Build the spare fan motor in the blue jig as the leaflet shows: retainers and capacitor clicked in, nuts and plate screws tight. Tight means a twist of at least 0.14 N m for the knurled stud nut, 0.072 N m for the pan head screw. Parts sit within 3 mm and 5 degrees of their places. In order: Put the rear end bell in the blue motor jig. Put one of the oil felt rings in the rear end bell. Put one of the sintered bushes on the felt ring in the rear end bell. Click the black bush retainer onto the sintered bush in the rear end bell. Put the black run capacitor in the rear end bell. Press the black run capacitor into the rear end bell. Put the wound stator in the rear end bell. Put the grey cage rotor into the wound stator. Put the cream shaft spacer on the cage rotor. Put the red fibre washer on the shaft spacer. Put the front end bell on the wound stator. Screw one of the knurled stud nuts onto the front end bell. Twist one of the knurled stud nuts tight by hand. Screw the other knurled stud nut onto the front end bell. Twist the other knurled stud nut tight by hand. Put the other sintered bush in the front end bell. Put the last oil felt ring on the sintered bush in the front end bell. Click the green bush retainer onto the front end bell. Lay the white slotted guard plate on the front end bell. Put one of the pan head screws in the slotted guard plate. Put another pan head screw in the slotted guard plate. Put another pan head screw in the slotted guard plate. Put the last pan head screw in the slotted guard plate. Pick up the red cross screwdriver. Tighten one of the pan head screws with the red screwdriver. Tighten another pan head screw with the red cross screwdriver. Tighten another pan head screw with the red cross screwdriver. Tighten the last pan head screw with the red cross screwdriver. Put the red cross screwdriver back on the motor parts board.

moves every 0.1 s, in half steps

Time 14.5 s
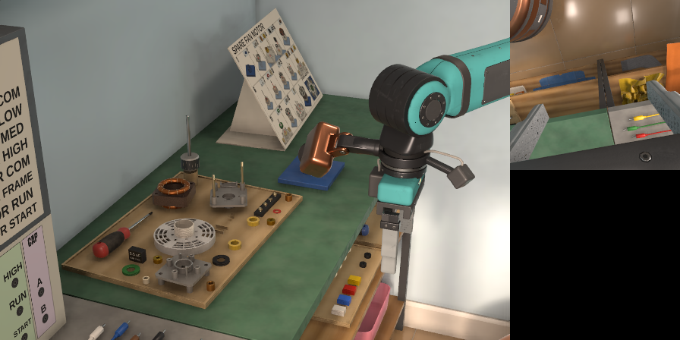C526 R544654498500600500463500407110

R502498502
B505502500
B516505500
B531510500
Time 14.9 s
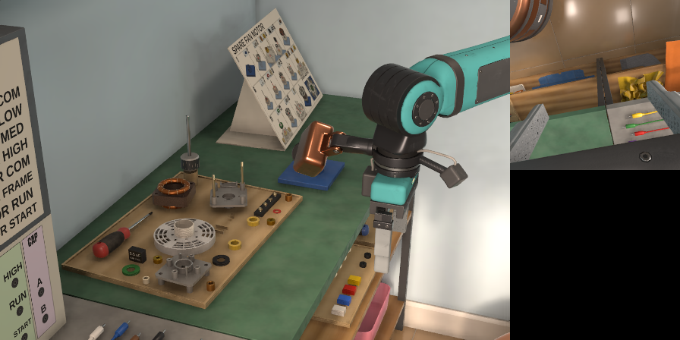C526 R542654498500600500463500407110

B543515500
R500498500 B550518500
B552518500
B548516500
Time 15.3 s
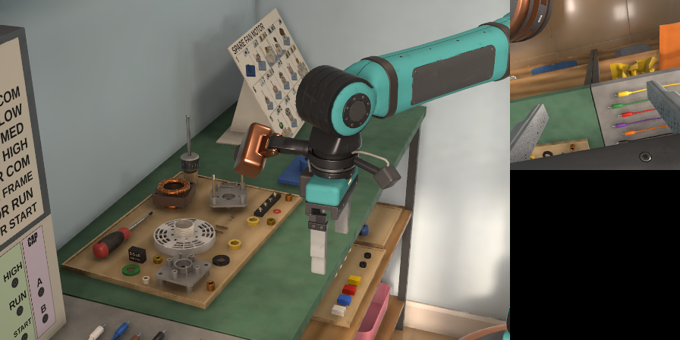C526 R520655499500600500463500407110

B538512500
B524508500
hold
hold
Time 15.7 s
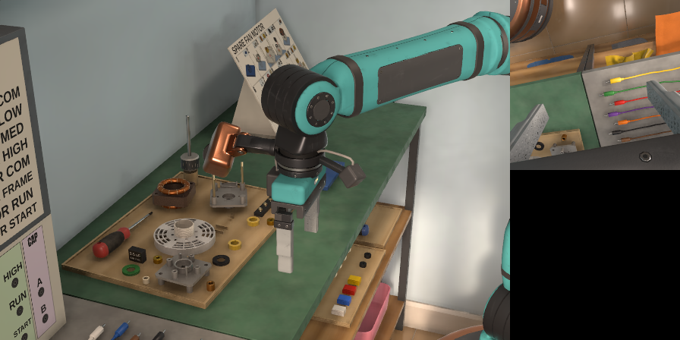C526 R508654499500600500463500407110

hold
hold
hold
hold
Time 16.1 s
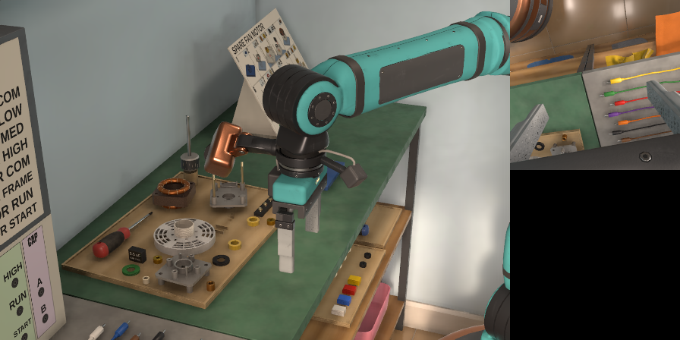C526 R508654500500600500463500407110

hold
R497496525500506500486
R490494550500512500500
R482492583500520500500
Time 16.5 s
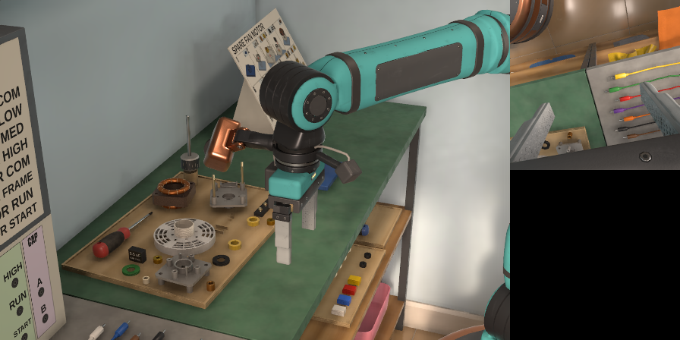C526 R507654503500600500460500408096

R479490605500526500500
R475490620500530502500
R474490624500530502500
R474490624500530502500
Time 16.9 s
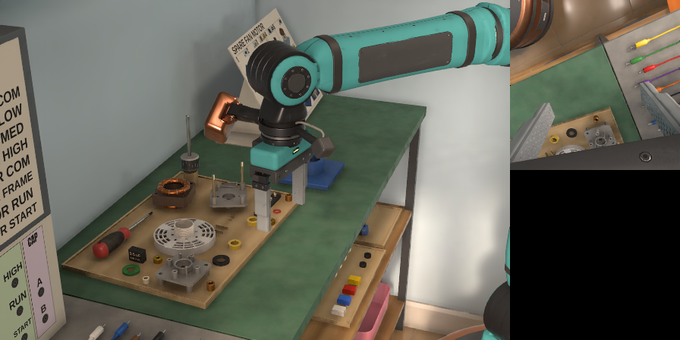C526 R503653523500600499445500417096

R474490624502532500500
R474490626502532500500
R472490627502530500500
R472490627502530502500
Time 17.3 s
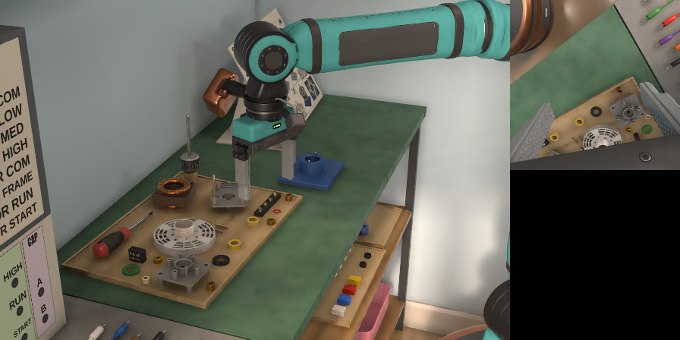C526 R496652548501600499428500431096

R474490626502530502500
R474490626502532502500
R474490626502532500500
R472490627502532500500
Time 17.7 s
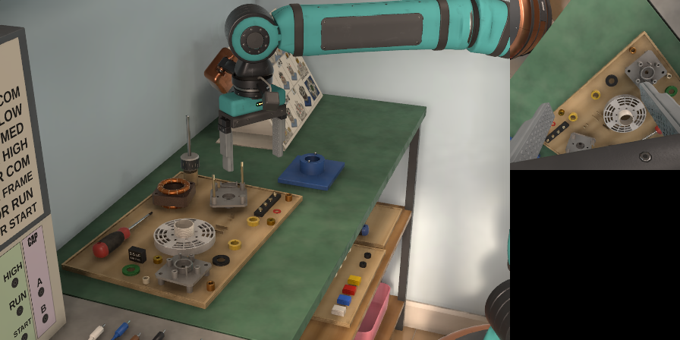C526 R491650571500600499416500446096

R472490627502530500500
R472490627502530500500
R474490626502530500500
R472490627502532500500
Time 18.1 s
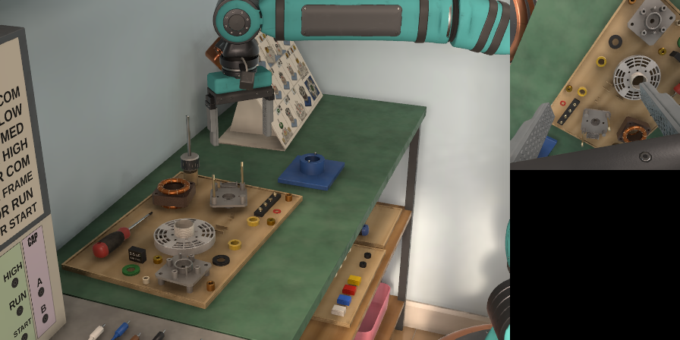C526 R486649594500600499407500464096

R472492627502532502500
R472490627502530502500
R474490624502530500500
R472490625502530500500
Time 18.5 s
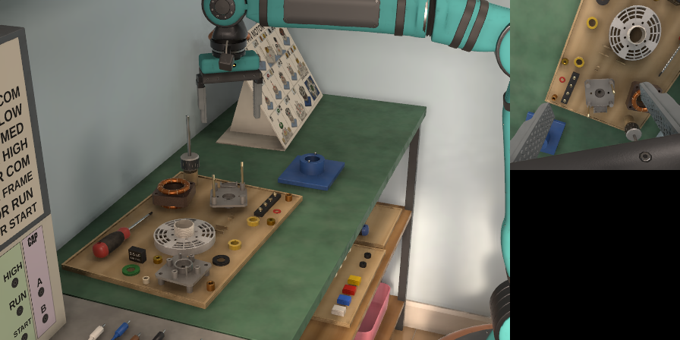C526 R480647616500600499402500482096

R473492618502530500500
R478492600502524500500
R485494574502518500500
R493494541
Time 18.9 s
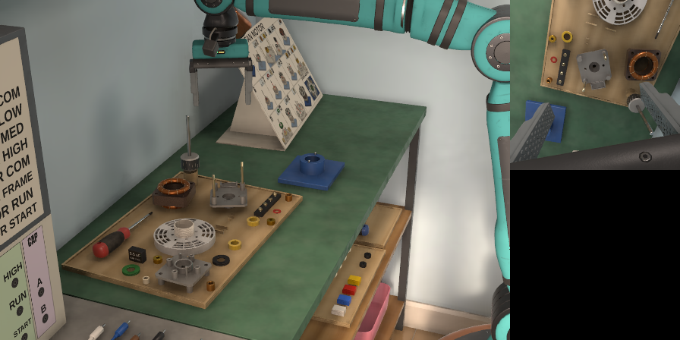C526 R476646633500600500400500497096

hold
R500498502500502500500
R500498500
hold
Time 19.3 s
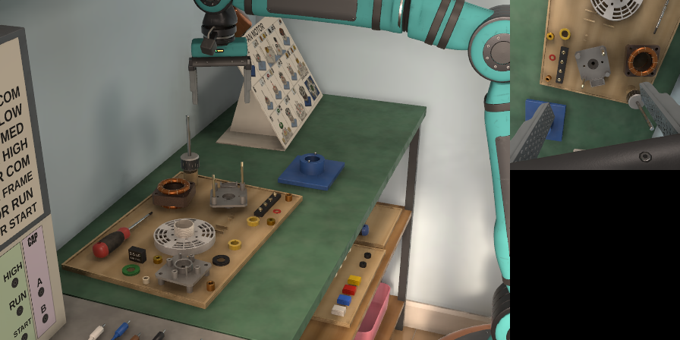C526 R476646634500600500400500498096

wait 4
R504496499
hold
hold
hold
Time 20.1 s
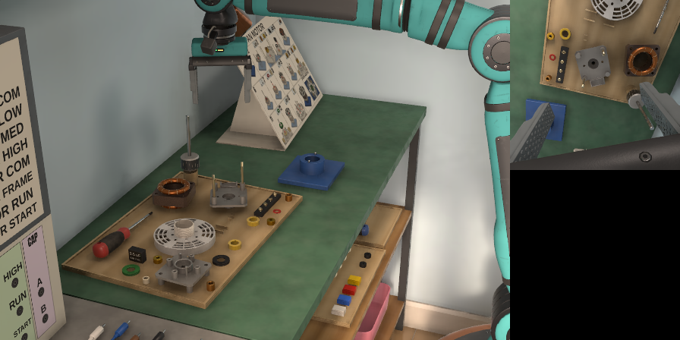C526 R476646634500600500400500498096

R507512507
R512532515
R515560520
R514582518
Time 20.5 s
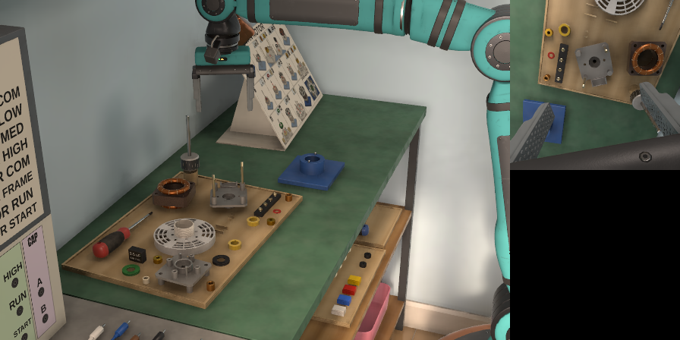C526 R478654637500600499400500498096

R509598511
R507604505
R502602502
R502596500
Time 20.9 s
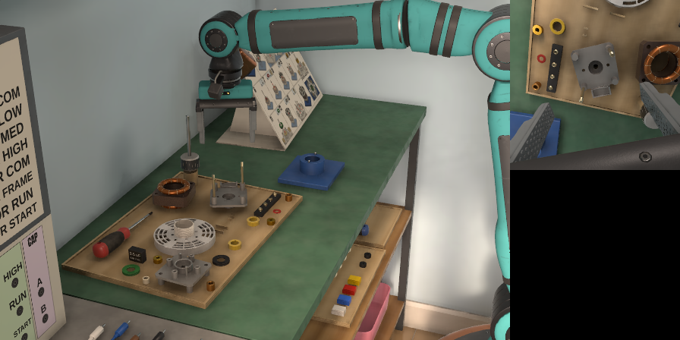C526 R478673638500600499400500498096

R502578500
R502556498
R502530500
hold
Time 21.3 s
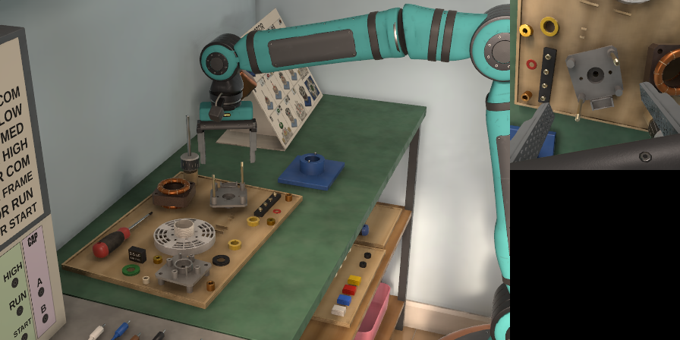C526 R478683638500600499400500498096

hold
hold
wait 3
R500520498500500502500
R500544498
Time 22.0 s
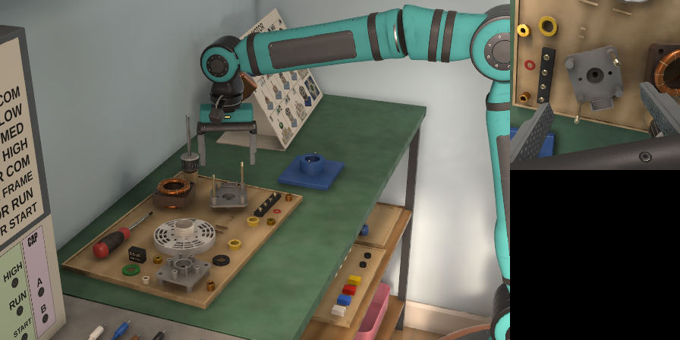C526 R478685638500600500400500498096

R500568498
R502578500
R502580500
R502574500
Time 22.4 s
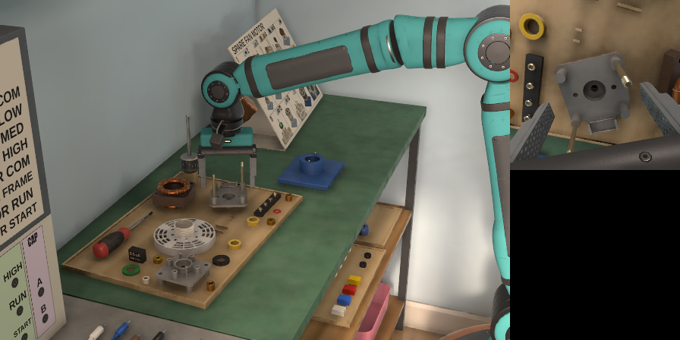C526 R478699638500600500400500498096

R502554500
R502536500
hold
R502506500
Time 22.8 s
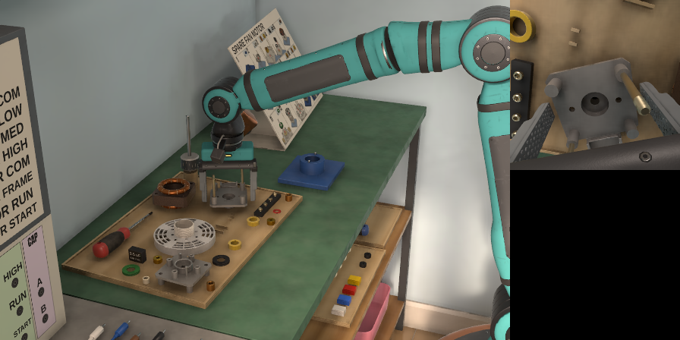C526 R478706638500600500400500498096

hold
R502498500500502500460
R502498498500502500460
R502496498500500500460
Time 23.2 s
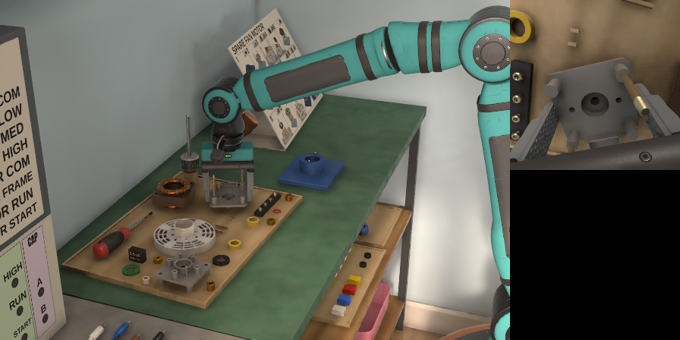C526 R478706638500600500400500499081

R500496500500500500490
R500498500500500500490
R502498500500500500490
hold
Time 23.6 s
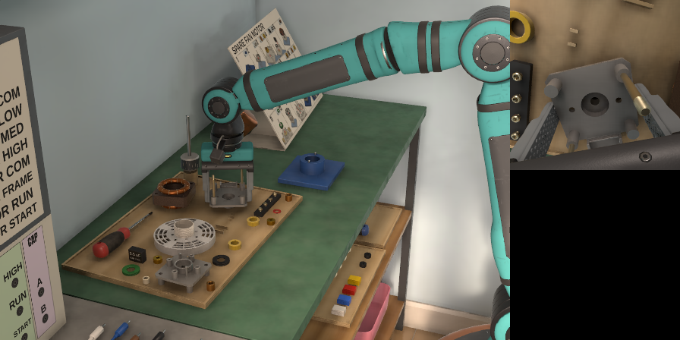C526 R478706638500600500400500499081

hold
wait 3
R506474503500494500500
R517454510500484500500
R548444526500454500500
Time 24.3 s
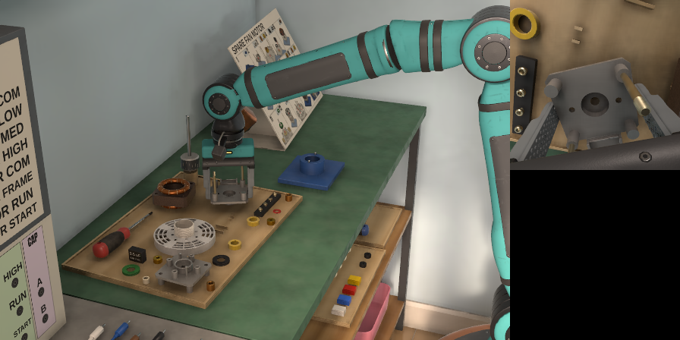C526 R479702638500600500400500495081

R578450542500426500500
R600456554500406500500
R604458555500400502500
R604460555500400502500
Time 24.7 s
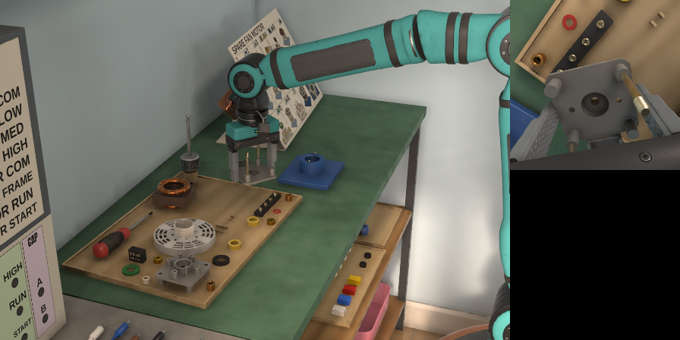C526 R494694647500600499416499445081

R602462554502404500500
R584468546502418500500
R563476534502438500500
R537486519500464500500
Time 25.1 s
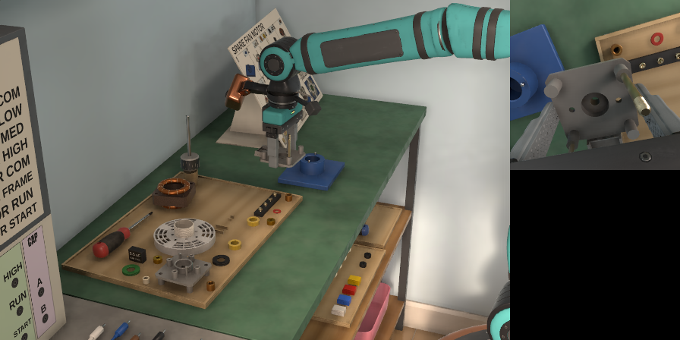C526 R509689655500600499452499412081

hold
hold
hold
hold
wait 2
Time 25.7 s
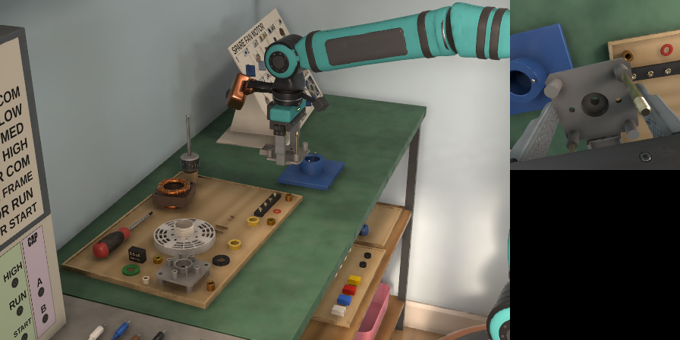C526 R512688657500600499462499407081

R516496516
R531496538
R553496568
R565498586
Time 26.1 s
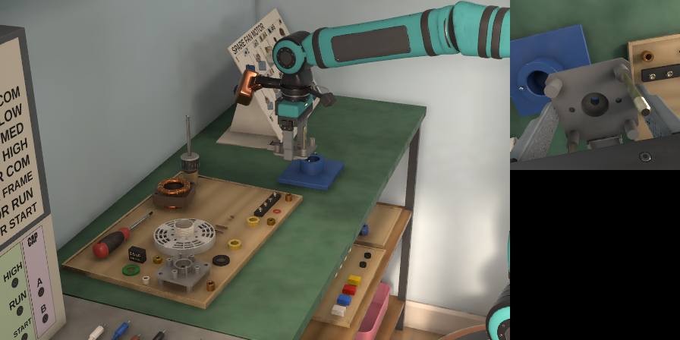C526 R516688663500600499462499407081

R570508590
R562520579502502498500
R541534549
R519538522
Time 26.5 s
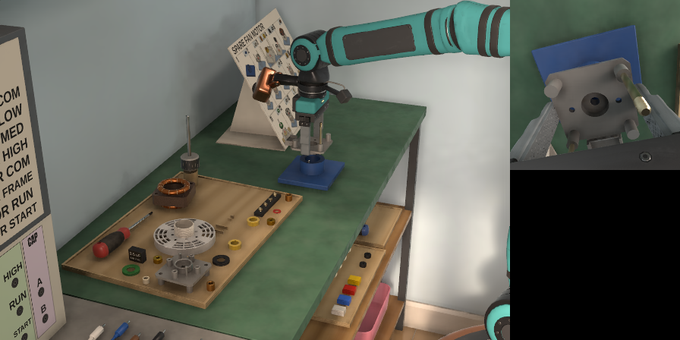C526 R527693678500600499461499408081

R504534503
R502526498
R500520498
R500516498
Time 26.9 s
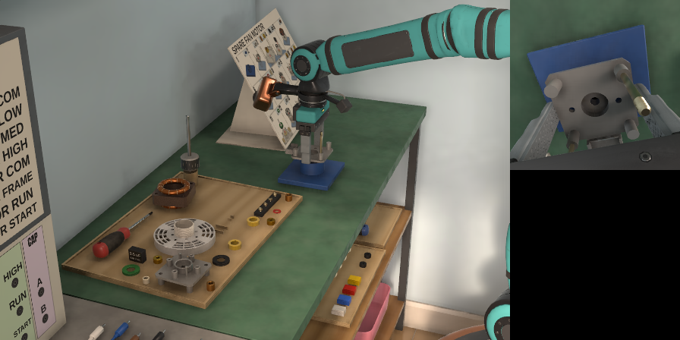C526 R528698678501600499461500408081

R500514498
R502512498
hold
R502502500
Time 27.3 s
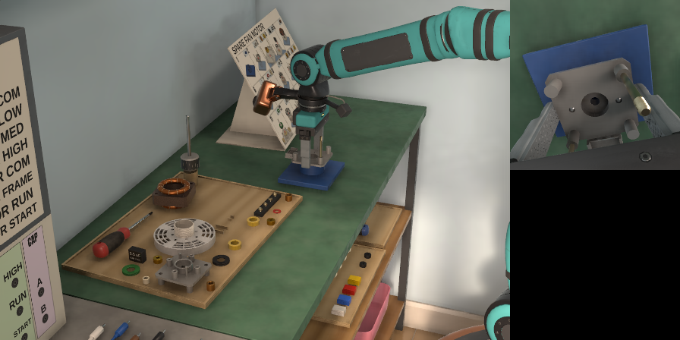C526 R528700678501600499461500408081

hold
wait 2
R502498498500500500514
R502498498500500500512
hold
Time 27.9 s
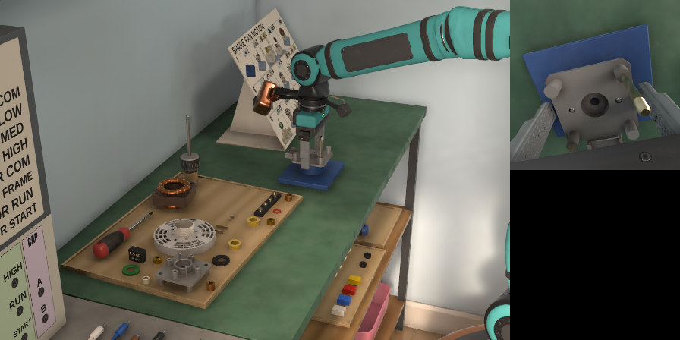C526 R528700678501600499461500408093

R500498498
hold
hold
hold
R502476498
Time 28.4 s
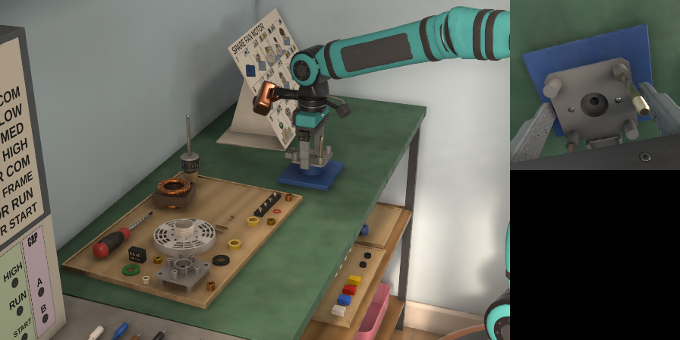C526 R528700678501600499461500408093

R501450496
R494418487500496502500
R486406472500490500500
R469424444500480500500
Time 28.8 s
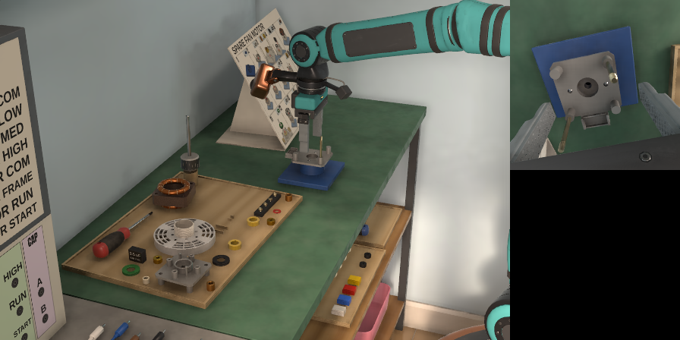C526 R526687675500600499465500406093

R453454415500472500460
R440486397500466500460
R438500391500464500460
R437508389500462502473
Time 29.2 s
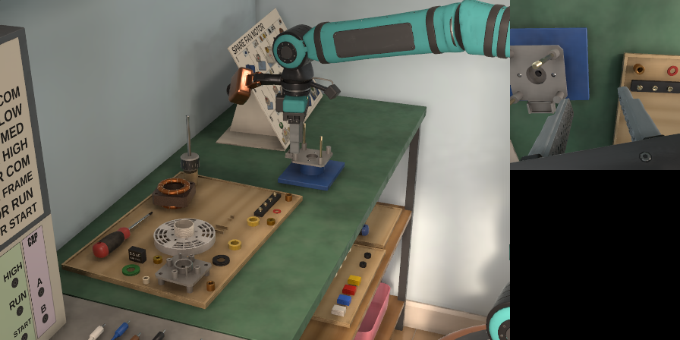C526 R515684657501600500485500401039

R437508389498462502500
R437510389498462502500
R436510391498464500500
R435510389498464500500
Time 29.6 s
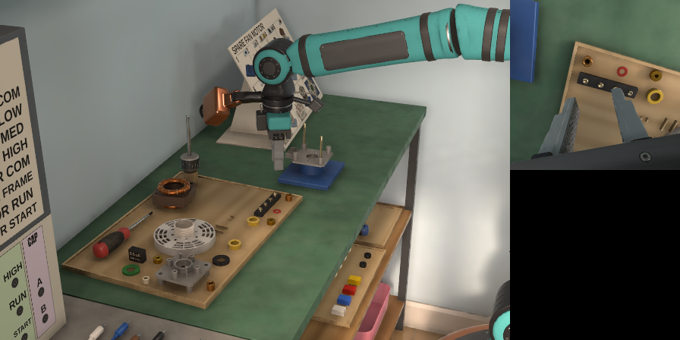C526 R504686638501600500509500400037

R438512391498464502500
R440520395498464502500
R445530404498468502500
R461540432498478500500
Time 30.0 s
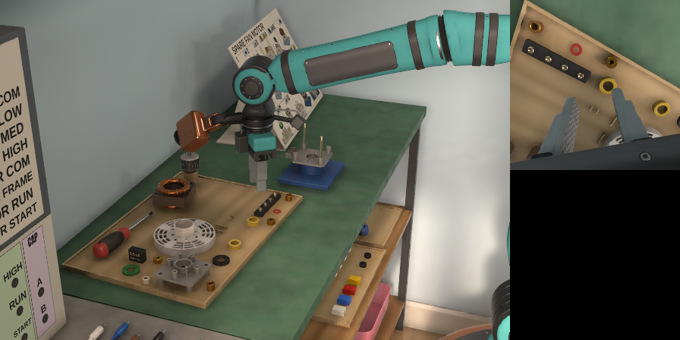C526 R493690620500600501530500405037

R479546462498488500500
R494534487
hold
hold
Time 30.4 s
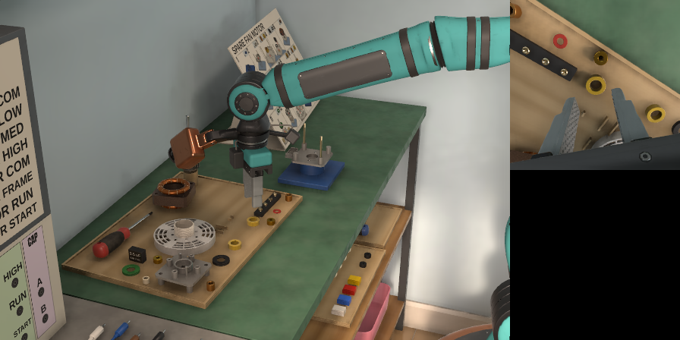C526 R492696617500600500533500406037

hold
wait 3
R502516498
R500534498
R500548498
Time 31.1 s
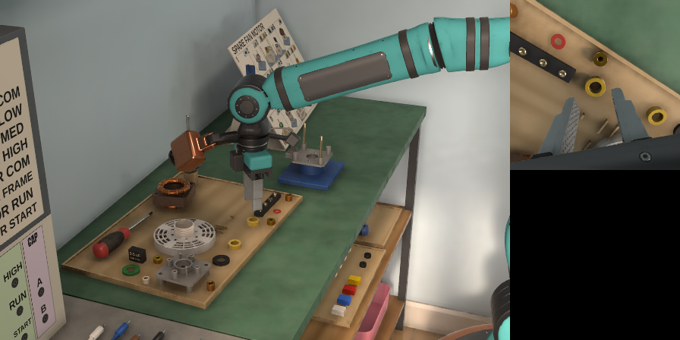C526 R492698616500600500533500406037

R500550498
R502542498
R502528500
hold
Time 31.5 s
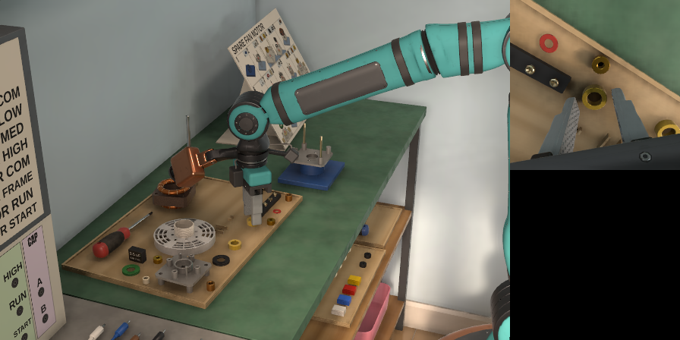C526 R491706616500600500533500406037

hold
R502498500
R502498500500502500493
hold
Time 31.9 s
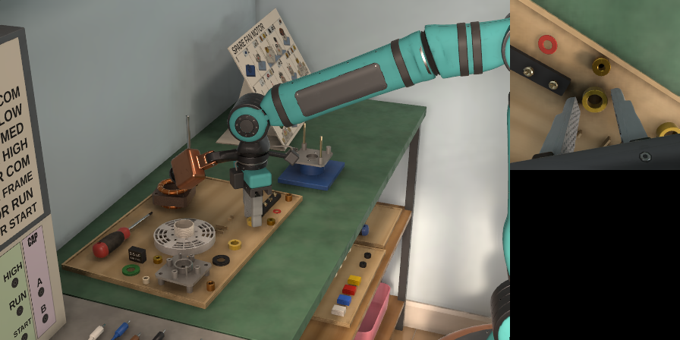C526 R491707616500600500533500405036

R502498500500500500493
hold
R502498500500500502493
hold
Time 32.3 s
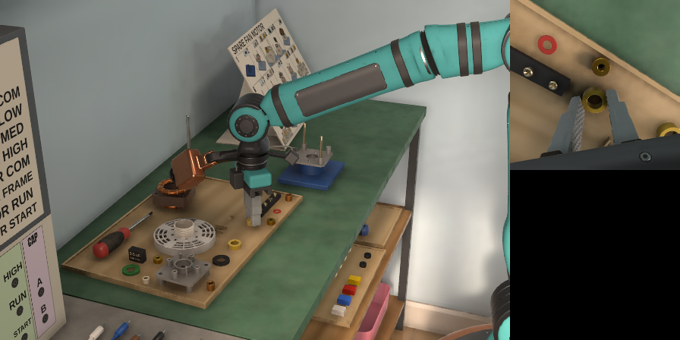C526 R491707616500600500532500405026

hold
R502498500500500500504
hold
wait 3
R505476507
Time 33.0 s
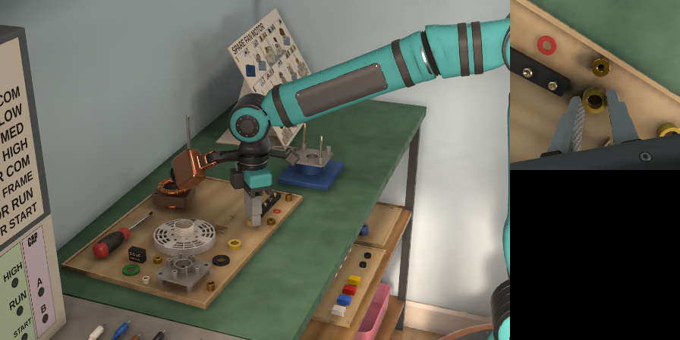C526 R492707616500600500532500405026

R510454517
R528440547
R548442575
R559444595
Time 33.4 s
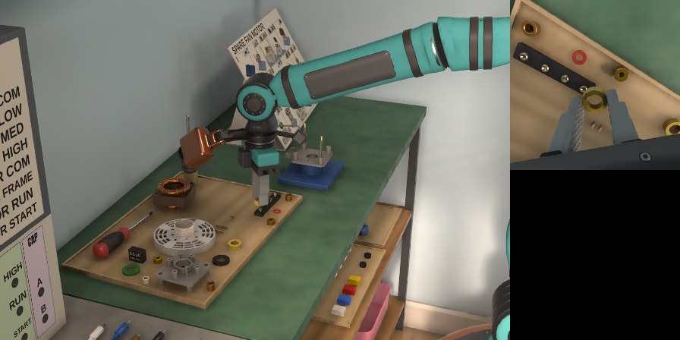C526 R497697625499600499532499405026

R564444603502502500500
R564446603502502498500
R564446605
R564446603
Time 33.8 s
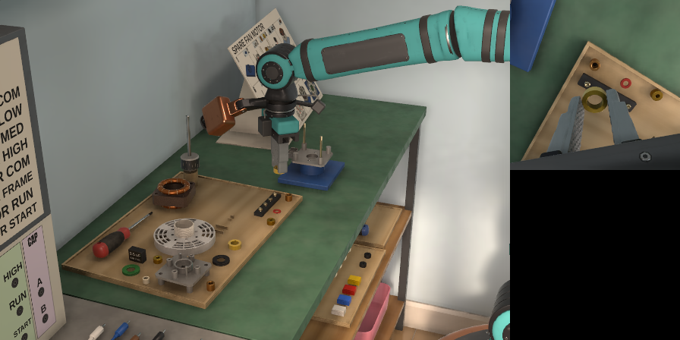C526 R508688644500600499531499405026

R562444603
R564444603502502500500
R564446605
R564450605
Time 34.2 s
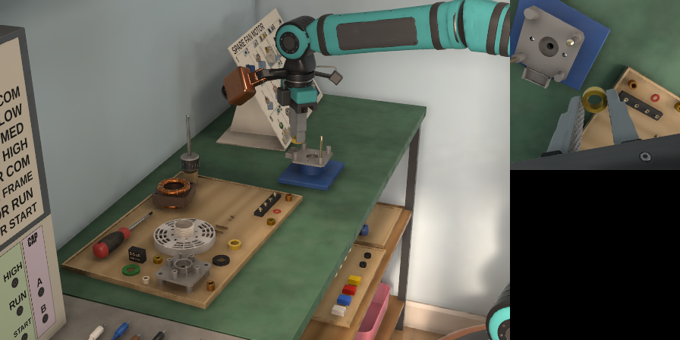C526 R519678663499600499530499405026

R561466601
R551510582502502498500
R538558558
R520578532
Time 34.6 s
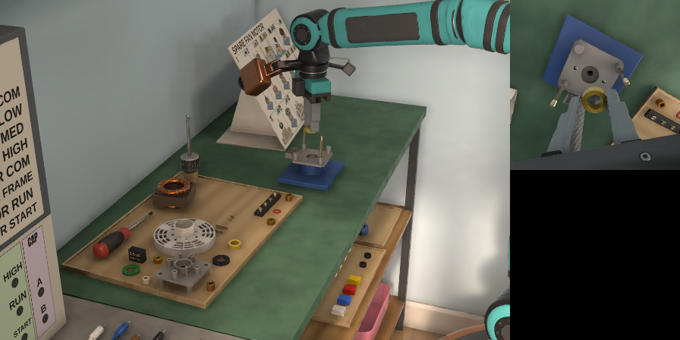C526 R527682677500600499529499404026

R508570513
R502540502
R502516498
hold
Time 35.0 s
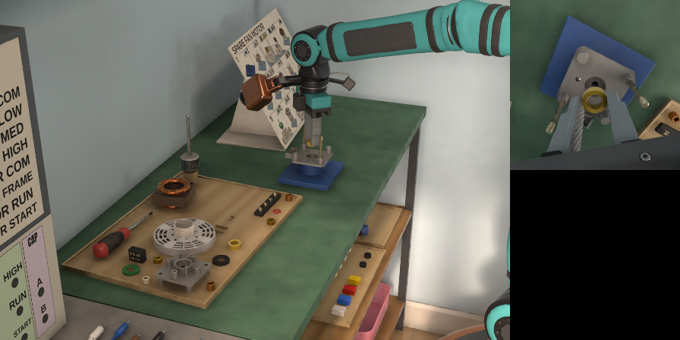C526 R528689678500600500530500404026

hold
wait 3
R502512498
R500526498
R500536498
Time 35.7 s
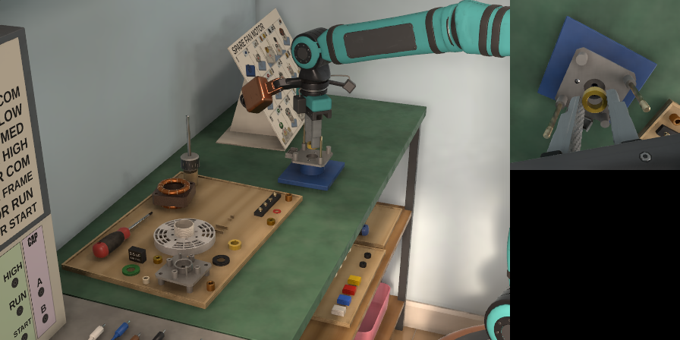C526 R528691678500600500530500404026

R500532500
R502524500
R502516498
R502508498
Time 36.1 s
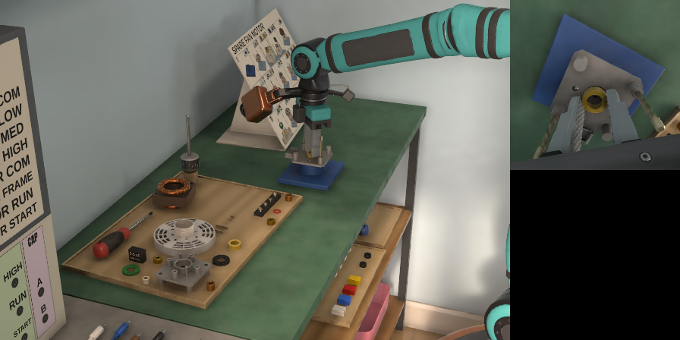C526 R528696678500600500530500404026

hold
hold
hold
R500500498
R500502498
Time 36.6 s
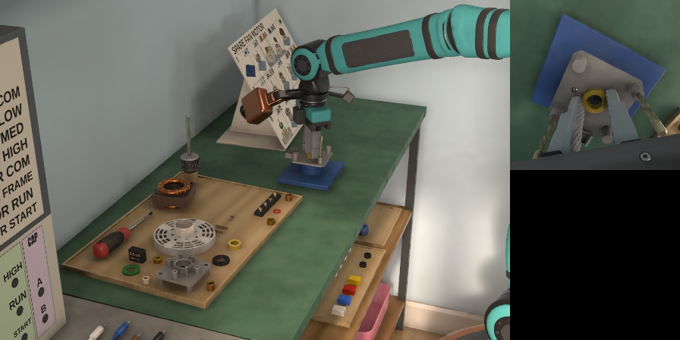C526 R527697678500600500530500404026

hold
R502500500500500500514
R502500500500500500509
hold
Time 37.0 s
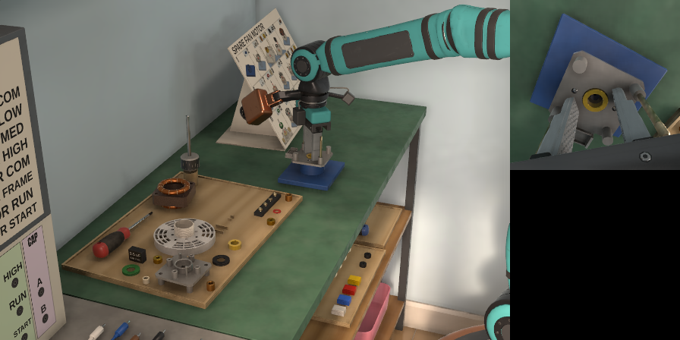C526 R528698678500600500530500404035

R502498498
hold
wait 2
R500478498
R502456498
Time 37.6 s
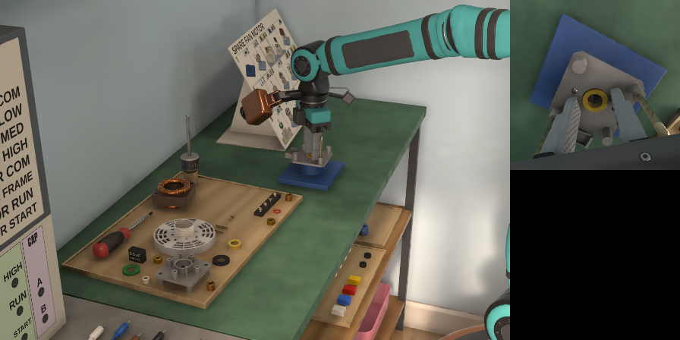C526 R528697678500600500530500404035

R502424498
R499406494
R488410471500504500500
R477434444500510500500
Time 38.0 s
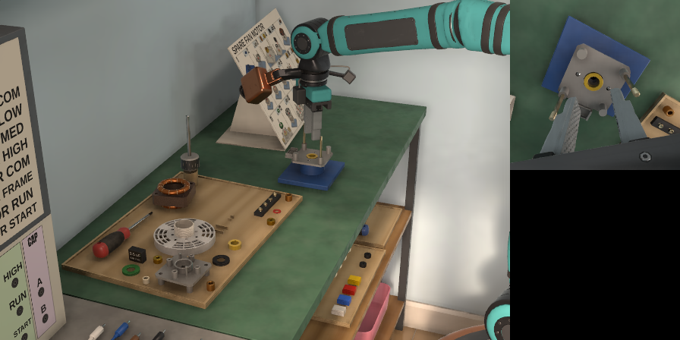C526 R527683677500600500529500404035

R466480422500514500500
R460520410500516500493
R460544404500518500500
R460552404500518500493
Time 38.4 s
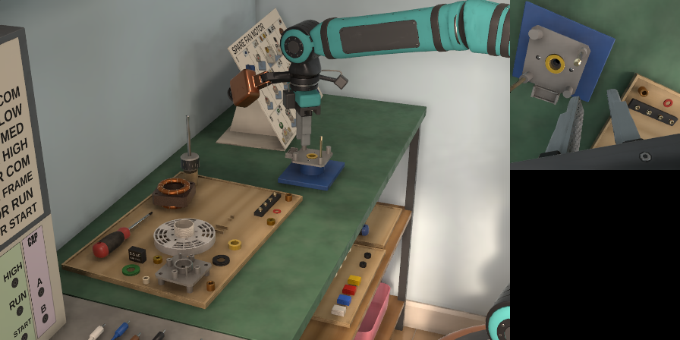C526 R520683662501600500519500402028

R460550406500518502500
R463548412498516502500
R469540427498514502500
R477530446498510502500
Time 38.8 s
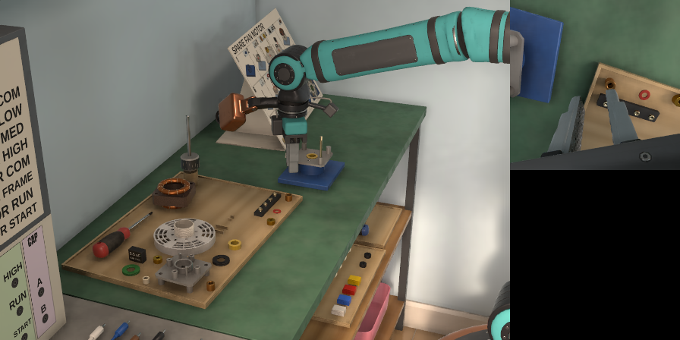C526 R513692646500600500509500400025

R488516469
hold
hold
R502498500500500500500
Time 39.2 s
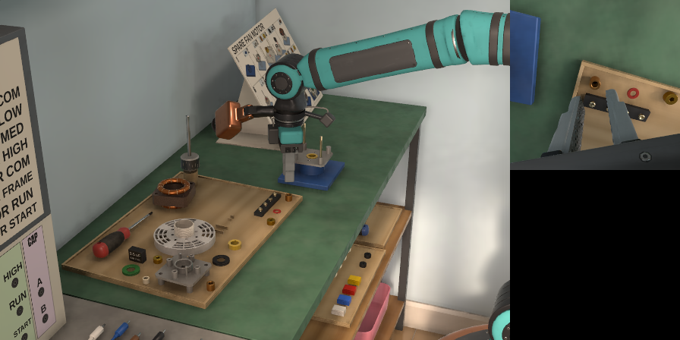C526 R512695642500600500507500400025

hold
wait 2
R502514498
R502532498
R502550498
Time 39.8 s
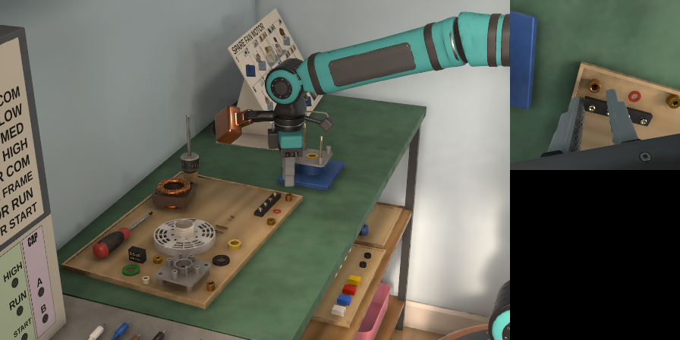C526 R512698642500600500507500400025

R504552499
R502542500
R502526500
R502512500
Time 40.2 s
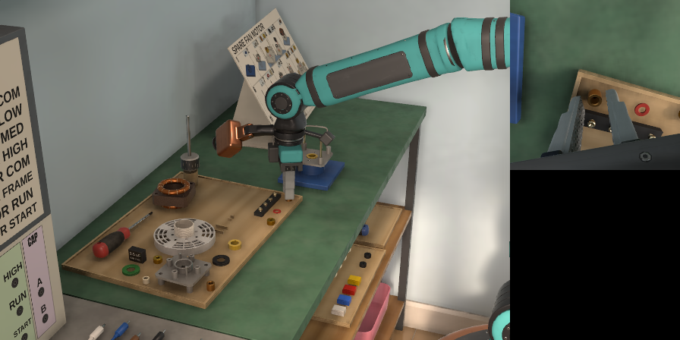C526 R512706642500600500507500400025

hold
hold
R500498498500500500493
hold
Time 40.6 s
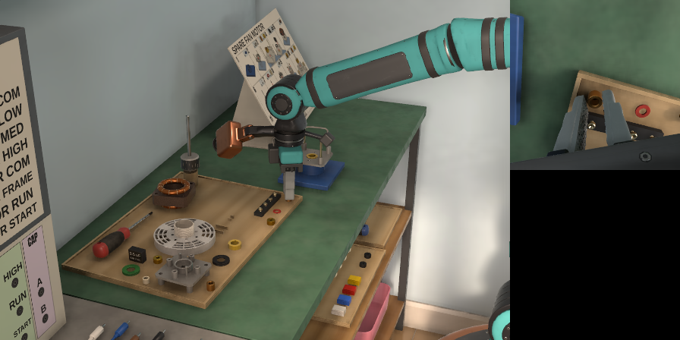C526 R512706642500600500507500400018

R502498500500500500493
R502498500
R502498500500500500495
hold
R502498500500500500495
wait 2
R502474500
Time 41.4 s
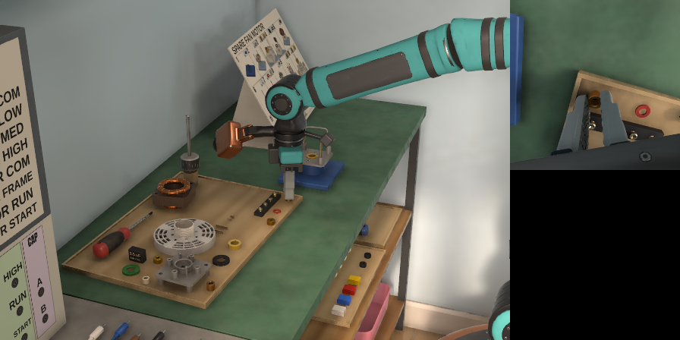C526 R512706642500600500507500400014

R502448504
R510416517500498502500
R519402536
R530406565500496500500
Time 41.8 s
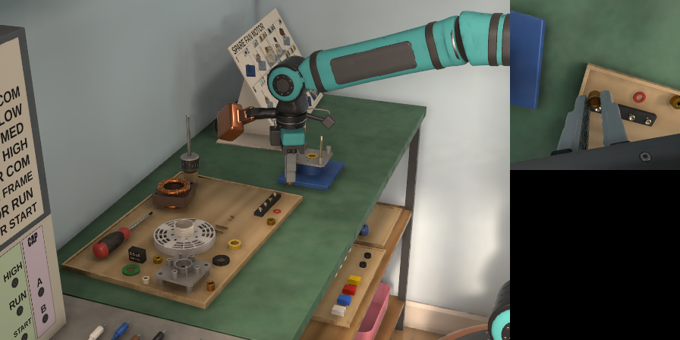C526 R513694645499600500508500400014

R539426588
R548450605500496498500
R552466610502496498500
R553478612502496500500
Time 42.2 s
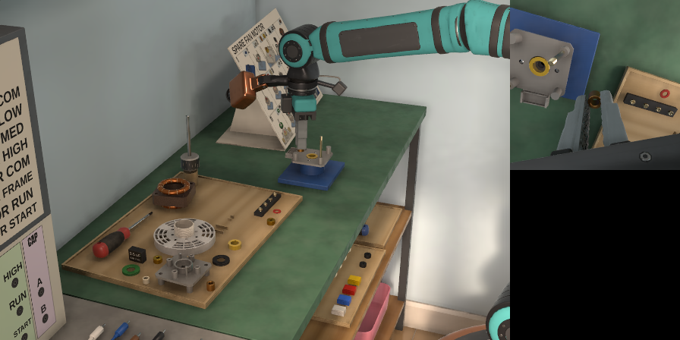C526 R521683662500600499510499400014

R550494607502496500500
R536516578502496500500
R522534544
R508532515
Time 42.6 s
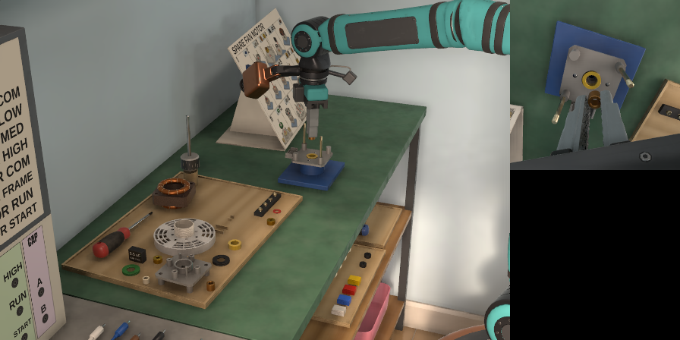C526 R527684677499600499512499401014

hold
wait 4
R502498498
hold
hold
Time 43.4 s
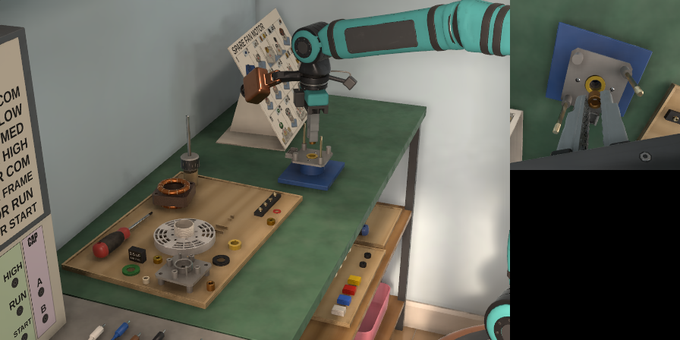C526 R528687678500600500512500401014

R502514498
R502528498
R502538498
R500534498
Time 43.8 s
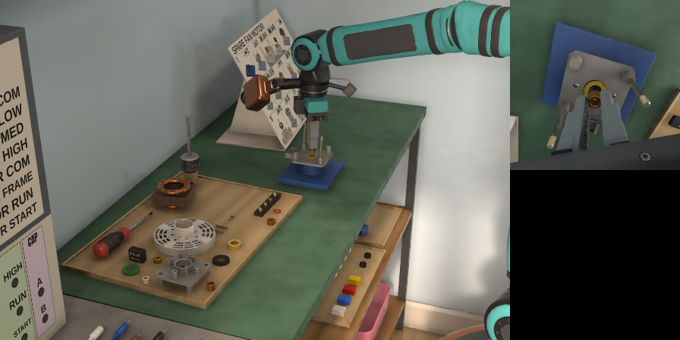C526 R528692678500600500512500401014

R500526498
R502518498
hold
R502502498
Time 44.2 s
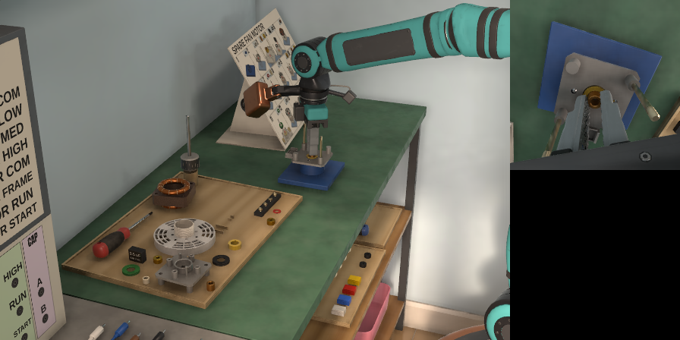C526 R528696678500600500512500401014

hold
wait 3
R502504500
R502510500
hold
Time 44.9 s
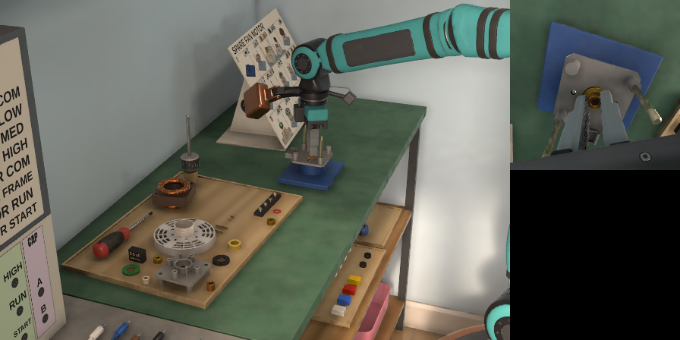C526 R528697678500600500512500401014

R500504498500500500515
R500498498500500500510
hold
hold
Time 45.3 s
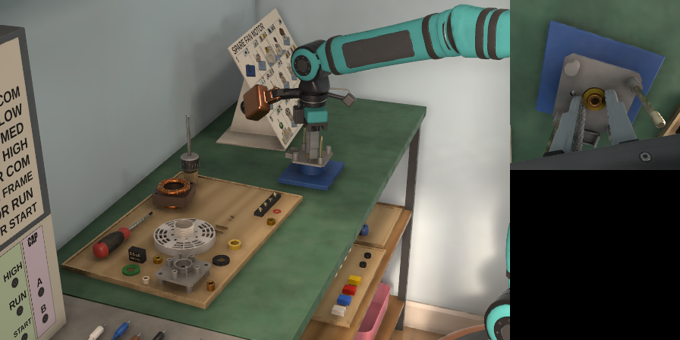C526 R527698678500600500512500401023

R502498498
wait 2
R502472498
R502444498
R499408496
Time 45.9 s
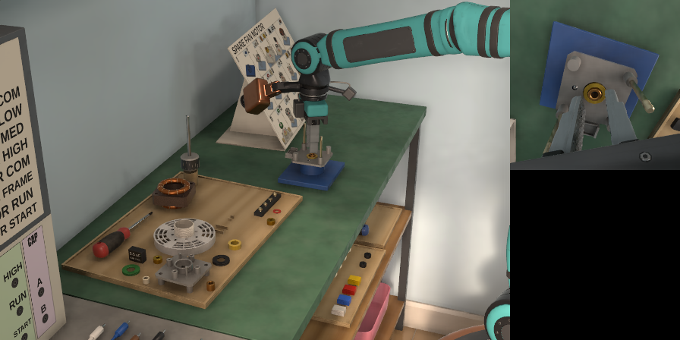C526 R528692678500600500512500401024

R494392487
R478404456500498500500
R462436424500494500500
R449478398
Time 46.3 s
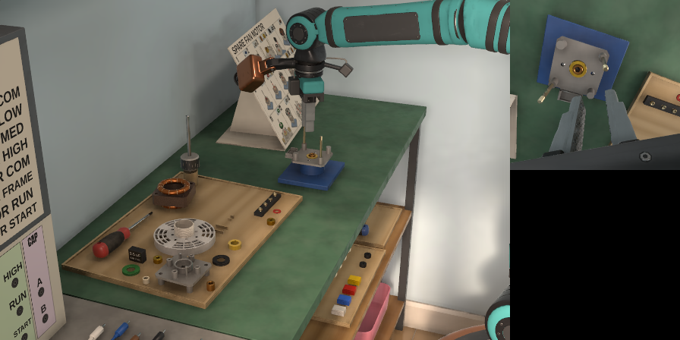C526 R524677672500600500514500401024

R441506387500494500500
R441522383498494500500
R438526381498492500521
R438526381498492500500
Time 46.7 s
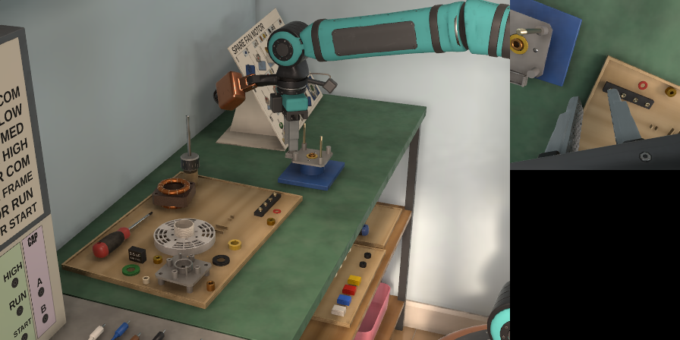C526 R512680649500600500518500402040

R438526381500492500500
R441526383498494502500
R441526383498494502500
R441526383498494502500
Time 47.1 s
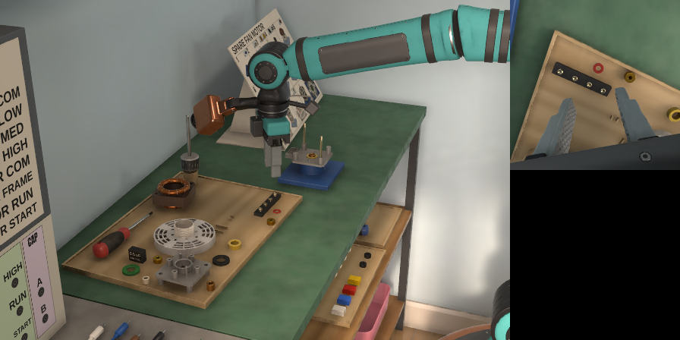C526 R501685628500600500522500403045

R438528381498492500500
R438528381498492500500
R439528383
R439526383498494502500
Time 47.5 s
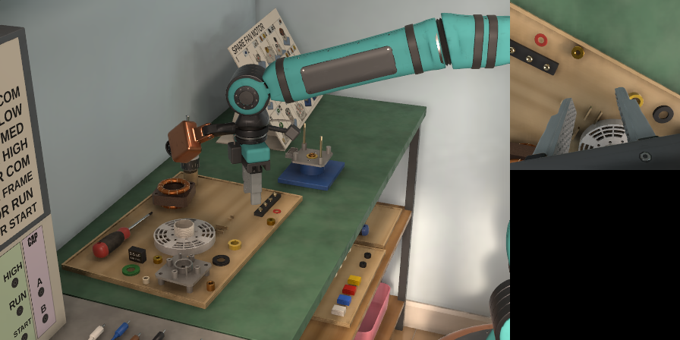C526 R490690606501600500527500404045

R441526383498494502500
R441526383498492502500
R443526388498494500500
R452522407498494500500
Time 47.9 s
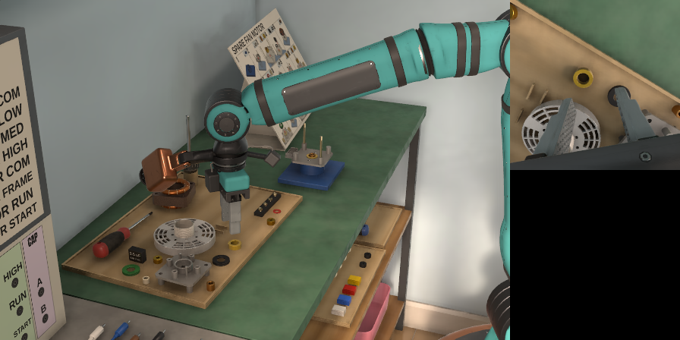C526 R479695586500600500531500405045

R463516430
R481508460
hold
hold
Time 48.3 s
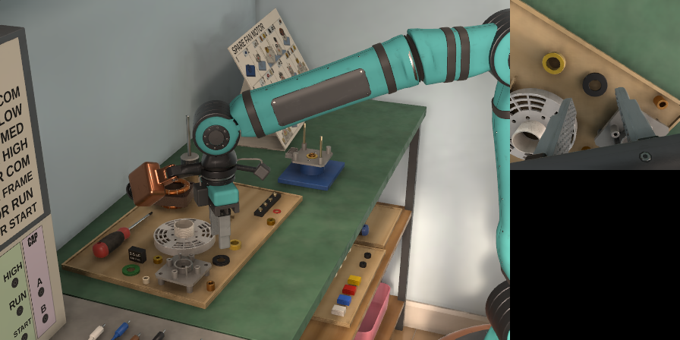C526 R475697579500600500532500405045

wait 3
R502498500
hold
hold
R502514500
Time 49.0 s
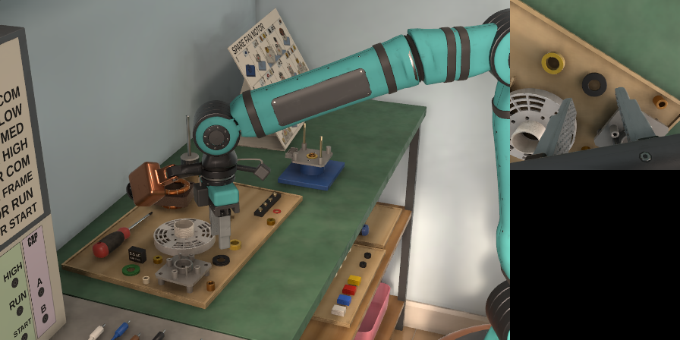C526 R475697579500600500532500405045

R502532500
R502548500
R502550502
R502542502
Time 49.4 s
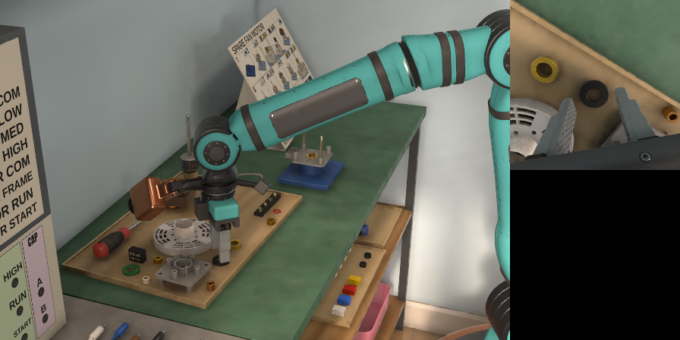C526 R475704578500600500532500405045

R502528502
hold
hold
R502498500
R502498500500500500492
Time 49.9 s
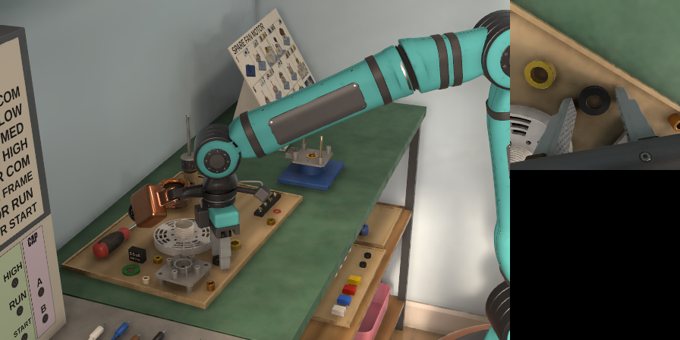C526 R475708579500600500532500405045

hold
R502498502500500500492
hold
R502496502500500500492
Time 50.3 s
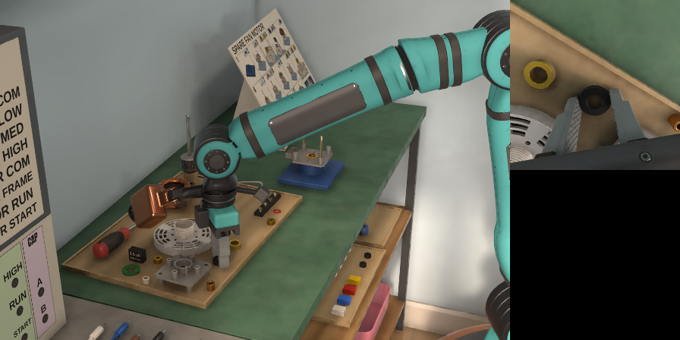C526 R475708579500600500532500405033

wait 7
R502498502
hold
hold
R505476509
R513460523500502502500
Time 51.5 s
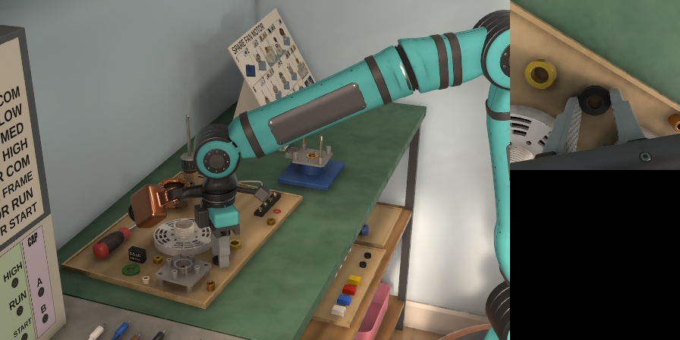C526 R475708579500600500532500405033

R531454554500508502500
R547466585500514500500
R558476606500518500500
R561480613500518500500
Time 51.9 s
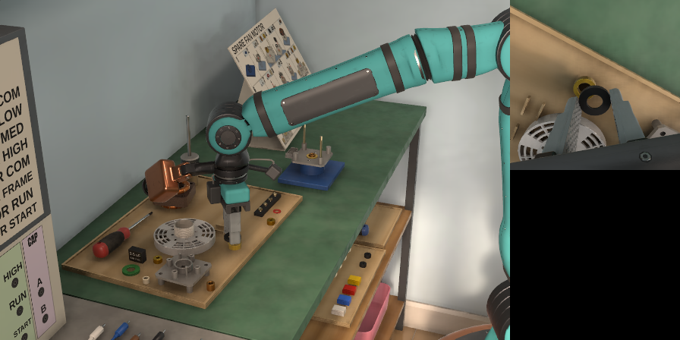C526 R481702589500600499526499404033

R563480615502518500500
R563480615502518500500
R563480615502518500500
R563482615502518500500
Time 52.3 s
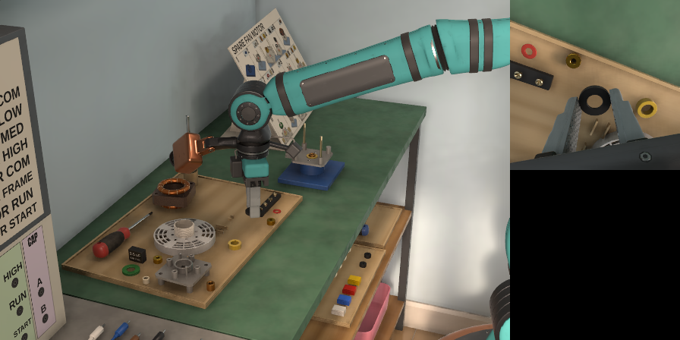C526 R493698613499600499514499401033

R563482615502518498500
R561482615502518498500
R563480615502518498500
R563480615502516500500
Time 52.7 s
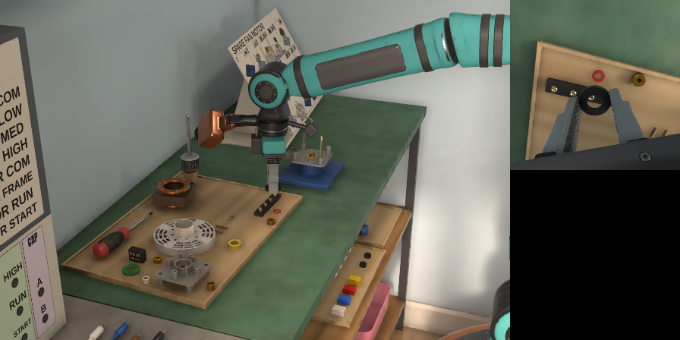C526 R504695633500600499502499400033

R563480613502516500500
R561482613502518500500
R561482615502518500500
R563480615502518498500
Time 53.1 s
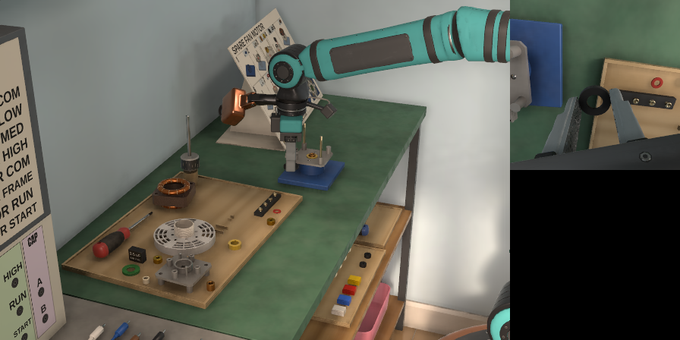C526 R513692651499600499492499400033

R563480613502518498500
R558482609502518498500
R550486590502514500500
R537488568502510500500
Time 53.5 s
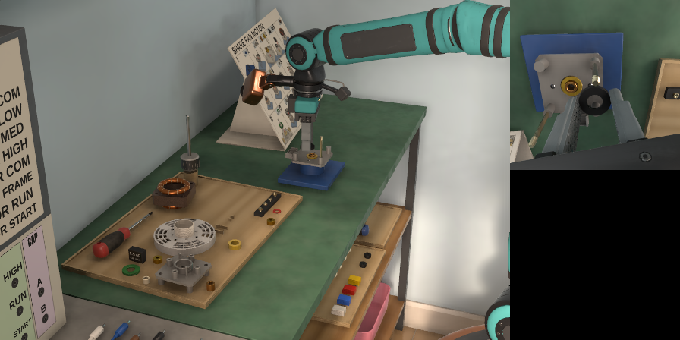C526 R524689672500600499481498402033

R521492538
hold
R502498504
hold
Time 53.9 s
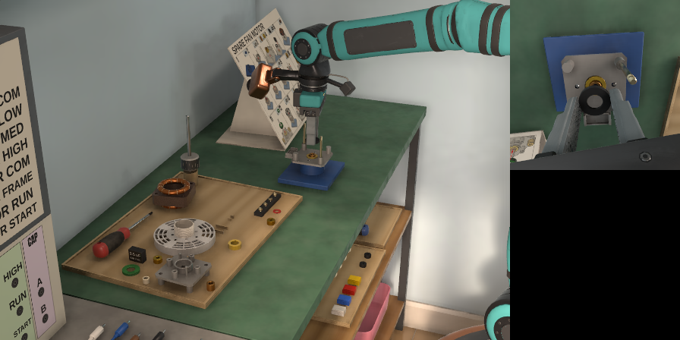C526 R527688679500600499478499402033

hold
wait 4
R499498496
hold
hold
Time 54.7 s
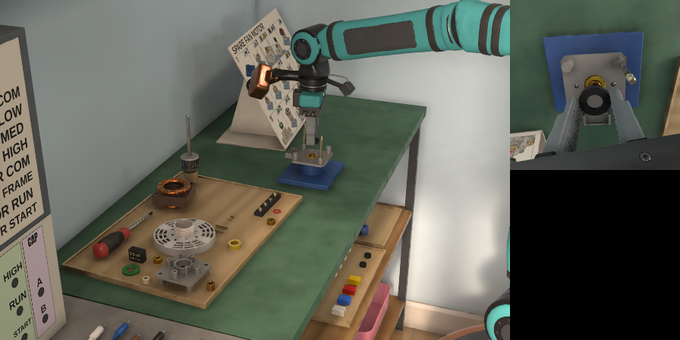C526 R527688678500600499478499402033

hold
R501514496
R503530496
R501540496
R502536498
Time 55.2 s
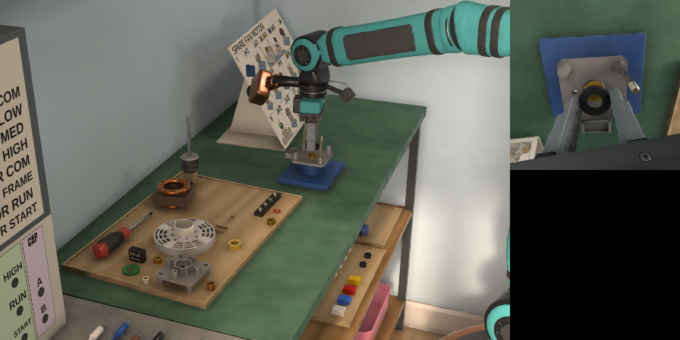C526 R527693678500600499478499402033

R502526498
R502518498
hold
hold
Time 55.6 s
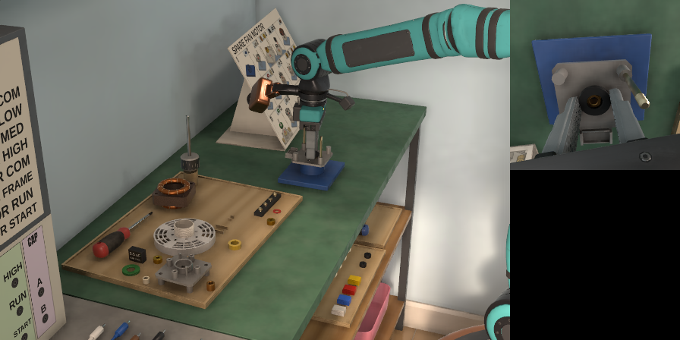C526 R527697678500600499478499402033

hold
hold
R502492500
R502484498
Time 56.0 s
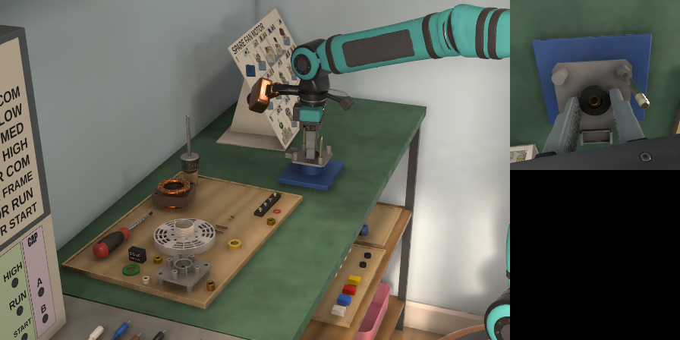C526 R527697678500600499478499402033

R502484498
hold
hold
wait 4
R500502500
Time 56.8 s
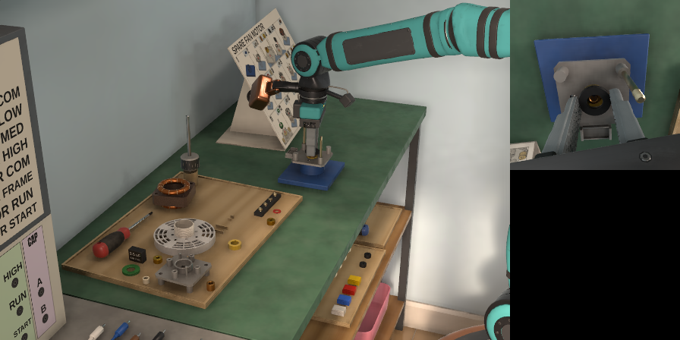C526 R527695678500600499478499402033

R502506502
R502508500500500498500
R502508500
hold
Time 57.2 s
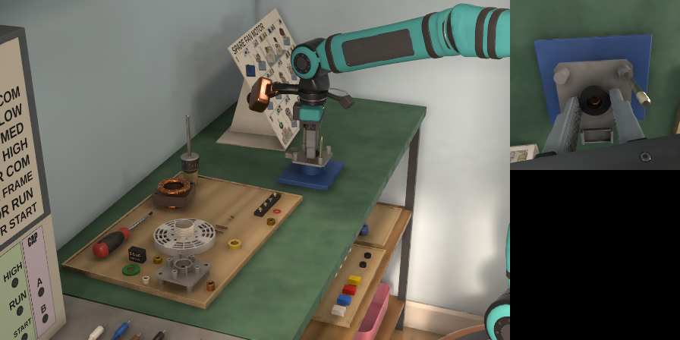C526 R528697678501600499478499402033

hold
hold
R502504498
R502508498
R500510498
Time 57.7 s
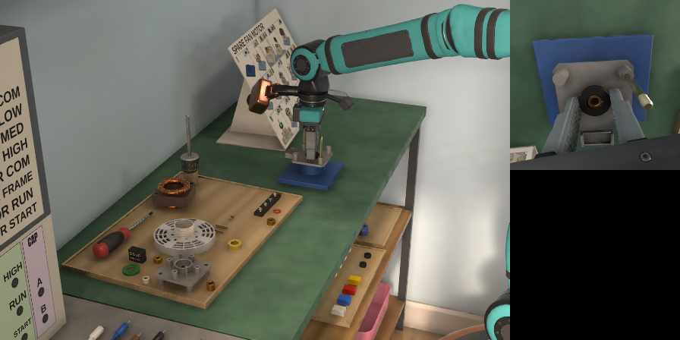C526 R528698678501600499478499402033

R500512498
hold
hold
R500510498
hold
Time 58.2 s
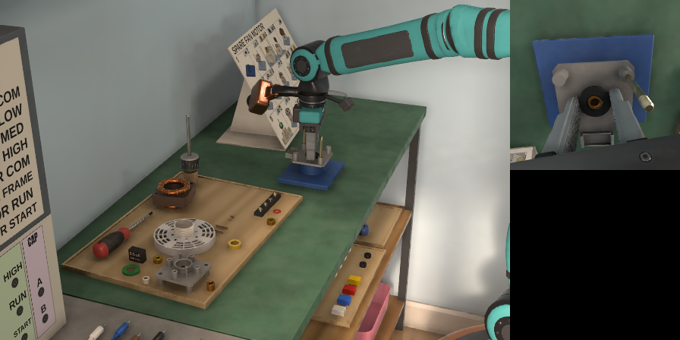C526 R528698678501600499478500402033

hold
R500506498
R500500498
R500496498
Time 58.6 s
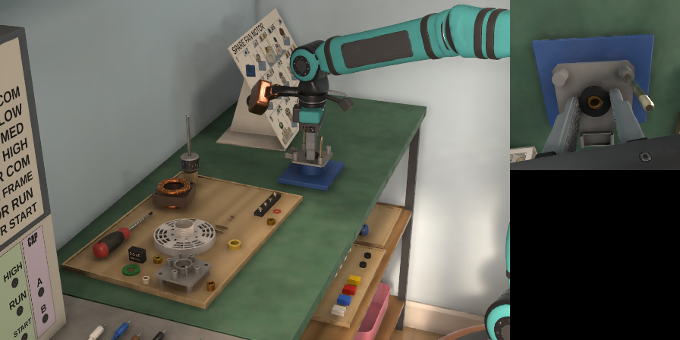C526 R527698678501600499478499402033

R502490498
hold
hold
hold
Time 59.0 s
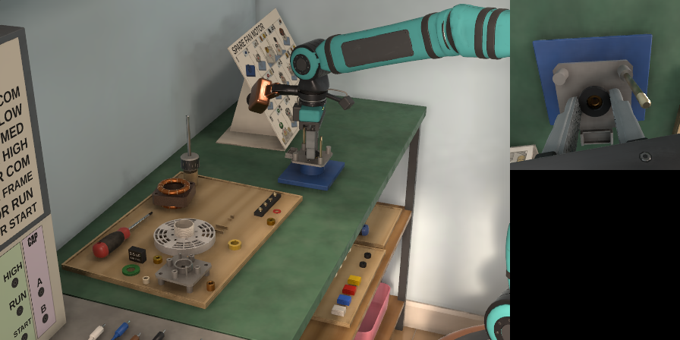C526 R528697678501600499478499402033

hold
R500486500
R502476500
R502468498
R502470498
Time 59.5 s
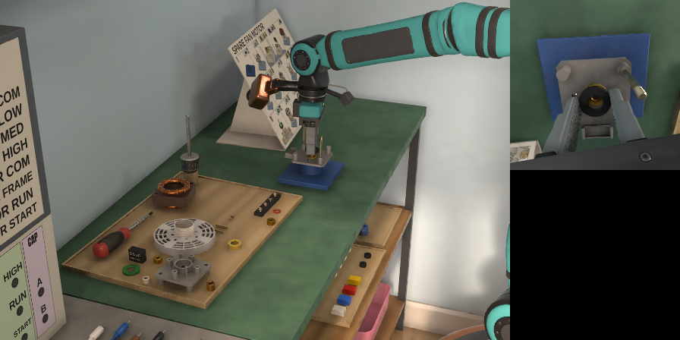C526 R528694678501600499478499402033

R502478498
hold
hold
hold
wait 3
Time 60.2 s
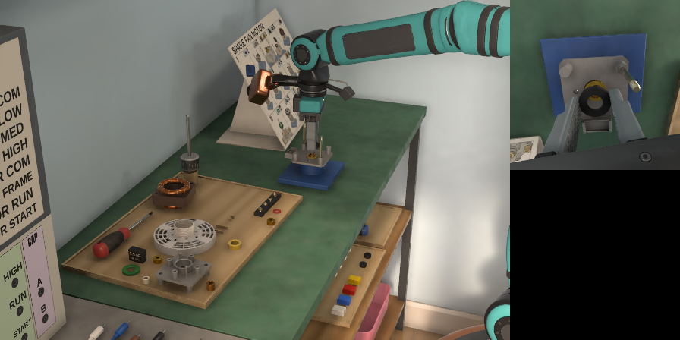C526 R528691678501600499478499402033

R500510498
R499520496
R499524496
R502520498
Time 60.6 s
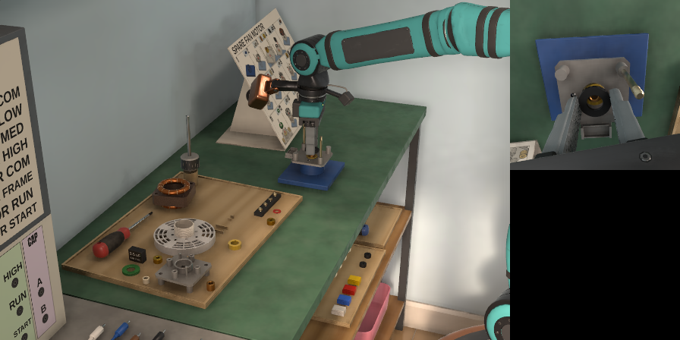C526 R527695678501600499478499402033

R502516498
R502512500
hold
hold
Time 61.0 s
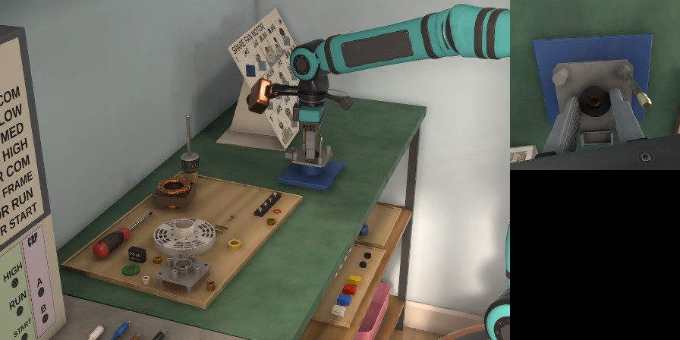C526 R527697678501600499478499402033

hold
R502490498
R502482498
R502482498
hold
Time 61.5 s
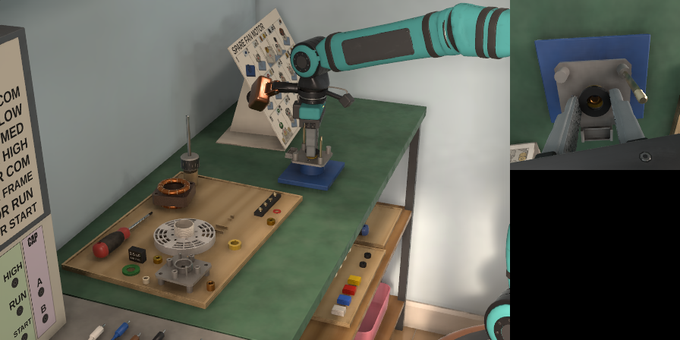C526 R528695678501600499478499402033

hold
hold
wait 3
R500502498499500494500
R500506498498500488500
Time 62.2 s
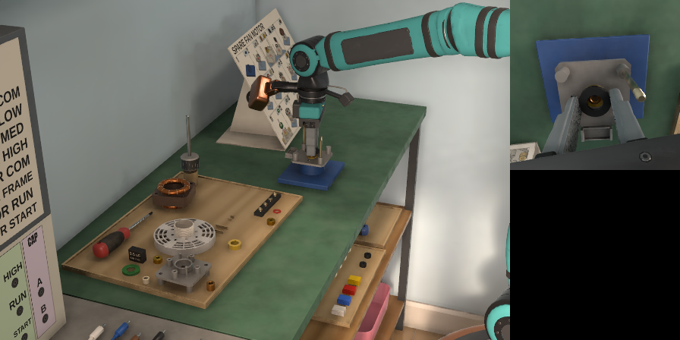C526 R528695678503600499478500402033

R500510498498500488500
R502512500
hold
R502502498
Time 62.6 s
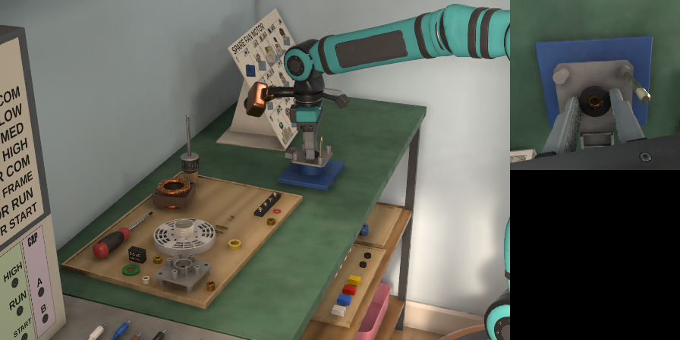C526 R527697678507600498478500402033

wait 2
R502502498
R502508498
R502512498
R502512498
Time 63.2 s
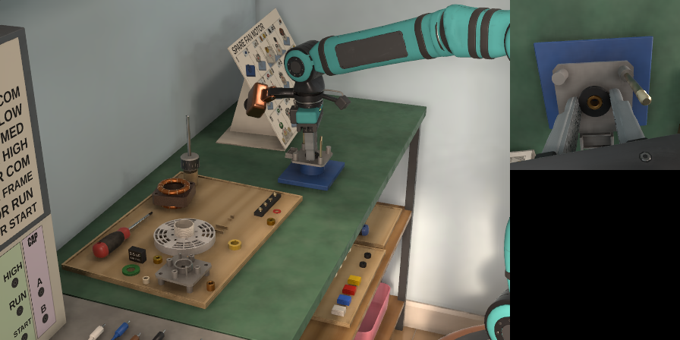C526 R527698678507600498478500402033

R502514498
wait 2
R502510498
R502506498
R502502498
R502498498
R502494498
R502490498
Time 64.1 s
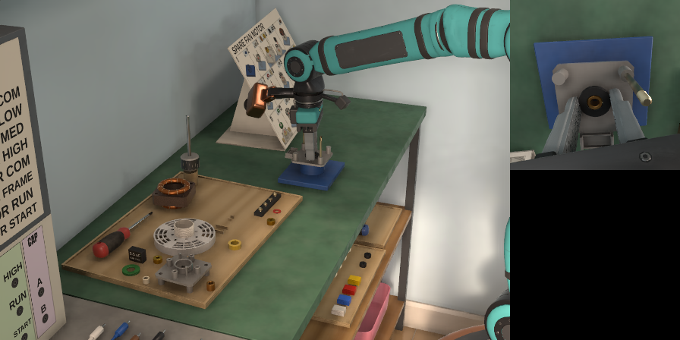C526 R527698678507600498478500402033

hold
hold
hold
hold
R500500498
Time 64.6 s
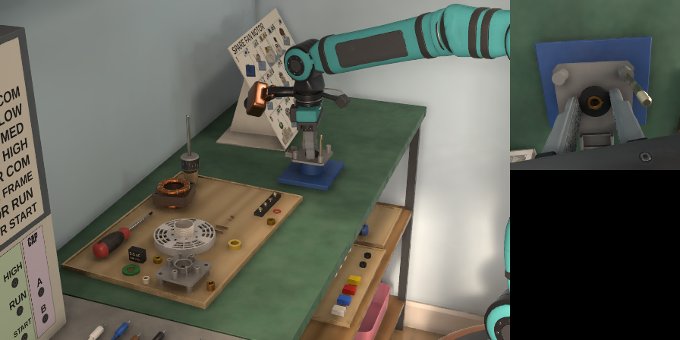C526 R528697678507600498478500402033

R500502498
hold
R502500498500500500515
R502498498500500500511
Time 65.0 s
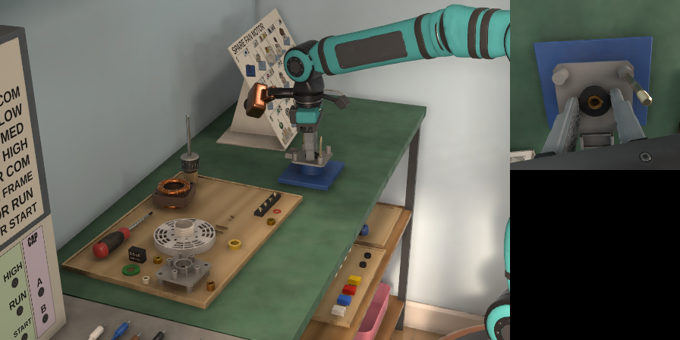C526 R527698678507600498478500402043

hold
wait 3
R502474500
R502446498
R499410496
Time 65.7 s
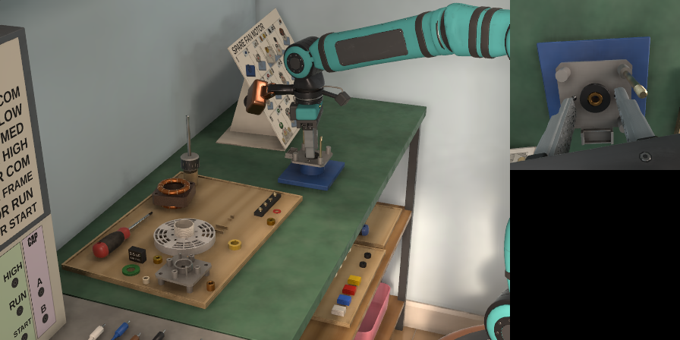C526 R528694678507600498478500402044

R493392489
R470402468500504502500
R446428442500506502500
R425466421500506502500
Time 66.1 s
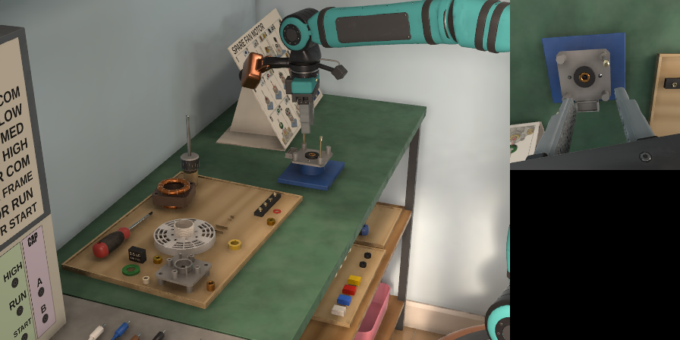C526 R523677673506600498476500403044

R414494410500506500492
R411512404500508502500
R409516405500508502500
R411516404501508504492
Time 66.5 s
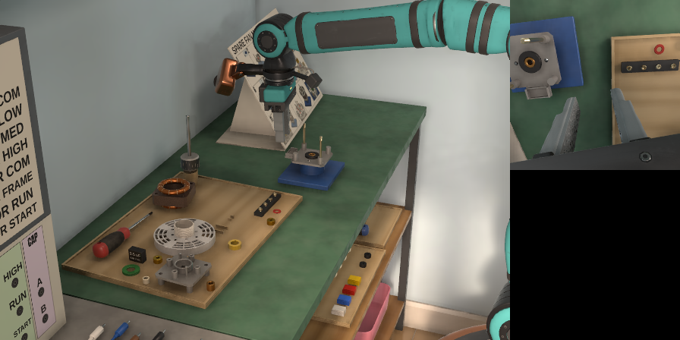C526 R507678657506600499472501404036

R409516405500508502500
R411518404500508502500
R409518405500508502500
R411516404501506504500
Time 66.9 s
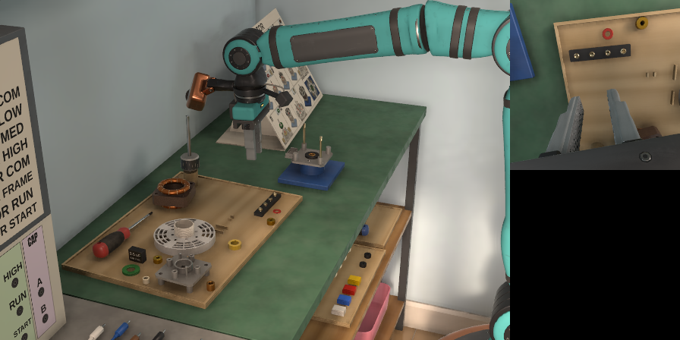C526 R491681640505600500467501405028

R409516405499506504500
R409518405499508504500
R409518407498508502500
R411518406500508502500
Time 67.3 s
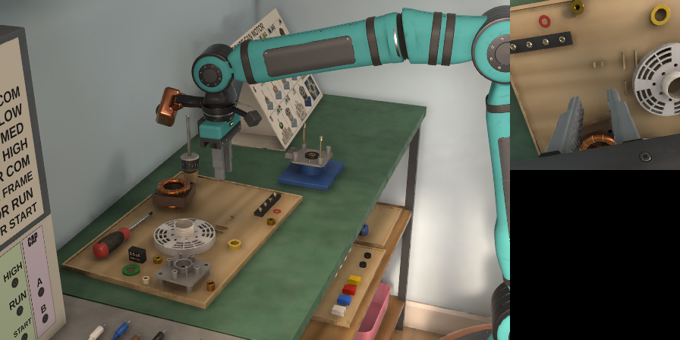C526 R474684623503600500463501407028

R411516406500508502500
R411516404501508504500
R409516407499508504500
R409516407499508504500
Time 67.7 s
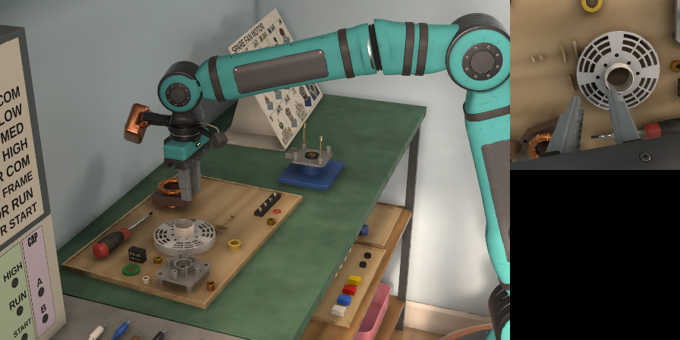C526 R458687605502600500459501409028

R412516408498508502500
R413516406500506502500
R416516412500506502500
R430512426500506502500
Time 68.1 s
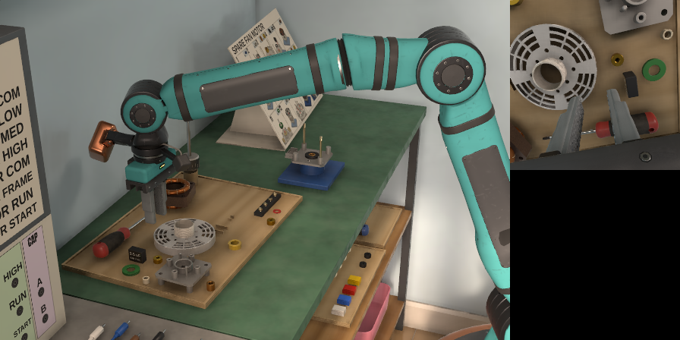C526 R442691588501600501455501411028

R449508446
R472502469498502502500
hold
hold
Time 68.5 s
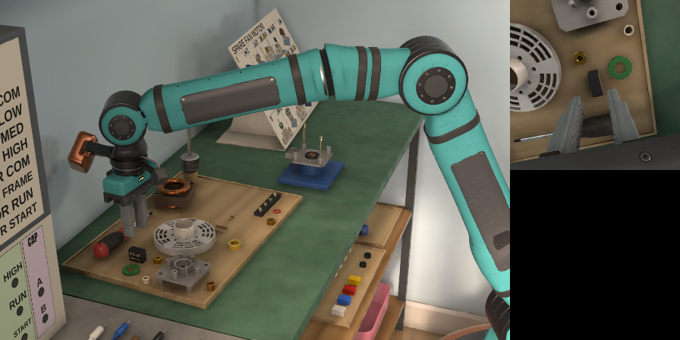C526 R434692581500600500453501412028

hold
hold
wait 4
R502496504
hold
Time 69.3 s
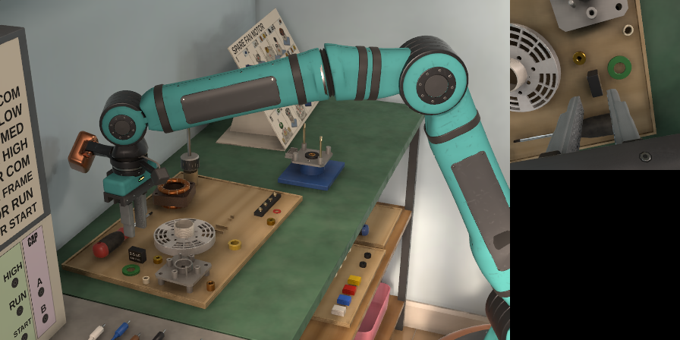C526 R435692581500600500453500412028

R504496503
hold
hold
hold
R500516500
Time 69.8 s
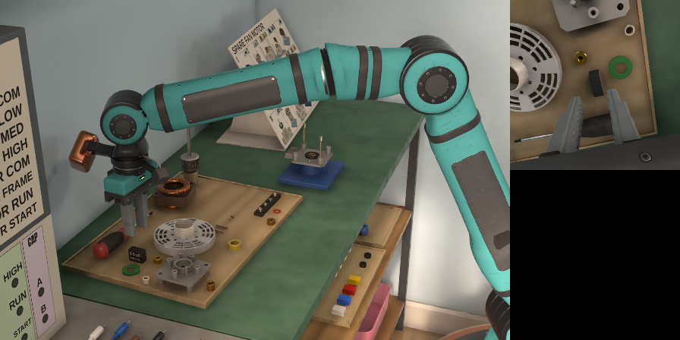C526 R435692581500600500453500412028

R500538500500498500500
R500556500
R500558500
R502546502
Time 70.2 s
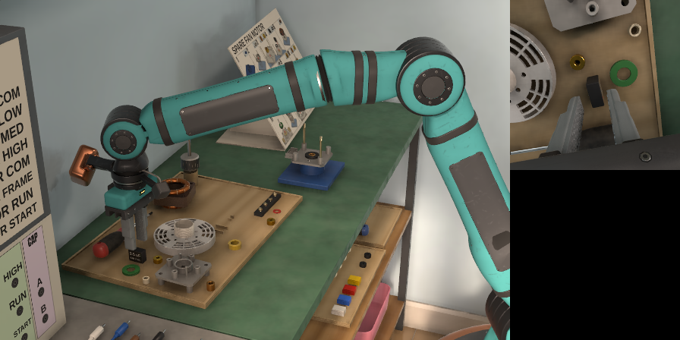C526 R434701581500600500454500411028

R502530502
R502514502
hold
R502498500
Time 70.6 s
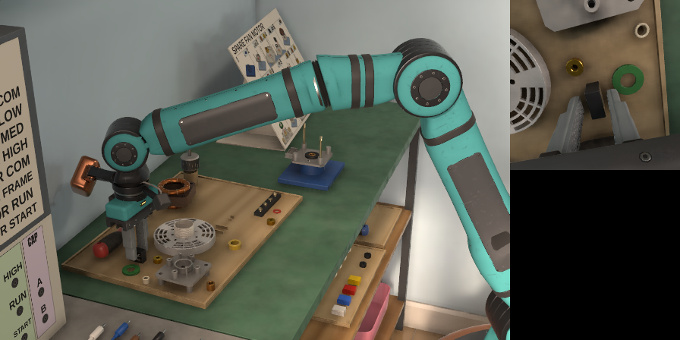C526 R434705581500600500454500411028

R502496500500498502492
hold
R502496502
R502496502500500500492
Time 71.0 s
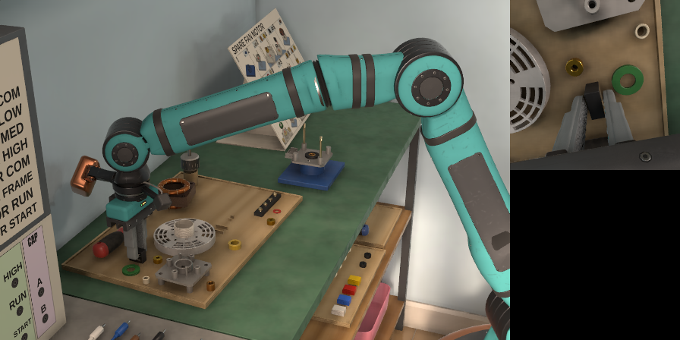C526 R434705581500600500455500411020

hold
R502496500500502500494
hold
R502496502500500500500
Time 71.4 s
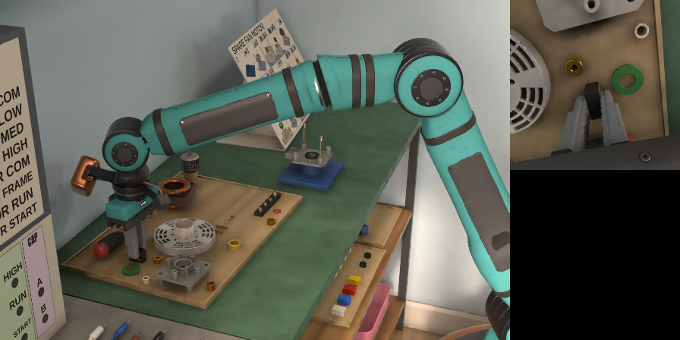C526 R434705581500600500454500411014

hold
R502498502
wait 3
R504472501500506500500
R504444503500512500500
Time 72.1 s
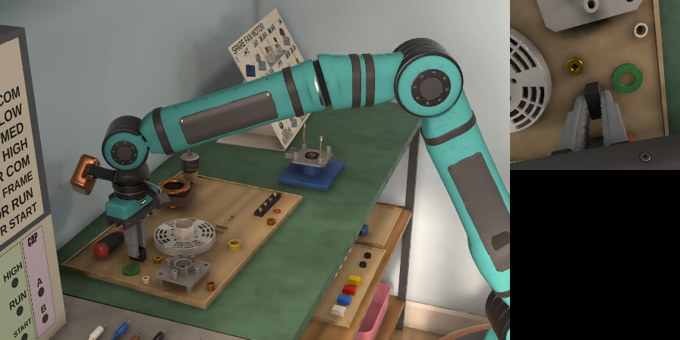C526 R434703581500600500453500412014

R514408514500522500500
R526394529500530500500
R545400555500538500500
R564422576500542500500
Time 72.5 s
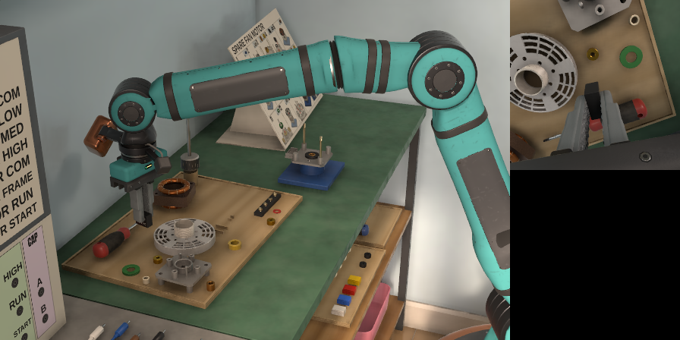C526 R440686588500600500436500423014

R577454595500544500500
R584476602500542500500
R586492604500540500500
R586500604502538498500
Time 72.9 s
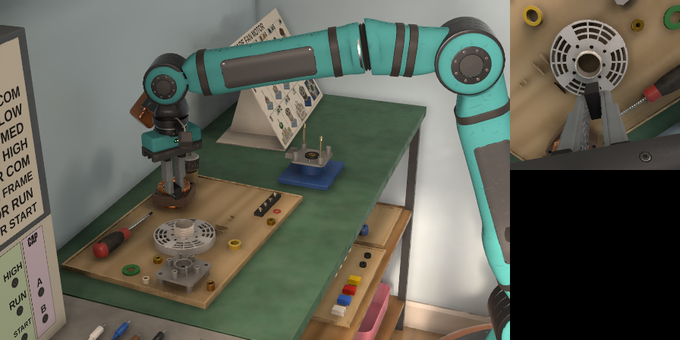C526 R454682606499600499418499443014

R586502606502538498500
R586502606502538498500
R588502606502538500500
R588502606502538500500
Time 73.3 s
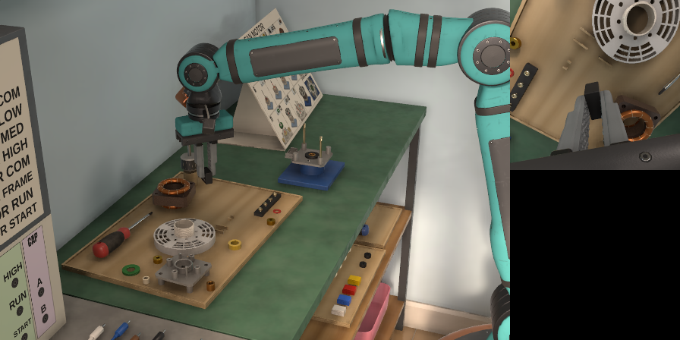C526 R469683625500600500407500464014

R586502606502538500500
R586504606502538500500
R586502604502540498500
R586502604502540498500
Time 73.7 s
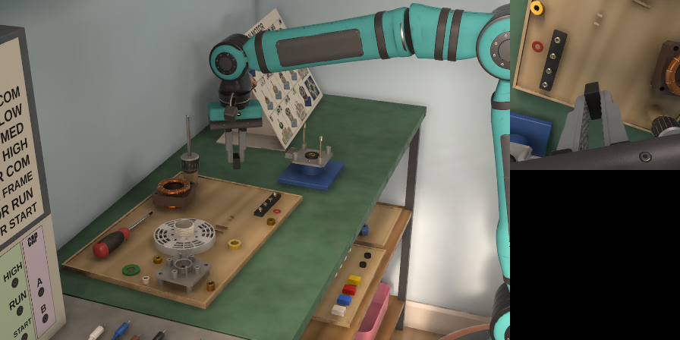C526 R483683642500600500401500485014

R586502606500538500500
R586502606500538500500
R586502606502538500500
R586502604502540498500
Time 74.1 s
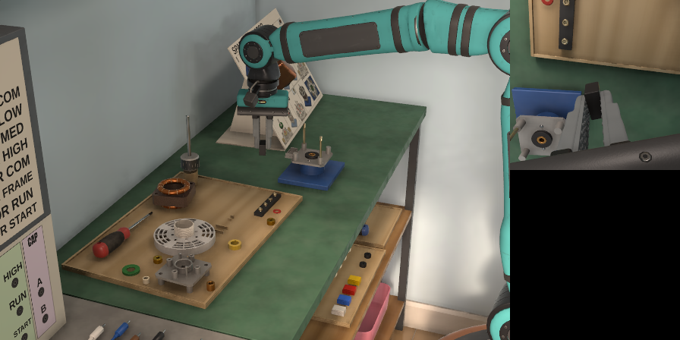C526 R500684663499600499401499513014

R586504604502538498500
R581504600502536498500
R569502584502530498500
R552500562502524498500
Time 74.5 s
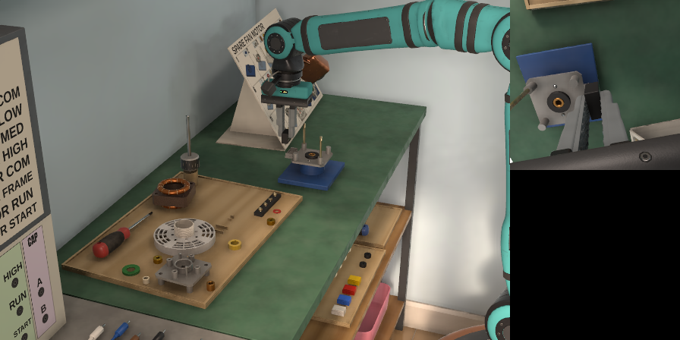C526 R513685680500600499406500534014

R531500534502514500500
R512498515
hold
hold
hold
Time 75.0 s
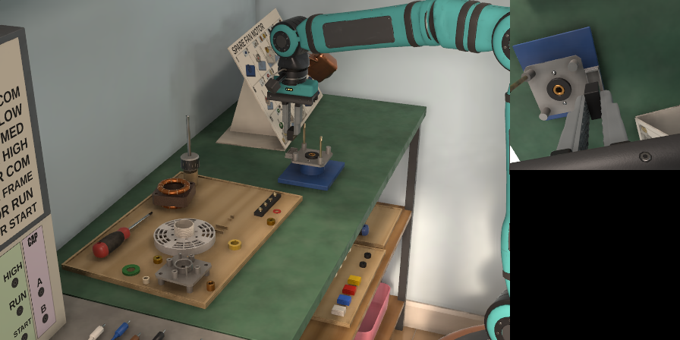C526 R516685684500600500408500538014

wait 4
R499498496
hold
hold
hold
R500512498
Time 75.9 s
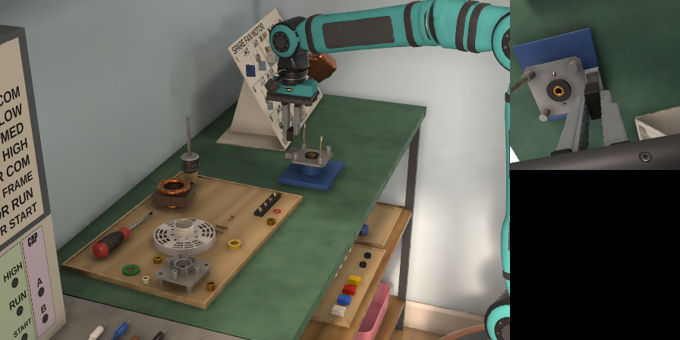C526 R516685683500600500408500538014

R499526496500498500500
R499536496
R502534498
R502526498
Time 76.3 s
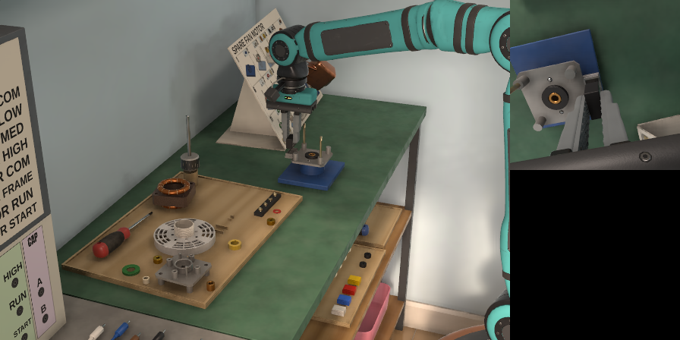C526 R515691683500600500407500537014

R502518498
R500514498
R500512498
hold
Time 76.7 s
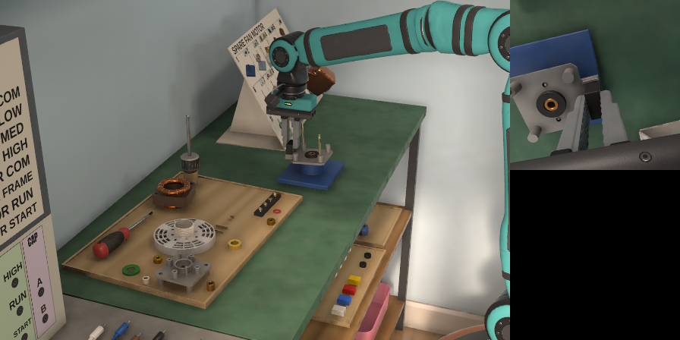C526 R515694683500600500407500537014

R502504498
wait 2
R502498498
R502494498
hold
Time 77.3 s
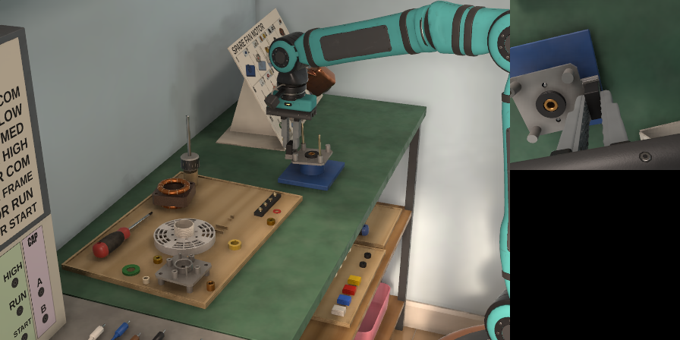C526 R515694683500600500407500537014

R502494498500500500514
R502496498500500500512
hold
hold
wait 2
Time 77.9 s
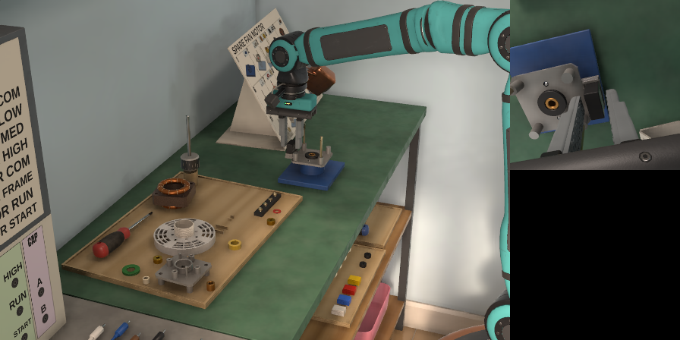C526 R515694683500600500407500537026

R506478499500498502500
R512460498500492502500
R528462496503478506500
R542480495503462510540
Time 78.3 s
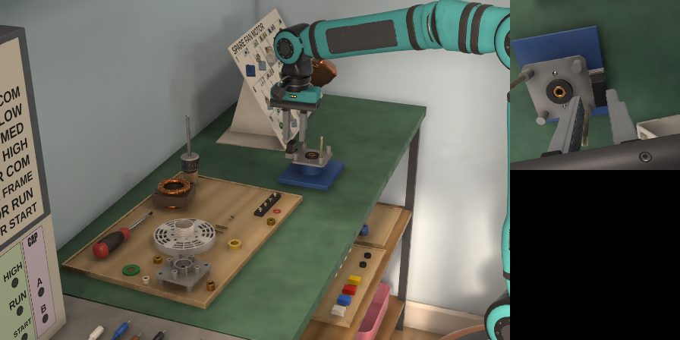C526 R517689683499600500405499532026

R552494495504454514540
R552500495504454514540
R538510497504468512519
R522518497501482506500
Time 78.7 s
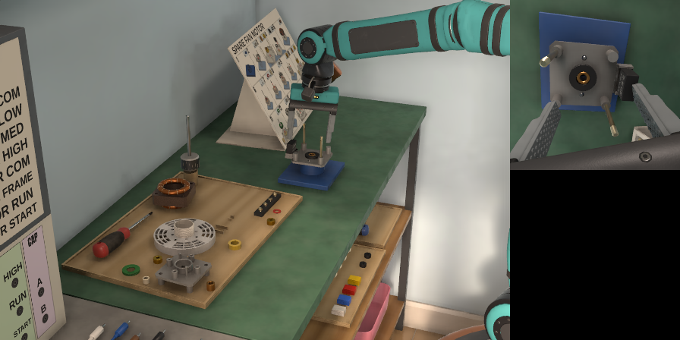C526 R526690682490600500401490504080

R508522499
R502518498500498500500
R502516498
R502518498
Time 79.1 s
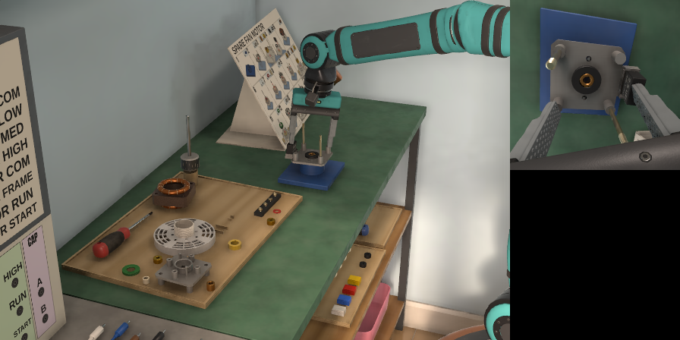C526 R527692683489599500401489503080

R500522498
R500526498
hold
R500526498
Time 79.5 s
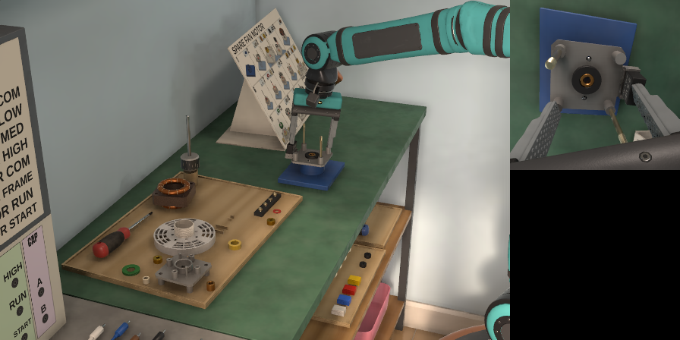C526 R527692682488599501401488502080

hold
hold
R500530498
R500534498
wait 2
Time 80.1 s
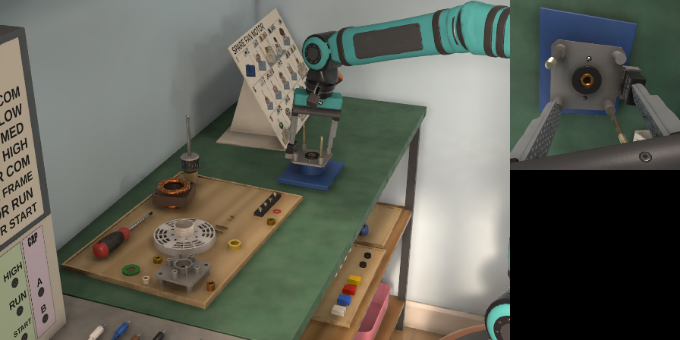C526 R527692682488599501401488502080

R500516498
R498498498497502494500
R488484500497512492500
R474476499497524490500
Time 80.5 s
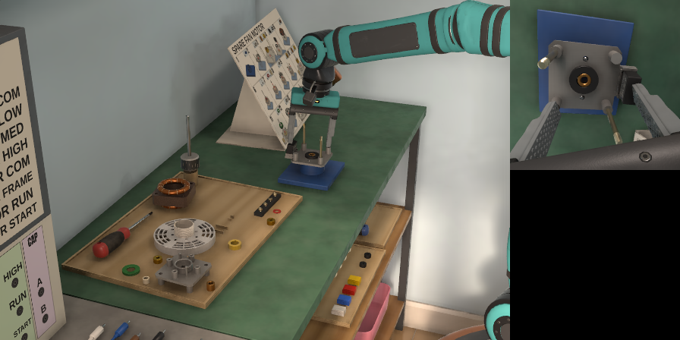C526 R525691683491600501401491506080

R462476499496536488500
R456486500496544488492
R456502500498542488500
R464514499499534490492
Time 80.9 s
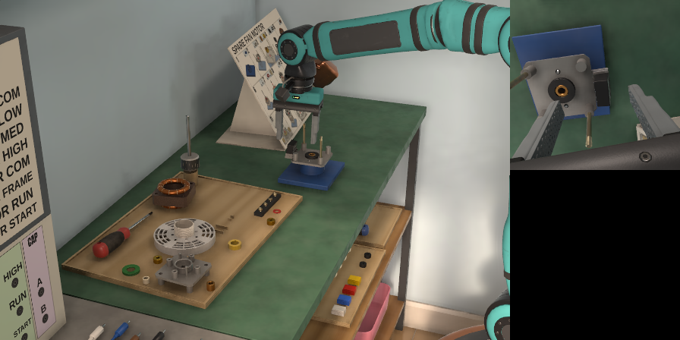C526 R517690683498600501405498532067

R480522499499520494500
R492528497498510498492
R500520498
R502510498500500500492
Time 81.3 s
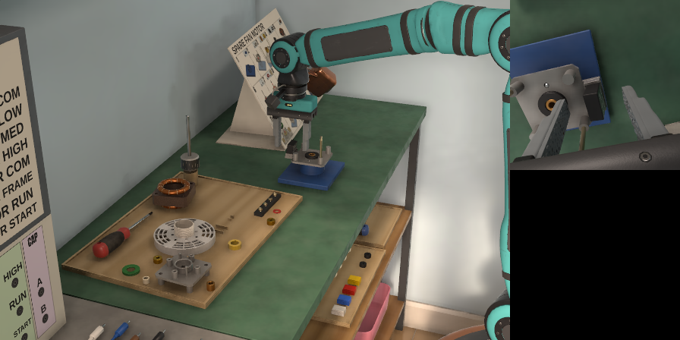C526 R516695683500600500408500538051

hold
R502498498500500500492
R500496498500500500500
R500498500500500500492
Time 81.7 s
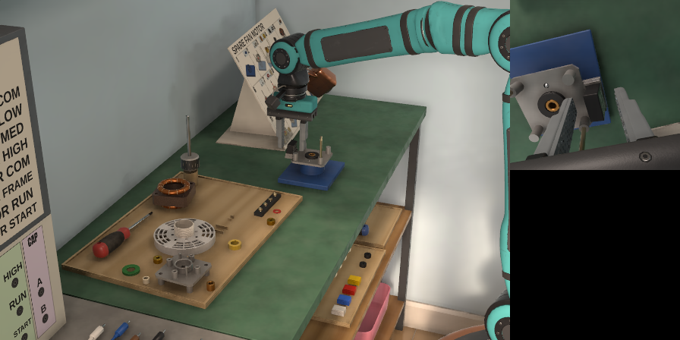C526 R516695683500600500407500538036

hold
R502498498500500500492
hold
R502496498500500500492
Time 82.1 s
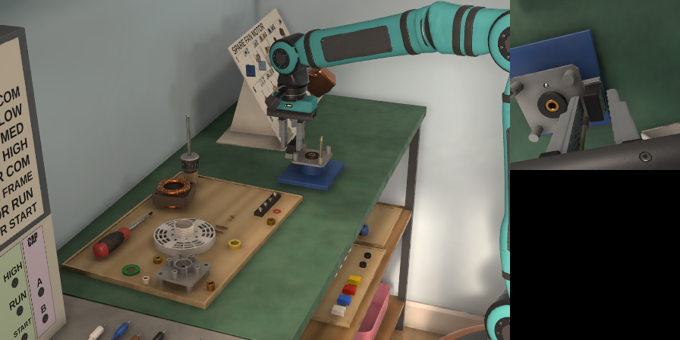C526 R516695683500600500407500538020

hold
R502498500500500500492
R502498498
R502498498500500500494
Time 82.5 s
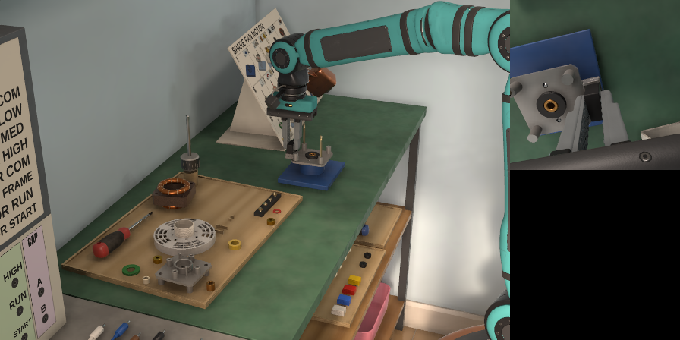C526 R516695683500600500407500538014

hold
R502498498500500500494
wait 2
R502494498
R502492498
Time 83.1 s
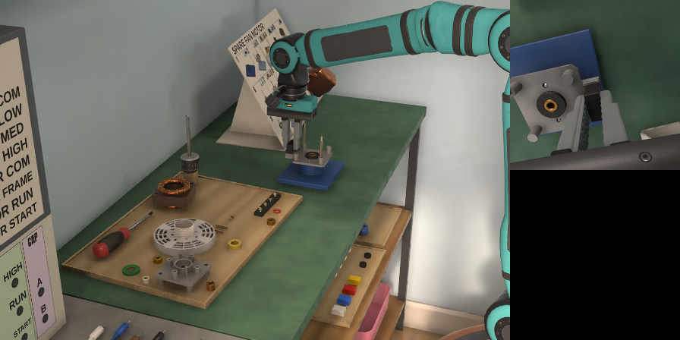C526 R516694683500600500407500538014

R502492498
hold
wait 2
R502500498
R502502498
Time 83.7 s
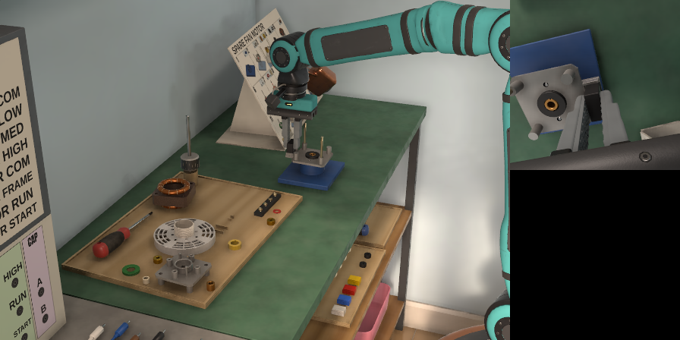C526 R516694683500600500407500538014

hold
R502500498500500500514
R502500498500500500512
hold
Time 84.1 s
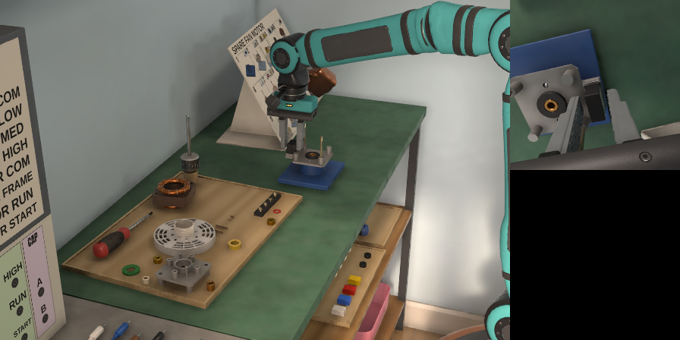C526 R516695683500600500407500538028

hold
R500496498
hold
hold
R502498498
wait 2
R502498498500500500492
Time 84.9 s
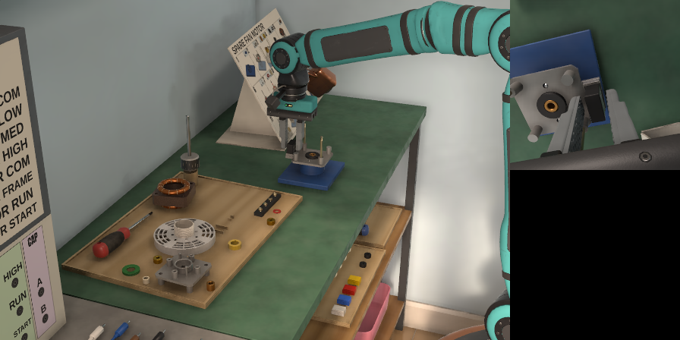C526 R516695683500600500407500538026

hold
R502498498500500500492
hold
R502496498500500500494
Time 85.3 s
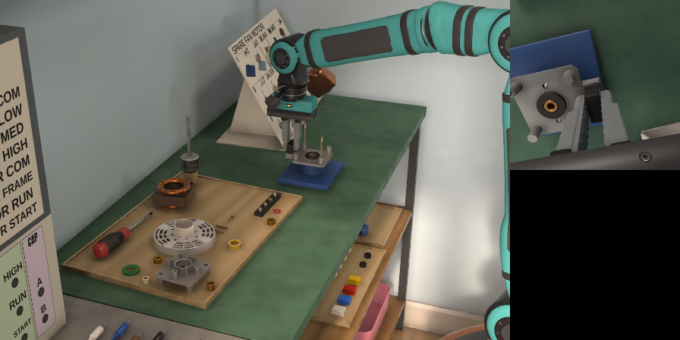C526 R516695683500600500407500538014

hold
R502496498500500500494
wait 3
R502490498
R502484498
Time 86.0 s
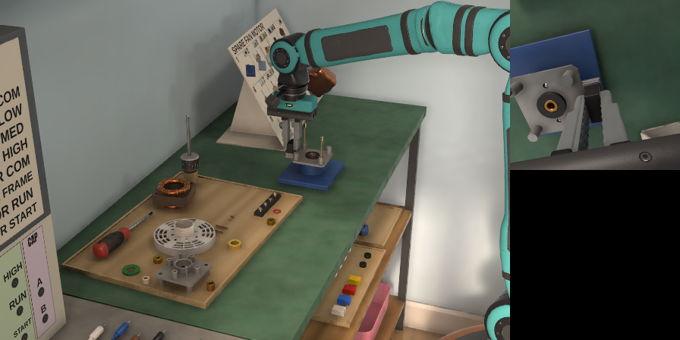C526 R516694683500600500407500538014

R502478498
R500480498
R500484498
hold
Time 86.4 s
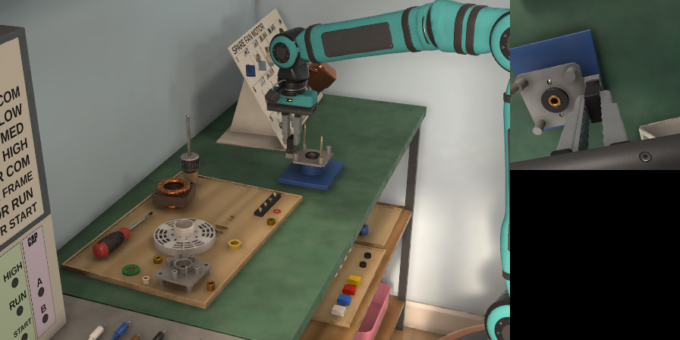C526 R516691683500600500407500538014

hold
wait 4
R502506500
R502512500502500498500
R502516500
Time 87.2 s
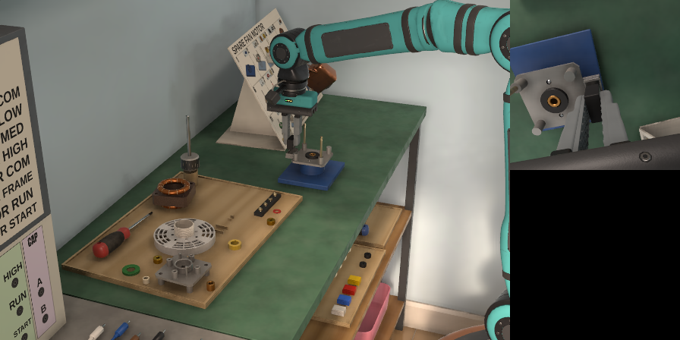C526 R516692683500600500407500538014

R502516498
R502514498
R500510498
R500506498
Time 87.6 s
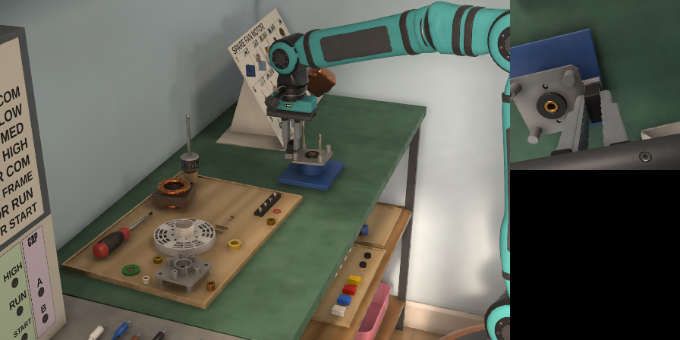C526 R516695683501600501407500538014

hold
hold
hold
R504496498
R504492498
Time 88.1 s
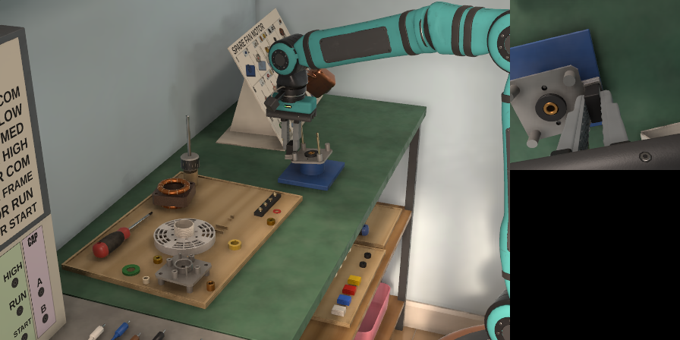C526 R515695683501600501407500538014

hold
R502494498500502500514
R502498498500500500512
hold
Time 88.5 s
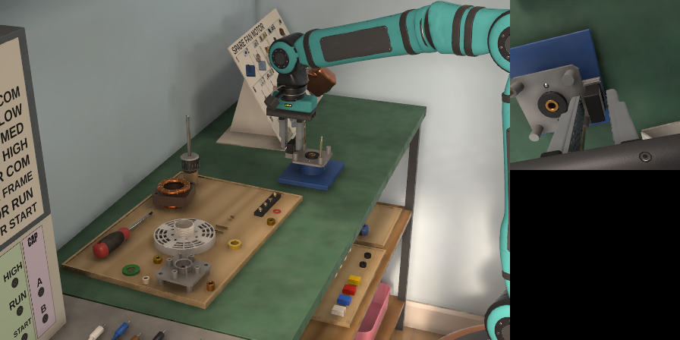C526 R516695683501600500408501538026

R502498498500500500500
hold
hold
hold
R502496498500500500492
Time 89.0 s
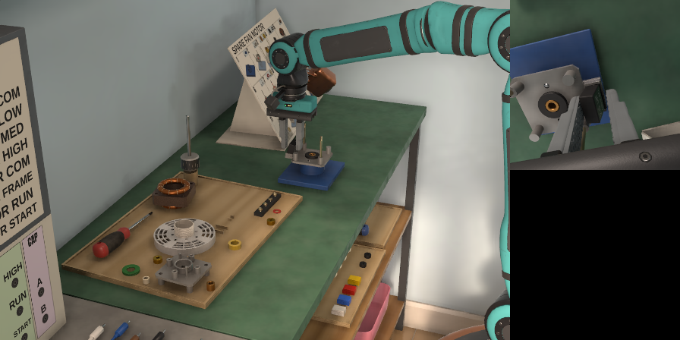C526 R516695683501600500408501538026

hold
R500498498500500500492
R500498500
hold
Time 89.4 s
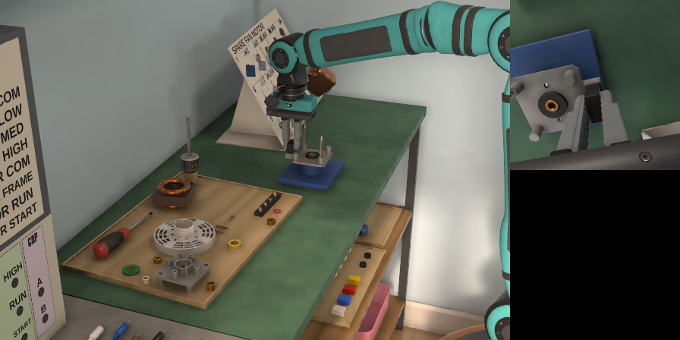C526 R516694683501600500408501538014

hold
R502498498500500500494
hold
hold
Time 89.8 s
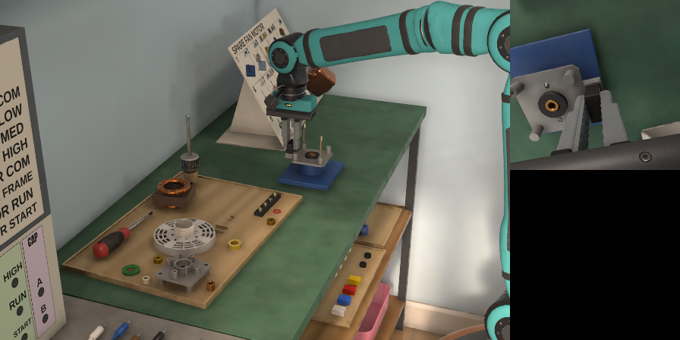C526 R516694683501600500408501538014

R502502498
R500506498
R500506498
hold
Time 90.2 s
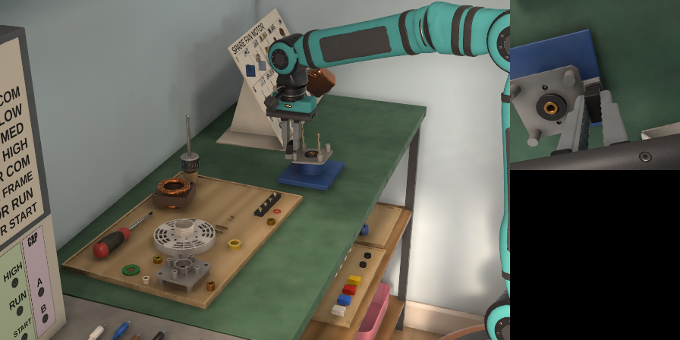C526 R515695683501600500408501538014

hold
hold
R502498498
R504494498
R504492498
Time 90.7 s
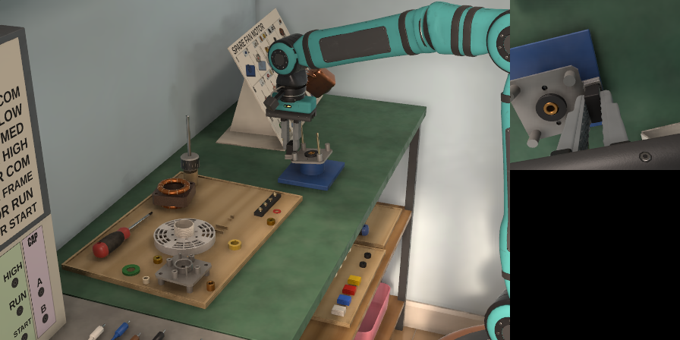C526 R515695683501600500408501538014

R504494498500500500515
R502498498500500500512
hold
hold
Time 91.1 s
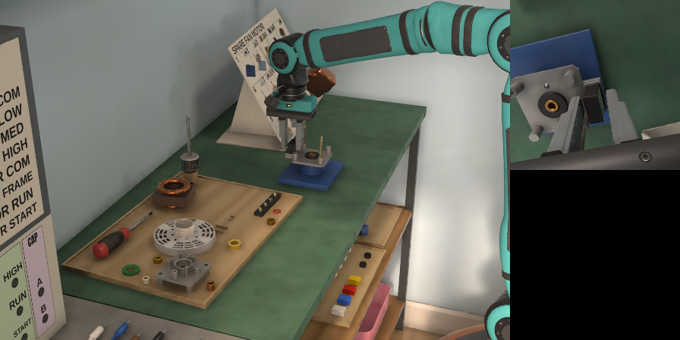C526 R516695683501600500408501538026

hold
hold
R500496498500500502492
hold
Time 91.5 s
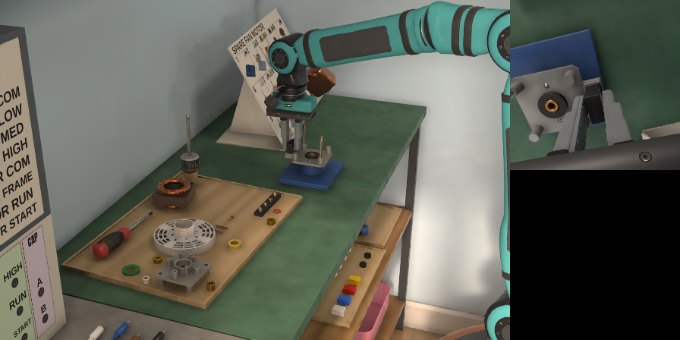C526 R515695683501600500408501538018

R502496500500500500492
hold
R502498498500500500494
hold
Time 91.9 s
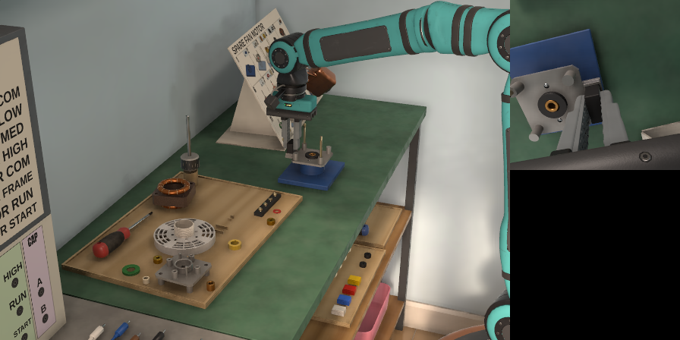C526 R516694683501600500408501538014

R502498498500500500494
R500496498
R500494500
hold
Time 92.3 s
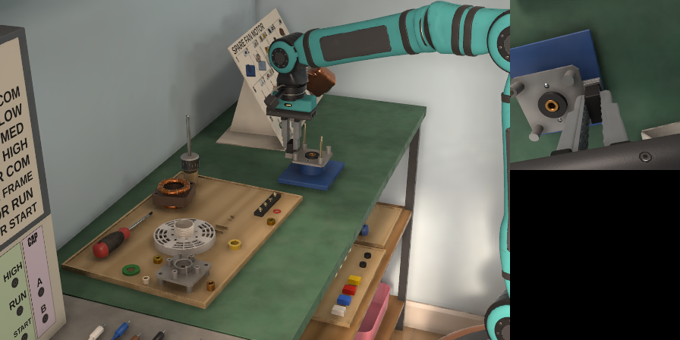C526 R515694683501600500408501538014

hold
hold
R500498498
R500500498
hold
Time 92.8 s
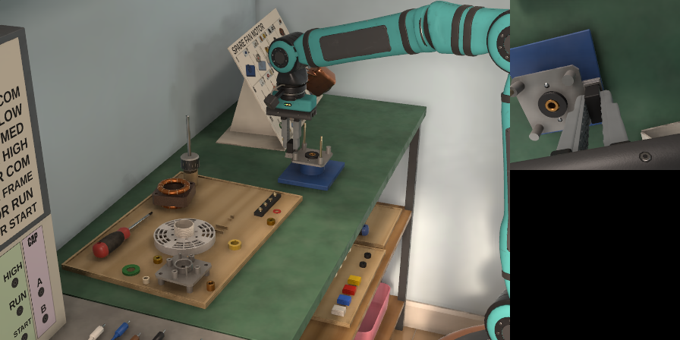C526 R515694683501600500408501538014

hold
hold
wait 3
R502500500502500500514
R500500500502500500512
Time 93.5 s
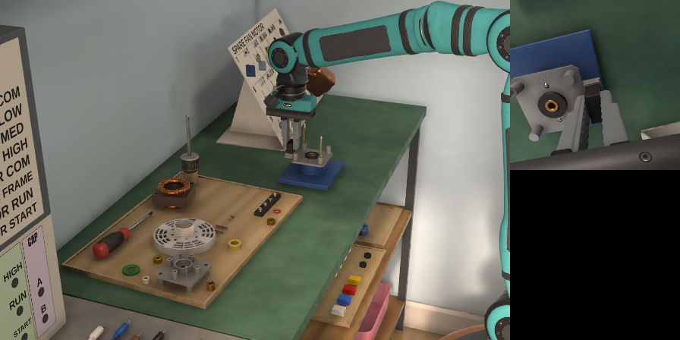C526 R515694683501600500408501538014

hold
hold
R502496498
hold
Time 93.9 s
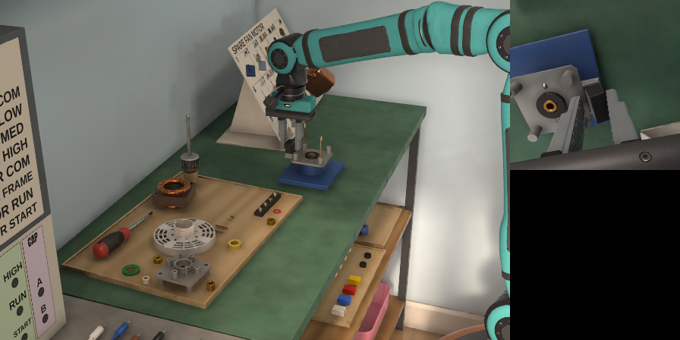C526 R515695683501600500408501538026

hold
R502498498
hold
hold
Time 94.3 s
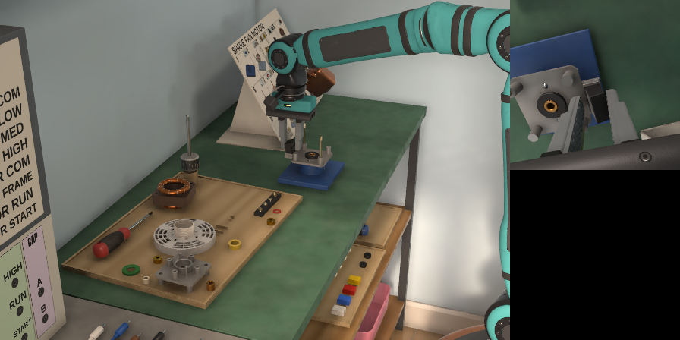C526 R515695683501600500408501538026

hold
hold
R502494498
R502492498500500502474
hold
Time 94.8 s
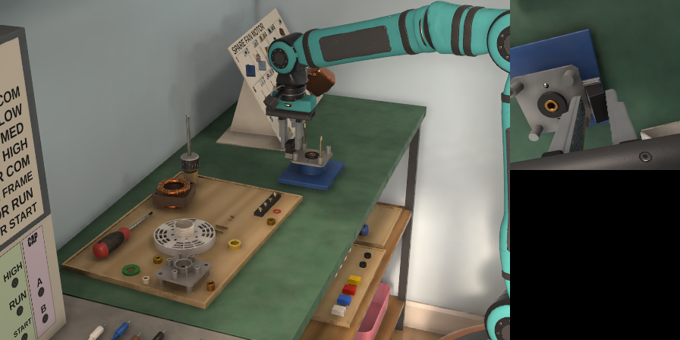C526 R515694683501600500408501538015

hold
hold
hold
hold
R502500498
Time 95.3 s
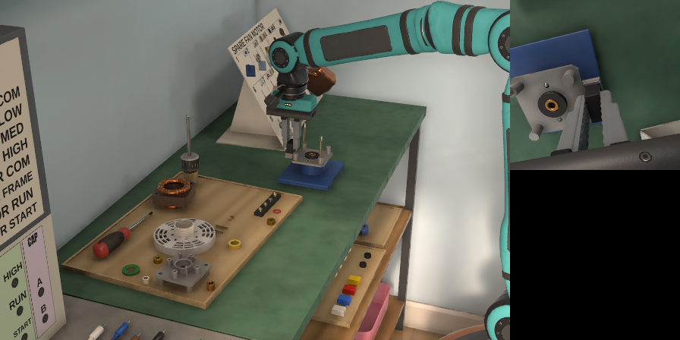C526 R515694683500600500408500538014

R502502498
R502504498
R500506498
hold
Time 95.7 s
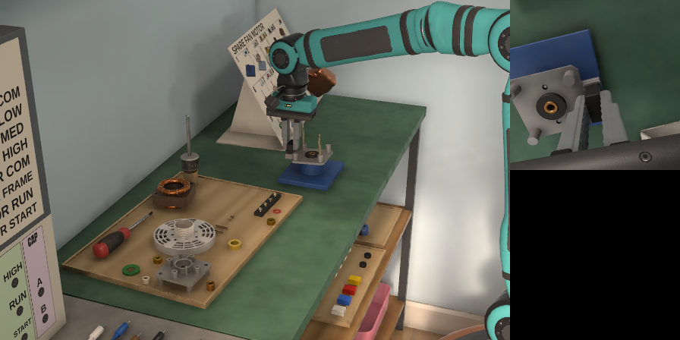C526 R515695683500600501408500538014

hold
hold
hold
R502498498
R504494498
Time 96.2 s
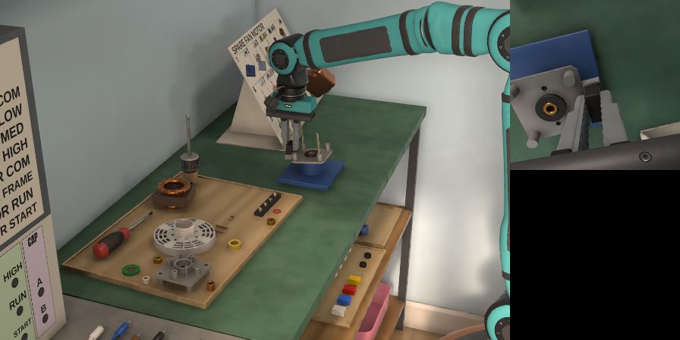C526 R515695683500600501408500538014

R504492498
R504492498
R502494498
hold
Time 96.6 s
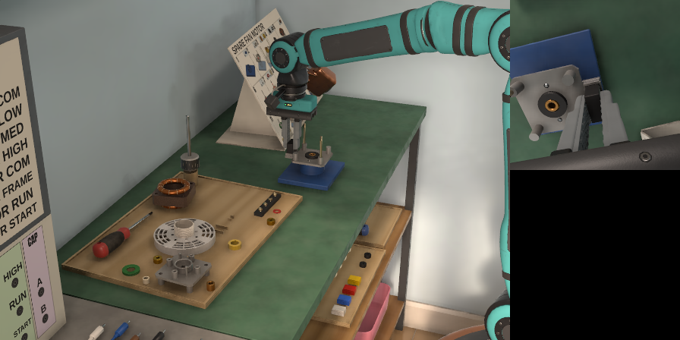C526 R515694683500600500408500538014

hold
hold
R500498500500500500514
R500498500500500500510
hold
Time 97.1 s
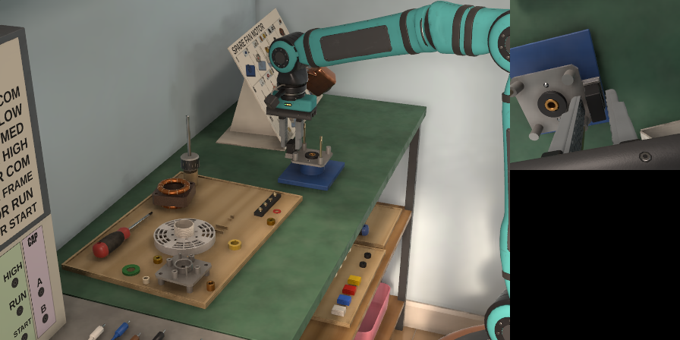C526 R515694683501600500408500538024

R502496498
hold
hold
hold
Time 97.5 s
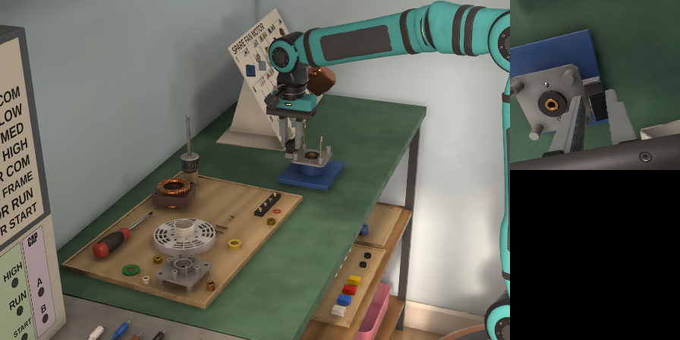C526 R515694683500600500408500538024

hold
R502496498500500500476
hold
hold
hold
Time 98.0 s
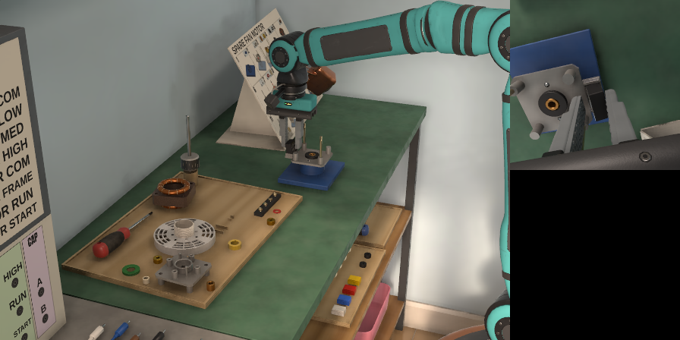C526 R515694683501600500408500538024

hold
hold
hold
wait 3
R502488498
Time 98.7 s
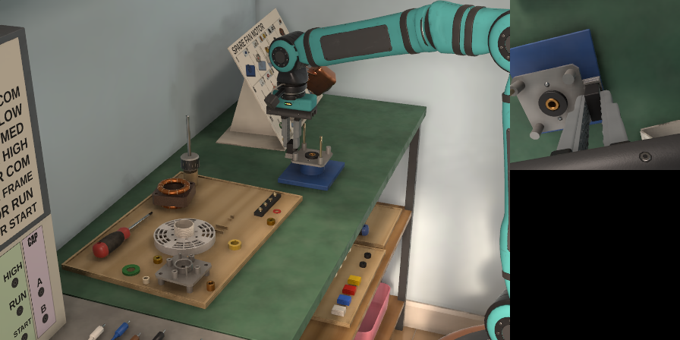C526 R515694683501600500408500538014

R502478498
R502470498
R502468498
R500468498
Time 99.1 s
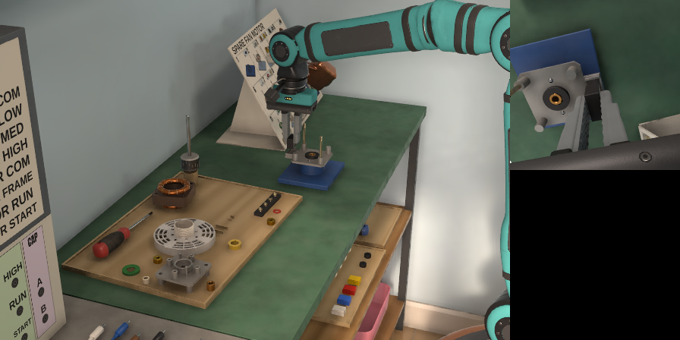C526 R516690683501600500408500538014

R500472498
R500480498
hold
hold
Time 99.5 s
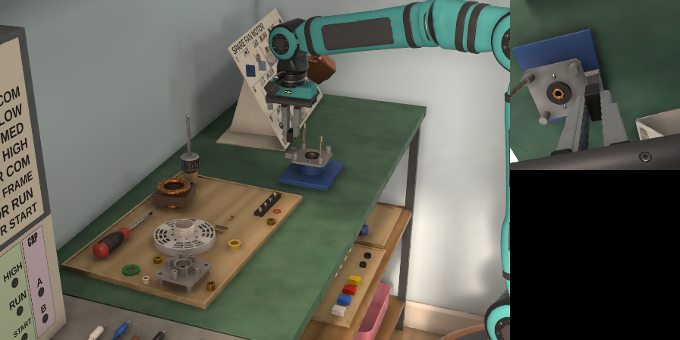C526 R515686683501600500408500538014

R502498500
hold
hold
hold
R502512498
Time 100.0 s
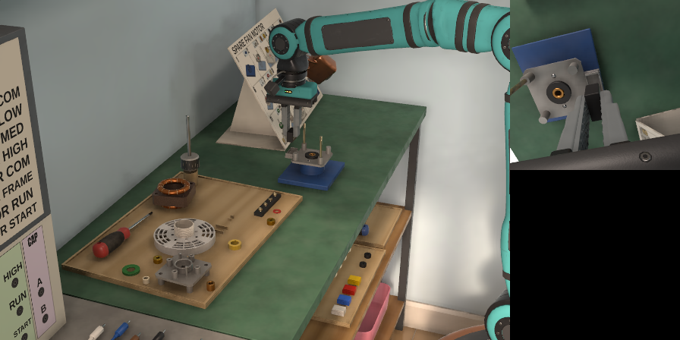C526 R515686683501600500408500538014

R502524498
R500530498502500502500
R500526498
R502518498
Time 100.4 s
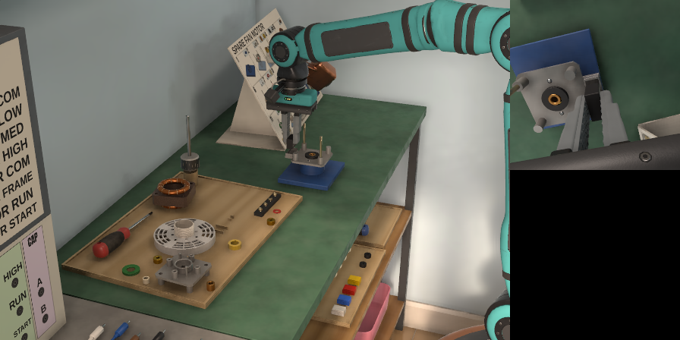C526 R515691683500600501408500538014

R502514498
hold
hold
hold
R502498500
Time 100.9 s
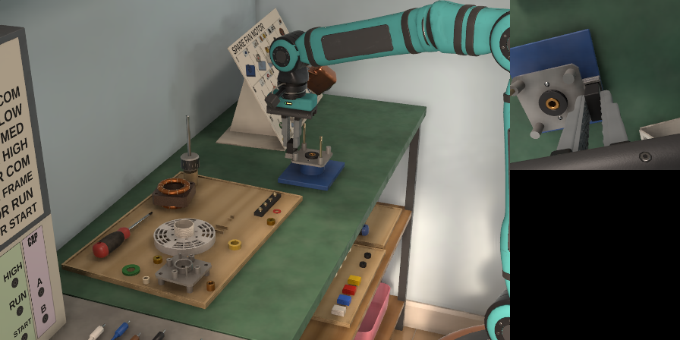C526 R515693683500600501408499538014

R502500502
R502502502
R502504502
R502506500
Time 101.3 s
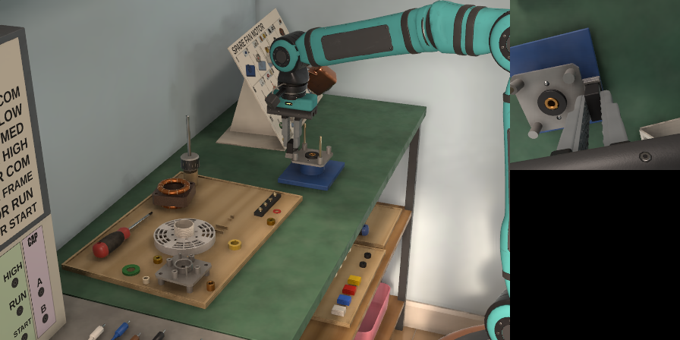C526 R516694683500600501408499538014

R500506500
hold
hold
hold
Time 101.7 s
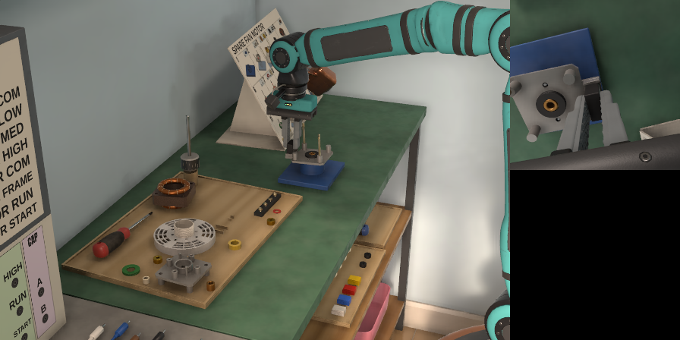C526 R515694683500600501408500538014

R502504500
R502506500
hold
hold
R502504500500500500500
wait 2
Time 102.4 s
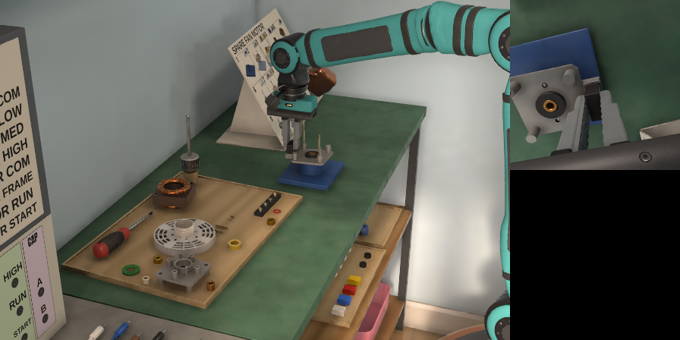C526 R515694683500600501408499538014

R502502498
R502500498
R501498496
R499496496
hold
R499494496
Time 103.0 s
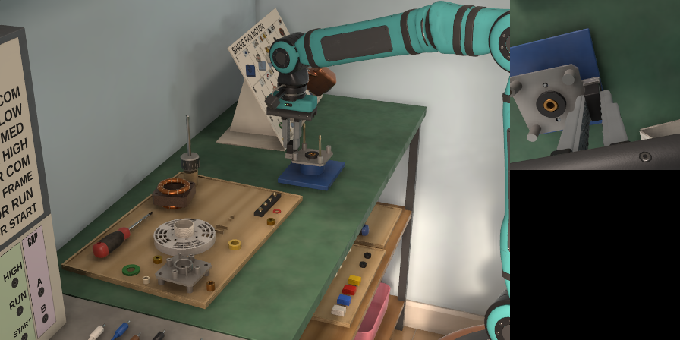C526 R515694683500600501408500538014

hold
hold
R502496498
hold
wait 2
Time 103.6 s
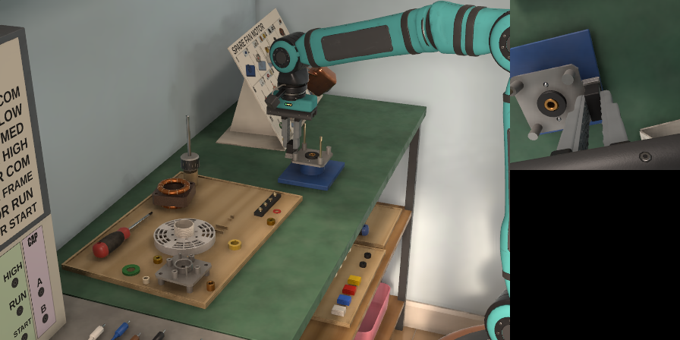C526 R515694683500600501408499538014

hold
hold
R502498498500500500514
R502498498500500500512
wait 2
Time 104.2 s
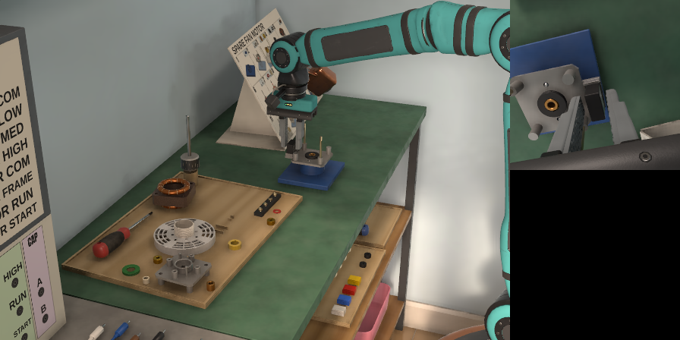C526 R515694683500600501408499538026

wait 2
R502478500
R508460499500494502500
R524460497501480506500
R540478495501466510540
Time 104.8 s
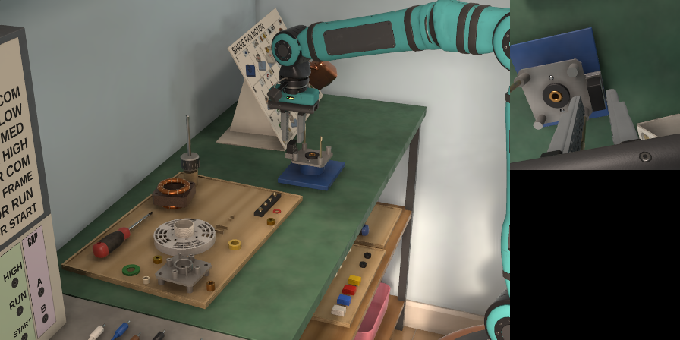C526 R517689683498600501406498534026

R550492496504458512540
R552498497504458512540
R540506497503468510523
R526516497501480506500
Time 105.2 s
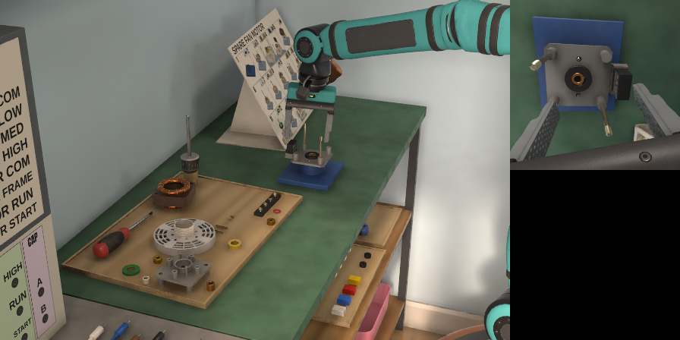C526 R525689683491600501401491510082

R512520496
R504518498
R502516498
R502516498
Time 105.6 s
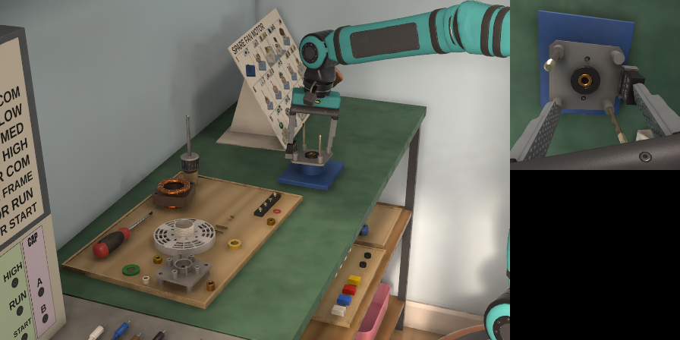C526 R527692683490599500401490506082

R502520498500500500500
R500526498
R500530498
R500534498
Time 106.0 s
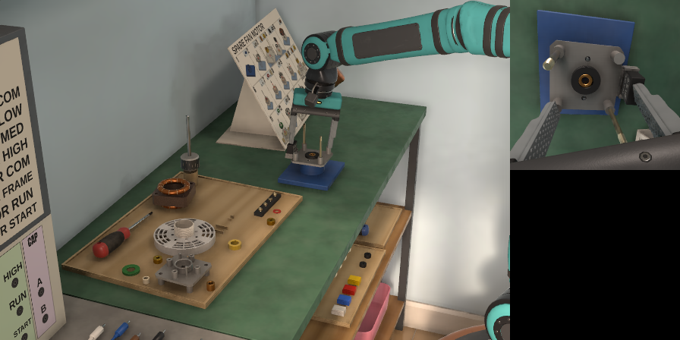C526 R527692682488599501401488506082

hold
hold
hold
R500538500
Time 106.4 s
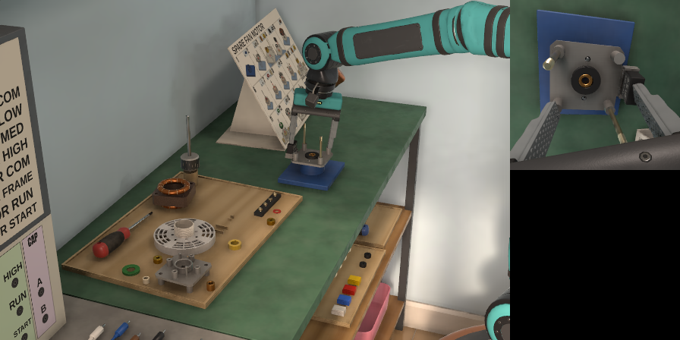C526 R527692682488599502401488506082

R500542500
hold
R498540498
hold
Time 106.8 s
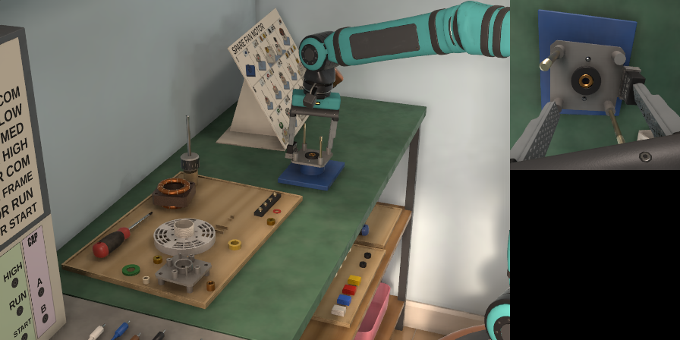C526 R527693682491600501401491506083

hold
R500524498
R500506498
R496488499500502502500
R492474499500508500500
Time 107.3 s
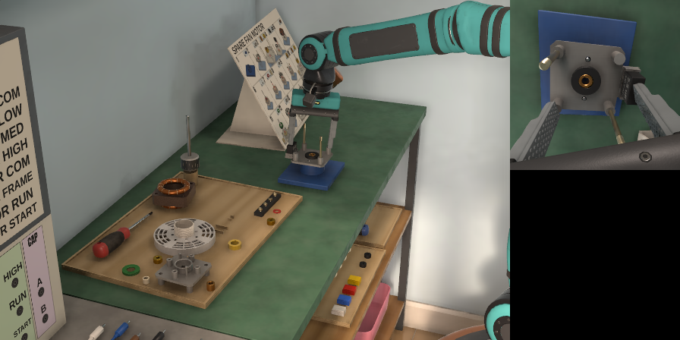C526 R526693683491600501401491506082

R480470499499520496500
R468478500497532492460
R456492502497540490460
R456500502496542488460
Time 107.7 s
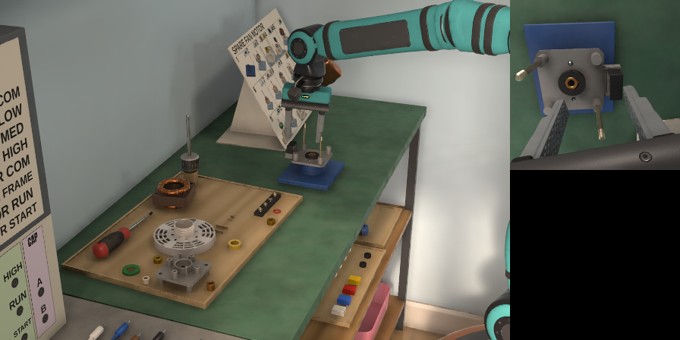C526 R521689683495600501403495523051

R464508499499534490477
R476516499499524494500
R488524500
R498526498
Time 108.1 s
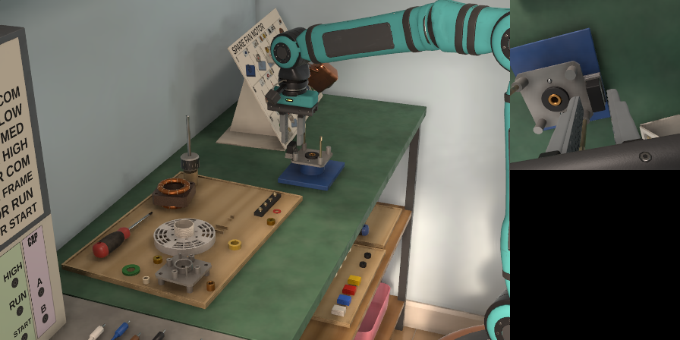C526 R516692683500600501408499540028

R502518498
hold
R500498498500500500500
R500498498500500500472
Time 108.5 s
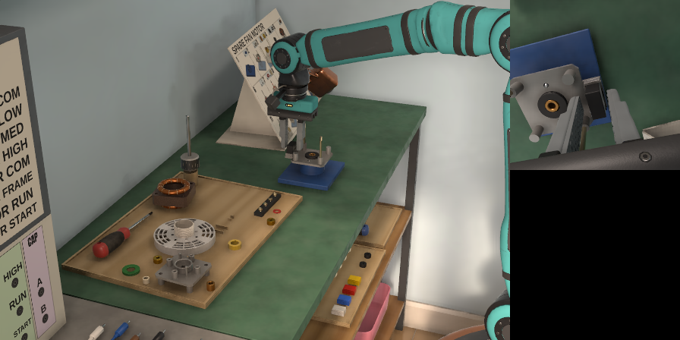C526 R516695683500600500408499540028

hold
hold
hold
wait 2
R502494500
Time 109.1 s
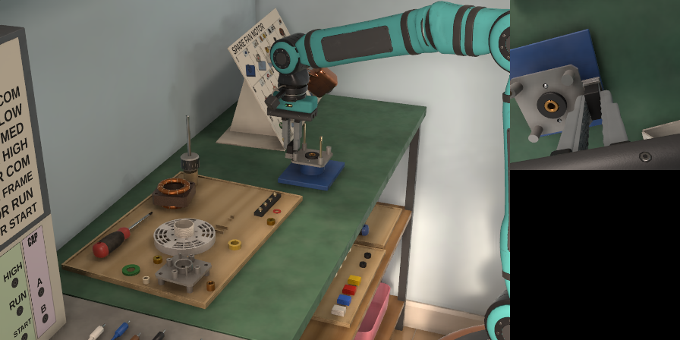C526 R516695683500600500408500540014

R502492500
hold
R502494498
hold
hold
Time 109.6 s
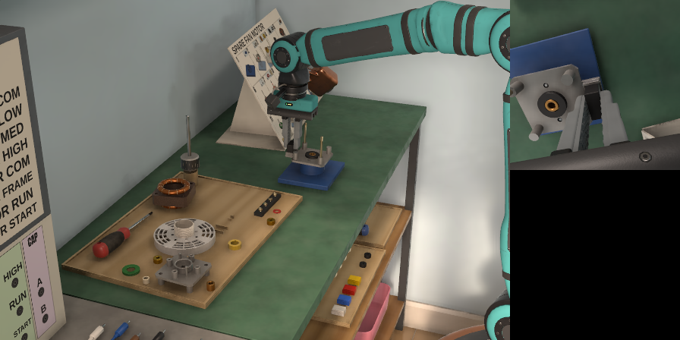C526 R516694683499600500408499540014

R500498498
R500502498
hold
R502500498500500500514
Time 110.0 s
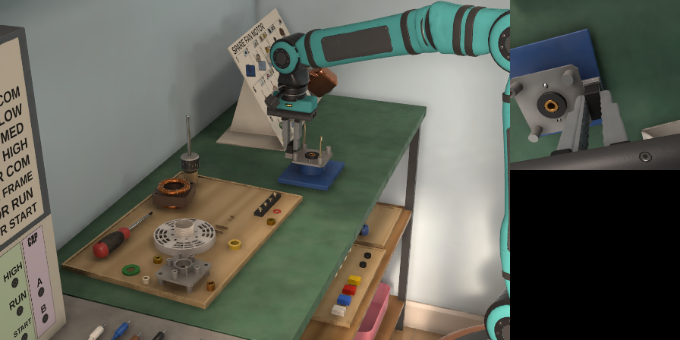C526 R516695683500600500408500540014

R502498498500500500512
hold
hold
hold
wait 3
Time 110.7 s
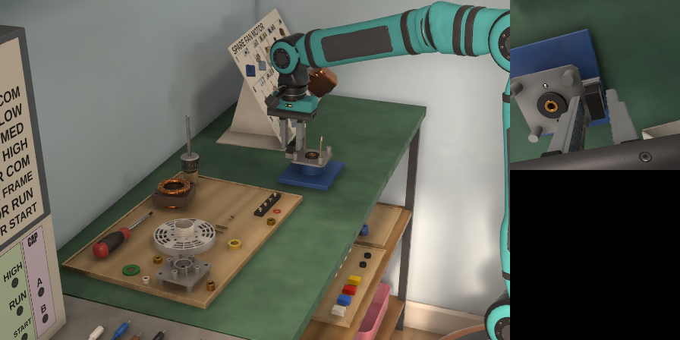C526 R516695683500600500408500540026

R502474498
R502446498
R502410498
R502390498
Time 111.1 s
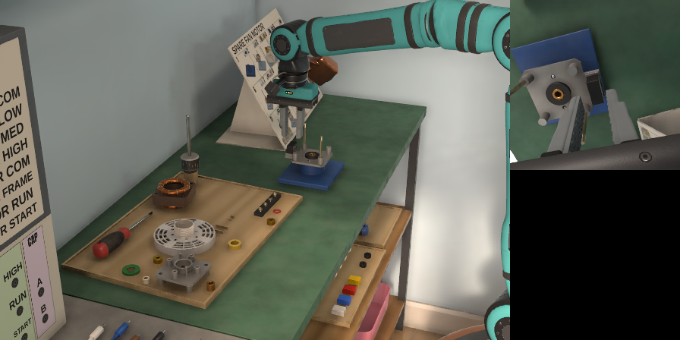C526 R516684683500600500408500540026

R498376496500494500500
R493376493500484500540
R478396485500454500540
R465424476500426500540
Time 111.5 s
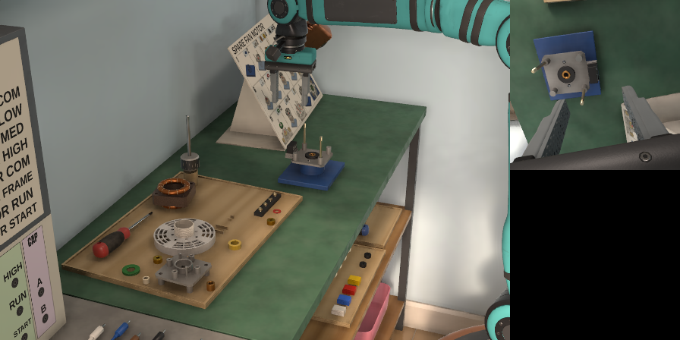C526 R513664682500600500403500524070

R456456469500406500535
R453478466500400500500
R453492466500400500500
R452498468500400500500
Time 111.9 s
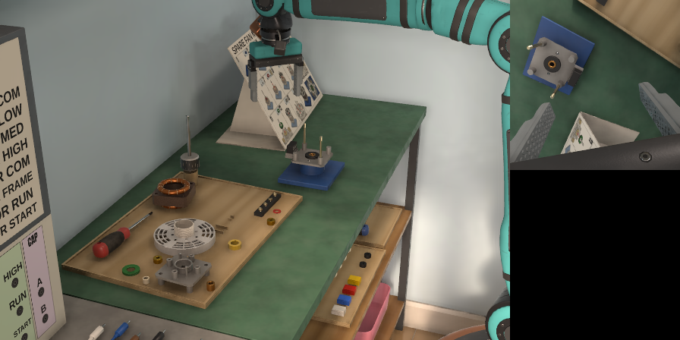C526 R505660676500600500408500462094

R452500468500402500500
R452500468500400500500
R454500468500400502500
R452500468498400502500
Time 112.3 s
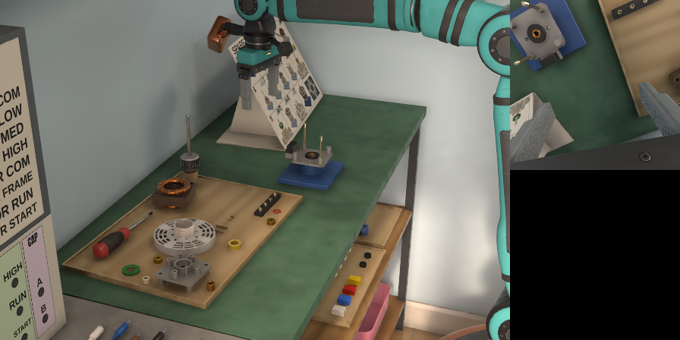C526 R496660670500600501449501414094

R451500466498402502500
R447500464498402500500
R445500461500402500500
R438500459500400500500
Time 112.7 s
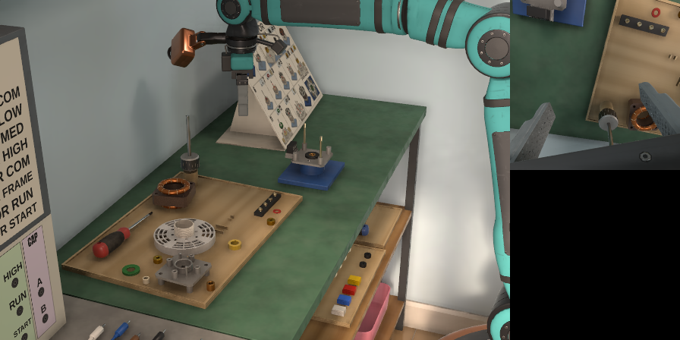C526 R486661664501600501509500400094

R430502455500400502500
R421500450498402502500
R410502441498408500500
R401502436498414500500
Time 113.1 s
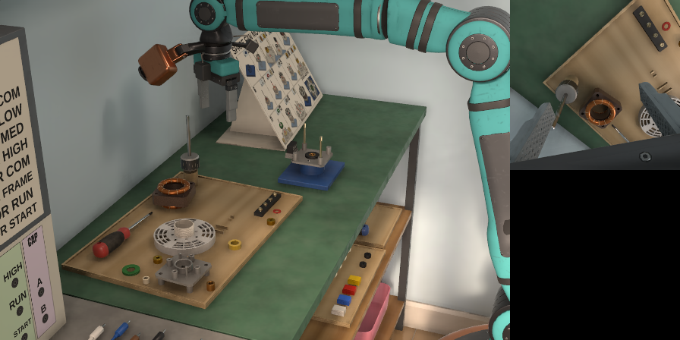C526 R471661654500600500565500424094

R394504431500420500500
R395508433500426500500
R405532437500434500500
R421560448498446500500
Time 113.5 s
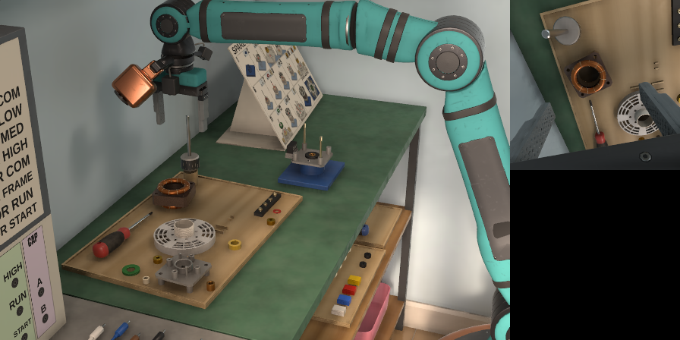C526 R454664644500600501590500457094

R449590466498464500500
R476604485
R495594495
R502570500
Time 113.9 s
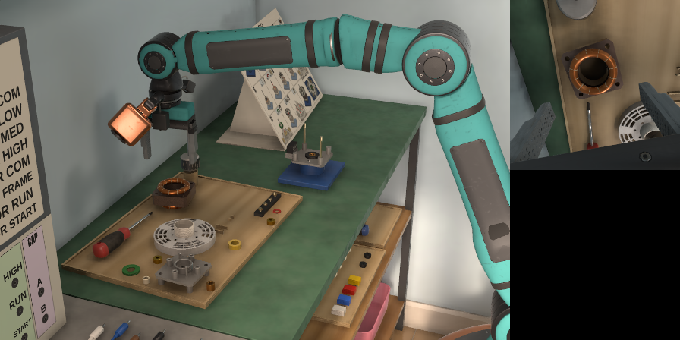C526 R447683639501600500596499471094

R502538500
hold
hold
hold
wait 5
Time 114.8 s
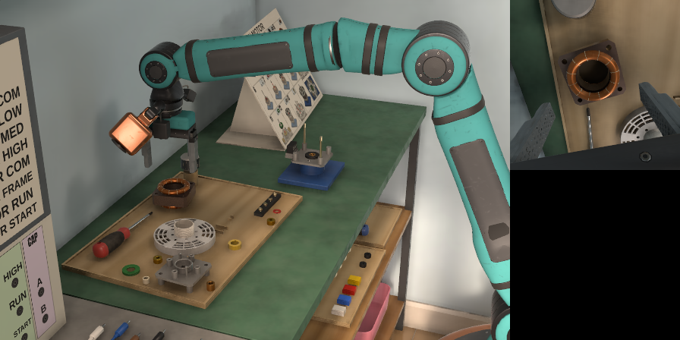C526 R447687639500600500596500471094

R504498501
hold
hold
hold
R502514500500492500500
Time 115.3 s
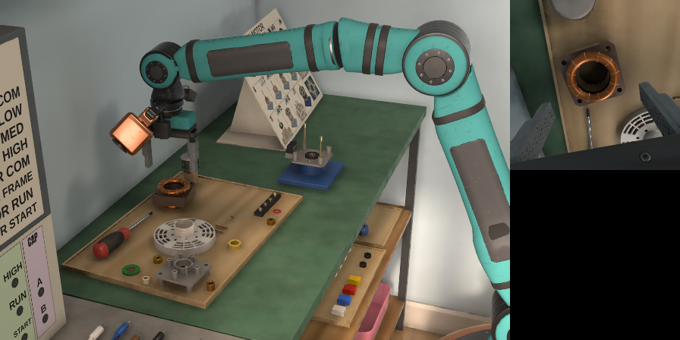C526 R447687640500600500596500471094

R502532500500488500500
R502554500500488500500
R502564500500492500500
R502564500
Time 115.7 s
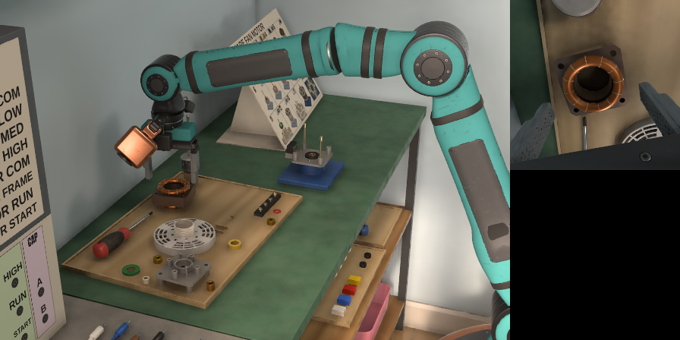C526 R447695640500600500597500478094

R502558500
R502540500
R502526500
R502512500
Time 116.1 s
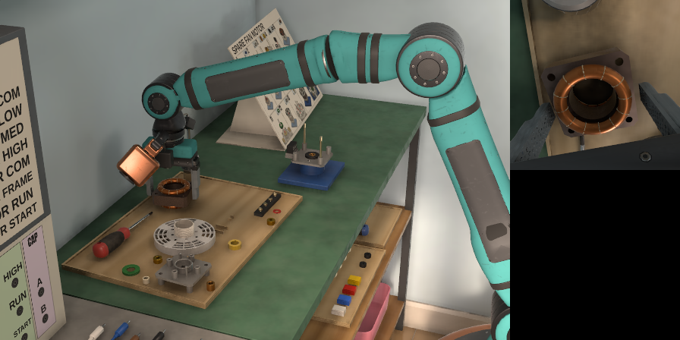C526 R447703640501600500598500478094

hold
hold
hold
R502496500500500502460
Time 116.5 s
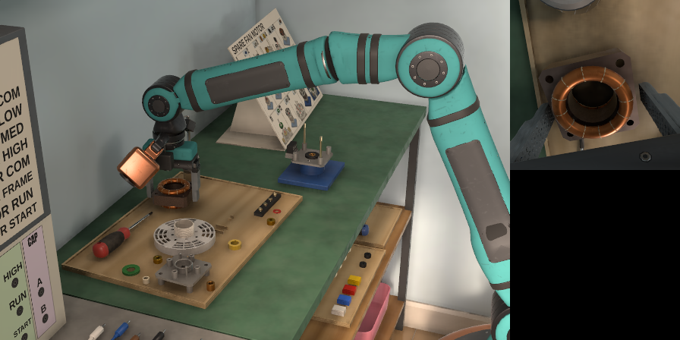C526 R447705640500600500598500478094

R502496500500500502460
R502496500500500500460
R502496500500500500490
R502496500500500500490
R502496500500500500490
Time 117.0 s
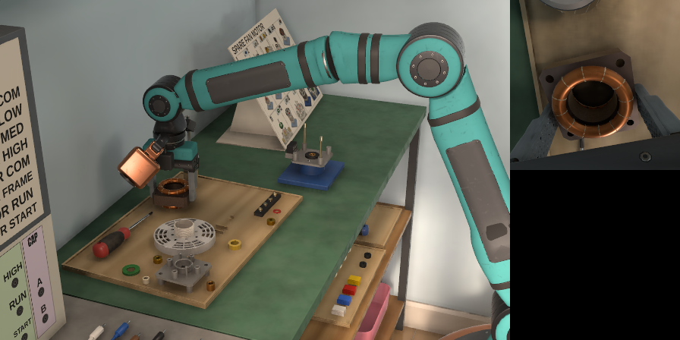C526 R447705640500600500598500478080

hold
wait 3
R502476500
R502450500
R504414499
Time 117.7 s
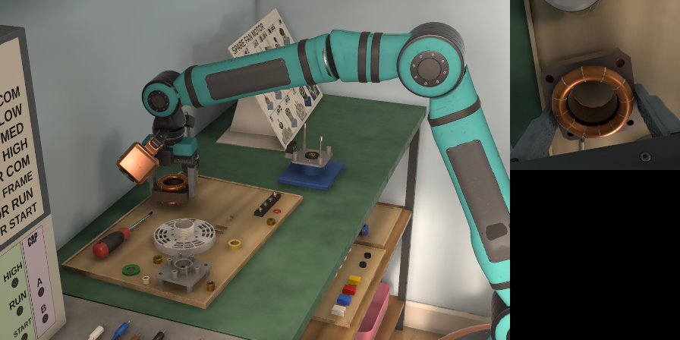C526 R447700640500600500598500478080

R508388501500504502500
R529384506500522500500
R554394515500542500500
R584424524500564500500
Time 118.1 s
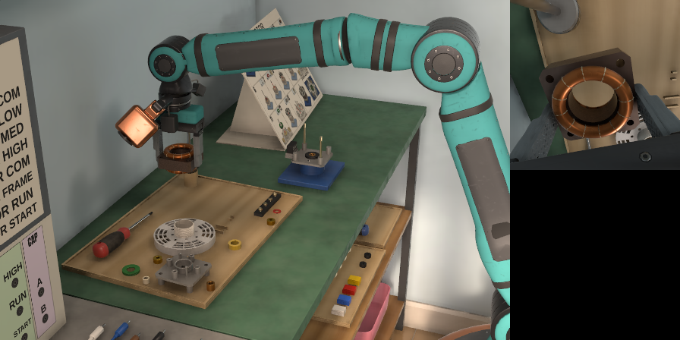C526 R453682641500600500592500462080

R603450529502578500500
R615468532502588500500
R617474531502590500500
R619476531500592500500
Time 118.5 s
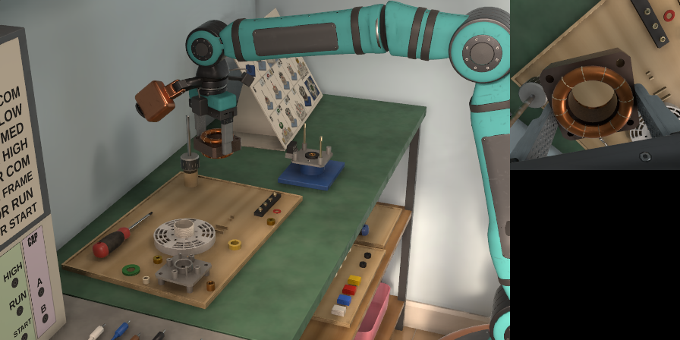C526 R473677647500600500559500419080

R617476531500592500500
R617476531502592500500
R617476531502590500500
R617476529502590500500
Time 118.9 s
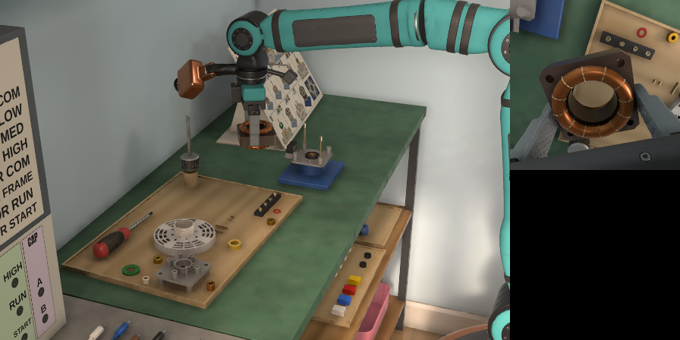C526 R494674653499600500504500400080

R610476528502586500500
R592480525502570498500
R567484518500552498500
R537490509500528498500
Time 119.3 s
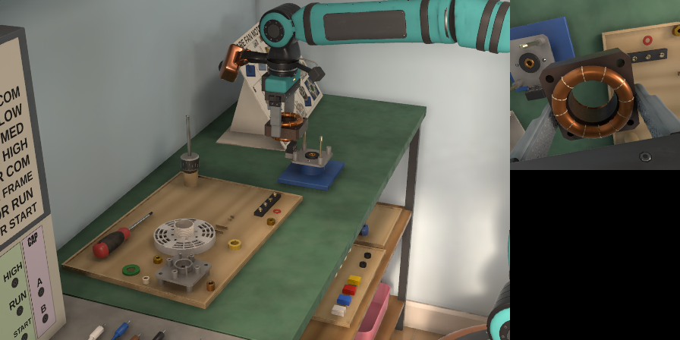C526 R510671657499600500462500407080

hold
hold
hold
R502492500500500500500
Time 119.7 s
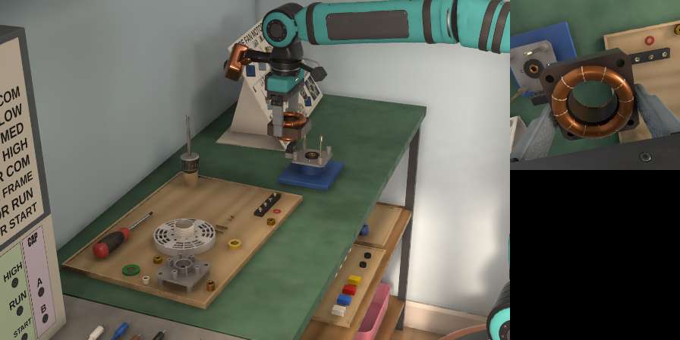C526 R511671657500600500460500408080

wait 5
R502494498
hold
hold
R512494515
R526494533
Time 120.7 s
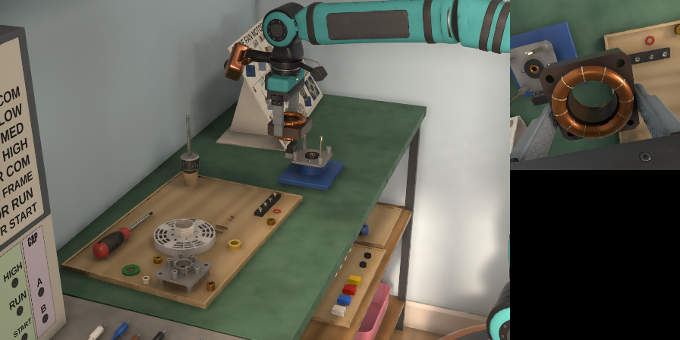C526 R511671658500600500460500408080

R544494559
R556494577
R563498587
R561504585
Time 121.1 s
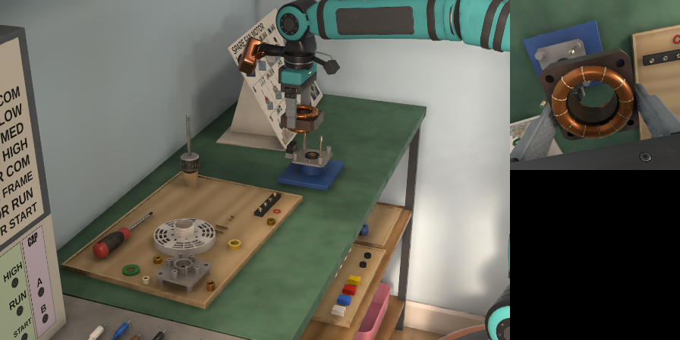C526 R520671671500600500460499408080

R544522559
R524536531
R507536509
R502524500
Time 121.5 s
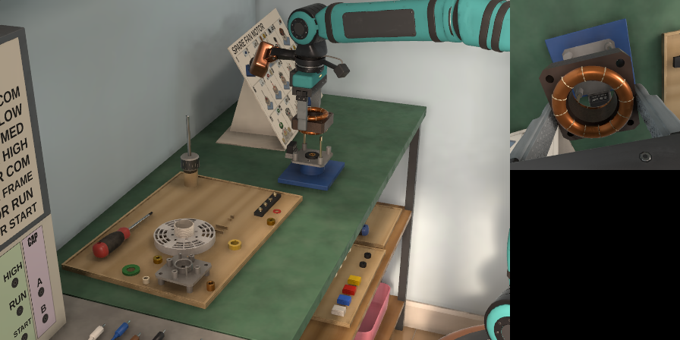C526 R525678679500600500460500408080

R502512498
R502508498
hold
R502498498
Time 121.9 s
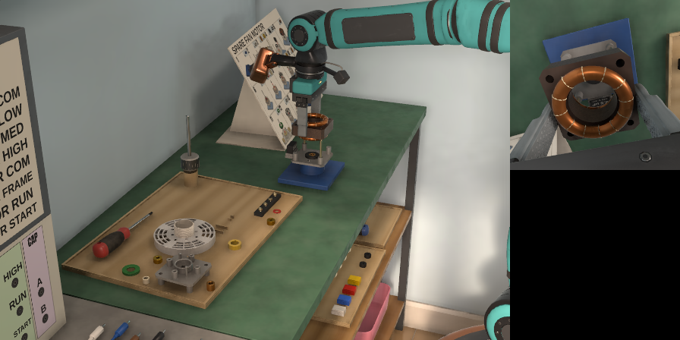C526 R525681679500600500460500408080

hold
hold
R502512498
R502532498
R502548498
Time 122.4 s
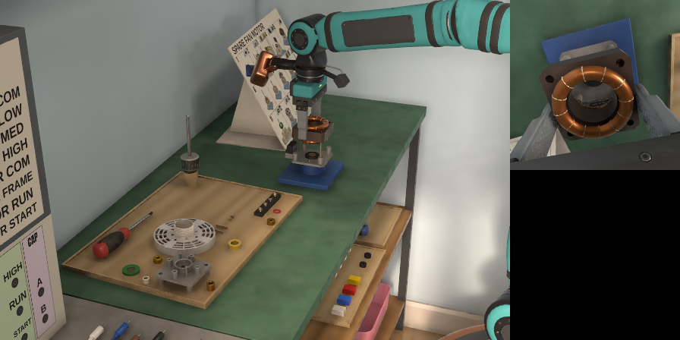C526 R526684679500600500460500408080

R500550498
R502538498
R502522498
R502506498
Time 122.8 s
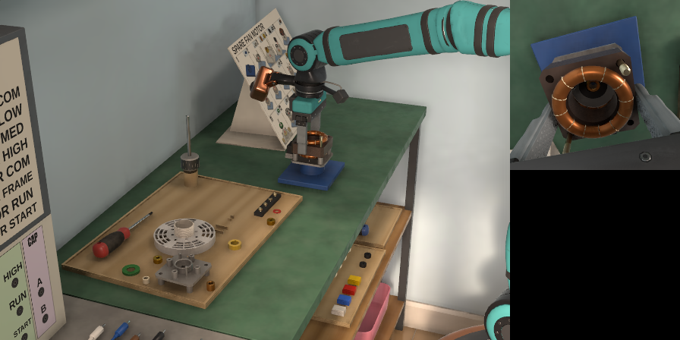C526 R525692679500600500460500408080

hold
hold
hold
hold
R500500498500500500514
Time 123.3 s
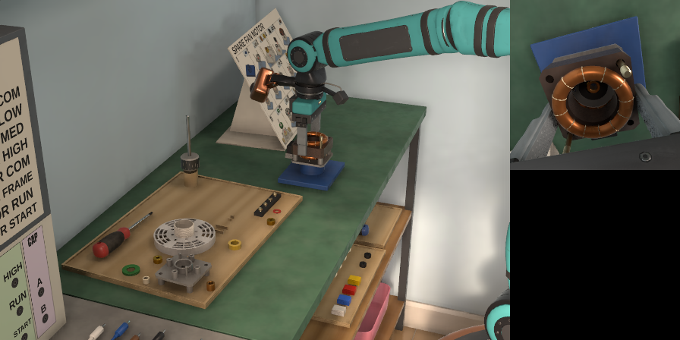C526 R525693679500600500460500408080

R502500498500500500512
hold
hold
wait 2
R500472498
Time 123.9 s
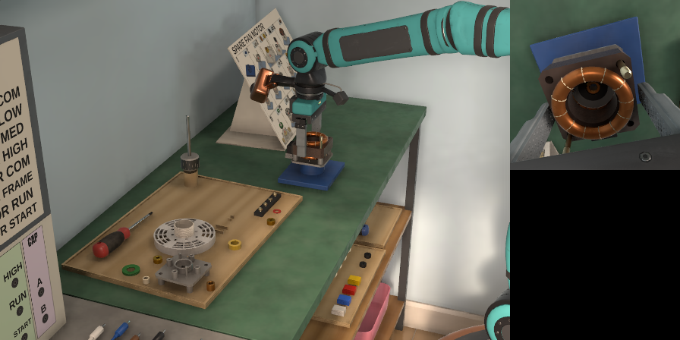C526 R526693679500600500460500408092

R500444498
R498406498500502500500
R489388495500508500500
R461388491500522500500
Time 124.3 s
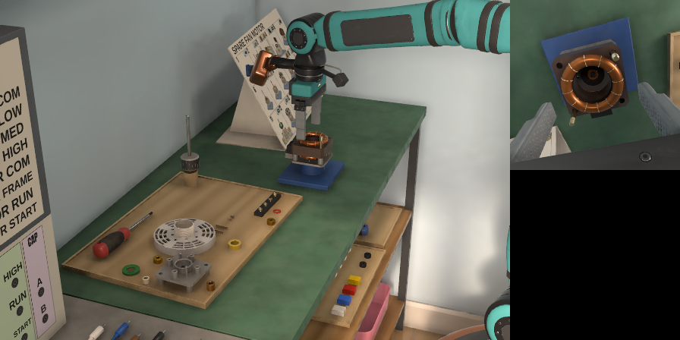C526 R525679679500600500459500409092

R429404483500540500500
R398430479500556500500
R382452475500566500460
R373466472500570500460
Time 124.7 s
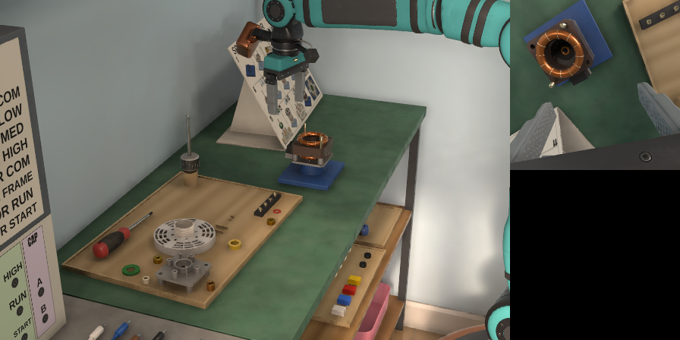C526 R509665676500600500433500426092

R369472470500572500460
R371472470500572502500
R371470472500572502500
R371468472498572502460
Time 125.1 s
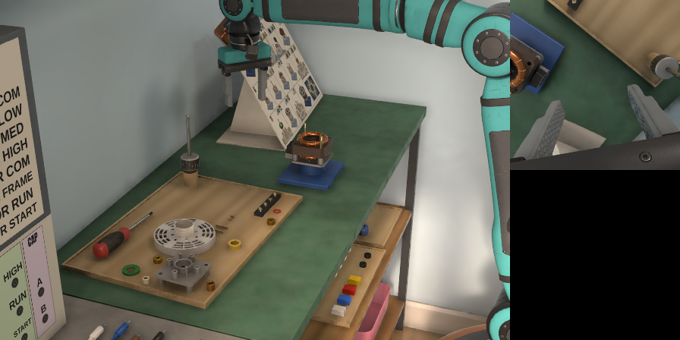C526 R488661671500600501409501458071

R372470474498572500469
R374478474498570500500
R380490475500566500500
R413514481500548502500
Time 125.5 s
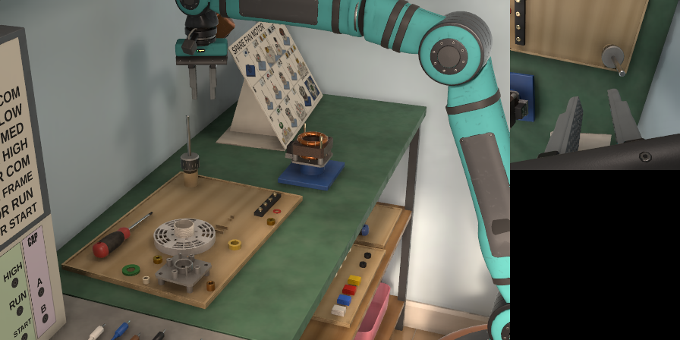C526 R462656666500600500400500507029

R452534488500528500500
R485530494
hold
hold
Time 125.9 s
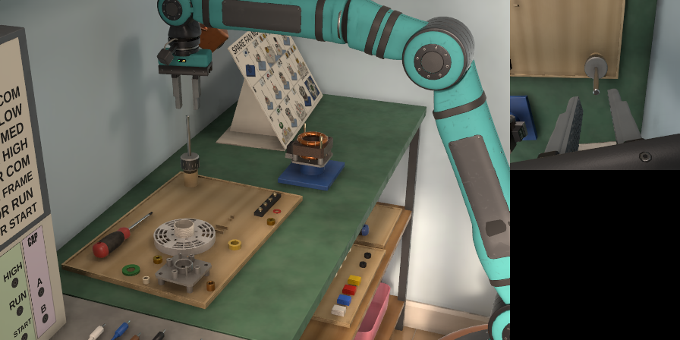C526 R456661664501600500402501520029

R502498500
hold
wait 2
R500520498
R500544498
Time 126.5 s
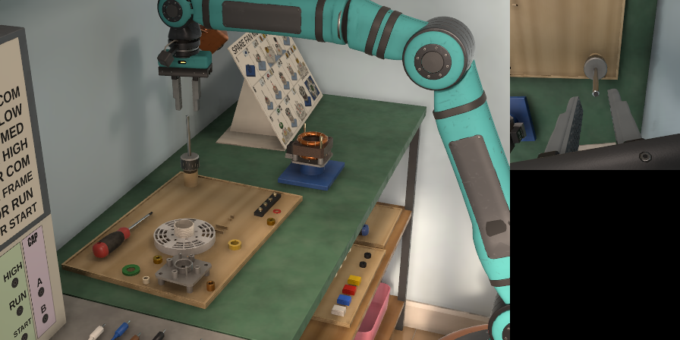C526 R456663664500600500402500519029

R500570500
R500580500
R502580500
R502574498
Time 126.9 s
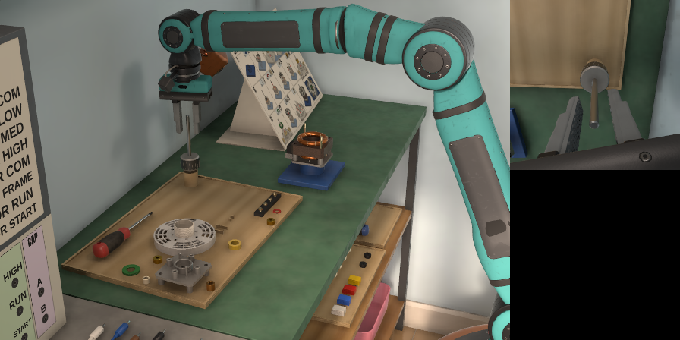C526 R455677665501600500402501519029

R502556498
R502538500500500502500
R502518500
hold
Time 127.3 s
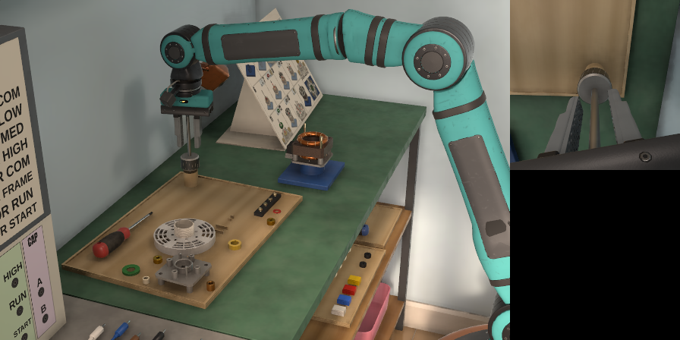C526 R455684665500600500402500519029

hold
hold
R502498500500500500470
hold
hold
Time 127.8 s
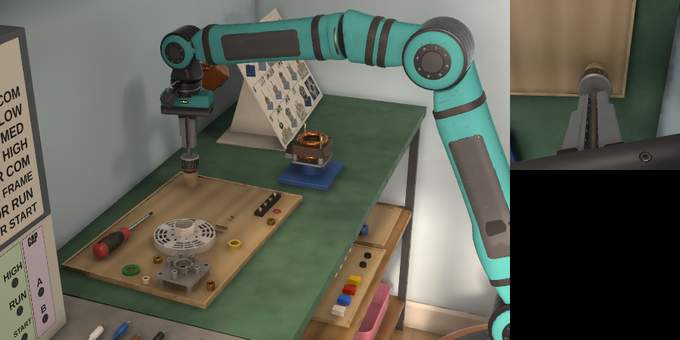C526 R456685665500600500402500519007

hold
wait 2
R502474498
R502448498
R502414498
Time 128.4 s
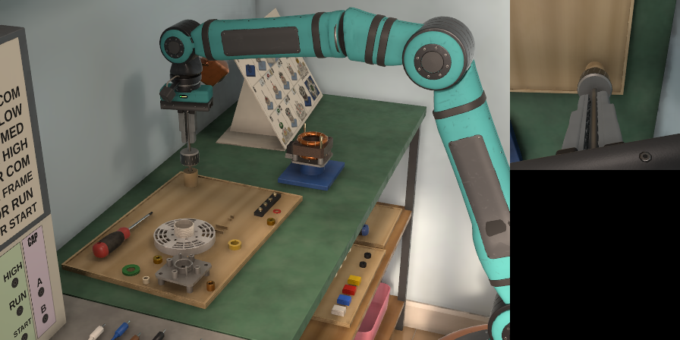C526 R455680665500600500402500519007

R510394501
R547404508
R593430516500502500500
R622456521
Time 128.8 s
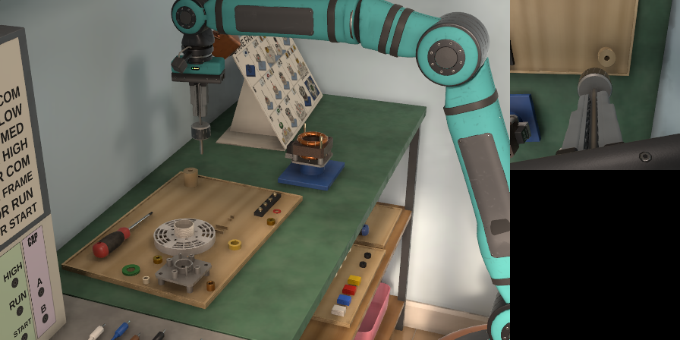C526 R466665667500600500402500520007

R628468522
R624476520500502500500
R624478522
R624478522
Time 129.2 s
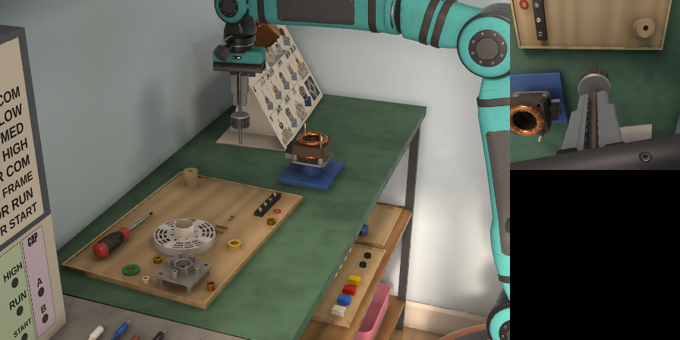C526 R488661671499600500402499521007

R624476520500502500500
R624476520
R624476520502502498500
R622476521502502498500
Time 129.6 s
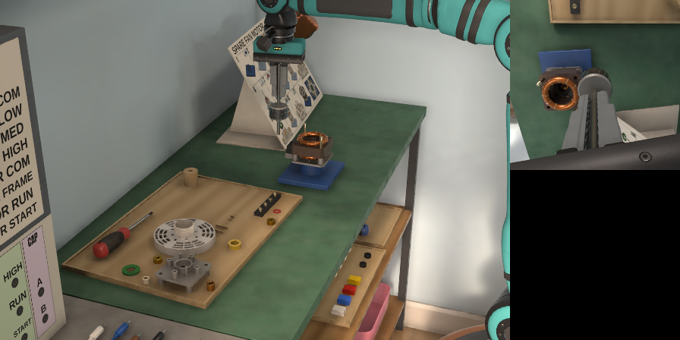C526 R510658675499600500403500522007

R617478519
R597482516500502500500
R572486513
R541490507
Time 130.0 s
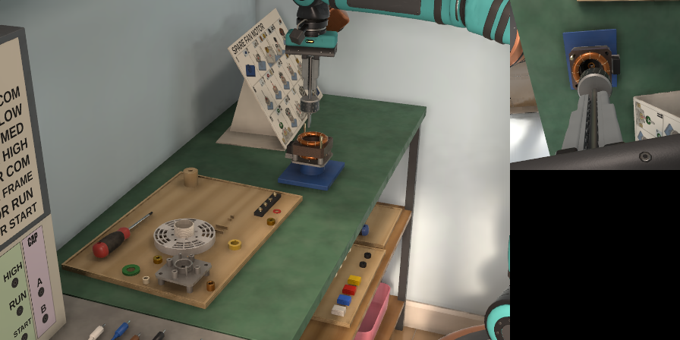C526 R527655678499600500403499523007

hold
hold
hold
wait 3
R502512498
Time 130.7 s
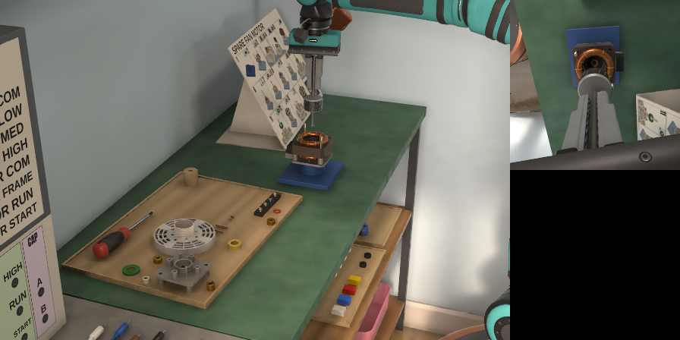C526 R528655678500600500403500523007

R502532498
R502552498
R502560498
R502560498
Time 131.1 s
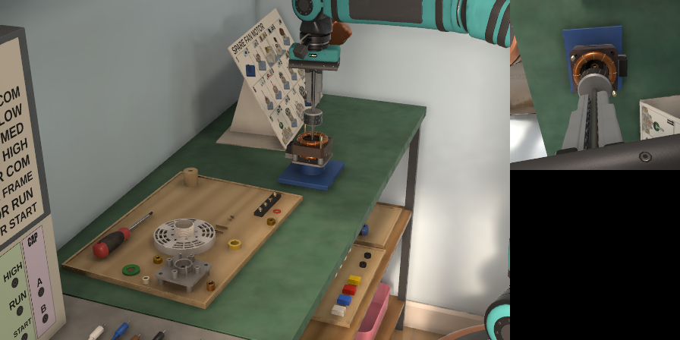C526 R528665678500600500403500523007

R502552498
R502538498
R502526498
R502516498
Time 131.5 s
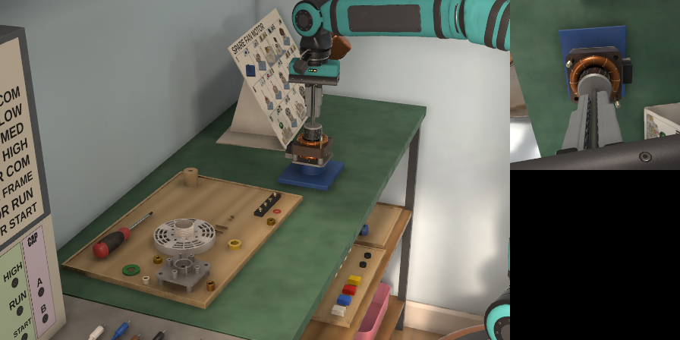C526 R528673678500600500403500523007

R502510498
R502504498
hold
hold
hold
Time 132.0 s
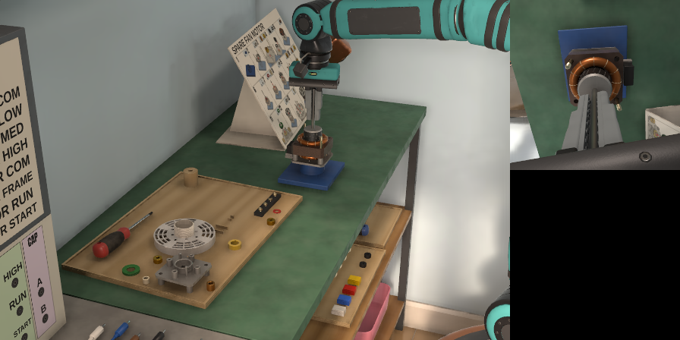C526 R528674678500600500403500523007

R500508500
R500522500
R502532498
R502530498
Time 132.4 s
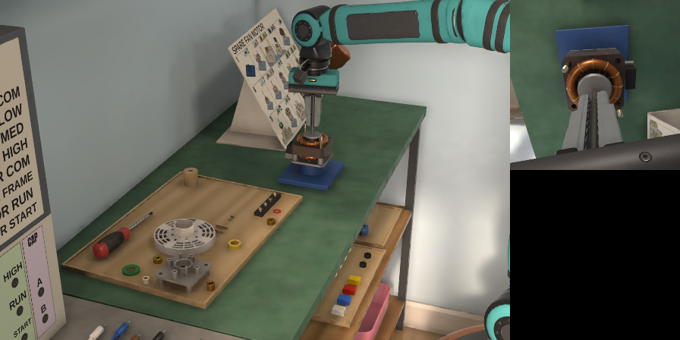C526 R528678678500600500403500523007

R502522498
R502512498
R502504498
hold
hold
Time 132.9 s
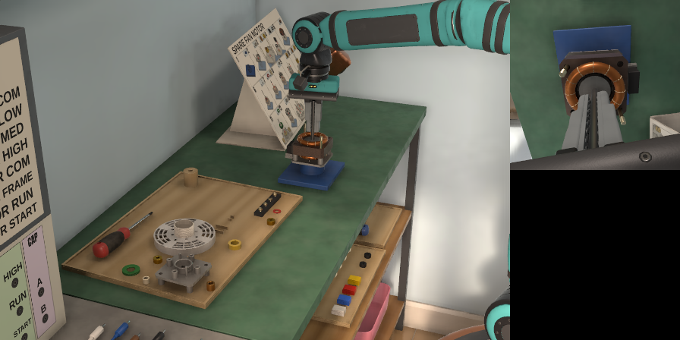C526 R528682678500600500403500523007

R500500498500500500522
hold
hold
hold
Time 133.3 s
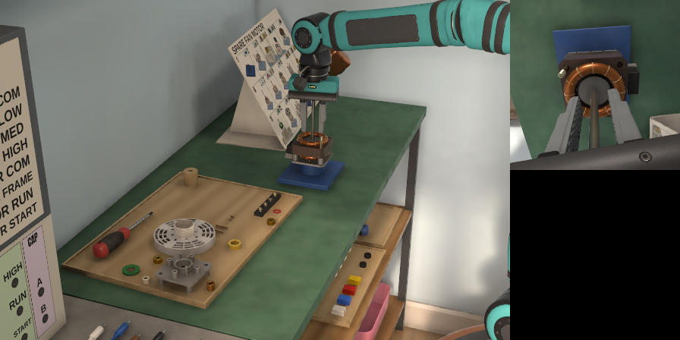C526 R528682678500600500403500523029

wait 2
R502472498
R502444498
R502406498
R502384498
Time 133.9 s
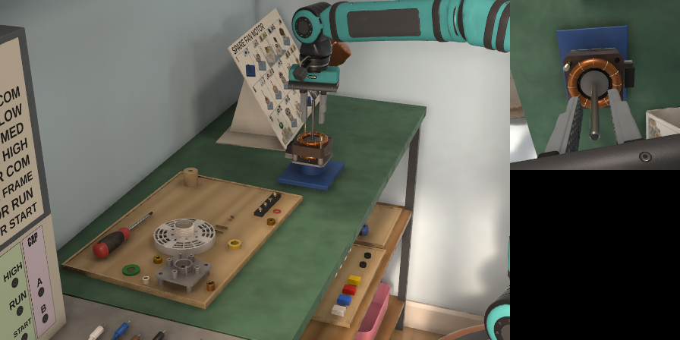C526 R528676678500600500403500523029

R497370494500498500500
R490374483500496500500
R470412453500486500500
R446458424500476500500
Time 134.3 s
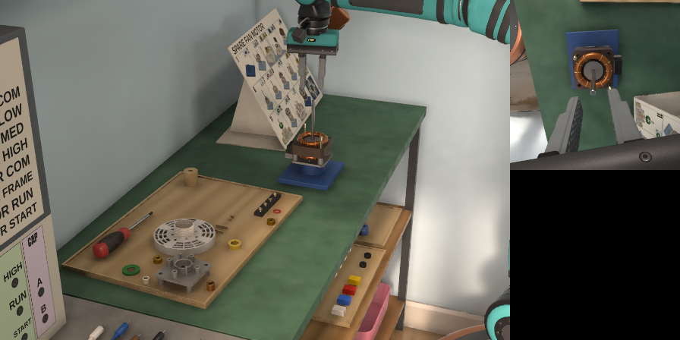C526 R526652675499600500402499520029

R429502402500468500500
R424526397500466500494
R424538397498466500500
R424542397498466500500
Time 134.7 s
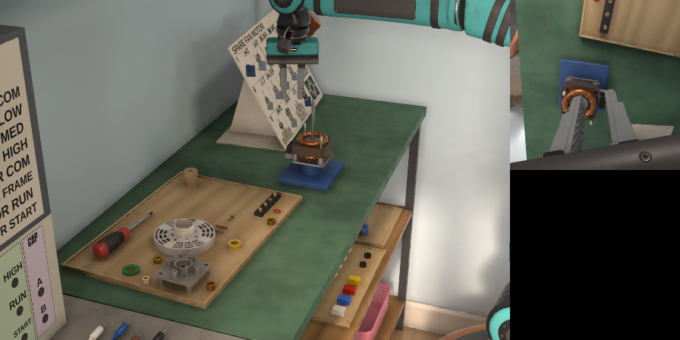C526 R514654660500600501400500503023

R424544397498466500500
R424544395500466502500
R424542395498466502500
R424542395498466502500
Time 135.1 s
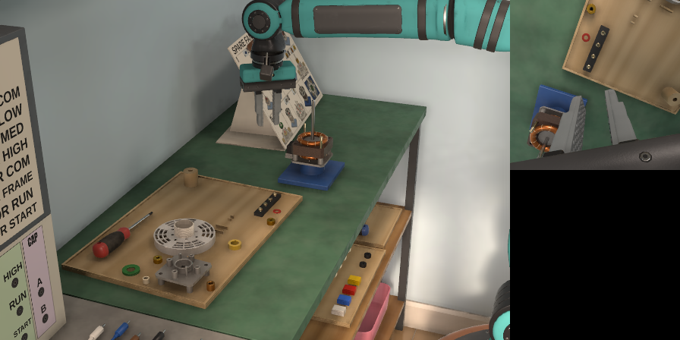C526 R499663639500600501402500479023

R424542397498466500500
R424544397498466500500
R424542397498466500500
R424542397498466502500
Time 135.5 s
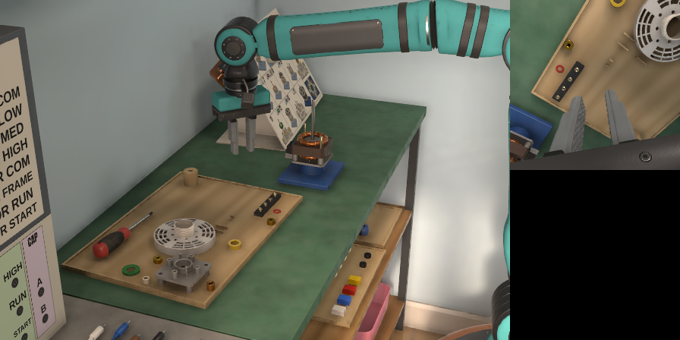C526 R486670623501600500408501461023

R424542397500466502500
R424542397500466502500
R424542397498466500500
R424544397498466500500
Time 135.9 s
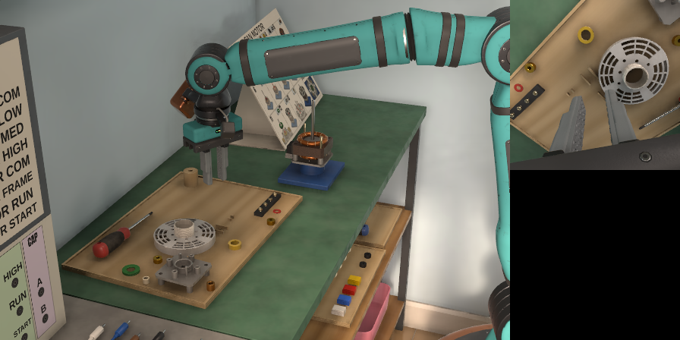C526 R471678602501600501420501440023

R424542397498466502500
R424542397498466502500
R425542399498466502500
R425542399498466500500
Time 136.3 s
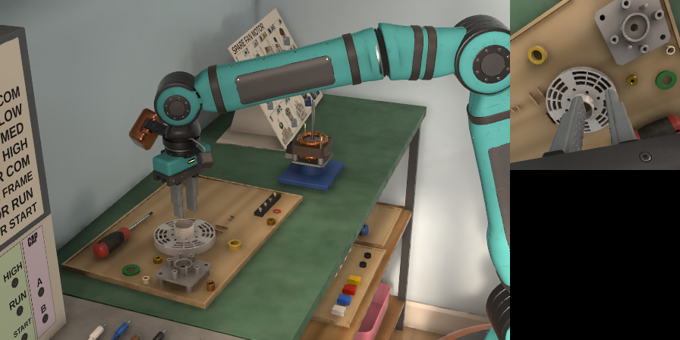C526 R457686584500600501435501424023

R427544398498466500500
R429540402498468500500
R439534419498474502500
R454524439498480502500
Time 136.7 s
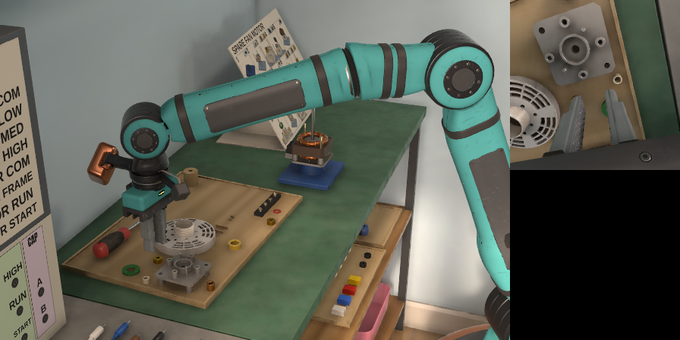C526 R444694566501600501451501413023

R476512467498488502500
hold
R500498498
R502498500
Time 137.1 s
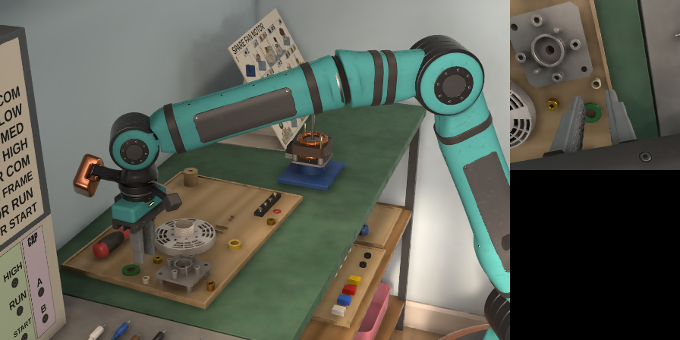C526 R441696562500600500456500410023

hold
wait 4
R502496502
R502496504
hold
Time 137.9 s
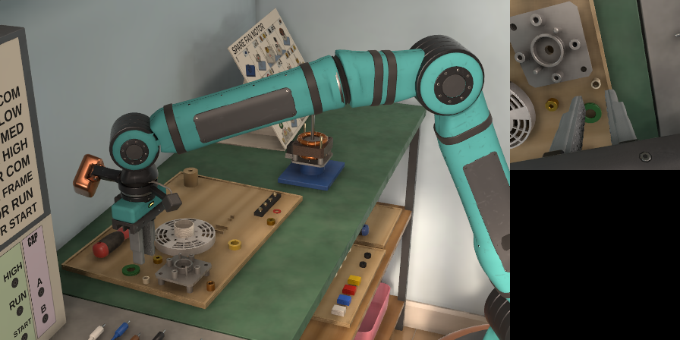C526 R441696562500600500456500410023

hold
hold
R502514500
R504532498
R502548498
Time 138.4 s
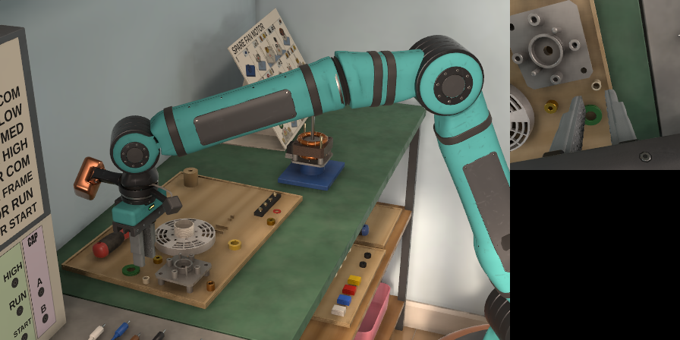C526 R441698562500600500456500410023

R502550498
R502540500
R502526500
R504512501
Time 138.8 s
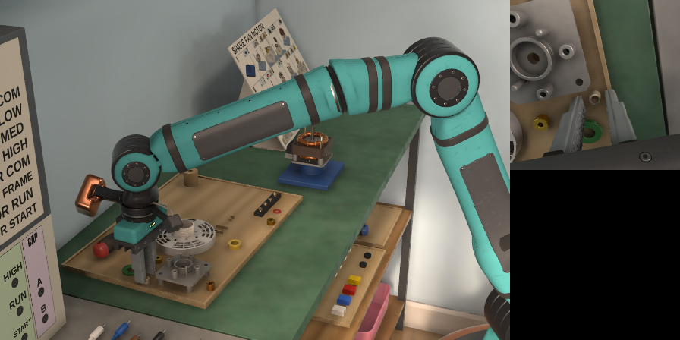C526 R441706562500600500456500410023

hold
hold
hold
R500496500500500500496
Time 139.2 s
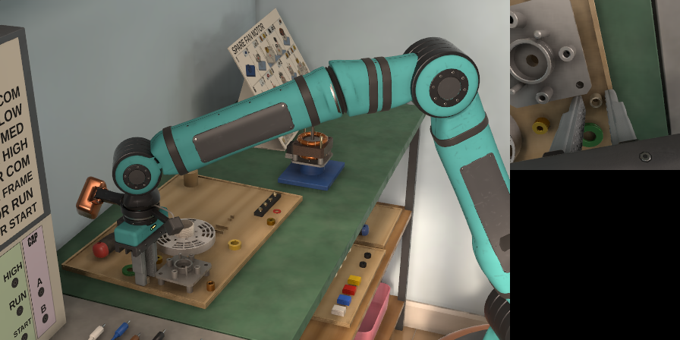C526 R441707562500600500456500410023

hold
R502498500500500500496
hold
R502496502500500500496
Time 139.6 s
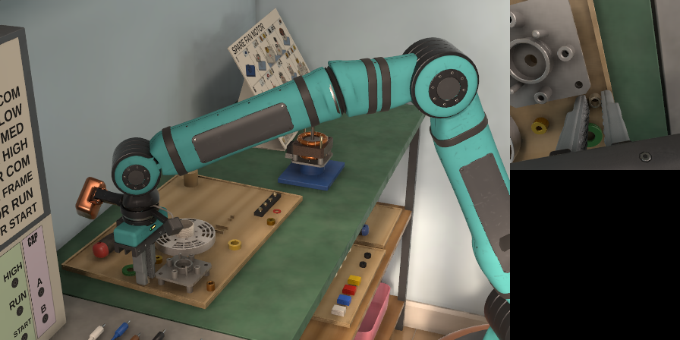C526 R441707562500600500456500410015

R502496502
R502496502500500500497
hold
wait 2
R502474502
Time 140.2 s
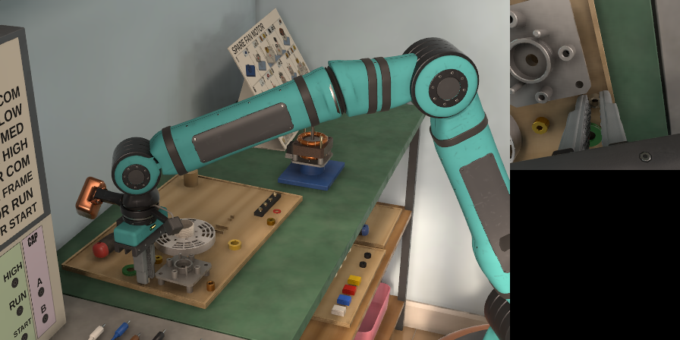C526 R441707562500600500456500410012

R507450507
R521424524
R536414546
R553424570500498500500
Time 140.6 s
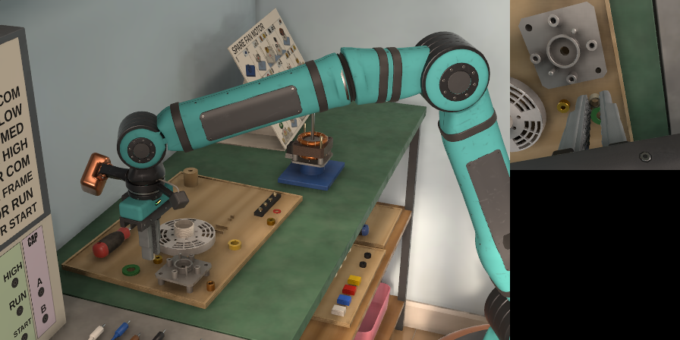C526 R445694567500600500456500410012

R565440586
R574458593
R575462597
R577464597
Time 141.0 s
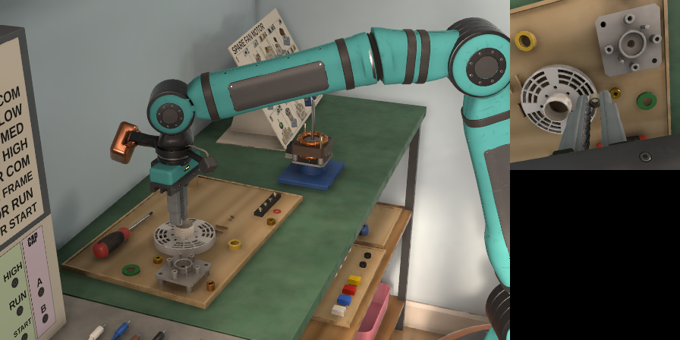C526 R457687584500600500456500410012

R575464599500498500500
R577464599
R575462599502498500500
R577464597
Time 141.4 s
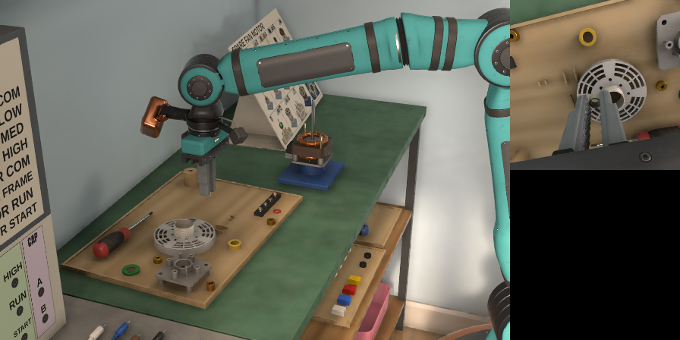C526 R469681599500600499457499410012

R577464597
R577464597
R575464599500498500500
R575464597
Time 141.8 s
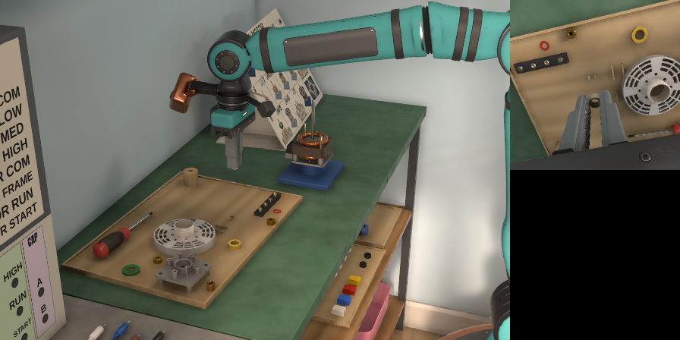C526 R484674620500600499458499409012

R575464597
R575462597
R575464597
R575464599502498500500
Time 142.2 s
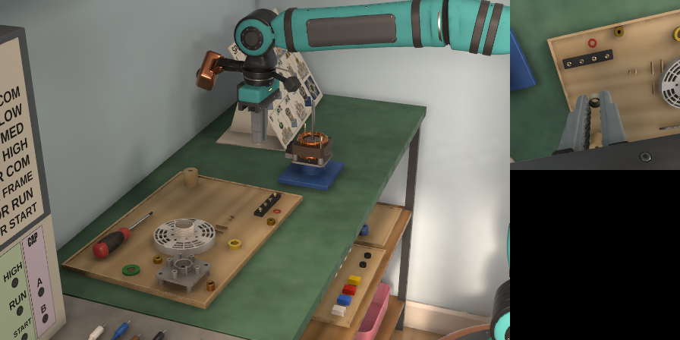C526 R497668637499600499458499409012

R575464599
R577464597
R577464597
R575464597
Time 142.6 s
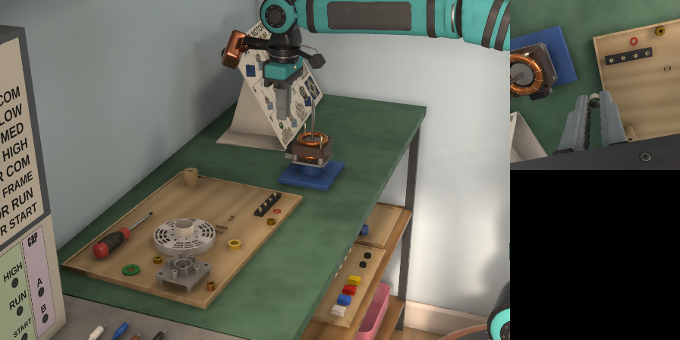C526 R511662655499600499459499409012

R575464597502498498500
R573464598
R570466592
R560472577
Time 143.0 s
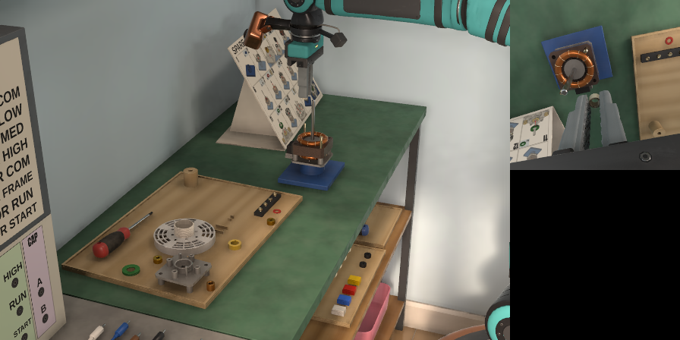C526 R524656672500600499460499408012

R546478557
R526486531
hold
hold
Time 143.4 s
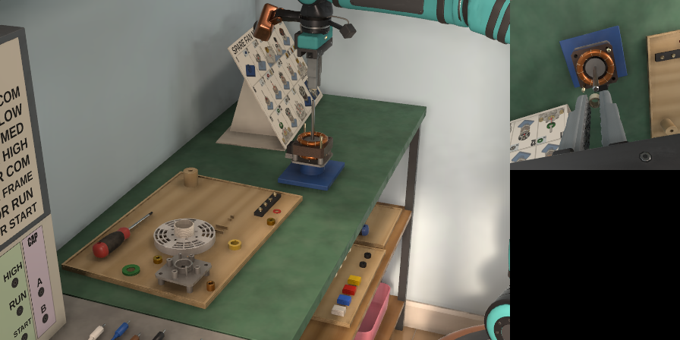C526 R528654678500600500460500408012

hold
hold
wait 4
R499498496
hold
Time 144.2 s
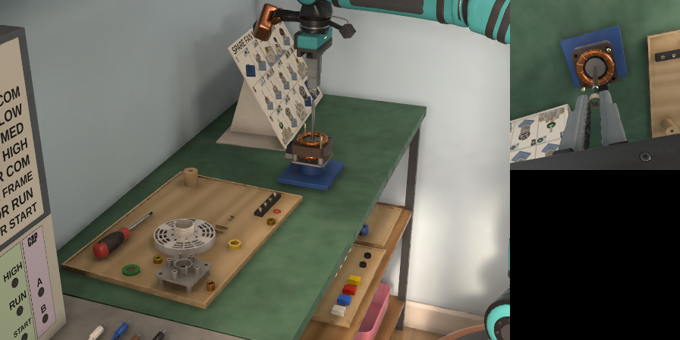C526 R528654678500600500460500408012

hold
R502498498
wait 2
R502512498
R504526498
R504532498
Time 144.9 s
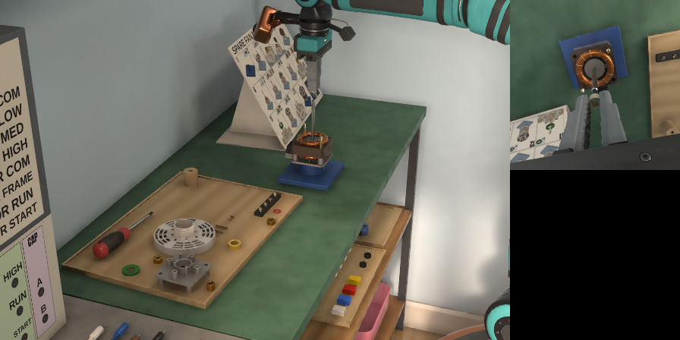C526 R528656678500600500460500408012

R502528498
R502520498
R502514498
R502508498
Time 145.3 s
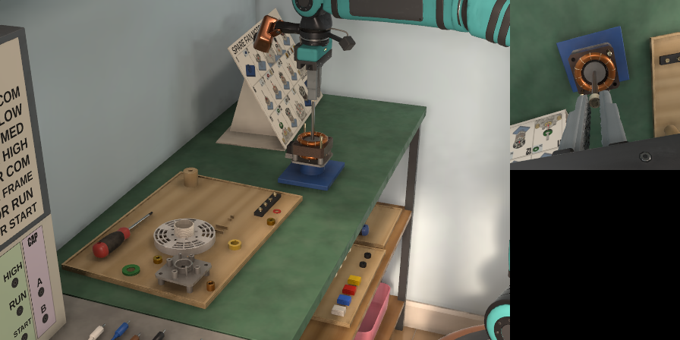C526 R528661678500600500460500408012

hold
hold
hold
R502516498
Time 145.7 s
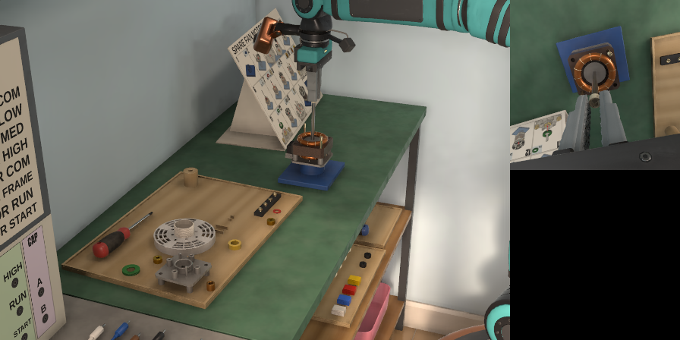C526 R528662678500600500460500408012

R502538500
R500560500
R500570498
R502572498
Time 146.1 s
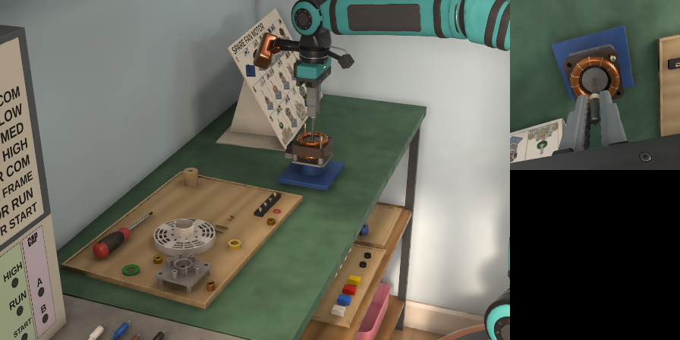C526 R528673678500600500460500408012

R502568498
R502554500
R502538498
R502518498
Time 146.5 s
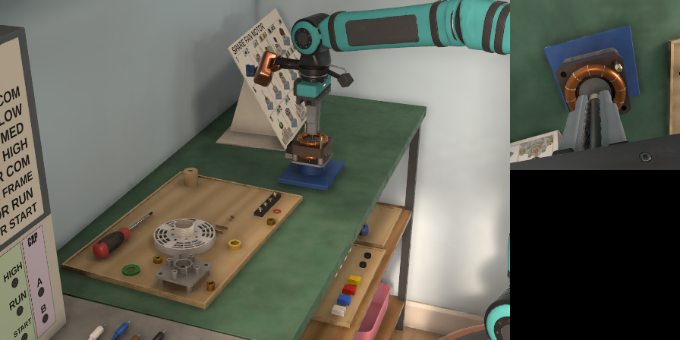C526 R528683678500600500460500408012

hold
hold
hold
R502498498500500500510
hold
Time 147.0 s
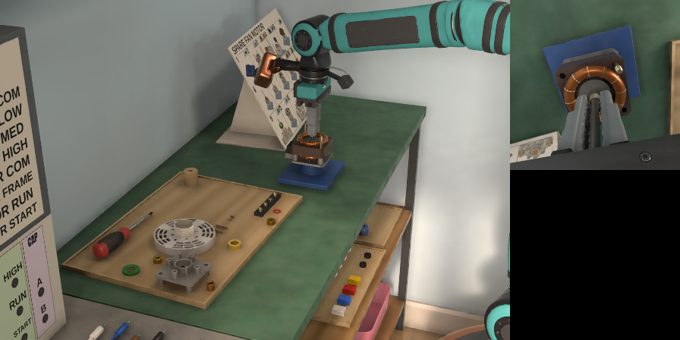C526 R528683678500600500460500408022

hold
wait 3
R500476500
R500450500
R502416498
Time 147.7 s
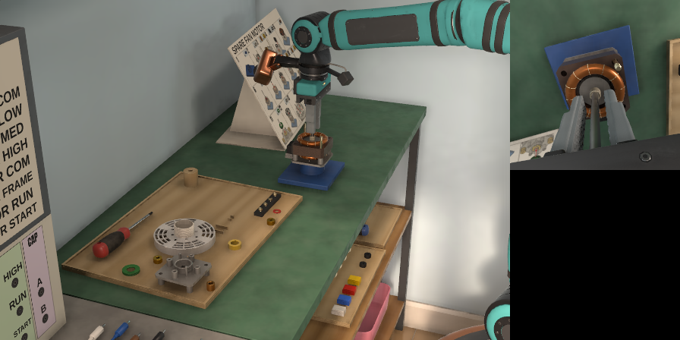C526 R528680678500600500460500408022

R502394498
R501380496
R499384490
R486422466
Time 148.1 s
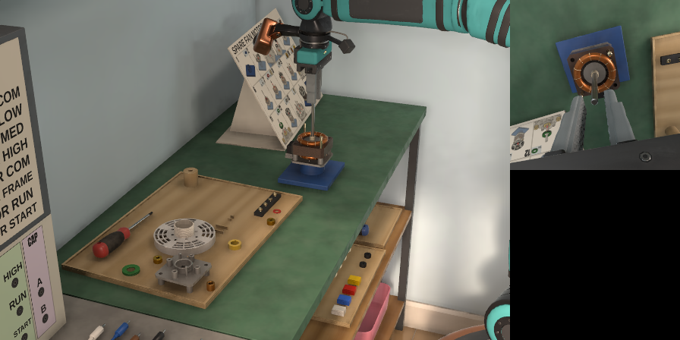C526 R528663678500600500460500408022

R472472437
R461526418500502500500
R461560414500502500507
R463578416500504502500
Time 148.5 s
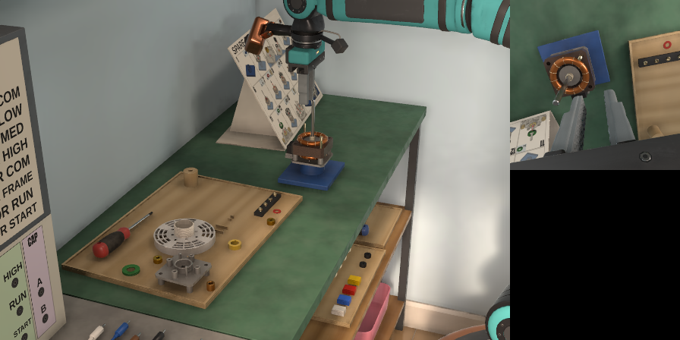C526 R522661665500600500459500409022

R463584416
R463582416
R461582414500502500500
R461582416
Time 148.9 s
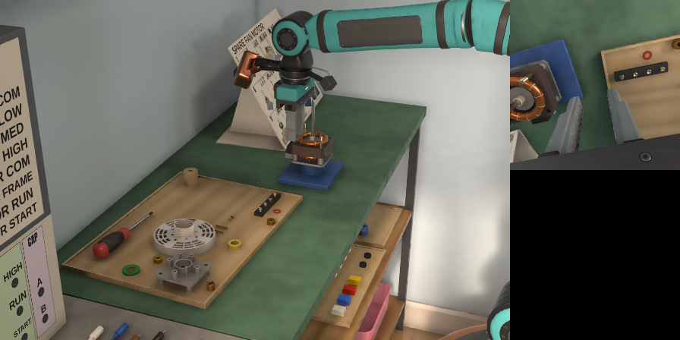C526 R515676650500600501458501409029

R461582416498502500500
R463580418498502502500
R466578422
R472564435498502502500
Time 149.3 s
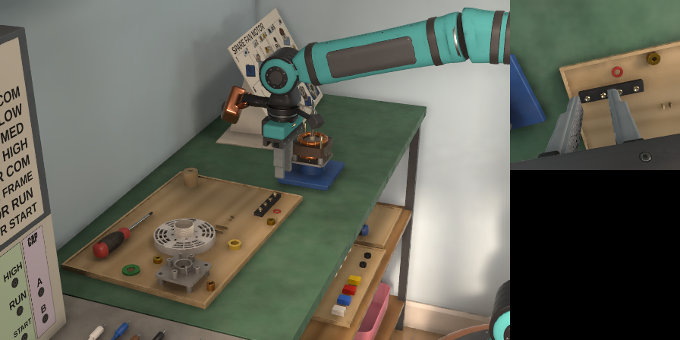C526 R508691635500600501457501410029

R478546452
R489524473
R496508488500502500500
hold
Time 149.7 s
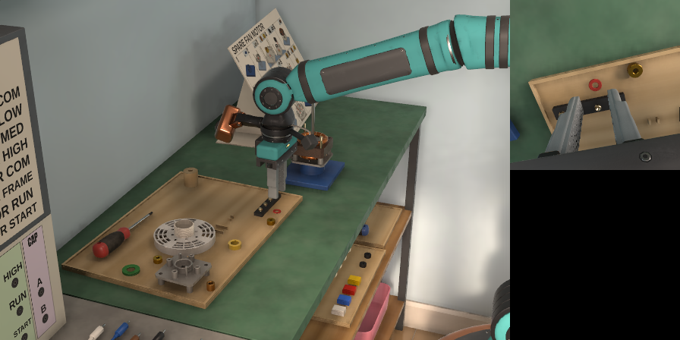C526 R505698629500600500456500410029

R502498498500500500500
hold
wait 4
R502498502
hold
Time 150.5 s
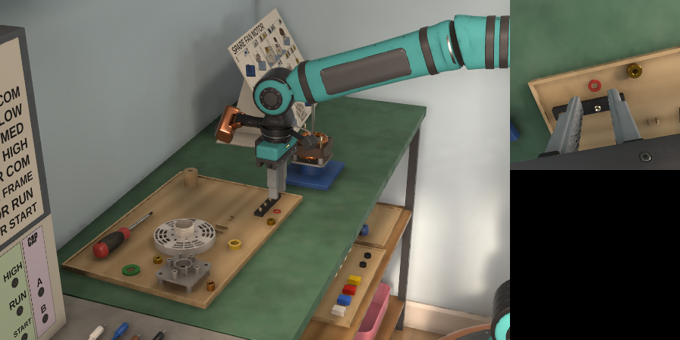C526 R505698629500600500456500410029

hold
hold
R502514500
R502532500
R500548500
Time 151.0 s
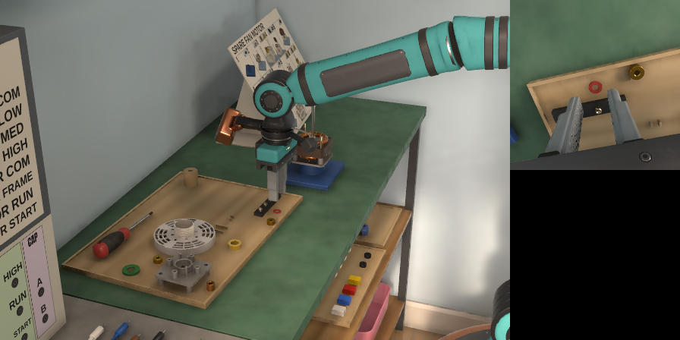C526 R505700629500600500456500410029

R500548500
R500538500
R502526500
R502512500
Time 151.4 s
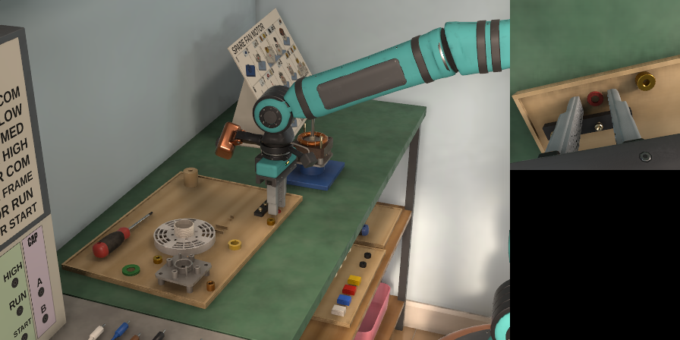C526 R505708629500600500456500410029

hold
hold
R502498500500500500496
hold
R502498500500500500496
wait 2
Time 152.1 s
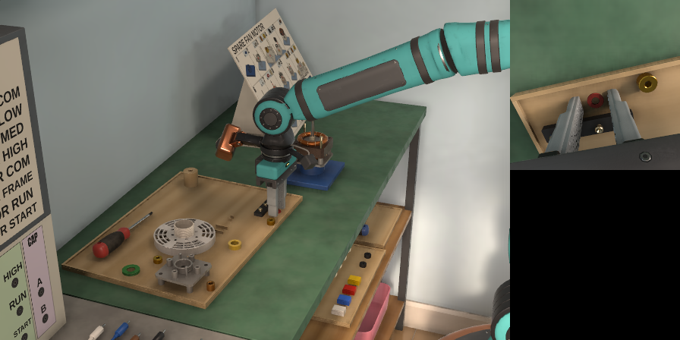C526 R505709629500600500456500410025

R502498500500500500496
hold
R502498500500500500496
hold
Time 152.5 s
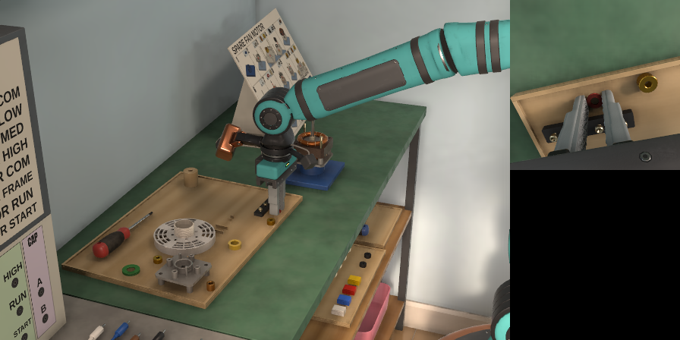C526 R505709629500600500456500410017

R502498500500500500496
hold
R502498500500500500496
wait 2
R502476500
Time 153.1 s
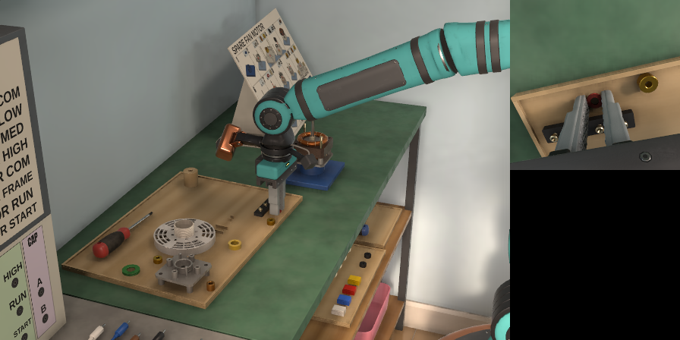C526 R505709629500600500456500410016

R502450504500500502505
R510418517
R518402534500498500500
R529402557
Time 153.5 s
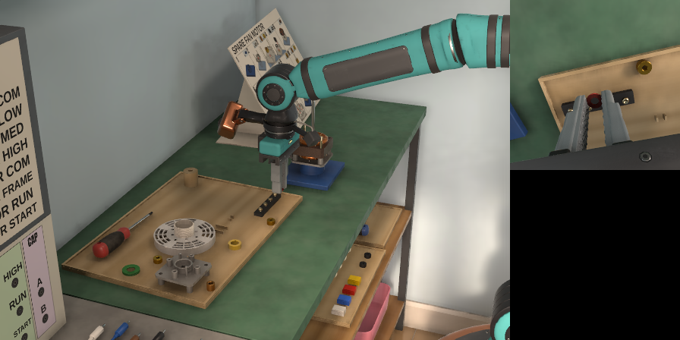C526 R507694633500600500456500410016

R536410574
R543418585500498500500
R544420589
R544422591502498500500
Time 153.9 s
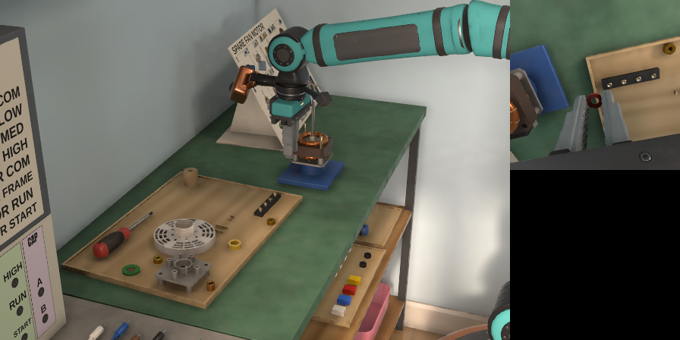C526 R513681646499600499457499410016

R544422591502498498500
R544422591502496498500
R546424591
R546424591
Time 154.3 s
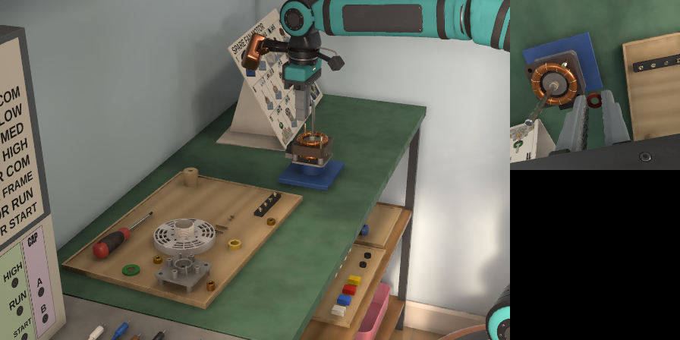C526 R521666665500600499459499409016

R543428585502498500500
R535440570
R525454551
R516472528
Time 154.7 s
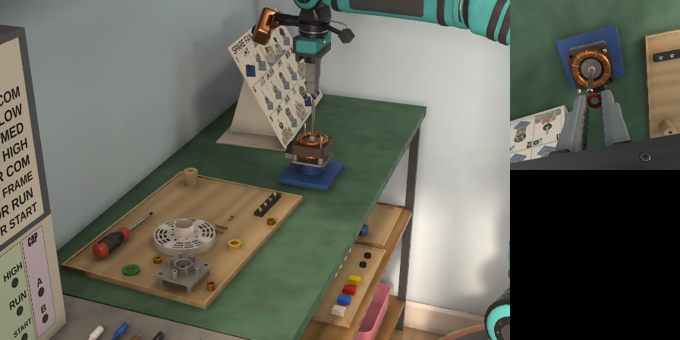C526 R527656677500600500460500408016

hold
hold
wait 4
R502498500
R502500500
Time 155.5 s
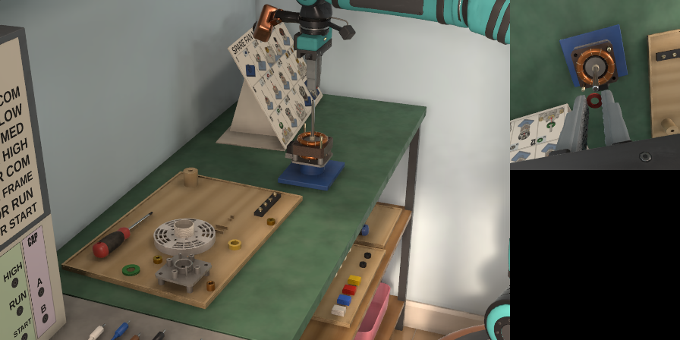C526 R528655678500600500460500408016

R500514498
R500528498
R500534498
R502532498
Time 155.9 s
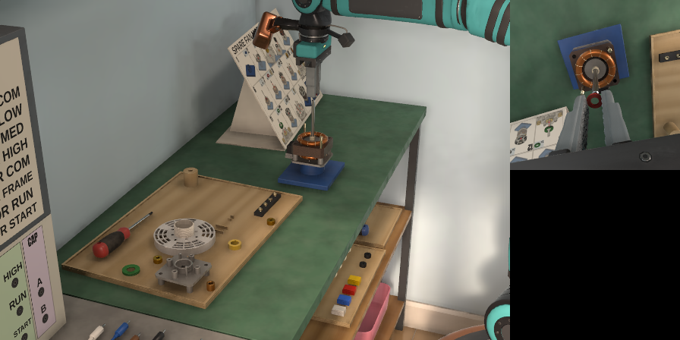C526 R527660678500600500460500408016

R502524498
R502516498
R502506498
hold
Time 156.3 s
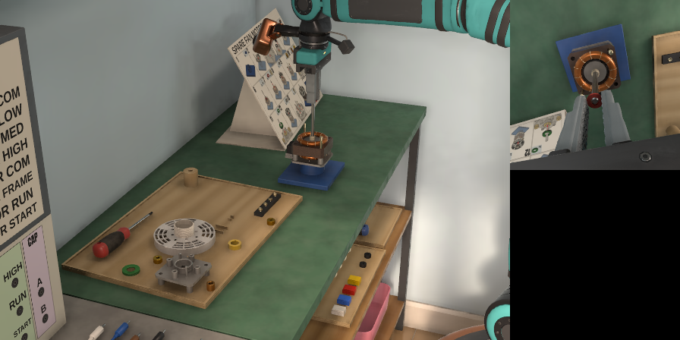C526 R527663678500600500460500408016

hold
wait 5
R502516498
R502536498
R502556498
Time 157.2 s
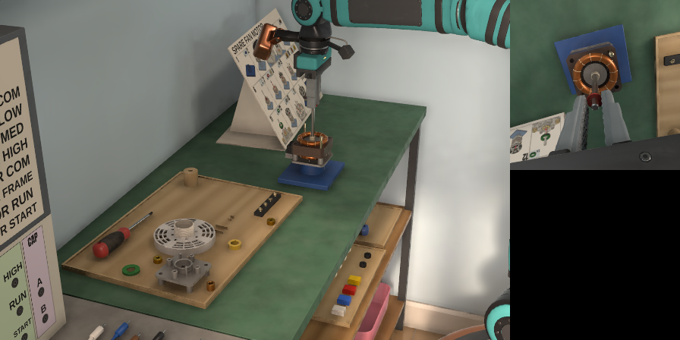C526 R528667678500600500460500408016

R500564498
R500568498
R502564498
R502552498
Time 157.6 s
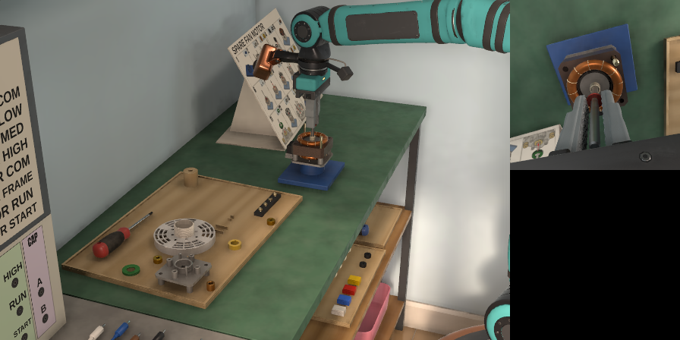C526 R527679678500600500460500408016

R502534498
R502516498
hold
hold
hold
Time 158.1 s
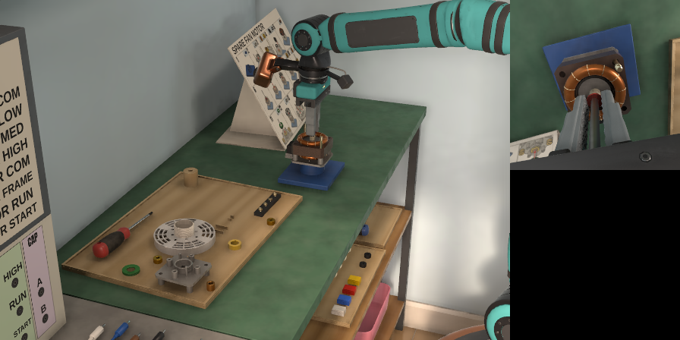C526 R528683678500600500460500408016

R500498500500500500515
R500498500500500500511
hold
hold
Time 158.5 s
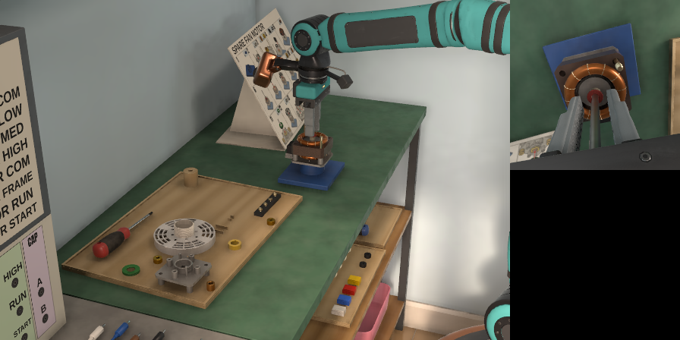C526 R527683678500600500460500408027

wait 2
R502472498
R502444498
R502408498
R501386496
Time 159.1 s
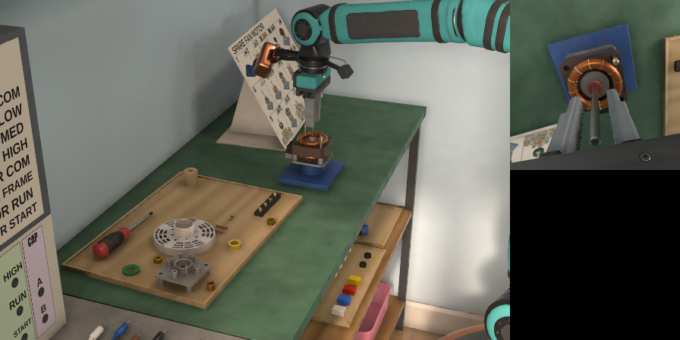C526 R527677678500600500460500408027

R499372492
R492374483500502500519
R474408455500510500500
R456452423500516500500
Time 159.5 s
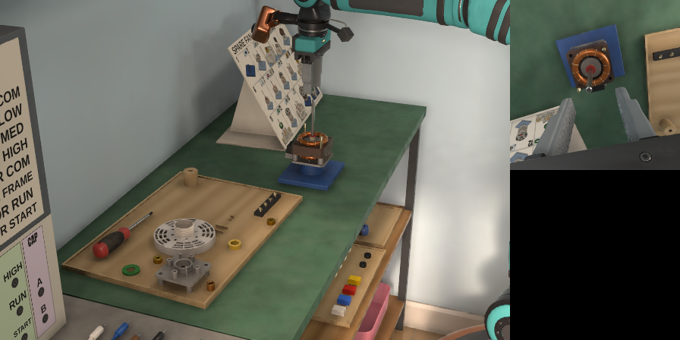C526 R526655676500600500459500409046

R441494399500520500500
R435518389500522500500
R433532388498524500500
R435536387498524500500
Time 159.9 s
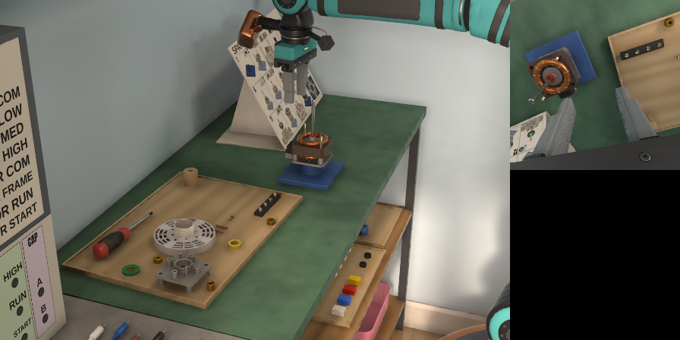C526 R514655657500600501446501416046

R435538389498524500500
R435536389500522500500
R433538390498522500500
R433536390498522502500
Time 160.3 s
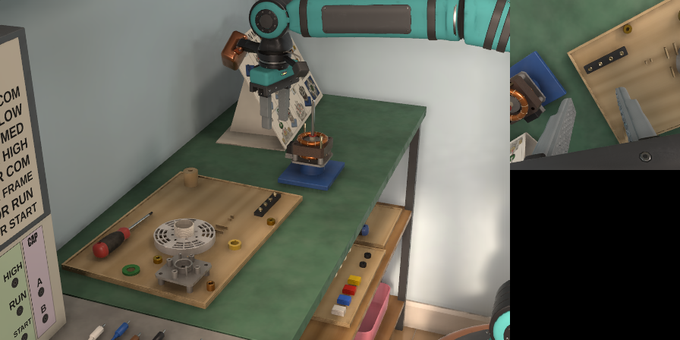C526 R504661639501600501436501423046

R433536390498524502500
R435536389498524502500
R433538390498524500500
R435538389498524500500
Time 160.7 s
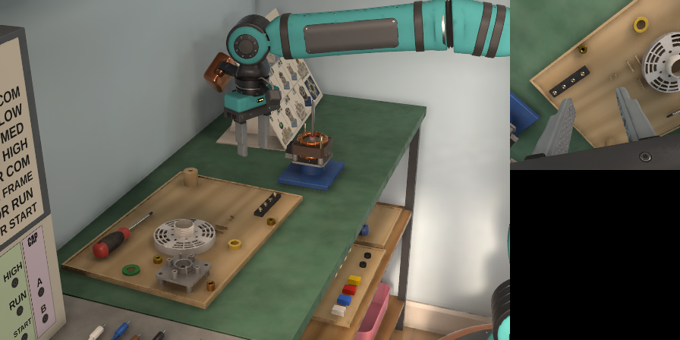C526 R490669617500600500424500435046

R433538390500522500500
R433536390500522502500
R434536392498522502500
R436536391498524500500
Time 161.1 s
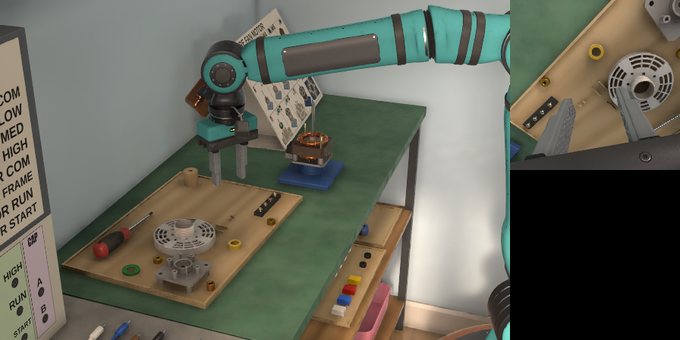C526 R478675597500600501415501447046

R436538391498524500500
R436538391498524500500
R436536393498522502500
R438534397498522502500
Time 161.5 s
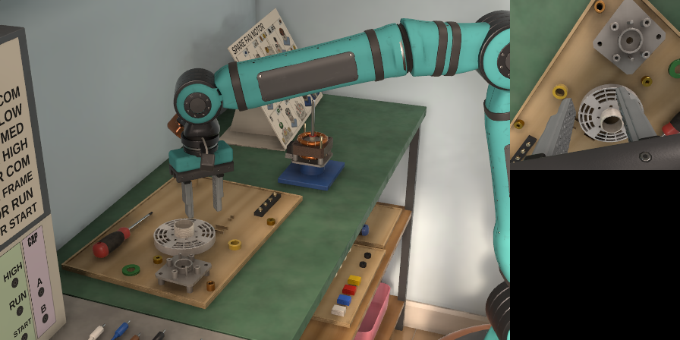C526 R468682580500600501409501458046

R449528414498518500500
R462520436498514500500
R479510464
hold
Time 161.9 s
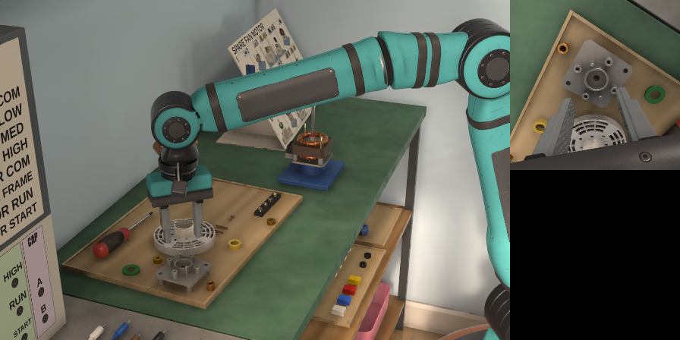C526 R458687564500600500405500469046

hold
hold
R502498500500500500500
hold
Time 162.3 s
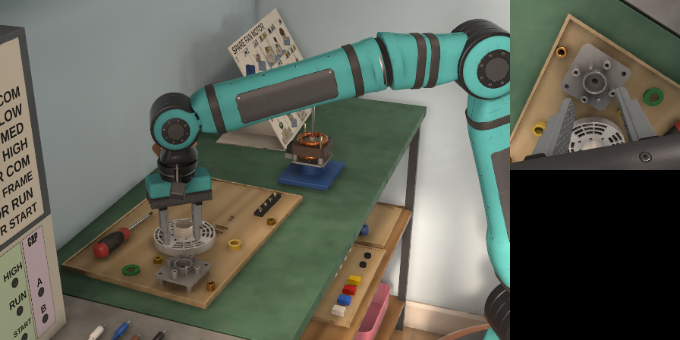C526 R458687564500600500405500469046

hold
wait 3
R502496504
R503496506
hold
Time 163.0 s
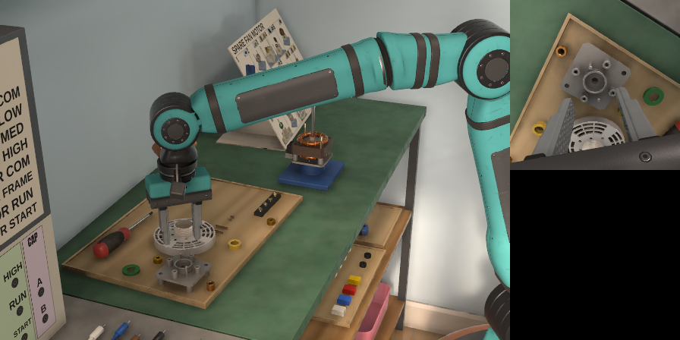C526 R458687564500600500405500469046

hold
hold
R504520499
R504544499
R502564500
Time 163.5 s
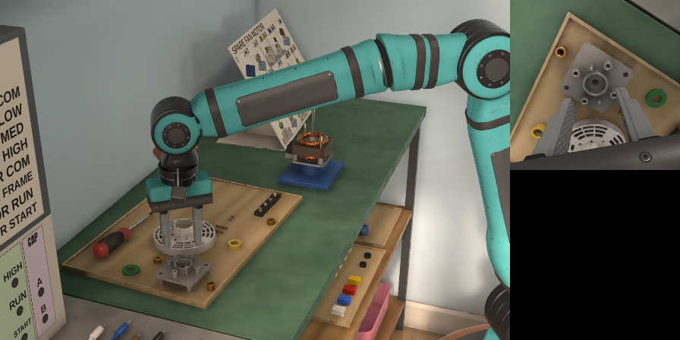C526 R459691564500600500405500469046

R502566500
R502556500
R502536500
R502516502
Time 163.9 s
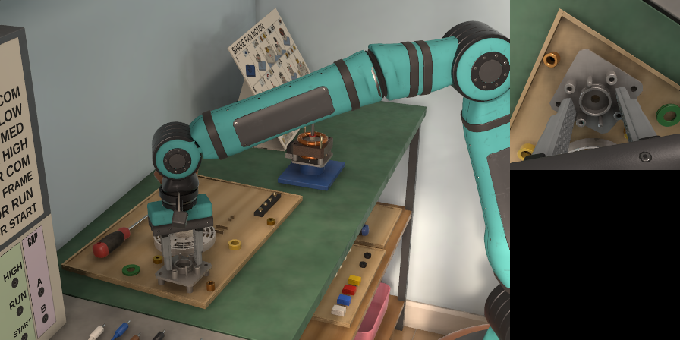C526 R458702564500600500405500469046

hold
R502498502
R502498502500500500460
R502498500500500500460
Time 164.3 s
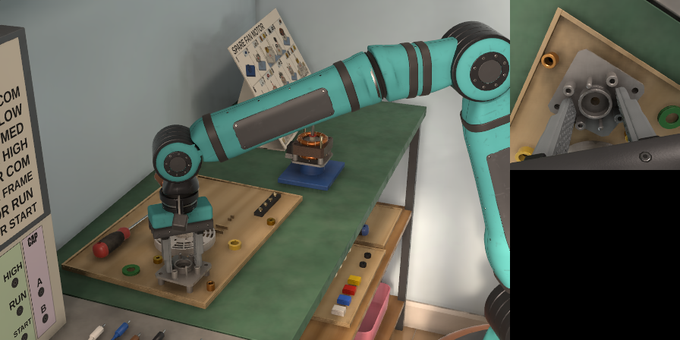C526 R458702564500600500405500469036

R502496500500500500464
hold
hold
hold
R507474505500502500500
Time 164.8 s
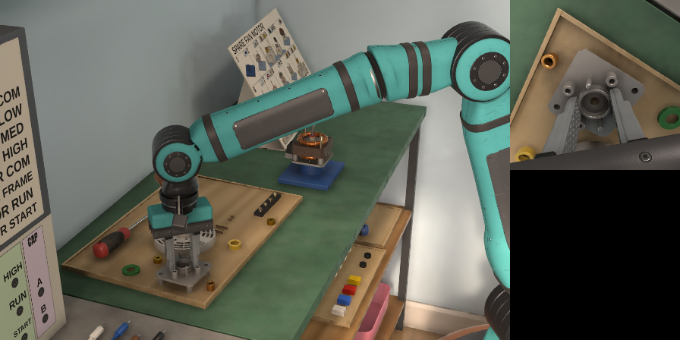C526 R458702564500600500405500469033

R514454514500506500500
R536440542500518502500
R559442567500532500500
R576444587500542500500
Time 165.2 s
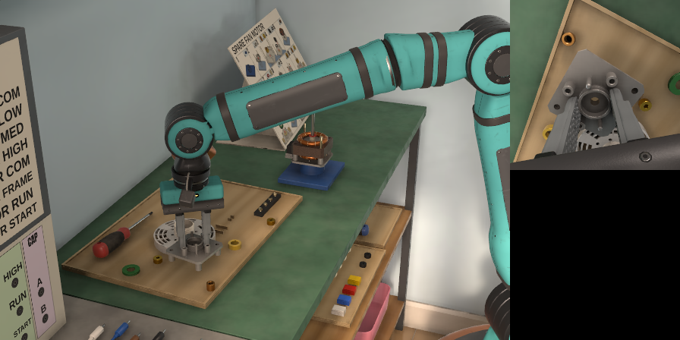C526 R465693572500600500402500482033

R582446592500544500500
R582450592500544500500
R582450592500546498500
R580450593500546498500
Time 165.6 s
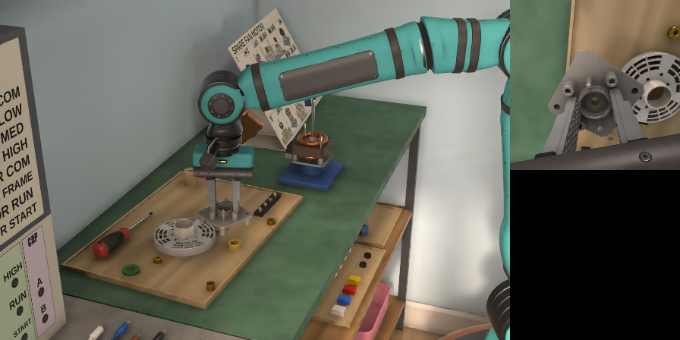C526 R479684589499600499401500511033

R583450594502546498500
R583450594502544500500
R583450594502544500500
R582450592500546500500
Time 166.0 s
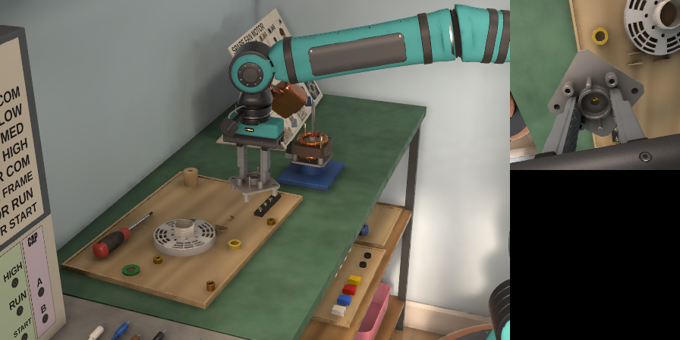C526 R494676606499600500408499538033

R580450593500546498500
R582450592500546498500
R581450595502544498500
R582450592502546498500
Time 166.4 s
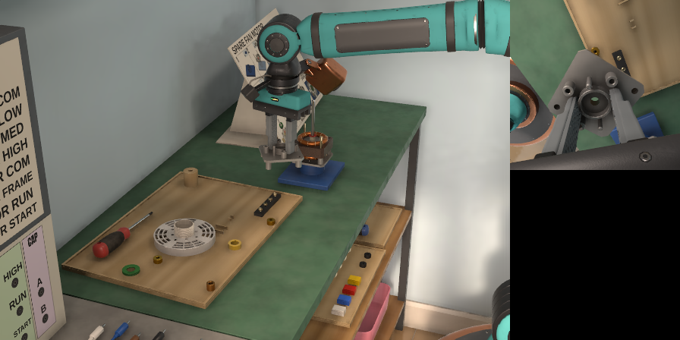C526 R508667622499600499422500563033

R580450593502546498500
R582450592502546500500
R583450594502544500500
R580450593500544500500
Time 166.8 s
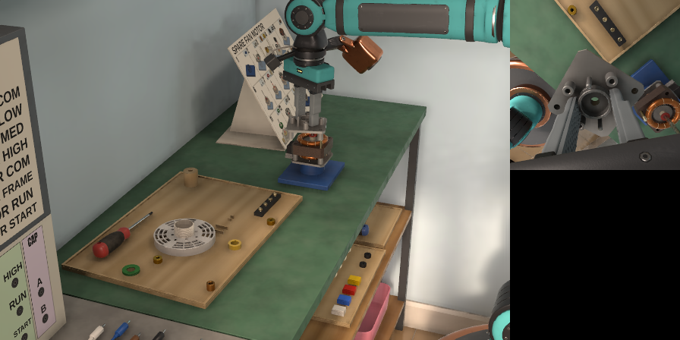C526 R521659637499600499440500580033

R578452589500544498500
R564460574500536498500
R549470554502528498500
R528480531
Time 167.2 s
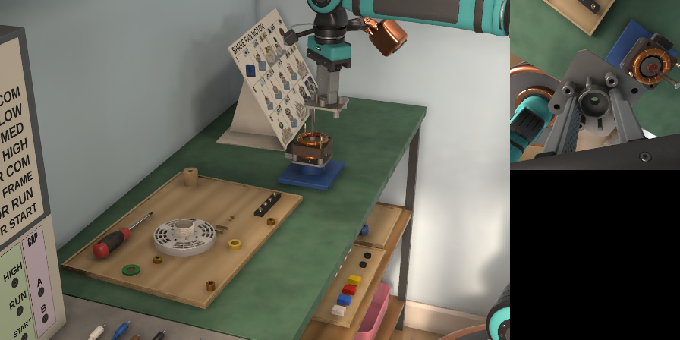C526 R533652652499600499462501593033

hold
R504496503
hold
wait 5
R501498496
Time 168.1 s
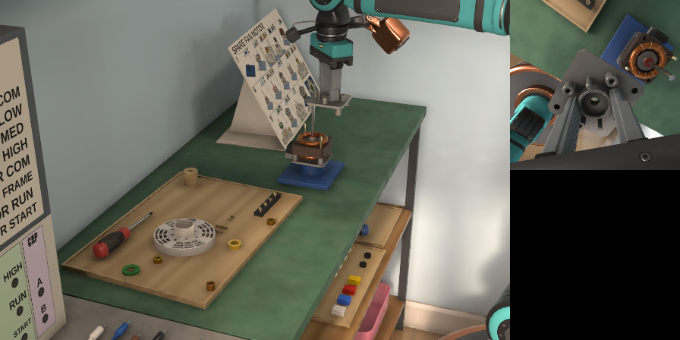C526 R534651653500600500463500593033

hold
hold
hold
R496496519
R489496544
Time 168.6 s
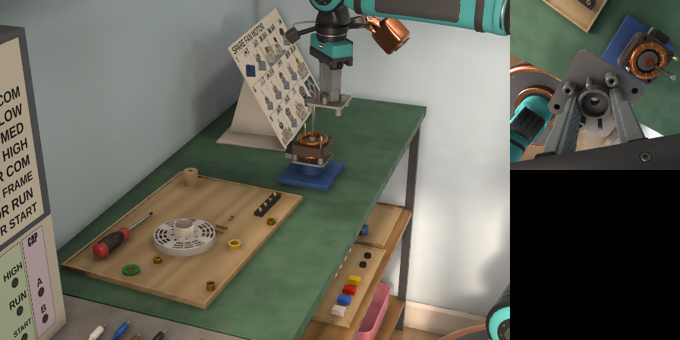C526 R534651653500600500463500593033

R481498575
R478500596
R477504606
R479512602
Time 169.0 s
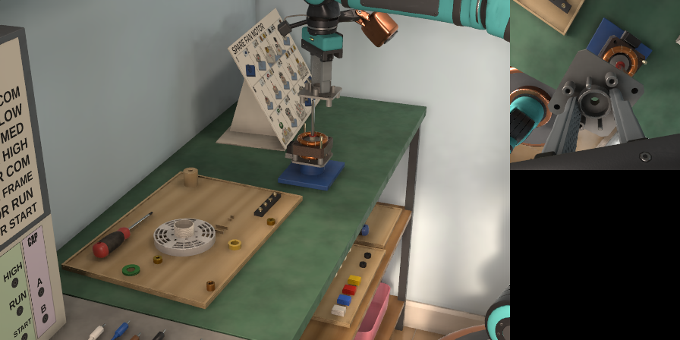C526 R530652669500600499463501593033

R485530569
R494542533
R501540506
R502530498
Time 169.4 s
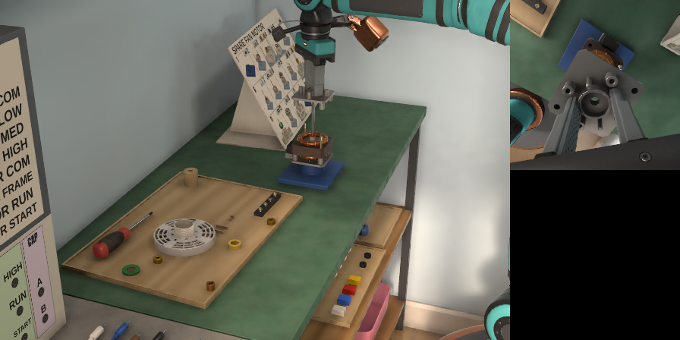C526 R528659678500600499463501593033

R500518498
R500514498
R502506498
hold
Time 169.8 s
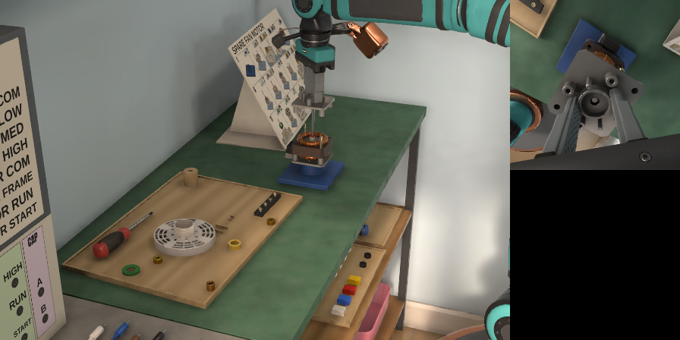C526 R528662678500600500463500593033

hold
hold
R502516498
R502534498
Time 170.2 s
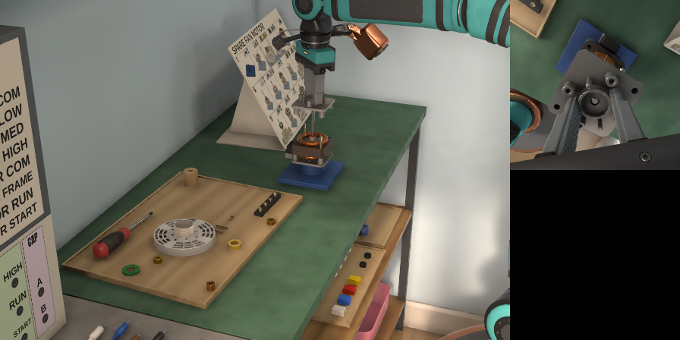C526 R528664678500600500463500593033

R502552498
R502554500
R502544500
R502532500
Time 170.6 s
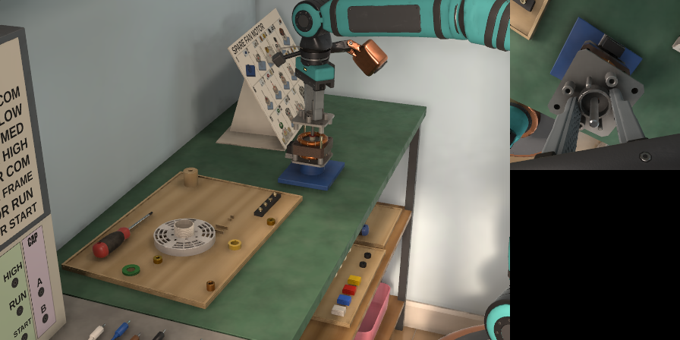C526 R528673678500600500463500593033

R502520498
R500514498
hold
hold
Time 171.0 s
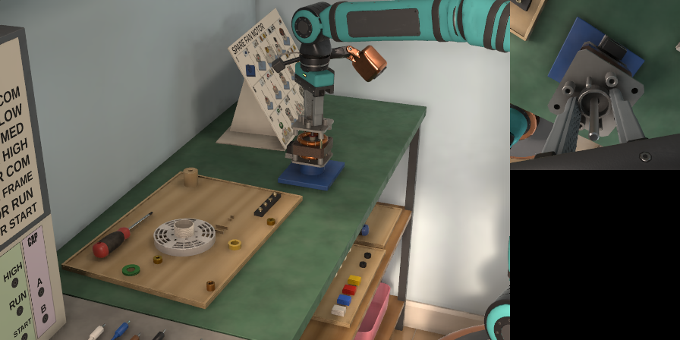C526 R528676678500600500463500593033

hold
R502514498
R502528498
R502532498
R502524498
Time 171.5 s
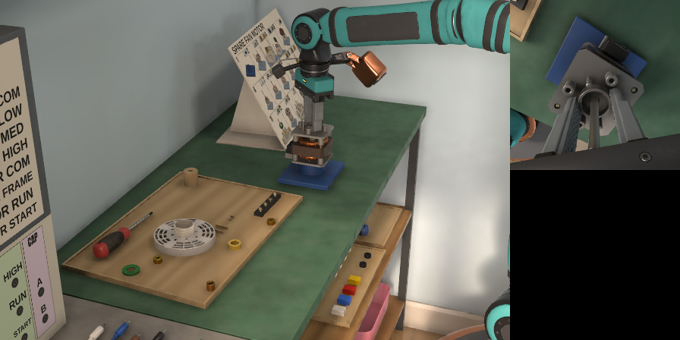C526 R528680678500600500463500593033

hold
R502504498
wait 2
R502496498
R502492498
R502490498
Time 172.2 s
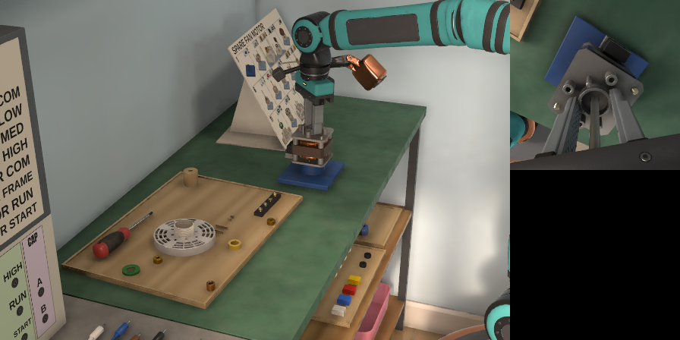C526 R528681678500600500463500593033

hold
hold
hold
R502500500500502502500
R502504500
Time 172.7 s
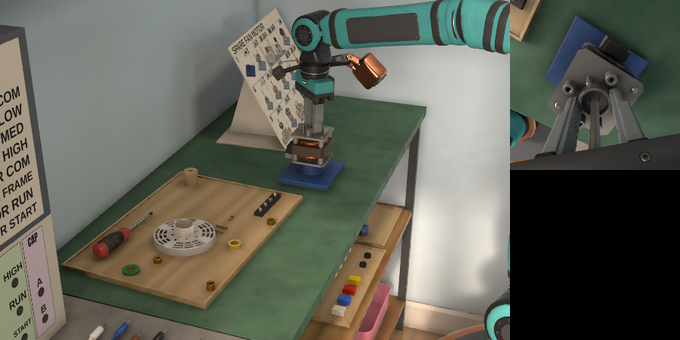C526 R528680678500600500463500593033

R502504500
hold
hold
R500500498500498500514
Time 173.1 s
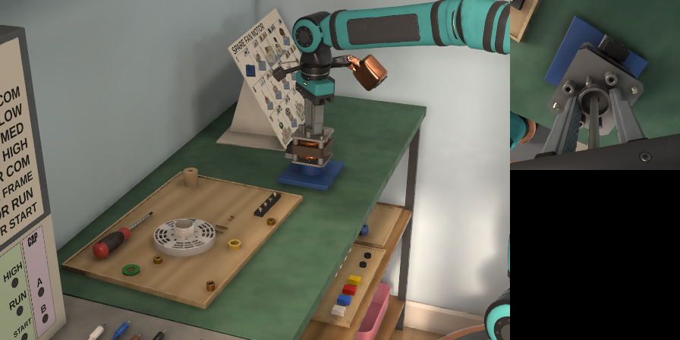C526 R528681678499600500464500593033

R500500498500498500513
hold
hold
hold
hold
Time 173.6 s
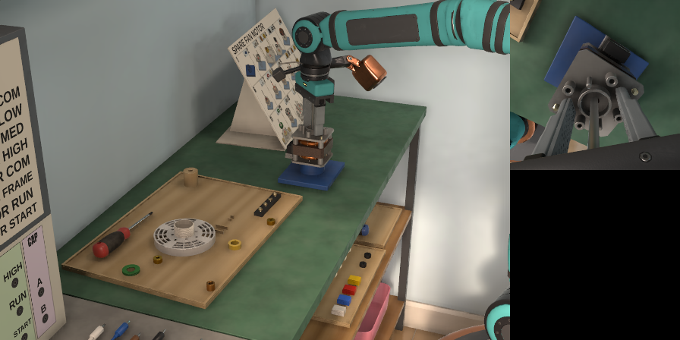C526 R528681678500600500463500593046

R502472498
R502444498
R501408494500498502500
R496394486500488502500
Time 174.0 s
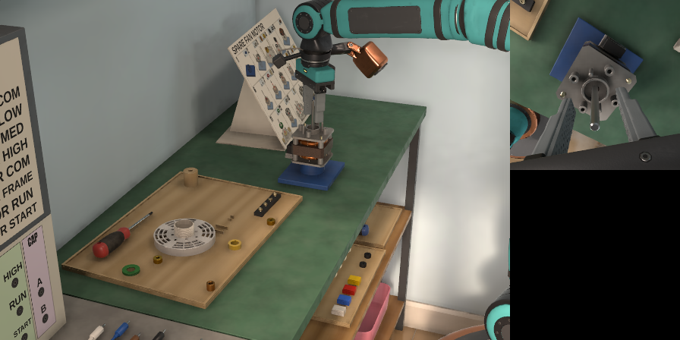C526 R528671678499600500462500593046

R485414460500460500500
R471452431500428500500
R462498410500406500500
R461526402500398500500
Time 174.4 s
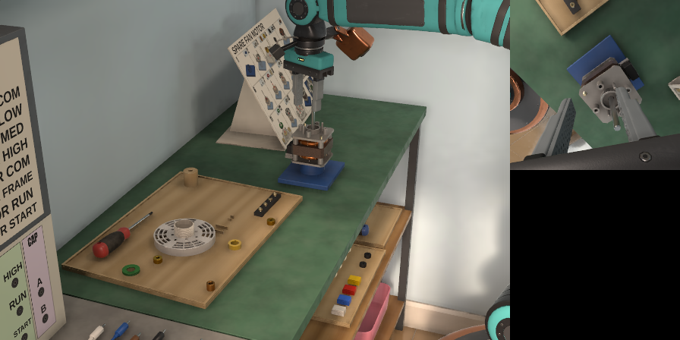C526 R522664666500600499426500567046

R459542400500398500500
R459546400500398502482
R459546400500398502500
R461546400500396502500
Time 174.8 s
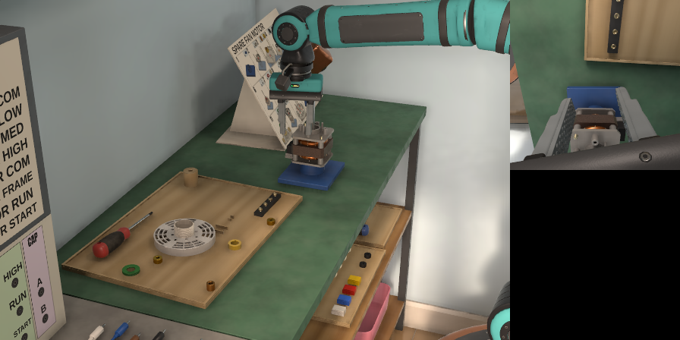C526 R515672648500600500400500508046

R459546402500396502500
R459546402500398502500
R459546402500398502500
R459548400498398502500
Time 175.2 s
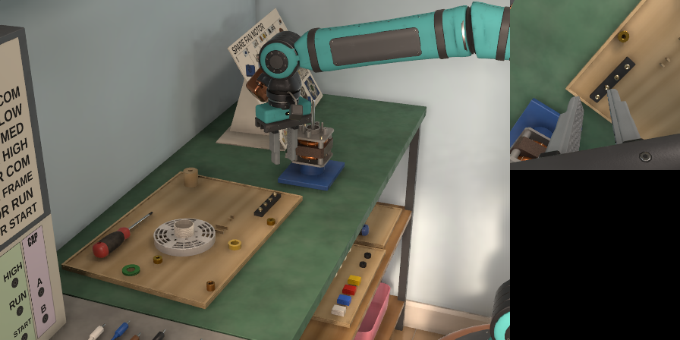C526 R507681630500600501416501446028

R460554404498402502500
R463562412498410502500
R474564439498436502500
R488560465498464500500
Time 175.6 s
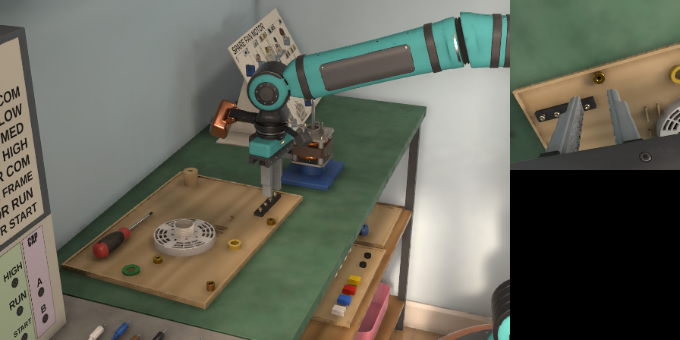C526 R501692616500600501453501412028

R496538488
hold
hold
R502498500
hold
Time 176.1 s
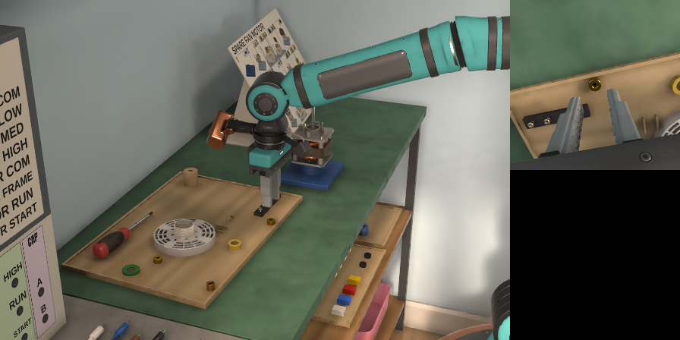C526 R501696616500600500456500410028

hold
hold
R502516500
R502534500
R502550500
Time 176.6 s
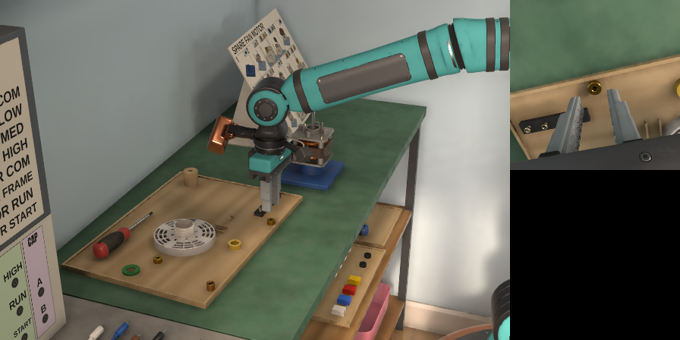C526 R501700616500600500456500410028

R502552500
R502542500
R502528500
R502514500
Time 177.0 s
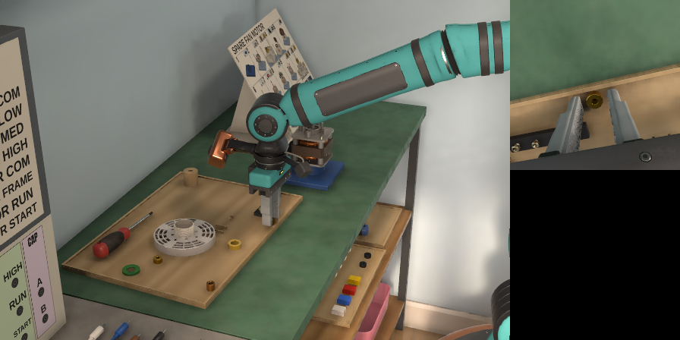C526 R501707616500600500456500410028

hold
hold
R502496500500500502472
hold
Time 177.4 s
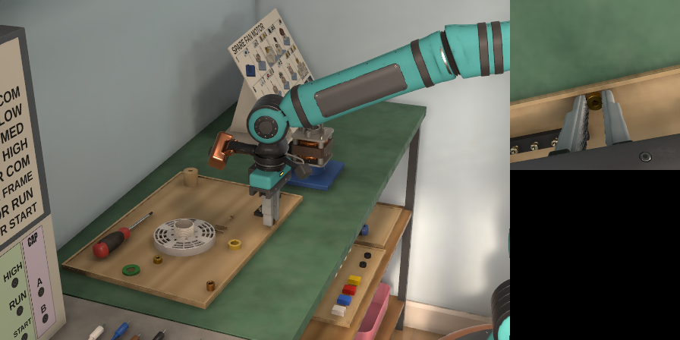C526 R501708616500600500456500410016

hold
hold
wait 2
R502476500
R502450502500498500500
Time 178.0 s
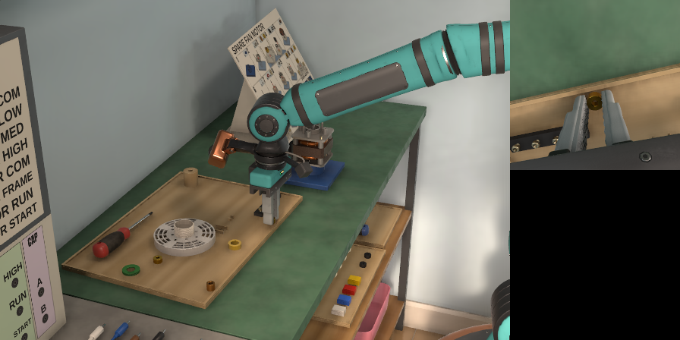C526 R501705616500600500456500410016

R505418507500492500500
R508400519500480500500
R515400542500456500500
R523410568500432500500
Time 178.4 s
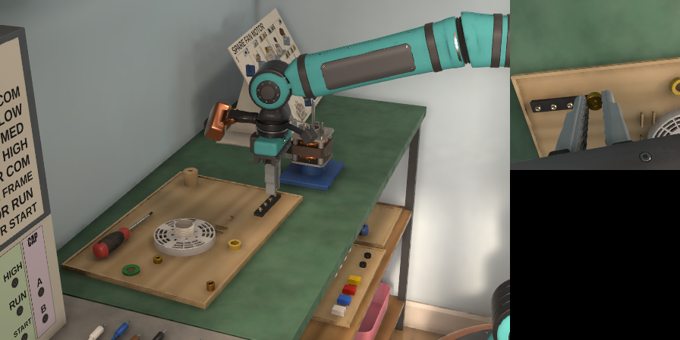C526 R503689620500600500473500404016

R529430585502414500500
R530442591502408500500
R532450593502404500500
R532452593500404498500
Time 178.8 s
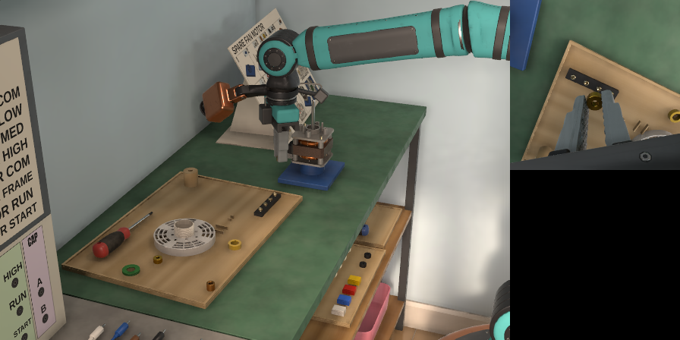C526 R508678637499600500531500405016

R532452595500404498500
R532454595502404498500
R532452595502404500500
R532452593502404500500
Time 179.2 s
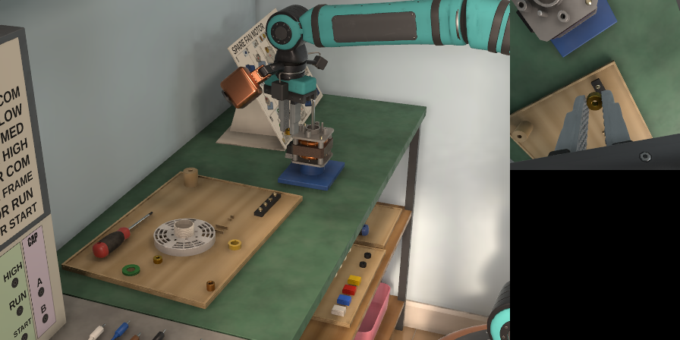C526 R512671652500600500575500434016

R532452593500404500500
R530452593502404498500
R530452593502404498500
R530454593502404498500
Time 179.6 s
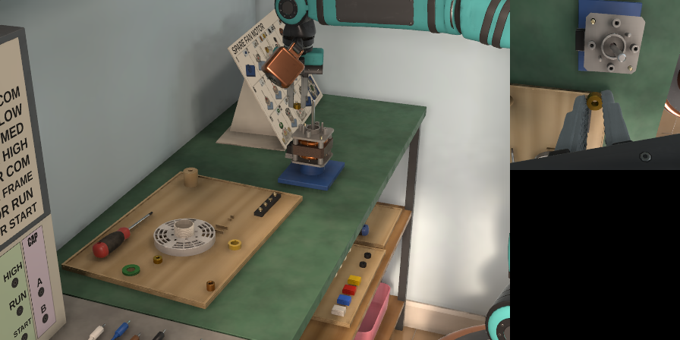C526 R518661671499600500600500496016

R532462593502404498500
R531478589502408500500
R525520569502426500500
R516564548502450498500
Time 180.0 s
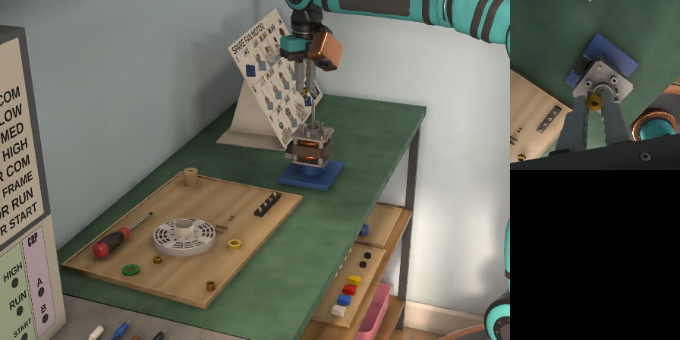C526 R523661686499600500588501548016

R507580523502474498500
R503566508
R502536498
hold
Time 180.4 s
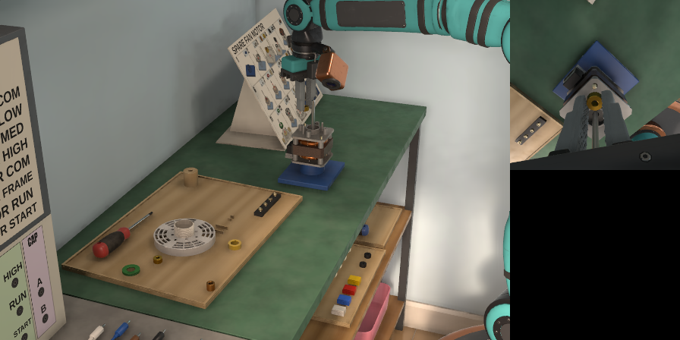C526 R524672688500600500584500554016

hold
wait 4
R502514498
R502528498
R500538500
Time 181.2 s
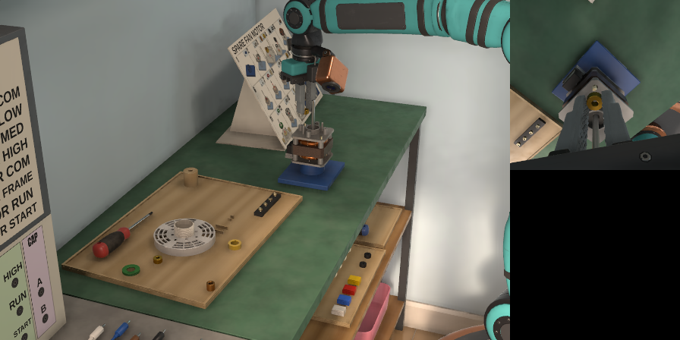C526 R524673688500600500584500554016

R500534500
R502526498
R502516498
R502508498
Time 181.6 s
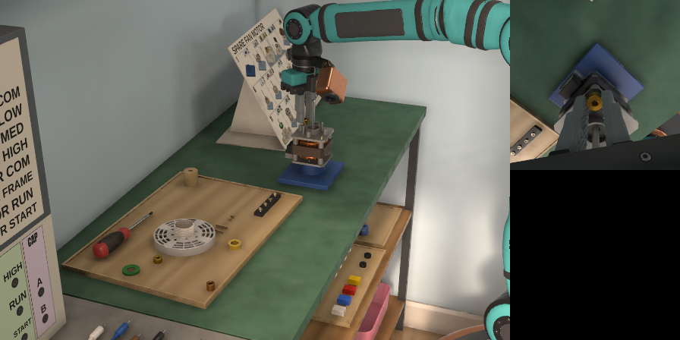C526 R524680688500600500584500554016

hold
hold
hold
R502498498500544500500
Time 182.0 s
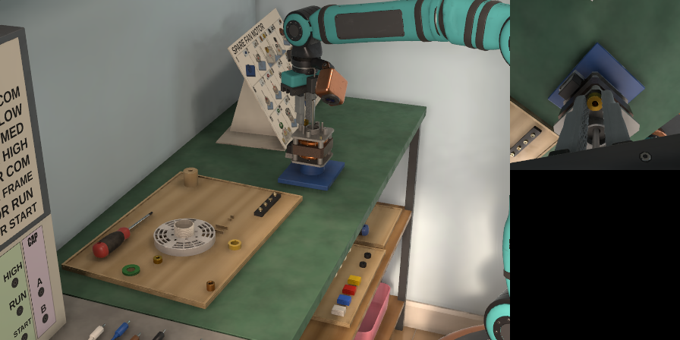C526 R524680688500600500585500553016

R502498498500590500500
R502498498500622500500
R502498498500626500500
R502498498500626500500
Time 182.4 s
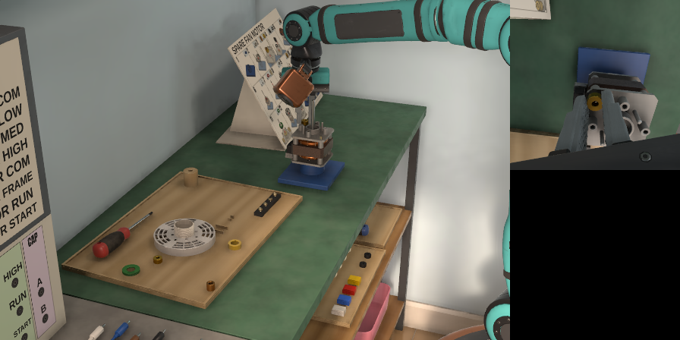C526 R524680688501600500600499492016

R502498498500628500500
R502498498500628502500
R502498498500628502500
R502498498502628502500
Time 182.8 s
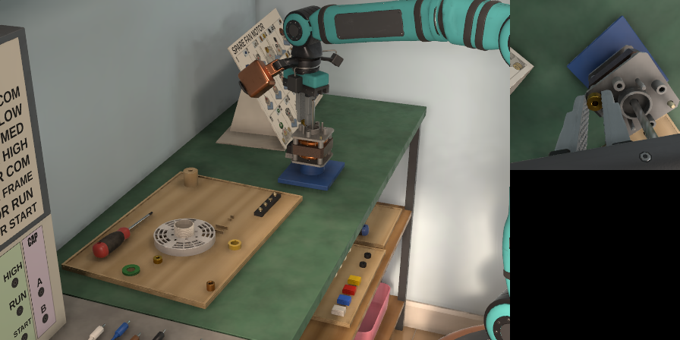C526 R524680688500600499555499416016

R502498498502628500500
R499498496502628500500
R499498496500628500500
R500498498500628500500
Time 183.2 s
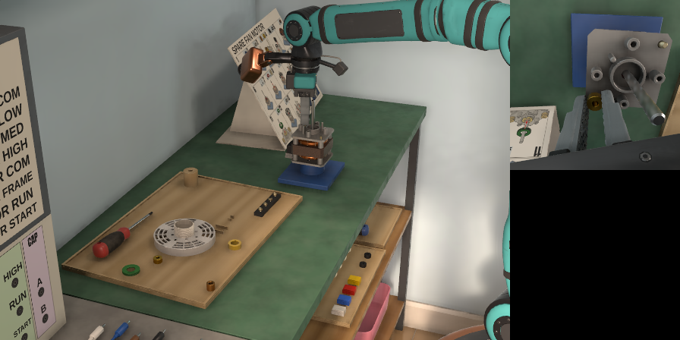C526 R524681688500600499477499403016

R500498498500626500500
R500498498502626500500
R500498498502628500500
R500498498502628500500
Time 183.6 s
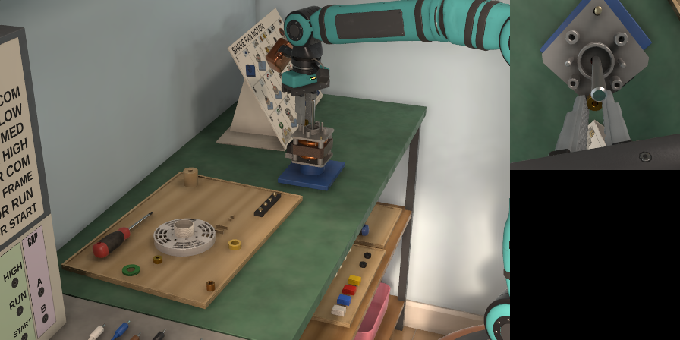C526 R524681688500600499414499450016

R500498498500628500500
R500498498500628500500
R500498498500628500500
R500498498500628498500
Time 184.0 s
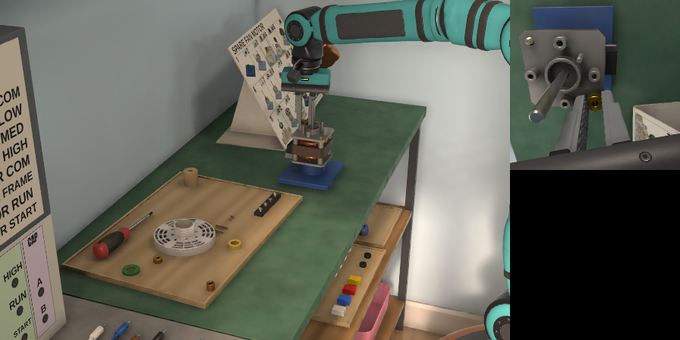C526 R524681688499600500404499528016

R500498498500628500500
R502498498500628500500
R502498498500626500500
R502498498498626500500
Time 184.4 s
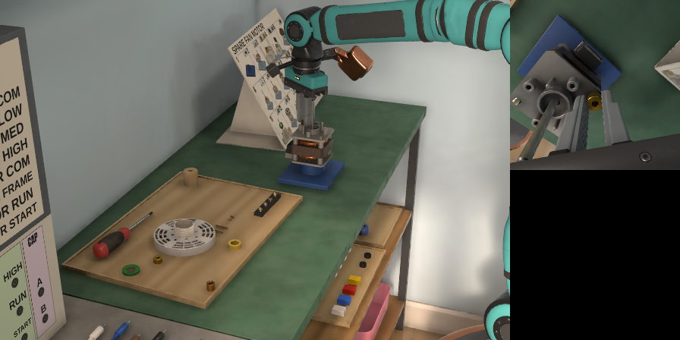C526 R524681688499600501454499589016

R502498498498628500500
R502498498498628500500
R502498498498628500500
R502498498498608500500
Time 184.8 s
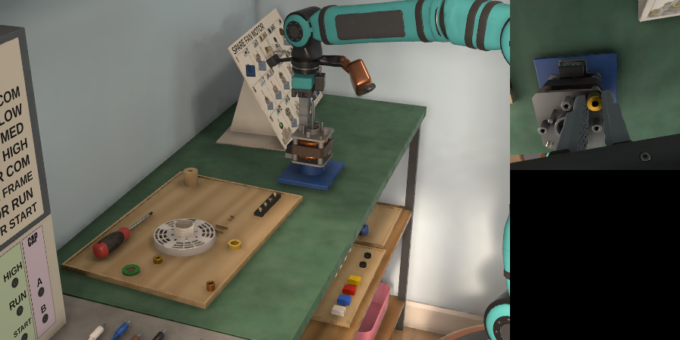C526 R524681688500600501524499597016

R502498498498564500500
R502498498498526500500
hold
hold
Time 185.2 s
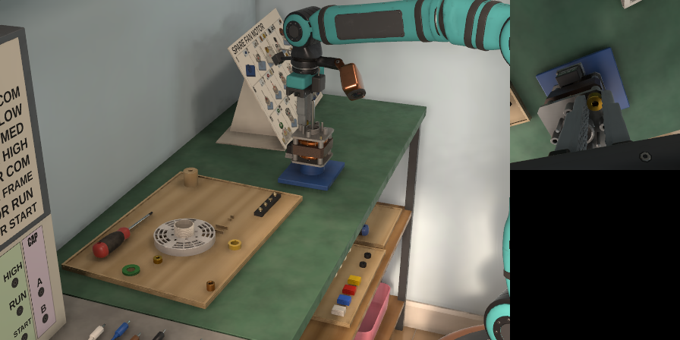C526 R524681688500600501550499586016

hold
R502498498500500500514
R502498498500500500507
hold
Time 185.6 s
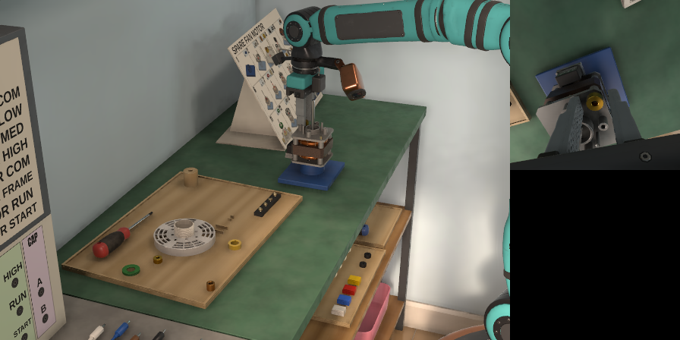C526 R524681688500600501550499586023

hold
R500496498500478500500
R500496498500436500500
R502498498500398500500
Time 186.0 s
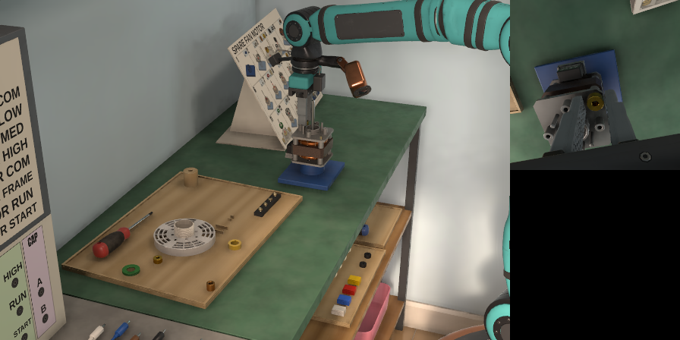C526 R523681688500600500529500596023

R502498498500378500500
R502498498500372500500
R500496498502370500500
R502498498502370502500
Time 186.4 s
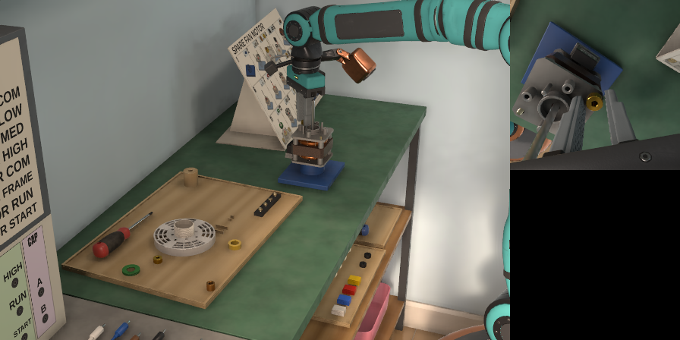C526 R523681688500600500451500587023

R501498496502372502500
R501498496500372500500
R502496498502372500500
R502498498502372500500
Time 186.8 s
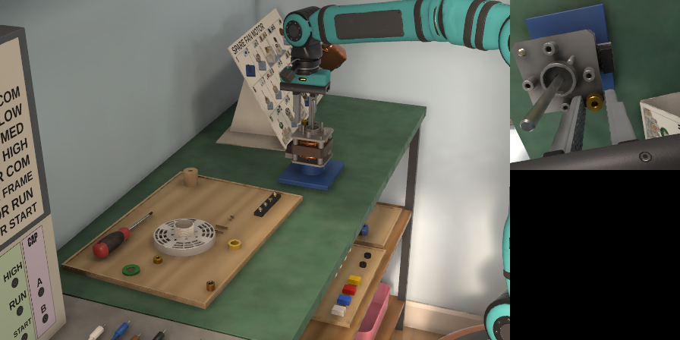C526 R523681688500600500403500524023

R502498498502372502500
R502498498500372502500
R502496498500372502500
R502496498500372500500
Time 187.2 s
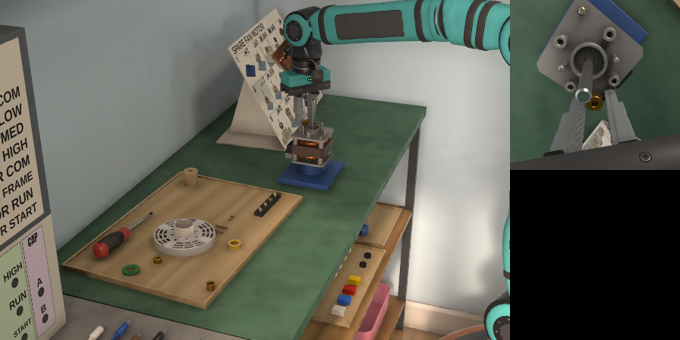C526 R524681688500600499416500446023

R502496498500372500500
R502498500500372502500
R502498500500372502500
R502498498500372502500
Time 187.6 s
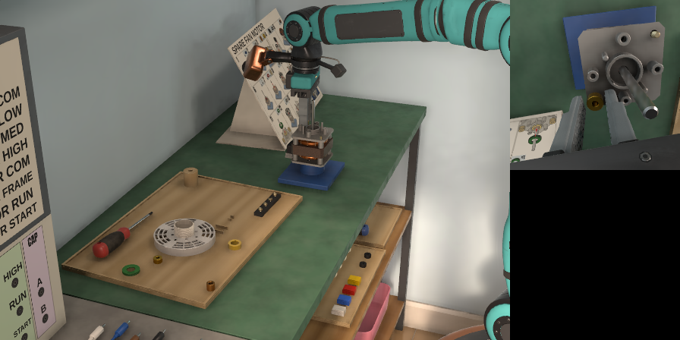C526 R524681688500600500482500402023

R502498498500372500500
R502498498500372500500
R502498500500372500500
R500496500500372500500
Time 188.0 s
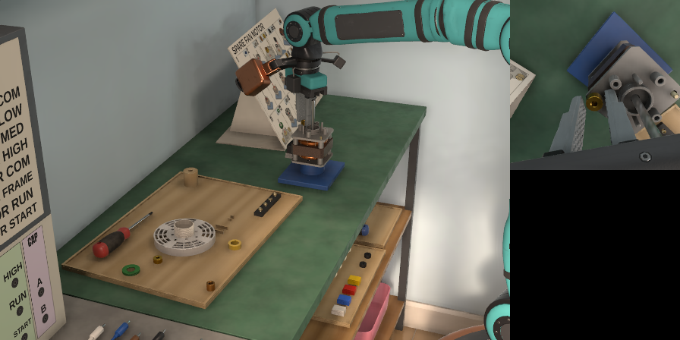C526 R524681688500600500559500420023

R500496500500372500500
R500498498500372500500
R502498498500372500500
R502498498500372498500
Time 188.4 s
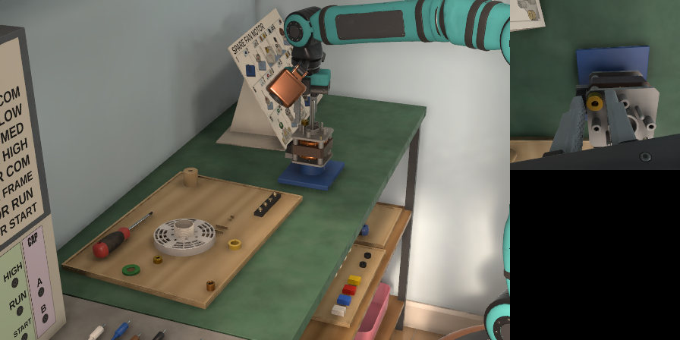C526 R524681688500600501598500478023

R502496498500372498500
R500498498500376498500
R500498498500410500500
R500498498500452500500
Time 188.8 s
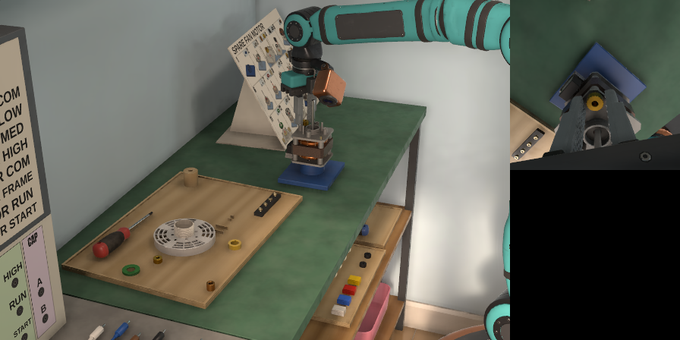C526 R524681688500600500586500551023

hold
hold
hold
R502498498500502500477
hold
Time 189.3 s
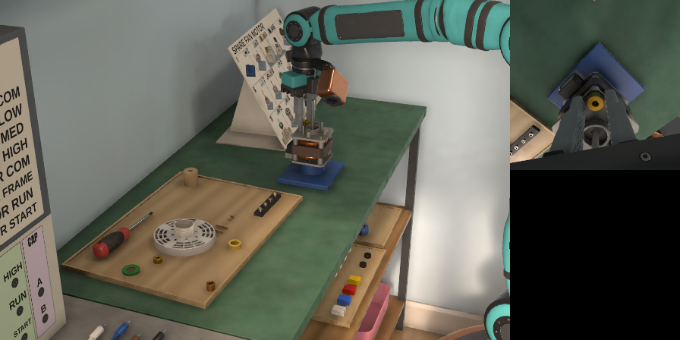C526 R523681688500600500583500556022

hold
hold
R502496498500502500500
R502496498500536500500
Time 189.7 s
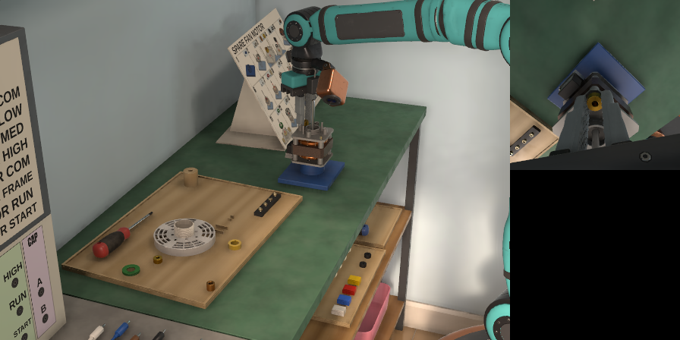C526 R524681688500600500584500555015

R502498498500580500500
R502498498500614500500
R502498498500626500500
R502498498500628500500
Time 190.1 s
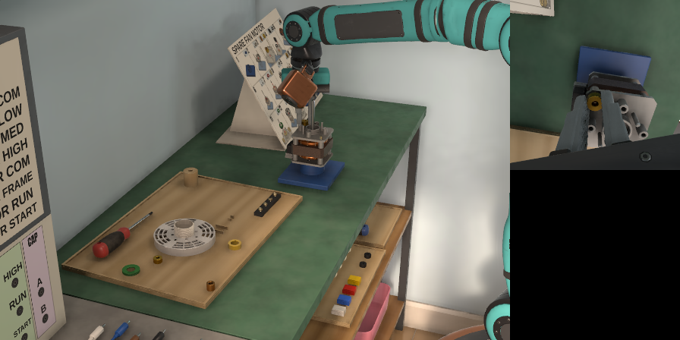C526 R524681688500600500599500488015

R502498498500628500500
R502498498500628500500
R502498498500628502500
R502498498500628502500
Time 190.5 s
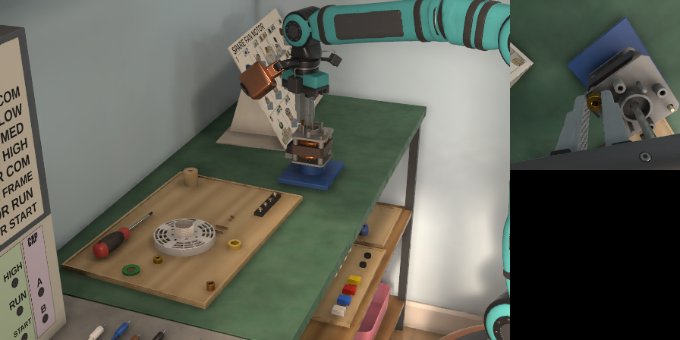C526 R524681688501600500559499420015

R502498498500628502500
R502498498500628500500
R502498498502628500500
R502498498502628500500
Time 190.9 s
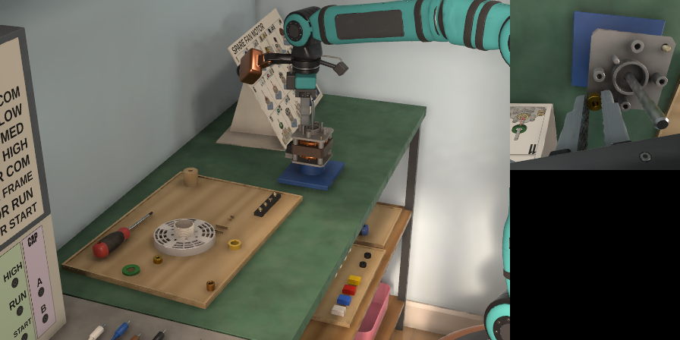C526 R524681688500600499492499400015

R502498498500628500500
R502498498500628500500
R502498498500628498500
R502498498500628498500
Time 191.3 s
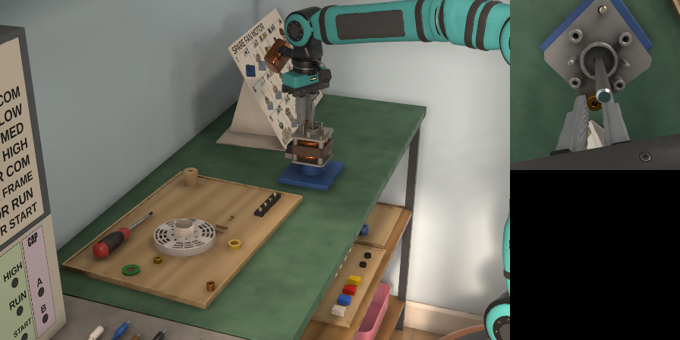C526 R524681688499600499416499445015

R502498498500628498500
R502498498500628498500
R500498498500628498500
R500498498500628498500
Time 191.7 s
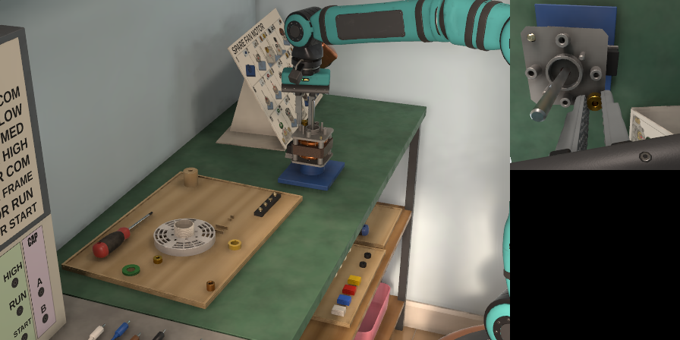C526 R524681688499600500403499523015

R500498498500628500500
R502498498500628500500
R502498498498628500500
R502498498498628500500
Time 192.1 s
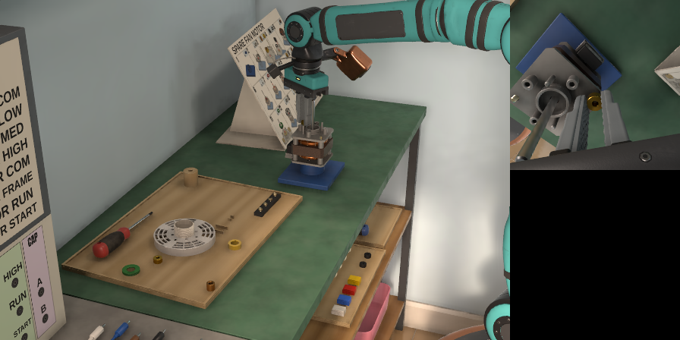C526 R524681688499600501442499581015

R502498498498628500500
R502498498498628500500
R502498498498628500500
R502498498498616500500
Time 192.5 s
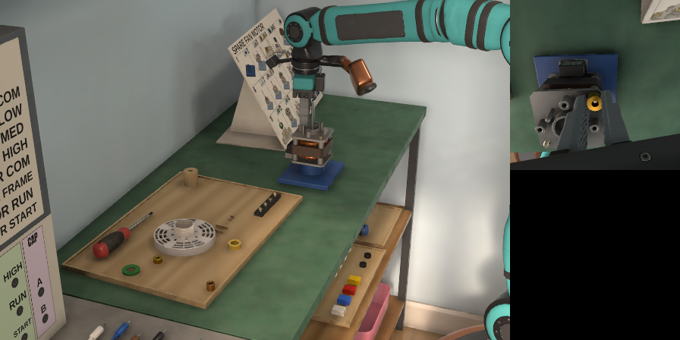C526 R524681688500600501529499596015

R502496498498574500500
R502496498498532500500
hold
hold
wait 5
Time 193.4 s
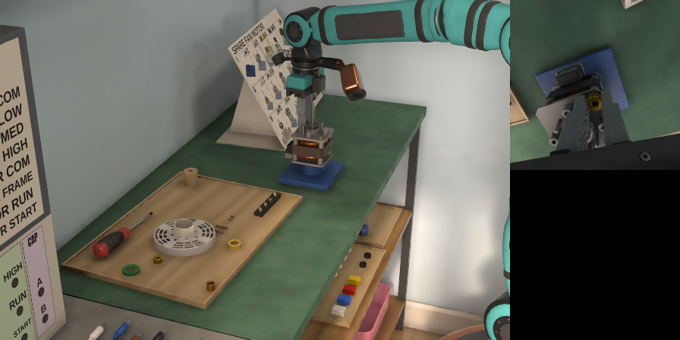C526 R524681688500600501550500587015

R502496498500500500515
R502496498500500500507
hold
hold
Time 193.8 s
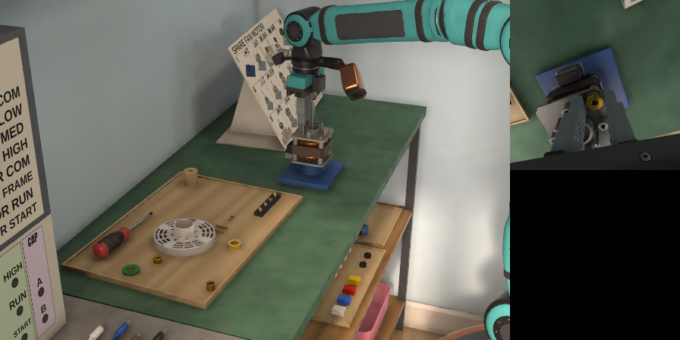C526 R524681688500600501550500587022

R500498498500488500500
R502496498500446500500
R501496496500404500500
R501496496500380500500
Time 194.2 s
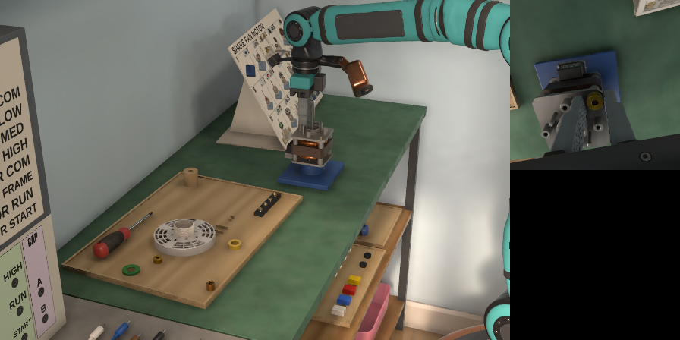C526 R524681688500600500523500597022

R500498498502374500500
R500498498502372500500
R502498498502370500500
R502498498500370500500
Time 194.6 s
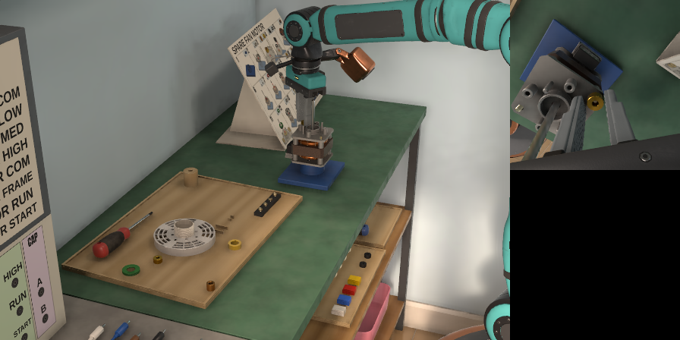C526 R523681688500600500446500584022

R502498498500372500500
R502498498500372502500
R502496498502372502500
R502496498502372502500
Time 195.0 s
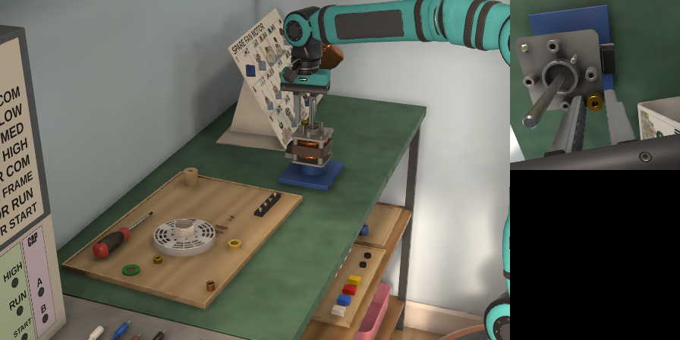C526 R524681688500600499402500518022

R502498498502372502500
R502498498500372500500
R502498498500372500500
R502496498500372502500
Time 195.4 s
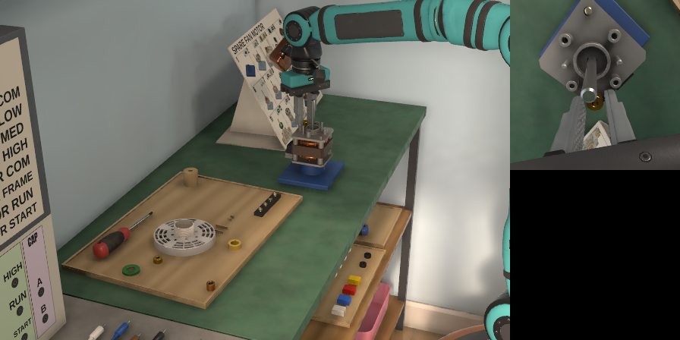C526 R524681688501600499420500440022

R502498498500372502500
R502498498500372502500
R502498498500372500500
R502498498500372500500
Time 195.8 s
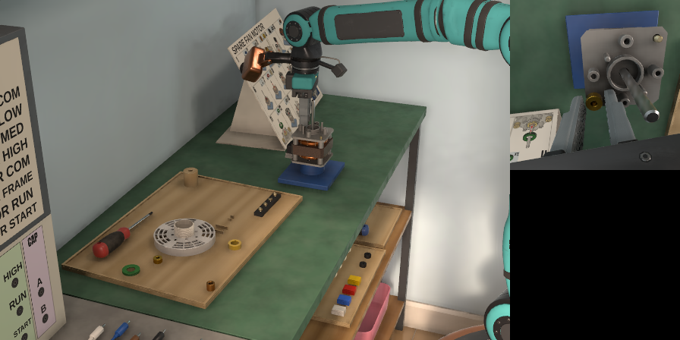C526 R524681688500600500488500401022

R502496500500372500500
R502496500500372500500
R502496500500372500500
R502498498498372500500
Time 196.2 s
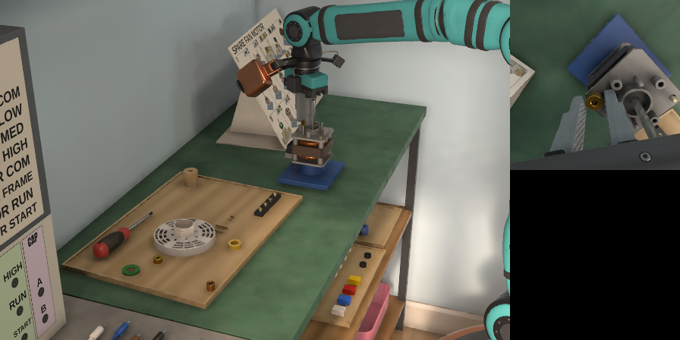C526 R524681688501600501564500423022

R500498498498372500500
R500498498500372500500
R500498498500372500500
R502498498500372500500
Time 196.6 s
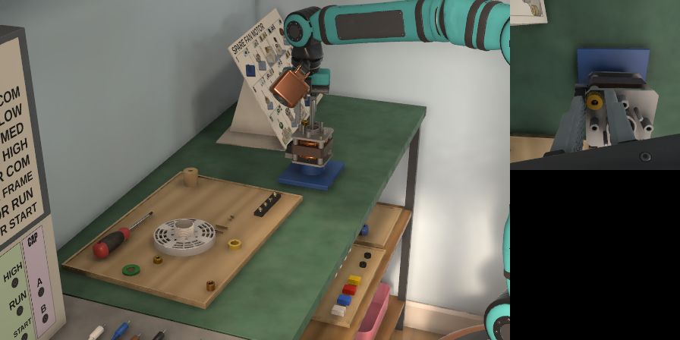C526 R524681688500600501600500494022

R500498500500374498500
R500498500500400498500
R500496498500444498500
hold
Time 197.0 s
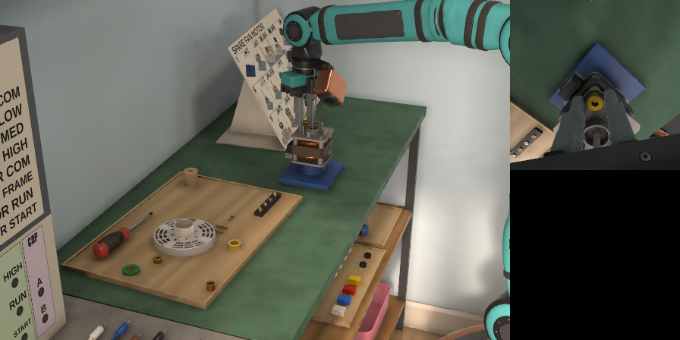C526 R524681688500600500583500555022

hold
R502498498
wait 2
R502498498
hold
R502500498
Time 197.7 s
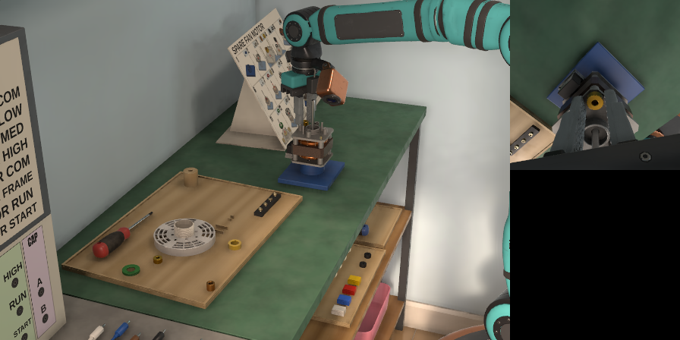C526 R524681688500600500583500556022

hold
hold
hold
R502496498500500502477
hold
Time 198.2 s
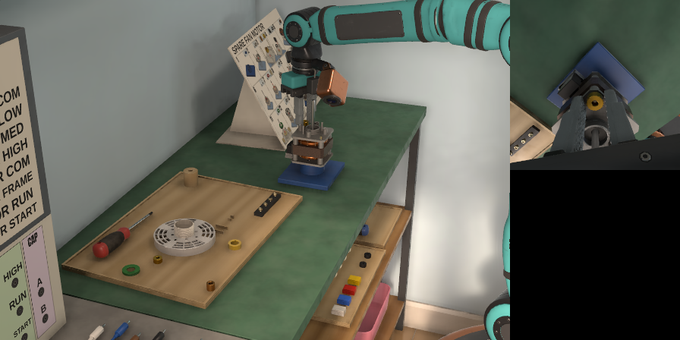C526 R524681688500600500583500556017

hold
hold
R502496498500510500500
R502498498500550500500
R502498498500592500500
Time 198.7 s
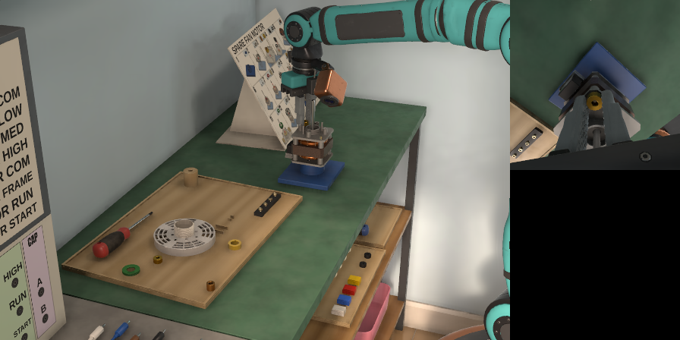C526 R524681688500600500588500547016

R502498498500618500500
R502498498500626500500
R502498498500628500500
R502498498500630500500
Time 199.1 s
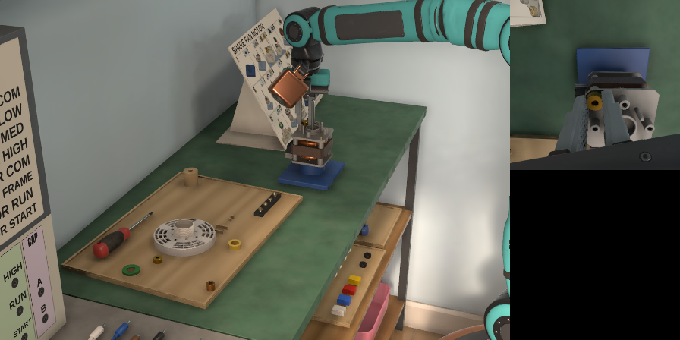C526 R524681688500600500596500473016

R502498498500630500500
R502498498500628500500
R502498498500628500500
R502498498500628500500
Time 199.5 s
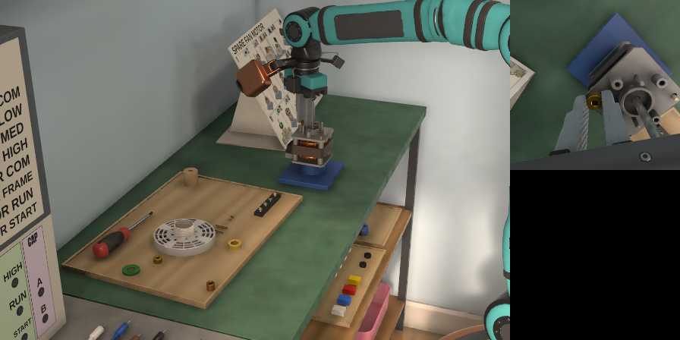C526 R524681688500600500546500411016

R503498496500628500500
R503498496500628500500
R503498496500628500500
R501498496500628500500
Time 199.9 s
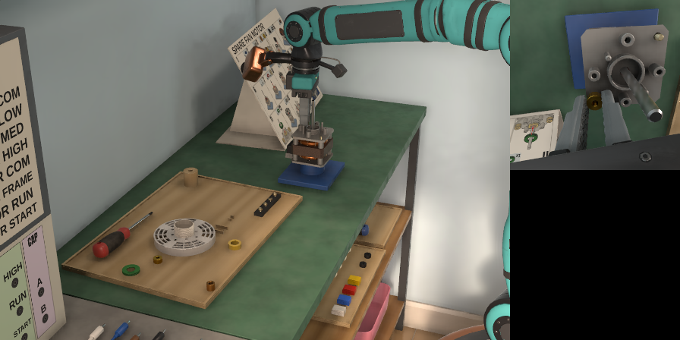C526 R524681688500600499467499406016

R501498496500628500500
R501498496500628500500
R501498496500628500500
R499498496500630498500
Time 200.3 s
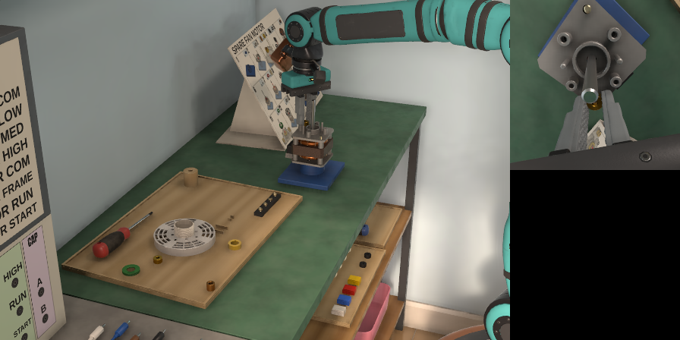C526 R524681688499600500409499459016

R499498496498630498500
R499498496498628500500
R499498496498628500500
R499498496500628500500
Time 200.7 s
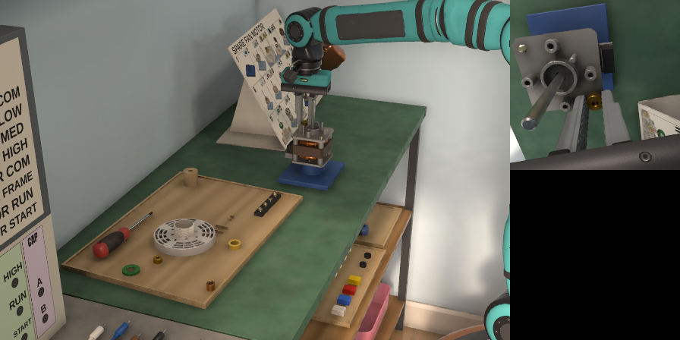C526 R524681688499600500408499539016

R499498496500628500500
R499498496498628500500
R500498498498628500500
R502498498498628500500
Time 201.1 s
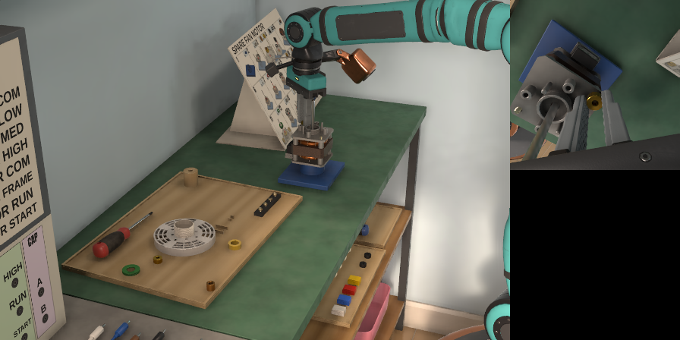C526 R524681688499600501465499594016

R502498498498628500500
R502498498498628500500
R502496498498604500500
R500496498498560500500
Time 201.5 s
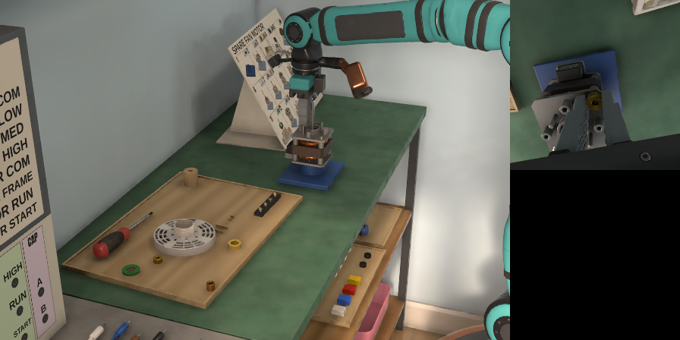C526 R524681688500600501541499591016

hold
hold
hold
R502496498500500502514
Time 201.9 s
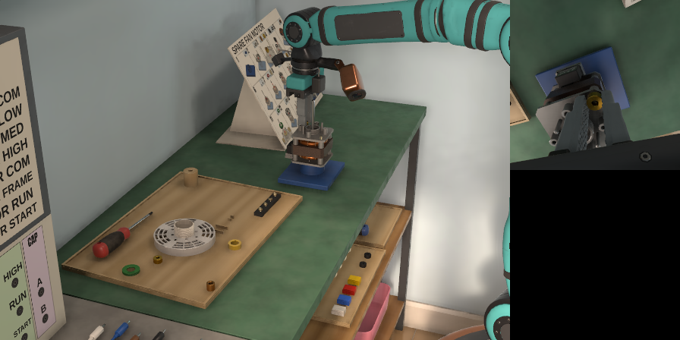C526 R524681688500600500550500587016

R502496498500500502507
hold
R500498498500500500500
R500498498500492500500
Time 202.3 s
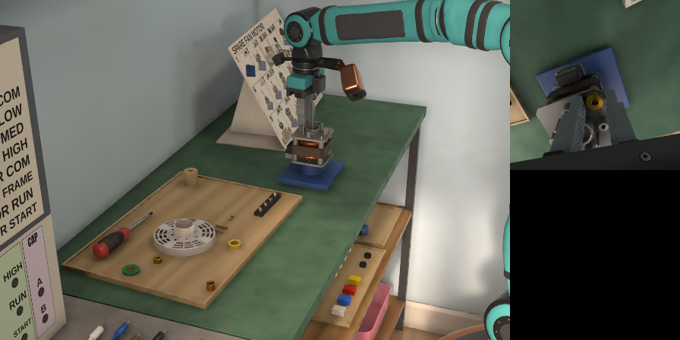C526 R524681688500600500550500587023

R500498498500454500500
R502498498500412500500
R502498498500382500500
R502498498502374500500
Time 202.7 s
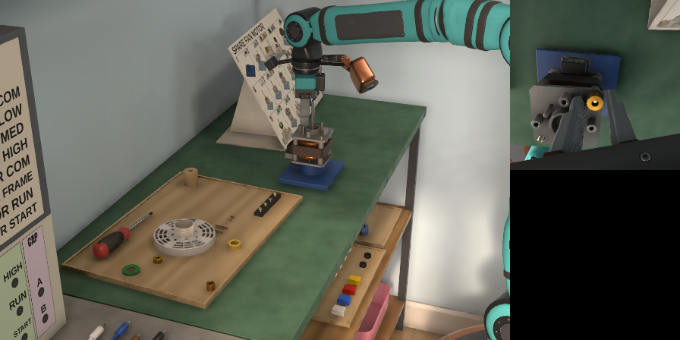C526 R524681688500600500508500600023

R502498498502372500500
R502496498502372500500
R502496498502372500500
R502498498502372500500
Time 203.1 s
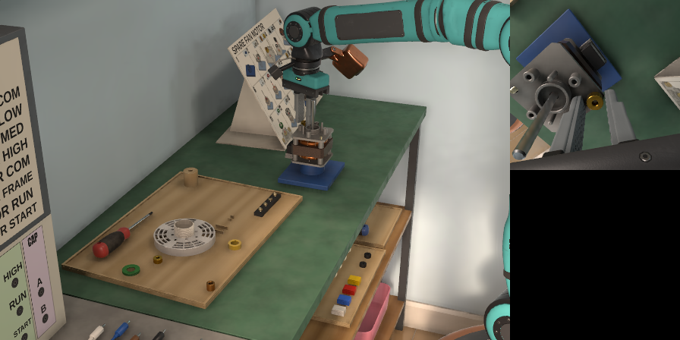C526 R524681688500600500426500567023

R502498498502372502500
R502498498500372502500
R502496498500372500500
R502498498502372500500
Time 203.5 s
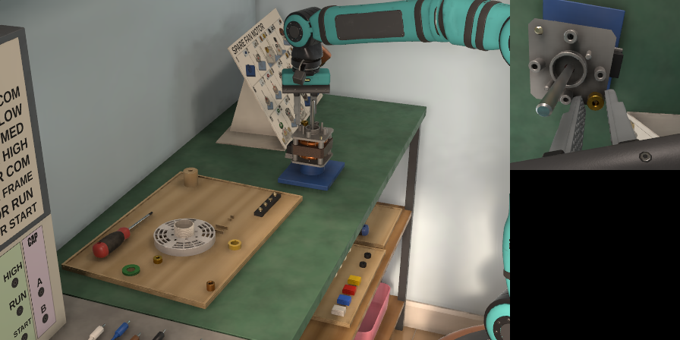C526 R524681688500600499400500492023

R502498498502372502500
R502498498500372502500
R502496498500372500500
R502498498500372500500
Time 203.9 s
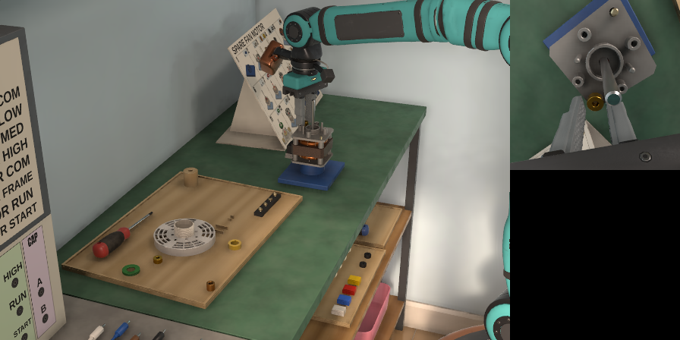C526 R524681688501600500438500422023

R502498498500372502500
R502498498500372502500
R502496498500372500500
R502496498500372500500
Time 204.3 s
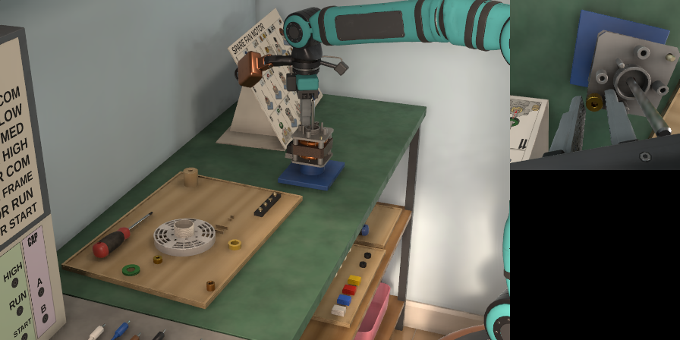C526 R524681688501600500514500401023

R500496500500372500500
R502498500500372500500
R500498500500372500500
R502498498500372500500
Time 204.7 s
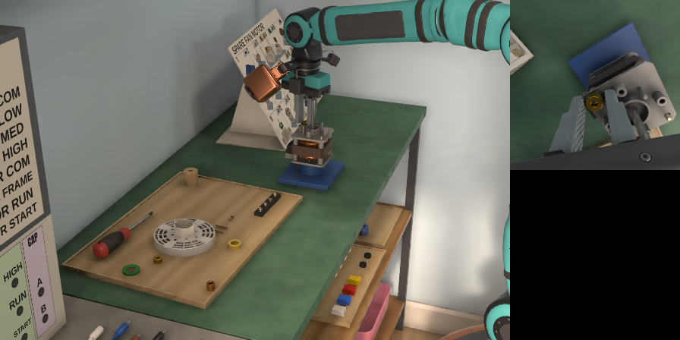C526 R524681688500600501582500442023

R500498498500372500500
R502498498500372498500
R500498500500372498500
R500498500500372498500
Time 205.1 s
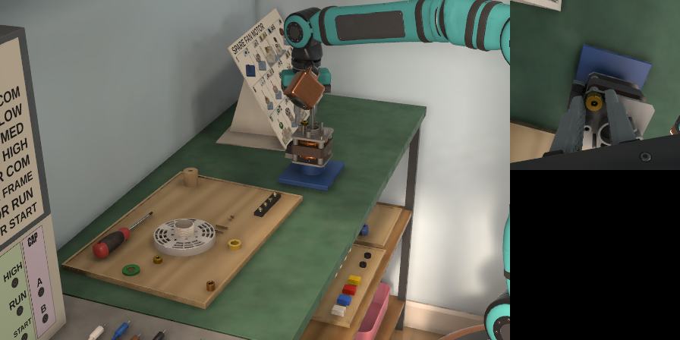C526 R524681688500600501598500520023

R500496498500392500500
R502496498500434500500
hold
R502498498
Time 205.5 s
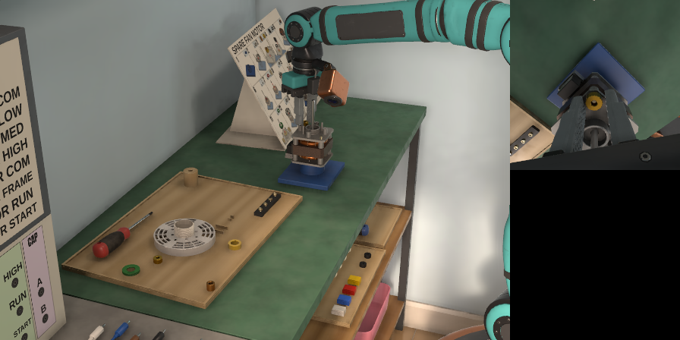C526 R524681688499600500583500556023

hold
hold
R502498498500500500477
hold
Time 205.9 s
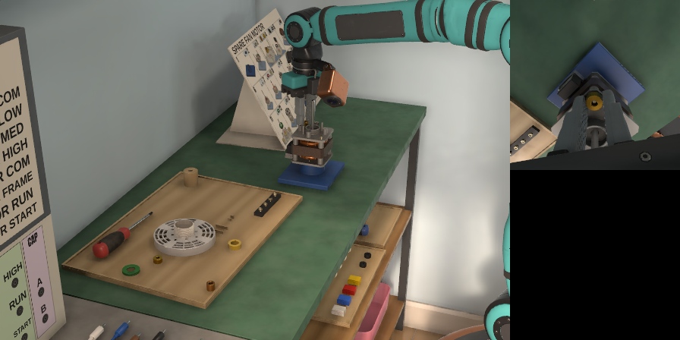C526 R524681688500600500583500556018

hold
hold
R502498498500522500500
R502498498500564500500
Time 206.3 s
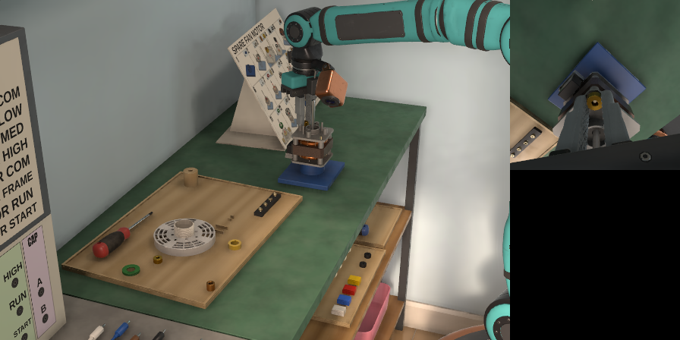C526 R524681688500600500587500550016

R502498498500602500500
R502498498500622500500
R502498498500628500500
R502498498500628500500
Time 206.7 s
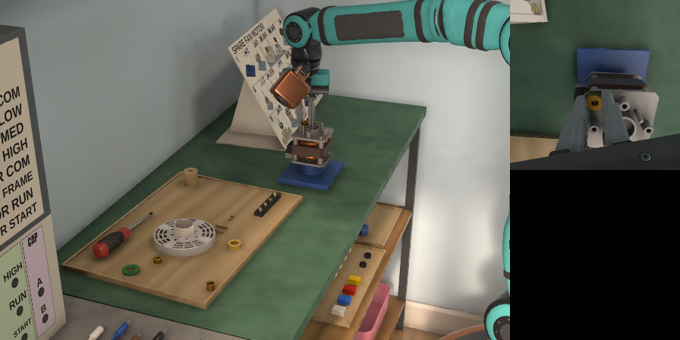C526 R524681688501600500599500486016

R502498498500628500500
R502498498500628502500
R502498498500628502500
R502498498500628502500
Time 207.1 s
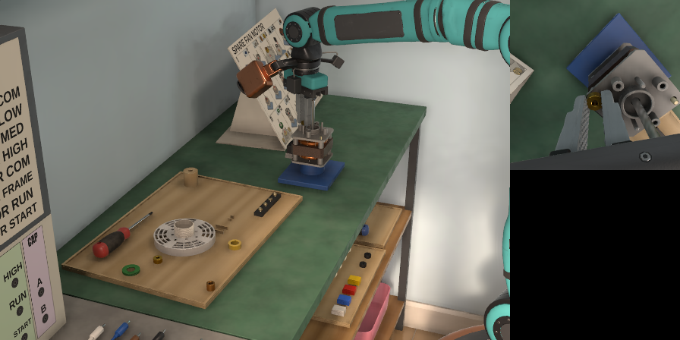C526 R524681688500600500549500413015

R502498498500628500500
R501498496500628500500
R501498496500628500500
R501498496500628500500
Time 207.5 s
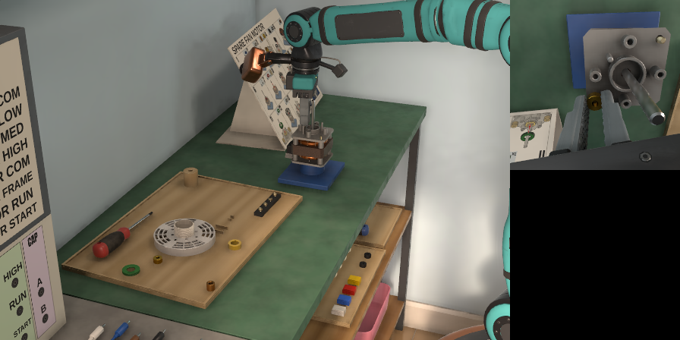C526 R524681688500600499470499404015

R501498496500628500500
R501498496500628500500
R501498496500628498500
R501498496500628498500
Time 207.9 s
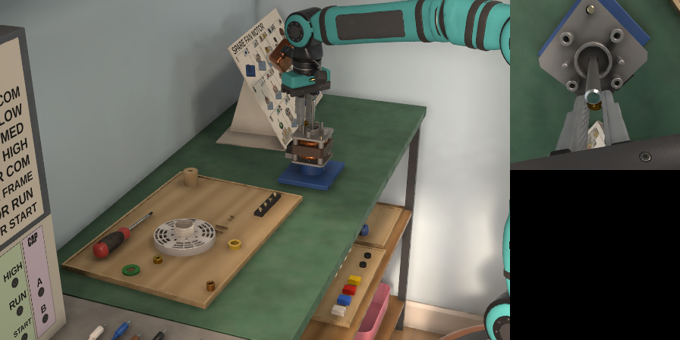C526 R524681688499600499415499447015

R501498496500628498500
R502498498500628498500
R500498498500628498500
R500498498500628498500
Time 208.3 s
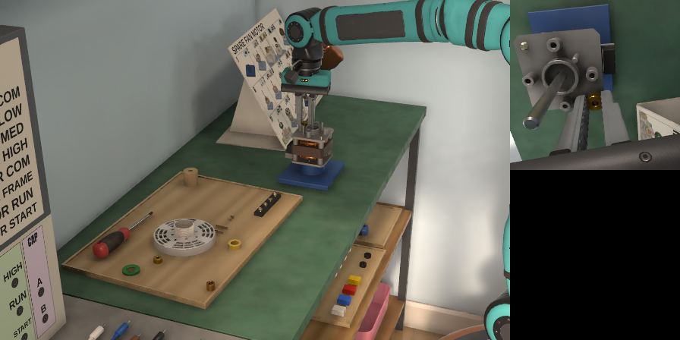C526 R524681688499600500403499526015

R500498498500628498500
R500498498498628500500
R500498498498628500500
R500498498498628500500
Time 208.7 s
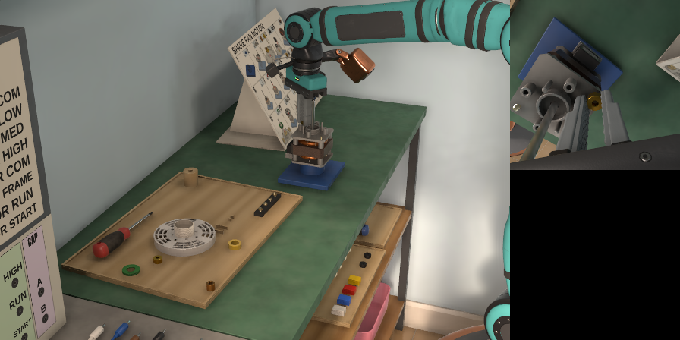C526 R524681688499600501461499592015

R502498498498628500500
R502498498498628500500
R502498498498626500500
R502498498498592500500
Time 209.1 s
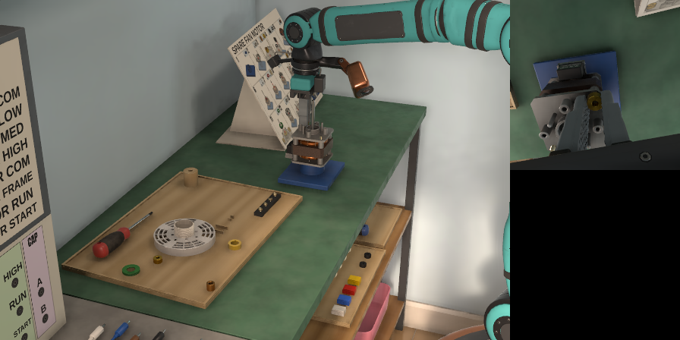C526 R524681688500600501539499592015

R502498498498548500500
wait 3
R500498498500500500515
R500498498500500500507
hold
hold
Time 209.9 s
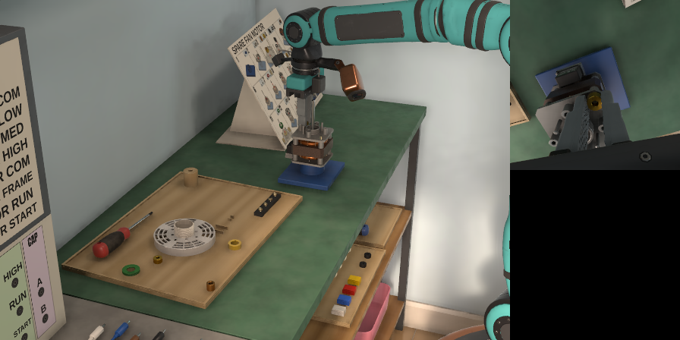C526 R524681688500600500550500587015

hold
hold
hold
hold
R502496498500482500500
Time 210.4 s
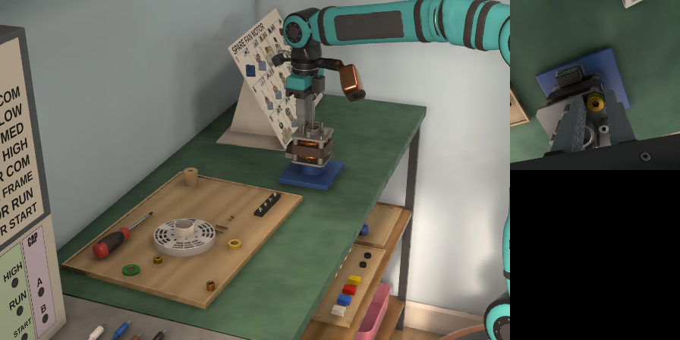C526 R523681688500600500550500587022

R502496498500440500500
R502496498502400502500
R502498498502376502500
R501498496502370500500
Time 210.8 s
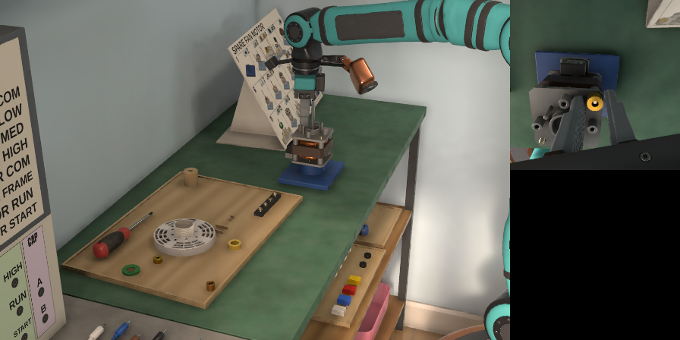C526 R523681688499600500511500599022

R502498498502368500500
R500498498502368500500
R502498498500370500500
R502498498502370500500
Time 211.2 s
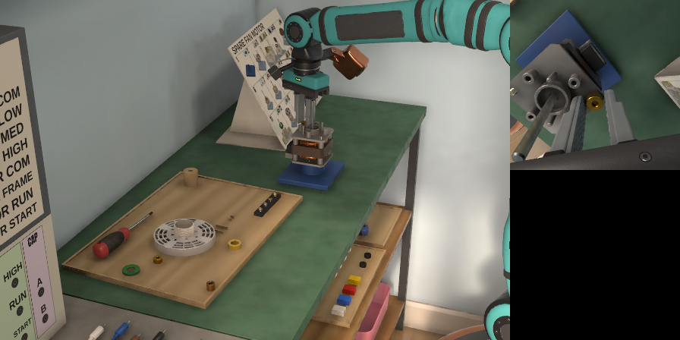C526 R524681688499600500434500575022

R502496498502370500500
R502496498502368502500
R501496496500370502500
R502498498500370500500
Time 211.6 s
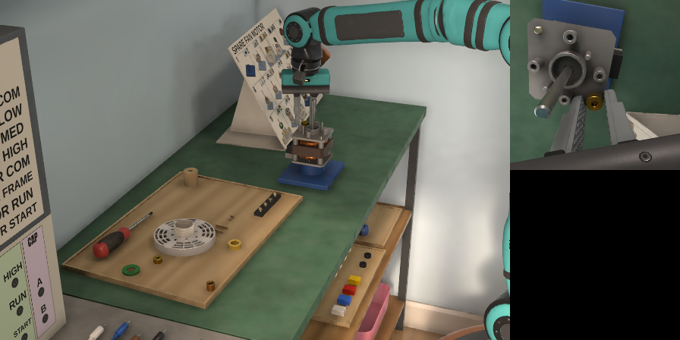C526 R524681688500600499400500491022

R502498498500370500500
R502498498502368502500
R502498498500370502500
R504496498500370502500
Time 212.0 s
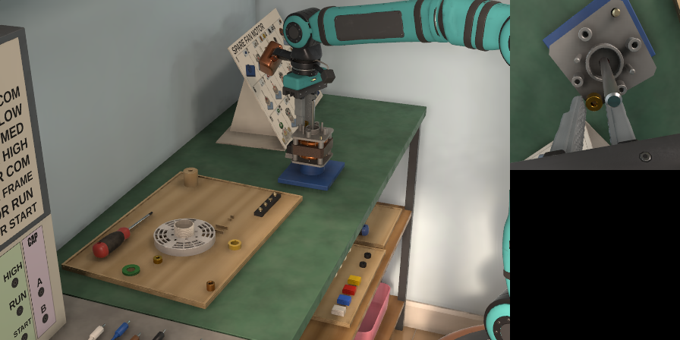C526 R524681688500600500439500421022

R502498500500370500500
R502498500500370500500
R502498498500390500500
R502496498500434500500
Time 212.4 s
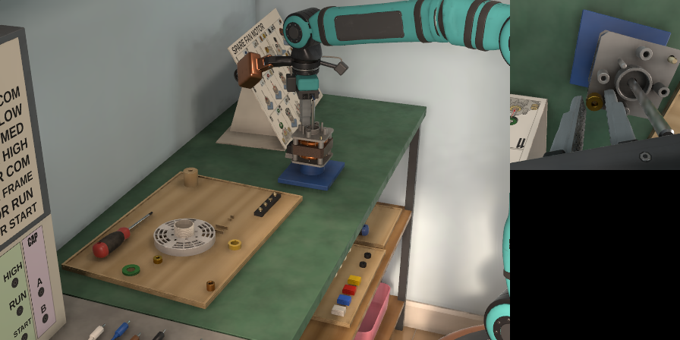C526 R524681688501600500514500401022

hold
hold
R500498498498500500500
hold
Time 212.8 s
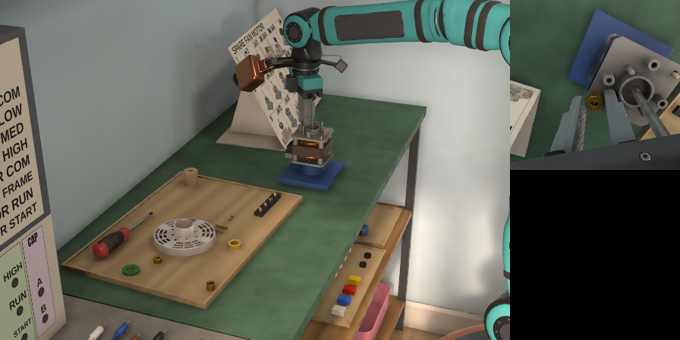C526 R524681688501600500526500403022

hold
hold
R502498498500500502477
hold
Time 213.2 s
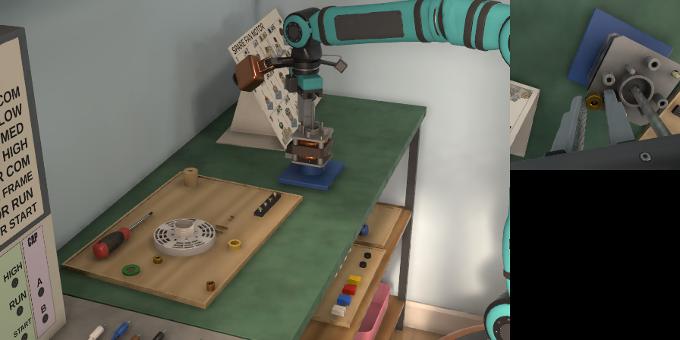C526 R524681688500600499526499403021

hold
hold
R502498498500522500500
R502498498500564500500
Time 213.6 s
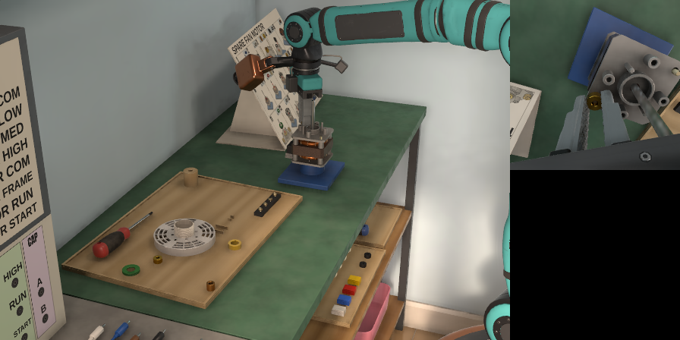C526 R524681688500600500523500403015

R502498498500604498500
R502498498500626498500
R502498498500630500500
R502498498500630500500
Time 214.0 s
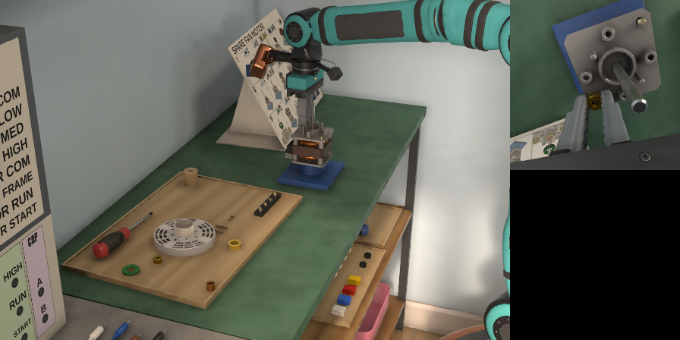C526 R524681688500600499445499417015

R502498498500630500500
R501496496500630498500
R501496496500630498500
R501496496500630498500
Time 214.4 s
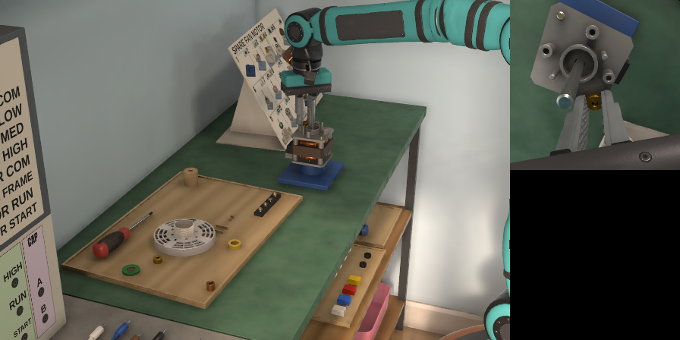C526 R524681688499600500401499485015

R500496498500632498500
R500496498500632498500
R500496498500632500500
R500496498500632500500
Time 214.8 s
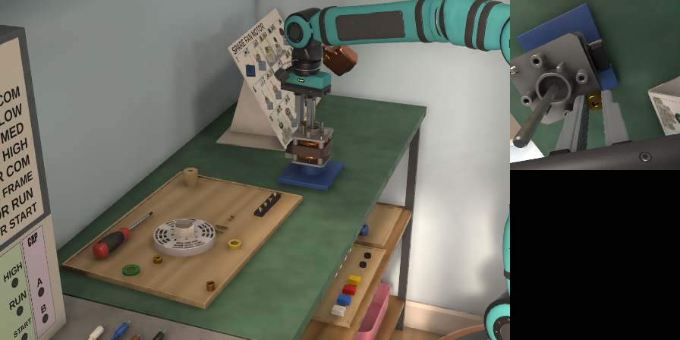C526 R524681688499600500416499554016

R500498498500632500500
R500498498498632500500
R502498498498630500500
R502498498498630500500
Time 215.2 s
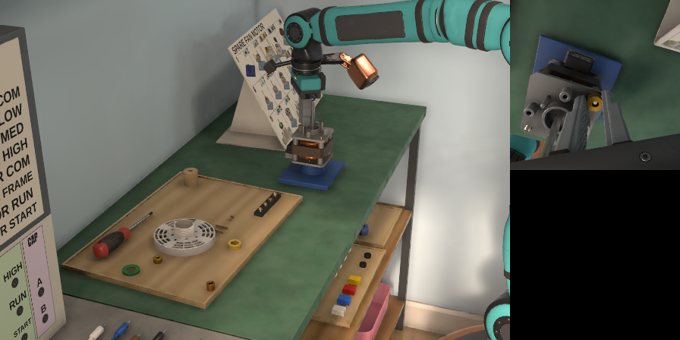C526 R523681688499600501493499600017

R502498498498632500500
R502498498498608500500
R502498498498562500500
hold
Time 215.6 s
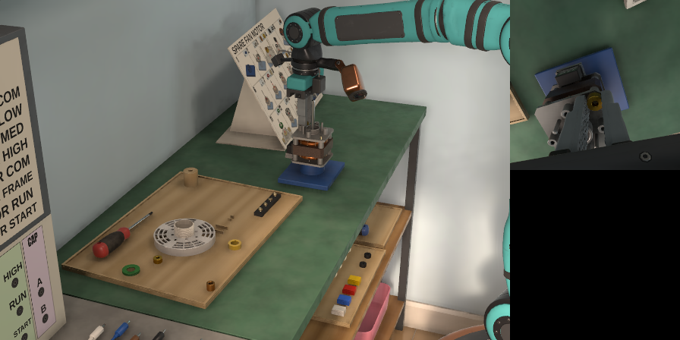C526 R524681688500600500549500587015

R502498498500506500500
hold
hold
hold
R502498498500500500514
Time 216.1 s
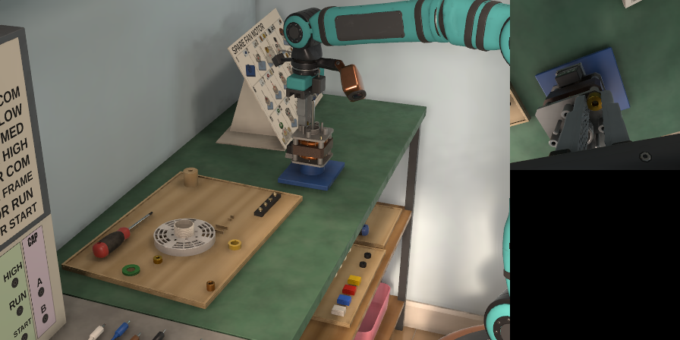C526 R524681688500600500550500587015

R502498498500500500507
hold
R500496498
hold
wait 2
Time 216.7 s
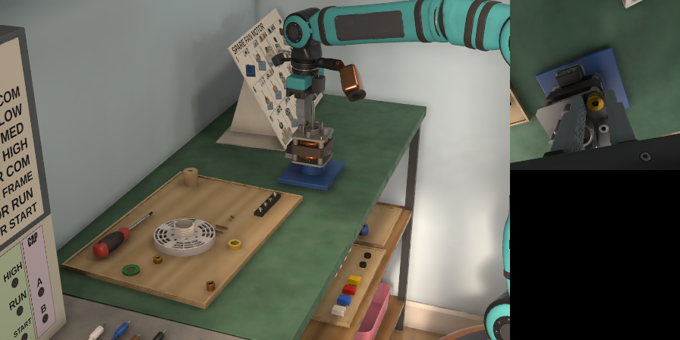C526 R523681688500600500550500587022

R501474496500496500500
R497450490500490500500
R477436465500478500500
R456446437500464500500
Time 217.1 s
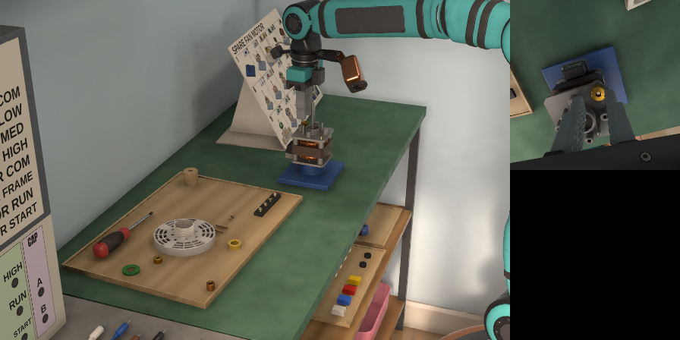C526 R522675686500600500545500590022

R436474411500456500500
R429500398500452500505
R424518393500452502500
R424524391500452502500
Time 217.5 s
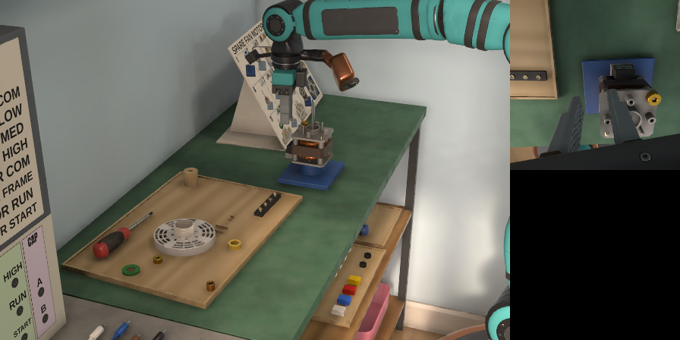C526 R510673670500600501517499599027

R424526393500452500500
R424526393500452500500
R424524393498452500500
R424524393498452502500
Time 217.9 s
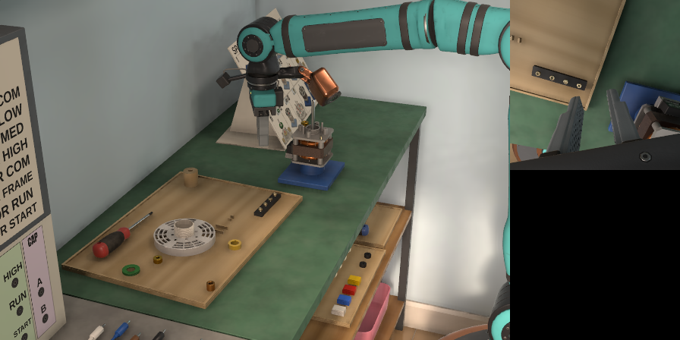C526 R498677653500600501491499600027

R424524393498452502500
R424526393498452502500
R424526393498452500500
R424526393500452500500
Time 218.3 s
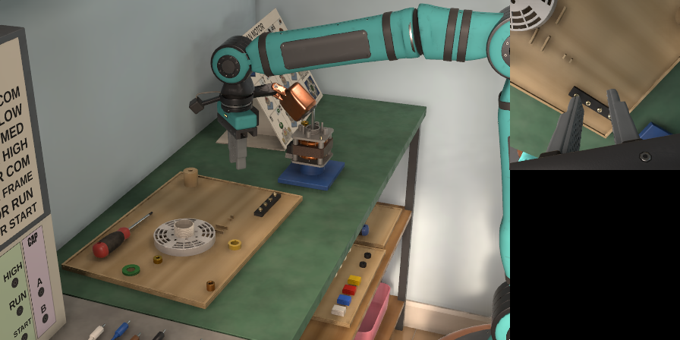C526 R482683631500600500458500591027

R424524393500452500500
R424526395498452502500
R424524395498452502500
R424526395498452500500
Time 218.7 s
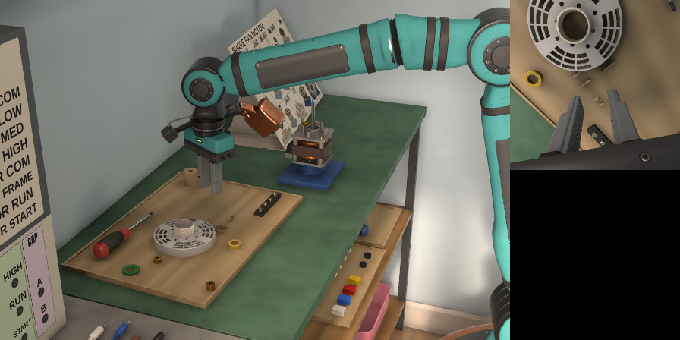C526 R470687614500600501436500576027

R424524393500452500500
R424526395498454500500
R424524395498454502500
R427524400498456502500
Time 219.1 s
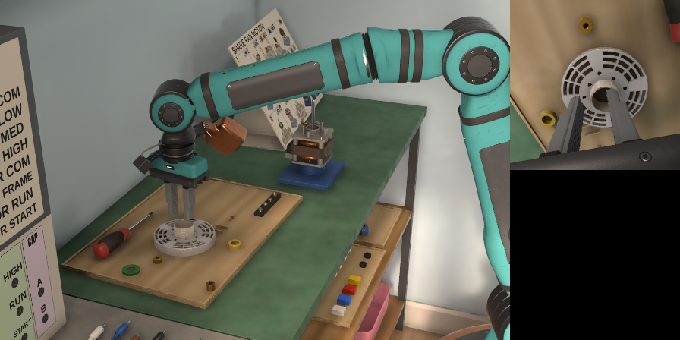C526 R456692595501600501416500554027

R439520417498462502500
R456514439498472500500
R478506467498484500500
R492500485
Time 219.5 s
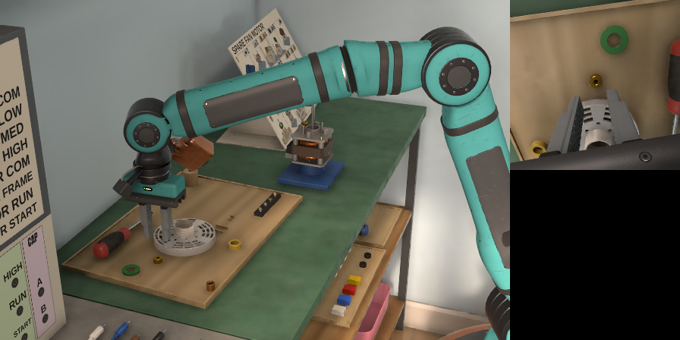C526 R445696580501600500406501533027

R500498498500498502500
hold
hold
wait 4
R502496504
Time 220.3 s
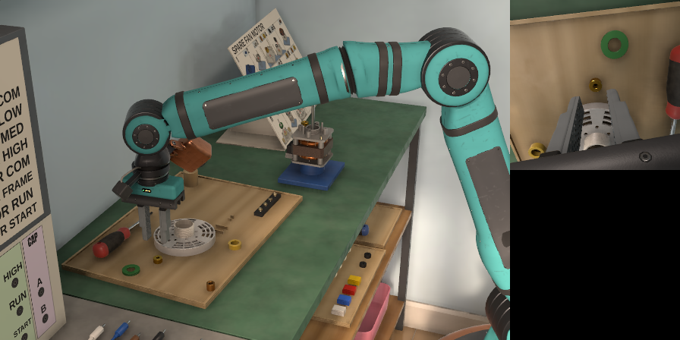C526 R444696579500600500405500532027

hold
R502496504
hold
hold
R502516502
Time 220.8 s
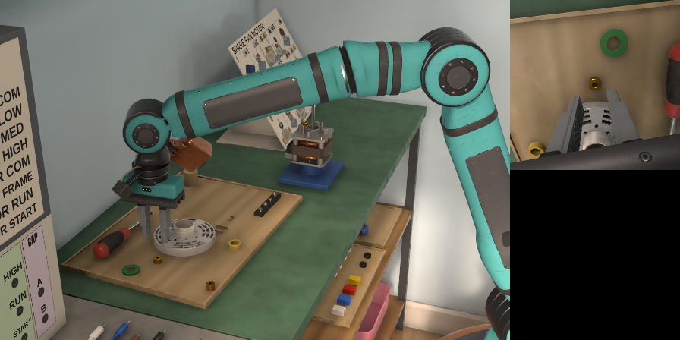C526 R444696580500600500405500532027

R502534502
R502552502
R502554500
R502544500
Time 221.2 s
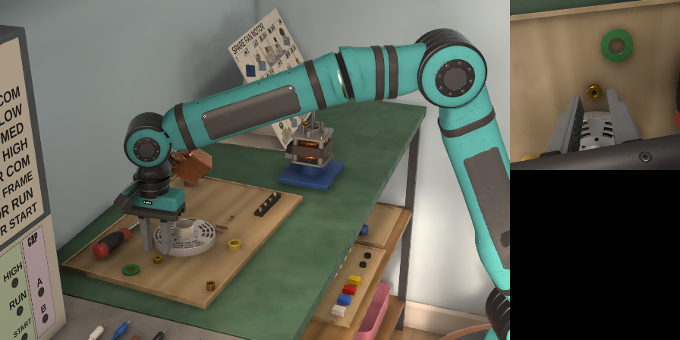C526 R444702580500600500405500532027

R502528500
R502512502
hold
hold
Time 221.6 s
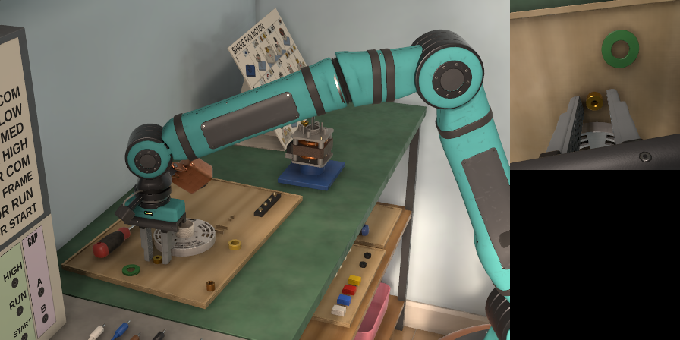C526 R444708580500600500405500532027

hold
R502496500500500500472
hold
hold
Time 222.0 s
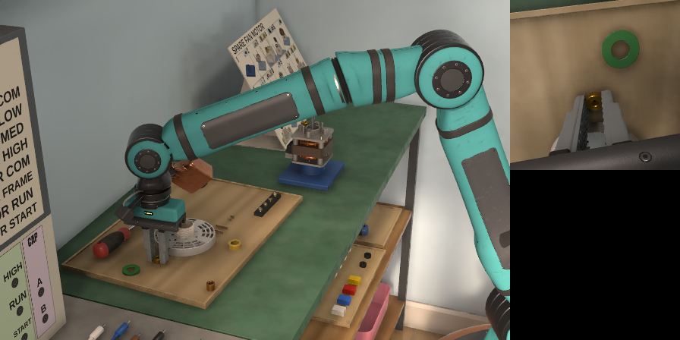C526 R444708580500600500405500532016

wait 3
R504472503500490500500
R509448507500476500500
R525424523500448500500
R542420541500424500500
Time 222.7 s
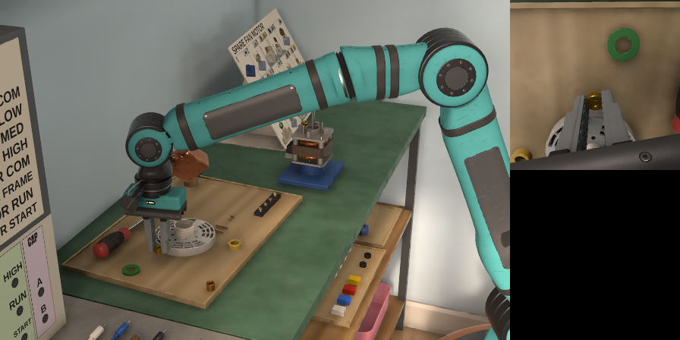C526 R446701581500600500402500518016

R560434561500406502500
R574454571500402502500
R579470579500400500500
R581476578500398500500
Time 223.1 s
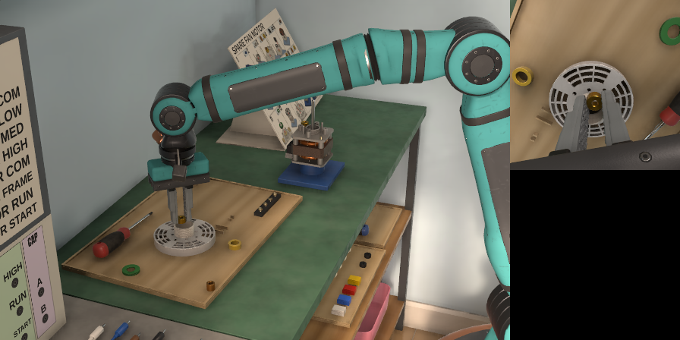C526 R458692593500600500409500459016

R581476580500398500500
R583476580500398502500
R583476580500398502500
R583478578502398500500
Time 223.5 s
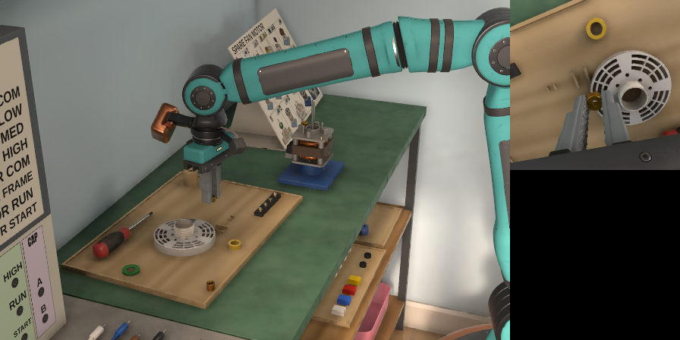C526 R472688608500600499453499412016

R581476578502398500500
R581476580502398500500
R581476580500398500500
R581478580500398500500
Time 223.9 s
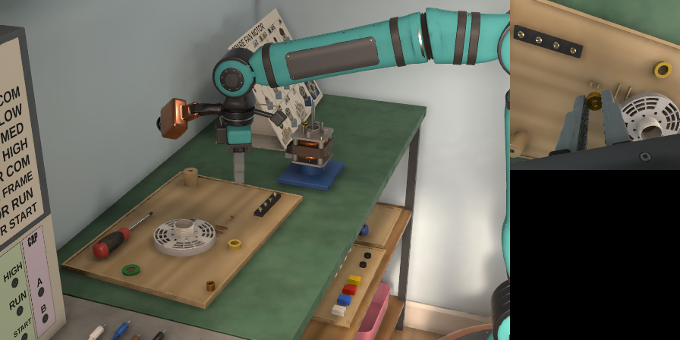C526 R486684622500600500516500401016

R581478578500398500500
R581478578500398500500
R581476578502398500500
R581478578502398500500
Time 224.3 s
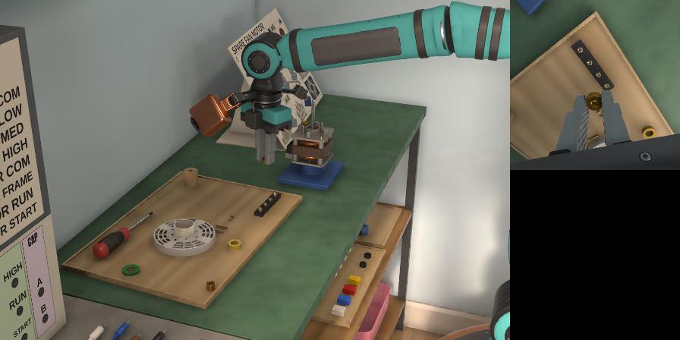C526 R501680637499600499572500431016

R583478578502398498500
R581478578502398498500
R581476578502398498500
R581478578502398498500
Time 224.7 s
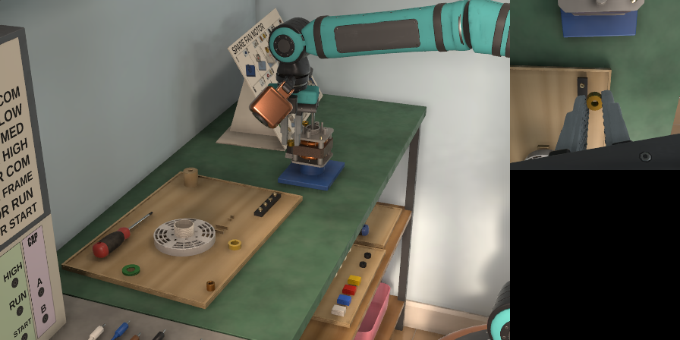C526 R515677651499600499599501489016

R581478578502400498500
R578478575502404498500
R564482562502420498500
R548486546502440498500
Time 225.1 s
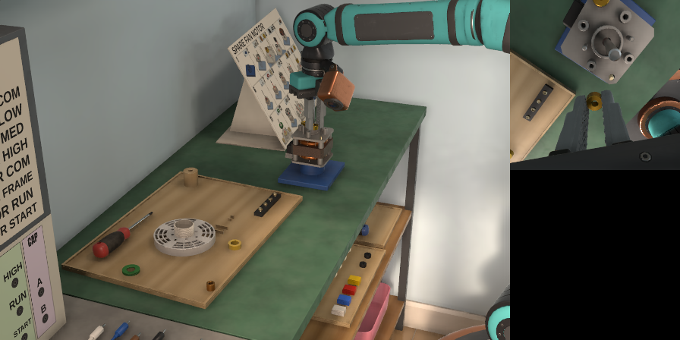C526 R529673664499600499588501547016

R528492527502466498500
hold
R502498502502496500500
hold
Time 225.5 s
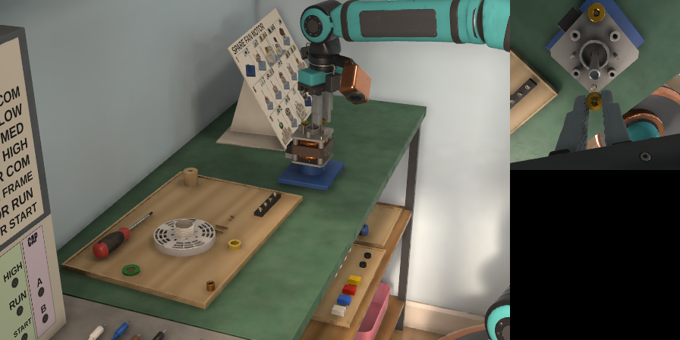C526 R532672668500600500580500560016

hold
R502496498
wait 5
R502498498
R501500496
hold
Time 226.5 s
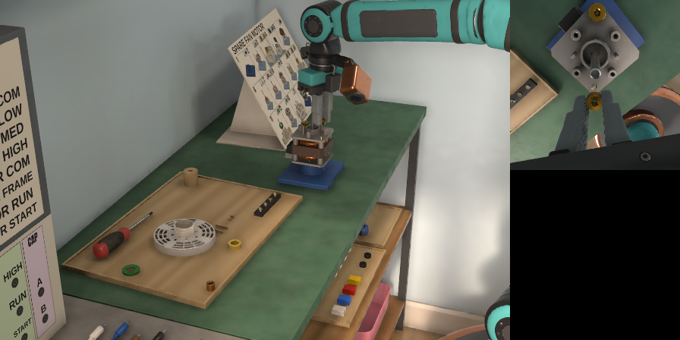C526 R532672668500600500580500560016

hold
hold
R500512498
R500526498
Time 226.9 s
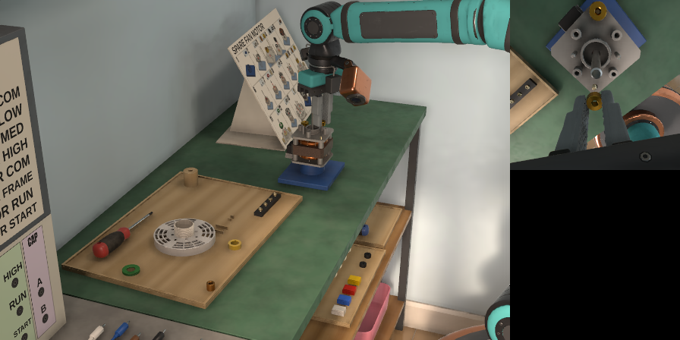C526 R532674668500600500580500560016

R500536498
R500534498
R502526498
R502518498
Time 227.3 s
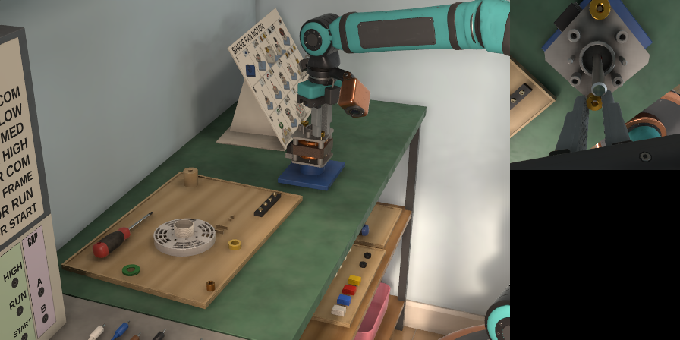C526 R532680667500600500580500560016

hold
hold
hold
R500498498500544500500
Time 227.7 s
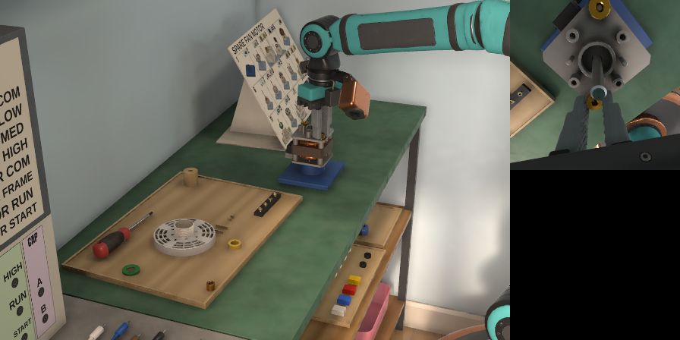C526 R532681667500600500581500559016

R500498498500590500500
R500498498498622500500
R500498498498626502500
R500498498500626502500
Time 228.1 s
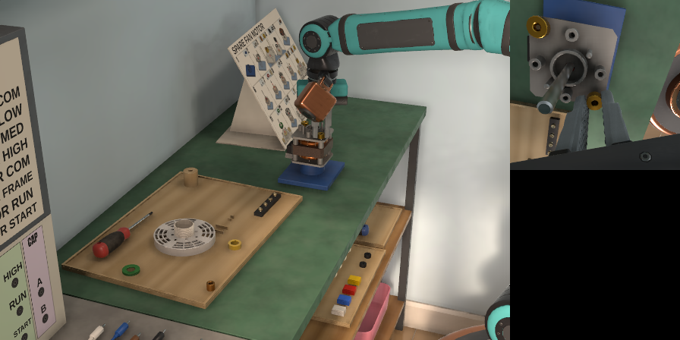C526 R531681667500600500599500490016

R500498500500626502500
R500498500500626502500
R500498500500628502500
R500498500500628502500
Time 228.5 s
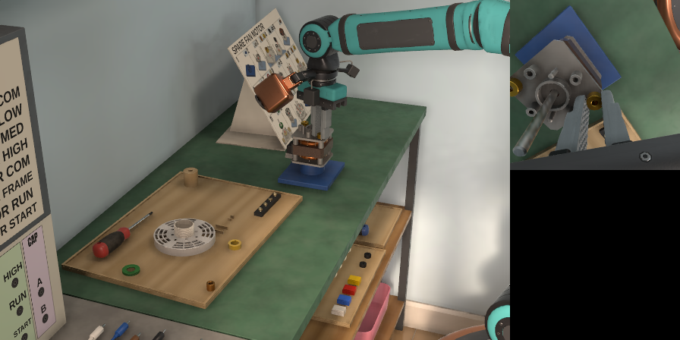C526 R531681667500600499569500428016

R502498500500628502500
R502498500502626502500
R502498500502626500500
R502498500500626500500
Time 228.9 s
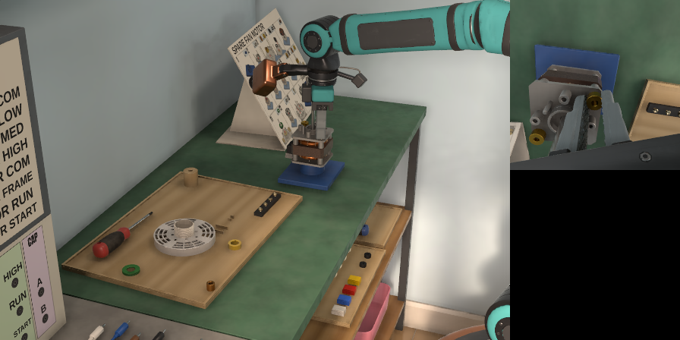C526 R531681668499600500485500401016

R502498498500628500500
R502498498500628500500
R502498498500628500500
R502498500500628500500
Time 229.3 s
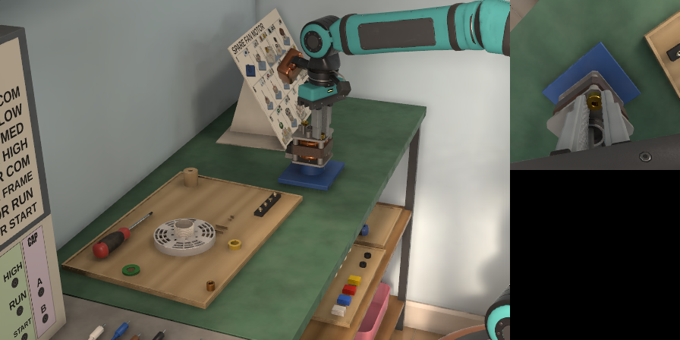C526 R531681668499600500424499435015

R502498500500628500500
R502498500500628500500
R502498498500628500500
R502498498498628500500
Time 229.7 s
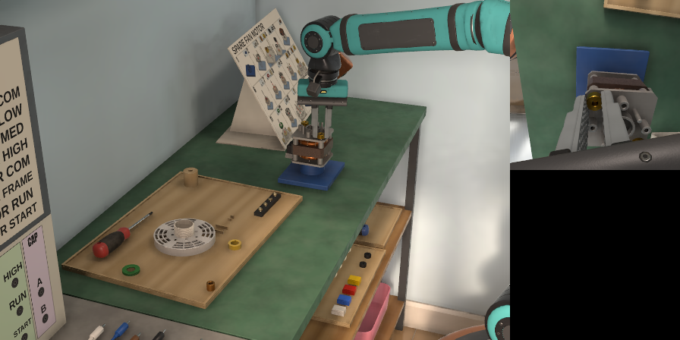C526 R532681668499600501402499520015

R502498498498626500500
R502498498498626500500
R502498498498628500500
R502498498498628500500
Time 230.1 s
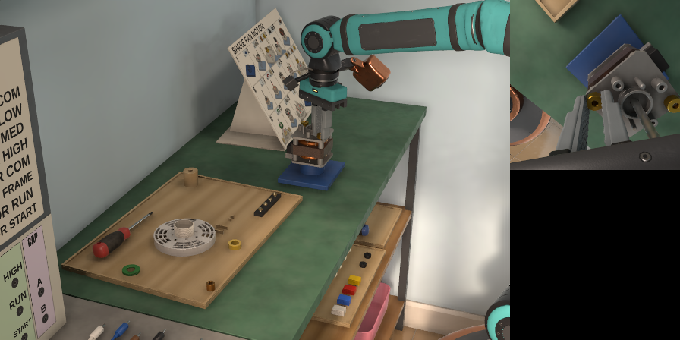C526 R532681668499600501447499585015

R502498498498628500500
R502498498498628500500
R502498498498628500500
R502498498498606500500
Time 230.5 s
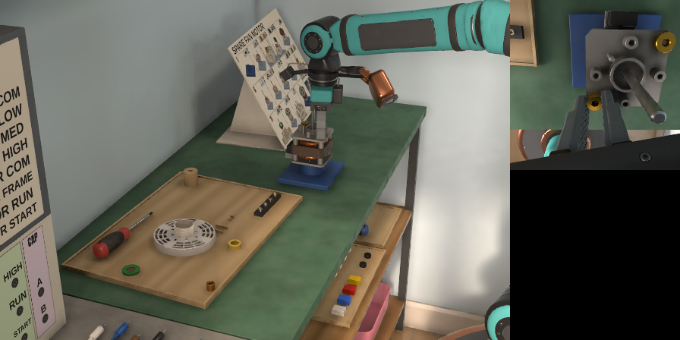C526 R532681668500600501525499597015

R502498498498564500500
hold
hold
hold
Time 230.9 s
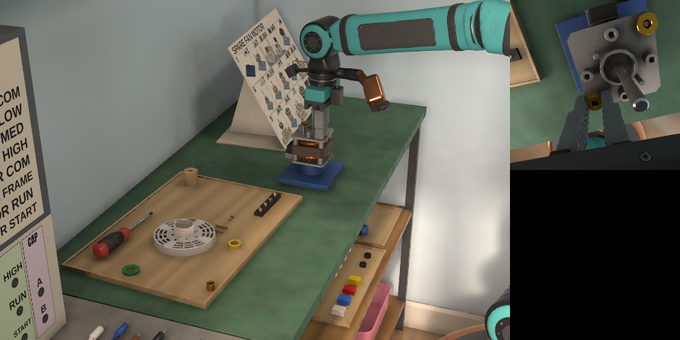C526 R532681668500600501542499591015

R502498498498502500514
R502498498498504500507
hold
R502498498500500500500
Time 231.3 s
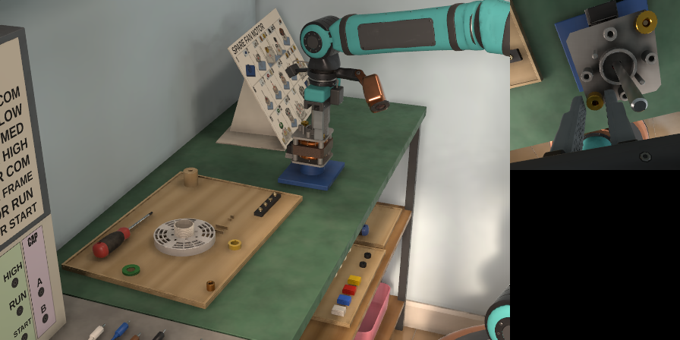C526 R532681668500600500544500590022

R502498500500494500500
R500498500500458500500
R500498500500416500500
R502498500502384500500
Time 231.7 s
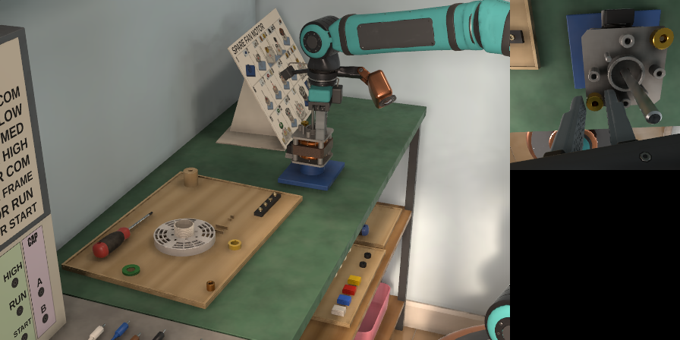C526 R532681668500600500512500599022

R502498500502374500500
R502498498502372500500
R500498498500372500500
R500498498500372500500
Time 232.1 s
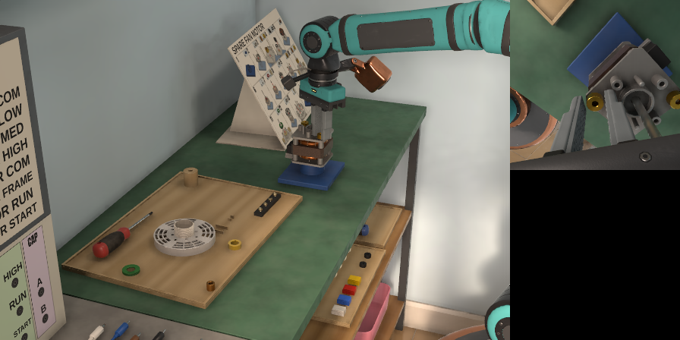C526 R532681668500600500437501577022

R500498500502372500500
R502498500502372502500
R502496498502372502500
R502496498500372502500
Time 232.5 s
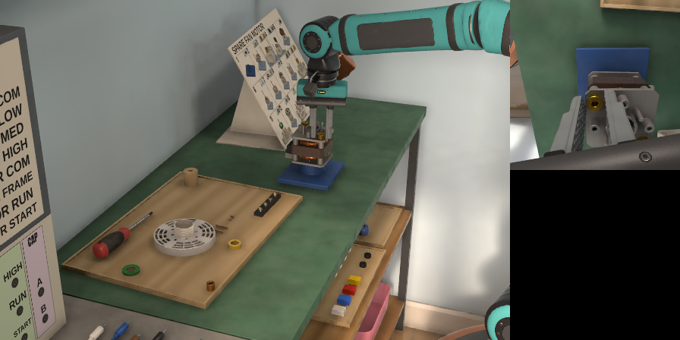C526 R532681668500600500401500517022

R500498498500372500500
R500498500500372500500
R500498498500372502500
R502498498500372502500
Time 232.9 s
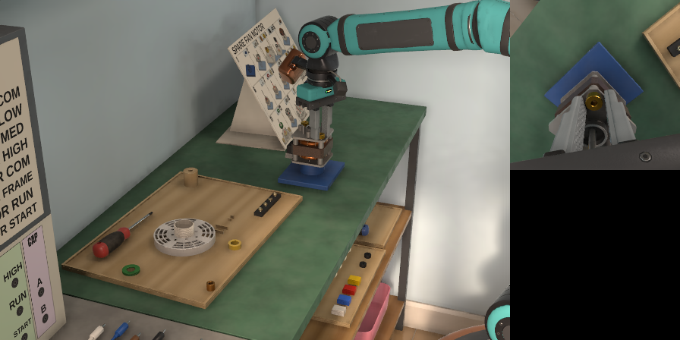C526 R531681668500600500427500432022

R502498498500372502500
R502498498500372502500
R502498498500372502500
R502498498500372500500
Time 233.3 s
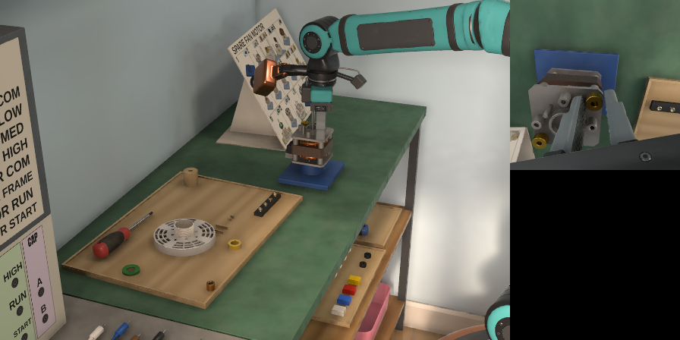C526 R531681668500600500499500400022

R502498498500372500500
R502498498500372500500
R502498498500372500500
R502496498500372500500
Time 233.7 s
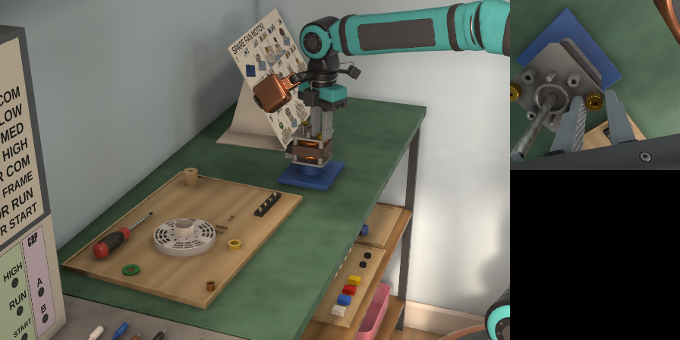C526 R531681667500600501565501424022

R502498498500372500500
R502498500498372500500
R502498500500372498500
R502498500500372498500
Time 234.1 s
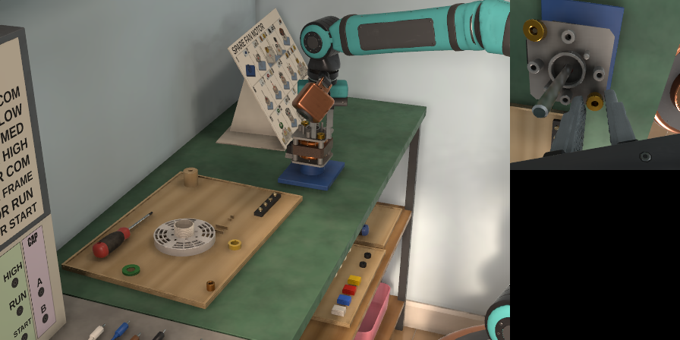C526 R531681668500600500600500505022

R502498498500372500500
R502498498500388500500
R502498500500430500500
hold
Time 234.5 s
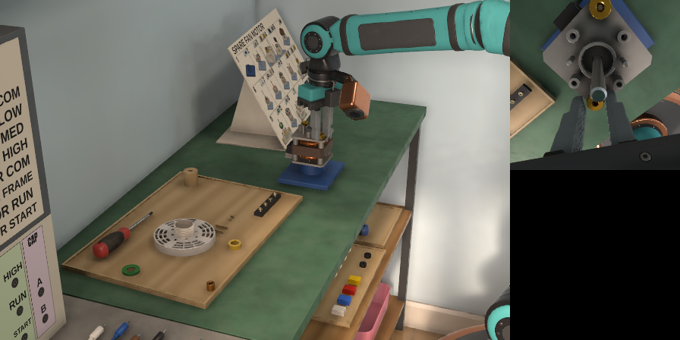C526 R532681667499600500580501560022

hold
hold
R502496498500500500477
hold
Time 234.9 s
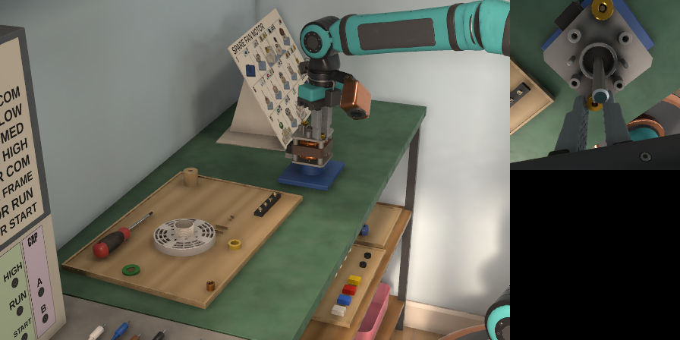C526 R532681668500600500579500562017

hold
hold
R502498498500504500500
R502498498500538500500
R502498498500580500500
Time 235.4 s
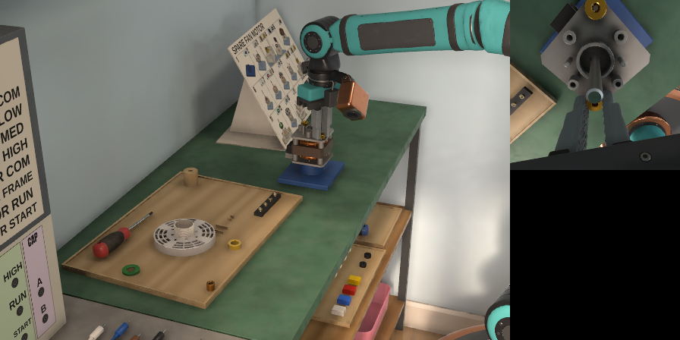C526 R532681668500600500586500551016

R500498498500614500500
R500498498500626500500
R500498498500628500500
R500498498500628500500
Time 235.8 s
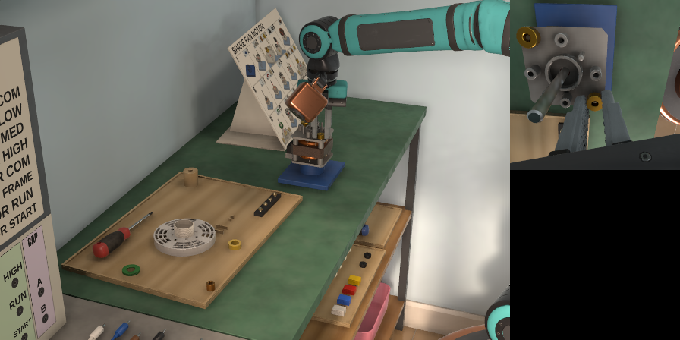C526 R531681668500600500597500475016

R500498498500628502500
R500498498500628502500
R500498498500628502500
R500498498500628502500
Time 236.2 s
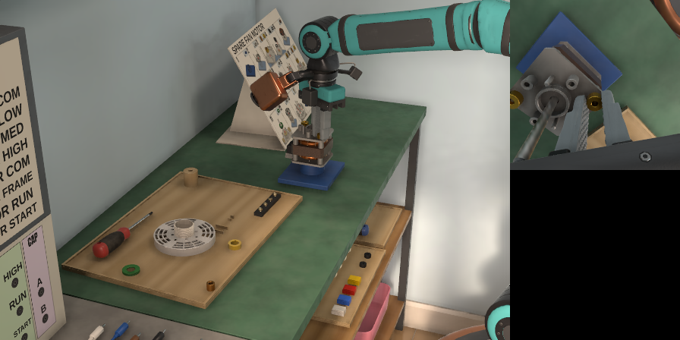C526 R531681668500600500548500413016

R500498498500628502500
R500498500500628502500
R502498500500628500500
R502498500500628500500
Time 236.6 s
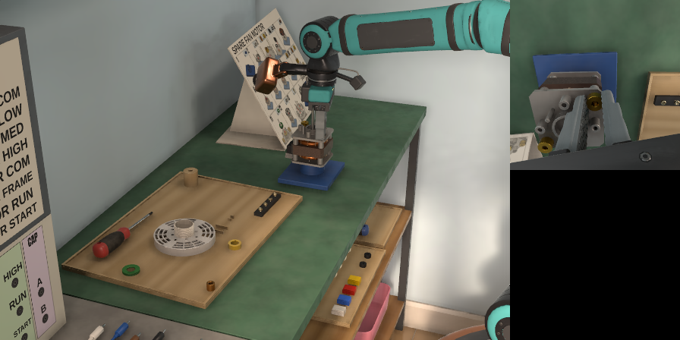C526 R531681668500600499470499405016

R502498500502628500500
R502498498502628500500
R502498498500628500500
R502498498500628500500
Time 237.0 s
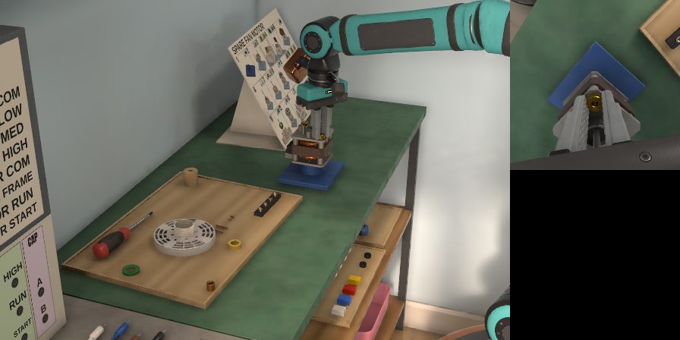C526 R531681668499600500415499448016

R502498498500628498500
R502498498500628498500
R502498498500628498500
R502498498500628500500
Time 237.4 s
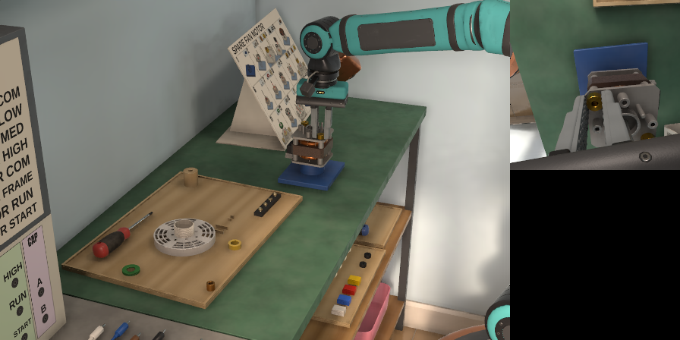C526 R532681668500600501407500536016

R502498498498628500500
R502498498498628500500
R502498498498628500500
R502498498498628500500
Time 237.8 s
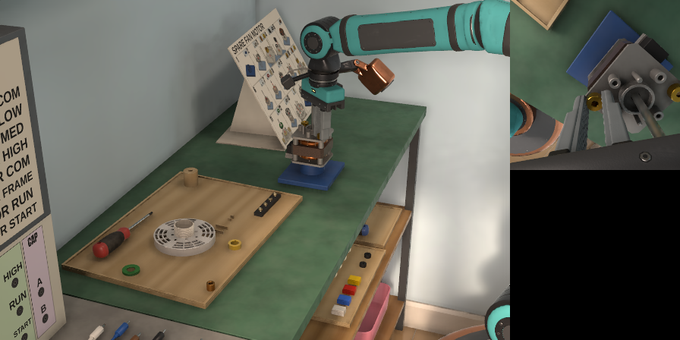C526 R532681668500600501462499593016

R502498498498628500500
R502498498498628500500
R502498498498616500500
R502498498498574500500
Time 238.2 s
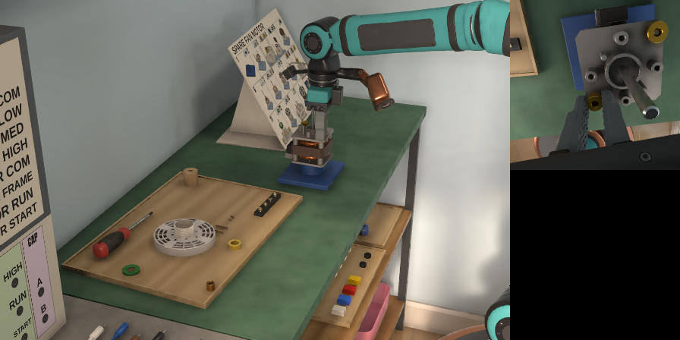C526 R532681668500600501530499595016

R502498498498532500500
hold
hold
R502498498500500500515
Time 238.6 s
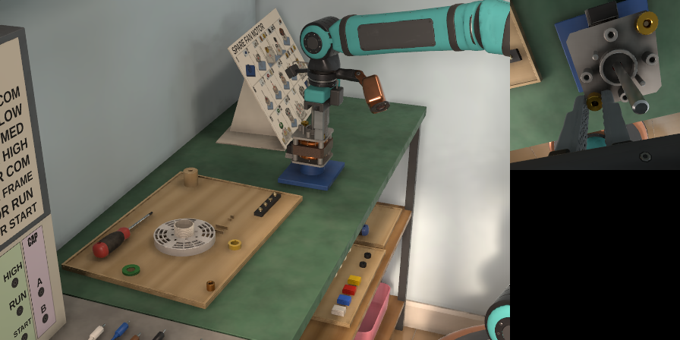C526 R532681668500600500543500590016

R502498498500500500507
hold
hold
hold
R502496500500468500500
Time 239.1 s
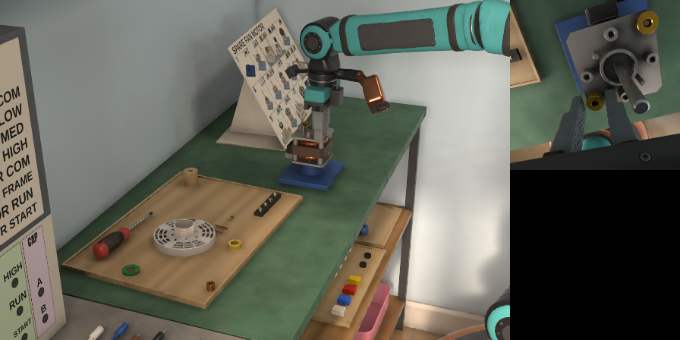C526 R532681668500600500543500590023

R502496500500424500500
R502498500500388500500
R500498500500374500500
R500498500502372500500
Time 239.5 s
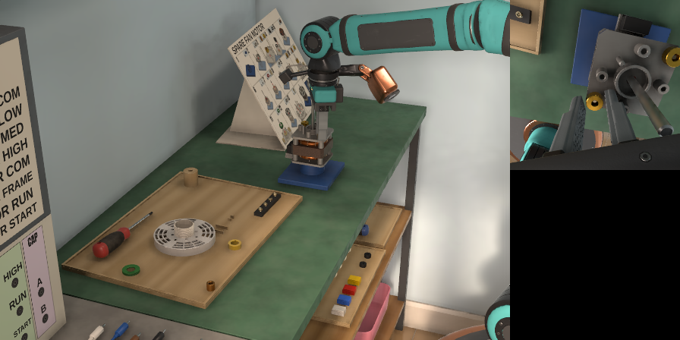C526 R532681668500600500497500600023

R500498500502372500500
R502498498502372500500
R502498498502372500500
R502498498500372502500
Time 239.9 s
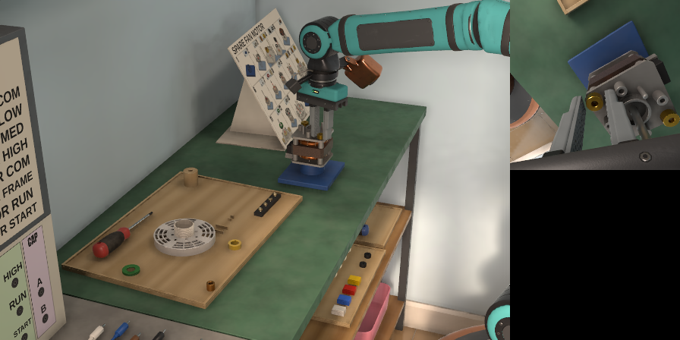C526 R532681668500600500425500566023

R500498498500372502500
R500498500500372502500
R500496500502372502500
R502496498502372502500
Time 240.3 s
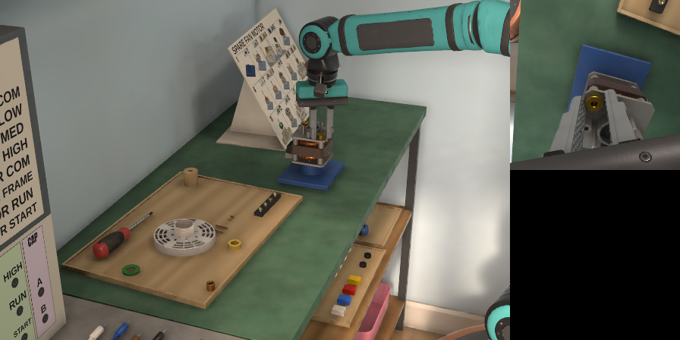C526 R531681668500600500402500480023

R502496498502372502500
R502498498500372500500
R500498498500372500500
R500498498500372500500
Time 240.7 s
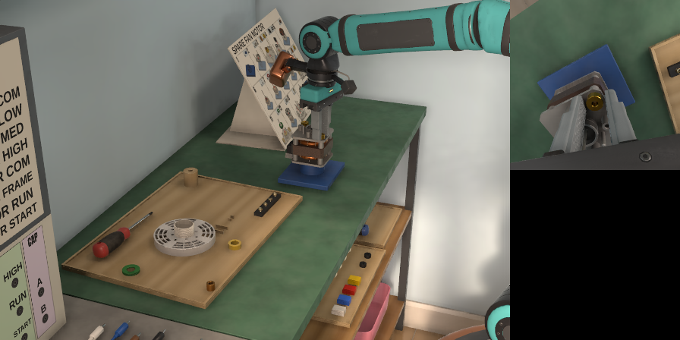C526 R531681668500600500447500415023

R502498498500372502500
R502498498500372502500
R502498498500372500500
R502498498500372500500
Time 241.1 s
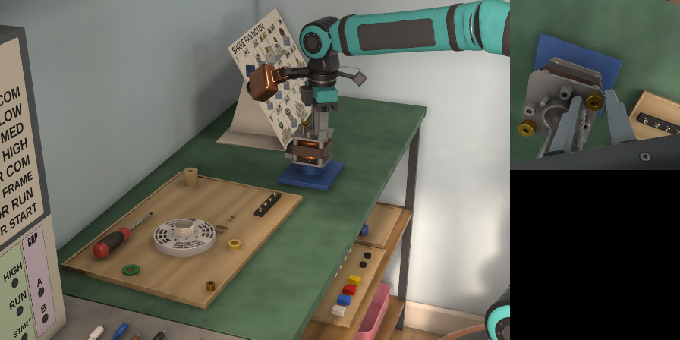C526 R531681668500600501525501403023

R502498498500372500500
R502498498498372500500
R502498498500372500500
R502498498500372500500
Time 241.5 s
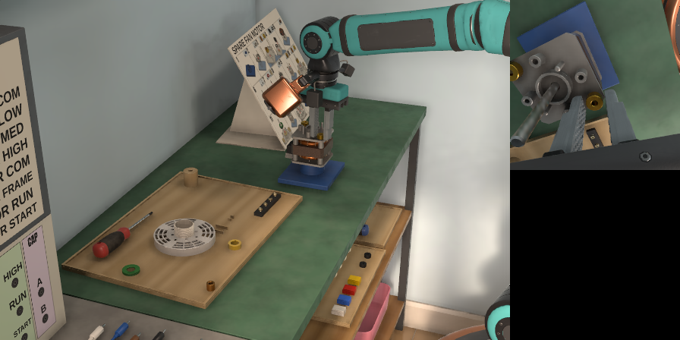C526 R531681667499600500588501452023

R502498498500372500500
R502498500500372498500
R502498500500372498500
R502498500500382498500
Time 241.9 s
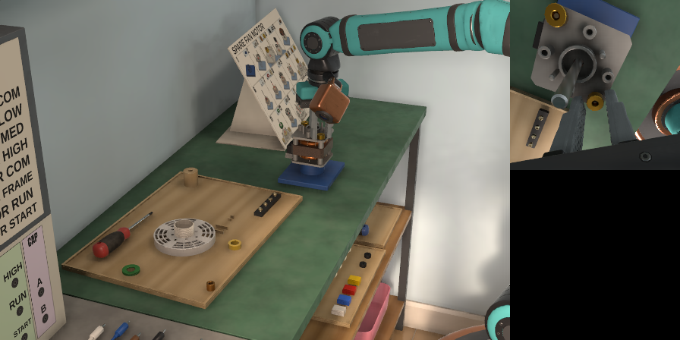C526 R531681667500600500595500531023

R502498498500422500500
R502498500500464500500
hold
hold
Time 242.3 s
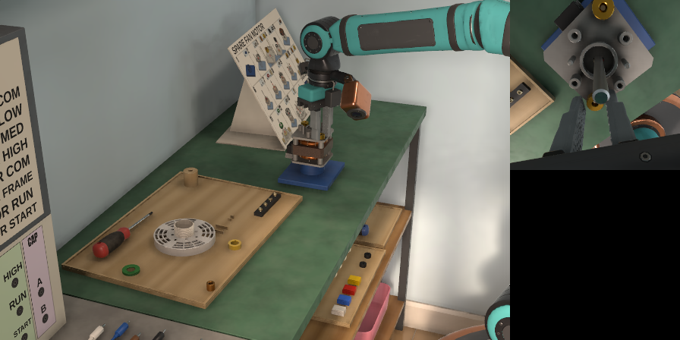C526 R532681668499600500578501562023

hold
R502498498502500500477
hold
R502498498500500500500
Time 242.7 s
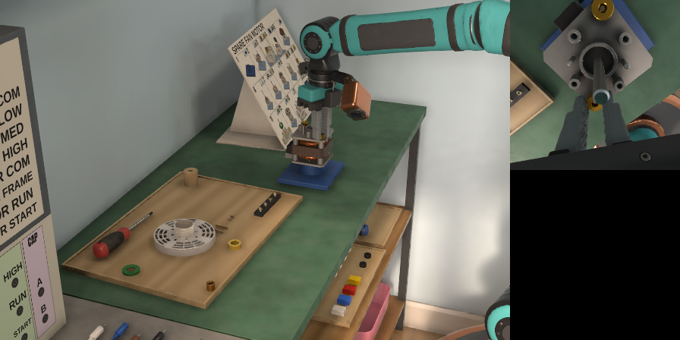C526 R532681668500600500578500562016

hold
R502498498500510500500
R502498498500550500500
R502498498500592500500
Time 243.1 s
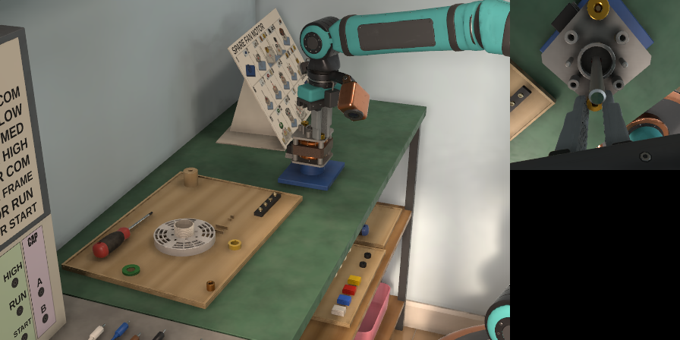C526 R532681668500600500584500554016

R500498498500620500500
R500498498498626500500
R500498498498628500500
R500498498500628502500
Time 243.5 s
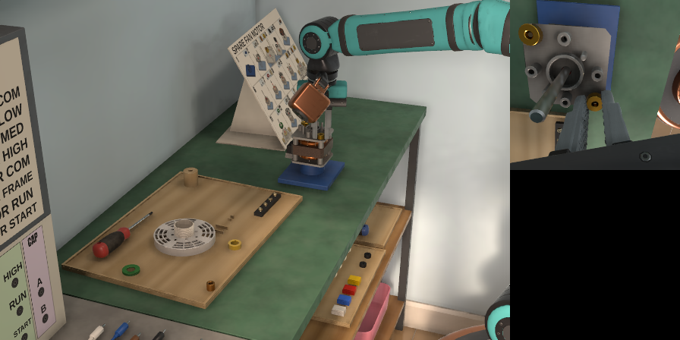C526 R531681668500600500598499479016

R500498498500628502500
R500498498500628502500
R500498498500628502500
R500498498500628500500
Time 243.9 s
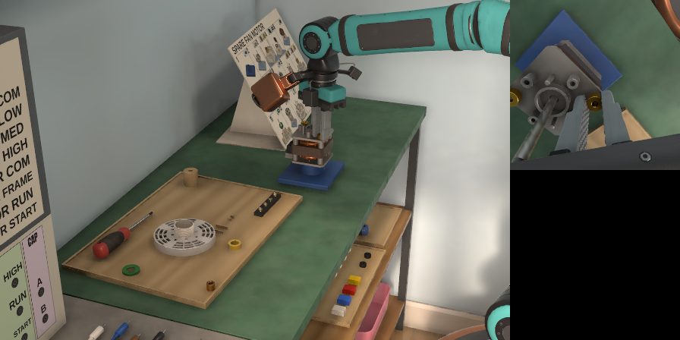C526 R531681668500600500552500415016

R500498498500628500500
R500498498502628500500
R500498500502628500500
R502498500502628500500
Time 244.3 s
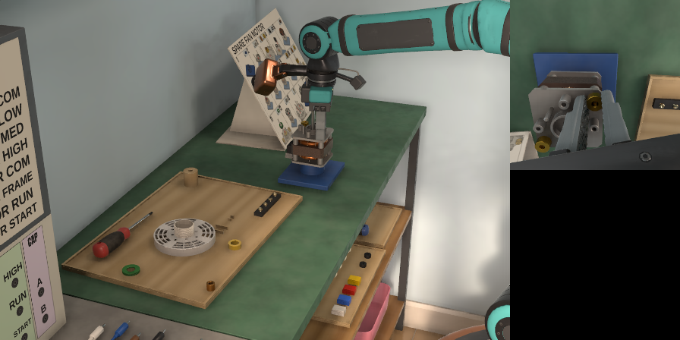C526 R531682668500600500474500404016

R502498500502628502500
R502498500502628500500
R502498500500628500500
R502498498500628500500
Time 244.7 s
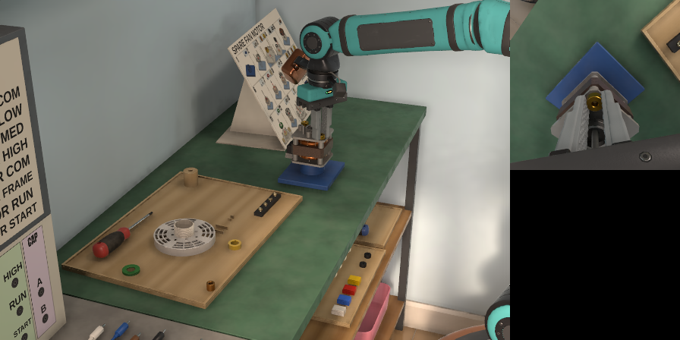C526 R531682668500600500412500453016

R502498498500628500500
R502498498500628500500
R502498498500628500500
R502498498500628498500
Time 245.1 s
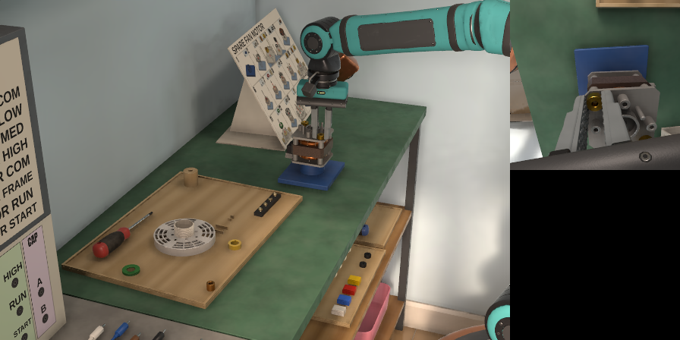C526 R532682668499600500405499532016

R502498498498628498500
R502498498498628500500
R502498498498628500500
R502498498498628500500
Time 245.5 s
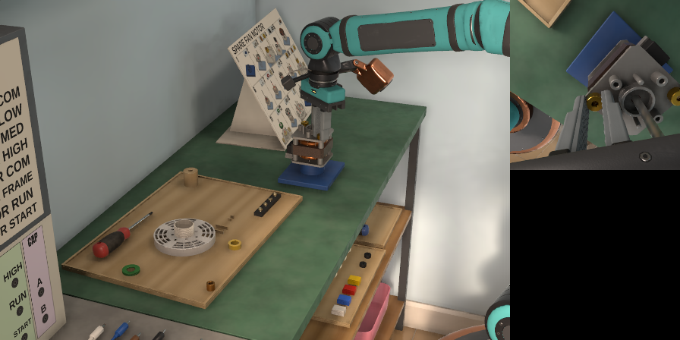C526 R532682668500600501449499586016

R502498498498628500500
R502498498498628500500
R502498498498604500500
R502496498498562500500
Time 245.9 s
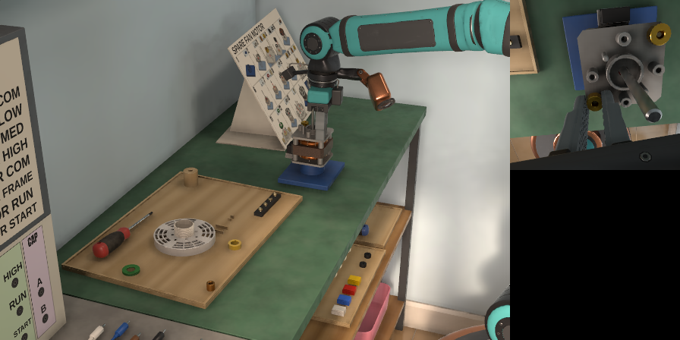C526 R532682668500600501534499594016

hold
hold
hold
hold
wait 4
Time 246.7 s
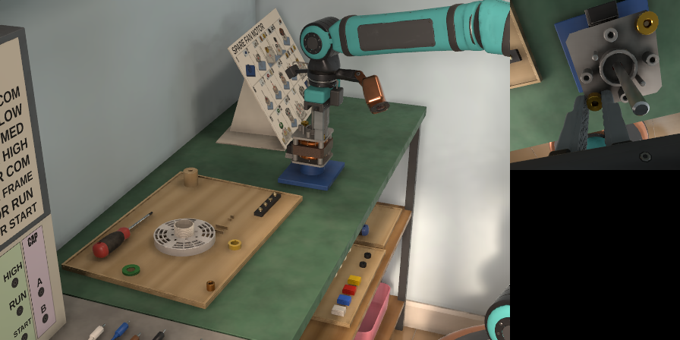C526 R532682668500600500544500590016

R502496498500500500514
R502496498500500500507
R502496498
hold
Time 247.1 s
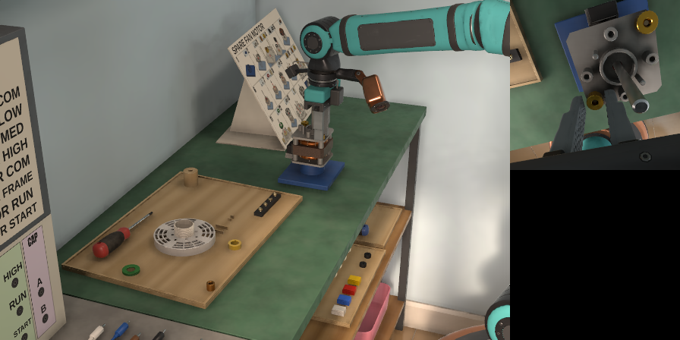C526 R532681668500600500544500590023

hold
hold
R502498498500476500500
R502498500500432500500
R502498500500394500500
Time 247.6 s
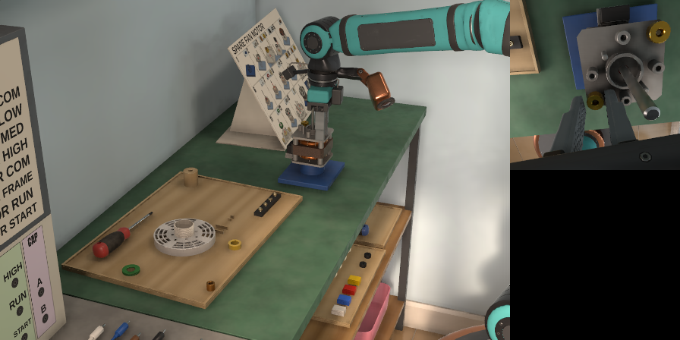C526 R532681668500600500520500598023

R502498500502376500500
R500498500502372500500
R500496498502372500500
R500498500500372500500
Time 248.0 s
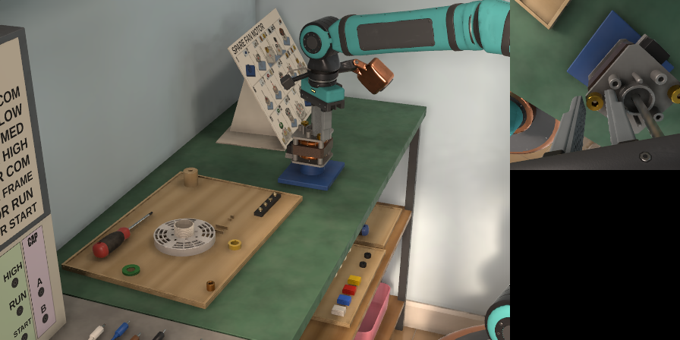C526 R532681668500600500443500582023

R502498498500372500500
R502498500502372502500
R502496498502372502500
R500496498502372502500
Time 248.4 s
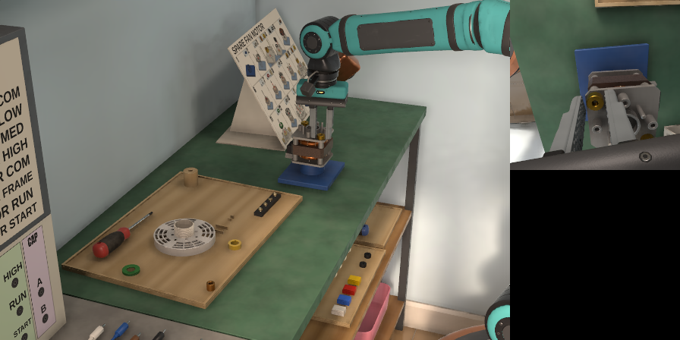C526 R532681668500600500403500525023

R500498498500372500500
R500498500500372500500
R502498498500372502500
R502498498500372502500
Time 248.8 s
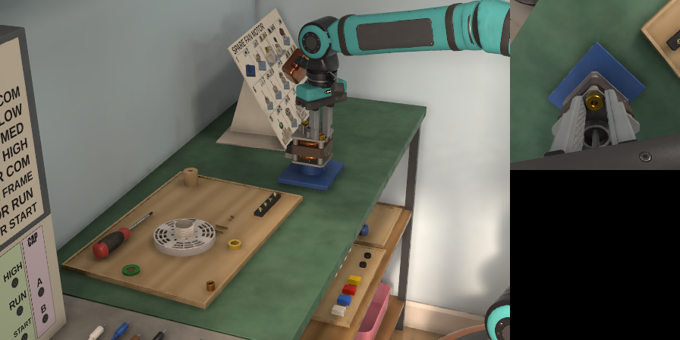C526 R531681668500600500421500438023

R502498498500372502500
R500498498500372502500
R500498498500372502500
R502498498500372500500
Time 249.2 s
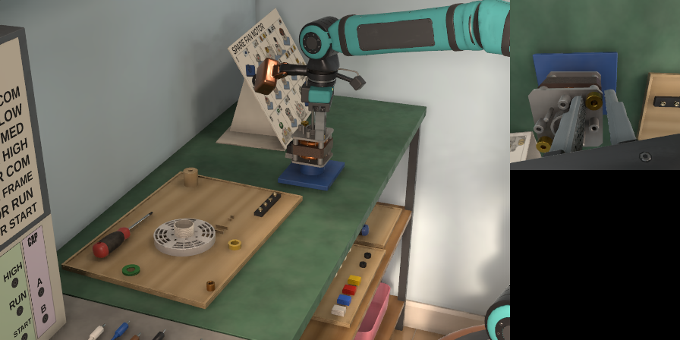C526 R531681668500600500491500400023

R502498498500372500500
R502498498500372500500
R502498498500372500500
R502496498500372500500
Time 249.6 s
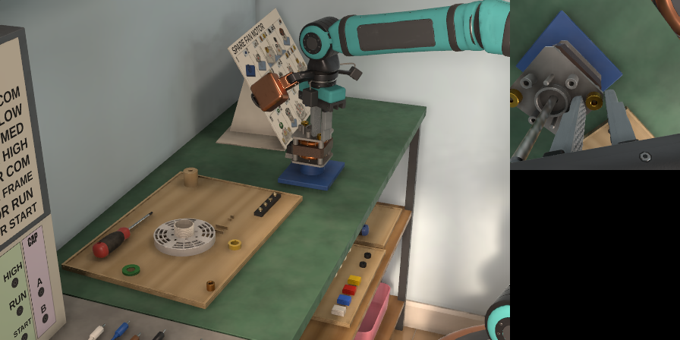C526 R531681667500600501566501425023

R502498498500372500500
R502498498498372500500
R504498499500372500500
R502498500500372498500
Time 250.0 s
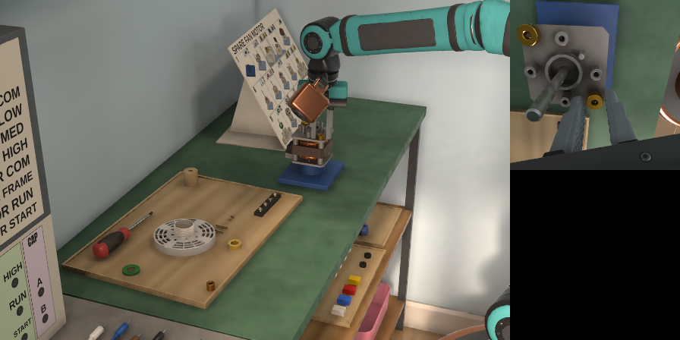C526 R532681667499600500600501497023

R502498500500372498500
R502498498500376498500
R502498500500412500500
hold
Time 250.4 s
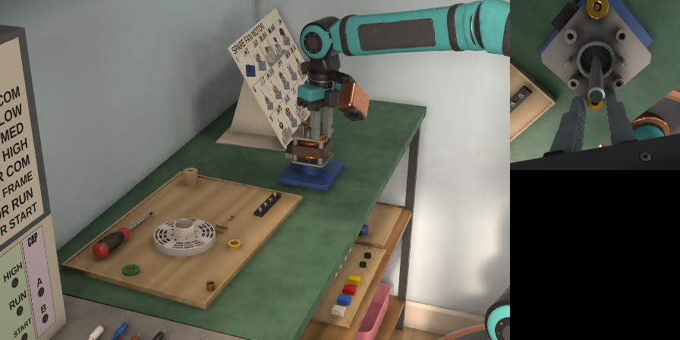C526 R532681667500600500580500561023

hold
hold
hold
R502498498500500500500
R502498498500500500477
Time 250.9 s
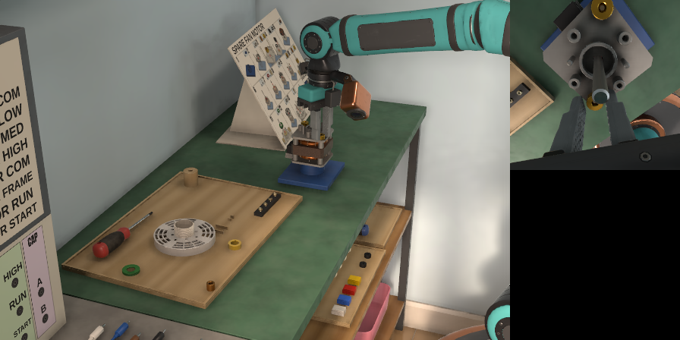C526 R532681668500600500579500562023

hold
hold
hold
R502496498500504500500
R502496498500540500500
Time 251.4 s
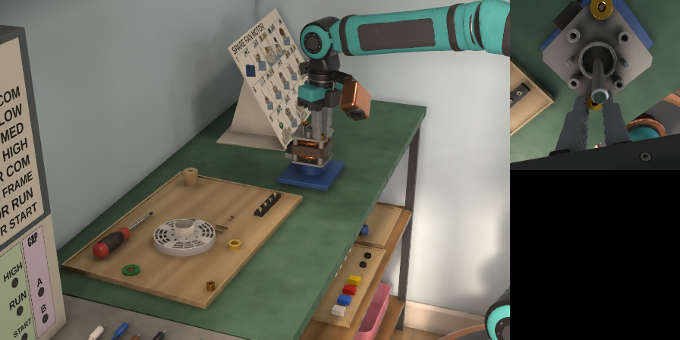C526 R532681667500600500580500560016

R500498498500584500500
R500498498500616500500
R500498498500626500500
R500498498500628502500
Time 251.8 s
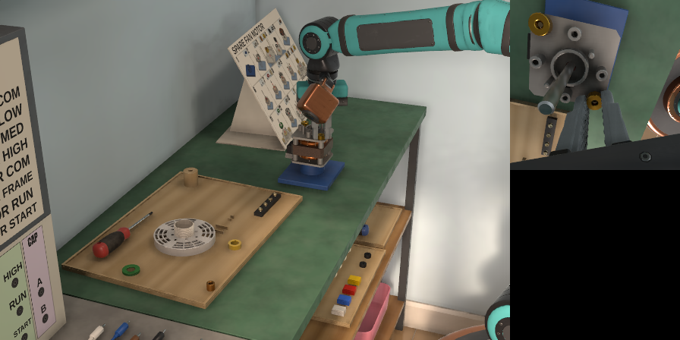C526 R531681667501600500600499493015

R500498498500628502500
R500498500500628502500
R502498500500628502500
R502498500500628502500
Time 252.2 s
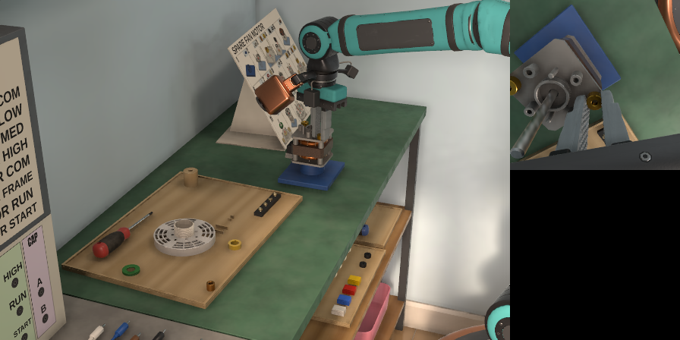C526 R531681667500600500564500423015

R502498500500628500500
R502498500500628500500
R502498500502628500500
R502498498502628500500
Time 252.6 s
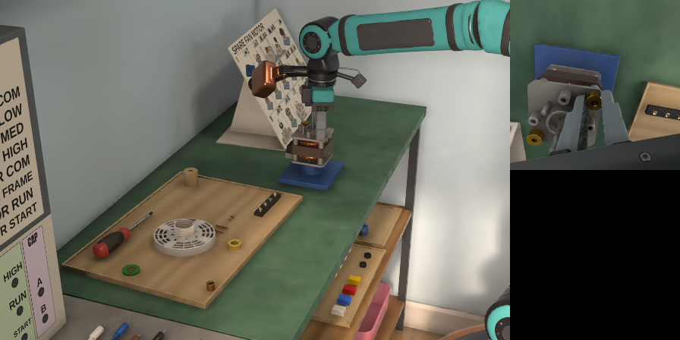C526 R531682668500600499488499401015

R502498498502628500500
R502498498500628500500
R504498498500628500500
R504498498500628500500
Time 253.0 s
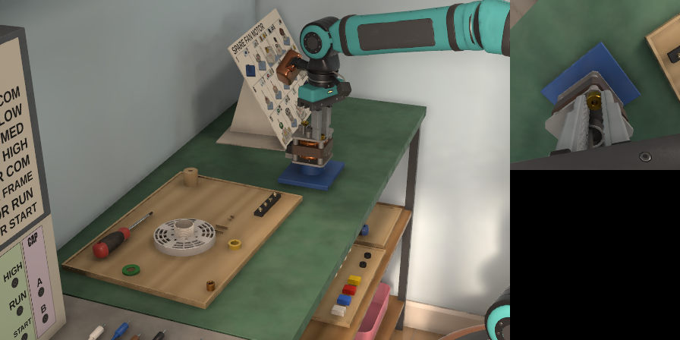C526 R531682668499600500426499433015

R504498498500628498500
R504498498500628498500
R502498498500628498500
R501498496500628498500
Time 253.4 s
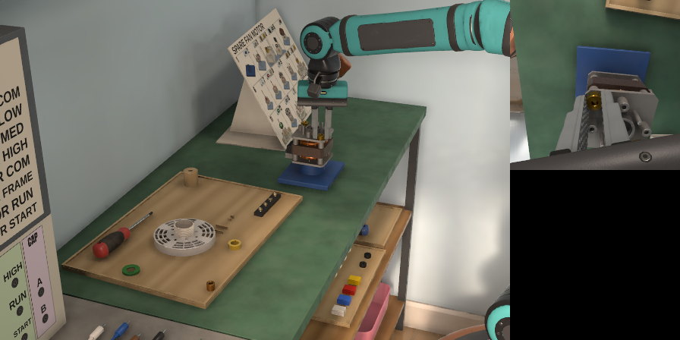C526 R532682668500600501402499518015

R501498496498628500500
R501498496498628500500
R501498496498628500500
R501498496498628500500
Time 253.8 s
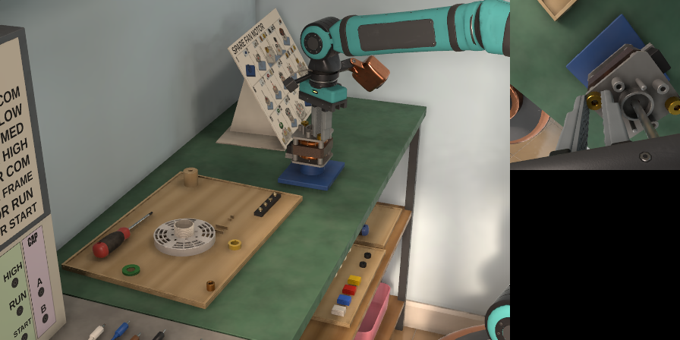C526 R532682668500600501446499584015

R501498496498628500500
R501498496498628500500
R501498496498628500500
R499498496498612500500
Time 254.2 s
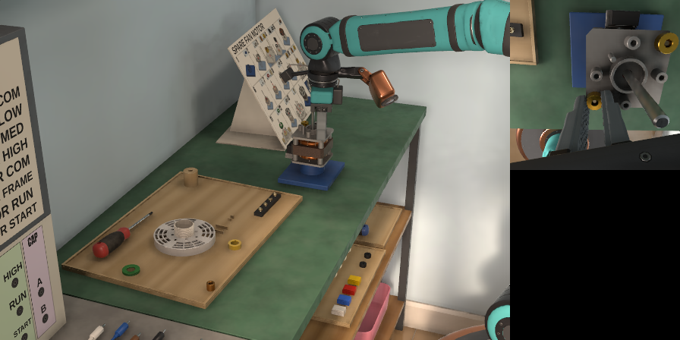C526 R532682668500600501524499597015

R500498498498570500500
hold
hold
hold
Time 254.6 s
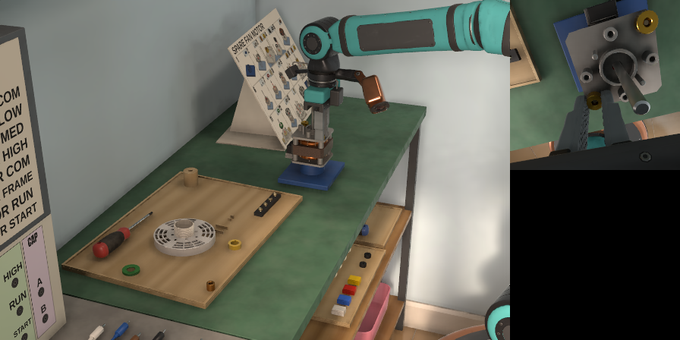C526 R532682668501600500544500590015

R500498498500500502515
R500498498500500502507
R502496498500496500500
R502496500500462500500
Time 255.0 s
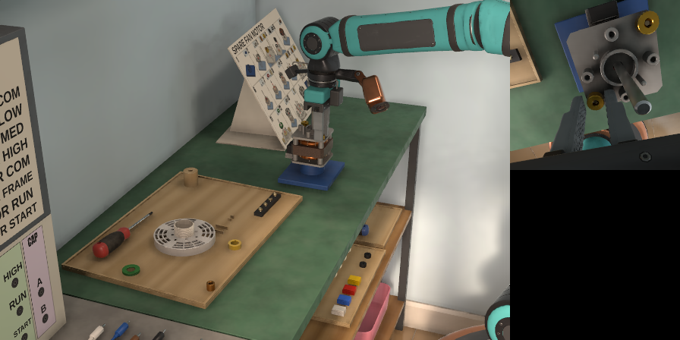C526 R532682667500600500542500591022

R502498500500418500500
R502498500500384500500
R502498500500370500500
R502498500500368500500
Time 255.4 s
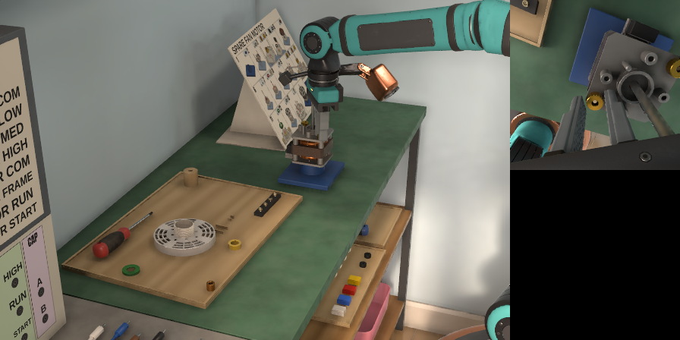C526 R532682668500600500483500599022

R500498500502368500500
R500498498502370500500
R500498498502370502500
R502498498500370502500
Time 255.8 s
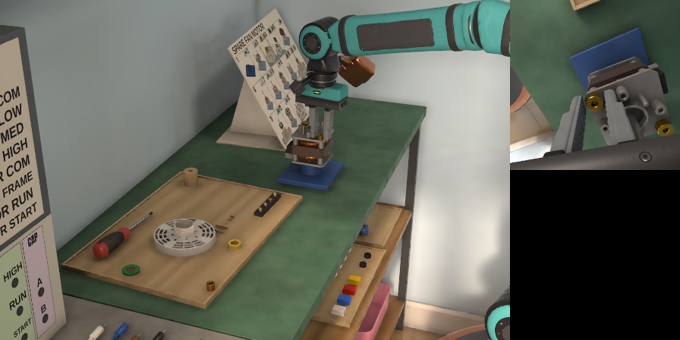C526 R531682668500600500411500545022

R502496500500368502500
R502496498502368500500
R500498498502368500500
R500498498502370502500
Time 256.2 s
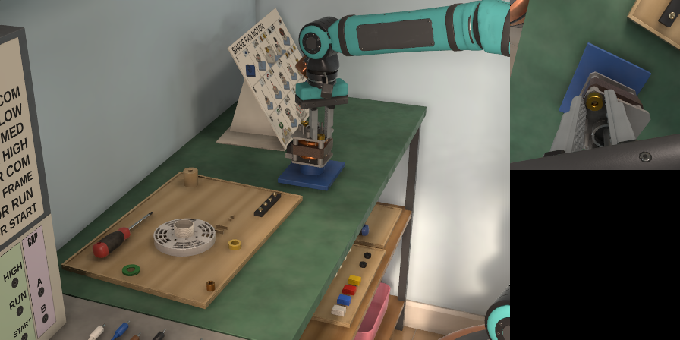C526 R531682668501600500407501463022

R500498498500370502500
R502498498500370502500
R502498498500370500500
R502498498500370500500
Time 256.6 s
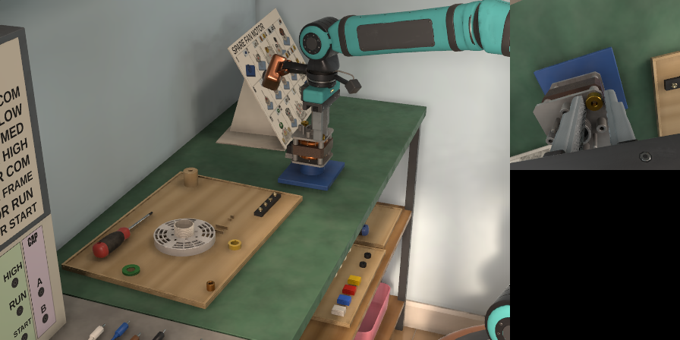C526 R531682668500600500464500407022

R502498498500368500500
R502498498500374500500
R502498498498410502500
R502498498498456500500
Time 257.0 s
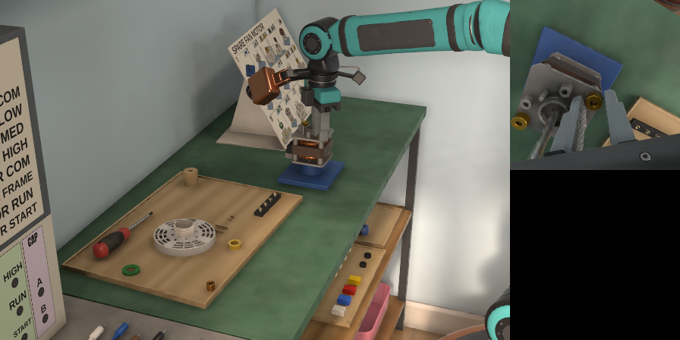C526 R531682667500600500532500405022

hold
R500498500500500500500
hold
R502496500500500500477
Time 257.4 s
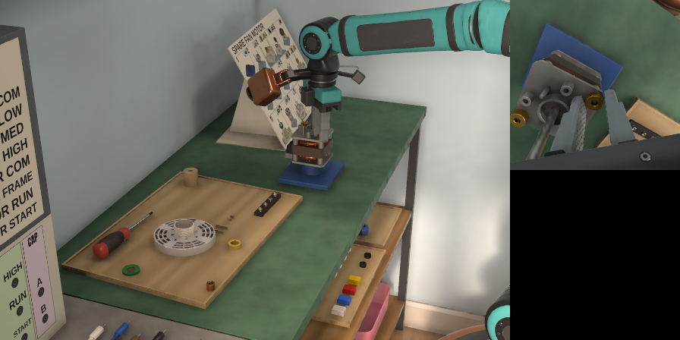C526 R531682668500600500534500406022

R502496498500500500500
hold
hold
R502498498500506500500
R502498498500542500500
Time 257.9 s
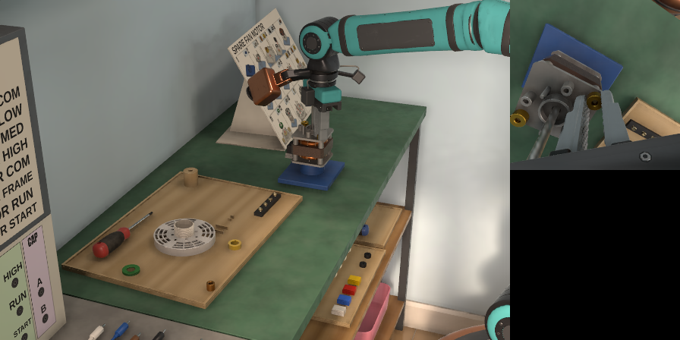C526 R531682668500600500534500406015

R502498498500586500500
R502498498500618500500
R502498498500630500500
R502498498500632500500
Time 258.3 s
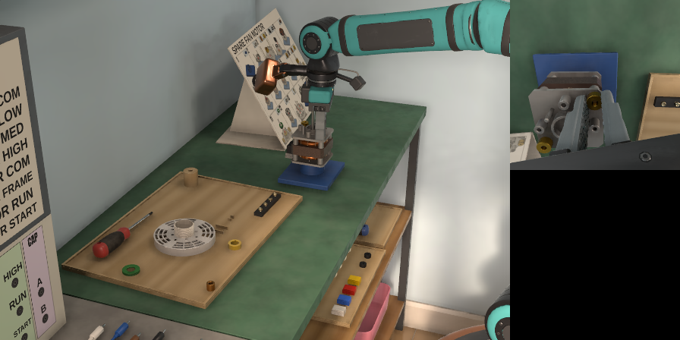C526 R531682668500600500481500402015

R502498498500632500500
R502498498500632500500
R502498498500632500500
R502498498500632500500
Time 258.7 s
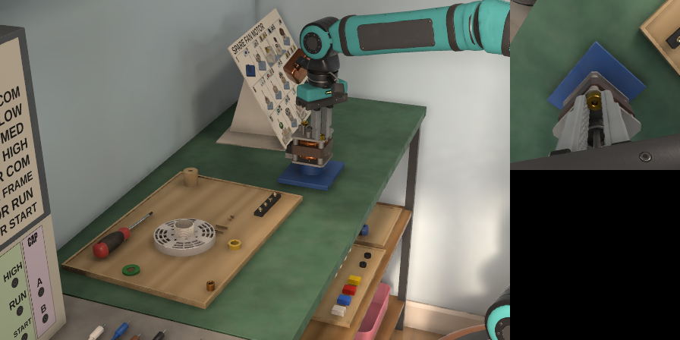C526 R531682668500600500410500457015

R502498498500632500500
R502498498500632500500
R502498498500632498500
R502498498498632498500
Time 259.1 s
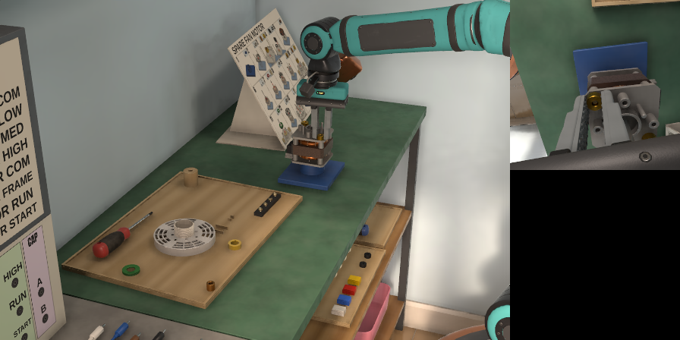C526 R532682668499600501407499538016

R502498498498632500500
R502498498498634500500
R502498498500632500500
R504498498498632498500
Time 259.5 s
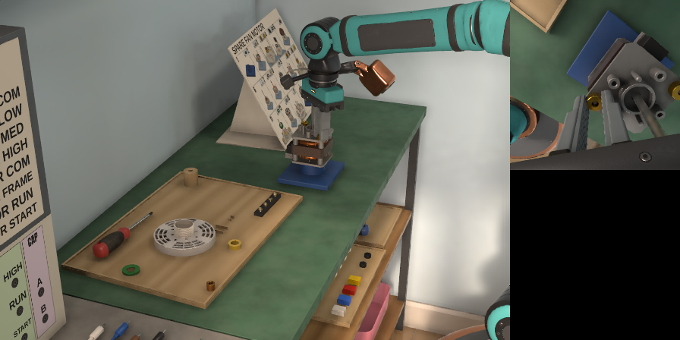C526 R532682668499600500457499590016

R504498498498632500500
R502498498498624500500
R502498498498586500500
hold
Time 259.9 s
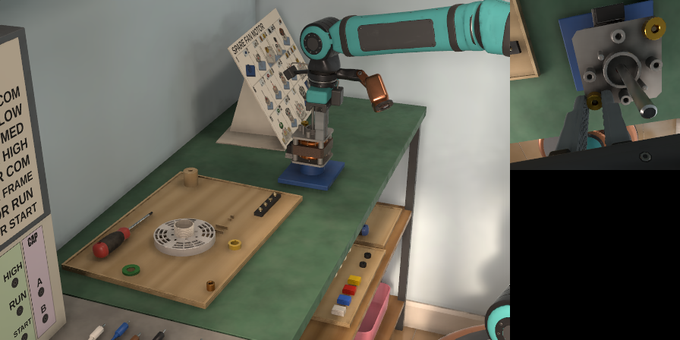C526 R532682668500600500539500592016

R502498498
hold
hold
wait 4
R502500498500502500515
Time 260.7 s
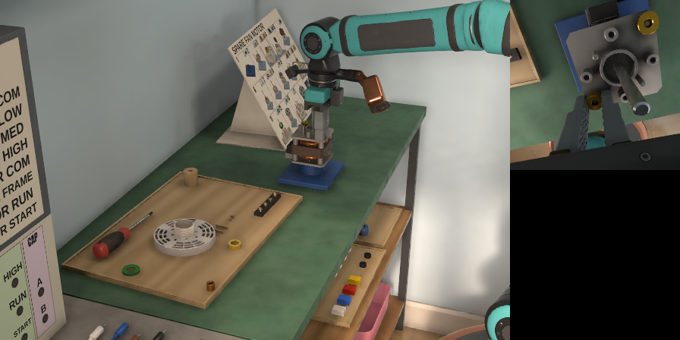C526 R532682668500600500543500590015

R502500498500502500507
hold
hold
hold
hold
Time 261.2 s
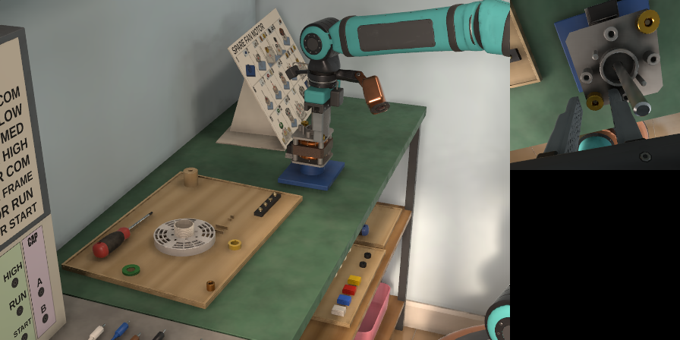C526 R532682667500600500544500590030

hold
hold
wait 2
R497476490502498500500
R489460479500496500500
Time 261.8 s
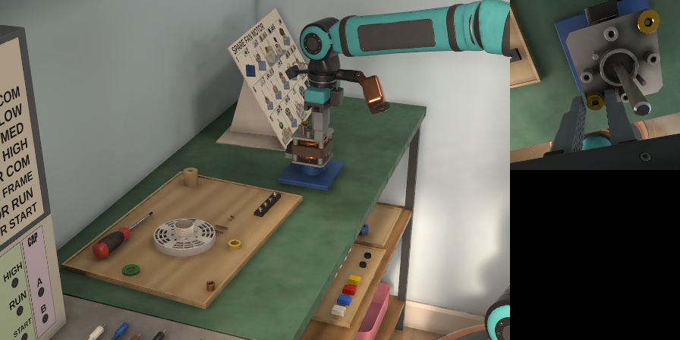C526 R532681667500600500543500590022

R473468445500488500500
R454490411500480500500
R441510389500474500500
R439516383500472502503
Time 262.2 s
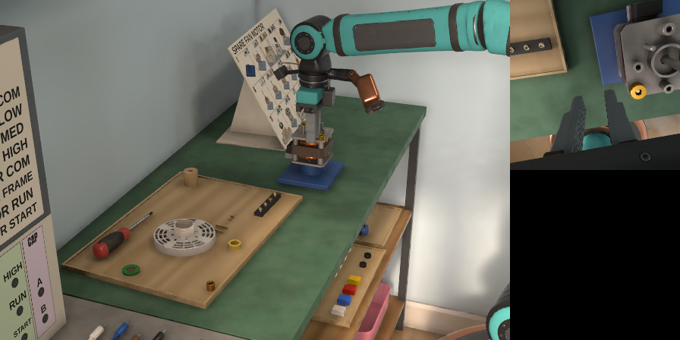C526 R525678654501600500534499594022

R439516383500472502500
R439516383498472502500
R439518383498472500500
R437518383498472500500
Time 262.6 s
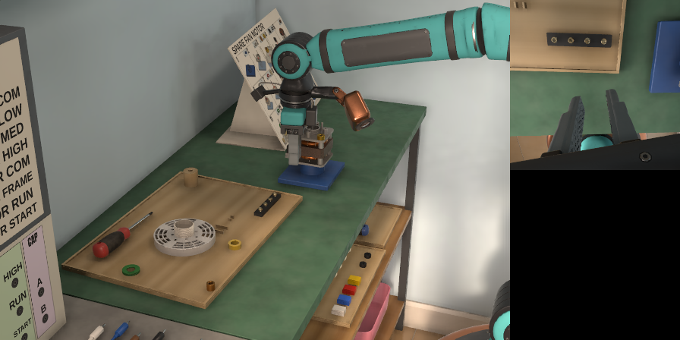C526 R513682633500600501517499599025

R436518381498474500500
R438518381498474500500
R439518383498472500500
R439518383498472502500
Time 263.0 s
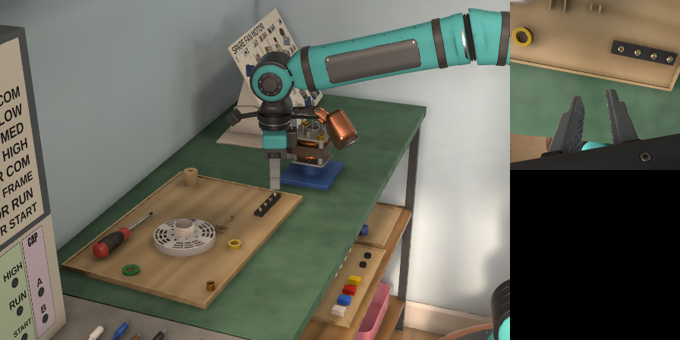C526 R502685612501600501500499600025

R437518383498472502500
R437518383498472502500
R437516383498472500500
R439518383498472500500
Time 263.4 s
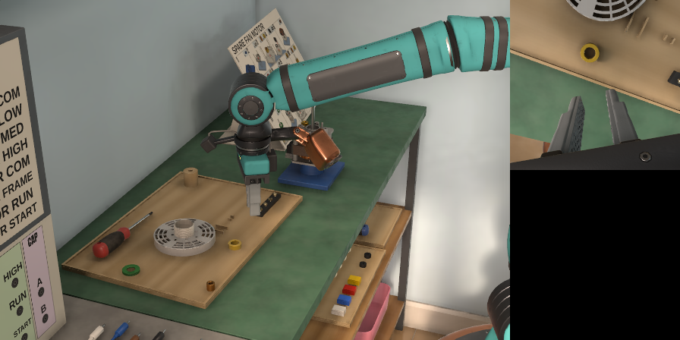C526 R490689591500600501483499599025

R439516383498474500500
R439518383498474500500
R439518385498472500500
R439518389498472502500
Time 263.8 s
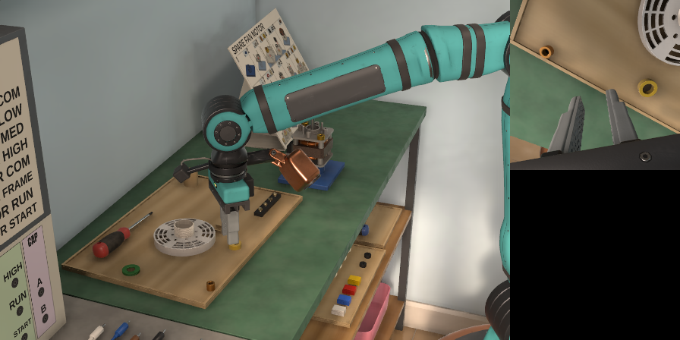C526 R480692572501600501469499595025

R450512408498478502500
R463508430498484502500
R479504462
R492502485498496500500
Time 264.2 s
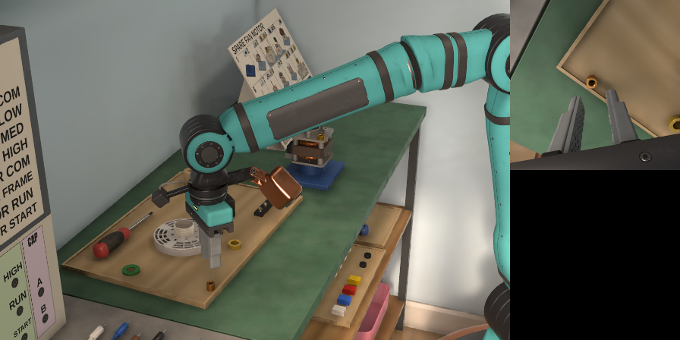C526 R471695556500600501456499590025

hold
R502496500
hold
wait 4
R502496504
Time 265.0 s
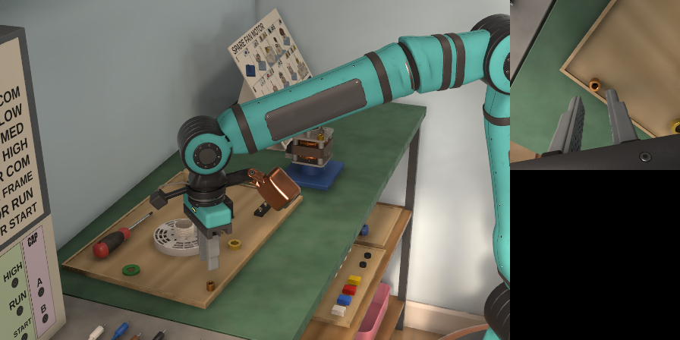C526 R471695555500600500456500590025

hold
R502496504
hold
hold
R504514499
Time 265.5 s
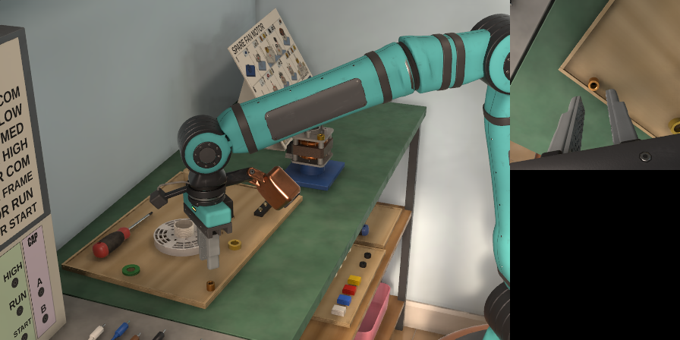C526 R471695556500600500456500590025

R504532499
R504548499
R504550499
R502542500
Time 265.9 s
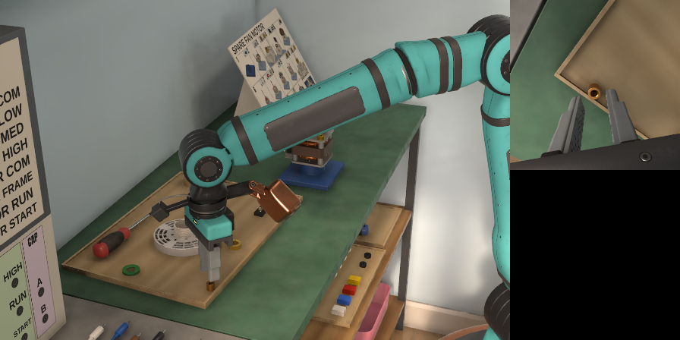C526 R471702555500600500456500590025

R502528502
hold
hold
hold
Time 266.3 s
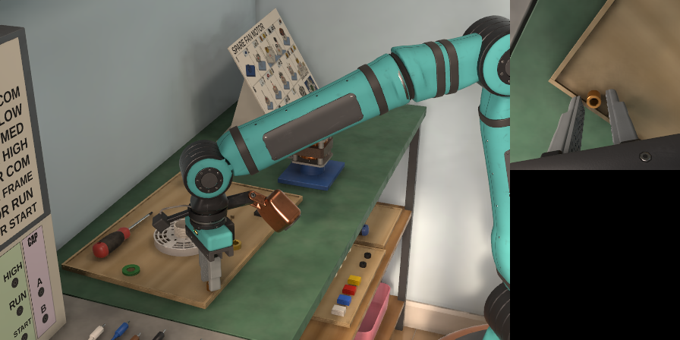C526 R471706555500600500456500590025

R502498500500500500493
hold
R502498500500500500493
hold
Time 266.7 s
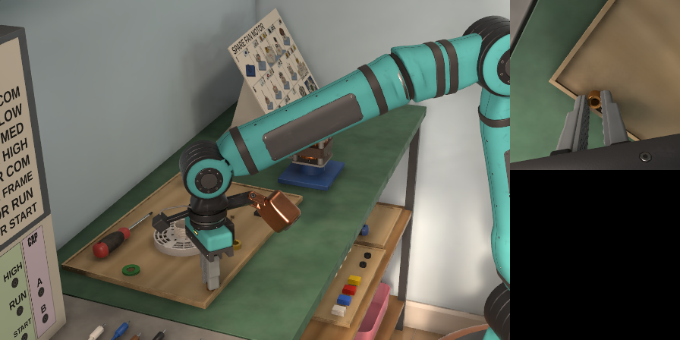C526 R471706555500600500456500590015

R502496502500500502494
hold
hold
R502496500500500500504
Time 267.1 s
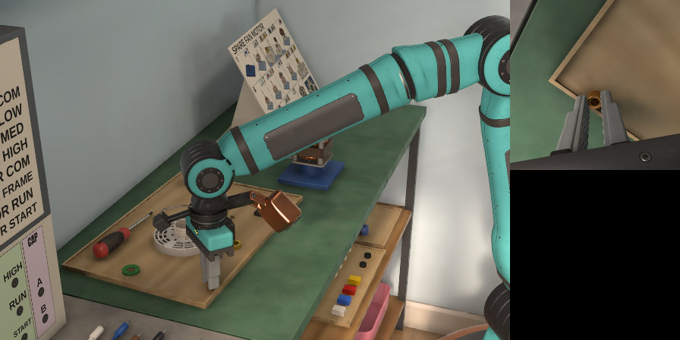C526 R471706555500600500456500590014

hold
hold
R502498502
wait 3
R505476505
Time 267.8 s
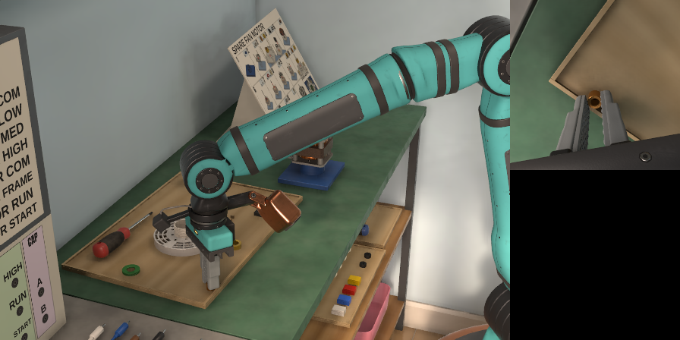C526 R471706555500600500456500590014

R510456517
R524444547
R538448580
R549452601500502500500
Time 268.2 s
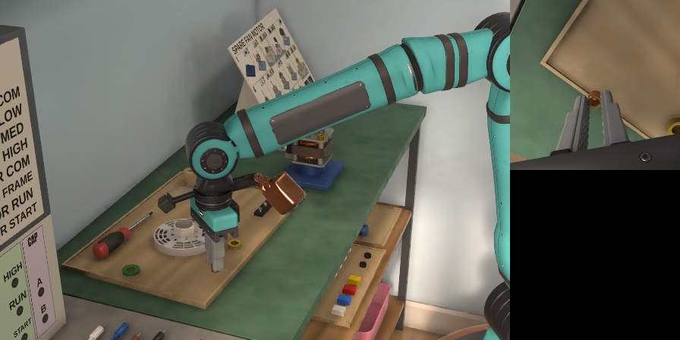C526 R474699560500600500456500590014

R552454606
R552454608
R552456608502502500500
R552456610502504500500
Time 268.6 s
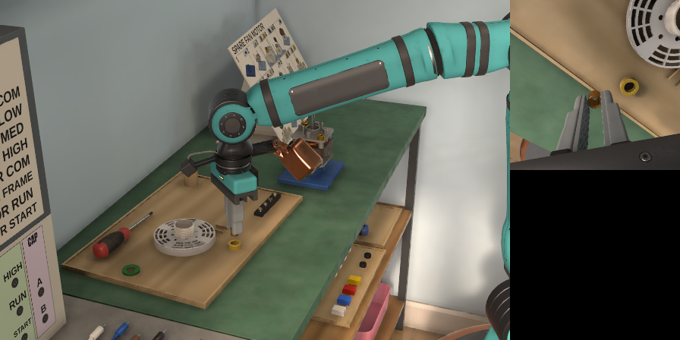C526 R484691582500600499457500590014

R552456608
R552456608
R552454608502502500500
R552454610
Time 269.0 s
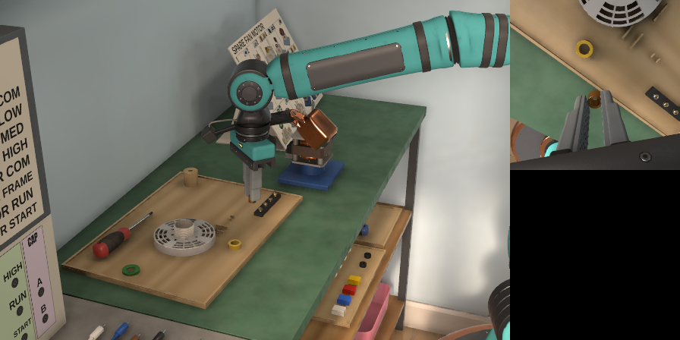C526 R492683601500600499458500591014

R552454610
R552456608502502500500
R552456608502504500500
R552454608
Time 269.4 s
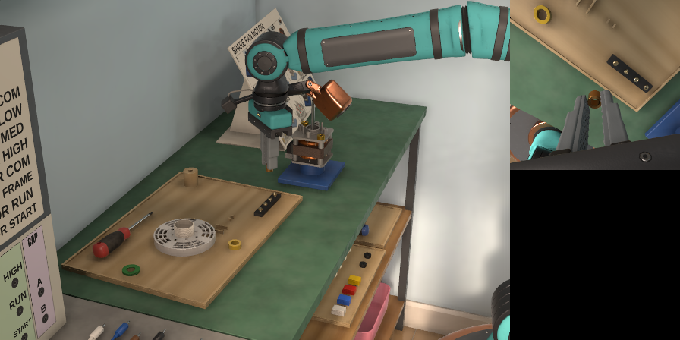C526 R502675621499600499459500591014

R552454608
R552456608
R552456608502502498500
R552456608
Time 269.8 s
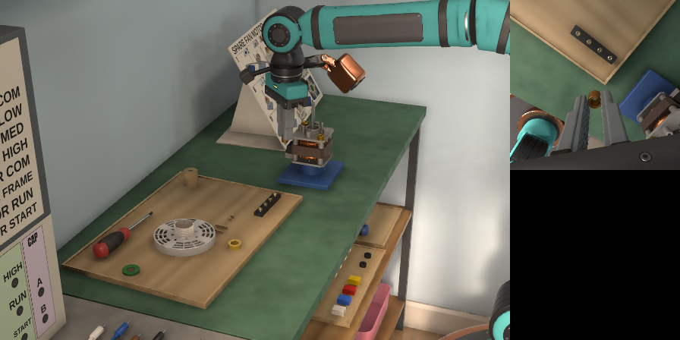C526 R511667640499600499460500592014

R552456608502504500500
R552454608
R552454608
R550456609
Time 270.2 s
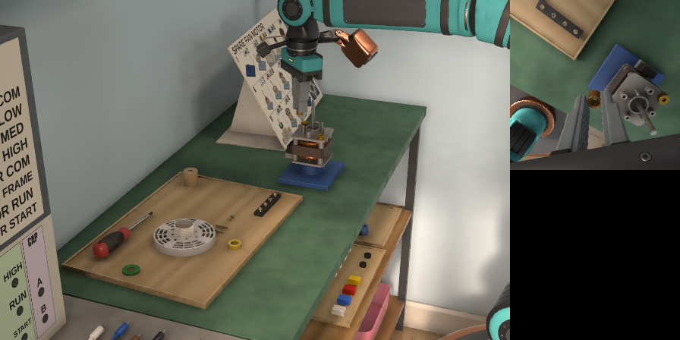C526 R520659660499600499461500592014

R547458603502502498500
R541464585
R530474563
R519484536502502500500
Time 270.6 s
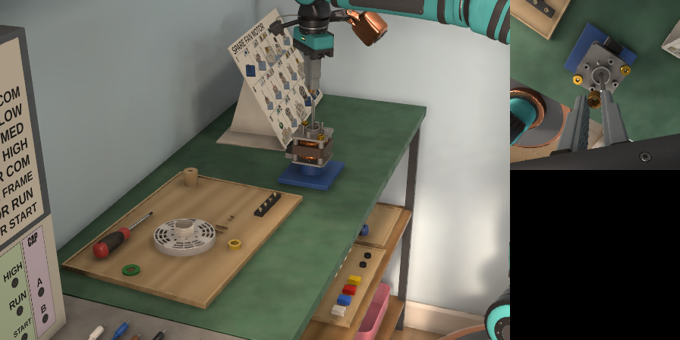C526 R527653676500600499462501592014

hold
hold
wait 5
R502498498
R501498496
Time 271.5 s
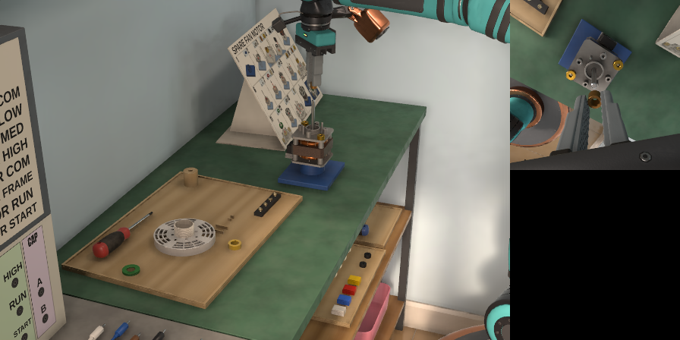C526 R528653678500600500463500593014

hold
R499498496
hold
hold
hold
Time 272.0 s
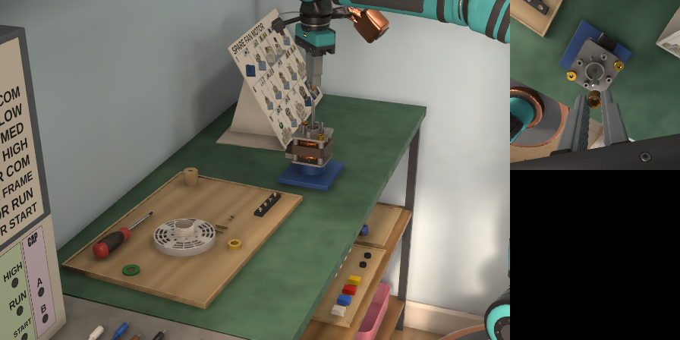C526 R527653678500600500463500593014

R502514498
R502528498
R502536498
R502530498
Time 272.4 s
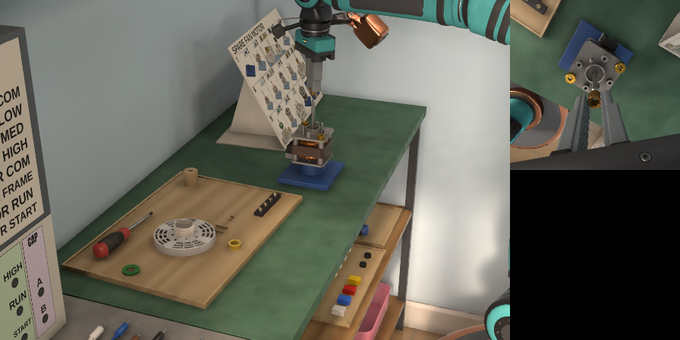C526 R528657678500600500463500593014

R502522500
R502514498
R502508498
R502502498
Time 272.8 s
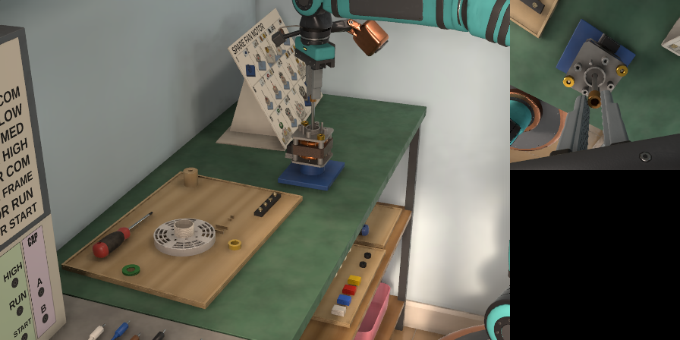C526 R528661678500600500463500593014

hold
hold
R502516498
R502536498
R502556498
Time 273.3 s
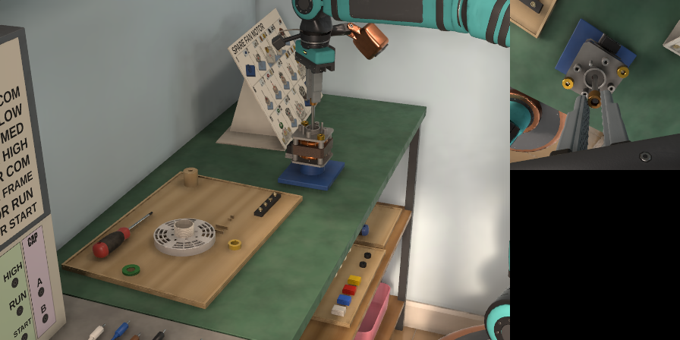C526 R528664678500600500463500593014

R502564498
R502562498
R502556498
R502538498
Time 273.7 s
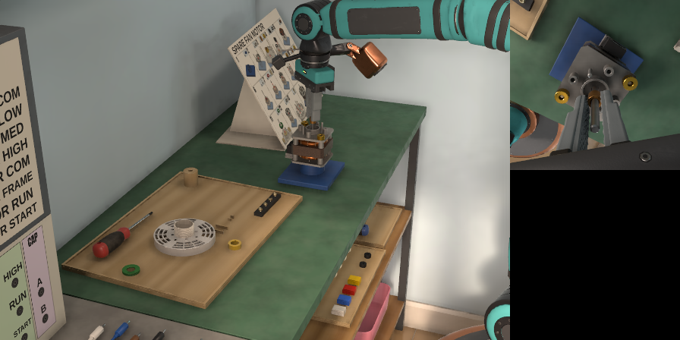C526 R528675678500600500463500593014

R502524498
hold
hold
hold
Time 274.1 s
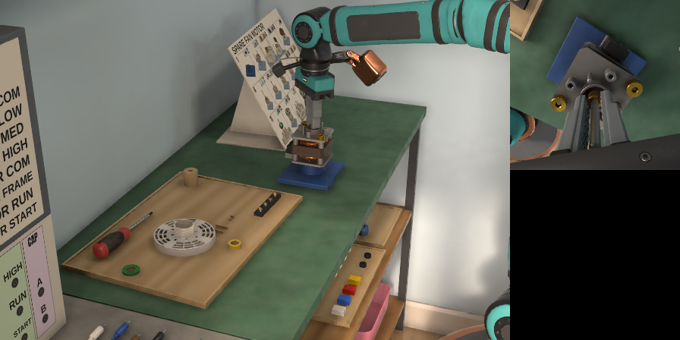C526 R528678678500600500463500593014

R500498500500500500514
R500498500500500500508
hold
R502498498
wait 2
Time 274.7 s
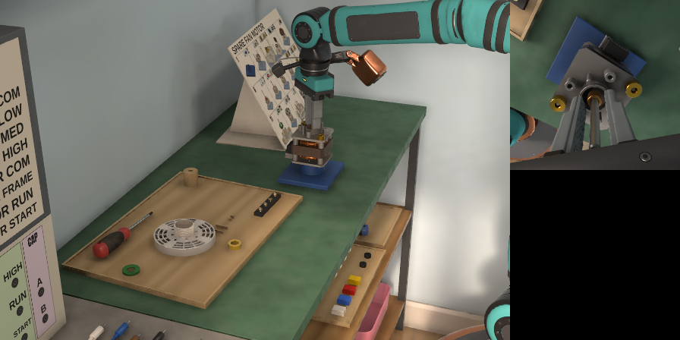C526 R528679678500600500463500593022

R502474498
R502446498
R502410498
R499388494
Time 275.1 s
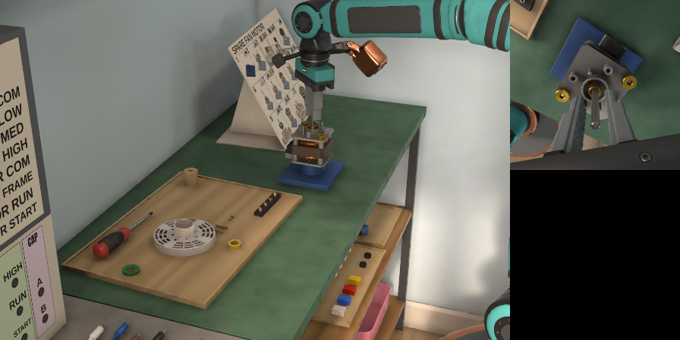C526 R528671678500600500463500593022

R491388477
R478406454
R462456426
R452506405500502500515
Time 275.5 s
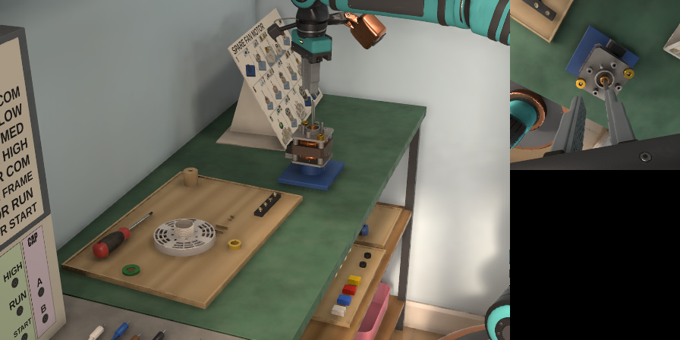C526 R524654671500600501463499593022

R446542396
R444552394
R444556394498502500500
R444556394
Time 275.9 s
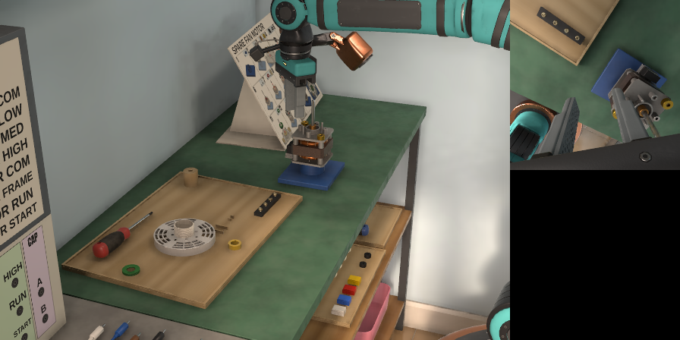C526 R515661655500600501464499593037

R446556392
R446556392498502502500
R446556394
R444558394
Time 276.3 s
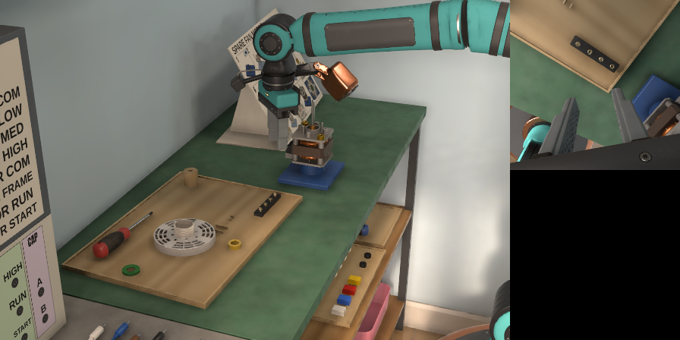C526 R504673634500600501465499594037

R444558394498502500500
R444556394
R444556394
R444556394498502502500
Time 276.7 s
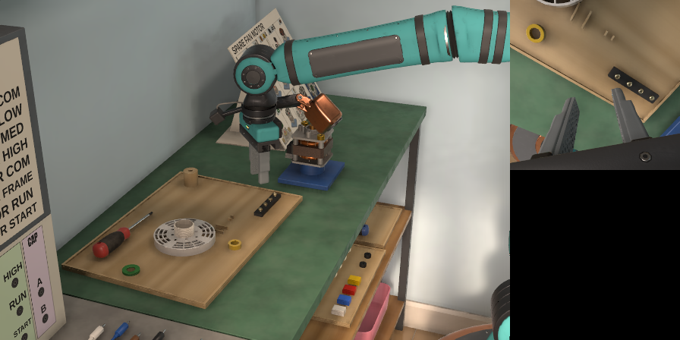C526 R494683615501600501466500594037

R446556394
R449554400
R457546417498502500500
R468534438
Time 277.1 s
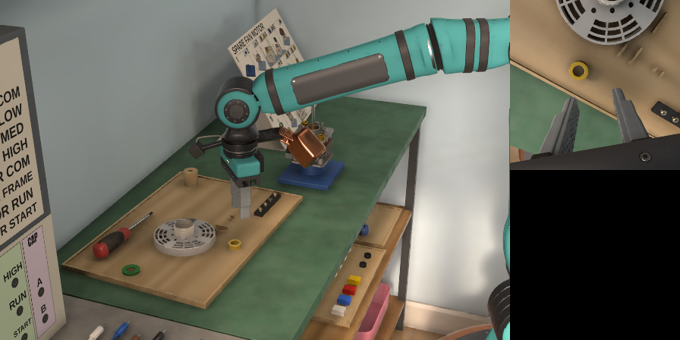C526 R484693597500600501468499595037

R483518464
R494506485
hold
hold
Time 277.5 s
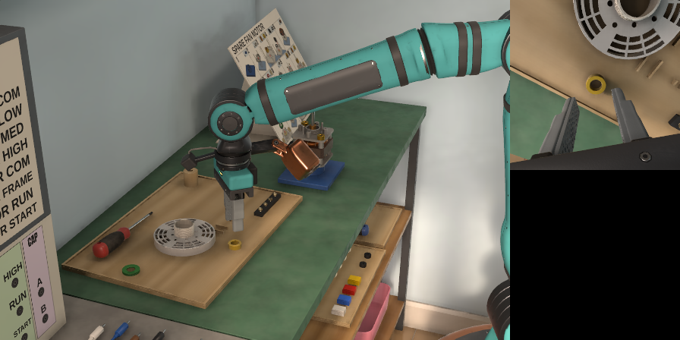C526 R482696592500600500468500595037

hold
R502498500
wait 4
R502498502
R502498504
hold
hold
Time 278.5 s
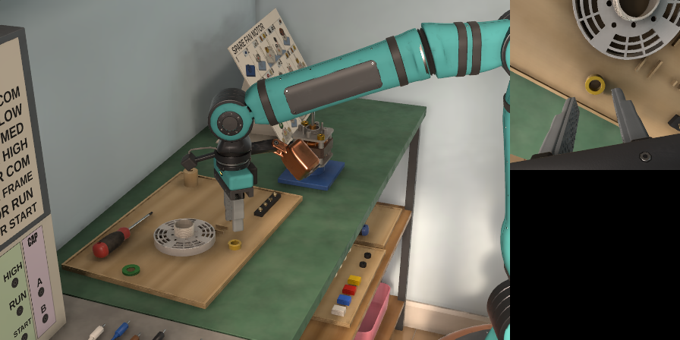C526 R482696592500600500468500595037

hold
R502514500
R502532502
R502548502
R502550502
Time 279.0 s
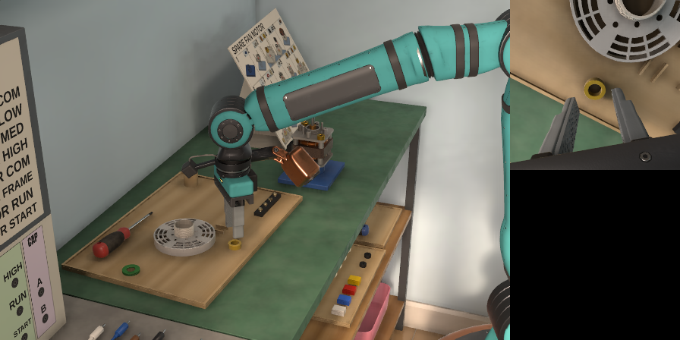C526 R482701593500600500468500595037

R502540500
R504526499
R502510500
hold
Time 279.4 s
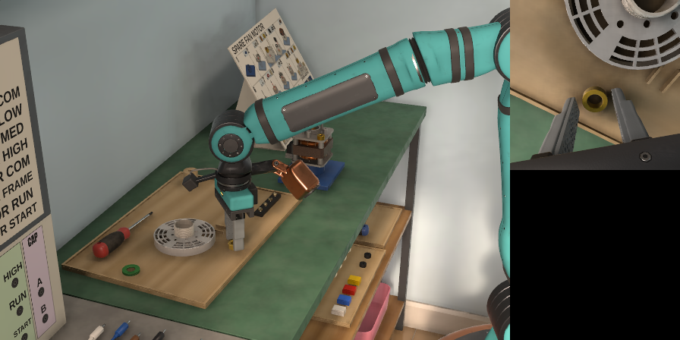C526 R482707592500600500468500595037

hold
R502498502500500500493
hold
R502498502500500500493
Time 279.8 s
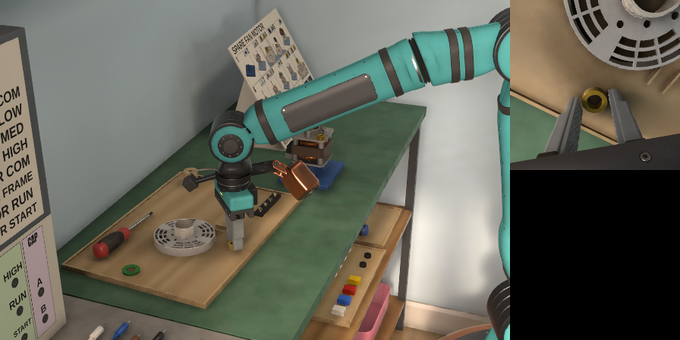C526 R482707593500600500468500595030

hold
R502496500500500500493
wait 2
R502498500500500500504
hold
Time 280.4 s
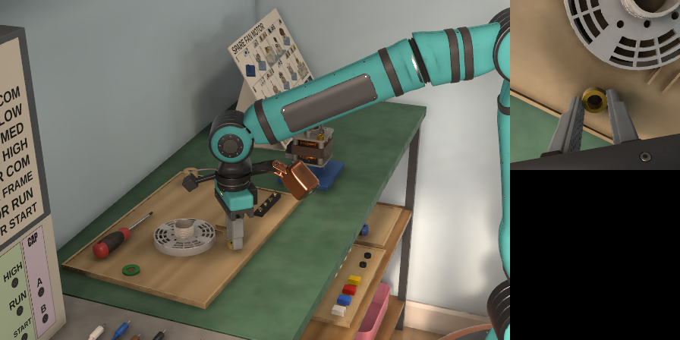C526 R482707592500600500468500595026

hold
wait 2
R502472502
R502444502
R504406503
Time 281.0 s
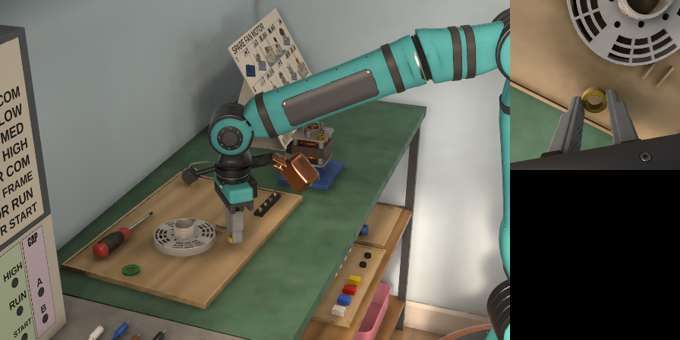C526 R482701593500600500468500595026

R507386511
R520386534
R536400562500498500500
R550426588
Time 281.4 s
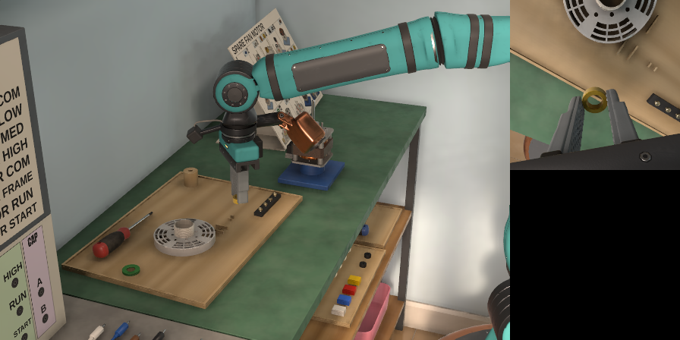C526 R486682600500600500467500595026

R558446606
R563460613502498500500
R565464615
R565464615502498500500
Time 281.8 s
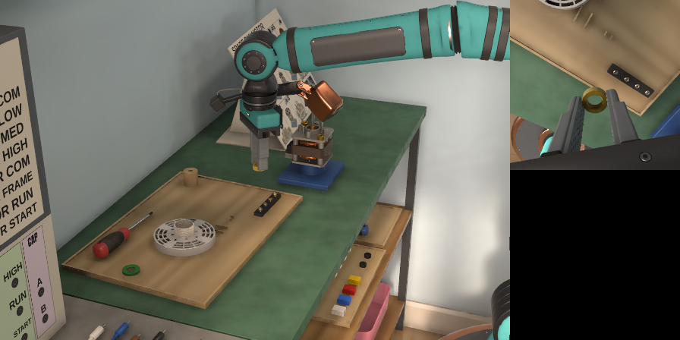C526 R497674620500600499466500594026

R563464615502498500500
R563464615
R563462615502498500500
R565464615502498500500
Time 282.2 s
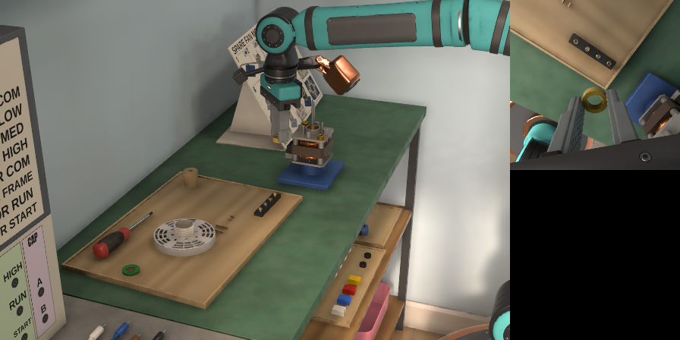C526 R506669638499600499465501594026

R563464615
R563464615502498500500
R563464615
R563466613502498500500
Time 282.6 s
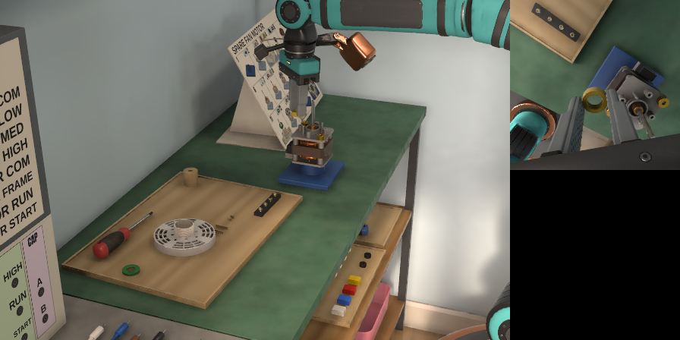C526 R519662661499600499463501593026

R562466609
R552472592502498500500
R539478570
R523488539
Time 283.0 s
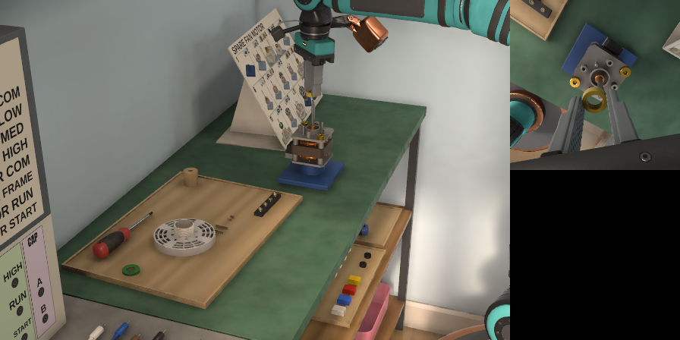C526 R527657677499600499462500593026

hold
hold
hold
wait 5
R499496496
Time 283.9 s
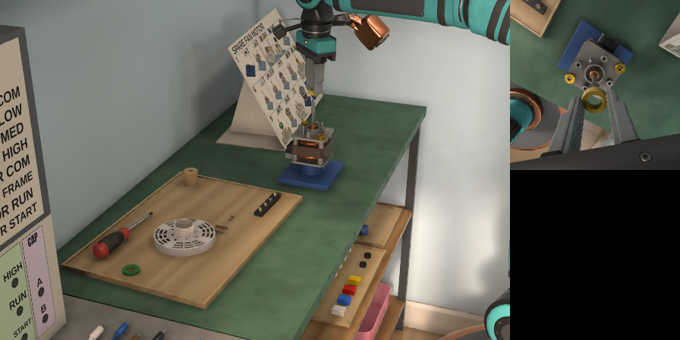C526 R528657678499600500462500593026

hold
hold
R502498498
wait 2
R502518498
R502540500
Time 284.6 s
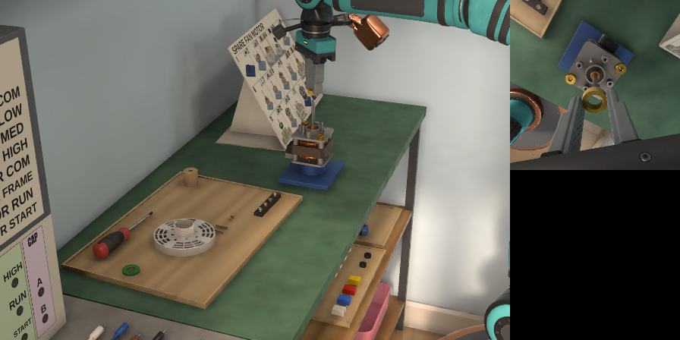C526 R528657678499600500462500593026

R502562500
R502570500
R502570498
R502562498
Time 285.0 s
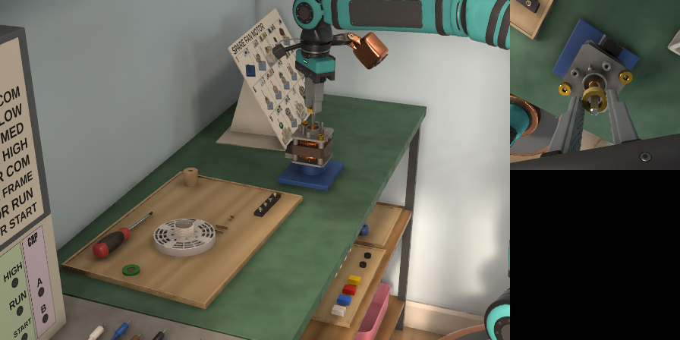C526 R528668678499600500462500593026

R502546498
R502530498
R502520498
R502514498
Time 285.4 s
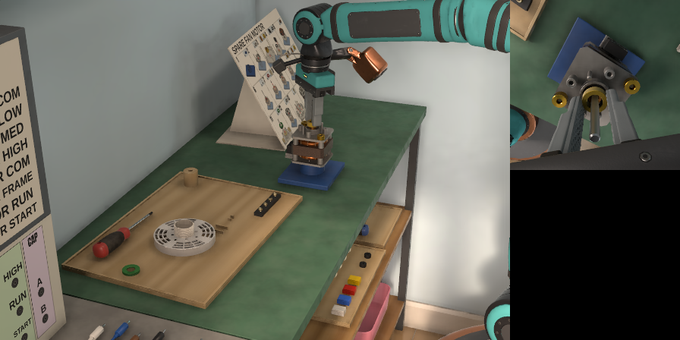C526 R528677678499600500462500593026

R500508498
hold
R502500498
hold
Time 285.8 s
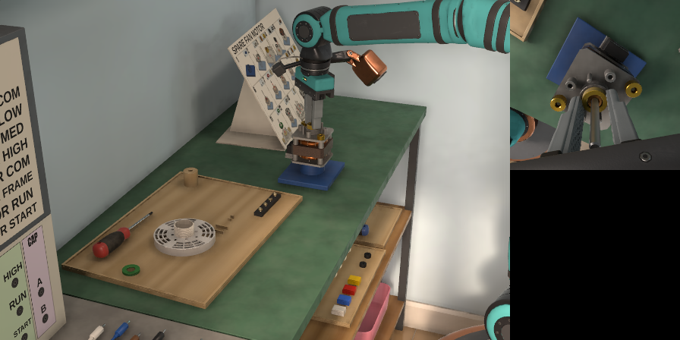C526 R528678678499600500462500593026

hold
hold
R500500498
hold
R502500500500500500514
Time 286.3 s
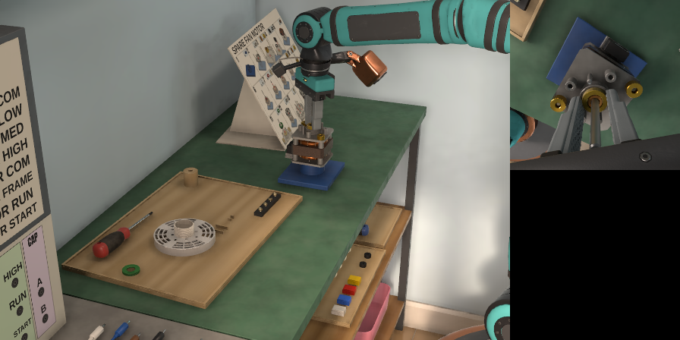C526 R528679678499600500462500593026

R502500500500500500509
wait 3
R502496498
hold
hold
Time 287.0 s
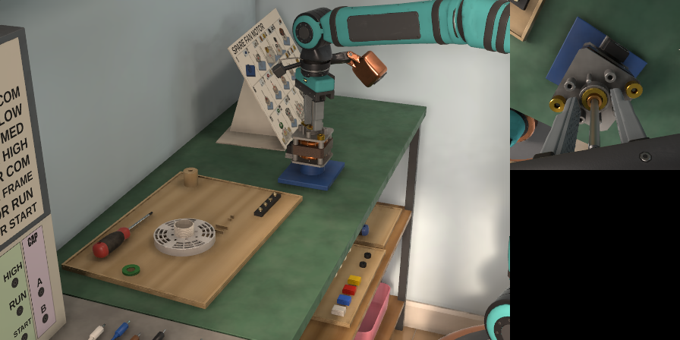C526 R528679678499600500462500593035

hold
R502474498
R502446498
R499410496
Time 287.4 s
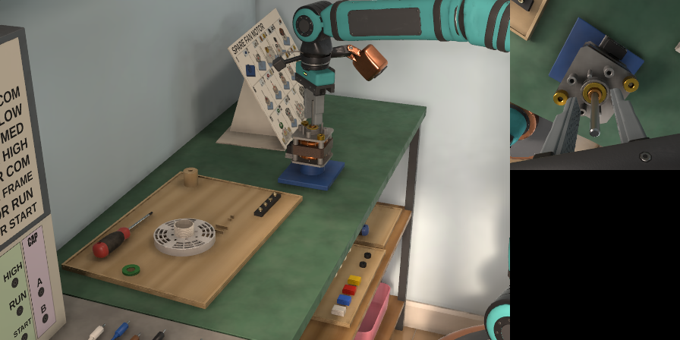C526 R528673678499600500462500593035

R493392489
R469408464
R445442436500498500510
R427486415
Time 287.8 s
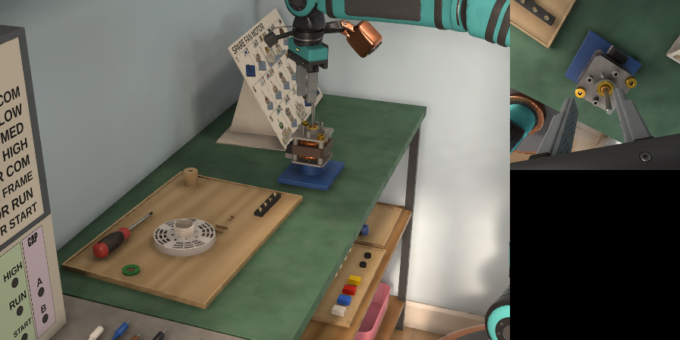C526 R521659671499600500462500592045

R419514405
R415532404498498500500
R415536402
R415538404498498500500
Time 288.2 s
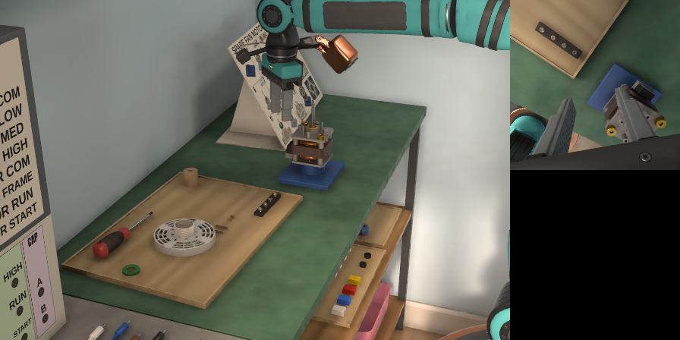C526 R506664654500600500461500592045

R417536402
R415536402500496502500
R415538402
R415538404
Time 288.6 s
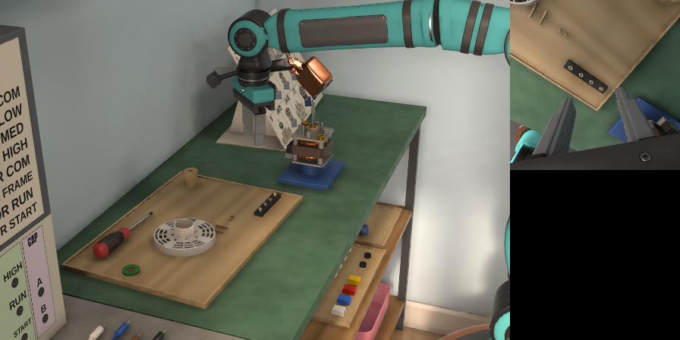C526 R491671637500600501460499591045

R417538404498498500500
R417538404
R415536404
R415536404498498502500
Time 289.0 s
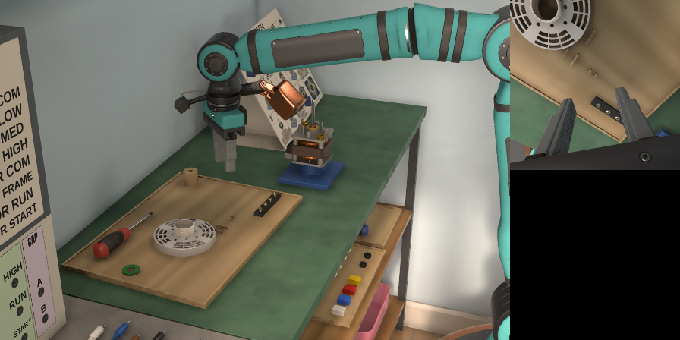C526 R475678619500600501459499591045

R415536404
R417536404498496500500
R415536404
R415538406
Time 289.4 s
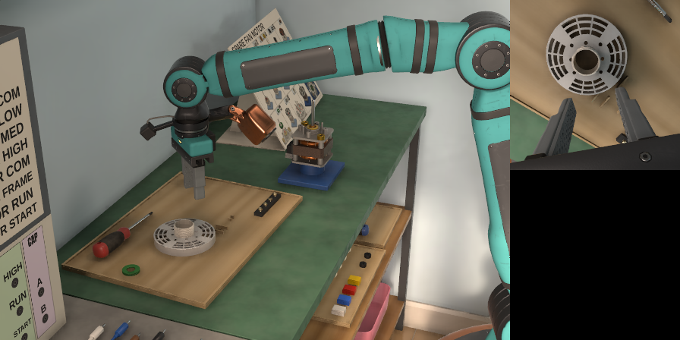C526 R460684602500600500458500591045

R415538406
R417536406498498502500
R417536406
R417534406
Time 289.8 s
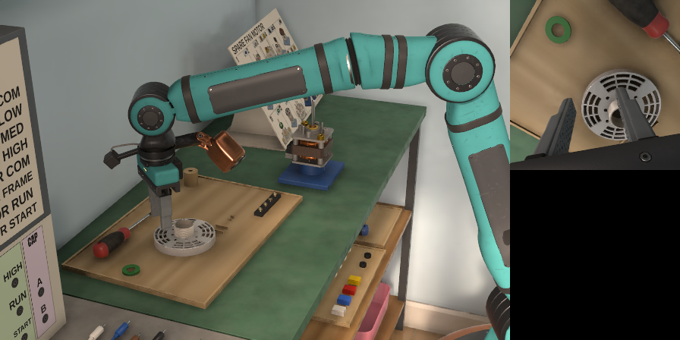C526 R447690587500600500457500590045

R420534409500498500500
R434528426
R452522444
R474510471
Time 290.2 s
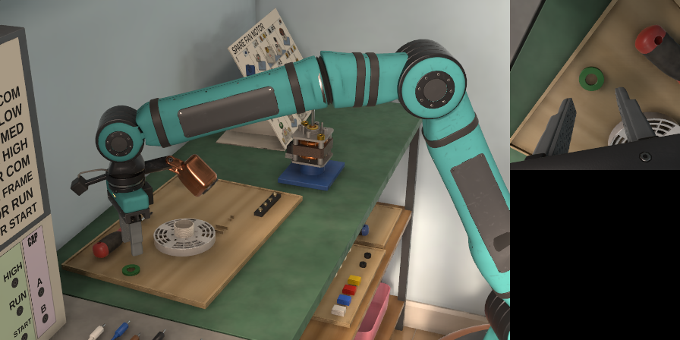C526 R433697572501600501456499590045

R490502487
hold
hold
hold
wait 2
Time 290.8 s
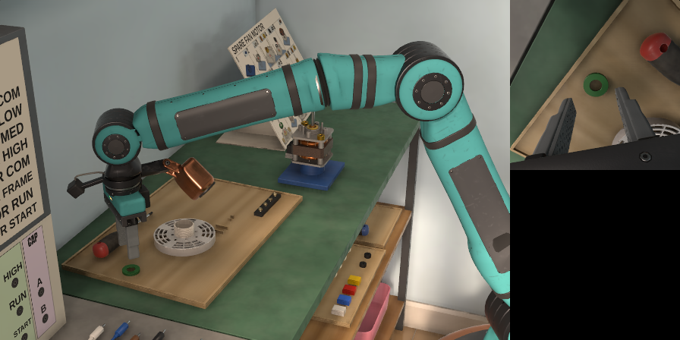C526 R432697571500600500456500590045

hold
hold
R502496504
R503496506
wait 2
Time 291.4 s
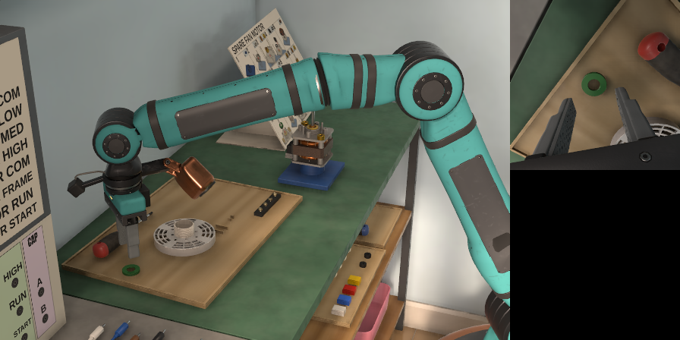C526 R432697572500600500456500590045

hold
R502514500
R502532500
R502548500
R502550500
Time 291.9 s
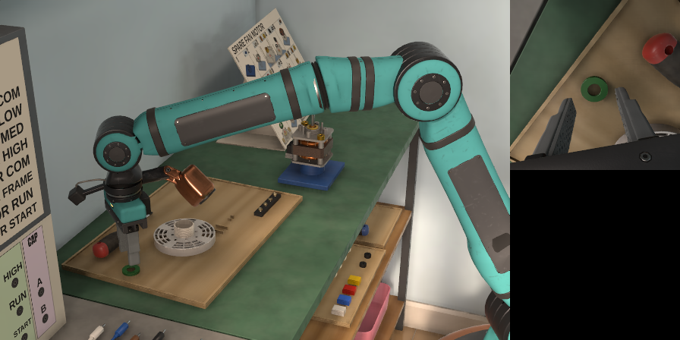C526 R432701571500600500456500590045

R504540501
R502526502
R502512502
hold
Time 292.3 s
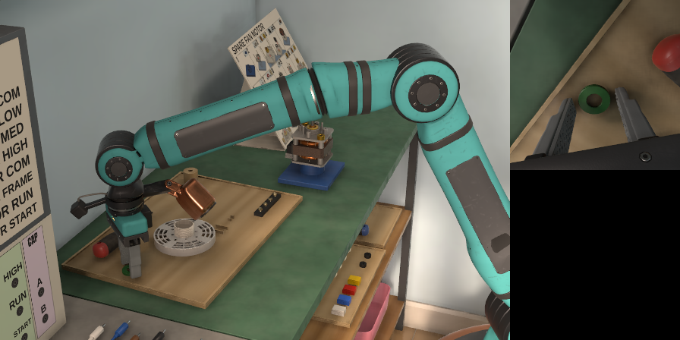C526 R432708572500600500456500590045

hold
R502496500500500500460
R502496500500500500460
R502496502500500500467
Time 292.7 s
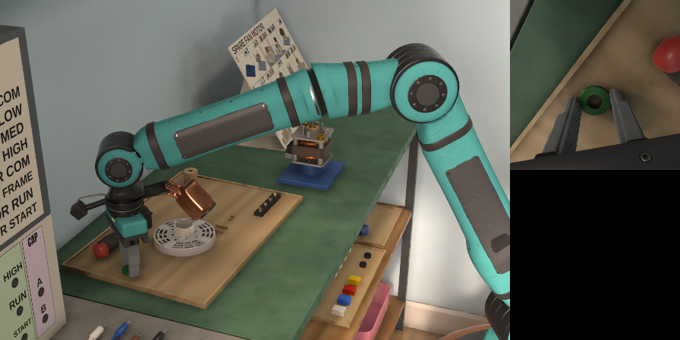C526 R432708571500600500456500590033

hold
hold
hold
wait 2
R507476505
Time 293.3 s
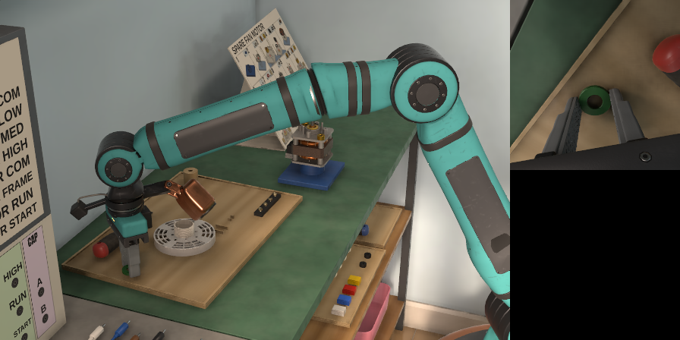C526 R432708572500600500456500590033

R516456514
R537444540
R561446565
R577450581
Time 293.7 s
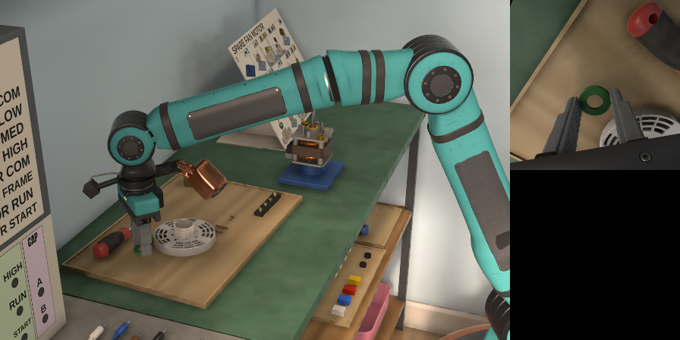C526 R439699579500600500456500590033

R582450586500502500500
R582452588
R582454590
R582454588500502500500
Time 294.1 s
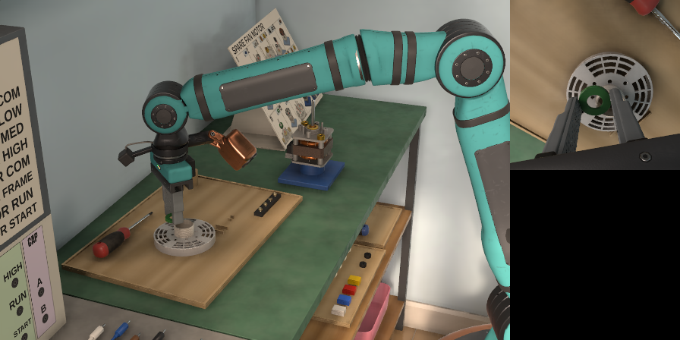C526 R454691595500600500457500590033

R582452588
R582452588
R582452590502502500500
R582454588
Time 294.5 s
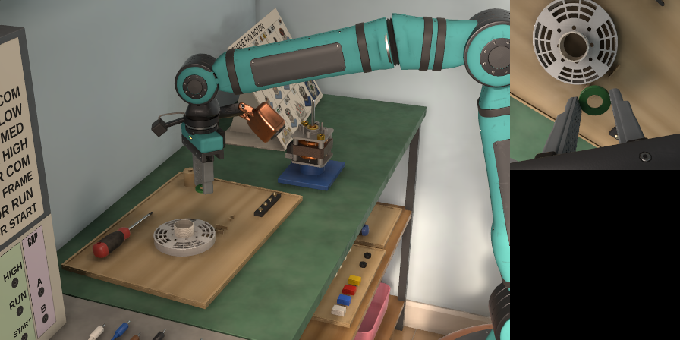C526 R468683612499600500458500591033

R582454588
R582454588502502498500
R582454588
R582452588
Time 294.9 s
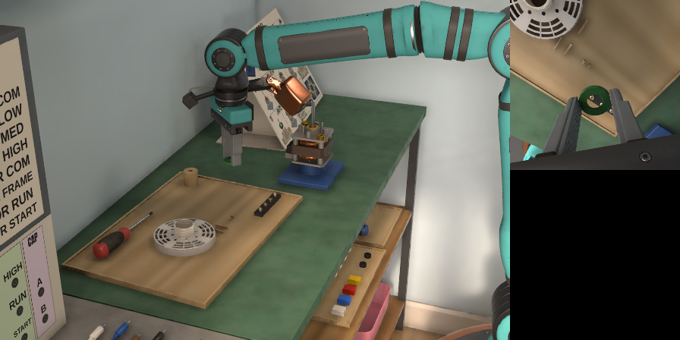C526 R483675628500600500459500591033

R582452588502502500500
R582454588
R582454588
R582454588500502500500
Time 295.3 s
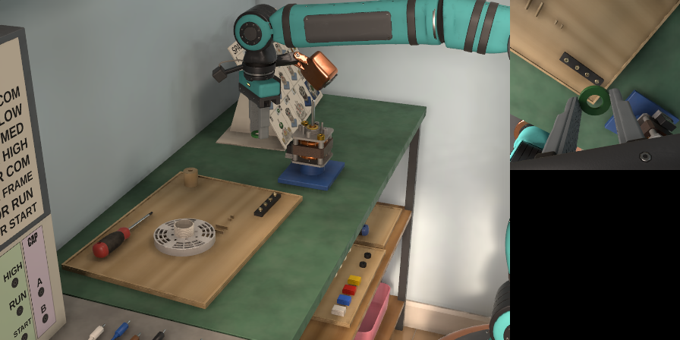C526 R496668642500600500459500591033

R582454588
R582454588502502498500
R580454589502502498500
R580452589
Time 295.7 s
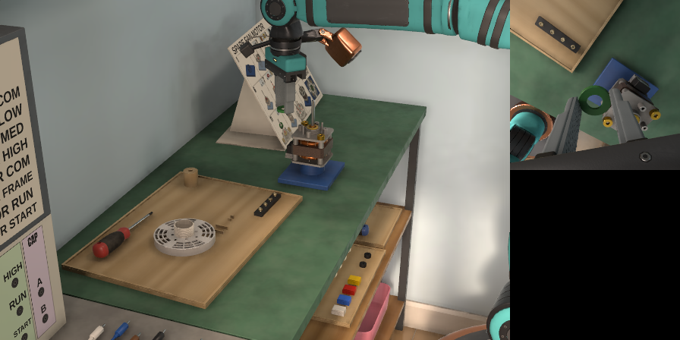C526 R512659660500600500460500592033

R580454589502502500500
R582462588
R577476583502502500500
R556502559
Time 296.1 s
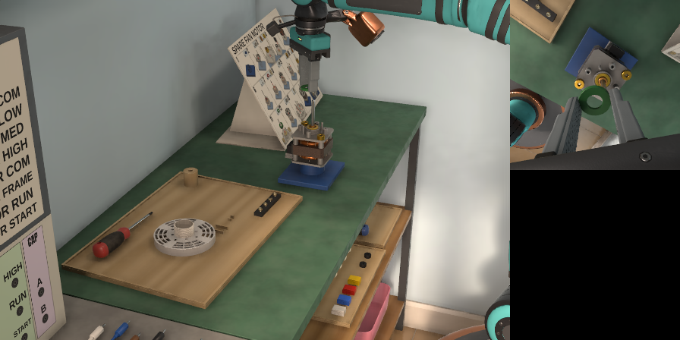C526 R526653676499600500461500592033

R530526532502502498500
R509528511
hold
hold
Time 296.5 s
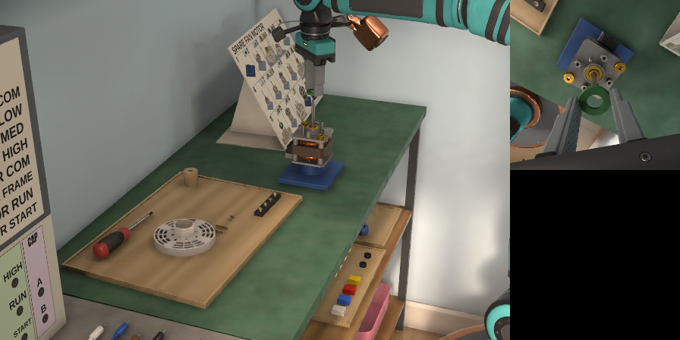C526 R528658678501600500462500592033

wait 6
R501498496
hold
R501498496
hold
hold
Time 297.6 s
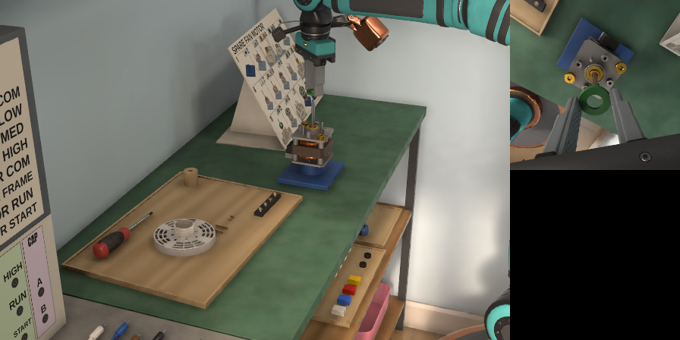C526 R528658678501600500462500592033

R502514498
R500532498
R500550498
R500560498
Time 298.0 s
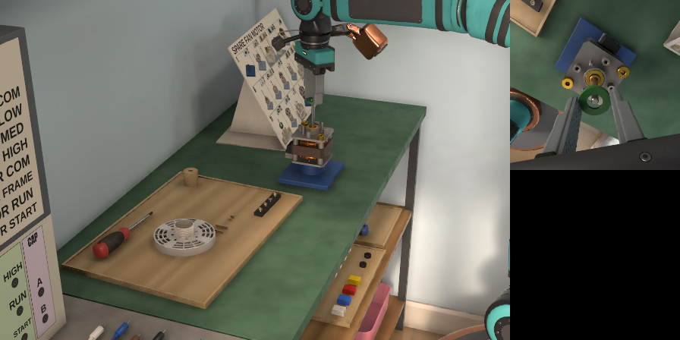C526 R528664678501600500462500592033

R502564498
R502564498
R502552498
R502536498
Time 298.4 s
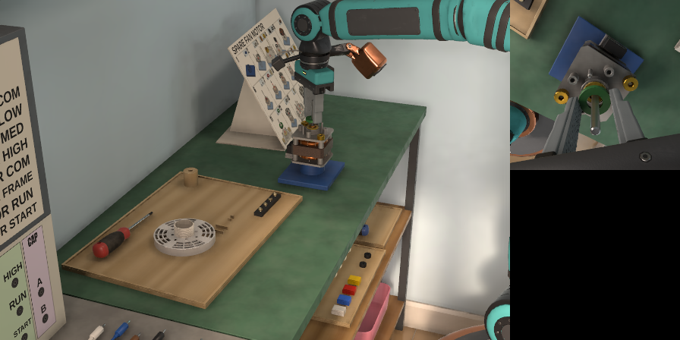C526 R528675678501600500462500592033

R502524498
R502514498
R502508498
hold
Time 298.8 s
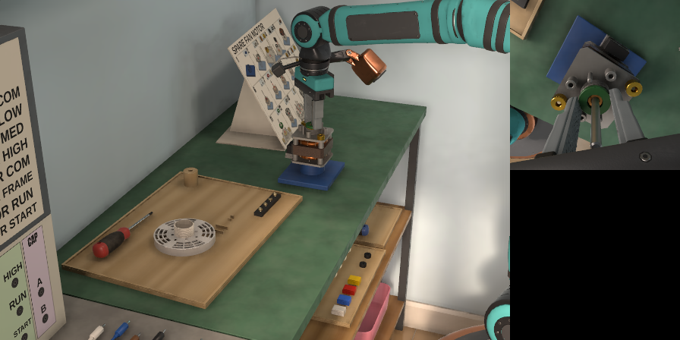C526 R528678678501600500462500592033

hold
hold
R502504498
R502508498
R502512498
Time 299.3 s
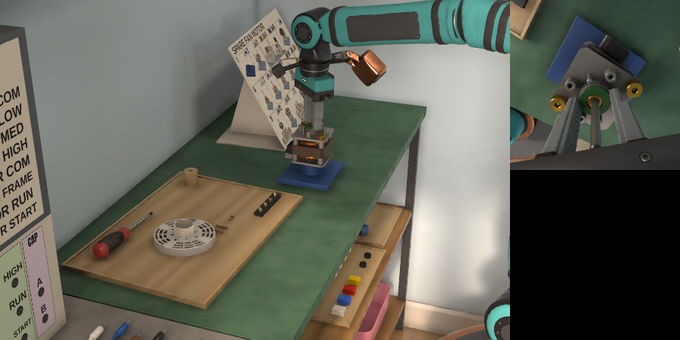C526 R528679678500600501462500592033

R502514498
hold
R502514498
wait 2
R502508498
R502502498
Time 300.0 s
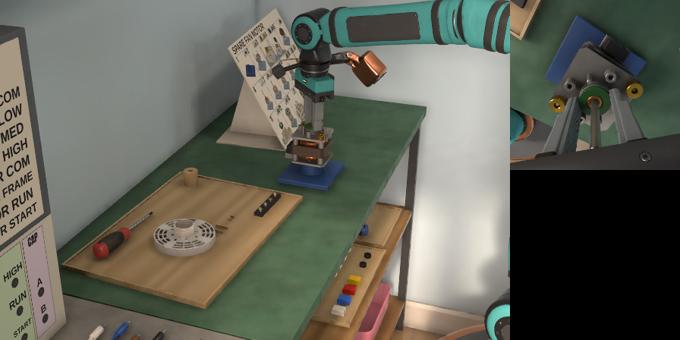C526 R528679678500600501462499592033

R502498498
R501494496
R501492496
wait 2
R502494498
R502496498
R502498498
R502498498500500500514
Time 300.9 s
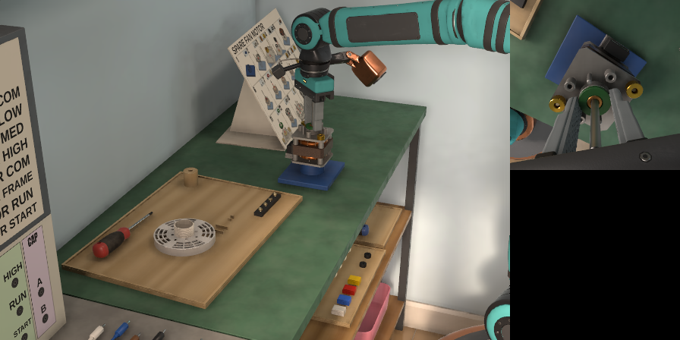C526 R528679678500600501462500592032

R502498498500500500511
hold
hold
R500498498
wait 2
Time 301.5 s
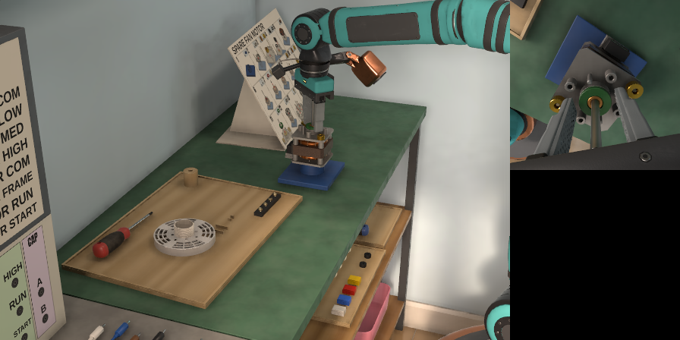C526 R528679678500600501462500592043

R499476494
R492458487
R469458462500502500500
R444478437
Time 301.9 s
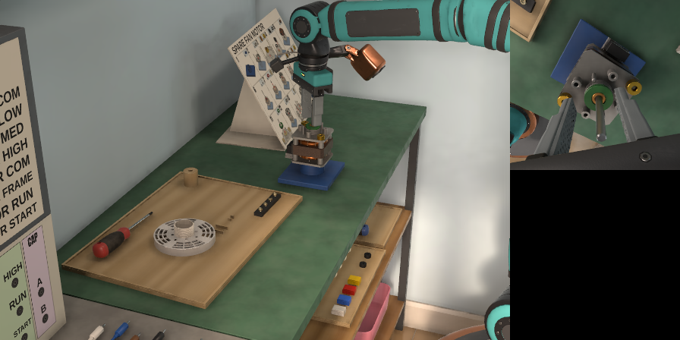C526 R526674676500600501462500593043

R423498417
R418510410500502502510
R418516408498502502500
R417518406
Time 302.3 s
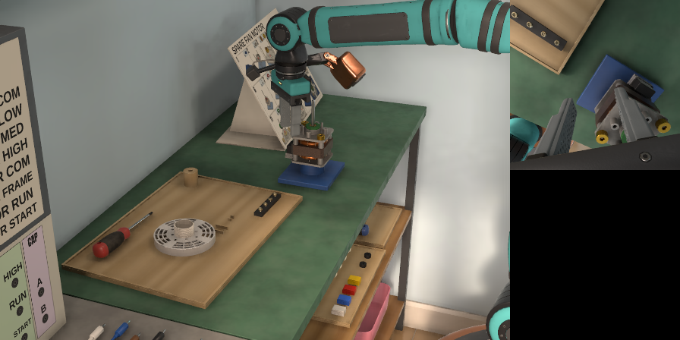C526 R512675660500600501464499593043

R418518408498502500500
R417518406
R418516408
R418516408498502502500
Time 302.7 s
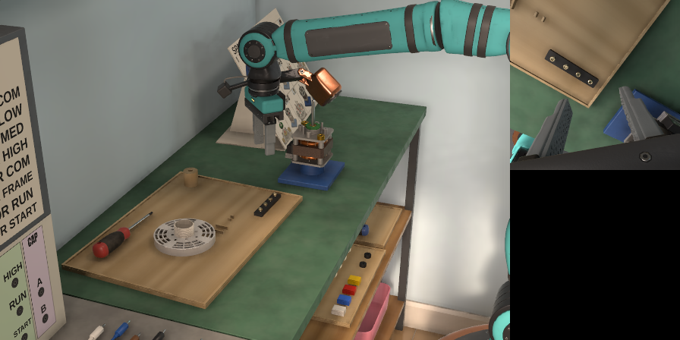C526 R498678646501600501465500594053

R418516408
R418518408498502502500
R418518408
R418518408498502500500
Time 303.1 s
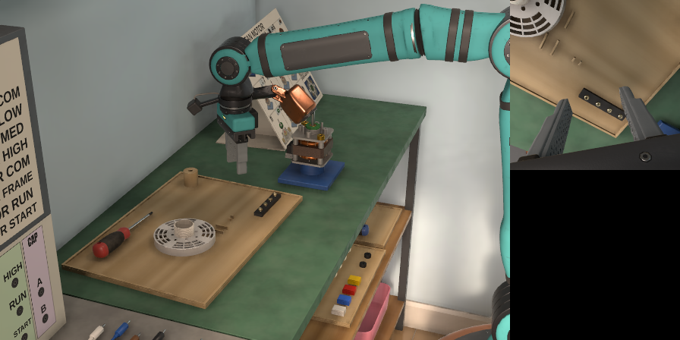C526 R481682627500600501466499594053

R418518408
R416518410498502502500
R418516410498502502500
R423516415
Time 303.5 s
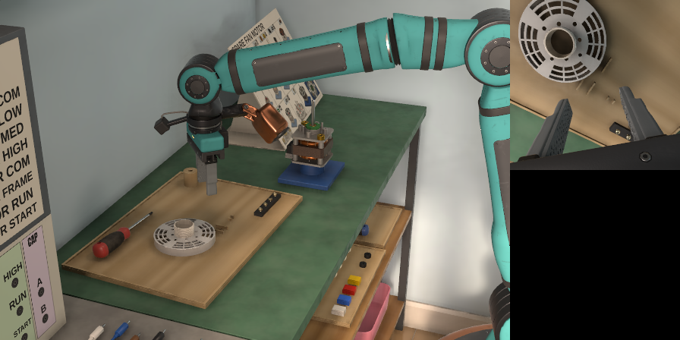C526 R468685613500600501467500594053

R436512427
R453510448
R474504471
R491500489
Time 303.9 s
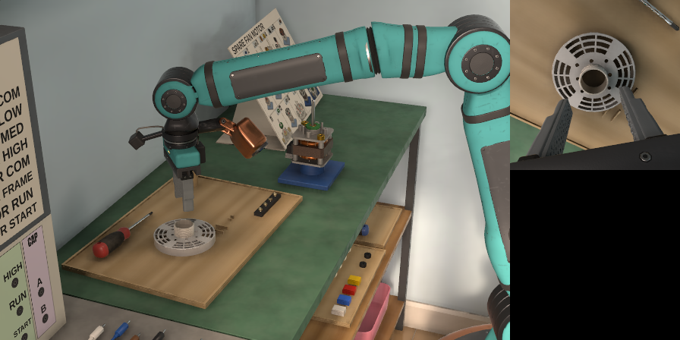C526 R457688600500600500467500595053

hold
hold
R502498500500502500500
hold
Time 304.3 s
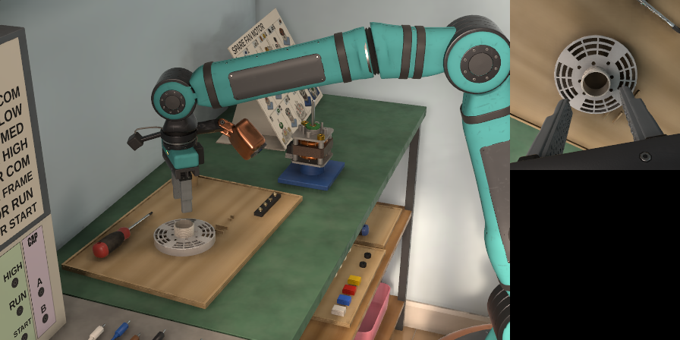C526 R456688599500600500468500595053

hold
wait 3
R502496504
hold
hold
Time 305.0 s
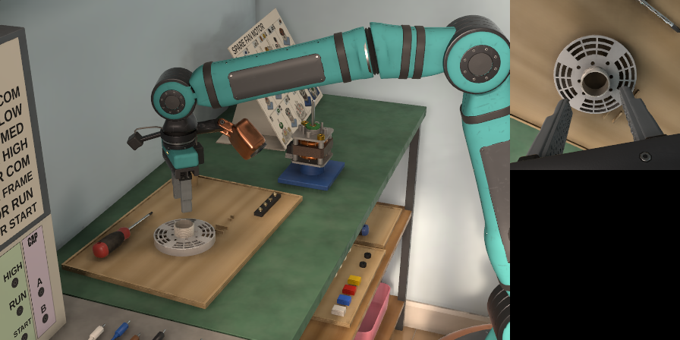C526 R456688600500600500468500595053

hold
R502522502
R502546504
R502568504
R502570502
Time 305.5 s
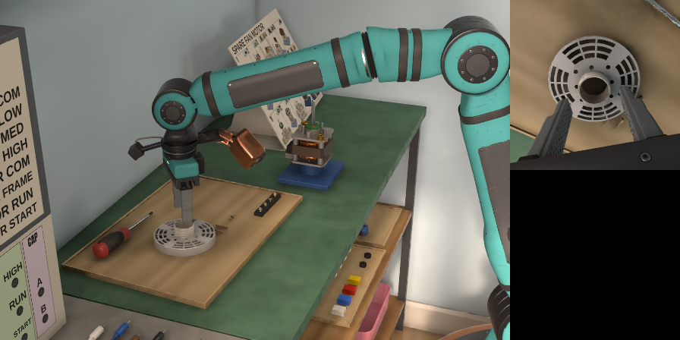C526 R456695600500600500468500595053

R502556500
R502536500
R504516501
hold
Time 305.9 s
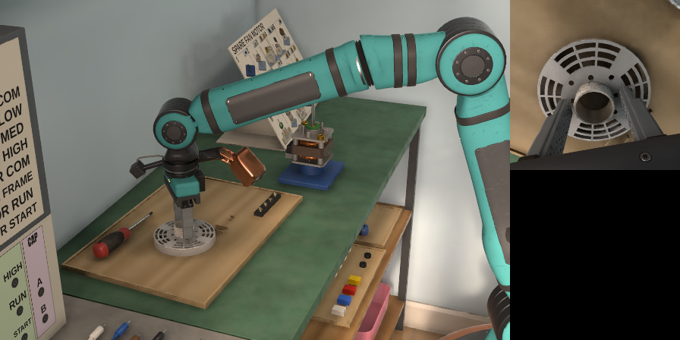C526 R456703600500600500468500595053

hold
R502498500
R502498500500500500460
R502498500500500500460
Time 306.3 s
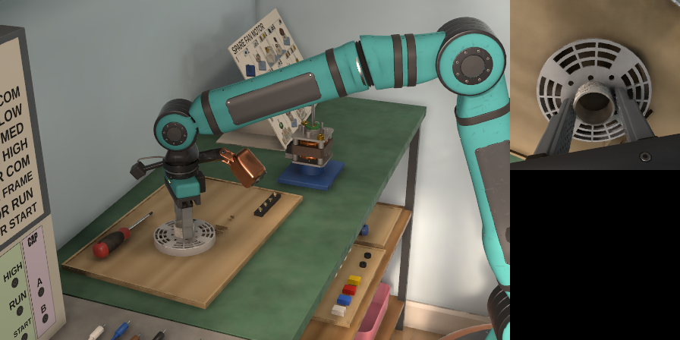C526 R456704600500600500468500595039

R502496502500500500460
R502496502500500500490
R502496502500500500490
R502496500500500502490
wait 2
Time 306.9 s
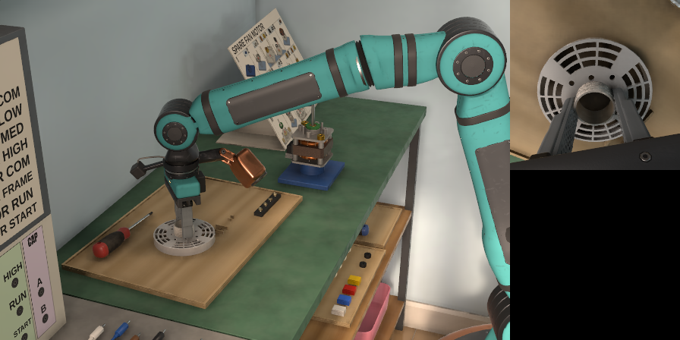C526 R456703600500600500468500595039

hold
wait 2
R505476505
R514452512500498500500
R535436536
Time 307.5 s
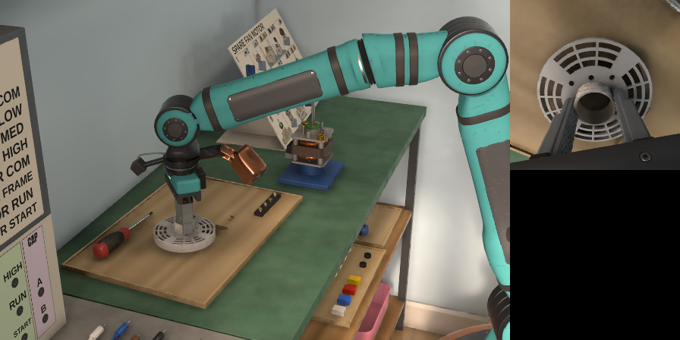C526 R456702600500600500468500595039

R558434561500496500500
R575436579
R579436585500496500500
R581438584500496500500
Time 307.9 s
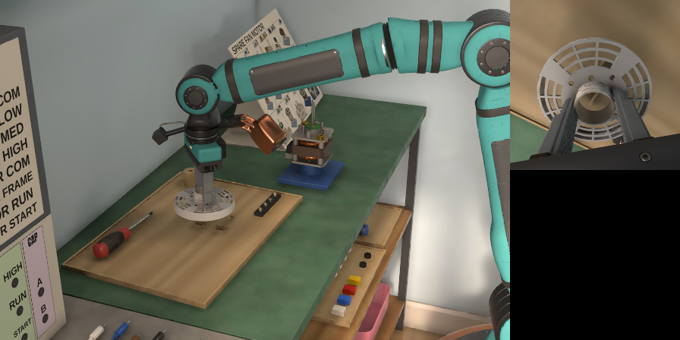C526 R466690611499600500466500594039

R581440584502496500500
R581438584502496498500
R579438585502496498500
R579438585502496500500
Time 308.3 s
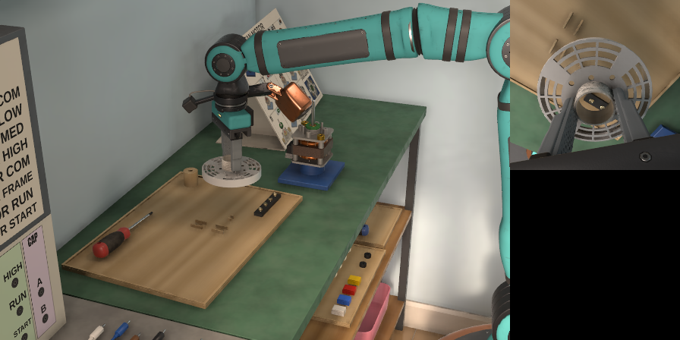C526 R482678628500600500463500593039

R582440586502496500500
R581438584502496500500
R579438585502496500500
R579438585502496500500
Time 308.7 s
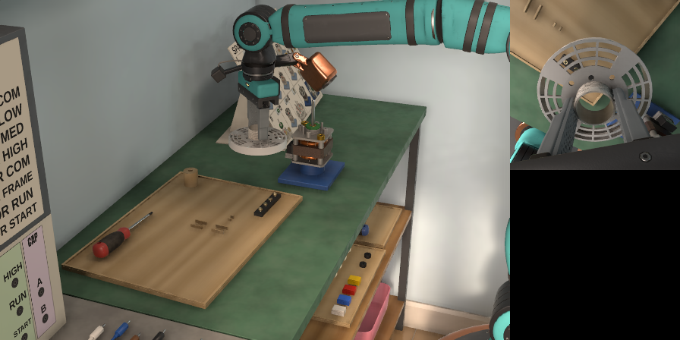C526 R497667644499600500460500592039

R581440584500496500500
R581440584500496498500
R579438585502496498500
R579438585502494500500
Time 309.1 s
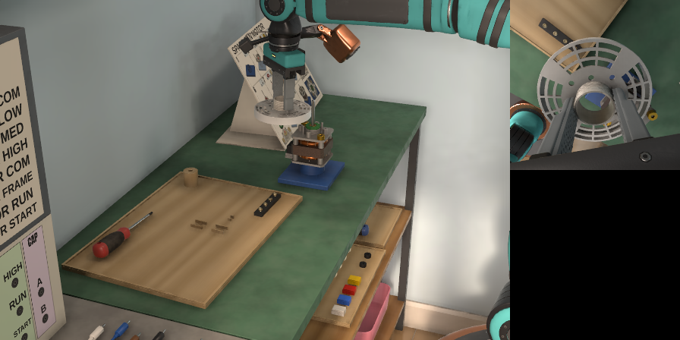C526 R509658657499600499458500591039

R579442585
R579466583502496500500
R572500577502496498500
R551550554
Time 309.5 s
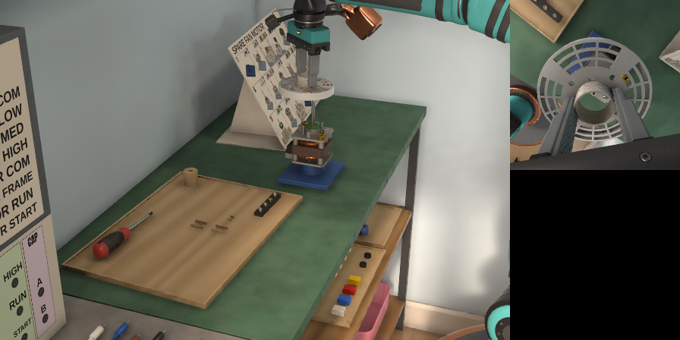C526 R525650674499600500455500589039

R528588529
R509594509
R502574502
R502540498
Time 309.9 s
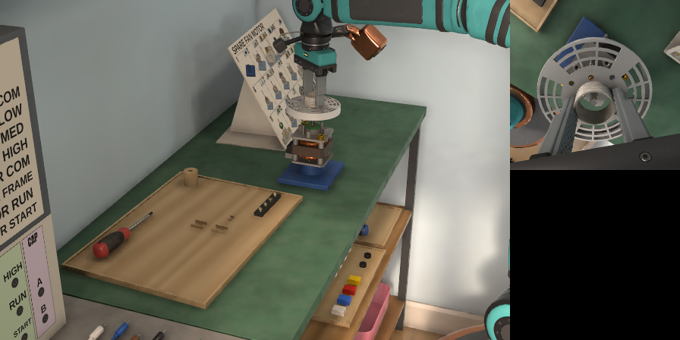C526 R528665678500600500454500589039

hold
hold
hold
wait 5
R499498496
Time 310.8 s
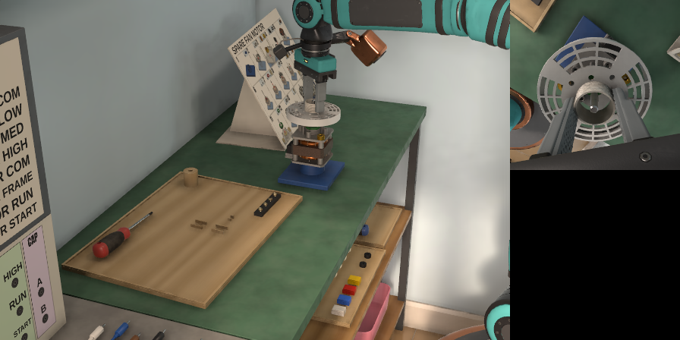C526 R528667678500600500454500589039

hold
hold
hold
R502512498
R502526498
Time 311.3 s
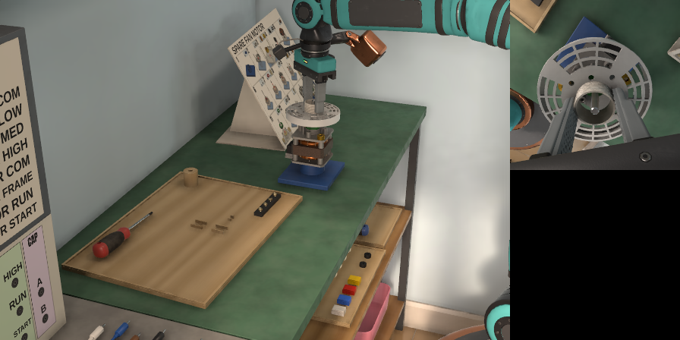C526 R528668678500600500454500589039

R500536498
R500536498502502500500
R502528498
R502520498
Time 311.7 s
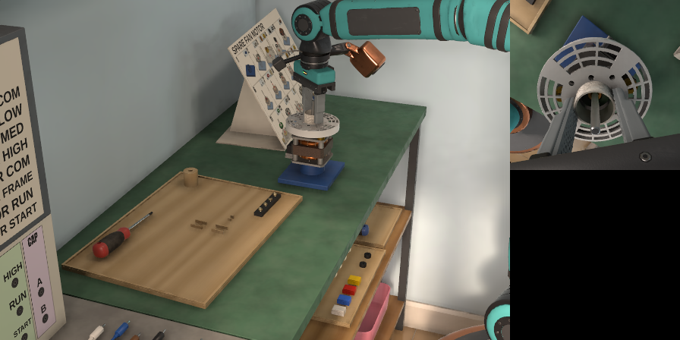C526 R528675678500600501455500589039

R502512498
R502510498
hold
hold
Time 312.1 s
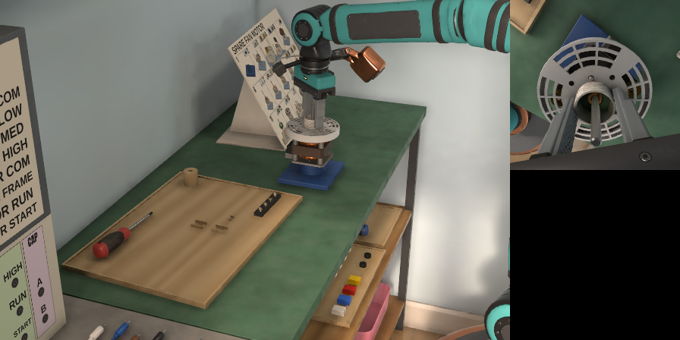C526 R528677678500600501455499589039

hold
R500498498500500500515
R500498498500500500513
hold
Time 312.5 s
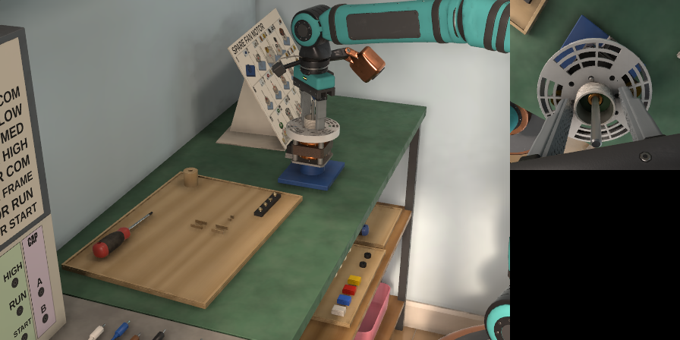C526 R528677678500600501455500589052

R502498500
hold
hold
R502498498
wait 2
R502474498
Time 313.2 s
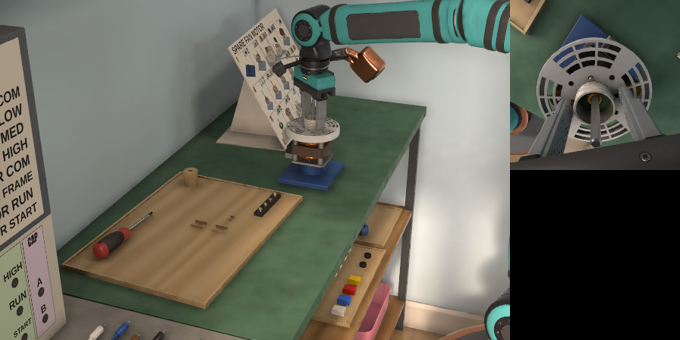C526 R528677678500600501455500589052

R499454494
R484442472500504500500
R467452446500508500500
R449484420500510500500
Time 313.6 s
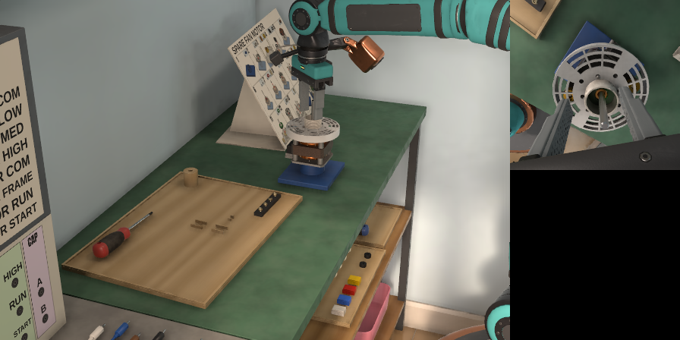C526 R526670675500600501456500590052

R442516407500512502500
R437538401498514502500
R437544399498514502465
R437544399498514500500
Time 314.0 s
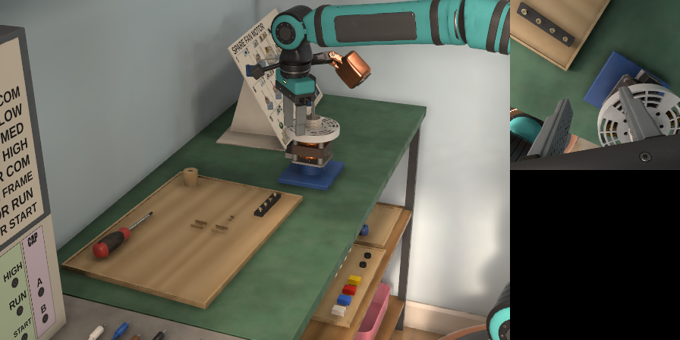C526 R516673659500600501464499593052

R436544397498514500500
R436544397498514500500
R439548399498514502500
R441554405498514502500
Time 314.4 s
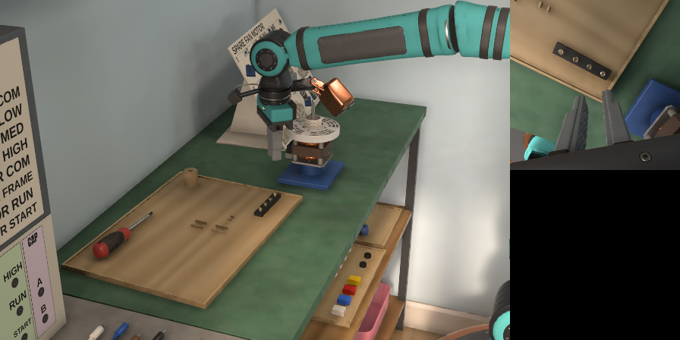C526 R502682639500600501474499596017

R447560416498512500500
R464562442498508500500
R482556468498506500500
R495536489
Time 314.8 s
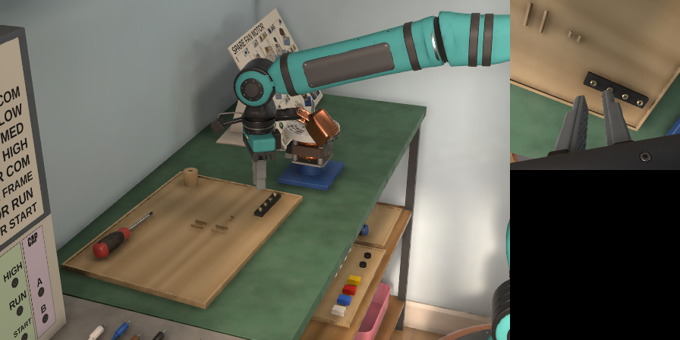C526 R495692627500600501480499598017

hold
hold
R502498500
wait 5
R502498502
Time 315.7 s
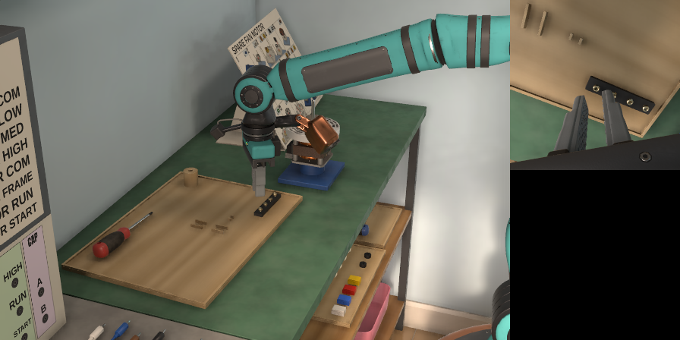C526 R495696627500600500480500598017

hold
hold
hold
R500514500
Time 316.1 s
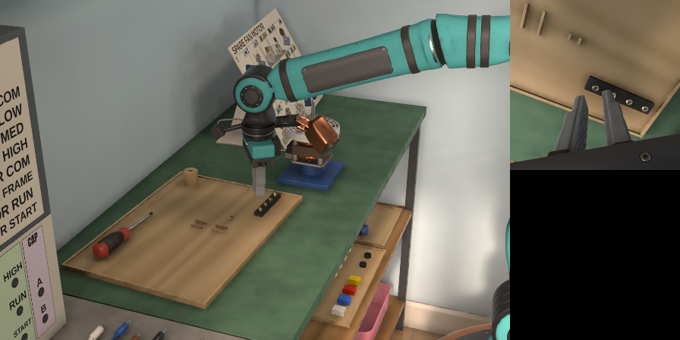C526 R495696627500600500480500598017

R500530500
R500544500
R502544500
R502536500
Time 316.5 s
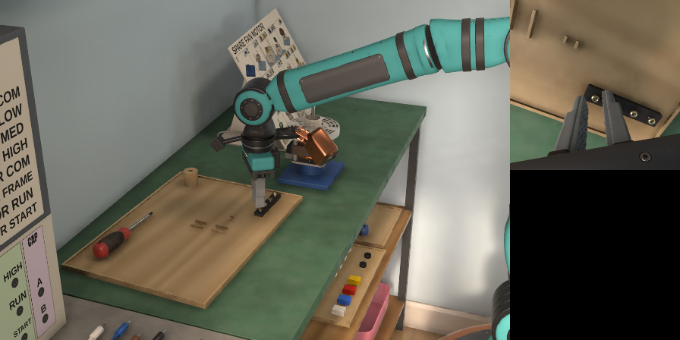C526 R495702627500600500480500598017

R502524500
hold
hold
hold
R502498500500500500494
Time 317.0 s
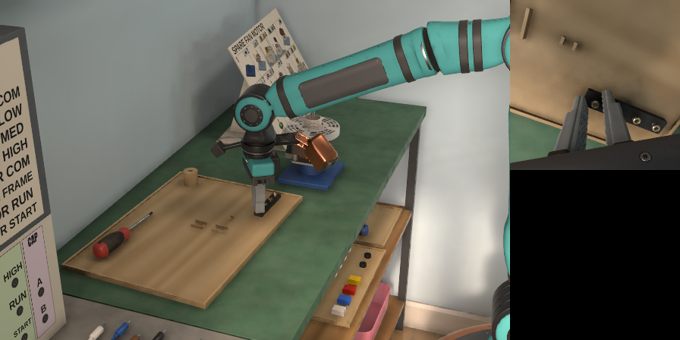C526 R495706627500600500480500598017

hold
R502498500500500500497
hold
R502498500500500500497
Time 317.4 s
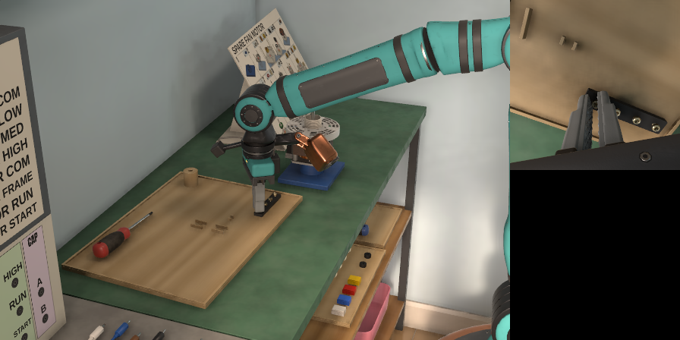C526 R495706627500600500480500598008

hold
hold
hold
R502474500
R502448502500502502500
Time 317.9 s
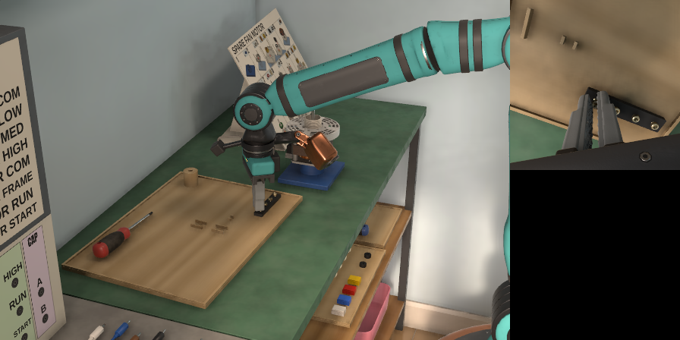C526 R495704627500600500480500598007

R511420521500510502500
R522408544500518500500
R535412570500524500500
R544424589500528500500
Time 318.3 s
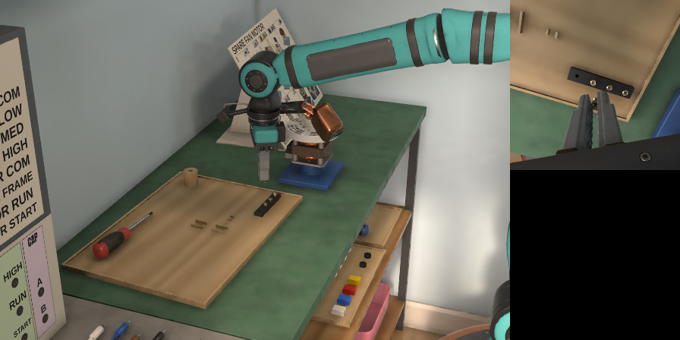C526 R499689636500600500492500600007

R549436601500530500500
R552442604500530500500
R552442606500530500500
R552442606502530500500
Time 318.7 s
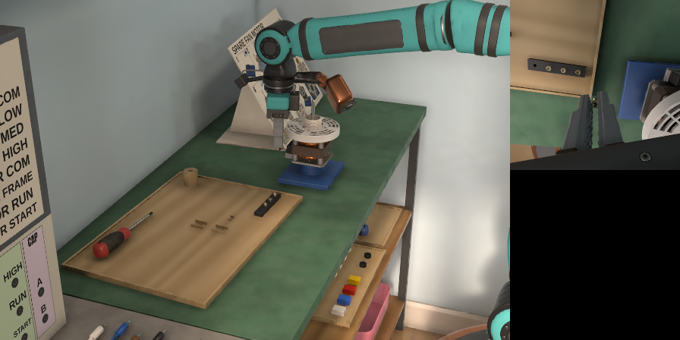C526 R507678654499600499511501599007

R552442606502530498500
R552444604502530498500
R552450604502530500500
R549462599502530500500
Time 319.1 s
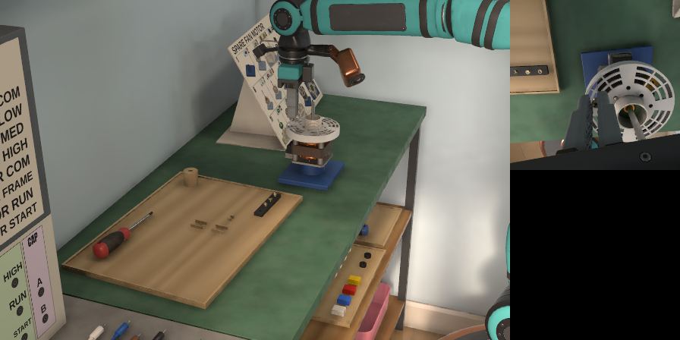C526 R516668674500600499529501596007

R535494572502524500500
R519522542500516498500
R508530515500508498500
R504516503502504500500
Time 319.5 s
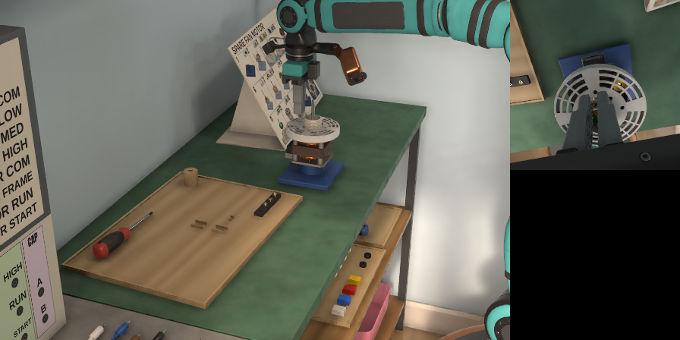C526 R520671681500600499538501593007

hold
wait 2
R500498498
hold
hold
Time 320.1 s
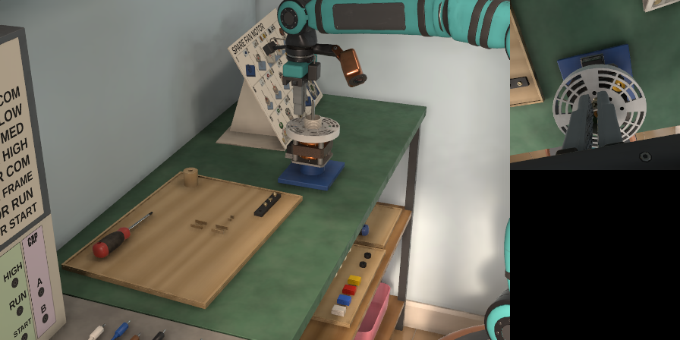C526 R520671681500600500539500592007

hold
hold
R501496496
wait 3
R500510498
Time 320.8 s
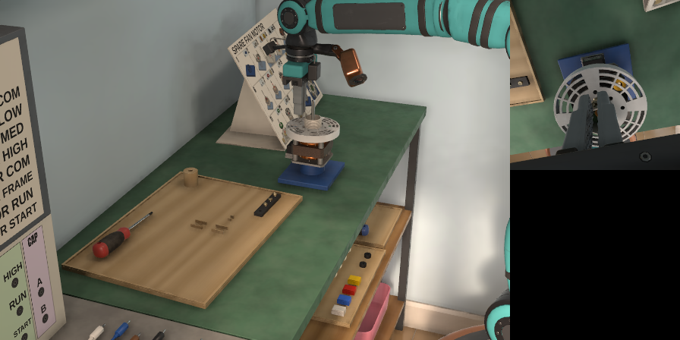C526 R520671681500600500538500592007

R499522496
R499526496
R501520496
R502508498500500500500
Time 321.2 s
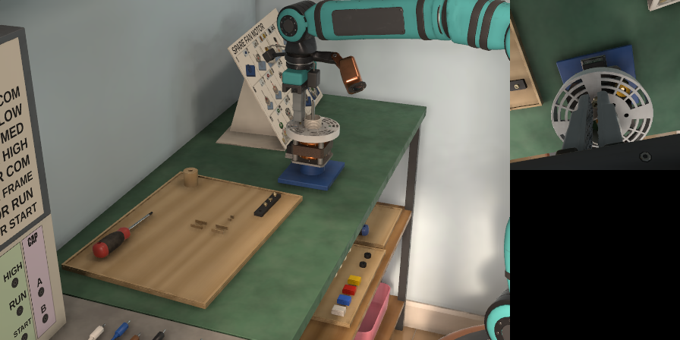C526 R520676681500600500538500592007

hold
hold
R502504498
R502508498
hold
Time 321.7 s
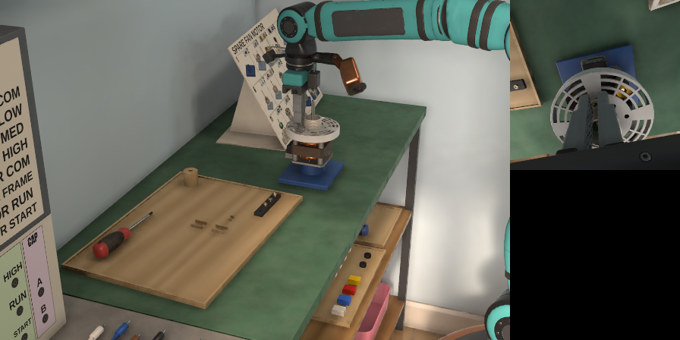C526 R520676681500600500538500592007

hold
R502502498
R502500498
R502498498
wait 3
R502502500
R502506500
hold
hold
R502502500
R502500500
R502498500
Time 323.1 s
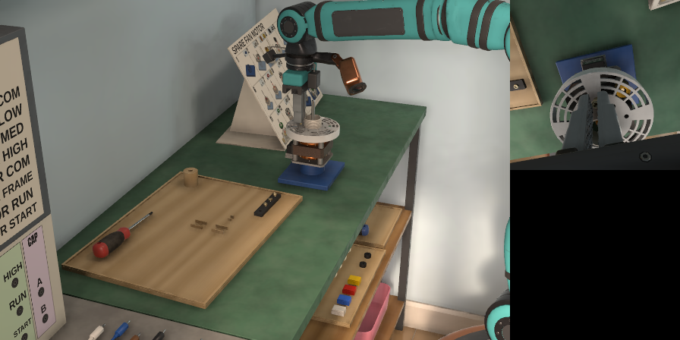C526 R520676681500600500538500592007

hold
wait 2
R500502498
R499504496
R499504496
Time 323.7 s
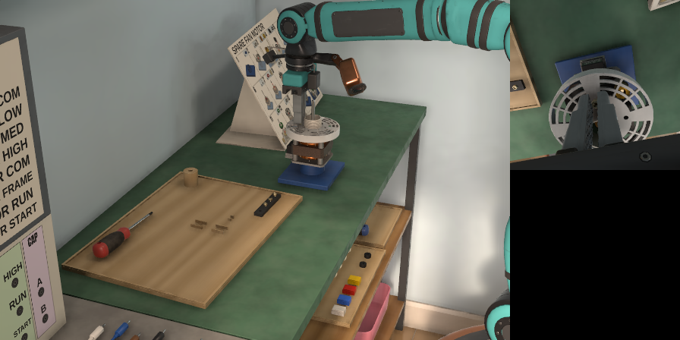C526 R520677681500600500538500592007

hold
hold
R502500498500500500508
hold
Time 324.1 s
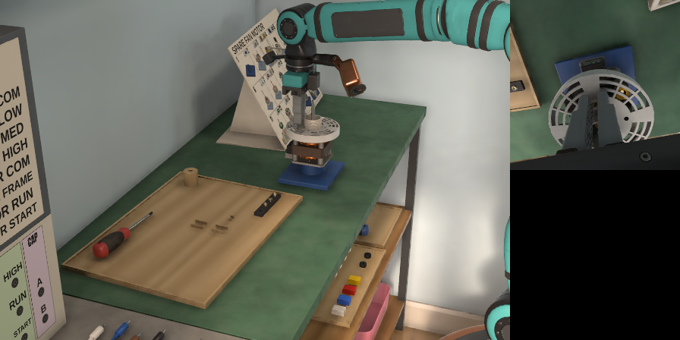C526 R520677681500600500538500592007

hold
hold
R502496498
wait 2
R499476494
R496458484500496500500
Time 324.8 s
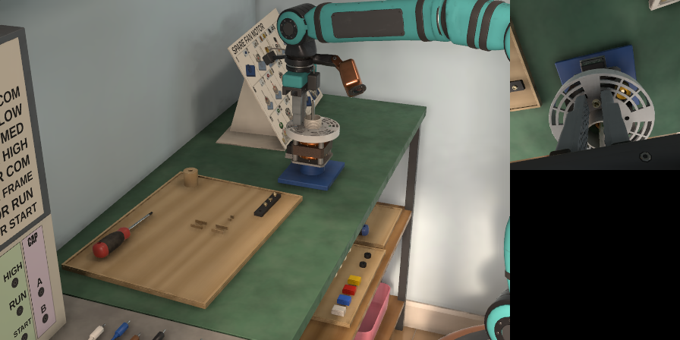C526 R520677681500600500538500592015

R480464452500486500500
R463486418500476500500
R452512393500468500500
R449522386500466500500
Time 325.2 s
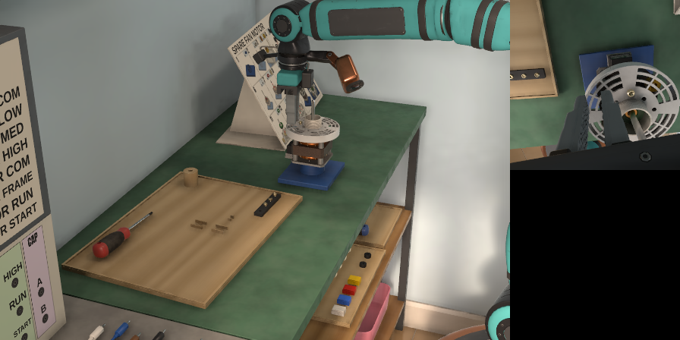C526 R514673669500600500527500596015

R449528386500466502500
R449528386498466502500
R449530386498466502500
R450536389498464500500
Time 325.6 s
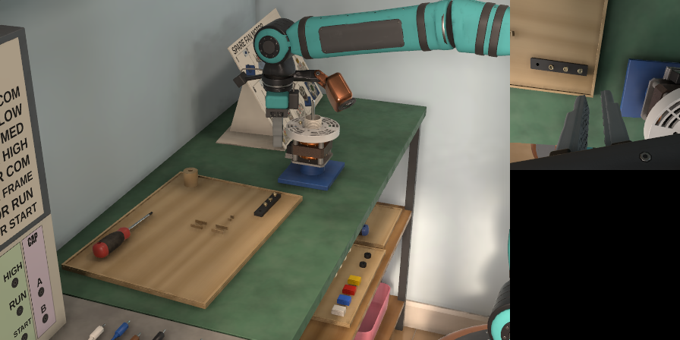C526 R505679648500600500506500600015

R455554403500464500500
R466574422500466500500
R480578452498474502500
R491566477498482502500
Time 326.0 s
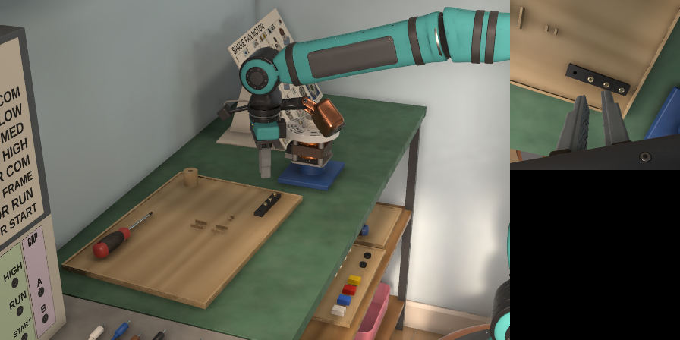C526 R498689634500600501487499599015

R499538494
R502516498500496500500
hold
hold
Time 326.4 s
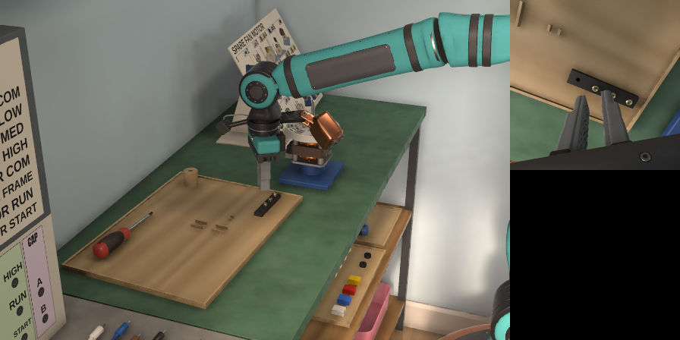C526 R498696633500600500481500598015

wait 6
R502498502
hold
hold
hold
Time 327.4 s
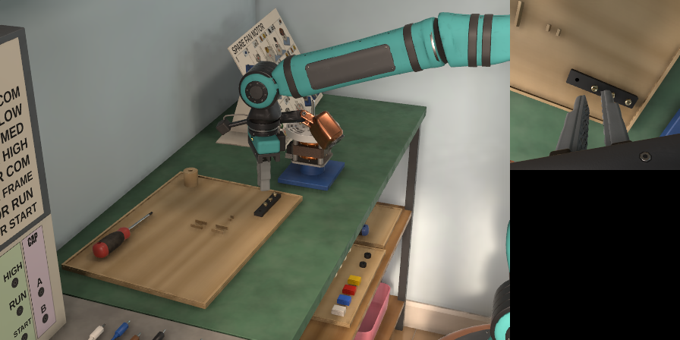C526 R498696633500600500481500598015

R502514498
R500530498
R500544498
R500544500
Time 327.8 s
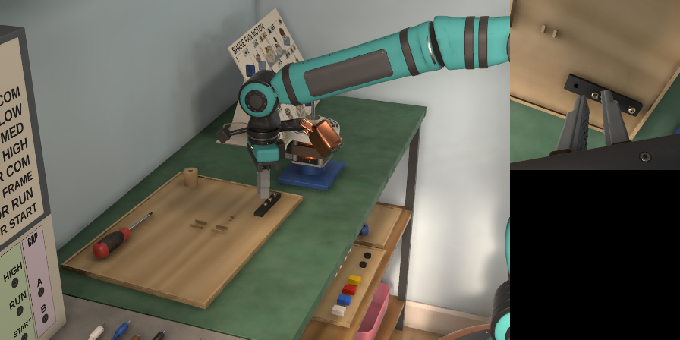C526 R497702633500600500481500598015

R502534500
R502524500
hold
hold
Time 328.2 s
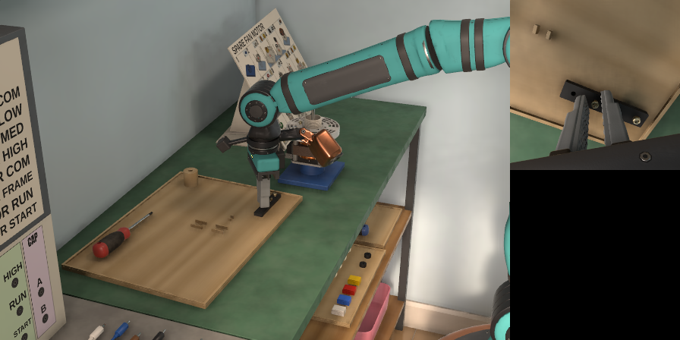C526 R497706633500600500481500598015

R502498500
R502498500500500500495
hold
R502498500500500500497
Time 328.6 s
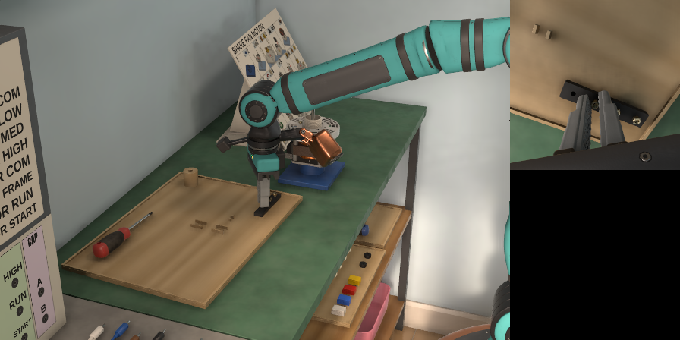C526 R497706633500600500481500598008

hold
R502498500500500500497
hold
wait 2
R502474500
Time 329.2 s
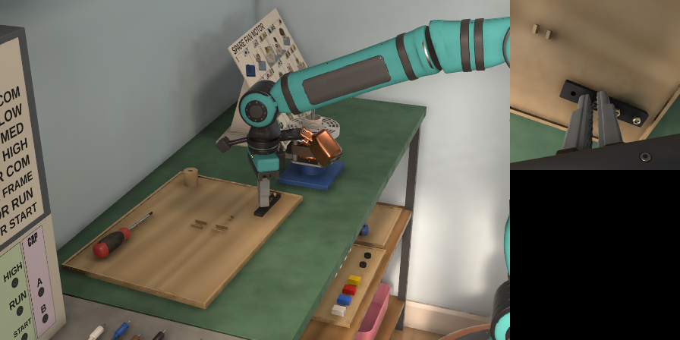C526 R497706633500600500481500598007

R502446500500498500500
R509410507500492500500
R517394520500484500500
R534392544500468500500
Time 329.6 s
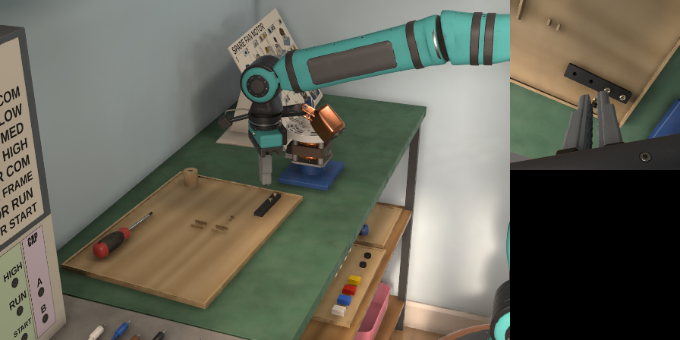C526 R499690635500600500474500597007

R551406564500452500500
R563422581500438500500
R570432590500432500500
R570438594502428500500
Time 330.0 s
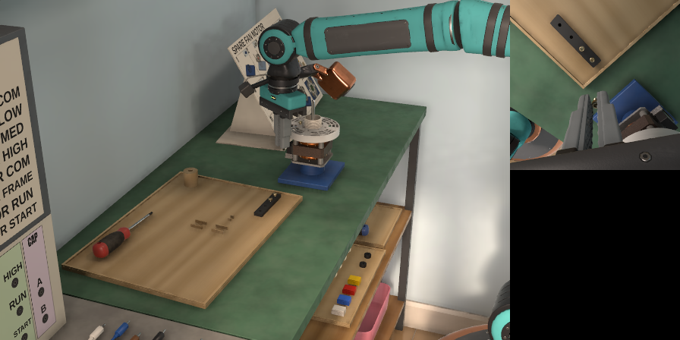C526 R510676650500600499440501580007

R571440596502428500500
R572446594502428500500
R570456590502432500500
R551490566502450500500
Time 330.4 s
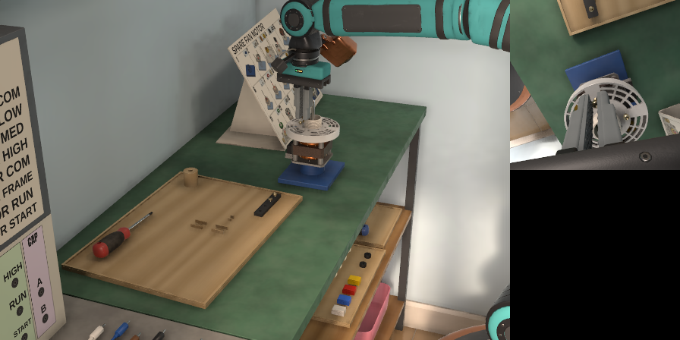C526 R522667666500600499411500546007

R529520539502472500500
R512530515502488500500
hold
hold
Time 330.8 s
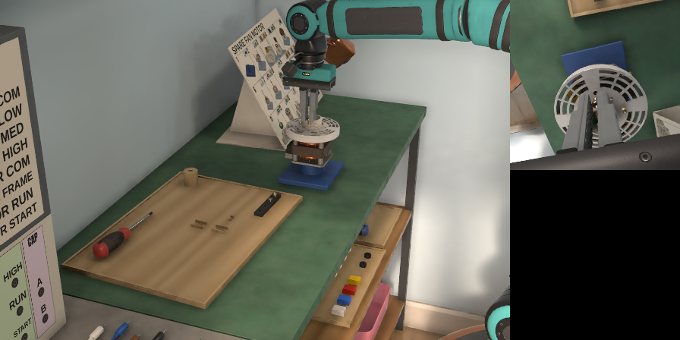C526 R524671670500600500408500539007

hold
hold
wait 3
R502510500
R502522500
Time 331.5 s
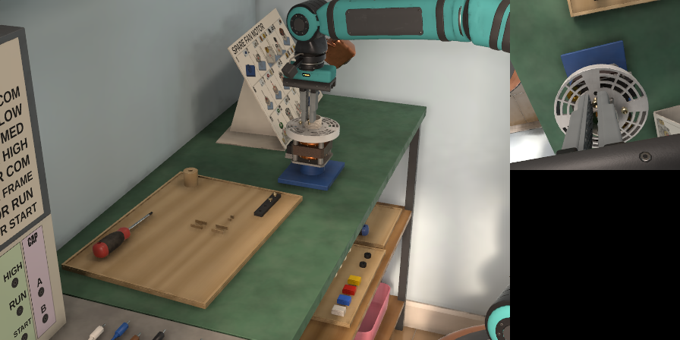C526 R524673670500600500408500539007

R502524500
R502518498
R502508498
hold
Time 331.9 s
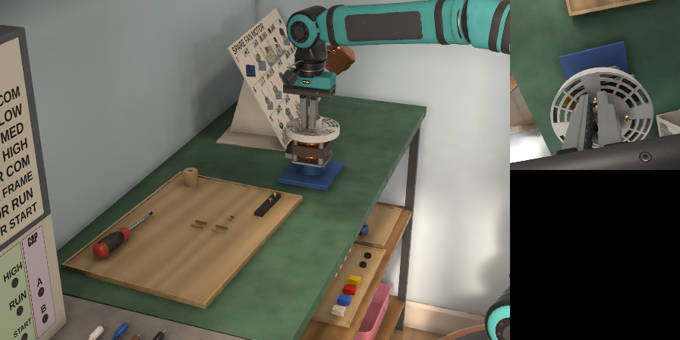C526 R524676670500600500408500539007

hold
R502504498
R502508498
hold
hold
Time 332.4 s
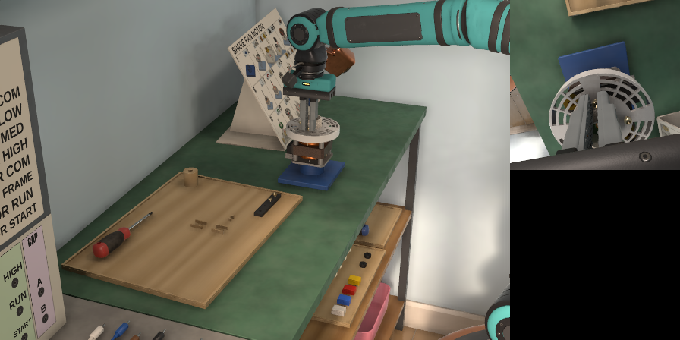C526 R524677670500600500408500539007

hold
R502500500500500500508
hold
hold
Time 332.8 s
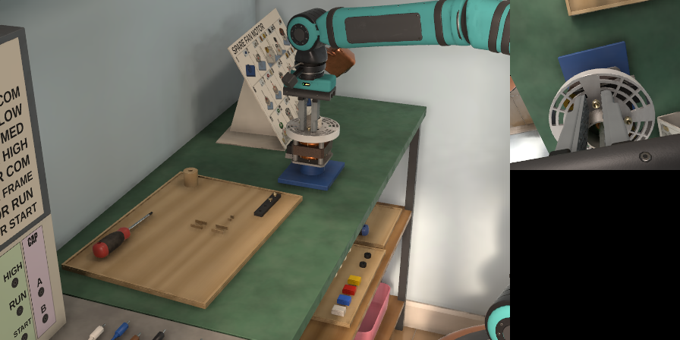C526 R525677670500600500408500539015

hold
R502496498
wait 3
R497478494500498500500
R492464485500492500500
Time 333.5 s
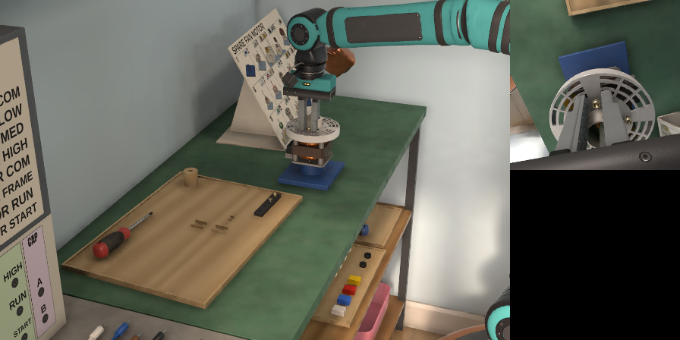C526 R524677670500600500408500538015

R472474457500474500500
R452502427500456500500
R436524409500444500500
R433530404500440500500
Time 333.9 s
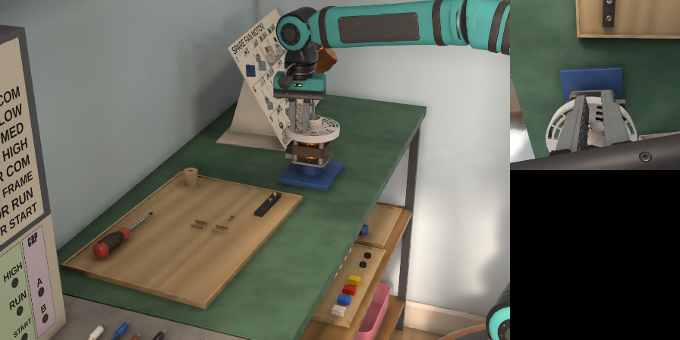C526 R517675659500600500401500517015

R433534402500438500500
R435540405500438502500
R445560418498438502500
R458576437498442502500
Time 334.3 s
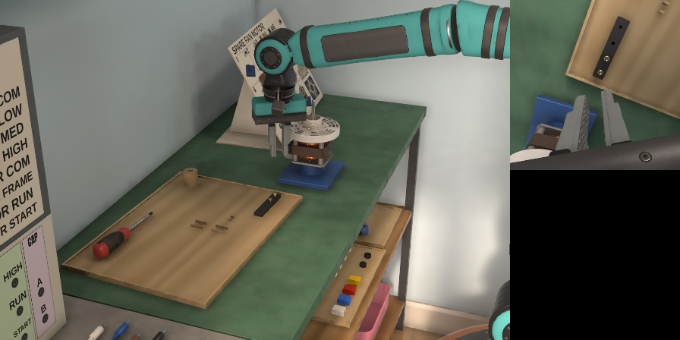C526 R505683643500600501402501478015

R475578463498454500500
R490562483498470502500
R499536494498484502500
R502514498
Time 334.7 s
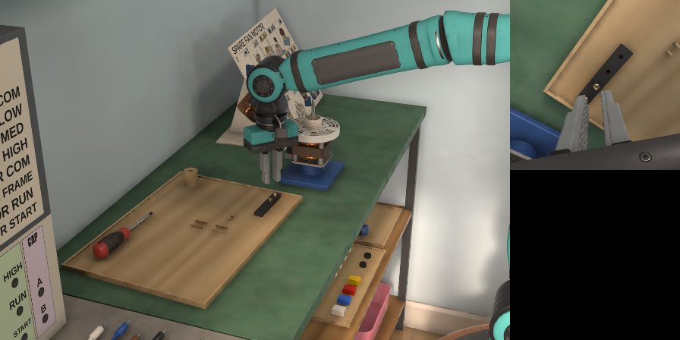C526 R502695638500600500410500456015

hold
hold
hold
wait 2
R502514500
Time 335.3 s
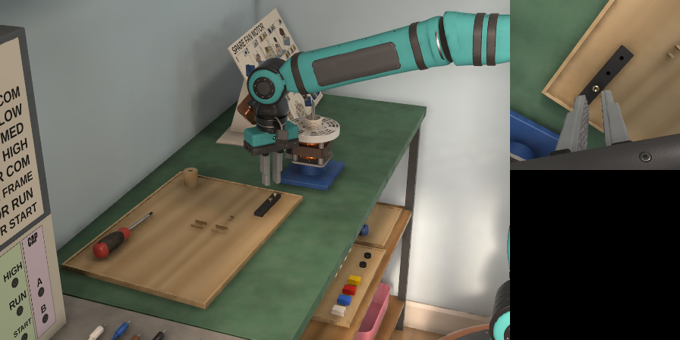C526 R502696638500600500410500456015

R500532498
R500544498
R500544498
R502536500
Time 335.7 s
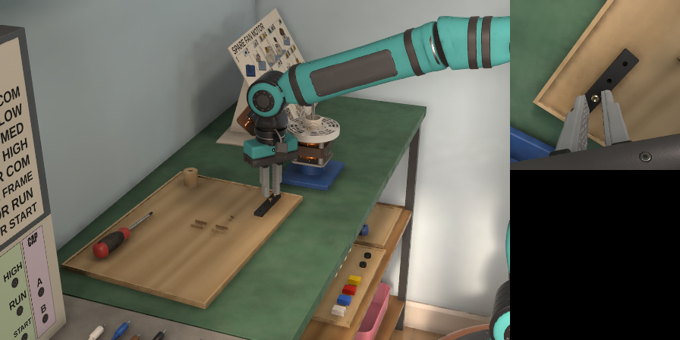C526 R502703638500600500410500456015

R502524500
R502510500
hold
hold
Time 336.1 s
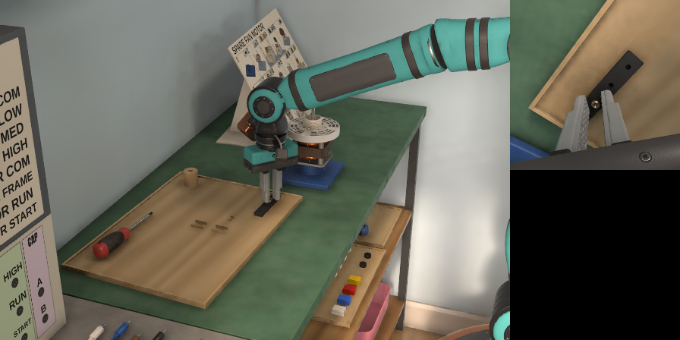C526 R502706638500600500410500456015

R502498500502500500494
hold
R502498500500500500497
hold
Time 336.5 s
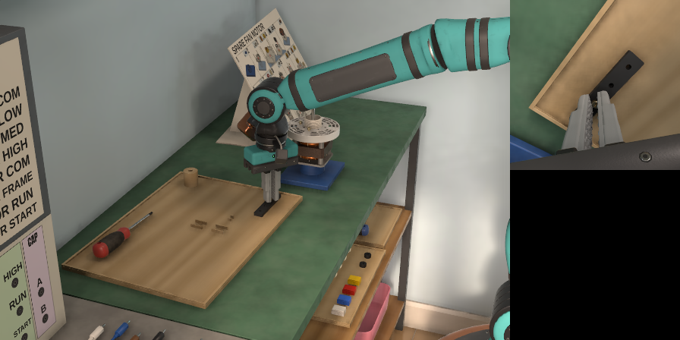C526 R502706638500600500410500456008

R502498500500500500497
hold
hold
hold
R500476498
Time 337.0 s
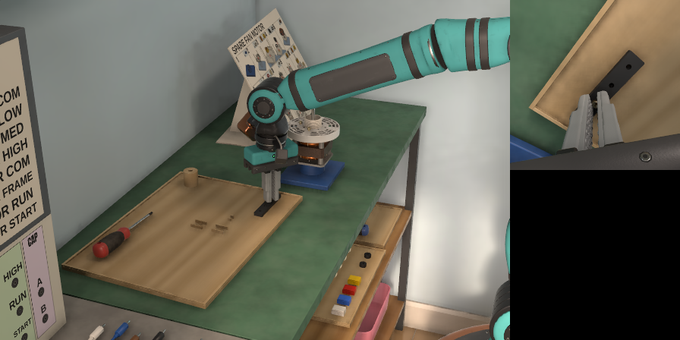C526 R502706638500600500410500456007

R502452500500498500500
R509420505500486500500
R516400516500474500500
R528394529500466500500
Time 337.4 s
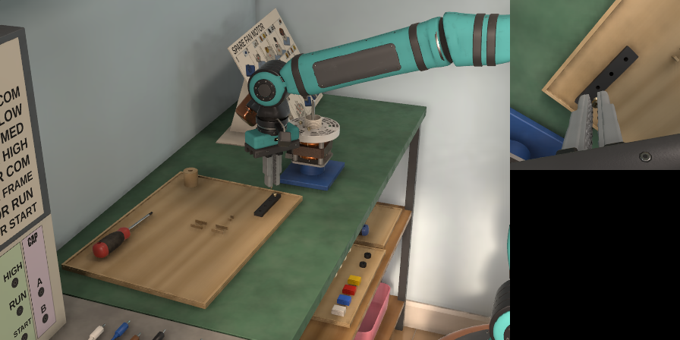C526 R502697638500600500413500451007

R540398543500464500500
R556412557500464500500
R565426568500464500500
R574440577500464500500
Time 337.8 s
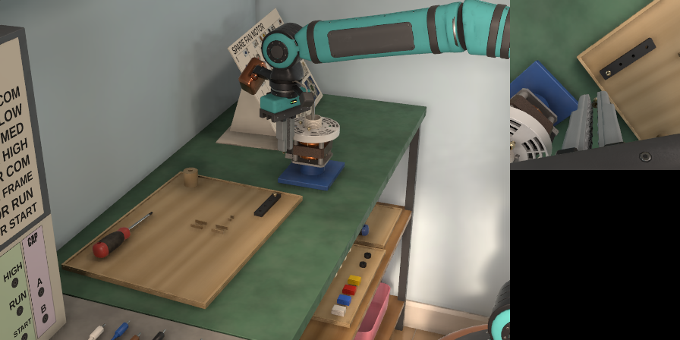C526 R511678648500600500428500431007

R577450581500464500500
R579456583502464500500
R579458583502464500500
R579468583502464500500
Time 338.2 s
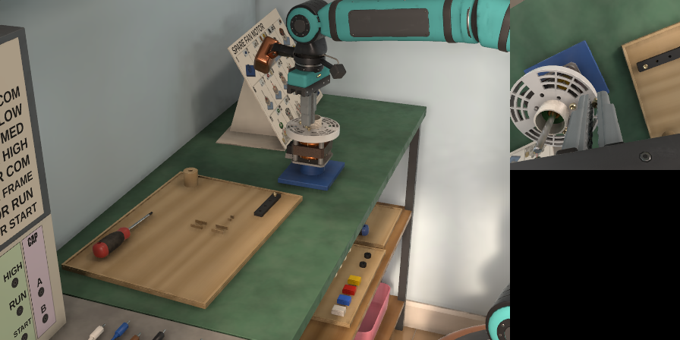C526 R525669663499600500446500416007

R574482577502466500500
R551508554502472500500
R530526528502482498500
R509528509502490498500
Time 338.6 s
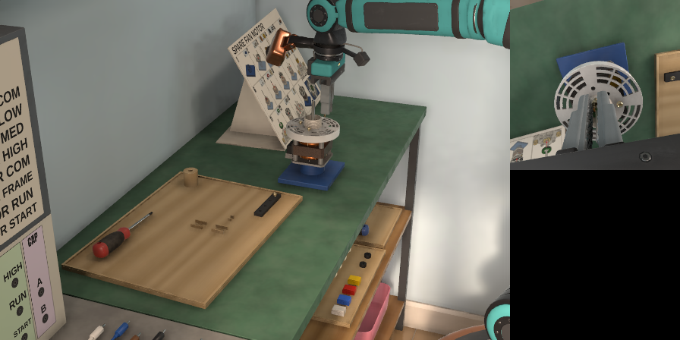C526 R535669674499600500462500408007

hold
R502502498
hold
hold
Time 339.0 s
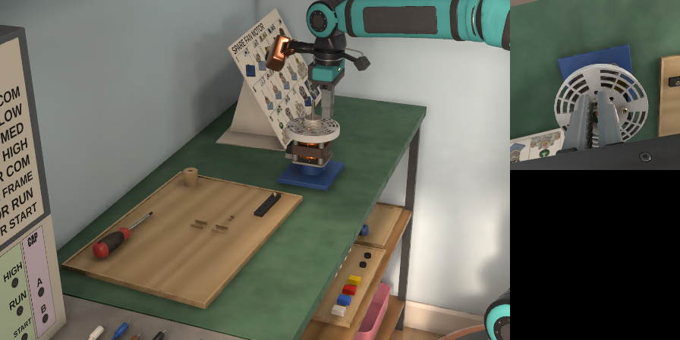C526 R536671675500600501463501407007

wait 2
R502510498
R502520498
R502524498
R502520498
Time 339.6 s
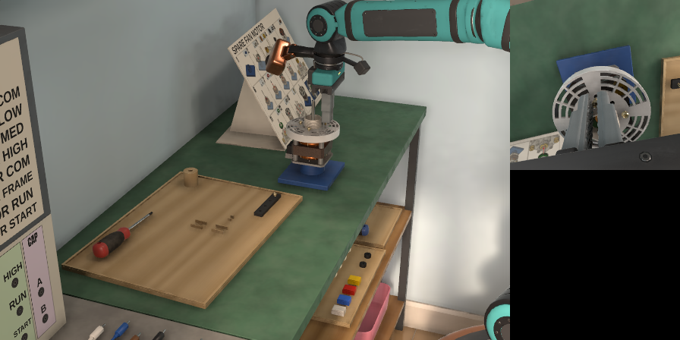C526 R536674675500600501463501407007

hold
hold
hold
R500502500
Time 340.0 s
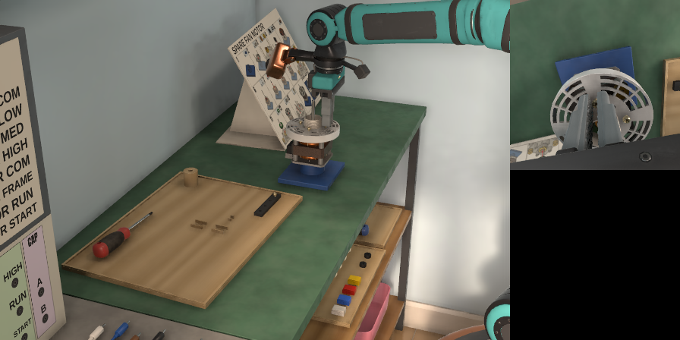C526 R536676674500600501463501407007

R500506500
hold
R502502498
hold
hold
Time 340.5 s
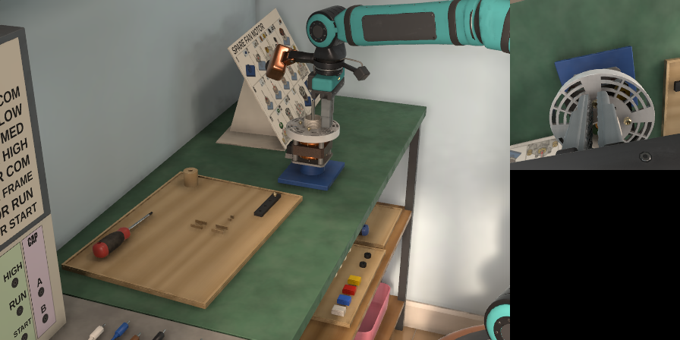C526 R536677675500600501463501407007

R502500498500500500508
hold
hold
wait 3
R502474498
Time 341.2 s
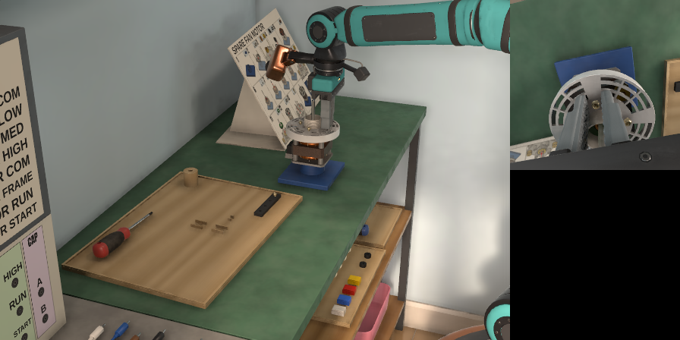C526 R536677675500600500463500407015

R499448496500498500500
R486422484500488500500
R470420468500476500500
R447460446500458500500
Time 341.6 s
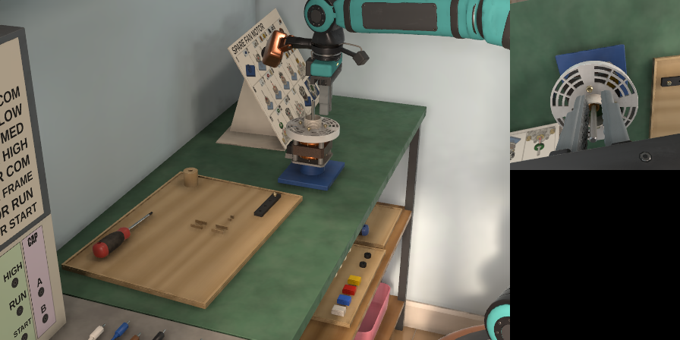C526 R533666672500600501470501405015

R431510430500444500500
R419548422498436500500
R417560418498436500500
R419564420498436500500
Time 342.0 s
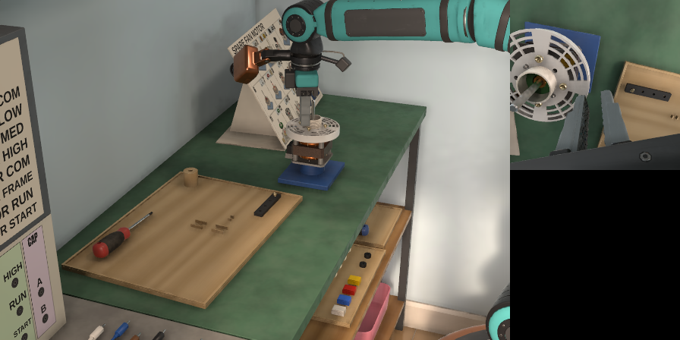C526 R520671659500600500506500400015

R423568421498438502500
R433584434498446502500
R449596448498458502500
R470590468500476500500
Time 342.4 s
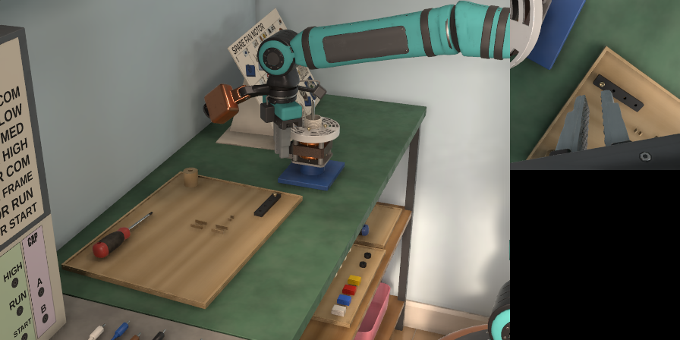C526 R507686647500600500540500408015

R488572483
R499542494
R502516498498500502500
hold
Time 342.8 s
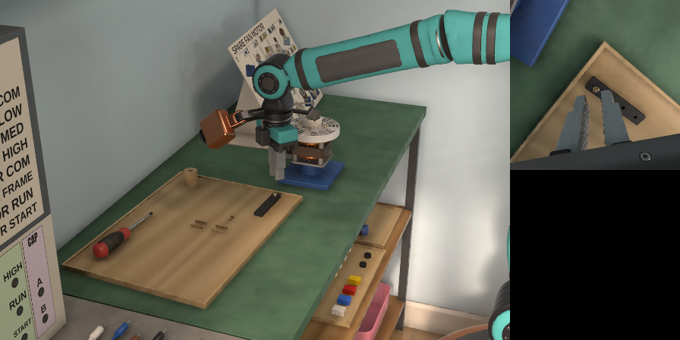C526 R505695645500600500544500410015

hold
hold
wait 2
R500514500
R500532500
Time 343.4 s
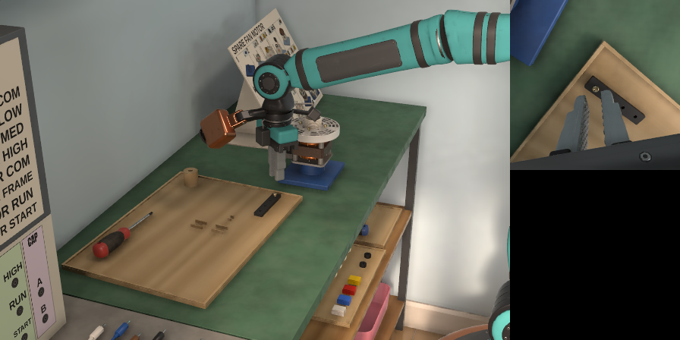C526 R505696645500600500544500410015

R500544500
R502546498
R502536498
R502524498
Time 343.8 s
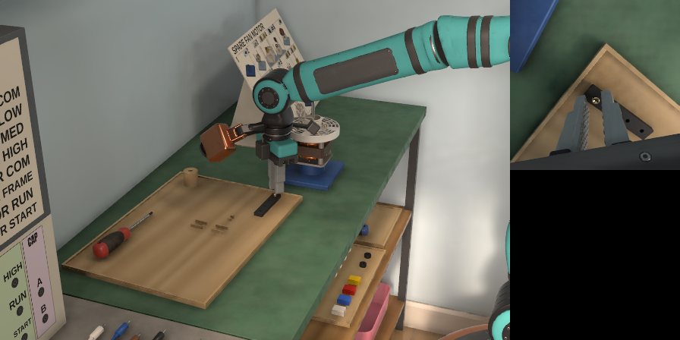C526 R505704645500600500544500410015

R500510500
hold
hold
R502498500500500500495
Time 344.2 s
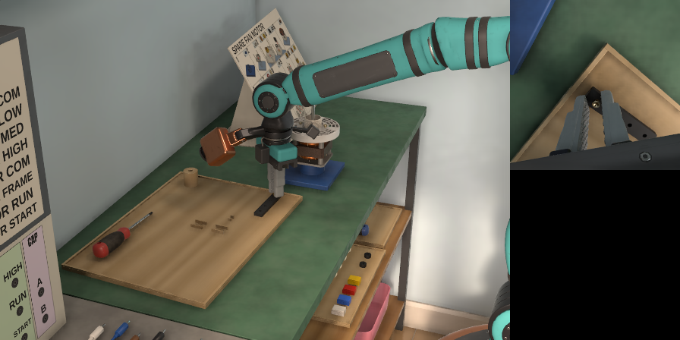C526 R505706645500600500544500410015

hold
R502498500500500500497
hold
R502498498500500500497
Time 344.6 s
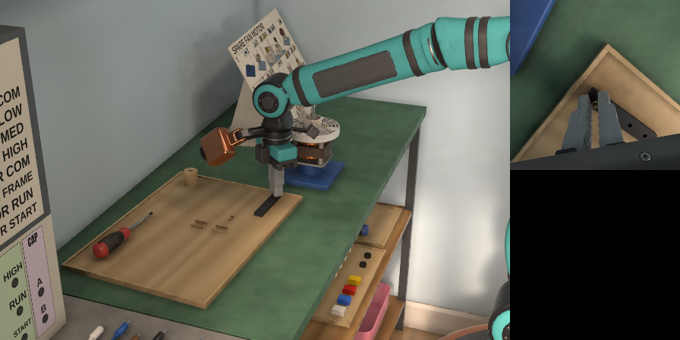C526 R505706645500600500544500410008

hold
hold
hold
R502476500
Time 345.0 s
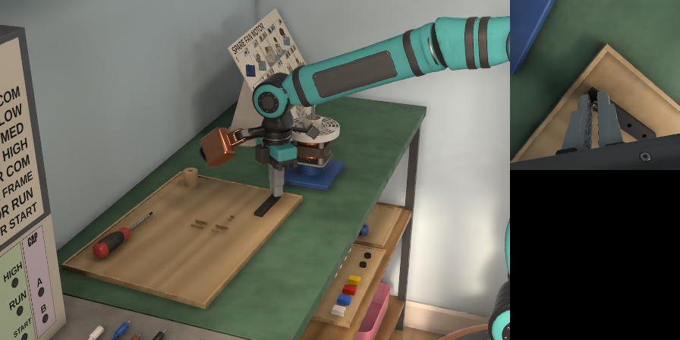C526 R505706645500600500544500410008

R502452500
R502418500
R504396503500498500500
R512386515500490500500
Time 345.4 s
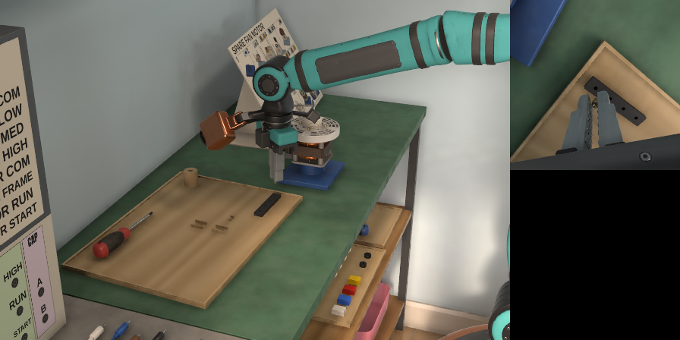C526 R505694645500600500544500410008

R522388529500484500500
R535400550500474500500
R545412565500466500500
R550422578500460500500
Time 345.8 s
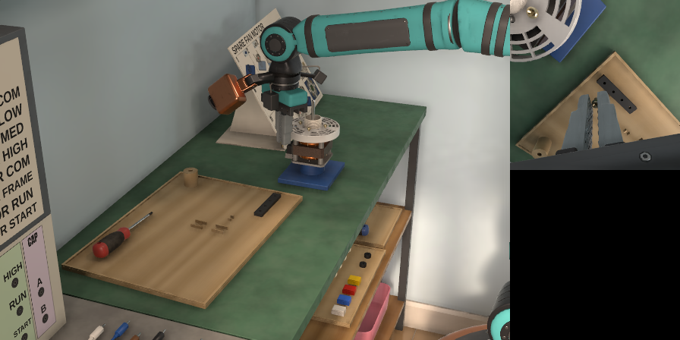C526 R509677651500600500554500416008

R553426582502458500500
R555428584502456500500
R555426582502456498500
R557426581500458498500
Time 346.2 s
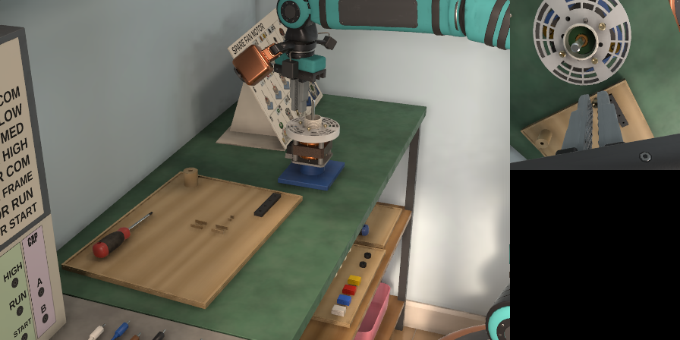C526 R520662668499600500577500436008

R555434582500458498500
R555466580502460500500
R548504573502462500500
R532552548502476498500
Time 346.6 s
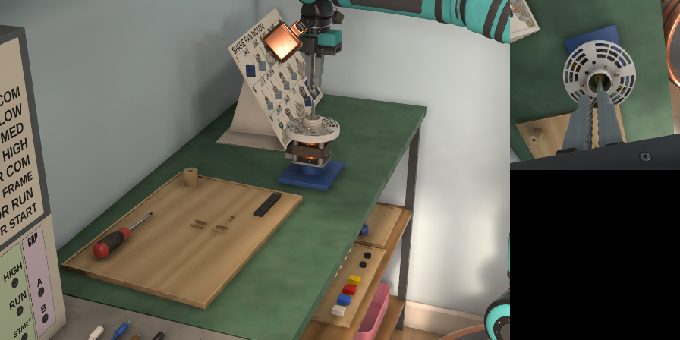C526 R529655682499600500591501458008

R515584524502488498500
R505588505
R502568498
R501536496500500500500
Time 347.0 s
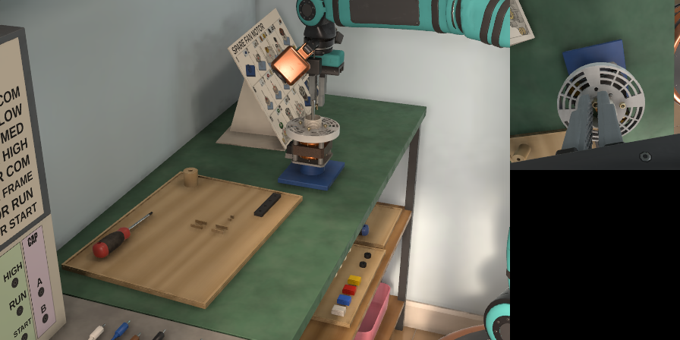C526 R531668686500600500593500463007

hold
R502500498
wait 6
R501498496
hold
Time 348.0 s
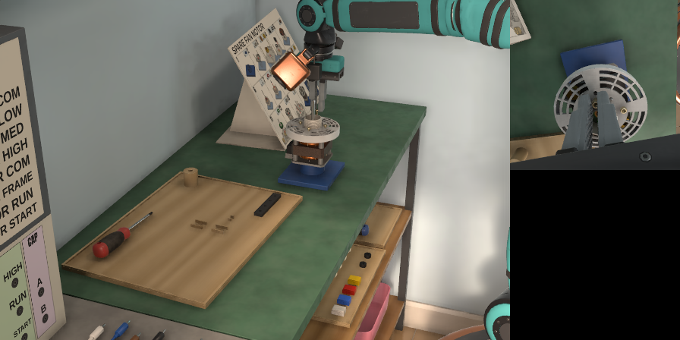C526 R531672686500600500593500463007

hold
hold
R500510498
R500522498
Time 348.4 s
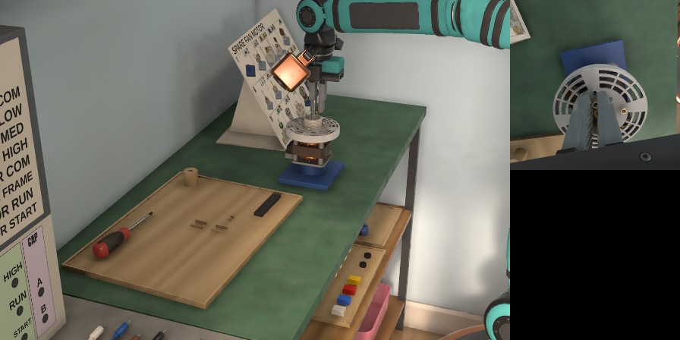C526 R531673685500600500593500463007

R500524498
R500518500
R502508498
hold
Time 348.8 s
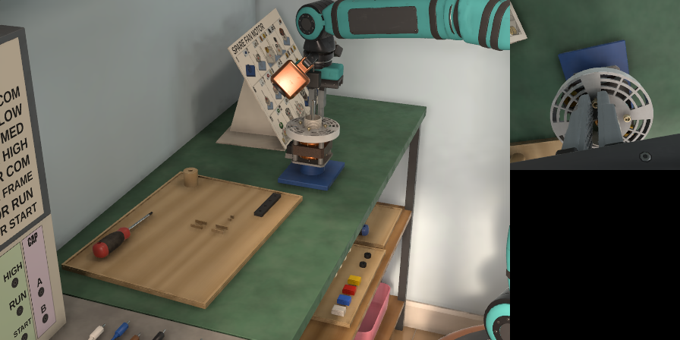C526 R531676685500600500593500463007

R502498498
hold
hold
R502502498
R502506498
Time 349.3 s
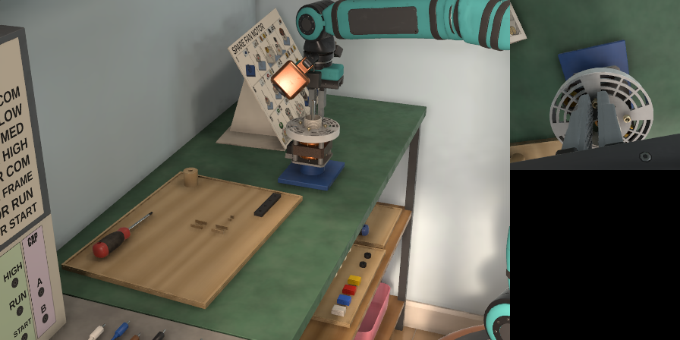C526 R531677686500600500593500463007

R502506498
hold
hold
R501500496500500500508
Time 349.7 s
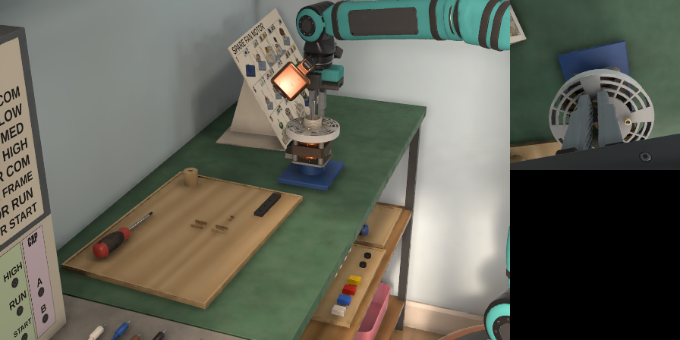C526 R531677686500600500593500463008

hold
hold
hold
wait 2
R500472500
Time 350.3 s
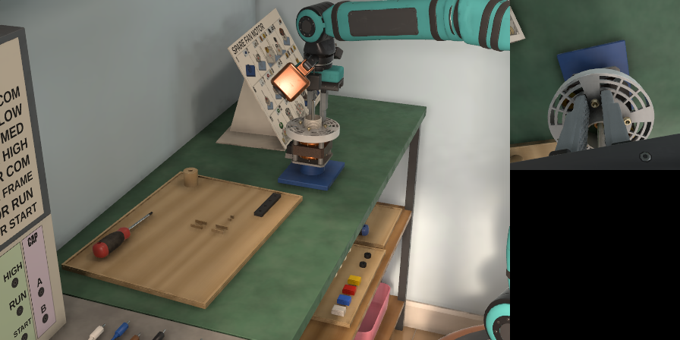C526 R531677685500600500593500463016

R500444498
R498408496500504500500
R493390489500512500500
R468406470500540500500
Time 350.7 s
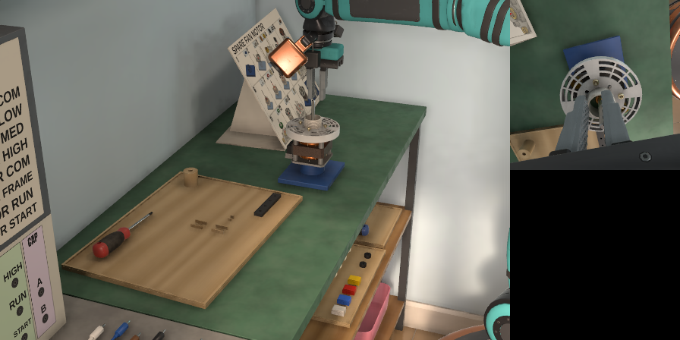C526 R530661685500600500591500458016

R443438449500570500530
R423478433500592500500
R418504426500602500500
R416518424500604500500
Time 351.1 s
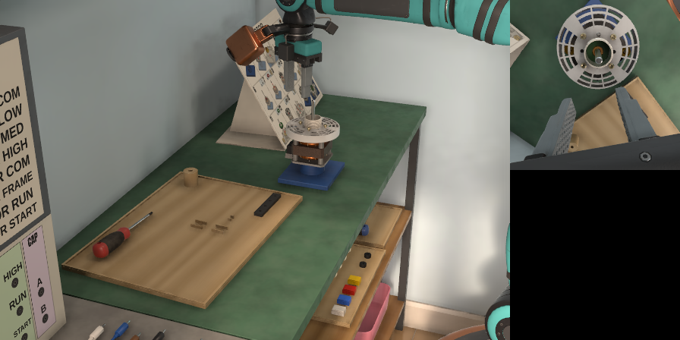C526 R516658673501600500554499416046

R416524424500604502500
R414524424500604502500
R416524424500604502500
R416524424500604502500
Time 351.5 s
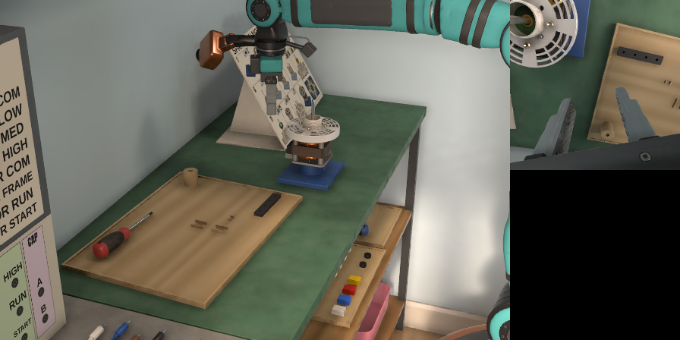C526 R501662660500600500491500400046

R416526426500602502500
R416524426500602502500
R416522424500602500500
R411524423498602500500
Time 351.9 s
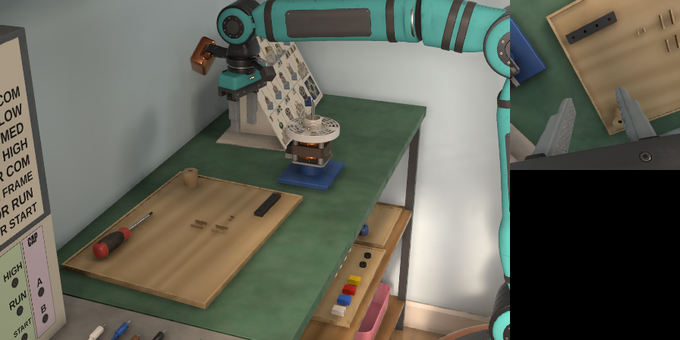C526 R485667646500600500433500426046

R407526419498598500500
R405528417500588502500
R404526413500576500500
R404526413500562500500
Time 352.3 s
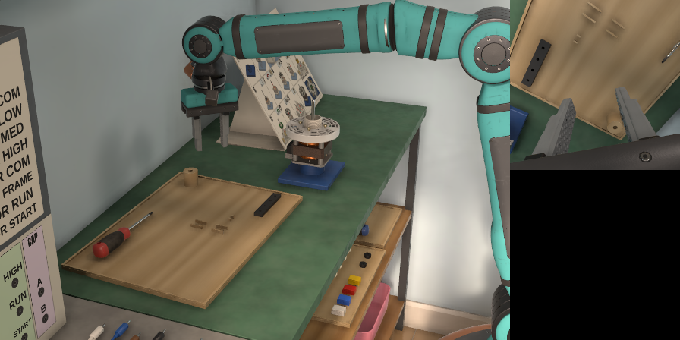C526 R468672631500600500404500472046

R402526414498552500500
R403528416498544500500
R403528416498540500500
R403528416500540502500
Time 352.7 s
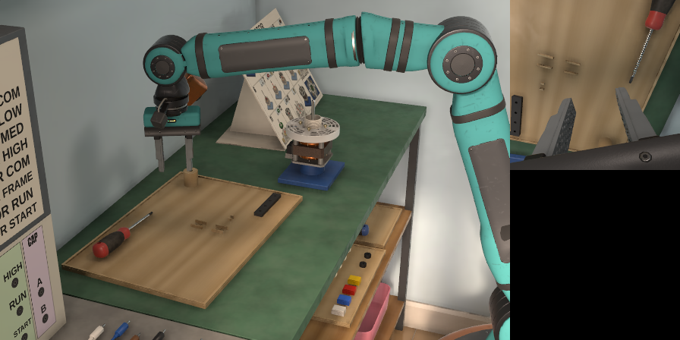C526 R450678616500600500400500500046

R403528416500540502500
R405526415500540502500
R403526416498538500500
R405526415498538500500
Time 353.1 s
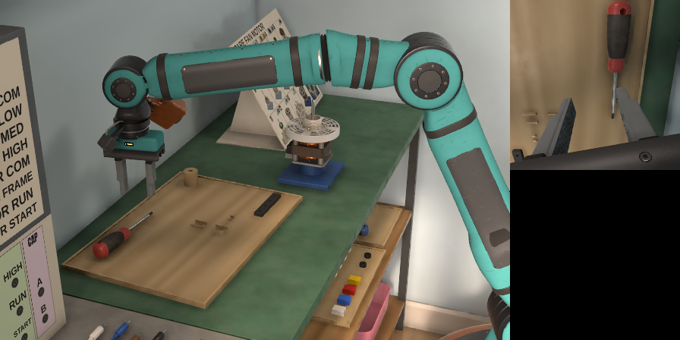C526 R432683600500600501403500525046

R407526419498538500500
R425522433498532500500
R443514451498524500500
R468506474
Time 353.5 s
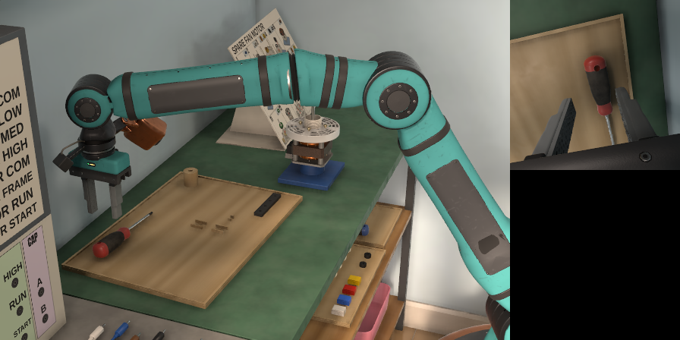C526 R418687588501600500410500543046

R489500489500506502500
hold
hold
hold
hold
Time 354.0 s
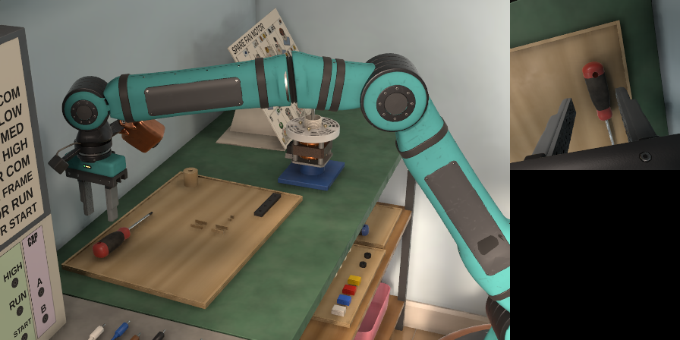C526 R417687587500600501411500545046

hold
hold
hold
R502496502
R502496504
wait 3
R502514500504498498500
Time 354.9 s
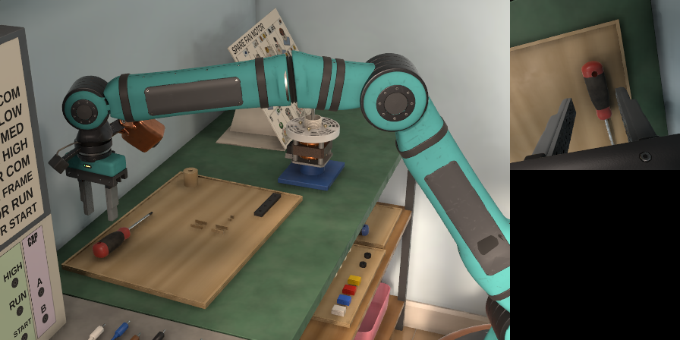C526 R417687588500600501411500545046

R502536500511498495500
R500562498517498492500
R500576498519498490500
R500574498515498492500
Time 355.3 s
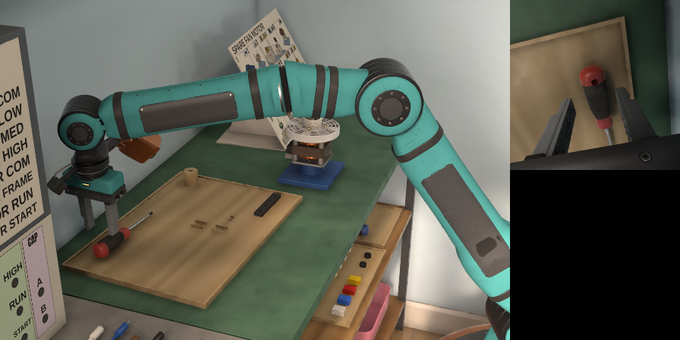C526 R417697587504599509410500544046

R502564500
R502542500
R502526502
R502512502
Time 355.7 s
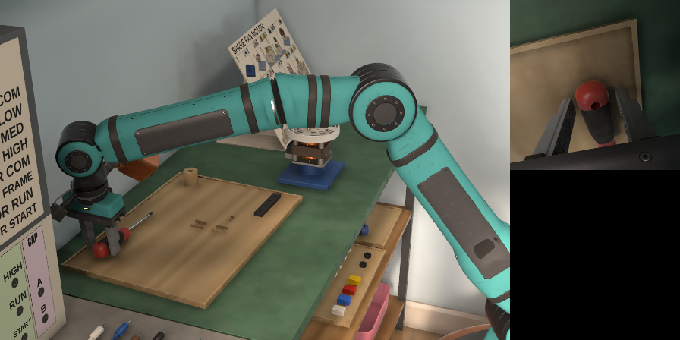C526 R417707587506599513410500543046

hold
hold
R502496500500500500460
R502498500500500500460
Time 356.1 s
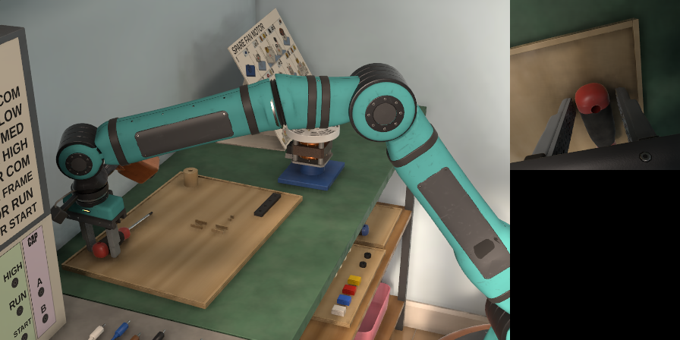C526 R417707587506599513410500543043

R502498500500500500460
R502498502500500500490
R502496502500500500490
R502496502500500500490
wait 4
R506476503495502505500
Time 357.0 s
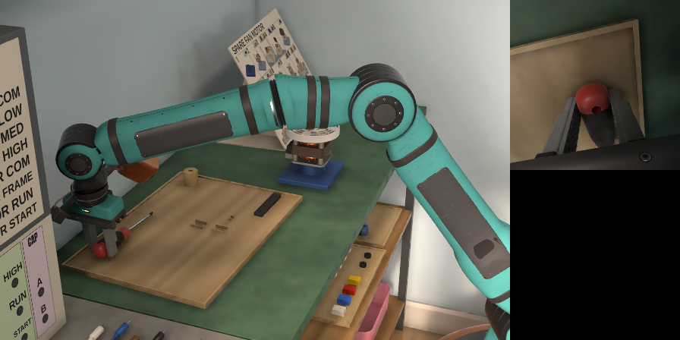C526 R417707587506599513410500543032

R511454507487504508500
R520424518472506516500
R530406526458510521500
R537394536447512529500
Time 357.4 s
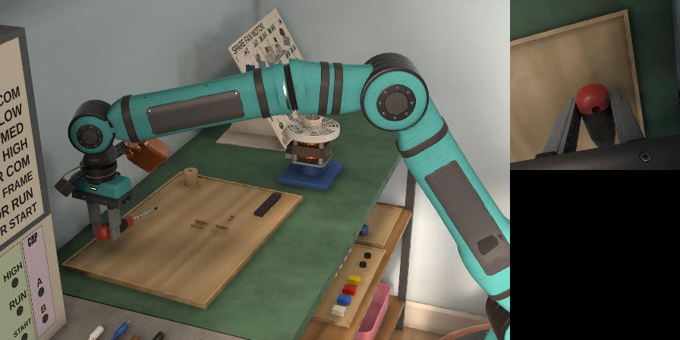C526 R419697590499600498411500546032

R541390539442514534500
R544390541438514538500
R546392545437514540500
R549396548433516545500
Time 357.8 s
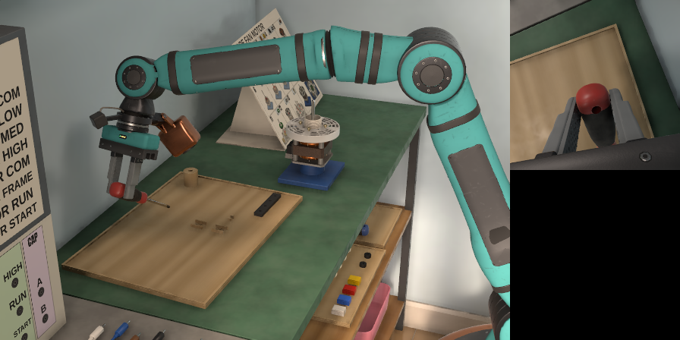C526 R426680596479592467415499553032

R551400552430518549500
R556410557428518556500
R558424563429520557500
R563450569435522557500
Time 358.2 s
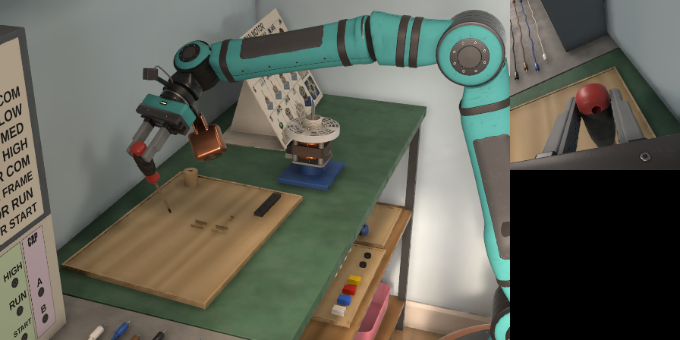C526 R436662606446552434422499563032

R563474571442522552500
R549502552462516535500
R526520529480508519500
R509526507495504505500
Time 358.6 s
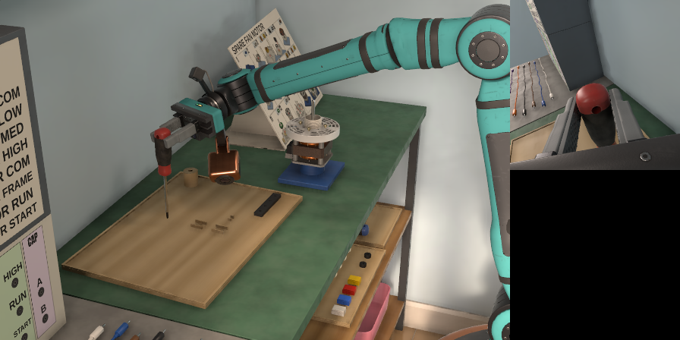C526 R445660616430518431430500571032

R502522500
R504510498
hold
R502500498
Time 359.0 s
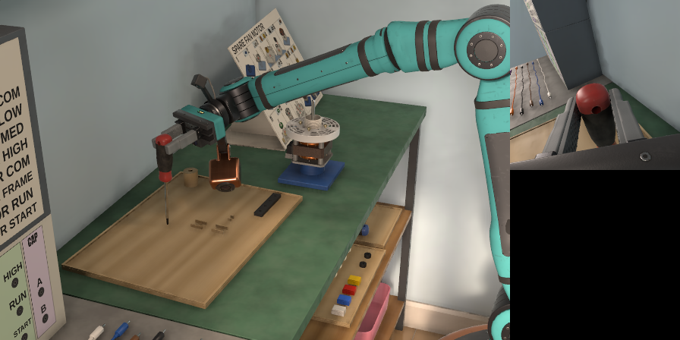C526 R445664616429518431430500572032

hold
hold
R502502500507500493506
R502504500516500484500
R502506500527500472500
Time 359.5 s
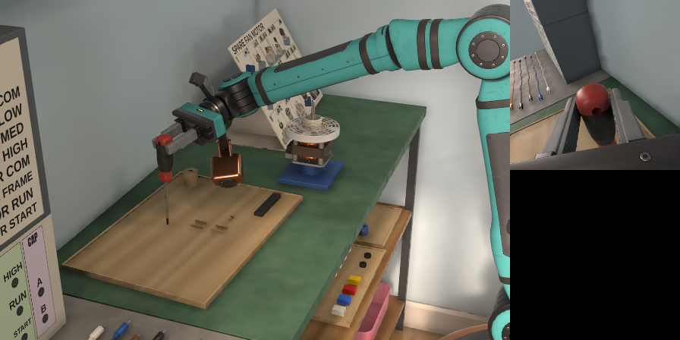C526 R445664616431526433430500572033

R502508500534500465500
R502508500538500463506
R502510502539500461500
R502510502539500461500
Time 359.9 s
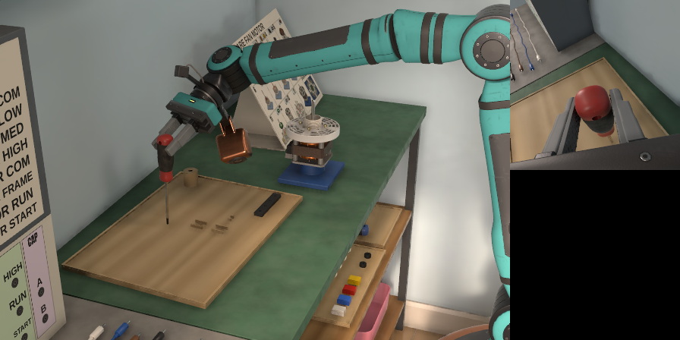C526 R445665616441556442430501571033

R502512502539500461500
R502514502540500463500
R502514502540500463500
R502516502539502461506
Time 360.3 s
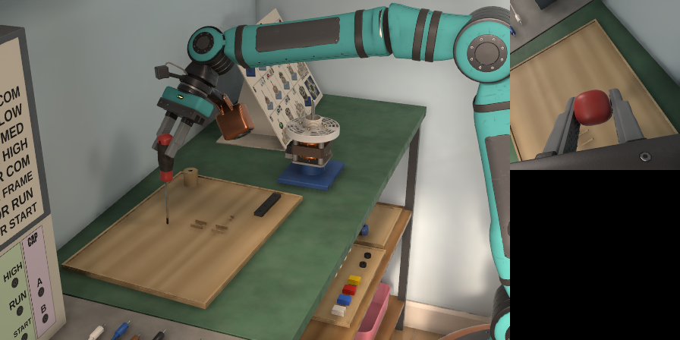C526 R446667617458580458430500571032

R504516501539502461500
R504516501541500460500
R504516501541500458500
R504516501539500459500
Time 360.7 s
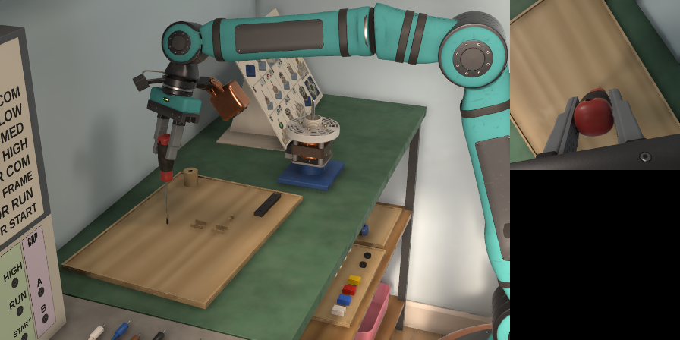C526 R446669617480596480430500572031

R504514501537500461500
R504512501532500468500
R504510501525500475500
R502510502514500486500
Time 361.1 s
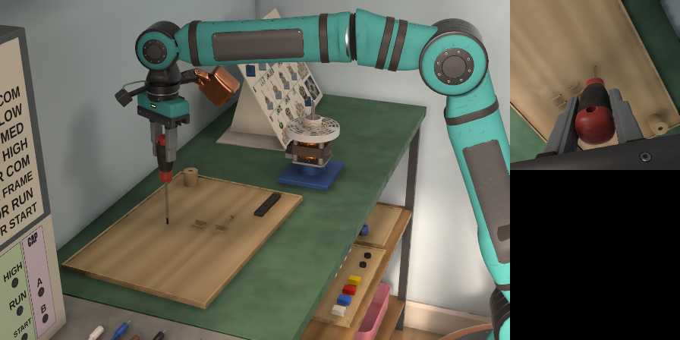C526 R446670618498600498430500572031

R502508502507500493500
R504508501
hold
hold
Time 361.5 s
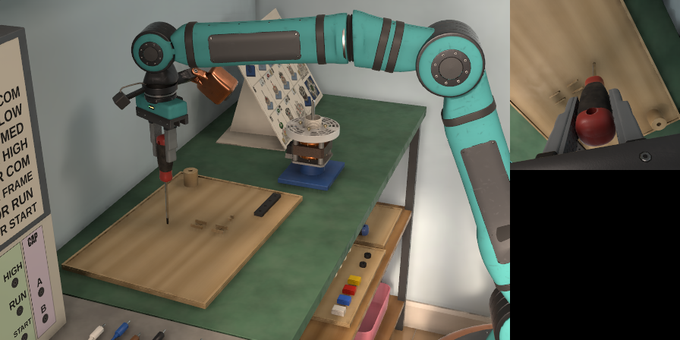C526 R447670618500600500430500572032

R502508500500498500490
R502504500
R502484500
R504458499
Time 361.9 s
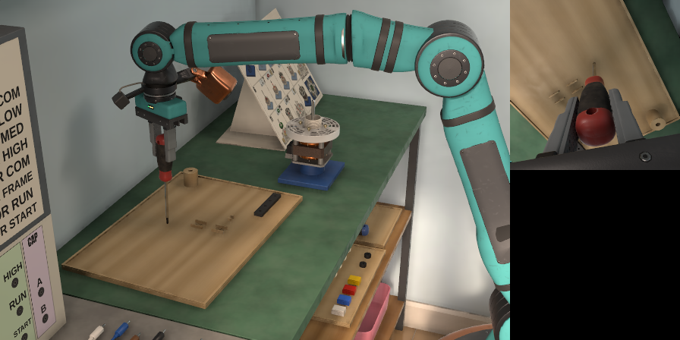C526 R446670618501600500430500571031

R518420500500498502500
R536398501498494502500
R567408506498486502500
R596434510500478500500
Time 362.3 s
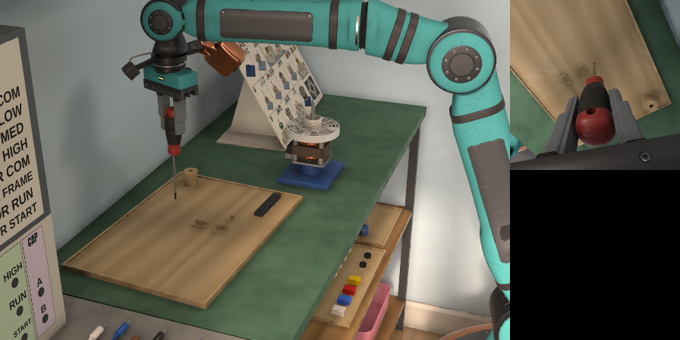C526 R454654619500600500426500567031

R618458511500472500500
R629472512500470500500
R629480514500466500500
R627482516500460498500
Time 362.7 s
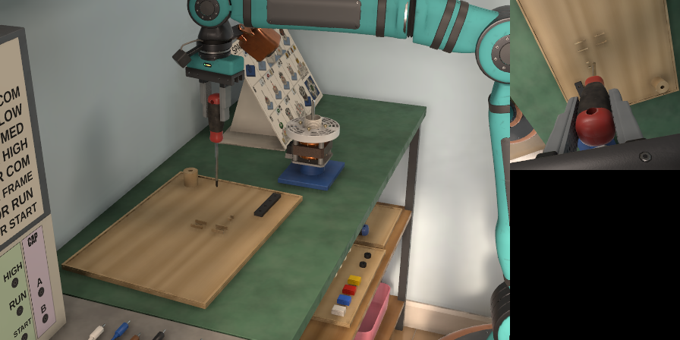C526 R476649621499600500414499551031

R622482521502440498500
R612482526502422500500
R597482530502408500500
R581482532500402500500
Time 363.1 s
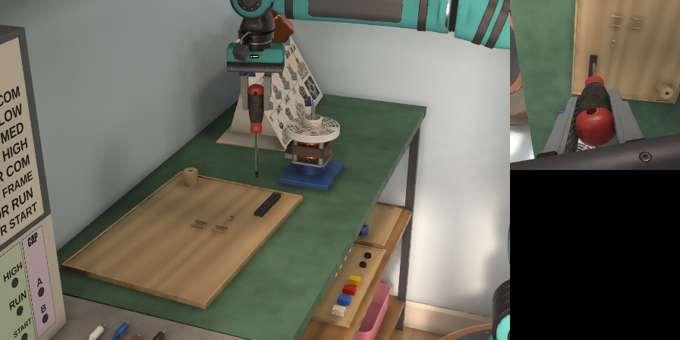C526 R496646626500600500400500504031

R567484532502400500500
R558484531500400500500
R552486530502402500500
R550486530500402500500
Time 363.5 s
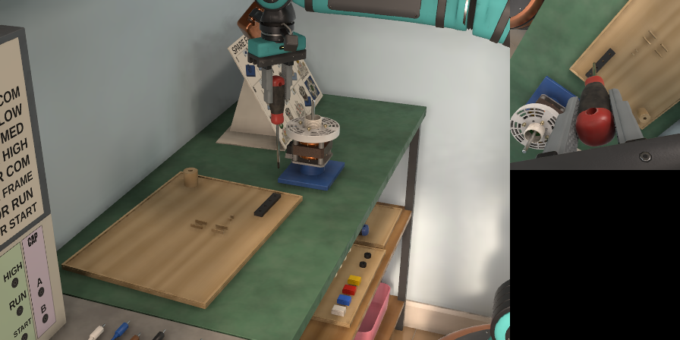C526 R506644632500600500417500444031

R548486530500402502500
R548486530500402502500
R549484534500402502500
R547484538502400500500
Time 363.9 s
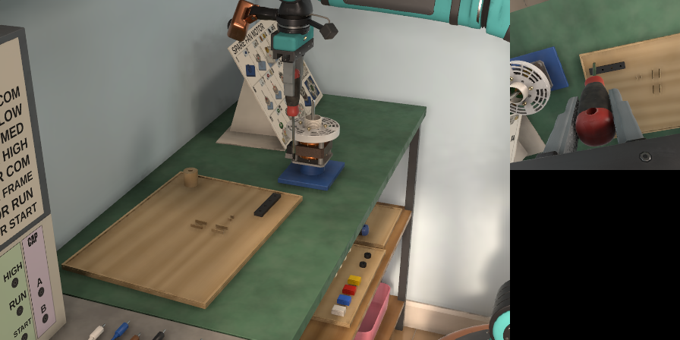C526 R514642638500600500465500406031

R544484545500400500500
R543482553500400500500
R541480569500402500500
R537476586502406500500
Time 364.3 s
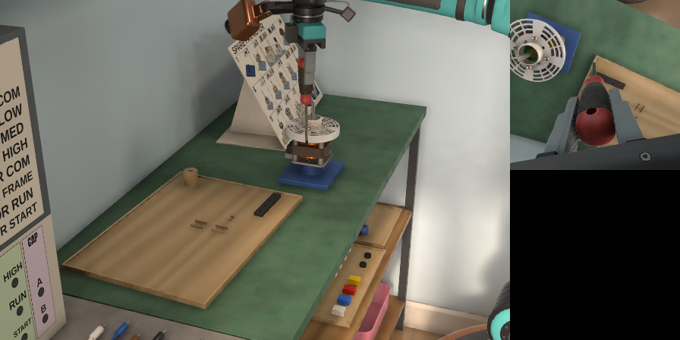C526 R522639649499600500528500404031

R527474601502418500500
R518472609500434500500
R510478597500454498500
R505484574502470498500
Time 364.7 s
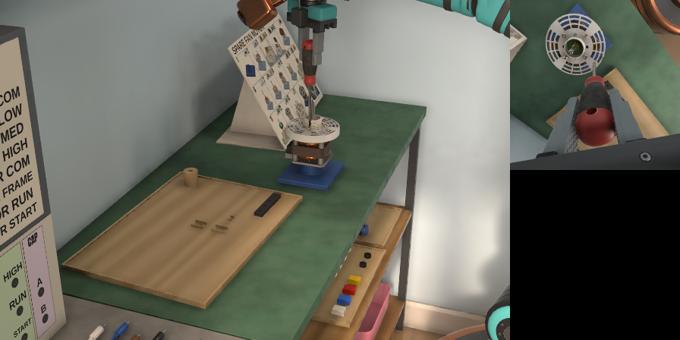C526 R524635667499600499562500422031

R503490542502484498500
R502492516
hold
hold
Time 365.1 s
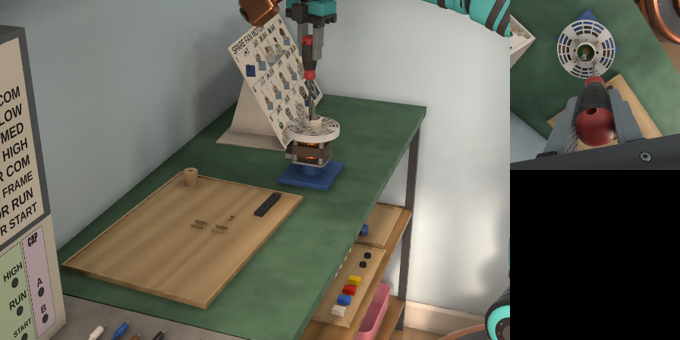C526 R525634671500600500566500425031

R502498498500498500500
R502498498
hold
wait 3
R501498494
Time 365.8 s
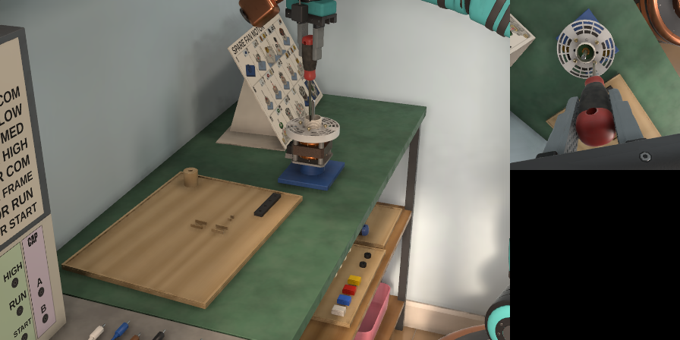C526 R525634671500600500567500426031

hold
hold
hold
hold
R500508498
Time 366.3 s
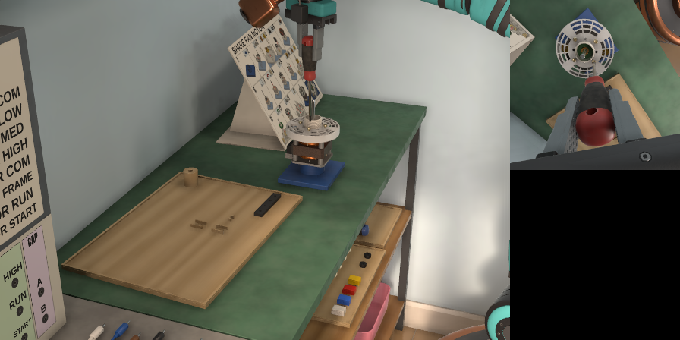C526 R525634670500600500567500426031

R498518496
R498522496
R499516496
R502512498
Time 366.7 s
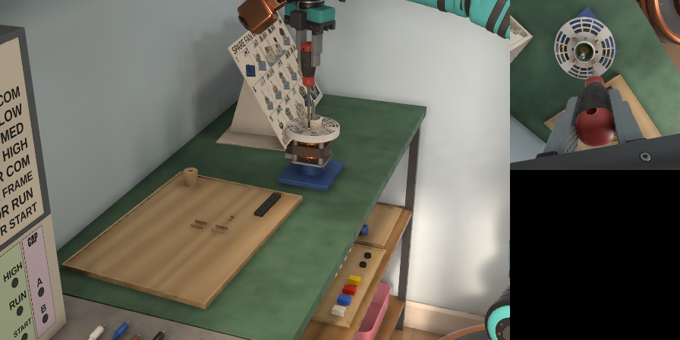C526 R524638670500600500567500425031

R502508498500508502500
R502506500500544500500
R500506502500588500500
R500506502498618500500
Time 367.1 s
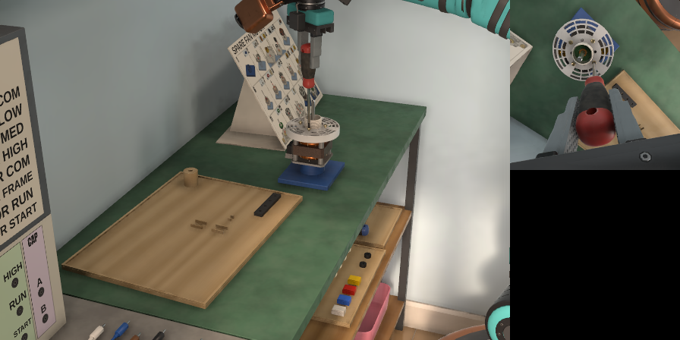C526 R524639670500600500547500412031

R500506502500628500500
R502506502500628500500
R502506502500628500500
R502506502498630500500
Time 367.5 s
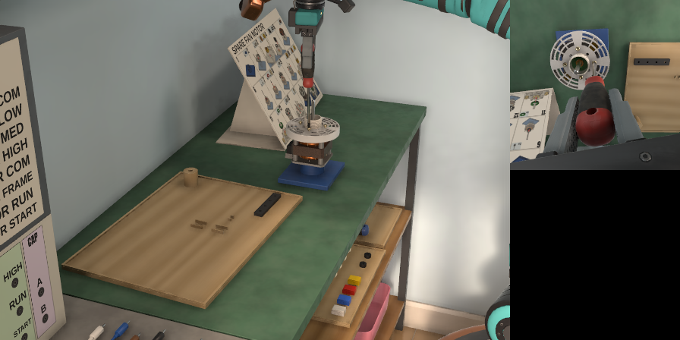C526 R524639671499600501469500405031

R502506502498630498500
R502506500498630498500
R504506499498628498500
R504506498498628500500
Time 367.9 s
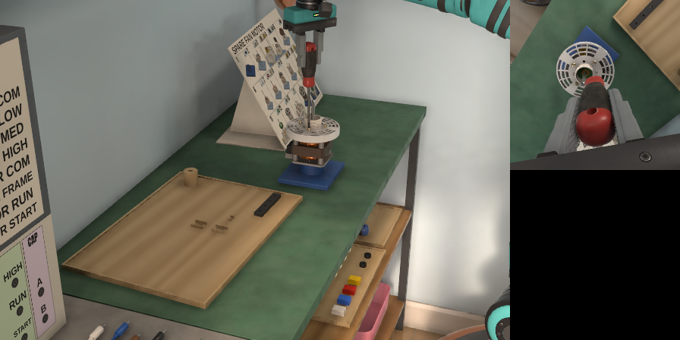C526 R524639672500600501409500458031

R504506498498630500500
R503506496498630500500
R503506496498630500500
R501506496498628500500
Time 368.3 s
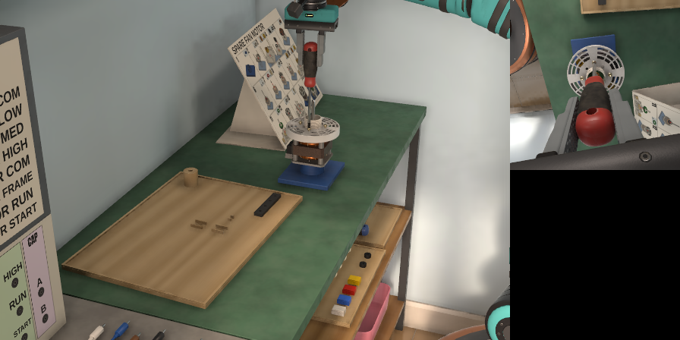C526 R525639672500600501404500528031

R501506496496628502500
R501506496496630502500
R501506496498630502500
R499506496498630502500
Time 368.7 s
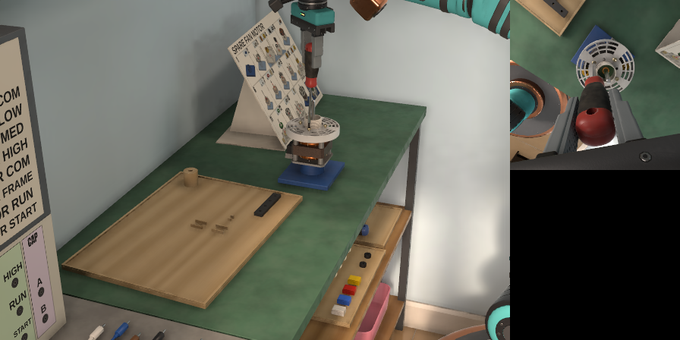C526 R526639671500600501464499593031

R499506496498628502500
R499506496498622502500
R500506498498584502500
hold
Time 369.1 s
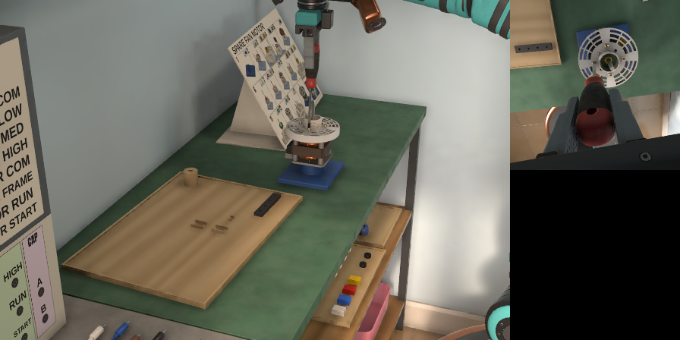C526 R525639670501600500536499593031

hold
R500506498500502502500
hold
hold
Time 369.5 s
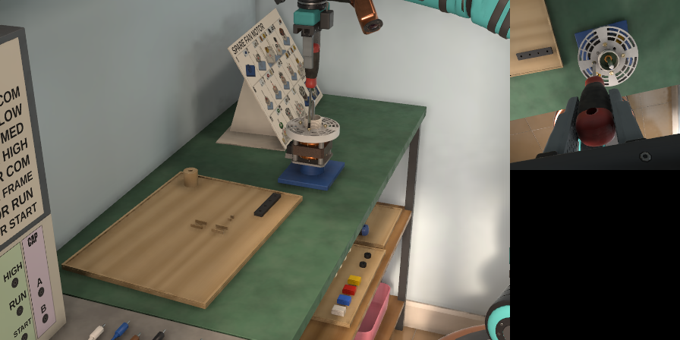C526 R525639671501600500540500592031

R500498498
R500490500500492502500
R500490500501454504500
R500490500501410504500
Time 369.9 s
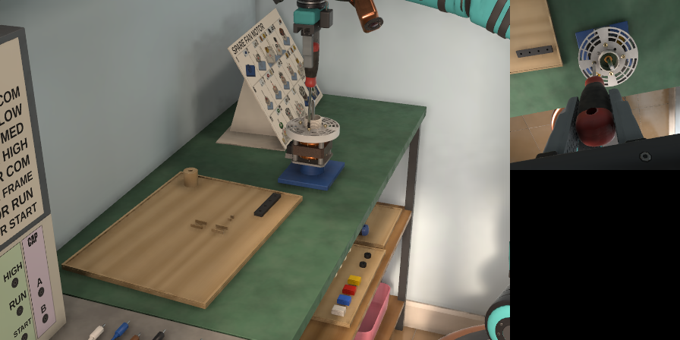C526 R525638671501600500537500593031

R502494498500380502500
R502496500502370500500
R500496500502370500500
R500496500502370500500
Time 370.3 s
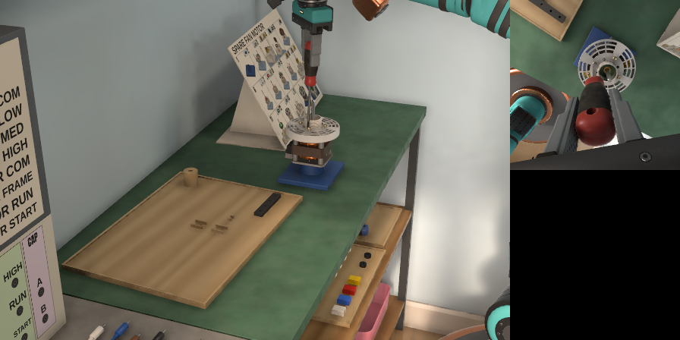C526 R525638671500600500465500594031

R500496500502370500500
R500496498502368502500
R500496498500368502500
R500496498500368502500
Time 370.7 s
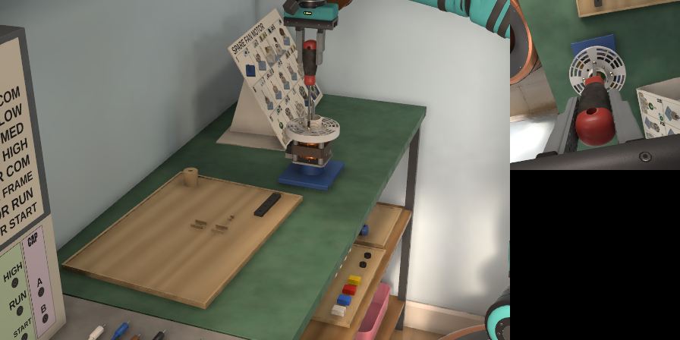C526 R525638671500600500404500527031

R498496498500370500500
R498496498502370502500
R499496496500370502500
R501496496500368502500
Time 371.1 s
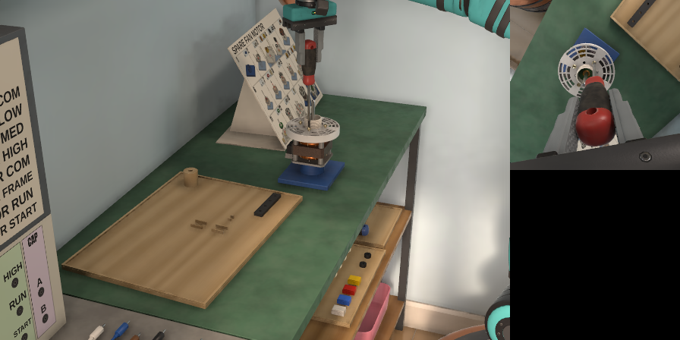C526 R524637671500600500415500447031

R501496496500368500500
R499496496500370500500
R501496494500370500500
R501498494500370502500
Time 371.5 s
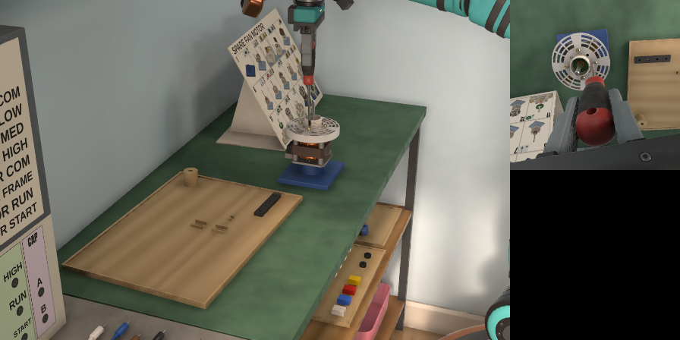C526 R524637671501600500482501402031

R503498496500368502500
R503496496498368500500
R504496498500368500500
R504496498500370500500
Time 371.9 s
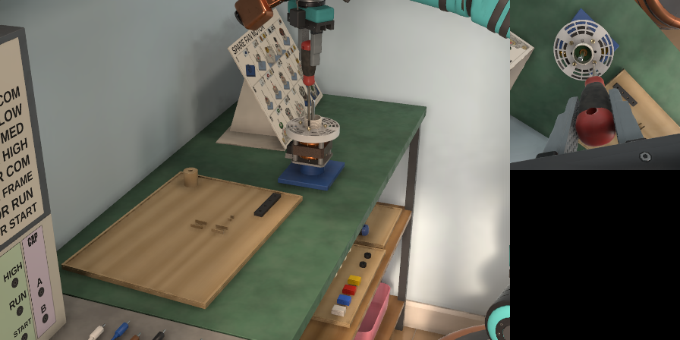C526 R524637670500600500561501421031

R506496497500374500500
R503496496500412498500
R502498498500456498500
R502498498
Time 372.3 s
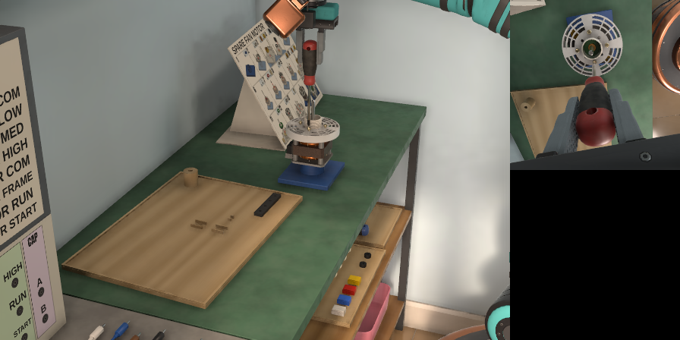C526 R525637670499600500595501468031

hold
hold
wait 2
R502502498
R501508496
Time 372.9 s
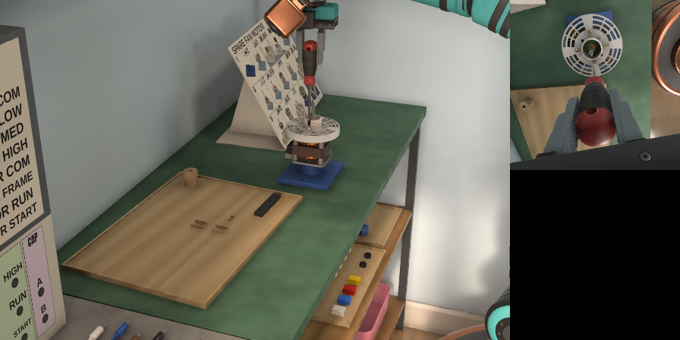C526 R525637670500600500595500469031

R499512496
R500510498500506500500
R500506498498546500500
R498504500498590500500
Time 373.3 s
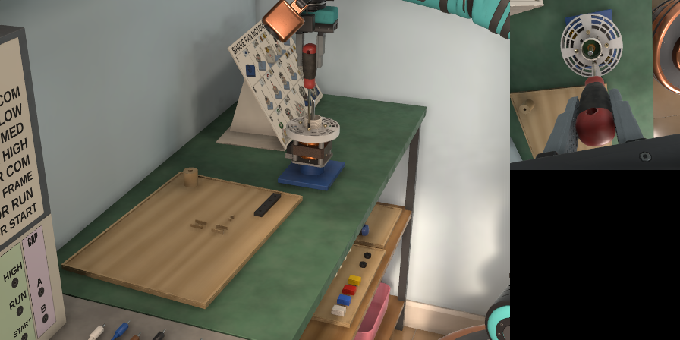C526 R525639670500600500592500462031

R498504500498620500500
R498504502498630500500
R500504502500632500500
R500504502500632500500
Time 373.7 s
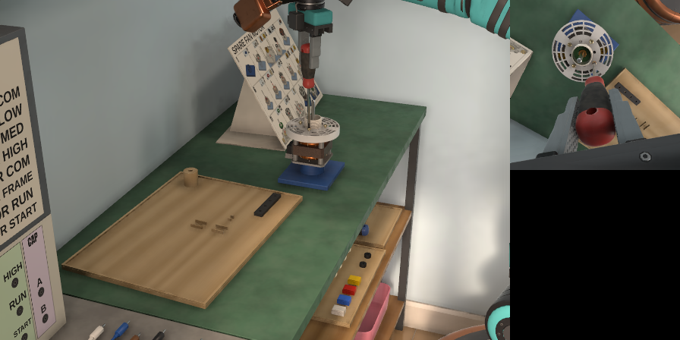C526 R524639670500600500539500408031

R500504502500632500500
R502504502500632500500
R502504502500634500500
R504504499500634500500
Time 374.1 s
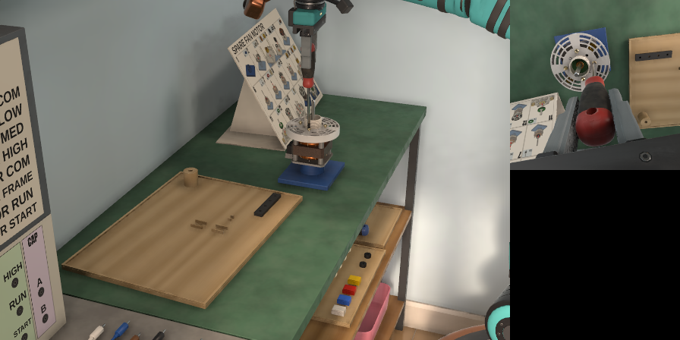C526 R524639671499600500458500409031

R504504499498632500500
R504504499498632498500
R504504499498632498500
R504504498498632498500
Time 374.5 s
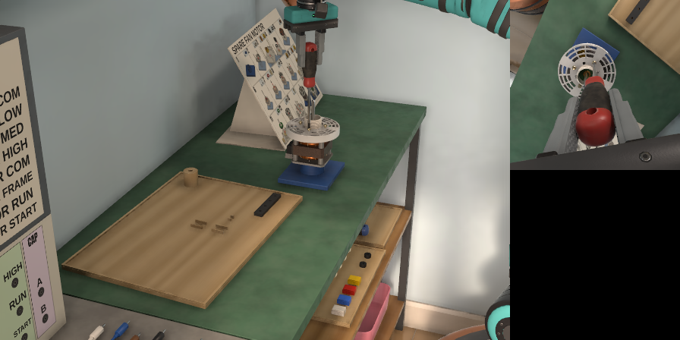C526 R525639672499600500404500471031

R503504496498632500500
R503504496498632500500
R501504496498632500500
R501504496496632501500
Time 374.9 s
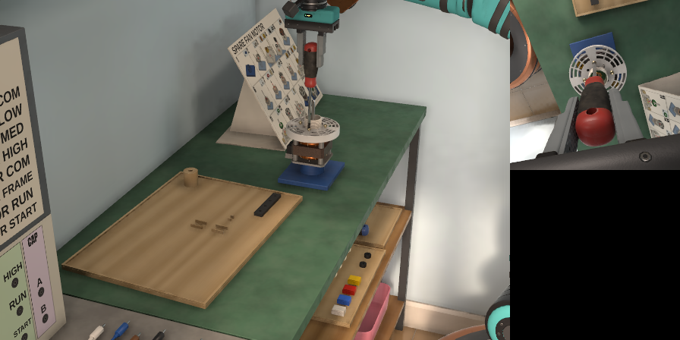C526 R525639671500600501409499542031

R501504496498632500500
R501504496498632502500
R499504496498632502500
R499504496498632502500
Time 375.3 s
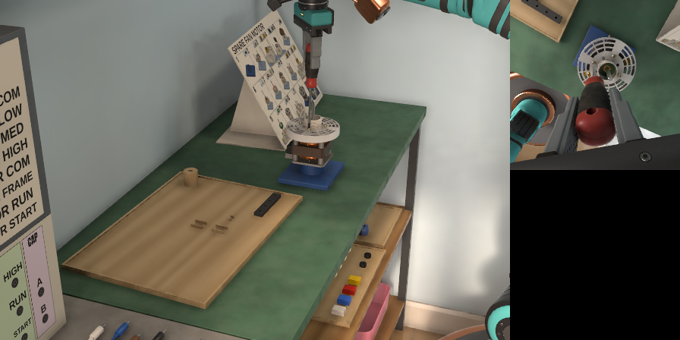C526 R526639671500600501480499598031

R499504496498628502500
R500504498498592502500
hold
hold
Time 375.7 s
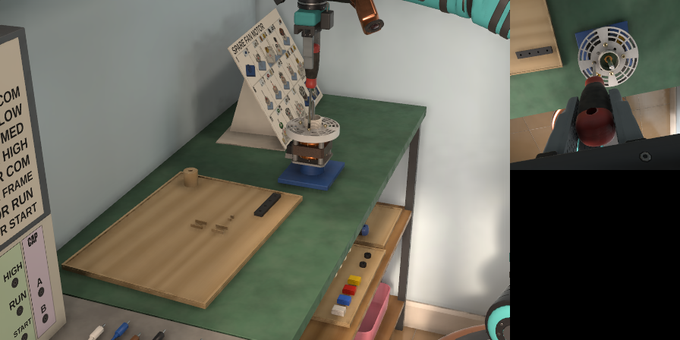C526 R525639671501600500539500592031

R500504498500502502500
hold
hold
R500496498
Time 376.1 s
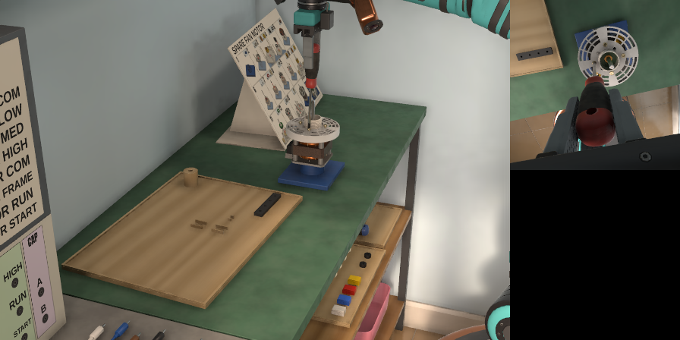C526 R525639671501600500540500592031

R500490500500492502500
R500488500500454502500
R500490500501410504500
R502494500500380502500
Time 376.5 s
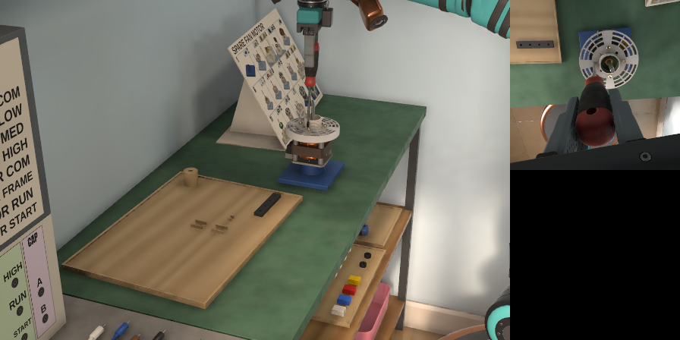C526 R525638671500600500515500599031

R502496500502372500500
R500496500502370500500
R500496500502370500500
R500496500502368500500
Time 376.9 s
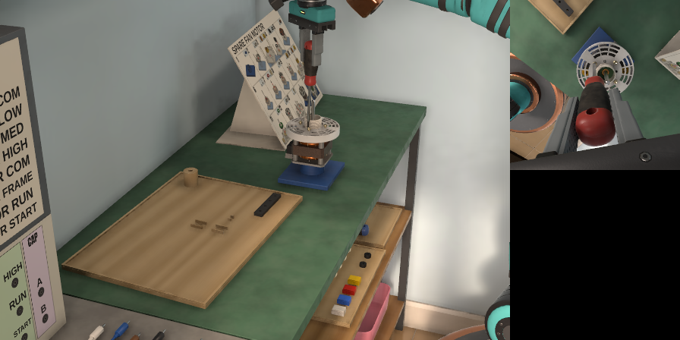C526 R525638671500600499438500578031

R500498498502368502500
R500496498500370502500
R500496498500370502500
R500496498502370502500
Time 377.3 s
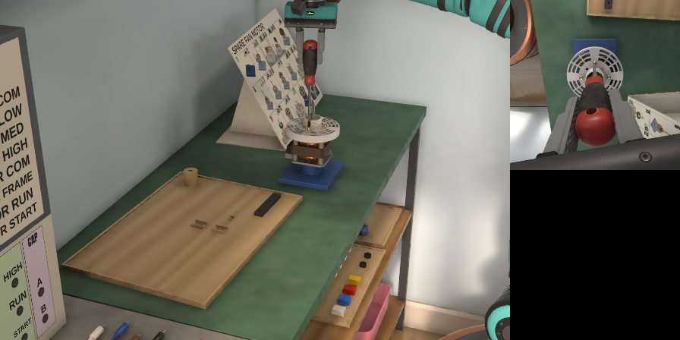C526 R525638671500600500401500517031

R498498498502368502500
R499496496500368502500
R499496496500368500500
R499496496500370500500
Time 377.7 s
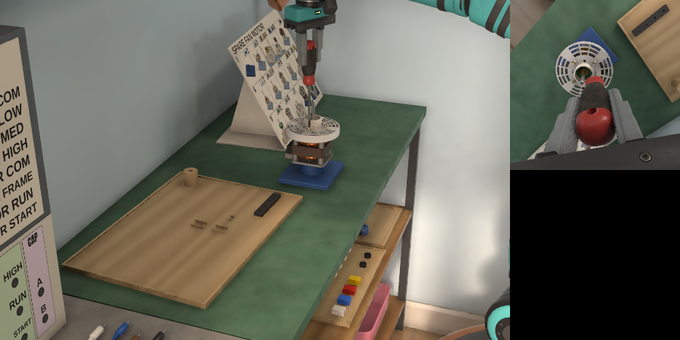C526 R524638671500600500428500430031

R499496496500370502500
R501496496500370502500
R503496494500368500500
R503496494500368500500
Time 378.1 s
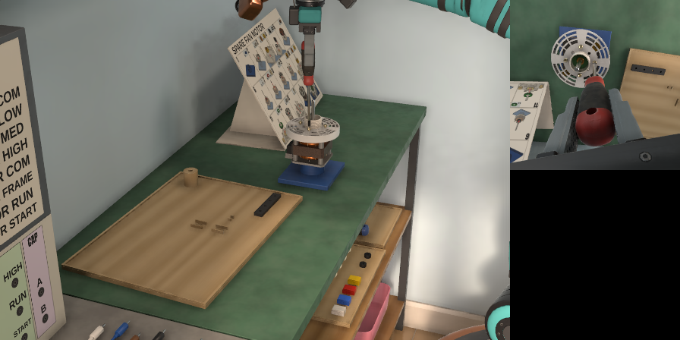C526 R524637671500600501503501400031

R503498496500370500500
R503498496500370500500
R504496498500370500500
R503496496500374498500
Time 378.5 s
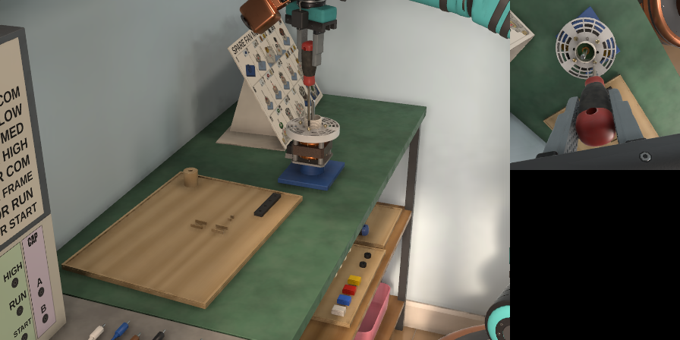C526 R524637670499600501576501435031

R504496498500410498500
hold
R502498498498488500500
R502498498
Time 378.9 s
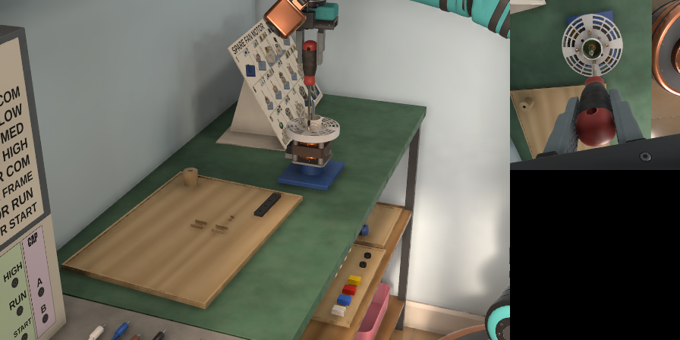C526 R525637670500600500595500469031

R502498498500500500500
hold
hold
R502496500
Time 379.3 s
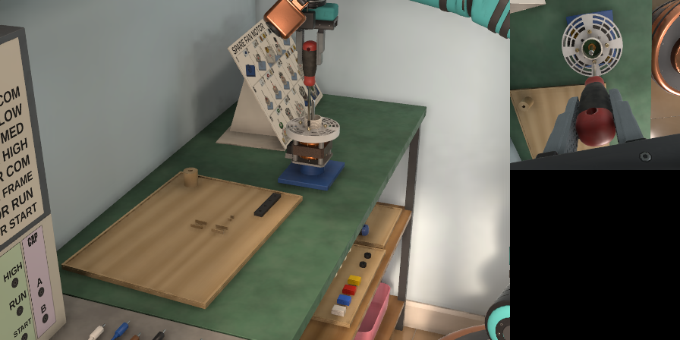C526 R525637670500600500595500470031

hold
hold
hold
R501504496
R501508496
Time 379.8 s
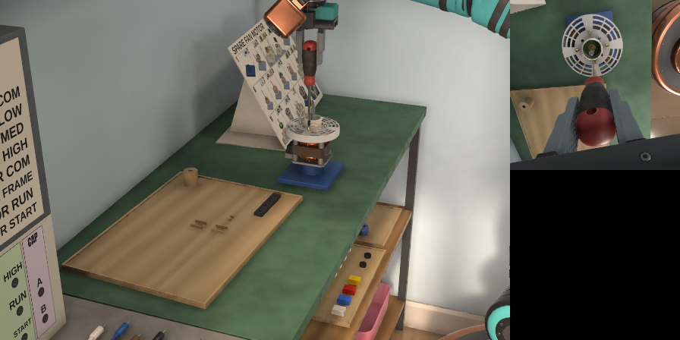C526 R525637670500600500595500469031

R501512496
R500510498500506500500
R500506498500546500500
R498504500498590500500
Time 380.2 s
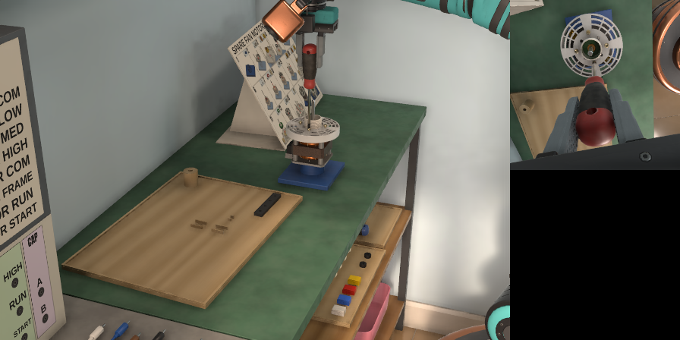C526 R524639670500600501592500462031

R498504502498620500500
R498504502498630500500
R500504502500632500500
R500504502500632500500
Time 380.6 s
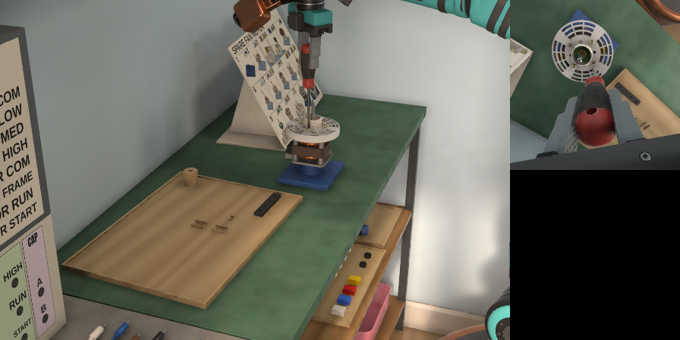C526 R524639670500600500548500412031

R500504502500632500500
R502504502500632500500
R502504502500634500500
R504504501500634500500
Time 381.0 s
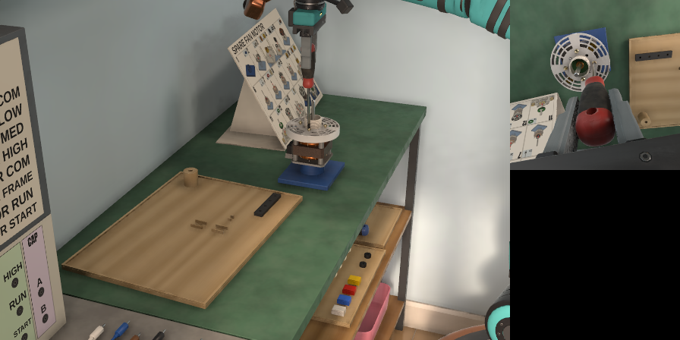C526 R524639671499600500458500409031

R504504499500632500500
R504504499500632498500
R504504498498632498500
R504504498498632498500
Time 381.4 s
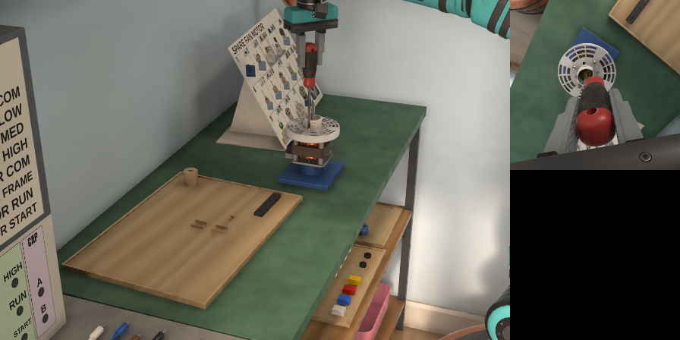C526 R525639672499600501404500471031

R504504498498632500500
R503504496498632500500
R501504496498632500500
R501504496498632500500
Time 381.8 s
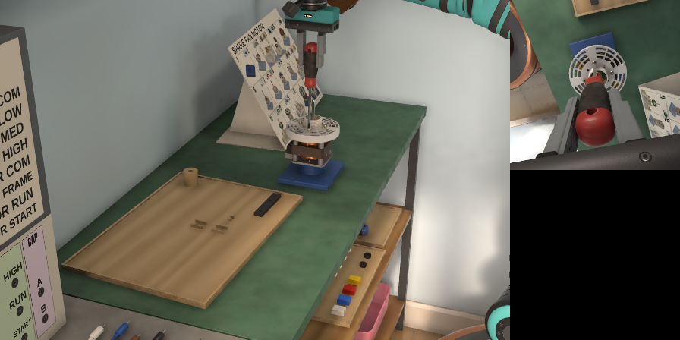C526 R525639671500600501414499551031

R501504496498632500500
R501504496498632502500
R499504496498632502500
R499504496498632502500
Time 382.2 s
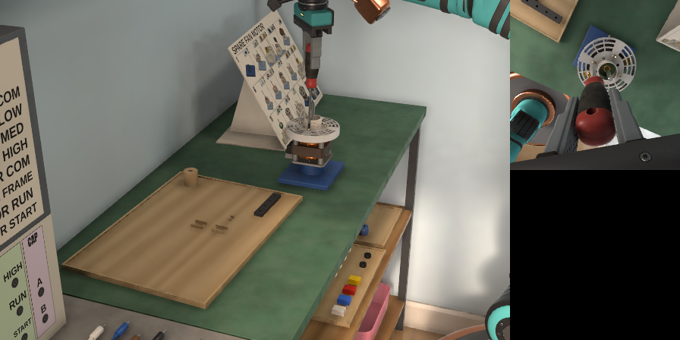C526 R526639671500600501470499595031

R499504496498628502500
R500504498498592502500
hold
hold
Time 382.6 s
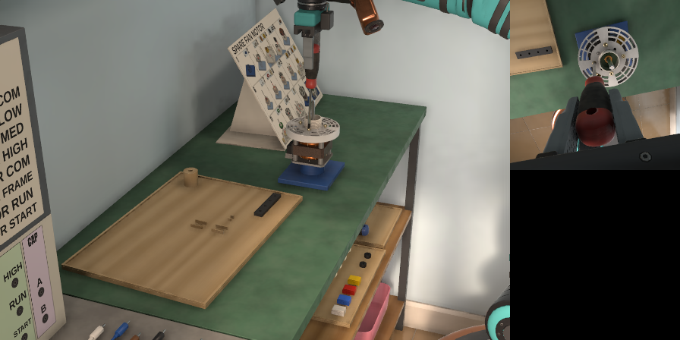C526 R525639671501600500539500592031

R500504498500502502500
R500504498
hold
R500498500
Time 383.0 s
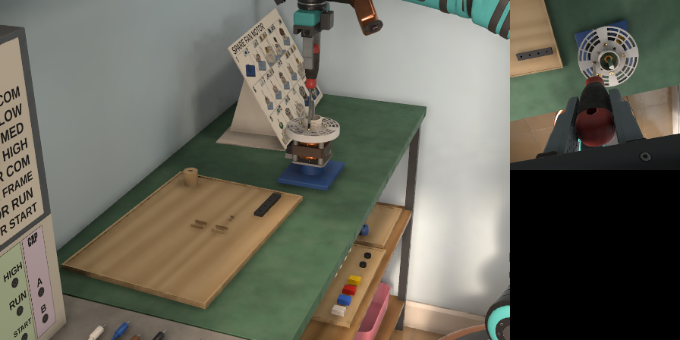C526 R525639670501600500540500592031

R500490500500496502500
R500490500500458502500
R500490500501414504500
R502494498500382502500
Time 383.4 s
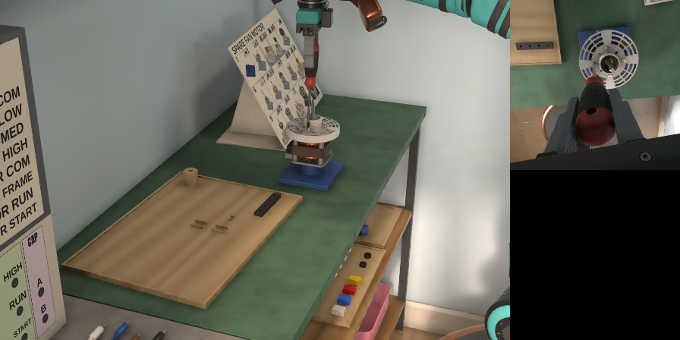C526 R525638671500600500526500597031

R502496500502372500500
R500496500502370500500
R500496500502368500500
R500496500502368502500
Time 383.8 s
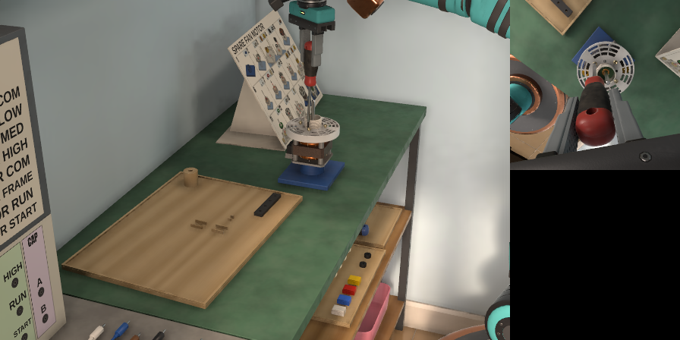C526 R525638671500600500448500586031

R500496500502368502500
R500496498502370502500
R500496498502370500500
R500496498500370500500
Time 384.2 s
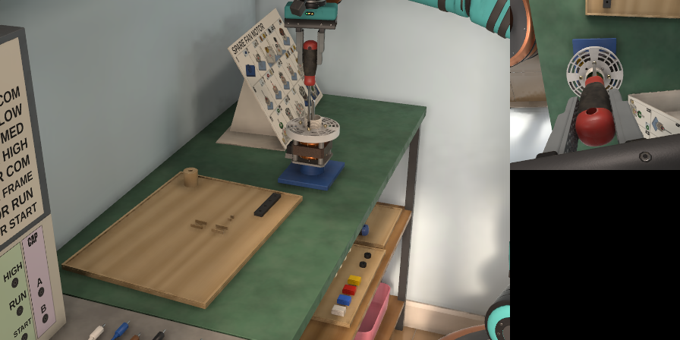C526 R525638671500600500400500509031

R500496498500368500500
R498498496500368502500
R499496496500370502500
R499496496500370502500
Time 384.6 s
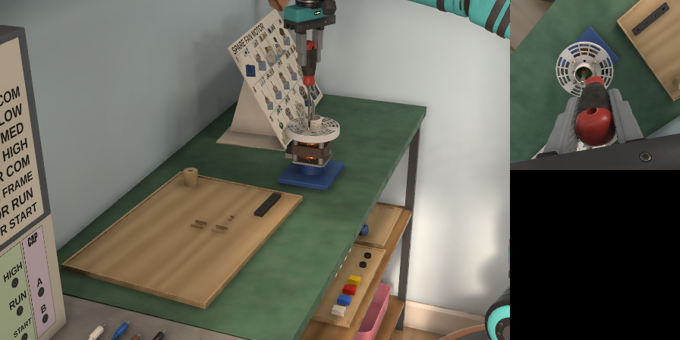C526 R524638671500600500427500432031

R501496496500370502500
R501496496500368500500
R501496494500368500500
R501496494500368500500
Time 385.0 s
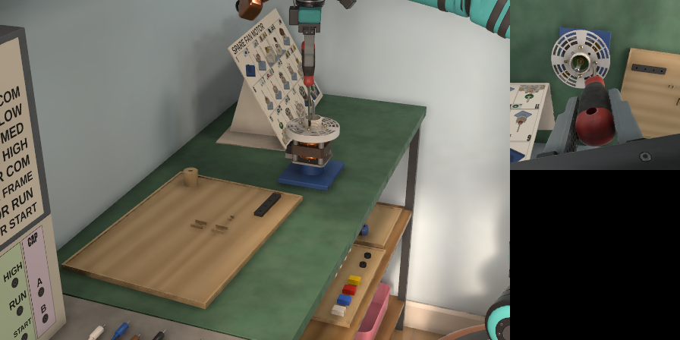C526 R524638671500600501491501400031

R503498496500370500500
R503496496500370500500
R504496498500370500500
R503496496500372500500
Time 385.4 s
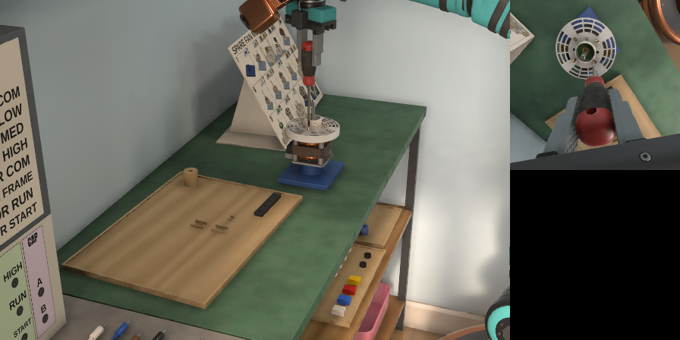C526 R524637670499600501575501433031

R504498498500406498500
R504498498500450498500
hold
hold
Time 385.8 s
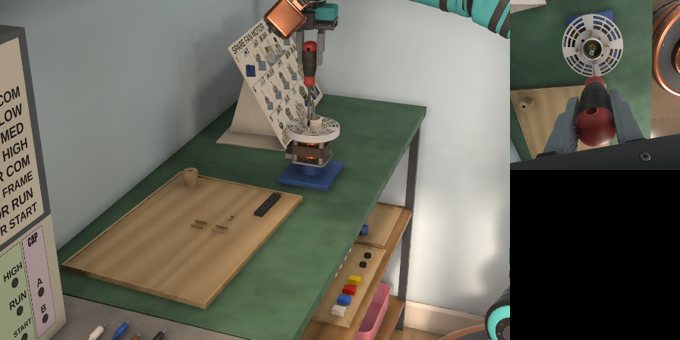C526 R525637670500600501595500470031

hold
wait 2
R502502498
R501508496
R501510496
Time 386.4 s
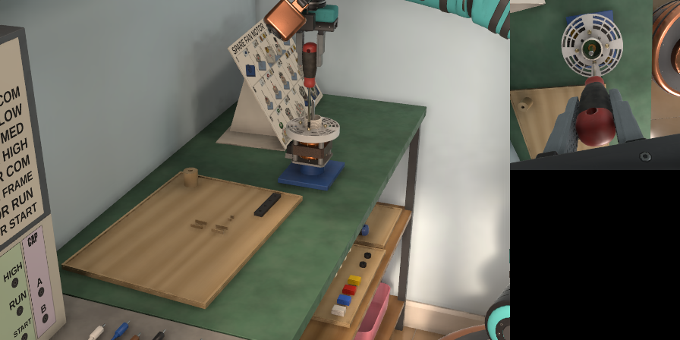C526 R525639670500600500595500470031

R500510498500508500500
R500506500498546500500
R498506502498590500500
R498504502498620500500
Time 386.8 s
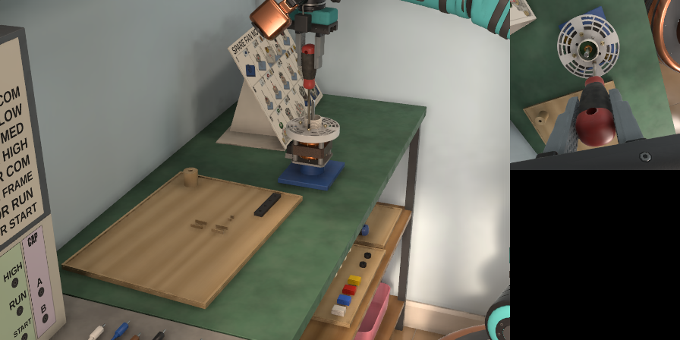C526 R524639670500600500579500439031

R498504500500630500500
R500504500500632500500
R500504502500632500500
R502504502500632500500
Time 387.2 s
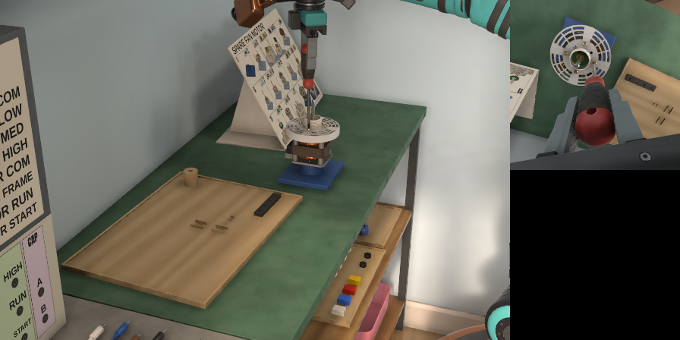C526 R524639671500600500508500400031

R502504502500632500500
R502504502500634500500
R504504501500634500500
R504504499500632498500
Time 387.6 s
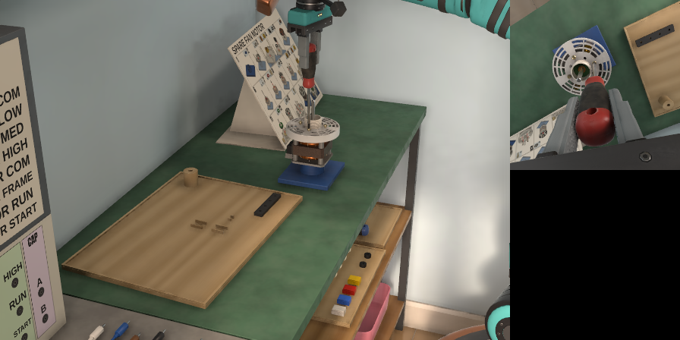C526 R524639671499600500431500427031

R504504499500632498500
R504504498498632498500
R504504498498632498500
R503504496498632500500
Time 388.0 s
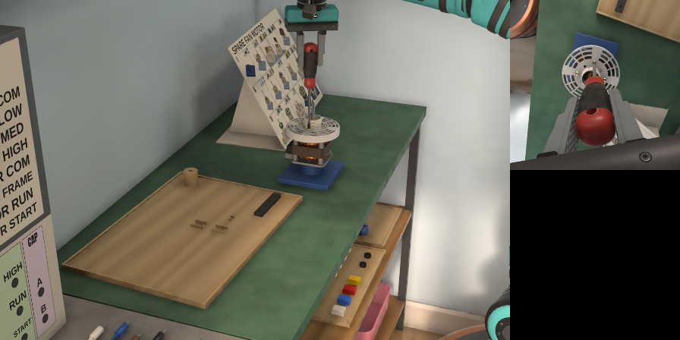C526 R525639672500600501400500502031

R503504496498632500500
R503504496498632500500
R501504496498632500500
R501504496498632500500
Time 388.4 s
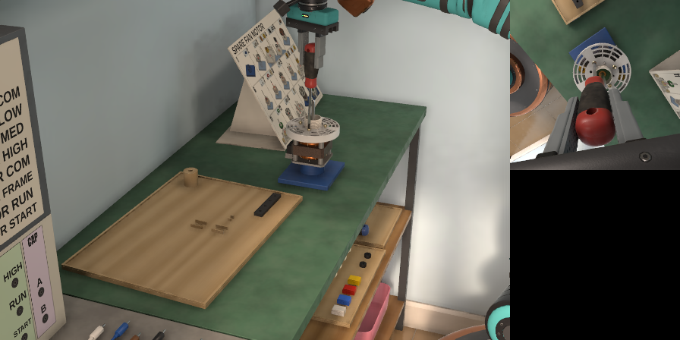C526 R525639671500600501427499568031

R499504496498632500500
R499504496498632502500
R499504496498632502500
R499504496498626502500
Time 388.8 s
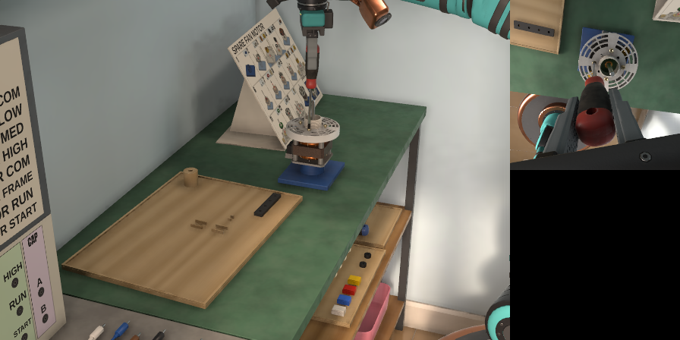C526 R525639671501600501511499599031

R500504498498590502500
R500504498498546502500
hold
hold
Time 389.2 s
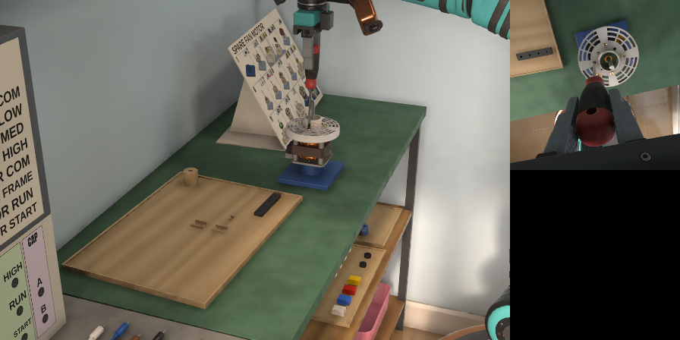C526 R525639671501600500540500592031

hold
R500496498500500502500
R500490498500492502500
R500488500500454502500
R500490500501410504500
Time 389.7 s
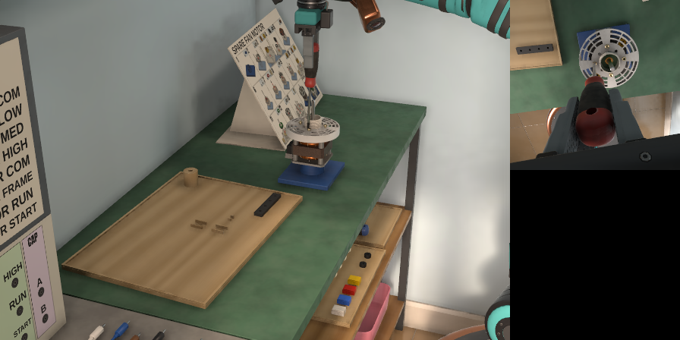C526 R525639671501600500532500595031

R502494500500380502500
R502496500502372500500
R502496500502370500500
R500496500502368500500
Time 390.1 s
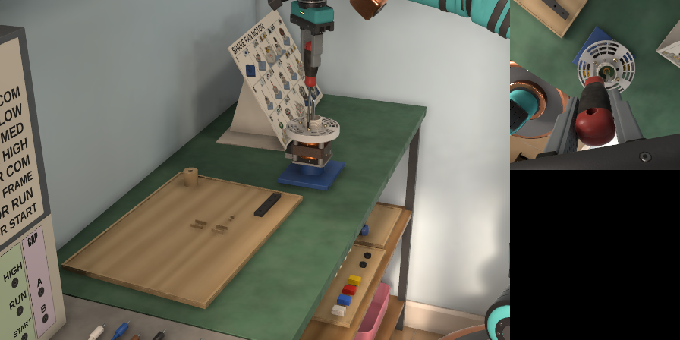C526 R525638671500600500447500585031

R500496500502368500500
R500498500502370502500
R500498498500370502500
R500496498500370502500
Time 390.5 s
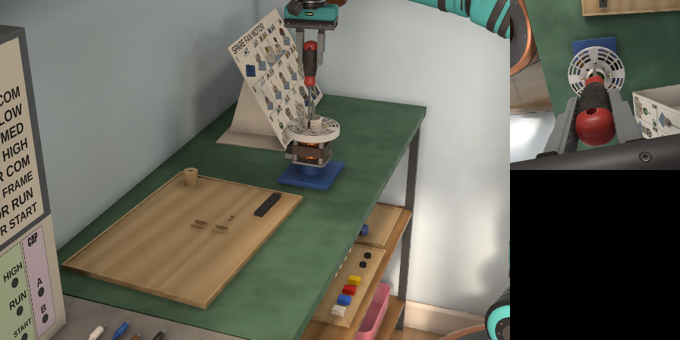C526 R525638671500600500404500527031

R498496498502368500500
R500496498502368502500
R499496496500368502500
R499496496500370502500
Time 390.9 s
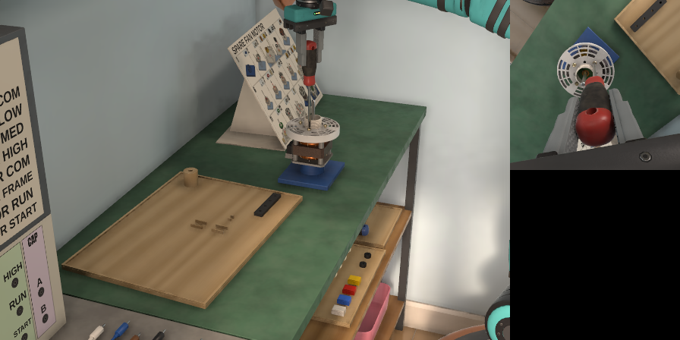C526 R524638671500600500421500438031

R499496496500370500500
R499496496500370500500
R501496496500368500500
R501496496500368500500
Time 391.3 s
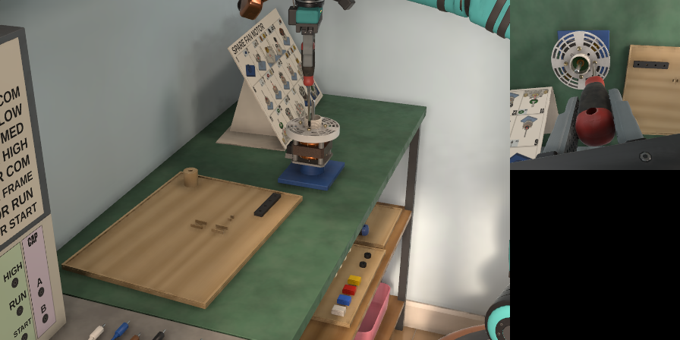C526 R524638671500600501493501400031

R503496496500368500500
R503498496498370500500
R503498496498370500500
R503496496498370500500
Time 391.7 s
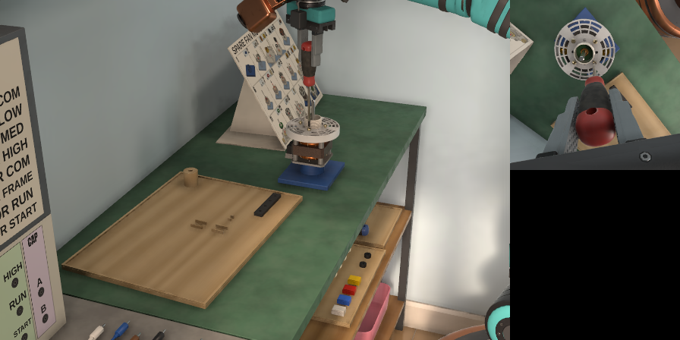C526 R524638670500600500569500427031

R503496496500374500500
R504496498500410500500
hold
hold
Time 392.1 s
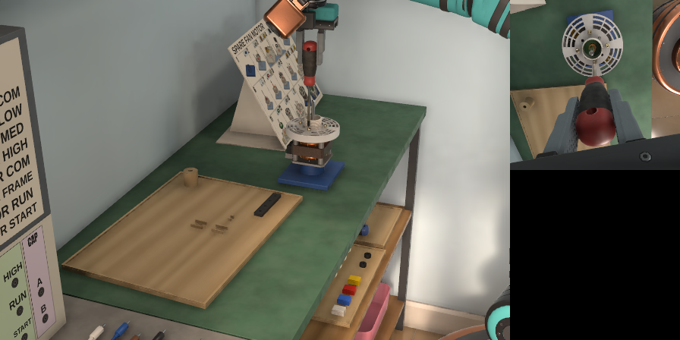C526 R525637670500600500595500469031

hold
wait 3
R501502496500498500500
R501508496
R501512496
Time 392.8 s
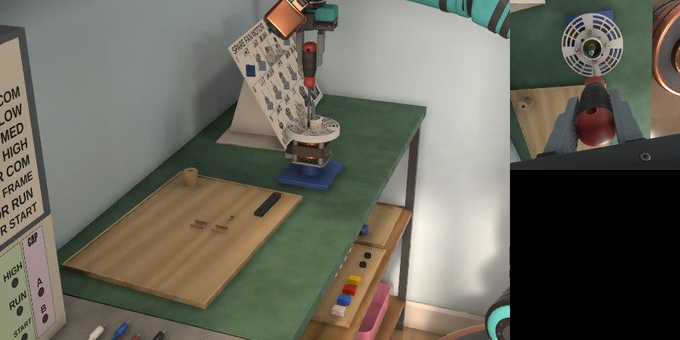C526 R525638670500600500595500470031

R502510498500508500500
R500506498500548500500
R498504500500590500500
R498504502498620500500
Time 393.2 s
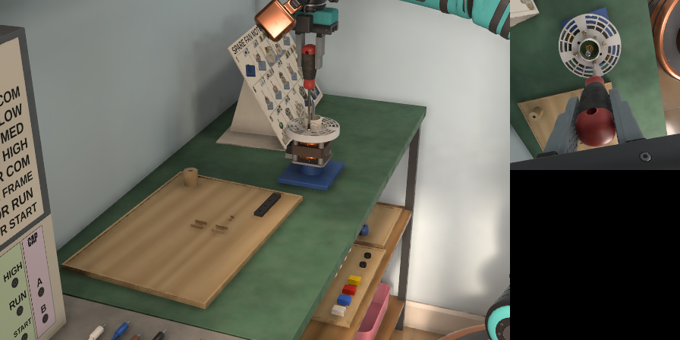C526 R524639670500600500589501454031

R498504502498630500500
R500504502500632500500
R500504502500632500500
R502504502500632500500
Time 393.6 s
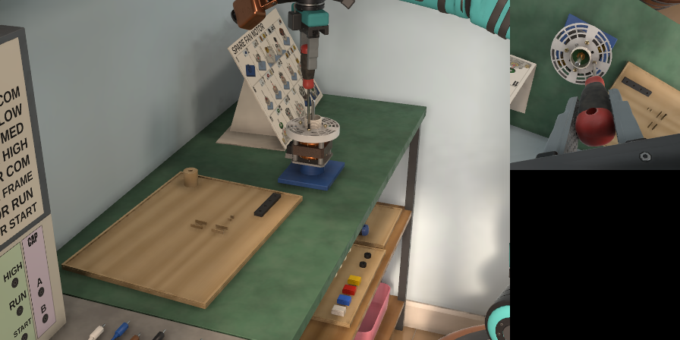C526 R524639670500600500519500402031

R502504502500632500500
R504504501500632498500
R504504499498632498500
R504504499498632498500
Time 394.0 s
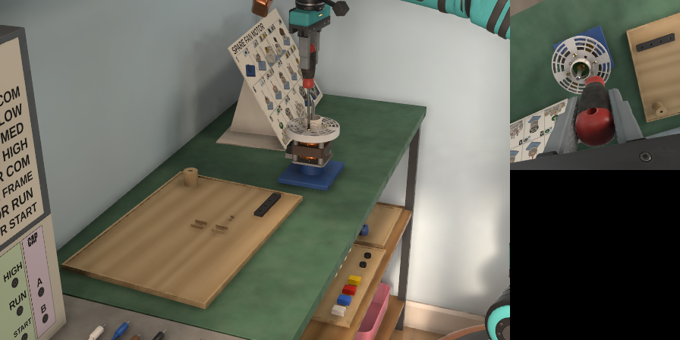C526 R524639671499600500440500420031

R504504498498632498500
R504504498498632498500
R504504498498632498500
R503504496498632500500
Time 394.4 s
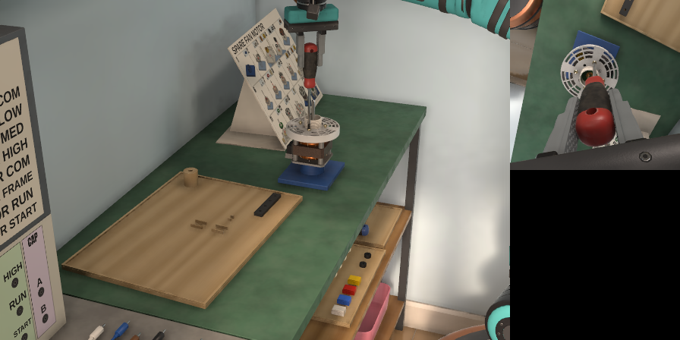C526 R525639672500600501400500491031

R503504496498632500500
R503504496498632500500
R501504496496632501500
R501504496498632500500
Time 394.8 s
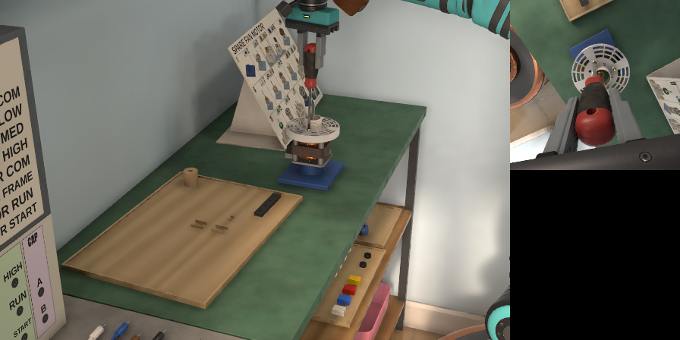C526 R525639671500600501426500568031

R501504494498632500500
R499504494498632502500
R499504496498632502500
R499504496498628502500
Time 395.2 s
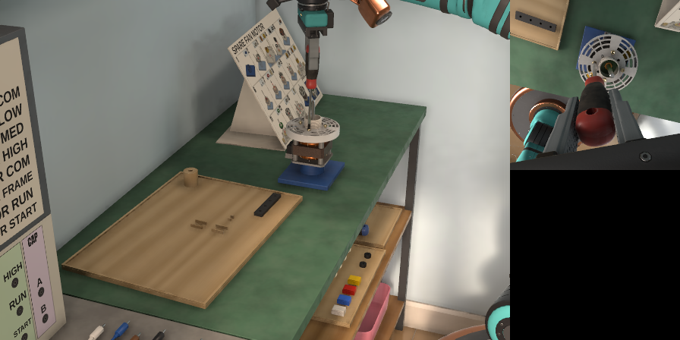C526 R526639671501600501501499600031

R500504498498592502500
hold
hold
hold
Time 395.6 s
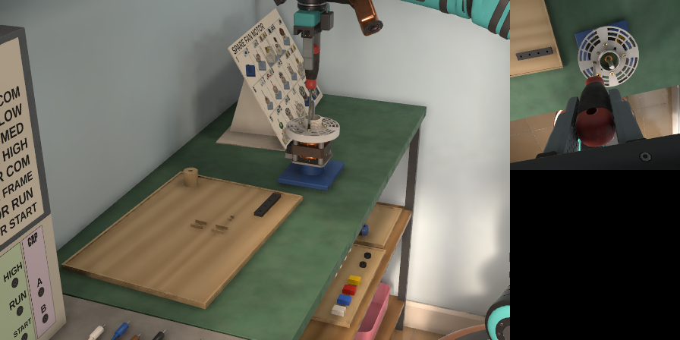C526 R525639670501600500540500592031

hold
R500496498
R500490498500494502500
R500488500500454502500
R502490500501410504500
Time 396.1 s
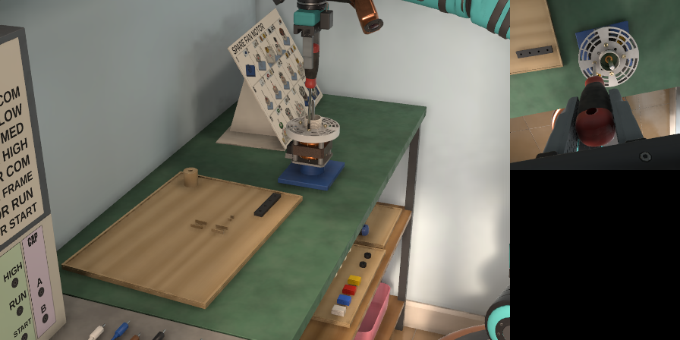C526 R525639671501600500532500595031

R502494500500380502500
R502496500502372502500
R500496500502370500500
R500496500502368500500
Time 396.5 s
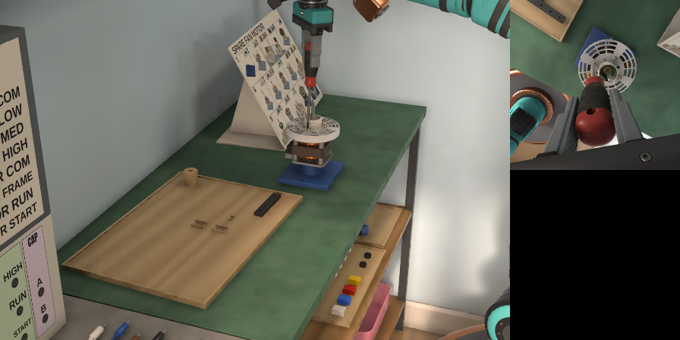C526 R525638671500600499456500590031

R500496500502368500500
R500496500502368502500
R500496498502370502500
R500496498500370502500
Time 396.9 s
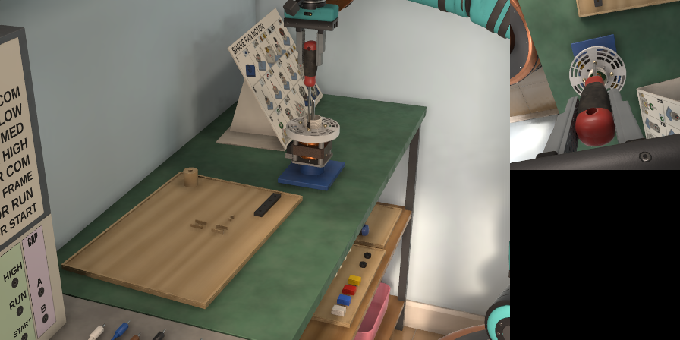C526 R525638671500600500407500537031

R500496498500370500500
R498498498500368500500
R500498498500368502500
R499496496500368502500
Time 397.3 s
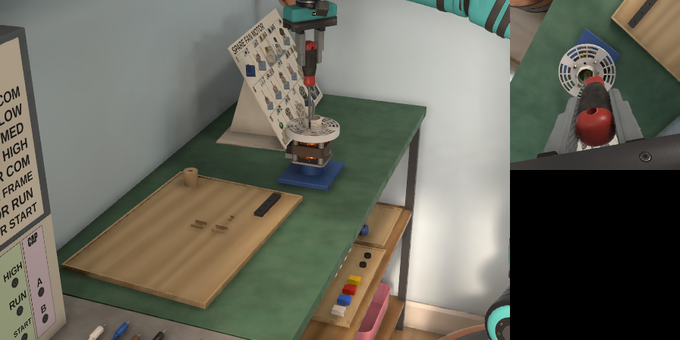C526 R524638671501600500415500447031

R499496496500370502500
R499496494500370502500
R501496496500370502500
R501496496500370500500
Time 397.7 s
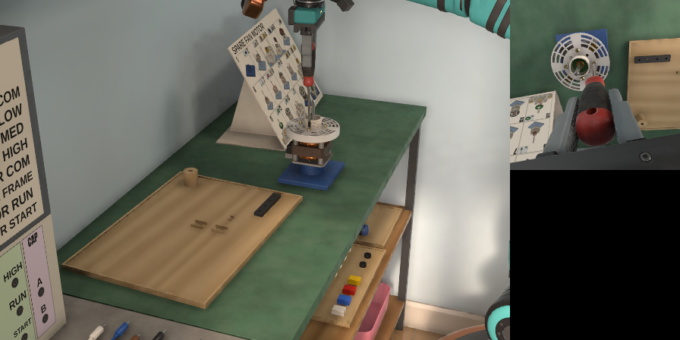C526 R524638671500600500482500402031

R501496496500368500500
R501498496500368500500
R503496496500368500500
R505496495500370500500
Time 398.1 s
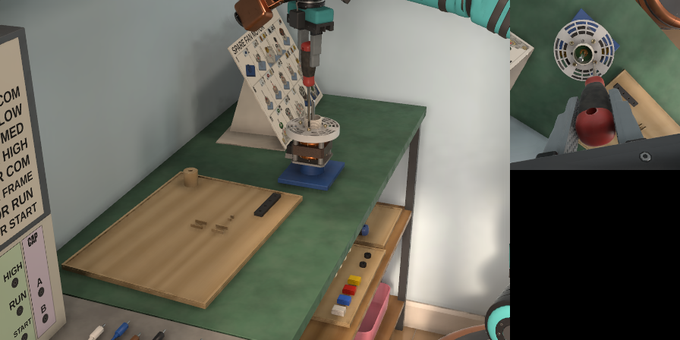C526 R524638670500600501553501415031

R505496495500374500500
R504498498500412498500
R502498498500456498500
hold
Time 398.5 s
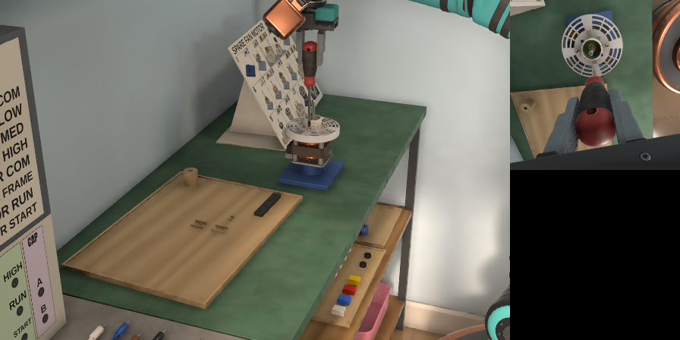C526 R525638670500600500595500469031

R502496498
hold
hold
hold
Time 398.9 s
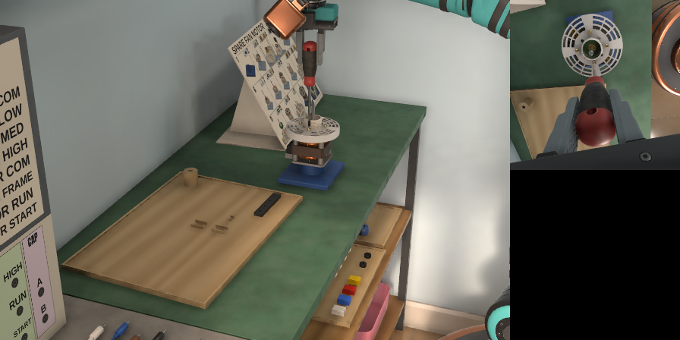C526 R525638670500600500595500469031

R502504498
R501508496
R499512496
R500510498500506500500
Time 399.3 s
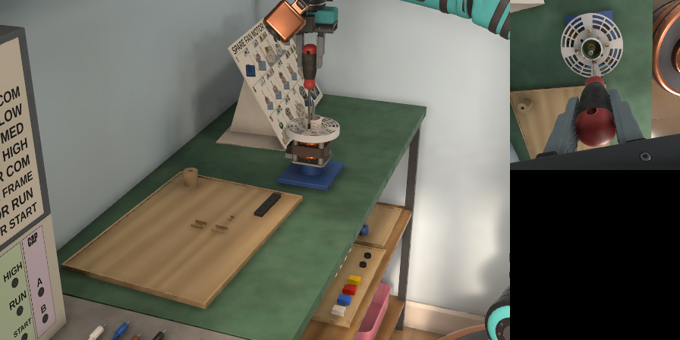C526 R524639669500600501595500469031

R500506500498544500500
R500504502498588500500
R498504502498620500500
R498504502500628500500
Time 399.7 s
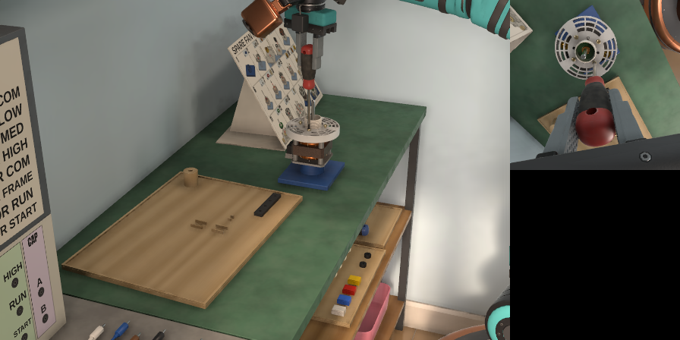C526 R524640670500600500566500424031

R500504502500630500500
R502504502500630500500
R502504502500632500500
R502504502500630498500
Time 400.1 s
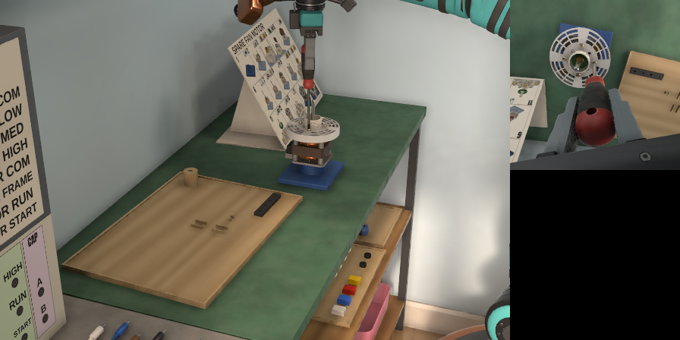C526 R524640671499600500489500401031

R504504499500630498500
R504504499500630498500
R506504499500632498500
R504504498498630498500
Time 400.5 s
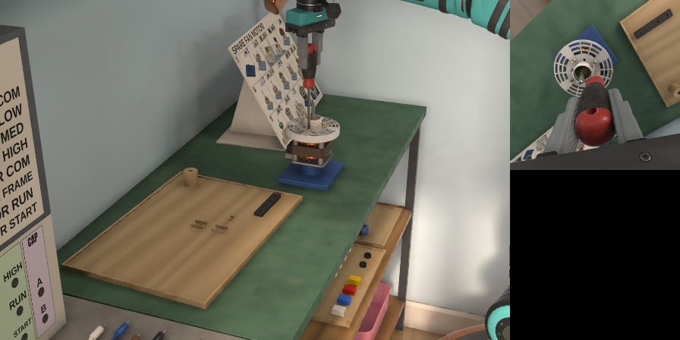C526 R524640671499600501420500440031

R504504498498630498500
R503504496498630498500
R503504496498632500500
R503504496498624500500
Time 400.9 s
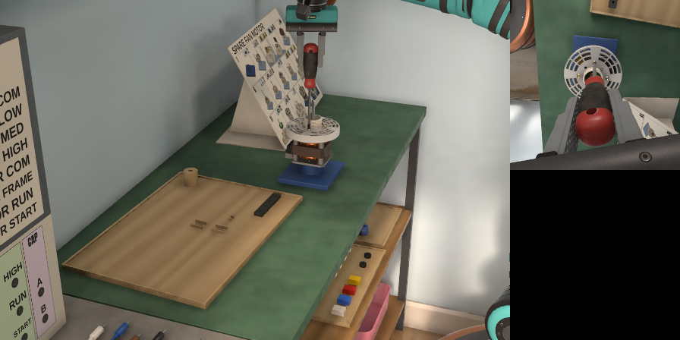C526 R525640671500600501401499517031

R501504496496586501500
R501504496496544501500
hold
hold
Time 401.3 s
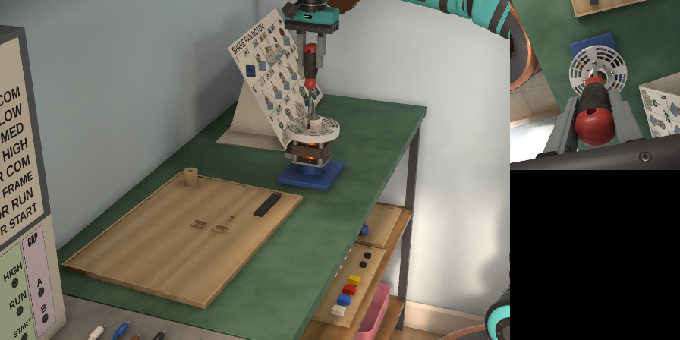C526 R525640671500600501410499543031

hold
R499504496498496500500
R500502498498488500500
R500496498
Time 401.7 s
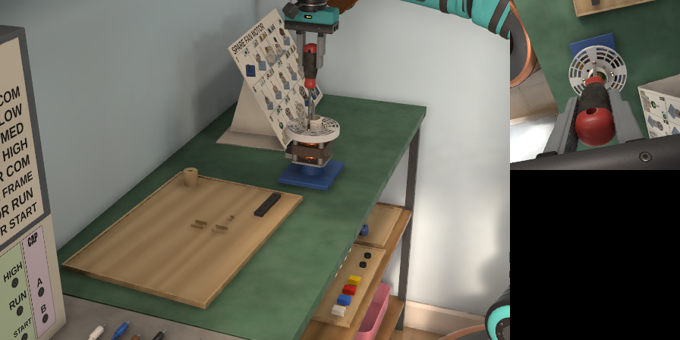C526 R525640671500600501408500539031

R502488498498490500500
R499482496498478500500
R498480498500458500500
R492484501500426500500
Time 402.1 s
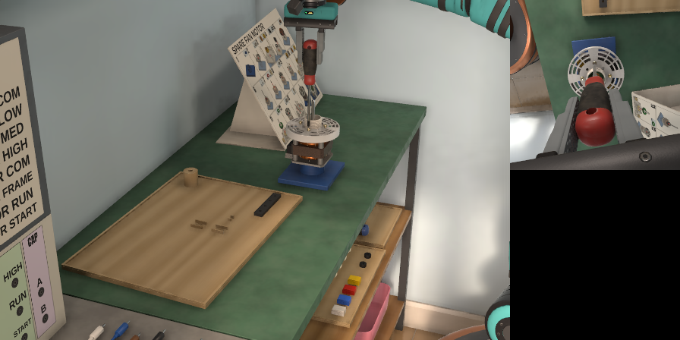C526 R525637671500600500402500522031

R488490504500400500500
R486490504500382502500
R487492506500376502500
R487492506500374502500
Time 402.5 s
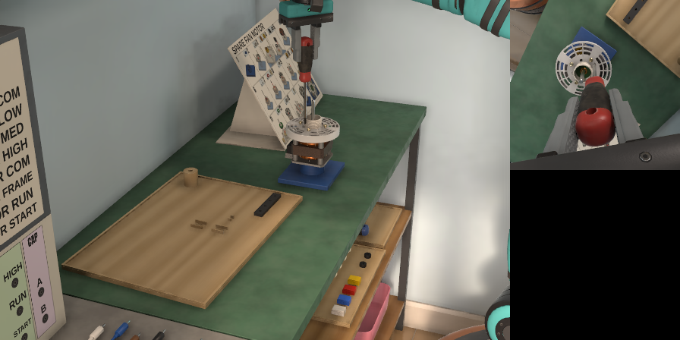C526 R522636672500600500413500450031

R489494505500374502500
R489492505500372502500
R493492505500372502500
R495494507500372500500
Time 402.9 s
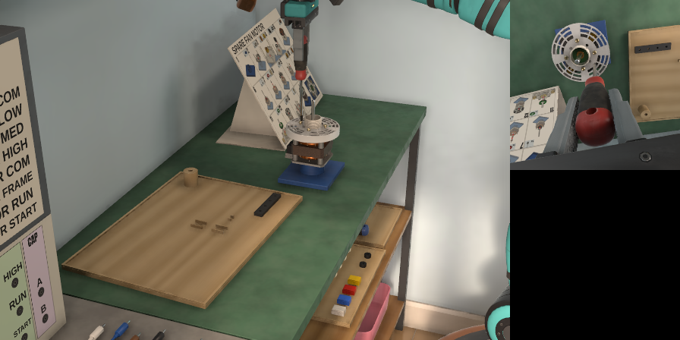C526 R520635674500600500476500403031

R497496508500374500500
R499496508500374500500
R501496508500374500500
R503494510500374500500
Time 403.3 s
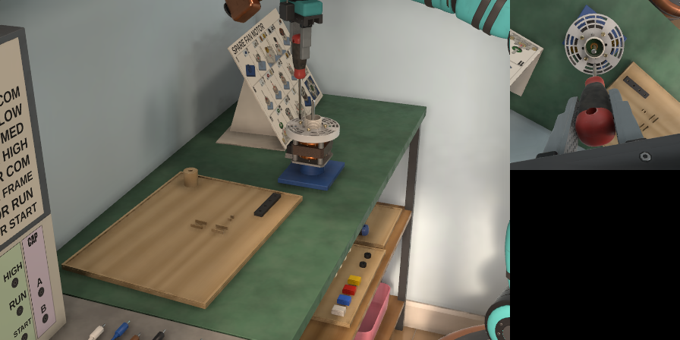C526 R519635676500600500554500416031

R505496511500374500500
R505496511500372500500
R507496509500372500500
R507496509500374500500
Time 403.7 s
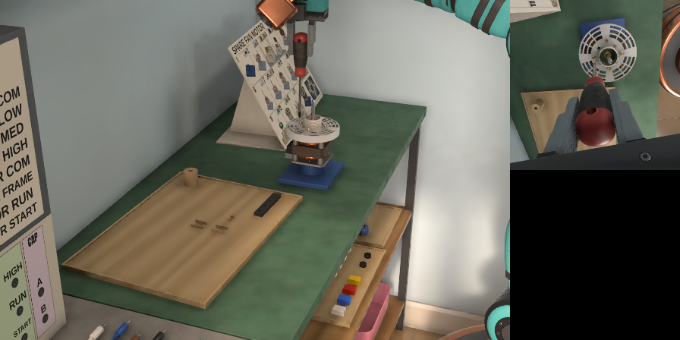C526 R520635678499600500598501481031

R507496509500380498500
R507496509500402498500
R505496505502426498500
R504496501502458500500
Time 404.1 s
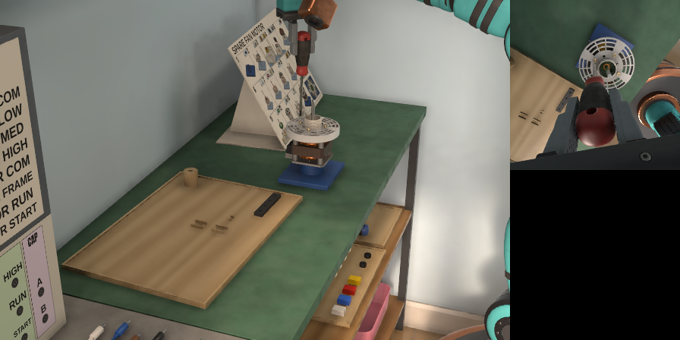C526 R521635680500600500592500539031

hold
hold
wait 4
R502506500
R502516500
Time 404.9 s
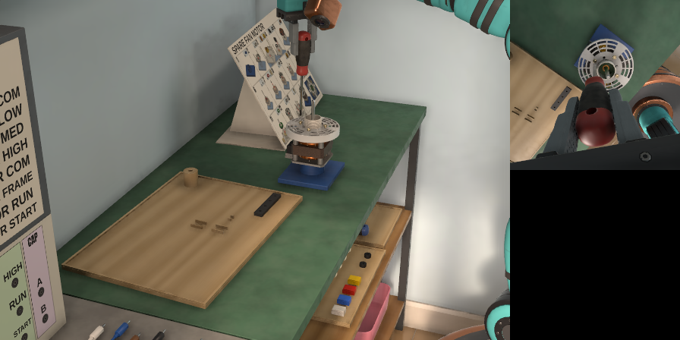C526 R521635680500600500591500542031

R502520500
R502516500
R502512498
R500510498500506500500
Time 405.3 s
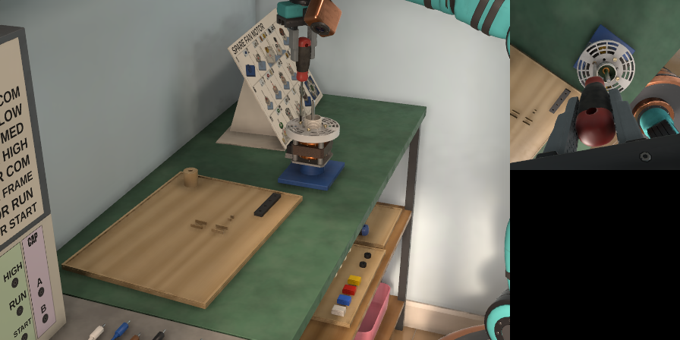C526 R521639680500600500591500542031

R500504498500544500500
R498502498498588500500
R498502498498620500500
R498502498498628500500
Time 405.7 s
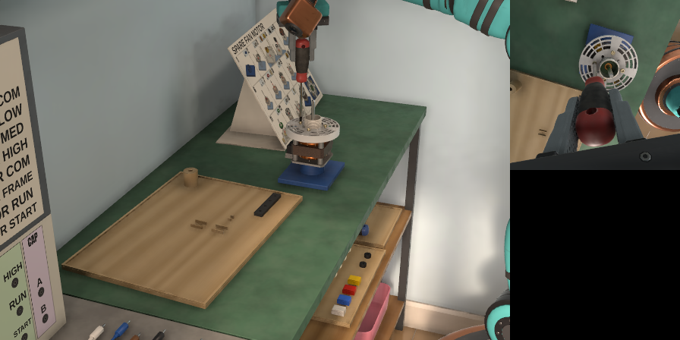C526 R521639680500600500600500499031

R498502500500630500500
R500502500500630500500
R500502500500630500500
R500502500500630500500
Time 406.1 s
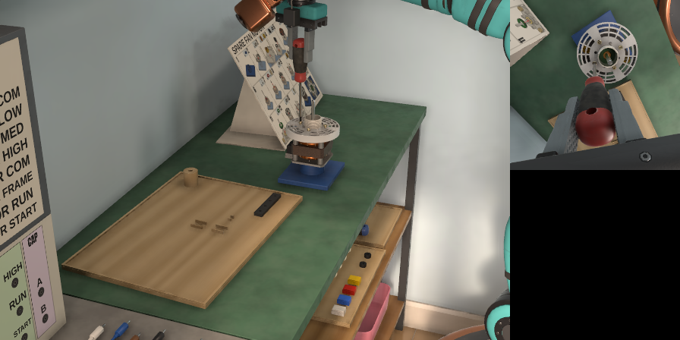C526 R520639680500600500568500426031

R500502500500630500500
R502502502500630500500
R502502502500630500500
R502502500500632500500
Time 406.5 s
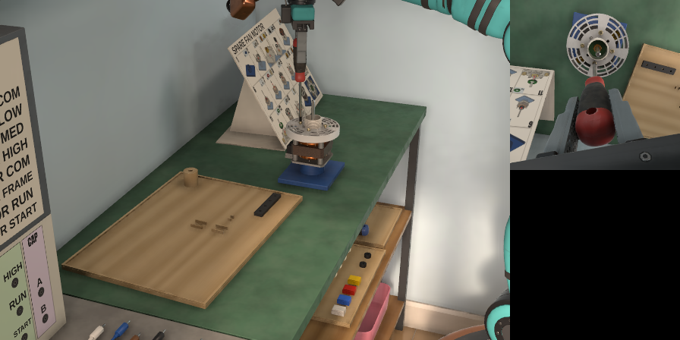C526 R520639681499600500493500400031

R502502500500632498500
R504502499500630498500
R504502499500630500500
R504502498500630500500
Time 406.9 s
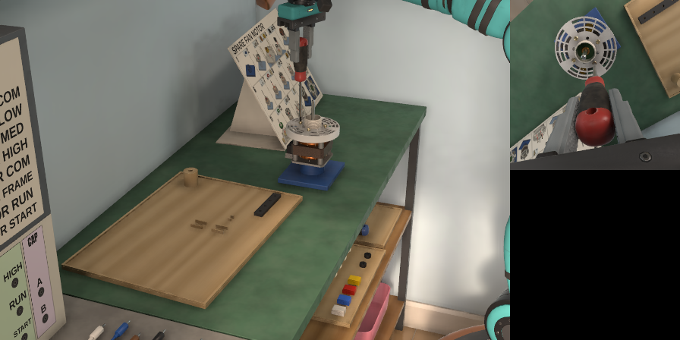C526 R520639681499600500429500430031

R504502498500630498500
R504502498498630498500
R504502498498630500500
R503502496498630500500
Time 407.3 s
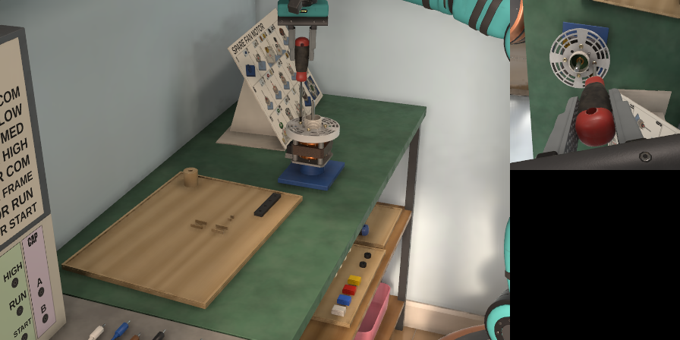C526 R521639681499600501401499515031

R501502496498630500500
R501502496498630500500
R501502496498630500500
R499502496498630500500
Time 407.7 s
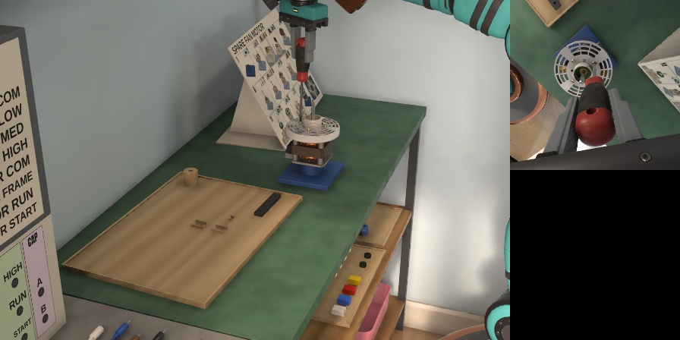C526 R521639681500600501443499582031

R499502496498630500500
R499502496498630502500
R499502496498630502500
R500502498498598502500
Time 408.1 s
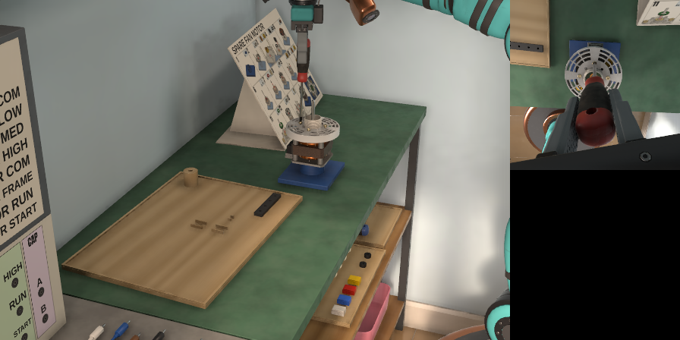C526 R521639681501600500511499599031

R500502498498554502500
R500502498500518502500
hold
hold
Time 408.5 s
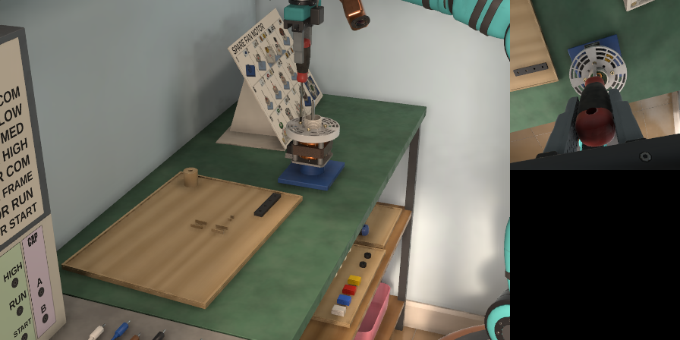C526 R521639680501600500544500590031

R500496500
R500490500500492502500
R502488500500454502500
R502490498501410504500
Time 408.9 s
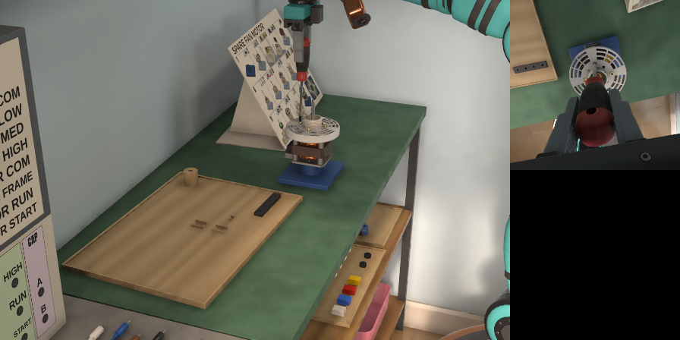C526 R521638681500600500536500593031

R504494498500380502500
R502496500502372500500
R500496500502370500500
R500496500502370500500
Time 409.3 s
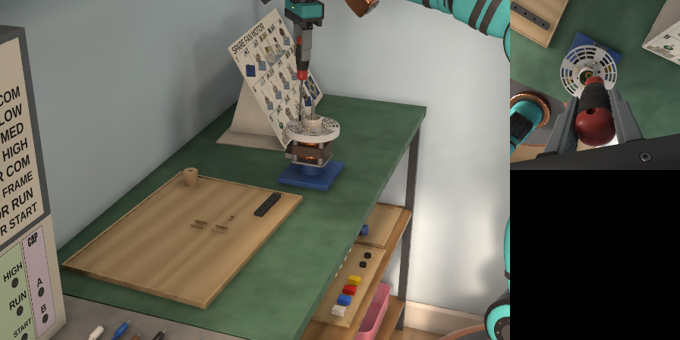C526 R521638681500600499469500595031

R500496500502368500500
R502496500502368502500
R500496498502368502500
R500496498502370502500
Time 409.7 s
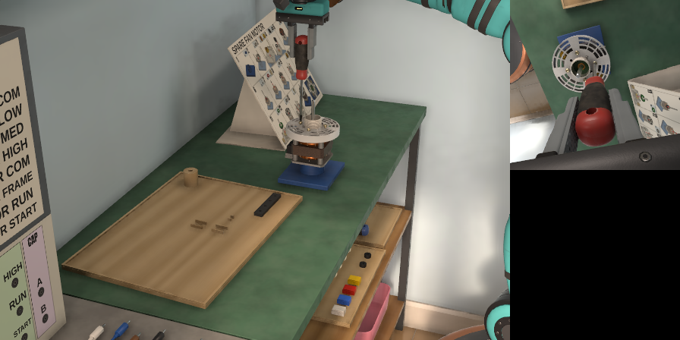C526 R521638681500600500405500531031

R500496498502370502500
R500496498500370500500
R499496496500368500500
R499496496500368500500
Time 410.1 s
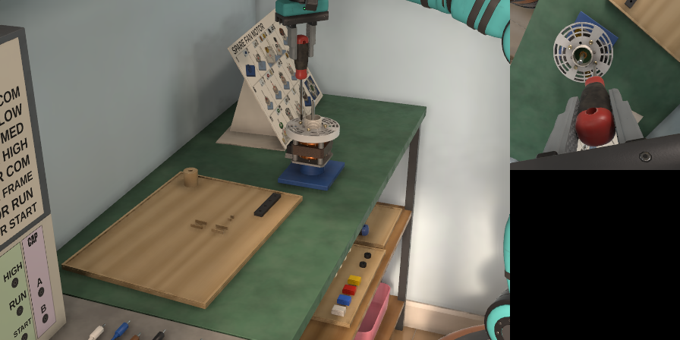C526 R520637681501600500413501451031

R499496496500368502500
R499496496500370502500
R499496496500370502500
R501496496500370500500
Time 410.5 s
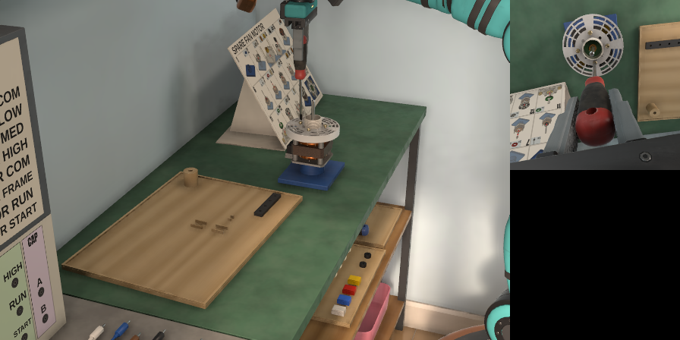C526 R520637681500600501478501402031

R501496496500368500500
R503498496500368500500
R503496496500368500500
R503496496500370500500
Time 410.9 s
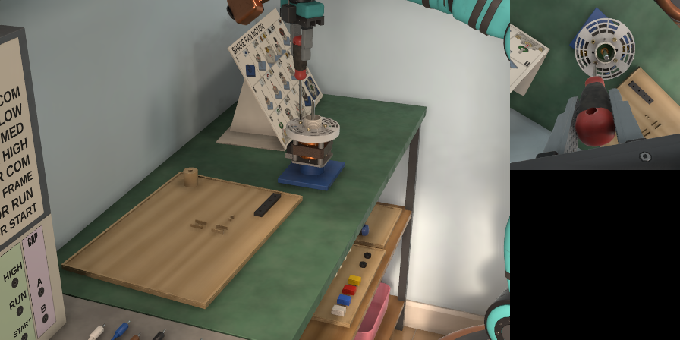C526 R520637680499600501558501419031

R503496496500374498500
R503498496500412498500
R501498496500456498500
hold
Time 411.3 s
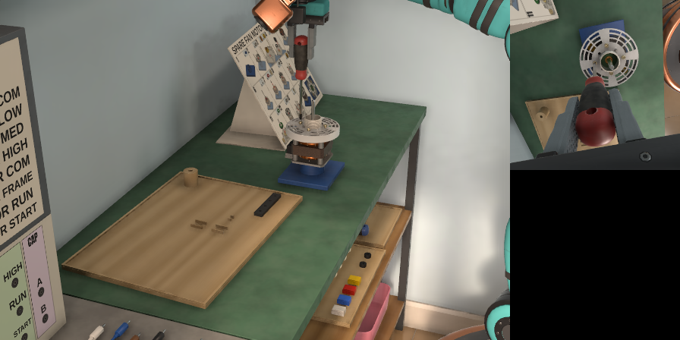C526 R520637680500600501593501464031

hold
hold
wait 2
R502502498
R502506498
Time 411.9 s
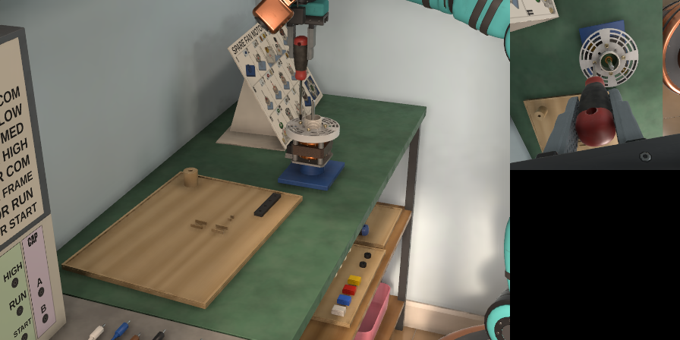C526 R520638680500600500594500465031

R502510498
R502510498500506500500
R500506500500546500500
R500502500500590500500
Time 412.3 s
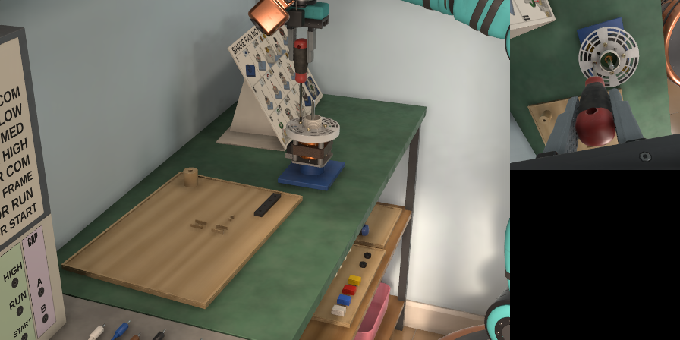C526 R520639680500600500587500451031

R498502502498620500500
R500502502500630500500
R500502502500632500500
R502502500500632500500
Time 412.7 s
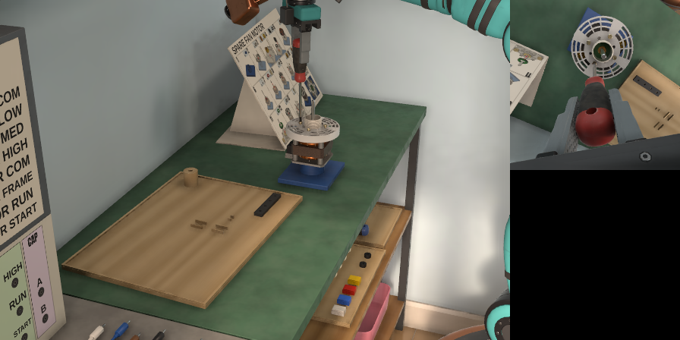C526 R520639681500600500535500406031

R502502500500632500500
R502502500500632500500
R502502500500632498500
R502502500500632498500
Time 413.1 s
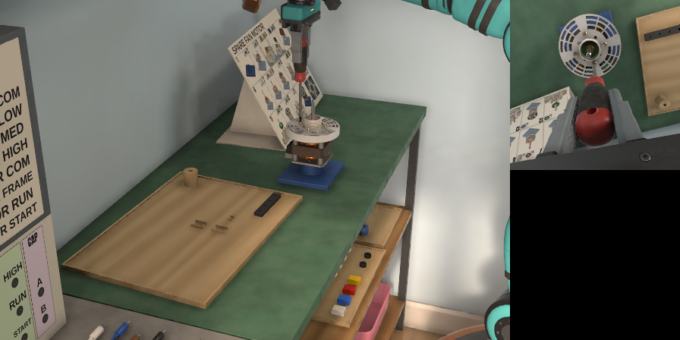C526 R520639681499600500445500416031

R504502499500632498500
R504502498500634500500
R504502498500634500500
R504502498498632498500
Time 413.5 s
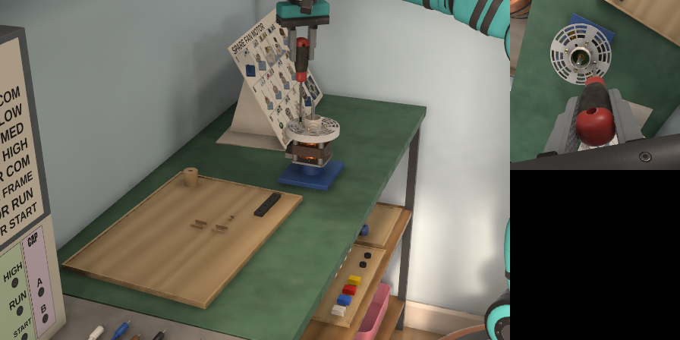C526 R521639681499600501401499485031

R504502498498632498500
R503502496498632498500
R503502496498632500500
R501502496498632500500
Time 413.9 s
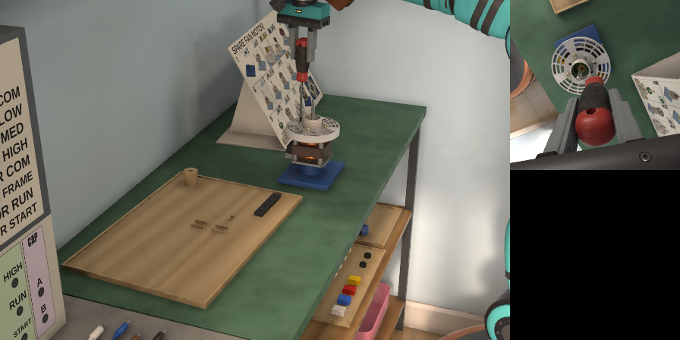C526 R521639681499600501416499554031

R501502496498632500500
R499502496498632500500
R499502496498632500500
R499502496498632500500
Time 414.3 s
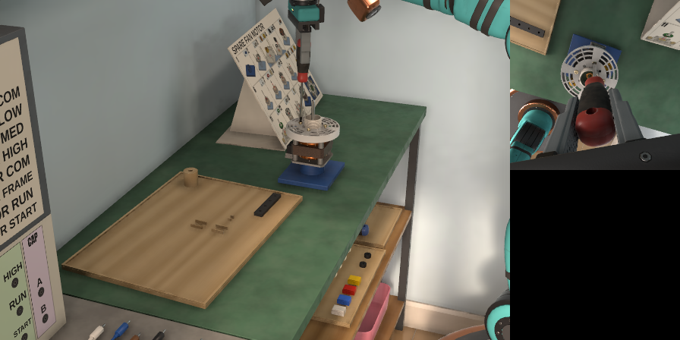C526 R521639681500600501494499600031

R499502496498628502500
R500502498498590502500
R500502498498546502500
hold
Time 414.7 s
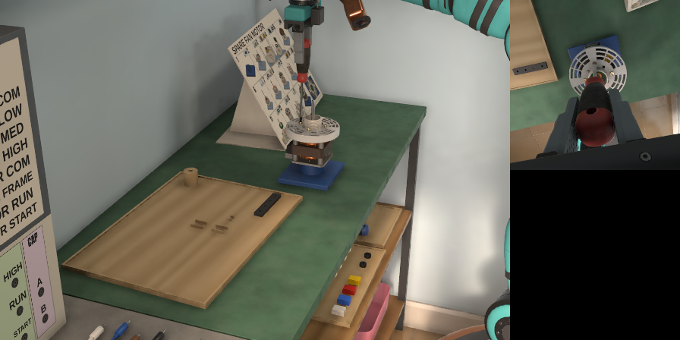C526 R521639681501600500542500591031

hold
hold
R500496498
R500490498500492502500
R500488498500454502500
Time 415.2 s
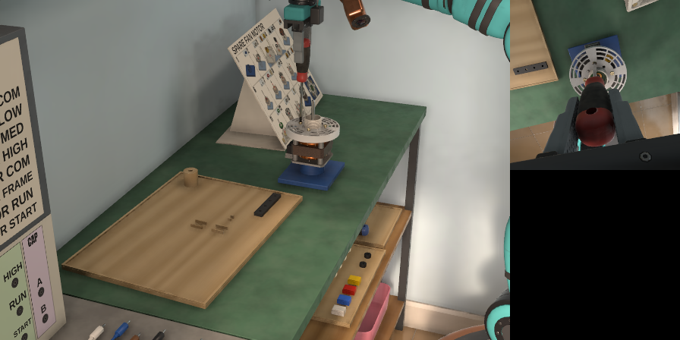C526 R521639681501600500540500592031

R502490498500410502500
R504494499502380502500
R502496500502372500500
R502496500502370500500
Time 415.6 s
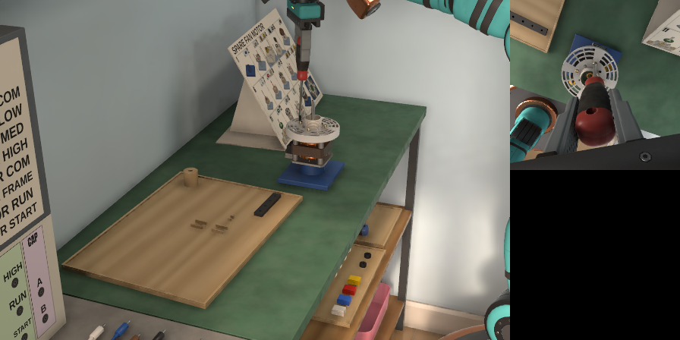C526 R521638681499600500479500598031

R500496500502370500500
R500496500502370500500
R500496500502370502500
R500496498502368502500
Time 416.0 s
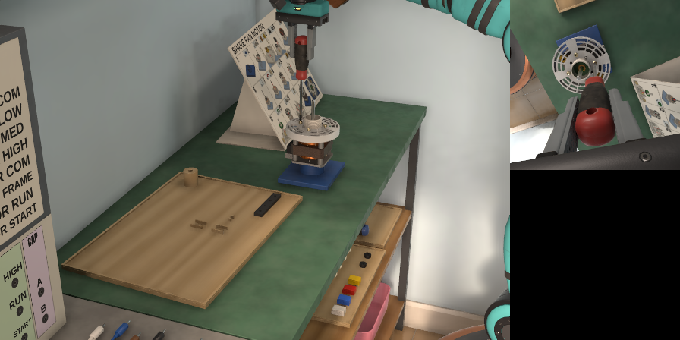C526 R521638681500600500409500541031

R500496498500368502500
R500496498502368500500
R500496498502370500500
R500496498500370502500
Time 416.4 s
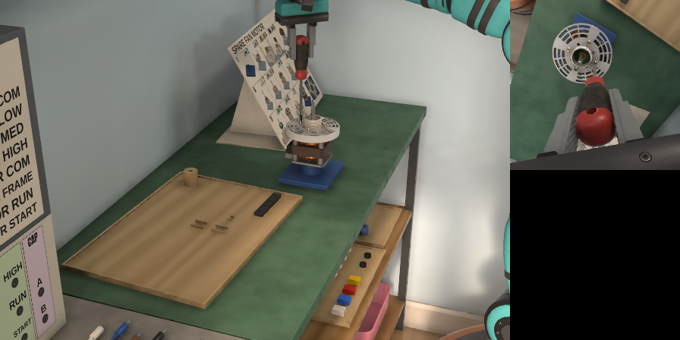C526 R520638681501600500408501460031

R499496496500370502500
R499496496500368502500
R499496496500368500500
R501496496500368500500
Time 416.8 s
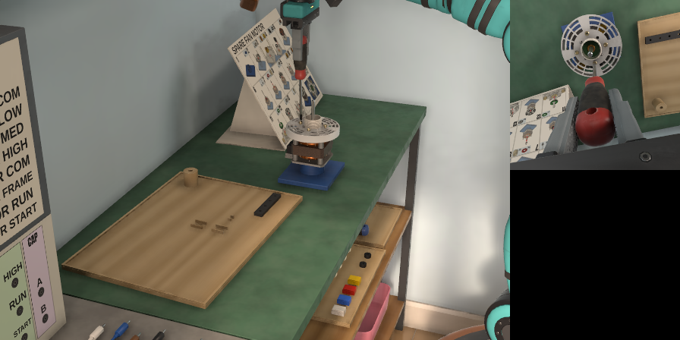C526 R520637681500600500469500405031

R501498496500370500500
R501496494500370500500
R501496494500370500500
R501496496500368500500
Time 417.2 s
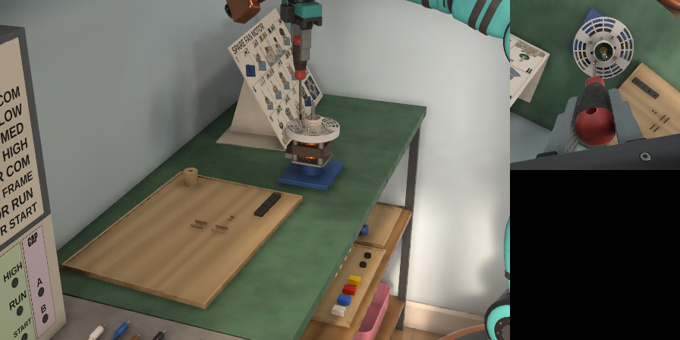C526 R520637680500600501549501413031

R503496496498368500500
R503496496500374500500
R504496498500412498500
R504498498500456498500
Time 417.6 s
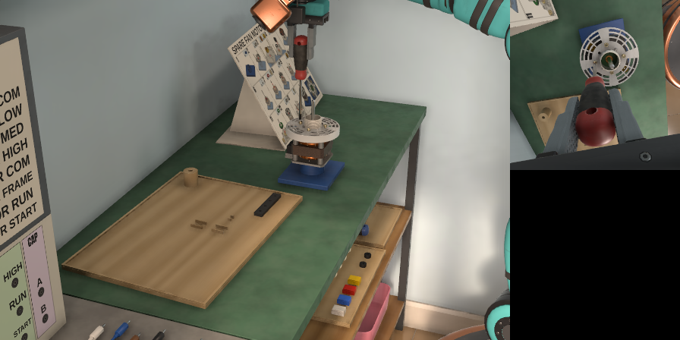C526 R520637680500600501593501464031

R502498498
hold
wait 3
R502502498
R502508498
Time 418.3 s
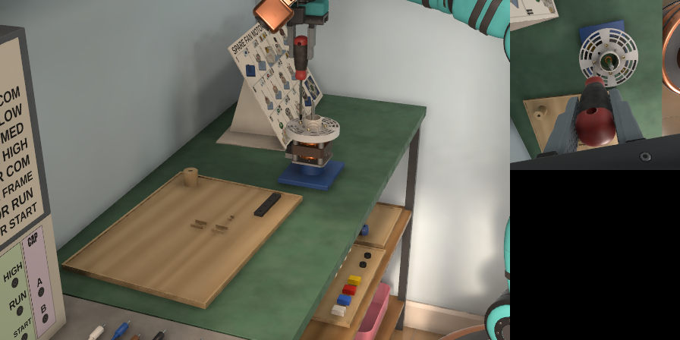C526 R520637680500600500594500466031

R502510498
R502510498500506500500
R500506498500546500500
R500502500500590500500
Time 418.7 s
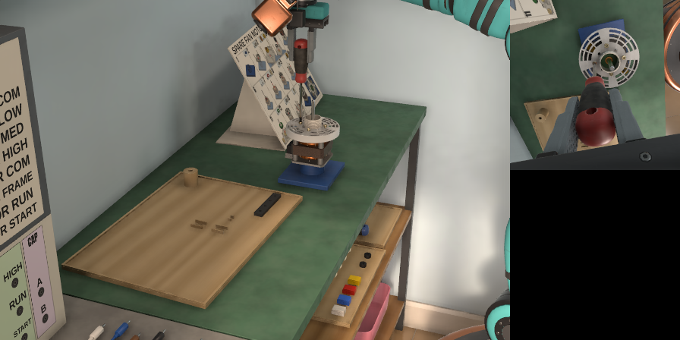C526 R520639680500600500591500458031

R498502500498620500500
R500502502500630500500
R500502500500632500500
R502502500500632500500
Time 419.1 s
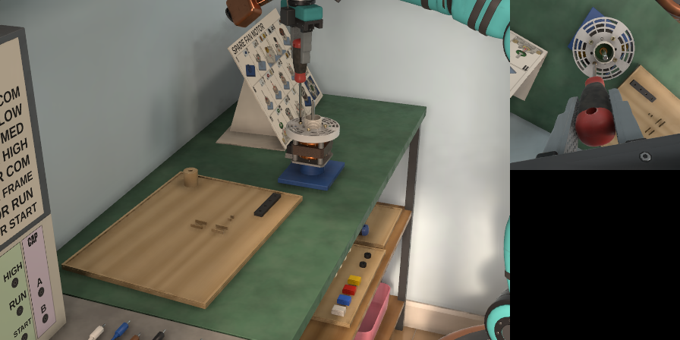C526 R520639681500600500535500406031

R502502500500632500500
R502502500500632500500
R502502500500632500500
R504502499500632498500
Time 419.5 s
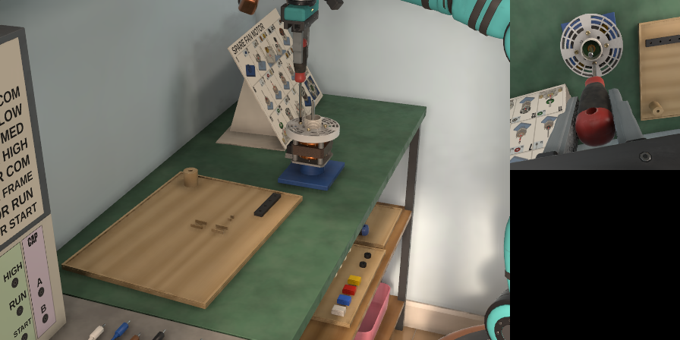C526 R520639681499600500464500407031

R504502499500634498500
R504502499498634498500
R504502498498632498500
R504502498498632498500
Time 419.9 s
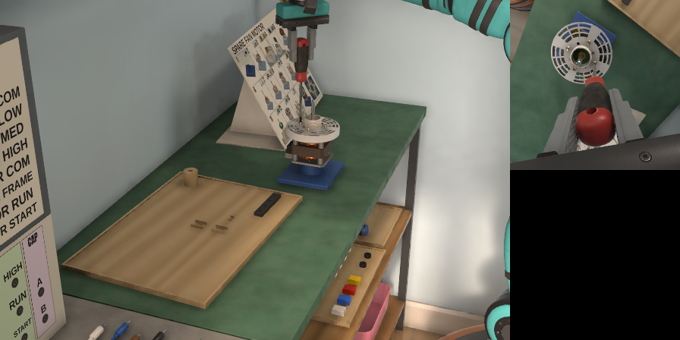C526 R521639681499600500406499465031

R503502496500632498500
R501502496498632498500
R501502496498632500500
R501502496498632500500
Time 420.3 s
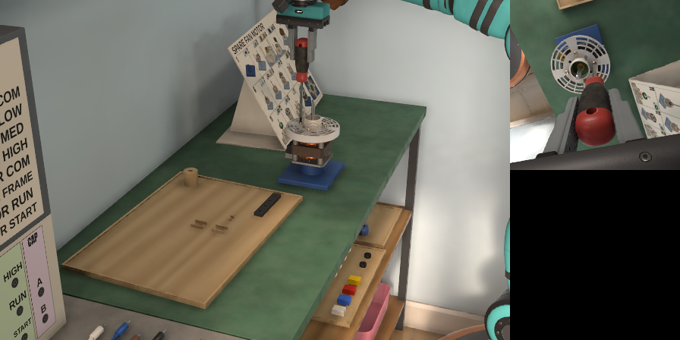C526 R521639681500600501416499554031

R501502496498632500500
R501502496498632500500
R499502496498632500500
R499502496498632502500
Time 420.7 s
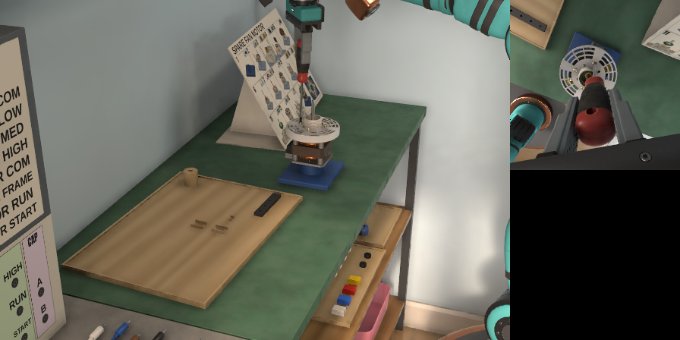C526 R521639681500600501484499599031

R499502496498628502500
R500502498498592502500
hold
hold
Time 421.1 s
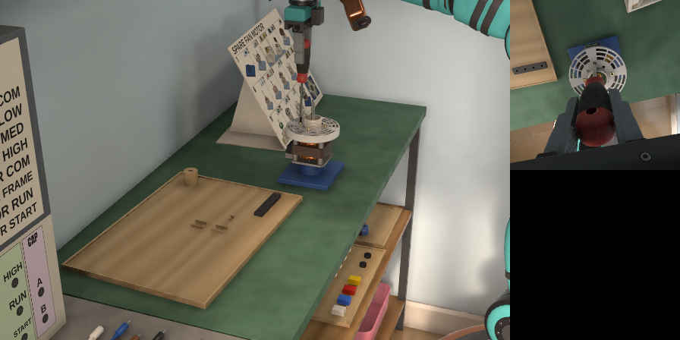C526 R521639680501600500541499591031

R500502498500502502500
hold
hold
R500496498
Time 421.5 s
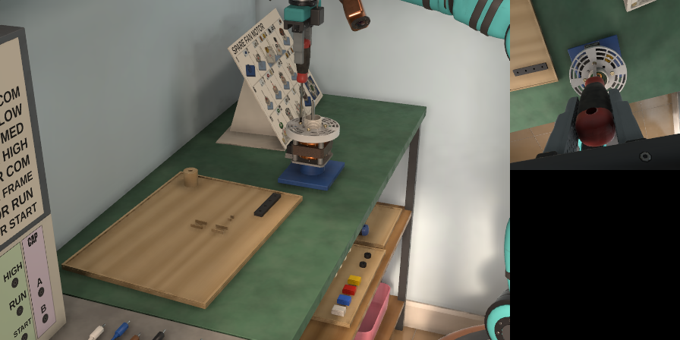C526 R521639680501600500543500590031

R500490498500496502500
R500488500500458502500
R502490500500414502500
R504494499500382500500
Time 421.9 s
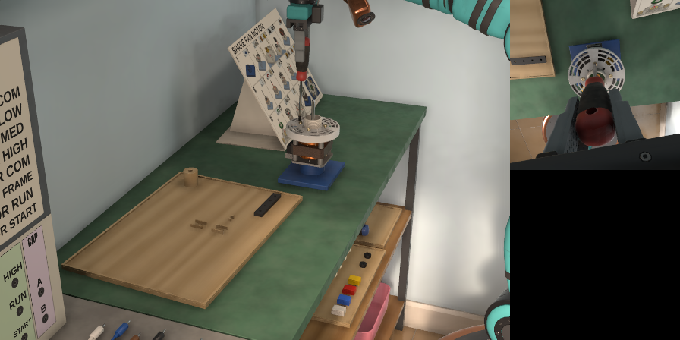C526 R521638681500600500521500598031

R502496500502372500500
R502496500502370500500
R502496498502370500500
R500496498502370500500
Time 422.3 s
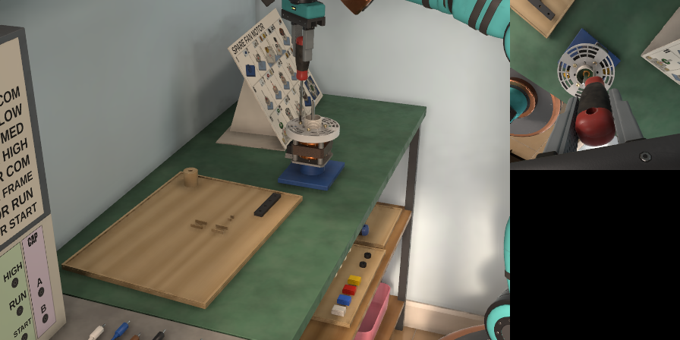C526 R521638681500600500443500582031

R500496498502368502500
R500496500500368502500
R500496498500368502500
R500496498502370500500
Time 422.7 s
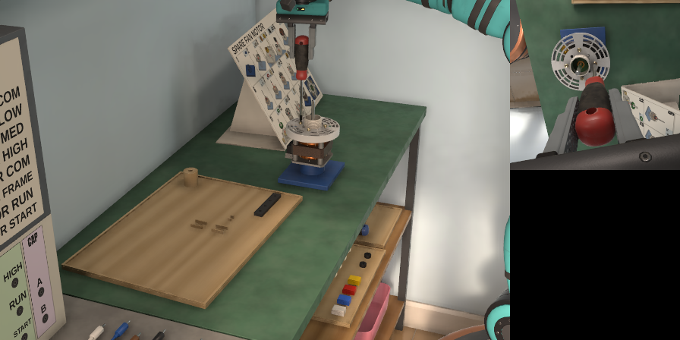C526 R521638681500600500401500512031

R500496498502370502500
R500496498500370502500
R499496496500368502500
R499496496500368500500
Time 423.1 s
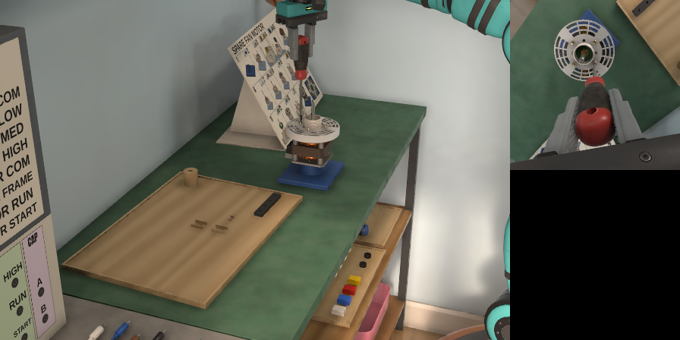C526 R520638681500600500424500435031

R499496496500368500500
R499496496500370500500
R501496496500370502500
R501496496500370502500
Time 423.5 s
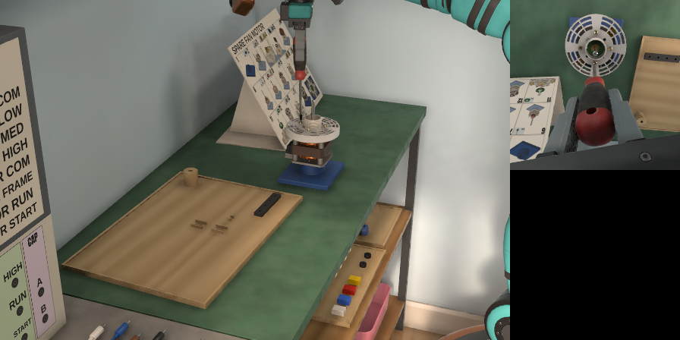C526 R520638681500600500497500400031

R503496496500368500500
R501498496500368500500
R503496496500368498500
R503496496500372500500
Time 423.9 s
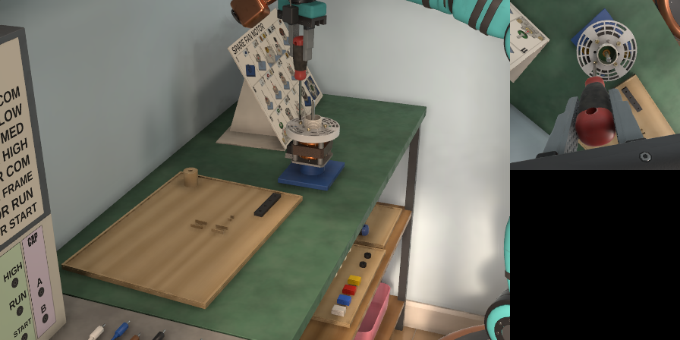C526 R520638680499600501572501431031

R503496496500408500500
R502498498500452500500
R502498498500486498500
hold
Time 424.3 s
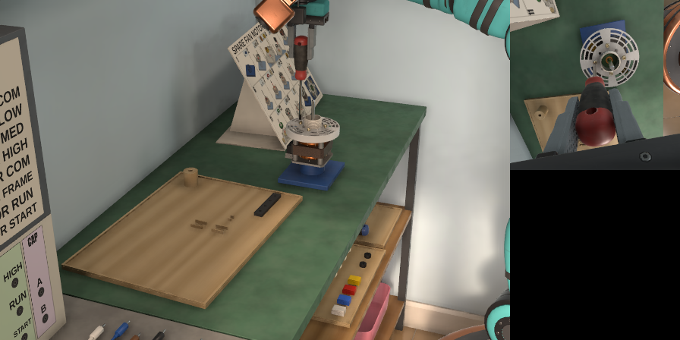C526 R520637680499600500594501466031

hold
hold
hold
R502502498
R502508498
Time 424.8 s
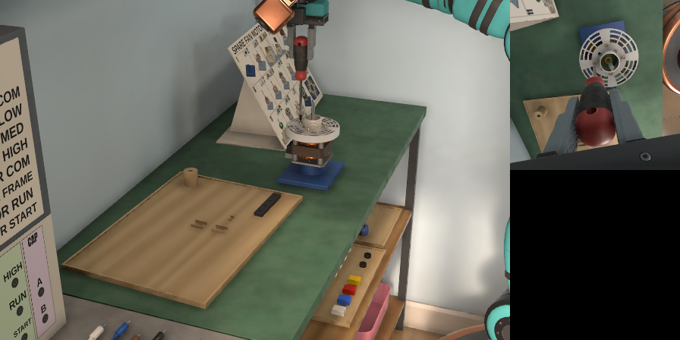C526 R520638680500600500594500466031

R502510498
R502510498500508500500
R500504498500546500500
R500504500500590500500
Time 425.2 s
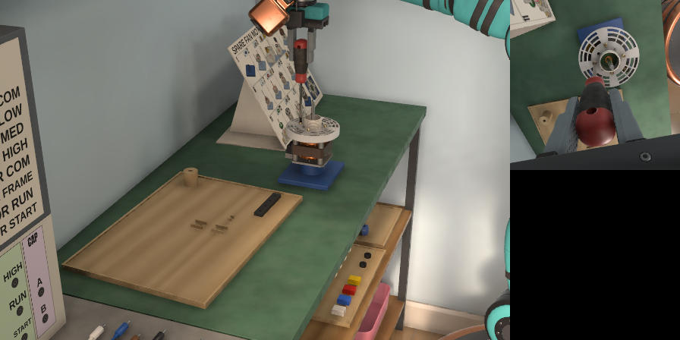C526 R520639680500600500587500451031

R498502500498620500500
R500502500500630500500
R500502500500632500500
R502502500500632500500
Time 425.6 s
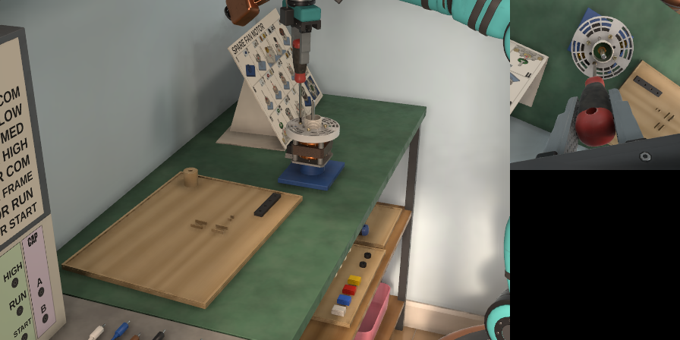C526 R520639681500600500525500403031

R502502502500632500500
R502502500500632500500
R502502500500632500500
R504502499500632500500
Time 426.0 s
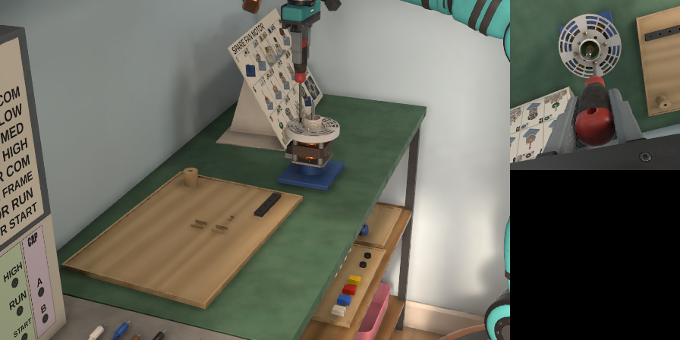C526 R520639681499600500445500416031

R504502499500632498500
R504502498498632498500
R504502498498632498500
R504502498498632498500
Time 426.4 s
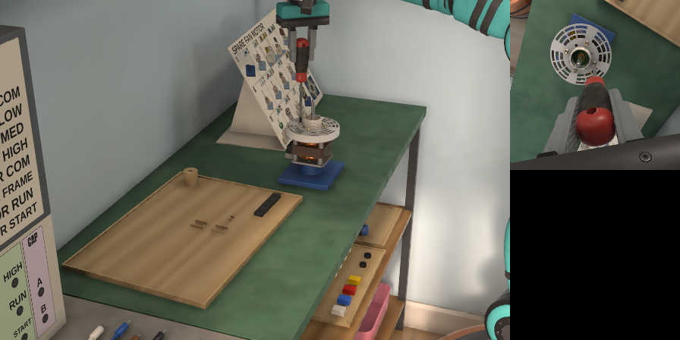C526 R521639681499600500403499474031

R503502496498632498500
R501502496498632498500
R501502496498632500500
R501502496498632500500
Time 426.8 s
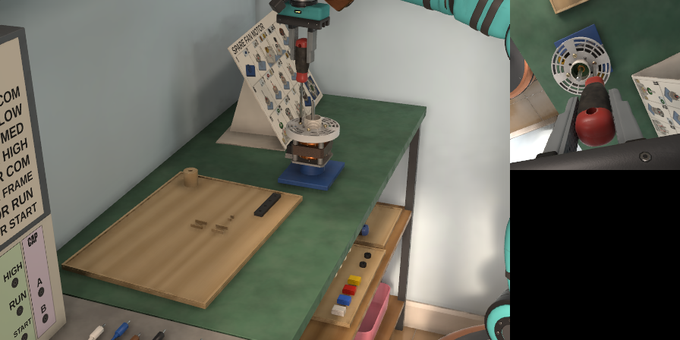C526 R521639681500600501422499563031

R501502496498632500500
R501502496498632500500
R499502496498632500500
R499502496498632502500
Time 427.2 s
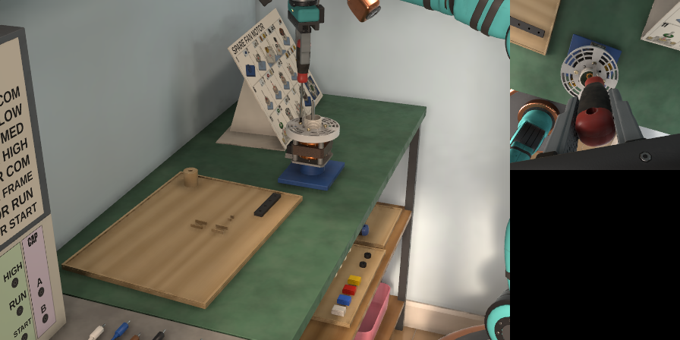C526 R521639681500600501494499600031

R499502496498628502500
R500502498498592502500
hold
hold
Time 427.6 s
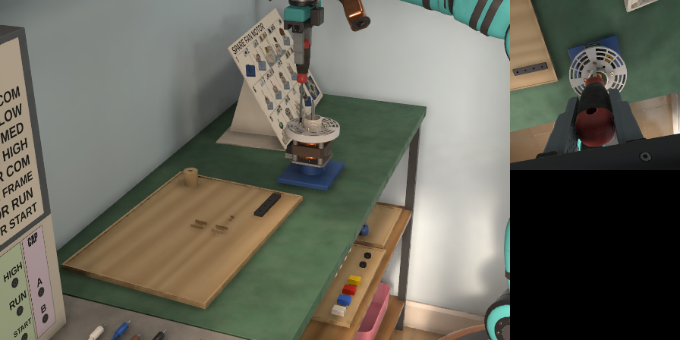C526 R521639681501600500543500590031

hold
hold
R500496498
R500490498500494502500
R502488498500454502500
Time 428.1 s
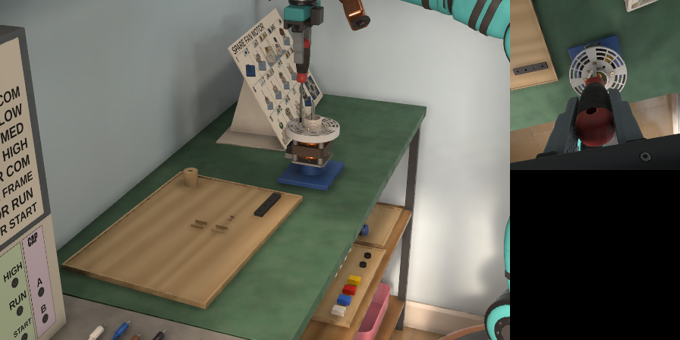C526 R521639681501600500541500591031

R502490498500410502500
R504494499500380502500
R502496500502372500500
R502496500502370500500
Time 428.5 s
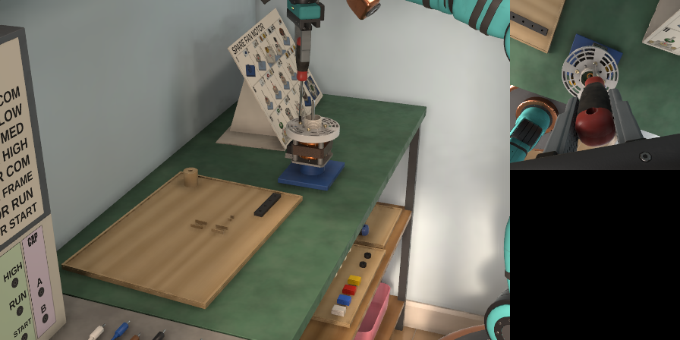C526 R521638681499600499479501598031

R500496500502370500500
R500496500502370500500
R500496500502368502500
R500496498502368502500
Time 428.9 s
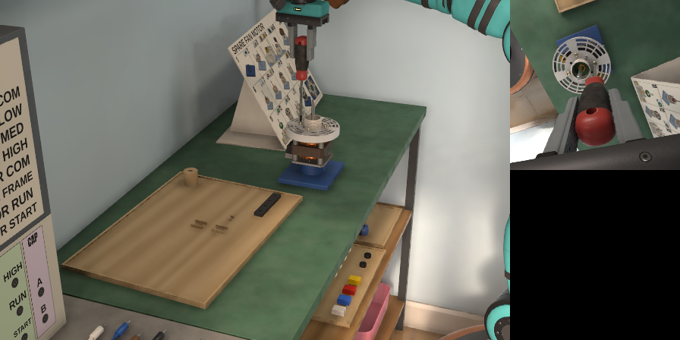C526 R521638681500600500413500550031

R500496498502368502500
R500496498502370502500
R500496498500370500500
R499496496500370500500
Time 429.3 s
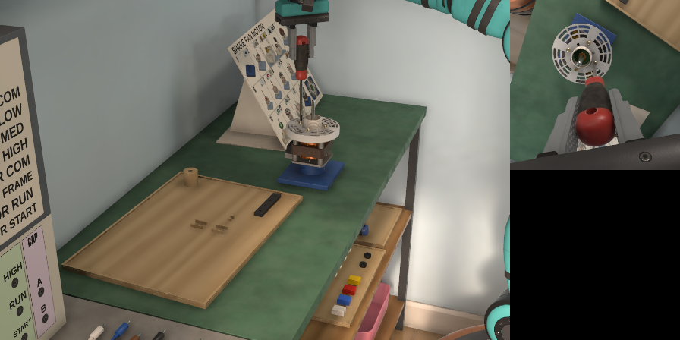C526 R520638681500600500408500460031

R499496496500368500500
R499496496500368502500
R501496496500368502500
R501496496500370502500
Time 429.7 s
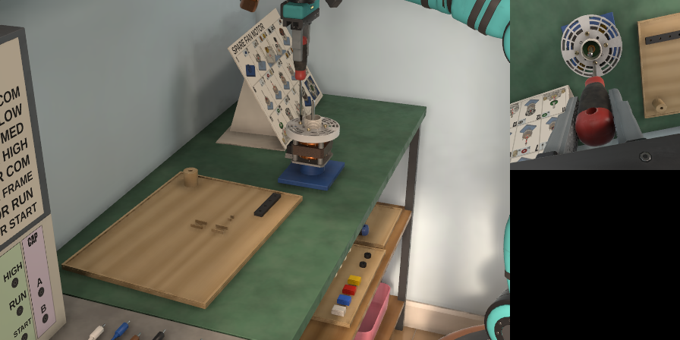C526 R520638681500600501469501405031

R501496496500370500500
R501496496500370500500
R501498496500368500500
R501496496500368500500
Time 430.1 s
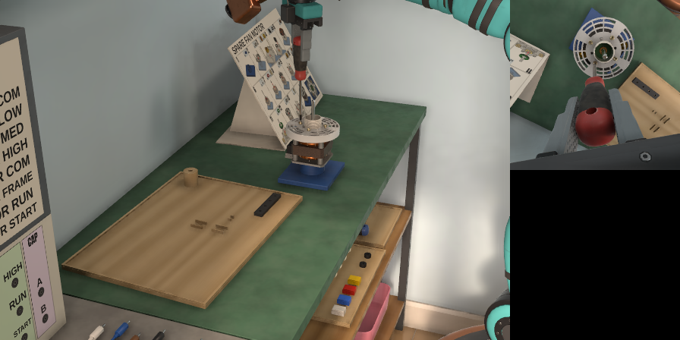C526 R520638680500600501549501413031

R503496496500368500500
R503496496500374498500
R503498496500412498500
R502498498500456498500
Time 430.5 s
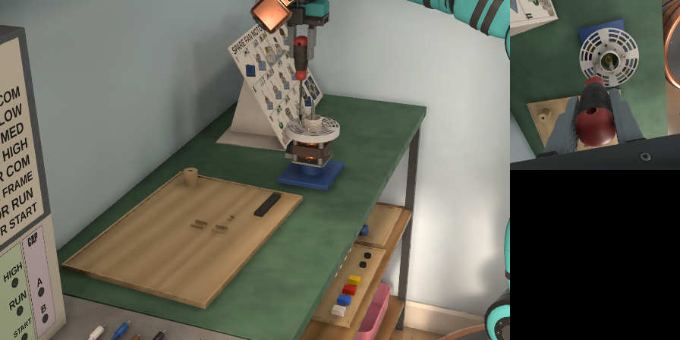C526 R520638680500600501592501461031

hold
hold
hold
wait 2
R502502498
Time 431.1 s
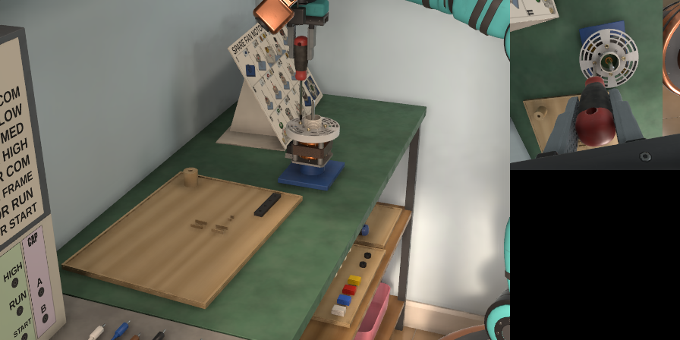C526 R520638680500600500594500466031

R502508498
R501510496
R502510498500508500500
R500504498500546500500
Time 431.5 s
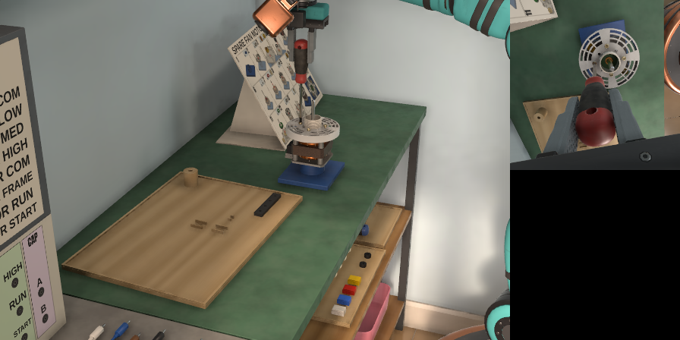C526 R520639680500600500593500463031

R498502500498590500500
R498502500498620500500
R500502500500630500500
R502502500500632500500
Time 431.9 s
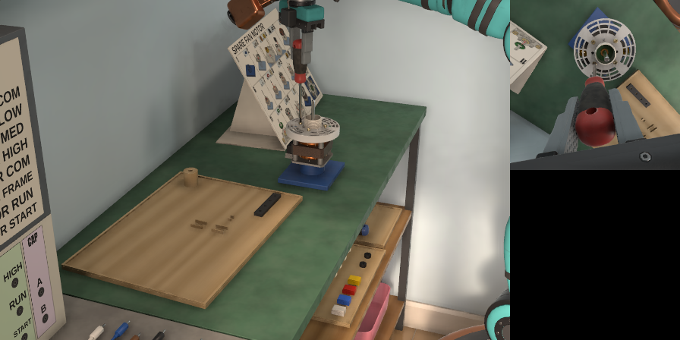C526 R520639680500600500554500416031

R502502500500632500500
R502502502500632500500
R502502500500632500500
R502502500500632498500
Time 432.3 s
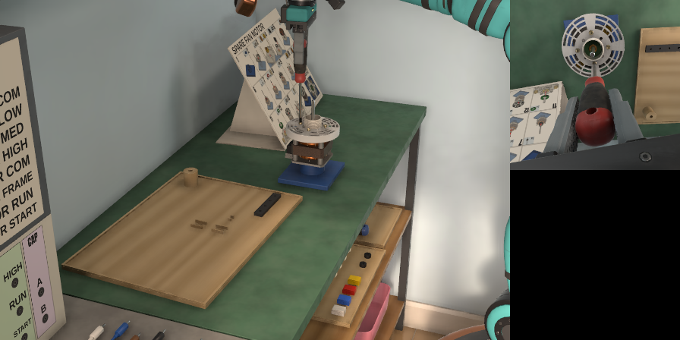C526 R520639681499600500464500407031

R502502500500632498500
R504502499500632498500
R504502498500632500500
R504502498500634500500
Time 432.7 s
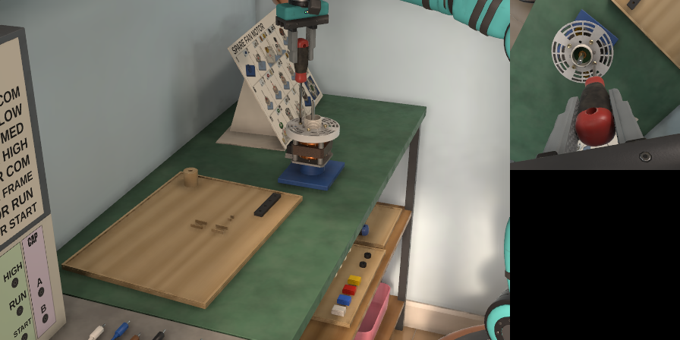C526 R521639681499600501407499464031

R504502498498634498500
R502502498498632498500
R501502496498632498500
R501502496498632500500
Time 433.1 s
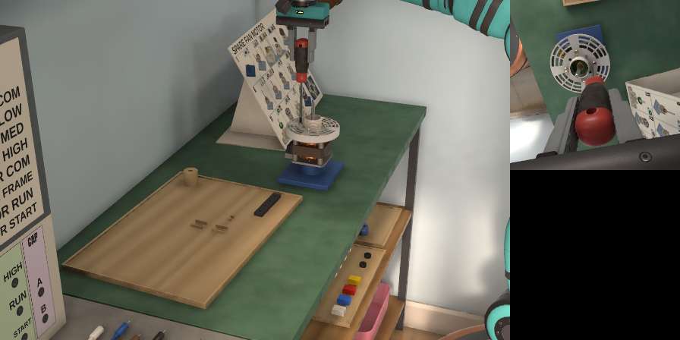C526 R521640681500600501411500545031

R501502496498632500500
R501502496498632500500
R501502496498632500500
R501502496498632500500
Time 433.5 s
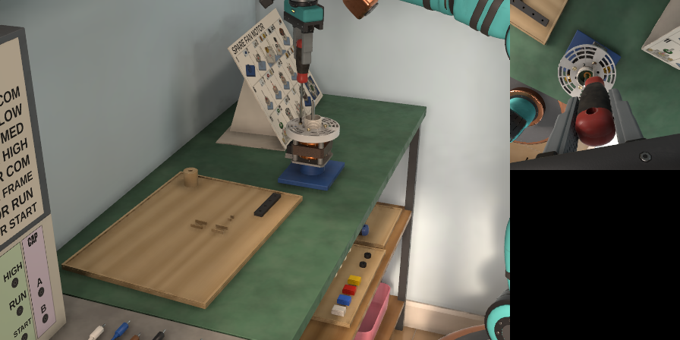C526 R521640681500600501464499593031

R499502496498632502500
R499502496498628502500
R500502498498590502500
R500502498498546502500
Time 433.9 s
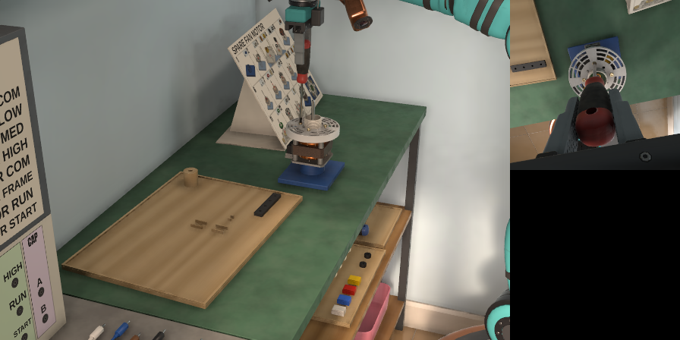C526 R521640680500600500541499591031

hold
hold
hold
R500496498
R500490498500492500500
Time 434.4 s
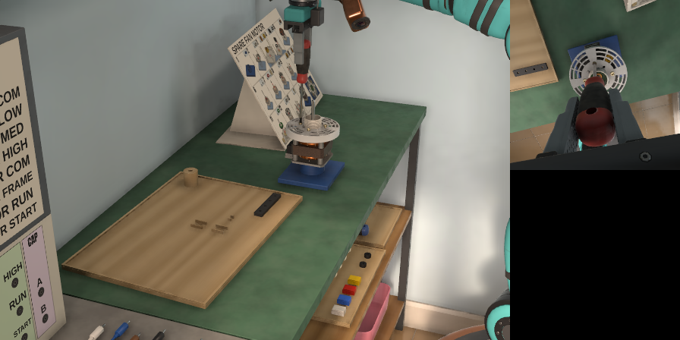C526 R521640681500600500544500590031

R500488498500456502500
R502488498500412502500
R504492499500384502500
R502496500502376500500
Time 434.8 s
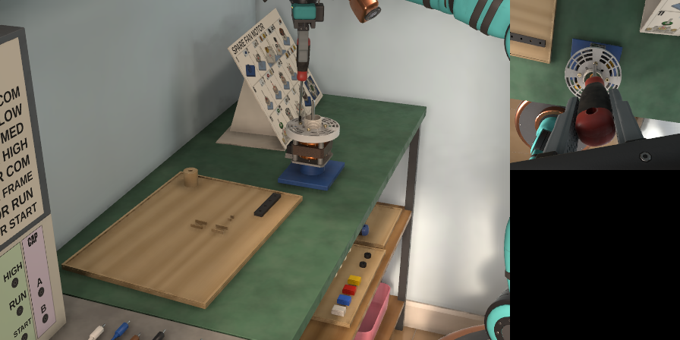C526 R521638681499600499491501600031

R502498500502374500500
R502496500502372500500
R502496500502372500500
R500496500502372500500
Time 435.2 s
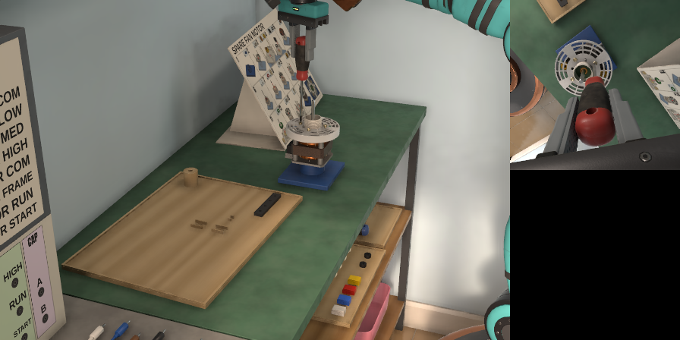C526 R521638681500600500421500562031

R500496498502372500500
R500496498502372502500
R500496498500374502500
R500496498500374502500
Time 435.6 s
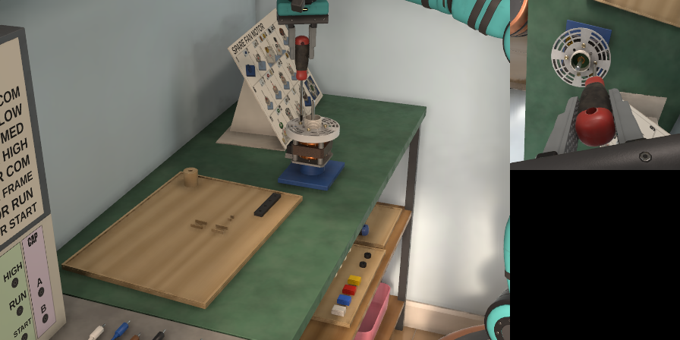C526 R521638681500600500400500495031

R498496498500374500500
R498496496500372500500
R499496496500372502500
R499496496500380502500
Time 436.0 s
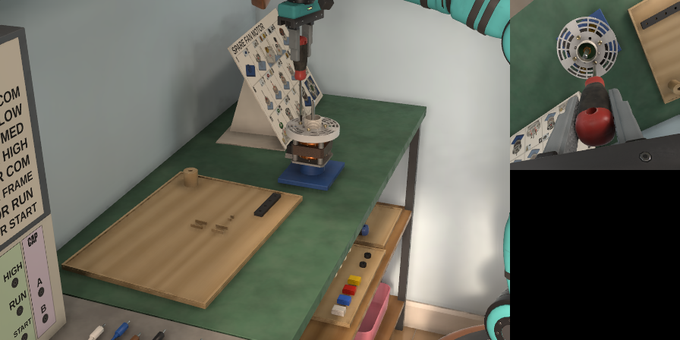C526 R520638681501600500434501425031

R502496498500418502500
R502496498500460500500
R502496498
hold
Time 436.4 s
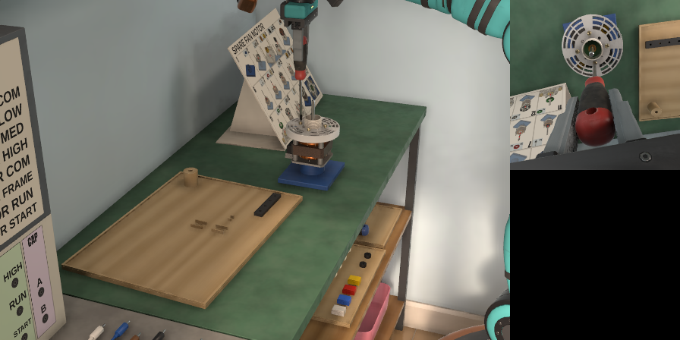C526 R520638681500600500466500406031

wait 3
R502502498
R500508498
R500512498
R500510498500506500500
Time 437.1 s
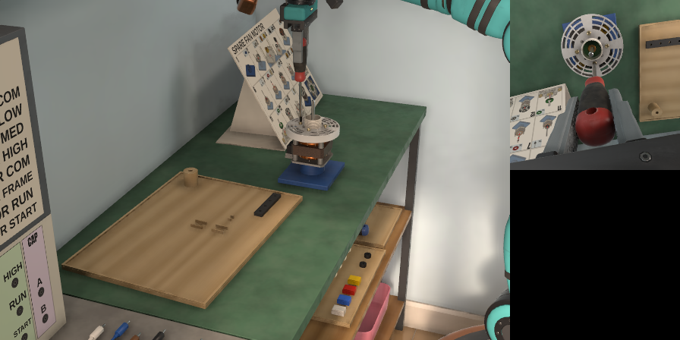C526 R520639681500600500466500406031

R502506500500544500500
R504502499500584500500
R504502499500614500500
R504502499500624500500
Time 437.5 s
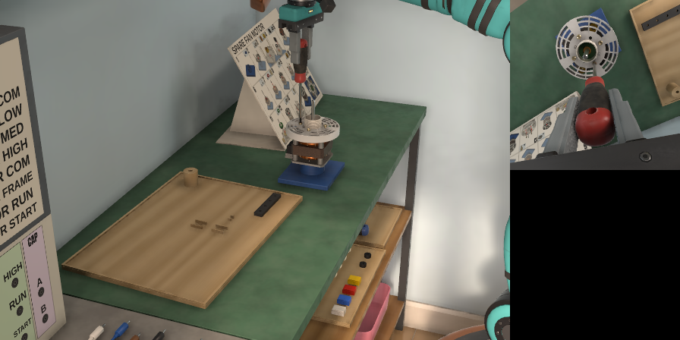C526 R520640681500600500430500428031

R504502498500626500500
R504502498500626500500
R502502498500624500500
R502502498498626500500
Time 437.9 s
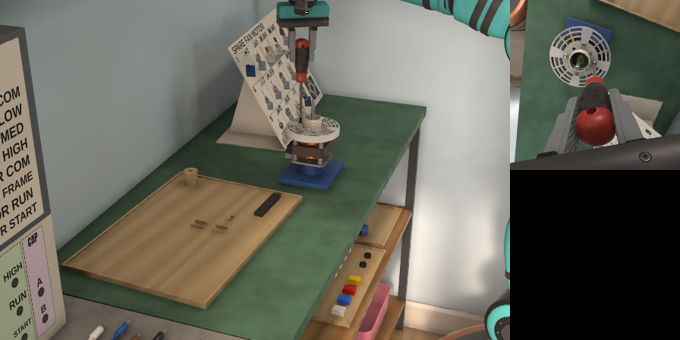C526 R521640681499600501401499489031

R501502496498626500500
R501502496498620500500
R501502496498584500500
hold
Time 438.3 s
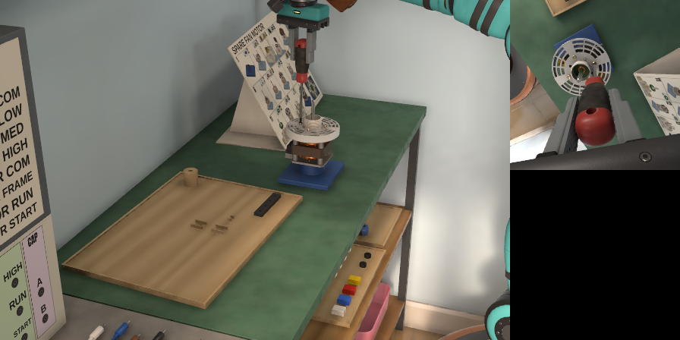C526 R521640681500600501423499563031

R500502498498514500500
hold
hold
R502502498498496502500
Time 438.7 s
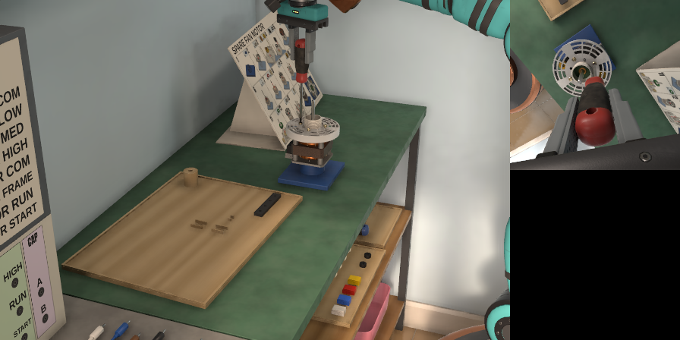C526 R521640681500600501426500567031

R502500498498490502500
R500494498
R499486496500490500500
R502480498500474500500
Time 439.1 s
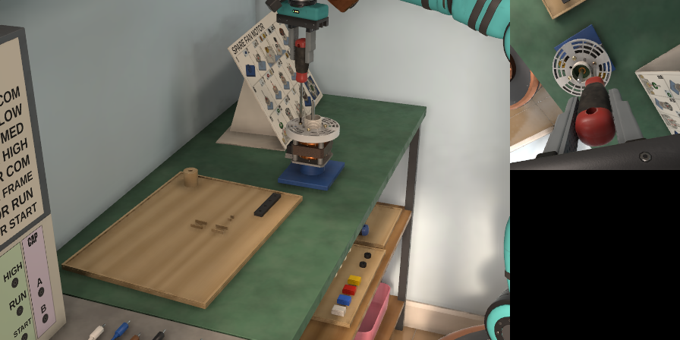C526 R521639681500600500422500563031

R504480499500450502500
R507486505500418500500
R507490507500394500500
R507492509502380500500
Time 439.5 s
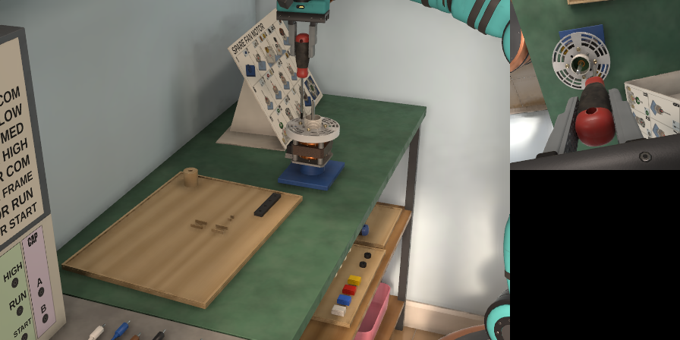C526 R521637682500600500405500531031

R507492509500376502500
R507492509500374502500
R507492509500374502500
R509494507502374502500
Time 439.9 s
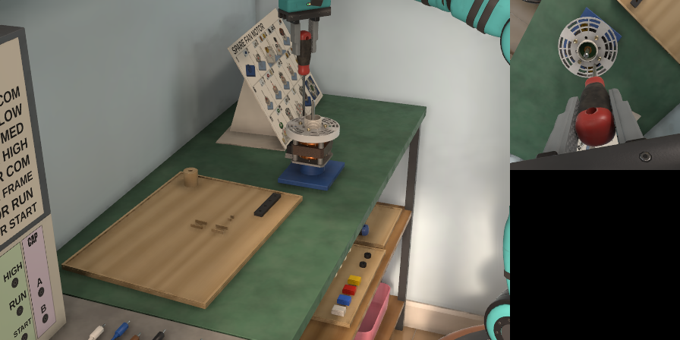C526 R522636684500600500416500446031

R509494505500374502500
R511494505500374500500
R510494503500374500500
R512494500500374500500
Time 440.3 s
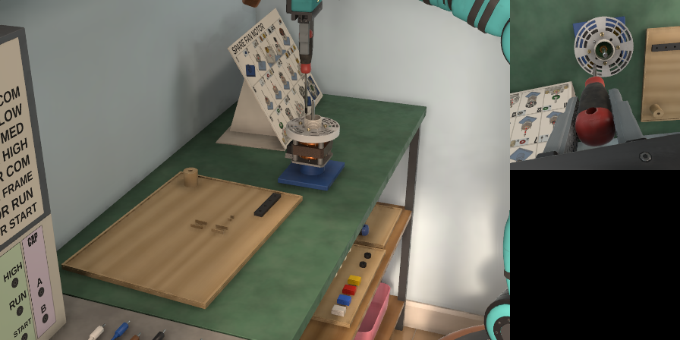C526 R524635685500600500480500402031

R514494498500374500500
R514494498500374500500
R516496496500374500500
R517496494500374500500
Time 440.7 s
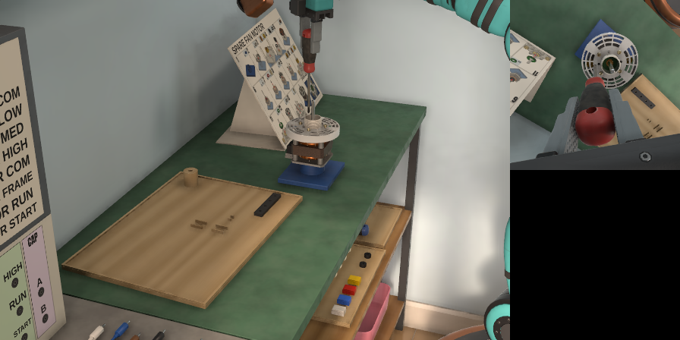C526 R526635685500600501557501418031

R517496494500374500500
R517496494500374500500
R515496494500374498500
R515496494500380498500
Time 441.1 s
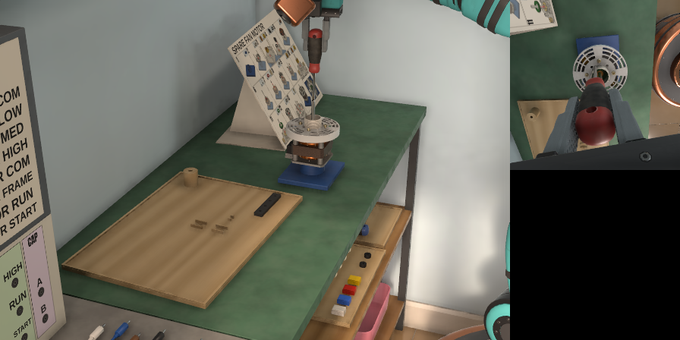C526 R529635685499600500599501484031

R513496494500400498500
R509498495500428500500
R505498495500460500500
hold
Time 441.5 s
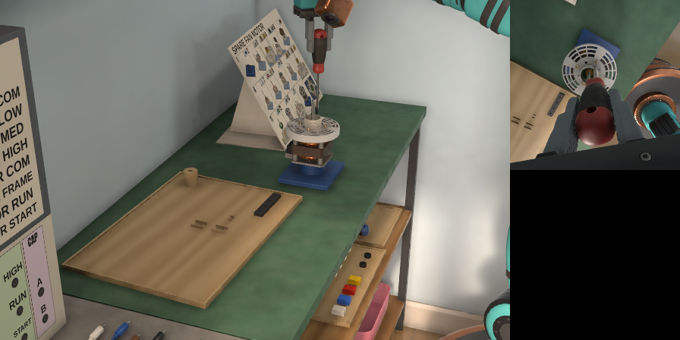C526 R531635684499600500594501534031

hold
R502496498
hold
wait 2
R500508502
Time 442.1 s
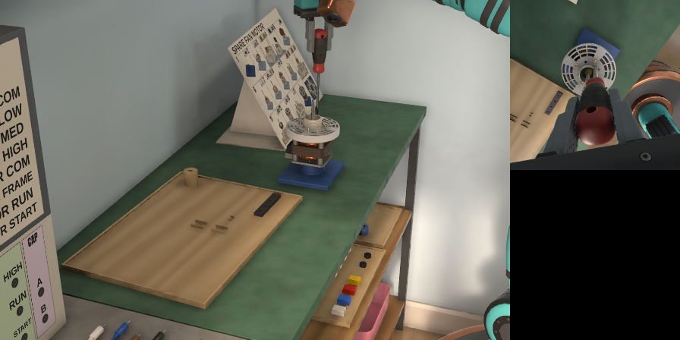C526 R531635684499600500594501535031

R501520506
R501524506
R500518502502506500500
R502508500502544500500
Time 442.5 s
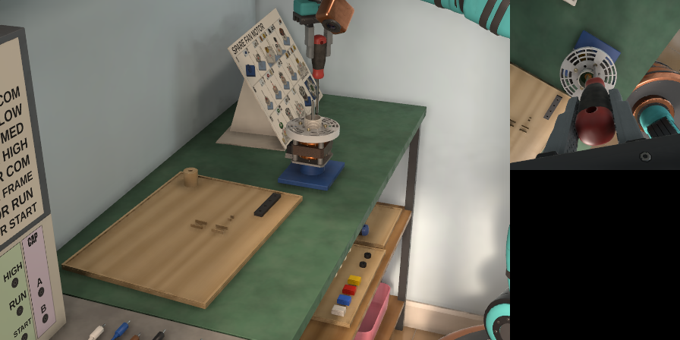C526 R531639685500600500595500533031

R502502498500588500500
R504502499498618500500
R504502498500628500500
R504502498500630500500
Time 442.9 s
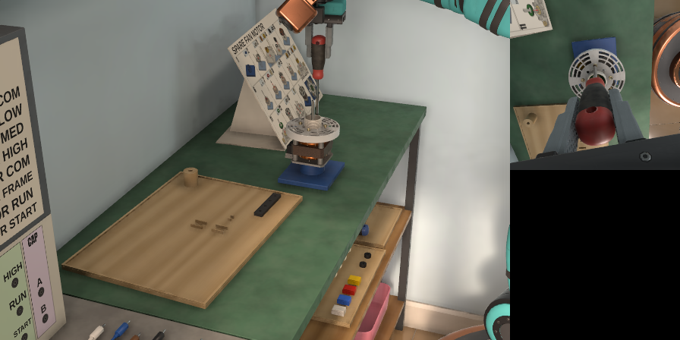C526 R531639685500600500593500462031

R503502496500630500500
R503502496500630500500
R503502496500630500500
R503502496500630500500
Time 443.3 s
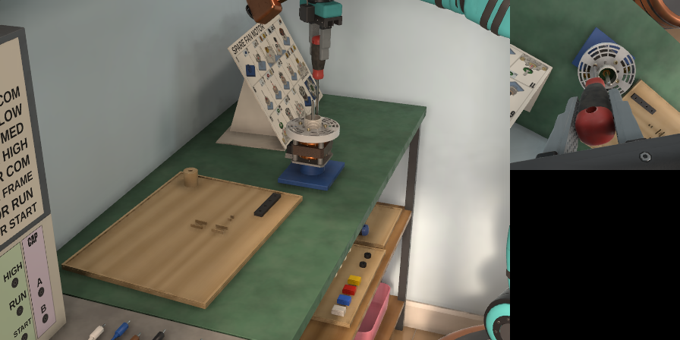C526 R531639685500600500535500406031

R503502496500630500500
R501502496500630500500
R501502494500630500500
R501502494500630500500
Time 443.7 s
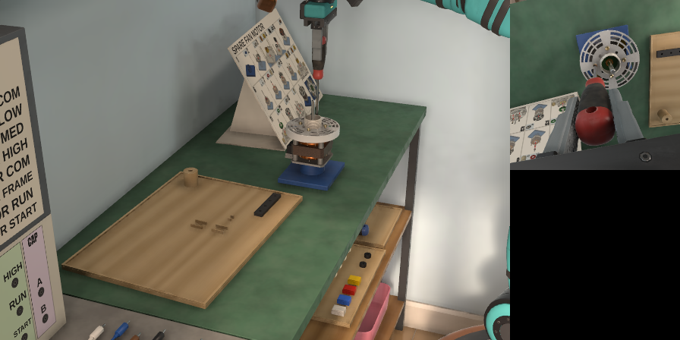C526 R531639685500600500465500406031

R499502494500630500500
R499502496500630500500
R498502496498628498500
R498502496498628500500
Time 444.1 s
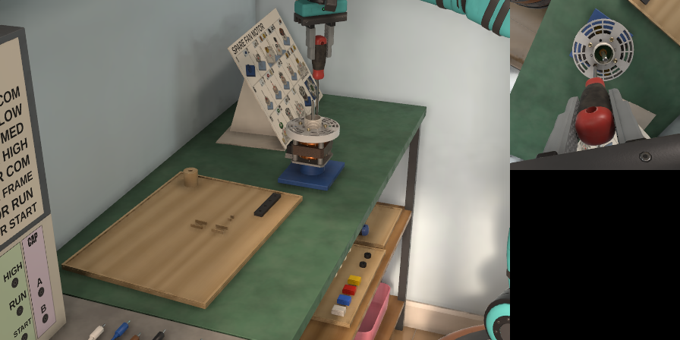C526 R531639684499600500404499471031

R498502496500630500500
R499502496500630500500
R498502498498630500500
R498502500498630500500
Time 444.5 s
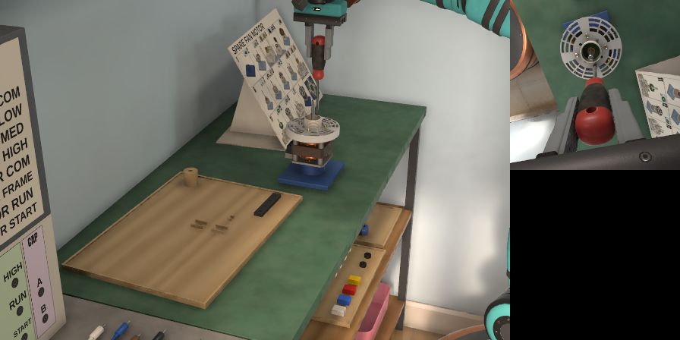C526 R531639684499600501414499551031

R498502500498630498500
R500502500498630500500
R500502500498630500500
R500502500498630500500
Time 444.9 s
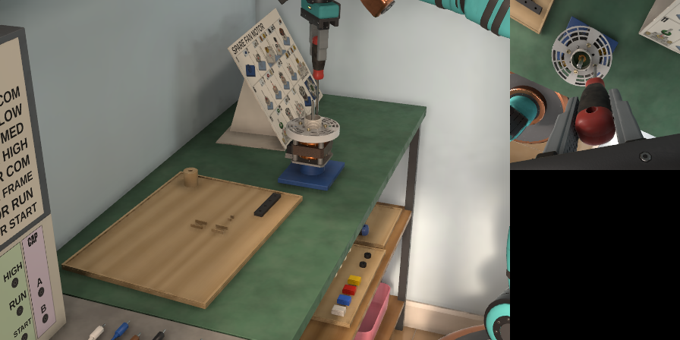C526 R530639685499600500469499595031

R500502500498630500500
R500502500498628500500
R502502500498596500500
R502502498498552500500
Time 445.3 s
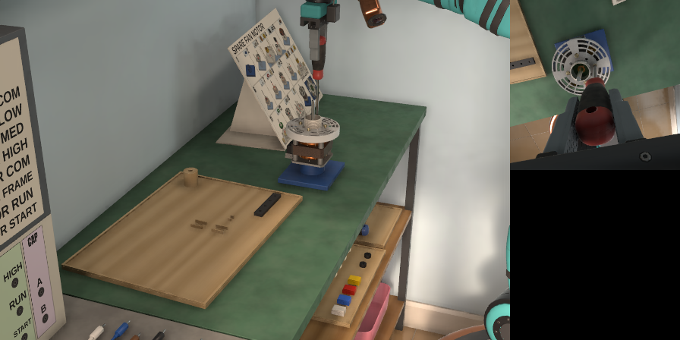C526 R530639685500600500547500588031

hold
R502502498500504500500
hold
hold
R500494498
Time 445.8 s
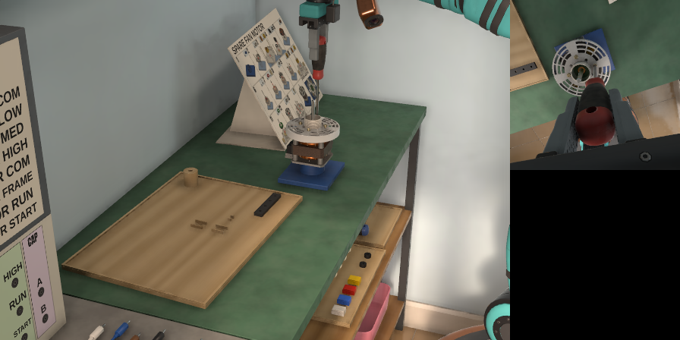C526 R530639685500600500550500586031

R500490498500492500500
R501488496500452500500
R501492496500410500500
R503494496500380500500
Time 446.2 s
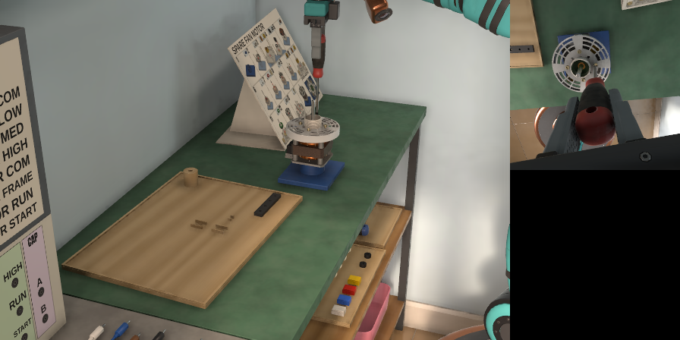C526 R530638685500600500517500599031

R501496496502372500500
R501496496502370500500
R501496494502368500500
R503498496502368500500
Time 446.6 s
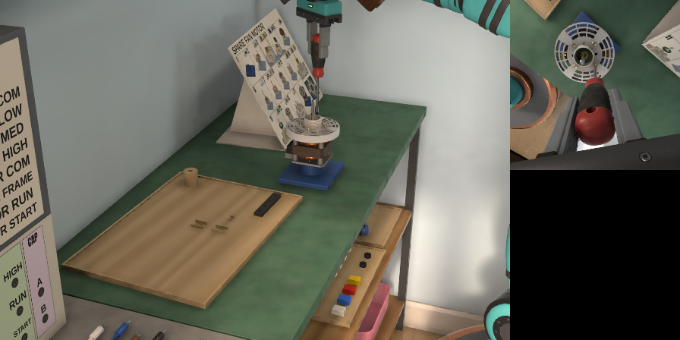C526 R530638685500600500447500585031

R503498496502368502500
R503498496500370502500
R503496496500370502500
R504496498502370500500
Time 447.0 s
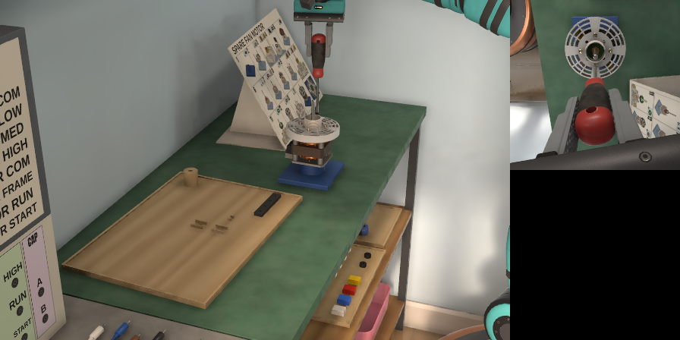C526 R531638684500600500400500508031

R504496498502368502500
R504498499500368502500
R504498499500368502500
R504498499500370500500
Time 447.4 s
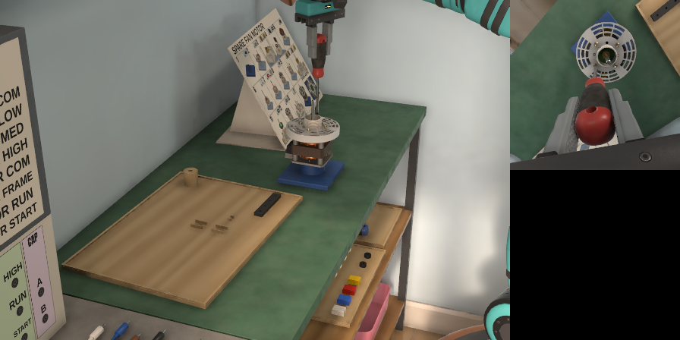C526 R531638685500600500428500431031

R504496499500370500500
R502496500500370500500
R502496500500368502500
R502498500500368502500
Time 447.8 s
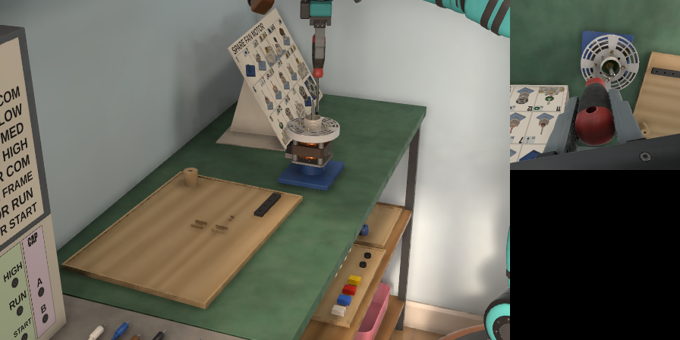C526 R531638685500600501502501400031

R502496500500370500500
R500498500500370500500
R500498500500370498500
R500498500500374500500
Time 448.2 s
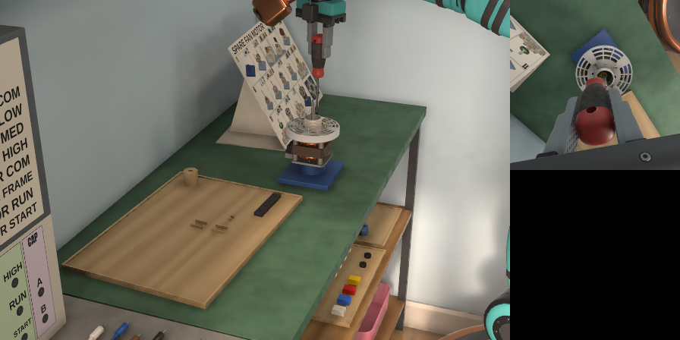C526 R531638685500600501575501434031

R500502500500410500500
R500508498500460500500
R502508498500530498500
R502504498500584500500
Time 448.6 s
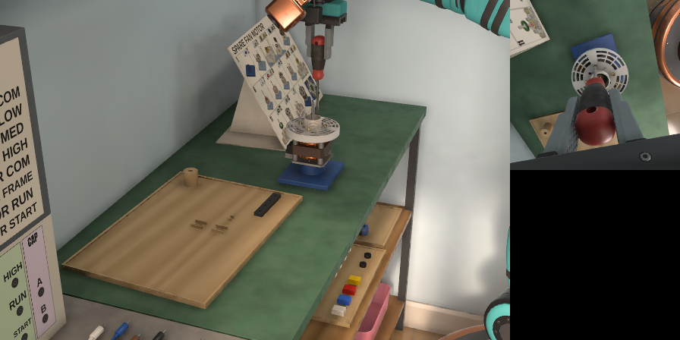C526 R531639685500600500584500446031

R504502498498618500500
R503502496500630500500
R503502496500634500500
R501502496500634500500
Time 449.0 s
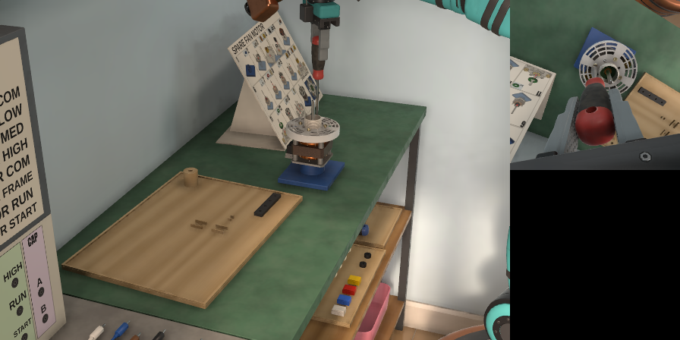C526 R531639685500600500530500405031

R501502496500632500500
R501502496500632500500
R501502494500634500500
R499502494500634500500
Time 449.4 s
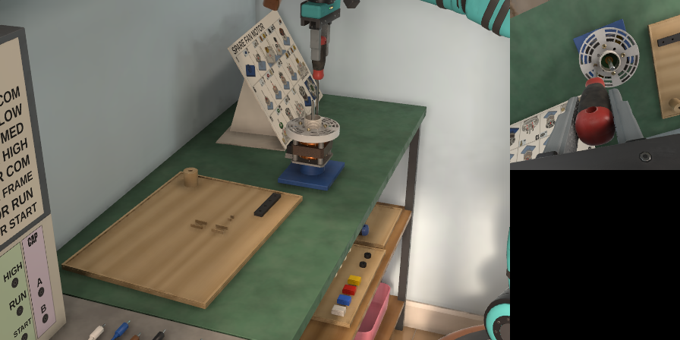C526 R531639685499600500441500420031

R499502496500634500500
R498502496500632500500
R499502496498632500500
R498502496500632500500
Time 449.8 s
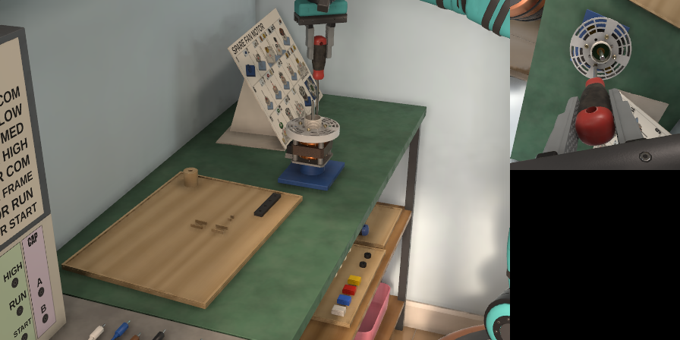C526 R531639684499600500401499490031

R498502498498634500500
R498502498498634498500
R498502500498632500500
R498502498500632500500
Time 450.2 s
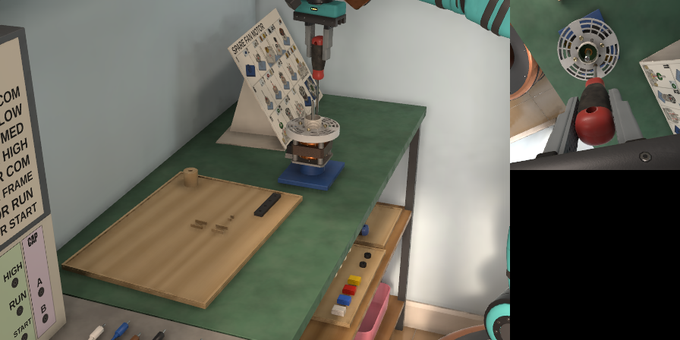C526 R530639684500600500426499567031

R500502498500632500500
R500502500498634500500
R500502502498634500500
R500502502498634500500
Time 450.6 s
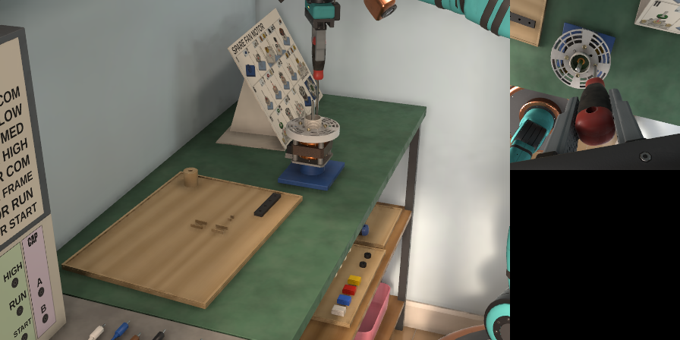C526 R530639685500600500500500600031

R500502500498630500500
R502502500500594500500
R502502498500550500500
hold
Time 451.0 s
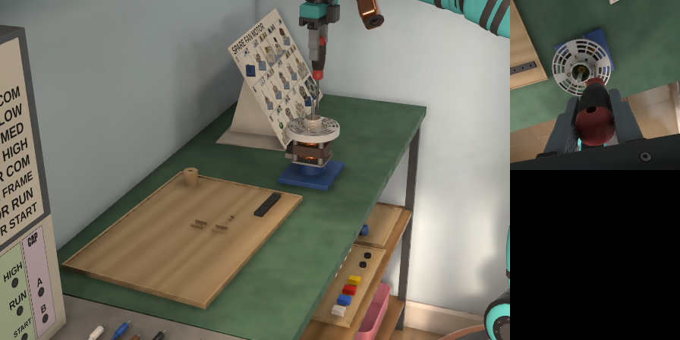C526 R530639685500600500549500587031

hold
hold
R502494498
R502490498500494500500
R502488498500454500500
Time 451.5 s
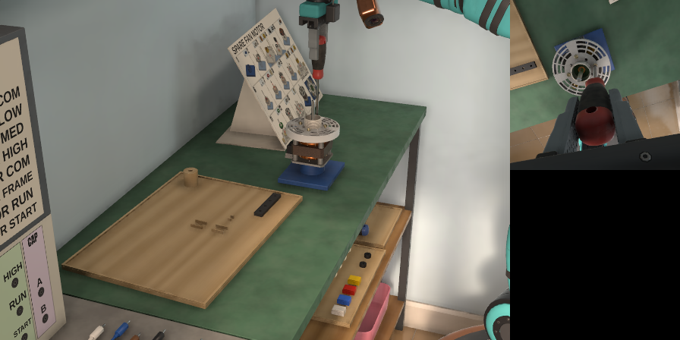C526 R530638685500600500547500588031

R501492496500410500500
R501496496500380500500
R501496496500372500500
R501496496502370500500
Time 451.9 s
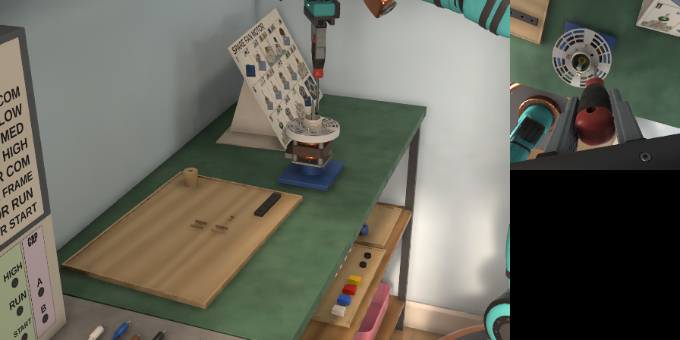C526 R530638685500600499476501597031

R501496496502370500500
R503498496502368500500
R503498496502368500500
R503496496502368502500
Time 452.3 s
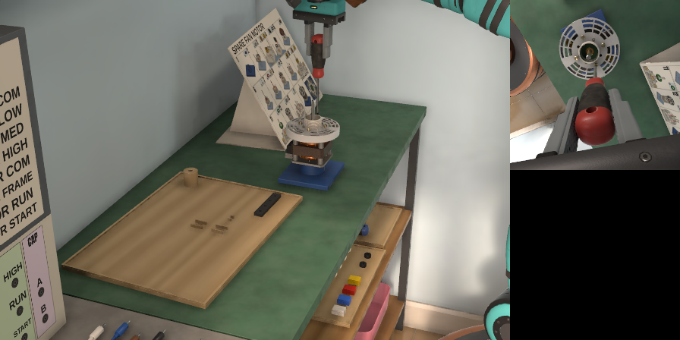C526 R530638684501600500412501547031

R503496496500370502500
R504496498500370502500
R504498498500370502500
R504498499502368502500
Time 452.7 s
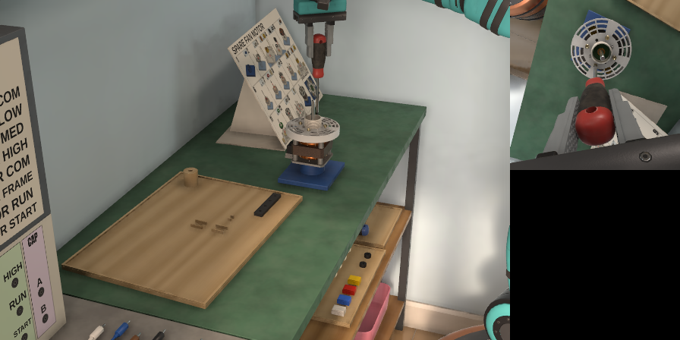C526 R531638684500600500406500467031

R504496499502368502500
R504496499500368500500
R504496499500370500500
R502498500500370500500
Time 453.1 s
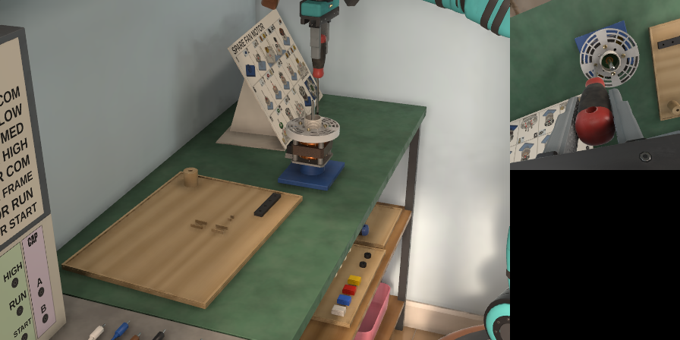C526 R531638685500600500461501408031

R502498500500370502500
R502498500500368500500
R502496500500368500500
R500496500500370500500
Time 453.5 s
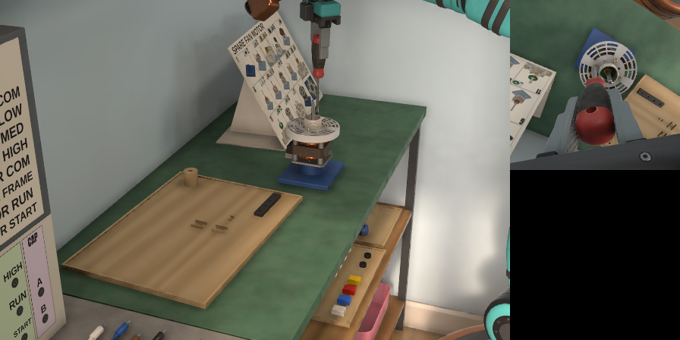C526 R531638685500600501543501410031

R500496500498370500500
R500498500500374498500
R500504500500410498500
R500510498500460500500
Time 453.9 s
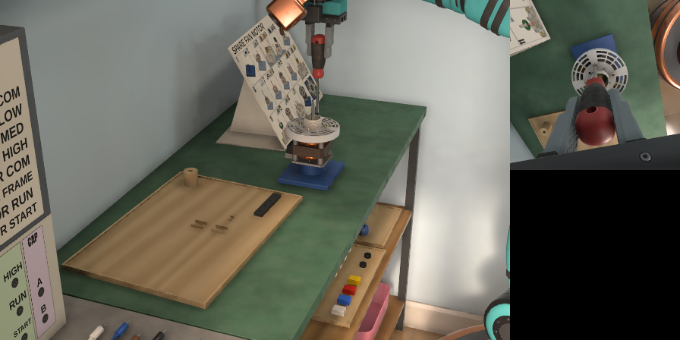C526 R531638685500600500590500457031

R502508498498530500500
R504504498500586500500
R504502498500620500500
R503502496500630500500
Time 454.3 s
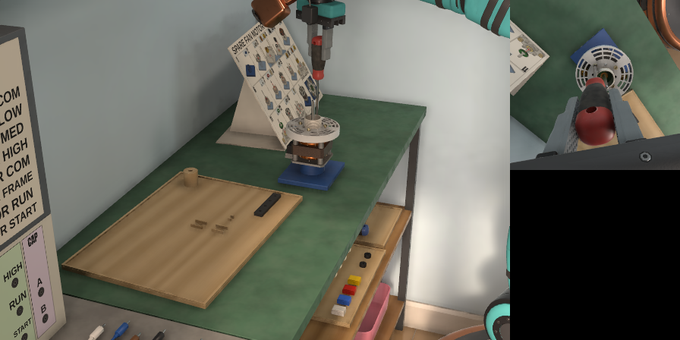C526 R531639685500600500566500424031

R501502496500632500500
R501502496500632500500
R501502496500632500500
R501502496500632500500
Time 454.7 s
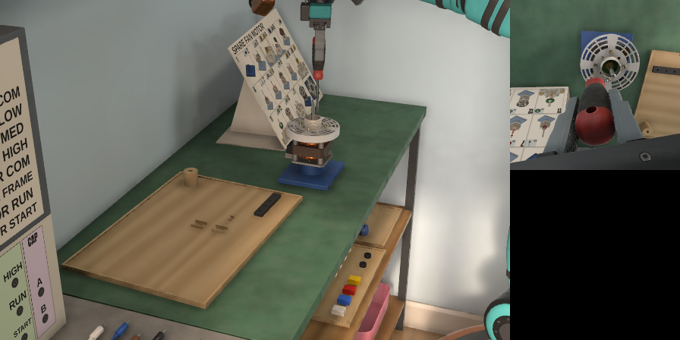C526 R531639685500600500489500401031

R501502494500634500500
R499502494500634500500
R499502494500634500500
R499502496498632500500
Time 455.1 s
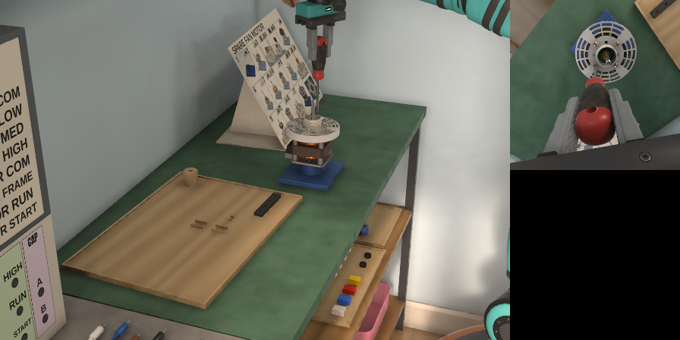C526 R531639684499600500419500442031

R498502496498632500500
R498502498498632500500
R498502498498634498500
R498502498498634500500
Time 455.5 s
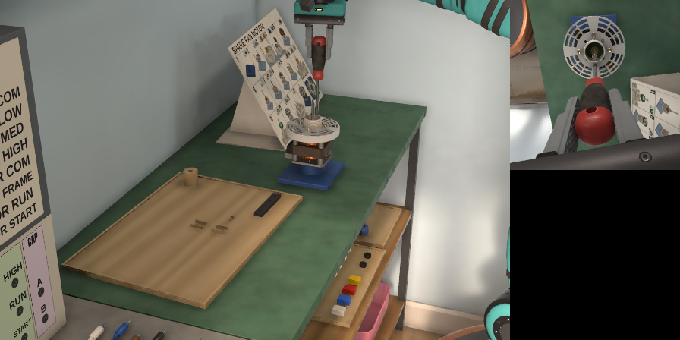C526 R531639684500600500405500531031

R498502498500634500500
R498502498500632500500
R498502500498632500500
R500502500498632500500
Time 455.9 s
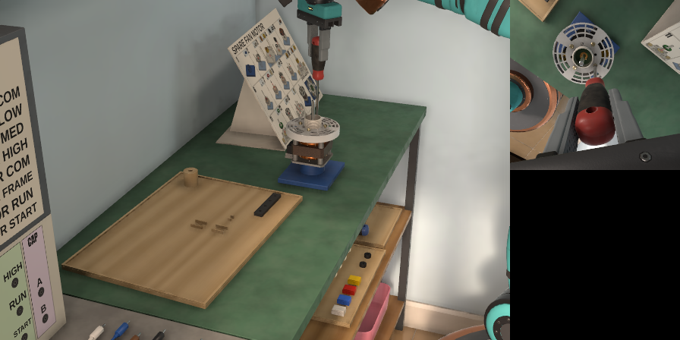C526 R530639685500600500459500591031

R500502500498632500500
R500502500500632500500
R500502500498630500500
R502502500498596500500
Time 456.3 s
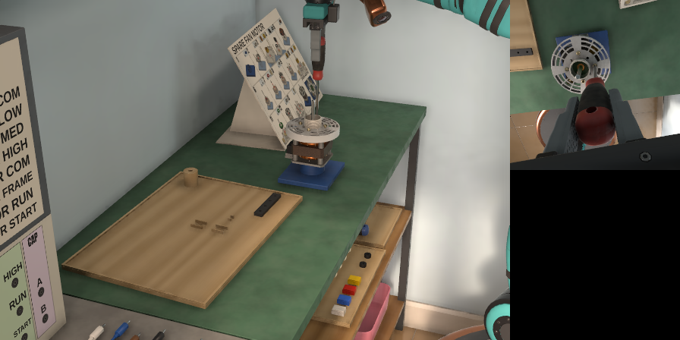C526 R530639685500600500538500592031

R502502500500552500500
hold
R502502498500504500500
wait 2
R502496498
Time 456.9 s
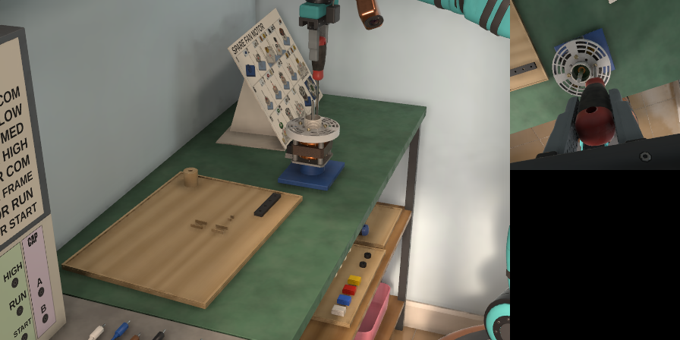C526 R530639685500600500550500586031

R502490498500498500500
R502488498500464500500
R501490496500418500500
R501496496500384500500
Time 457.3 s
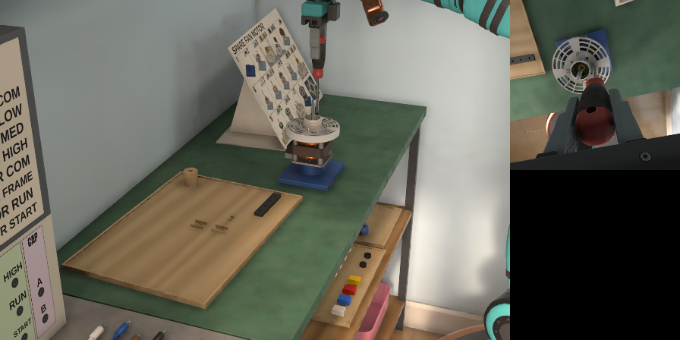C526 R530638685500600500531500595031

R501498496502372500500
R501498496502370500500
R501496494502368500500
R501496496502368500500
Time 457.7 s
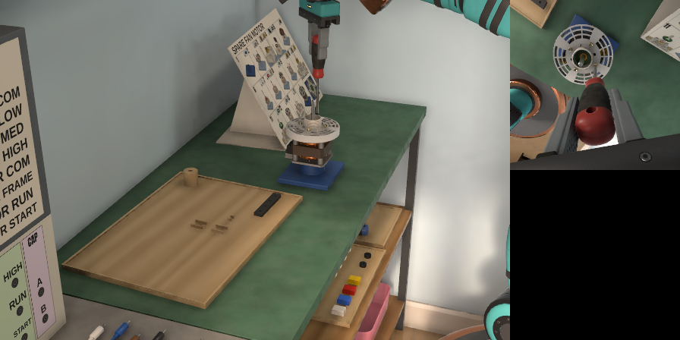C526 R530638685500600500451500587031

R503496496502368500500
R503496496502370502500
R503496496500370502500
R504498498500370502500
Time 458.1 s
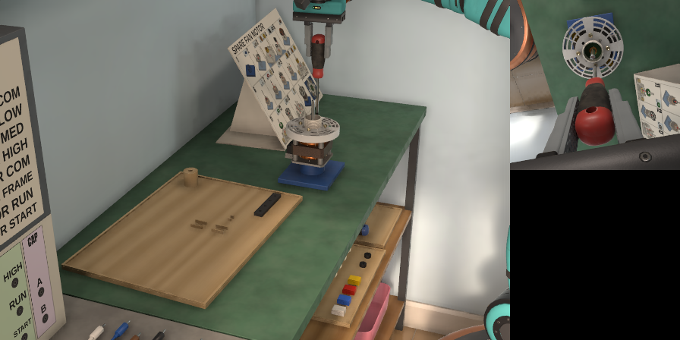C526 R530638684500600500405500532031

R504498499500368500500
R504498499502368500500
R504496498502370502500
R504496498500370502500
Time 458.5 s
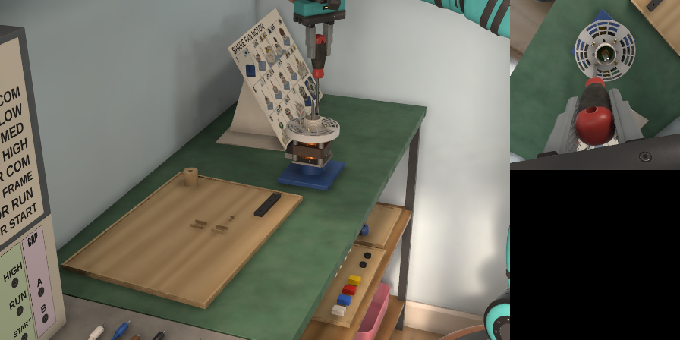C526 R531638684501600500418501443031

R504496499500370502500
R502498502500368500500
R502498502500368500500
R502496500500368500500
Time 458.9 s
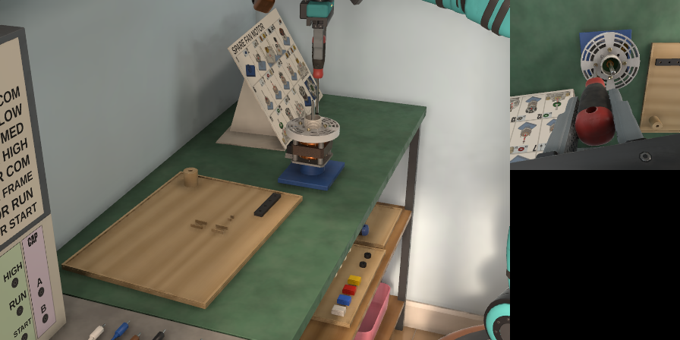C526 R531638685500600501488501401031

R502496500500370500500
R502496500500370500500
R500498500500370500500
R500498500498370498500
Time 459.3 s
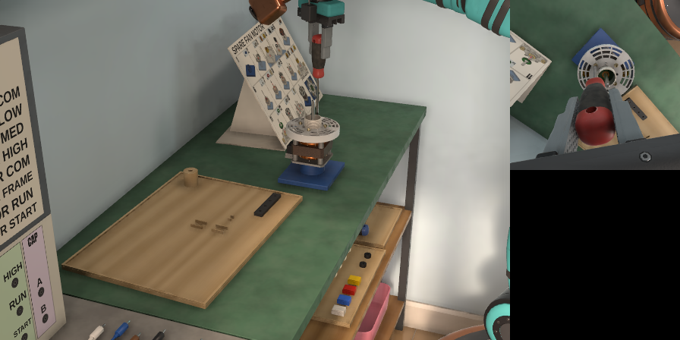C526 R531638685499600501565501424031

R500502498500402498500
R500508498500448498500
R502508498500516500500
R502504498500576500500
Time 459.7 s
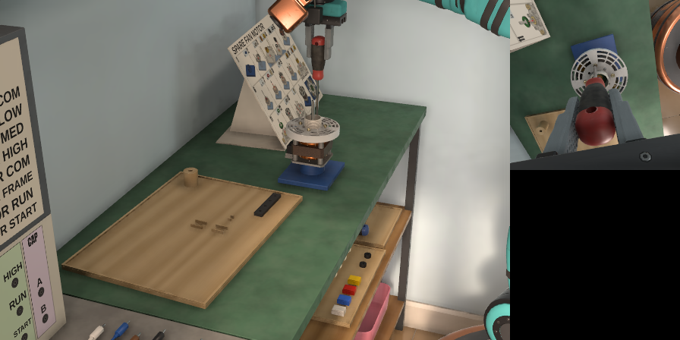C526 R531639685500600500589500454031

R504502498500614500500
R503502496500630500500
R503502496500632500500
R501502496500634500500
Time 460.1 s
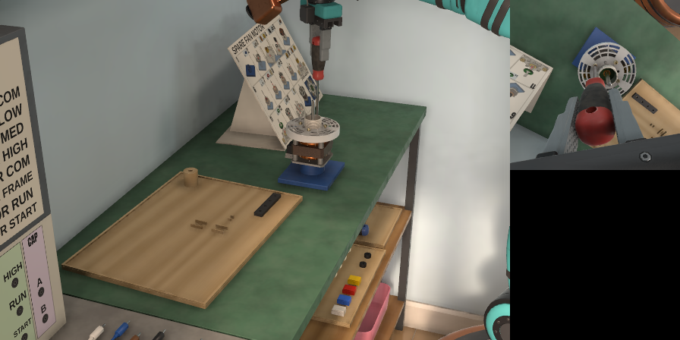C526 R531639685500600500534500406031

R501502496500634500500
R501502496500634500500
R501502496500632500500
R499502496500632500500
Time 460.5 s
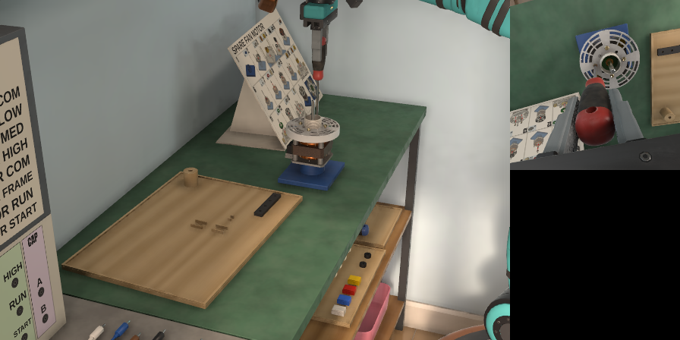C526 R531639685499600500453500412031

R499502496500632498500
R499502496500634498500
R499502496500634500500
R499502496500634500500
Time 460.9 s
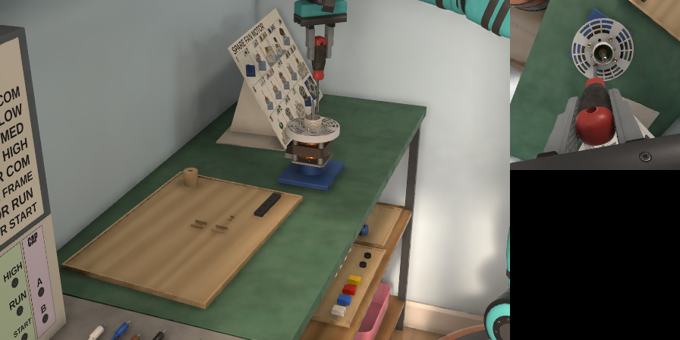C526 R531639684499600500403499476031

R498502496500632498500
R498502498500632498500
R498502498498632498500
R500502500498634500500
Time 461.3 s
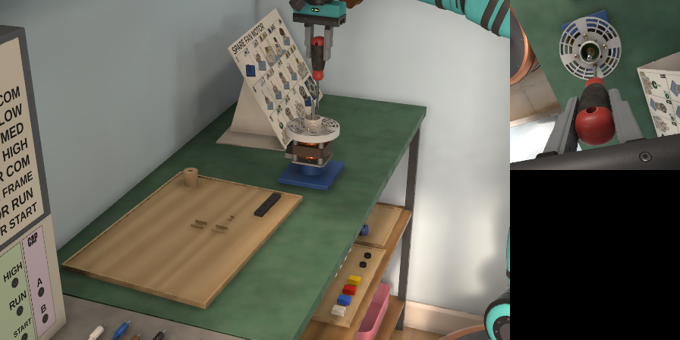C526 R530639684500600501411500546031

R500502500498634500500
R500502500500634500500
R500502500500632500500
R500502500498632500500
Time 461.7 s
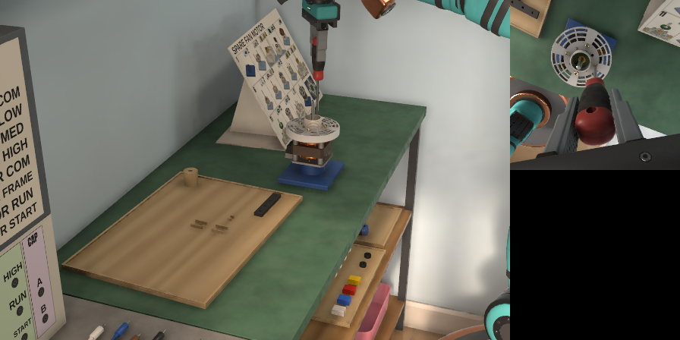C526 R530639685500600501485499599031

R500502502498632500500
R500502500498604500500
R502502500500560500500
R502502498
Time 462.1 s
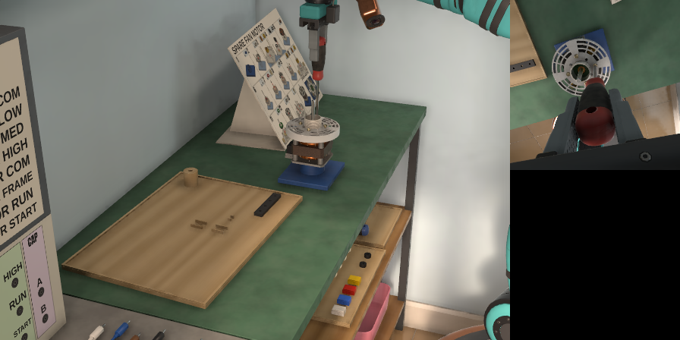C526 R530639685500600500546500589031

hold
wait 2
R502496498
R502490498500494500500
R502488498500454500500
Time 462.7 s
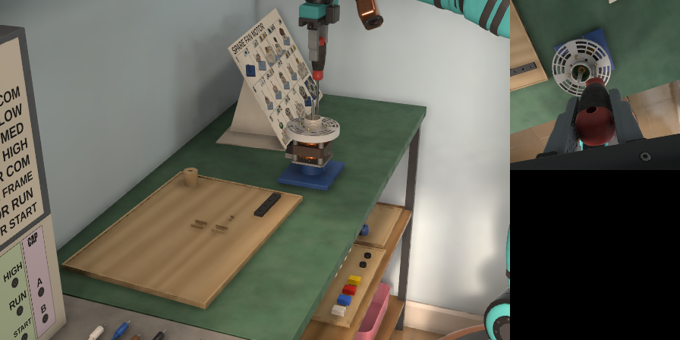C526 R530639685500600500550500587031

R501490496500410500500
R501496496500380500500
R501498496502372500500
R501498496502370500500
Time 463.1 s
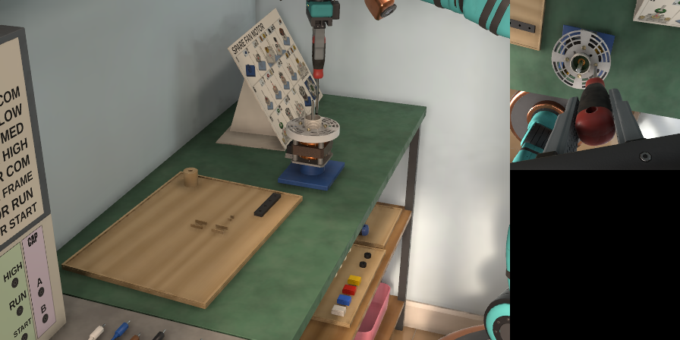C526 R530638685500600500487500599031

R501496496502368500500
R503496496502368500500
R503496496502368500500
R503496496500370500500
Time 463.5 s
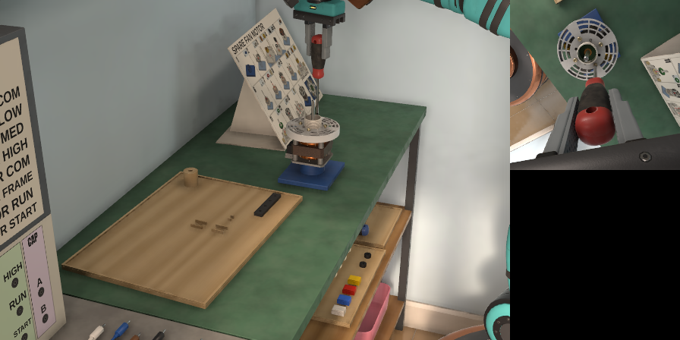C526 R530638685500600500424500565031

R503496496500370500500
R504498498500370502500
R504498498500368502500
R504498498500368502500
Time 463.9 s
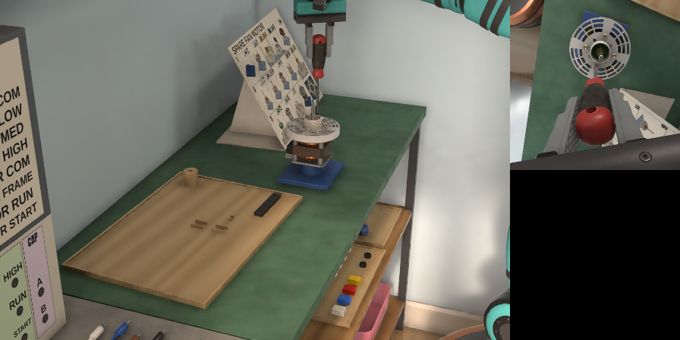C526 R531638684500600500403500477031

R504496499500368502500
R504496499500370502500
R504496499500370502500
R502498500500370500500
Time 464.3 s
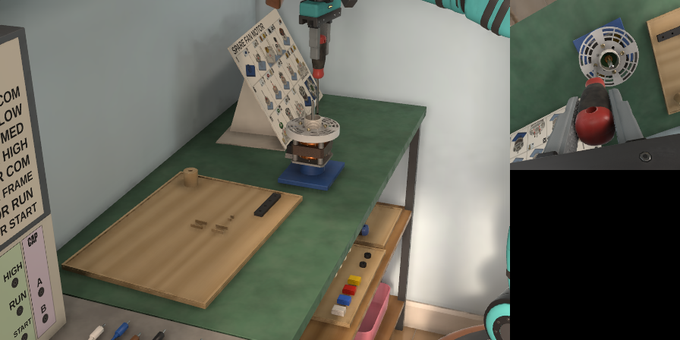C526 R531638685500600500452500412031

R502498500500368500500
R502498502500368500500
R502496500500368500500
R500496500500370500500
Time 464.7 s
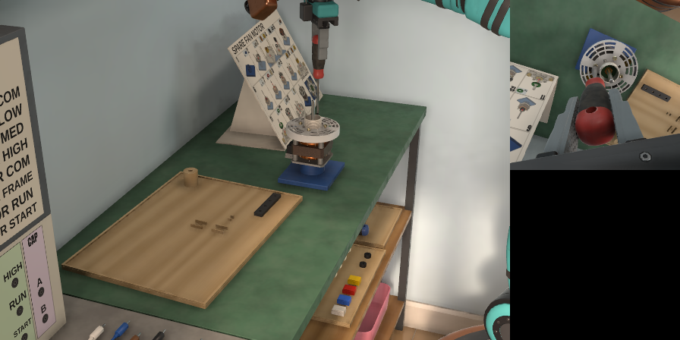C526 R531638685500600501533501406031

R500496500500370500500
R500498500498374500500
R500504500498410500500
R500510498500460498500
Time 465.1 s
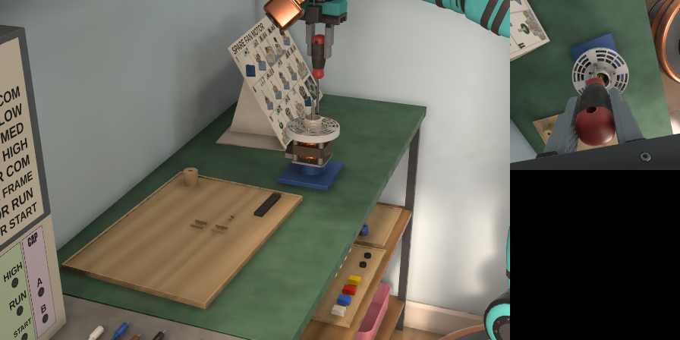C526 R531638685499600500586501449031

R502510498500530498500
R504504498500586500500
R504504498500620500500
R503504496500630500500
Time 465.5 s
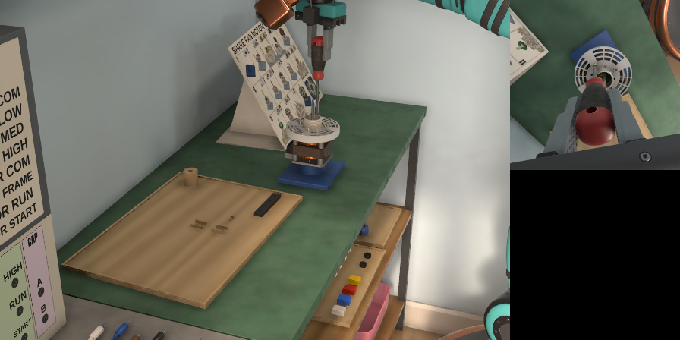C526 R531639685500600500573500432031

R501504496500632500500
R501504496500632500500
R501504496500634500500
R501502496500634500500
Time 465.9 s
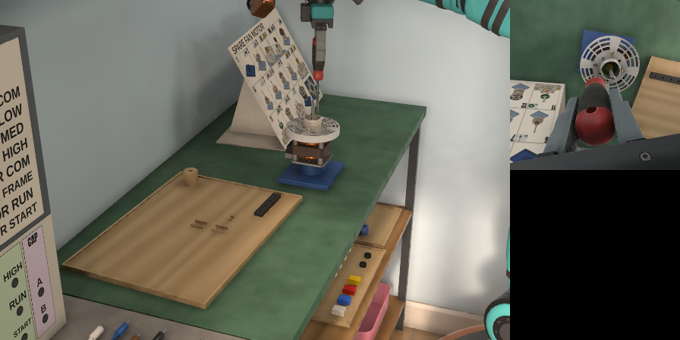C526 R531639685500600500489500401031

R501502494500634500500
R499504494500632500500
R499504494500632498500
R499504496500632498500
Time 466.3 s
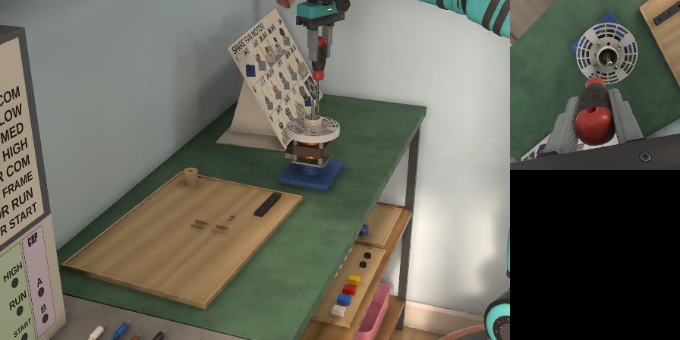C526 R531639684500600500419500442031

R498504496498634500500
R500504498498634500500
R498504498500634500500
R498504498500632498500
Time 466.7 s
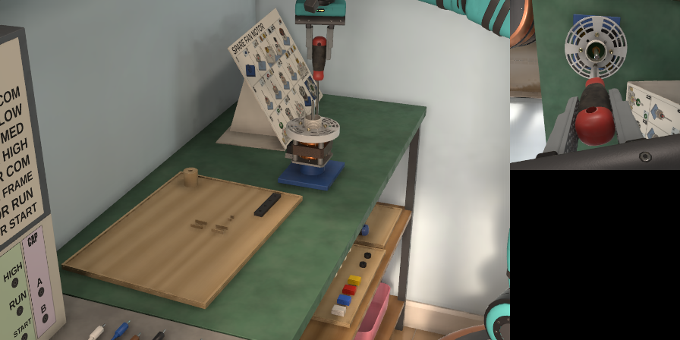C526 R531639684499600500401499511031

R498504498500632498500
R498504500498632500500
R500504500498634500500
R500504500498634500500
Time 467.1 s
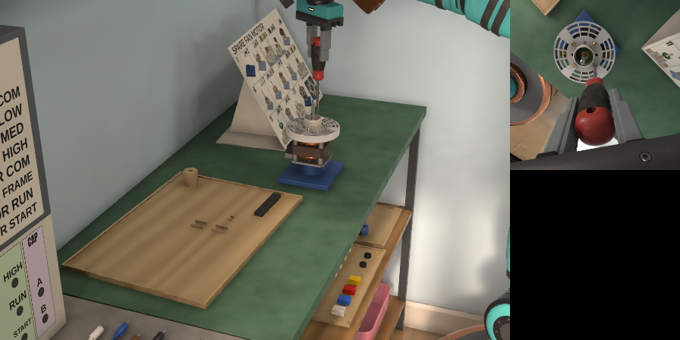C526 R530639685500600500450500586031

R500504500500634500500
R500504500500632500500
R500502502498630500500
R502502502498596500500
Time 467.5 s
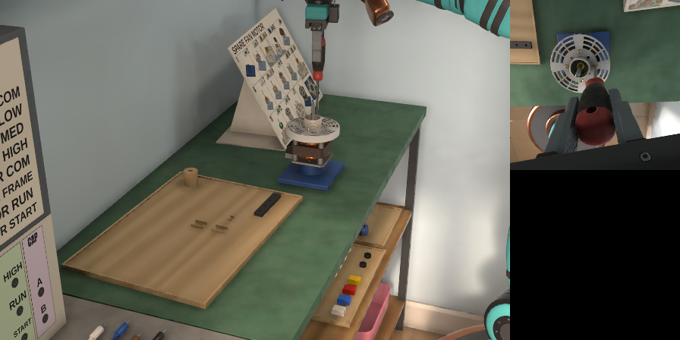C526 R530639685500600501520499598031

R502502500
R502502498500516500500
hold
hold
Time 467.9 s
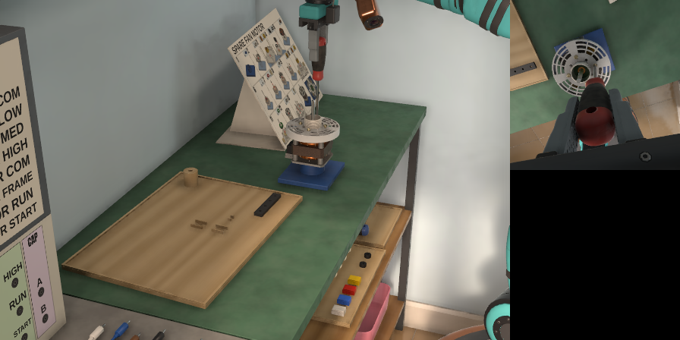C526 R530639685500600500550500587031

R502496498
R502490498500494500500
R501488496500456500500
R501490496500412500500
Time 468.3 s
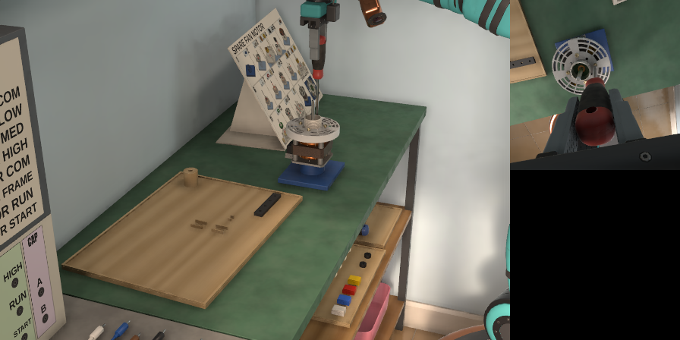C526 R530639685500600500543500590031

R501496496500384500500
R501498496502376500500
R501498496502374500500
R503496494502372500500
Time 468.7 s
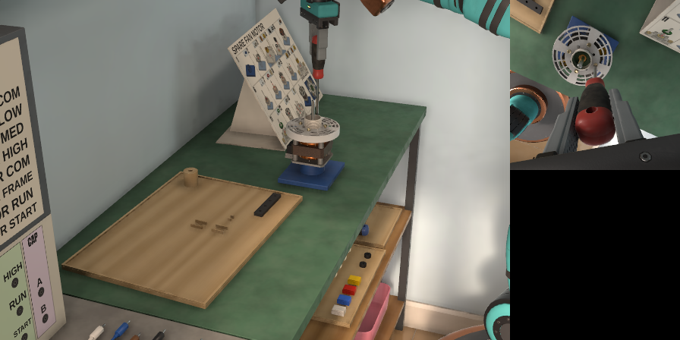C526 R530638685500600500459500591031

R503496496502372500500
R503496496502372502500
R503496496500372502500
R504498498500372500500
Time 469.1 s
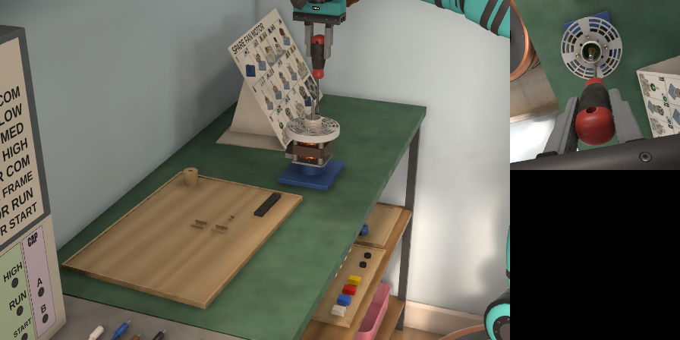C526 R531638684500600500406500533031

R504498498502372500500
R504498498502374502500
R504496498500374502500
R504496499500374502500
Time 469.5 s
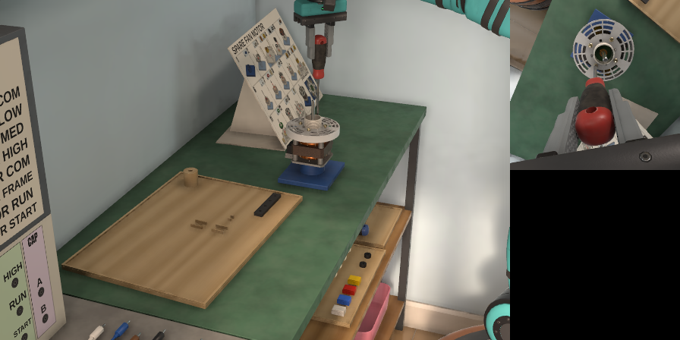C526 R531638684500600500411500455031

R502496500500372500500
R502498500500380500500
R502504498500416500500
R502510498500468502500
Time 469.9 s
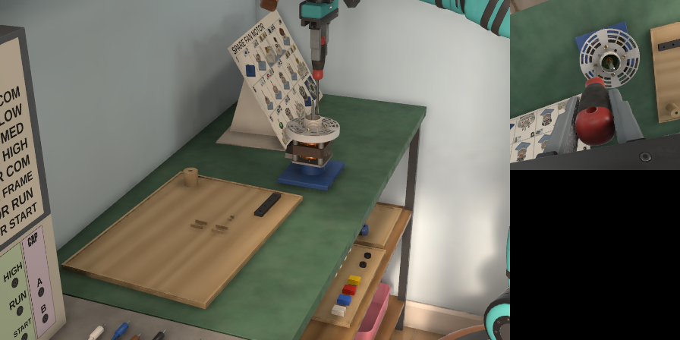C526 R531639685500600500457501410031

R502508498500534502500
R502504498500584500500
R500502498498614500500
R499502496500624500500
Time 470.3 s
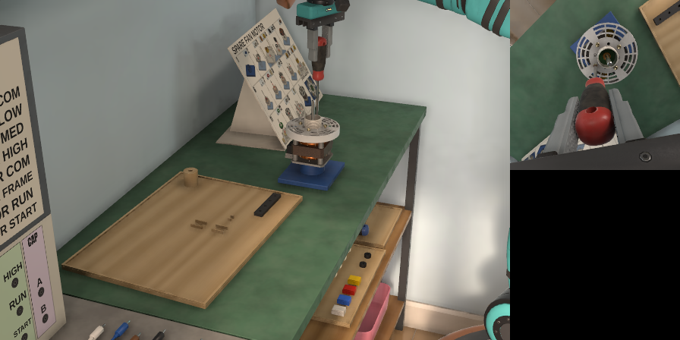C526 R531639684500600500425500434031

R499502496500626500500
R499502496500626500500
R498502498498626498500
R498502498498626498500
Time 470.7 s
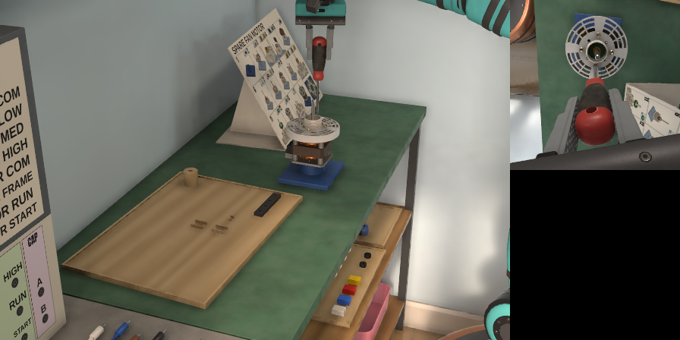C526 R531639684500600500401499516031

R498502498498626498500
R500502498500620500500
R500502498500582500500
R500502498500542500500
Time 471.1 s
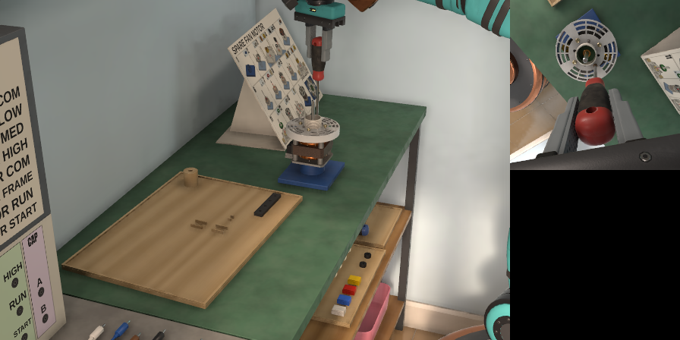C526 R530639684500600501429499571031

hold
hold
hold
R502502498500496500500
R502502498500490500500
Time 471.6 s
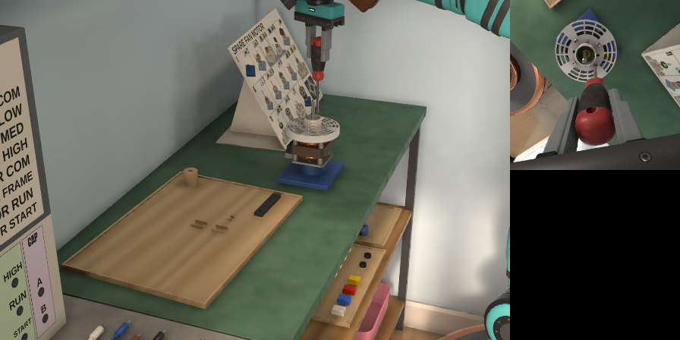C526 R530639684500600501430499572031

R502494498500490500500
R502486498498490500500
R504480498500472500500
R507480495500446500500
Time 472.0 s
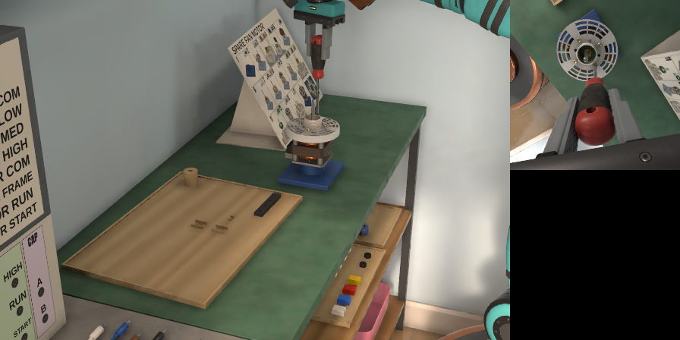C526 R530638684500600500424500565031

R511486493500414500500
R513490492500390500500
R515492492500376500500
R515492492502372502500
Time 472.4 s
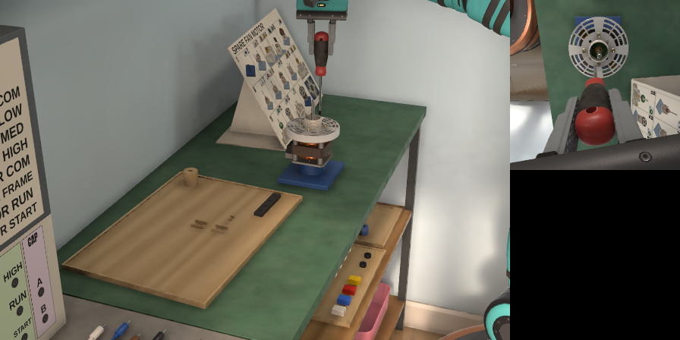C526 R532636683500600500400501507031

R515492490502370502500
R515492490500370502500
R513494490500370500500
R511494491500370500500
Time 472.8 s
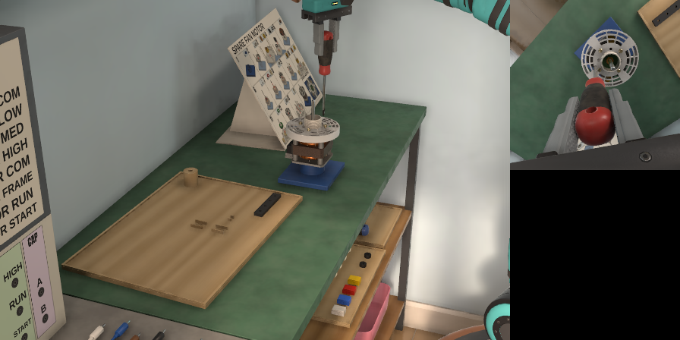C526 R535636682500600500427500432031

R509494489500370502500
R507494489500370502500
R507494489500370500500
R504494487500370500500
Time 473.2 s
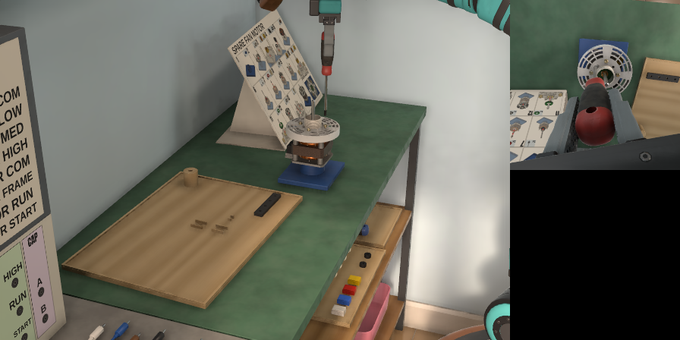C526 R536635681500600501491501400031

R500496486500370500500
R498496486500370500500
R498496486500370498500
R498496486500370498500
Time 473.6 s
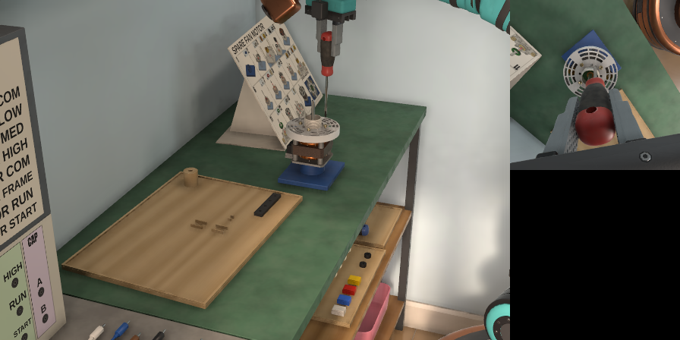C526 R536635678499600501574501433031

R498496486500370498500
R496498486500368500500
R496498486500374500500
R498496488500396498500
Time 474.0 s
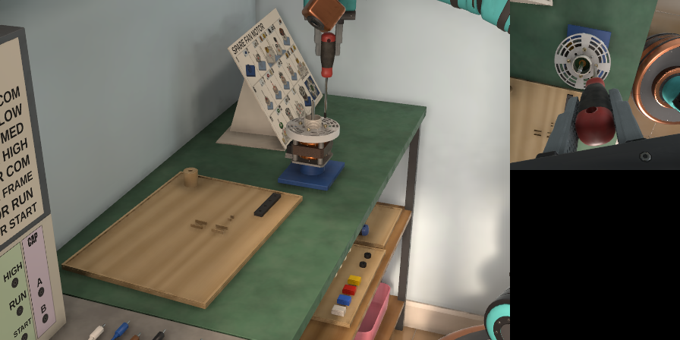C526 R535635676499600500600501510031

R499496492500426498500
R499496494500460498500
R499498496500484500500
hold
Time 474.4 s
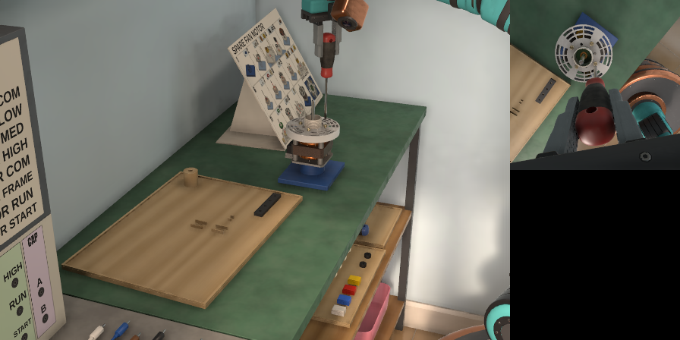C526 R534635675500600500591500542031

hold
R502496500500500500500
hold
hold
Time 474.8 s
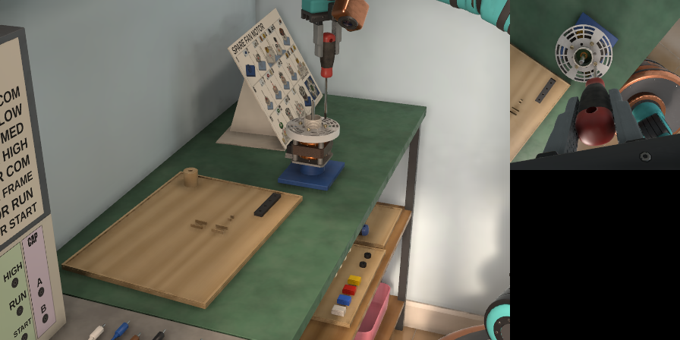C526 R534634675500600500591500542031

R502498498
hold
R502498498500498500500
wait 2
R502506498
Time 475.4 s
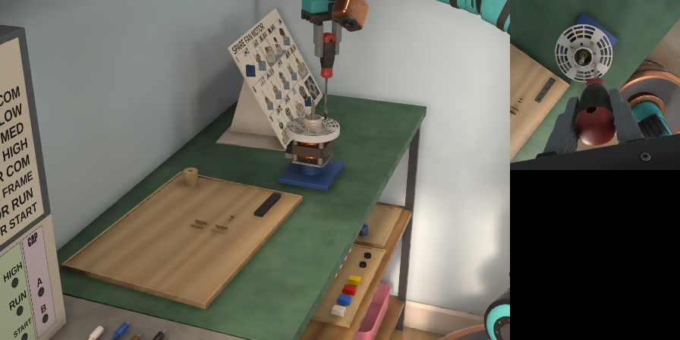C526 R534635675500600500590500543031

R501516496
R501520496
R502516498
R502510498
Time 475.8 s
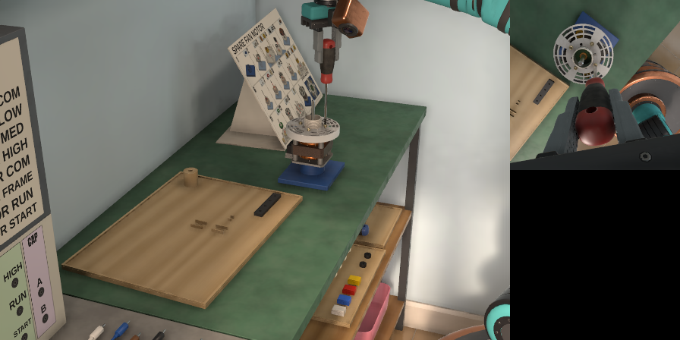C526 R534638675500600500590500543031

R502508498500508500500
R502504498500546500500
R504504498500590500500
R504504499498620500500
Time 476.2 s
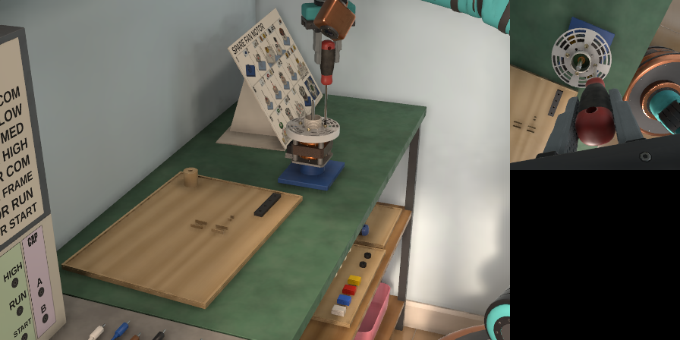C526 R535639675500600500598500519031

R504504498498630500500
R504504498498630500500
R504504498500630500500
R503504496500630500500
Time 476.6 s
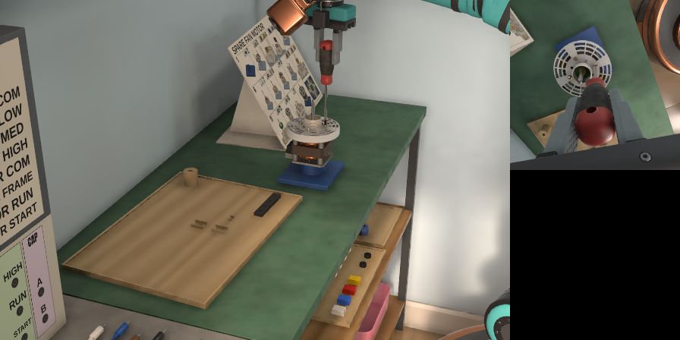C526 R535639675500600500575500434031

R503504496500632500500
R503504496500632500500
R503504496500632500500
R503504496500630500500
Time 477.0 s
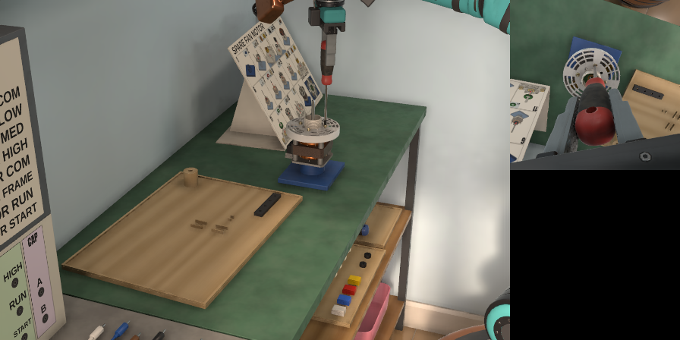C526 R535639675500600500501500400031

R501504496500630500500
R501504496500630500500
R499504496500632500500
R499504496500632500500
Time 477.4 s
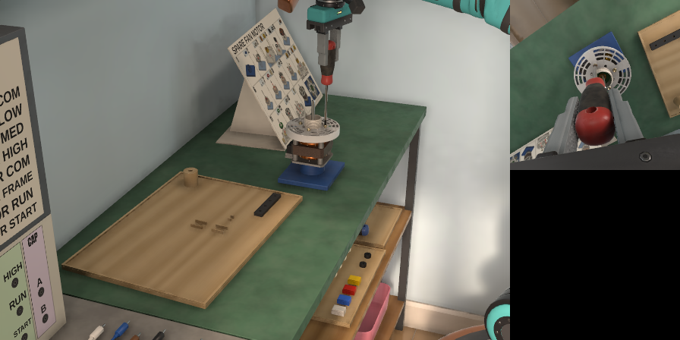C526 R535639674499600500427500431031

R499504496500632500500
R499504496498630500500
R498504498498630500500
R498504498498632498500
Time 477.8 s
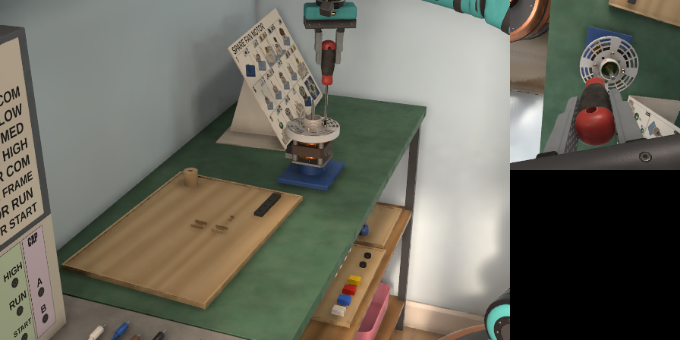C526 R535639674499600500400499507031

R498504498498632498500
R498504498498632500500
R500504498498630500500
R500504500498630500500
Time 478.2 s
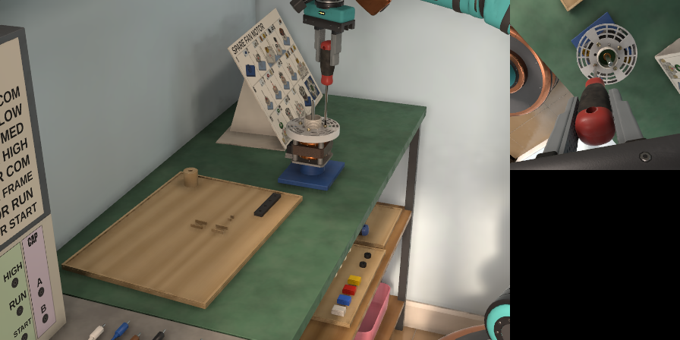C526 R535639674499600501438499578031

R500504500498630500500
R500504500498632500500
R500504500498632500500
R500504500498630500500
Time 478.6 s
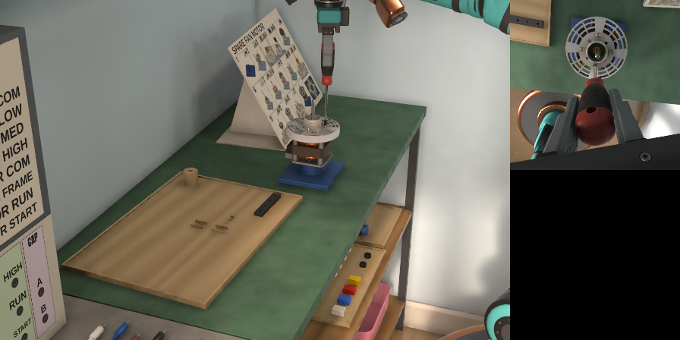C526 R534639675500600501516499599031

R500502500498598500500
R502502500498554500500
hold
hold
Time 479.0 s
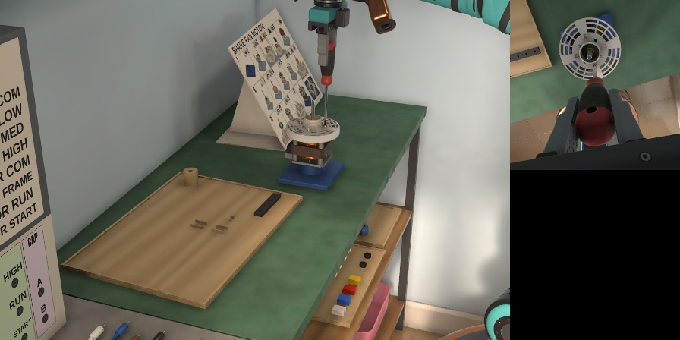C526 R534639675500600500547500588031

hold
R500496498
R500490498500492500500
R502488498500454500500
R501490496500410500500
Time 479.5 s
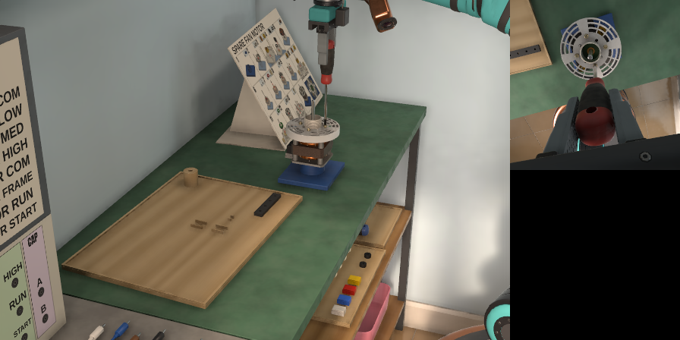C526 R534638675500600500540500592031

R503496496500380500500
R501498496500370500500
R503498496502368500500
R503496496502368500500
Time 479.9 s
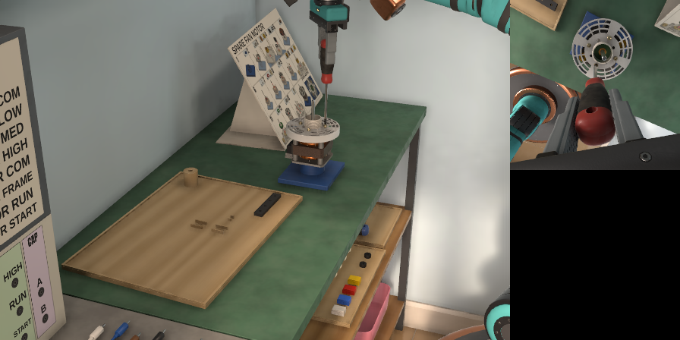C526 R534638675500600499463501593031

R503496496502370502500
R504496498502370502500
R504498498502370502500
R504498498502368500500
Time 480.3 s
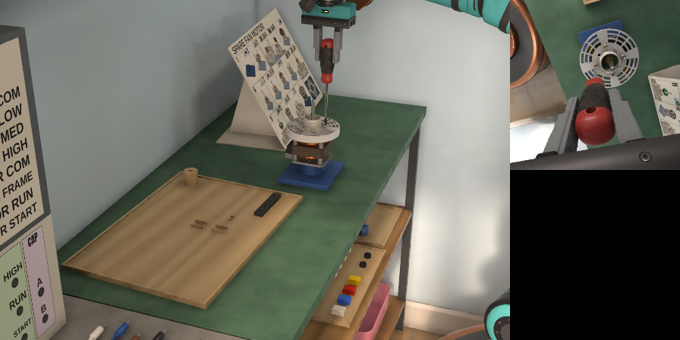C526 R535638674500600500406500535031

R504498498502368500500
R504496498500368500500
R504496498500370502500
R504496499500370502500
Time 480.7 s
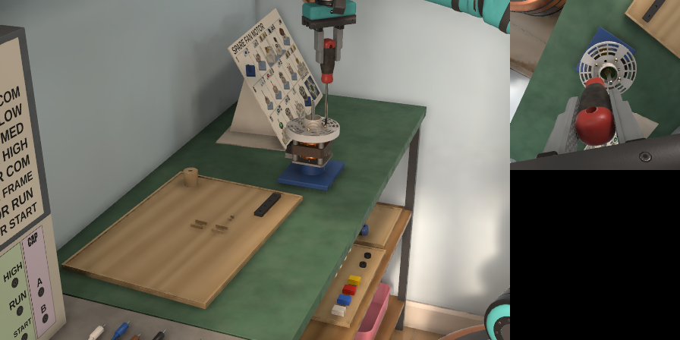C526 R535638674501600500411500454031

R504498499500370502500
R502498502500368500500
R502498502500368500500
R502496502500370500500
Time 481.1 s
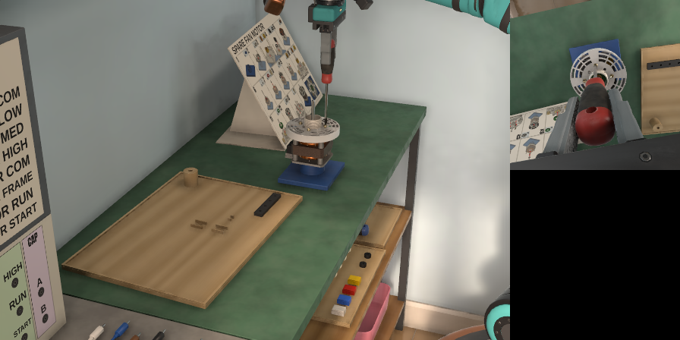C526 R535638675500600501475501403031

R502496500500370500500
R500496500498370500500
R500498500498368500500
R500498500498368500500
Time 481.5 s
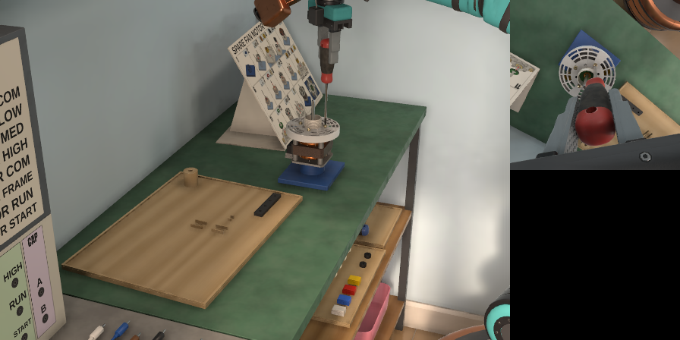C526 R535638675500600500545500411031

R500498500500374500500
R500502498500412500500
R500510498500460500500
R502510498500530500500
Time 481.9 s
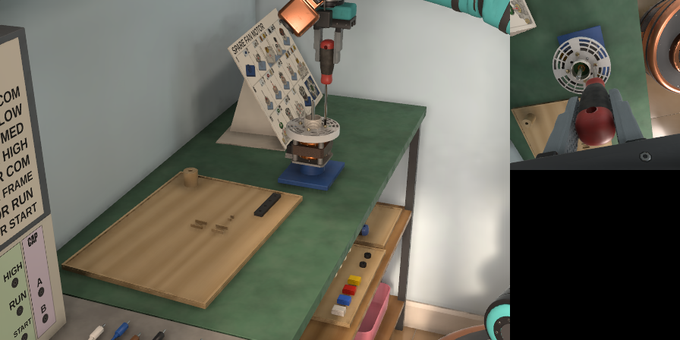C526 R535638675500600500592500460031

R502506498500584500500
R504504498498620500500
R504502498498630500500
R503502496500632500500
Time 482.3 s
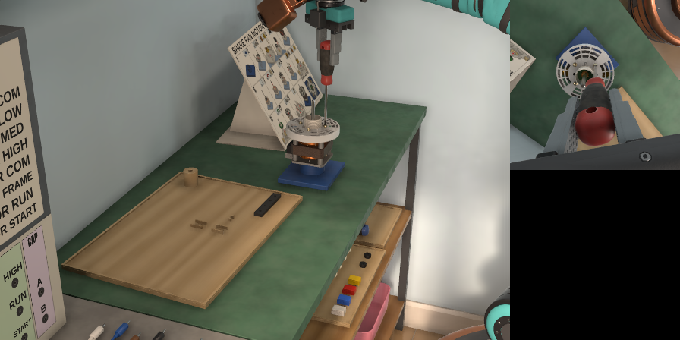C526 R535639675500600500552500415031

R503504496500632500500
R501504494500634500500
R501502496500634500500
R499502496500634500500
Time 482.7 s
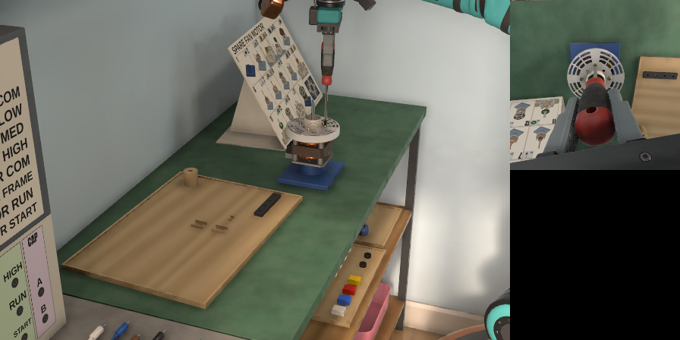C526 R535639675499600500482500402031

R499502496498632500500
R499502496500634500500
R499502496500634500500
R499502496500634500500
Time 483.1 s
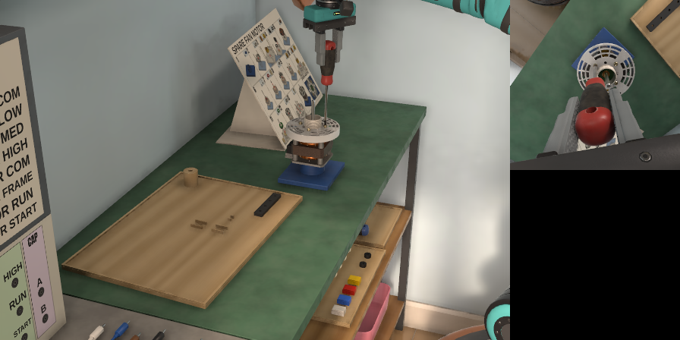C526 R535639674499600500410500457031

R499502496498632500500
R498502498498632500500
R498502498498632498500
R498502498498634498500
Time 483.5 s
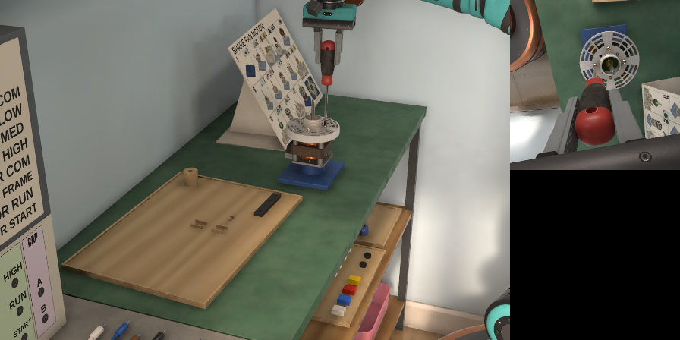C526 R535639674499600500407499537031

R498502498498634500500
R500502498498634500500
R500502500498632500500
R500502500498632500500
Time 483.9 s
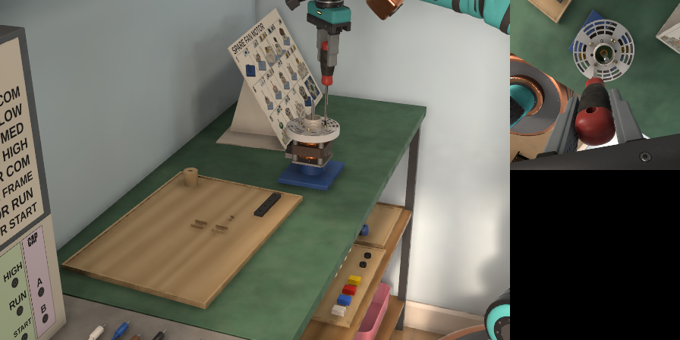C526 R534639674500600501466499594031

R500502500498632500500
R500502500498630500500
R500502500498596500500
R502502500498552500500
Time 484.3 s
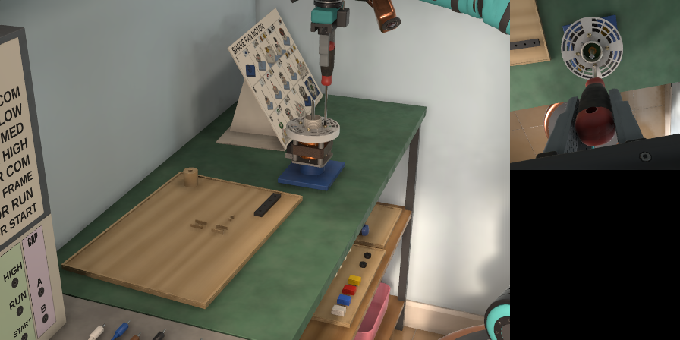C526 R534639675500600501541499591031

hold
hold
hold
R500496498
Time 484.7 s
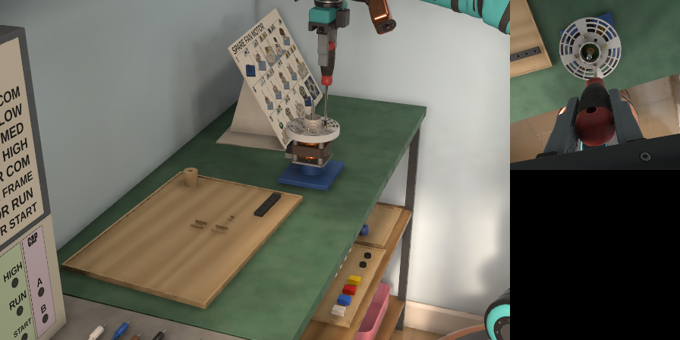C526 R534639675500600500547500588031

R500490498500492500500
R502488498500454500500
R501490496500410500500
R503496496500380500500
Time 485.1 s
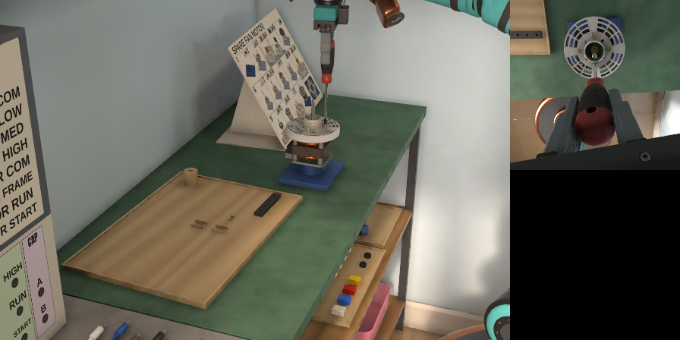C526 R534638675500600500514500599031

R501498496502372500500
R501498496502370500500
R503496496502370500500
R503496496502368500500
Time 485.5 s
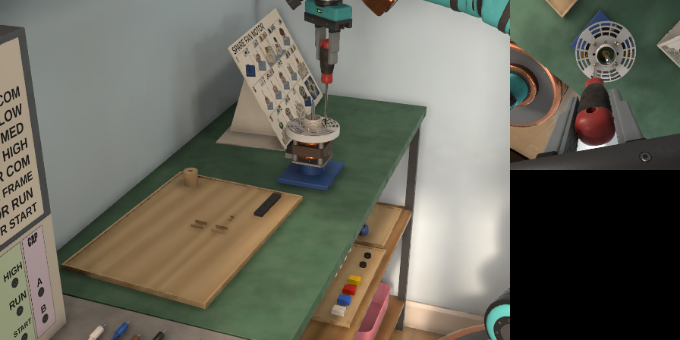C526 R534638674500600500436501577031

R503496496502368502500
R504498498500370502500
R504498498500370502500
R504498499500370500500
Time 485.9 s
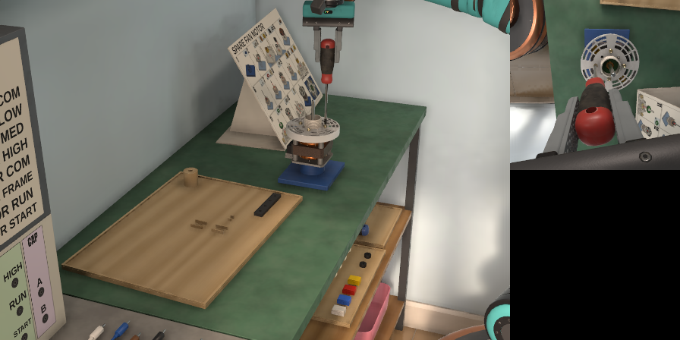C526 R535638674500600499401500515031

R504496498502368502500
R504496498502368502500
R504496499500368502500
R504498499500370500500
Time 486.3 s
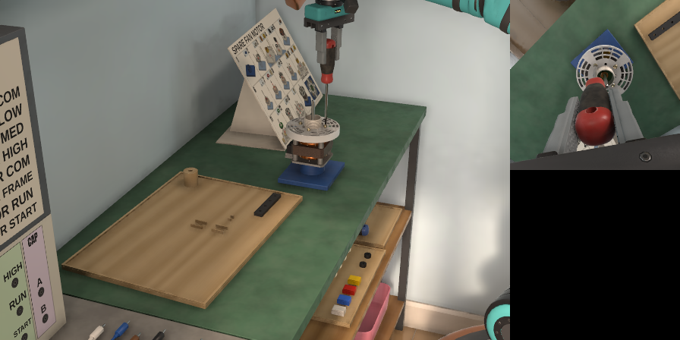C526 R535638674500600500430500429031

R502498502500370500500
R502498500500370502500
R502496500500368502500
R502496500500368500500
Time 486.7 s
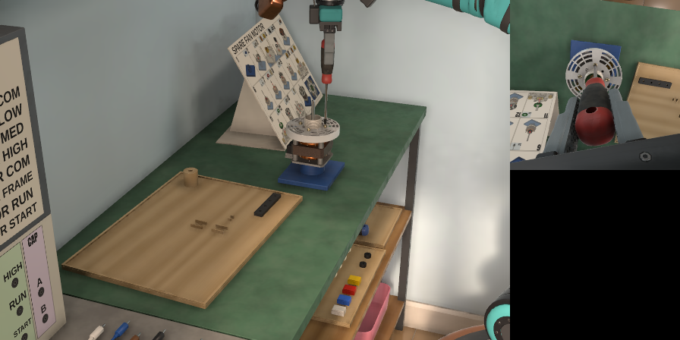C526 R535638675500600501506501400031

R500496500500370500500
R500498500500370500500
R500498500500370500500
R500498500500374498500
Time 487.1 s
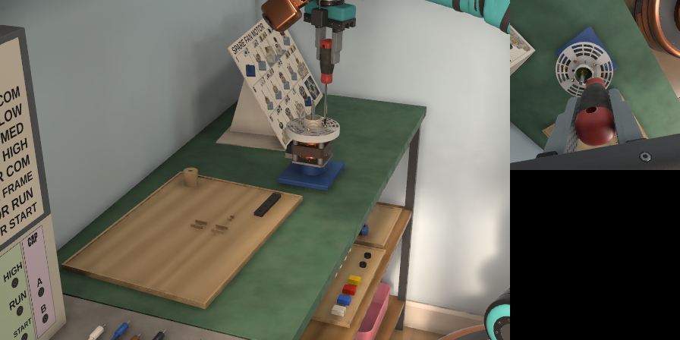C526 R535638675499600501577501437031

R500504500500410498500
R500510500498460498500
R502510498498530500500
R504504498500584500500
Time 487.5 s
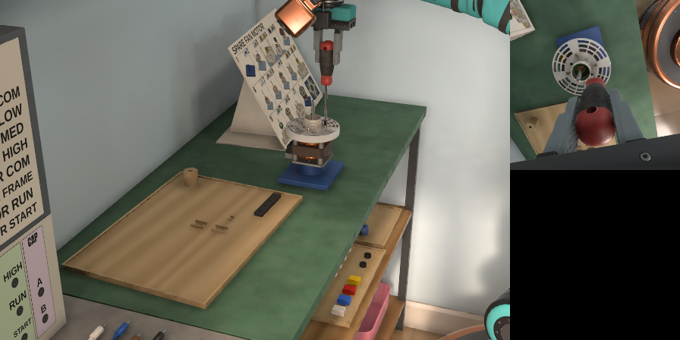C526 R535639675500600500586500449031

R503504496500618500500
R503502496500630500500
R503502496500634500500
R503504496500634500500
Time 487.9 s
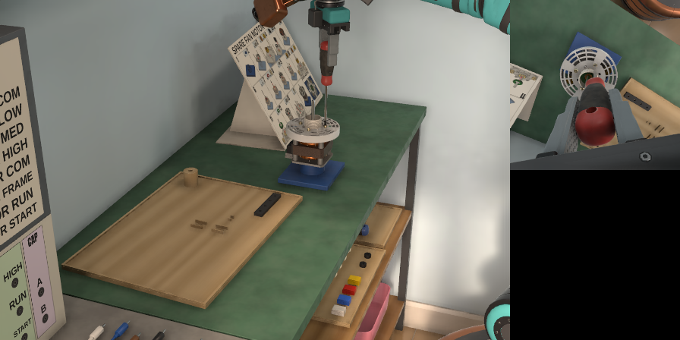C526 R535639675500600500523500403031

R503504496500634500500
R501502496498632500500
R501502496498632500500
R499502496500634500500
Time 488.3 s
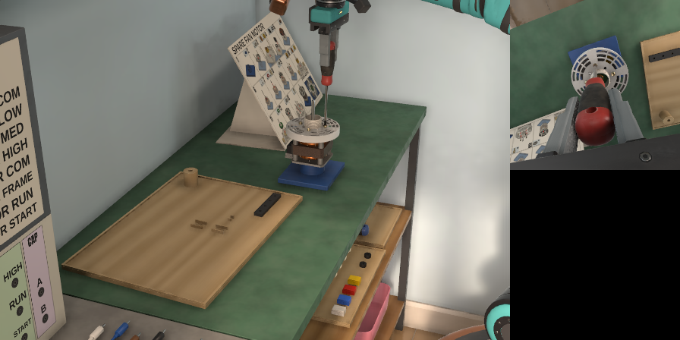C526 R535639675499600500444500417031

R499504494500634500500
R499504496500634498500
R499504496498632500500
R498504498498632500500
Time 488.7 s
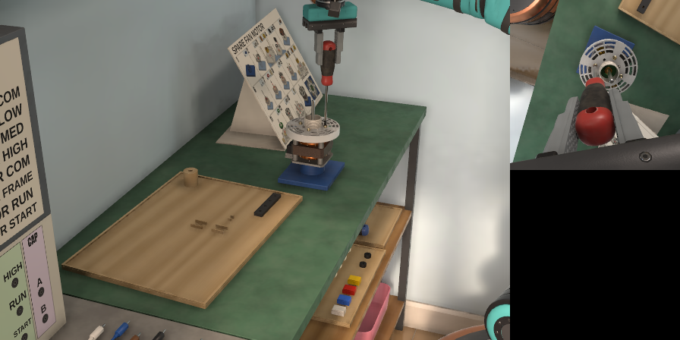C526 R535639674499600500401499486031

R498504498498634500500
R498504498498634498500
R498504498498634500500
R498504498498632500500
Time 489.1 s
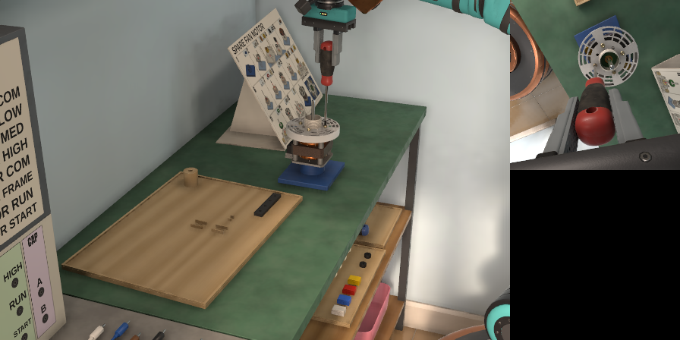C526 R535639674500600501424499565031

R500502498498632500500
R500504500498632500500
R500504500498634500500
R500504500498634500500
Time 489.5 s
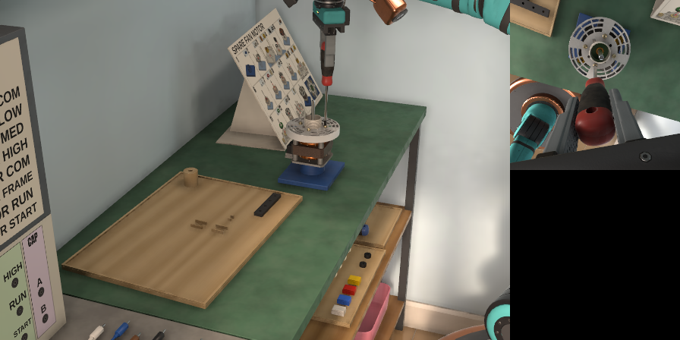C526 R534639675500600501486499599031

R500502500498630500500
R500502500498596500500
R502502500
R502502500498516500500
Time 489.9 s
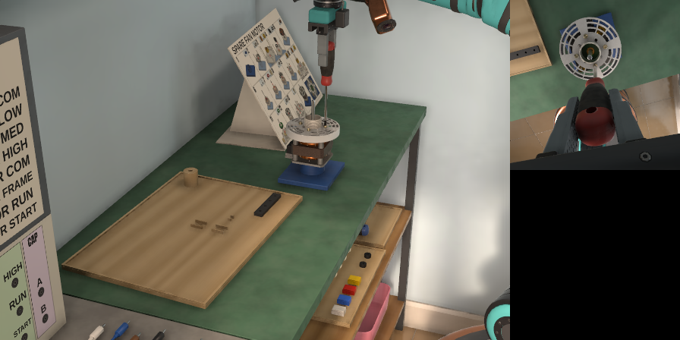C526 R534639675500600500546500589031

hold
R502502498500502500500
hold
hold
R502498498
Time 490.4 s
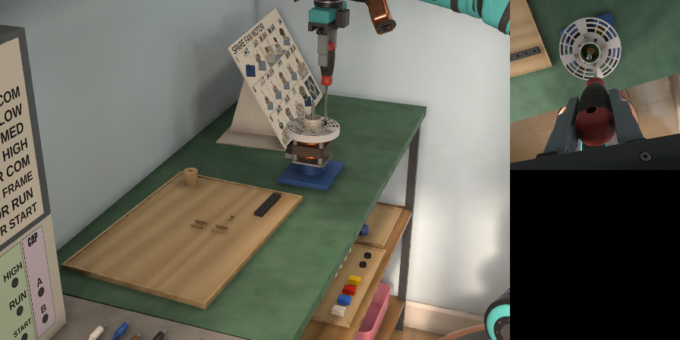C526 R534639675500600500547500588031

R502490498500498500500
R502488498500464500500
R501490496500418500500
R501496496500384500500
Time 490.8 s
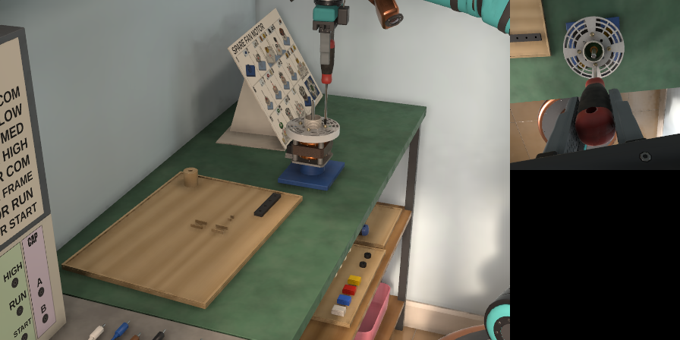C526 R534638675500600500518500598031

R501498496502372500500
R501496496502370500500
R503496496502370500500
R503496496502370500500
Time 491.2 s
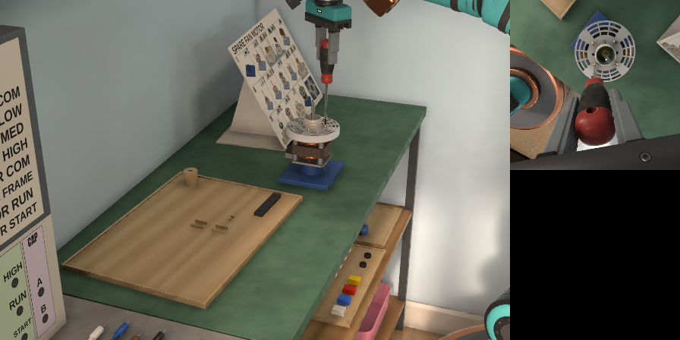C526 R534638675500600500440500580031

R503498496500368502500
R504498498500368502500
R504498498500368502500
R504496498502370502500
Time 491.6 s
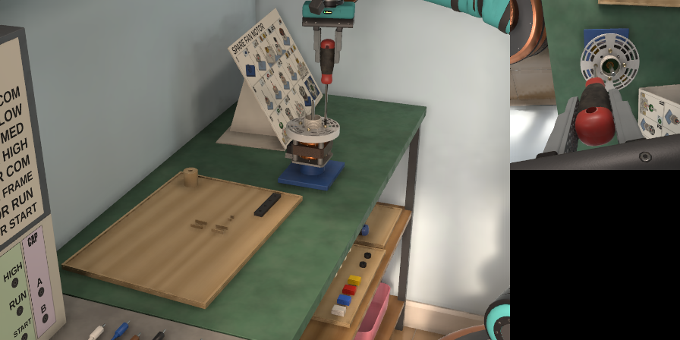C526 R535638674500600499400500508031

R504496498502370502500
R504496499502370502500
R504498499500368500500
R504498499500368500500
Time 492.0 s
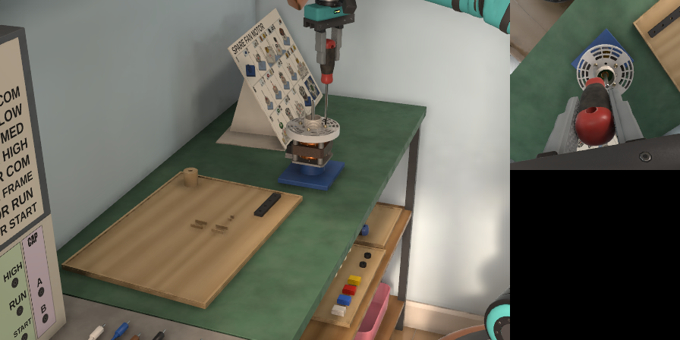C526 R535638674500600500427500432031

R502498500500368500500
R502496500500370502500
R502496500500370502500
R502496502500370500500
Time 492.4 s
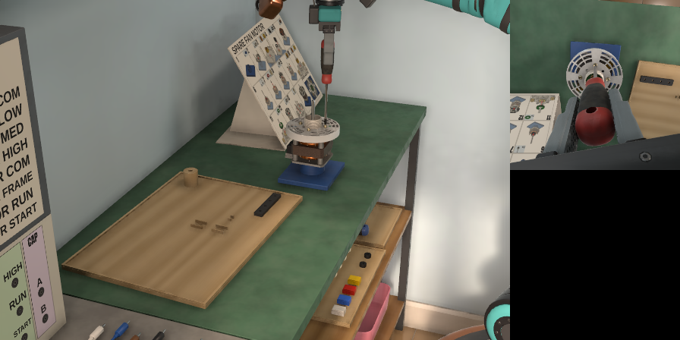C526 R535638675500600501491500400031

R502498502500368500500
R500498500500368500500
R500498500498370500500
R500496500500372500500
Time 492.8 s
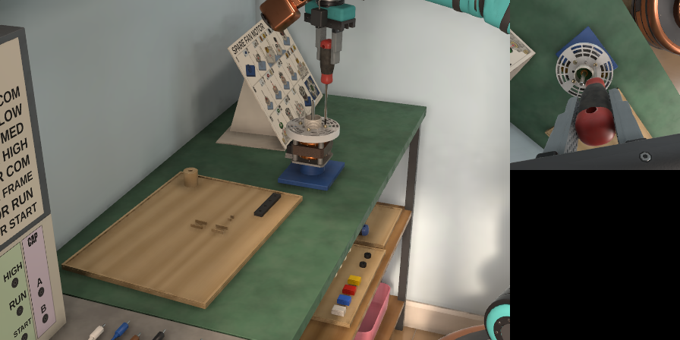C526 R535638675499600500575501434031

R500502500500402498500
R502510498
R502510498500516500500
R502506498498576500500
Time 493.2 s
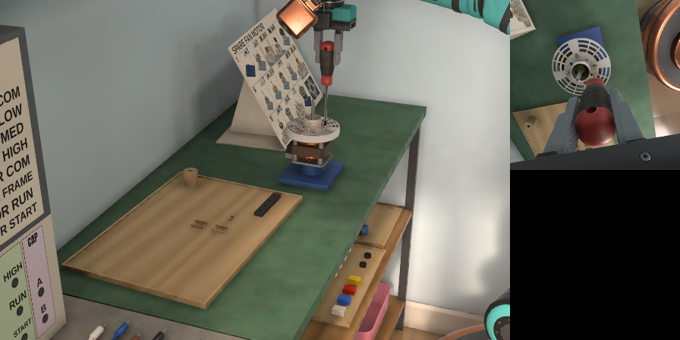C526 R535639675500600500588500452031

R502504498498614500500
R502504498498630500500
R503504496500632500500
R503504496500634500500
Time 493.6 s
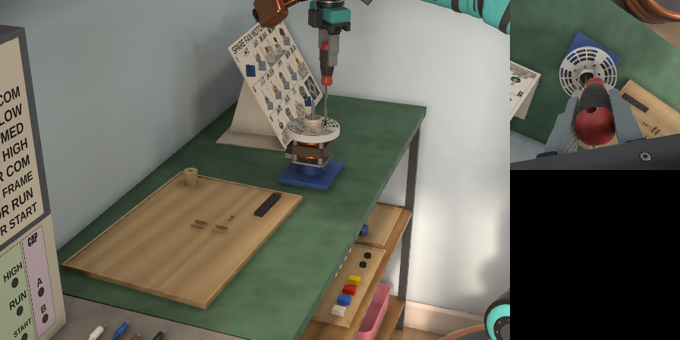C526 R535639675500600500527500404031

R501504496500634500500
R501504496500634500500
R501504496500632500500
R501504494500632500500
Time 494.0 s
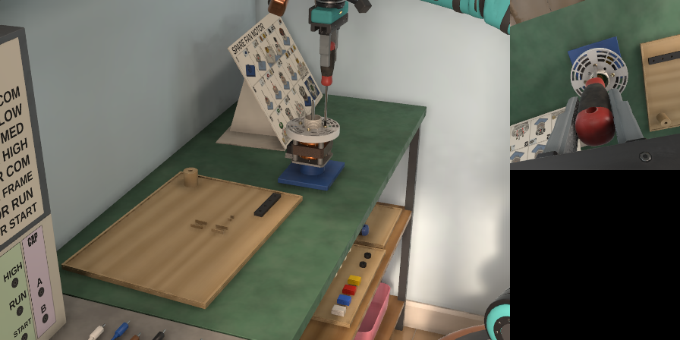C526 R535639675499600500447500415031

R499504496500632500500
R499504496500634498500
R498504496500634498500
R498504496500634498500
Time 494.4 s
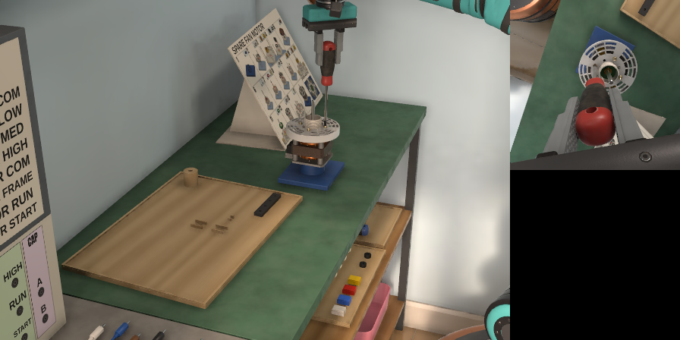C526 R535639674500600500402500483031

R500504498500632500500
R500504498498632500500
R500504500498634500500
R498504500498634498500
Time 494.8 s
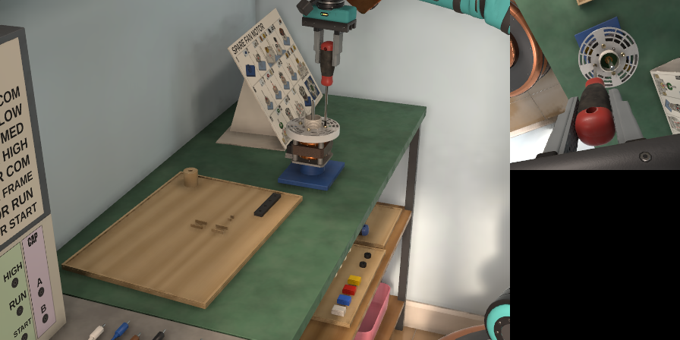C526 R535639674499600501421499561031

R498504500498634498500
R500504500498632498500
R500504500498632500500
R502504500498634500500
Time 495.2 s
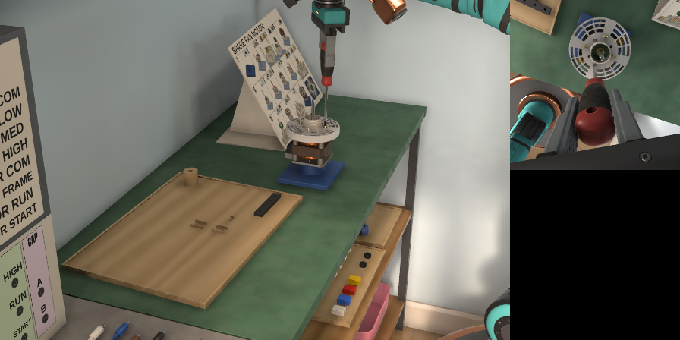C526 R534639675500600501492499600031

R502504500498634500500
R502504500498604500500
R502504500498558500500
hold
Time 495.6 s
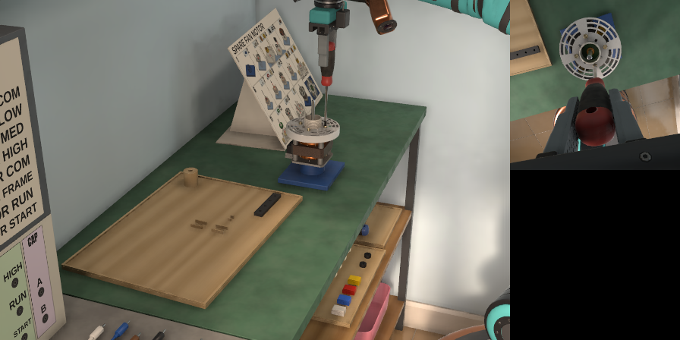C526 R534639675500600500546500589031

hold
R500504498500502500500
hold
hold
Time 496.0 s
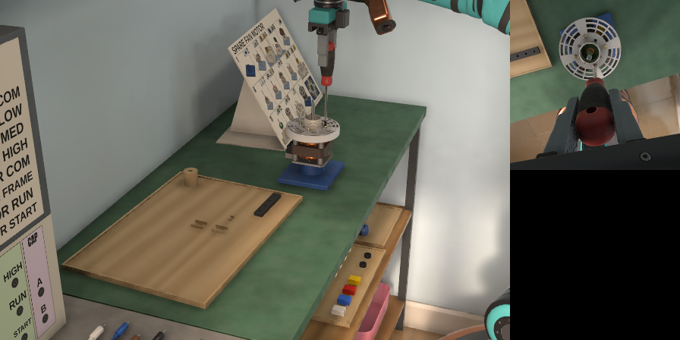C526 R534639675500600500547500588031

R502502498
R502496498
R502490498500494500500
R501488496500456500500
R501490496500410500500
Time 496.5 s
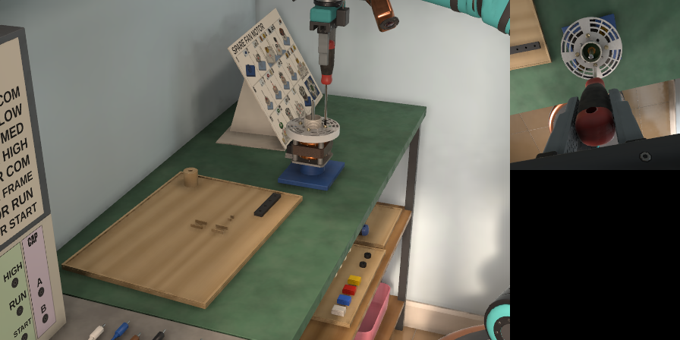C526 R534638675500600500533500595031

R501496496500380500500
R501498496502372500500
R501498496502370500500
R503496496502368500500
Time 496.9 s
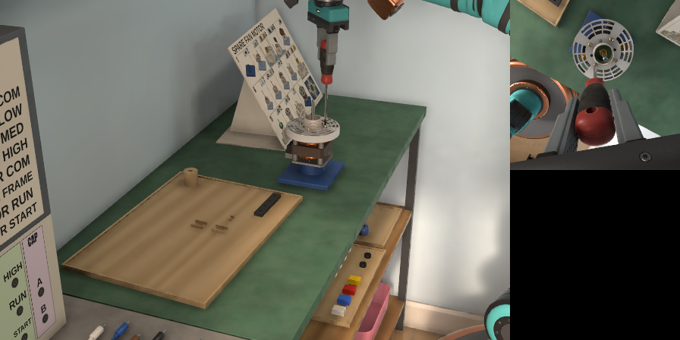C526 R534638675500600500454500589031

R503496496502368500500
R504496498502370500500
R504498498500370500500
R504498498500370502500
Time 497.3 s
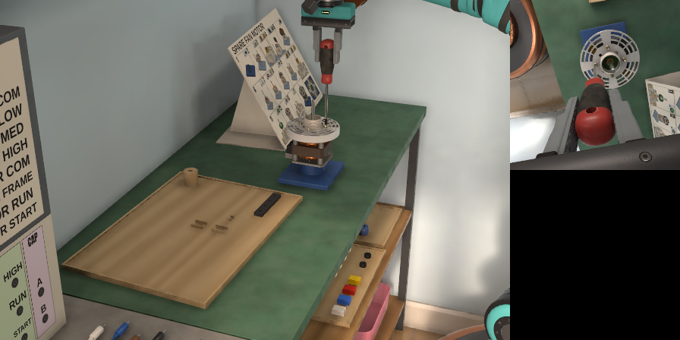C526 R535638674501600500403501525031

R504498498500368502500
R506496497500368502500
R504496499502368502500
R504496499500370502500
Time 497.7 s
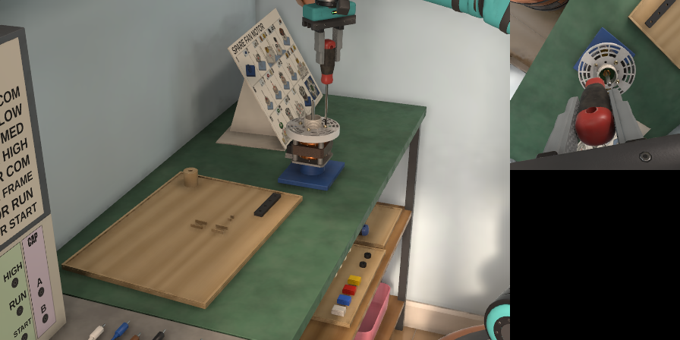C526 R535638674500600500416500445031

R504498499500370500500
R502498500500370500500
R502498500500368500500
R502496500500368502500
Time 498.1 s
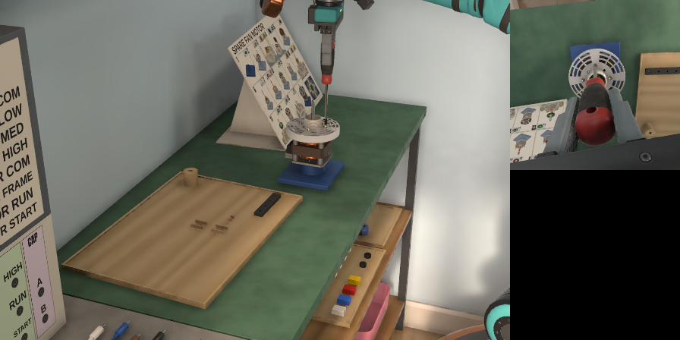C526 R535638675500600501484501401031

R502496500500368500500
R500496502500370500500
R500498502500370500500
R500498500498370500500
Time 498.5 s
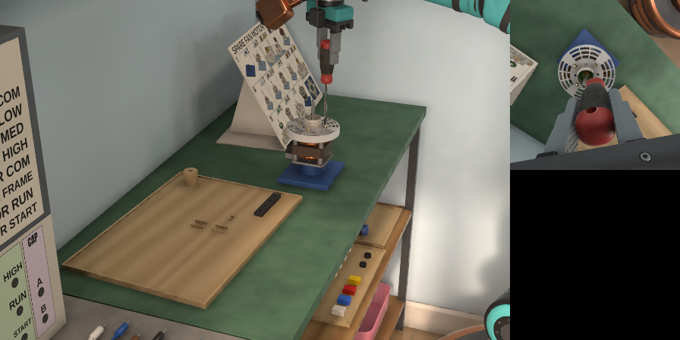C526 R535638675500600501554501416031

R500498498498374500500
R500504498500410498500
R500510500500460498500
R502510500500530500500
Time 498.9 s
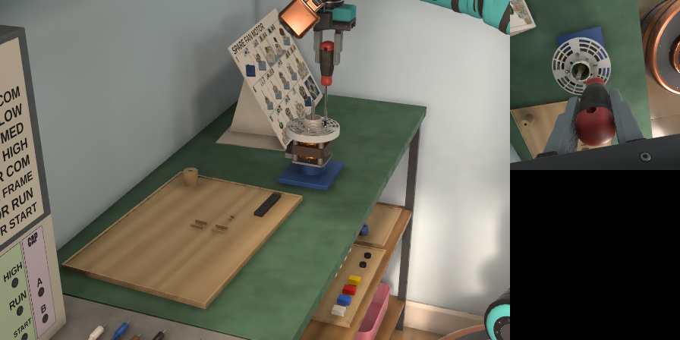C526 R535639675500600500592500461031

R504504498500586500500
R504504498500620500500
R503504496500630500500
R503504496500632500500
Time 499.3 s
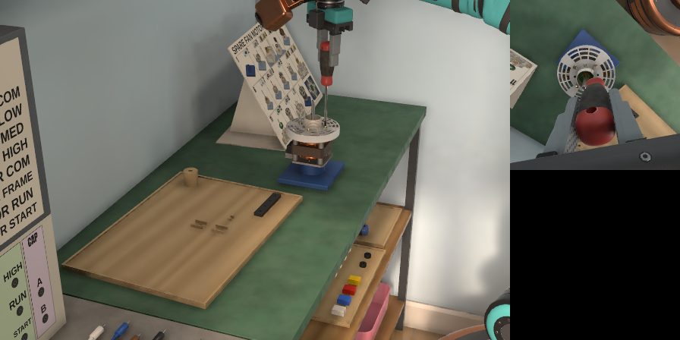C526 R535639675500600500542500409031

R503504496500632500500
R501504496500632500500
R501504496500634500500
R501504496500634500500
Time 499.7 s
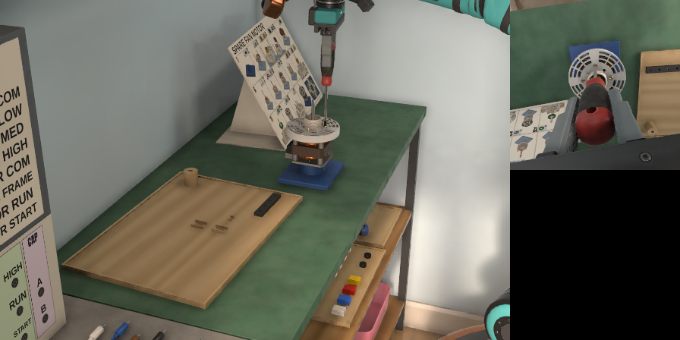C526 R535639675500600500471500404031

R499504496500634500500
R499504496500632500500
R499504496500632498500
R499504496500632500500
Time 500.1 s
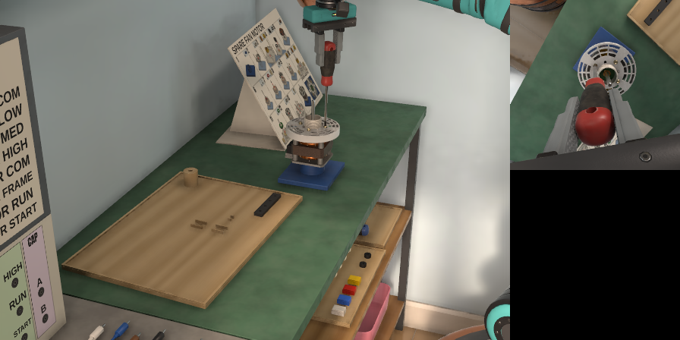C526 R535639674500600500410500457031

R499504496500634500500
R498504498500634500500
R498504498498634498500
R498504500498632498500
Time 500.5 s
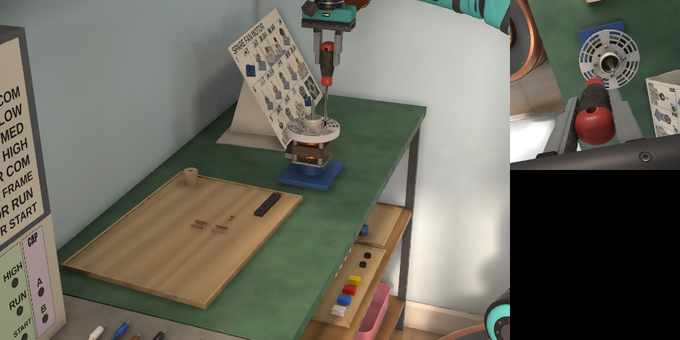C526 R535639674500600500412500548031

R500504500498632500500
R500504500500632500500
R500504500500634500500
R500504500498634500500
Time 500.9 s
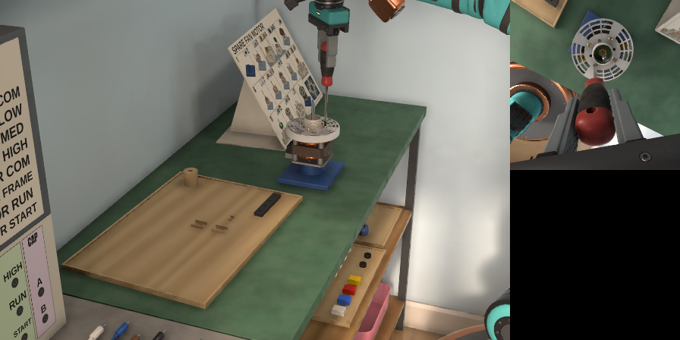C526 R534639674500600501466499594031

R500504500498634500500
R502504502498630500500
R502504500498596500500
R502504500498550500500
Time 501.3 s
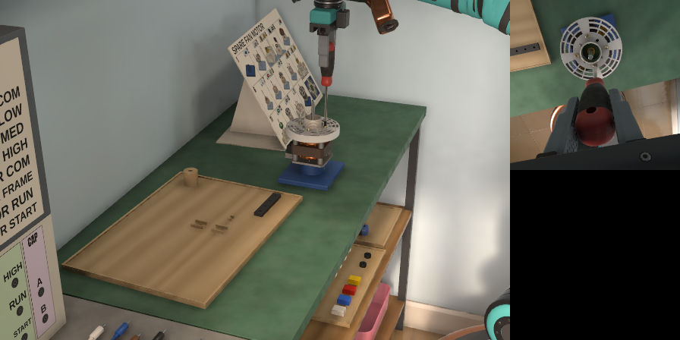C526 R534639675500600500545500589031

hold
hold
R502502498500502500500
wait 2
R502496498
R502490498500494500500
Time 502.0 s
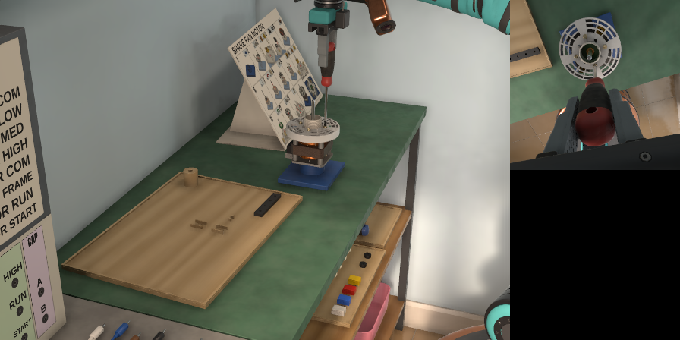C526 R534639675500600500548500588031

R501488496500456500500
R501490496500412500500
R501496496500382500500
R501498496502374500500
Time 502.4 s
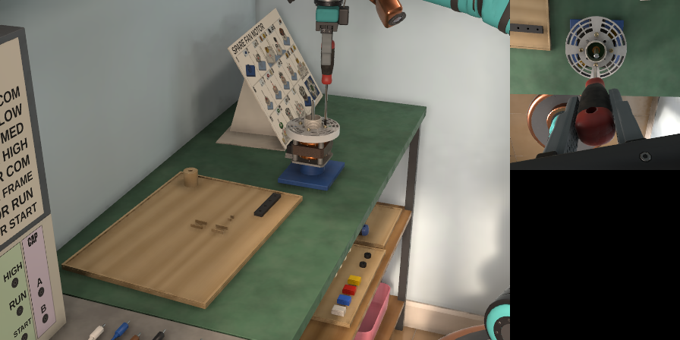C526 R534638675500600500505501600031

R501498496502374500500
R503496496502374500500
R504496498502372500500
R504496498502372500500
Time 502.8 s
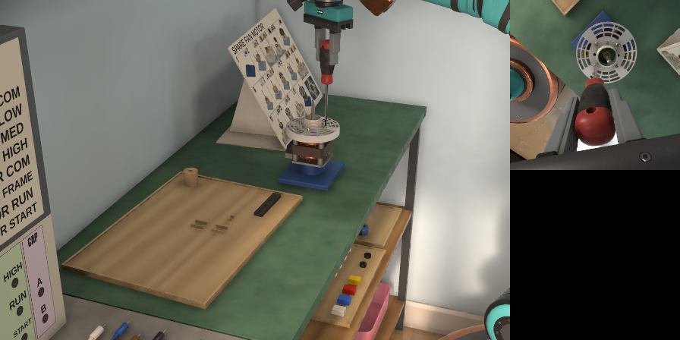C526 R534638674500600500431500573031

R504498498502372500500
R504498498500374502500
R504498498500372502500
R504496498500372502500
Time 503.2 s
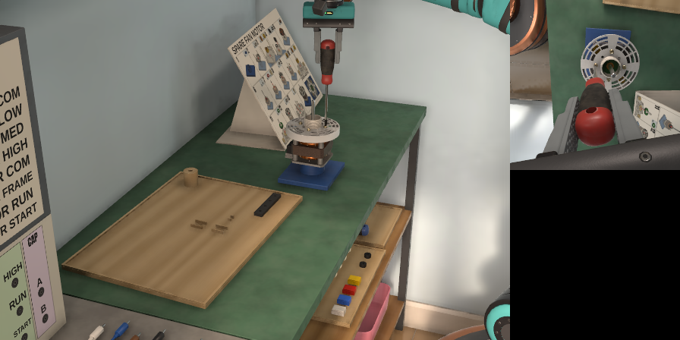C526 R535638674500600500400500500031

R504496498502372500500
R504496499500374500500
R504498499500374500500
R502498500500380502500
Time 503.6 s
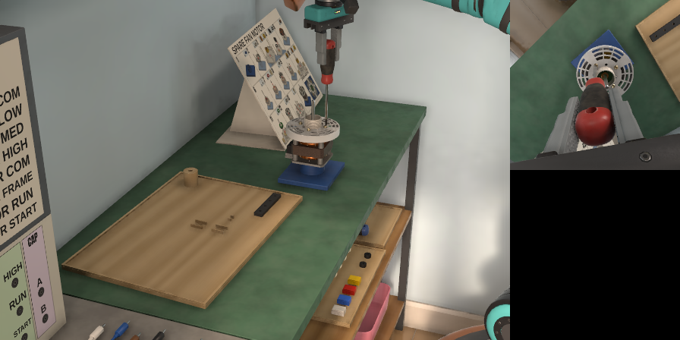C526 R535638675501600500431501428031

R502504500500416502500
R502510498500466502500
R502510498498532500500
R502504498500584500500
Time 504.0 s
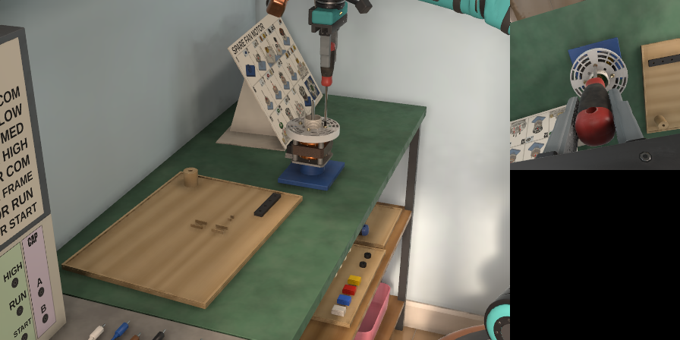C526 R535640675500600501459500409031

R500502498498612500500
R499502496500622500500
R499502496500622500500
R499502496500622500500
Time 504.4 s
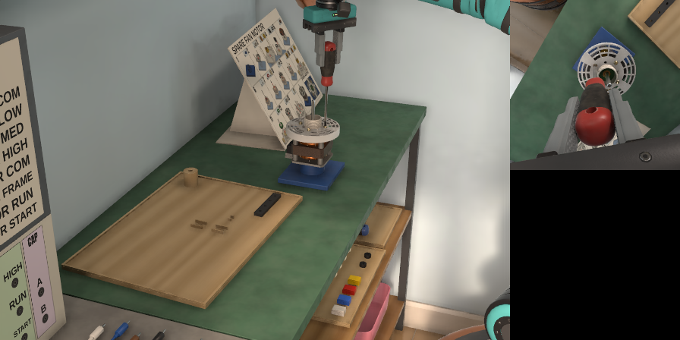C526 R535640674499600500407500463031

R498502498498622500500
R498502498498622498500
R498502498498624498500
R500502498500618500500
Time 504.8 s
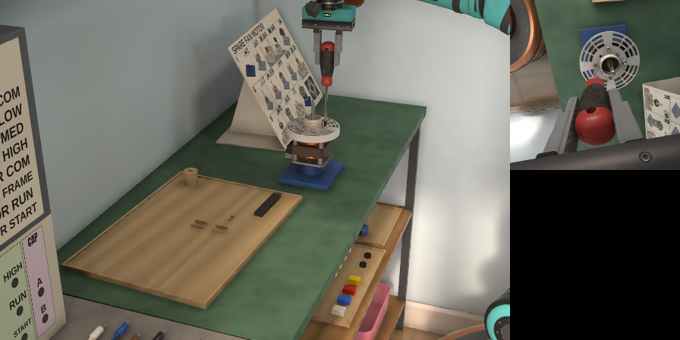C526 R535640674500600500407500537031

R500502498500582500500
hold
hold
hold
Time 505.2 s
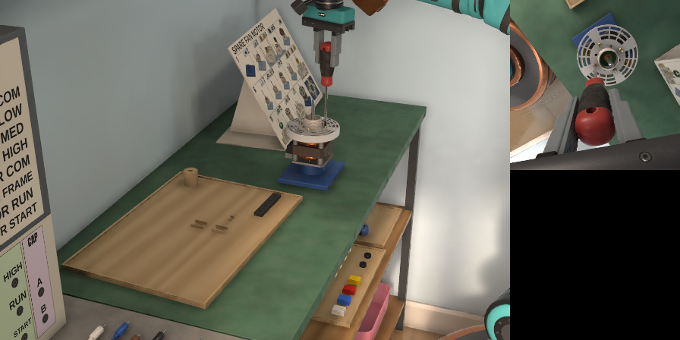C526 R534640674500600501425499566031

R502502498500504500500
hold
hold
R502502500498496500500
R502502500498490500500
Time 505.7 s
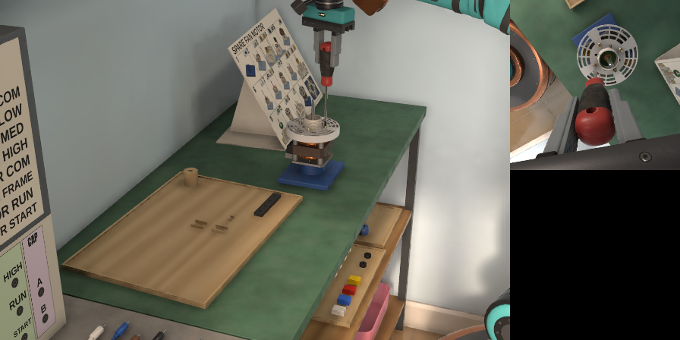C526 R534640674500600501425499566031

R502496498500490500500
R502490498
R502484498500498500500
R502476498
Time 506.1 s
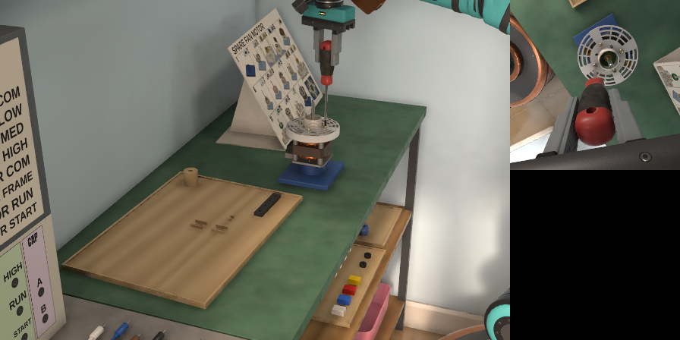C526 R534639674500600500422500563031

R499464494500498500500
R492454485
R469470460502498500500
R445500432502498498500
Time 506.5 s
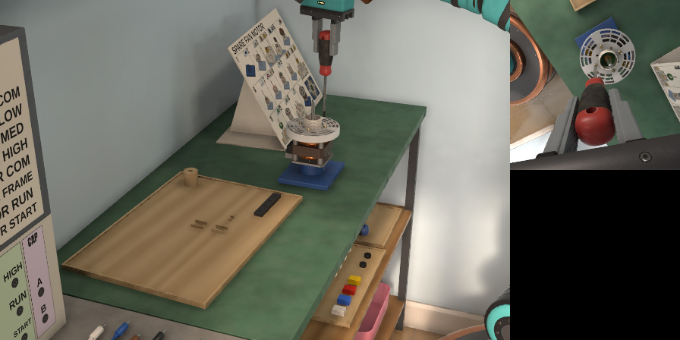C526 R533633673500600501422500562031

R429526414504498498500
R424536411504496498500
R420540413506494497500
R415540418505494495500
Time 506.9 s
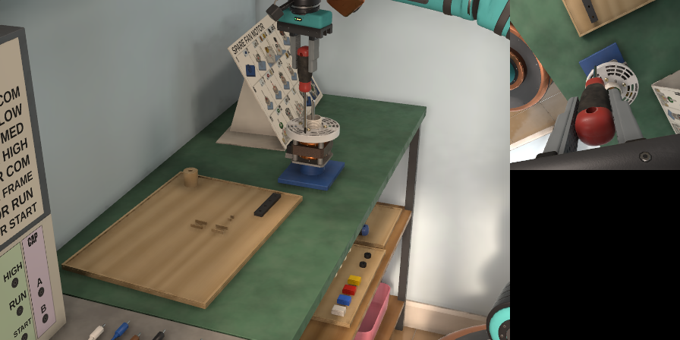C526 R519638657502600504420499560031

R408540423509492495500
R404540430511490493500
R403538436513490492500
R399538438513488492500
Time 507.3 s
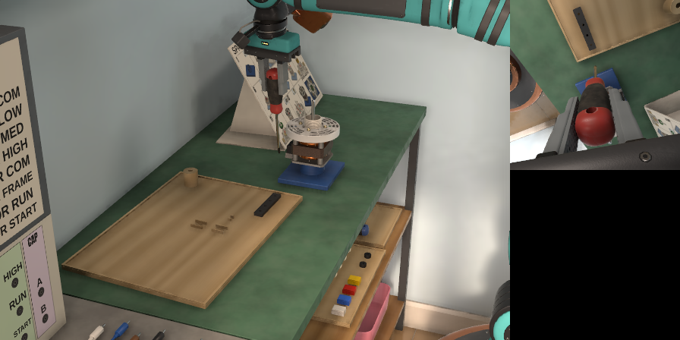C526 R502646644507599511417499556031

R398536440515488492500
R398536442515488492500
R396536445515488492500
R394534447513490492500
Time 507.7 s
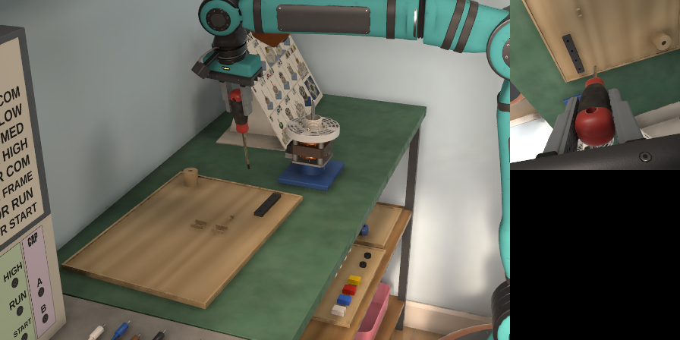C526 R483653633511597522413499550031

R393534451511492493500
R389532456507494495500
R388532460506494497500
R386530462
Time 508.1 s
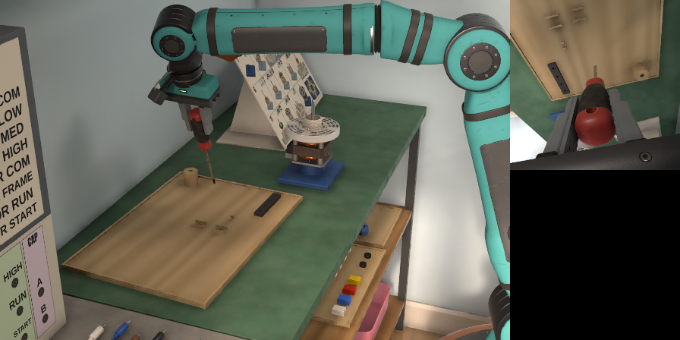C526 R462659625514595528411500546031

R385530464504498499500
R385530466502498500500
R385530466502498498500
R393530469502498500500
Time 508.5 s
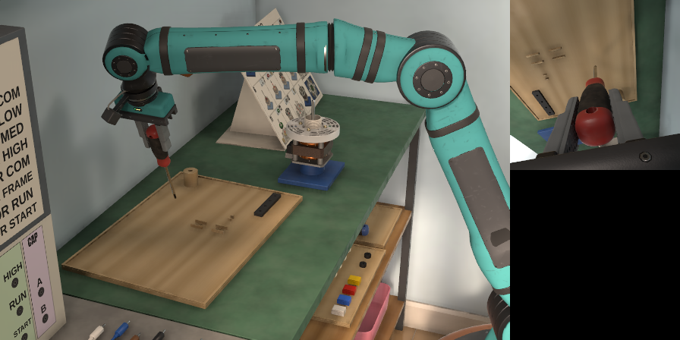C526 R441665618515594530410500544031

R425536477502498500500
R458540489
R488528498
hold
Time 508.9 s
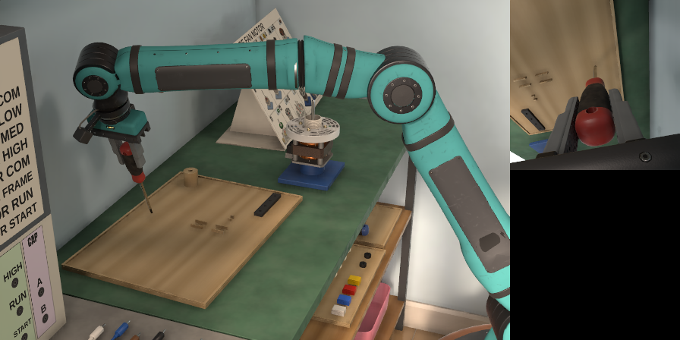C526 R430672615515594531410500543031

hold
hold
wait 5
R504496503
R505496505
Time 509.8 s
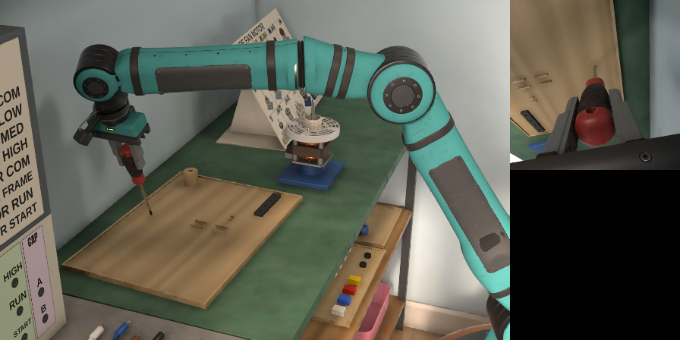C526 R430672615515594531410500543031

hold
hold
hold
R494508483498500500506
R483520464494500503500
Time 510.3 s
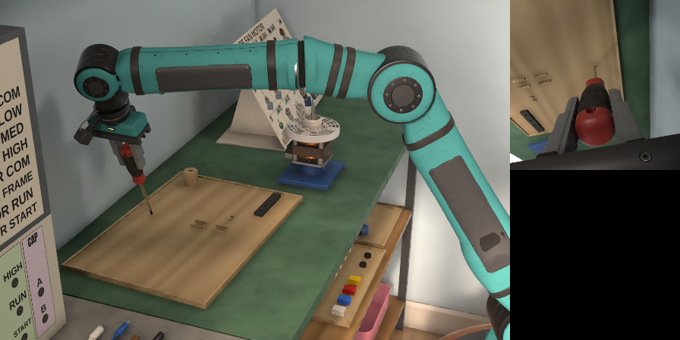C526 R430672615515594531410500543031

R475534445493500505500
R470546439489500505500
R470558437489500505500
R473564443487500506500
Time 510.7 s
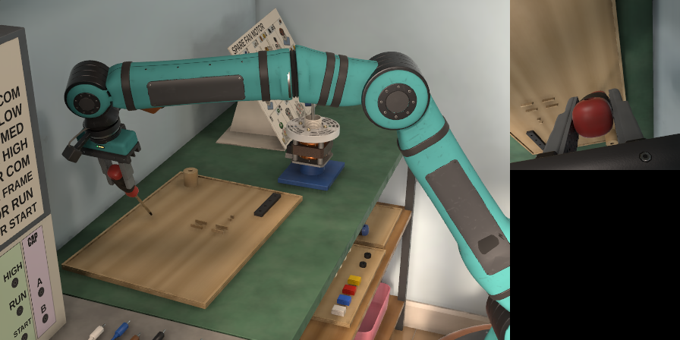C526 R425680604513596526410500544031

R477568446487500508500
R480570452487500508500
R483576460487500506500
R486578466487500506500
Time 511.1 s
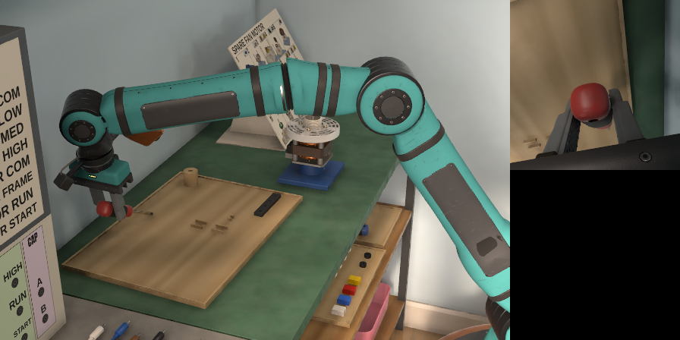C526 R421693595509598519410500544031

R489572475489500505500
R493560481489500507500
R497542490
R499526496
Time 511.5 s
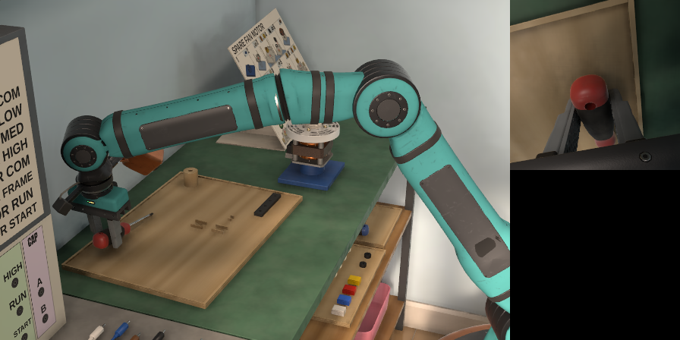C526 R419705591506599513410500544032

R502512500
hold
hold
hold
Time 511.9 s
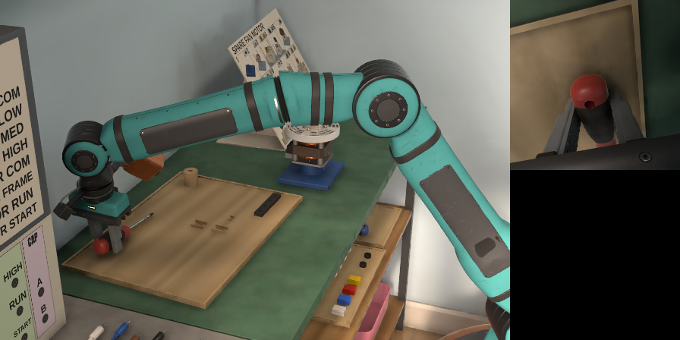C526 R419707591506599513410500543031

R502496502498500500514
hold
hold
hold
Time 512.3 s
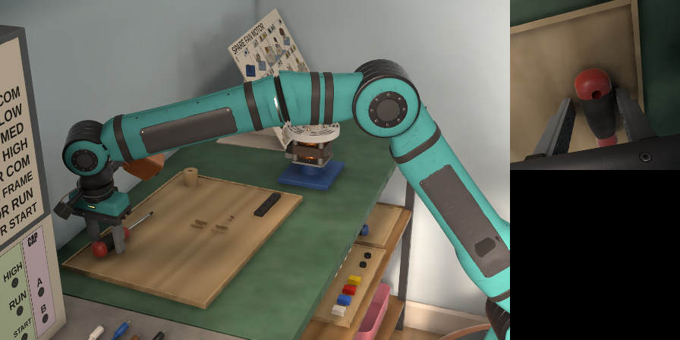C526 R419707591506599512410500543045

R502484500
R502462500
R508430497
R517402492494500503500
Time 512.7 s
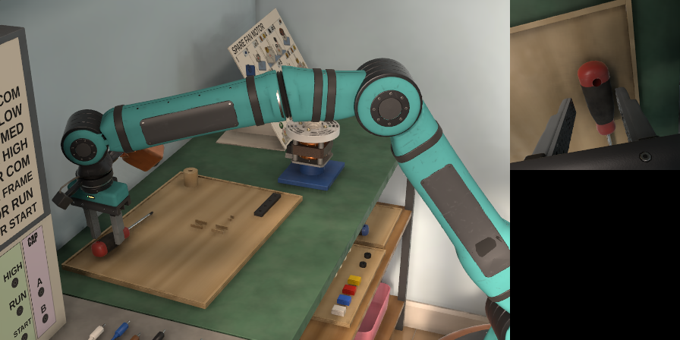C526 R419700591506599512410500544045

R528384484489500505500
R540380479485500508500
R540394479485500508500
R534416482487500506500
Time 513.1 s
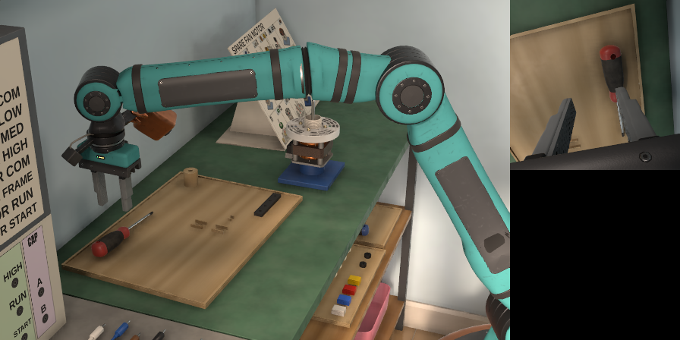C526 R425680587501600504410499544045

R523446487491500505500
R513472492
hold
hold
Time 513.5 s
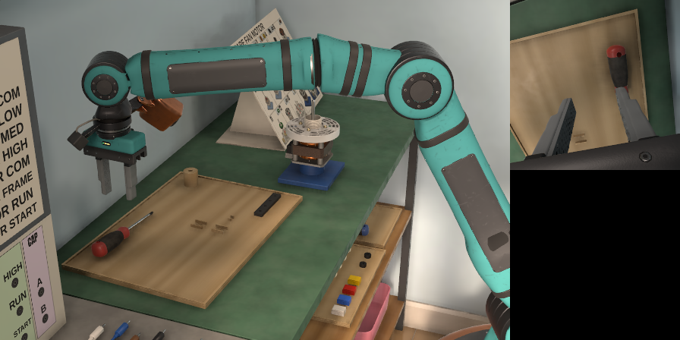C526 R427675586499600501410499544045

hold
hold
hold
hold
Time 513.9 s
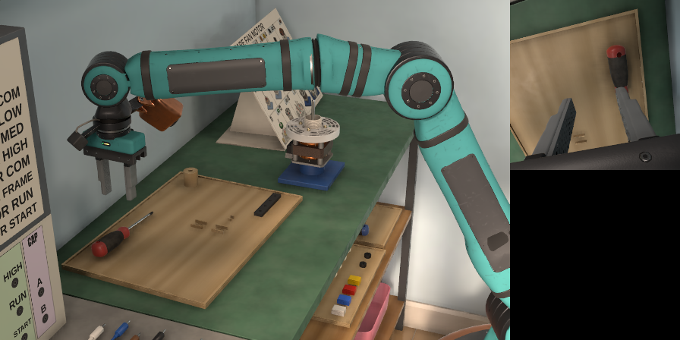C526 R427675586500600501410499544045

hold
hold
hold
hold
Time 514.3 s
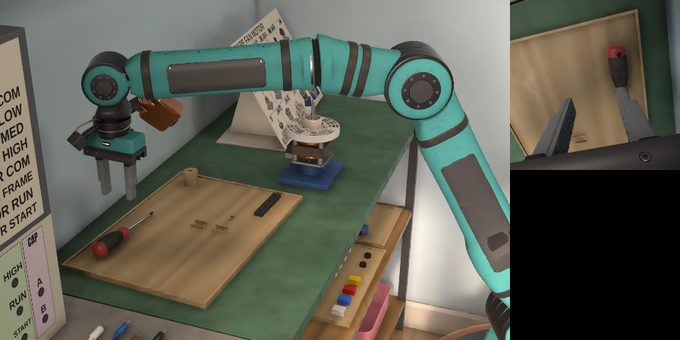C526 R427675586500600501410499544045

done
